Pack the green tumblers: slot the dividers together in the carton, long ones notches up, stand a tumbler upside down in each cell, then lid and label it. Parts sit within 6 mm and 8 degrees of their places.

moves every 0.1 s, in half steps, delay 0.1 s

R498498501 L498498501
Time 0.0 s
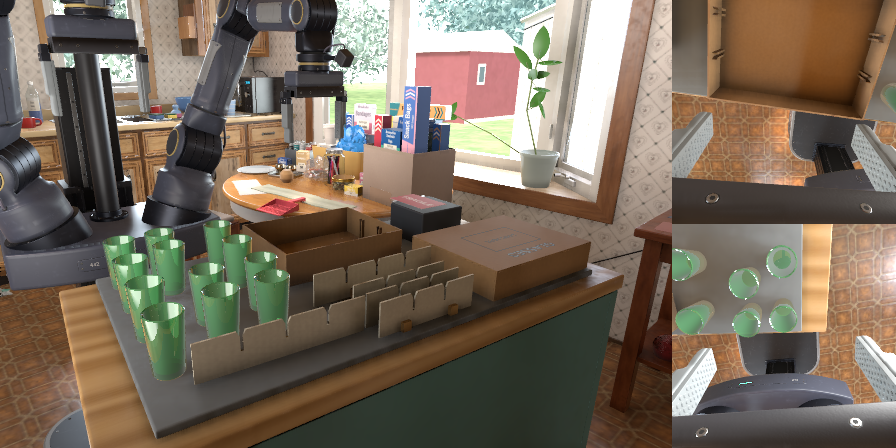C518 R413515429500600500419500441110e347465471 L489533488500600500419500441110e443468551

B501503503
B505511512
R499500502 B510523524
B515535537
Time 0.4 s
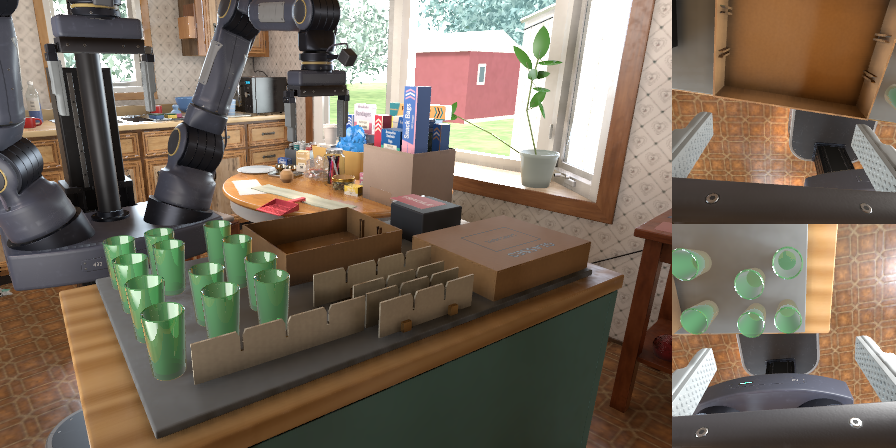C518 R419515431500600500421500438110e353465471 L494532492500600500421500438110e447469554

B518545548
B521552556
B523558561
L497498503 B524562564
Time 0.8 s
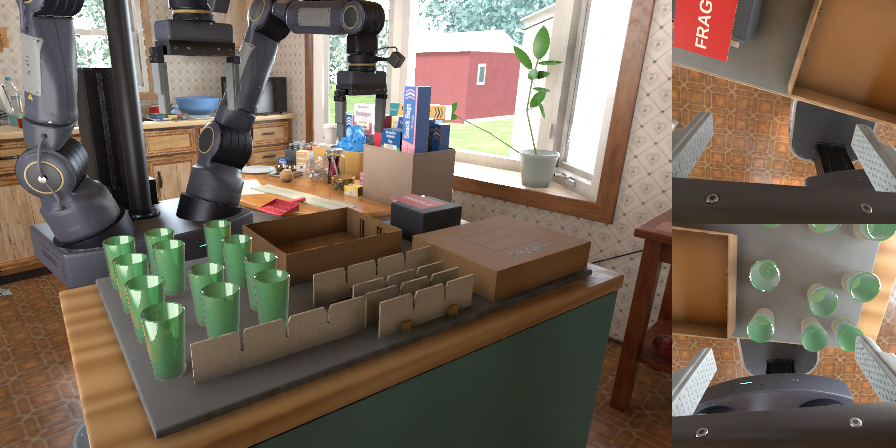C518 R455516448500600500432500427110e383465476 L520533519500600500432500427110e463469573

B525565568
B524563567
B522558562
B520552556
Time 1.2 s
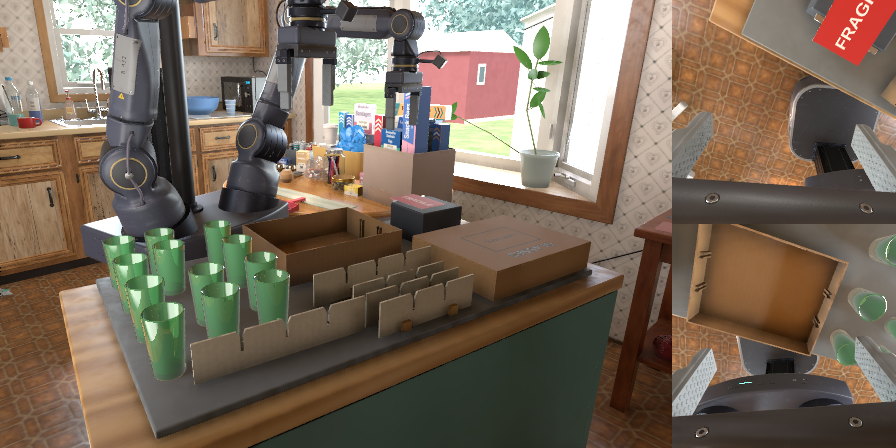C518 R495516475499600500446499416110e418465489 L545533557499600500446500416110e479468599

B519546549
B514534537
B510524526
B505512513
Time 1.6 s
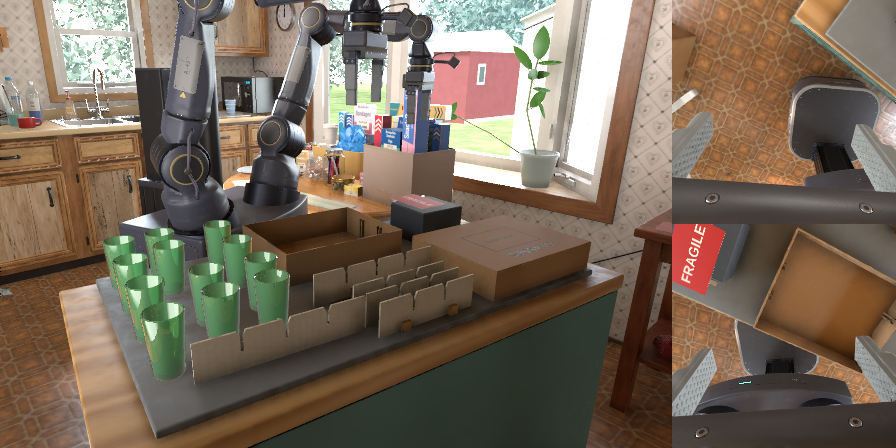C518 R517516495499600500456499410110e438465500 L557533583499600500457499410110e486468617

hold
hold
hold
hold
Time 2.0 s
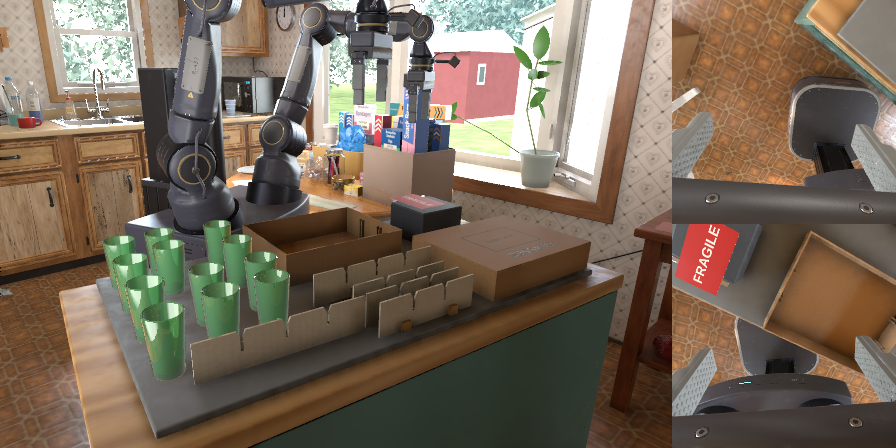C518 R517515496500600500457500410110e439465501 L557533584500600500457500410110e487468618

R499510490500494500460
R498524471500486500460 L498498499
R497546447500476500460
R497562428500464500460
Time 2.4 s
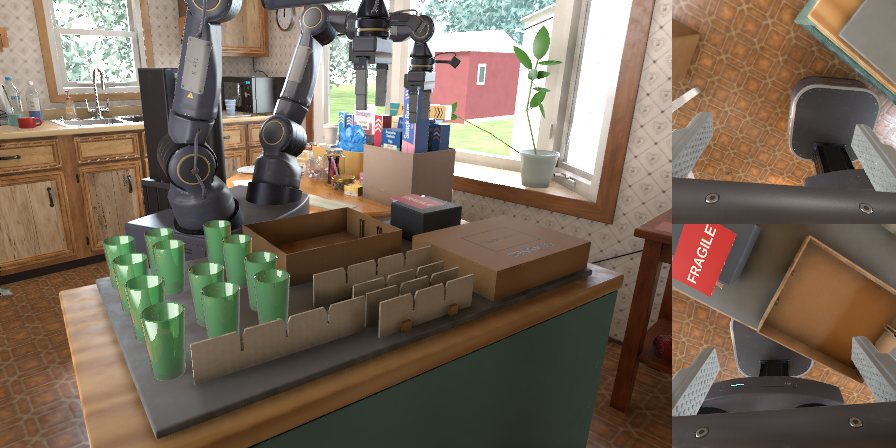C518 R517520491499600500465500406091e440465499 L557533584500600500457500410110e487468618

R499576411500456500460
R499582406499454498460
R498588401499452498460
R498588401499450498467
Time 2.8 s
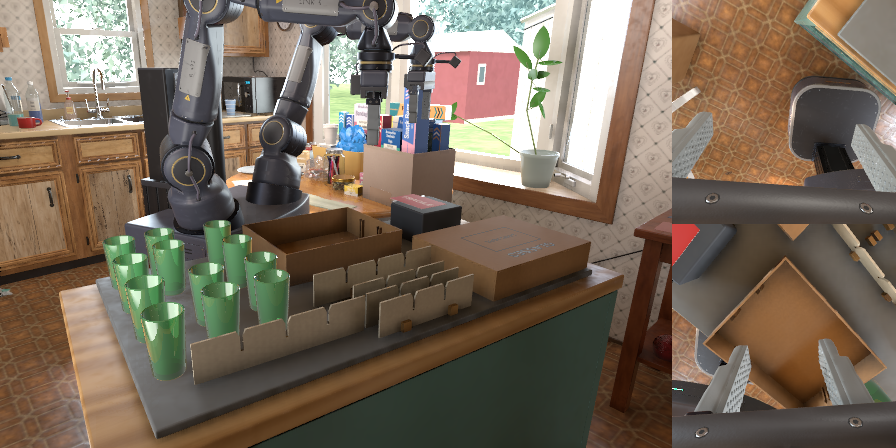C518 R518537472500600500496500400039e442467491 L557533584500600500457500410110e487468618

R498588401500450500500
R498588402500450500500
R498588402500450500500
R499584406499452498500
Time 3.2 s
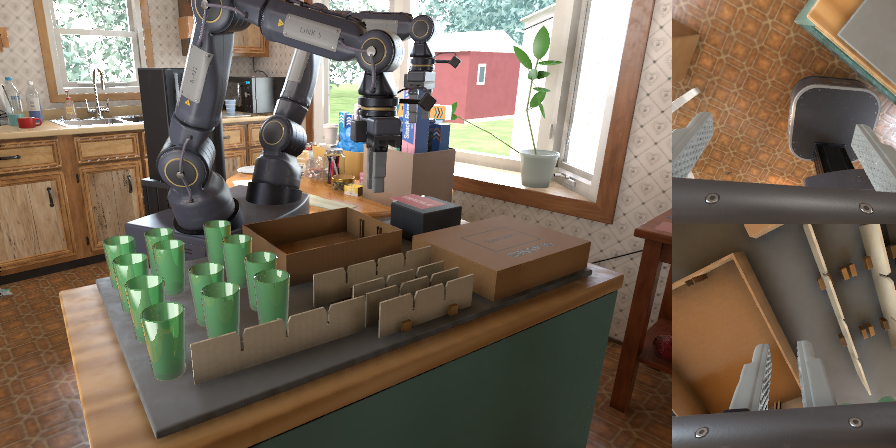C518 R518556452499600501531501405020e450473482 L557533584500600500457500410110e487468618

R499580419499460498500
R498568438498468499500
R499550463498480499500
R499530482499490498500
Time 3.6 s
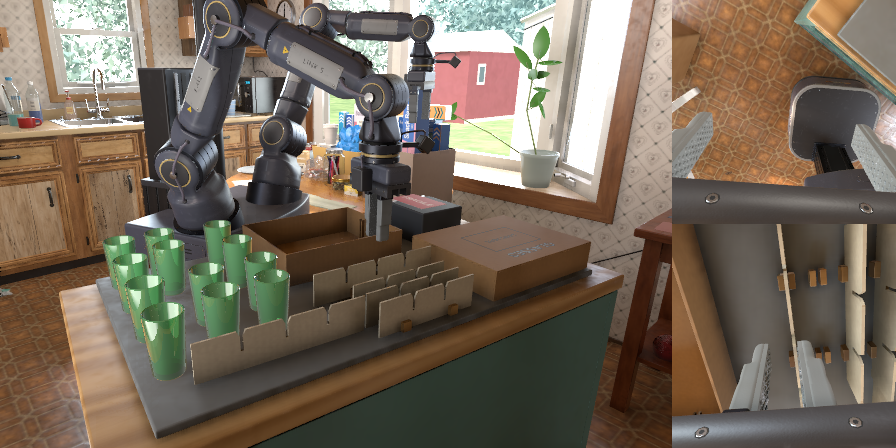C518 R518570438500600500553500415020e456479474 L557533584500600500457500410110e487468618

R498514494
hold
hold
hold
hold
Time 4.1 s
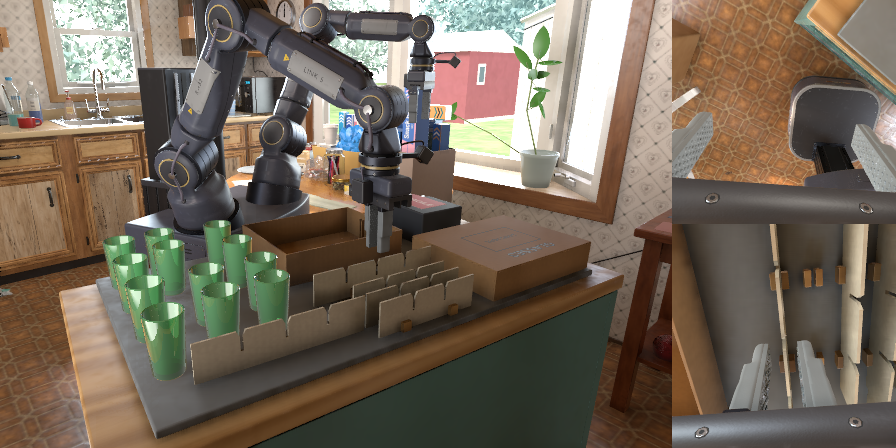C518 R518572437500600500554500416020e456480473 L557533584500600500457500410110e487468618

hold
R496496501
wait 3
R498508501
R498518501
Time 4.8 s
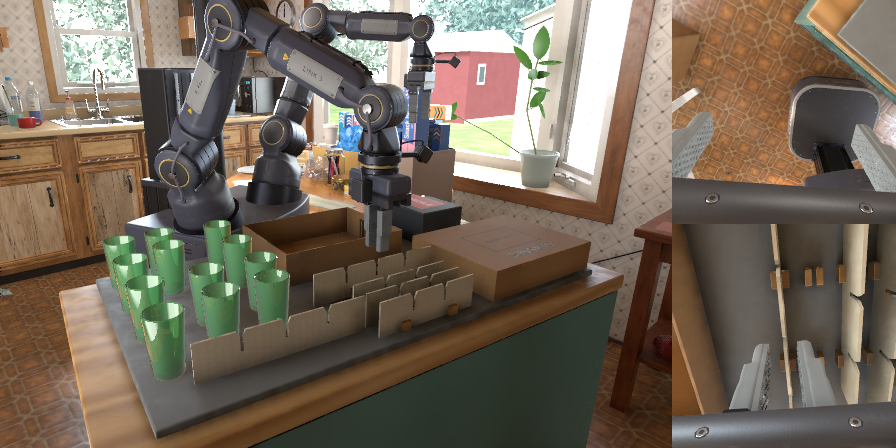C518 R517572438500600500554500416020e456479473 L557533584500600500457500410110e487468618

R498534501e519510501
R498544499
R498540501500498500500
R496528501
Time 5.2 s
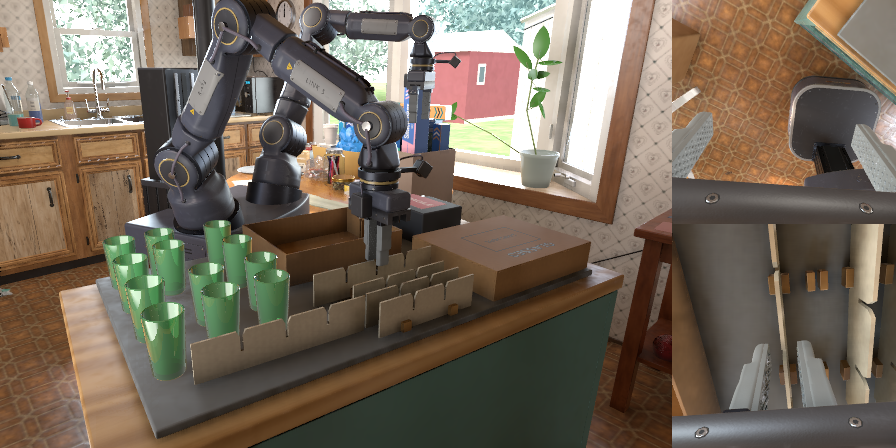C518 R517581437500600500554500416020e460482473 L557533584500600500457500410110e487468618

R498512501
hold
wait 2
R498498501498500501480 L490504486498506499465
L482508468494512495500
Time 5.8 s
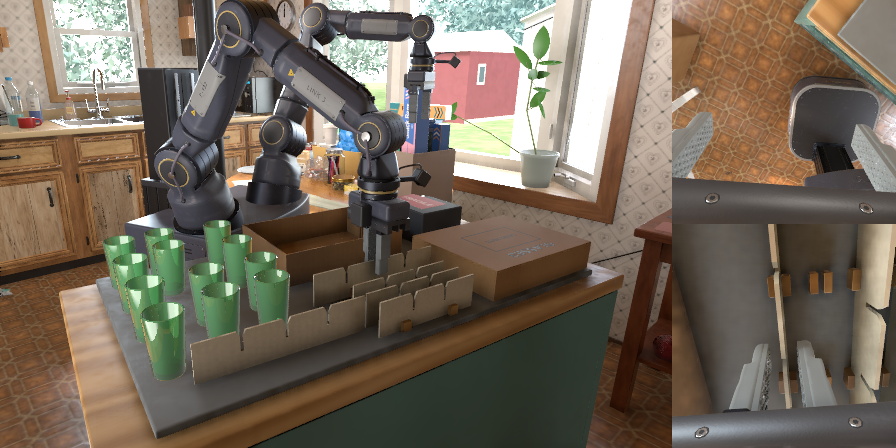C518 R517582437500600500554500416020e460482473 L557533584500600500457500410110e486468618

R498500501500500500500 L470516440489520493500
L459522416486528489500
L448530394481536487500
R498498501 L444532387481538485500
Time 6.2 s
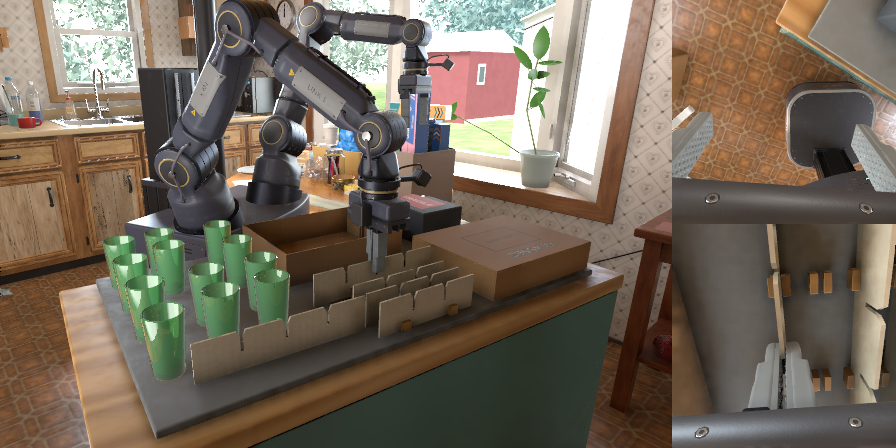C518 R517582437500600500554500416002e460482473 L550537570505600492443496418110e483468619

R498492501 L441532384479540485500
R496482501 L441532384479540485500
R495464506 L441532384480540487500
R490448515 L440532382480540487500
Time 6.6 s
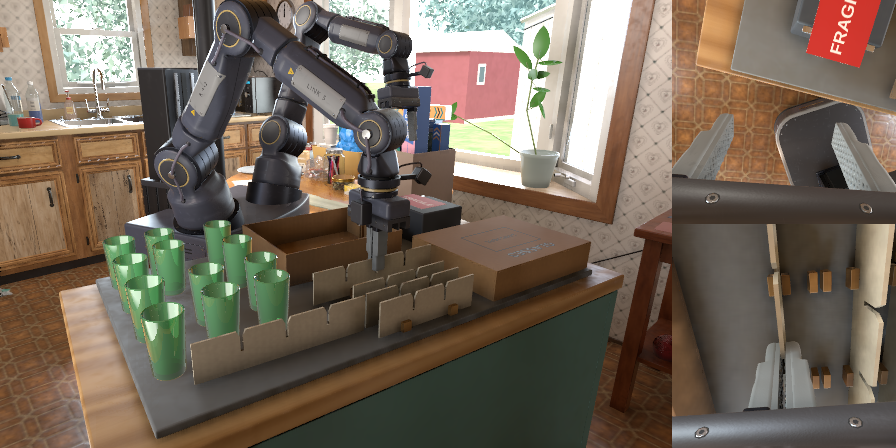C518 R517580437500600500554500416002e459481473 L539544546511597476422493438075e484467617

R476436538 L439532380479540485500
R461432558 L438532381479542485500
R447438580 L439532385479540485500
R440448593 L442530390479538485500
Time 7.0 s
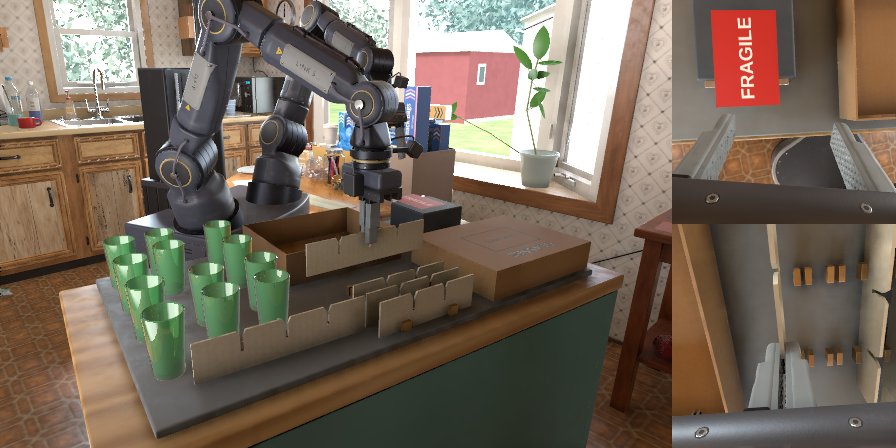C518 R512567446500600500554500416002e447472479 L527551522510591460407495464075e490468609

R437458598 L452524408482532489500
R440468593 L462518428487526491500
R455490572 L479510458492514494500
R467508551 L489506478495508497500
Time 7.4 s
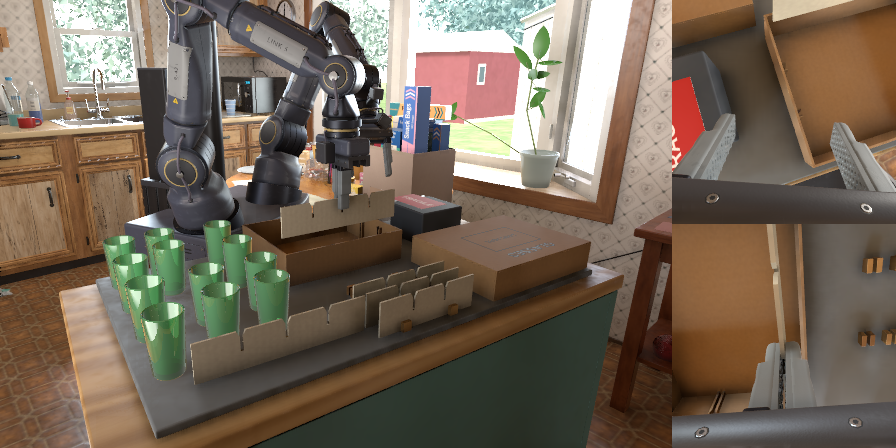C518 R500560465500600500554500416002e431466484 L517556504507586449401500485075e496470601

R483520528
R493522511
R497514503
R496506501
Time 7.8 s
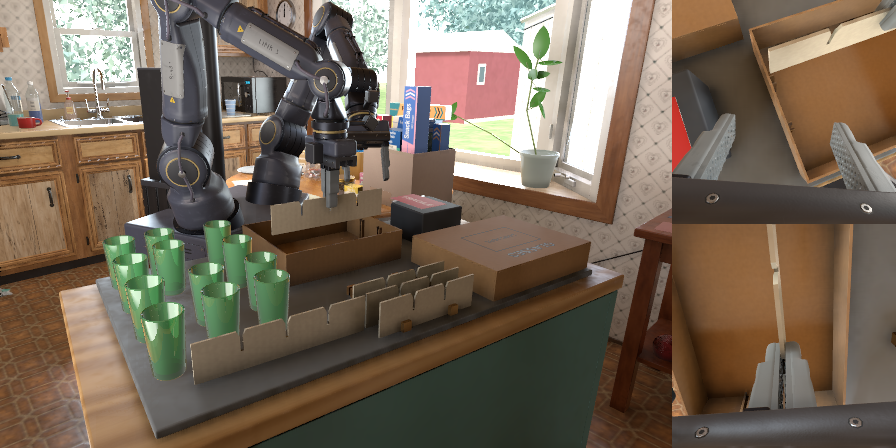C518 R497564469500600500554500416002e430466484 L517556503507585448401500487075e497470600

hold
hold
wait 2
L497498503
hold
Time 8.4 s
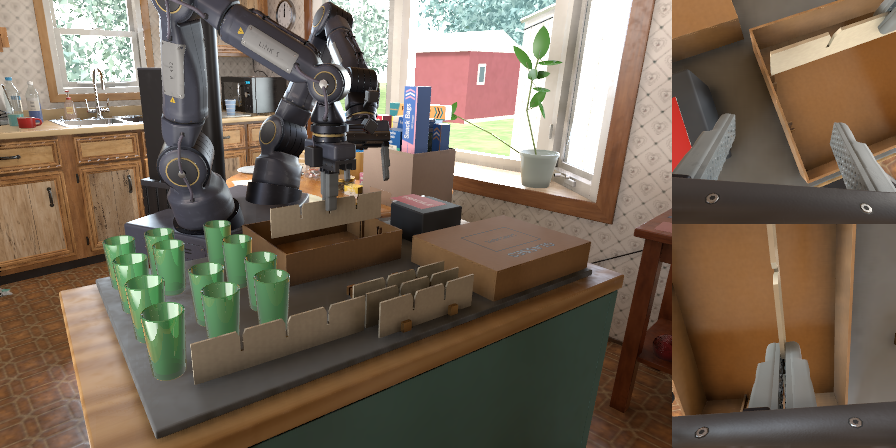C518 R497564469500600500554500416002e430466484 L517556503507585448401500487075e496470601

hold
L498498501
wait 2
R499500502499500498500
R499500502501502498500
R498502501503502495500
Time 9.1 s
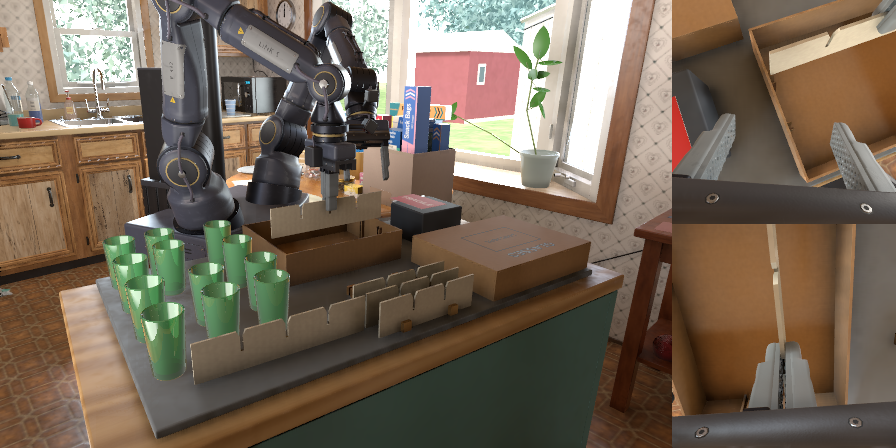C518 R497564470500600500554500416002e430466484 L517556503507585447401500487075e496470601

R498506501
R496510501501500498500
R496510501
R496508501
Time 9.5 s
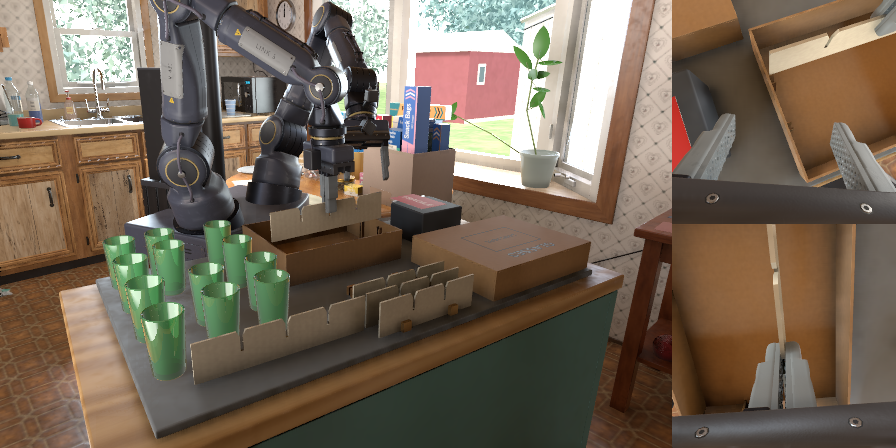C518 R497566470503600501554500416002e430466483 L517556503507585448401500487075e496470601

R496508501499500502500
R498512501497500503500
R500516500497500503500
R501524502497500503500
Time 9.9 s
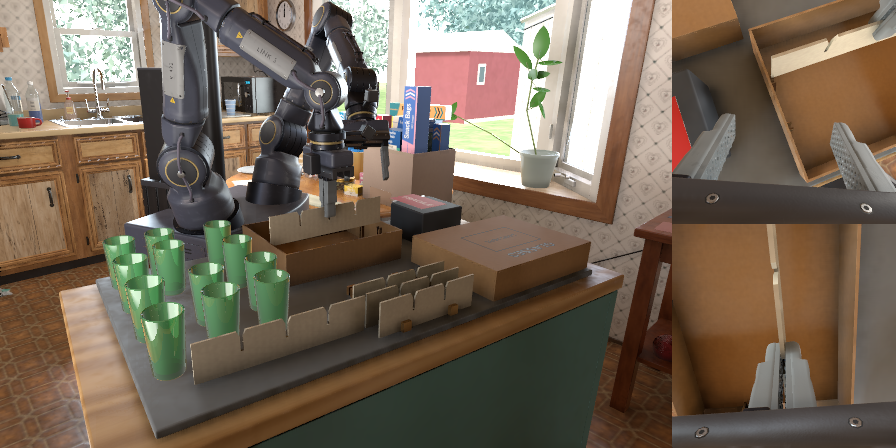C518 R496568469501600500554500416002e432467484 L517556503507585448401500487075e496470601

R501532502
R499538502
R499538502
R499536502
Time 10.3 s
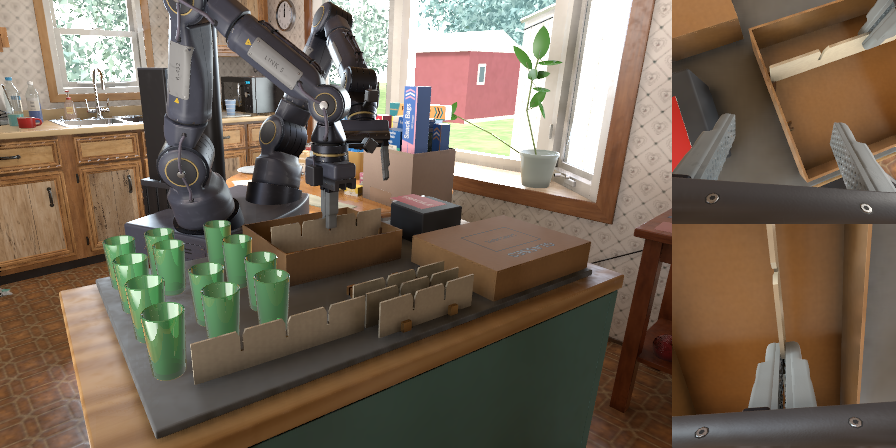C518 R497575470500600499554500416002e437468484 L517556503507585448401500487075e496470601

R500528500
R498520501e518506505
R498512501
R499506502
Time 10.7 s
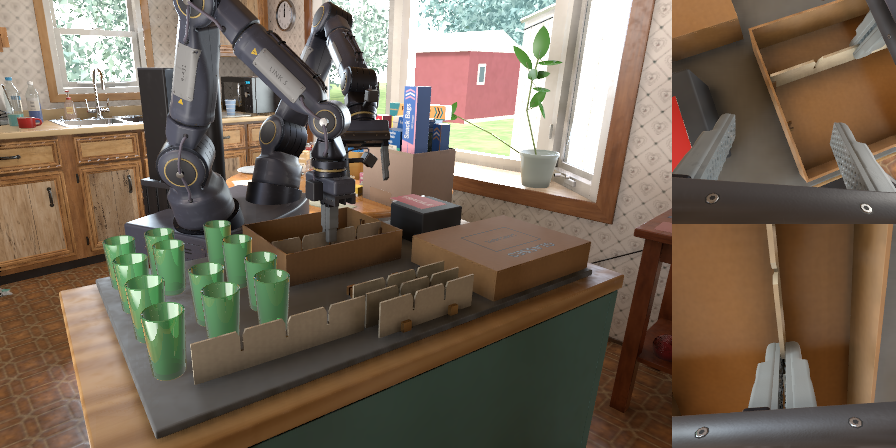C518 R497581470500600499554500416002e441469484 L517556503507585448401500487075e496470601

hold
hold
R498498501
hold
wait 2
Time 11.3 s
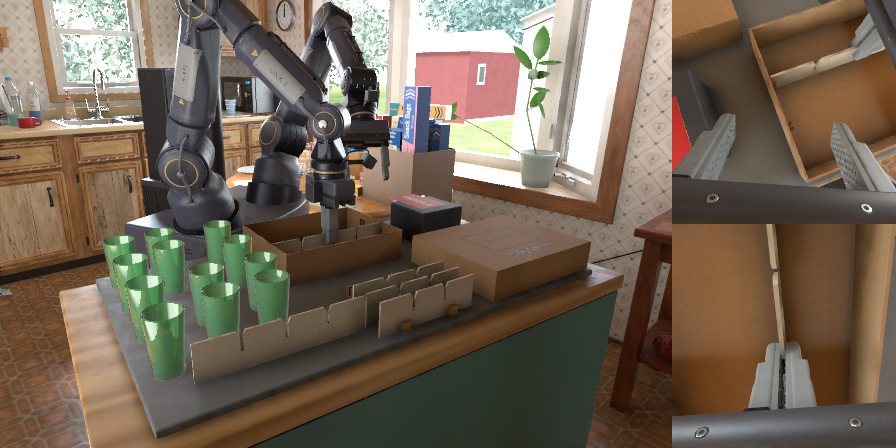C518 R497581470500600499554499416002e441469484 L517556503507585447401500487075e496470601

R499500502500500500524
hold
hold
R500498500
hold
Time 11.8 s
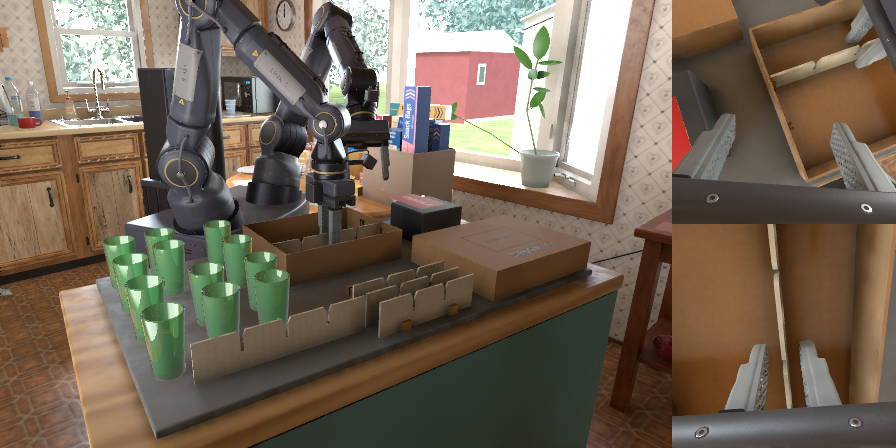C518 R497581470500600499554500416026e441469484 L517556503507585447401500487075e496470601

R498498501
hold
hold
hold
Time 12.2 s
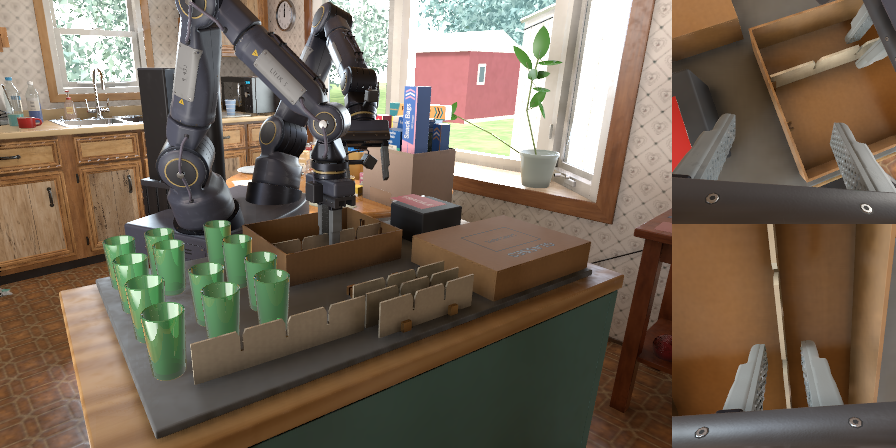C518 R497581470500600499554500416026e441469484 L517556503507585447401500487075e496470601

hold
hold
R498494501
R498484501
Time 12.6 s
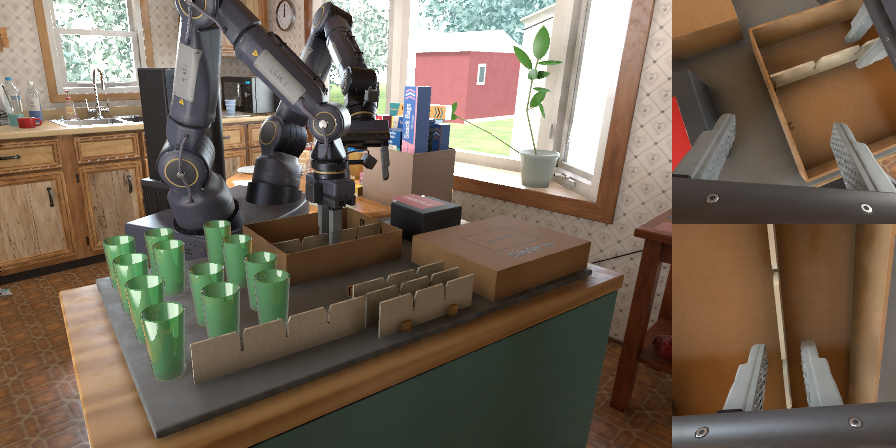C518 R497581470500600499554500416026e441469484 L517556503507585447401500487075e496470601

R497464497
R497442488
R494424473
R491414457
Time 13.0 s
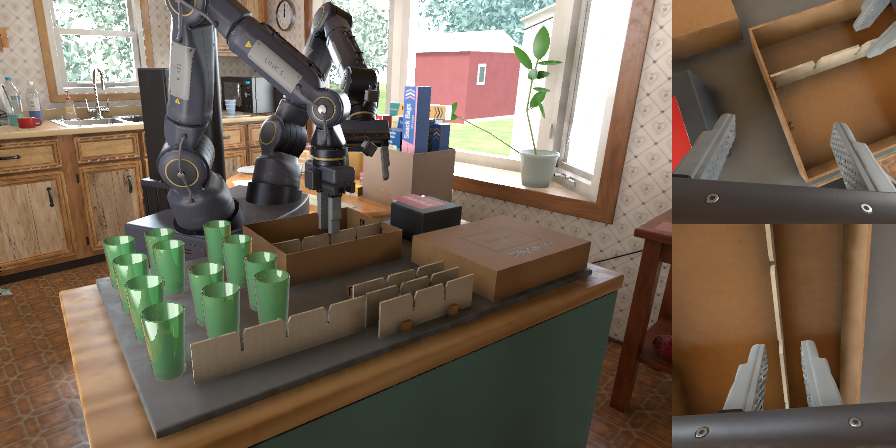C518 R496570467500600499554499416026e433467484 L517556503507585447401500487075e496470601

R487428435
R485448415
R483474394
R482492382500498500500
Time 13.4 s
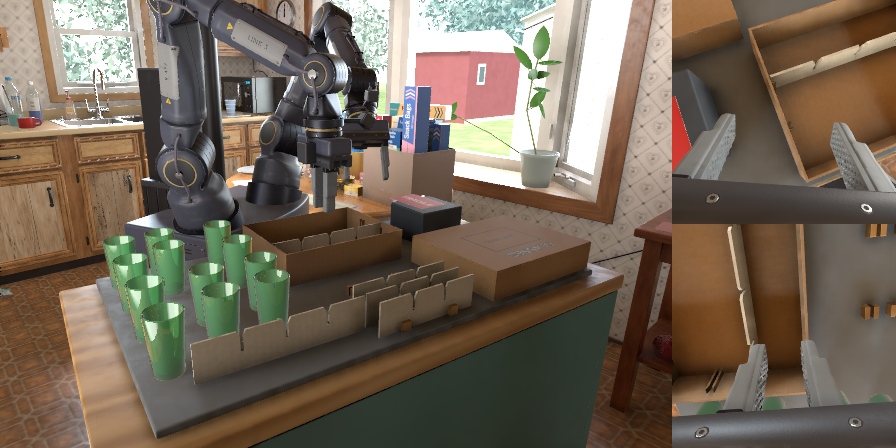C518 R494559450500600500554500416026e429467481 L517556503507585447401500487075e496470601

R480504377
R478508377
R479508379
R479508379
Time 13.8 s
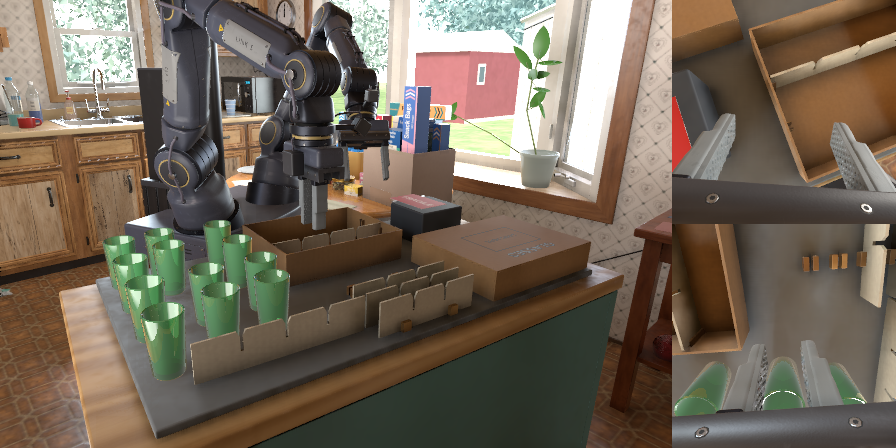C518 R490560425500600500555500416026e436471473 L517556503507585447401500487075e496470601

R480508377
R480510377e547546447
R481514387
R483520399
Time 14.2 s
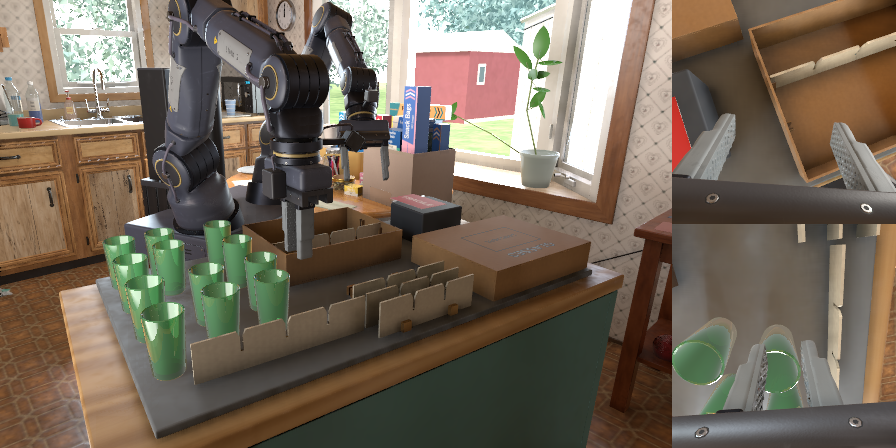C518 R486563400500600500555500416026e445480462 L517556503507585447401500487075e496470601

R485528421
R490536447
R496534474
R500526492
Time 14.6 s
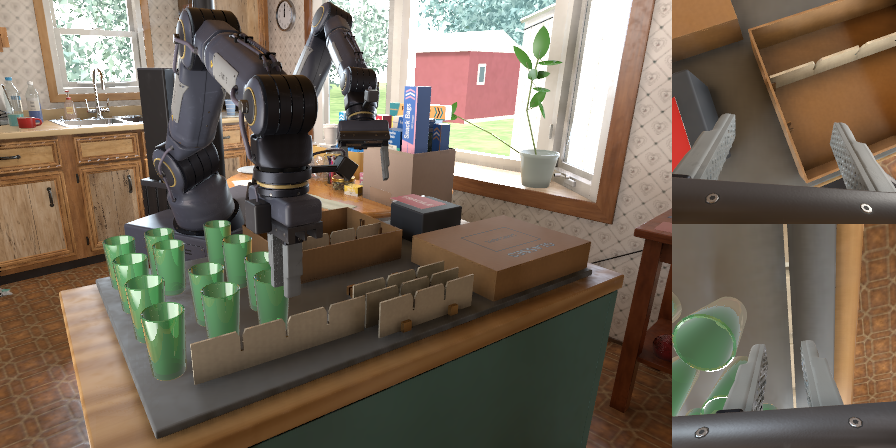C518 R484570387500600500555500416026e448489454 L517556502507585448401500487075e496470601

R501512502
R499504504
hold
hold
hold
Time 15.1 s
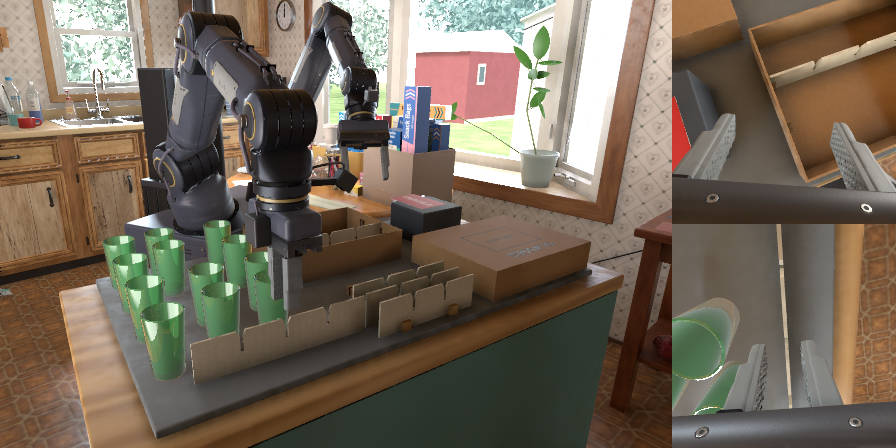C518 R484572387500600500555500416026e449490453 L517556503507585448401500487075e496470601

hold
R499498504
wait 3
R501506502
R501518502
R498534501500502500500
R498540499
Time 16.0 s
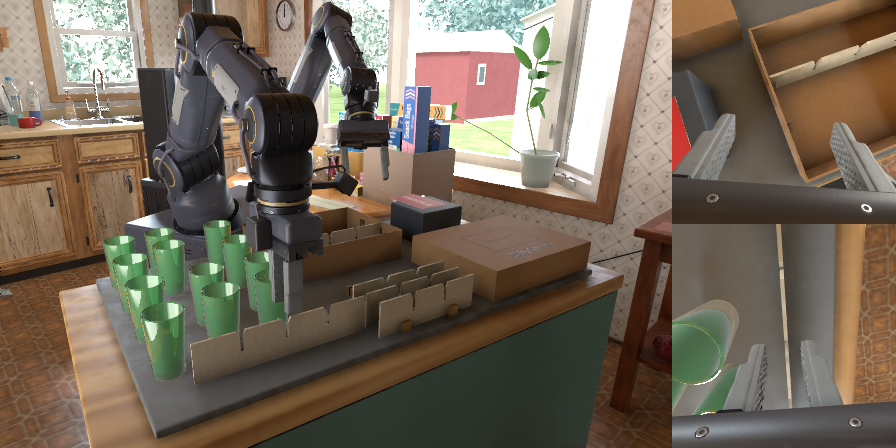C518 R484575387500600500554500416026e449491452 L517556503507585448401500487075e496470601

R498536499500502500500
R498526501500502500500
R499514502
hold
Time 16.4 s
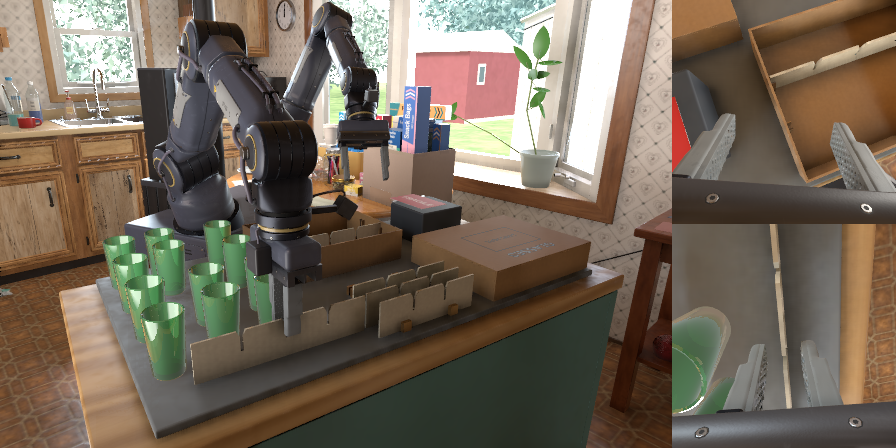C518 R484582386500600500553500415026e450493451 L517556503507585448401500487075e496470601

hold
hold
R501496502500500500474 L491494511509500502500
L481488520518500503500
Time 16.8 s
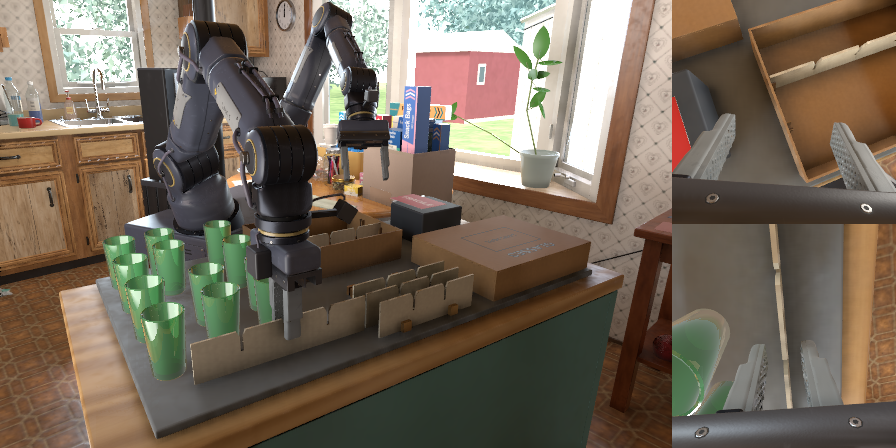C518 R484582386500600500553500415026e450493451 L516556503506586449401500487075e496470601

L471482529528500502500
L467480537535500504500
L470480534532500503500
L476484526524498503500
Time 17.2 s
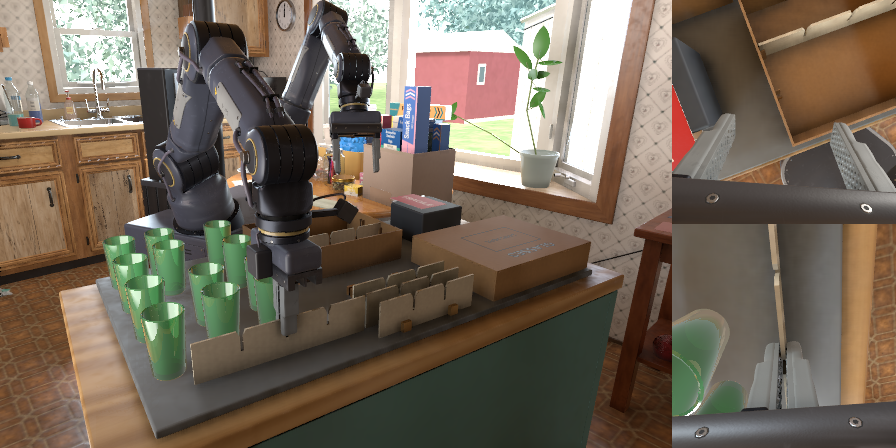C518 R484582386500600500553500415003e450493451 L510552509504595468401500487075e493468599

R499494502 L486492517513500502500
R499486502
R499466504
R500444506
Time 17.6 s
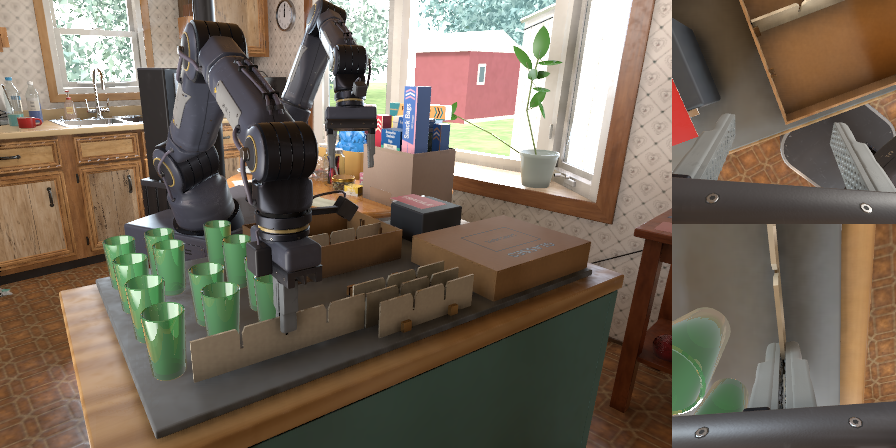C518 R484579386500600500553500415002e450492451 L509551511503597474401500487075e492468599

R500420515
R499402525
R499392538
R500392548e478454544
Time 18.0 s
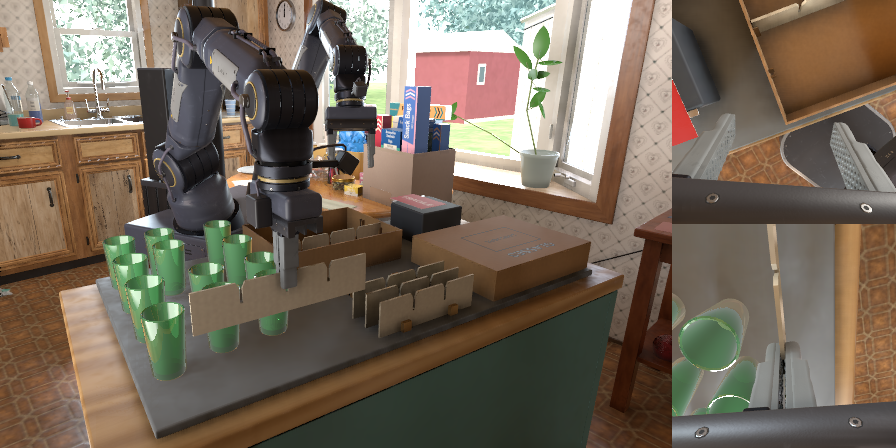C518 R484561390500600500553500415002e446485457 L509551511503597474401500487075e492468599

R501410566e474452552
R502438585e466452554
R504470603e454452557
R506492617e448456557
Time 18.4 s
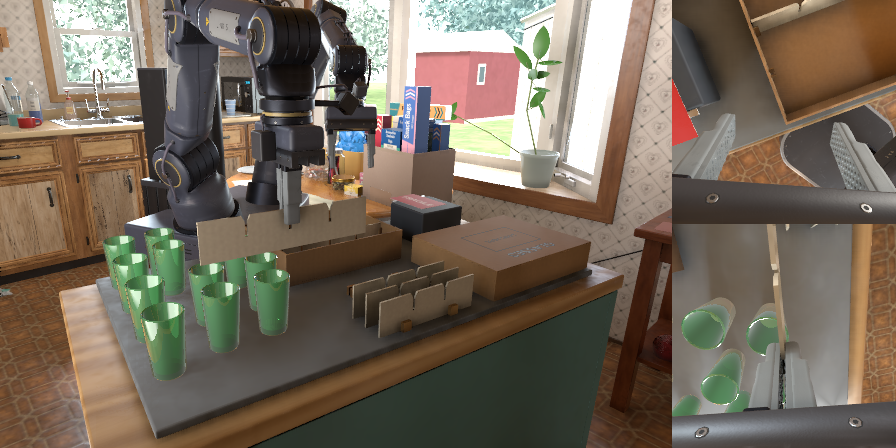C518 R485547407500600500553500415002e438474469 L509551511503597474401500487075e493468599

R505508624
R505512628
R505512628
R505512628
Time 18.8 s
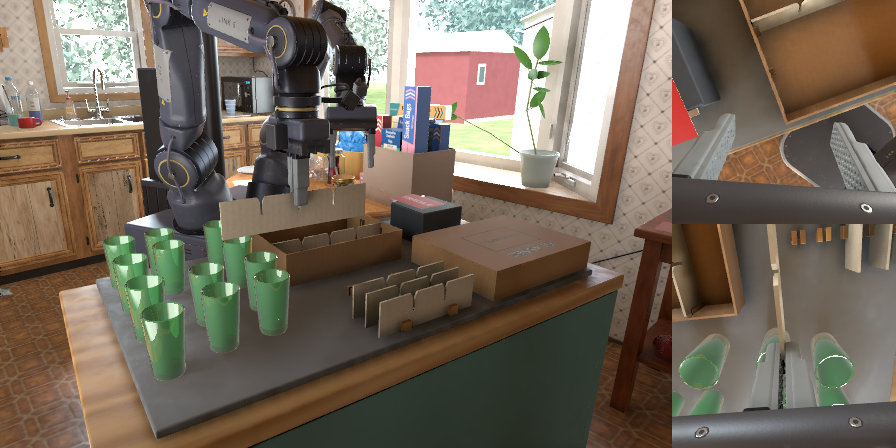C518 R486550432500600499553500415002e426468478 L509551511503597474401500487075e493468599

R505514628502498499500
R505514630
R505514628
R505514624500500500500
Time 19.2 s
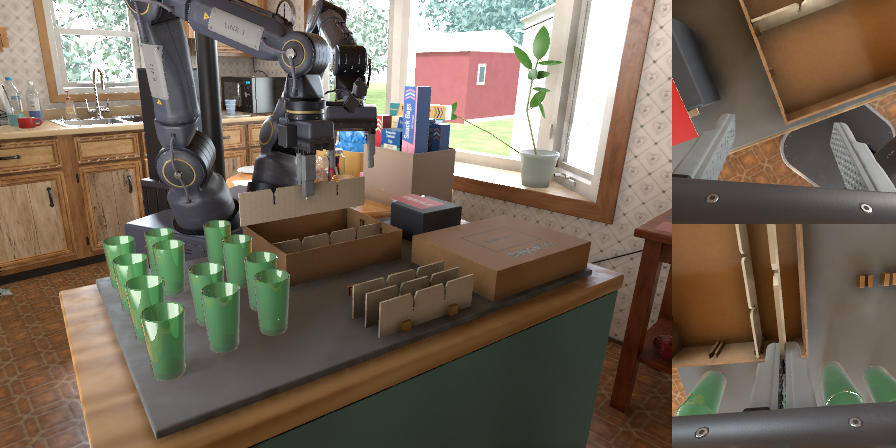C518 R487553458500600500554500416002e418466481 L509551511503596474401500487075e493468599

R505518622
R503524608
R502532585
R501538560
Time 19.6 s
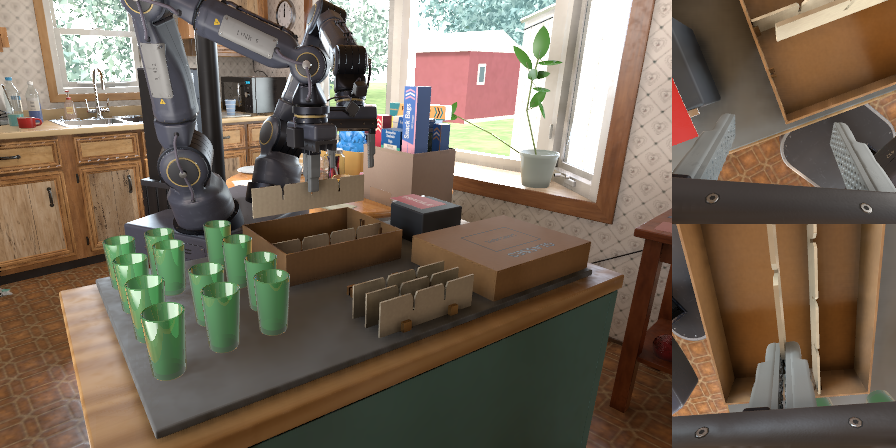C518 R488558479500600499554499416002e417466483 L509551511503596474401500487075e493468599

R501534531
R499524511
R499514502
hold
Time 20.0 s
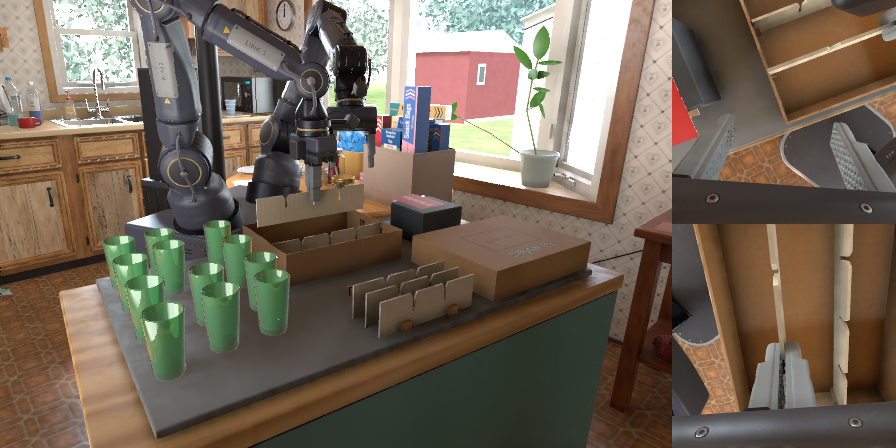C518 R488564483500600500554500416002e421466483 L509551511503596474401500487075e493468599

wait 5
R498500499
hold
R498498501
hold
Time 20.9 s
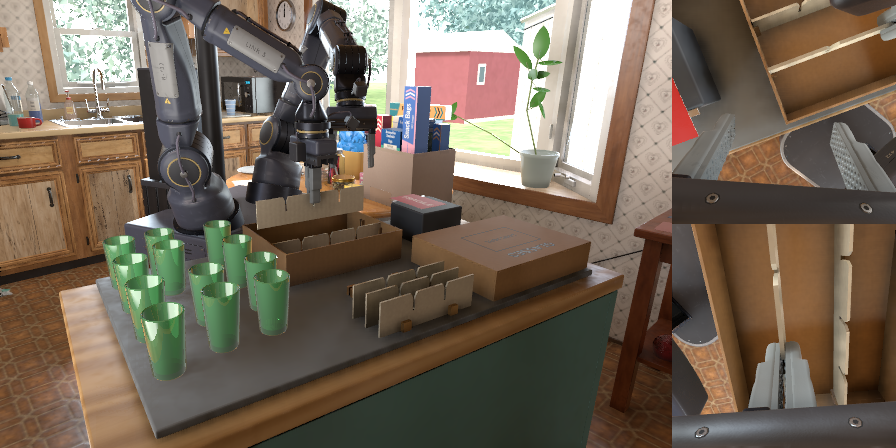C518 R488564483500600500554500416002e421466483 L509551511503596474401500487075e493468599

hold
R500500500
R500502500501500498500
R498504501503500495500
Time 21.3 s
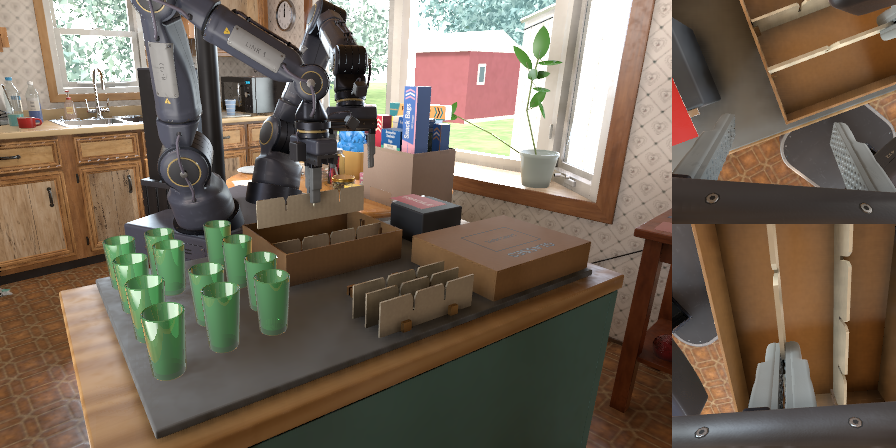C518 R489564483500600500554500416002e421466483 L509551511503596474401500487075e493468599

R496504499503500495500
R496508499
R498510501
R498510501
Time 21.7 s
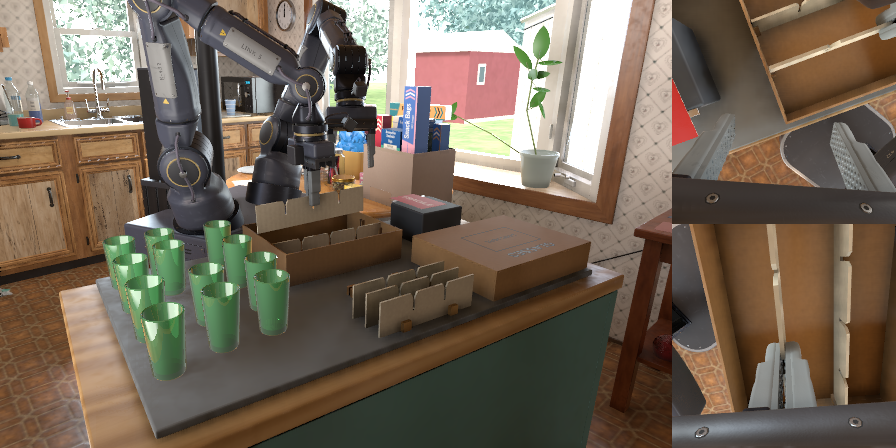C518 R488566483503600501554500416002e420466483 L509551511503596474401500487075e493468599

R498508501499500502500
R498510501497500503500
R499514502497500503500
R499524502499500502500
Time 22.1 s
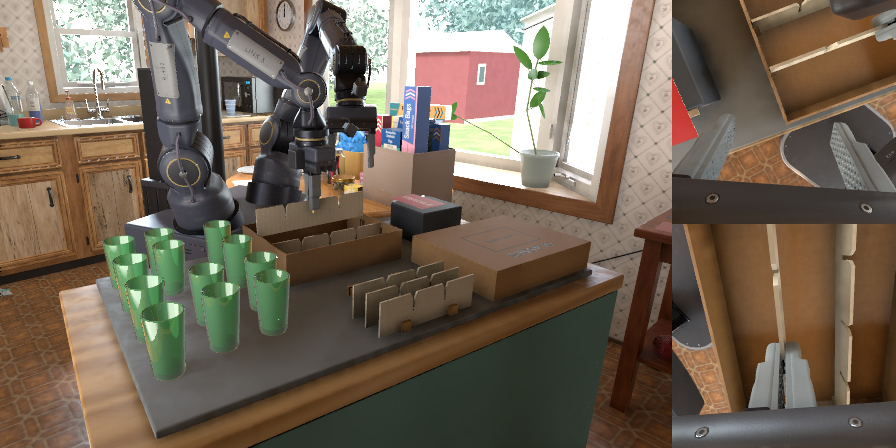C518 R488568483501600500554499416002e423466483 L509551511503596474401500487075e493468599

R499534502499500502500
R501540502
R501540502
R498534501e529502508
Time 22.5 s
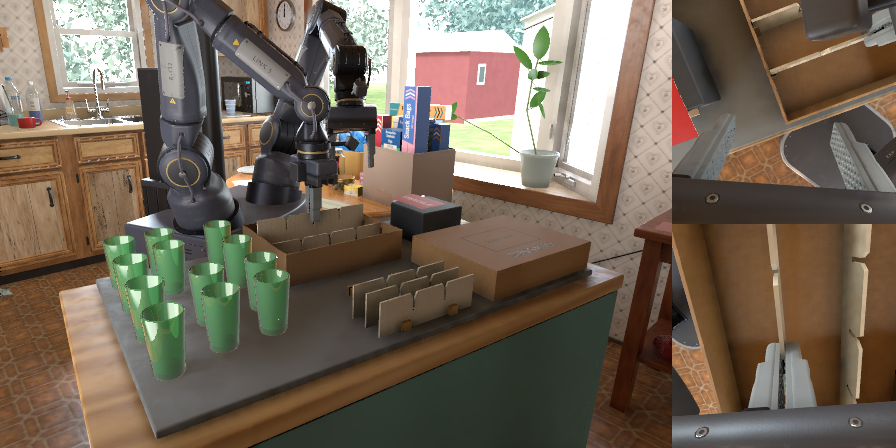C518 R488576483500600499554500416002e429466484 L509551511503596474401500487075e493468599

R498528501
R499520502
R498514501
R498506501
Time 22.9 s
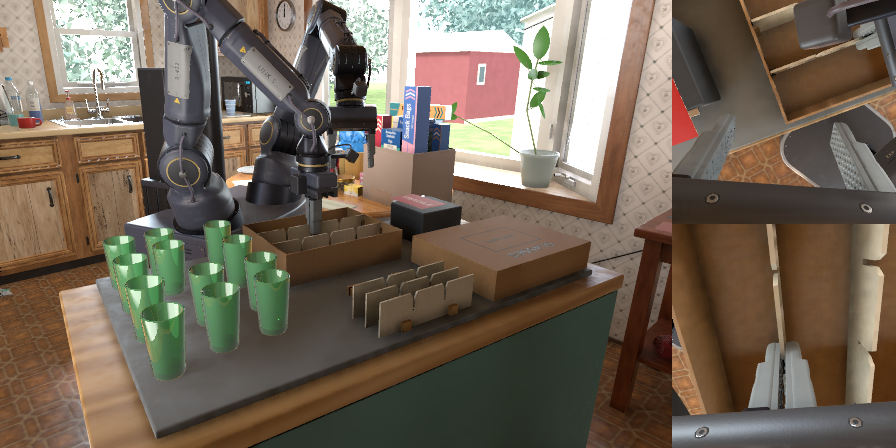C518 R488581483500600499554500416002e433467485 L509551511503596474401500487075e493468599

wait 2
R498498501
hold
L498498501
hold
R499500502500500500524 L500498500498498501500
L504496501492498507500
L511492503479498514500
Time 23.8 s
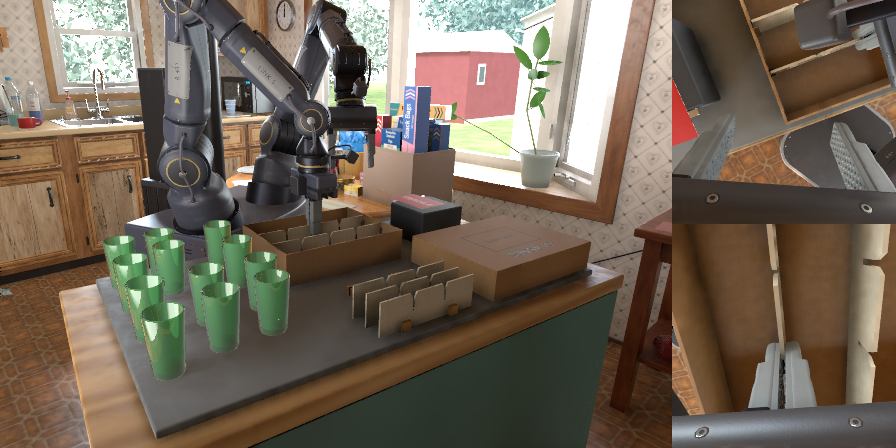C518 R488581483500600499554500416003e433467485 L509551511503596473401499486075e493468599

L518486505465498523500
L525482505453496531500
R498500501 L533476505444494535500
R498496501 L537472504439494539500
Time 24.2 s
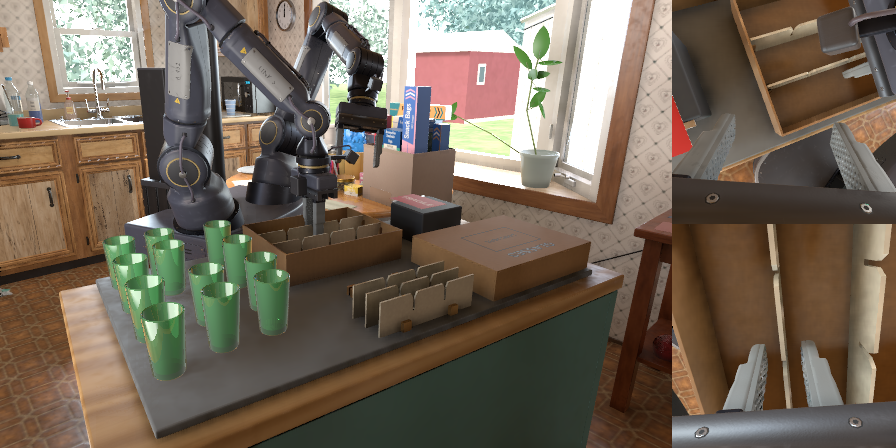C518 R488581483500600499554500416026e433467485 L513549511487585449403477487075e495470611

R498484501 L537470506439494539500
R501464498 L540470507437494540500
R505438490 L540466509437494540500
R513418480 L543464510437494540500
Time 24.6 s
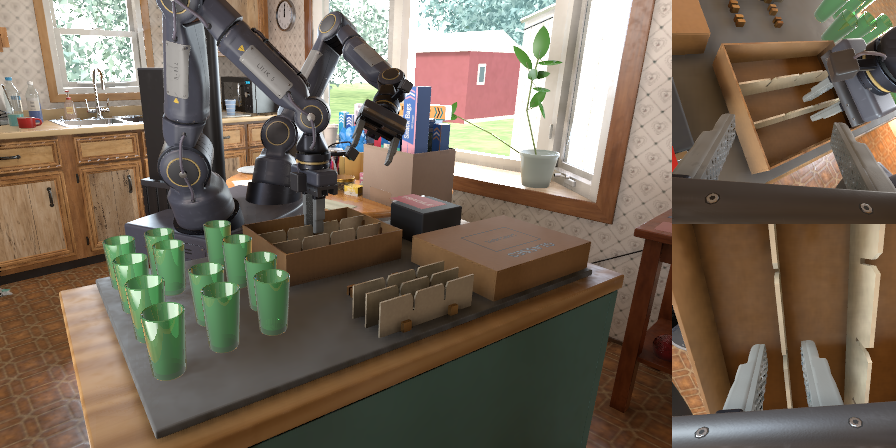C518 R489576482500600499554500416026e428466484 L521543512471549418414448500075e505478621

R524416462 L541464511439494539500
R537430441 L541468513440494539500
R549460421 L535472513451496531500
R558486406 L524480510465496523500
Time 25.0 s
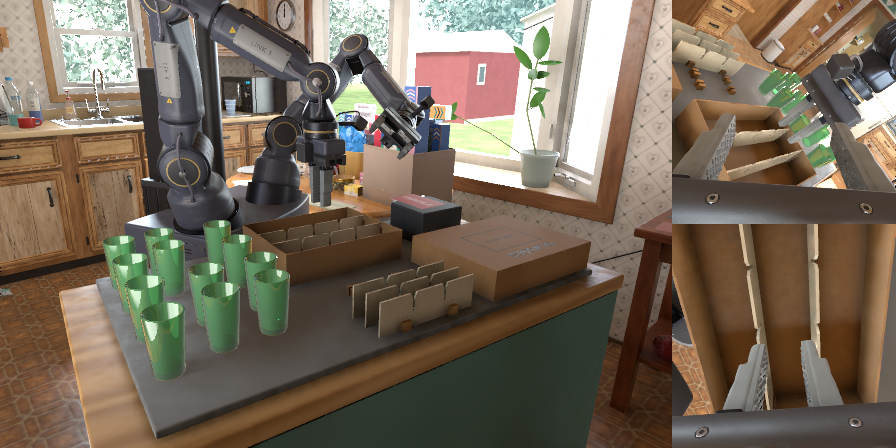C518 R495561473500600500554500416026e427466483 L530536515468503405431431522075e520495629

R565506395 L512488505479498513500
R566518393 L502494501491500505500
R570522390
R570522390
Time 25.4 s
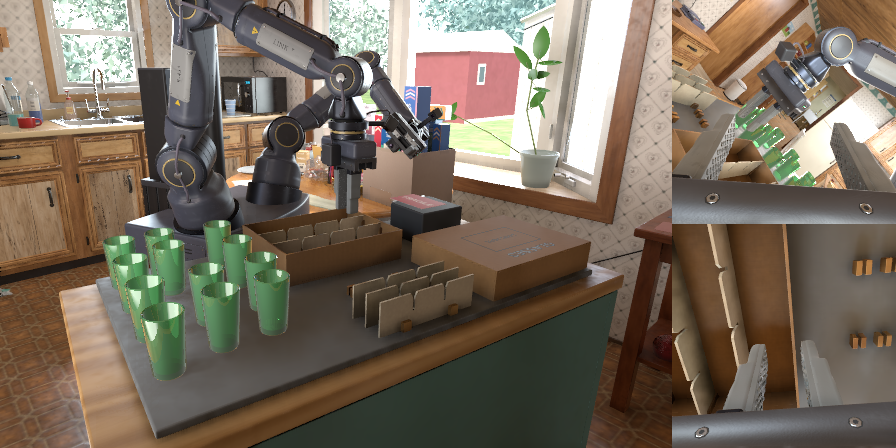C518 R510563449499600500554500416026e445472478 L533534516469488406436429530075e523499631

R568522392499498498500
R564526398
R553528418
R540526438
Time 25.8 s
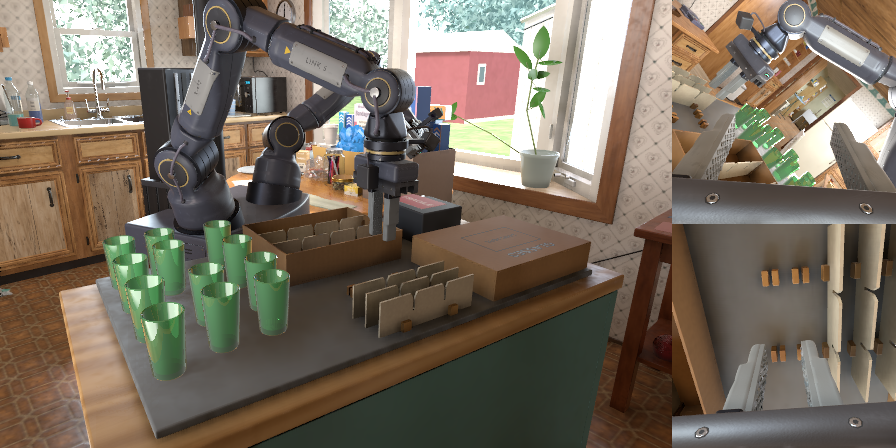C518 R522567431499600500555501416026e460485469 L533534516469488406436429530075e523499631

R525522463
R509516483
hold
hold
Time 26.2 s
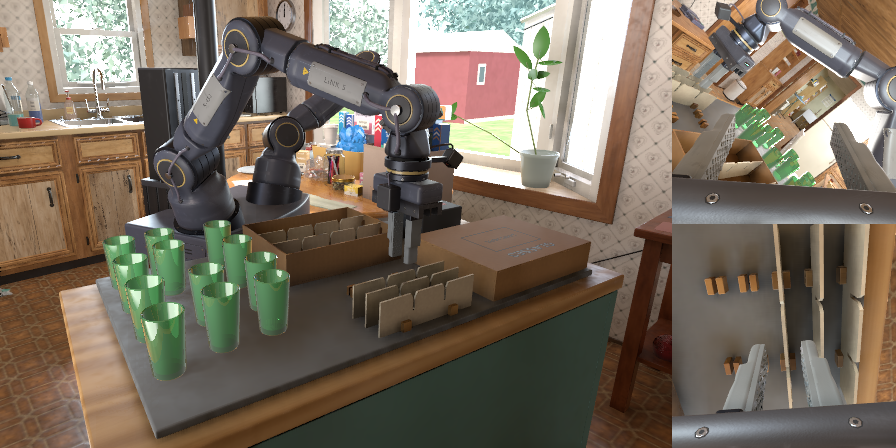C518 R527572424500600500555500416026e465490466 L533534516469488406436429530075e523499631

hold
R501508502
R501520502
R501534502
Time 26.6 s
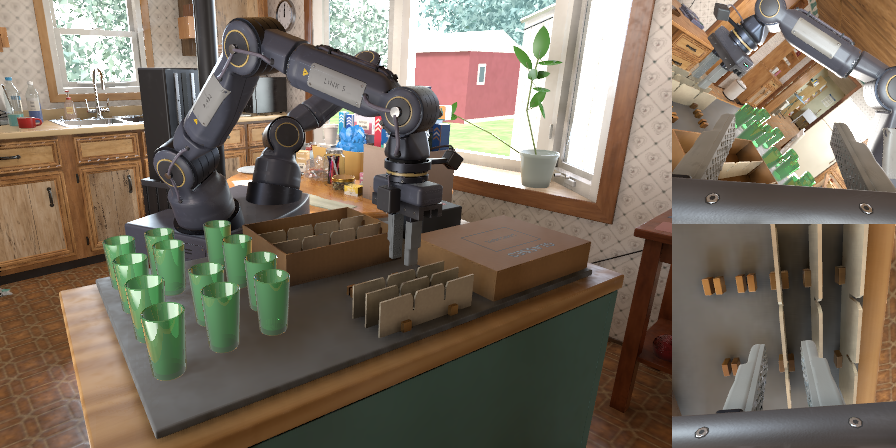C518 R527573424500600500555500416026e465490466 L533534516469488406436429530075e523499631

R499542502e516514499
R499538502
R499526502
R499514502
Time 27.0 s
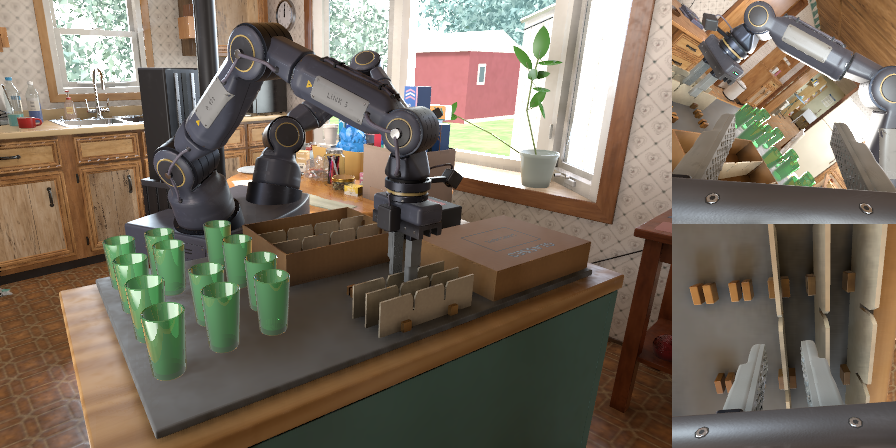C518 R527581424500600500555500416026e467492466 L533534516469488406436429530075e523499631

hold
hold
hold
R498498501499502498474 L498498501500500500460
L498498501500500500460
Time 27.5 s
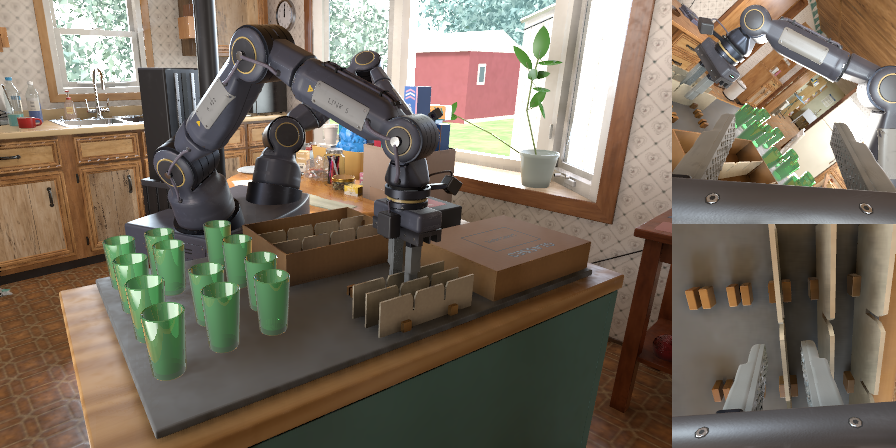C518 R527582424500600500554500416026e467492466 L533534516469488406436429530075e523499631

R498498501500500500500 L498498501500500500460
R498498501 L498500501500500500460
L498500501500500500467
hold
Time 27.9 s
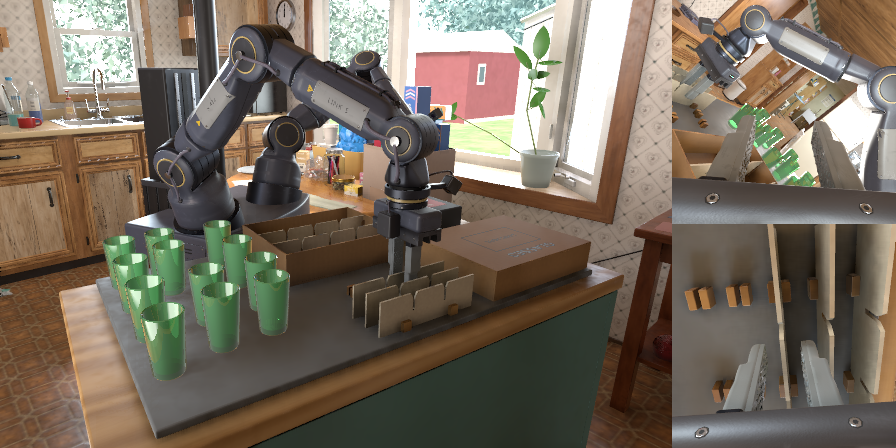C518 R527582424500600500554500416026e467493465 L533534516469488406436429530030e523499631

hold
hold
hold
hold
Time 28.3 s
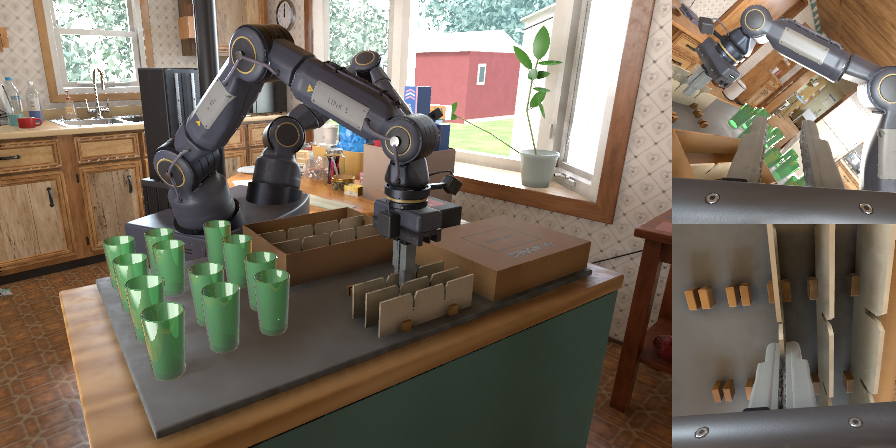C518 R527582424500600500554500416002e467493465 L533534516469488406436429530026e523499631

hold
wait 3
R498494501
R498488501
R499470502502500499500
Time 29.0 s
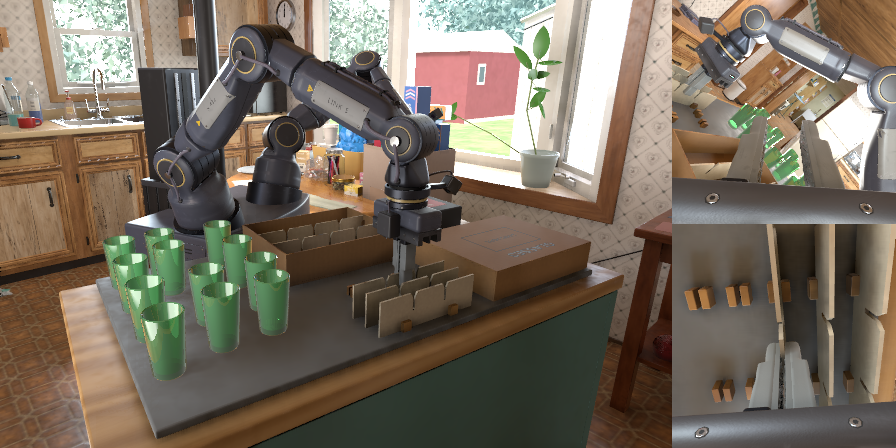C518 R527581424500600500554500416002e467492466 L533534516469488406436429530026e523499631

R498450507504500499500
R496432522513502496500
R492424544524504491500
R491428567540504486500
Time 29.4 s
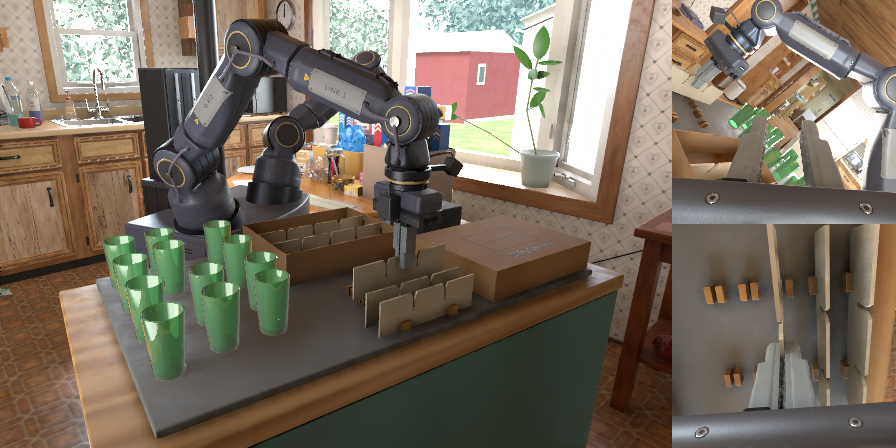C518 R527571427502600506553504416002e462488466 L533534516469488406436429530026e523499631

R489436591555506482500
R489446603565508479500
R489446610570508477500
R489446610572508476500
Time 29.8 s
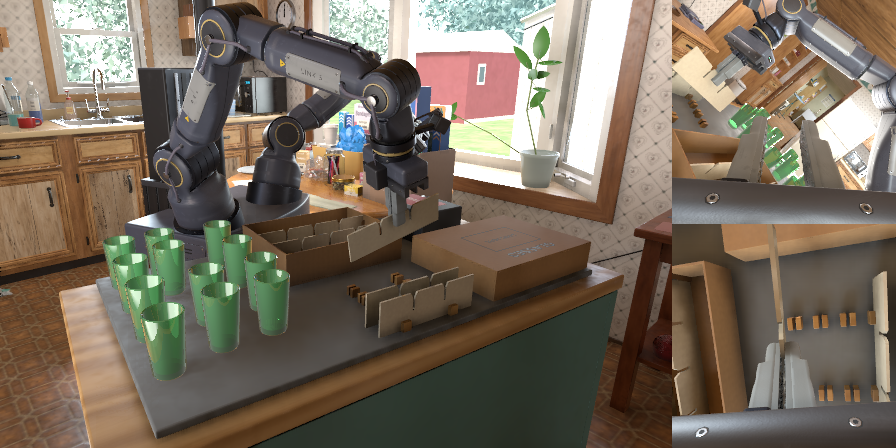C518 R526558446516589542552528419002e451484462 L533534516469488406436429530026e523499631

R489446610572508476500
R488446608570508475500e462494484 L494498493
R488442608572508475500e467496487 L487498479
R488442601570508477500 L479498456
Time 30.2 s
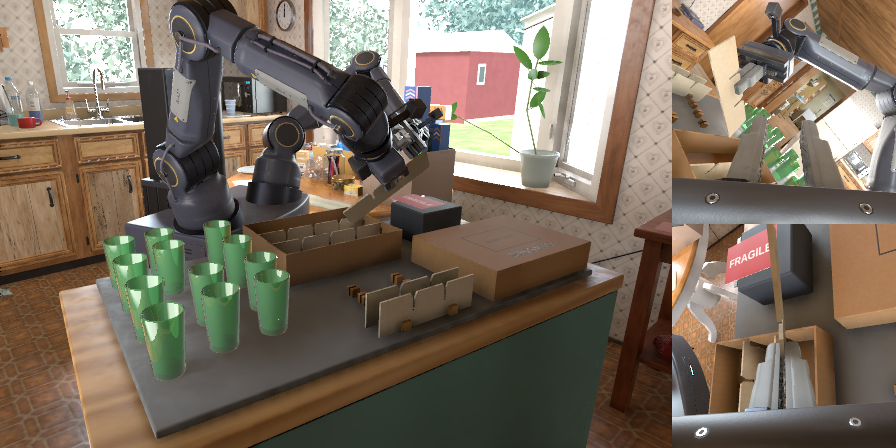C518 R524547468532555577555555437002e442482459 L532534515469488406436429530026e524500630

R487444596568508478500 L471498436
R487450583561506480500 L463500425
R489462562547506484500 L464500427
R494474542530504489500 L470500440
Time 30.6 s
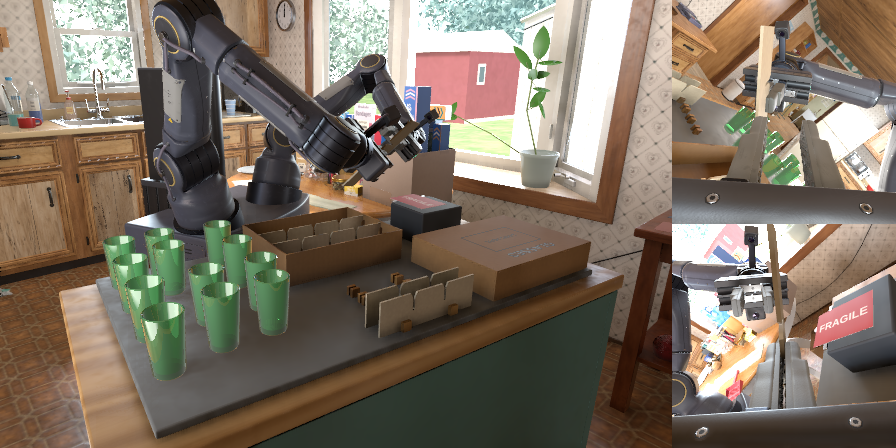C518 R522536486542511590562569463002e439483456 L527534502469488406436429530026e530504622

R496488522515502495500 L477498459
R497494509506500498500 L486498479
L493498492
hold
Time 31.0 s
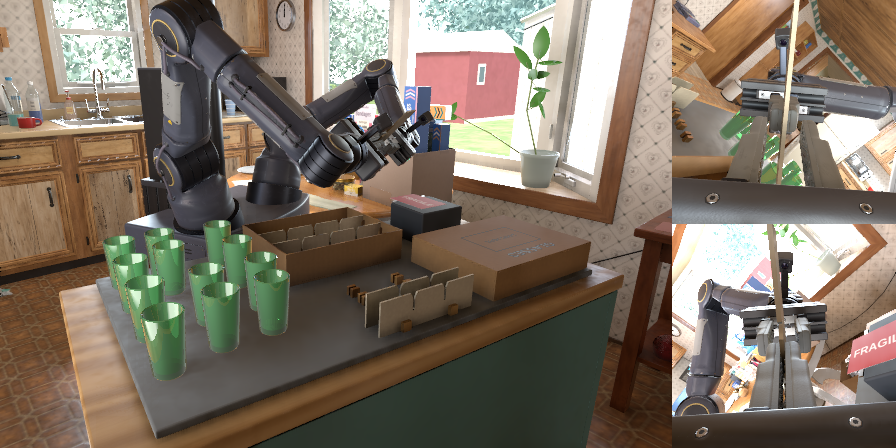C518 R521534490543500590564571469002e439483455 L523534494469488406436429530026e532506618

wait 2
L498498501500500500475
L496498501
L496498499498502499500
hold
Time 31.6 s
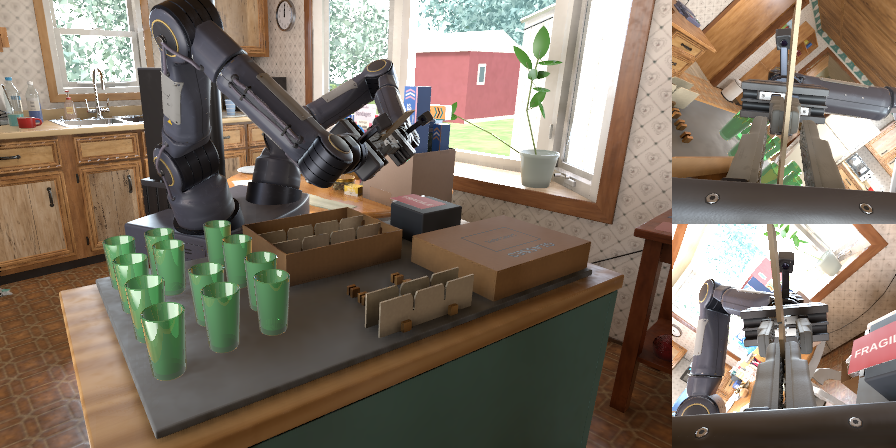C518 R521534490543500590564571469002e439483455 L523534493469488406436429530026e532506618

hold
hold
hold
hold
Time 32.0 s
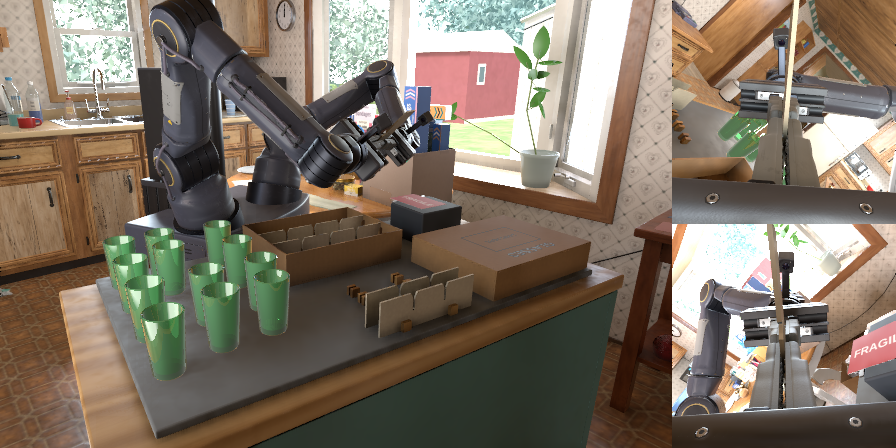C518 R521534490543500590564571469002e439483455 L523534493468487406436430531002e533506618

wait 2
R499498502500500500540
R499498502500500500540
R499498502500500500540
R498498501500500500540
R498498501500500500540
R498500501500500500540
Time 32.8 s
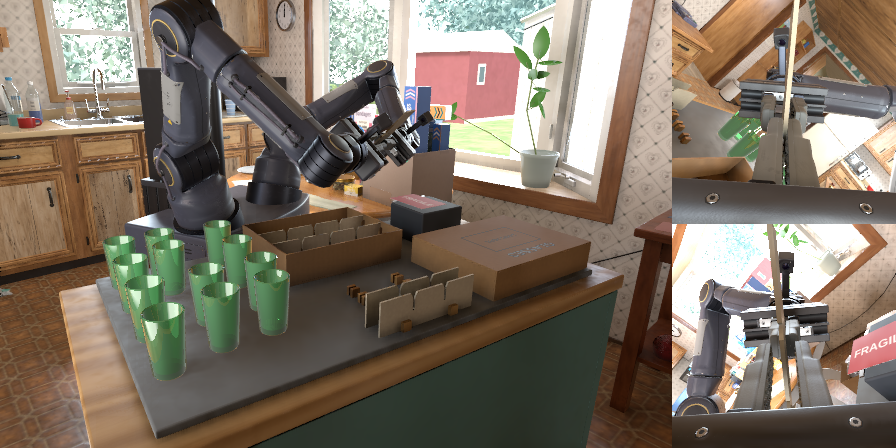C518 R521534490543500590564571469031e439483455 L523534493468487406436430531002e533506618

R498500501500500500540
R498500501500500500533
hold
R497498503
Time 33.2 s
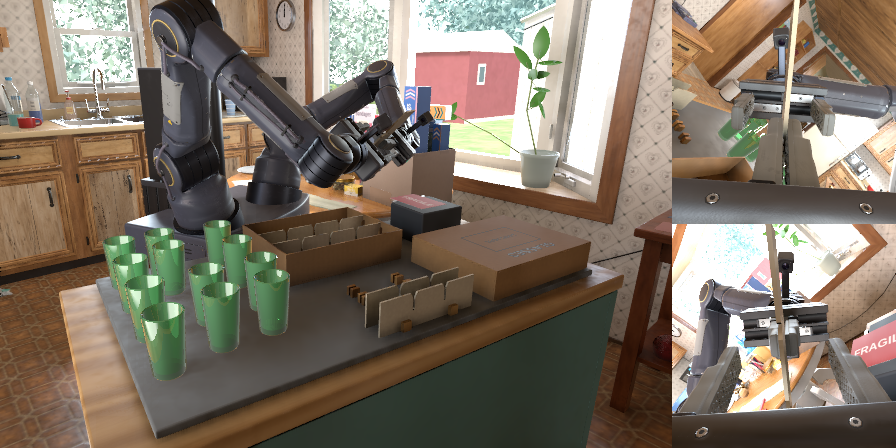C518 R521534490543500590564571469075e439483455 L523534493468487406436430531002e533506618

hold
hold
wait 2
R498498499 L499498502
R497498497 L499498504
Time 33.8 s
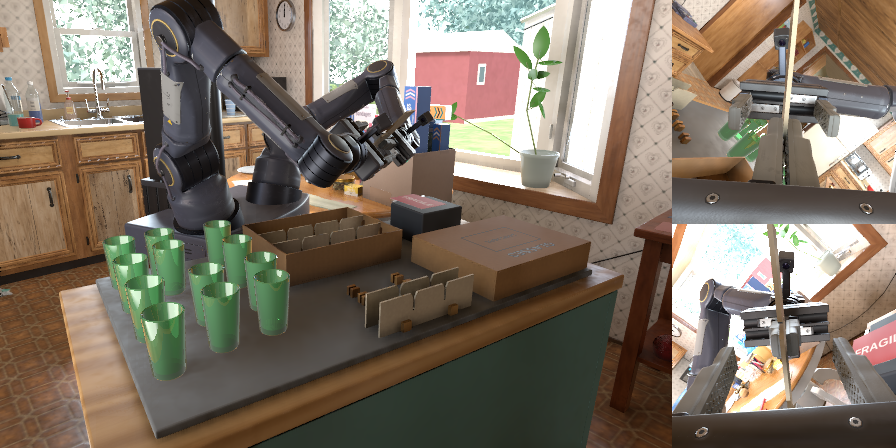C518 R521534490543500590564571469075e438483455 L523534493468487406436430531002e532506618

R488502489498500499500 L500500508504500499500
R473508479491500498500 L499506511510498497500
R449516469478500496500 L494514508523498493500
R426528468462502492500 L488524501536496487500
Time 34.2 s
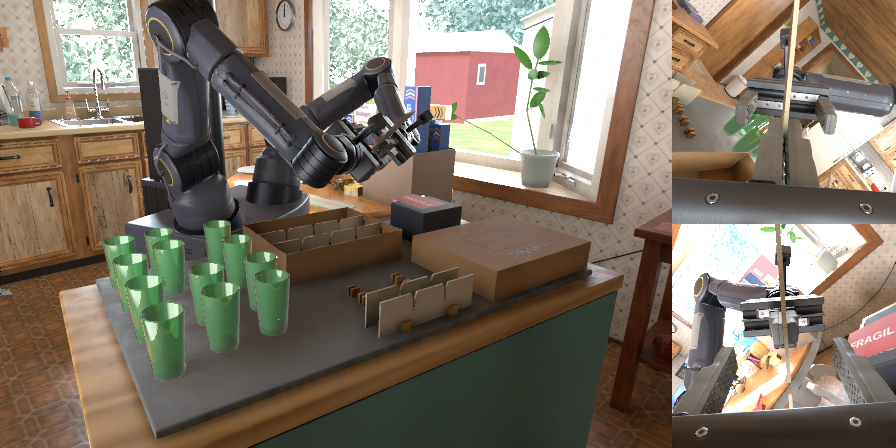C518 R516536486543506590564568464075e435481456 L523536495469495405434429525002e529501618

R407540473449502490500 L478532490551494483500
R394548481438502489500 L472542481561492480500
R394550486435502490500 L470542477564492477500
R400548486437502492500 L473538481560492478500
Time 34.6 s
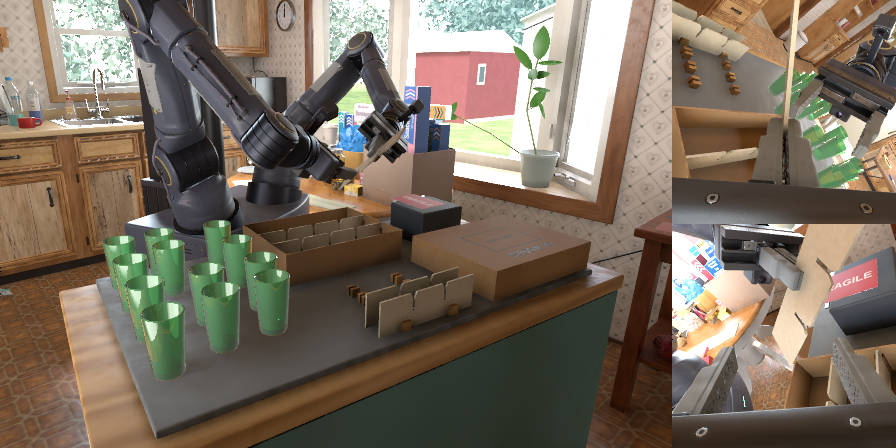C518 R496545481547538580568543440075e418472467 L518544491475536410424435495002e515483609

R411544487441502492500 L476532484555492482500
R419540487445502491500 L477530486551492483500
R428534488452502493500 L478530488551492483500
R436526490461502495500 L475532487555492482500e426470413
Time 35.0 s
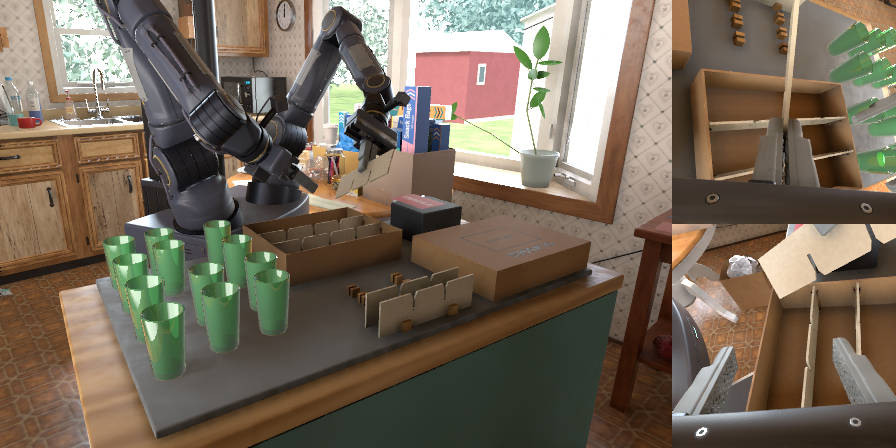C518 R479554478551562559568512428075e403467483 L513551488486570430418452469002e498471593

R452518493472500496500 L473532487559492480500
R472512496482500497500 L473536487562492477500
R485506498489500499500 L474536489562492477500
L477534492554492480500
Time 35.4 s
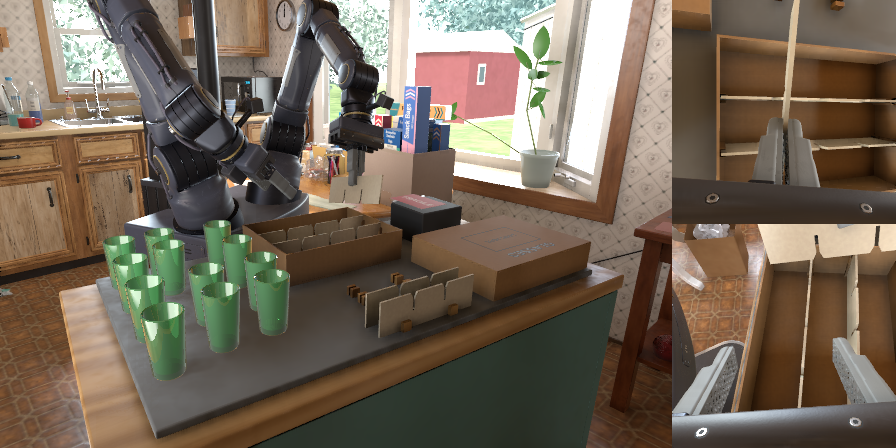C518 R471557477553569549568500426075e398466490 L508559485503595470415487449002e484469573

L482530497541494484500
L489524499524496491500
L494516500512498497500
L497508503
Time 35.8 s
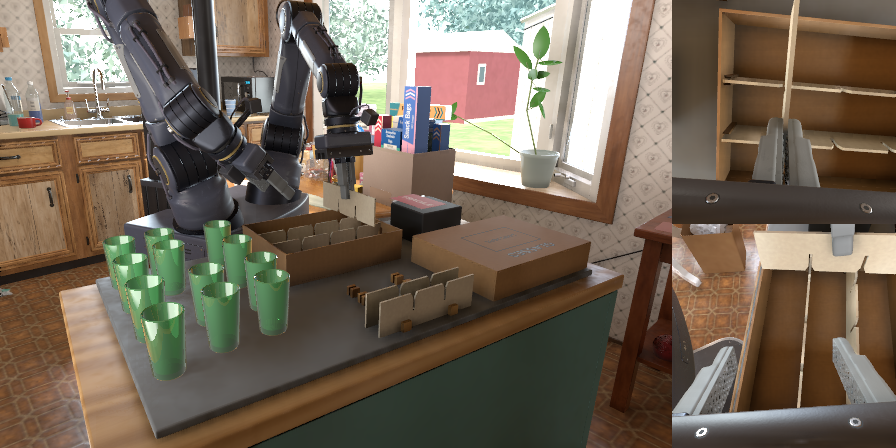C518 R471557476553569549568500426075e398466491 L506563484510598485416500446002e478473561

hold
hold
hold
R508502493497500503460 L501500502498500499500
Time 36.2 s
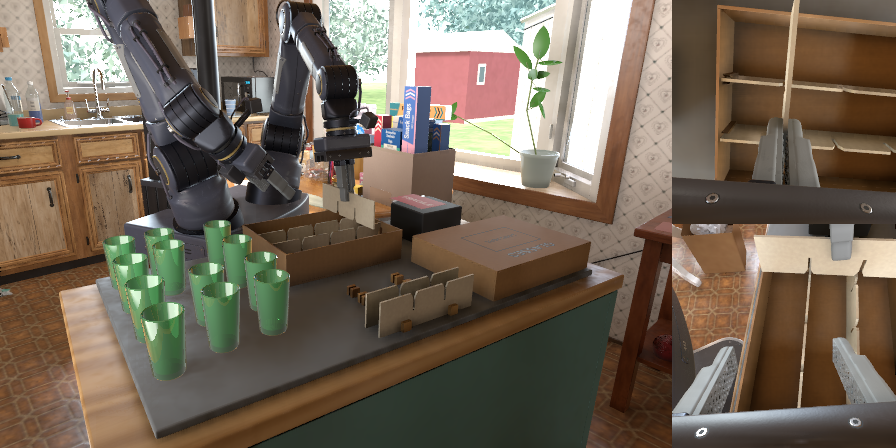C518 R471557477553569549568500427075e398466491 L506563484510598485416500446002e478473560

R522504481493502506460 L501500502495500497500
R541508461491504513460 L501502502494500495500
R557510446487506519500 L499506502494500495500
R573514430483506522460 L499510502495500497500
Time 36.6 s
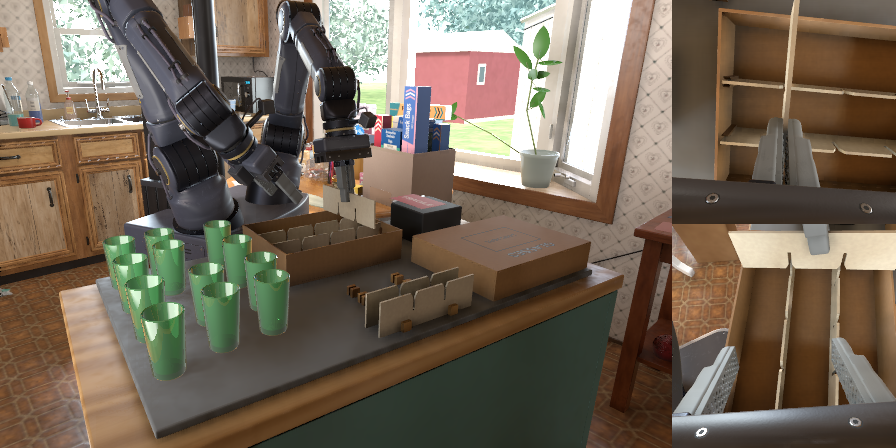C518 R479559469548577543566501425059e403467483 L506564484512598482416501446002e477472561

R582514424480506523461 L499510502
R588516416478506525500 L497508505
R584514419478508525500 L497508505
R582514419478508525500 L497508505502502501500
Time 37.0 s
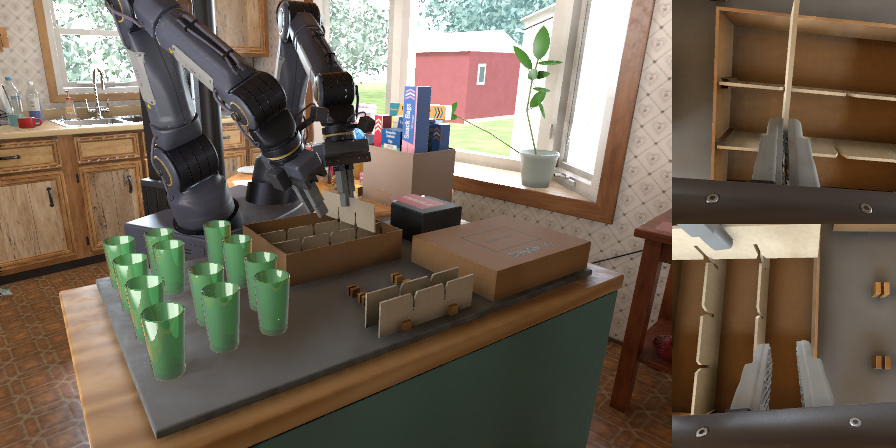C518 R496562452535589530563502422020e418471470 L506566484513597481416500446002e477472561

R584514417478508525500 L499510502507502504500
R584516417478508525500 L501516502507500504500
R585514414478508525500 L502524501506498505500
R582514417478506525500 L501530502
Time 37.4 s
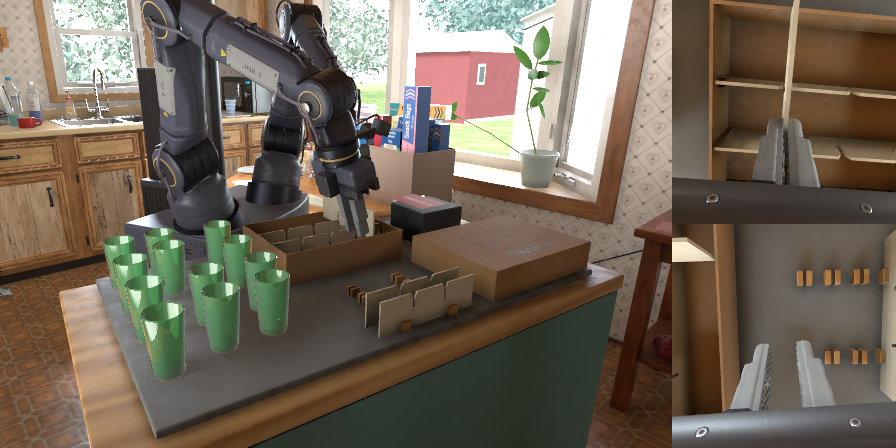C518 R514566434518597515558502419020e439479461 L506570484510598485416500446002e479474558

R577514421480506525500 L501534502
R569518430482506522500 L499538502
R558520441484506517500 L501538502
R537520462489504512500 L499534502
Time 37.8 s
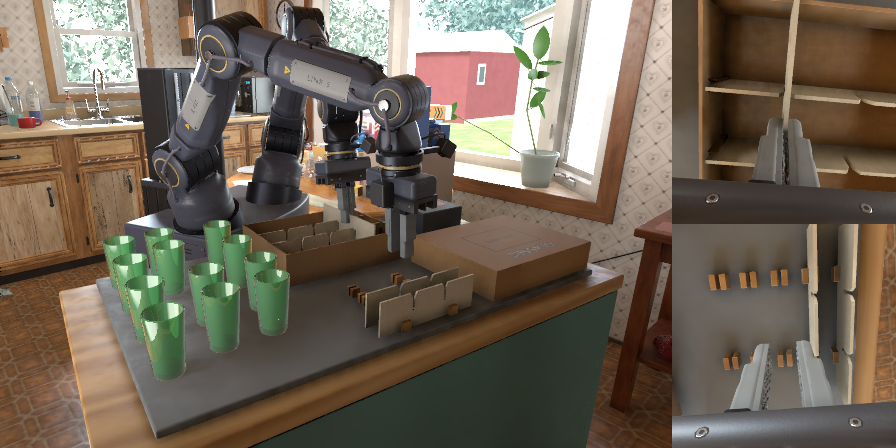C518 R528569419503600503555501417020e461493458 L506577484509598485416500446002e480476555

R519516480493502506500 L499528502
R507508494 L499520502
R500502500 L499514502
L499508502
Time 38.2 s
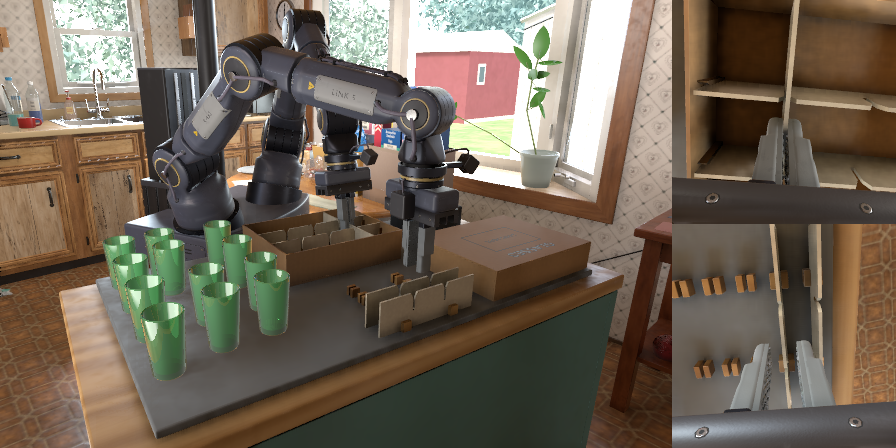C518 R531572416500600500554500416020e466498457 L506580484510598485416500446002e480477553

hold
hold
L499498502
hold
hold
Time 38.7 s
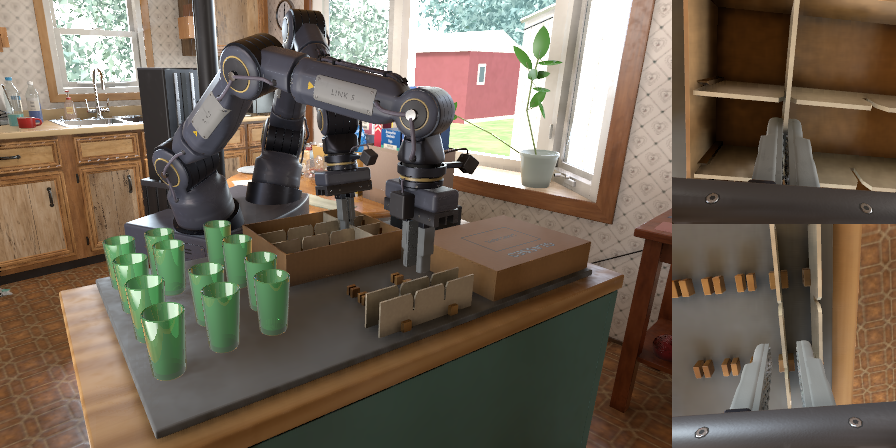C518 R531572416500600500554500416020e465498457 L506580484509598486416500446002e480477553

hold
hold
R499506502 L501500502500500500524
R499516502
R499532502
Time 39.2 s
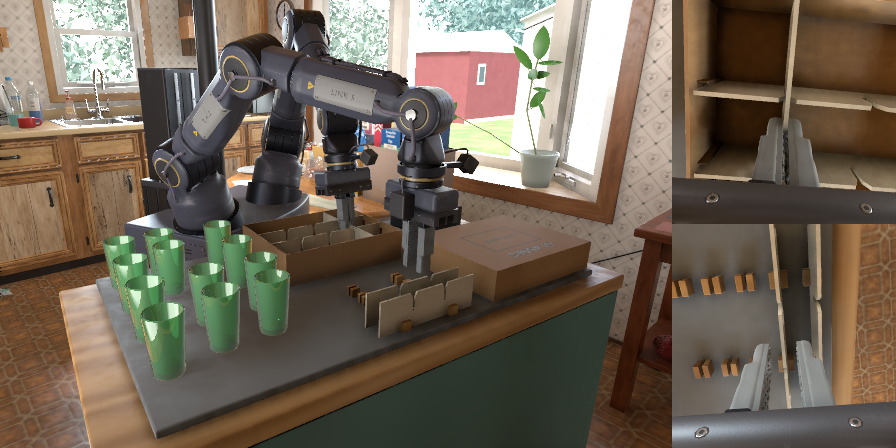C518 R531573416500600500554500416020e465498457 L506580484509599486416500446002e480477553

R499540504
R499540504
R499528504 L499498502
R499514502 L497494503
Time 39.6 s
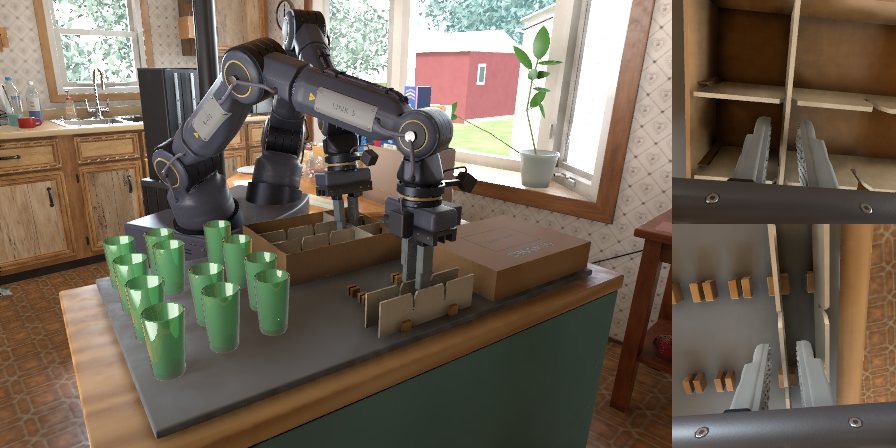C518 R531581417500600500554500416020e466500456 L507581484509599486416500446026e480478553

L497490503
L499478502
L501466502
L501464502
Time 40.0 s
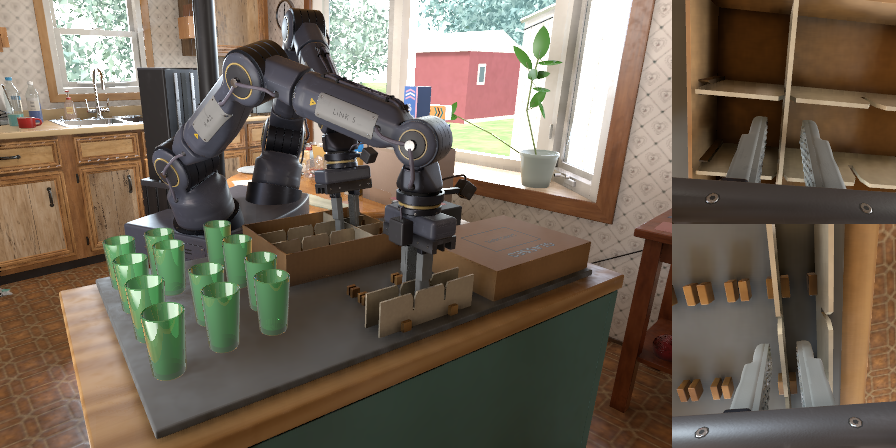C518 R531582417500600500554500416020e467500456 L506578484509598486416500446026e480476555

L499470502
L499482502
hold
hold
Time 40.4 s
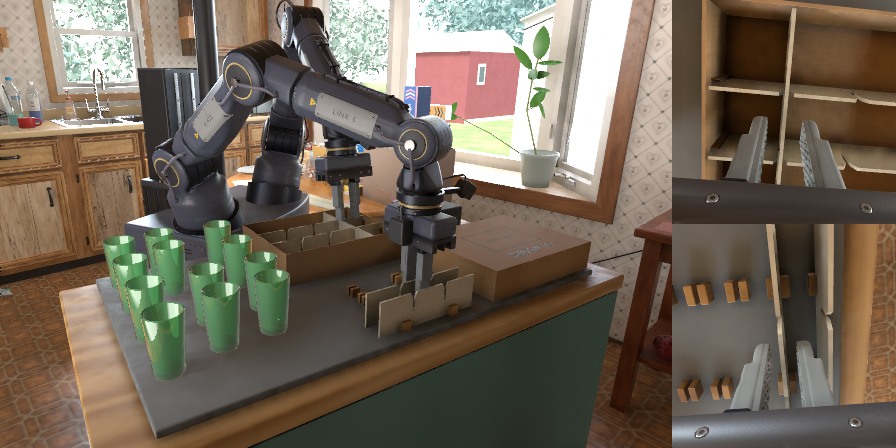C518 R531582417500600500554500416020e467500456 L506573484509599486416500446026e479475557

hold
hold
R499498504
hold
R499498504
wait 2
R499498502498500501480
hold
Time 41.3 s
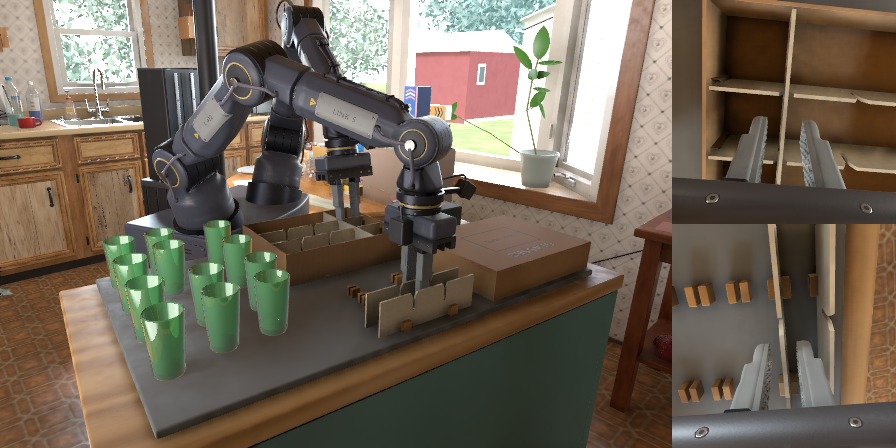C518 R531582417500600500554500416020e467500456 L506573484509599486416500446026e479475557

R499496504500500500500
hold
R499498502
hold
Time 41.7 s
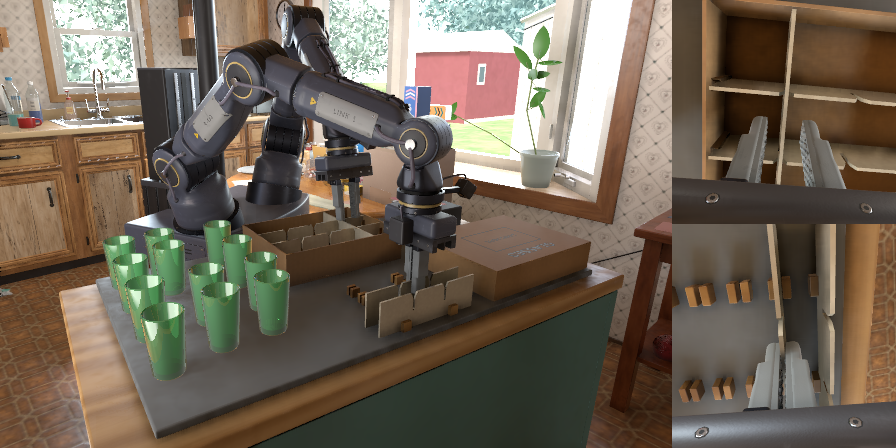C518 R531582417500600500554500416002e467500456 L506573484509599486416500446026e479475557

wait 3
R499498502
R499494502
R499486502
R498470507502500499500 L502496506496502501500
R498452515506500498500 L504490507490504503500
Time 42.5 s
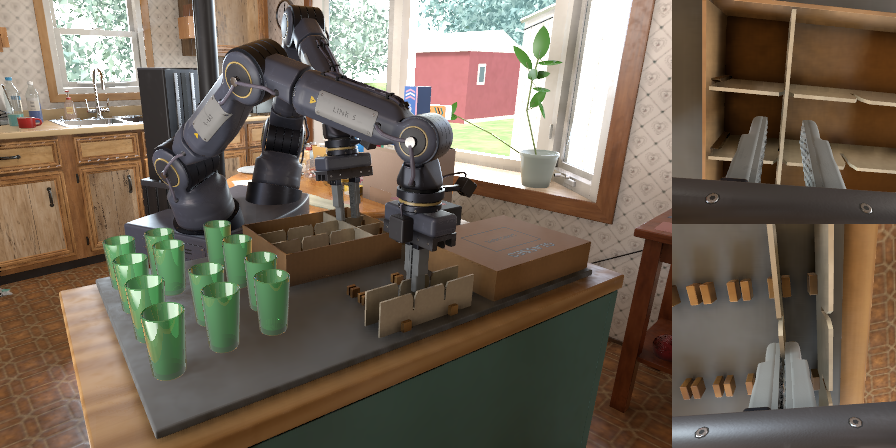C518 R531579417500600500554500416002e466499457 L507573484509598485416499446026e480475557

R496438537517502495500 L510480514479506508500
R490430565533504490500 L518466520463510517500
R486434588547506484500 L527454527451512525500
R486444602557508481500 L532444530445514527500
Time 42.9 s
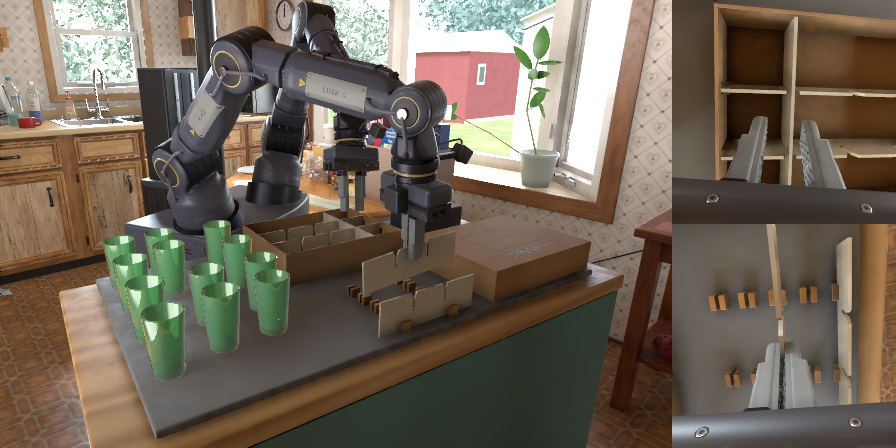C518 R530567428508598520553513416002e459494456 L510567487497593463414479454026e490471572

R486450608561508480500 L532442532443514525500e582508622
R484450609561506480500 L532440532443514525500e576520615
R484450607561506480500 L531440533443516525500e570532602
R484446609565508479500 L534436536441516528500e567542593
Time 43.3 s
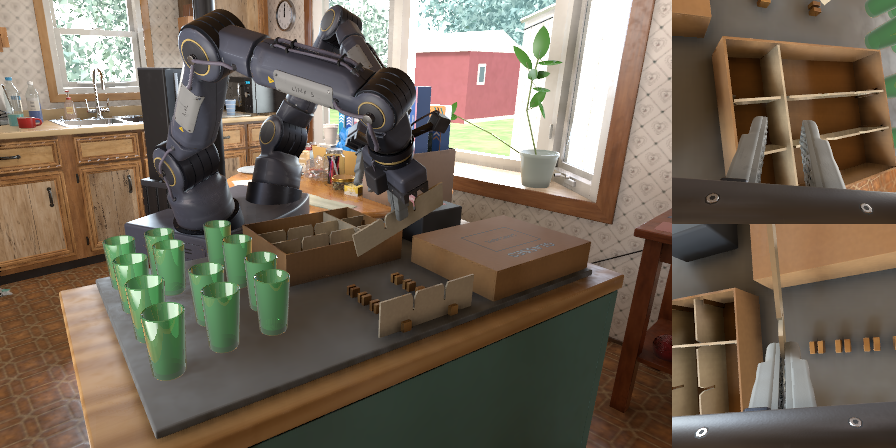C518 R527557449522579557552540424002e447489453 L517555493477569432417449477026e505474596

R484442615568508476500 L537432539438516529500
R482438616570508475500 L535430542436518529500
R480436614570508477500 L533432534439516526500
R481436612570508477500 L525440520447514524500
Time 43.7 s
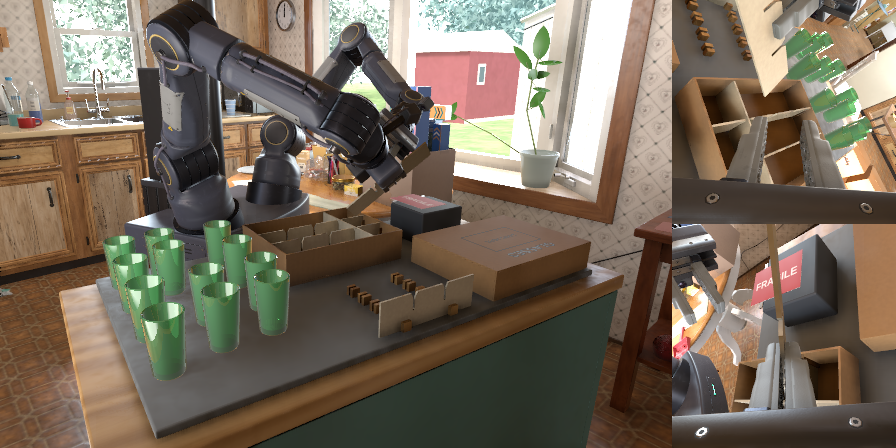C518 R524545473537539584557562446002e436487450 L524541501458528414428431513026e517485612

R481442597563508479500 L508456498460512518500
R485454575549506483500 L492474473476508511500
R488468550534504488500 L480488460489504505500
R493484525517502495500 L478496463
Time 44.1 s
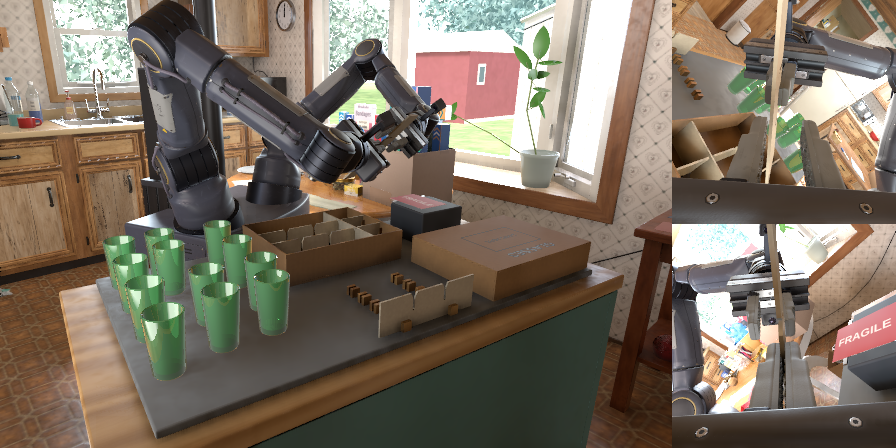C518 R521535489543503590563570467002e432488447 L524535497451507413436430530026e525493611

R495494512508500498500 L485500477
R497498505502500499500 L493498492
hold
hold
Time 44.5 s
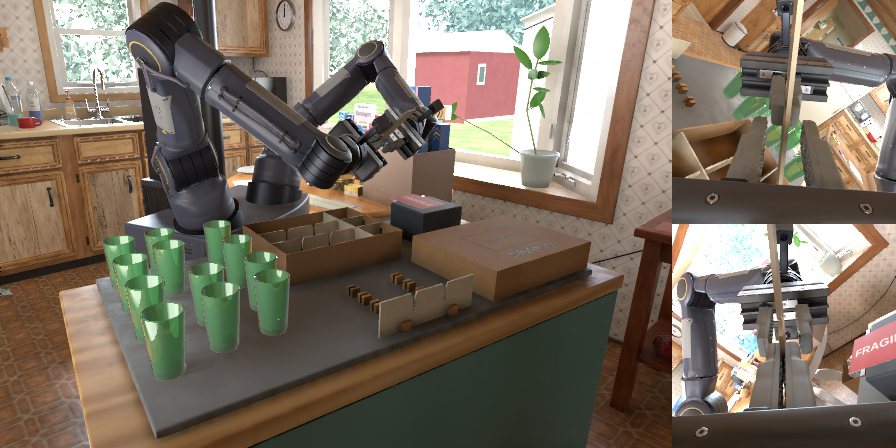C518 R521534490543500590564571470002e432489447 L522534494451507413436429530026e526493609

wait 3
R498500501
L498500501498500501500
R498500501
hold
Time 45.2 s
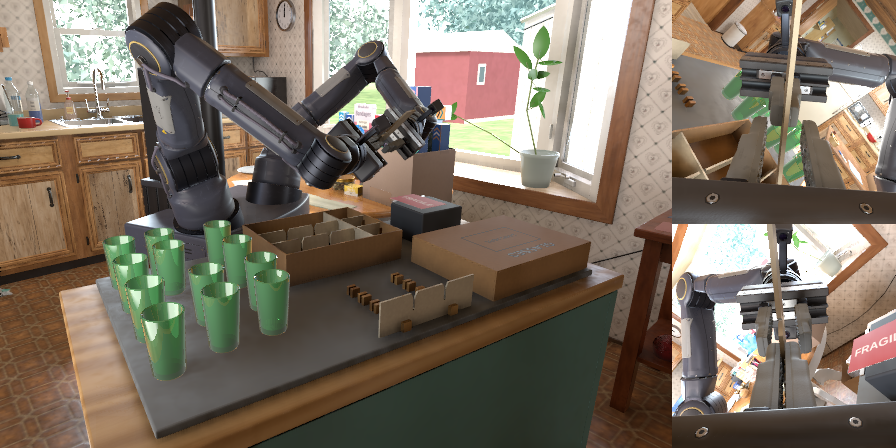C518 R521535490543500590564571469002e432489447 L522535493451506413436429531026e526494609

hold
L499498502500500500474
L498498501
hold
L496500499
hold
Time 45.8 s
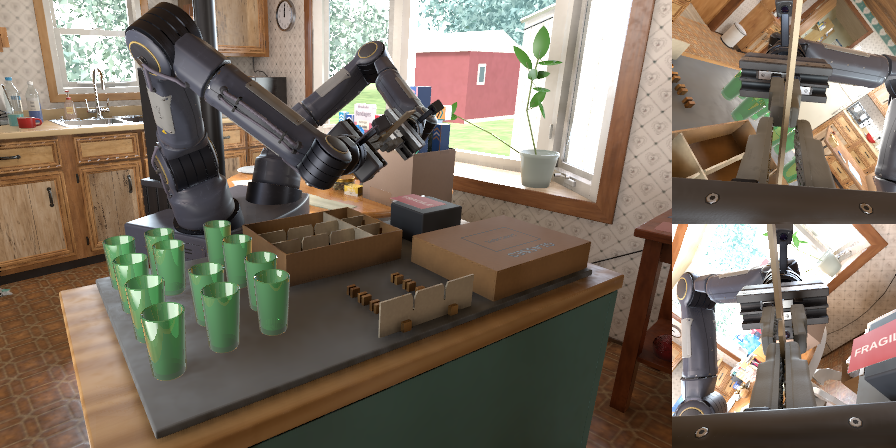C518 R521535490543500590564571469002e432489447 L522535493451506413436429531003e526494609

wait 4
R499498502500500500540
R499498502500500500540
R499498502500500500540
R499498502500500500540
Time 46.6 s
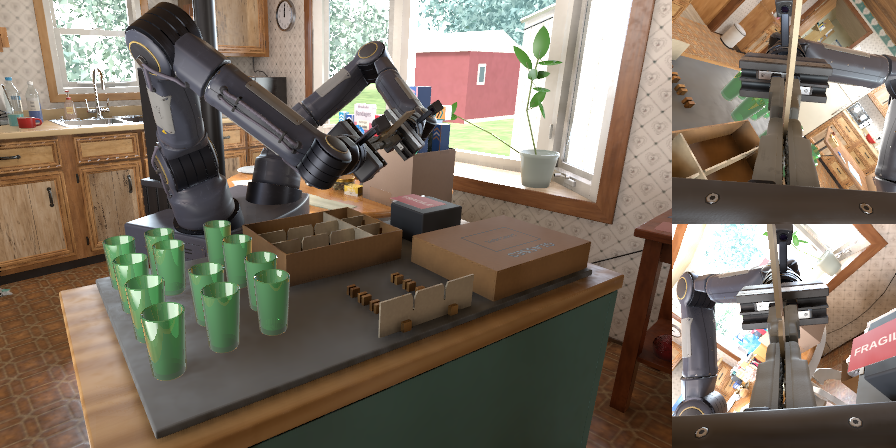C518 R521535490543500590564571469010e432489447 L522535493451506413436429531002e526494609

R498498501500500500540
R498500501500500500540
R498500501500500500536
hold
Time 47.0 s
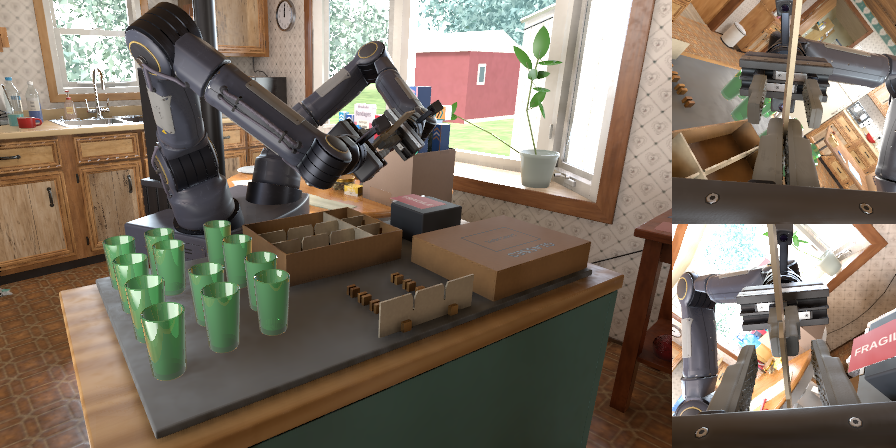C518 R521535490543500590563571469056e432489447 L522535493451506413436429531002e526494609

hold
L499498502
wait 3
R498498499 L499498502
R491500492498500499500 L500500506502500499500
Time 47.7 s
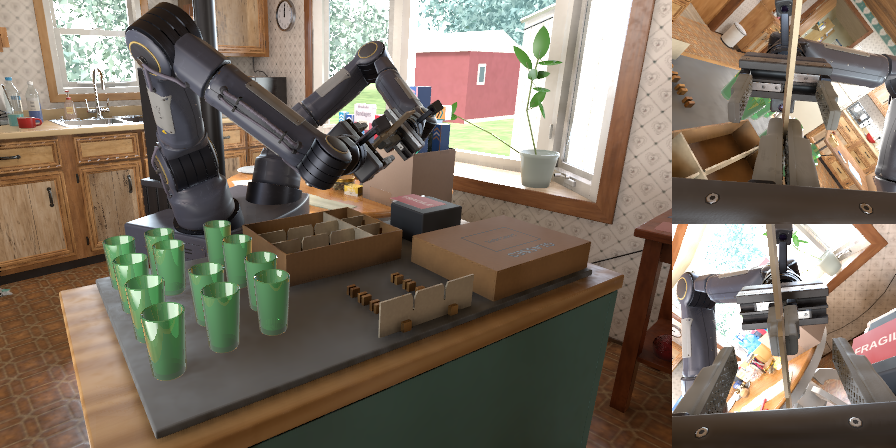C518 R521535490543500590563571469075e432489447 L522535493451506413436429531002e526494609

R480502481494502500500 L499502511506500498500
R462506470484504503500 L492510509515498495500
R441510463473508506500 L484520501528498490500
R423518465457512509500 L471530488544496485500
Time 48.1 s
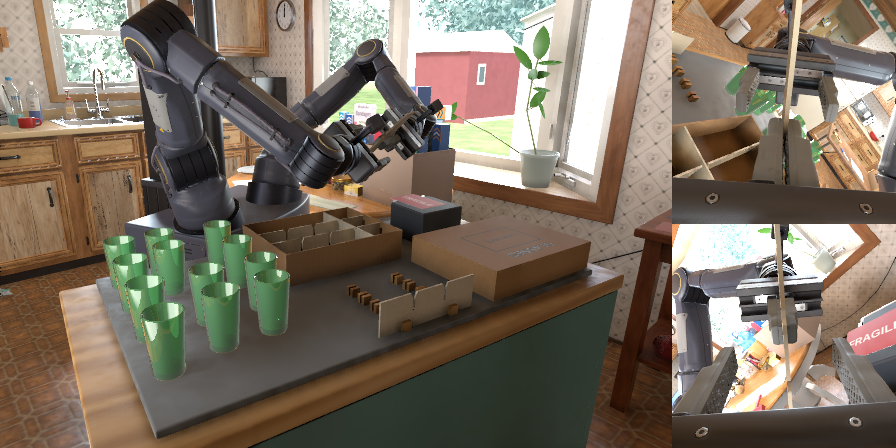C518 R516536485545507589562569463075e426484451 L521536494452513413435429525002e523490609

R407526469445516512500 L460536477557494481500
R402528471439516514500 L451540469562492477500
R400528471436516515500 L451540469564492477500
R397528470434516515500 L453540468566492476500
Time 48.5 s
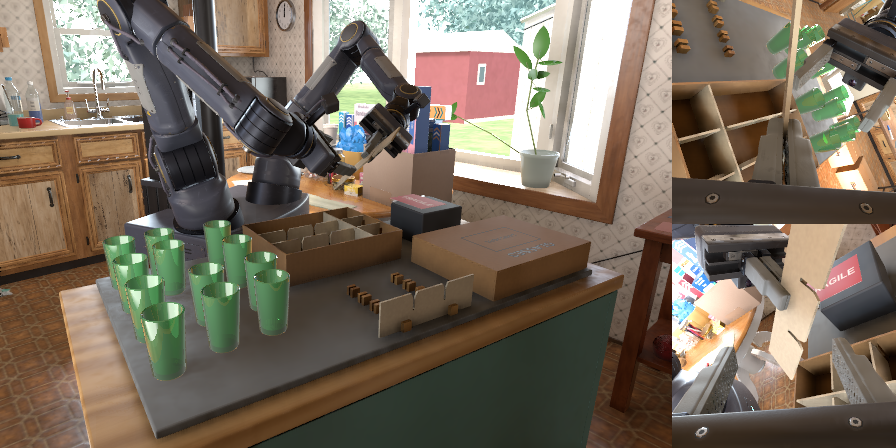C518 R497541478552543574551554433075e409470472 L513544489460552425425434495002e509477596

R395528469433518514500 L454538470566490476500
R401526469438516514500 L452538471564490477500
R405522470439516514500 L450536473564492477500
R419516474450512513500 L453534474564492477500
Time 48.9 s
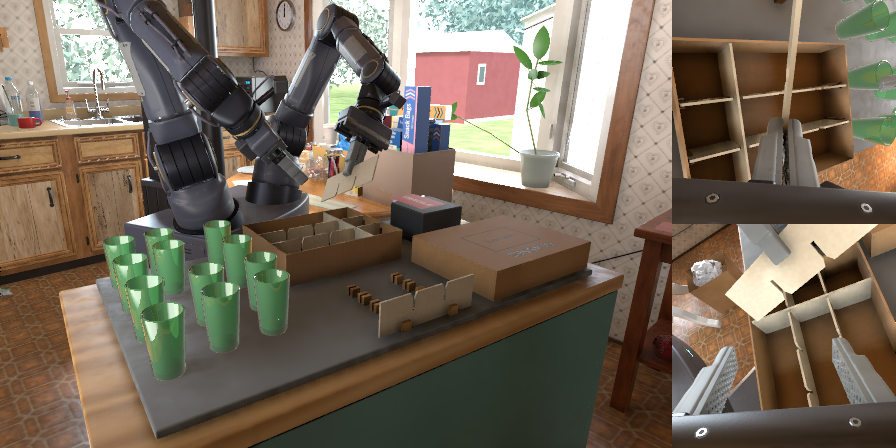C518 R476547471553575540537521410075e397464502 L504552483475586455417457465002e495472575

R438512481461510509500 L453532474564492477500
R463506488476506505500 L456532478558492479500
R484502496488502503500 L463532482547494484500
R494500502 L474528489534494488500
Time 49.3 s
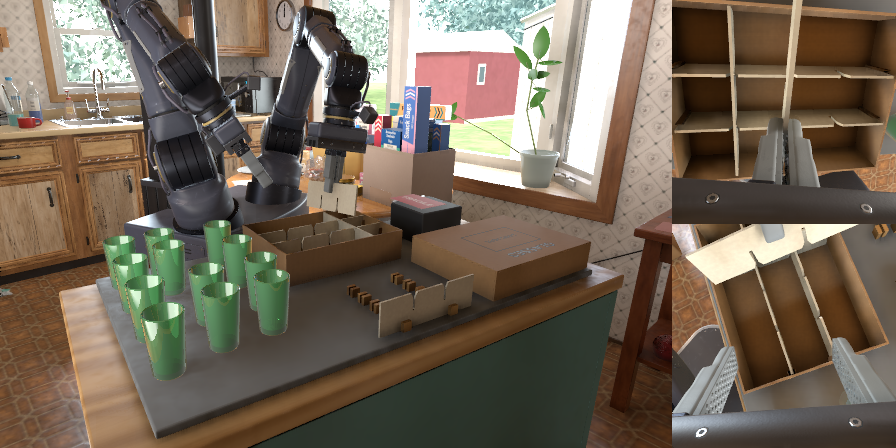C518 R465549467551584516530500405075e394466515 L495559478491599495415490448002e483479552

L484522496519496494500
L494512502508500498500
L497504503
L499500502500500500500
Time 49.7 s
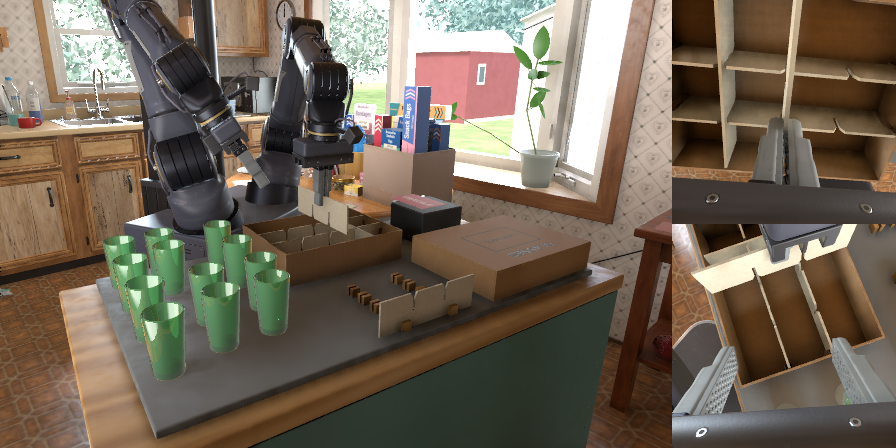C518 R465549467550585516530500405075e394466516 L493563476495600508416500446002e480483546

hold
L499498502
hold
hold
R499498504
L499498504
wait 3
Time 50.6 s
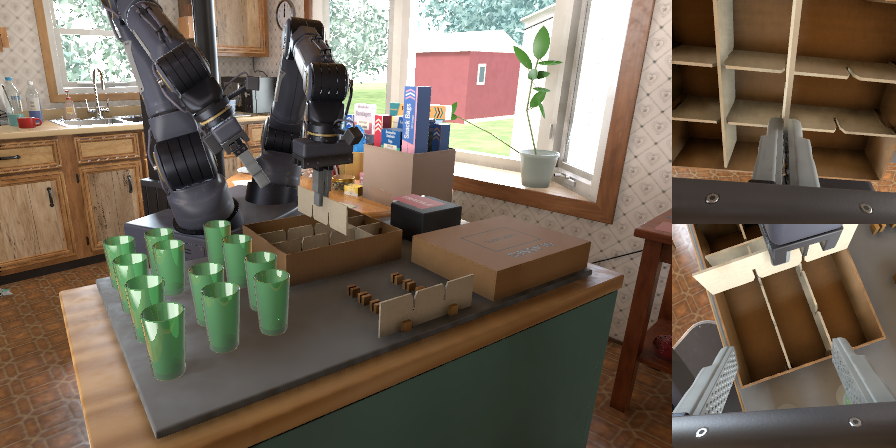C518 R465549467550585516531500405075e394466515 L493563476495600508416500446002e480483546

L499500502498500499500
L499500502495500497500
L499502504492500494500
L499502504492500494500
L499506504
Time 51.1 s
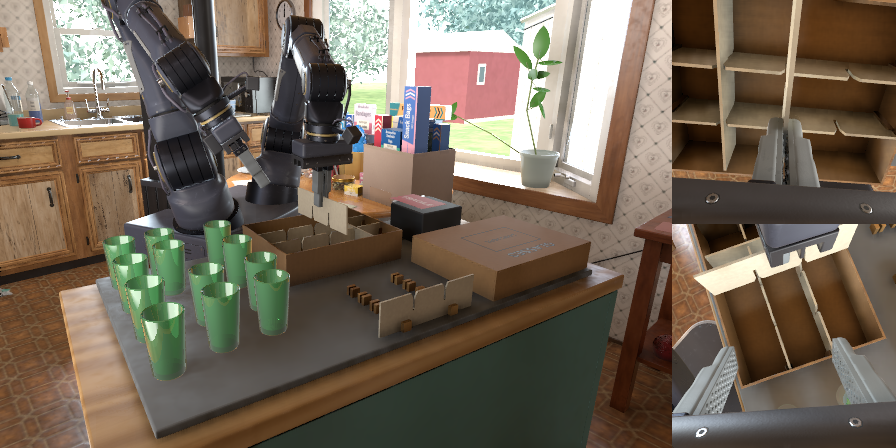C518 R465549467550585516531500405075e394466515 L493564477498600504416500446002e479481548

L499508504498500499500
L499510504
L497508505500500500500
L497508505505500503500
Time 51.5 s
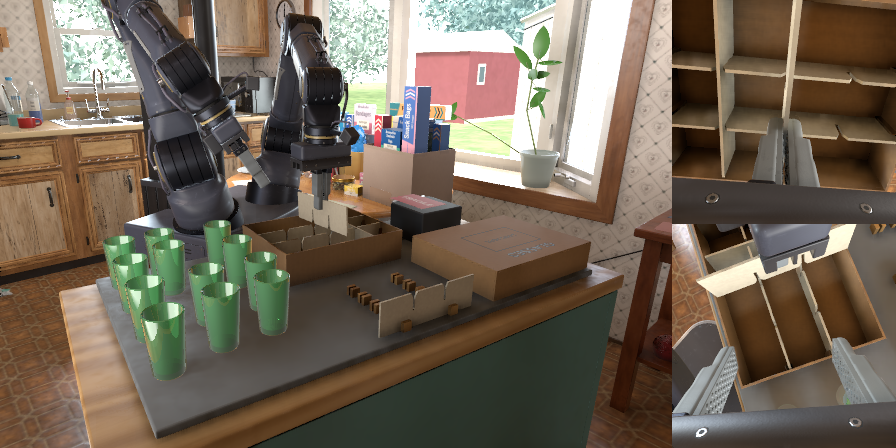C518 R465549467550585516531500405075e394466515 L492566477499600502416500446002e479481548

L499510502507500504500
L501516502507500504500
L500522500505500503500
L501530502
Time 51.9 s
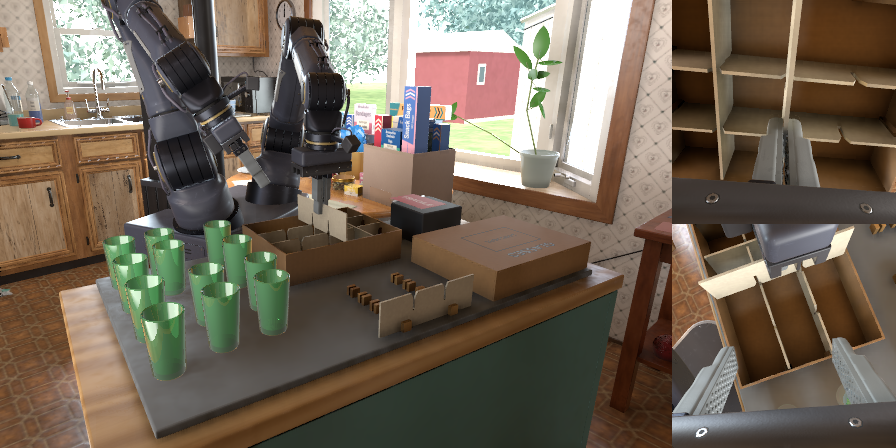C518 R465549467550585516531500405075e394466515 L493569477497600507416501446002e480484545

L501534502
L501538502
R501498504 L501538502500500500500
L501534502
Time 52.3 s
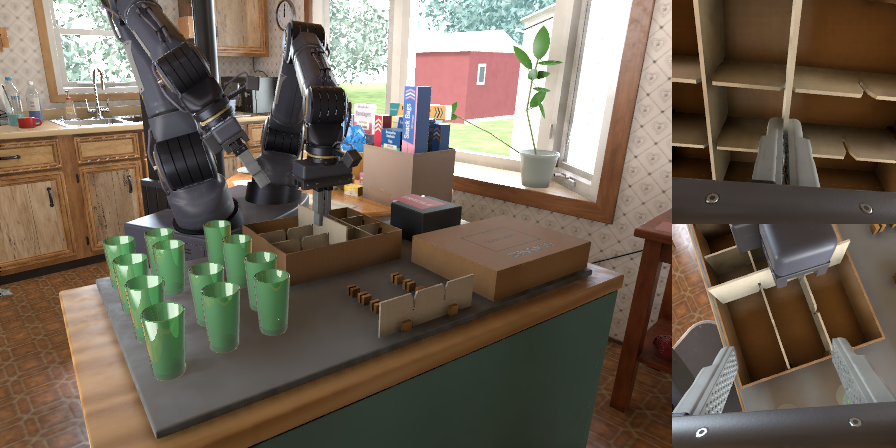C518 R465549467550585516531500405075e394466515 L492575476496600507416501446002e481486542

L501528504
R499498502 L501520504
L501514502
L501508502
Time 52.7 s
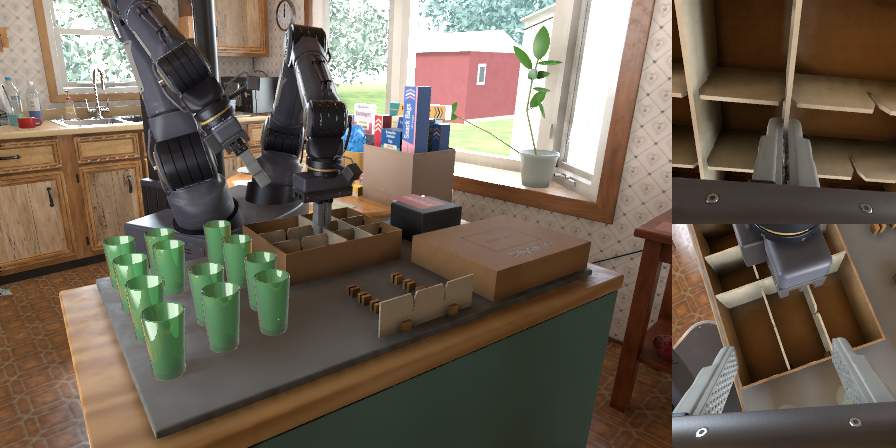C518 R465549468550585516531500405075e394466516 L493580476496600507416500446002e482488541

hold
hold
L501498502
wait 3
R499498502500500500460 L499500502500500500524
R499498502500500500460
R499498502500500500460
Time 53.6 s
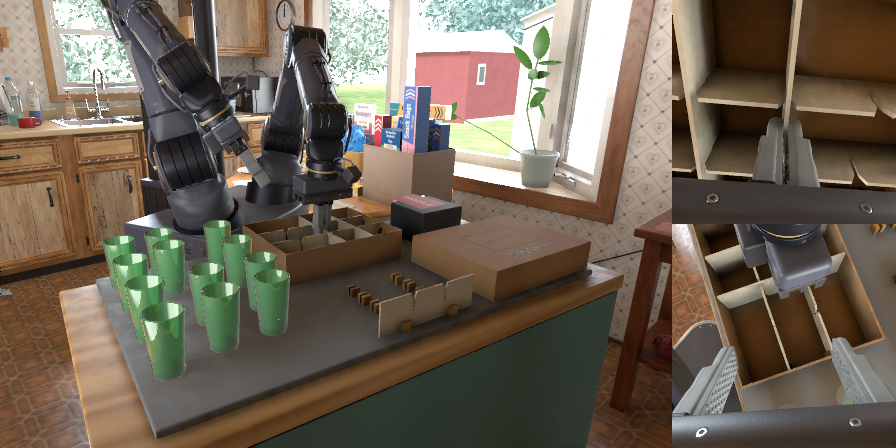C518 R465549467550585516531500405070e394466515 L493580476496600508416501446002e482488541

R501498502500500500460
R501498504499500498465
R499500504
hold
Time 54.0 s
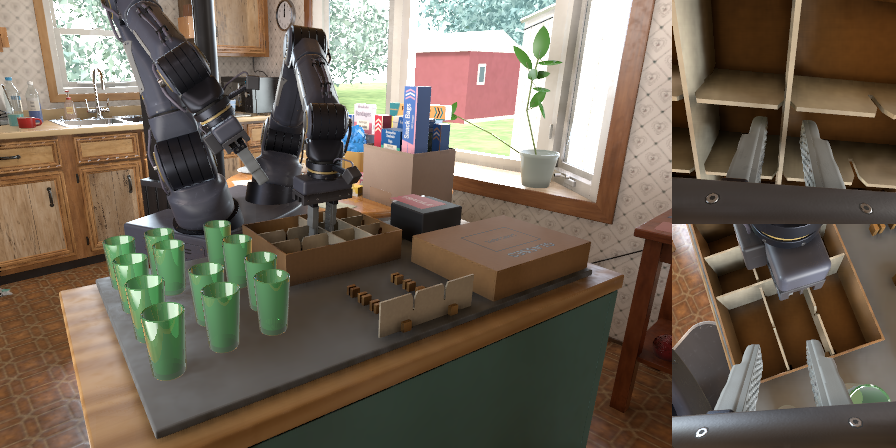C518 R465549468551585516531500405035e394466516 L493581476496600508416501446026e482488541

R499498502
hold
hold
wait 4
R504500499 L501494502
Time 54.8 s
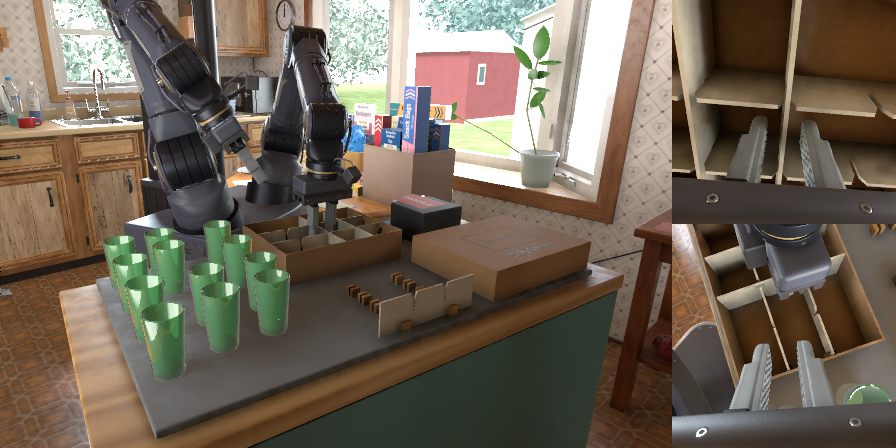C518 R465549467551585516531500405020e394466516 L493581476496600508416501446026e482488541

R514502492499498502500 L501486504
R531508478497496505500 L504474507494500502500
R553514459496494507500 L510458512486500502500
R573518445496492507500 L521448521473500506500
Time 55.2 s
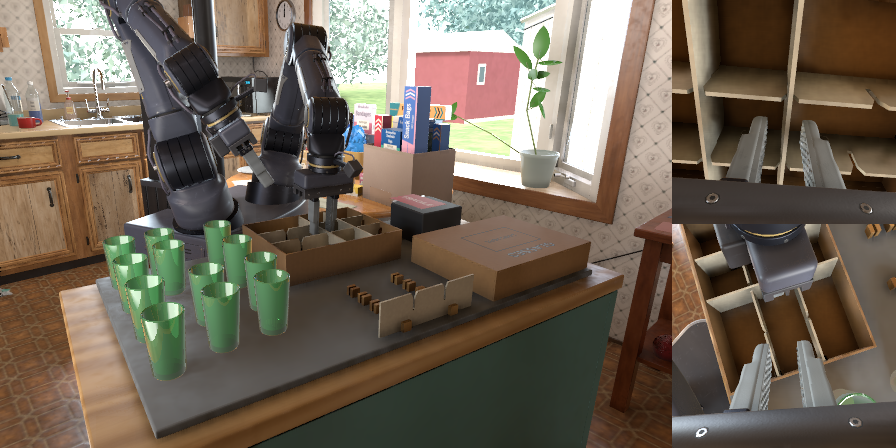C518 R473551461547587517534500406020e397464505 L494574478495600501416496446026e483484545

R586522433494490508500 L532444532457500511500
R594524428495490510500 L544444543444502515500
R599524425495490510500 L550446550434502517500
R599524425495490510500 L553446551432502518500
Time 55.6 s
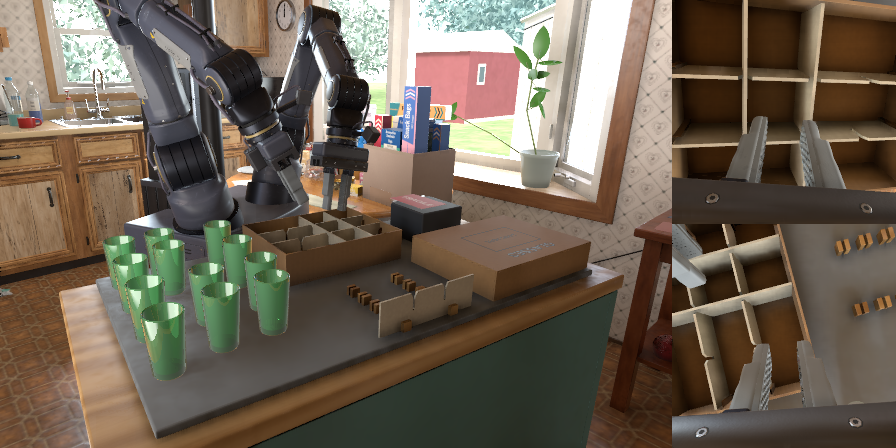C518 R490556448540590517540500408020e407468476 L502565484485594468417471453026e493473570

R592522429494490508500 L552450549434500517500
R581520434494492508500 L547452547440500516500e556510625
R575520438494492508500 L545454547444500515500
R574518440494492508500 L545456545445502512500
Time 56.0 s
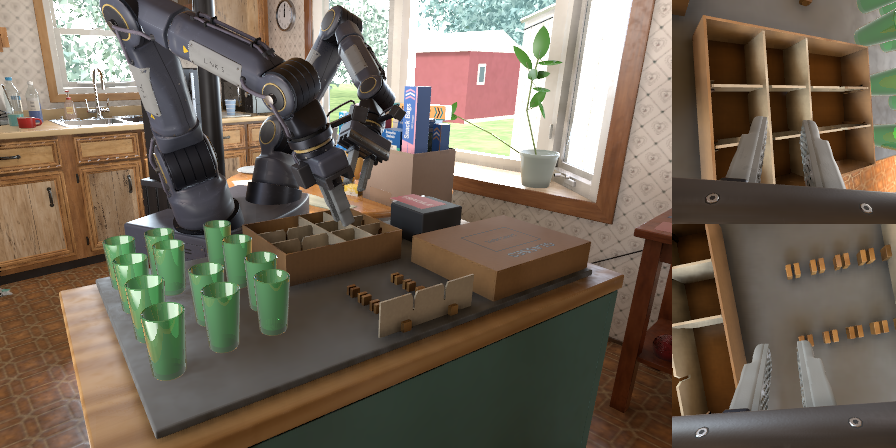C518 R510561432532593517547500412020e422479456 L513554495475566429422442474026e505474598

R573518443493492506500 L545456545447502512500
R576518440494492508500 L548454548444500515500
R583522434494492508500 L552446556436502517500
R583526434494492508500 L556442561432502518500
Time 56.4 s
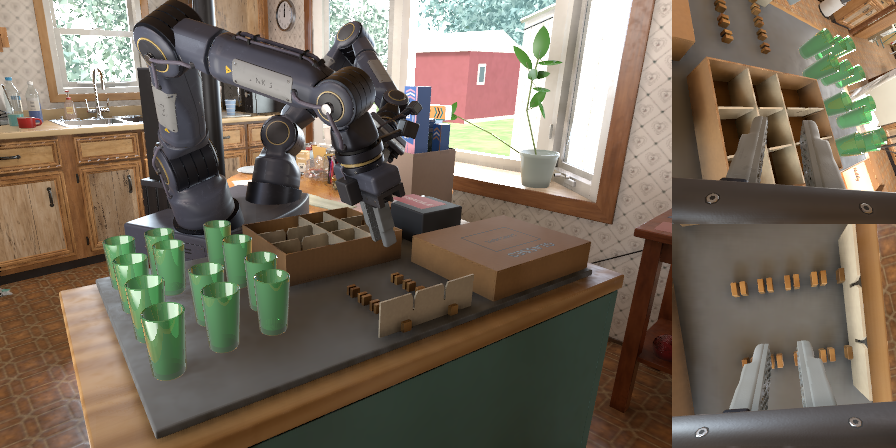C518 R524565420526595516552500414020e440492447 L521546503470535411428431497026e515485618

R569528444496492507500 L554442561434502515500
R553526459497494505500 L548448555441500513500
R530520474 L536460544455500511500
R511514488 L523474529471500509500
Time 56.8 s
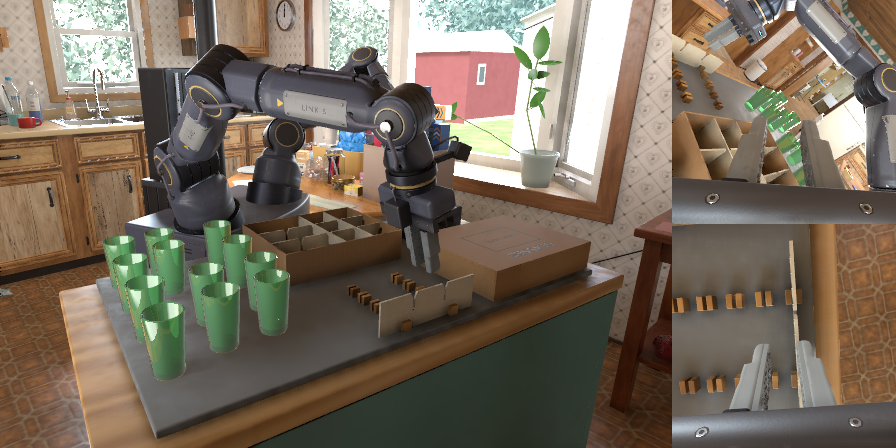C518 R536571411521597515555501417020e456506444 L532536514469495405435429525026e522499632

R501504496498500499500 L508488514485502505500
hold
hold
hold
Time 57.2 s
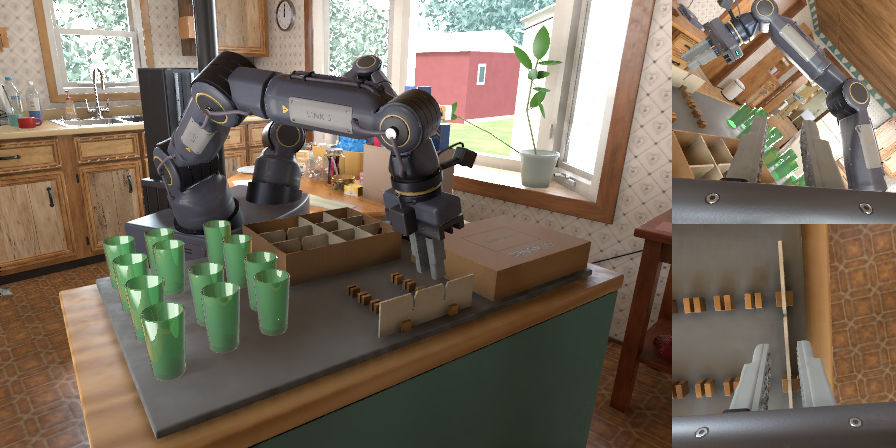C518 R536572411522597514556500417020e456507444 L533534516468488406436429531026e524503634

L498498501
hold
R498498501 L498498499
R498498499
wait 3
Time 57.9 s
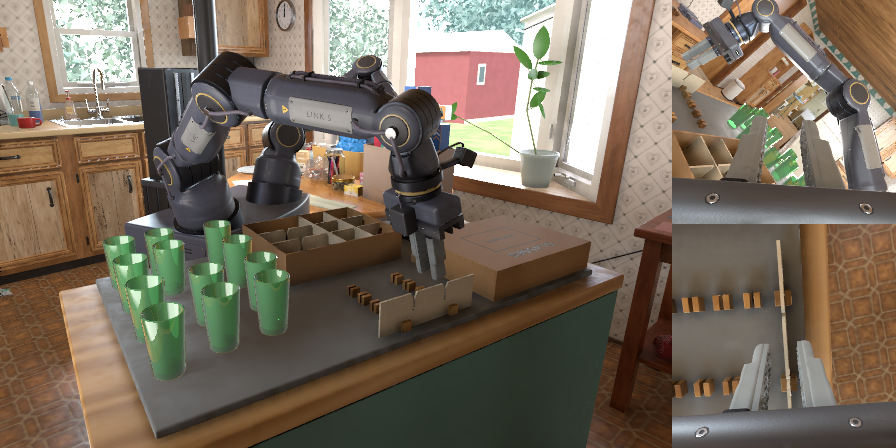C518 R536572410522597514555500417020e456507443 L533534515468488406436429531026e524503633

R499508502
R498520501
R498536501500502500500
R498544499
R498538501500502500500
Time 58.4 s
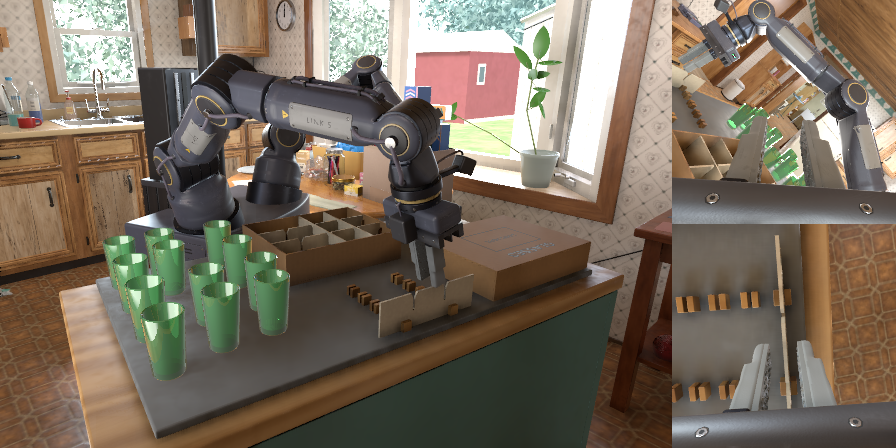C518 R536577410522597514555500416020e457509442 L533534515468488406436429531026e524503633

R498526499
R498512501
hold
hold
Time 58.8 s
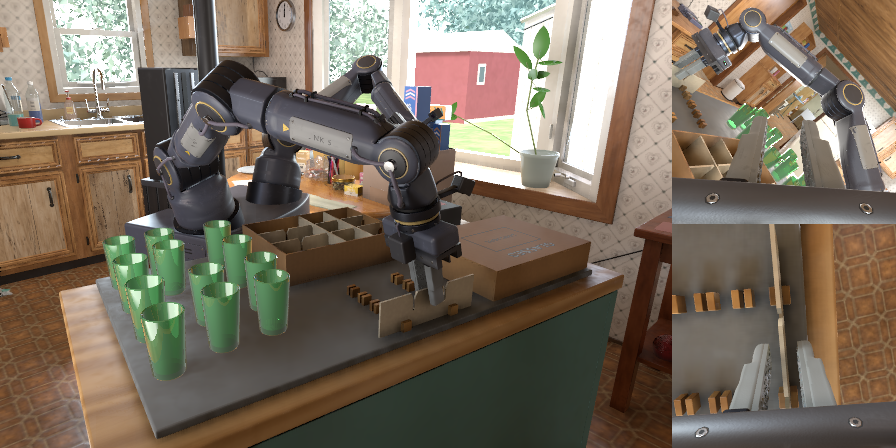C518 R536582410522597514554500416020e457510442 L533534515468488406436429531026e524502633

R498498501500500500480
hold
hold
hold
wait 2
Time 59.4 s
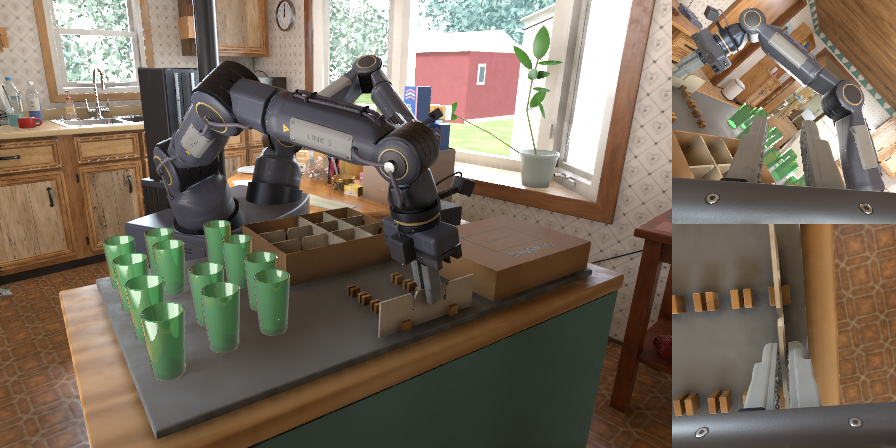C518 R536582410522597514554500416002e457510442 L533534515468488406436429531026e524503633

hold
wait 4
R499492502
R497482503
R497462509504502499500
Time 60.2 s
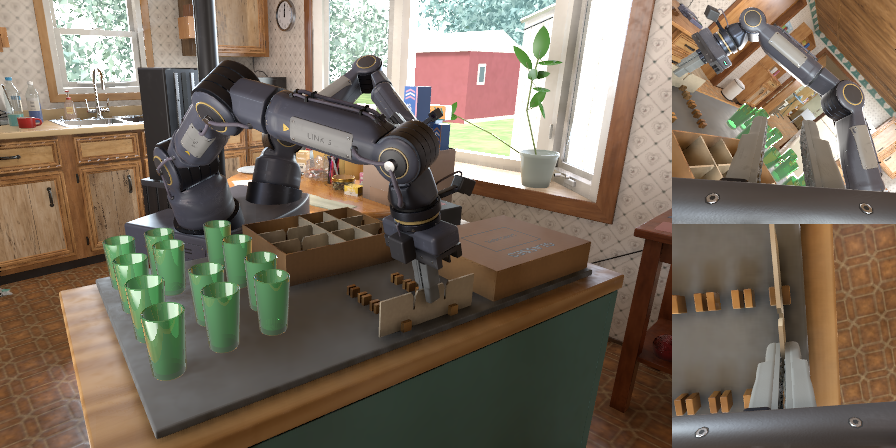C518 R536580410522597514554500416002e457509442 L533534515468488406436429531026e524503633

R494446521510502499500
R490434549524506495500
R485430575538510493500
R480436602553514490500e445480485
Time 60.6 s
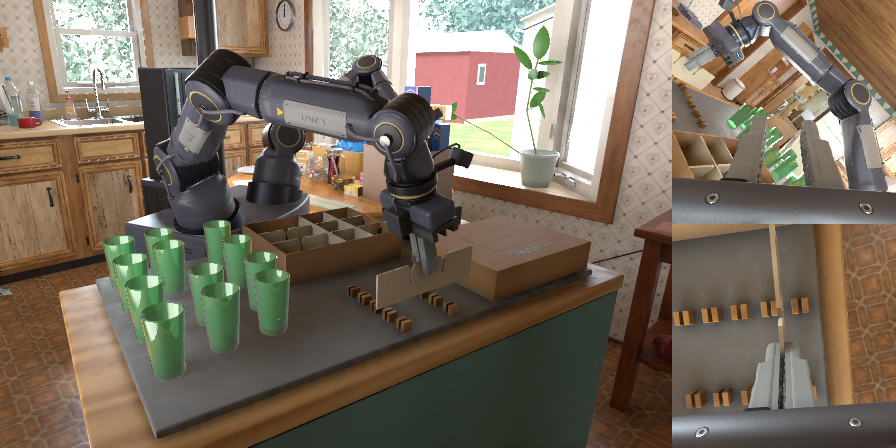C518 R534569418526593527551511414002e452504443 L533534516468488406436429531026e524502633

R478440621567514486500e434484480
R475444628571516485500e427486480
R475442633573518485500
R476440630573518485500 L498498499
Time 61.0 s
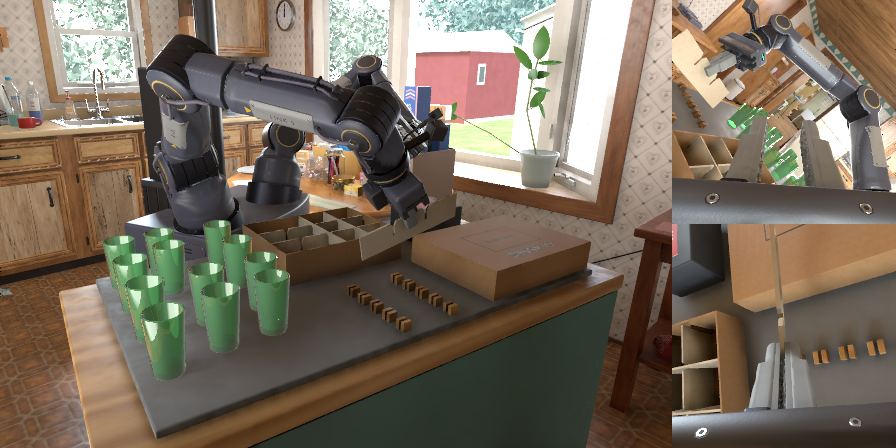C518 R529556447541564565543549425002e437500439 L533534515468488406436429531026e524503633

R475438628573516485500 L497498497501500502500
R475438626573516485500 L491500484505500511500
R476438622571518485500 L484500467510500520500
R475438618571518487500 L473500445512500528500
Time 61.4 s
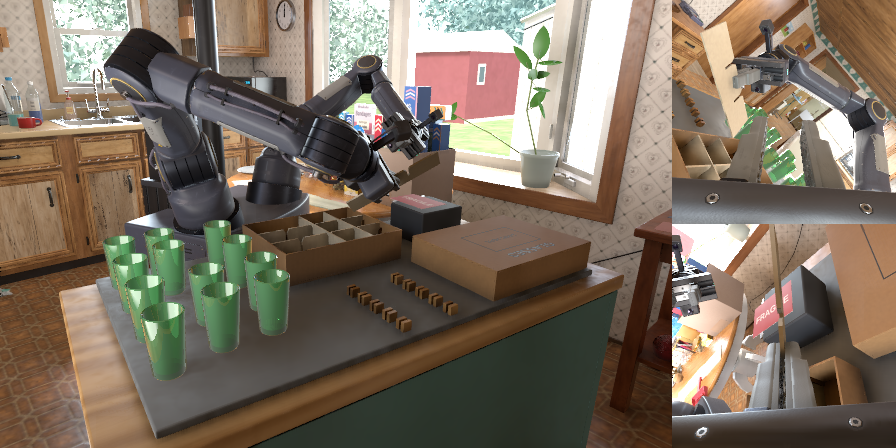C518 R525545469553527580542574448002e423499437 L531534512469489406442424528026e525502631

R476442607567516486500 L467498432512500528500e518496455
R479454585555512488500 L464500429511500522500
R485466563539510491500 L466500433508500512500
R490480536524506495500 L473500450504498505500
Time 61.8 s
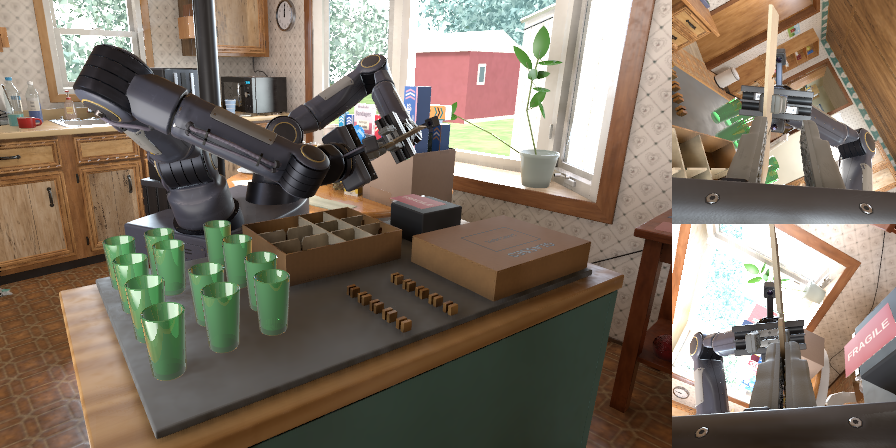C518 R522535487561491579545586475002e415507433 L525534498470491405454414522026e529503622

R494490516 L483498470
L492498488
R499498502
hold
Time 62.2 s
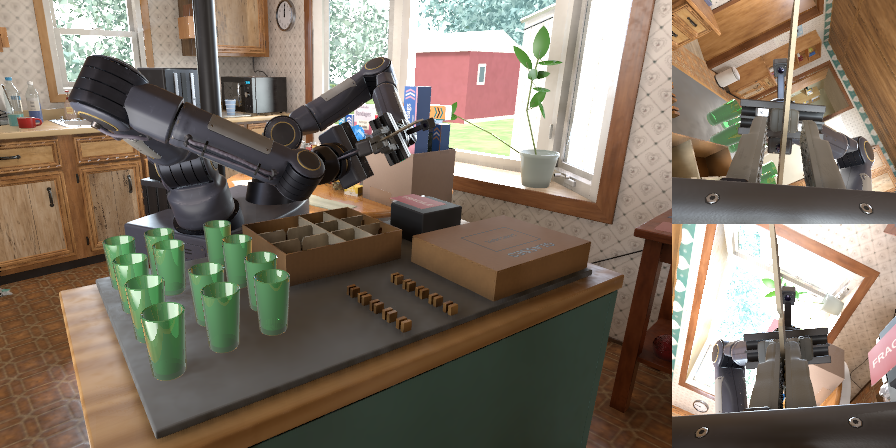C518 R521534489562487577545587478002e415508432 L523534493471491405455413521026e531504619

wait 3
L499500502
hold
hold
L499498502
hold
L499498502500500500474
L498498501
L498498501498502501500
L498498499
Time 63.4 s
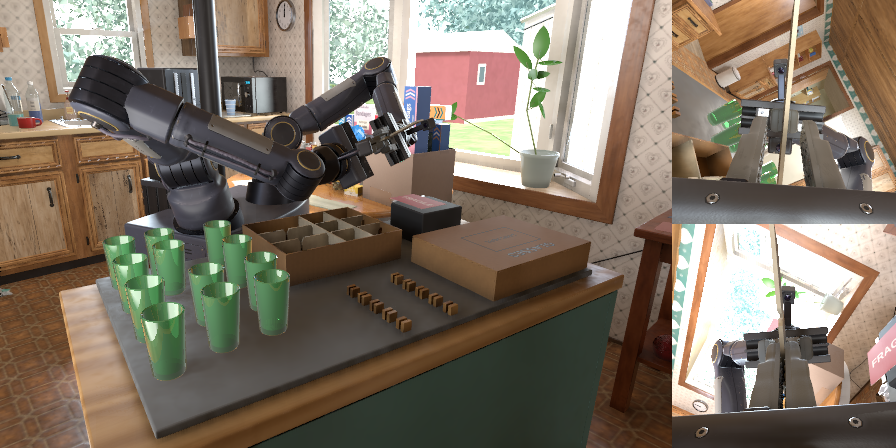C518 R521534489562487577545587478002e415508432 L523534493471491405455413522020e531504619

L498498499
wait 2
R499498502500500500540
R499498502500500500540
R499498502500500500540
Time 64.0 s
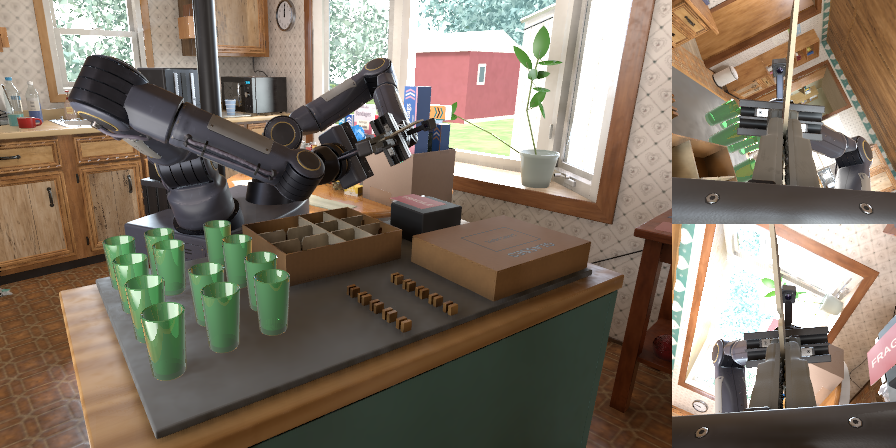C518 R521534489562488577545587478002e415508432 L523534493471491405455413522002e531505619

R499498502500500500540
R499500502500500500540
R499500502500500500540
R499498502500500500534
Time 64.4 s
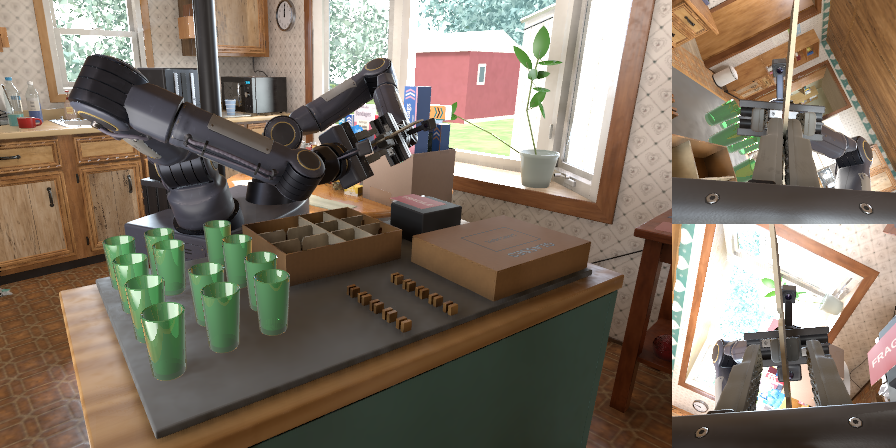C518 R521534489562487577545587478042e415508432 L523534493471491405455413522002e531505619

hold
hold
hold
hold
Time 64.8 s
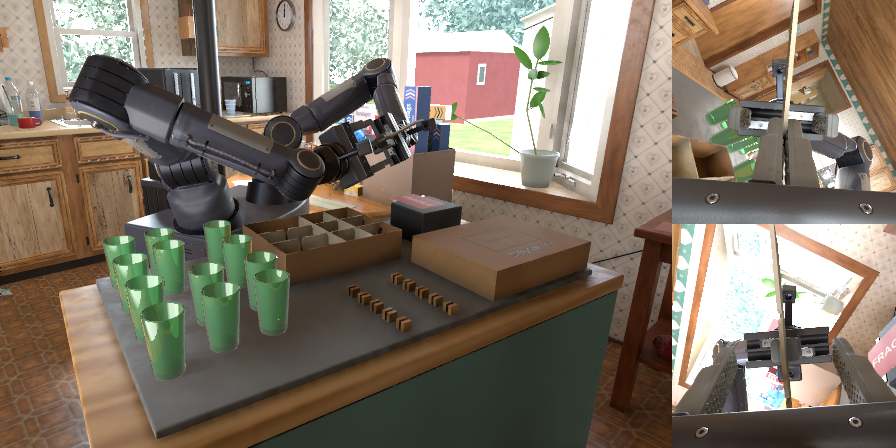C518 R521534489562487577545587478075e415508432 L523534493471491405455413522002e531505619

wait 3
R496500499
R494500495 L500498506
R486500488496500499500 L498500509504500499500
R472502475490500501500 L497506511509500495500
R447508463476500505500 L490512507521500487500
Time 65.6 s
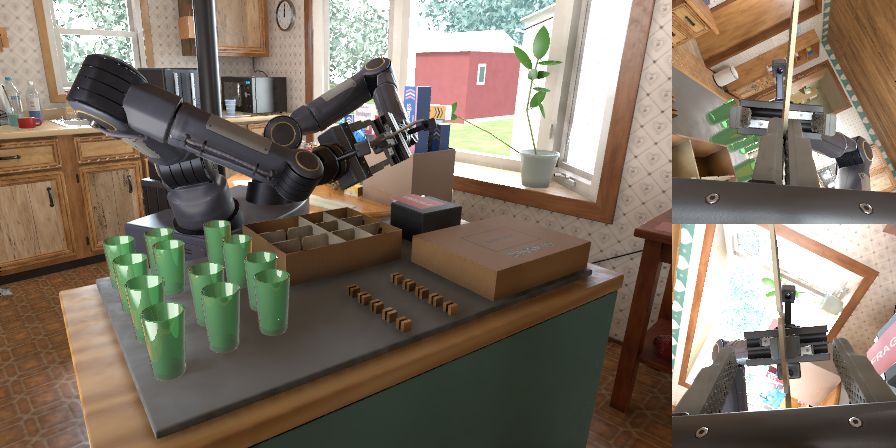C518 R520534487562489578545586477075e412506433 L523534494471493405455413521002e530503619

R420516457461500508500 L479520498538500480500
R400520457445500510500 L467526487551502474500
R388524460434500511500 L460530478560502472500
R387528465431500514500 L460530477562500469500
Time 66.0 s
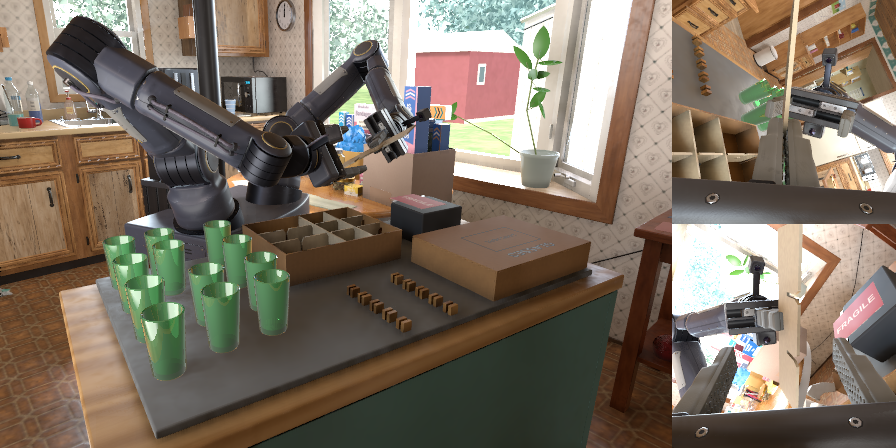C518 R503538478563516576540578452075e400485452 L518539493470523407443418498002e517485612

R392528467435498513500 L463526480558500470500
R402526471441498513500 L468524482555500473500
R405522470443498513500e584428669 L468524482555500473500
R402522464441500511500e589454659 L463524482555500473500
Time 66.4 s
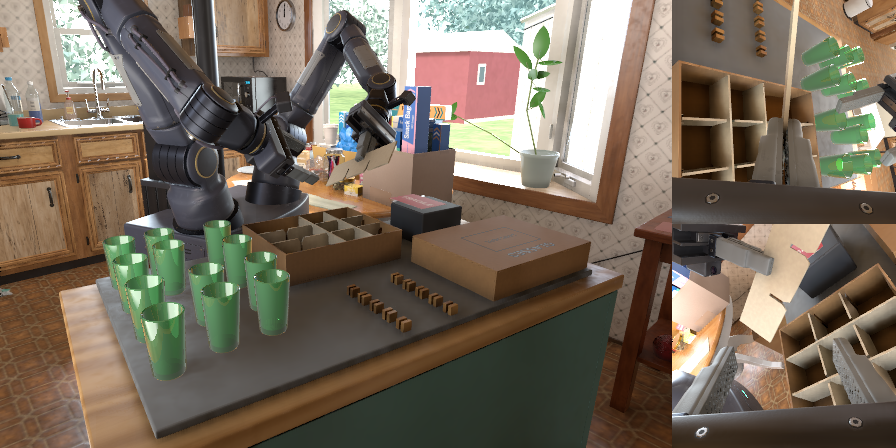C518 R482543471559553561533553422075e409465488 L511545488479563425428438469002e500471596

R392520461434498511500 L459526481558500470500
R387520458433498514500 L451528477560500470500
R399514463441498511500 L442528467554500471500
R423510471455498509500e538506566 L431532456545500476500
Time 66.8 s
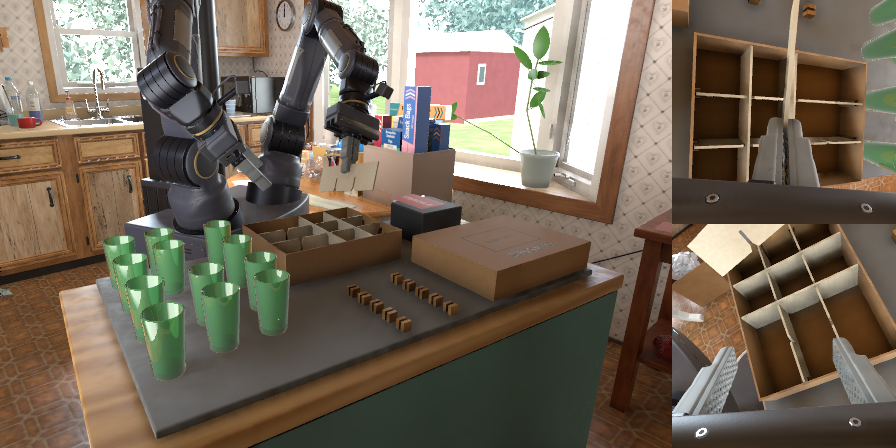C518 R461548463554578532530517406075e423462513 L503550484494590456418471450002e485468576

R449508482469498507500 L415536444536500481500
R474504491485500505500 L412538443527500486500
L420538449522502489500
L439534462515502494500
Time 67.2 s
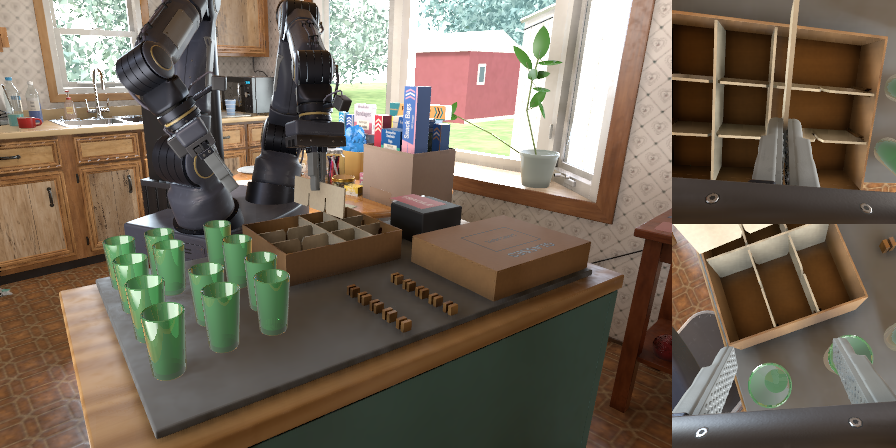C518 R452549459550585516530500405075e426463519 L487558472507598480416495446002e472475555

L464526477508500498500
L481518491504500499500
hold
R499498502 L497502503
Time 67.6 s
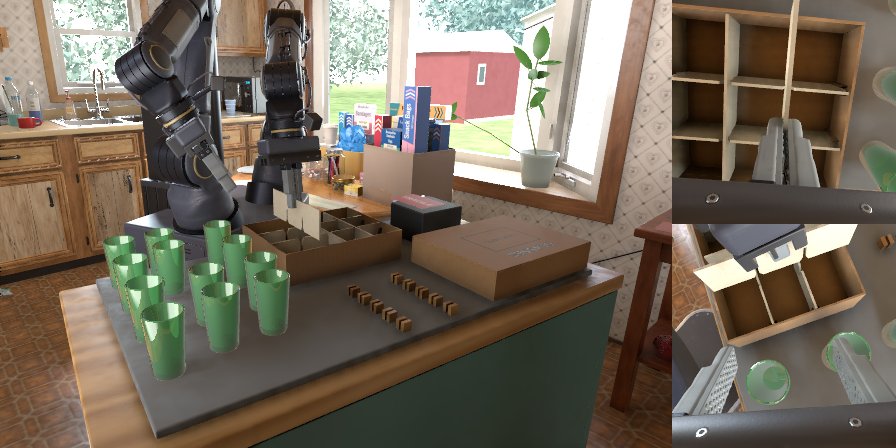C518 R452549459550585516530500405075e426463519 L480563467509599486416500446002e469478549

hold
hold
L499500502498500499500
L499500504495500497500
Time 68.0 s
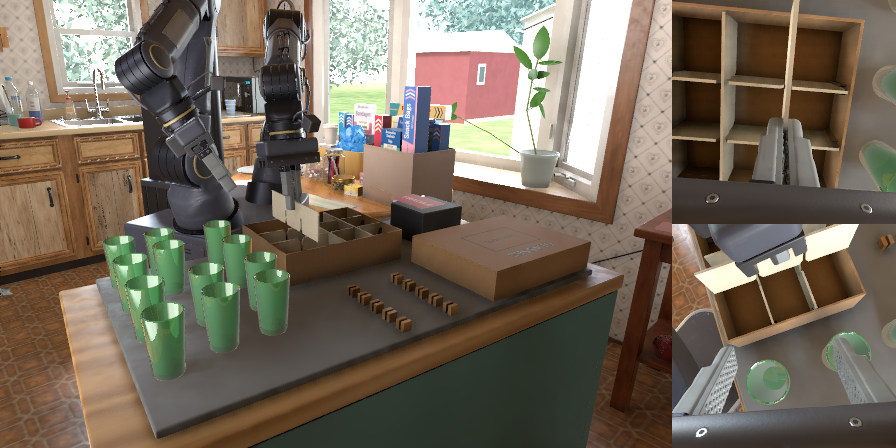C518 R452549459550585516530501405075e426463519 L480563467509598485416500446002e469478549

L497500505493500496500
L495502506492500494500
L495504506
L497506505
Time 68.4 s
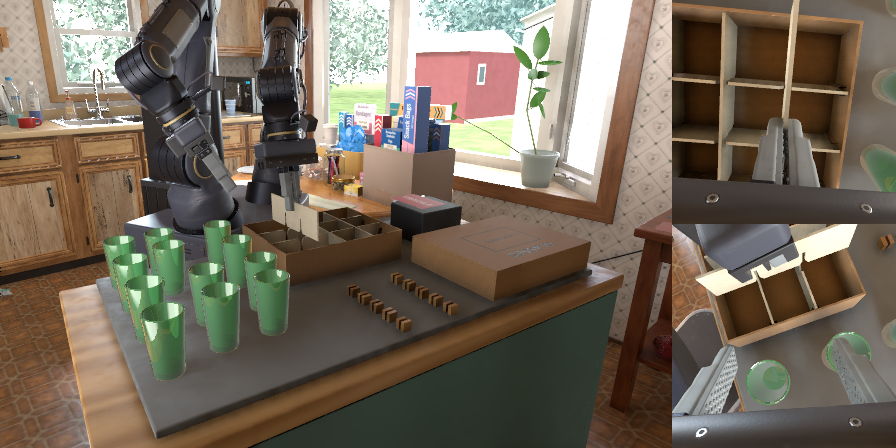C518 R452549459550585516530501405075e426463519 L479564468512597481416500446002e467476551

L499508504
L497510505
L497510505502500501500
L499510502506500505500
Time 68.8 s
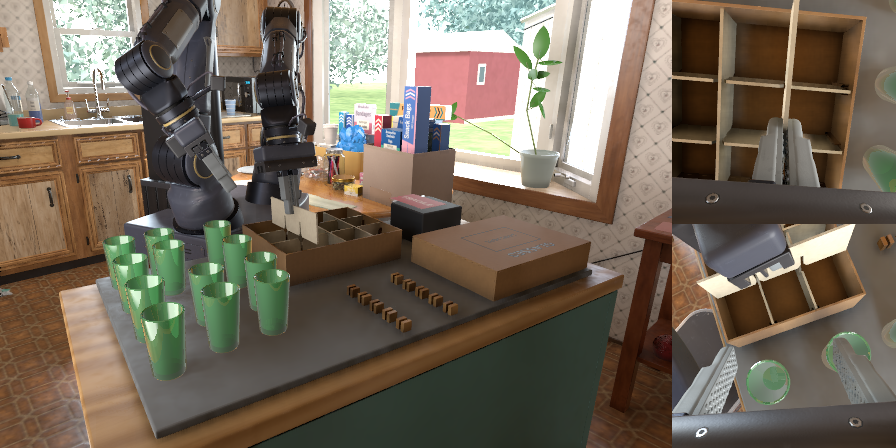C518 R452549459550585516530501405075e426463519 L479566468512598482416500446002e467477550

L502516501507500504500
L502522501505500503500
L500530500502500501500
L501534502
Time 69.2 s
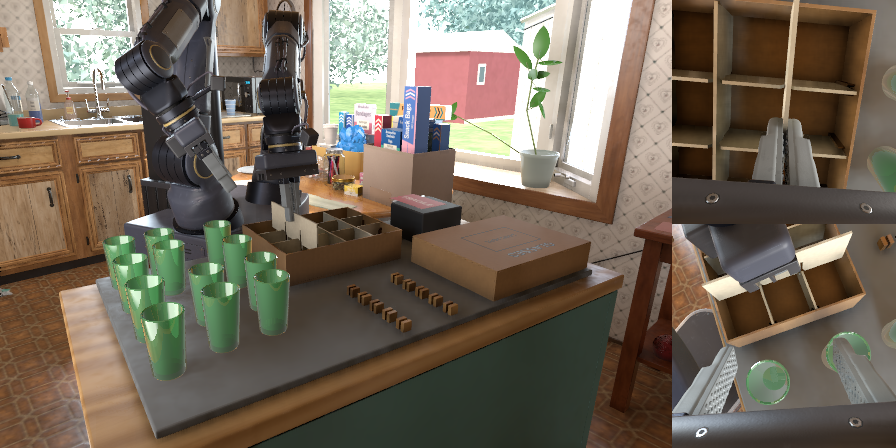C518 R452549459550585516530501405075e426463519 L479570468510598485416500446002e469479547

L501540502
L501538502
L501534502
L501528502
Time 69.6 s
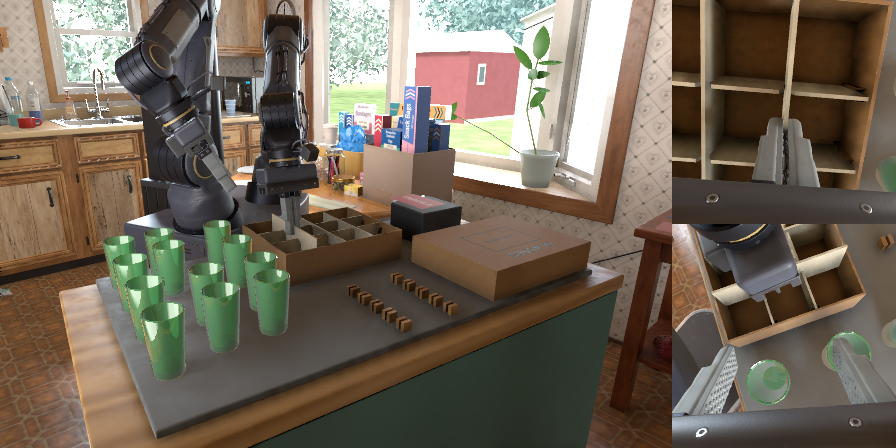C518 R452549459550585516530501405075e426463519 L479577468510598486416501446002e469481544

L501522502
L501514502
L499508502
hold
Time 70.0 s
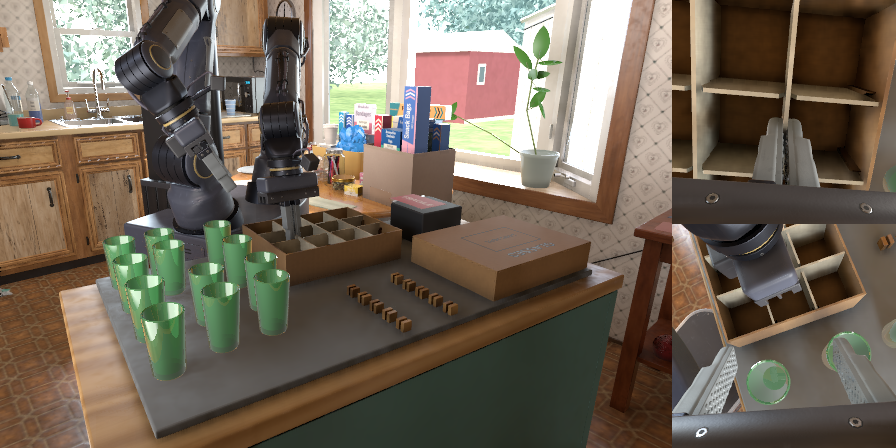C518 R452549459550585516530501405075e426463519 L479580468510598486416501446002e469482543

hold
L499498502
hold
hold
hold
L501498502500500500524
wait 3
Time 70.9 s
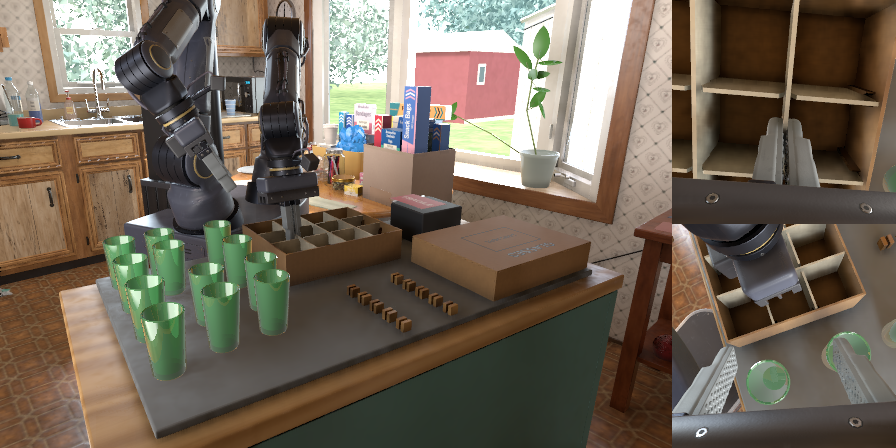C518 R452549459550585516530501405075e426463519 L479580468510599486416501446002e469482543

hold
L499500502
hold
hold
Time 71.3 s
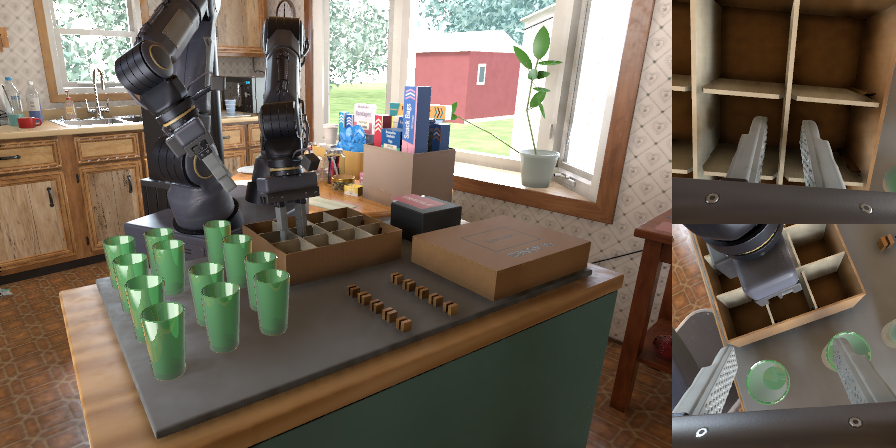C518 R452549459550585516530501405075e426463519 L479580468510599486416501446026e469483543

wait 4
L499496504
L499492504
L499480504
L499456502
L499434502
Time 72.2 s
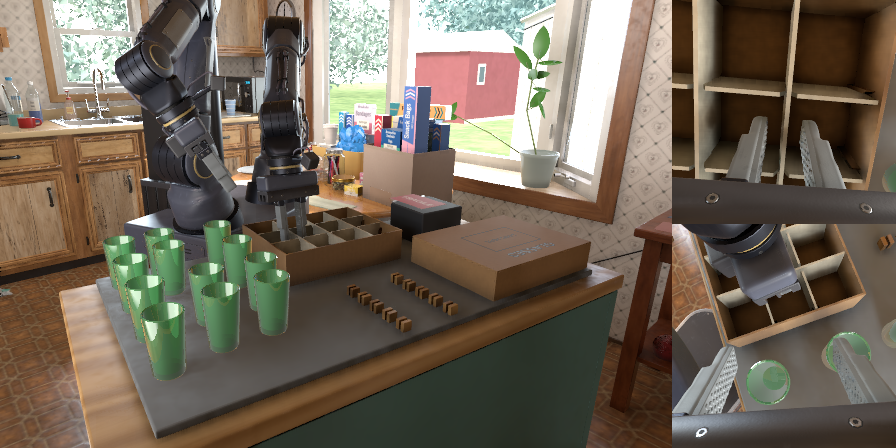C518 R452549459550585516530501405075e426463519 L480578468510599486416501446026e469481545

L499420502
L501422502
L499440502
L499460502
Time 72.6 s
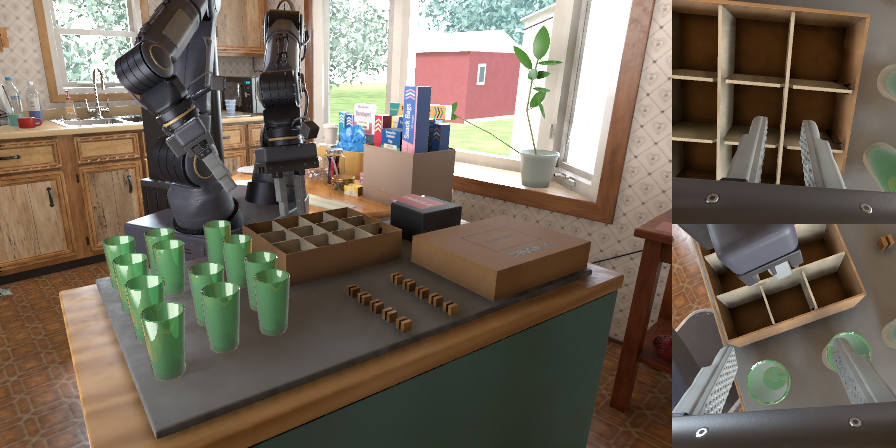C518 R452549459550585516530501405075e426463519 L480562468510598486416501446026e469477550

L499480502
hold
hold
B500500498
B500500489
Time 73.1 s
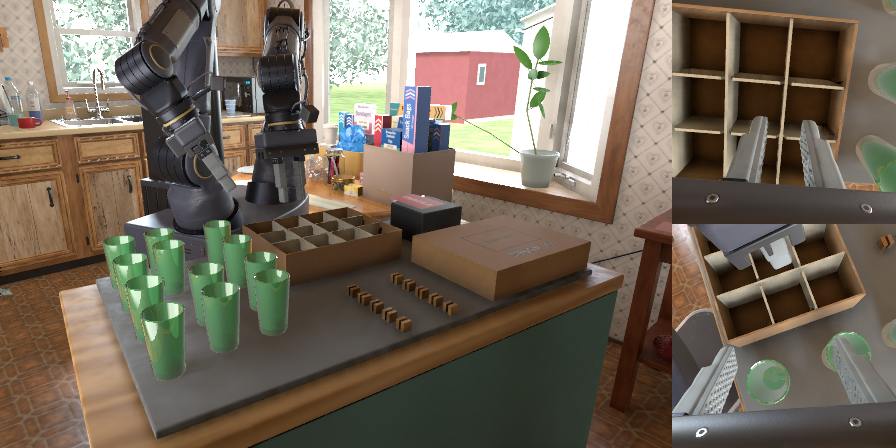C518 R452549459550585516530501405075e426463519 L479559468510599486416501446026e469477550

B500501476
B500502461
B500502448
B501502437
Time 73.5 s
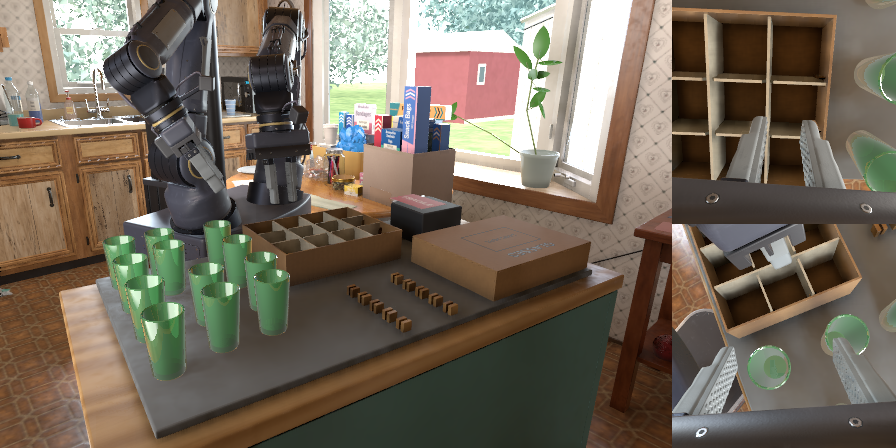C518 R444549457551585512522501403075e422463519 L472559464509599485412501453026e468477547

B501502429
B501503423
B500503422
B500503422
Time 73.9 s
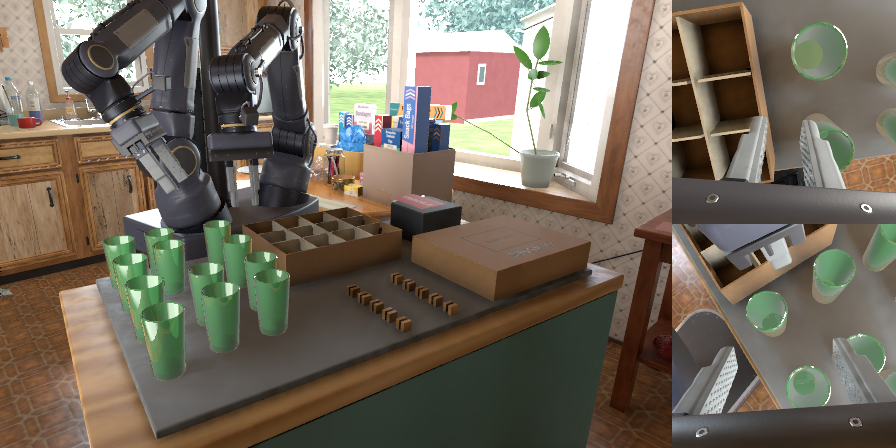C518 R423549456553585502502501400075e415463522 L453559457505599484404501472026e465477539

B500502428
B501502437
B501502445
B500502458
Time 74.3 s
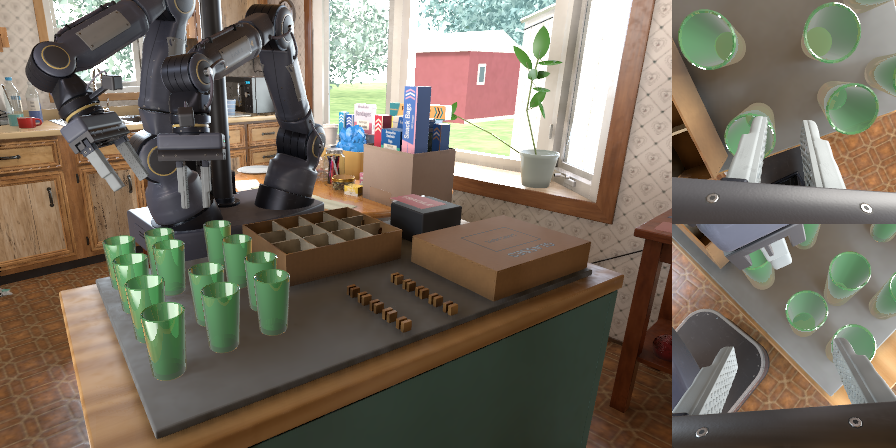C518 R404549460552585491482501402075e409463525 L432559455502599483400501492026e461477532

B500501472
B500500487
hold
hold
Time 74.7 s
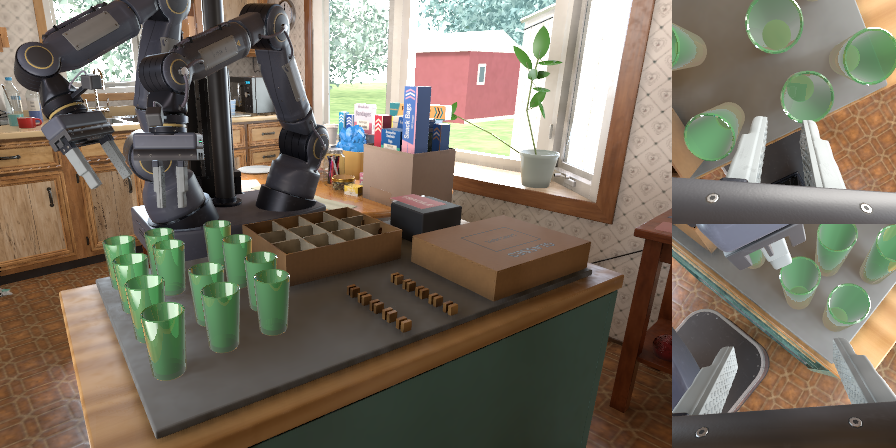C518 R397549462551585487476501403075e407463526 L425559455501599483400501499026e460477531

hold
hold
R505498496503494495489 L508496506498496507500
R513498488507488489500 L520494511496490516500
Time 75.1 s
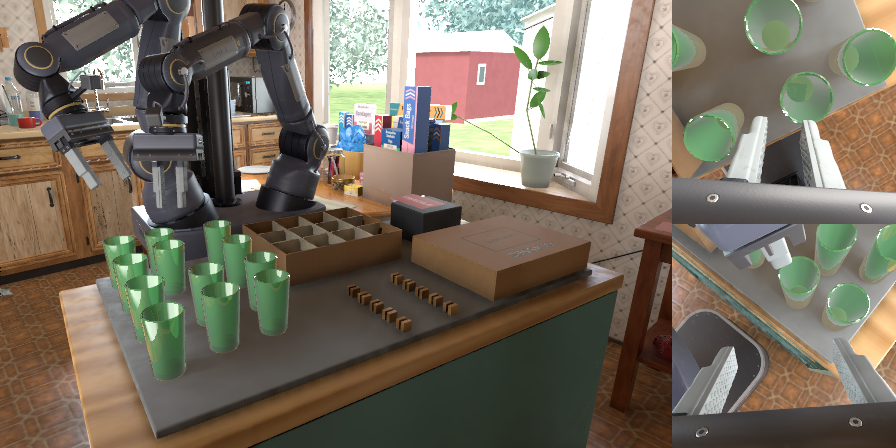C518 R397549461552584489477501403075e406463526 L426559455500598482400499498026e461476531

R524498476514478483500 L538488516495482526500
R530500466517470480500 L552484520494476537500
R532506459515462487500 L566480524491468548500
R529514458508462498500 L573478526491466553500
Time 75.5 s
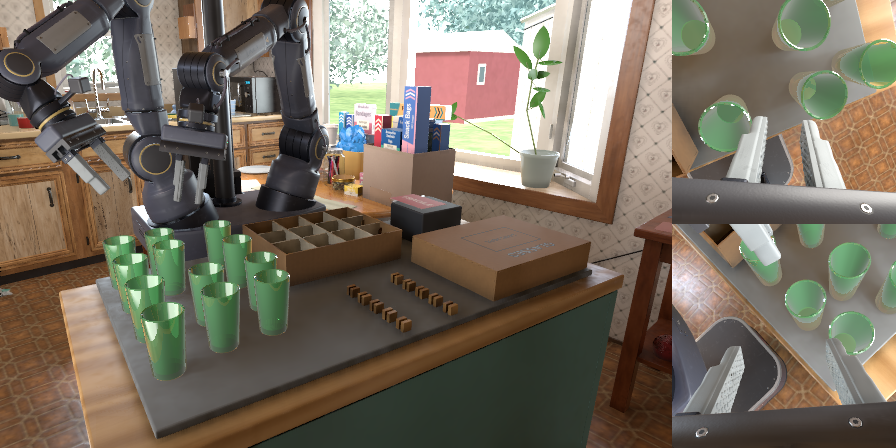C518 R403550455562578509498514401064e384463514 L435556458479595476405474482026e476470539

R525524457495464518500 L577474529489464555500
R519532457483468534500 L577474529490462557500
R515538458473470543500 L579472529490462557500
R510540462471474544500 L581472526489464555500
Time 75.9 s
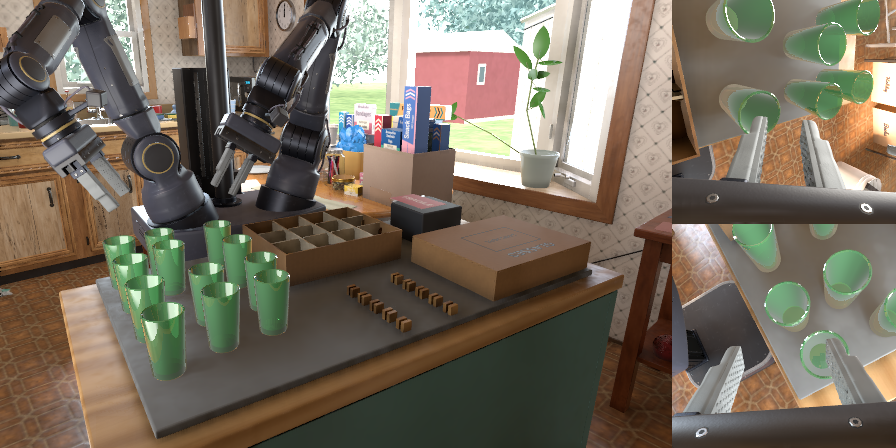C518 R407556445542589516520508402064e368467504 L451551464452578460431438463026e499468553

R505538467476480538500 L583472526489464555500
R503532476481486528500 L583472526490464557500
R502524487488492516500 L585470525490464557500
R501516496494496508500 L587470524490462557500
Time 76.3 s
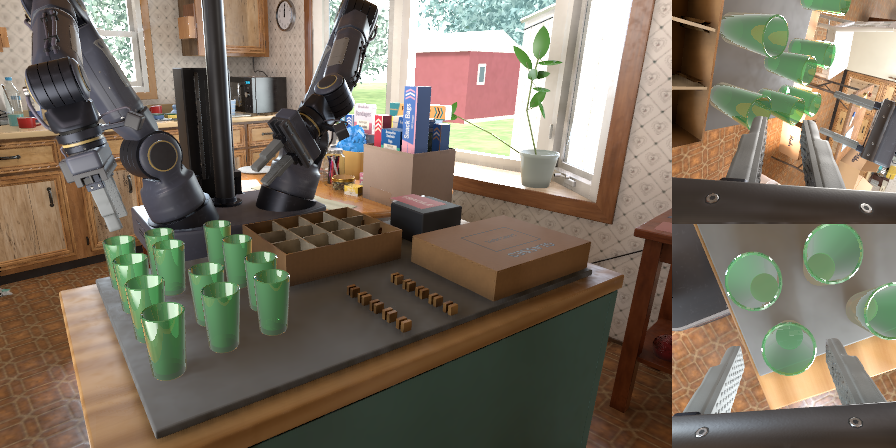C518 R408563440521598507530500405064e363471498 L468546469438552441471415455026e514470567

L587470524490462557500e519506544
R499502502 L587470524489464555500
L582470522488466551500
L575474520491470547500
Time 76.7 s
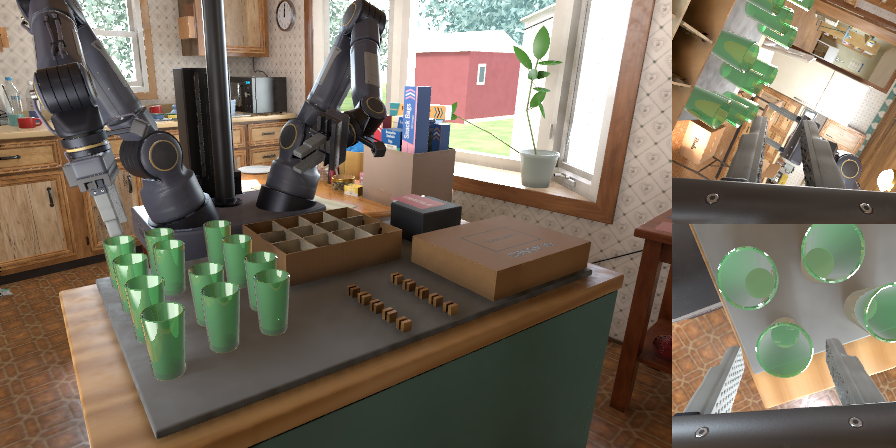C518 R408564440519598506531500405064e362472497 L486540473441523422517410460026e517471575

L555482515493478533500
L534490511496486522500
L514494506
L505498503499498502500
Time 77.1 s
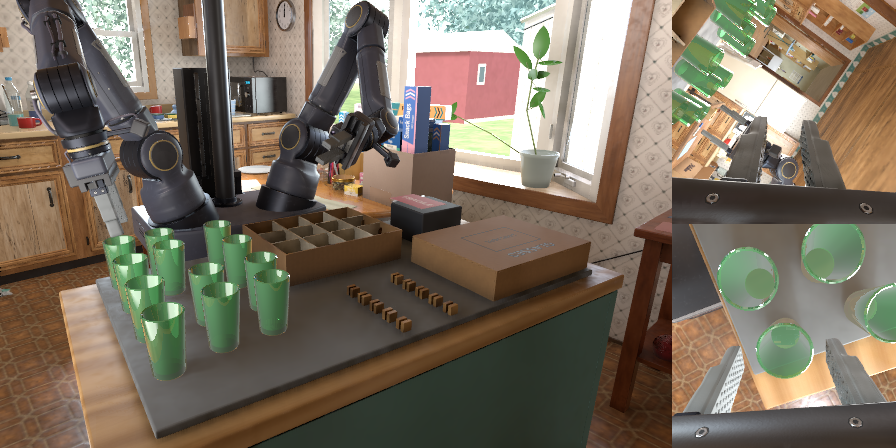C518 R408564440520598506531500405064e362472497 L494537476447511416537413466026e519472576

hold
hold
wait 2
L496498501
hold
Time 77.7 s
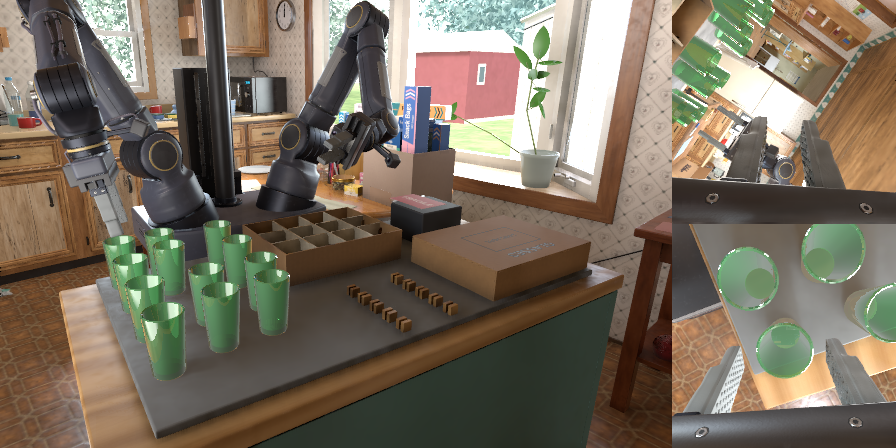C518 R408564440520598506531500405064e362472497 L494537475448510415537413467026e519472576

hold
hold
R499506502
R499514502
R499526502e482516480
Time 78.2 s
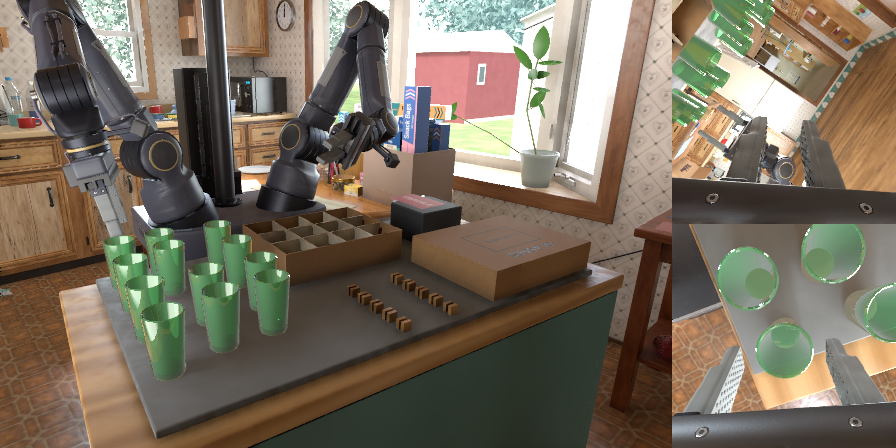C518 R408565440520598506531500405064e362472496 L494537475448510415537413467026e519472576

R498534501
R498540501
R501538502
R501530502
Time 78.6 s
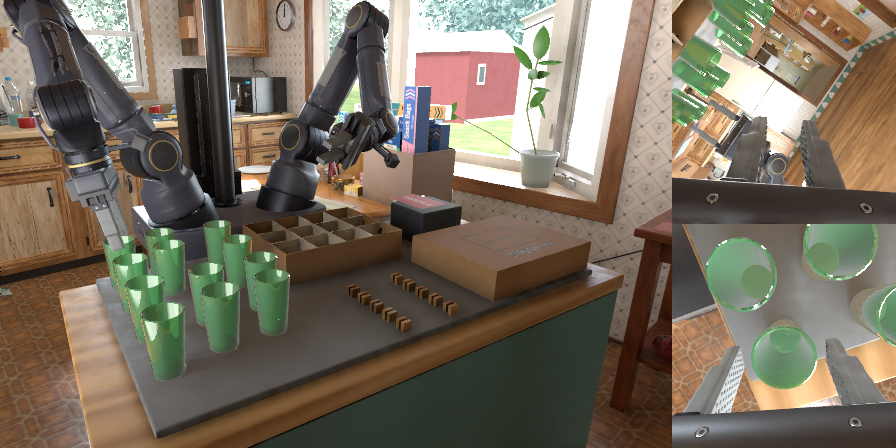C518 R408573439520598506531500405064e358476491 L494537475448510415537413467026e519472576

R499520502
hold
R499502502
hold
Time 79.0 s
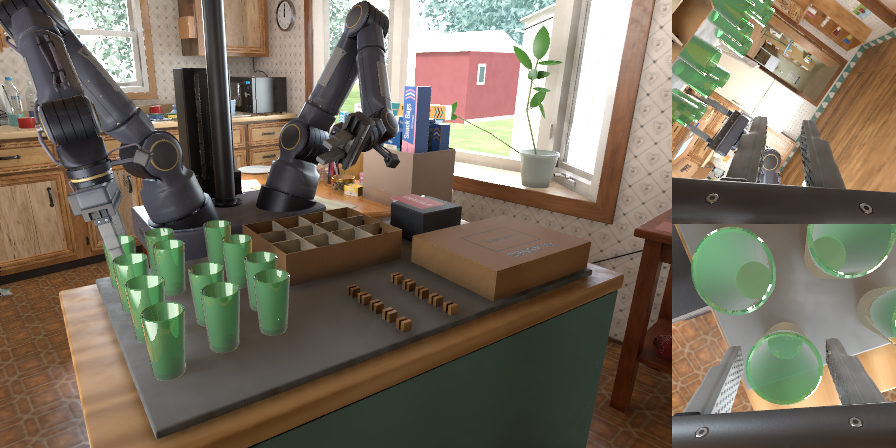C518 R408576440519598506531500405064e357477489 L494537475448510415537413467026e519472576

hold
R501498502500500500474 L499500502500500500540
L499500502500500500540
L499500502500500500540
L501498502500500500540
L501498502500500500540
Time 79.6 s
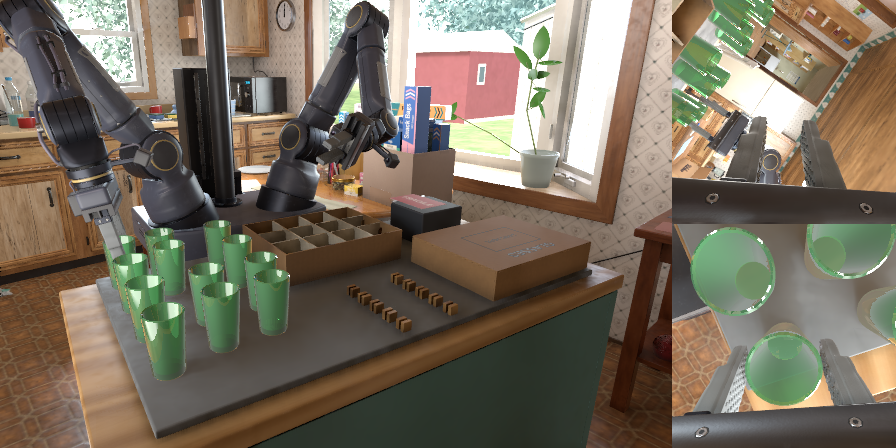C518 R408576440519598506531500405050e357477489 L494537475448511415537413466041e519472576

L501498502500500500540
L499498502500500500530
hold
hold
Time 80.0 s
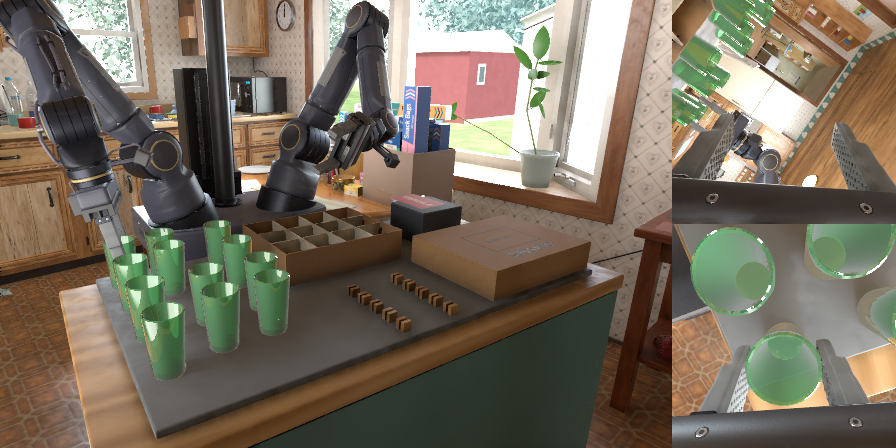C518 R408576440519598506531500405050e357477489 L494537475448511415537413466086e519472576

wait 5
R499496502
R499486502
R501470502
R503444503501500498500
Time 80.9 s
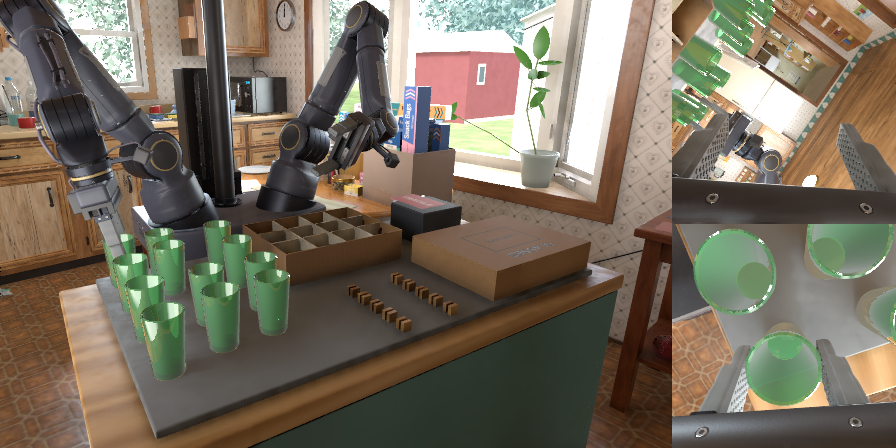C518 R408574440519598506531500405050e358476491 L494537475448511415537413466086e519472576

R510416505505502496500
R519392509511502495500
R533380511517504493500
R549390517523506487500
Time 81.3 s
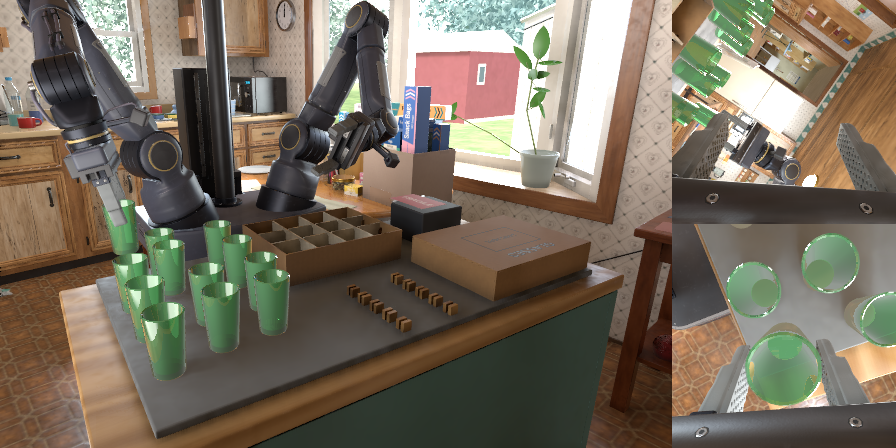C518 R412554441523596512529505404050e363471499 L494537475448511415537413466086e519472576

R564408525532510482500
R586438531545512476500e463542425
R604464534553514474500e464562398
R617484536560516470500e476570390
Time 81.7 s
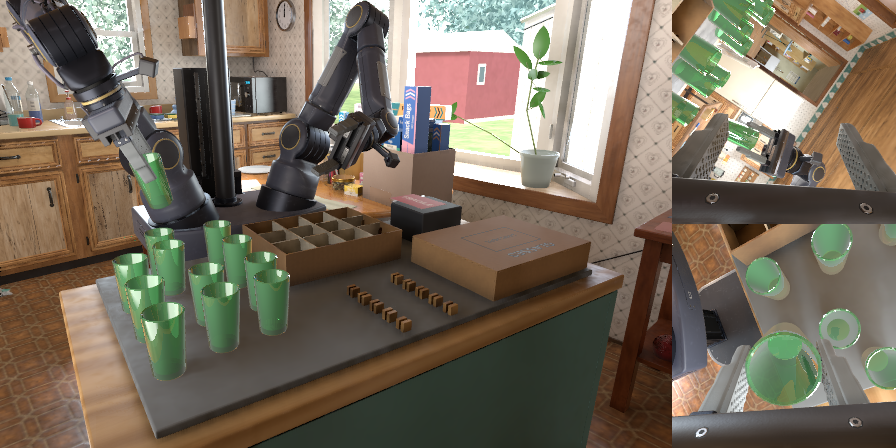C518 R428540446539585536524529407050e359478486 L494537475448511415537413466086e519472576

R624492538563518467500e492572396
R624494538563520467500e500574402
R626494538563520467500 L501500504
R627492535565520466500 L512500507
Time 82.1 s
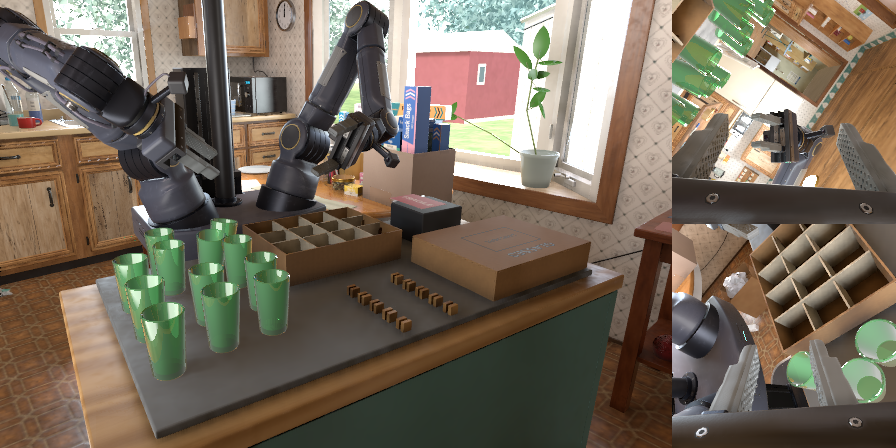C518 R454539453560552561523562425038e358493466 L494537475448511415537413466086e519472576

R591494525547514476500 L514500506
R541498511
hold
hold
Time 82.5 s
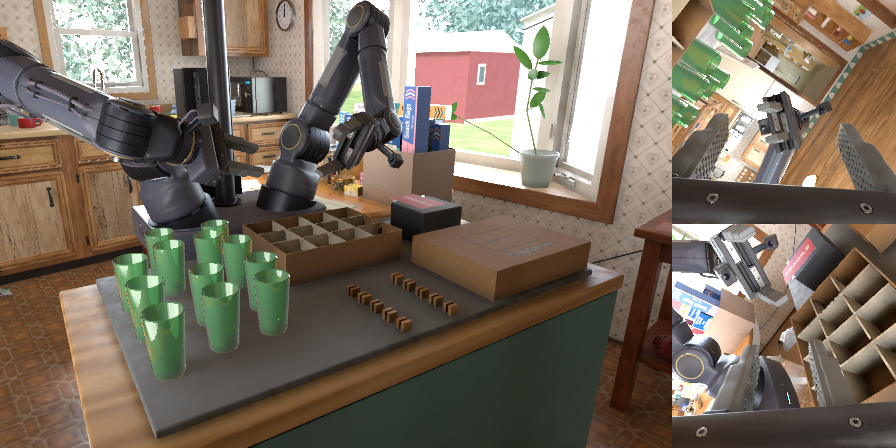C518 R466538456568531566527574438038e360501458 L496537476448511415537413466086e519472577

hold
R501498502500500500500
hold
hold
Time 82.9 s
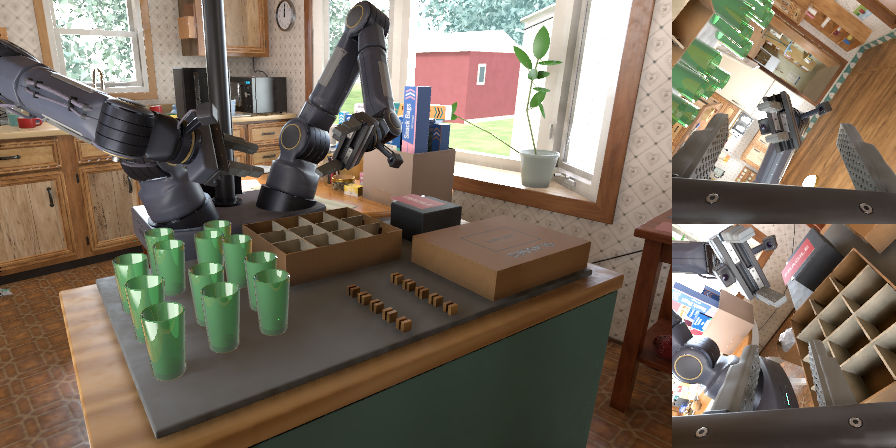C518 R466538456568531566526574438038e360501458 L496537476448511415537413466086e519472577

R499500502
R498500501498502501526 L502498506
R496506499496506507500 L514498512
R491512498492512515500 L530498523
R486520496487522527500 L548498536
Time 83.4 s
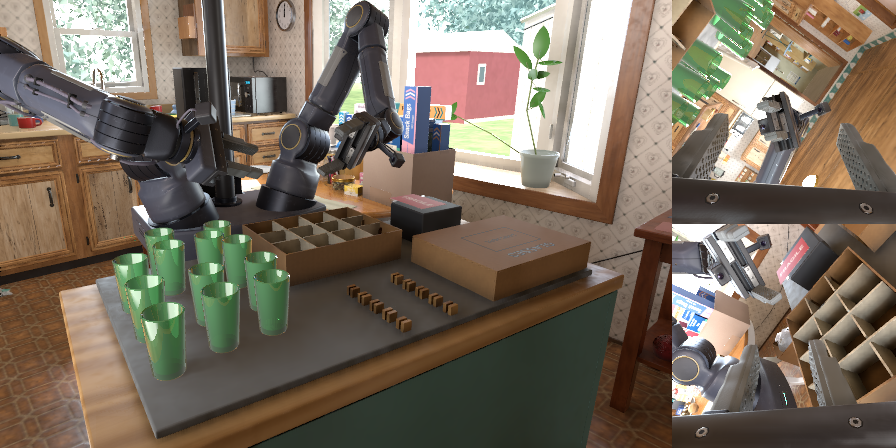C518 R465539456569536562520573435048e360498460 L499537478448511415537413466086e518472578

R479528492482532537500 L561498544
R474536489478538544500 L558500541
R469540486477542549500 L547500532
R466540485476542553500 L527500519
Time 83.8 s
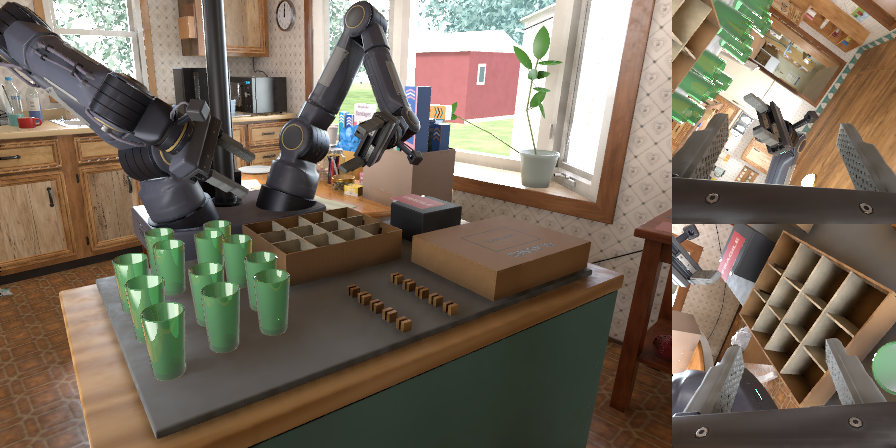C518 R459547453566567534476561424064e362482476 L511537486448511415537413466086e518472581

R464540486476542553500
R462538486474544554500 L501498502
R461536487474544552500
R459534487476542551500
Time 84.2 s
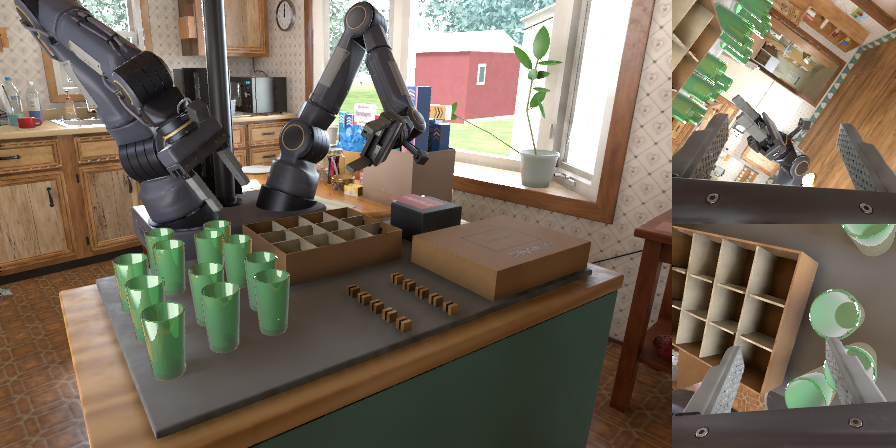C518 R452555450545589506440535428064e369472490 L511537486448511415537413466086e518472581

R459534487476540547500
R465534487478534540500
R472532491482528532500
R482526497491518519500
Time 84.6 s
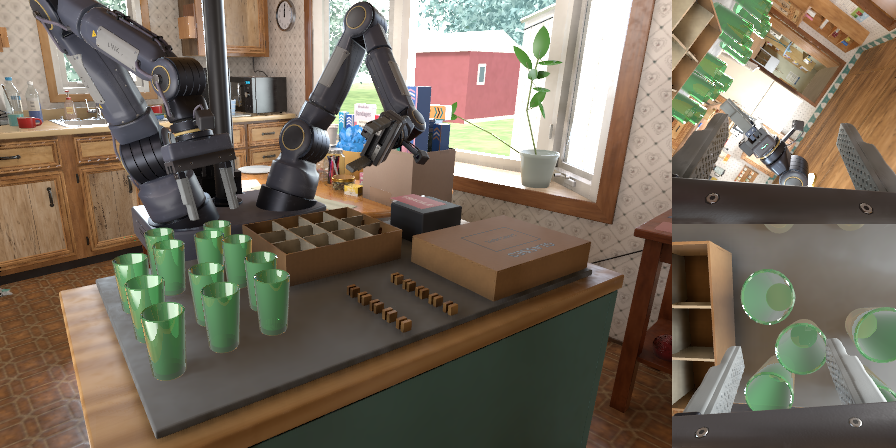C518 R446562448516598485418505442064e373471489 L511537486448511415537413466086e518472581

R489518499497510509500
hold
R499502502498500501500
hold
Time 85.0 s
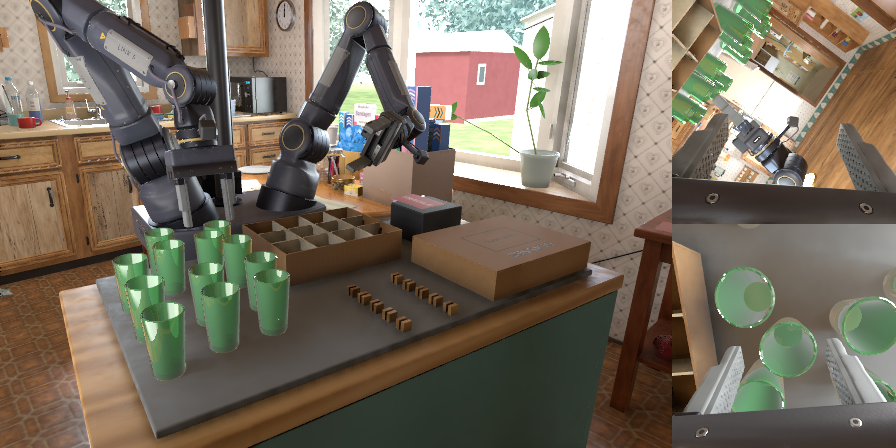C518 R444564447511598482416500446064e374471487 L511537486448511415537413466086e518472581

hold
R498506501
R498514501
R496526501
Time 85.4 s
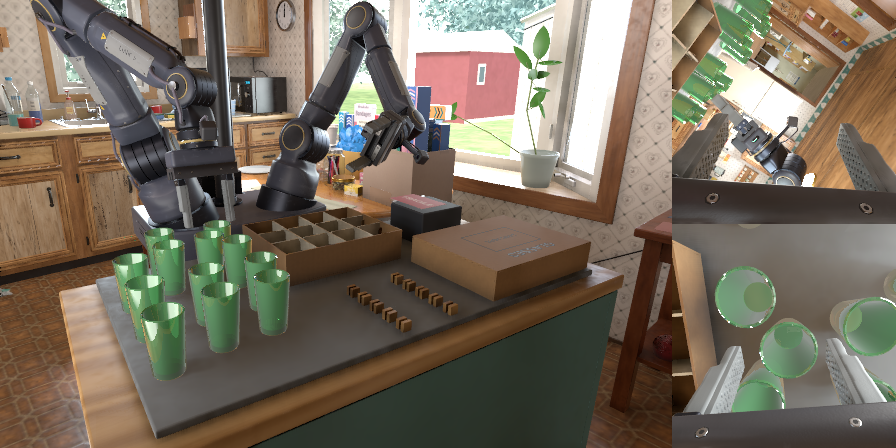C518 R444566447511598482416500446064e375471486 L511537486448511415537413466086e518472581

R496534501
R496540501
R496540501
R498530501
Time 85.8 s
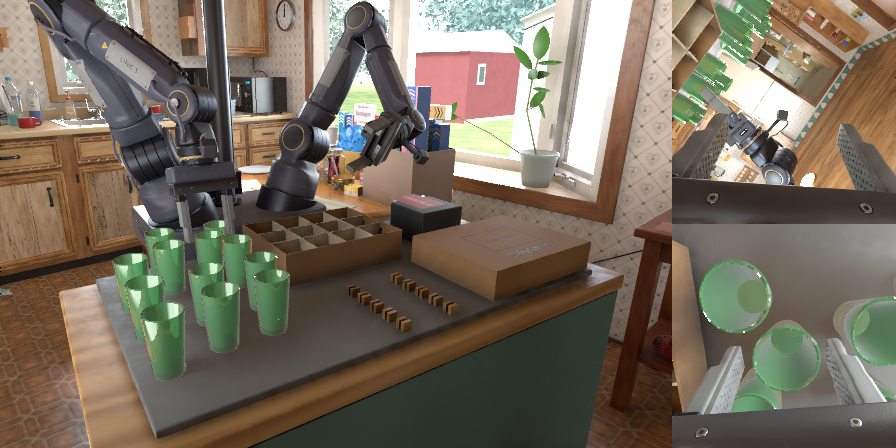C518 R444574447511598482416500446064e376473482 L511537486448511415537413466086e518472581

R498520501
R498508501500500500500
hold
hold
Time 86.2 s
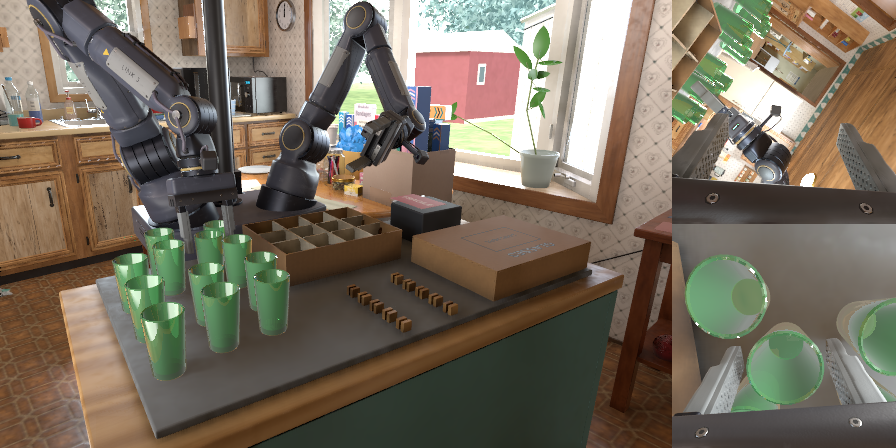C518 R444576447511598482416500446064e377474480 L511537486448511415537413466086e518472581

hold
R499498502500500500474
hold
hold
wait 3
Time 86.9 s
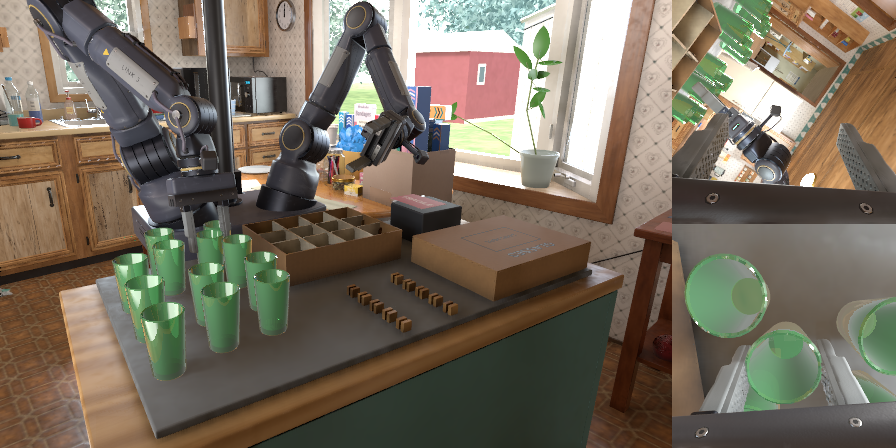C518 R444576447511598482416500446049e377474480 L511537486448511415537413466086e518472581

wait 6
R498494501
R498482501
R501460502502500499500e484494517
R503434503503500497500
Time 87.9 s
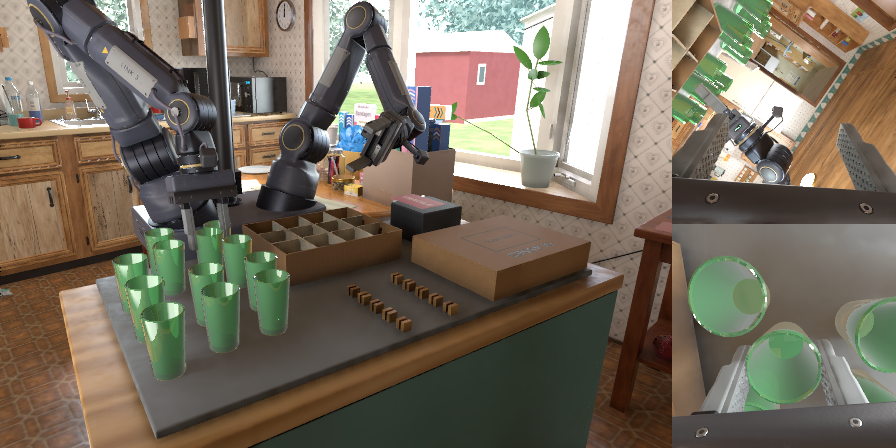C518 R444573447511598483416500446049e376473482 L511537486448511415537413466086e518472581

R507408504505500494500
R512388505507498489500
R521388508512496484500
R531396512520496477500
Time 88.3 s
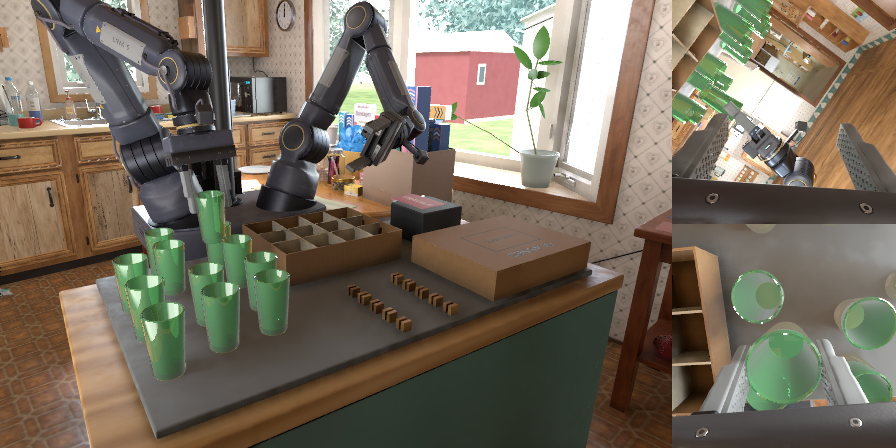C518 R447552448518598489417509445049e372470492 L511537486448511415537413466086e518472581

R544420516528494469500
R554452520534494461500
R563476523538492453500
R568490524543492448500
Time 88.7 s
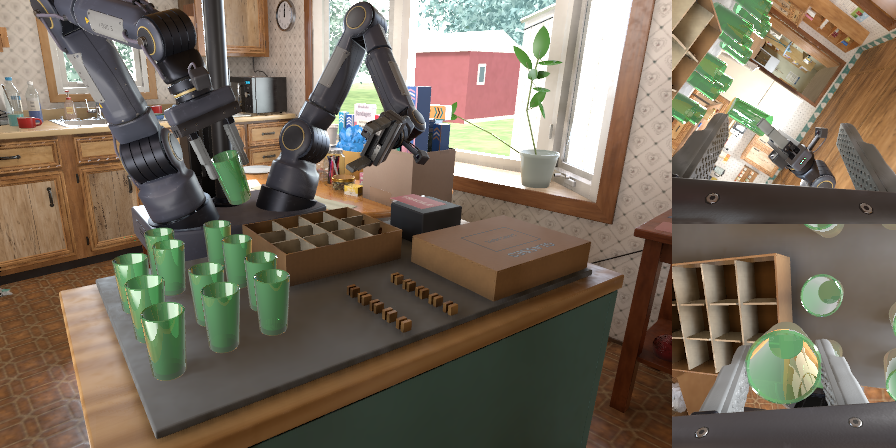C518 R458541452543589512426543447049e371471491 L511537486448511415537413466086e518472581

R572494525546490445500e487540422
R572496525548490444500
R569492523548492444500 L492500494
R567490522548492444500 L480500483
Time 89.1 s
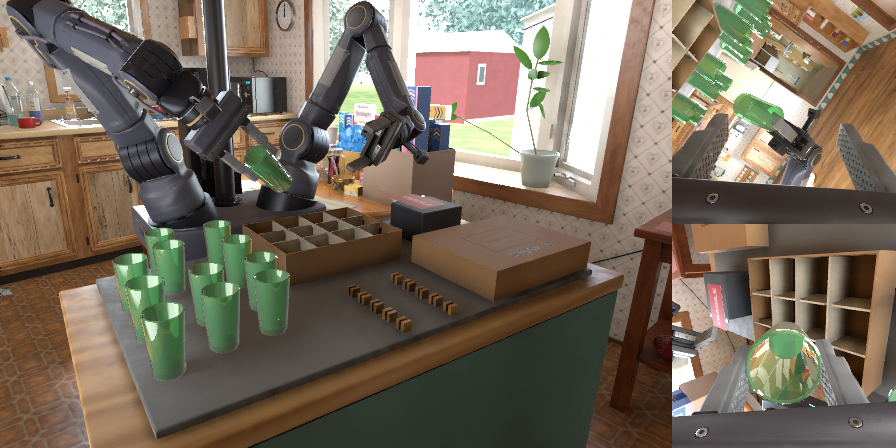C518 R472539456571558541454581464049e368481473 L511537486448511415537413466086e518472581

R564490521544492445500 L465498467
R562490519544492445500 L449498448
R551490516539494455500 L443498442
R538492514530494466500 L444498444
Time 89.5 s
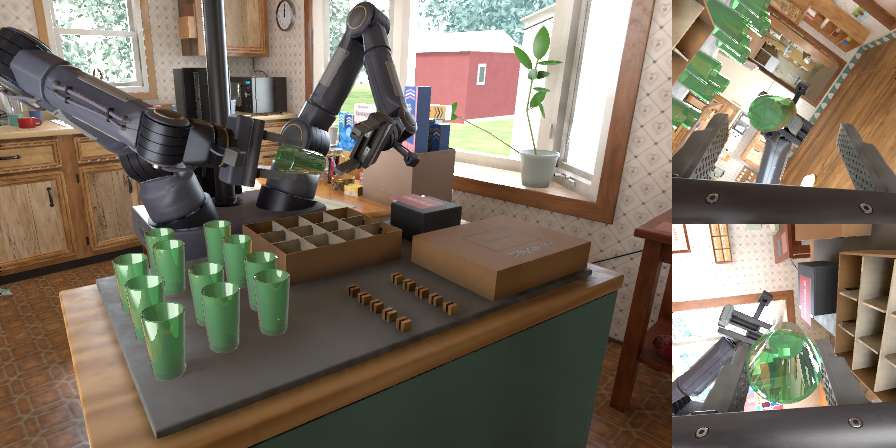C518 R485538459582514556489599491049e368503453 L502537476448511416537413466086e520473576

R524494512520496477500 L453498455
R512496507511498488500 L468498470
R504498505 L483498484
hold
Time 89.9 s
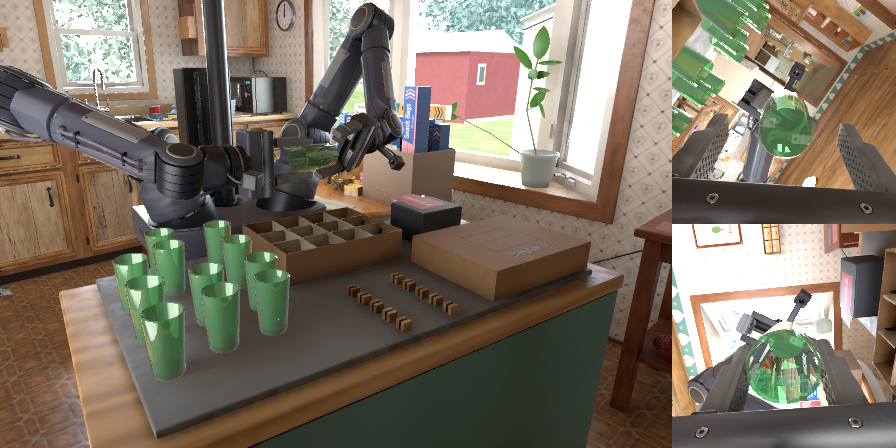C518 R488537460581500558500600500049e369512448 L495537469448511416537413466086e522474572

hold
R499500502499500498500
hold
hold
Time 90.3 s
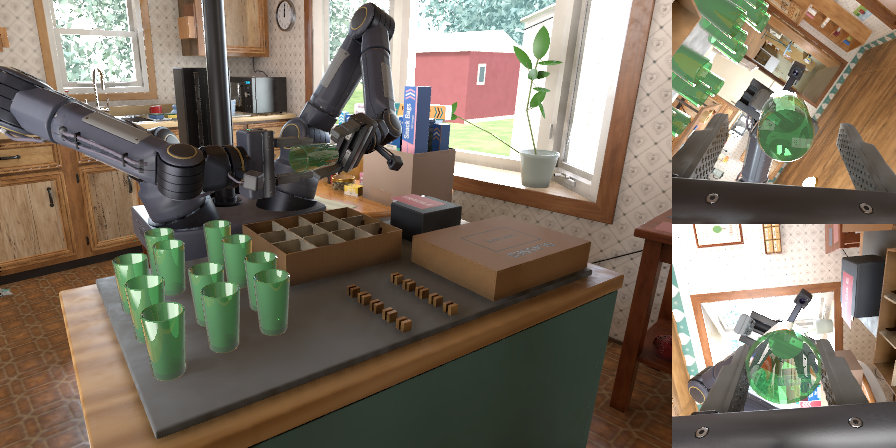C518 R488537460581500558500600500049e369512447 L495537468448511415537413466086e522474572

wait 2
L498500501500498500460
L498500499500496500460
L498500499500496500460
L496500499498496501460
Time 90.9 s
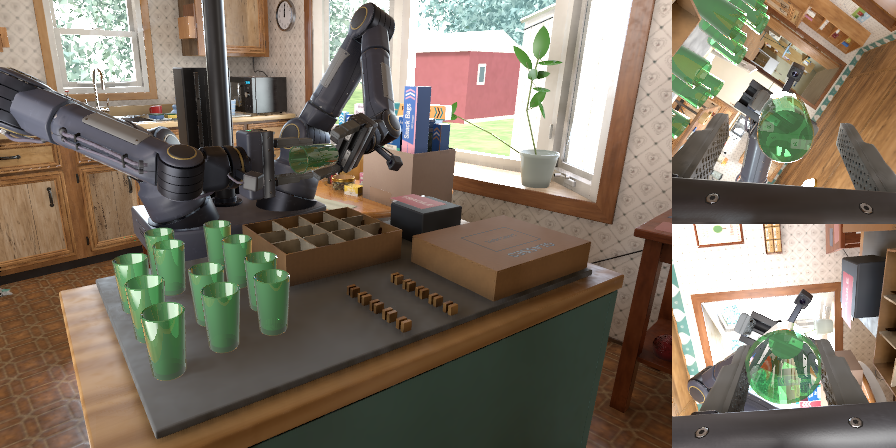C518 R488537461581500558500600500049e369512447 L495537468449511414537413467065e522474571

L498500501498498501467
hold
R501496502
hold
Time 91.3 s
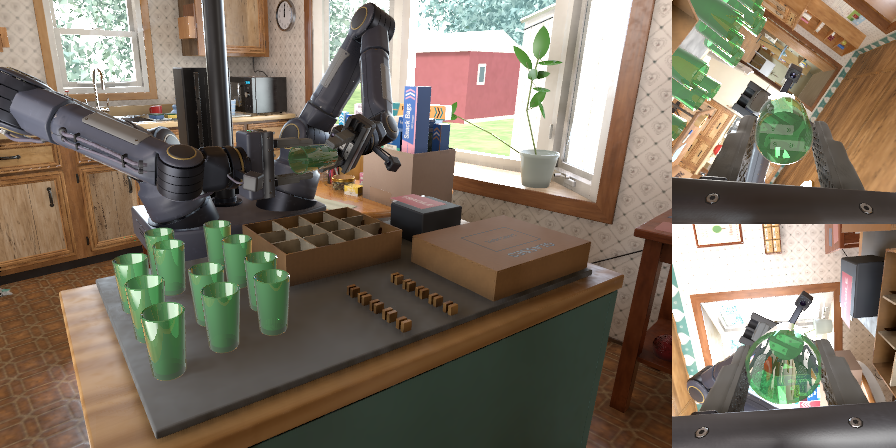C518 R488537460581500558500600500049e369512448 L494537468450510414538413468043e522474571

hold
L499500502
hold
hold
R499498502502500499515
L499500502502500499500
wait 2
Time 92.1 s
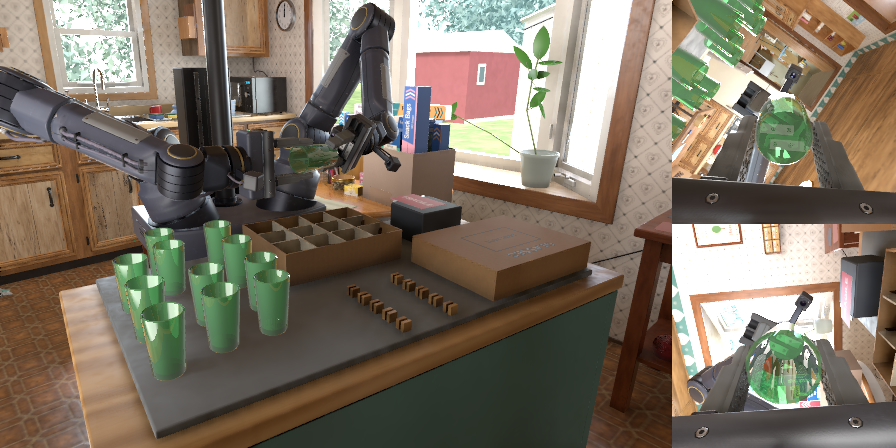C518 R488537461581500558500600500049e369512448 L494537468450510414538413468043e522474571

hold
hold
hold
hold
R498498501
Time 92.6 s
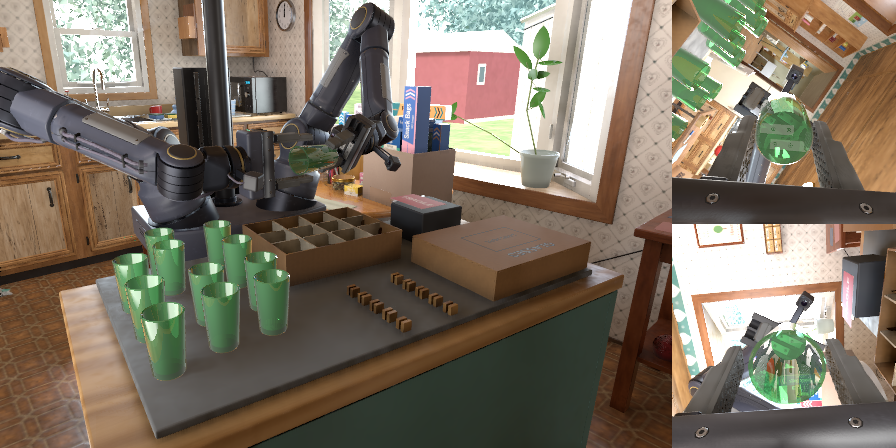C518 R488537461581500558500600501064e369512447 L494538468450511414538413467043e522474571

R495498497 L501498504
R486500489496500501500 L505498509
R472502477495500504500 L511498517499502496500
R458508471489500512500 L512500519500508487500
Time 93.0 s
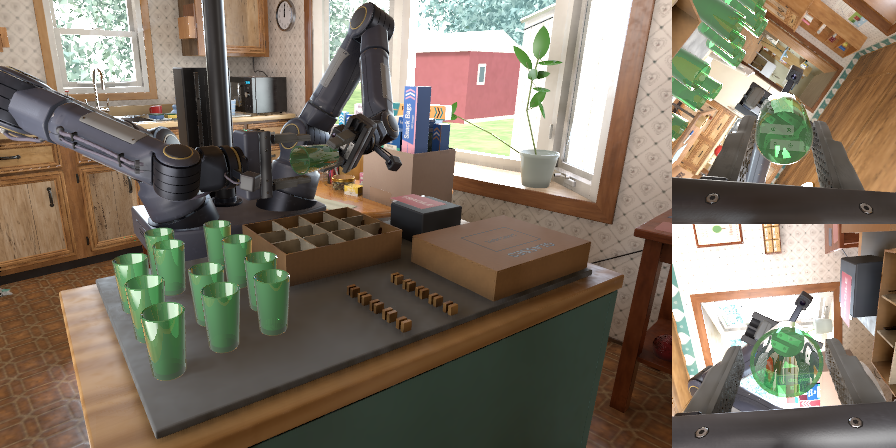C518 R486537458581501558499600499064e368511449 L496538469450511414537413467043e521473572

R446518474477500521500 L506504515501516477500
R443526490465500531500 L495506504502526466500
R443534506455500538500 L483508491503534455500
R444540516449498546500 L475510480503540447500
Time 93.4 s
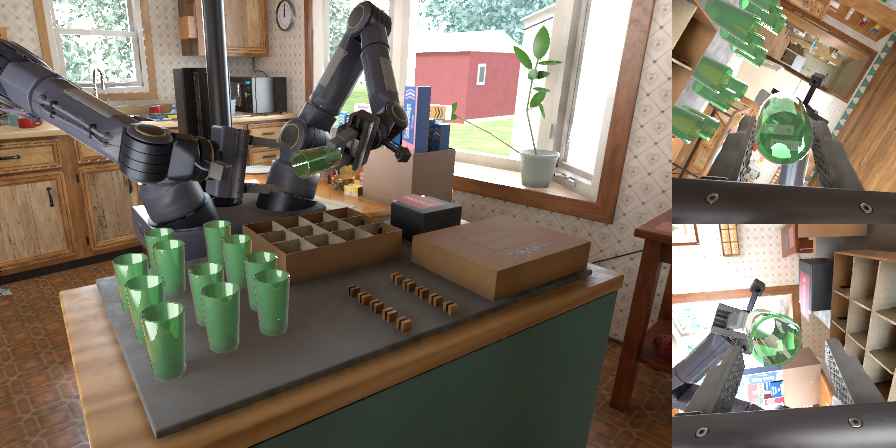C518 R475542455578530554479595477064e365497459 L495539470440525424511408462043e520473572

R443542519448498549500 L474512476502540443500
R443538519447500547500 L476512476502540443500
R441536518447500547500 L477512478504540443500
R440536516448500549500 L477512478504540443500
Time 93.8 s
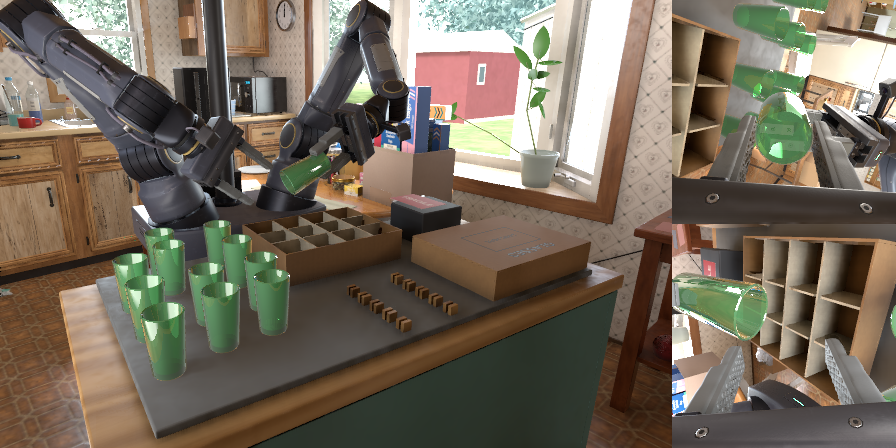C518 R463551458561571535451568446064e368478478 L490542465436552443463415464043e518472565

R439536514448500549500 L479512477504542443500
R439534514447500547500 L481512477504542443500
R441532513449500546500 L482512476504542443500
R447530512456500542500 L482510474504542443500
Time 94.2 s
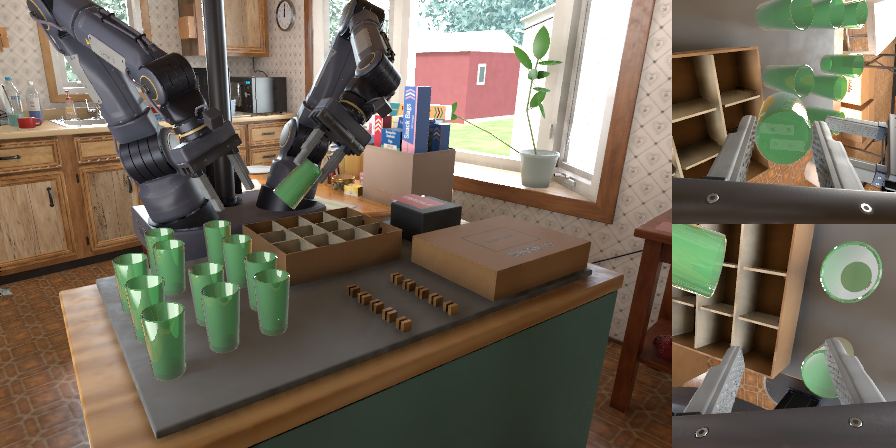C518 R451558461532595504435525428064e371469494 L486545459449578463423440479043e513472555

R458528506465500531500 L484508474504540443500
R472524504477500521500 L486508475502540443500
R485520505487498512500 L484508475502542443500
R495512504 L489510476504538449500
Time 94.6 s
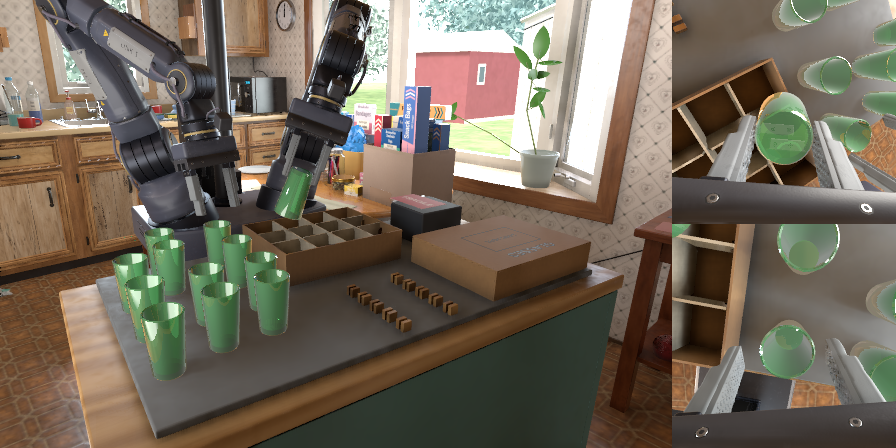C518 R444564462515598486433500426064e372468496 L483547453479595477402480507043e504472543

L490512480504530457500
L494514487501522468500
L496512495499512484500
L499508498500506492500
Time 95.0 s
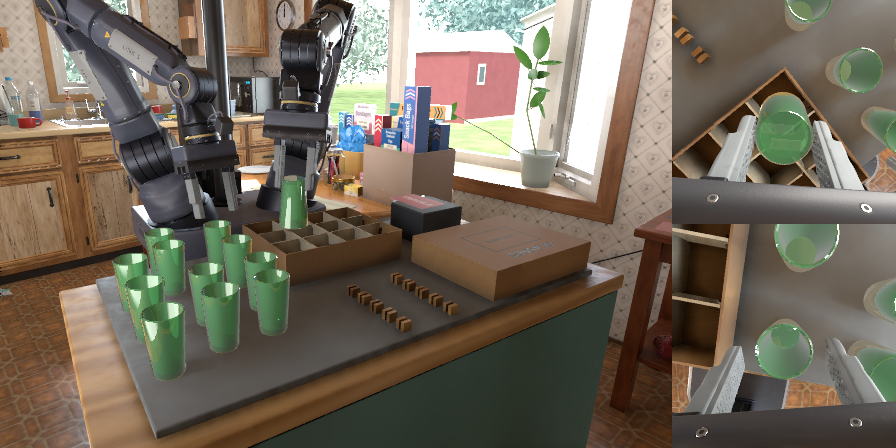C518 R444564462515598486433500426064e372469495 L481550450495598480402499520043e497473537

L501504502
hold
R499498502
hold
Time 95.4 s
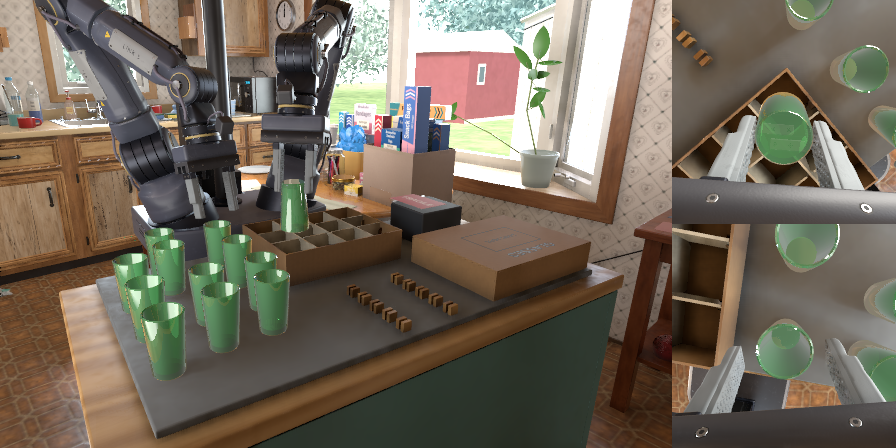C518 R444564462515598486433500426064e372469495 L481550450496598481402500521043e497474536

hold
hold
L501496502
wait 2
L501498504
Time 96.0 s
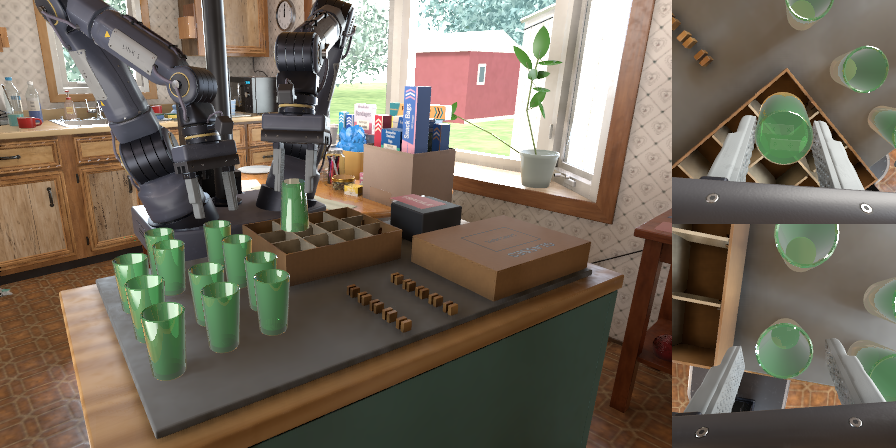C518 R444564462515598486433500426064e372469495 L482550450496598481402500521043e497474536

hold
R501500502 L501500502
R501504502 L499510502
R499510502 L498526501
R499518502 L498548501
R499526502 L499562502
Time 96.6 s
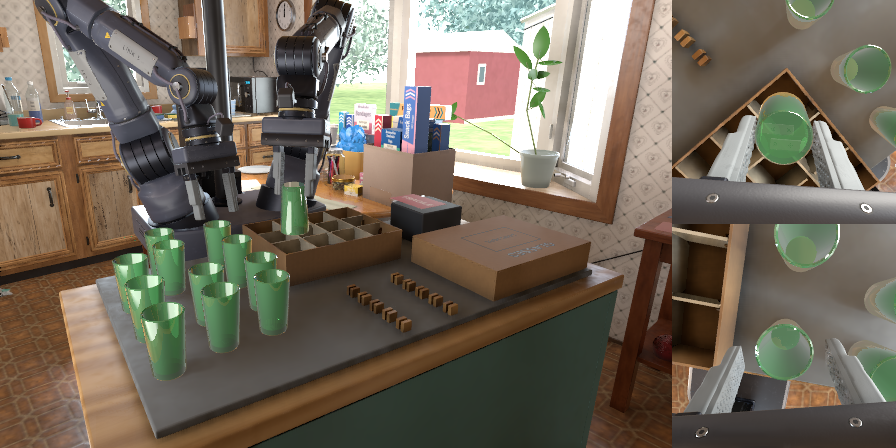C518 R444566462515598486433500426064e372469494 L481554450496598480402500521043e497474535

R499530504 L499568502
R501528504 L499566502
R499528504e504512472 L499554502
R499528504 L499540502
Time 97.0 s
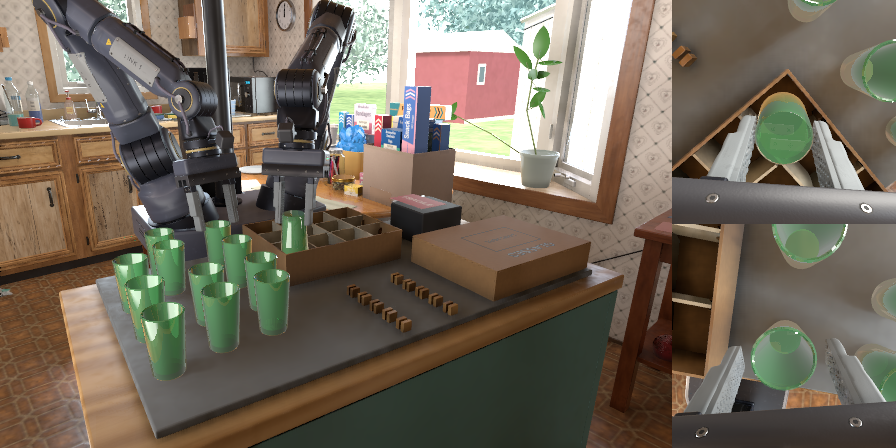C518 R444572462515598487433500426064e374471489 L481568450496598481402500521043e497477530

R499522502 L499526504
R501514502 L501518504
R501506504
hold
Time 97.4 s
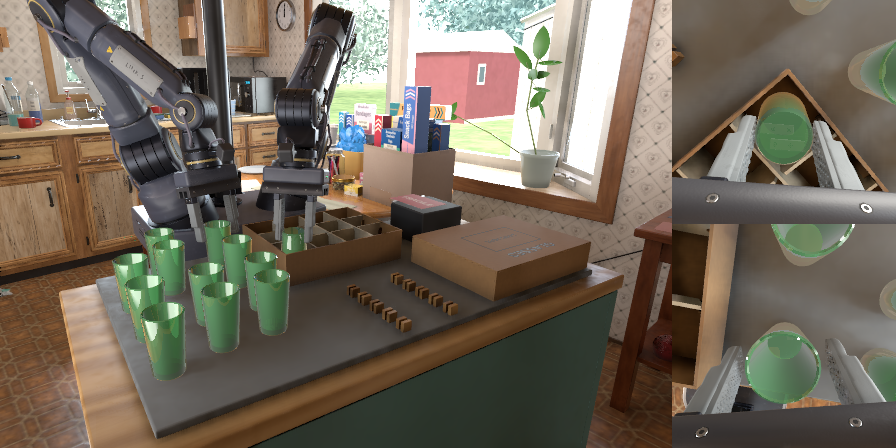C518 R444576462515598487433500426064e374472486 L481573450496598480402500521043e497478529

hold
hold
L501498502500500500500
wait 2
R499498502
R499498502500502500475 L499500502500500500540
L499500502500500500540
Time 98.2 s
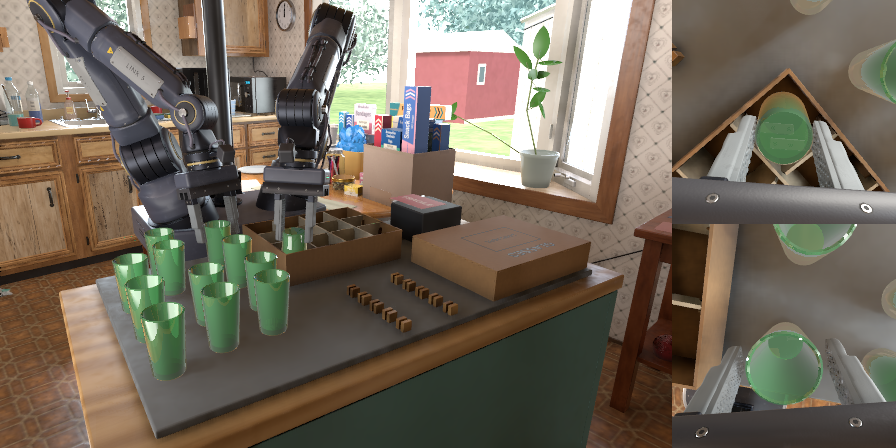C518 R444576462515598486433500426064e374472486 L481573450495598480402500521043e497478529

L499498502500500500540
L499498502500500500540
L501498502500500500537
hold
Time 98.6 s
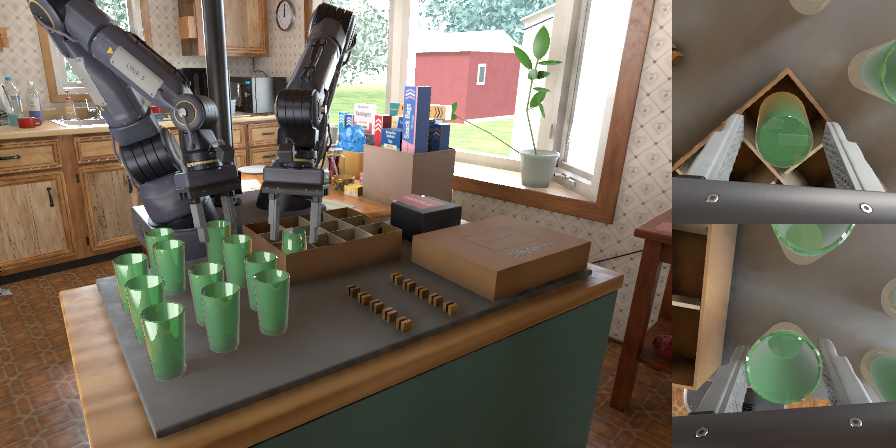C518 R444576462515598486433500426049e374472486 L481573450496598480402500521083e497478529

hold
hold
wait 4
R501496502 L501492504
R501488502 L502476506
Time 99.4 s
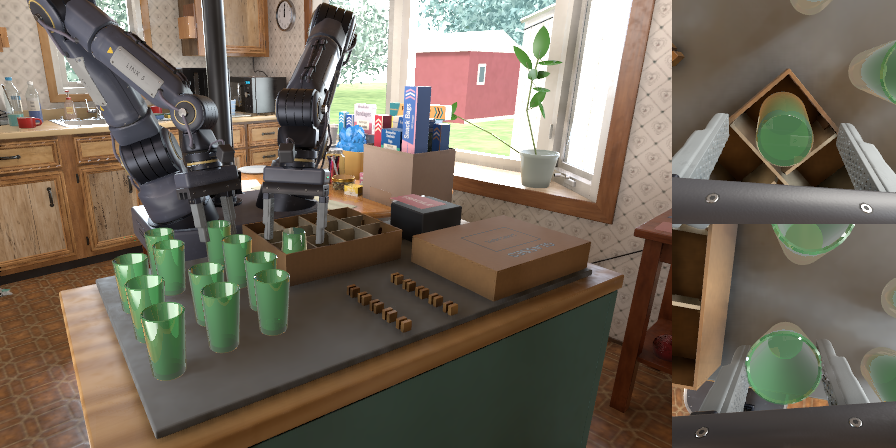C518 R444576462515598486433500426049e374472486 L481573450496598480402500521085e497478529

R503472503499500498500 L508458514497500503500
R506450505503500495500 L521442529490500509500
R516432504510500491500 L535436548486498517500
R530426504520500484500 L545438562480496525500
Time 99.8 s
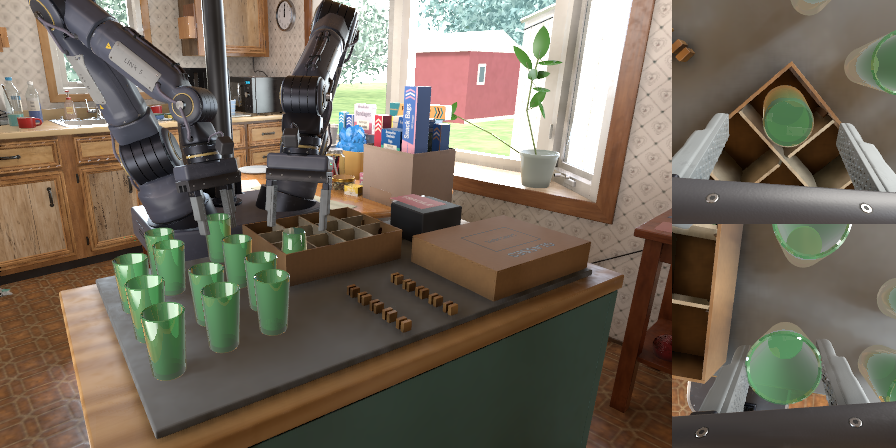C518 R445569462517598488433503426049e372470493 L484564453492597476402497521085e502473540

R547432503531498472500 L548446565474494531500
R559446503541498463500 L542456556467492537500
R567456501549500454500 L530460545463492544500
R571462502552500451500 L522466533460492549500
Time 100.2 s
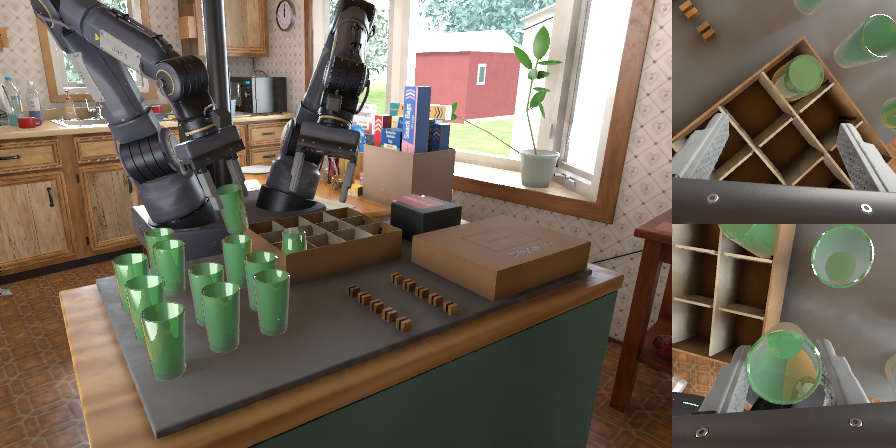C518 R455557463538592511437534430049e370472489 L493554465472586457404478519085e513470564

R569464500550500452500e485550413 L516468525459492552500
R569462500551500454500e482564403 L517468522455490553500
R566460499553500453500 L519466522453490553500
R565458502552500451500 L519466523453490553500
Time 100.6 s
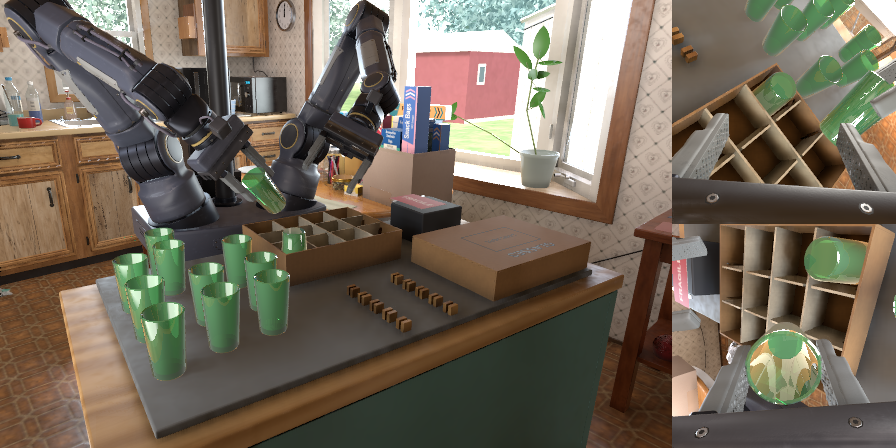C518 R469549462564565540456575451049e367484470 L496547470449555433416451524085e522474577

R564458498550500452500 L522464525453490553500e554538521
R562458496551500454500 L522462525453490553500
R555462496546500459500 L518464518457492550500
R543468496538502466500 L506470505464494542500
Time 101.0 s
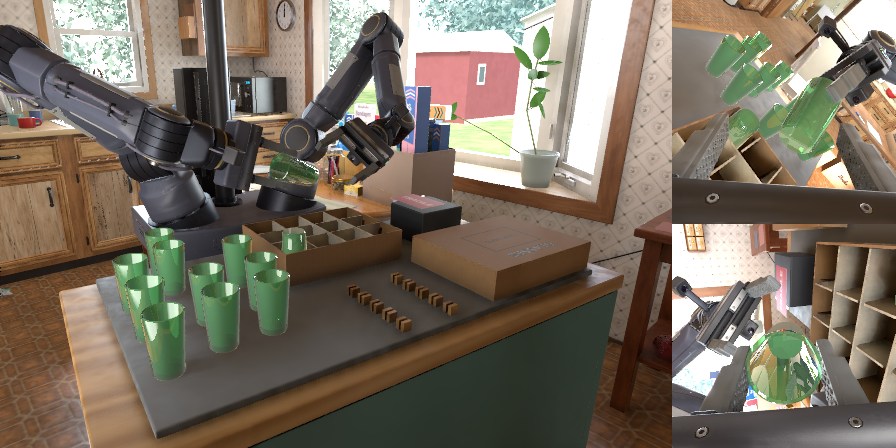C518 R482541461579522557485597483049e367505452 L501540475442510419436433538085e534483580

R530476497526502476500 L489478491473494529500
R515486500514500485500 L474488476484496517500
R505492503507500494500 L466494470492500509500
R501496502501500498500 L471498473
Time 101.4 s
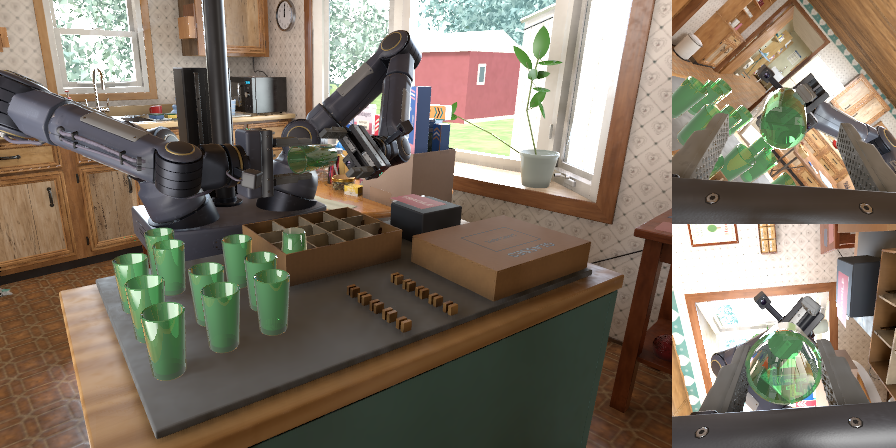C518 R488537460581501558500600499049e368514447 L498537472445486417447429547085e542491575

L480498481
hold
hold
hold
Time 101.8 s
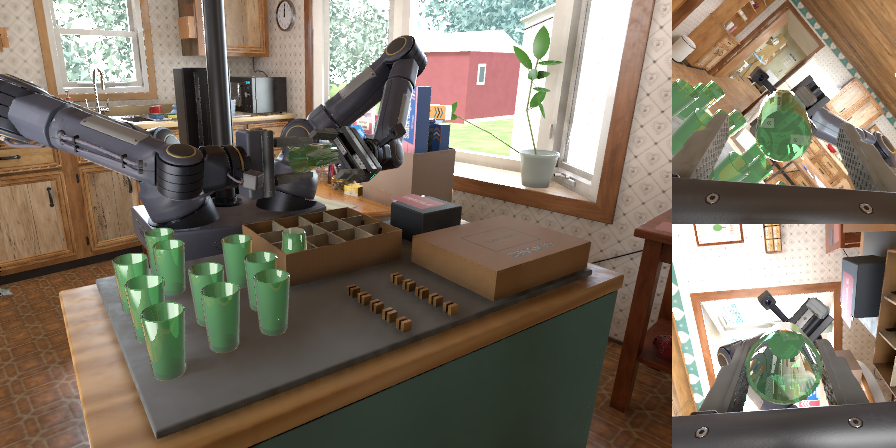C518 R488537460581500558500600499049e368514447 L495536468445485418448429548085e543492573

L498500501500500500460
L496498499500500500460
R499498502502500499500 L496498499500500500460
L496498499
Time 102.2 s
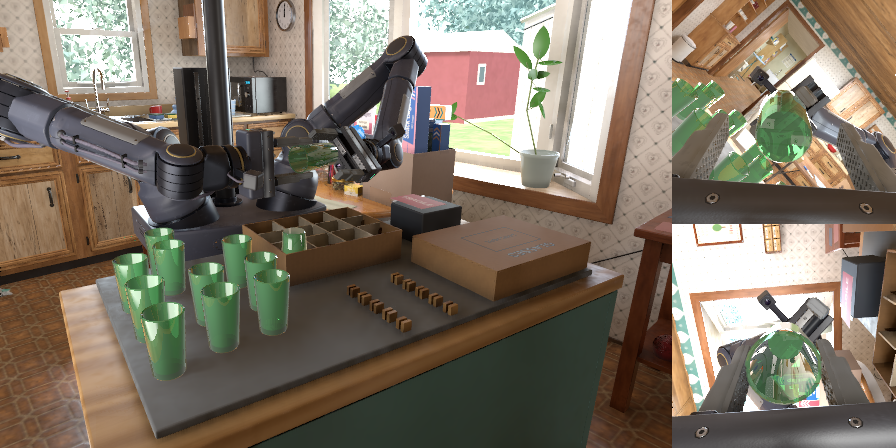C518 R488537460581500558500600500049e368515447 L495536468445485418448429548082e543492572

L498500501500500500460
L498498501500500500465
hold
hold
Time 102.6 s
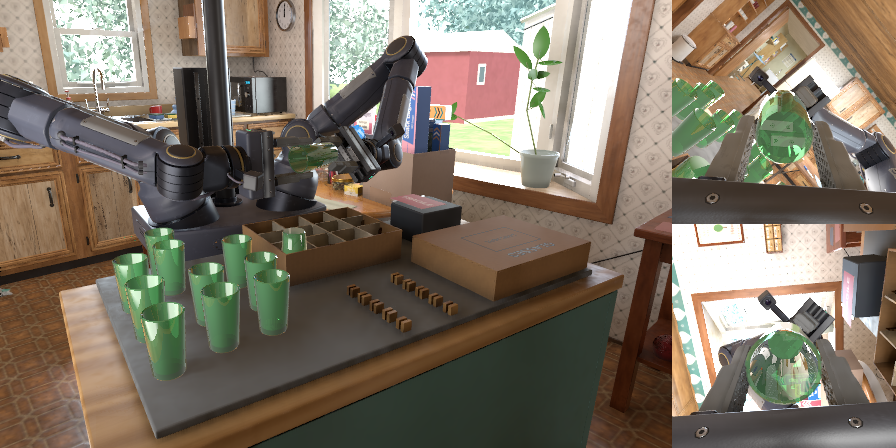C518 R488537460581500558500600500049e368515447 L494536468445486418448429547042e543493572

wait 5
L499500502
hold
hold
hold
R499498502500500500515
hold
hold
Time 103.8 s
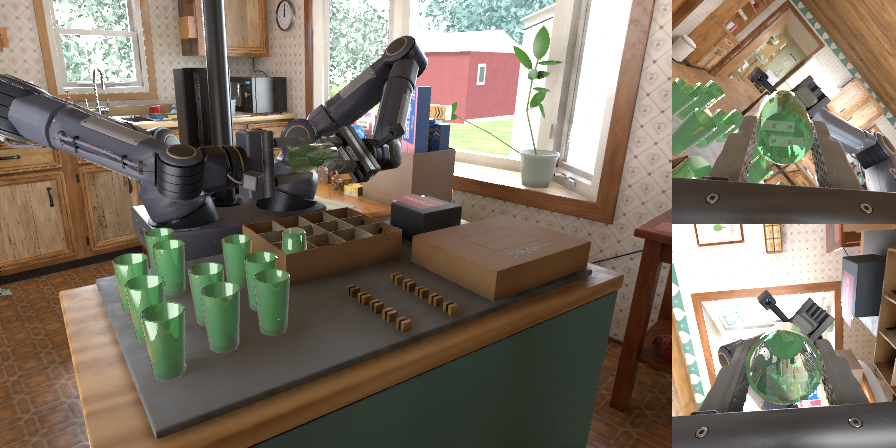C518 R488537461581500558500600500049e368515447 L494537468445485418448429547042e544493572

hold
hold
hold
hold
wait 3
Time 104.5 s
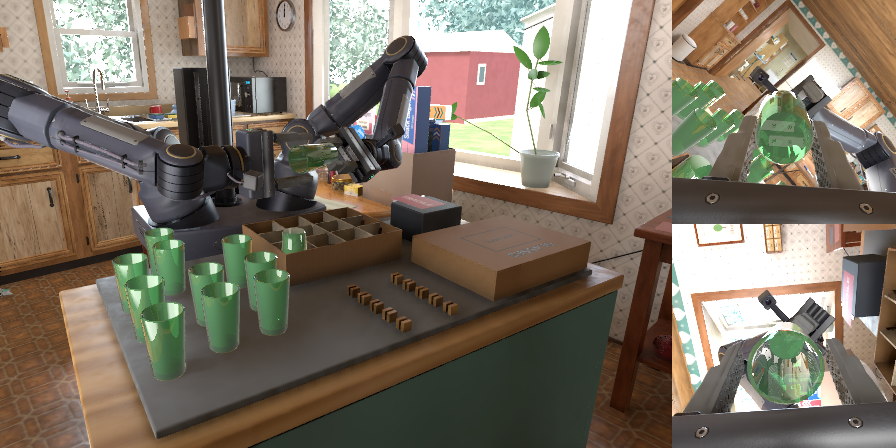C518 R488537461581500558500600500064e368515447 L494537468445486418448429547042e543493572

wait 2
R498500499
R494500495 L501498504
R481500487496500501500 L505498511
R465502475493500504500 L510500518503500497500
R445510468487500512500 L506504519511502486500
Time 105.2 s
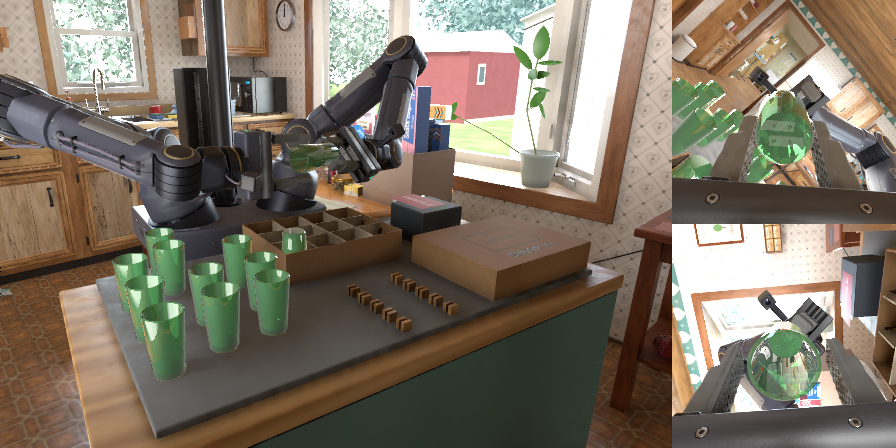C518 R486537458581501558500600498064e366513448 L495537469445486418448429547042e543491574

R426518470475500522500 L496508514520504475500
R414528478464500534500 L480512504529508464500
R409536489454500543500 L465516494539510455500
R410540500451500546500 L459518487544508451500
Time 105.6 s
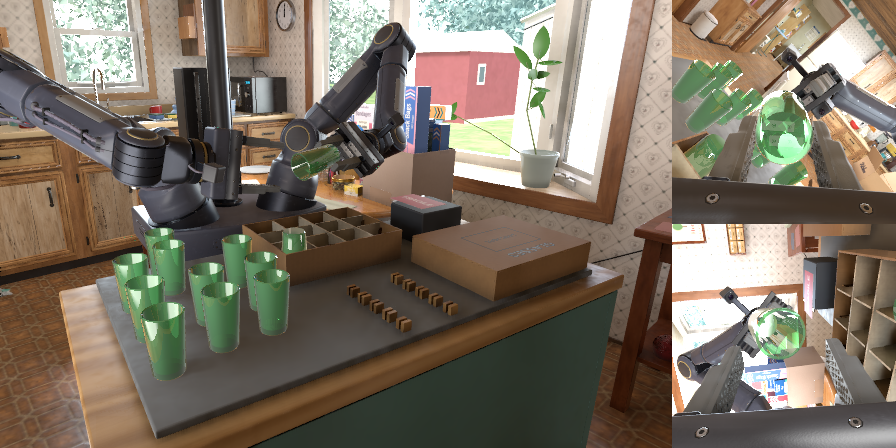C518 R471542452579526555482596480064e361497460 L493539471441510420436434538042e531480577

R411540501449500546500 L458516485543508450500
R415538500451500546500 L462516486542508450500
R418534497452498543500 L465514487540508453500
R418532497454498543500 L466512489539508455500
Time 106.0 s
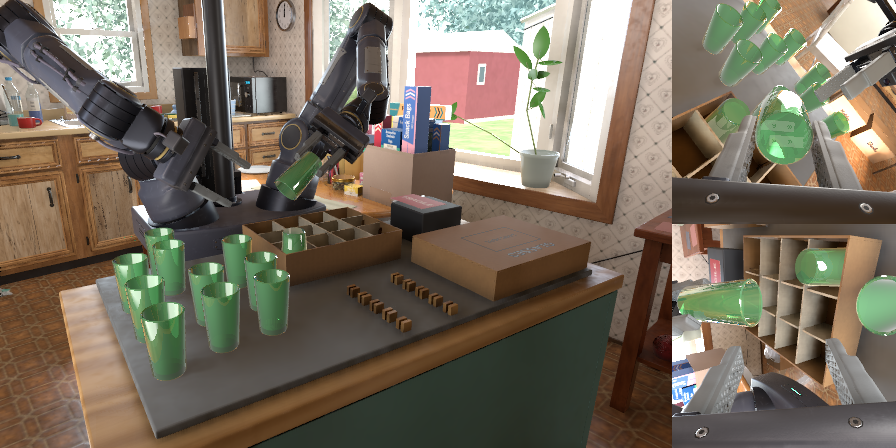C518 R453550452564567538454573449064e362479480 L485543467448554433417451525042e517471573

R416530498454500543500 L464512492539508455500
R413530495452500543500 L464514492542508450500
R409530496450500544500 L464512492543508448500
R413530495452500543500 L468512491543508450500
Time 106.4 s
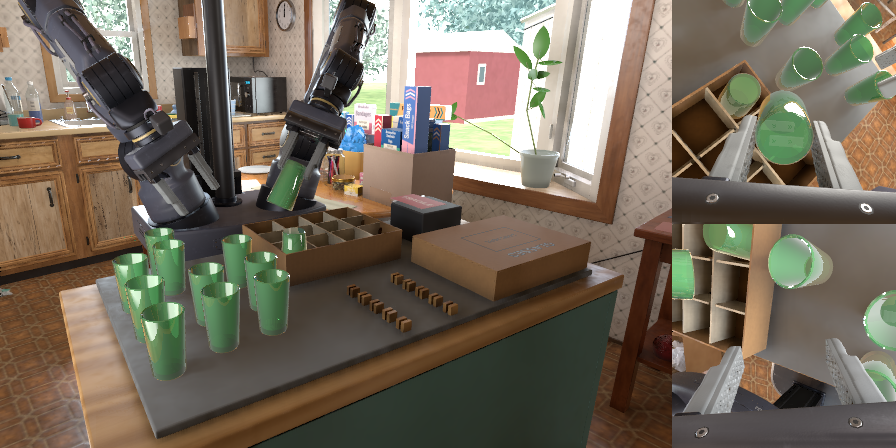C518 R436557451539591512438536431064e368468500 L478546465468584456405474520042e507468561

R426530497459500537500 L473514493537506456500
R449528496472500525500 L480516496526506467500
R471522500486500515500 L487516500515504481500
R488514501494500508500 L492512502510502491500
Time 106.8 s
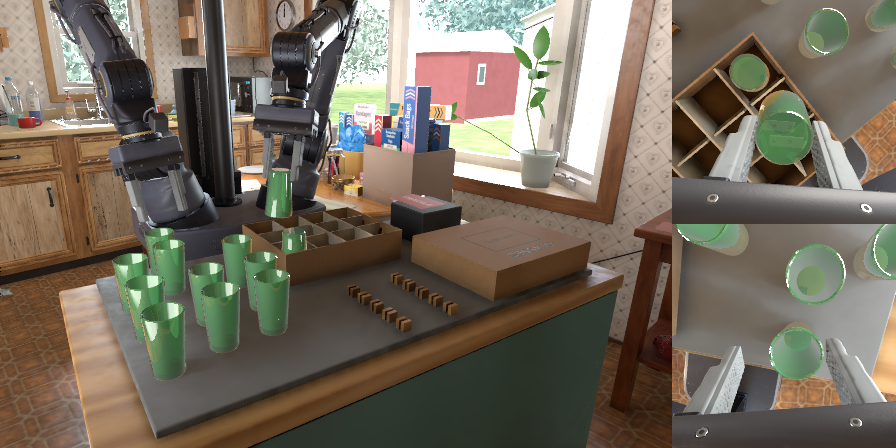C518 R422563450517598488433502426064e371465511 L473549463493597478402497521042e498469547

L497506503503500497500
hold
hold
hold
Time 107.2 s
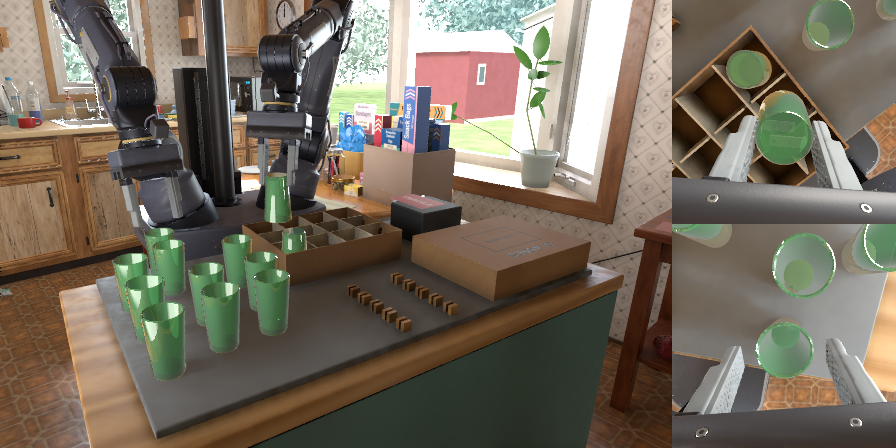C518 R421564450515598486433500426064e371465510 L473550463495598481402499521042e497469546

R499504502 L501510502
R499510502 L501526502500502500500
R499520502 L501546502
R501526502 L499562502502500499500
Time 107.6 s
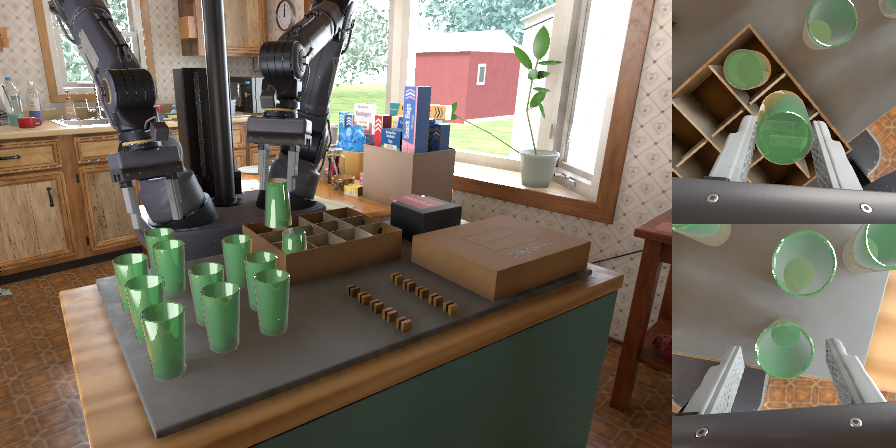C518 R421567450515598487433500426064e370466508 L473557463495598481402499522042e497470544

R501528504 L499568504
R499528504 L499566504
R499528502 L501554504
R499528502 L501542502
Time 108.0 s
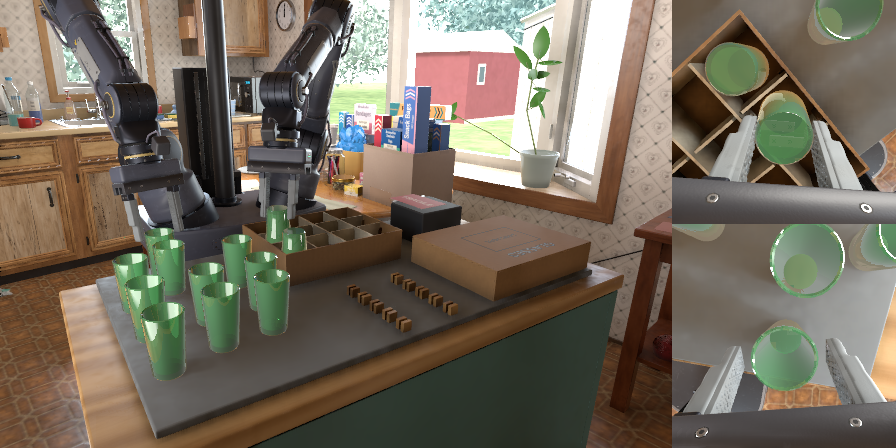C518 R421573450515598487433500426064e368468502 L473569463495598482402499521042e497472538

R499522502 L501526502
R499514504 L501516502
R501506504 L501506502
hold
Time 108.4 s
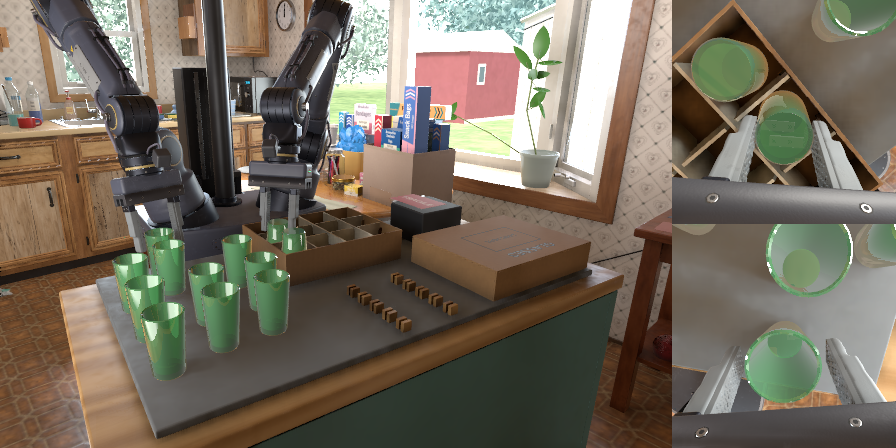C518 R421576450515598487433500426064e367469499 L473573463495598482402499521042e496473537

hold
hold
L501498502
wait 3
R499498502498500499474 L501498502500500500540
L501498502500500500540
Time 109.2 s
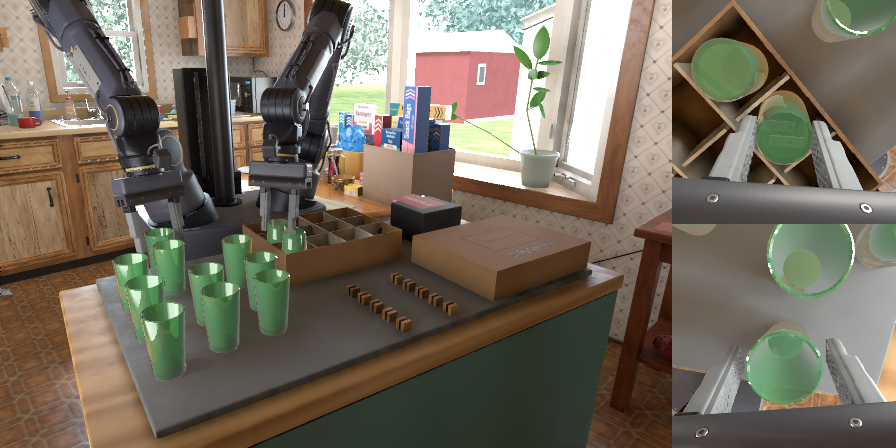C518 R421576450515598486433500426064e367469499 L473573463495598482402499521042e496473537

R499498502500500500500 L499500502500500500540
L499500502500500500537
hold
hold
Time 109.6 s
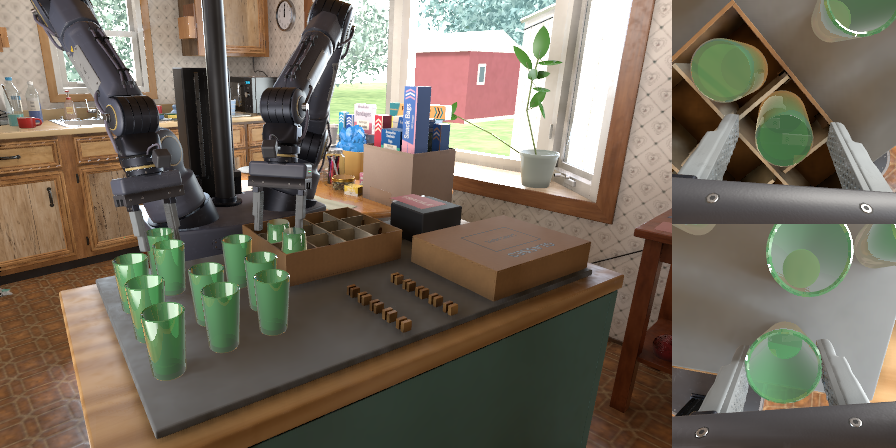C518 R421576450516598486433500426049e367469499 L473573463495598482402499521084e496474536

L501498504
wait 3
L501496502
R501492502 L501484502498500501500
R501482504 L501468504495500504500
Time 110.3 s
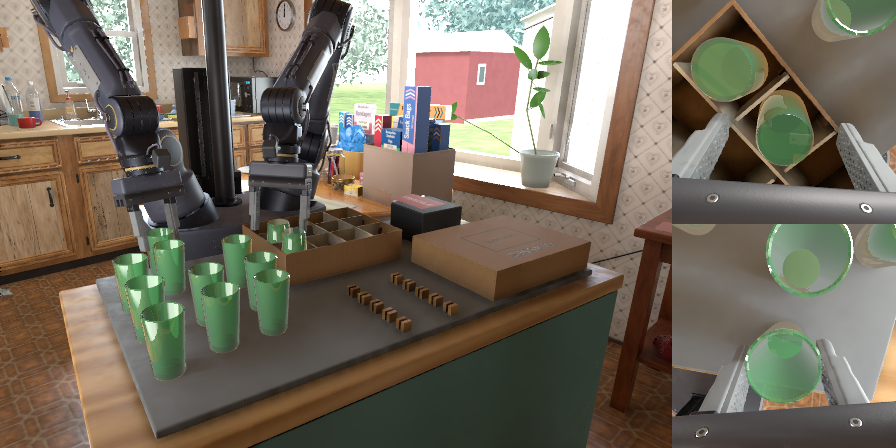C518 R421576450516598486433500426049e367469499 L473572463495598482402499521085e497473537

R508464506503500497500 L509454508489496514500
R517450508507500494500 L518448511484492524500
R538440510518500484500 L527450515475488537500
R560440513528500475500 L533456519470486546500
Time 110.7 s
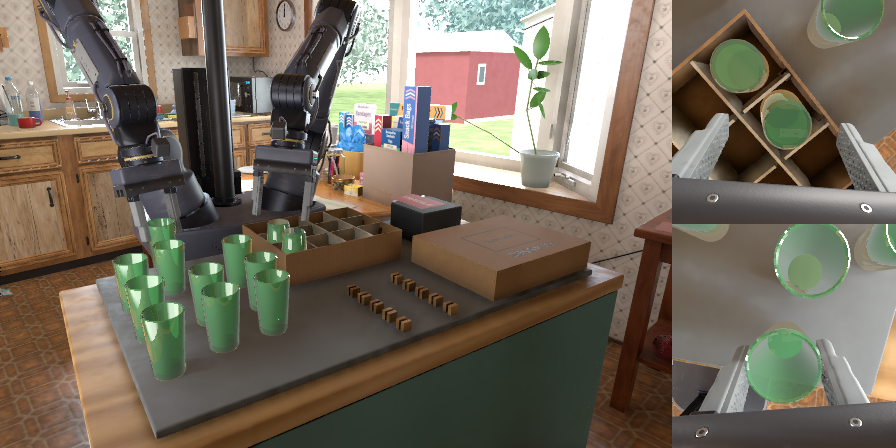C518 R423569451519598490433505426049e369467505 L475564464485595473402489518085e504470549

R578448517538500466500 L537462520467484551500
R587458520542500460500 L537464518467484551500
R591464519544500458500 L535464519469484549500e555514573
R585466519541500461500 L534466517470486546500e547518561
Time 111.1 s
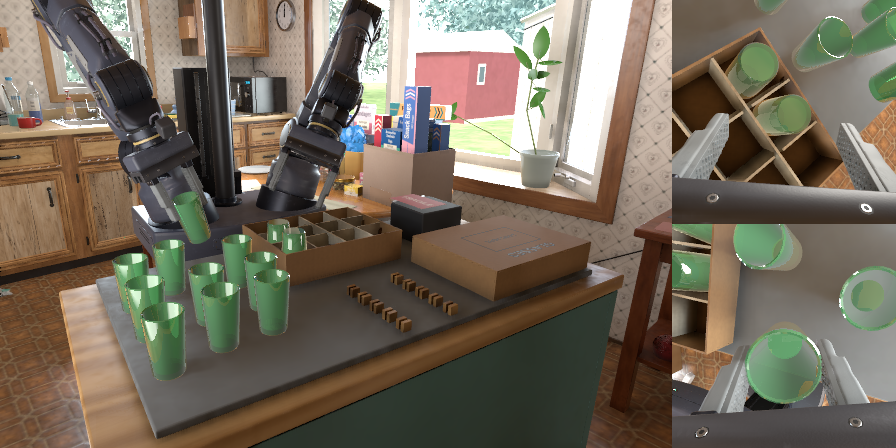C518 R439559454542589516439541432049e366472492 L482556468458576450410459514085e518472566

R580466518539500463500 L534466517471486544500e550524556
R584464517541500463500e482558410 L539464520470484546500e556532554
R589460518544500460500 L542462521469484549500e557538552
R595456518549500454500 L546458522464482554500e561548551
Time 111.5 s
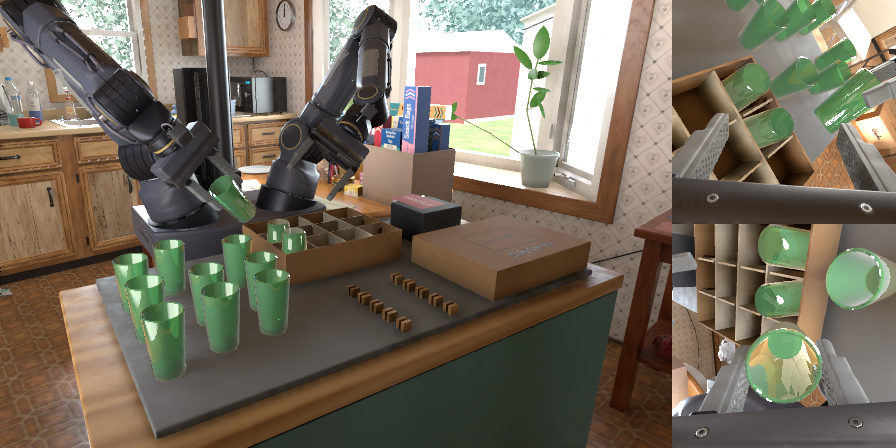C518 R457552457563567539454573449049e362483474 L489549472444548432425435516085e528478577

R597454517551500454500 L546456522462482555500
R599452517551500454500 L548454521462482555500
R589454513546500457500 L534460511468486547500
R576460511541500463500 L518468497473488537500
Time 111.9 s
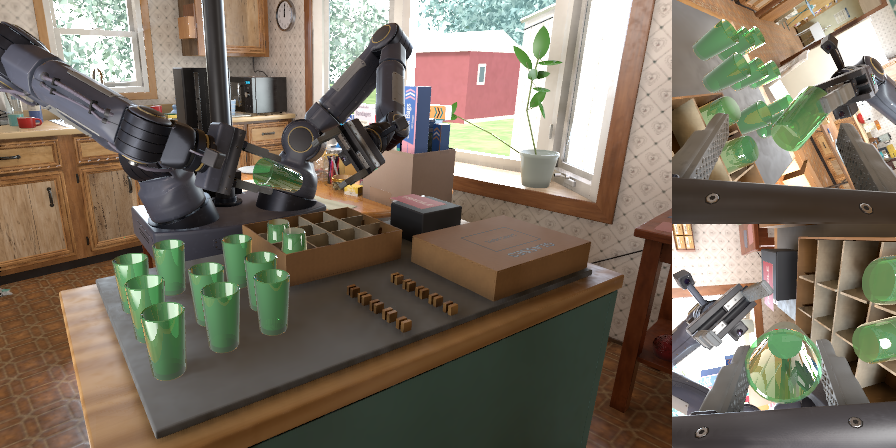C518 R479541460579522557485598484049e364503455 L499539476444503417454416528085e540489585

R557470508531500470500 L492480481482492524500
R535480504520502482500 L476490469491496513500
R516488504510502491500 L470494469497500505500
L475496478
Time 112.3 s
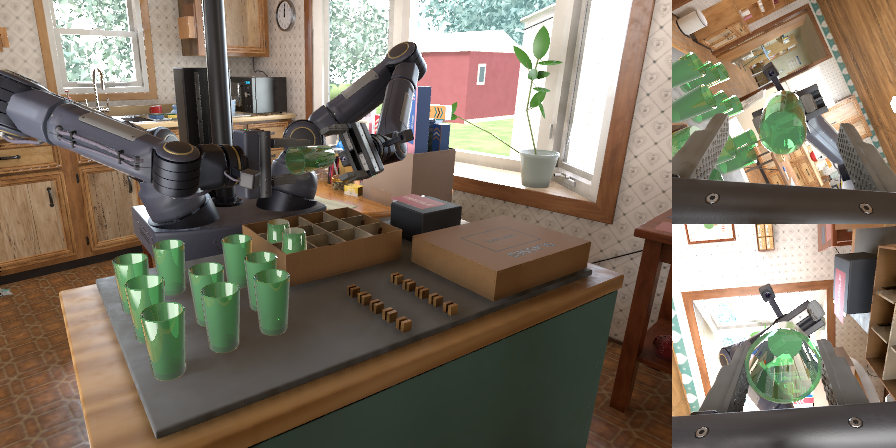C518 R488537461581500559500600500049e368514447 L497537470447490416463413534085e547497580

L485498490
L495500497
L498500501
hold
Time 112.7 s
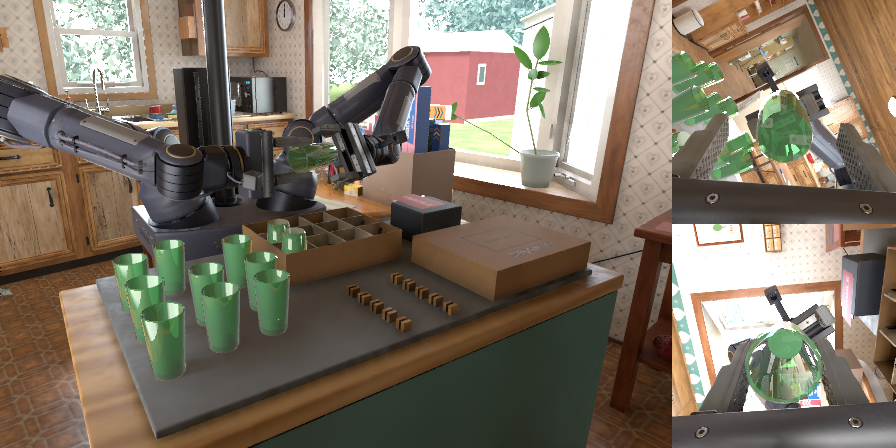C518 R488537461581500559500600500049e368515447 L495537468447490416463413534085e548498579

L499498502500500500460
L499498502500500500460
L498498501500498500460
L496498499
L496498499
L496498501
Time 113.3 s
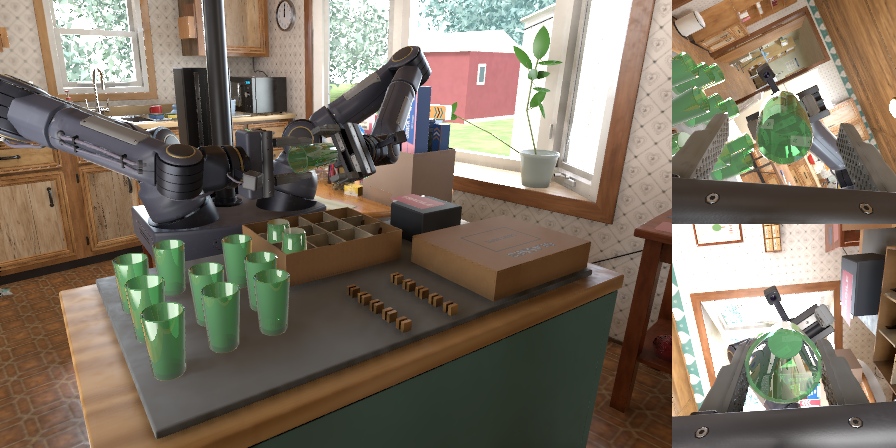C518 R488537461581500558500600500049e368515447 L494537468448490415463413533085e548498578

hold
L499498502500500500461
hold
hold
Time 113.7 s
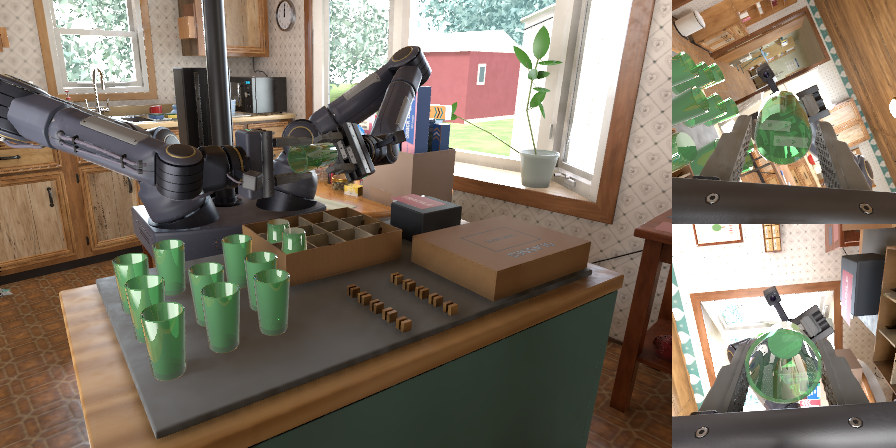C518 R488537461581500559500600500049e368515447 L494536468448490415463413533045e548498578

hold
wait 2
R499498502500500500515
hold
hold
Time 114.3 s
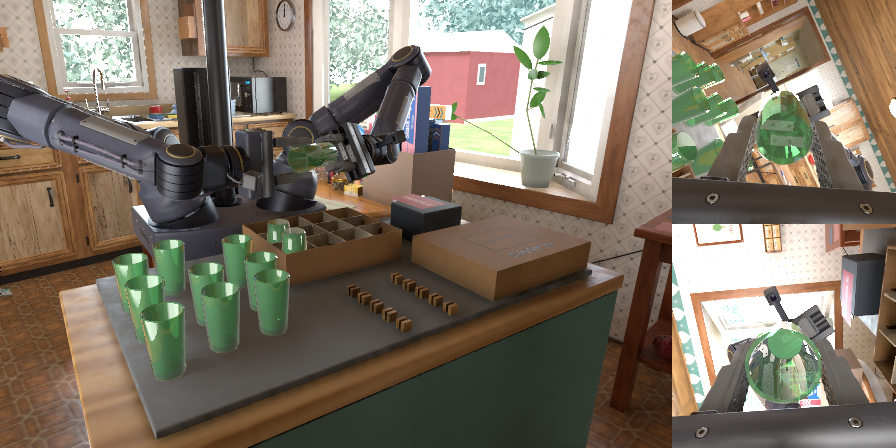C518 R488537461581500559500600500049e368515447 L494537468448490415463413533043e547498578

hold
hold
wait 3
R498498501
R495498497 L501498504
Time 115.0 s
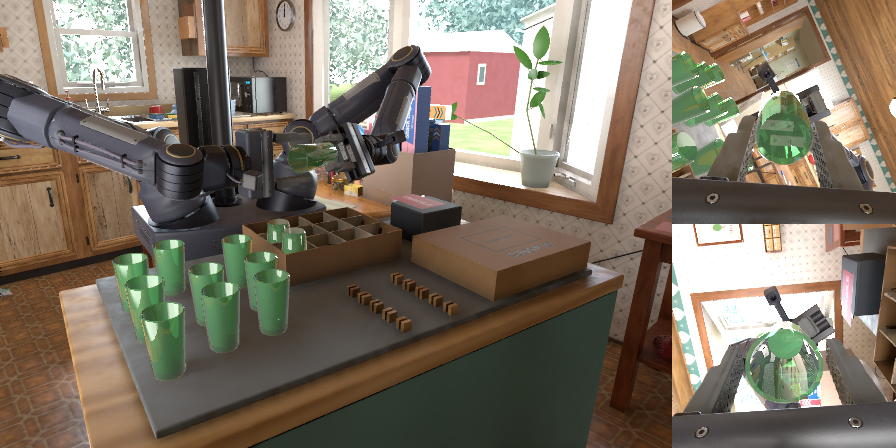C518 R488537461581500559500600500064e368515447 L494537468448490415463413533043e547498578

R488500487498500501500 L503498510
R474504474495500504500 L508500519503500495500
R461508466488500510500 L505502524507504488500
R454516464477500519500 L492506523514508477500
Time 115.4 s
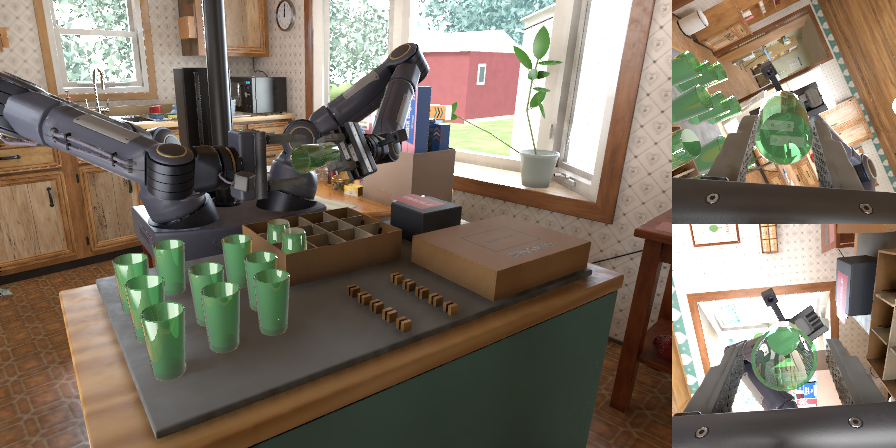C518 R483538456581505558497600496064e366512449 L495537471447494415460414531043e545494581

R455526467465500531500 L476512518523512464500
R460536477456500540500 L455516511532516453500
R464542484447500547500 L444518508536518446500
R465542487446500549500 L443516506537518443500
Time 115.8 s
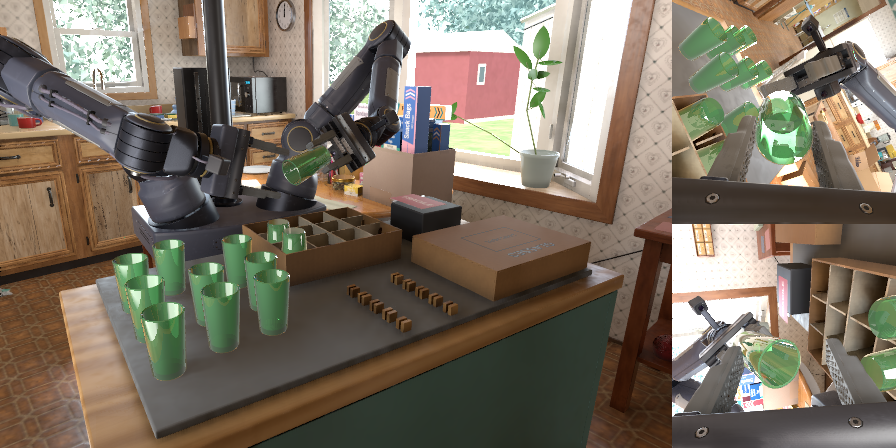C518 R475545450575542551472590468064e367496458 L488540473442528424437425520043e529479582

R465538487447500547500 L447514505536518446500
R466534485450500544500 L452514506534518446500
R466532485454500543500 L454514507533516450500
R466532483452500543500 L454512507535516448500
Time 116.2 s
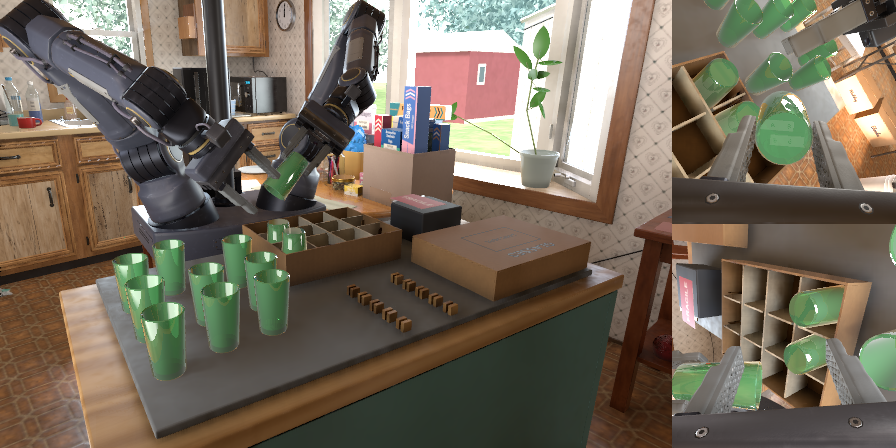C518 R468553447555577530447561441064e373482470 L478544474451565442415449514043e515470578

R464530484450500544500 L453512510536516446500
R461532482450500544500 L453512510535518444500
R463530482452502543500 L455512509536518446500
R470530484459502537500 L461514508531516449500
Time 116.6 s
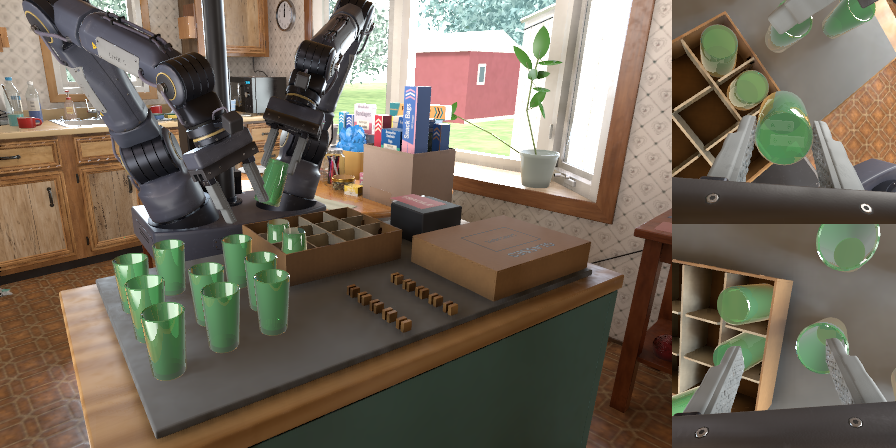C518 R460559443528596500434519427064e379475478 L469546476476591467403481516043e508468565

R478526490470500526500 L468516505525512459500
R488522495483500513500 L479516506515508475500
R494514500493500506500 L489512505509504487500
R499506502 L495508506
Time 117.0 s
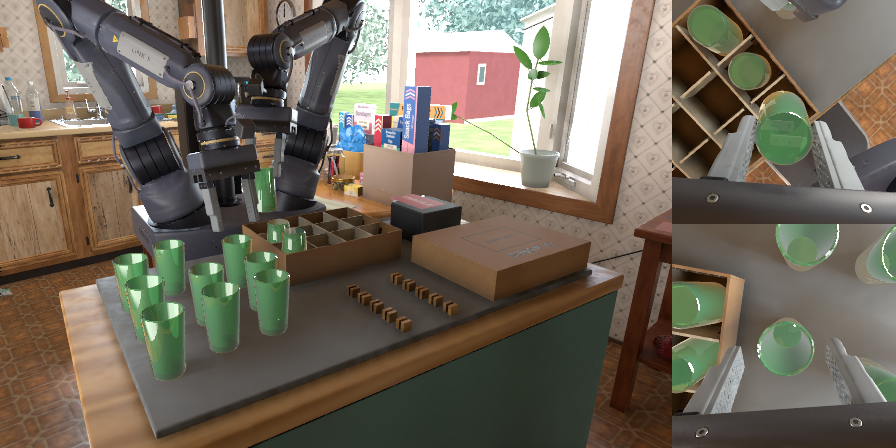C518 R457564441516598486433500426064e383474478 L464550476495598480402499521043e503468554

L499502502
hold
hold
R501504502e497506490 L499510502502500499500
R501510502 L499526502
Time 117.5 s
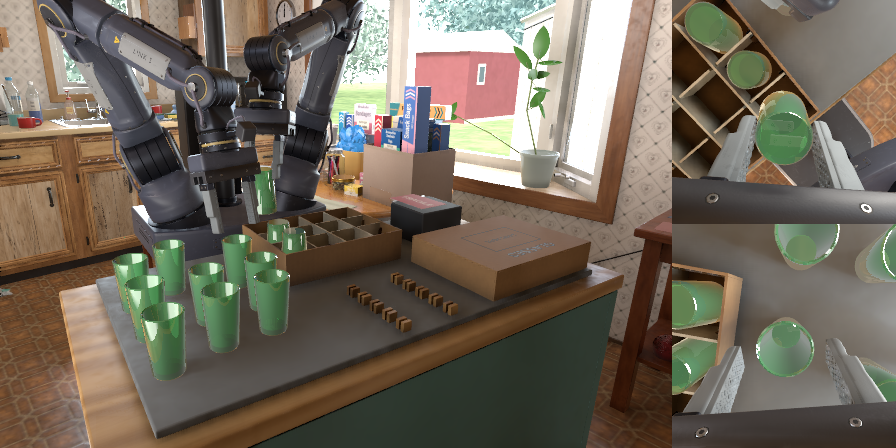C518 R457564441516598486433500426064e383474478 L464550476495598481402499521043e503469552

R499518502 L498548501502500499500
R499524502 L500562500502500499500
R501530502 L500570500
R501530502 L501566502
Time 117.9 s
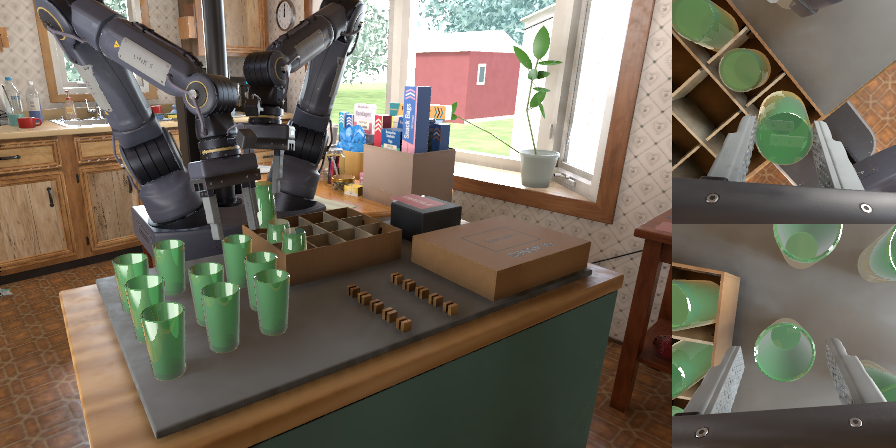C518 R457569441516598486433500426064e384476475 L464561476496598483402500521043e502470546

R501528502 L499554504
R499526502 L499542504
R499522502 L499526502
R501514502 L501516502
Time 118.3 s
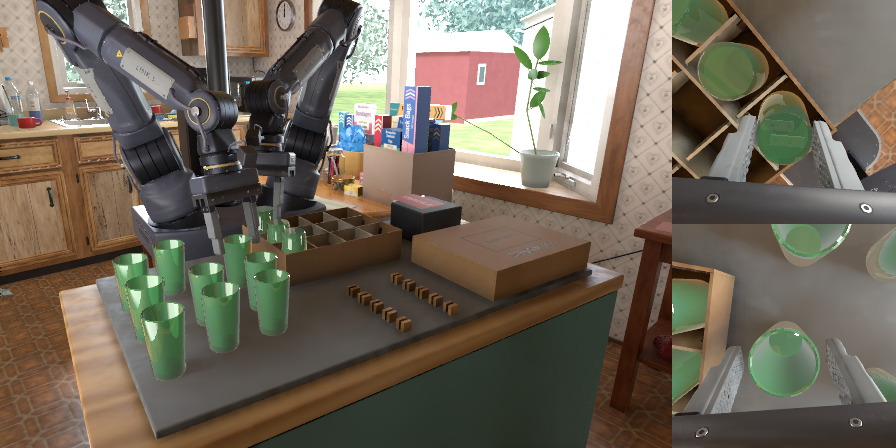C518 R457575441516598486433500426064e385477473 L464572476496598483402500521043e501472542

hold
L501504502
hold
hold
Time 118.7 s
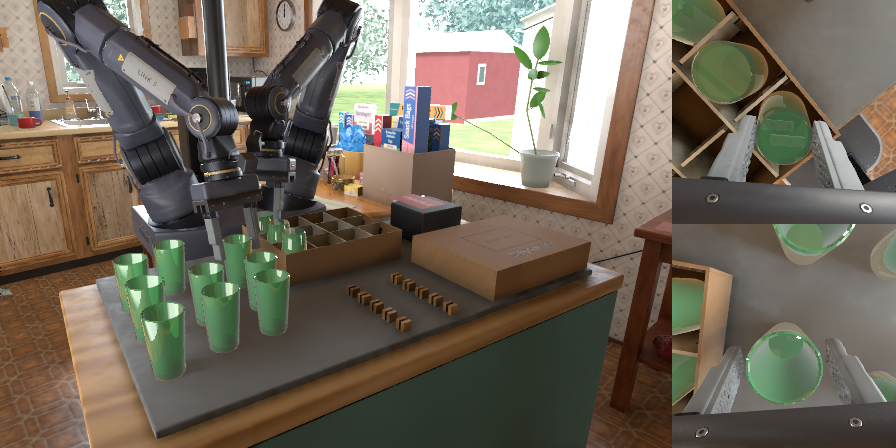C518 R458576441516598486433500426064e386477472 L464573476496598483402499521043e501472542

L501500502500500500500
hold
hold
R499498502
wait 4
R501500502498500501474 L501498502500500500540
L501498502500500500540
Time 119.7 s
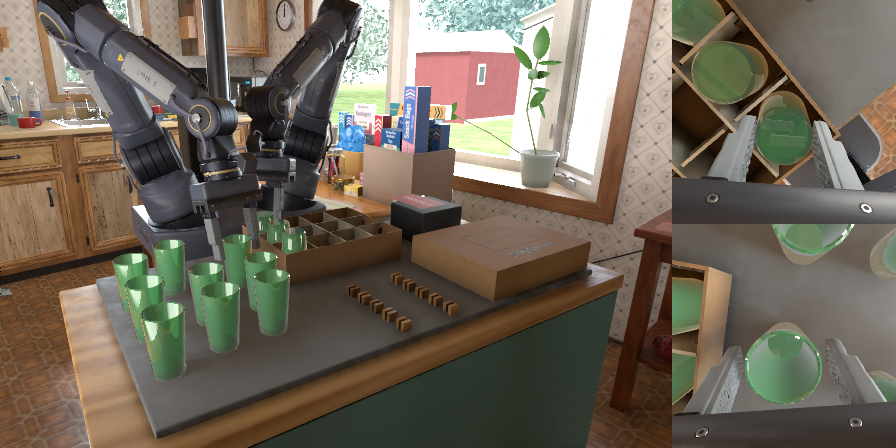C518 R457576441516598486433500426064e386477473 L464573476496598483402499521043e501472542

L499498502500500500540
R499498502 L499498502500500500540
L499498502500500500537
hold
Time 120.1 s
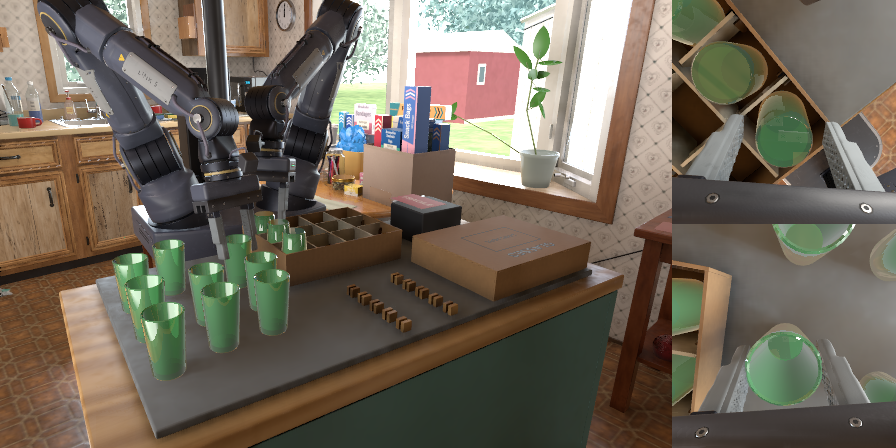C518 R457576441516598485433500426050e386477473 L464573476495598483402499521084e501472542

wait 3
L501500502
hold
hold
R501496502 L501494504
R501486502 L506476505
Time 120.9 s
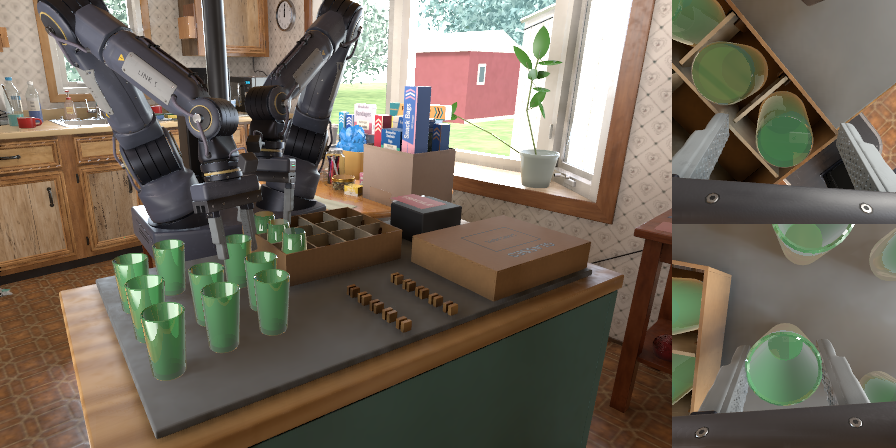C518 R457576441516598486433500426050e386477473 L464573476496598483402499521085e502472542

R501472504502500499500 L514458504497498503500
R504446507503500497500 L535444506493496511500
R509424510508500493500 L557438508488494516500
R522412517518500484500 L576440511482492524500
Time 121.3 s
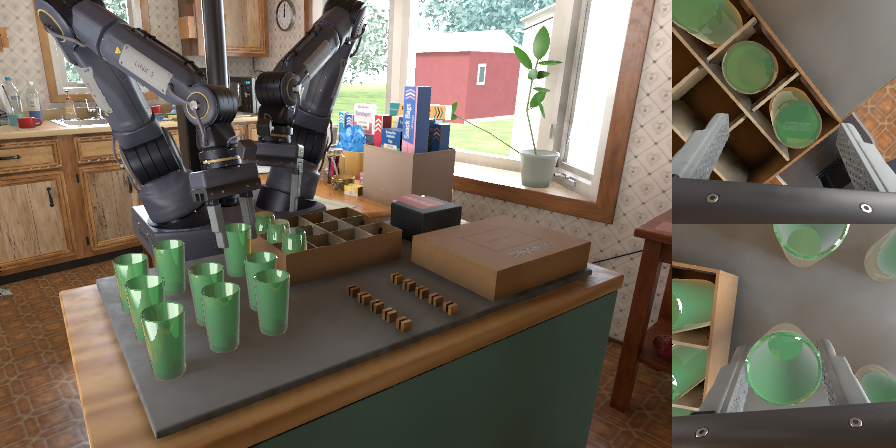C518 R458567442518598488433503426050e383475476 L471562477490597478402494519085e507470553

R532418522530498474500 L581446512479490533500
R540434528539498463500 L574454509475488541500
R545452533546500457500 L557462504470486546500
R548464534551500454500 L542468500465484552500
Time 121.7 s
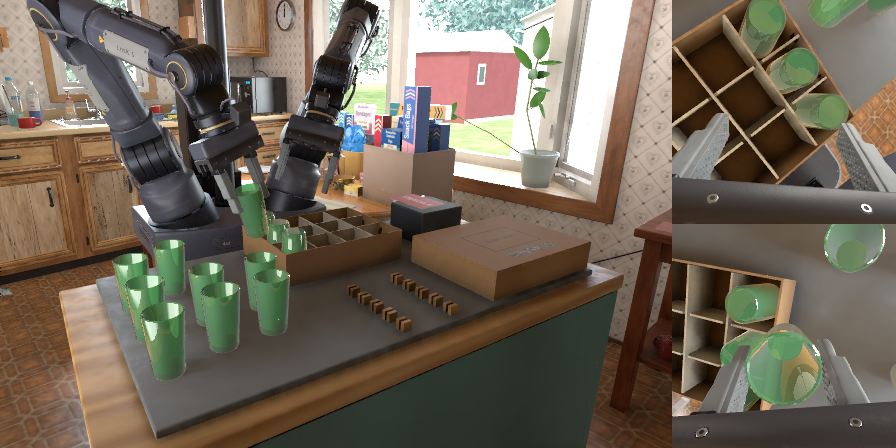C518 R466553447540591513438537431050e377476476 L485553478467585460406470514085e514470572

R550470535553500453500e474546447 L535470498462482555500
R550470533554500451500 L533468499461480558500
R550468533556500450500 L533466499461480559500
R547464532554500451500 L535466500461480559500
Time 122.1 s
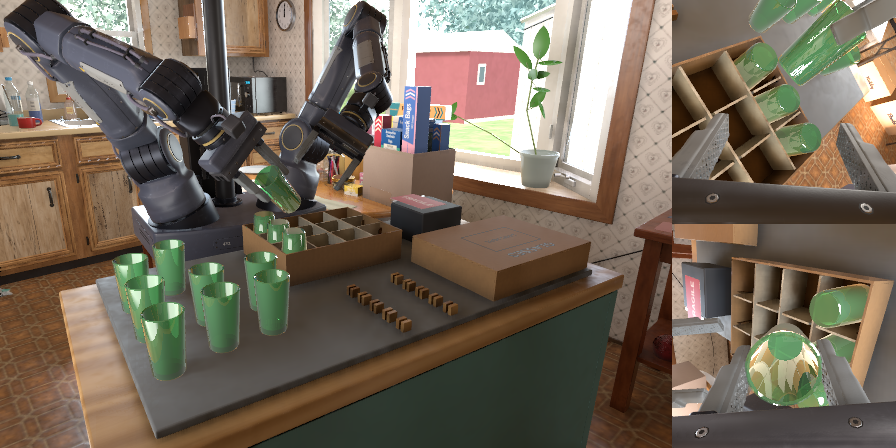C518 R476547454566561543458578454050e372487465 L492547478445553435423438515085e520473582

R544464529553500453500 L535466500461480558500
R541464527553502453500 L535464500461480558500
R537466525550502456500 L535464498462482555500
R529472521539500463500 L522470489466484548500
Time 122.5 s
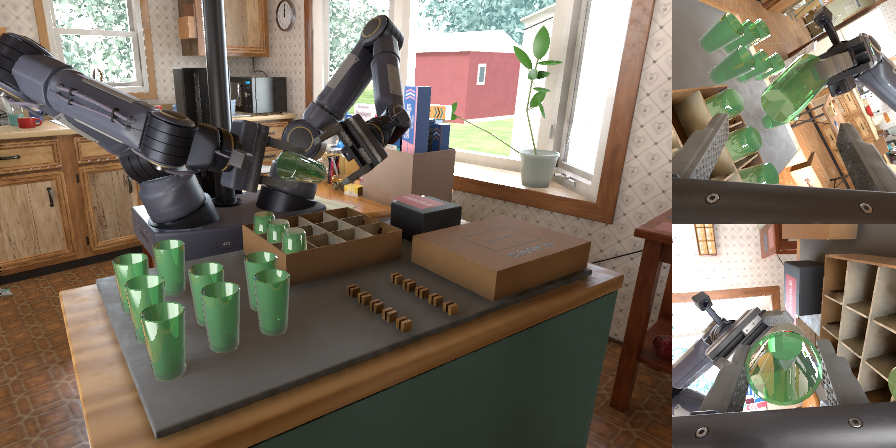C518 R485540459580518557487598487050e368505452 L499540477442511419449418525085e533483585

R521480515527500473500 L504478480475488535500
R511488509516500485500 L485486469483492522500
L471490465491496511500
L468496470
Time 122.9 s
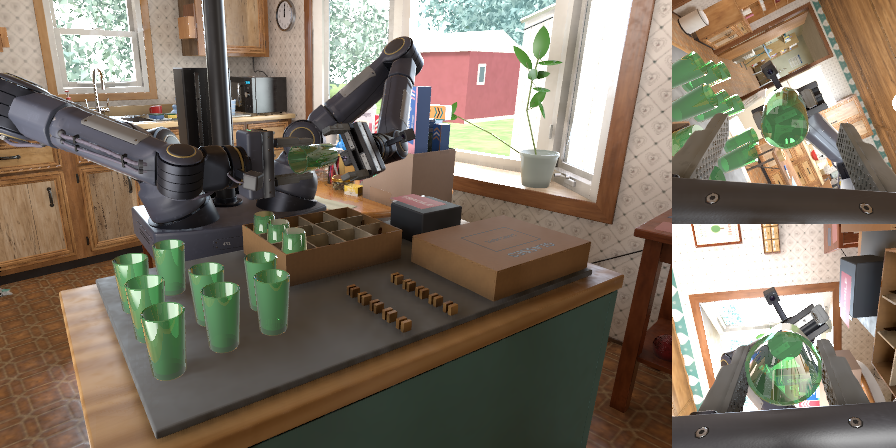C518 R488537460581500558500600500050e368514447 L498537471448490415463414534085e545494581

L477498480
L488500489
hold
hold
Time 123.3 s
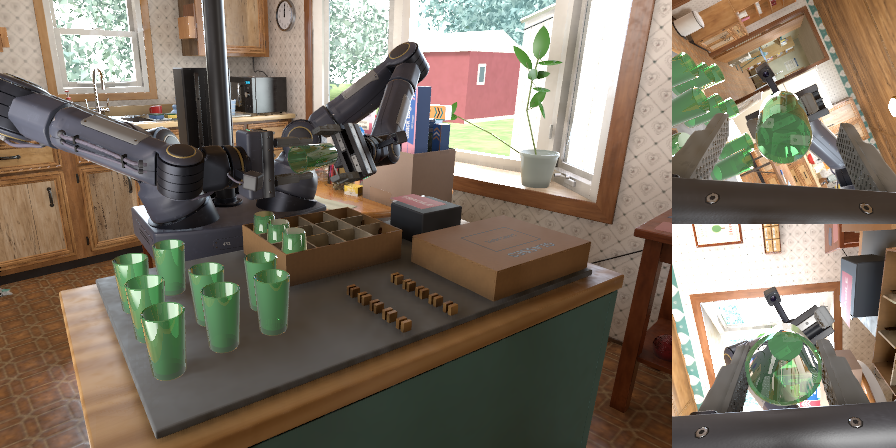C518 R488537461581500558500600500050e368514447 L495537468448490415463413534085e546496577

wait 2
L499498502500500500460
L496498501500500500460
L496500501501500502460
L496500499
L496500501498500501460
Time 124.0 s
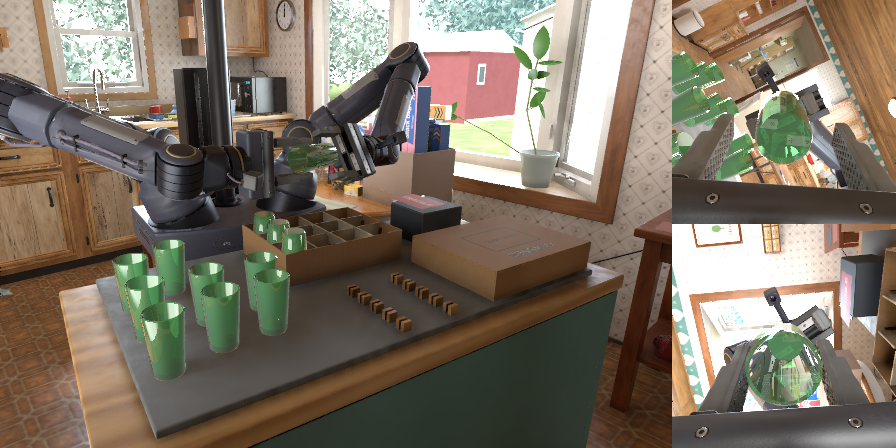C518 R488537461581500558500600500050e368514447 L494537468448489415464413533063e546496577

L498498501498498499469
L499498502500498500500
L499498502
hold
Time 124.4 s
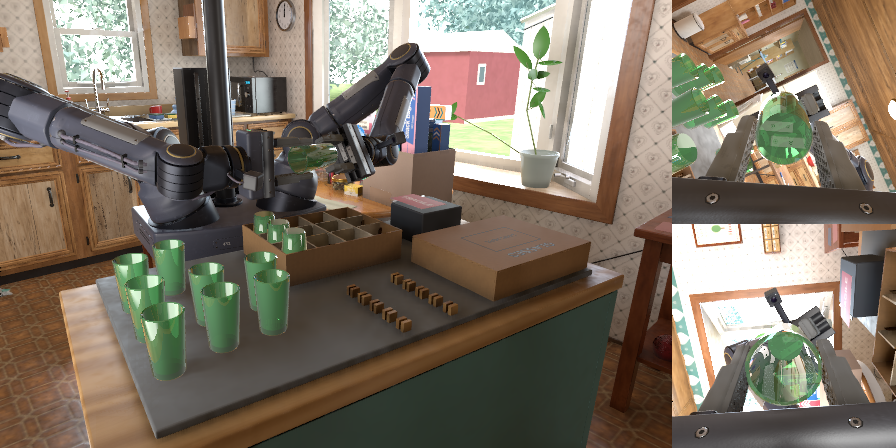C518 R488537461581500558500600500050e368514447 L494537468449489415463413533043e546496577

hold
hold
R499498502500500500514
hold
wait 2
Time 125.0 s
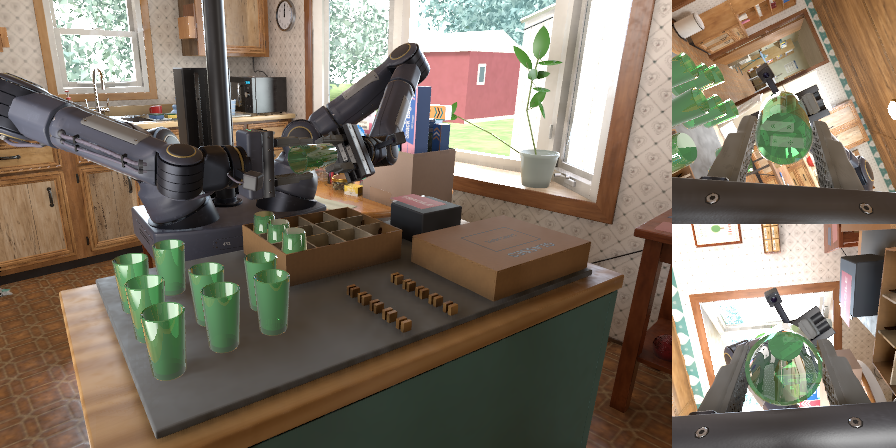C518 R488537461581501558499600500064e368514447 L494537468449489415463413533043e546496577

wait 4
R498498501
R495498497 L501498504
R485500484498500501500 L505498511499502498500
R467502466495500504500 L513500517503502495500
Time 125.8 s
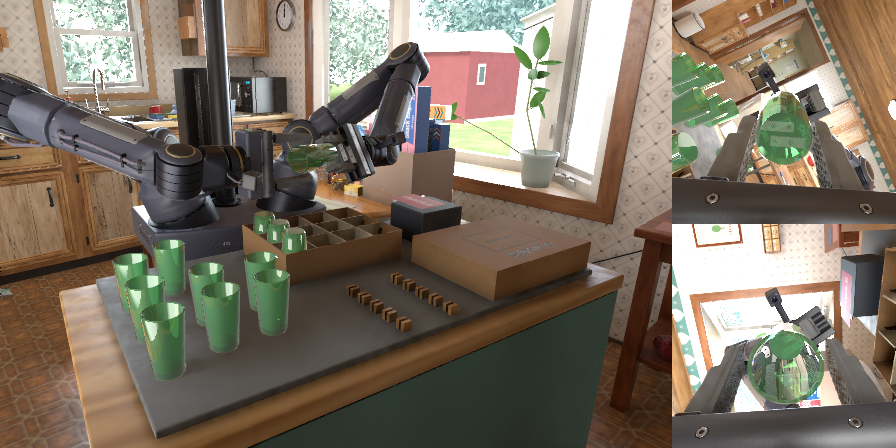C518 R487537459581501558499600500064e368514447 L495537469448489415463413533043e546496578

R451508446486500510500 L515502516509504487500
R438518433477500521500 L512506511514508477500
R433530422465500531500 L502510501523512464500
R429536417454500541500 L493516490532516453500
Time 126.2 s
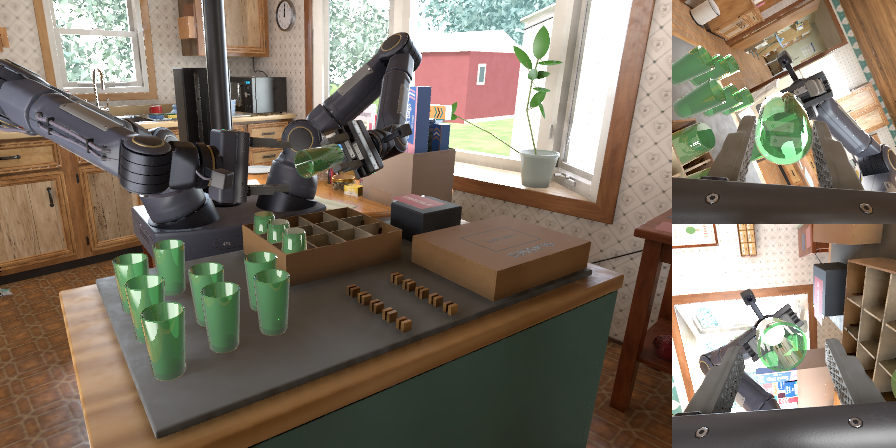C518 R476541446580520557486598485064e365506452 L497539471443506418451417527043e538487581

R429540417449500546500e517442530 L488516481536518446500
R429540417448500549500e521450527 L489516476537518443500
R428542413446500549500 L489516478537518441500
R428538413446500549500 L492516479537516441500
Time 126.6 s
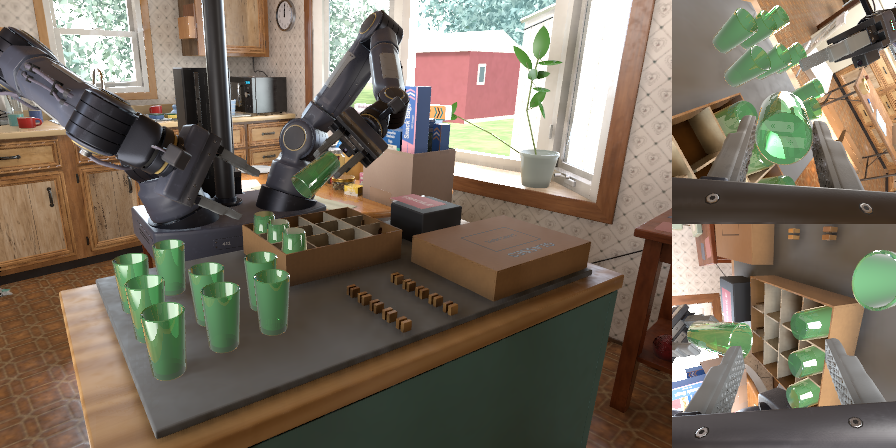C518 R461550428565564541456576452064e369495459 L495542466445549433424437516043e525476574

R428536413446500549500 L494516481537516441500
R426534411446498549500 L494514481537518441500
R425534410445498548500 L495514483539518441500
R429532415449500544500 L497512484537518441500
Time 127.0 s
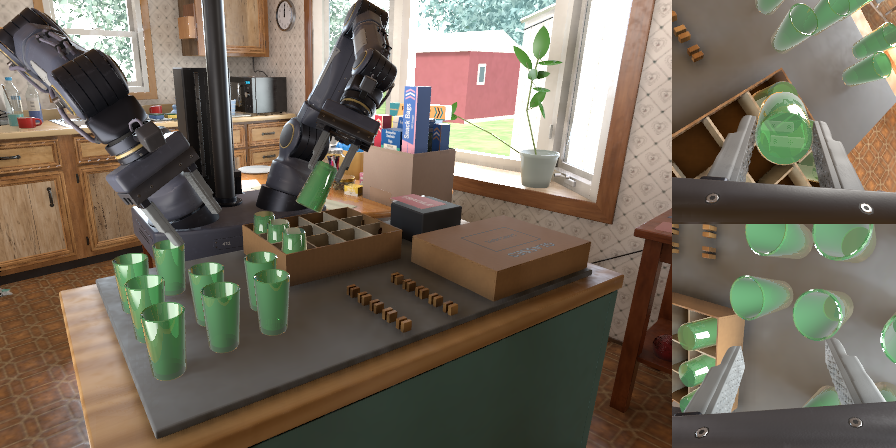C518 R446557409538592512437535431064e374488462 L494546462465583457406469514043e516472562

R439532426456500540500 L499512484534516446500
R454530445465500531500 L500516487528514454500
R473524466477498519500 L500518492519510467500
R488516487488498510500 L499514498511506482500
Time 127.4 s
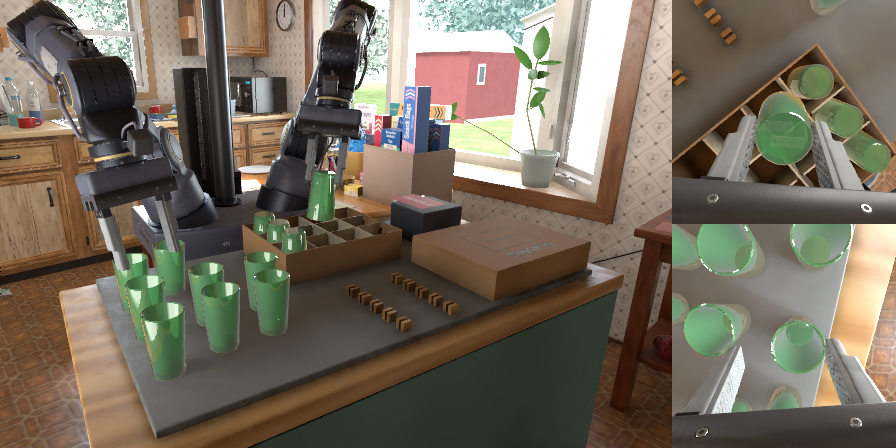C518 R436563397517598488433503426064e378486464 L494549458492597477402497520043e508472548

R496510499495500504500 L499510502506502492500
hold
hold
hold
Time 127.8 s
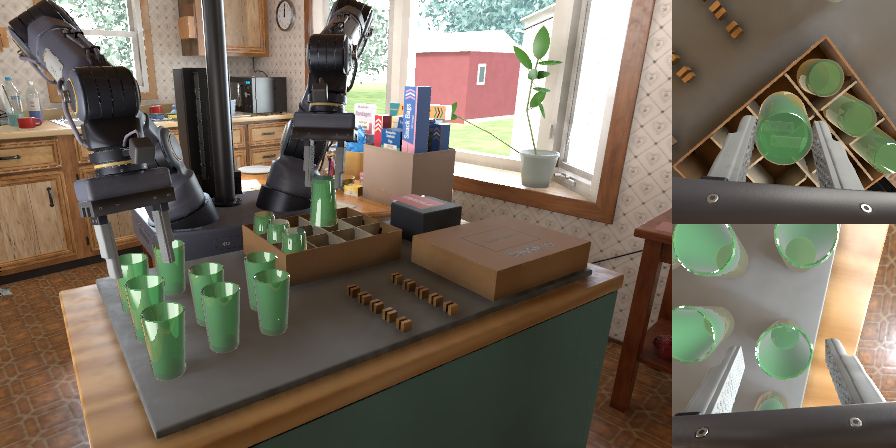C518 R435565396516598486433500426064e378486464 L494550458496598480402500521043e507473545

L501498502
hold
R503498503
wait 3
R501504504 L499510502
R499510504 L499526502502500499500
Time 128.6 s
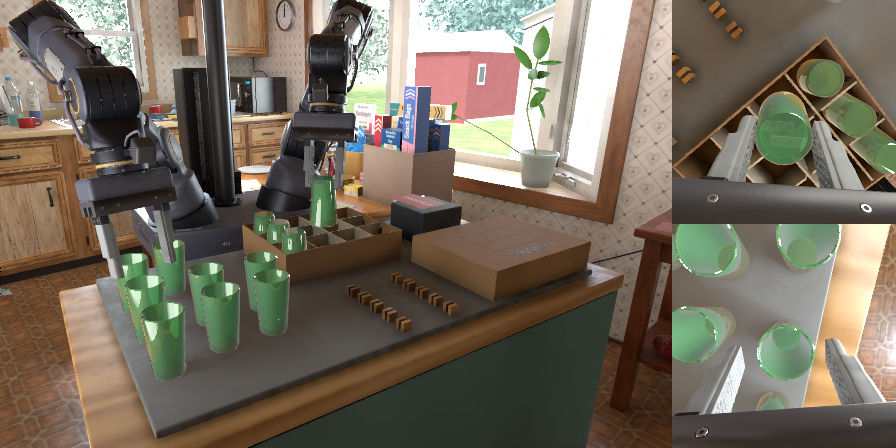C518 R435565396516598486433500426064e378486463 L494550458496598480402500521043e507473545

R499518504 L501548502
R499524502 L501562502502500499500
R501528502e496514487 L499568504
R499528502 L499564504
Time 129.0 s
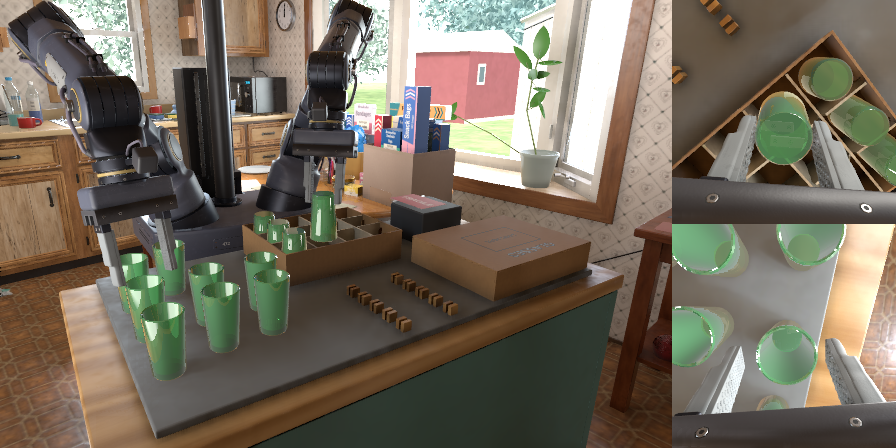C518 R435569397516598486433500426064e378488462 L494561458496598481402500521043e508475541

R499528504 L501554502
R499526504 L501542502
R499520504 L501526502
R499514502 L501516504
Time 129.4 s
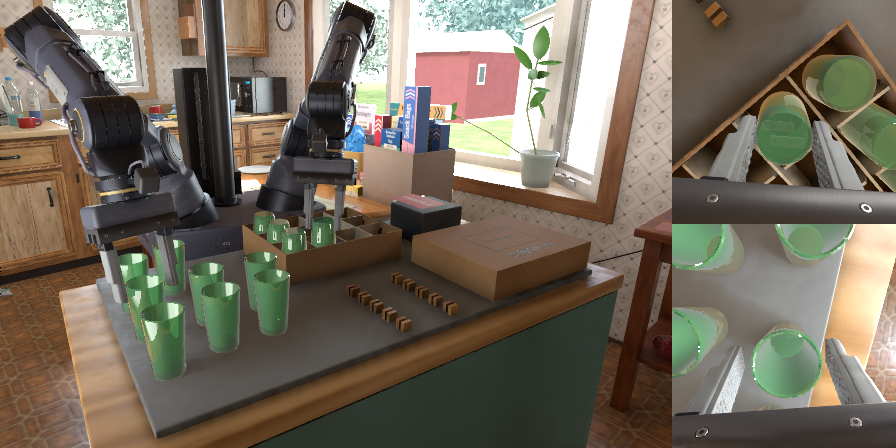C518 R435575397516598486433500426064e378489460 L494572458496598481402500521043e508477537

R501506502 L501506504
hold
R501498502
hold
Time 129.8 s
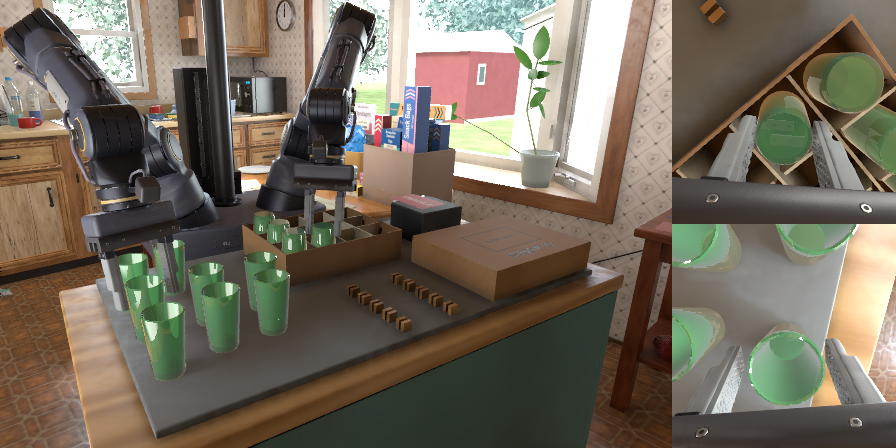C518 R435577397516598486433500426064e378490460 L494573458496598481402500521043e509477537

L501498502500500500500
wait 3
R501498502500500500475 L501500502500500500540
L501500502500500500540
L501498502500500500540
L501500502500500500540
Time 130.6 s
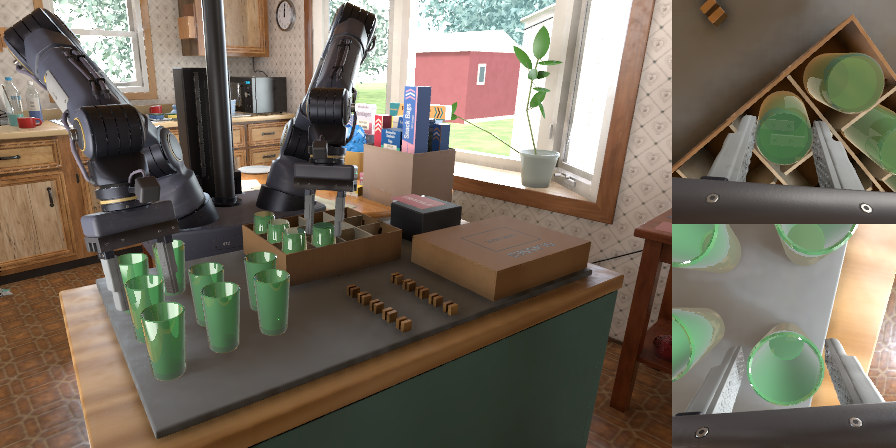C518 R435576397516598486433500426050e378490460 L494573458496598481402500521043e509477537

L499500502498500501537
hold
hold
hold
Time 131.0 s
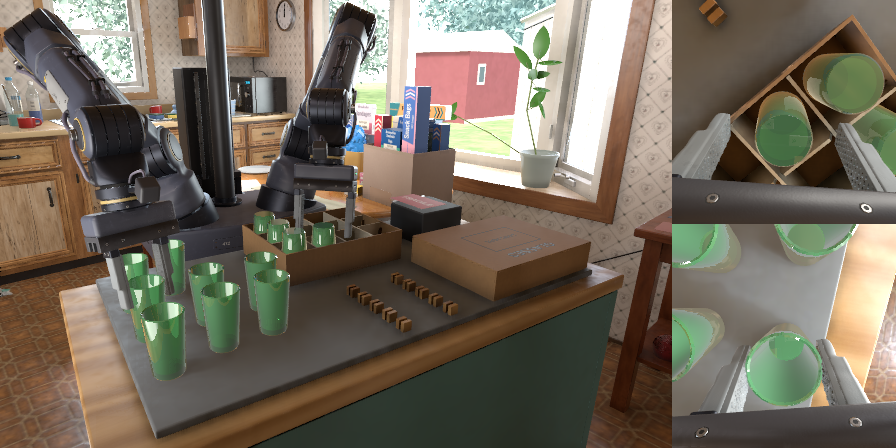C518 R435576397516598486433500426050e378490460 L494573458496598481402500521083e509477537

hold
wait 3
L501498504
R501490504 L501492504
R501480504 L501482504
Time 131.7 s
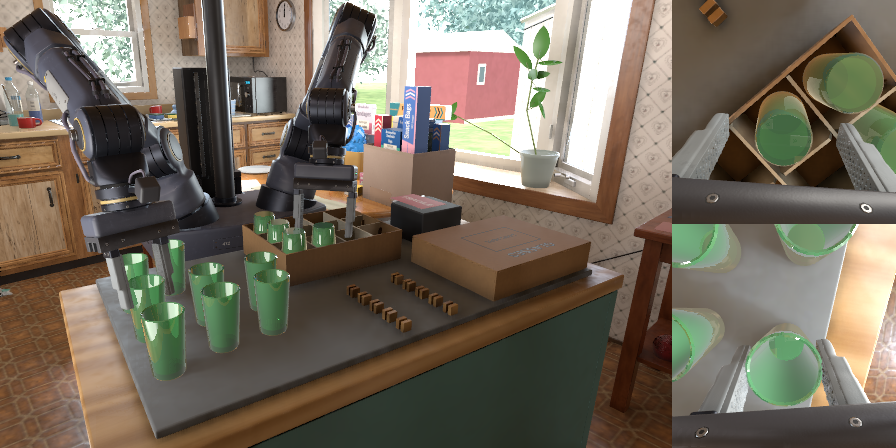C518 R435576397516598486433500426050e378490460 L494573458496598481402500521085e509477537

R502458506502500499500 L503462510497500503500
R505434509503500497500 L508444521494498508500
R513408517507500494500 L517434537484496517500
R521392527511500488500 L523430549477496528500
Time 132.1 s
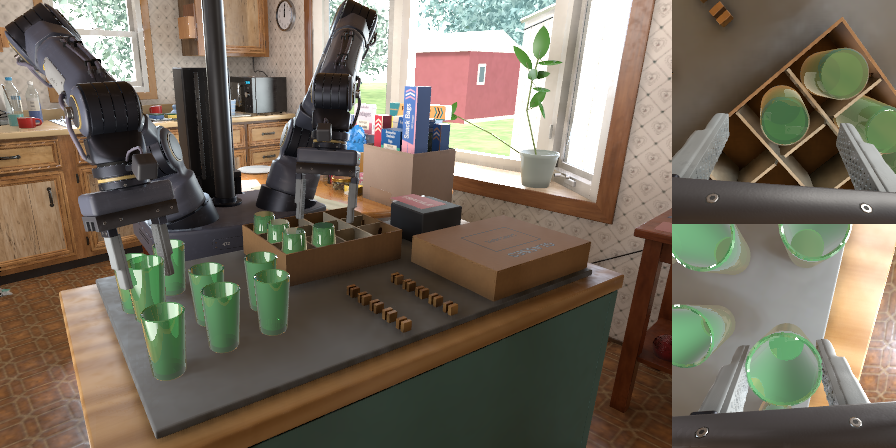C518 R436564398518598489433504426050e377486464 L496563461490597476402495520085e511474547

R533396542520500482500 L522438552468494539500
R546414557526500476500 L517448545463494544500
R561440572535500469500 L512460532458492550500
R572460587543500462500 L506466521455490553500
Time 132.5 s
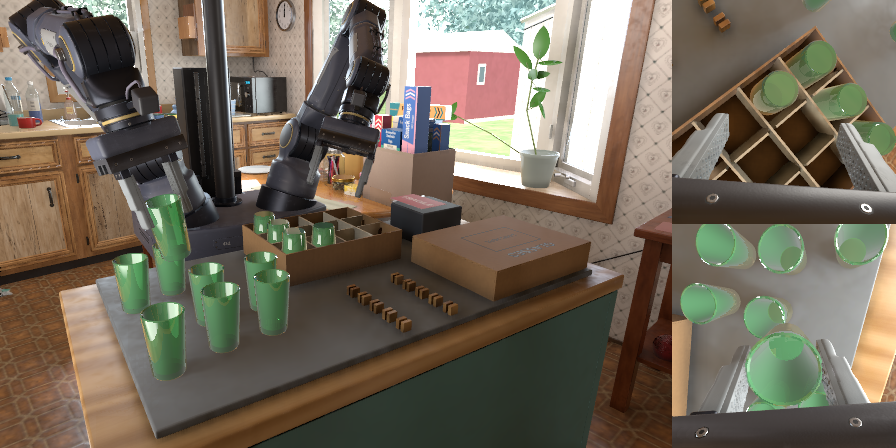C518 R445546409534594506435527429050e376484466 L499552470465580452406471520085e518472570

R579478598550500456500e478522483 L505470515455490553500
R585486604552500451500 L506466515453490553500
R585488602552500451500 L506466515453490553500
R583486605554500451500 L510464518454490555500
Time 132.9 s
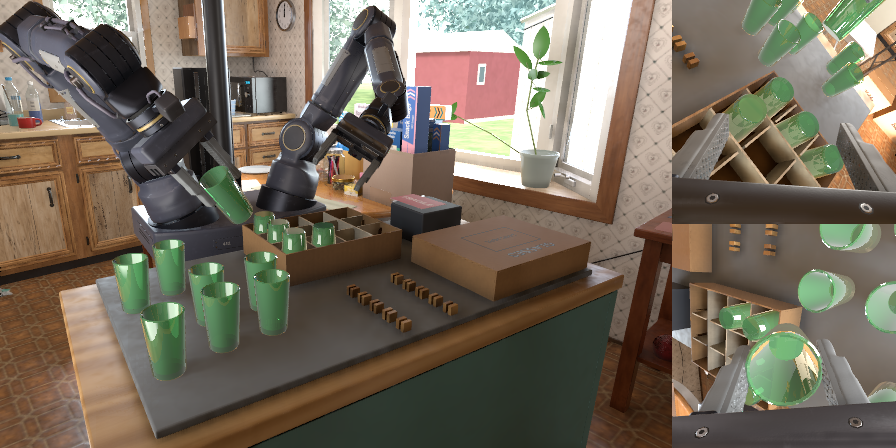C518 R462543429561571536451569446050e372488463 L500546473445544428421446527085e526477581

R582484601553500453500 L511464517455492553500
R580484599553500453500 L511464516455492551500
R577482596551500454500 L502468506459492545500e575576505
R570482588548500457500e490588445 L489474493468492534500e564572489
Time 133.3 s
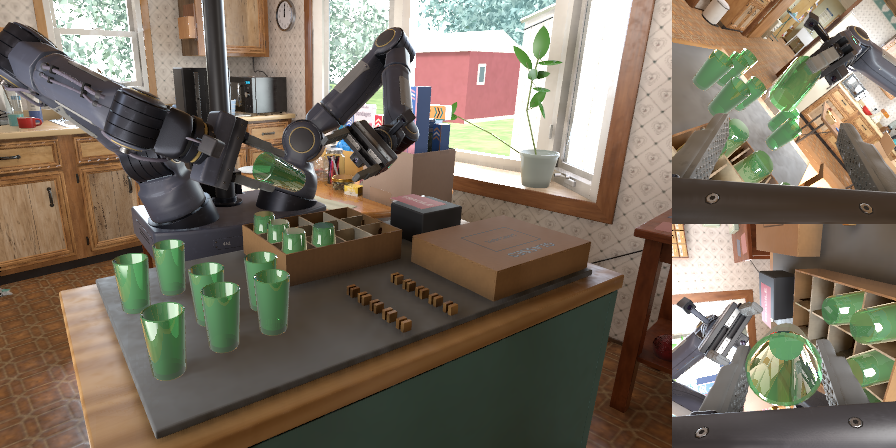C518 R479539449578531555479595476050e369499456 L502539476442500418441431542085e541490585

R557486573541500463500e497590447 L475484478480496523500
R541490553531500472500 L468492468491498511500
R522494533518500484500 L468496470497500505500
R510496518508500493500 L472498477
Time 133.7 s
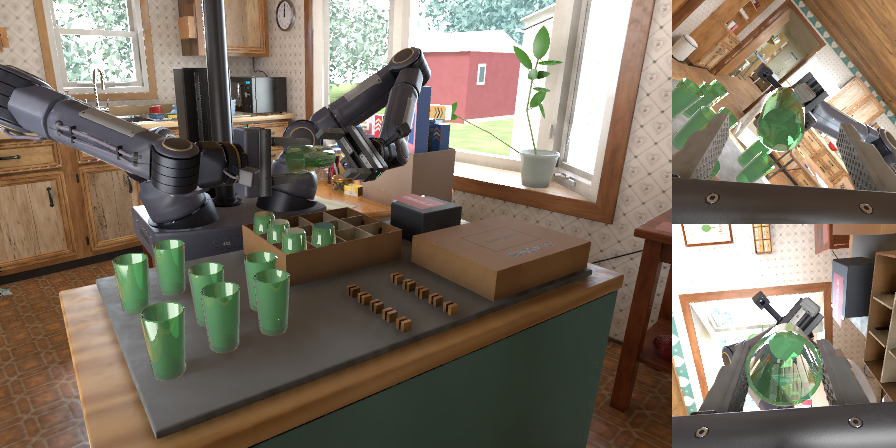C518 R488537460581501559499600499050e369513447 L496537470445486418448429547085e549500579

L486498489
L493498498
R499500502499500498500
hold
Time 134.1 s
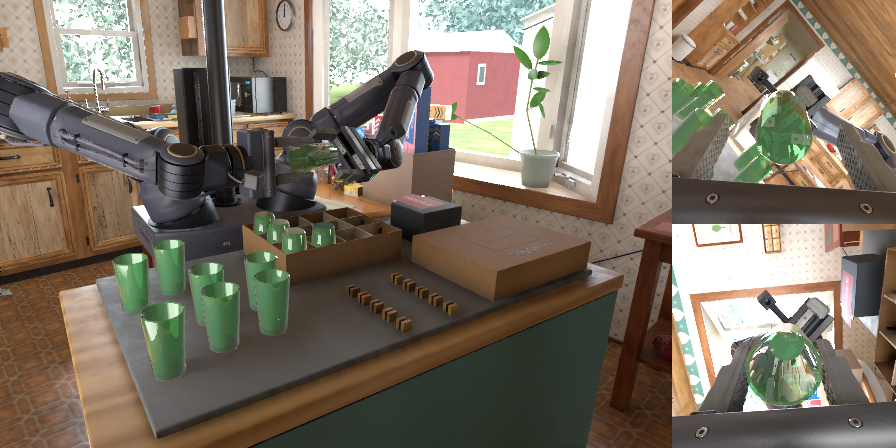C518 R489537461581500558500600500050e369514447 L495537468445486418448429547085e549501577

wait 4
R498498501
hold
hold
hold
L498500501498498501460
L498500499498498501460
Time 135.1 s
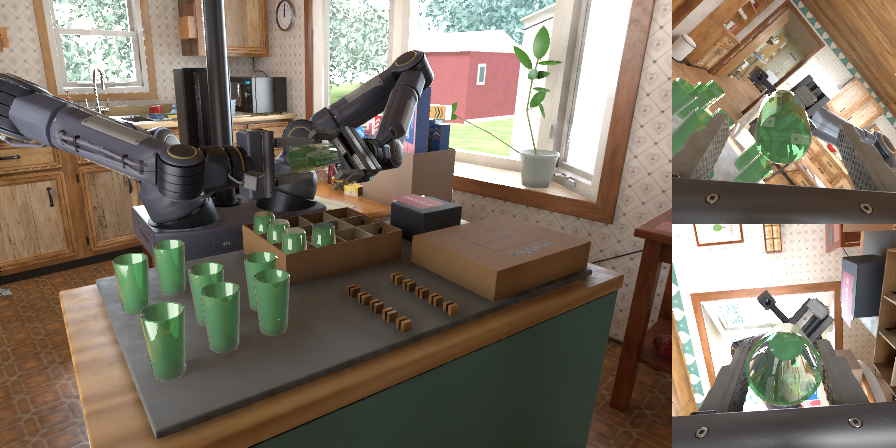C518 R488537460581500558500600500050e369514447 L495537468445485418448429547085e550501577

L498500499498498501460
L496500499498498501460
L496500501500500500466
L498498501500500500500
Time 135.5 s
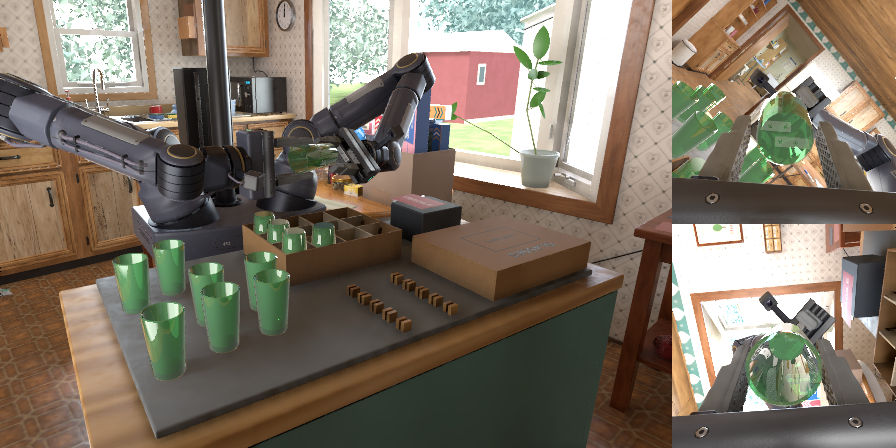C518 R488537460581500558500600500050e369514447 L494537468446484417448429547045e550502576

hold
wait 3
R497500503500500500514
hold
hold
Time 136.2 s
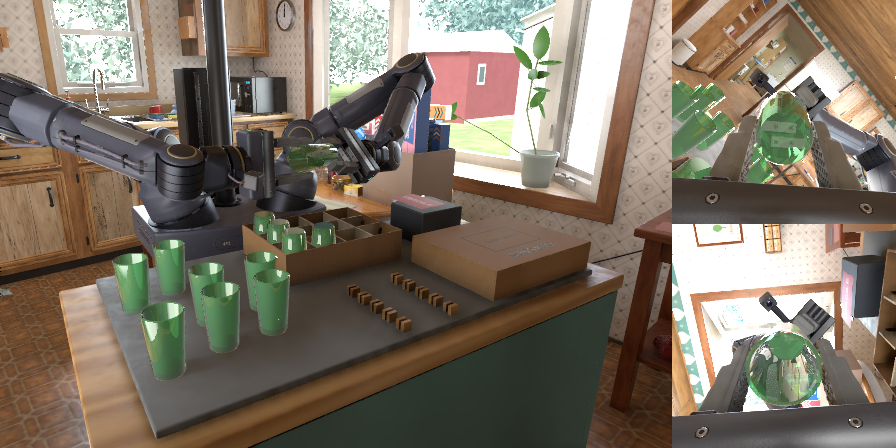C518 R488537460581500558500600500050e368514447 L494537468446484417448429548042e550502576

R499498502
hold
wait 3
R498500501
R495500497 L499498504
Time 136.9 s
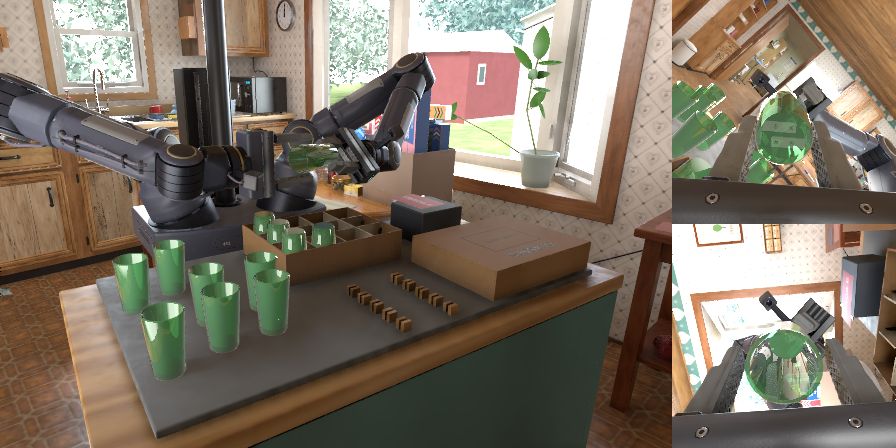C518 R488537461581500558500600500064e368514447 L494537468446484417447429547042e550502576

R485500486499500502500 L505498511
R472502469495500504500 L511500517503500497500
R459508452488500510500 L513502521509502489500
R451516440479500521500 L506506521518504478500
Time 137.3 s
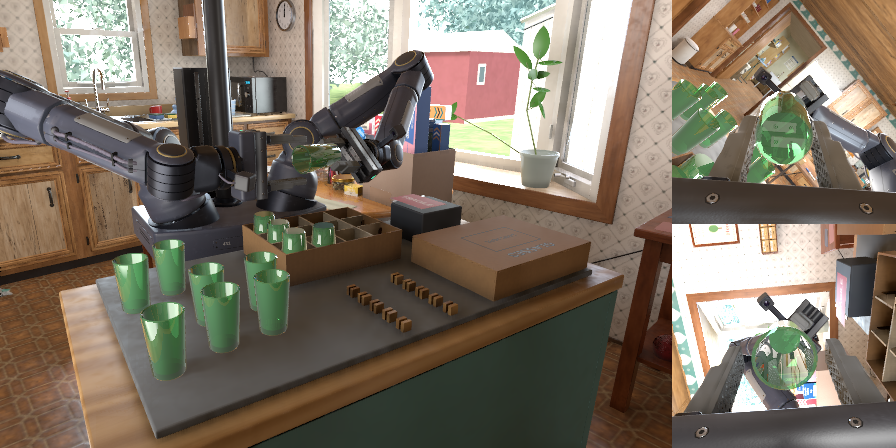C518 R483538454581505558497600496064e366512449 L496537470445489417446430545042e548498580

R449526434465500531500 L496512514528506467500
R453536435454500541500 L483516505537508456500
R458542435449500546500 L475518499543510450500
R458540437448500549500 L477516499545510447500
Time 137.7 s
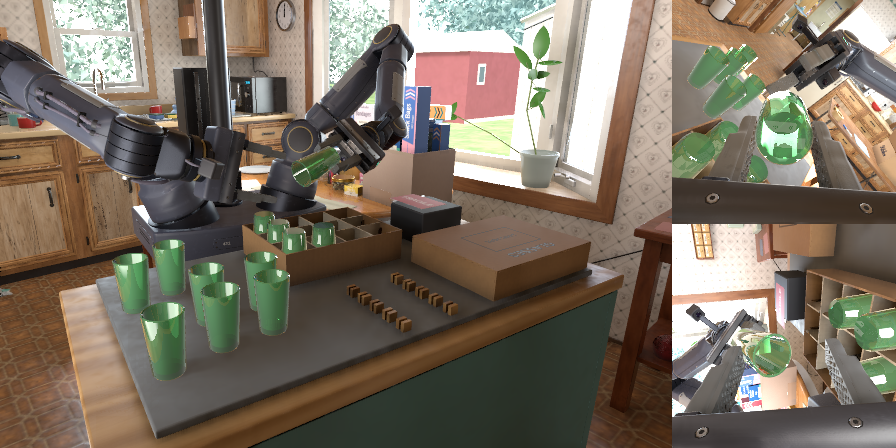C518 R474545441575542551471590468064e369499455 L494541472443525422428438533042e531480581

R458538435449500546500 L479516500543510450500
R458534435449500546500 L481514499543508450500
R458534437450500544500 L482514501542508450500
R458532437450500544500 L482512503542508450500
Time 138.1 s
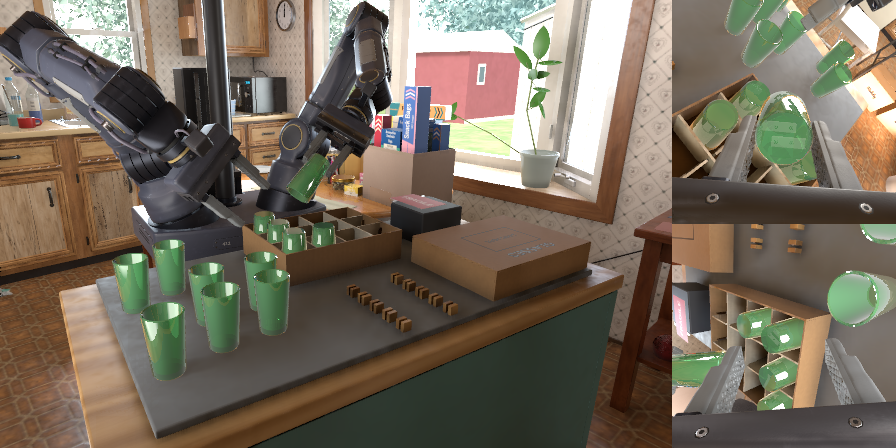C518 R465553427555578530446560441064e376489461 L490544471455565440411459523042e516471577

R455532434449500546500 L482512503545510449500
R455532432449500546500 L484512503547508447500
R458532437452500541500 L488514503542508450500
R467530451462500534500 L490514503534506459500
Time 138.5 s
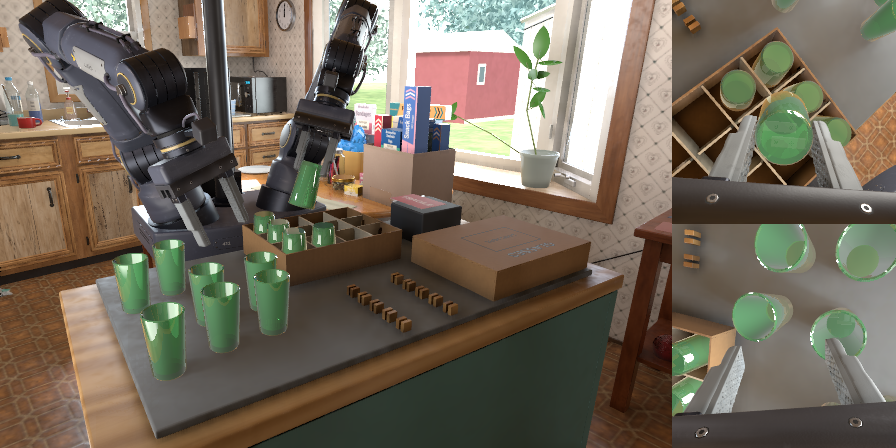C518 R456560413527596499434518427064e384484465 L487547471481592466403487520042e511469565

R476526468472500525500 L491516505526506467500
R487522485485500513500 L495514504515504481500
R494514495493500506500 L497512503508502491500
L499504502503500497500
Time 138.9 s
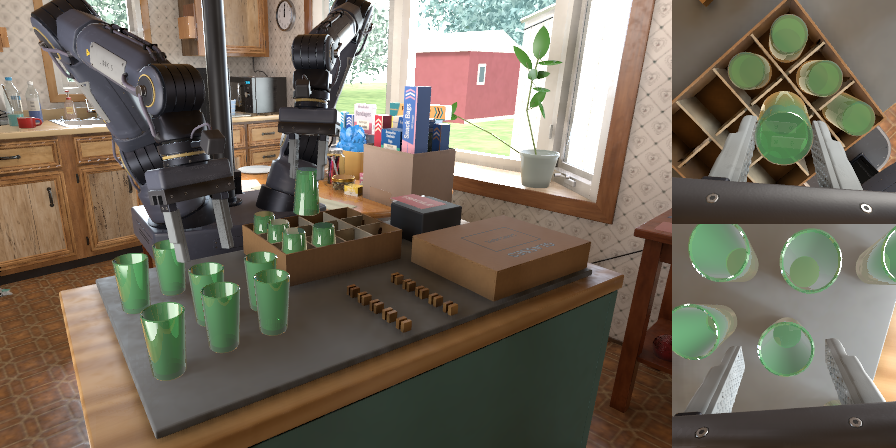C518 R453564408516598486433500426064e387483465 L486550471495598479402500522042e508470556

hold
hold
R499504502 L499512504
R499510502e495508491 L499528504500500500500
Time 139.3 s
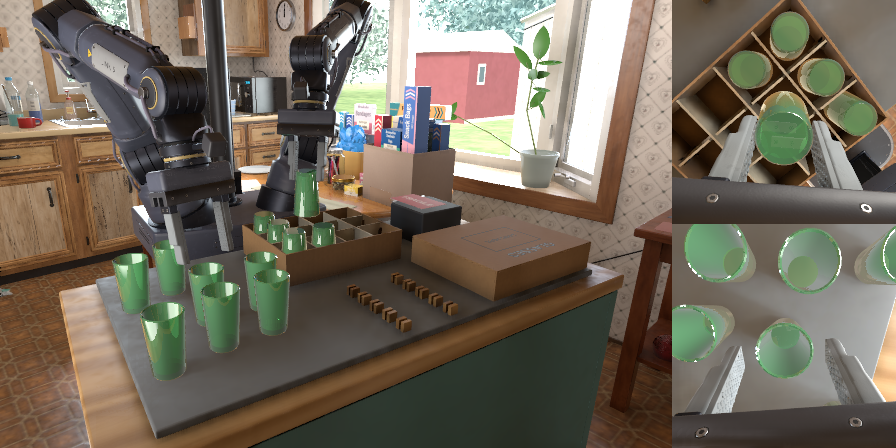C518 R453565408515598486433500426064e387483465 L486551472496598480402500522042e508470556

R499520502 L499548504501500498500
R499526502 L499562502
R499530504 L499570502
R499528504 L501566502
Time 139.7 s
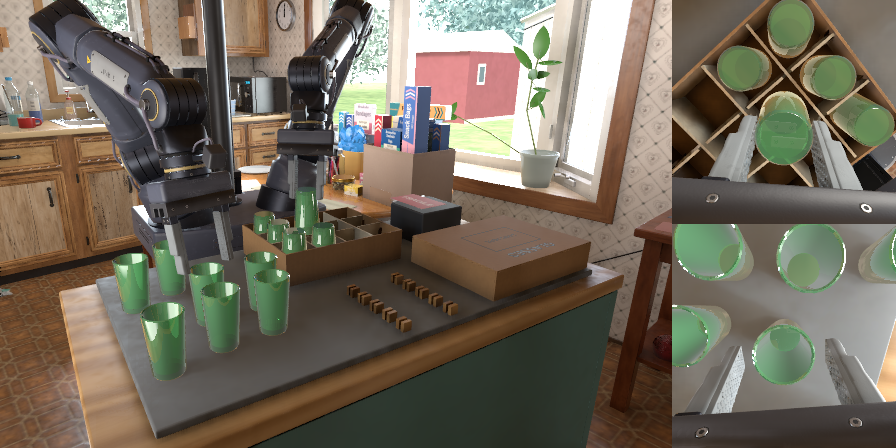C518 R453570408515598486433500426064e387485463 L486563472497598481402501521042e508471551

R499528502 L501556504
R499526502 L501540502
R499522504 L499528502
R499514504 L499516502
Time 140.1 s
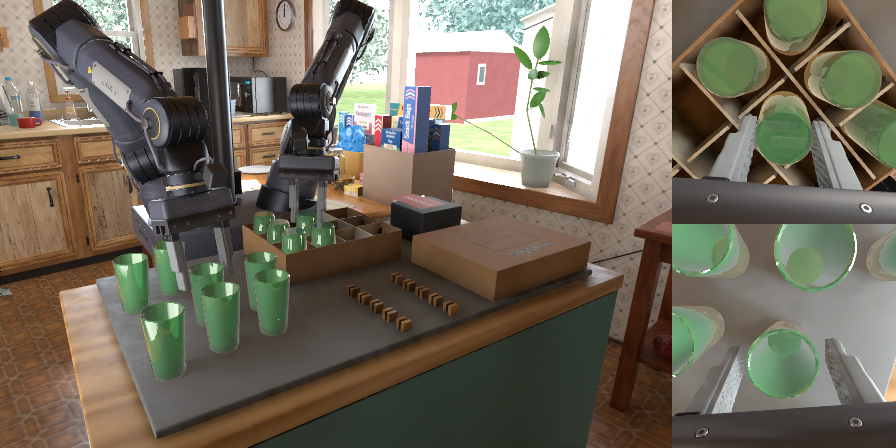C518 R453576408515598486433500426064e387486462 L486573472497598481402501521042e508473546

R501506502
hold
L501502502
hold
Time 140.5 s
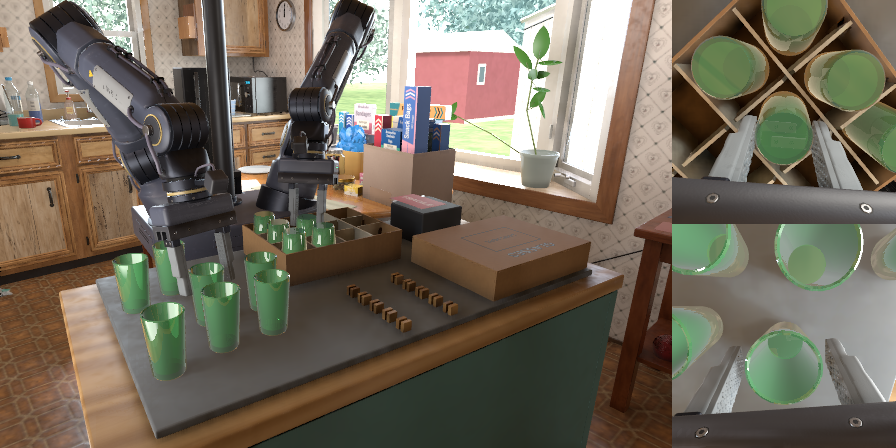C518 R453577408515598486433500426064e388487461 L486573472497598480402501522042e508473546

L501498502500500500500
hold
R499498502
hold
R499498502500500500475 L499498502500500500540
L499498502500500500540
L499498502500500500540
L501500502500500500540
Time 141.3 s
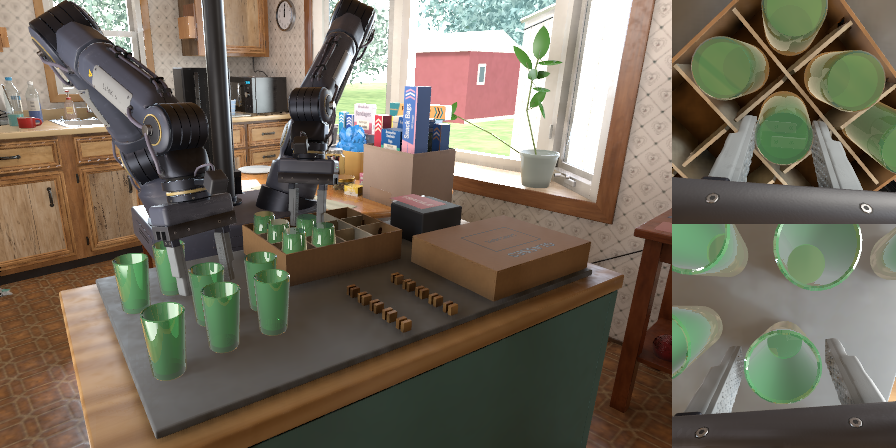C518 R453577408515598486433500426064e388487461 L486573472497598480402501521048e508473546

L501500502500500500537
hold
hold
hold
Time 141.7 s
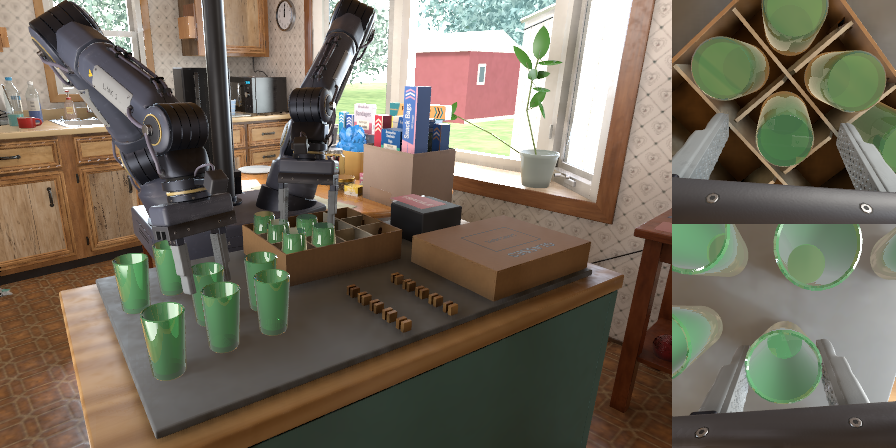C518 R453577408515598486433500426050e388487461 L486573472497598481402501521085e509473546

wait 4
L501496504
R501488502 L503482503498500501500
R501474502 L506462507497500503500
R504446507501500498500 L518440511491498511500
R506420515507500494500 L530426518483496522500
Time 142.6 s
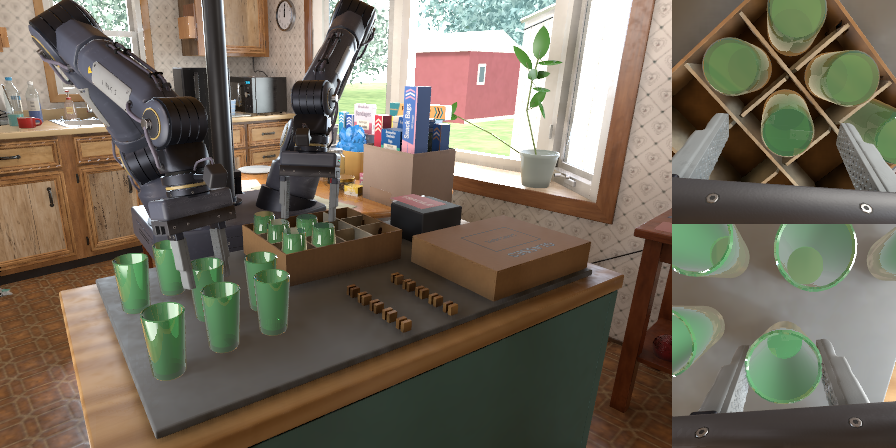C518 R453572409516598487433501426050e387485463 L487567472494597478402499521085e510472552

R516402526512500486500 L542426521472494533500
R527400540523500479500 L542436521464494542500
R538418558533500469500 L533448513458492550500
R548440569541500463500 L521460506455492553500
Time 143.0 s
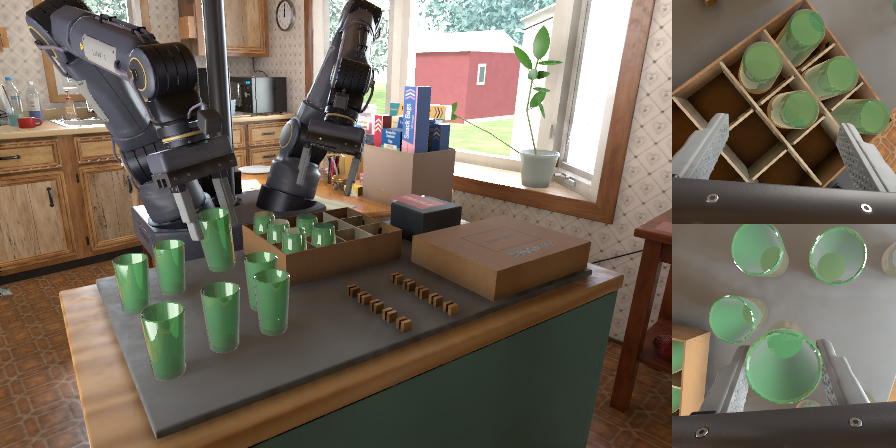C518 R458553416529596501434521428049e383482467 L495553476469584456405476520085e515470573

R553460580548500457500 L516466504454490555500
R556472584551498454500 L513468502455490553500
R559478587554498451500e466538470 L515466502453490553500
R560478589556500450500e466546464 L516462504452490556500
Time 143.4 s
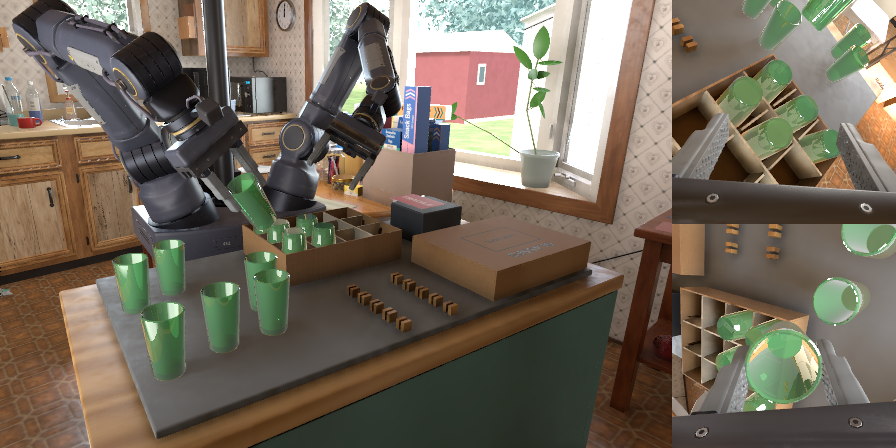C518 R469546433557576532449563442049e377486464 L498547476447550431418449526085e522474582

R558476589556500450500e467552460 L518460505451490558500
R557474587556500450500 L518460505450490557500
R554474584556500450500 L512466499457490550500
R551474579555500452500 L501472489464492542500
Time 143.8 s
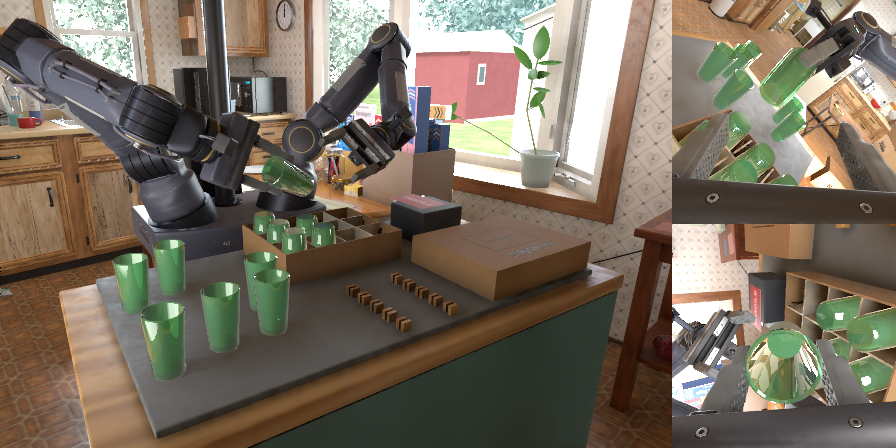C518 R481541450577535554476593473049e371498455 L501539477442503418439432540085e539488586

R541476567546500459500 L482478476475496528500
R530480552535500469500 L469488465486498515500
R516488533521500479500 L465494467493500506500
R507494517 L472498475
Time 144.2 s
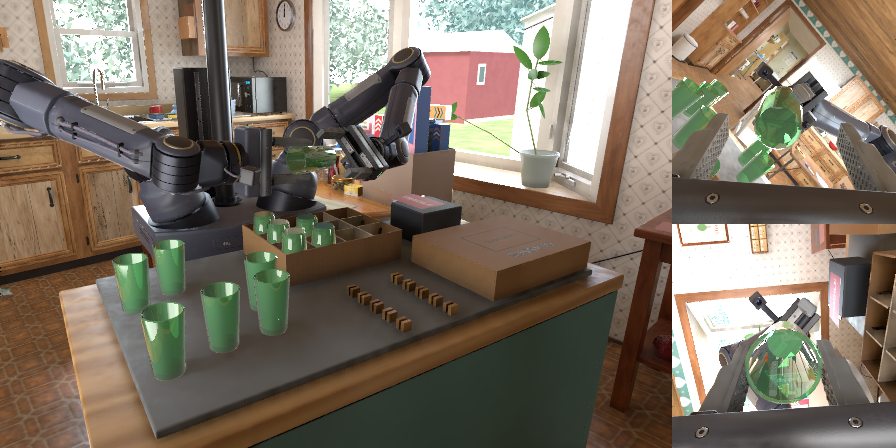C518 R488537460581502559499600498049e369512448 L497537470445485418448429548085e549500580

R502498506503500497500 L483500486
R499498504
hold
L499498502
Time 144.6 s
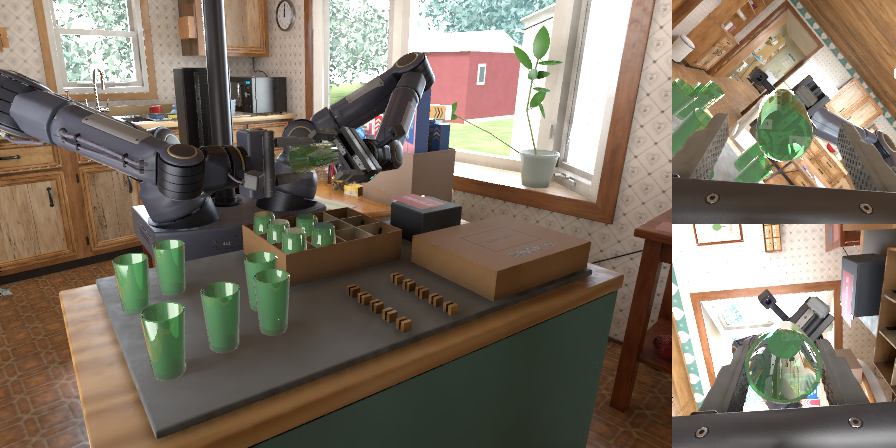C518 R488537461581500559500600500049e369513447 L495537468445485418448429548085e550502577

L499498502500500500460
L498498501500500500460
L498498501500498500460
L498496499500498500460
L496496501500500500469
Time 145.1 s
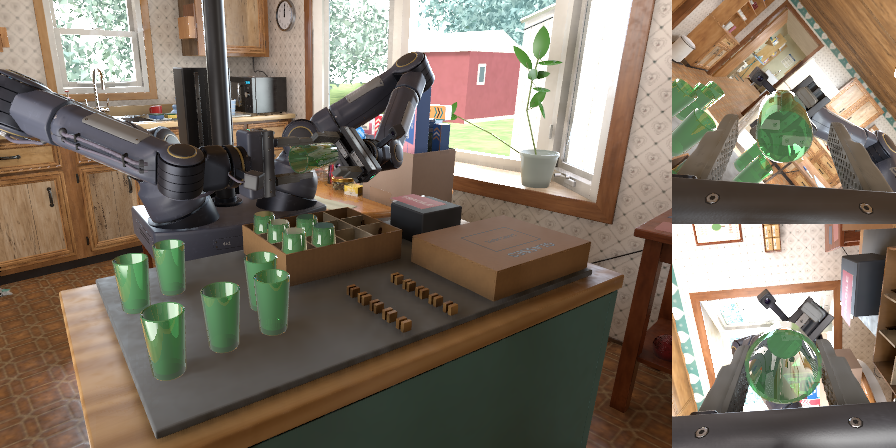C518 R488537461581500559500600500049e369513447 L495537468445485418448429547056e550502577

hold
L496498501499500498500
hold
hold
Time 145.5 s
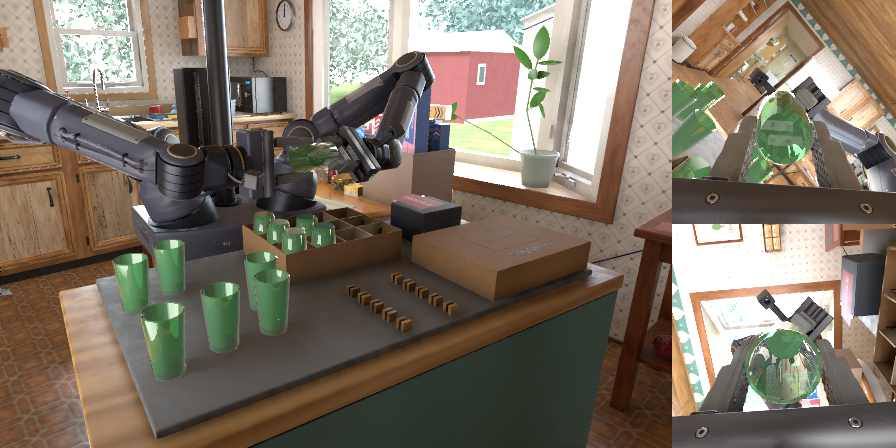C518 R488537461581500559500600500049e369513447 L494536468446485417447429547042e550501577

L499498502500500500500
hold
hold
R499498502500500500515
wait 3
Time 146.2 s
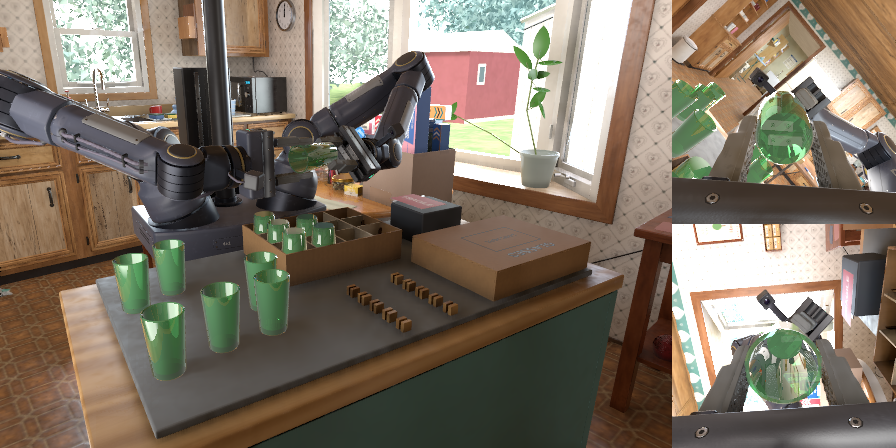C518 R488537461581500559500600500060e369513447 L494536468446486417447429547042e550501577

hold
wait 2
R498500499
R494500495 L501498504
R485502484499500502500 L506498513501500498500
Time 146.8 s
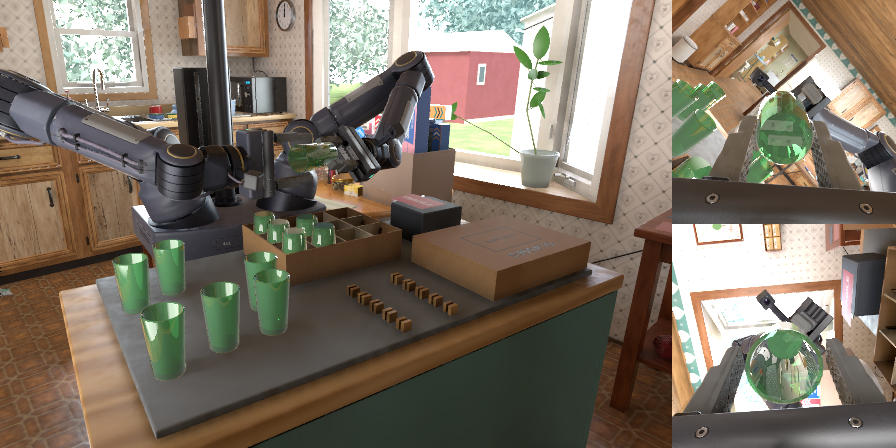C518 R488537460581500559500600500064e369513447 L494536468446486417447429547042e550501577

R472502469495500504500 L511500522503502495500
R464510456485500513500 L508504527511502488500
R464520448475500522500 L500508527520504477500
R472528448464500534500 L485512525529506464500
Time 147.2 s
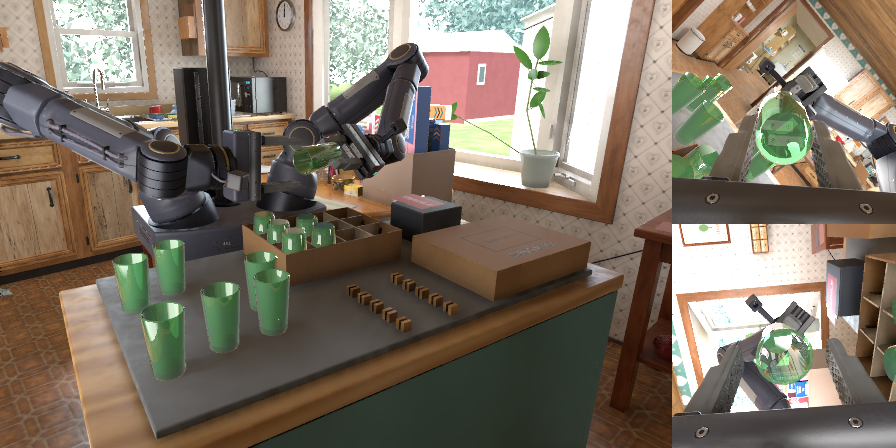C518 R481540450580517558489599487064e368508450 L496538473443501418440432541042e543492582

R479536452454500541500 L471516521539510455500
R486540454449500544500 L463518517543510450500
R486540454447500547500 L463518517545510447500
R486538454449502546500 L464518519543508450500
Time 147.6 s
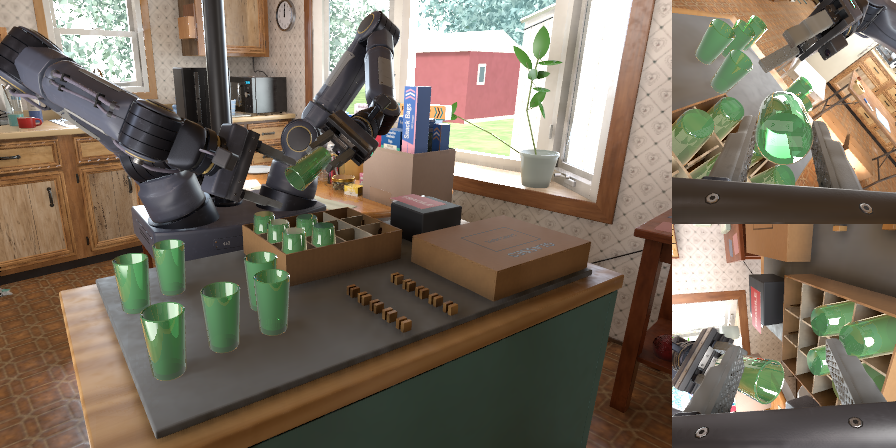C518 R478549440567559544460580455064e375494457 L489542477446546429420447527042e521474584

R487532456450502544500 L470514519542508452500
R487532456452500543500 L470512519541508455500
R487528456454500541500 L474512518539508455500
R484530455452500543500 L473514521540508453500
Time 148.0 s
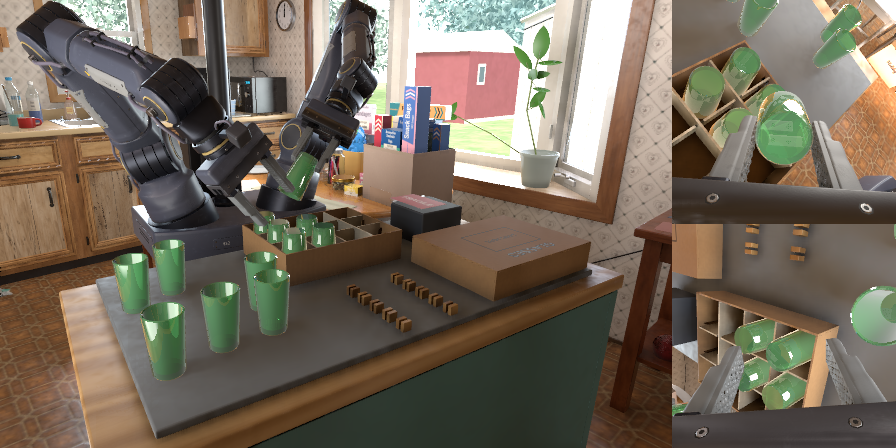C518 R476555432548584523442551436064e385486462 L483544480460575447408466521042e511469583

R481530451450500544500 L473514523543508450500
R483530455454500541500 L477514521540506453500
R486532460460502535500 L480516518536506458500
R490528474472502525500e534500500 L486516515526504469500
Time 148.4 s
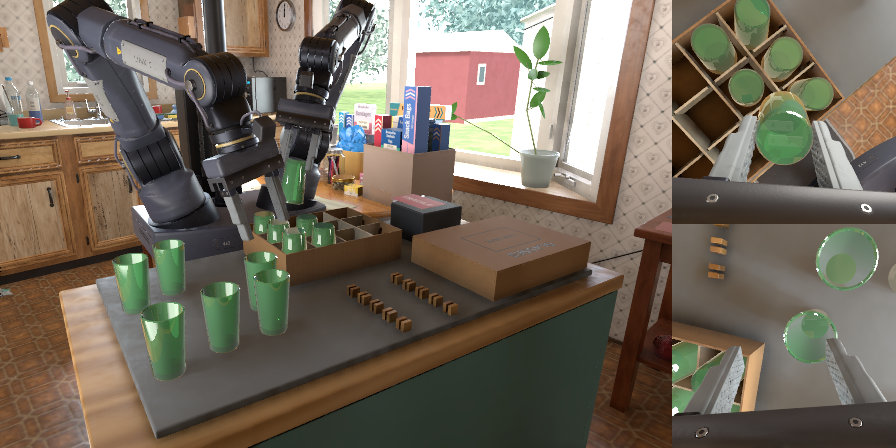C518 R472561422522597494433511426064e395482466 L479548484486595473402491520042e511468571

R494522487484500515500 L490514509515504481500
R497514497 L493510506506502492500
R498506501496500501500
R499500502498500501500
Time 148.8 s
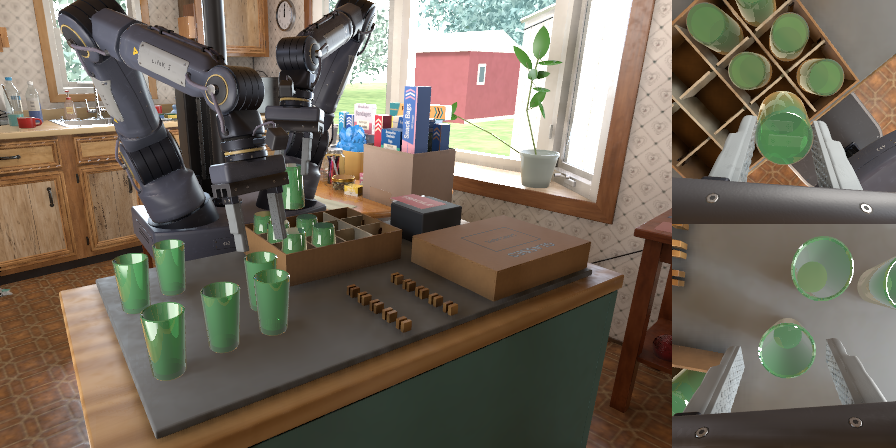C518 R472565420515598486433500426064e398482466 L477550485495598480402499521042e510469565

hold
hold
R499504502 L499512502502500499500
R499512502 L499526502
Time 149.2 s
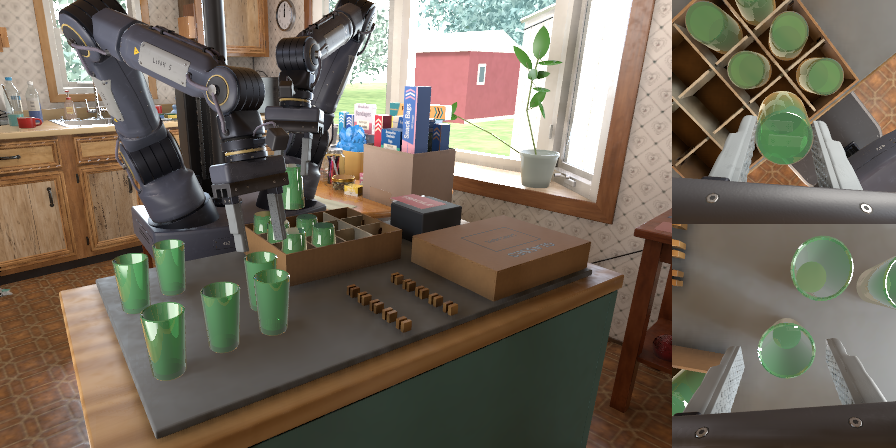C518 R472565420515598486433500426064e398482466 L477551485495598480402499521042e511469565

R498520501 L498548501502500499500
R499524502 L500562500
R499528502 L499570502
R499528502 L499564502
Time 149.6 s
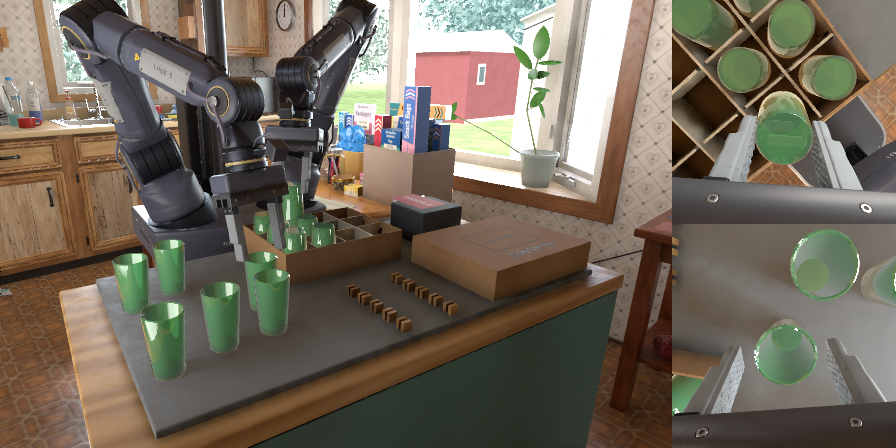C518 R471570420515598486433500426064e399483464 L477563485495598481402499521042e512470558

R497530503 L499552502
R497528503 L499540502
R499522502 L501526502
R499512502 L501518502
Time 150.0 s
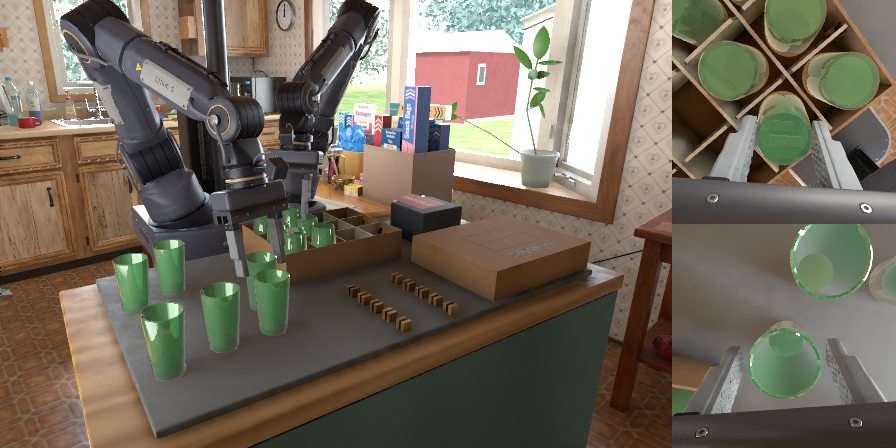C518 R471576420515598486433500426064e400485463 L477572485495598481402499521042e512472553

R499506502 L501506502500500500500
L499502502
R500500500
hold
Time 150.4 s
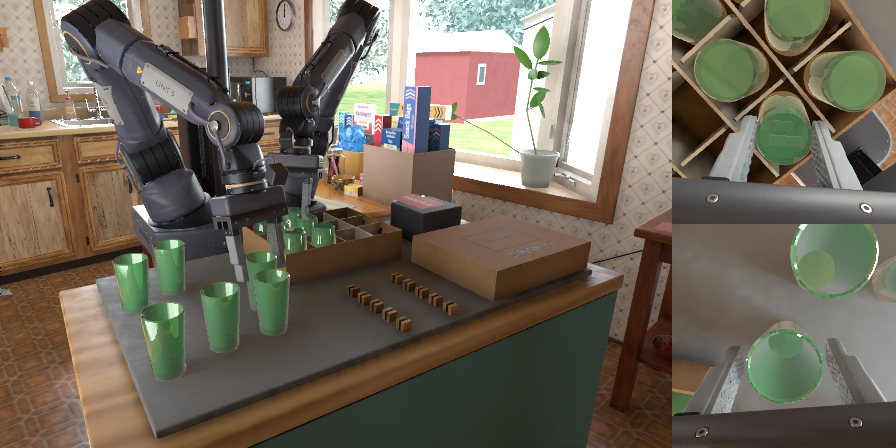C518 R471577420515598486433500426064e400485463 L477573485495598481402499521042e512472553

L499498502500500500500
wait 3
R499498502500500500474 L501500502500500500540
L501500502500500500540
L501500502500500500540
R501498502 L501498502500500500540
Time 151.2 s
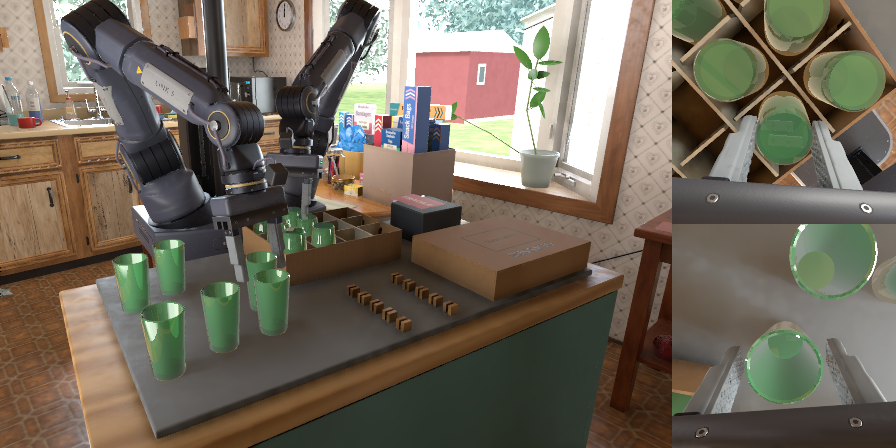C518 R471577420515598486433500426064e400485463 L477573485495598481402499521050e512472553

L498498501500500500528
hold
hold
hold
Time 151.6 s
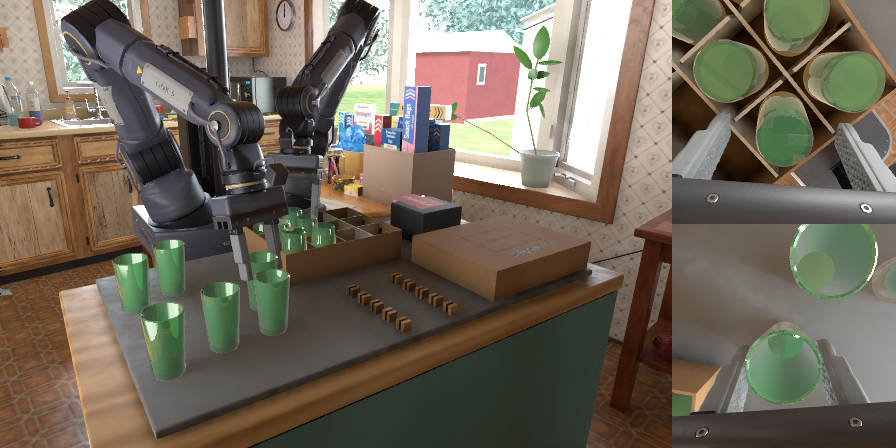C518 R471577420515598486433500426050e400485463 L477573485495598481402499521085e512472553

hold
L501496502
L501492502
R499486502 L505476503499500502500
R499472502 L513458500497498505500
R503448510505500494500 L530438497491496513500
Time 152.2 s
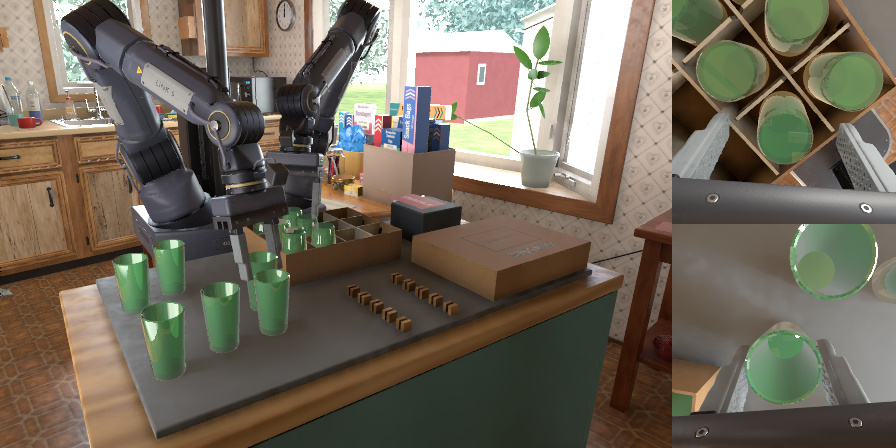C518 R471575420515598486433500426050e399484463 L478570484494598481402498521085e513471557

R508428519512500490500 L547430497484494524500
R514420531523500479500 L558430493477488536500
R520430546535500469500 L558440491472486546500
R524444560544500460500 L547452488466484554500
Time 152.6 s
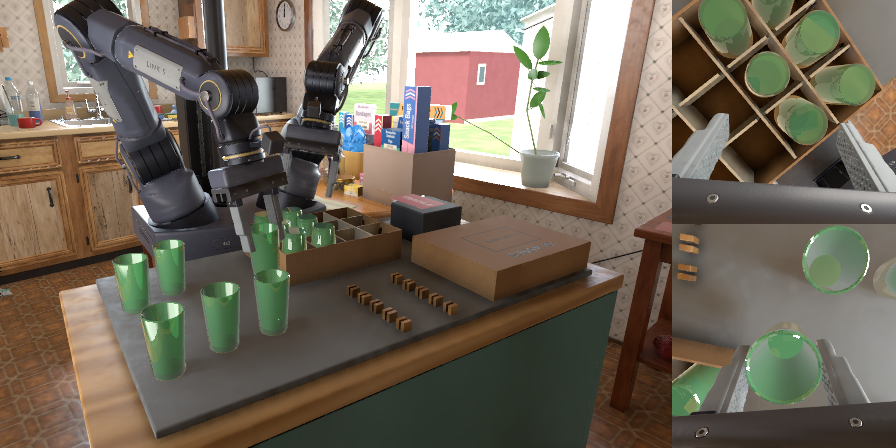C518 R473562425525597497434515427050e393482465 L488556483477592468403481516085e516470574

R529456569551500454500 L532462488461482558500
R530462573554500451500 L522468489461480558500
R529462571556500450500 L522468489459480560500
R529460569556498450500e449552461 L522466491459480560500
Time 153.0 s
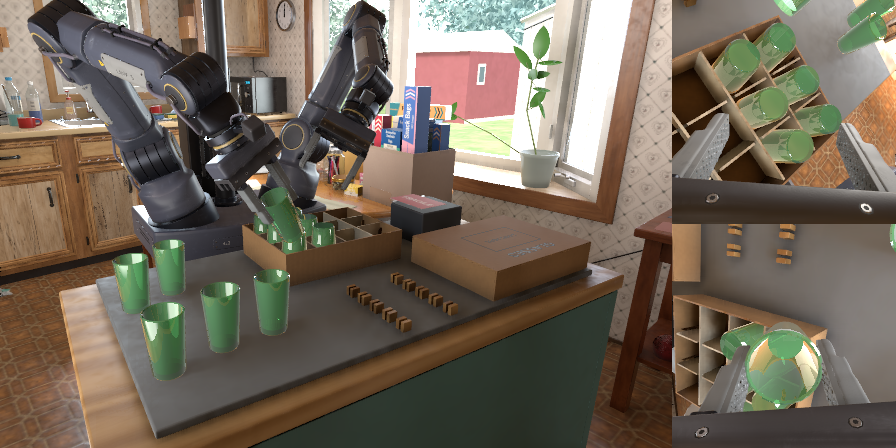C518 R479552438555579529446559441050e382487462 L494549481450565442416448514085e520473583

R528458567557500448500 L524464491459480560500
R525456570559500447500 L525462493459480560500
R524454566556500450500 L525462493459480560500e603594530
R520456559551500454500 L519466488464482554500
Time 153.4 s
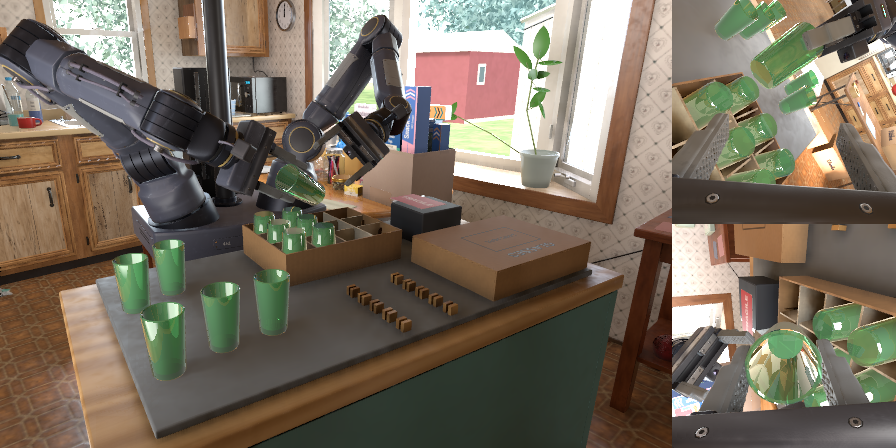C518 R485544452576538553474592472050e372500453 L499542479441522422442422522085e536486589

R516462547542500460500 L506474479471486542500
R508474533531500472500 L485482469479490529500
R504484520520500482500 L472488460488494516500
R501492510 L468494464495498506500
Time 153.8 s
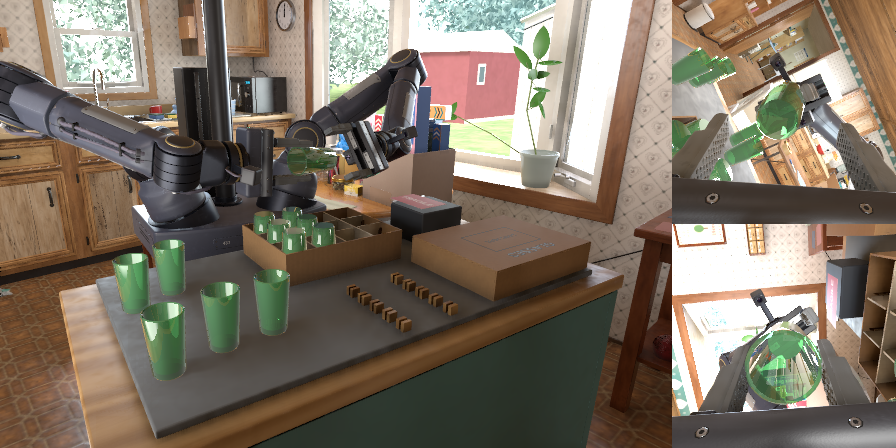C518 R488537460581503558498600498050e368513447 L499537473447491416462413533085e551505587

R499496504 L474498474
L484498488
L493498496500500500500
R499498502502500499500
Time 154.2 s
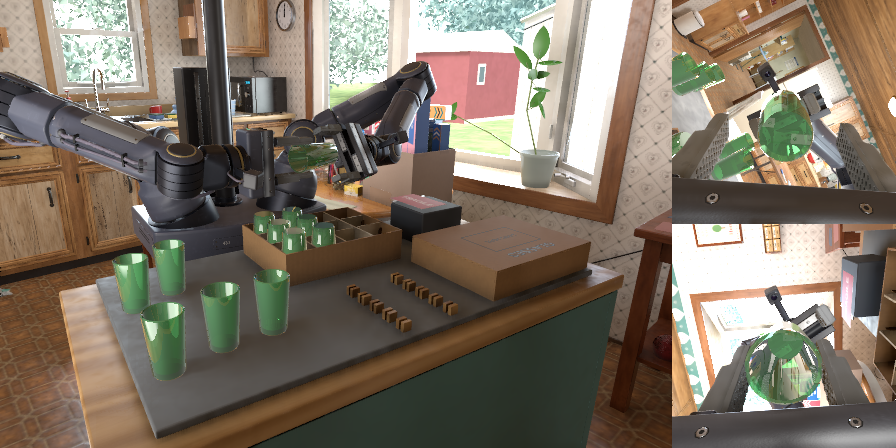C518 R488537461581500558500600500050e368514447 L495537468447490416463413534085e553507582

hold
L499500502500500500460
L499498502500500500460
L496498501500500500460
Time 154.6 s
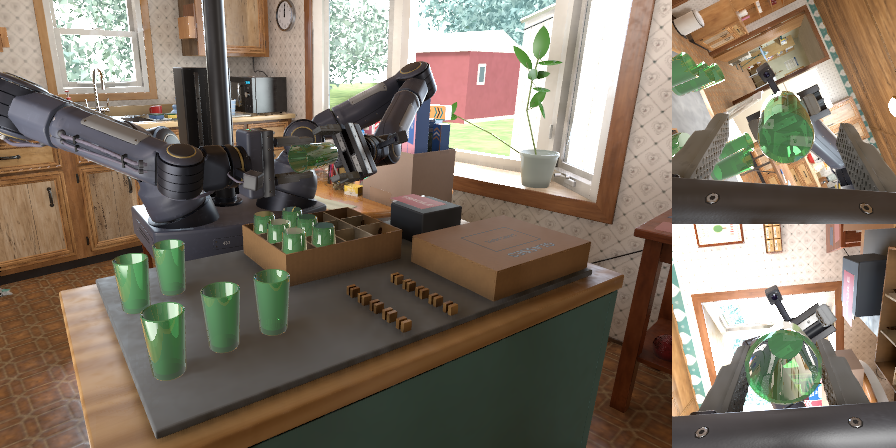C518 R488537461581500558500600500050e368514447 L495537468447490416463413534085e553507582

L495498497498498501500
L493498498498498501460
L496498499498500501472
L498498501500500500500
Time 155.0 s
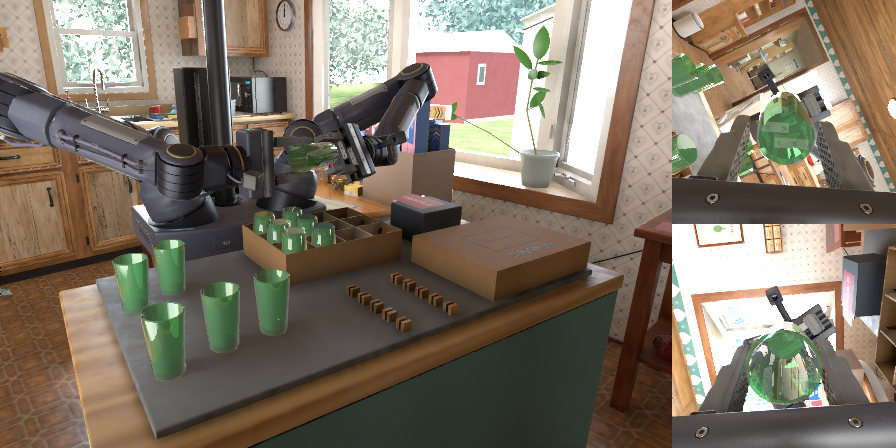C518 R488537461581500558500600500050e368514447 L494537468448489415463413534045e554508581

L499500502
hold
hold
hold
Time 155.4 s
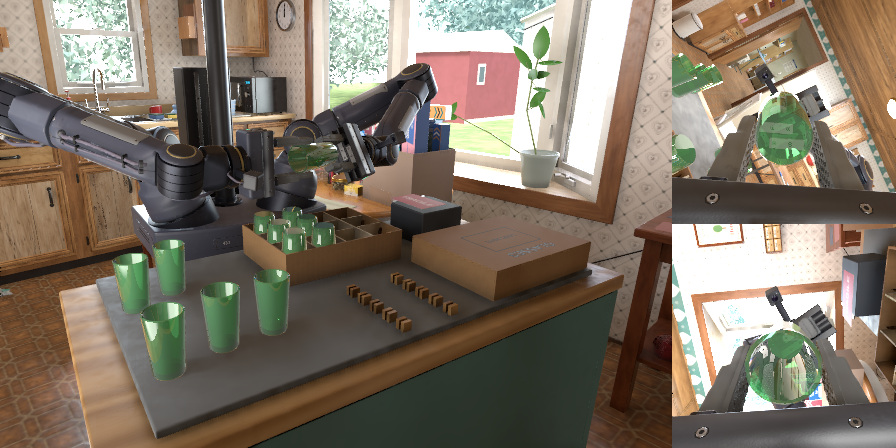C518 R488537461581500558500600501050e368514447 L494537468448489415463414534043e554508581

R499498502500500500514
hold
hold
hold
hold
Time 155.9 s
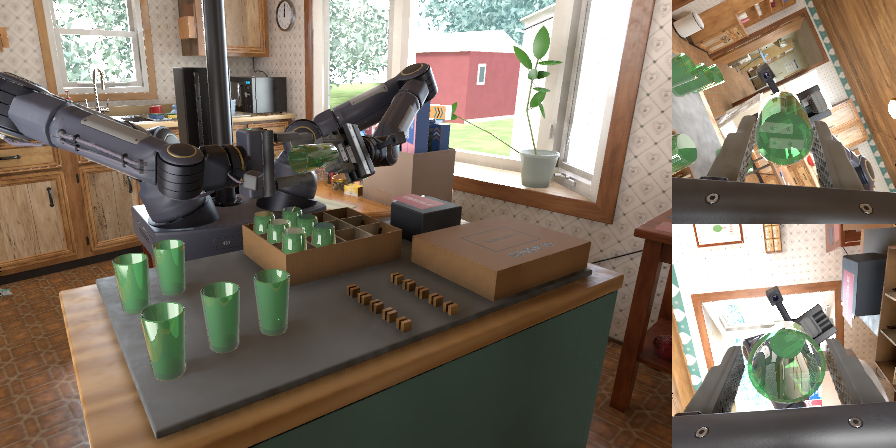C518 R488537461581500558500600501064e368514447 L494537468448489415463413534043e554508581

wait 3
R498500501
R495500497 L501498504
R486500489498500501500 L505498509
R472502475495500504500 L513500515501502498500
R453506462491504511500 L518502520507504489500
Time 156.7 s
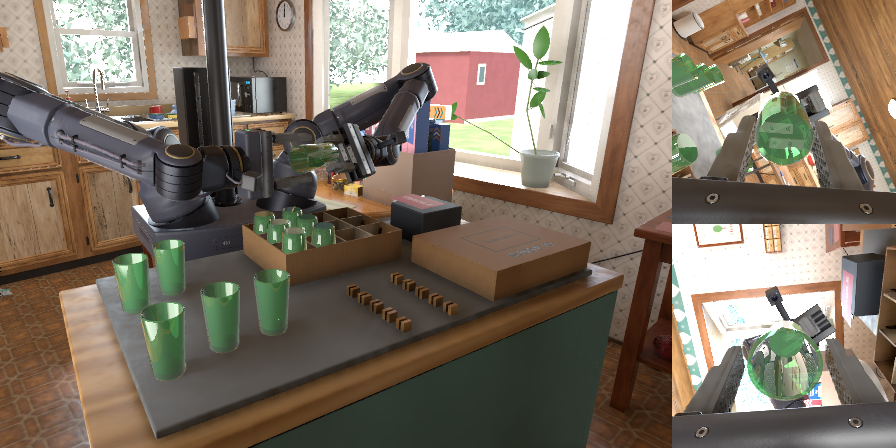C518 R486537458581501558499600499064e367513448 L495537469448490415463414534043e553507583

R439516456484508524500 L520506519514506477500
R429526458477512536500 L516508512521510467500
R429534465471514548500 L511514501531516455500
R429538471465516556500 L508518493536518446500
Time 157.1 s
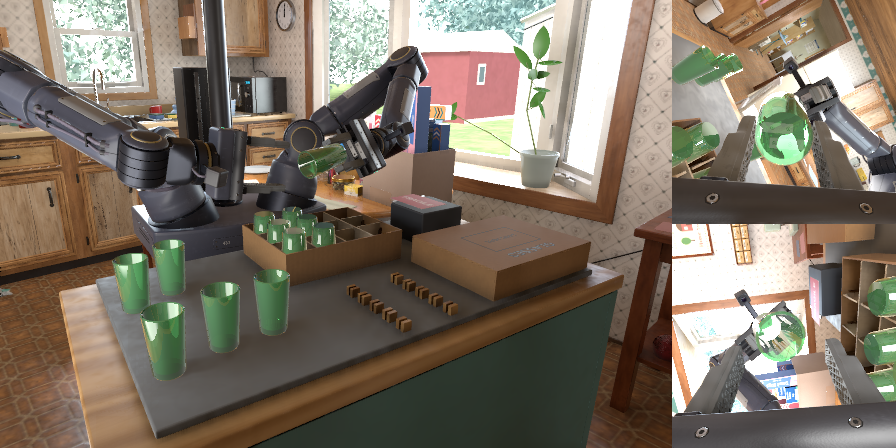C518 R474541450583523552480597488064e362498459 L499539471443509418450418526043e541490585

R427540474461518559500 L508518491539518441500
R426540474461518559500 L508516493537518443500
R423540471461518559500 L512516492537518441500
R421536471461518559500 L515516494539518441500
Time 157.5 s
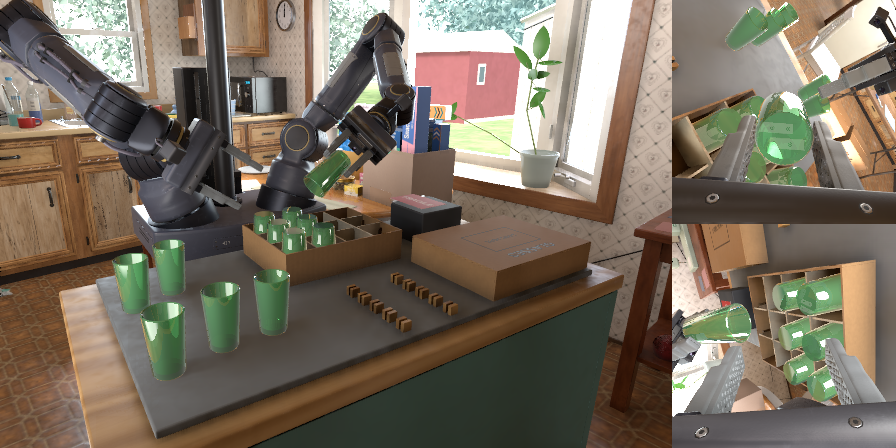C518 R459550444569566530441575470064e365479477 L501542469445552434423439516043e525476576

R419536472461518559500 L515516495539518441500
R419532472463516559500 L515514495537518443500
R420530469463516557500 L515514495537518443500
R425530472466516554500 L517512495535516444500
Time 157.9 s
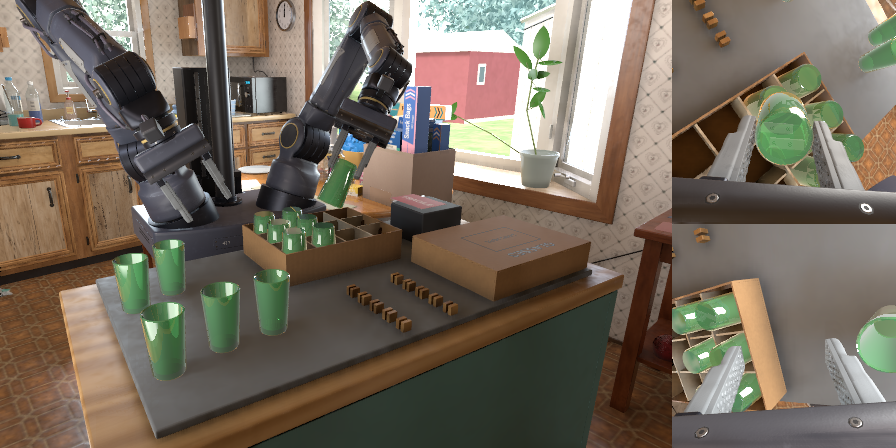C518 R443557438537593502413535464064e370471489 L504546468467585459406471515043e519473565

R437530479471514544500 L516514497529514452500
R456528486478510532500 L510516499521510465500
R475522493487506519500 L506516500513506480500
R489514499494502508500 L501512502507504489500
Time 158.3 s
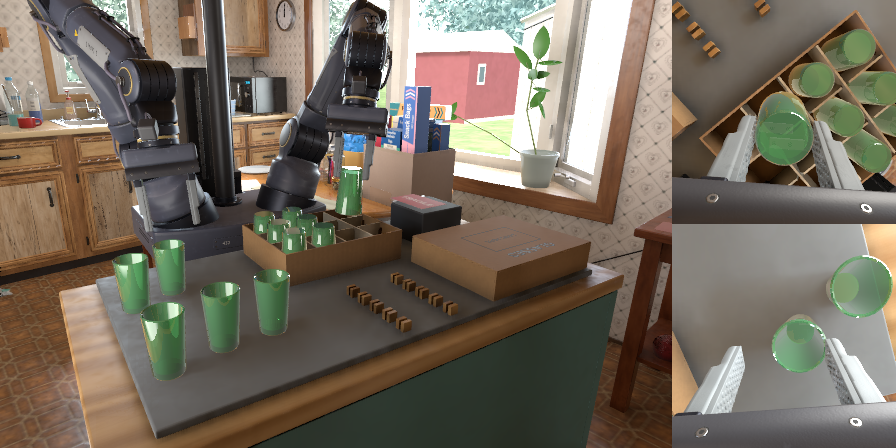C518 R431563434509598482405503469064e372471489 L507549467493597478402498520043e516473555

R496506501
L499500502
hold
hold
R499504502 L499512502
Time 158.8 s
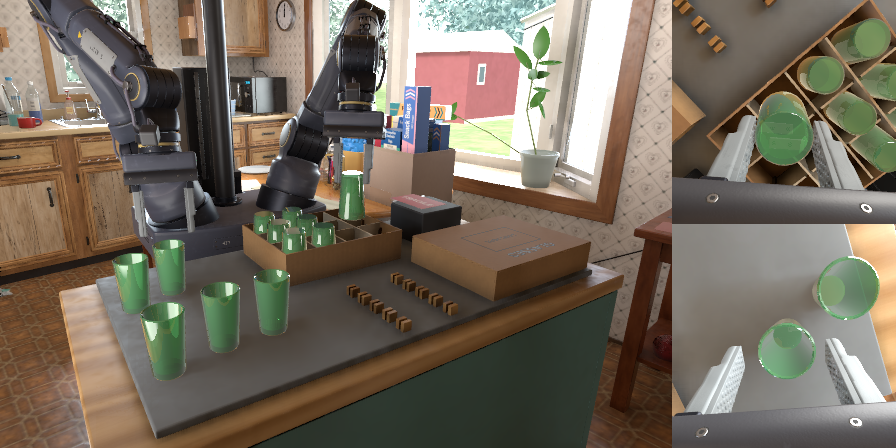C518 R431565433507598480405501469064e372471489 L508550467496598481402500521043e515473554

R499510502 L499526502
R499518502 L501548502
R499524502 L501562502
R499528502e500510479 L499570502
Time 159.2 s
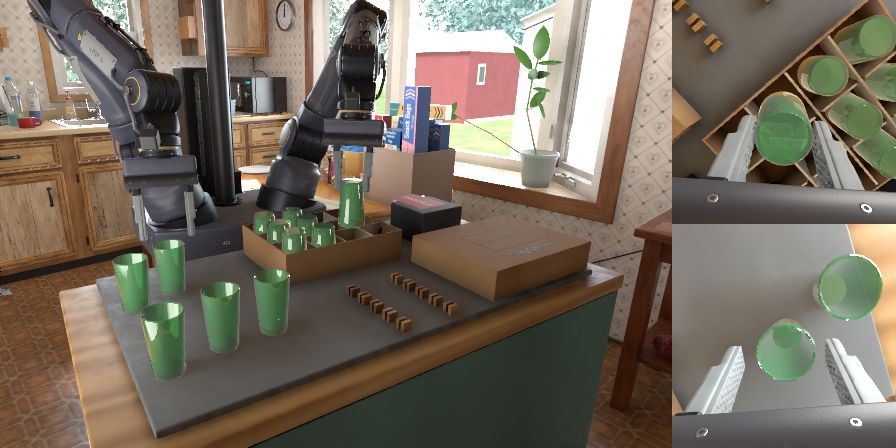C518 R430567434507598481405501469064e373471487 L508557467496598481402500521043e517475552

R497530503e499512477 L499568502
R497528503 L499556502
R497526503 L499542502
R499522502 L499528502
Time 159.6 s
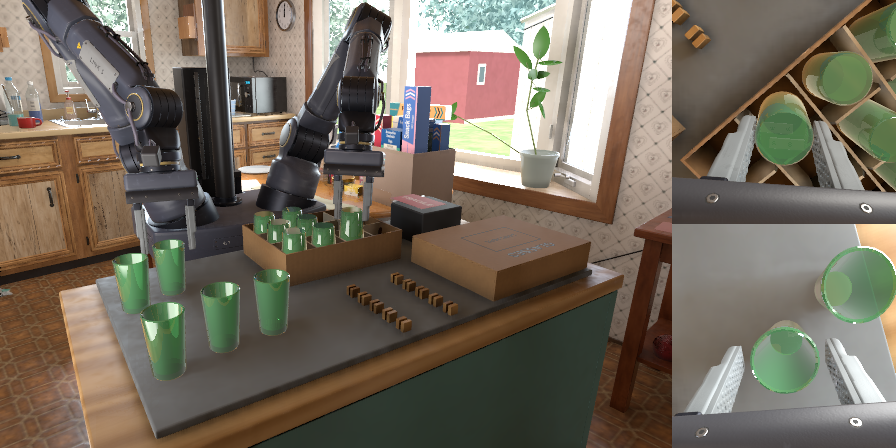C518 R430573434507598480405501469064e373473483 L507570467495598481402500521043e518477547

R499516502501500502500 L501518502
L501506502
L501502502
hold
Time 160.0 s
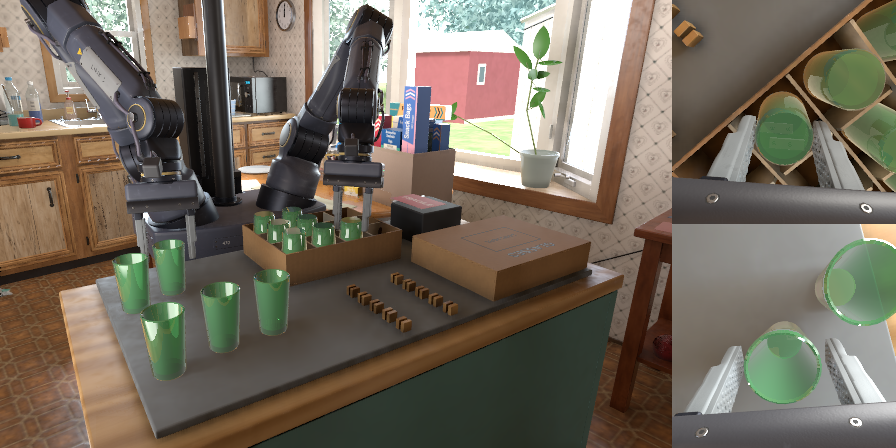C518 R430576434506598481405500469064e373474482 L507573467495598480402500521043e519478546

hold
L501498502
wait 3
R499498504500500500475 L499500502500500500540
L499500502500500500540
L499500502500500500540
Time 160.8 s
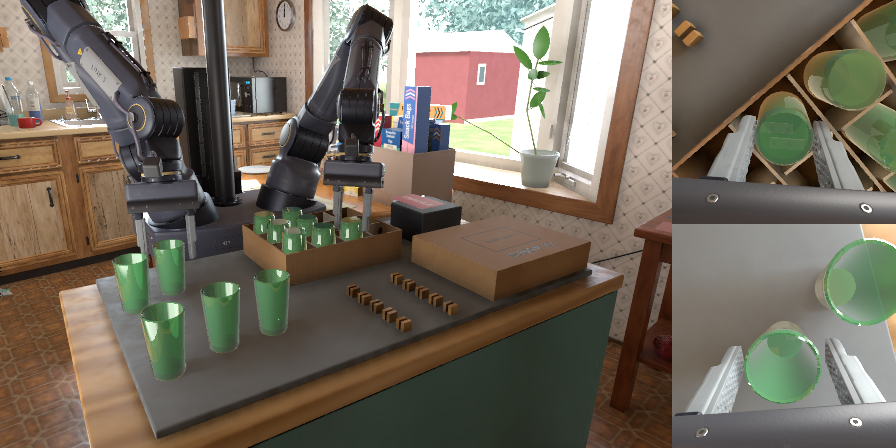C518 R430576434506598481405500469057e373474482 L508573467495598480402500521043e519478546

L499498502500500500540
L500498500500500500531
hold
hold
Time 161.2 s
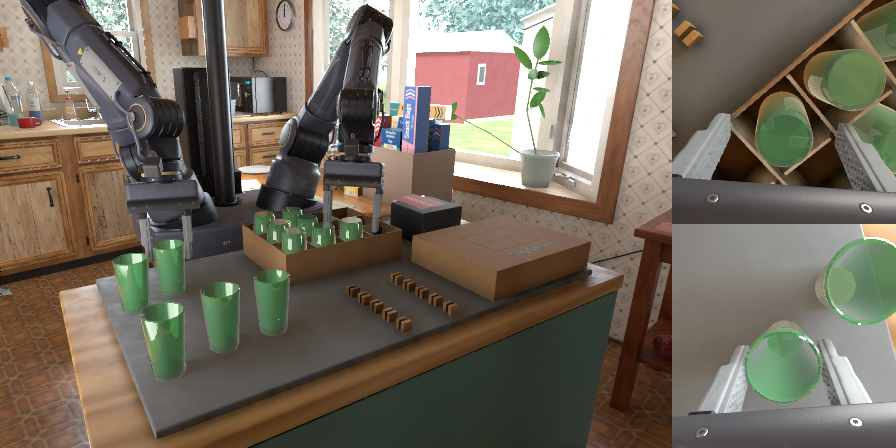C518 R430576434506598481405500469051e373474482 L508573467495598481402500521083e519478546

hold
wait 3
L499496504
R501496502 L499488504498500501500
R501486502 L498468507497500503500
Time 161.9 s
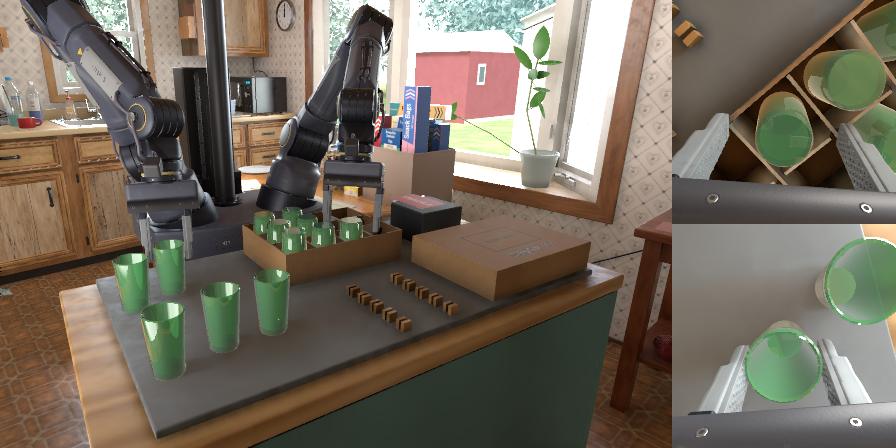C518 R430576434506598481405500469051e373474482 L507572467495598480402500521085e518477547

R503470503501500498500 L498448513492498509500
R513450509506498492500 L495426525485494521500
R528438517512498484500 L491422532479488533500
R549438525523496472500 L489426534471486548500
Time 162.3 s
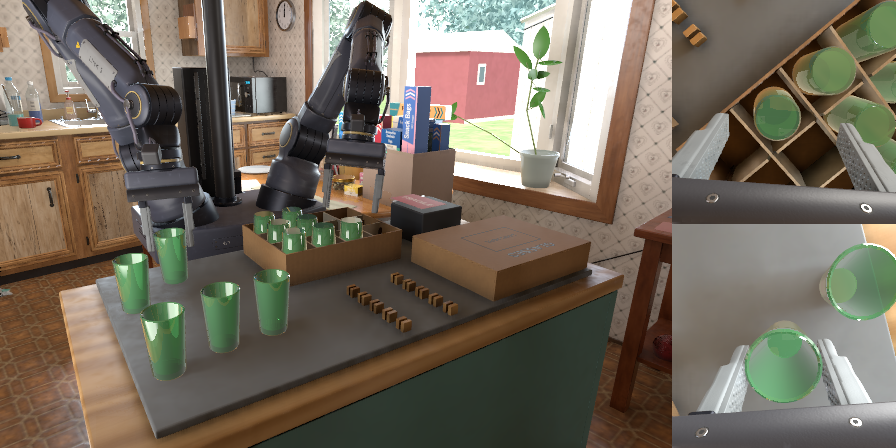C518 R433568435512598485405507468051e372472486 L506560471483594471402488518085e519474560

R571446535534494461500 L488442529465484556500
R587454541542490450500 L489456518461482559500
R595458545544490445500 L490464509461482559500
R597456546548490444500e482540441 L492466507462482561500
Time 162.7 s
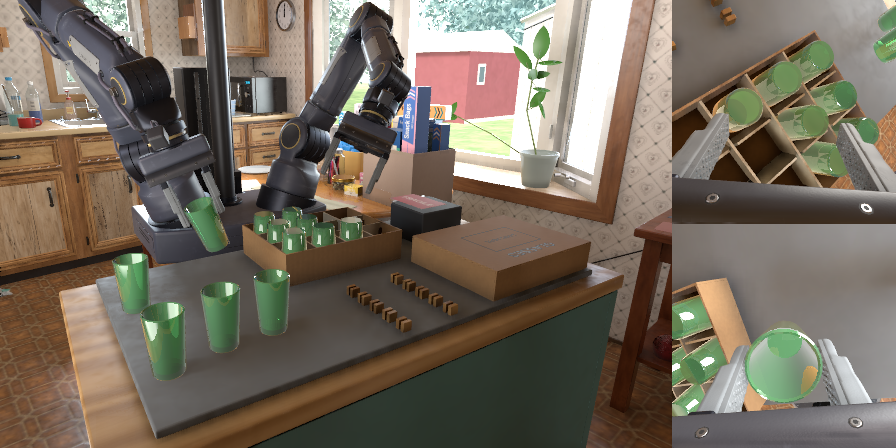C518 R449558443542590513415544470051e370474483 L504550475455570445412454514085e522474577

R595454547548490444500 L493466506461482559500
R591454546546490445500 L496466507461480559500
R591452546548492444500 L497464509461480559500
R590450544548492444500 L498464509461482559500
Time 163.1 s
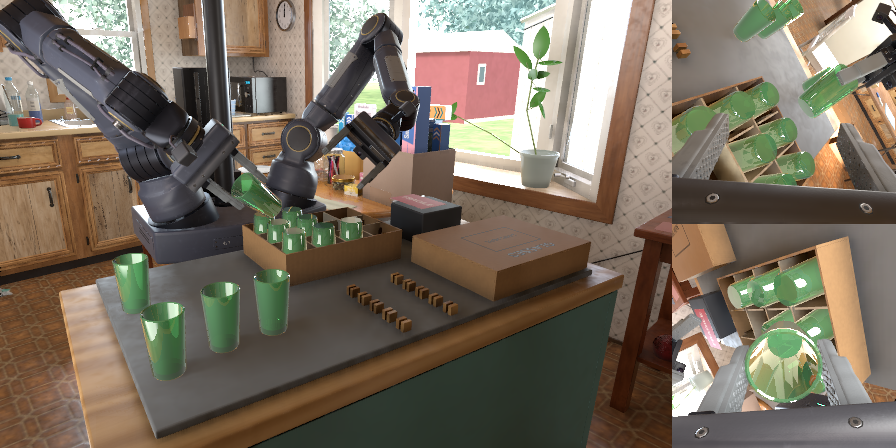C518 R468549452570558542441580486051e367486468 L503543476442531424436426520085e532481585

R585450540546492445500 L497466505464484554500
R578452537543492448500 L490470495468486547500
R564460531536492458500e512600428 L478476483477488534500
R545470524526494469500 L466486470485494521500
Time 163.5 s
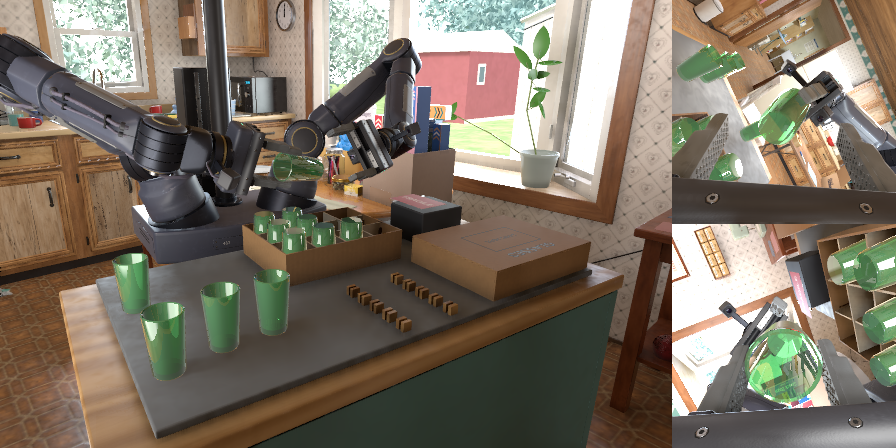C518 R485539459580516557473596510051e368505452 L501537475446494416460414532085e546497588

R525482515515496481500 L463494465495498510500
R511492507508500491500 L468496470
L480498481
R499498502500500500500
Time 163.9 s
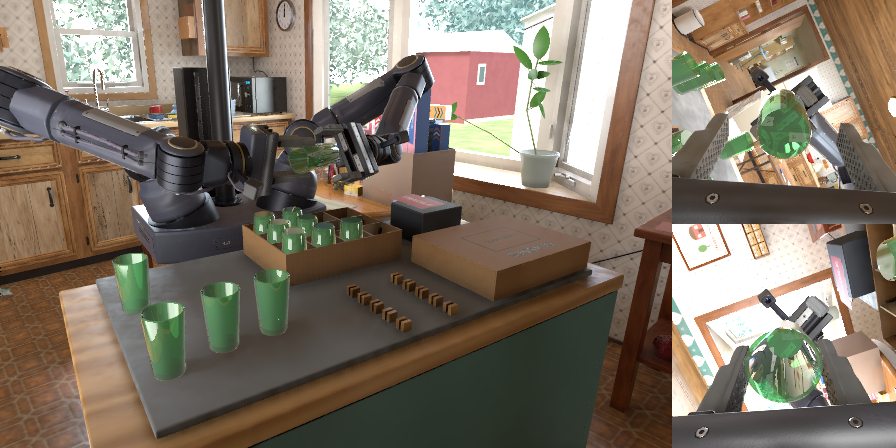C518 R488537461581505559481597518051e369512448 L495537469447490416463413534085e551504581

hold
R499498502 L499498502
hold
L496498501500500500460
L498498501500500500460
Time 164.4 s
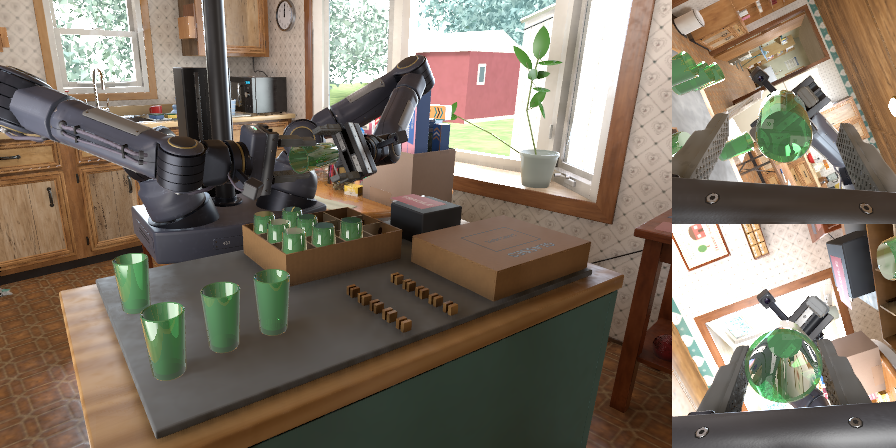C518 R488537461580505559481597517051e369512448 L495537468447490416463413533085e551504581

L498498501500500500460
L498498501500498500460
L496498501500498500464
hold
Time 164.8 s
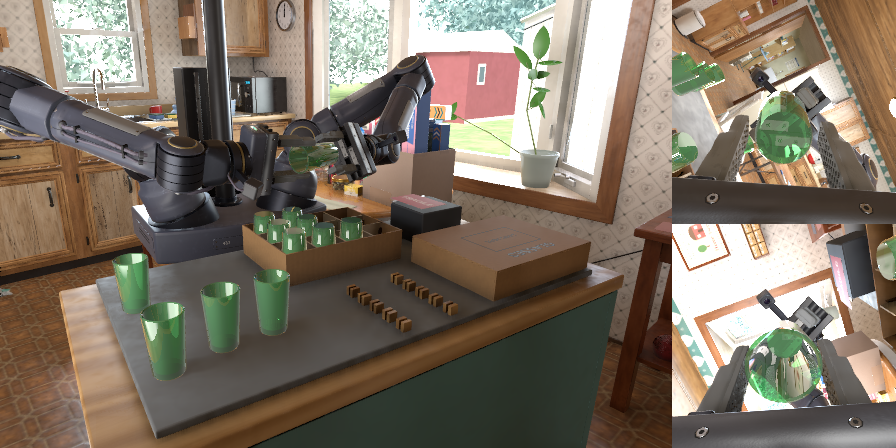C518 R488537461580505559481597517051e369512448 L495536468448490415463413533045e551504581

hold
L498498501
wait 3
R499500502500500500513
hold
hold
R499498502
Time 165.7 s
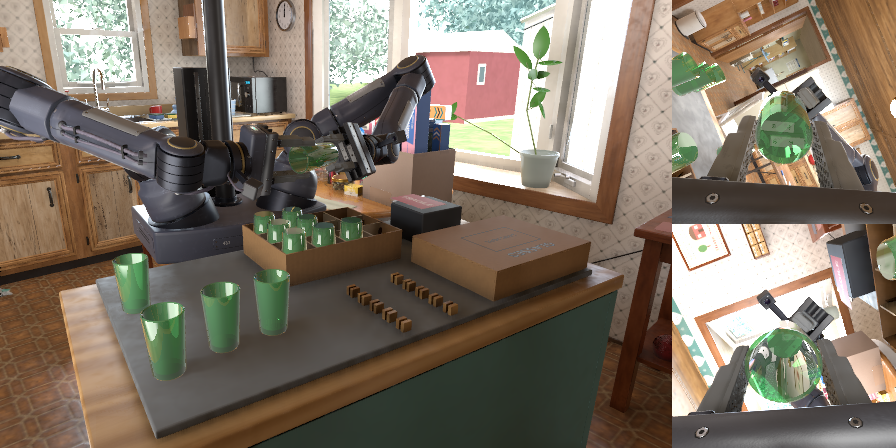C518 R488537461580505559481597517051e369512448 L495537468448490415463413533043e551504581

hold
L499498502
hold
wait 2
R495500497 L501498504
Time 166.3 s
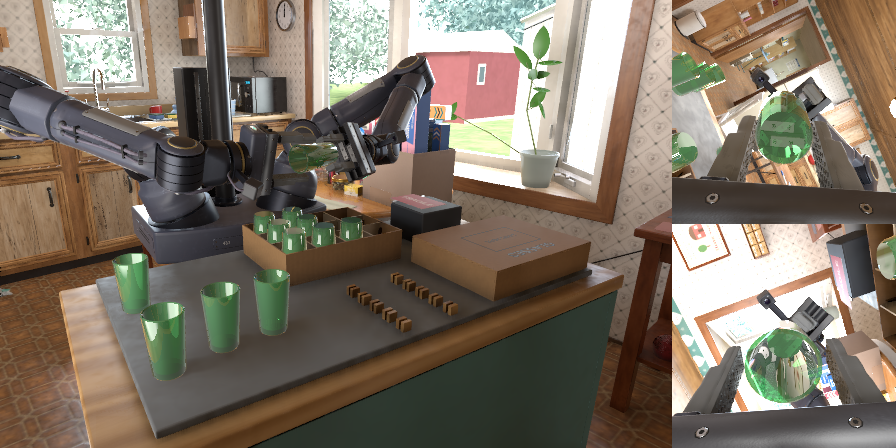C518 R488537461580505559481597517064e369512448 L495537468448490415463413533043e551504581

R486500489498500501500 L505498509499500498500
R469502474495500504500 L511500517501502496500
R451506460488498508500 L515502523505504490500
R430516448477496515500 L516506526515506479500
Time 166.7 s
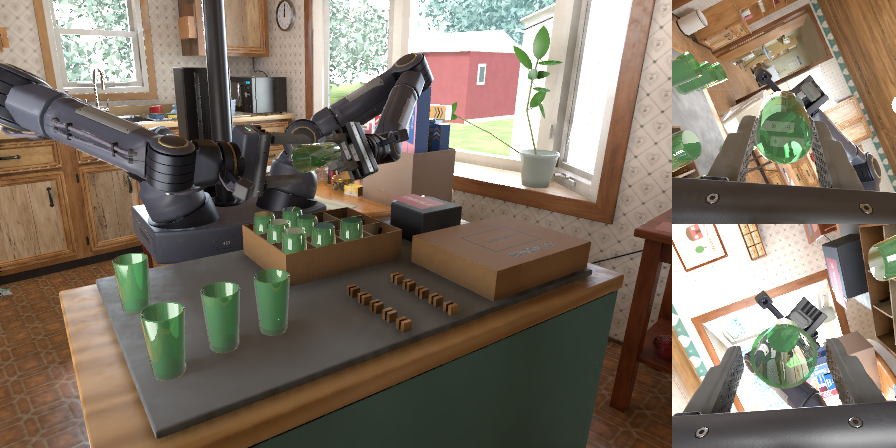C518 R483538456580510559478597513064e366509450 L497537471447493416460414532043e549500584

R418526441464494525500 L509510524521510467500
R411534445453492533500 L499514517528514454500
R407540448445492539500 L495518512534518446500
R406542449441490540500 L495518510537518443500
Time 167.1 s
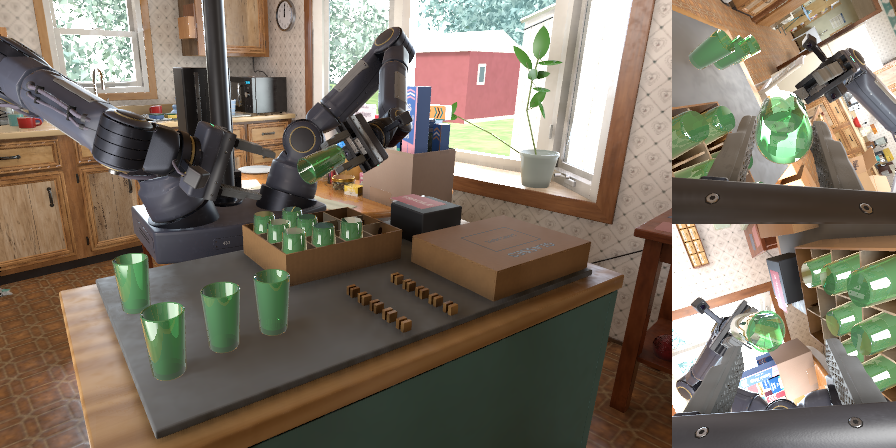C518 R465545444572543555459590484064e364497459 L498540474442525423438424521043e532482585

R405540447439490541500 L497518511539518442500
R407538446439490541500 L498516513539518442500
R407536446439492541500 L500516515537518441500
R404536445440492543500e502456549 L503516516537518441500
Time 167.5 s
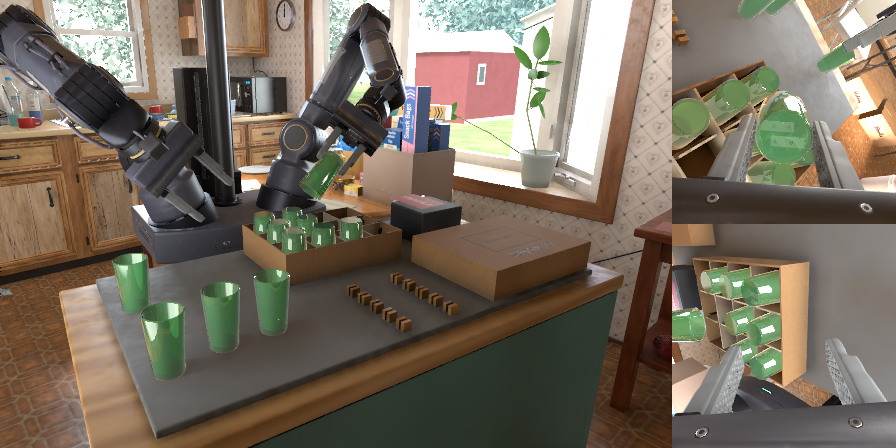C518 R446553433551580532439560448064e365485470 L497544476452567443414450514043e518472581

R406534444442490542500 L505514515537518441500
R408532444443490540500 L506512515537516441500
R418530449448492536500 L506514515535516444500
R434530461460494528500 L506516513530514454500
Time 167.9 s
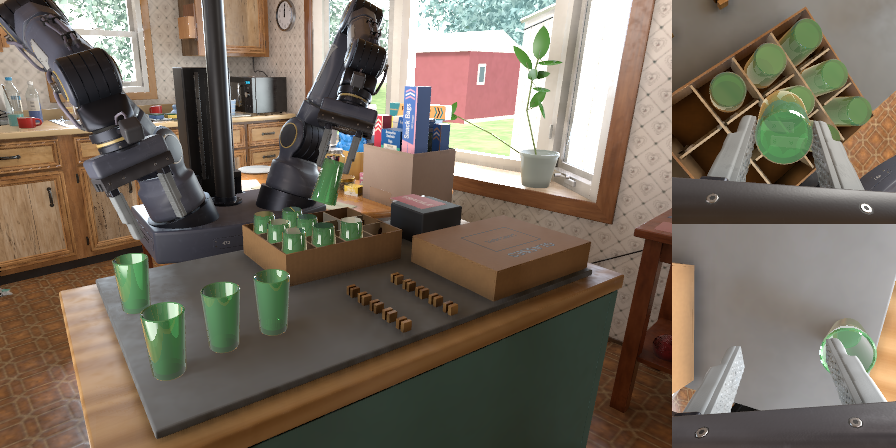C518 R427560421524597499432516428064e365478479 L498547479480593468403485517043e515470573

R457526473472496519500 L505516509521510467500
R476520488484498511500 L504516505513506480500
R491510498 L500512506507504489500
R499504502498500501500
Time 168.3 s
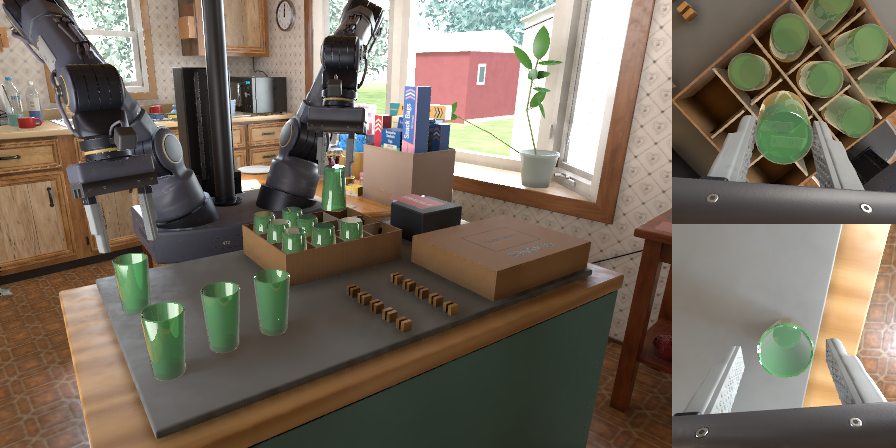C518 R421564417515598486433500426064e366476481 L499550480496598479402500521043e515470566

hold
R499498502
hold
R499500502 L499504502
R501506502 L499514502
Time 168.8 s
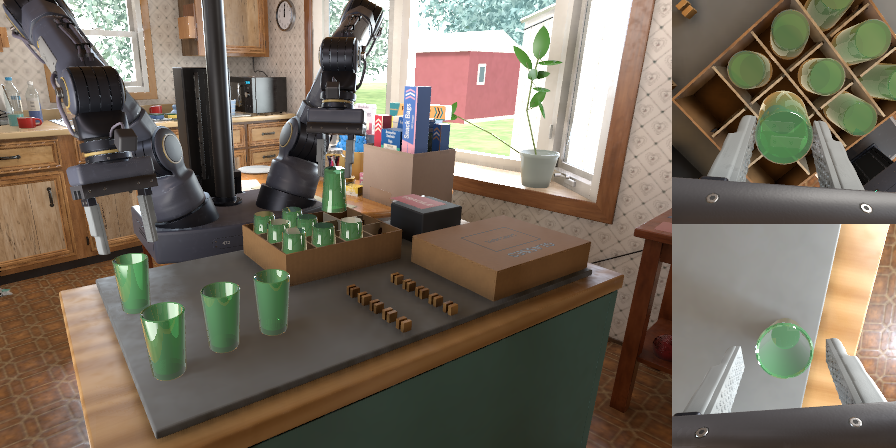C518 R421564417516598486433500426064e366476481 L499550480496598480402500521043e515470566

R499512502 L499532502502498499500
R501520502 L500552500
R499526502 L498566501501500498500
R499530504 L499568502
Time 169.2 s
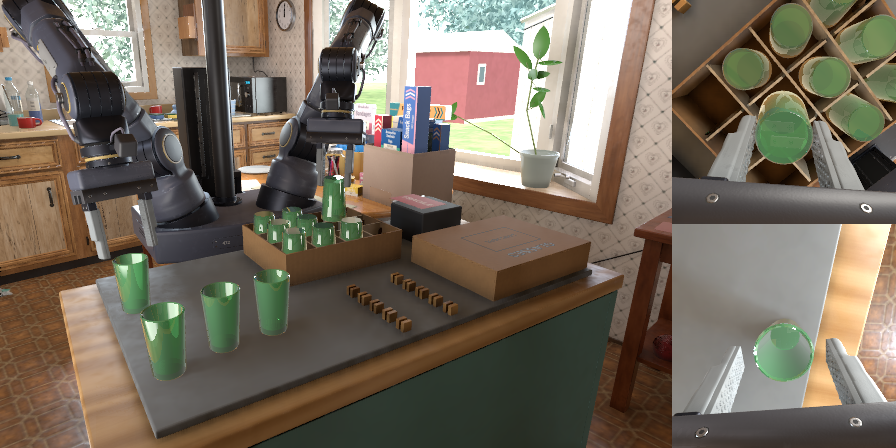C518 R421568417516598486433500426064e366477480 L499559480496598481402500520043e516472562

R499528504 L499560504
R499528504 L501550502
R499524504 L501538502
R499520502 L499524502
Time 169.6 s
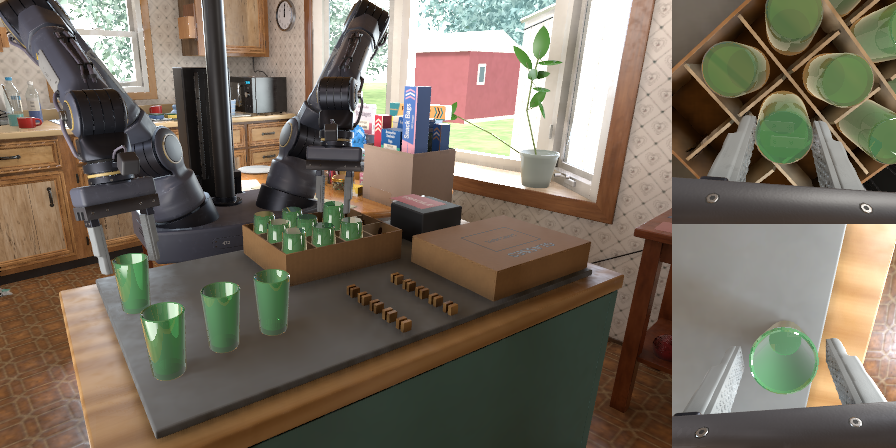C518 R421574418516598486433500426064e366479477 L499571480497598481402501521043e518474556

R501510502 L499512502
R499504502 L501504502
hold
hold
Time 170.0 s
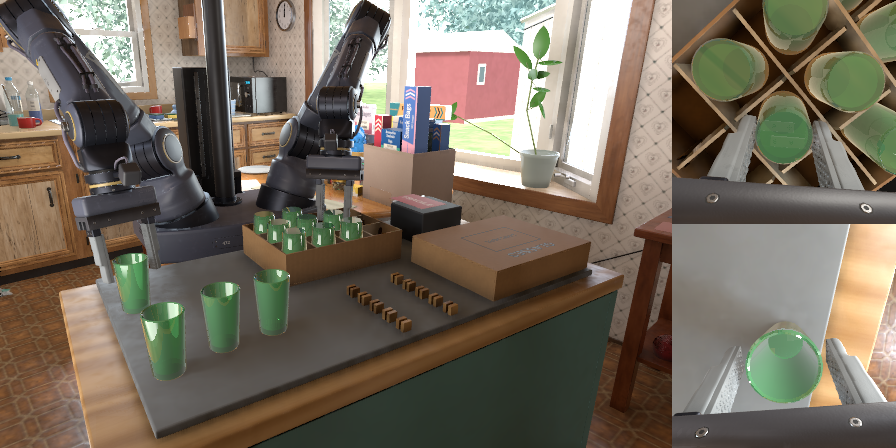C518 R421576418516598486433500426064e366480476 L499573480497598480402501521043e518474556

hold
hold
R501498502 L501498502
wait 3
R501498502500500500474 L499500502500500500540
L499500502500500500540
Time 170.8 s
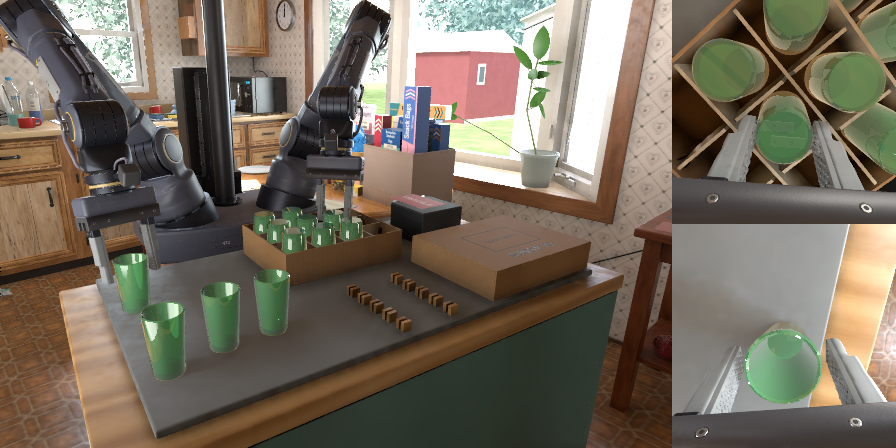C518 R421576418516598486433500426064e366480476 L499573480497598481402501521043e518474556

L499500502500500500540
R499498502 L501498502500500500536
hold
hold
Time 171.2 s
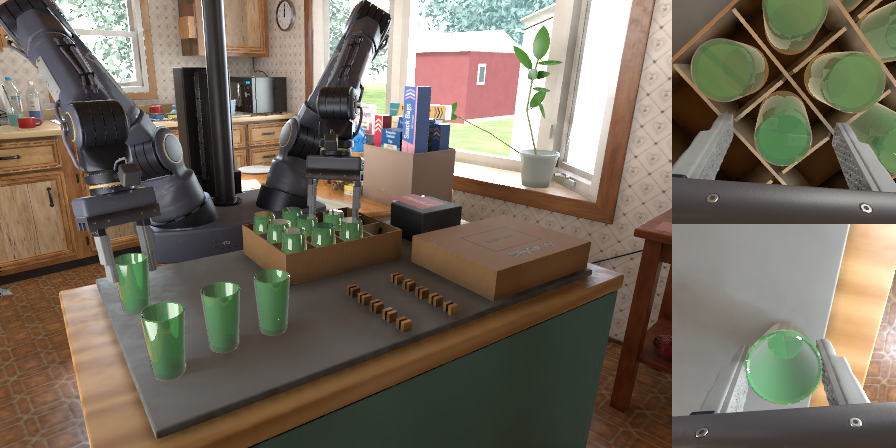C518 R421576418516598486433500426050e366480476 L499573480497598481402501521086e518474556

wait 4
L501496502
R501492502 L501484502499500502500
R501480502 L503464503497498505500
R509462508503500497500 L506440505491496513500
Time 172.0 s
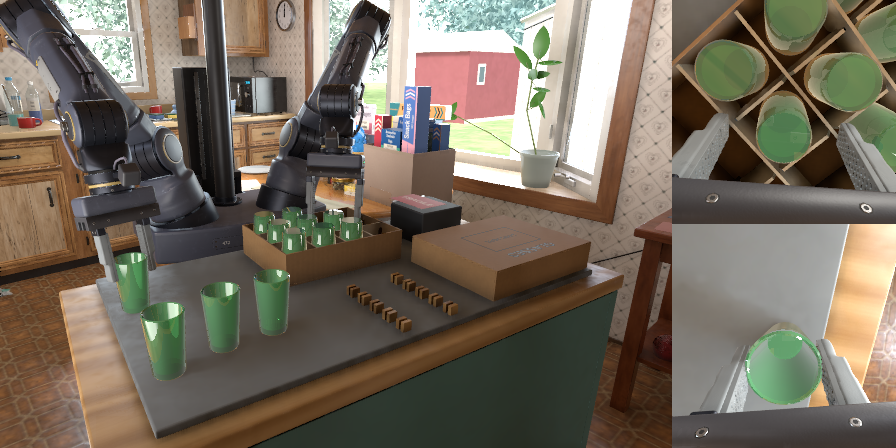C518 R421574418516598487433501426050e366479477 L499568480494598480402498520086e518473558

R519446515508500491500 L507424504483492526500
R541438532520500482500 L509424503474488539500
R566438545531500472500 L511432501467484550500
R589446559543500462500 L506448498463484557500
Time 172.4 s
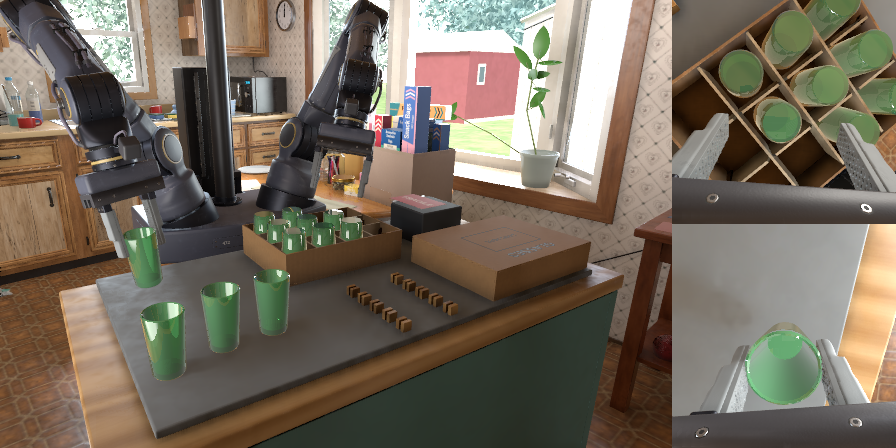C518 R429564423527596499434517427050e365478479 L501555480474590464404478514086e518471573

R604454569549500454500 L503460495461482559500
R609458572552500451500e486542452 L500468494461482559500
R613456577556500450500e485552442 L498466494459482560500
R610454574554500451500 L501466496459482560500
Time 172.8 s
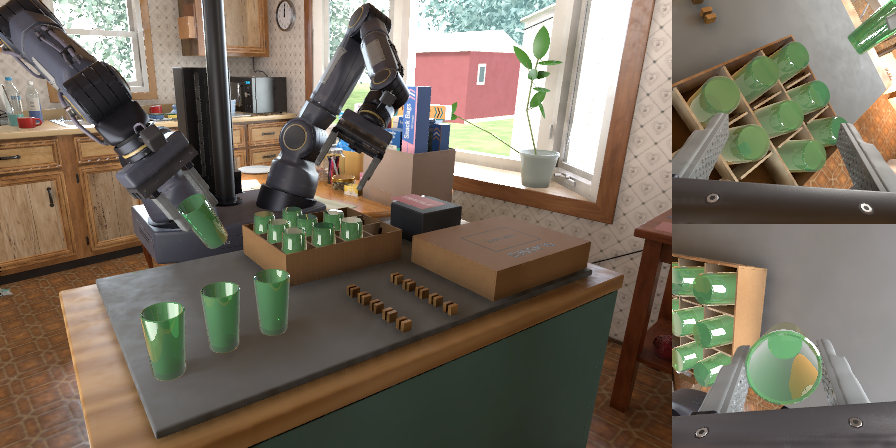C518 R450555437556577531447561442050e363485470 L501548479449559438418444514086e523474583

R610450574556500450500 L503464497459482560500
R609450572556500448500 L506464498461482559500
R606450569554500451500 L506464498461482559500e594598537
R596452563551500454500 L502468491465482552500
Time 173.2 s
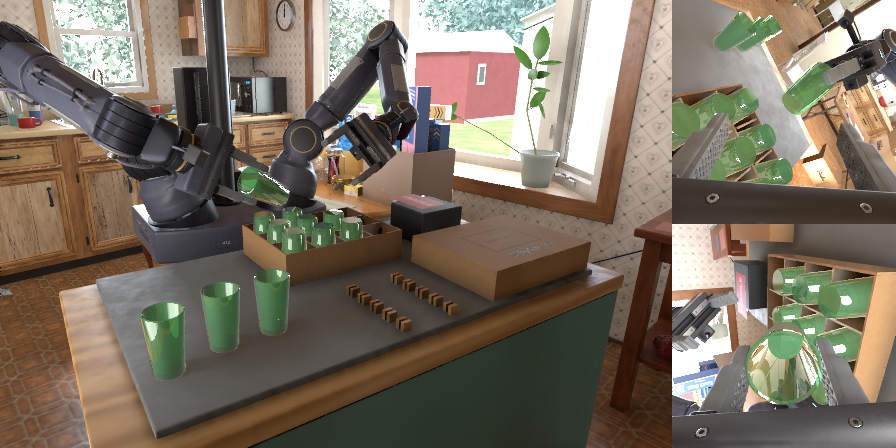C518 R473545451576537553475593472050e363499457 L502541478442516420445420524086e538488590

R586456558546500457500 L493472483471486542500
R567464545536500466500 L477480473479490529500
R545476533527500477500 L466488464487494519500
R522488517513502488500 L466494464
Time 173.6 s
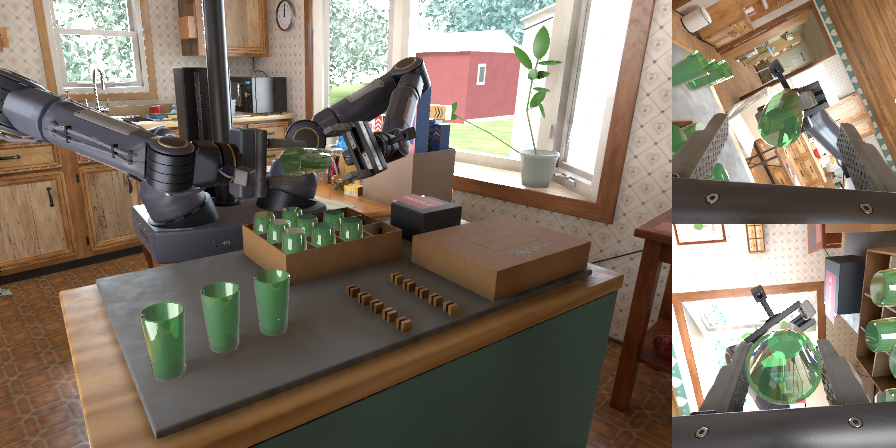C518 R487537460581503559498600498050e367515447 L499537472448490415462414533086e553508589

R507496508 L471498473
L481498487500500500500
hold
L498498501
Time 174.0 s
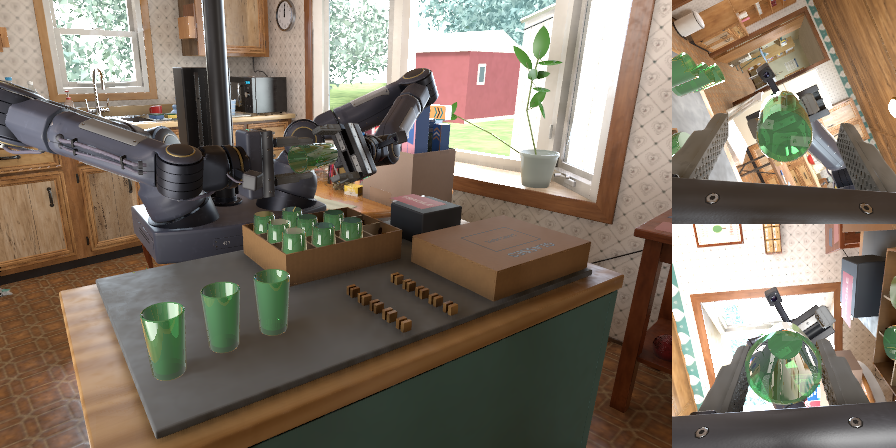C518 R488537461581500558500600500050e367517446 L495537468448489415463413534086e555512584

hold
L498498501500500500460
R499498502502500499500 L498500501500500500460
L498500499500500500460
L498500499
L496498499
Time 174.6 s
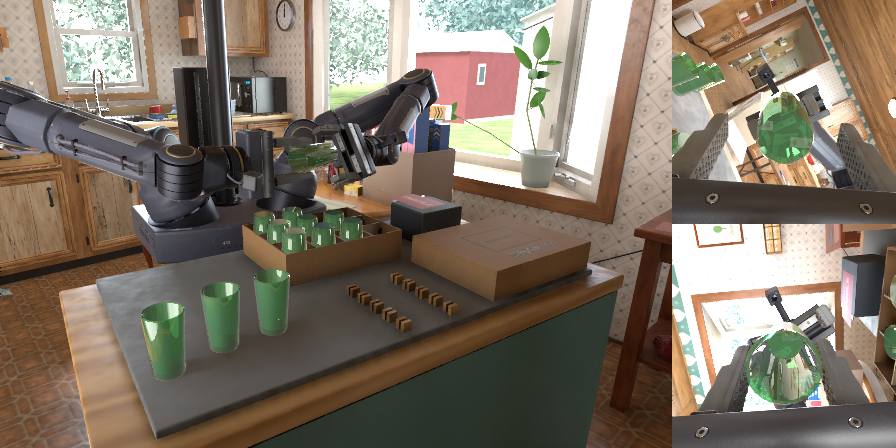C518 R488537461581500558500600500050e367517446 L495537468448489415463413533082e555512583

L496498499498498501460
L496498501498500501472
L498500501500500500500
hold
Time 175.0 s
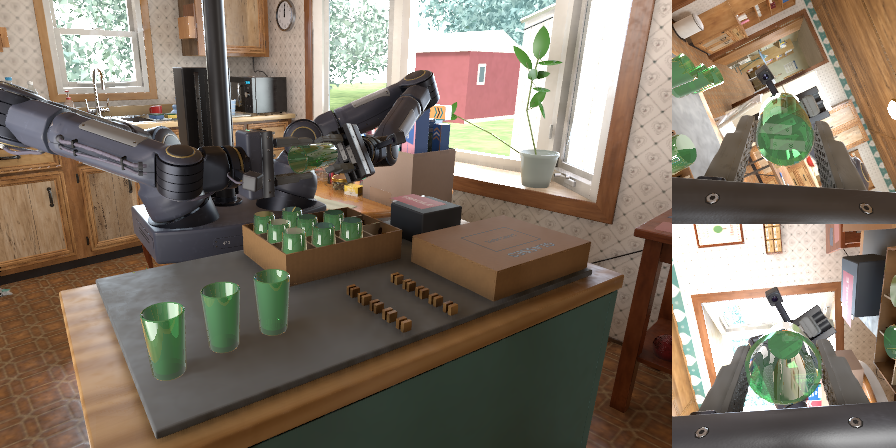C518 R488537461581500558500600500050e367517446 L494537468448489415463413534045e556513582

hold
hold
R499498502500500500514
hold
hold
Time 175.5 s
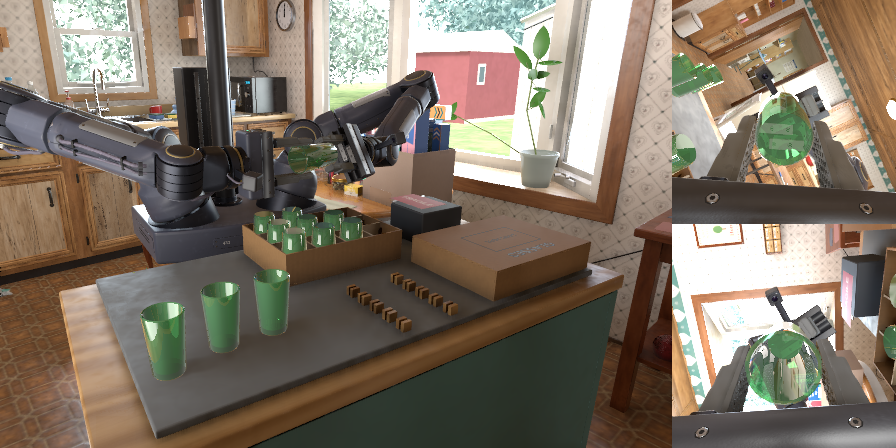C518 R488537461581500558500600500050e367517446 L494537467448489415464413534043e556513582

L499498502
hold
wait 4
R498498499 L501498504
R491500492498498501500 L504498507
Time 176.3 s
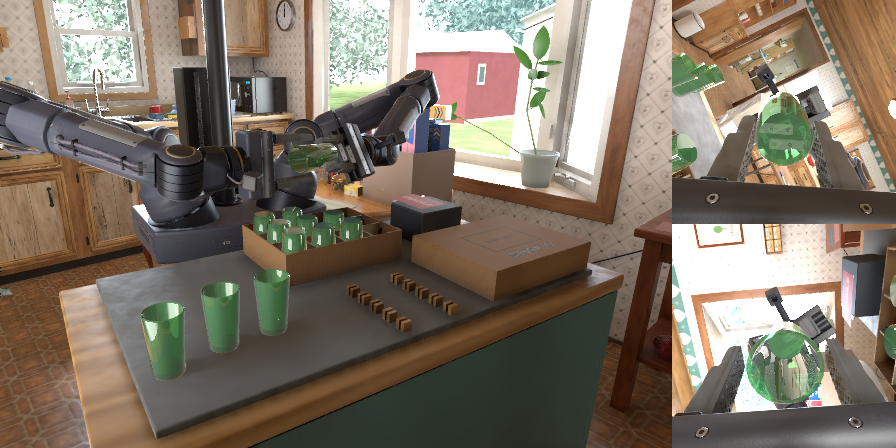C518 R488537461581500558500600501064e367517446 L494537468448489415463413533043e555512583

R478502475494498502500 L509500516501500498500
R469506457489498505500 L512502526504502493500
R466512441478494511500 L510504535513506480500
R472522433463490517500 L504508536520510469500
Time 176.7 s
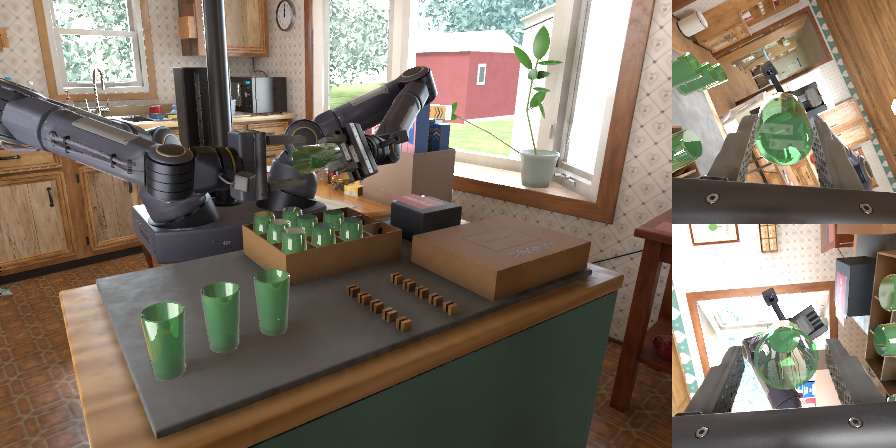C518 R484538454580505559497600495064e366514448 L496537471447493415460414532043e551505588

R481532430451486525500 L493514533529514456500
R492536429442484530500 L484518530535518448500
R498538430439482533500 L479518529537520441500
R496538430439482533500 L482516530537518443500
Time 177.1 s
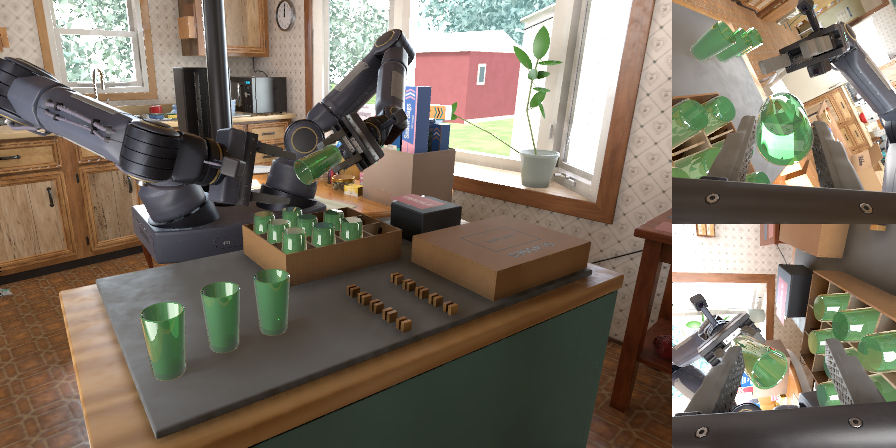C518 R480545439570540559483590460064e377506448 L495541478442529424436426520043e528479588

R497538428437482533500 L485516534537518443500
R497536426436482531500 L487514535539518442500
R497534426436482531500 L489514534539518442500
R496534424436482531500e561486507 L490514536537518441500
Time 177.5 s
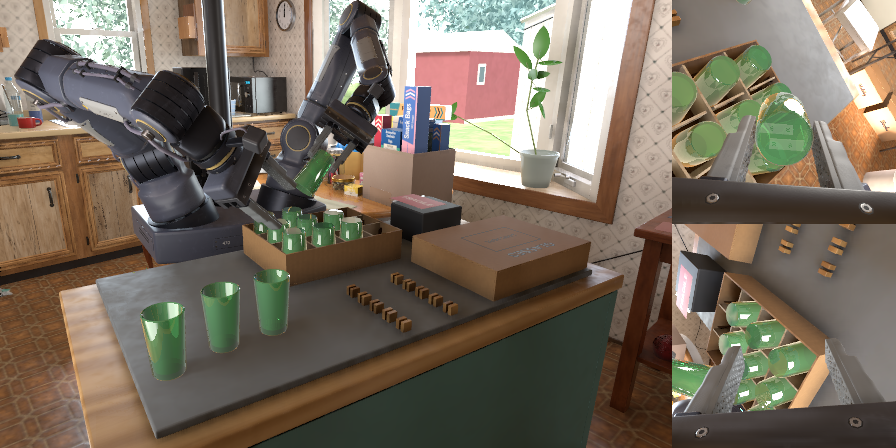C518 R480553424550576542473559424064e391501450 L492544484454569444413452514043e511469587

R496534422436482531500 L492514536537518441500
R495534426440484530500 L494512535535516444500
R496532437449486526500 L498514528531514451500
R499530454462490520500 L498516521525510463500
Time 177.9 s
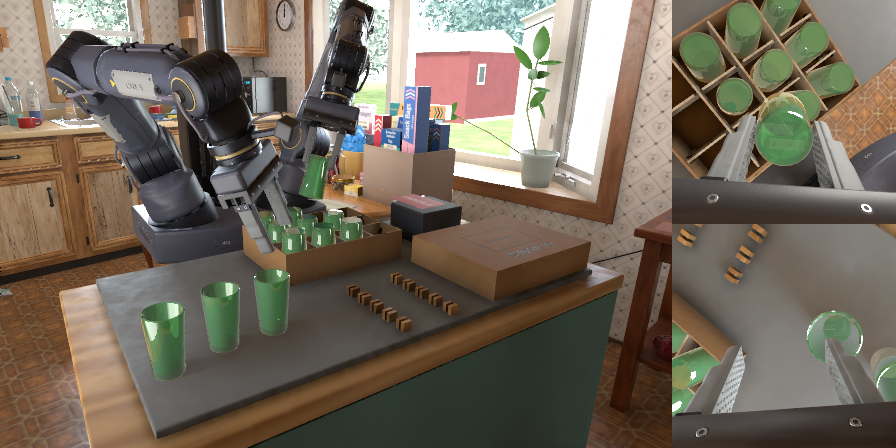C518 R479560408528596509475516404064e401498452 L490547491482594470402487517043e512468582

R498526473478494511500 L498516515514506477500
R501518489489496505500 L498512509507504488500
R498508499 L500506506503502495500
R501502502 L499502502
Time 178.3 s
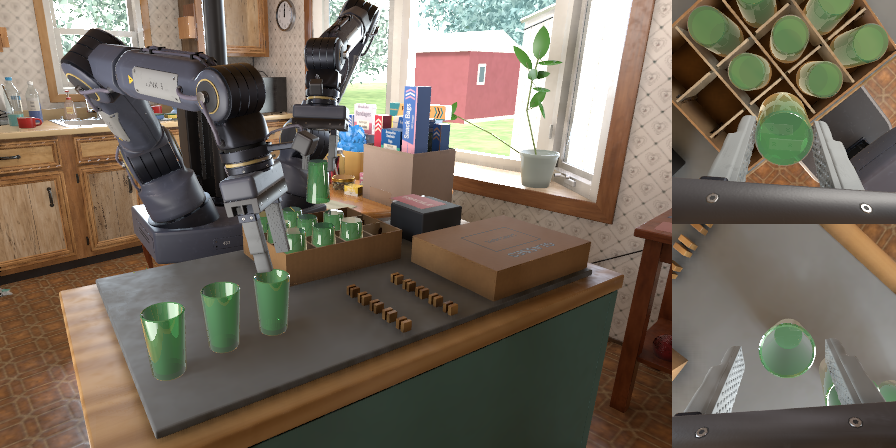C518 R479564403520598496479501402064e404498452 L490550493495598479402500521043e514469577

hold
hold
R499504502 L499510502
R499510502 L499526502
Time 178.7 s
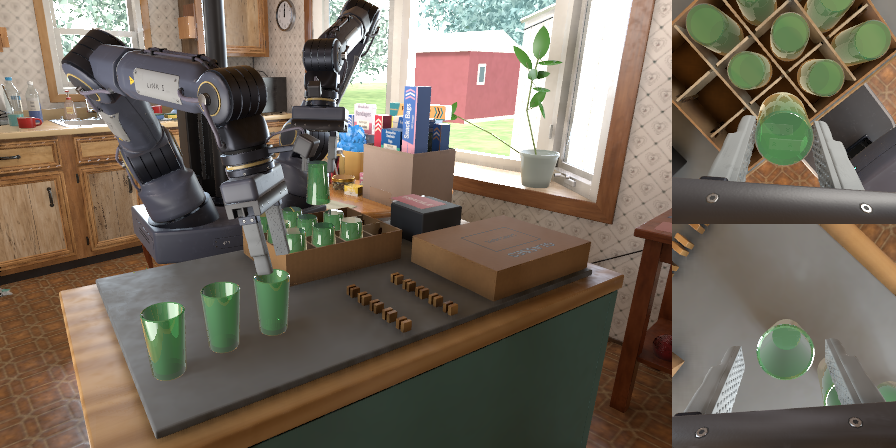C518 R479565403520598496479501402064e404498452 L490550493496598479402500521043e514469577

R499520502 L499548502
R499524502498500501500 L499562502
R496528501 L499570502
R496528501 L499566502e528518460
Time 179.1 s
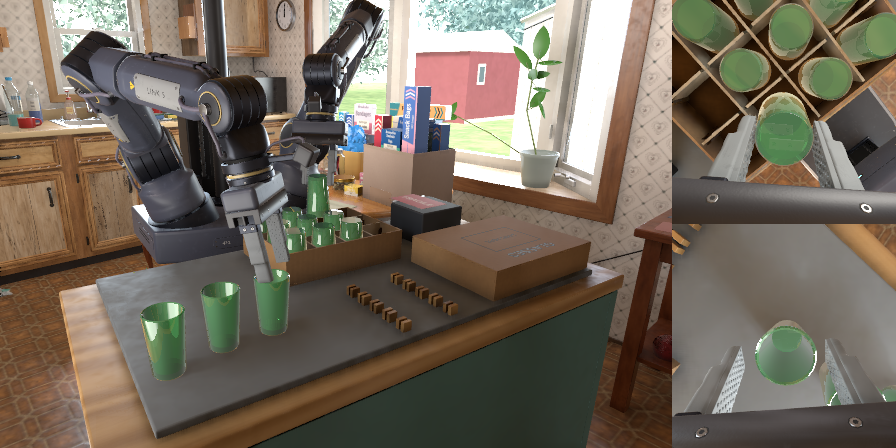C518 R479569403520598496479500402064e404499451 L490561493496598480402500521043e517471571

R496528501 L499554502
R499528502 L499542502
R499522502 L499528502
R498514501 L499516502
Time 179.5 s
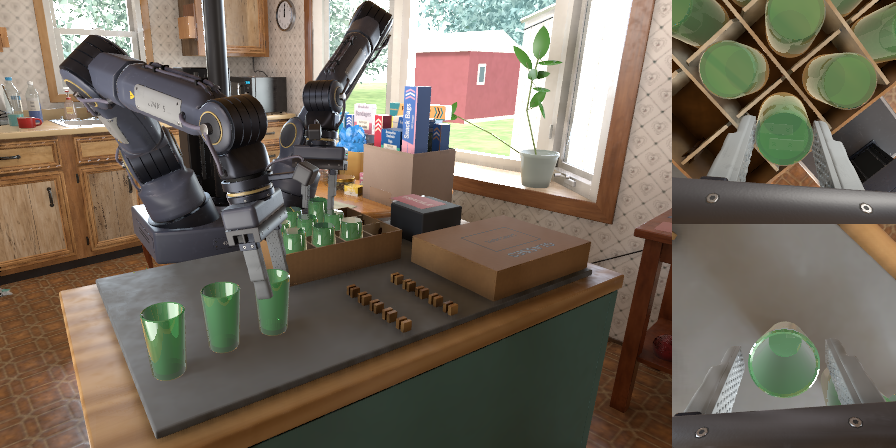C518 R478575403520598496479500402064e404501450 L490572493495598479402500521043e521474565

R498506501 L499506502
hold
hold
hold
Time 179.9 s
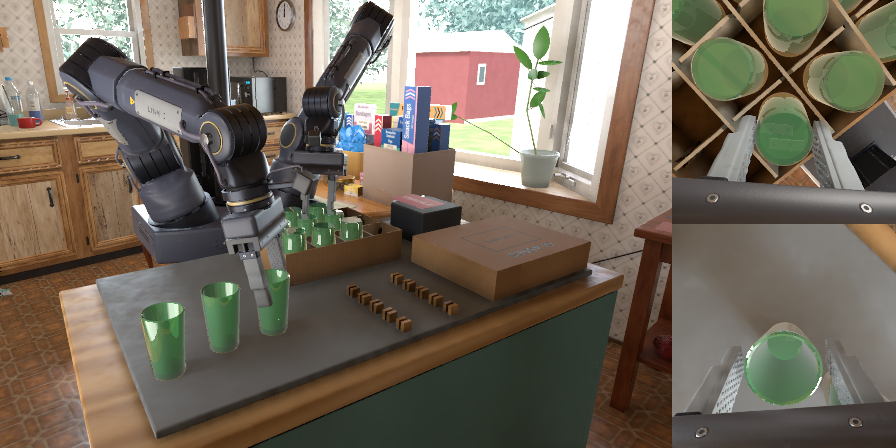C518 R478577403520598496479500402064e404502450 L490573493496598479402500521043e521474565

R501498502500500500475 L501500502500500500540
L501500502500500500540
L501500502500500500540
L501500502500500500540
L499500502500500500527
hold
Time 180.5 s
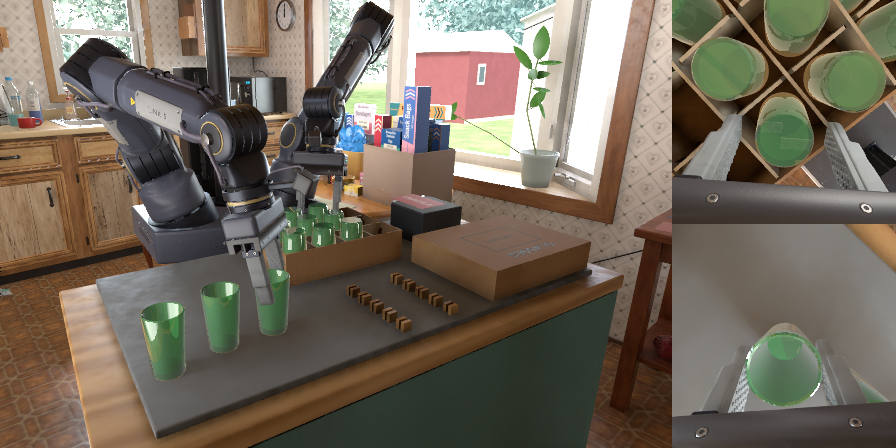C518 R478577403520598496479500402048e404502450 L490574493496598479402500521080e521474565

hold
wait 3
L500496500
L500492500
R499490502 L499480502499500502500
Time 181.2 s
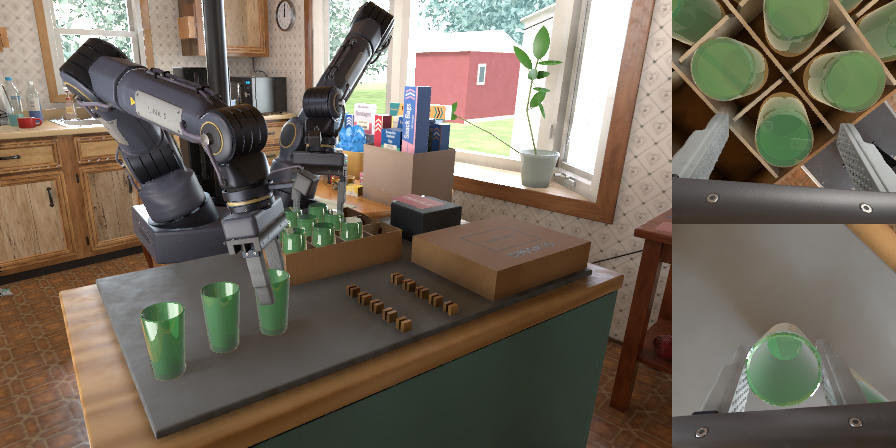C518 R478577403520598496479500402048e404502450 L490573493496598479402500521085e521474565

R499478502 L497466503497498505500
R501460510503500497500 L497448505491496513500
R504444520510502493500 L494436508483492526500
R504438536519504486500 L493434511475490537500
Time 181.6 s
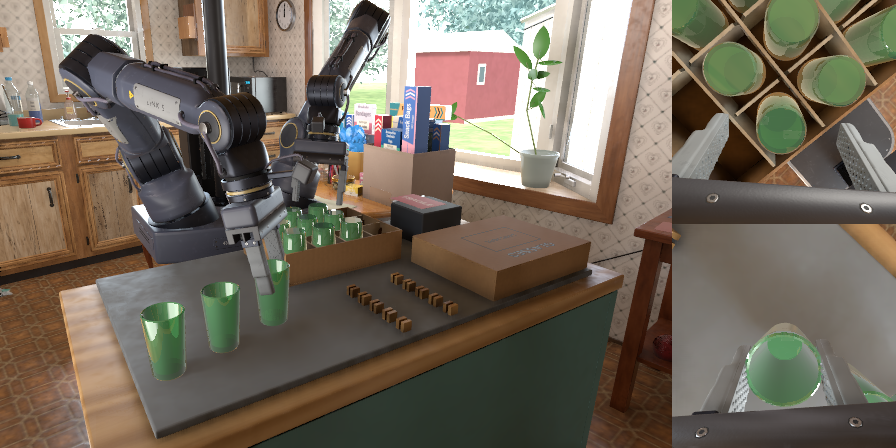C518 R478570404522597499479504402048e403499451 L490564494487595473402491518085e517471576

R508446548527504479500 L491446513475488541500
R508456556533504478500e464508492 L491452511473488543500
R512466561538506474500 L492454509473486543500
R512468569541506471500 L494454508473486543500
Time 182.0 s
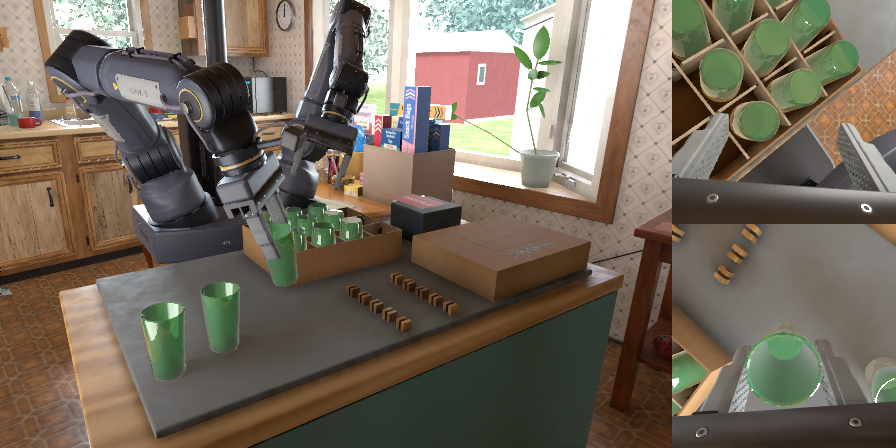C518 R481561415537591518478528407048e396500450 L488553496464582455407466513085e504467591

R515466579549508467500 L498452501469486549500
R516460589554508463500 L507450488464484554500
R518456595559508460500 L523454470459482560500
R518450597560510457500 L535462456459482560500
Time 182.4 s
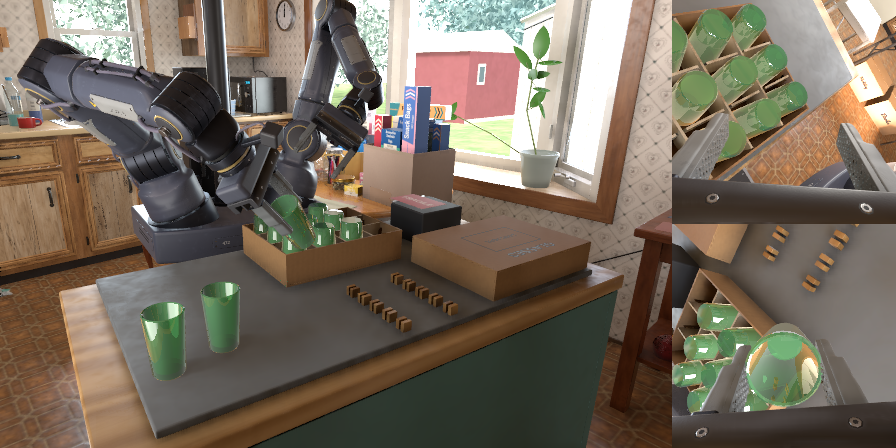C518 R484553432559567545485564425048e384503448 L490544493445550433424437515085e502466591

R518450595562510457500 L545470447459482560500
R515450594562508457500 L548474444461482559500
R512450588559508460500 L541478442465482552500
R509452581554508463500 L524482441471484544500
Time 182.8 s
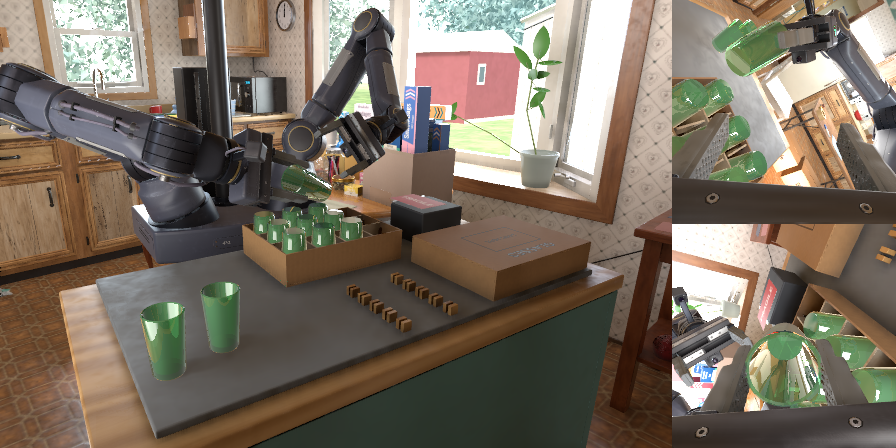C518 R487543450577524560504591459048e372514446 L499539482443507418451417527085e530480585

R507460565545506470500e464580484 L499484442480490531500e589578463
R503472545533504478500 L480490446489494518500e561560459
R502482527519502486500 L470494457494496508500
R500492513 L473498473
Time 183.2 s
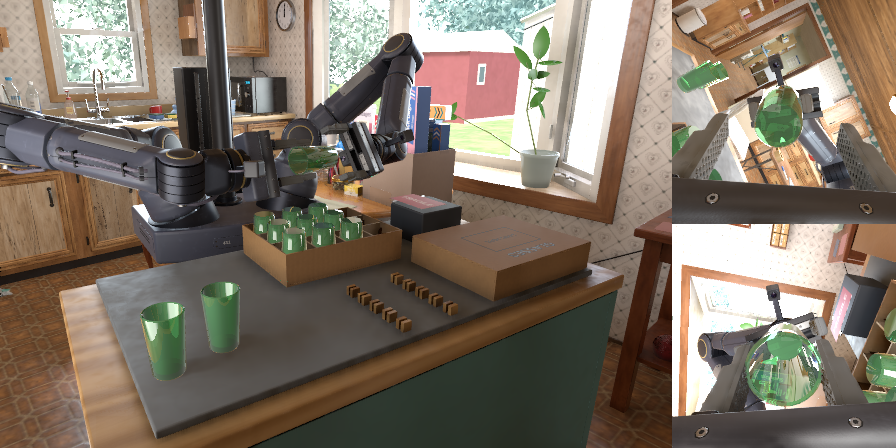C518 R489537461580495559519597482048e366527443 L496537470448489415463413533085e544492578

R500498506 L481498485
R499500502500500500500
hold
hold
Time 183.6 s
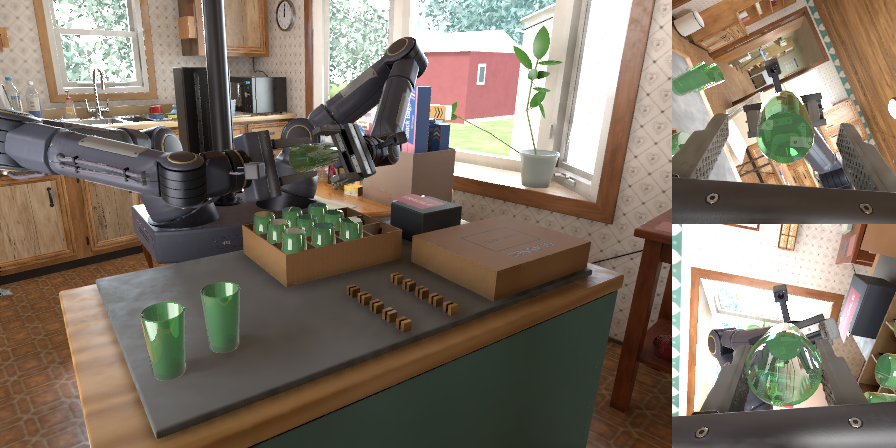C518 R489537461580495559519597482048e366527443 L495537468448489415463413533085e544493575

L499498502500500500460
L499498502500500500460
L498498501500500500460
hold
L498498501500500500460
L498498501500500500466
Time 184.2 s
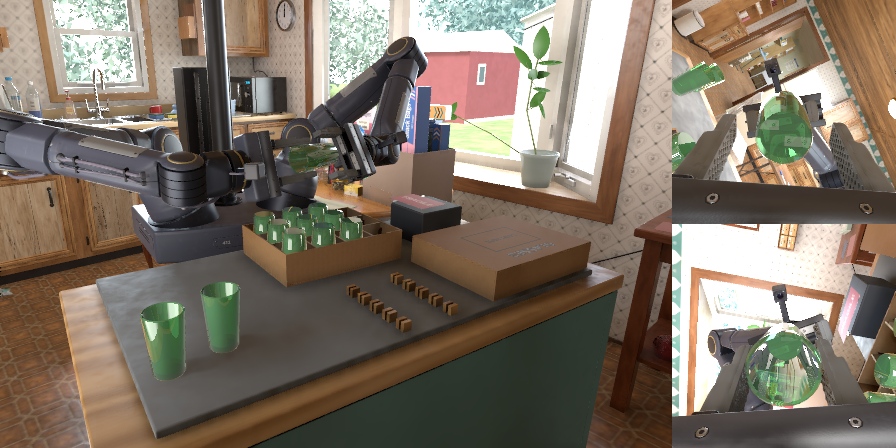C518 R489537461580495559519597482048e366527443 L495537468448490415463413533059e544493575

hold
hold
hold
L499500502
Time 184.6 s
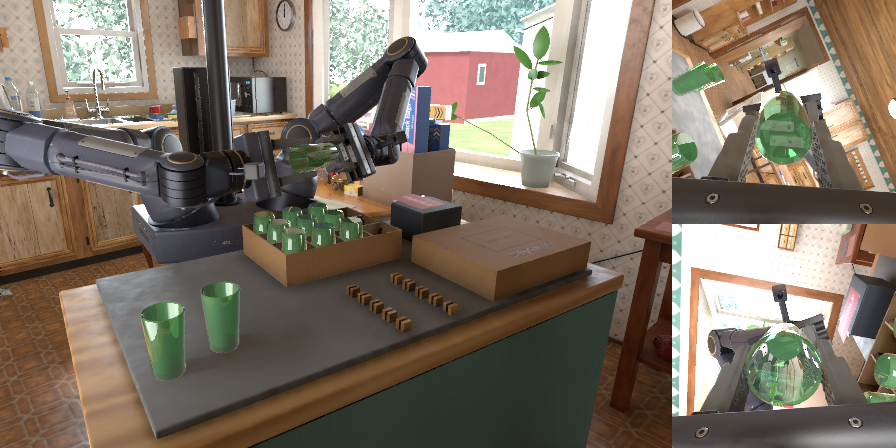C518 R489537461580495559519597482048e366527443 L495537468448489415463413533042e544493575

hold
hold
R499498502500500500516
hold
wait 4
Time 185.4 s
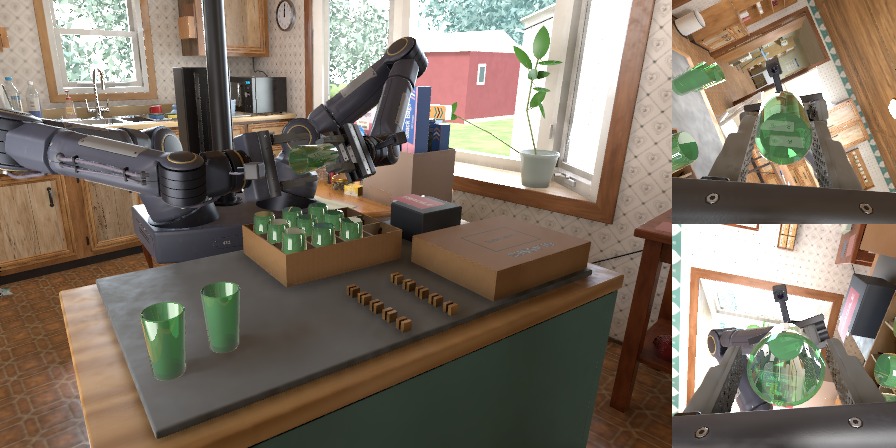C518 R489537461580495559519597482064e366527443 L495537468448490415463413533042e544493575

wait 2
R498498501
R495498497 L501498504
R485500486498500501500 L507498510499500498500
R473502466495500504500 L516500518503500495500
R461508447486498508500 L522502525507504488500
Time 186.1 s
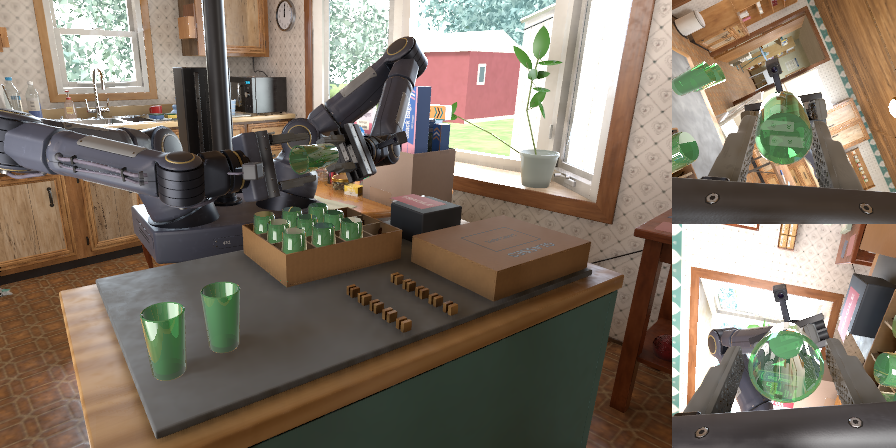C518 R487537458580496559519597482064e364526444 L496537469448490415462413533042e543491577

R456518430474496518500 L528506523514508477500
R461528418462494526500 L530512518523512464500
R468536412450492534500 L526516511531516451500
R472540412445490539500 L525516505536516446500
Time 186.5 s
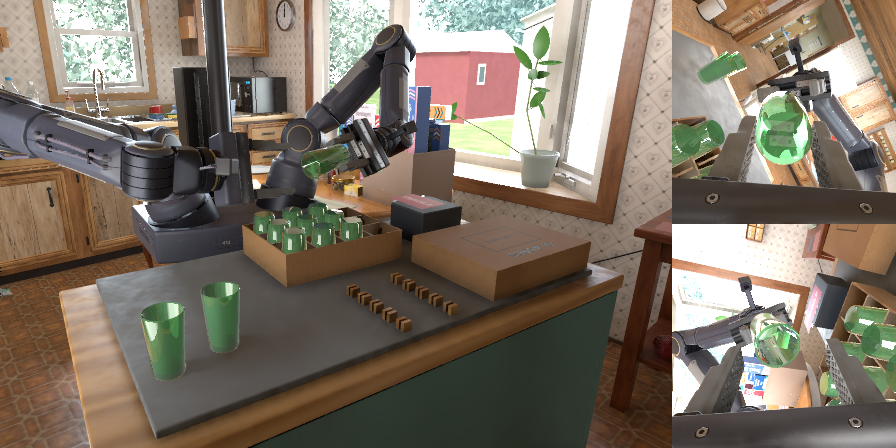C518 R479541443578519560506593463064e367515447 L501539473443511419448418525042e532481581

R471540409440490543500 L528516502539518442500
R471540409441492540500 L530518504537518443500
R472540404439492541500 L533518505537518441500
R472538404439492541500 L531516507537516441500
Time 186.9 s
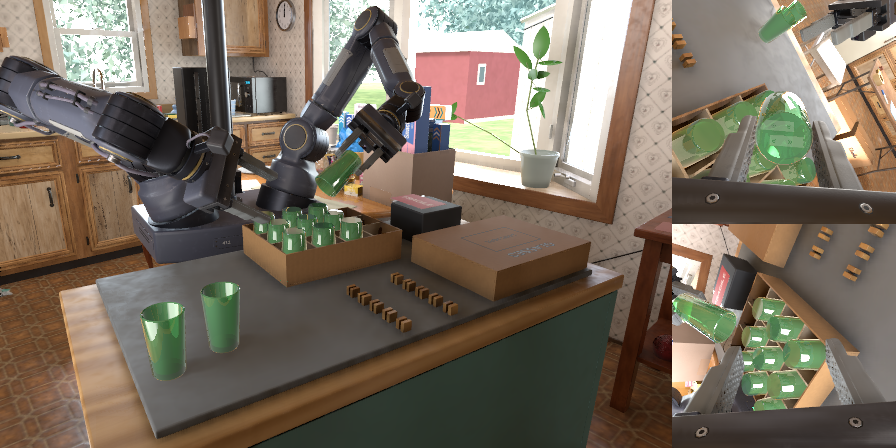C518 R473550424562562548486569429064e379506448 L507543473447554435421440515042e522473578

R469536403439490541500 L534514509539516441500
R470534405441490540500 L536514510539518442500
R470534407443492540500 L538514510539518442500
R476532419451492533500 L536514508535516448500
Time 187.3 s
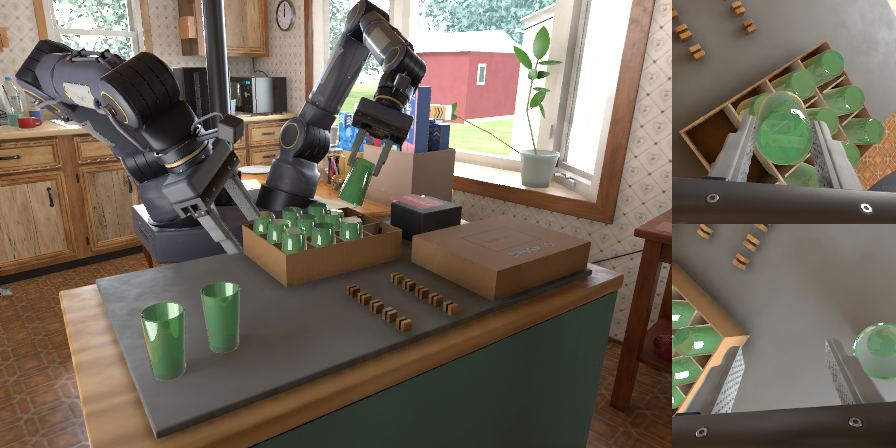C518 R466557404537591519478528407064e391501449 L515546474470587460405474514042e518471570

R481530437462494526500e530504497 L529516506527514457500
R488526460474496518500 L520518504520510469500
R494522479484498509500 L512516505513506480500
R498512494 L506510505
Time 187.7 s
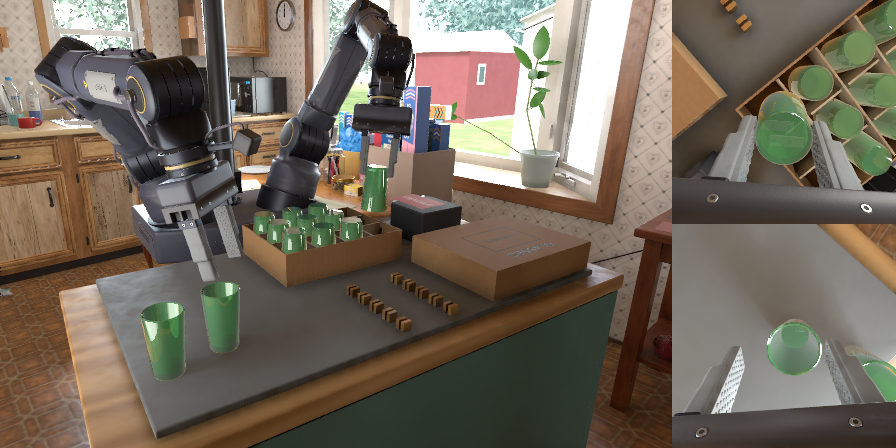C518 R463563391521598497479502402064e395501449 L520549475493597478402498520042e517472563

R499504502 L499504504501500498500
R499500504500500500500
hold
R501498502
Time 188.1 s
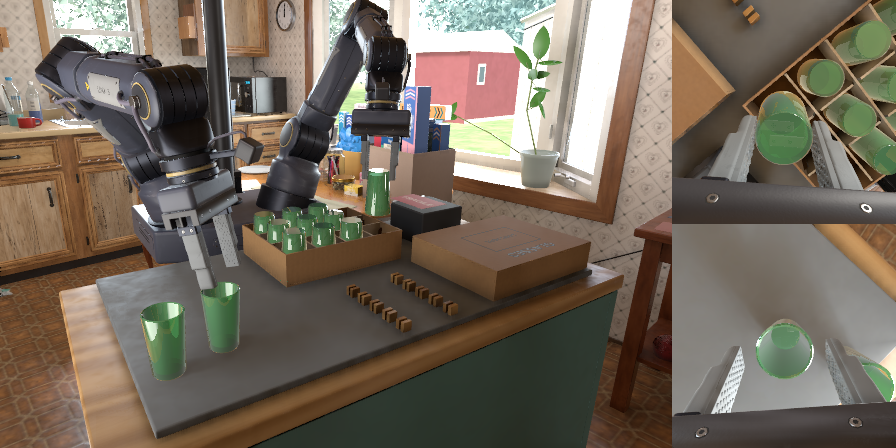C518 R463565391521598496479500402064e395501449 L521550475496598480402500520042e517472563

hold
hold
R499504502 L501510502
R499510502 L501526502502502499500
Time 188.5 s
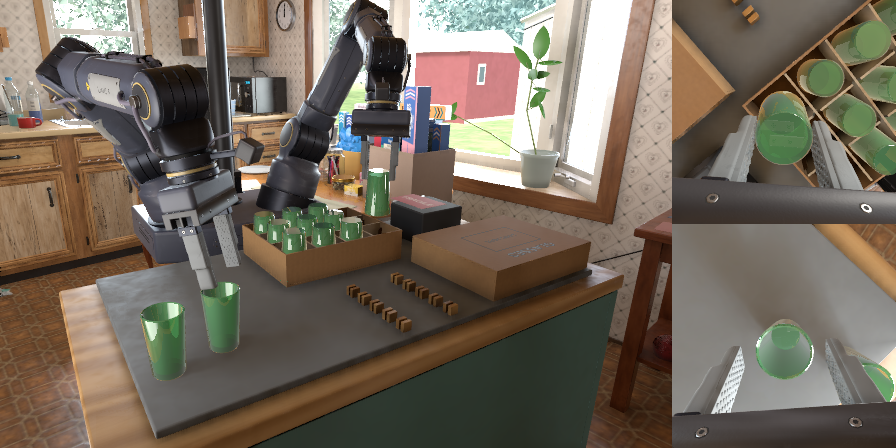C518 R463564391521598496479500402064e395502449 L521550475496598480402500520042e517472562

R499518502 L501548502
R499524502 L499564502502500499500
R499528502 L499568502
R497528503 L499564502
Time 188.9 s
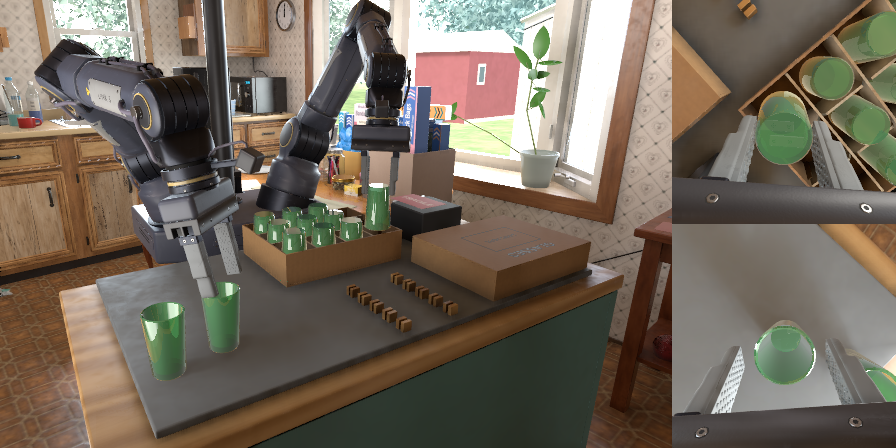C518 R463569391521598496479500402064e394503448 L521561475496598481402500521042e519474558

R497530503 L501554502
R499526502 L499540502
R499522504 L499526502
R501514502 L499516502
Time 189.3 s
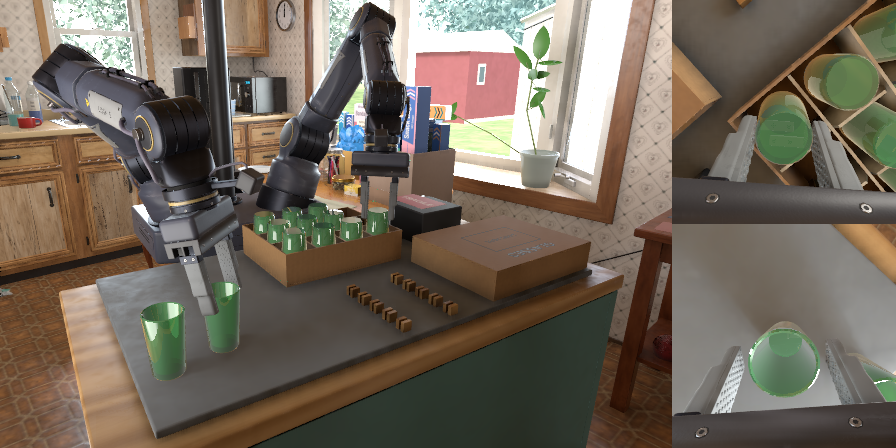C518 R462575391521598496479500402064e394504447 L521572475496598481402500521042e521476555

L501506502
hold
hold
hold
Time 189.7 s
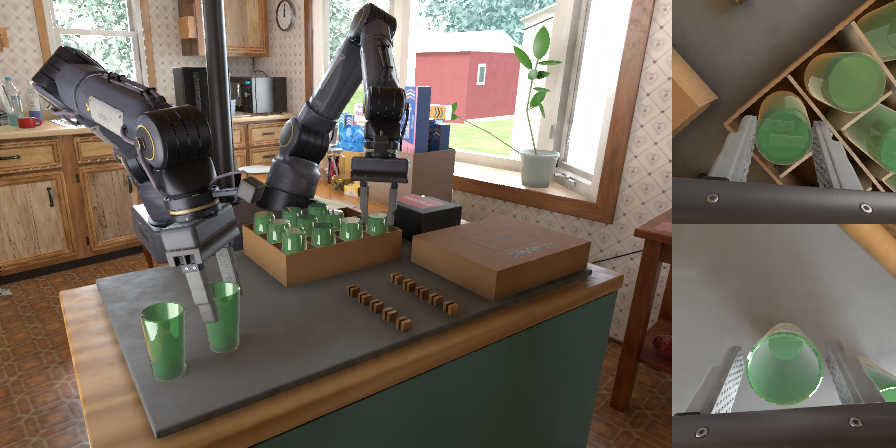C518 R463576391521598496479500402064e394505447 L521573475496598481402500521042e521476554

R499498502 L501500502
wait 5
L499498502
hold
R501498502500500500474 L501498502500500500540
L501498502500500500540
L501498502500500500540
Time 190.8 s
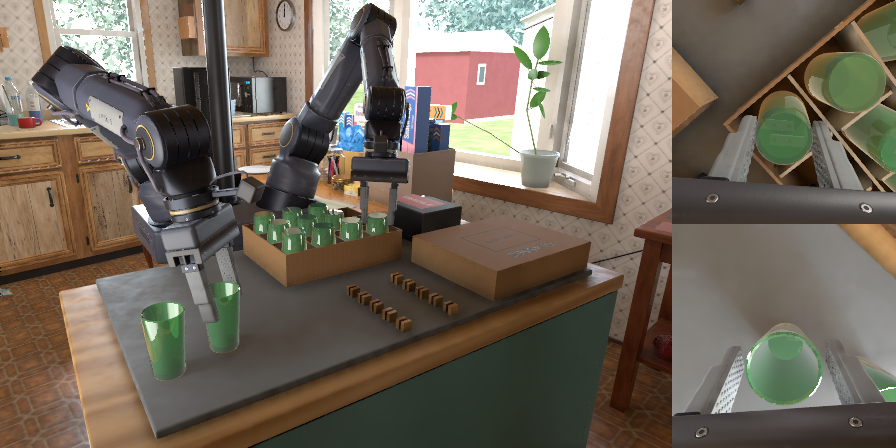C518 R463576391521598496479500402058e394505447 L521573475496598481402500521042e521476554

R499498502 L499498502500500500540
L499498502500500500539
hold
hold
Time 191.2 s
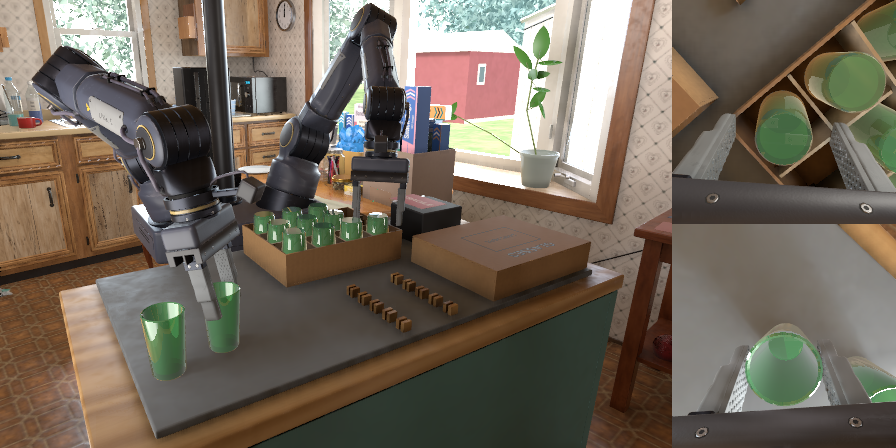C518 R463576391521598496479500402051e394505447 L521573475496598481402500521085e521476554

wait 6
R499492502 L498486501499500502500
R499480502 L496468501497498505500
R503462510503500497500 L492452502491496513500
R509444522508502493500 L485446505484492524500
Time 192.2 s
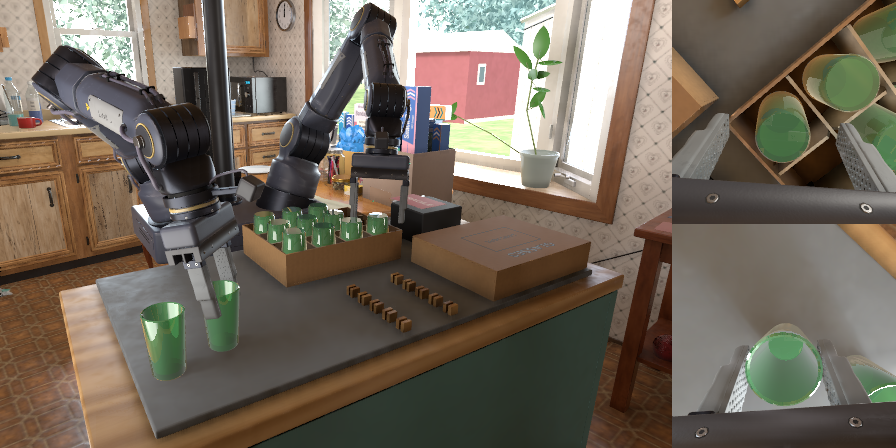C518 R462573392521598497479501402051e394504448 L520568475492597479402496519085e521475558

R517436545521504486500 L476450505474488539500
R525438572535506477500 L470456505467486551500
R534446594547506467500 L470458503463482557500
R539454610555508461500 L470458503459482560500
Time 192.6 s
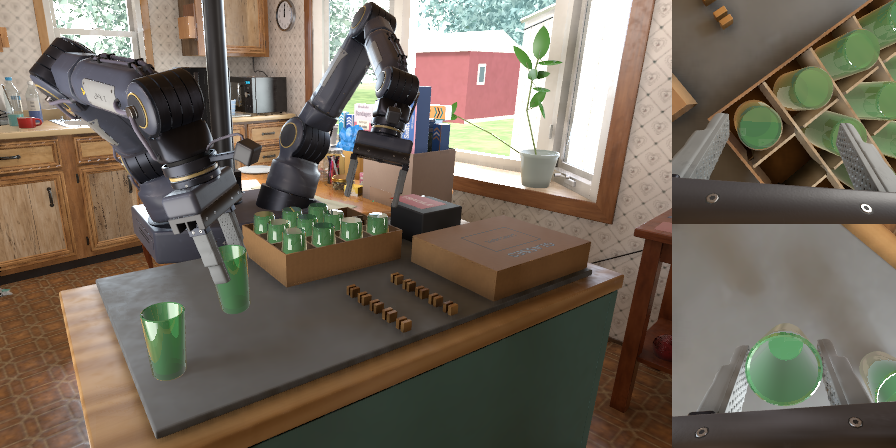C518 R467562402532594512477520405051e390501449 L516559476469587461405473514085e524475570

R543456617560508457500 L470456503459482560500
R543454617563510458500e445528491 L470454505459482560500
R543452617563510458500e445536489 L472452504459480560500
R540452613560510457500 L475452505461480559500
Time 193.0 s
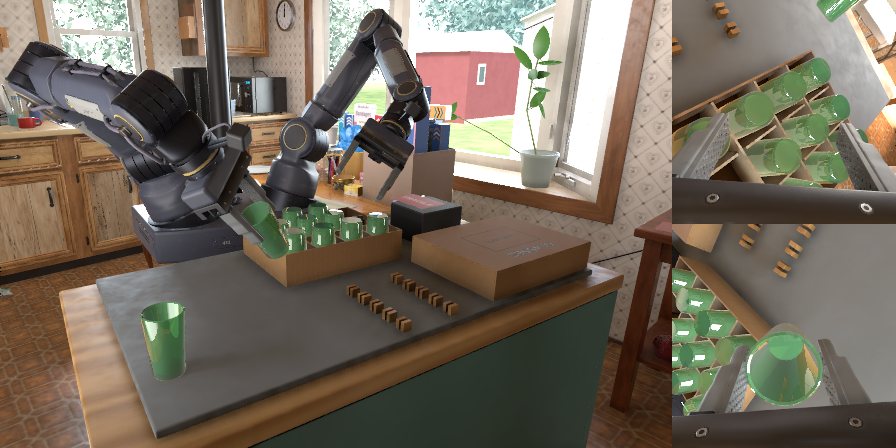C518 R475553425558569543483562423051e379505448 L509550476446554435421440515085e529479581

R539450611560508457500 L477452507461482559500
R539448611562508457500 L477452507459482560500
R537450604559510460500 L477456501464484554500
R531456591554510463500 L472464490471486544500
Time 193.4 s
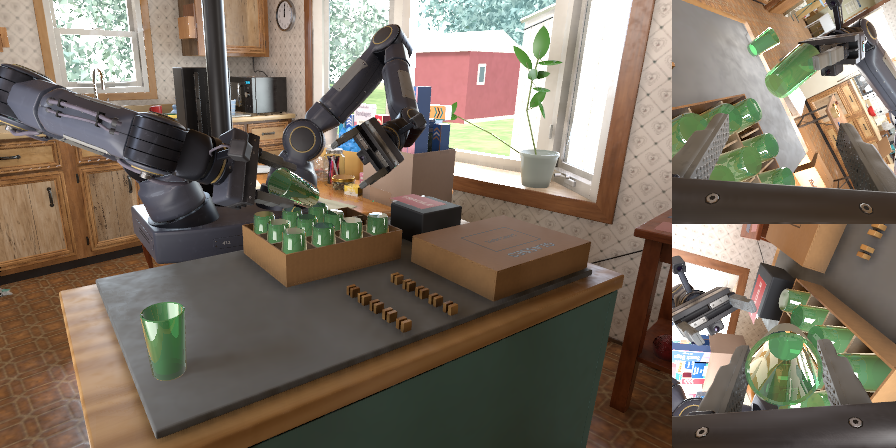C518 R484544447576527560502590457051e369516446 L505541477443511419449418525085e541491589

R524464572543506470500 L464474477479490529500
R515474552531504478500 L459486466488494516500
R506484527516502489500 L463492465
R500494515507502496500 L471496473499500502500
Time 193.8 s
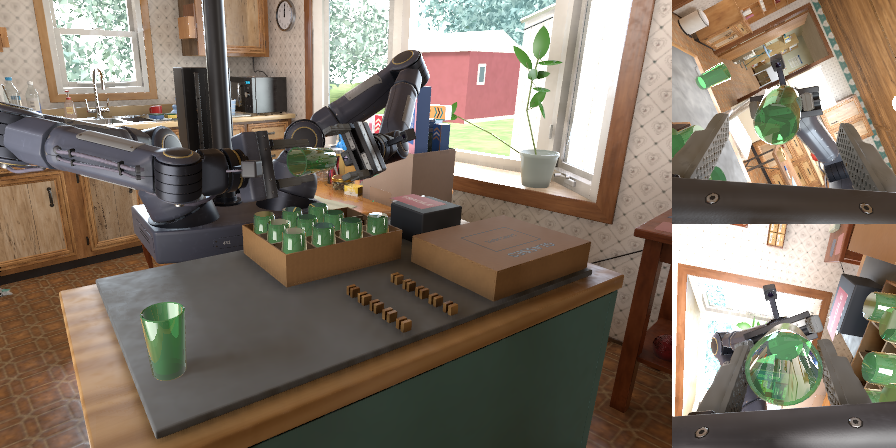C518 R488537460580496559518597481051e366527443 L498537471448490415462414533085e551503584

L483498486
L493500496
hold
hold
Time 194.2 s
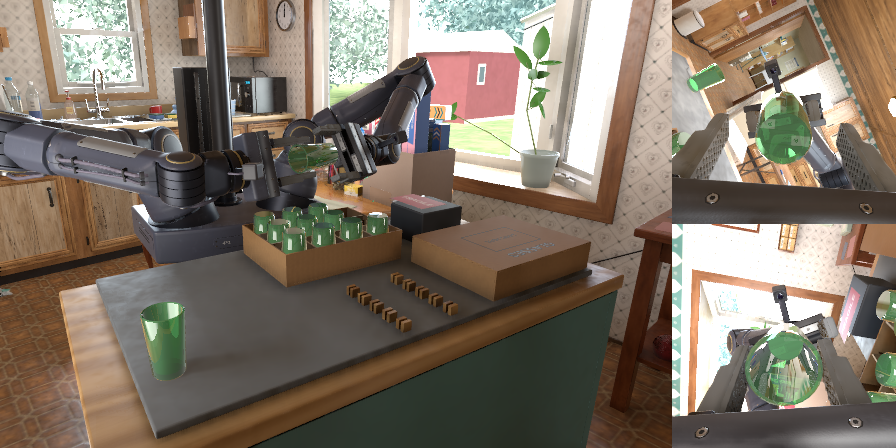C518 R488537461581495559519597483051e365528443 L495537468448490415463413533085e552504581

L499496498500508500500
L500496494500516500500
R500498500 L500496492501520498500
L498498494501518498500e501500481
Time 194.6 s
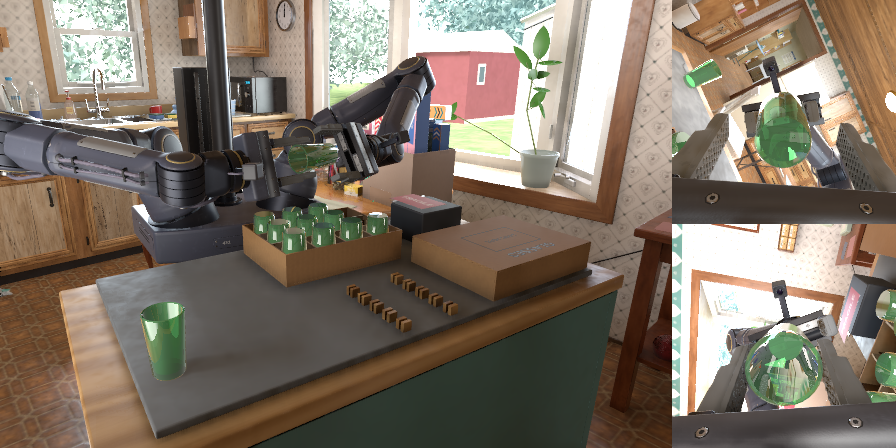C518 R488537461581495559519597483051e365528443 L495536467442490419465413536085e552504579

L499498498501512498500
hold
hold
hold
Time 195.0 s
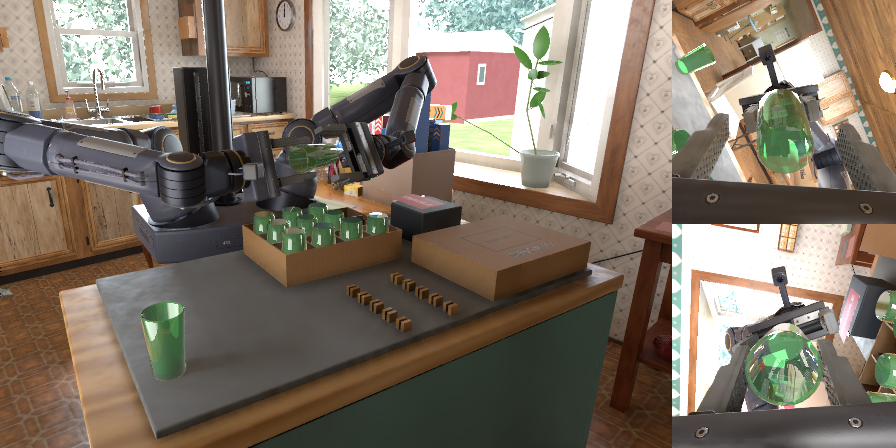C518 R489537460581495559519597483051e365527443 L495536467436491424467413538085e551504578

R499498502 L498500507500492500500
L497502511499484502500
L498502515497480503500
L500500513495482504500
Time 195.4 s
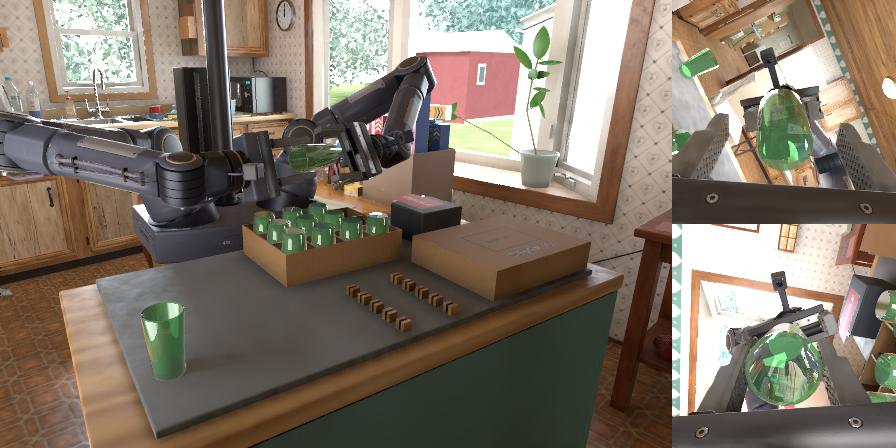C518 R488537461581495559519597483051e365527443 L495537468443490418465413535085e553506581

L500500508497488503500
hold
hold
hold
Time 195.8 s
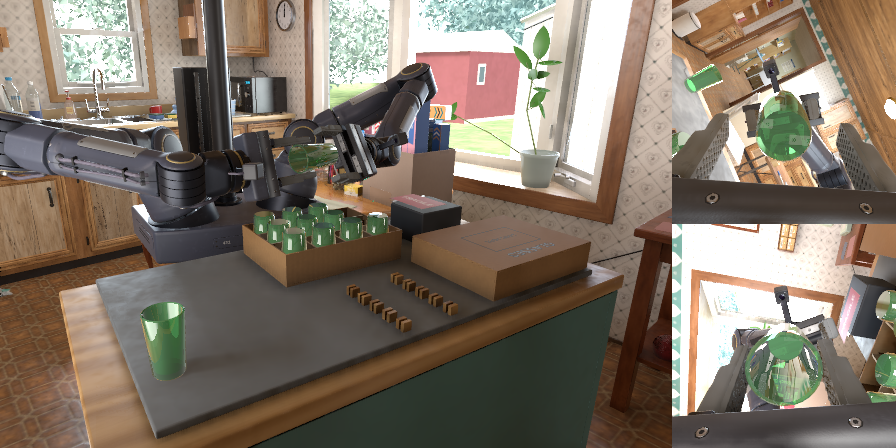C518 R489537460581495559519597483051e365527443 L495537469448488416464413535085e554508582

L496498501500500500460
L496498499500500500460
L493498498500500500460
L495498497
L496498499499500498460
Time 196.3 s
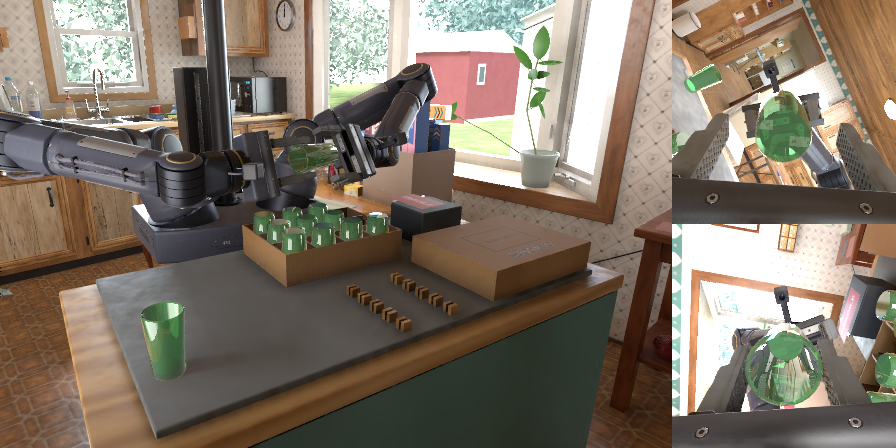C518 R489537461581495559519597483051e365527443 L495537468448488415464413534074e554508582

L498498501500498500465
hold
L499498502500500500500
hold
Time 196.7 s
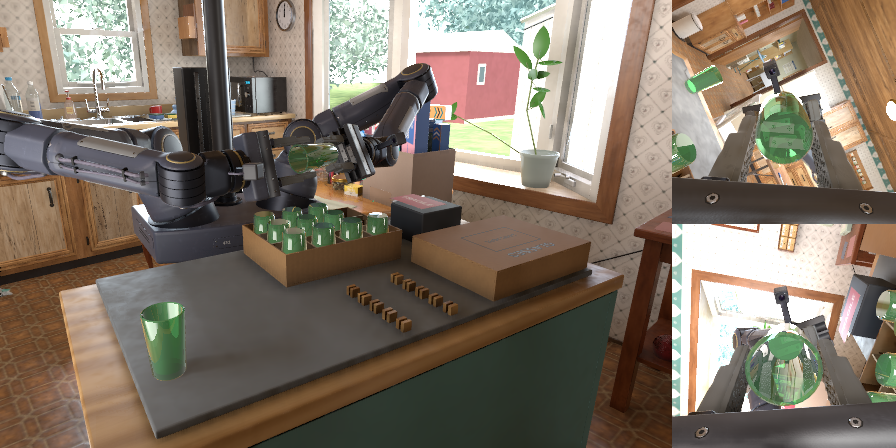C518 R488537461581495559518597483051e365527443 L494537468449488415464413534042e554508581

hold
R498498501500500500513
hold
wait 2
R499500502
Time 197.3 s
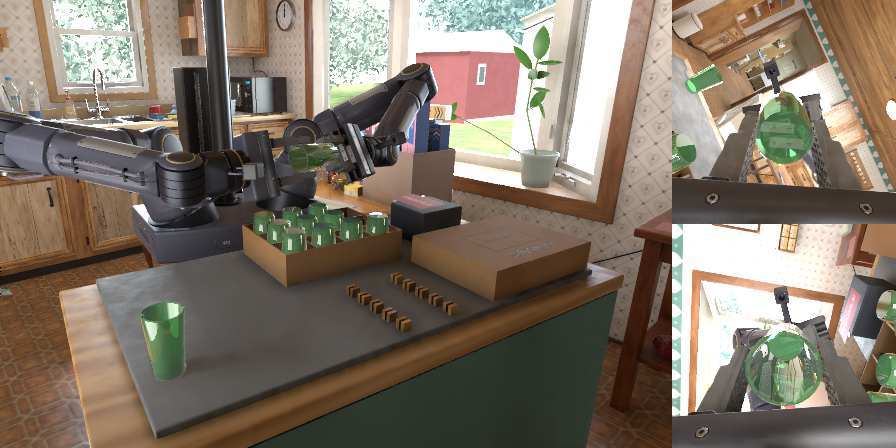C518 R488537460581495559519597483063e365528443 L494537468448488415464413534042e554508581

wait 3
L499498502
R495498497 L499498504
R489498491 L502498508
R475502472497502505500 L511500517503502497500
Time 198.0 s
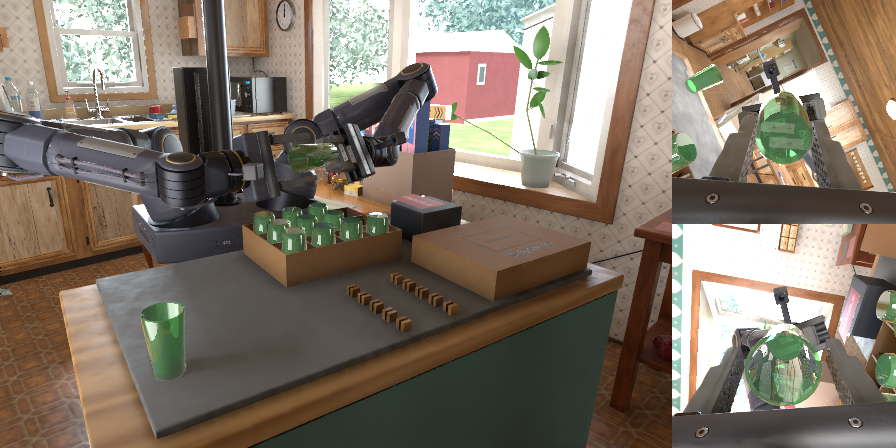C518 R488537460581495559519597483064e365528444 L495537468448488415464413534042e553508582

R464506448495504510500 L518502526505504490500
R453514424488510522500 L524506531512506478500
R449524405482516537500 L524510531521510467500
R450532396477520551500 L519514528530514454500
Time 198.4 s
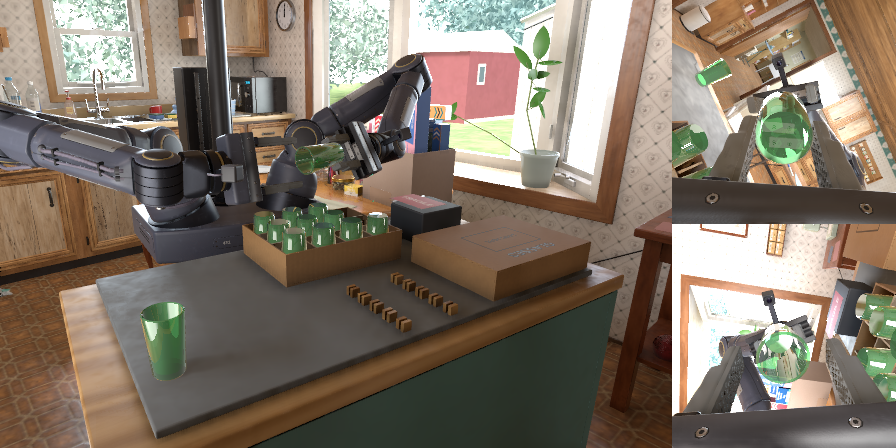C518 R480539447584508554506597477064e361517449 L499538473445500417455416530042e544494588

R456536392473522558500 L513518523534516446500
R459538389470524561500 L514518521537518443500
R456538386468526562500 L518518524539518441500
R451538385469528564500e555448515 L519516528541518440500
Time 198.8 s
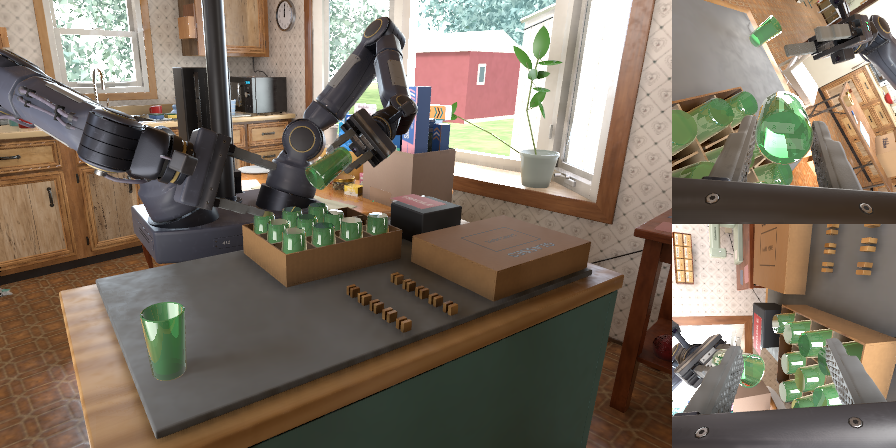C518 R471547425579550536464585462064e368500455 L502542478443541429429432518042e524475586

R450536388471528563500 L521516527539518441500
R449536386469528564500 L523516527539518441500
R450534388470526561500 L525516528537518441500
R448532388469526564500 L525514528539518441500
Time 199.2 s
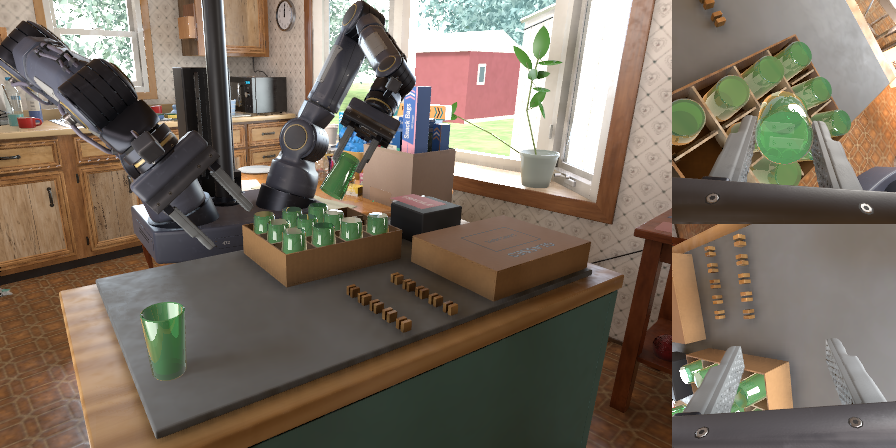C518 R459555398548587505421546458064e381494455 L507546484465582455406468515042e516470583

R448532394470524561500 L526512526536516446500
R456532409474522552500 L523514520531514455500
R464532429481516541500 L518518518521510467500
R479528458487510527500 L508514512511506480500
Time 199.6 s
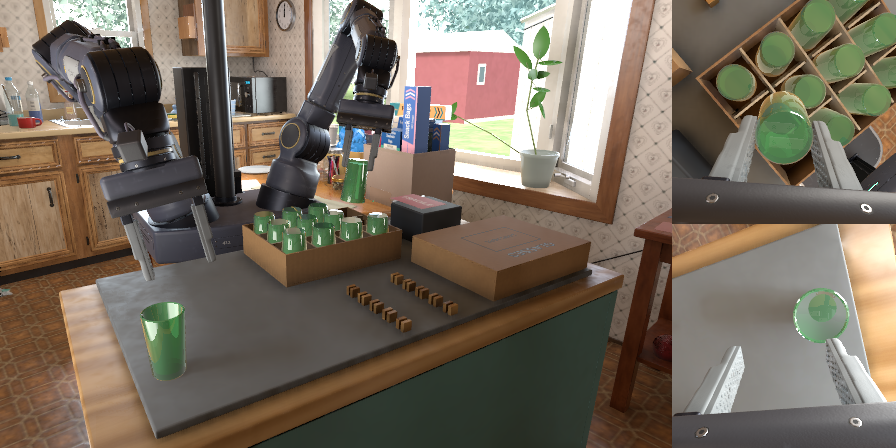C518 R450561380516598485406511466064e397497452 L512548488489596476402494519042e516470577

R490522482491504513500 L502510508505502490500
R497512497497502505500
L499502502
hold
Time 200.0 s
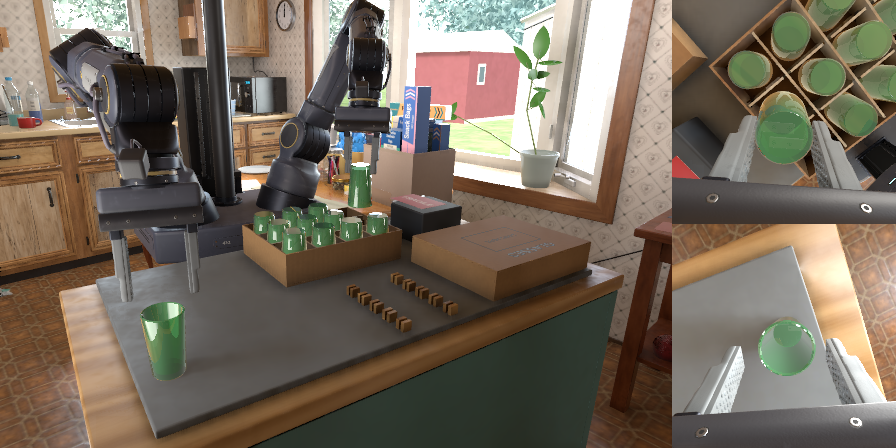C518 R448564375506598481405500470064e400498451 L512550489496598479402500521042e516470576

hold
hold
hold
R501504502 L499510502
R499510502 L499524502500502500500
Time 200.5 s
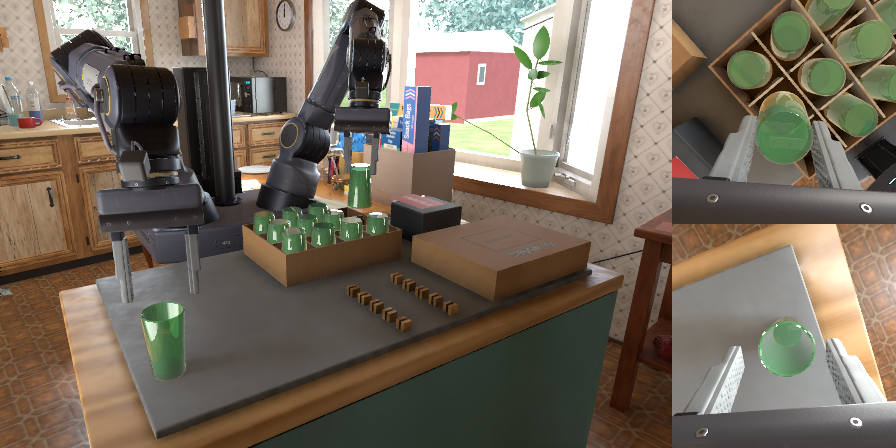C518 R448565376507598481405500469064e400498451 L512551489496598479402500521042e516470576

R499520502 L499546502
R499526502 L499562502502500499500
R498528501 L499570502
R498528501 L499566502500500500500
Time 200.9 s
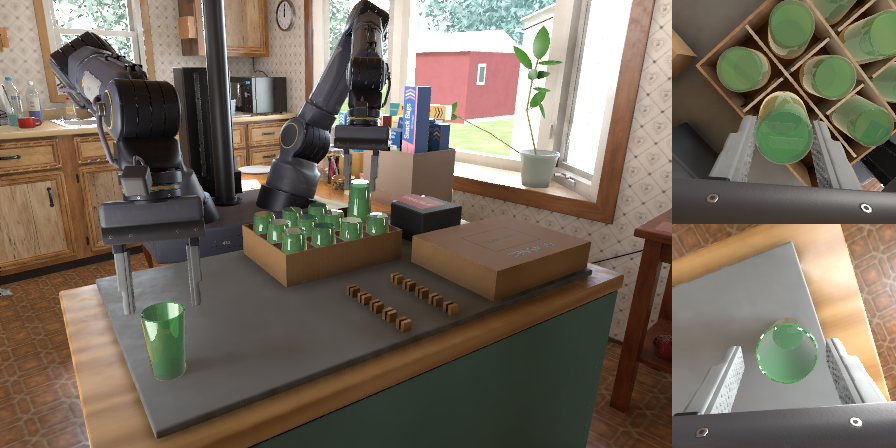C518 R448570375507598481405500469064e400500450 L512563489496598481402500521042e520472571

R497530503 L499554502
R499526502 L499540502
R499520502 L498528501e516512485
R499514502 L499516502e514510490
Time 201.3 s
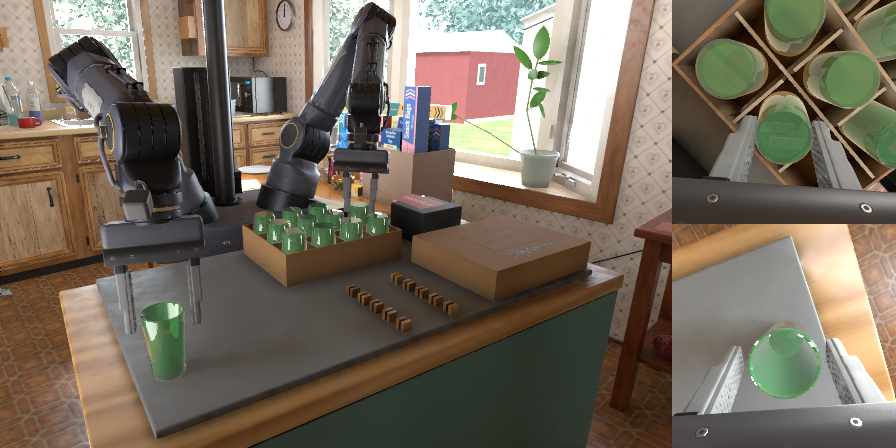C518 R448575375507598481405500469064e399501449 L512572488495598480402500521042e523475567

L499506502
hold
hold
hold
L501500502500500500500
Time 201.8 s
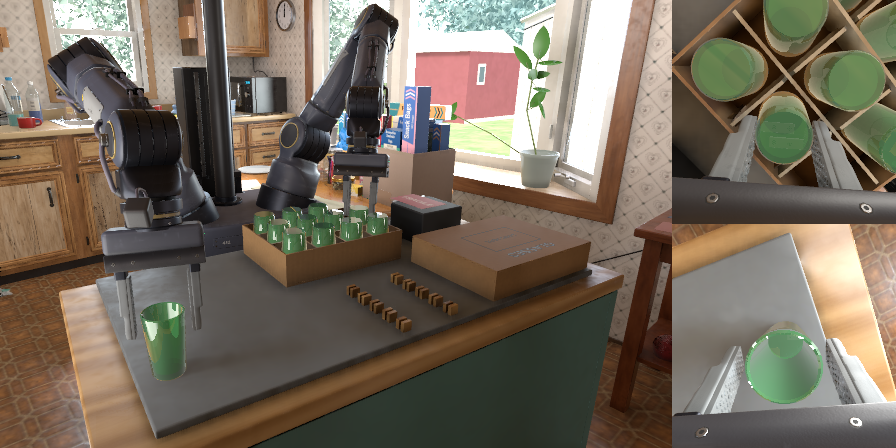C518 R448576376507598481405500469064e399501449 L512573488495598480402500521042e524475567

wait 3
R500498500498500501474 L499500502500500500540
L499500502500500500540
L499500502500500500540
R499498502 L499500502500500500540
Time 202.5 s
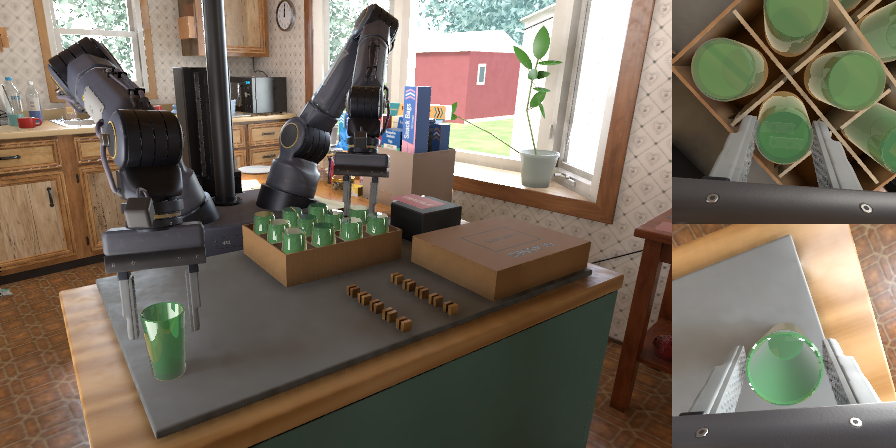C518 R448577375506598480405500469050e399501449 L512573489495598480402500521047e524475567

L498498501500500500539
hold
L501498502
hold
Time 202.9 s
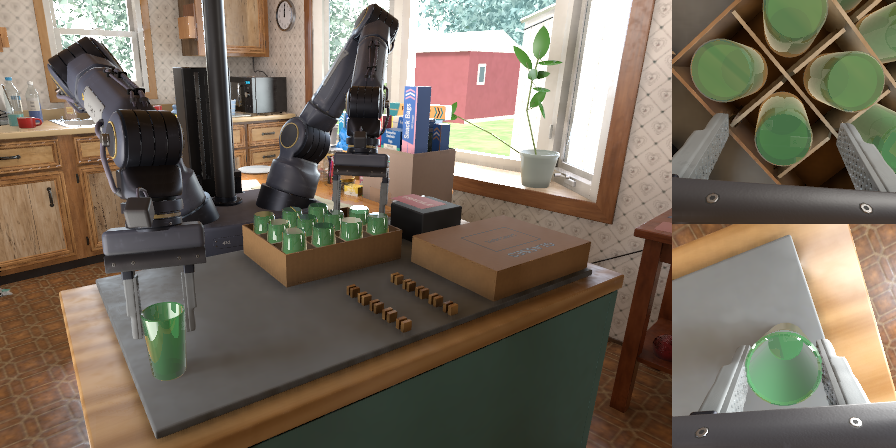C518 R448577375506598480405500469050e399501449 L512573488495598480402500521086e524475567

hold
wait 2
L499496502
R499494502 L499490502
R499486502 L496474499499500502500
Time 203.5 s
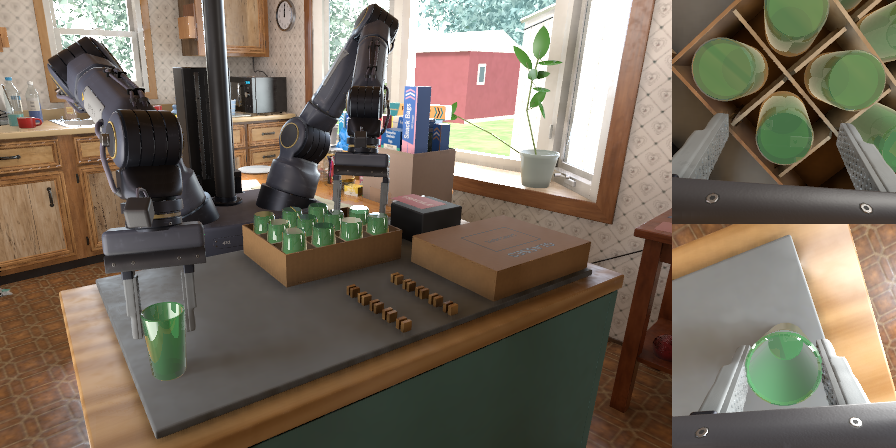C518 R448576375506598480405500469050e399501449 L512572489495598480402500521086e523475567

R502472506501500498500 L493460496497498509500
R505454517504500493500 L486450488490496522500
R511440536510500485500 L477448480484494536500
R519436563519500472500 L468452470477494549500
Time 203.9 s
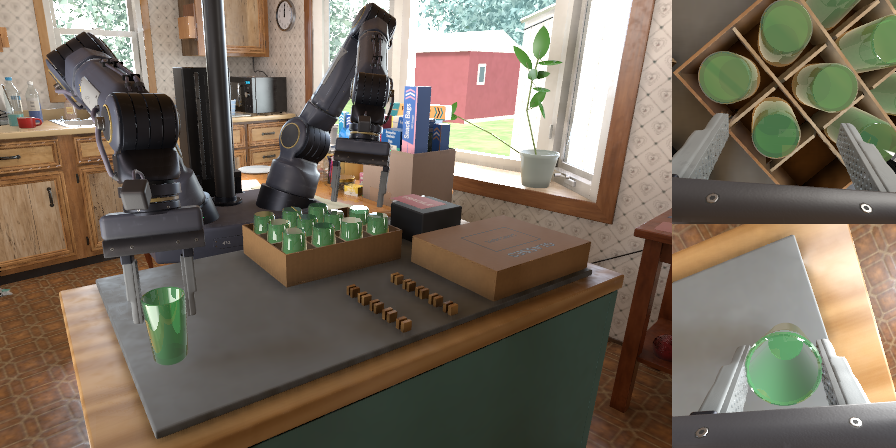C518 R449568379512598483405506470050e397498452 L509563486482595474403487519086e523474572

R526444586527498459500 L462458463471492559500
R533452605535498448500 L461458459469490564500
R537456618539500441500 L461456459469490565500
R539456626540500438500 L463454459467490566500e580570516
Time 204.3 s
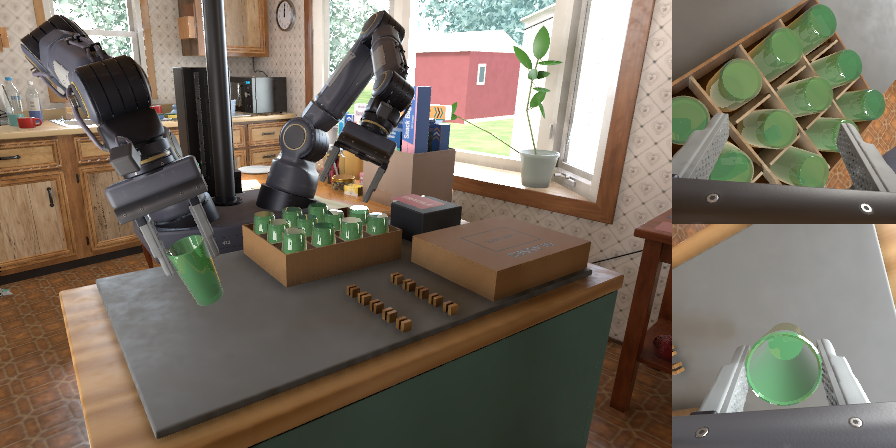C518 R455559398543590504413543475050e382492457 L502555478448572454415452520086e532480576

R539454626540500438500 L463454461467490566500e589588513
R539454624540498438500 L466452464469490565500e591606511
R536452623542498437500 L466450464469490565500
R534450621542498437500e425532508 L468452464469490564500
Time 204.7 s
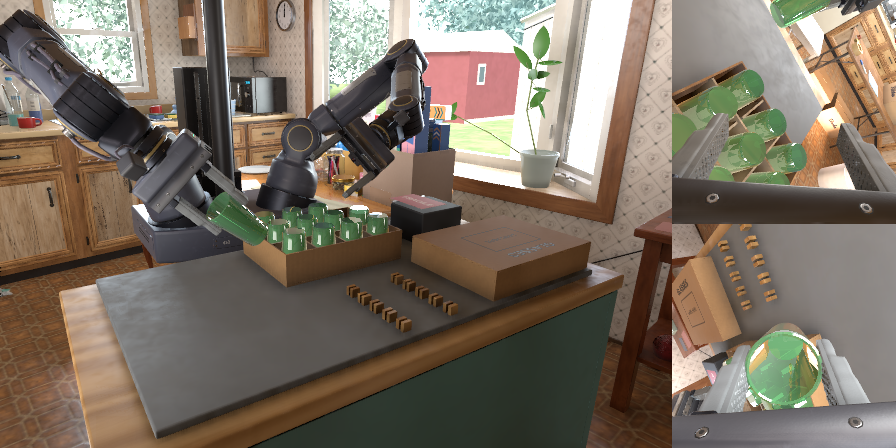C518 R463550423576560525440580492050e367491462 L495545469428531438443423529086e550501579

R533448618541500440500e427542501 L466456464471492559500
R528452609537500443500 L462462463477492549500
R522456596533500450500 L456472463482494537500
R513466571524500462500 L447484463489496520500
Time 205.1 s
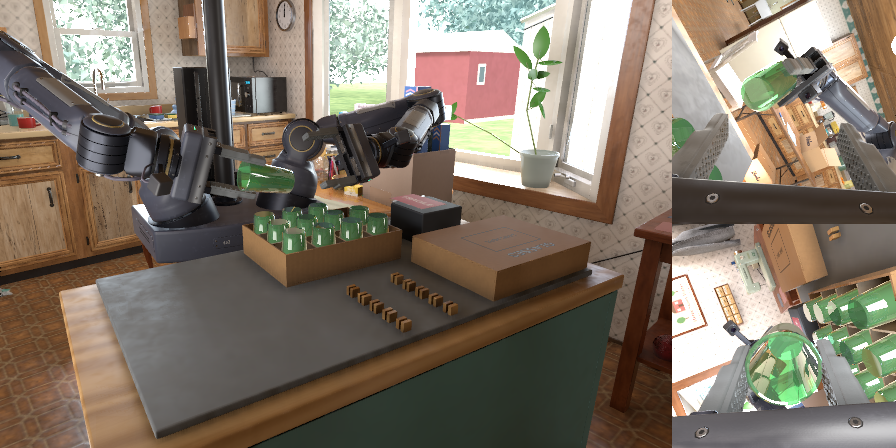C518 R470540445592518535475596515050e353501462 L487538461427494432470414540086e561531572

R507478544515500475500 L452492471495498510500
R502490522 L462496478499500502500
R501496510 L478498488
L489498497
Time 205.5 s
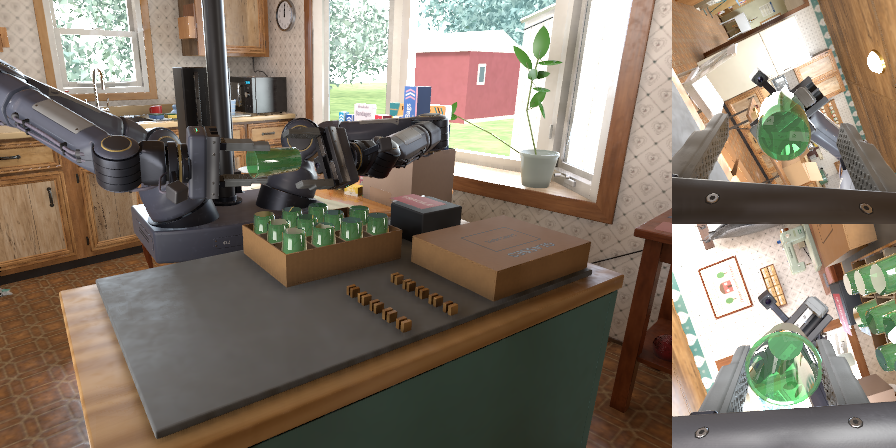C518 R471537450593505536486597522050e350506460 L479537456427490432473413542086e561538564

hold
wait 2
L498500501500500500460
L496500501498502501460
L494498502498502501460
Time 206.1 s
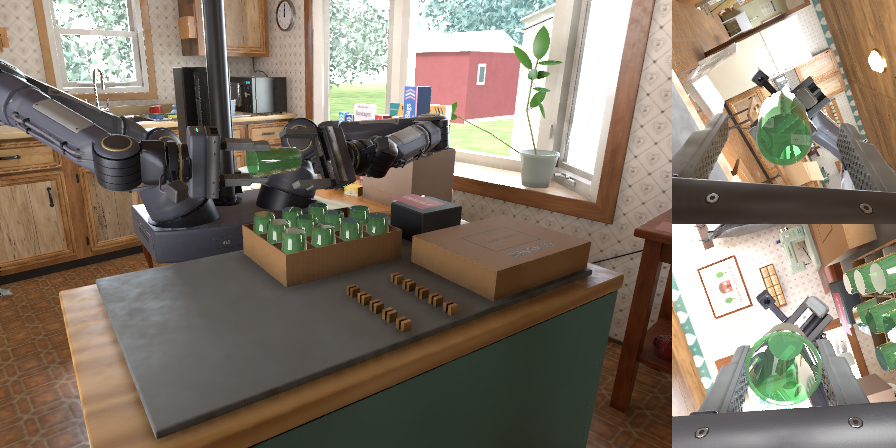C518 R471537451593506536486597521050e350506461 L479537456427490432473413542086e561539563

L495498504
L497498503500502500460
L499498502500502500466
L501498502500500500500
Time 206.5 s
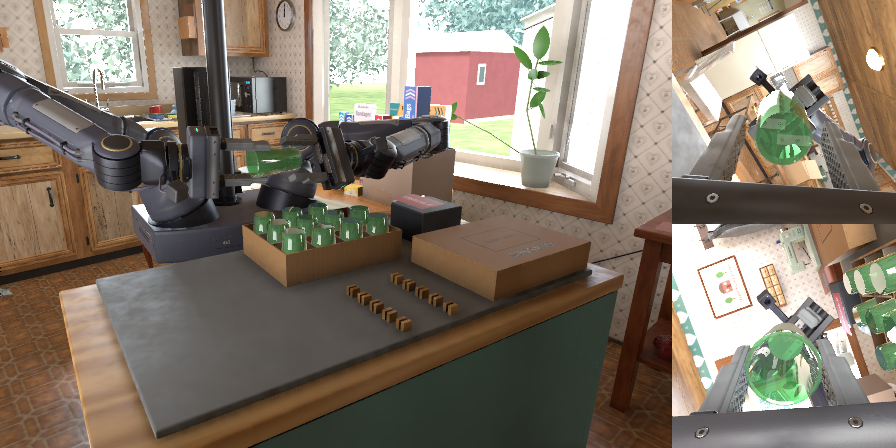C518 R471537451593506536486597521050e350506461 L478537456426489433474413543046e561538562

hold
hold
hold
R498498501500500500525
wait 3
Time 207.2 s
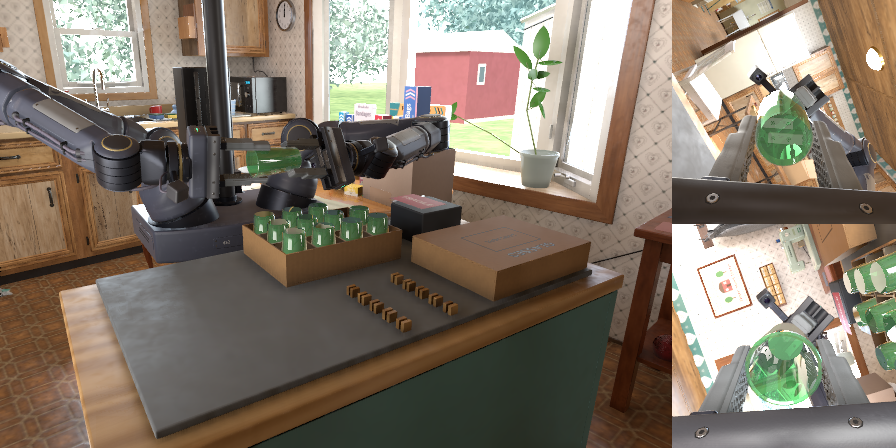C518 R471537451593506537486597521050e350506460 L478537456427489433474413543042e561539563

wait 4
L499498502
hold
hold
R496500501 L501498504
R486500494 L509500510500500500500
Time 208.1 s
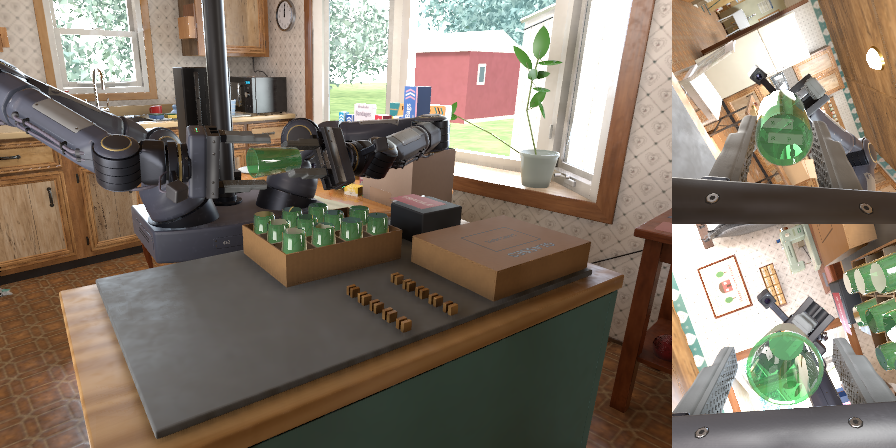C518 R471537450593505536486597522075e350506461 L478537456427489433474413543042e561538563

R470498484 L518500518501500498500
R460498478 L526502530505502488500
R457498475 L533506540512504476500
R467498481 L532512551518506461500
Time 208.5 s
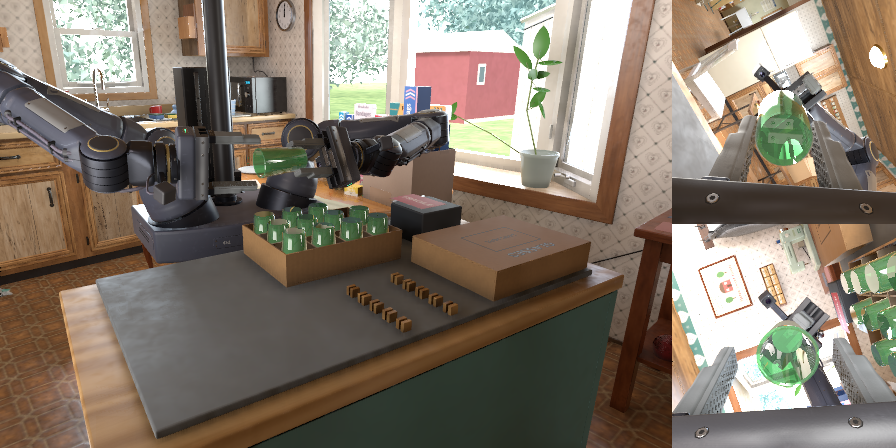C518 R464537446593505536486597522075e347505463 L483538461425498434467414540042e560527570

R481498491 L528516559524508449500
L525518563529510441500
L526518565531510436500
L526518565531510436500
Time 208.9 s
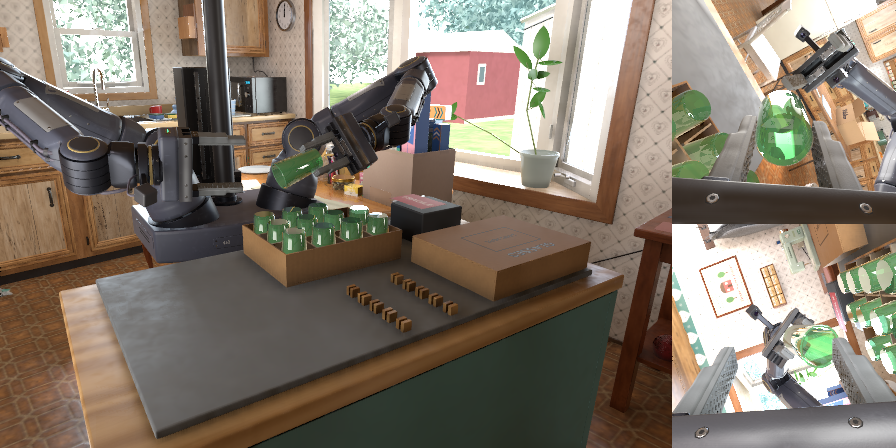C518 R461537445593505536486597522075e346505464 L489541472427533440441424529042e543491580

L528516565531510436500
L531516568531510436500
L531514570531510435500
L533512568529510437500
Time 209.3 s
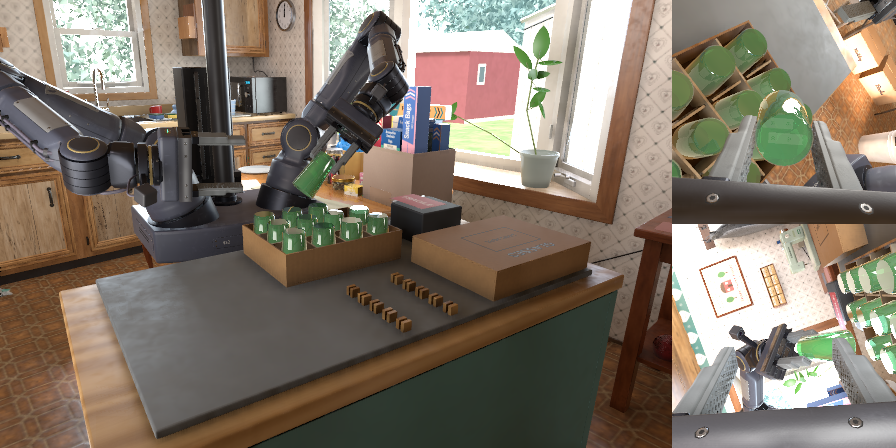C518 R461537445593505536486597522075e346505464 L495545485448574456415452520042e520472585

L534512567529510437500
L533512561527510444500
L528514552523508451500
L522516537517506466500
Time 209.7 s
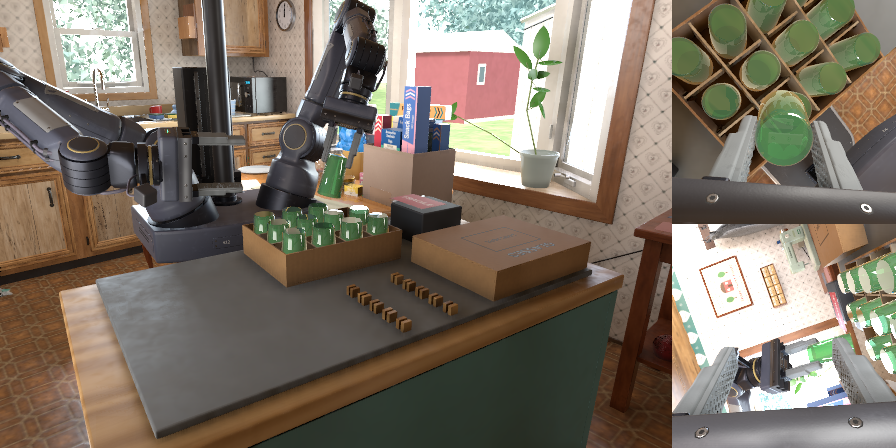C518 R461537445593505536486597522075e346505464 L501547498482595475403486520042e510468587

L511516524511504480500
L505510511503502491500
hold
hold
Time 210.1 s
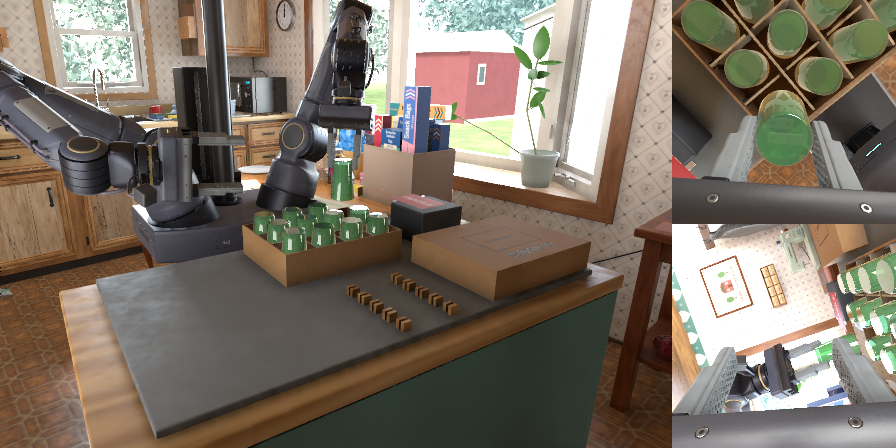C518 R461537445593505536486597522075e346505464 L504550502495598482402499521042e510468587

hold
L499512502
L499526504
L501546504
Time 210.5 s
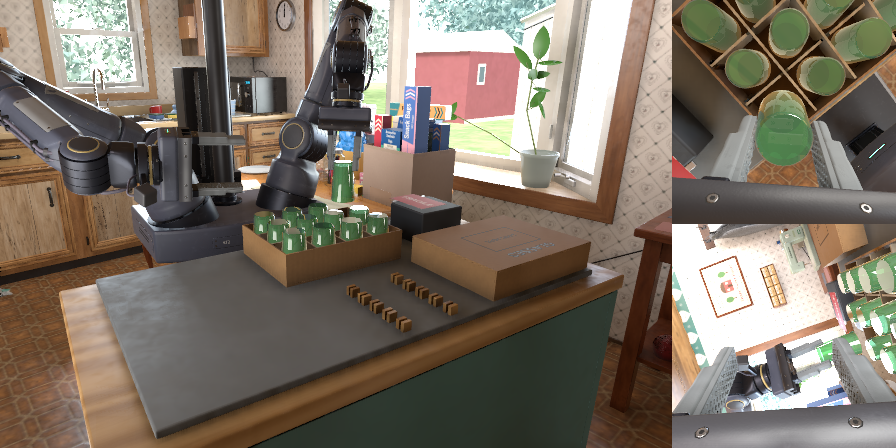C518 R461537445593505536486597522075e346505464 L504553502495598482402499521042e511468586

L501560504
L499568504
L499564504
L499552502e536518475
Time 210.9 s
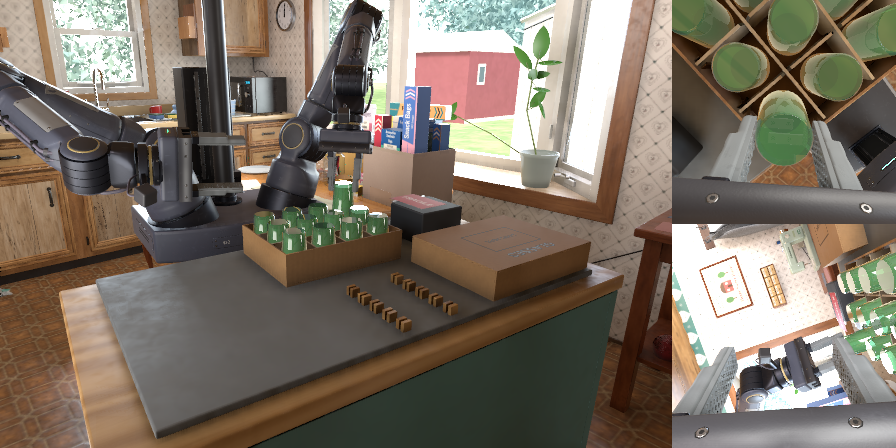C518 R461537445593505536486597522075e346505464 L504568502495598482402499521042e517471581

L501542502
L501526502
L499516502
L499506502
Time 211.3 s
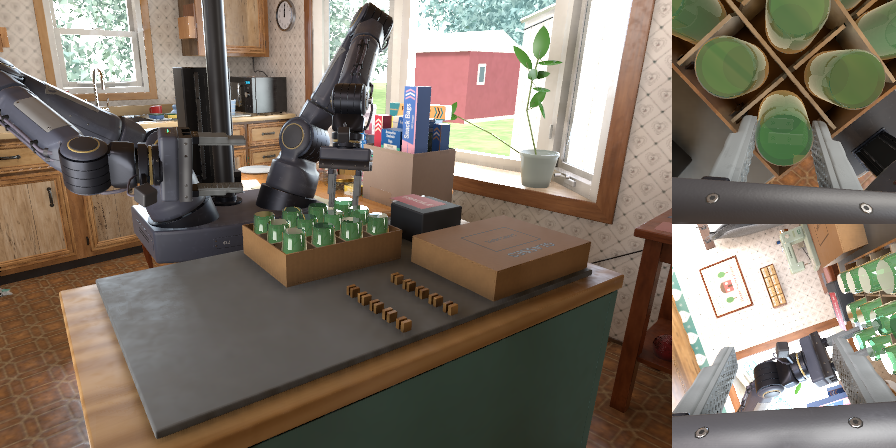C518 R461537445593505536486597522075e346505464 L504573502495598482402498521042e522473577

hold
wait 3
R516502504497500503525 L501498502500500500540
R535508506490498507500 L501498502500500500540
R565516510481498514500 L501498502500500500540
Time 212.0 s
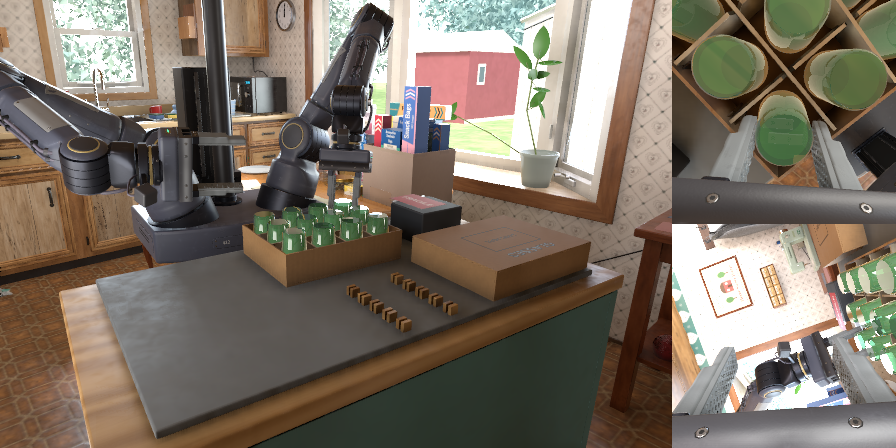C518 R463538445593507536485597520075e349504463 L504573502495598482402499521042e522473577

R589520513475496520500 L499498502500500500540
R611526517468496526500 L499496502499500498540
R620528517464496527500 L501490504498500501540
R622530516462496528500 L507478502498500501529
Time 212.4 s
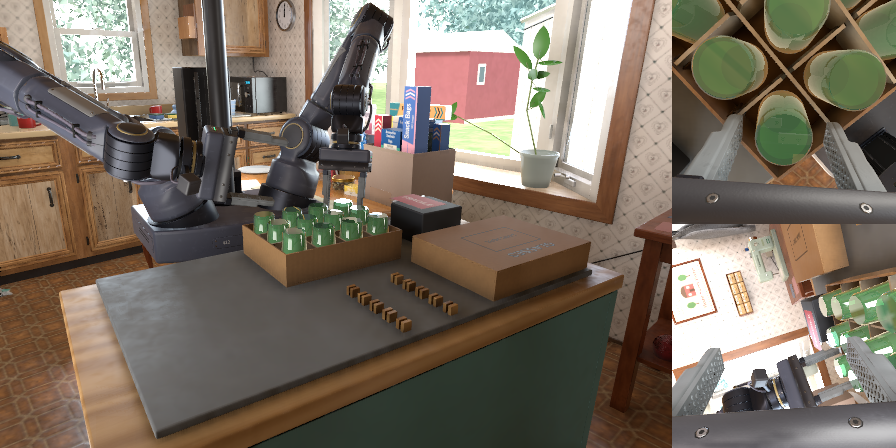C518 R482543447589528536470595501100e366498456 L504573502495598482402499521079e521473578

R622528516461496530500 L516466499499498502500
R621528514463498530500 L539462492497492503500
R625528515461498530500 L565462487495486506500
R623530514463498530500 L595474482494480508500
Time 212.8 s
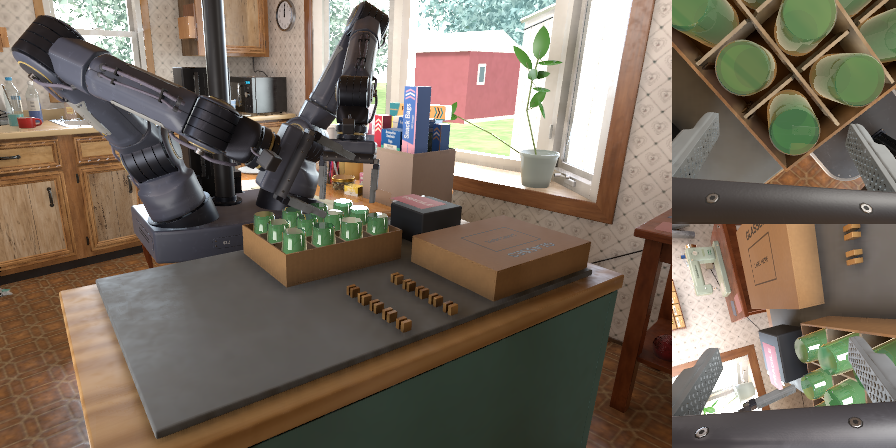C518 R507549450580553528452584476100e395490457 L510566501494598480402498518100e519472582

R622526512462496528500 L614486477493476511500
R620528510462496528500 L622494476493476512500
R622528512461496530500 L626496473491474513500
R618528511463498530500 L626496473491474511500e558540491
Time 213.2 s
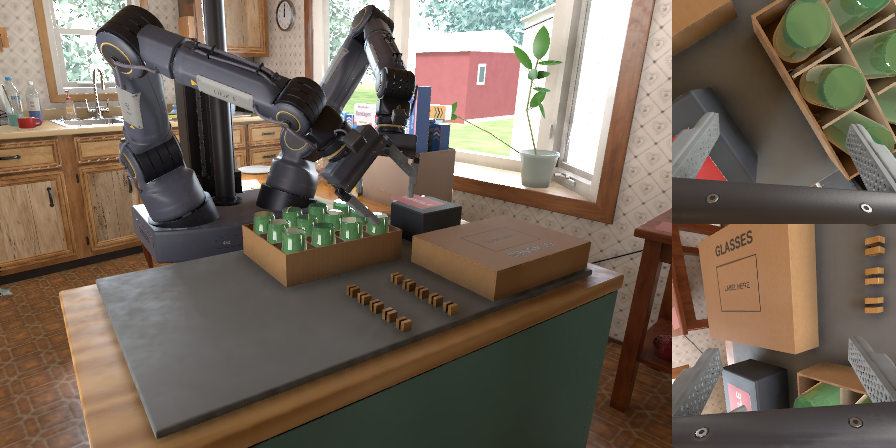C518 R533555452566574514438564455100e426489467 L533563496490596474401490502100e526476581

R614528510464498527500 L626494473491474511500
R596528507469498524500 L626494473493474511500
R575528505474498518500 L626494473493474511500
R540522501484500511500 L623494472490474509500
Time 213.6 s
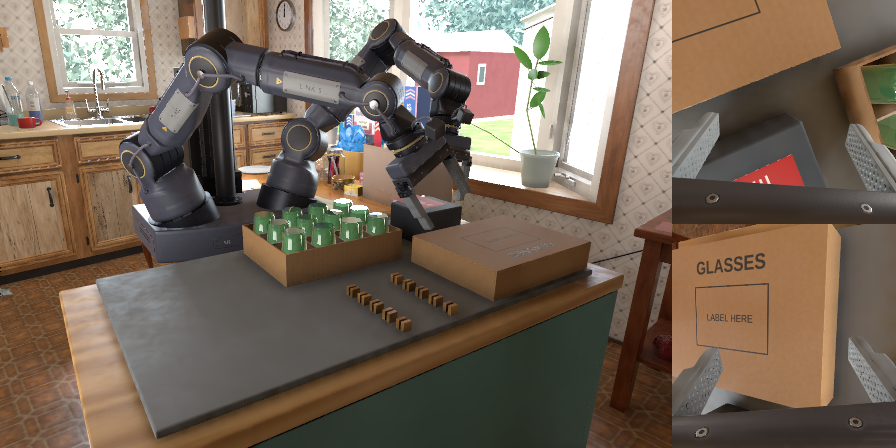C518 R555561454551586498430540441100e452501480 L559563490487593467403481485100e538486578

R517516501492500507500 L623494472490474509500
R504508499 L624494474493474511500
L621496472493474511500
L601500476492478509500
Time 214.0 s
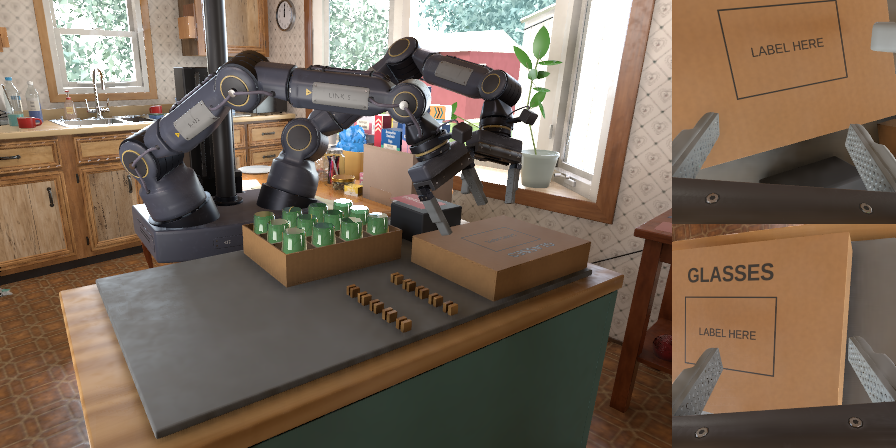C518 R559564454547588493428533439100e457505482 L585562485486590459409472469100e548498570

L582506482493482506500
L553508488495488504500
L527510494
hold
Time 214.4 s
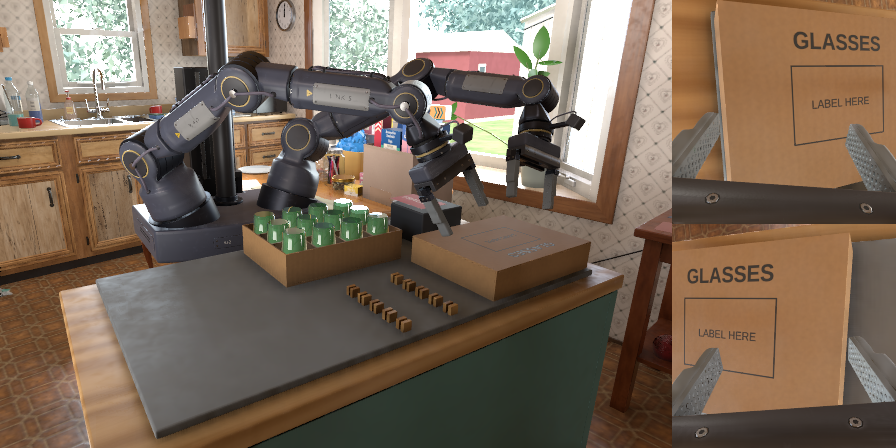C518 R559564454547588493428533439100e457505482 L600564481486588454415466460100e553507564

L500500500499498498500
hold
R496498501
L496496501500500500500
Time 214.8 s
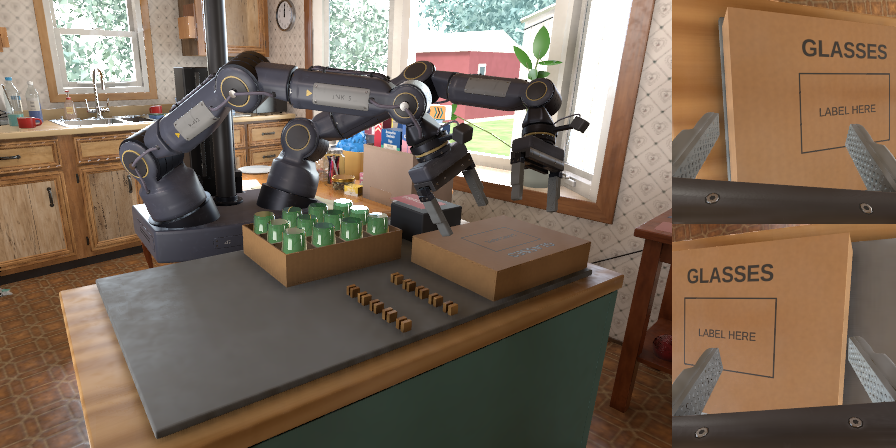C518 R559564454547588493428533439100e457505482 L601565481487588454415466460100e553507564

hold
hold
R494496500
hold
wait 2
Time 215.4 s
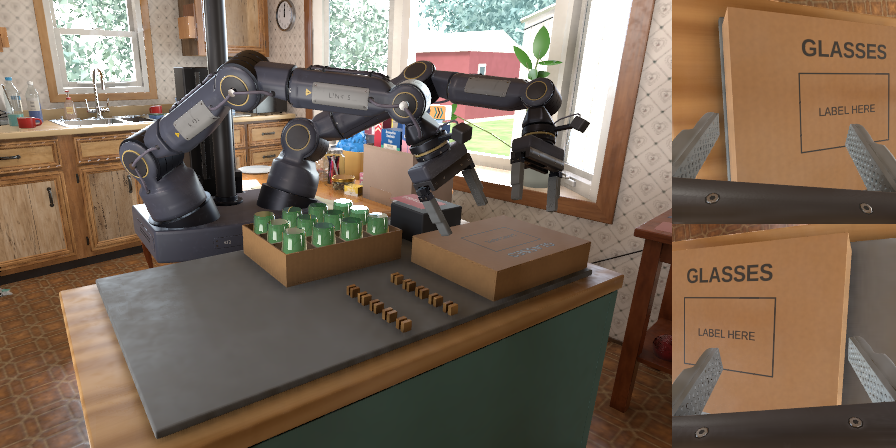C518 R559564454547588493428533439100e456504482 L601564481487588454415466460100e553507564

R498508501 L496508499
R498520501 L493518498
R498538501 L493536496
R498548501 L491546497e511522501
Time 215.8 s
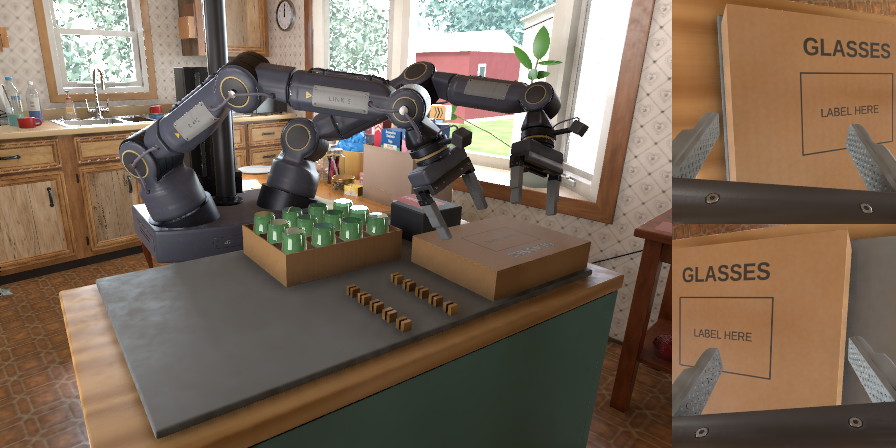C518 R559568454547588493428533439100e457505482 L600568480487588454415466460100e553508564

R501546502 L491546497e511524501
R504536505499500498500 L491536497e508518500
R507522508 L486520494
R509510510 L483508492
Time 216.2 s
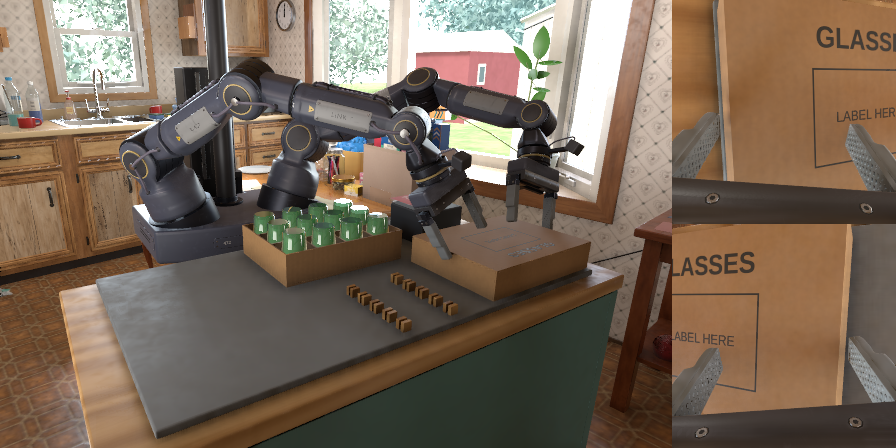C518 R560576454548588493428534439100e458509481 L599576479487588454415466460100e555511564

R507500510 L486500494
R504494507 L491494497
R504484507 L490484495
R502470506 L488470495
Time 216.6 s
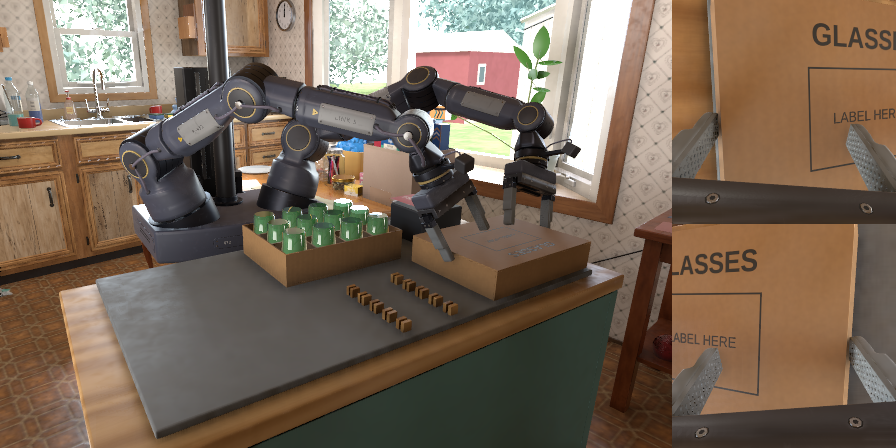C518 R562576455547588492428533439101e460510482 L598576479488588454415467459102e554510564

R500450506 L488450495
R498432507 L488432495
R490416507 L479416498
R476412509 L465414500
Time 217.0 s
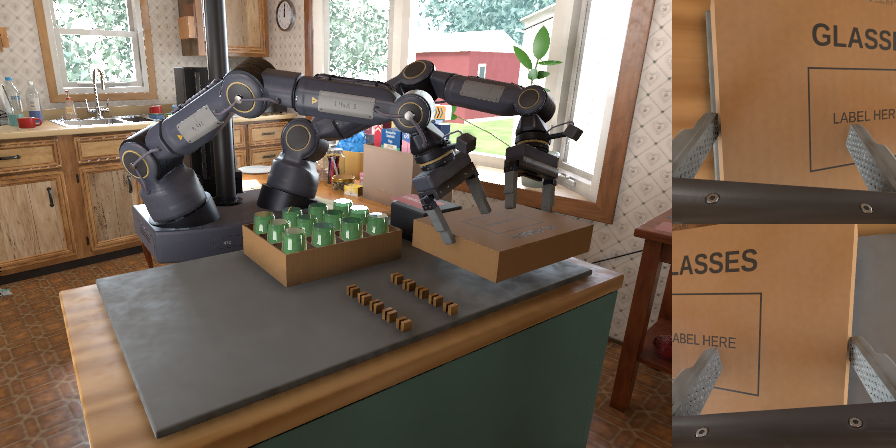C518 R561564455547588492428533439101e458506484 L597564479488588454415467459101e551505564

R451420512 L442420502
R431436514 L422436504
R417456514 L406456507
R407474517e411426489 L396472508
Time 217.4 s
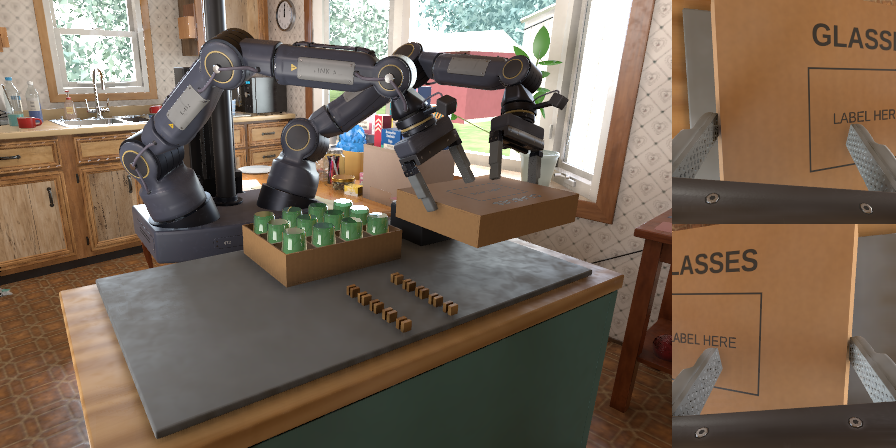C518 R548552457547588492428533439101e445490484 L585552480489588454415467459101e544493570

R399488517 L388486508e462454540
R397494518 L388494508
R397496518 L386496511
R396496521 L386496511
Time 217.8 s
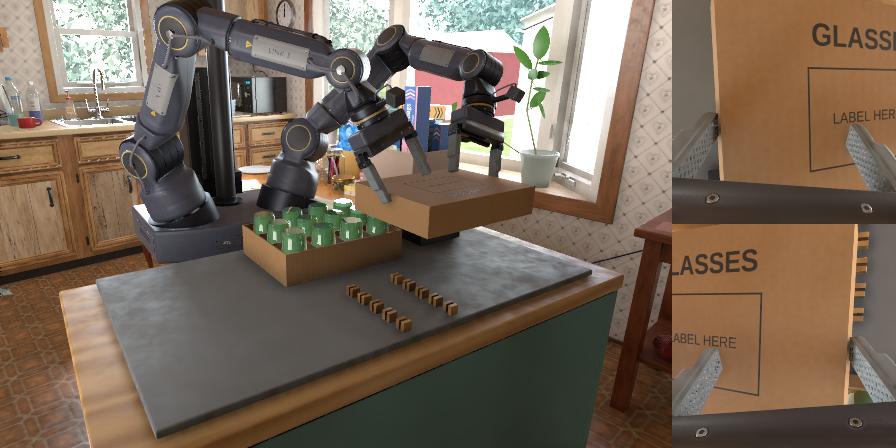C518 R527550459547588492428533439101e426477483 L564551483489588454415467459102e535483578

R395496519 L386496509
R397498518 L386496509
R394498517 L384496509
R395498519 L384496511
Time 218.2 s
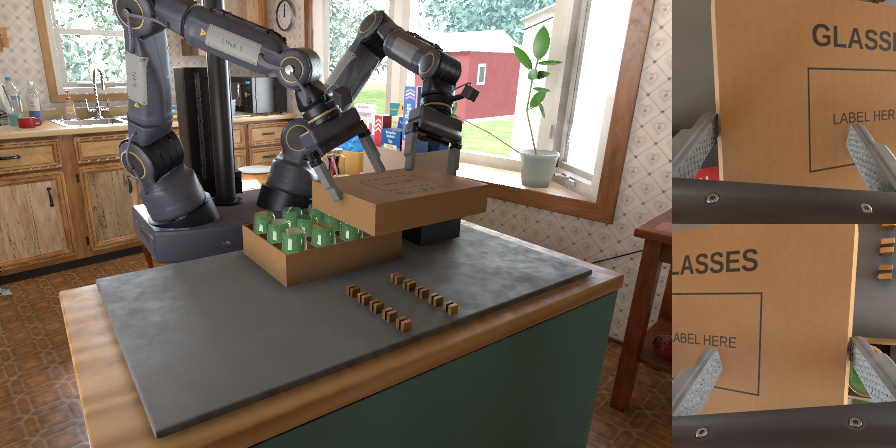C518 R506550462547588492428533439101e408470486 L543551485489588454415467459102e524475583

R395496519 L384496511
R397498518 L384496511
R403498516 L392498509
R409498517 L398498509
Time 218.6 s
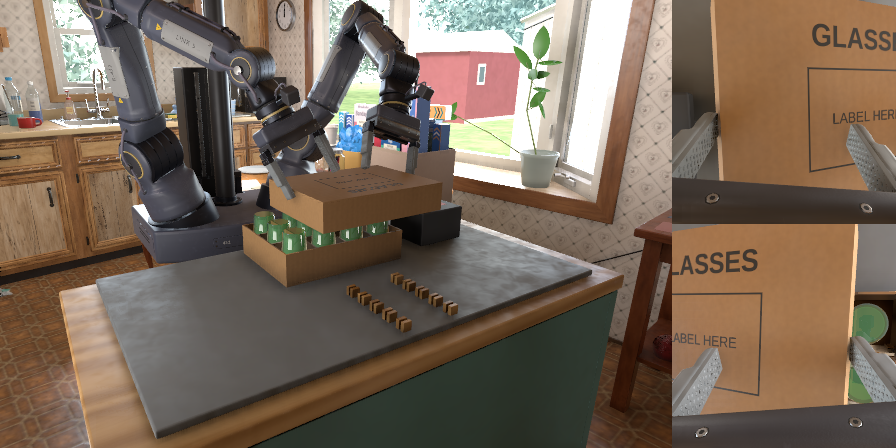C518 R485550464547588492428533439101e389466492 L521550488489588454415467459102e514470586

R431498514 L421496507
R455498511 L445496504
R479500508 L471498500
L485498498
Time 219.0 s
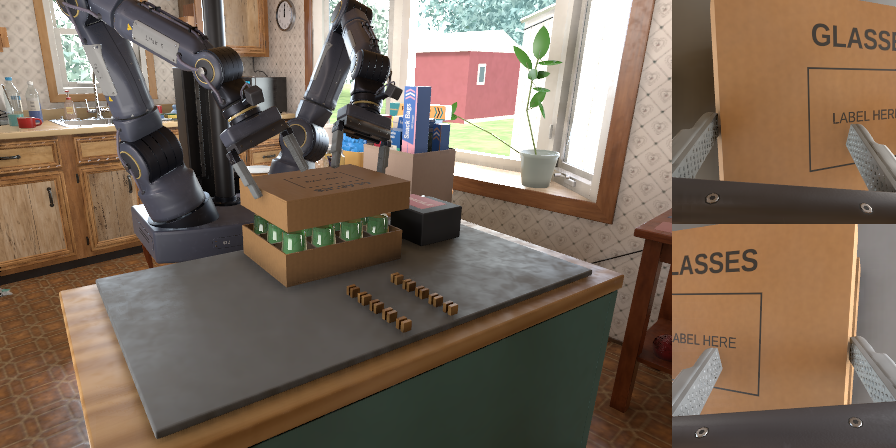C518 R474550466547588492428533439101e380466497 L510550489489588454415467459102e509468588

L491498498499502502500
hold
hold
R501504504504500499500 L493502496502502501500
R501514502508500498500 L491508492505502503500
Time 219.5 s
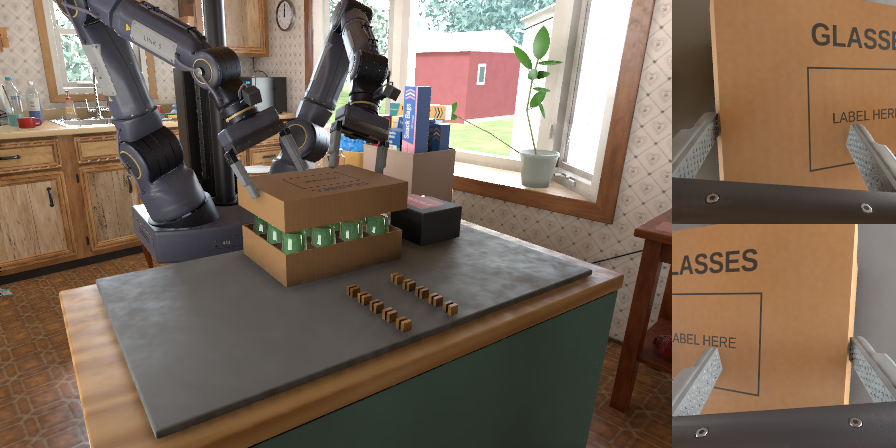C518 R474551466547588492428533440101e380466497 L510551489488589455415468459102e510468587

R501524498512498497500 L490516488509502502500
R501530496513498496500 L490520488509502502500
R501528498 L491520490509502502500
R502526501506500498500 L492520494
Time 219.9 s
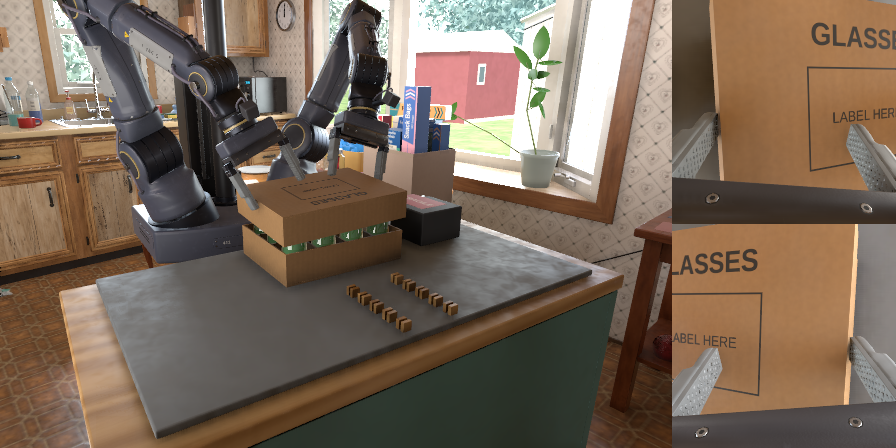C518 R473557464547588499428538442101e383467493 L510555487488592462414471457102e516470582

R504518507 L494516500
R505516509 L494516502
R505512511 L494514502
R503514512499498498500 L495516504496500501500
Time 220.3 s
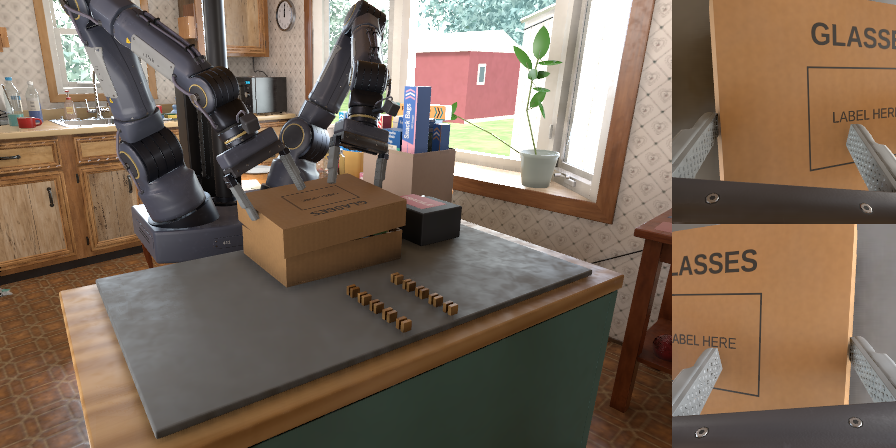C518 R473561465547588499427538443101e385467491 L510559488488592462414471457102e518471581

R503516512495498497500 L495520504492500502500e511506503
R503518512493498498500 L495524504490500503500
R505520509493498498500 L495528504488502503500
R504520507493500498500 L492528502490502503500
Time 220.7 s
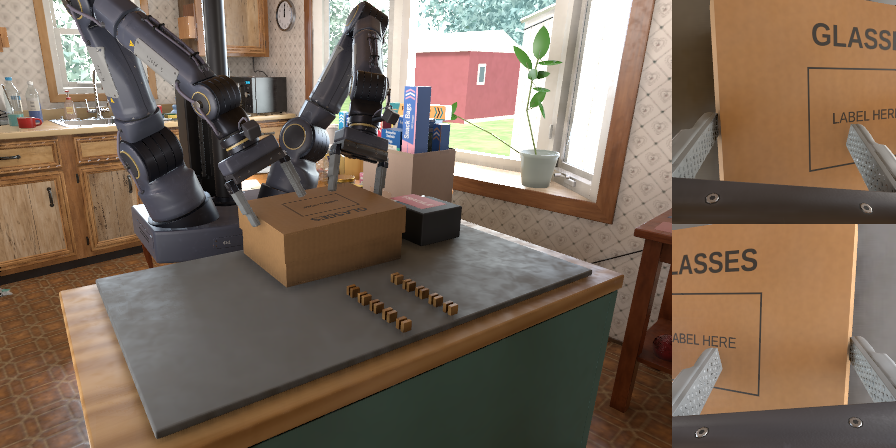C518 R473565465547588495428535441101e387467491 L510563489488590458415469458102e519472582

R504516507493500498500 L494524500490500503500
R502512508 L493518498492500502500
R504506507498498499500
L493502498
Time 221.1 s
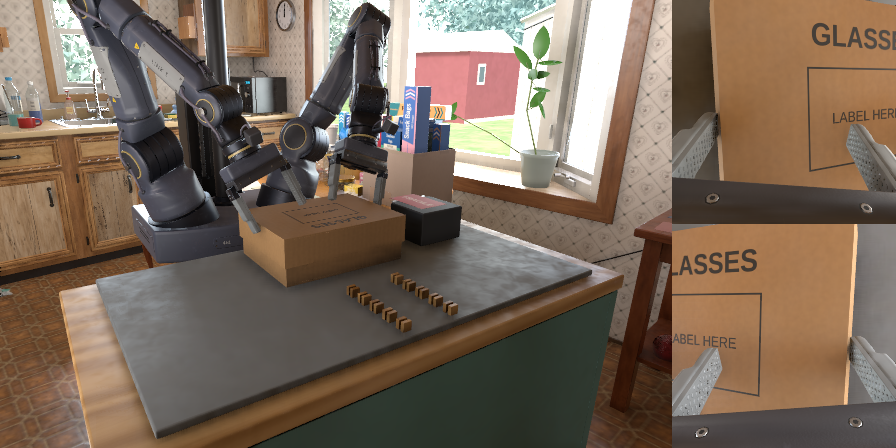C518 R473567466546588492427532440101e388467491 L510568489488588454415467459102e520473581

hold
R504500505
hold
R501500504 L496500499
R498498501 L501498502
R493492498 L506490505
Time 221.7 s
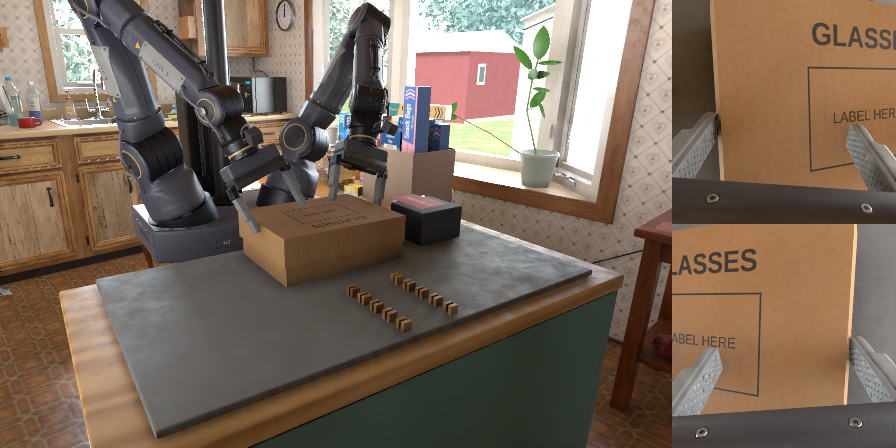C518 R473567466546588492427532439100e388467491 L510568490488588454415467460100e520473581

R486480496 L511480509
R477458501495494497500 L515468516497494505500
R469440509488484495500 L518462526497484511500
R457426523477472494500 L527466540496472520500
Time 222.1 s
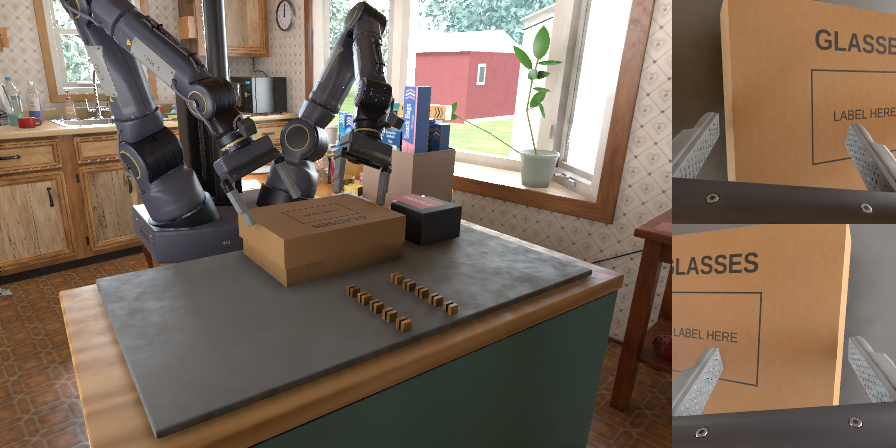C518 R470560466549587491431532434100e380466496 L513562492486587452418463456100e515470587

R446418535469462493500 L535476554494460529500
R436414544462452492500 L543488567492450536500
R431416548460446491500 L548494571489442539500
R436430544462450492500 L550498571489440541500
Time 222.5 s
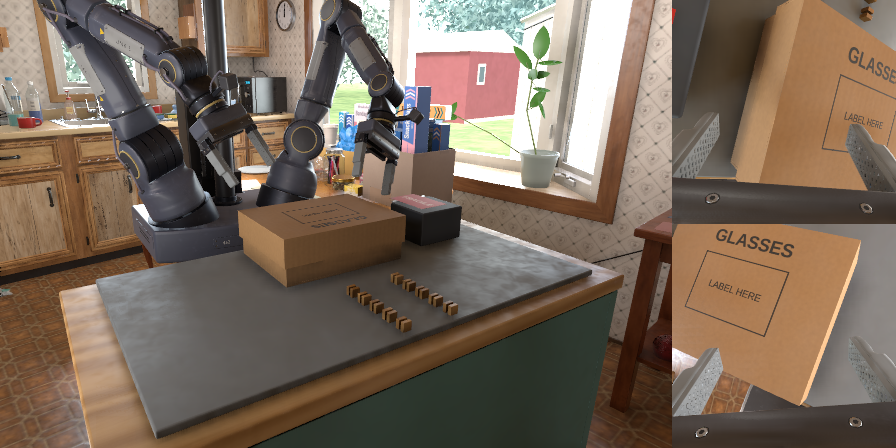C518 R457543474557581487457515411100e359469515 L522559505484580443447444436100e498465591

R446442537469458493500 L555500571489438541500
R466462525480472496500 L555500571489440541500
R483478513489486497500 L555500571489442541500
R493490506496494499500 L555502571491442540500
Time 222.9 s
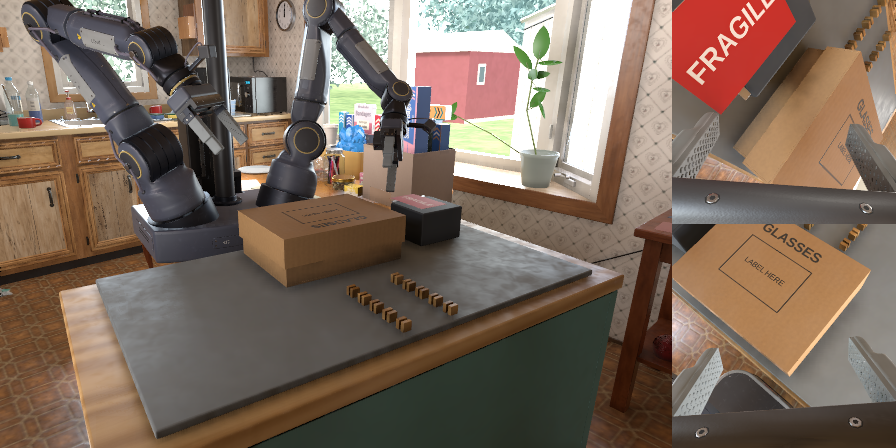C518 R449534479563576486479500402100e346476526 L535559521490570429503429429100e491463589

R496496501498498501500 L552508568490446538500
L540514557493456531500
R500500500 L531522543495466525500
L518522524498482513500
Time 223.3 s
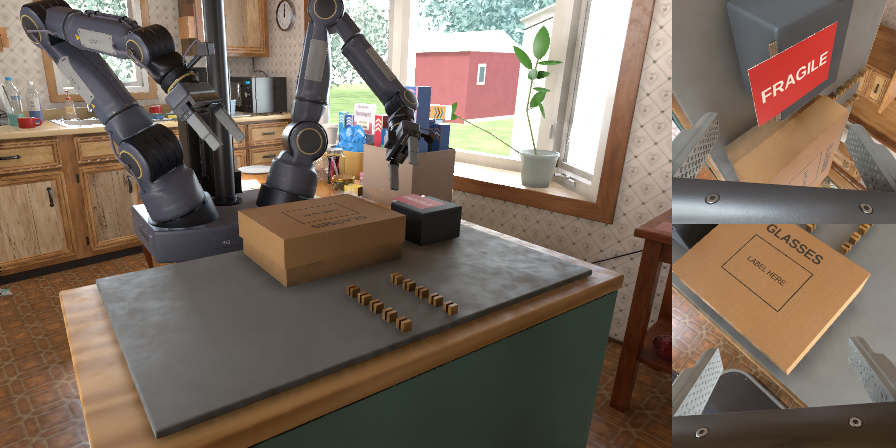C518 R449534479563576486479500402100e345476526 L542562531497566425535430438100e495464589

L507520510500492506500
L501510502
L498504501
hold
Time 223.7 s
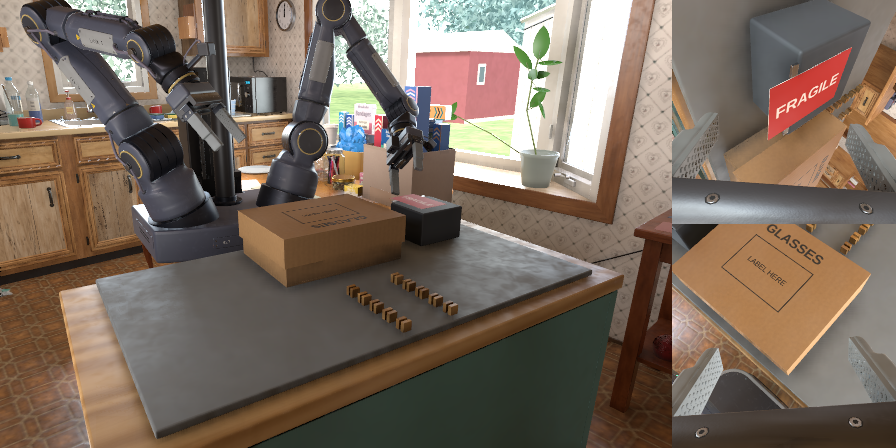C518 R449534479563576486479500402100e345476526 L543565533498565424539431439100e498465590

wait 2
R500500500
R502500499 L499498498
hold
R500500500
hold
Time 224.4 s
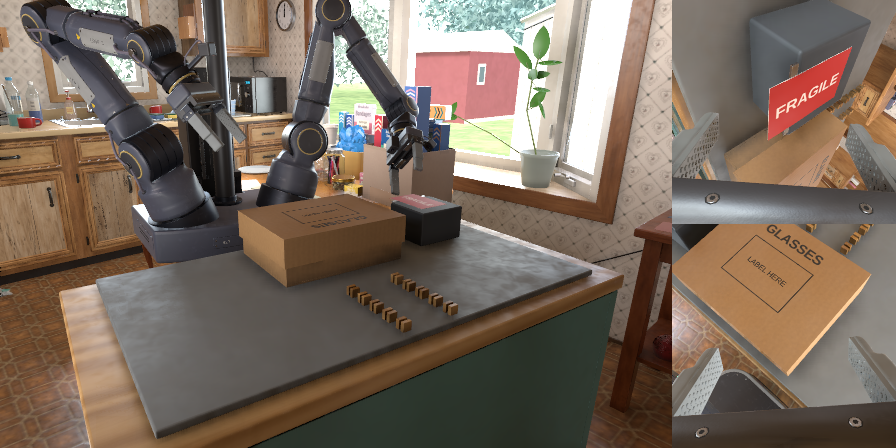C518 R449534479563576486479500402100e346476526 L543564533498565424539431439100e498465590

hold
L499500498500500500460
L499502498500500500460
L499502496500500500460
L498504494
L498504492500500500460
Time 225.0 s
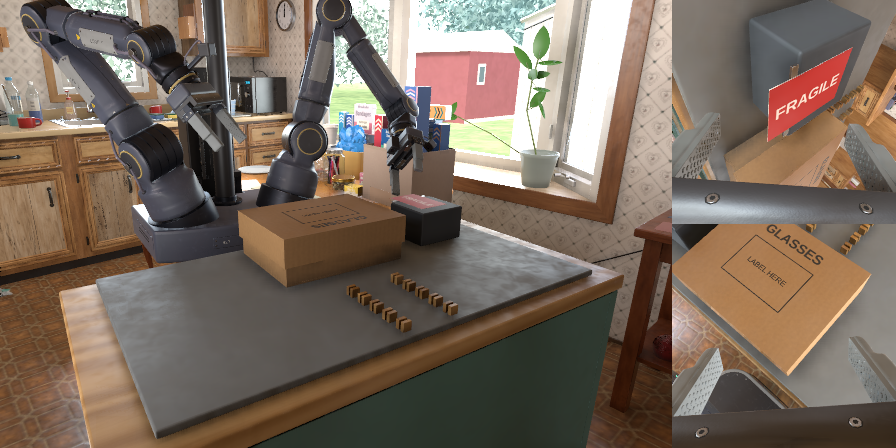C518 R449534479563576486479500402100e346476526 L543565532498565424539431439084e499465590

L498504492500500500461
L499510488
L498518480
L500524471
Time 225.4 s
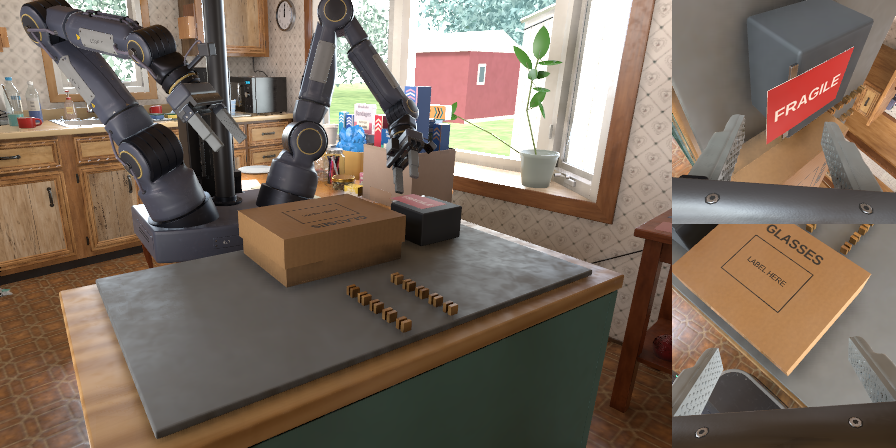C518 R449534479563576486479500402100e346476526 L543567530498565424539431439057e502466591

L499526467
L500522471
L499512482
L500494492
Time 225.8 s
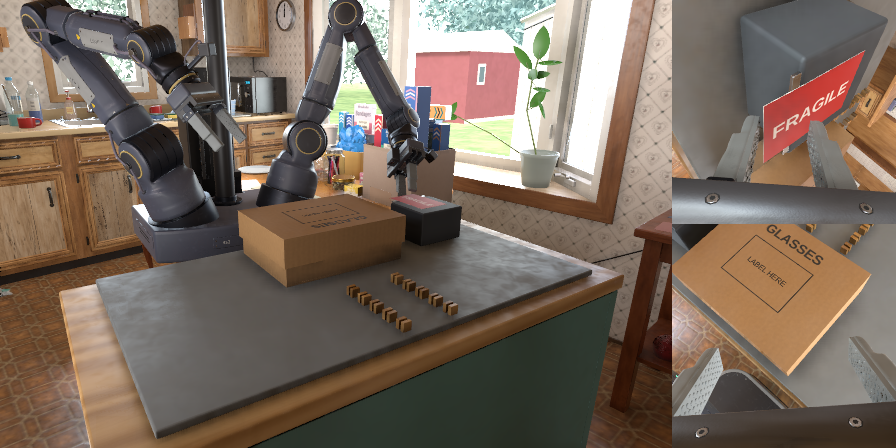C518 R450534479563576486479500402100e346476526 L543572523498566424539431439038e508468592

L499482498
L500478500
L499480502
hold
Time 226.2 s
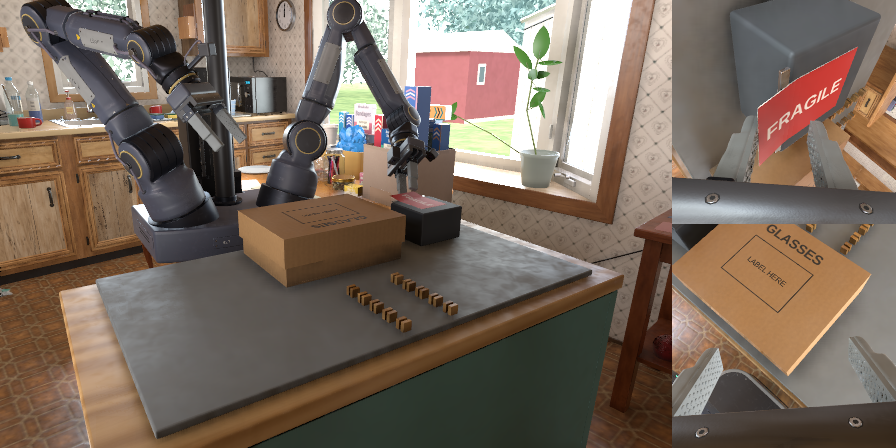C518 R449534479563576486479500402100e346476526 L543569523498566425539431439038e505467592

L498494501
hold
hold
L498500501500500500463
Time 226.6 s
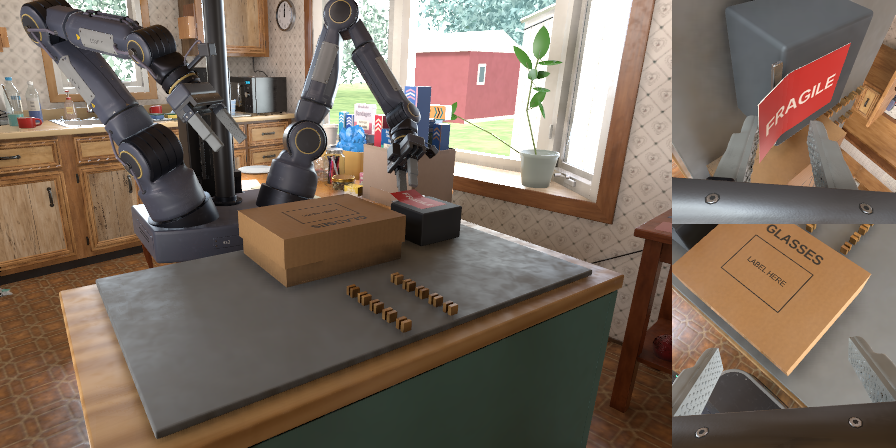C518 R449534479563576486479500402100e346476526 L543568523498566425539431439038e504467592

hold
hold
hold
hold
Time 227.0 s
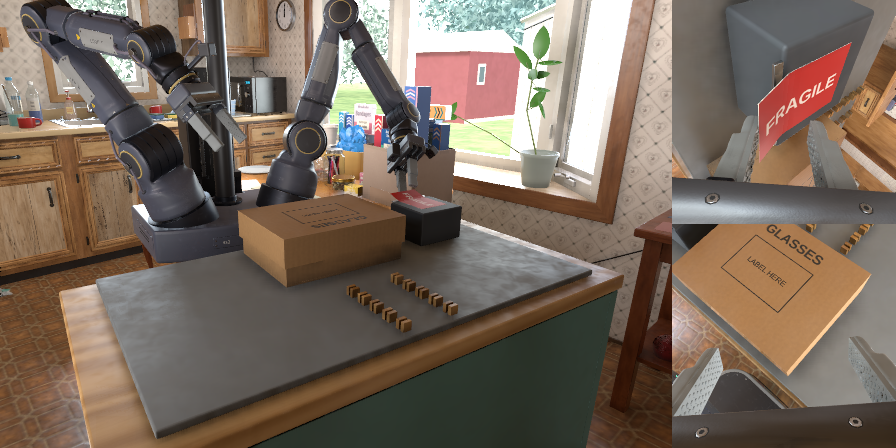C518 R449534479563576486479500402100e346476526 L543568523498566425539431439028e504467592

hold
hold
hold
hold
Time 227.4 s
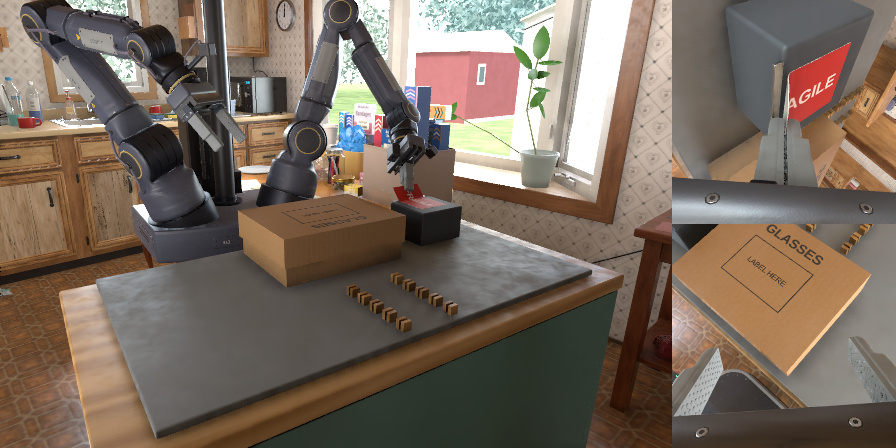C518 R449534479563576486479500402100e346476526 L543568523498566424539431439000e504467592

hold
L500494500
L501486498
L503476495
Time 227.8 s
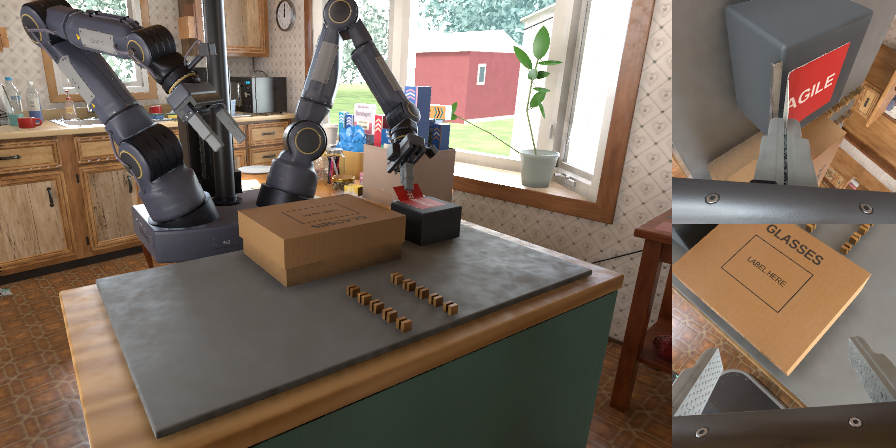C518 R449534479563576486479500402100e346476526 L543567523498566425539431439000e503466591

L506468492
L509462487
L510458485
L511460480
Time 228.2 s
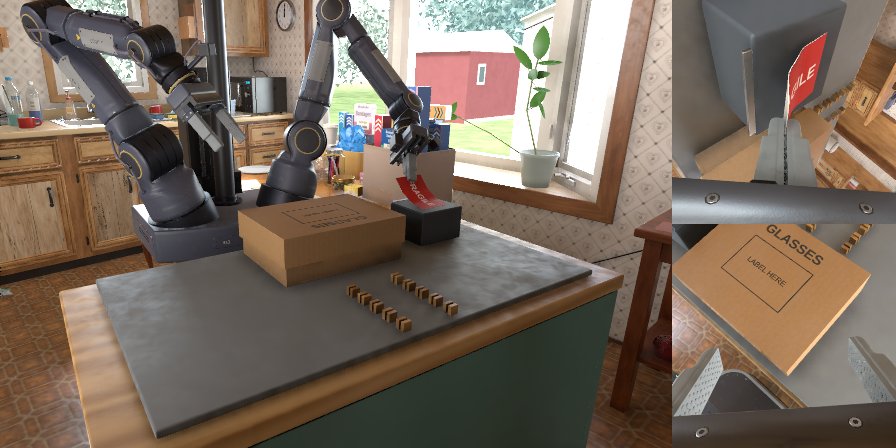C518 R449534479563576486479500402100e346476526 L544560520498566425539431439000e498465591

L512460478
L512460478
L510458478498502499500
L495452475498510499500
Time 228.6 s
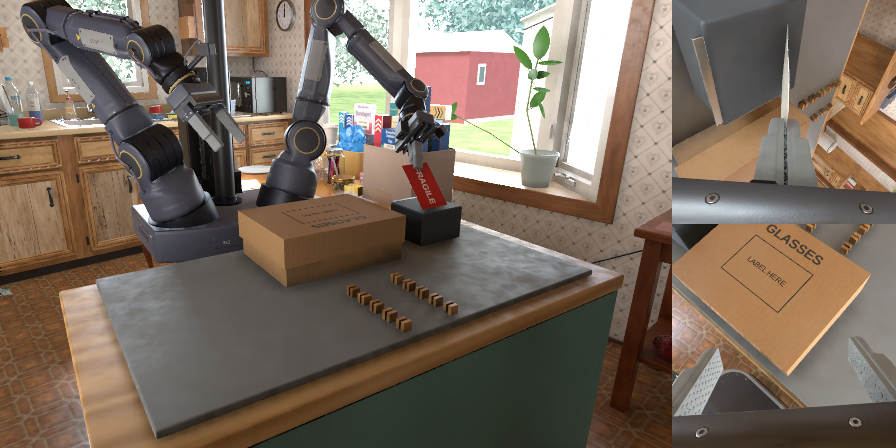C518 R449534479563576486479500402100e346476526 L547551516498565424538431439000e495464590

L476450468500522500500
L452458458500536500500
L433472451500550500500
L418486443498562501500
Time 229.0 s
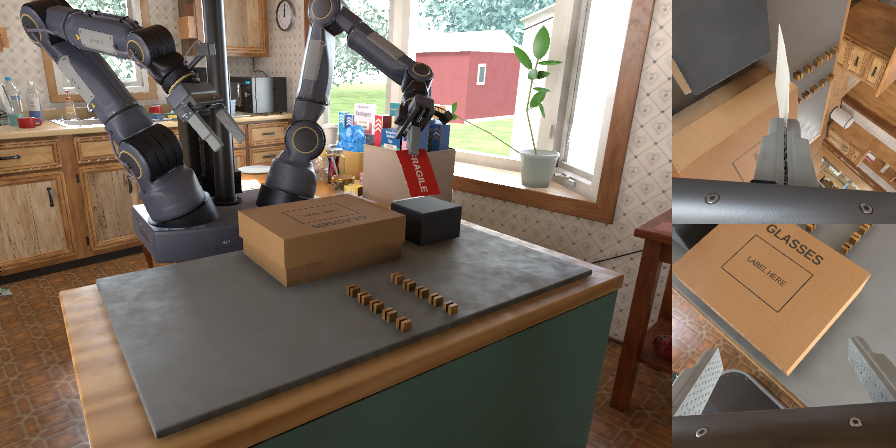C518 R449534479563576486479500402100e346476526 L538543508480565427523431432000e497465591

L413496440498568501500
L413502440500568500500e605538494
L411502441500570500500
L411502441498570501500
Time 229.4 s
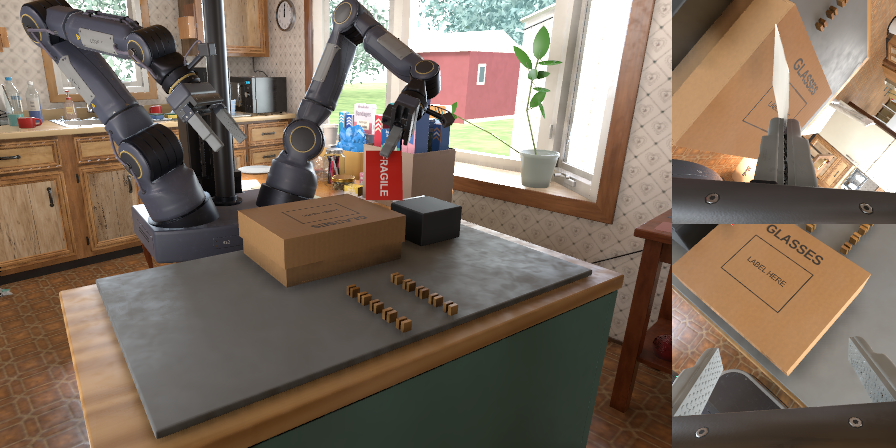C518 R449534479563576486479500402100e346476526 L521543495448565445488431429000e517472590

L411502441498572501500
L415502444500570500500
L417502445500568500500
L423502450500564500500
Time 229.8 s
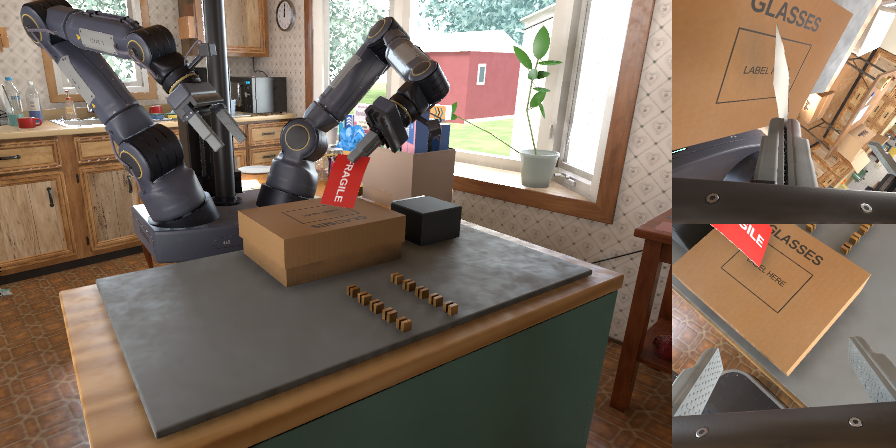C518 R450534479563576486479500402100e346476526 L503544483428565477455430444000e537485572

L436502459499554498500
L451500469498542499500
L467500481498526501500
L483500492500512500500
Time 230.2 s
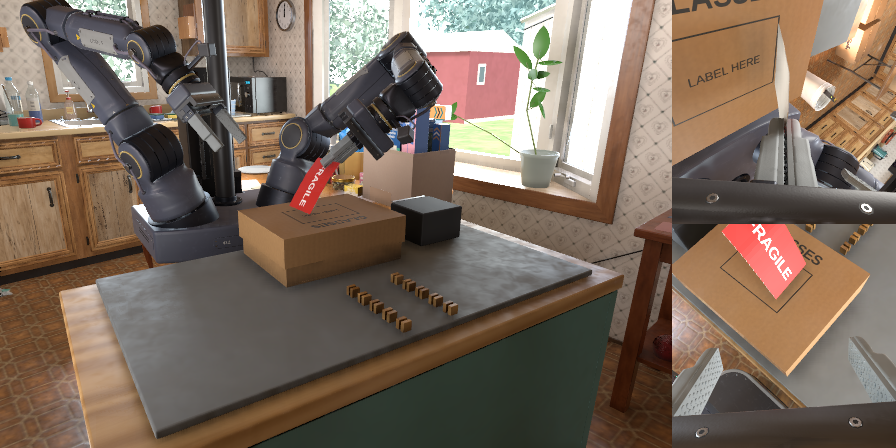C518 R449534479563576486479500402100e345476526 L493544476424565500440430460000e540492553

L494500500500504500500
hold
L501498502
hold
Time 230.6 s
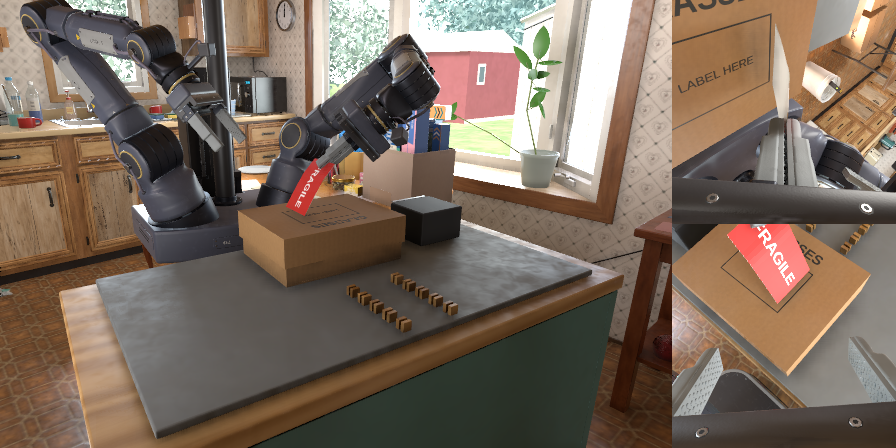C518 R449534479563576486479500402100e345476526 L492544476424565501439431461000e540493552

hold
hold
L501498502
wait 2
L499498502
hold
L499502502
L499510504
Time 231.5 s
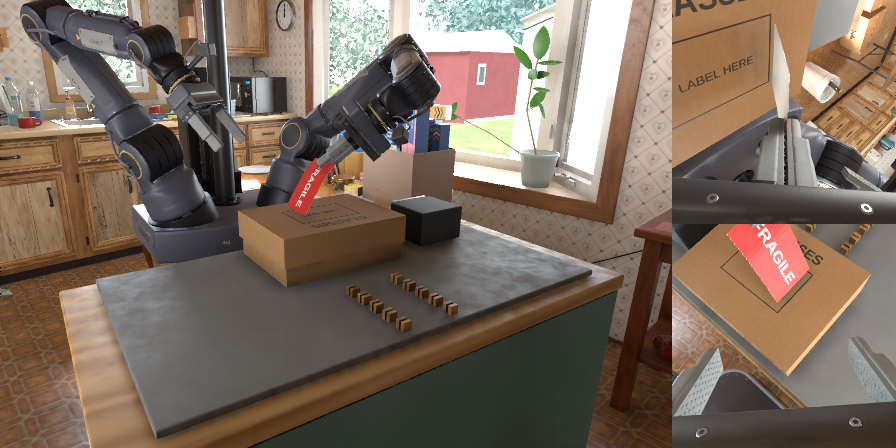C518 R449534479563576486479500402100e345476526 L492544476424565501439430461000e540493552

L502520508
L510528512e514514504
L515530514
L520530517
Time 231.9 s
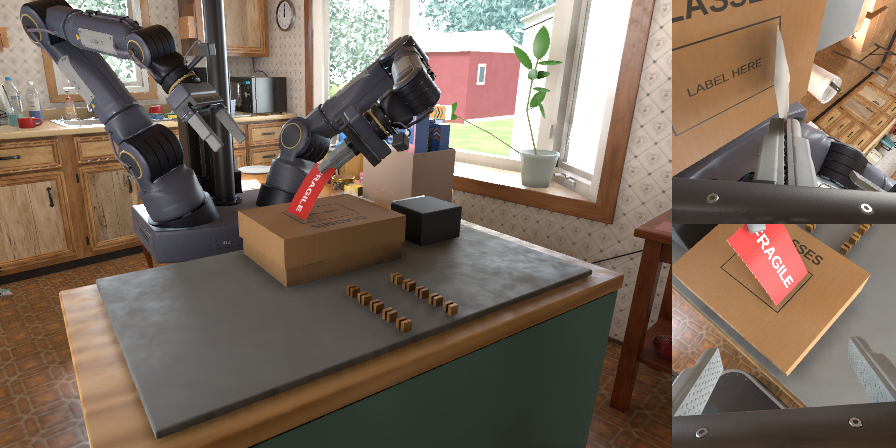C518 R449534479563576486479500402100e345476526 L494549478424565501439430461000e542495553

L520528517
L519530515
L514528511
L511526507
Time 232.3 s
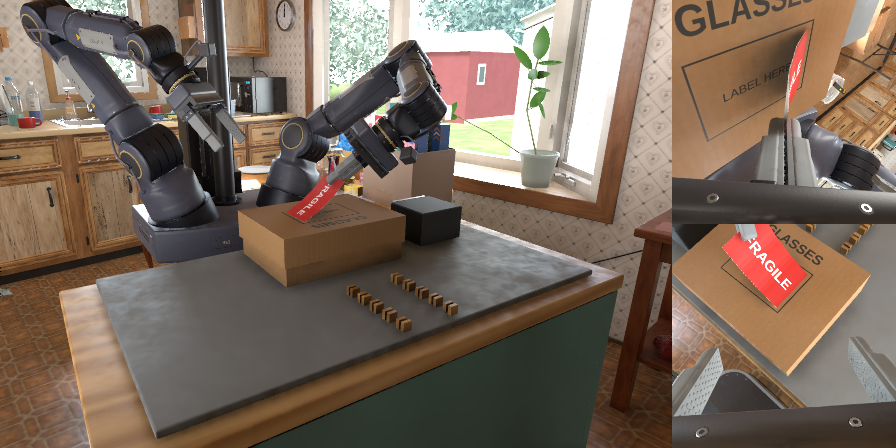C518 R449534479563576486479500402100e345476526 L498555480424565501439430461000e544497555

L506524507
L504522505
L501522504
L503522503
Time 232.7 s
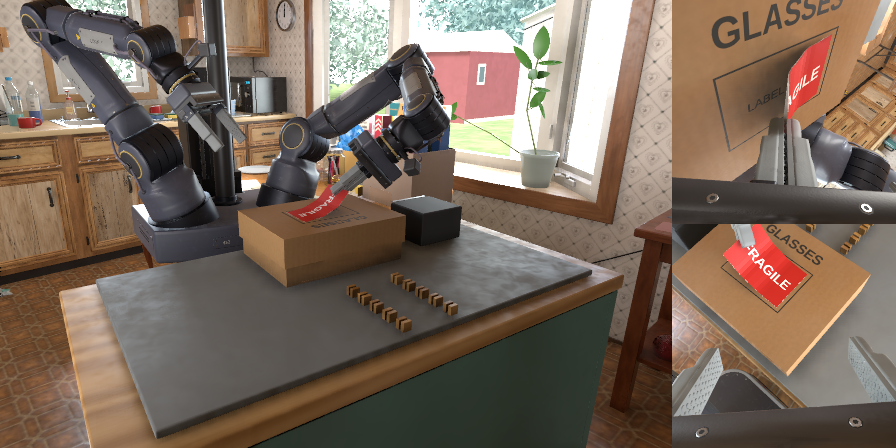C518 R449534479563576486479500402100e345476526 L499560481424565501439430461000e545499555

L503520503
L501514504
L499508502
hold
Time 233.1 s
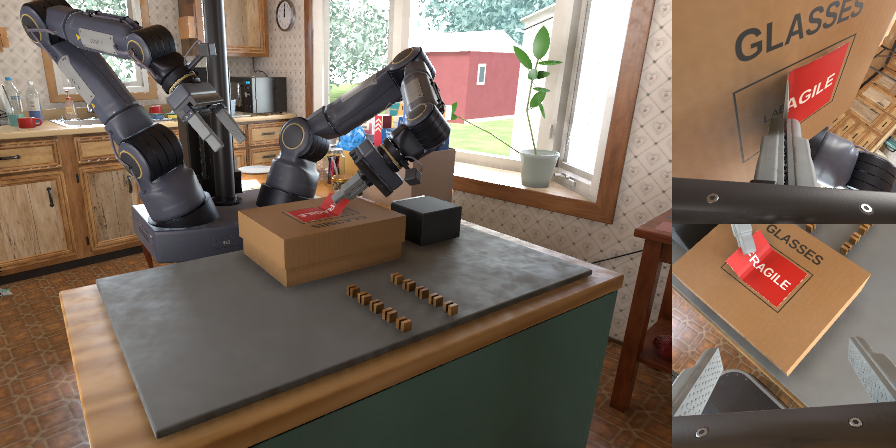C518 R450534479563576486479500402100e345476526 L500564481424565501440430461000e546500555

hold
L498498501
hold
hold
hold
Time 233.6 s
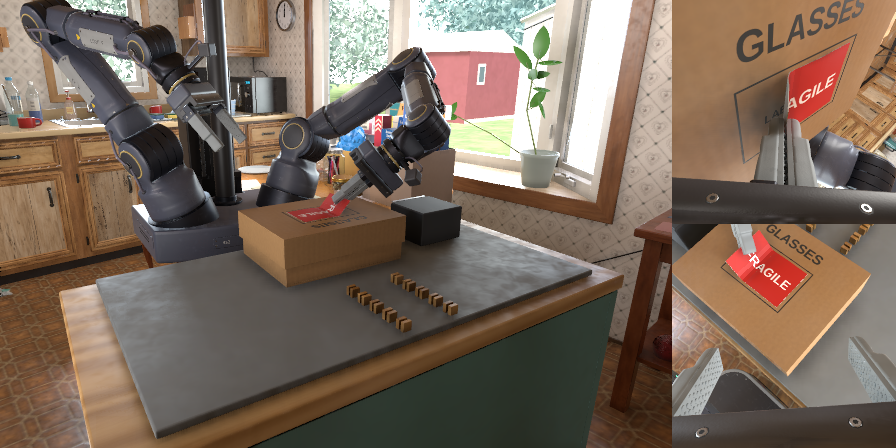C518 R450534479563576487479500402100e346476526 L500564481424565501440430461000e546500554

L499500502500500500513
hold
hold
L499502502
hold
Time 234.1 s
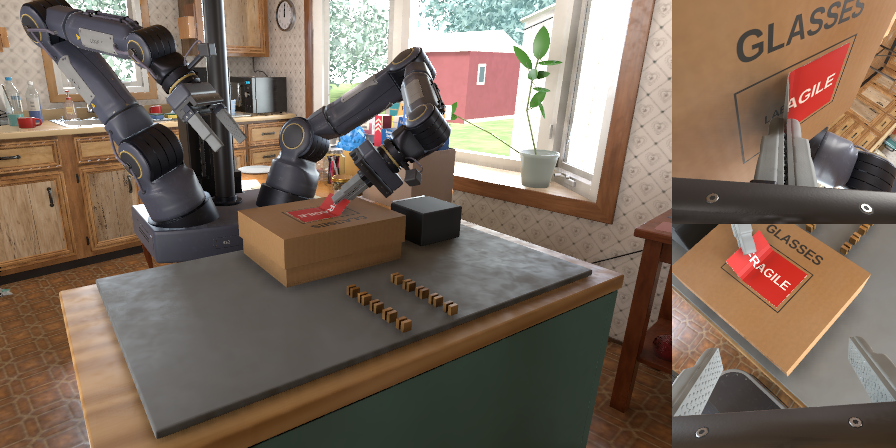C518 R449534479563576486479500402100e345476526 L500564481424565501440430461011e546500554

hold
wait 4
L501496502
L508496506
L517496514
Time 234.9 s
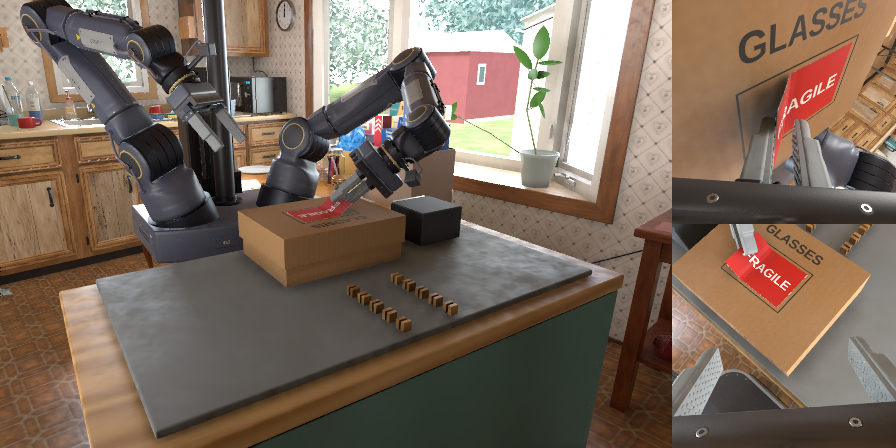C518 R449534479563576486479500402100e345476526 L500564481424565501440430461013e546500555

L527498521
L535496525
L530488523
L517478516
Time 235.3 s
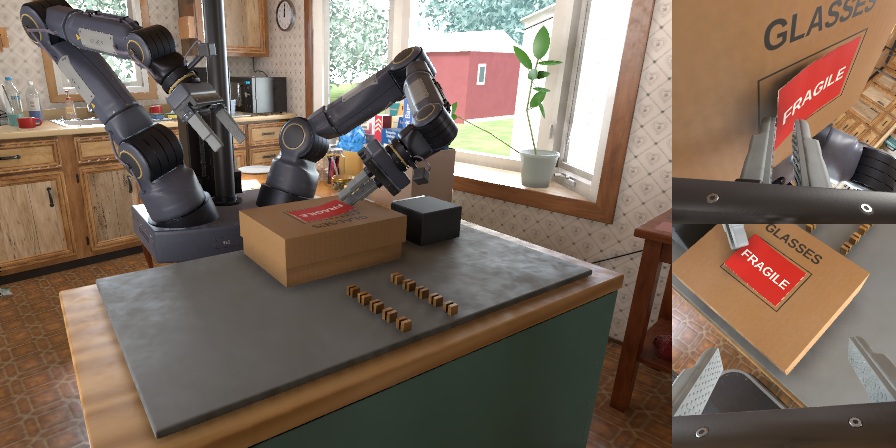C518 R450534479563576486479500402100e345476526 L506563485424565501440430461013e547499559

L495470506
L474468497
L459478489
L455494482
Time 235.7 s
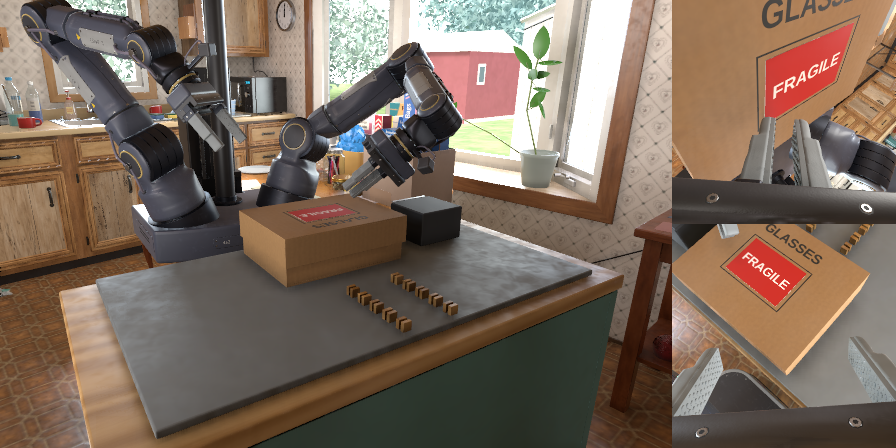C518 R450534479563576486479500402100e346476526 L504558486424565501440430461013e545496559

L463512482
L478528488
L488532495
L491528498
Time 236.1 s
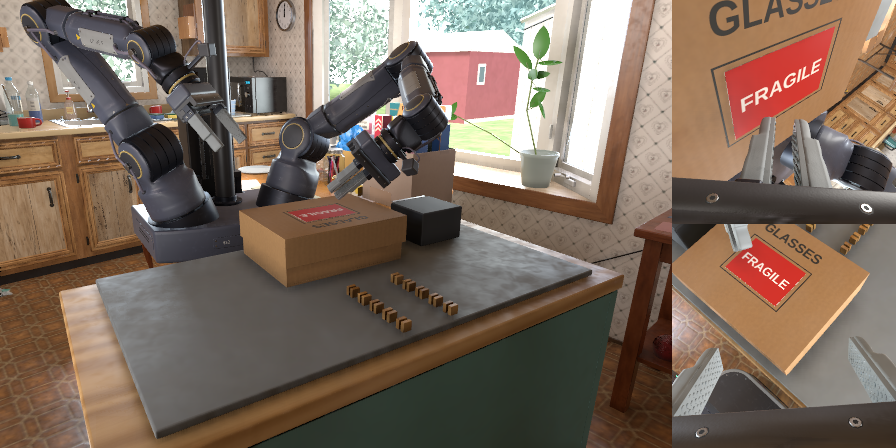C518 R450534479563576486479500402100e346476526 L498561482424565502440430461013e545498555

L483518492
L475508485
L462502478
L452504472e495510470
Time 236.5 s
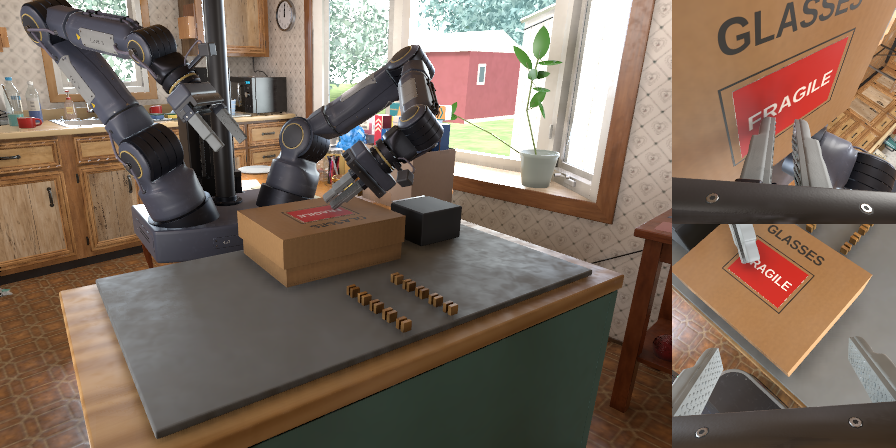C518 R450534479563576486479500402100e346476526 L495564481424565501439431461014e545499552

L447504470e494512466
L447504470e494510464
L445502470e489508464
L446500472e488506466
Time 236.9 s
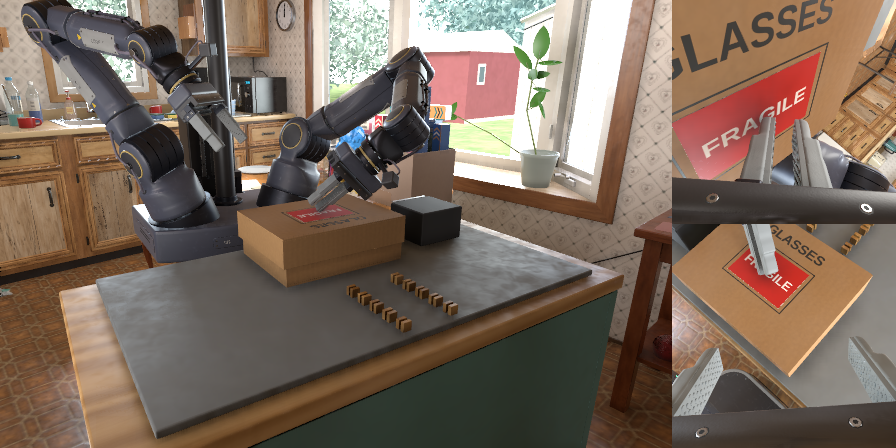C518 R450534479563576486479500402100e346476526 L486564475424565501439431461013e543500546

L455488476e486500473
L468470482e487492485
L483462491
L489464497
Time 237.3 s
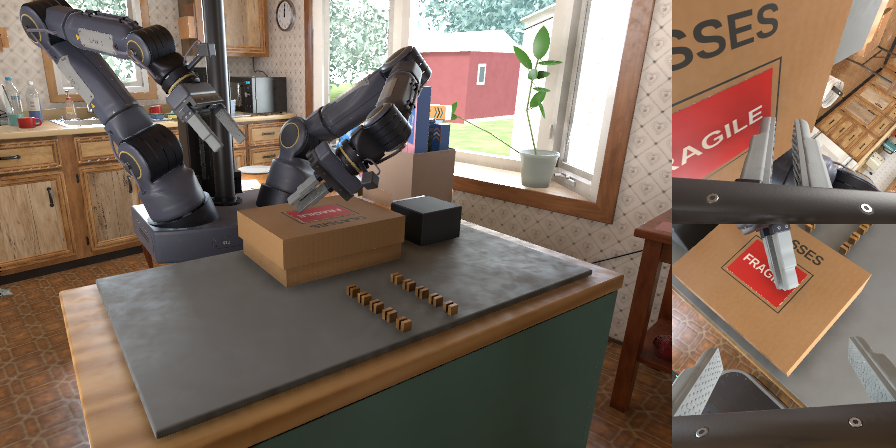C518 R449534479563576486479500402100e345476526 L478560470424565502439431461013e540499542

L494478500
L498490501
hold
hold
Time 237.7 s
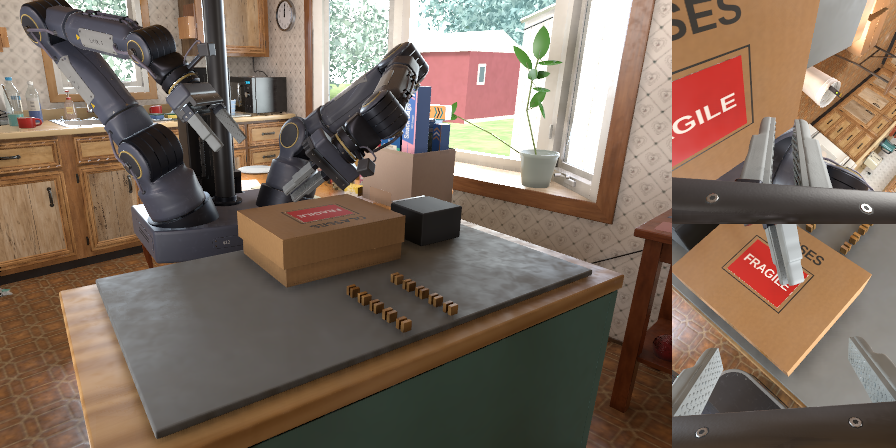C518 R449534479563576486479500402100e345476526 L477557469424565501439430461013e539498542

hold
hold
L505484503500500500540
L513466502500500500540
L525436501500500500540
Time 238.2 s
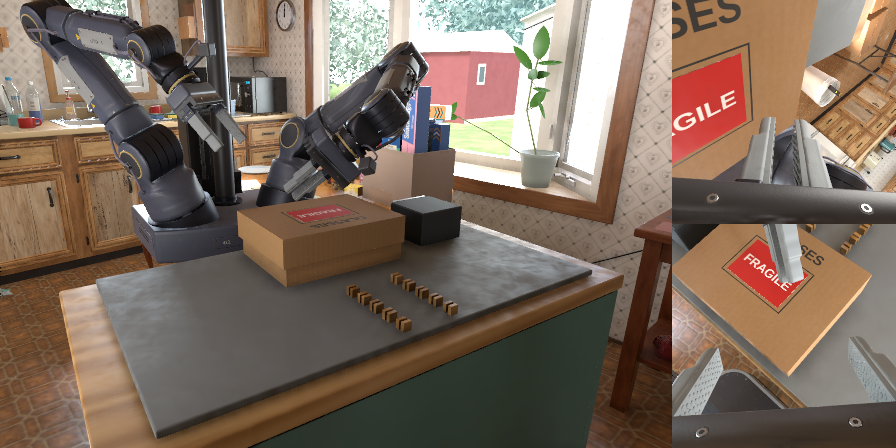C518 R449534479563576487479500402100e345476526 L479554470424565501440430461013e539497543

L534418500500500500540
L537404499500500500540
L536408502500500500540
L528426502500500500540
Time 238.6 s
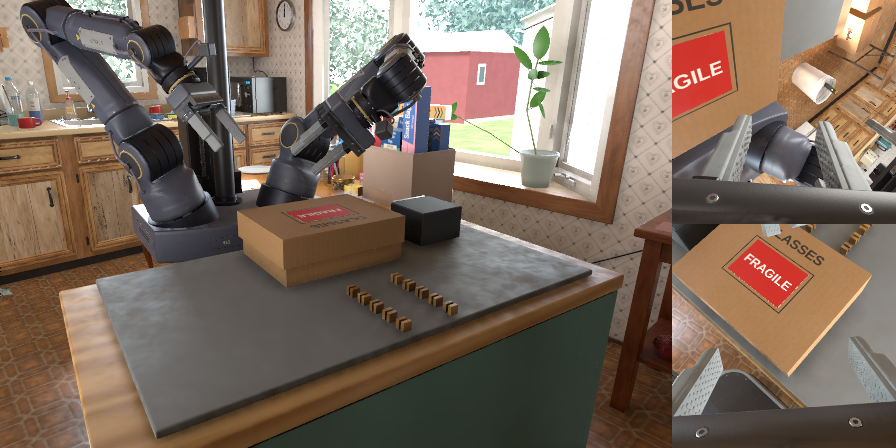C518 R449534479563576486479500402100e345476526 L486536469424565501440431461053e536492546

L520450503500500500540
L509476502500502500540
L502492501500502500540
L498498501500500500540
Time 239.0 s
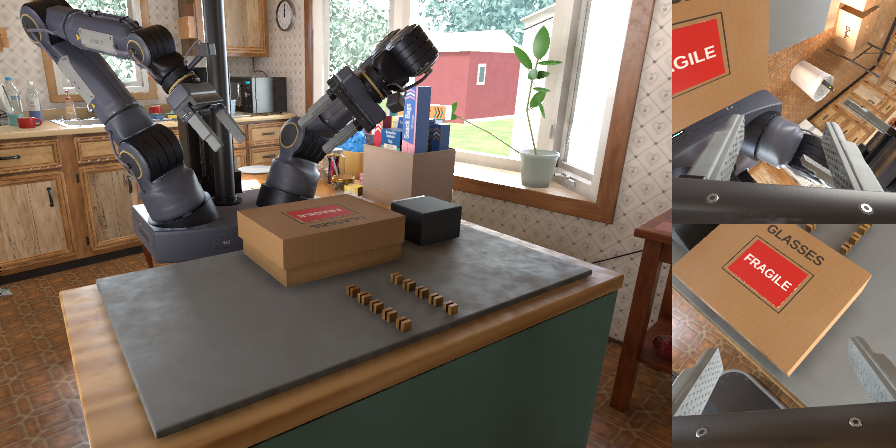C518 R449534479563576486479500402100e346476526 L489529469424565502439431461076e535491546

L499500502500500500534
hold
hold
hold
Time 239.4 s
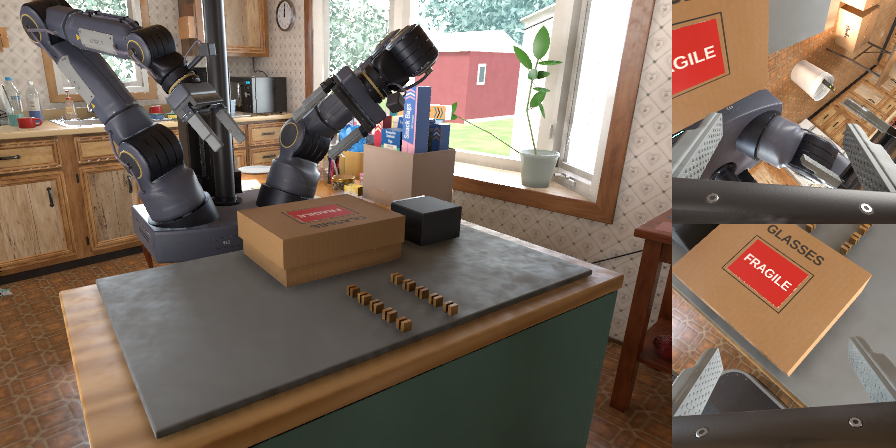C518 R449534479563576486479500402100e345476526 L489529469424565502439431461110e535491546

hold
hold
hold
hold
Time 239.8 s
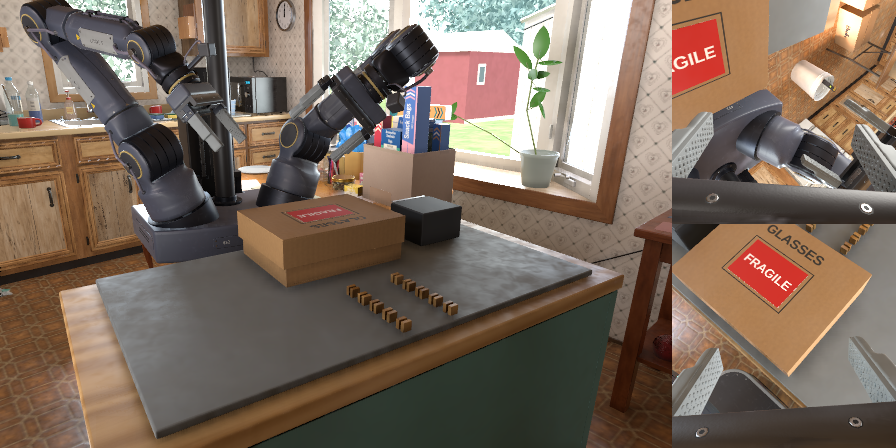C518 R449534479563576486479500402100e345476526 L489529469424565502439431461110e535491546

hold
hold
hold
hold
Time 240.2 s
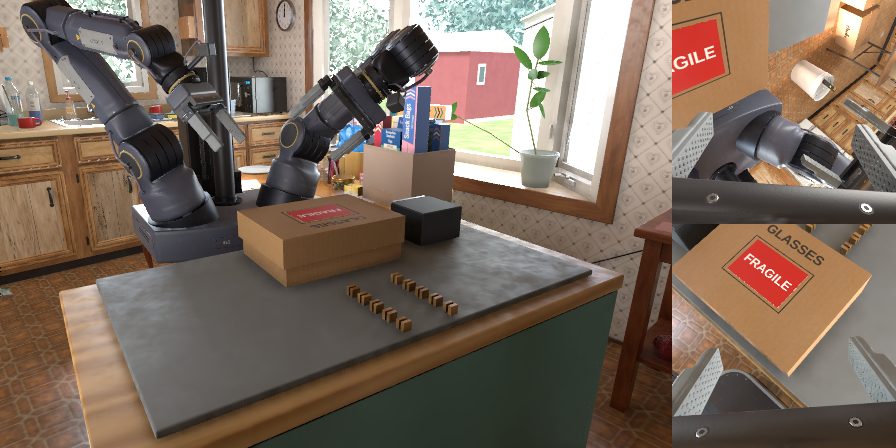C518 R449534479563576486479500402100e345476526 L489529469424565502439431461110e535491546

done
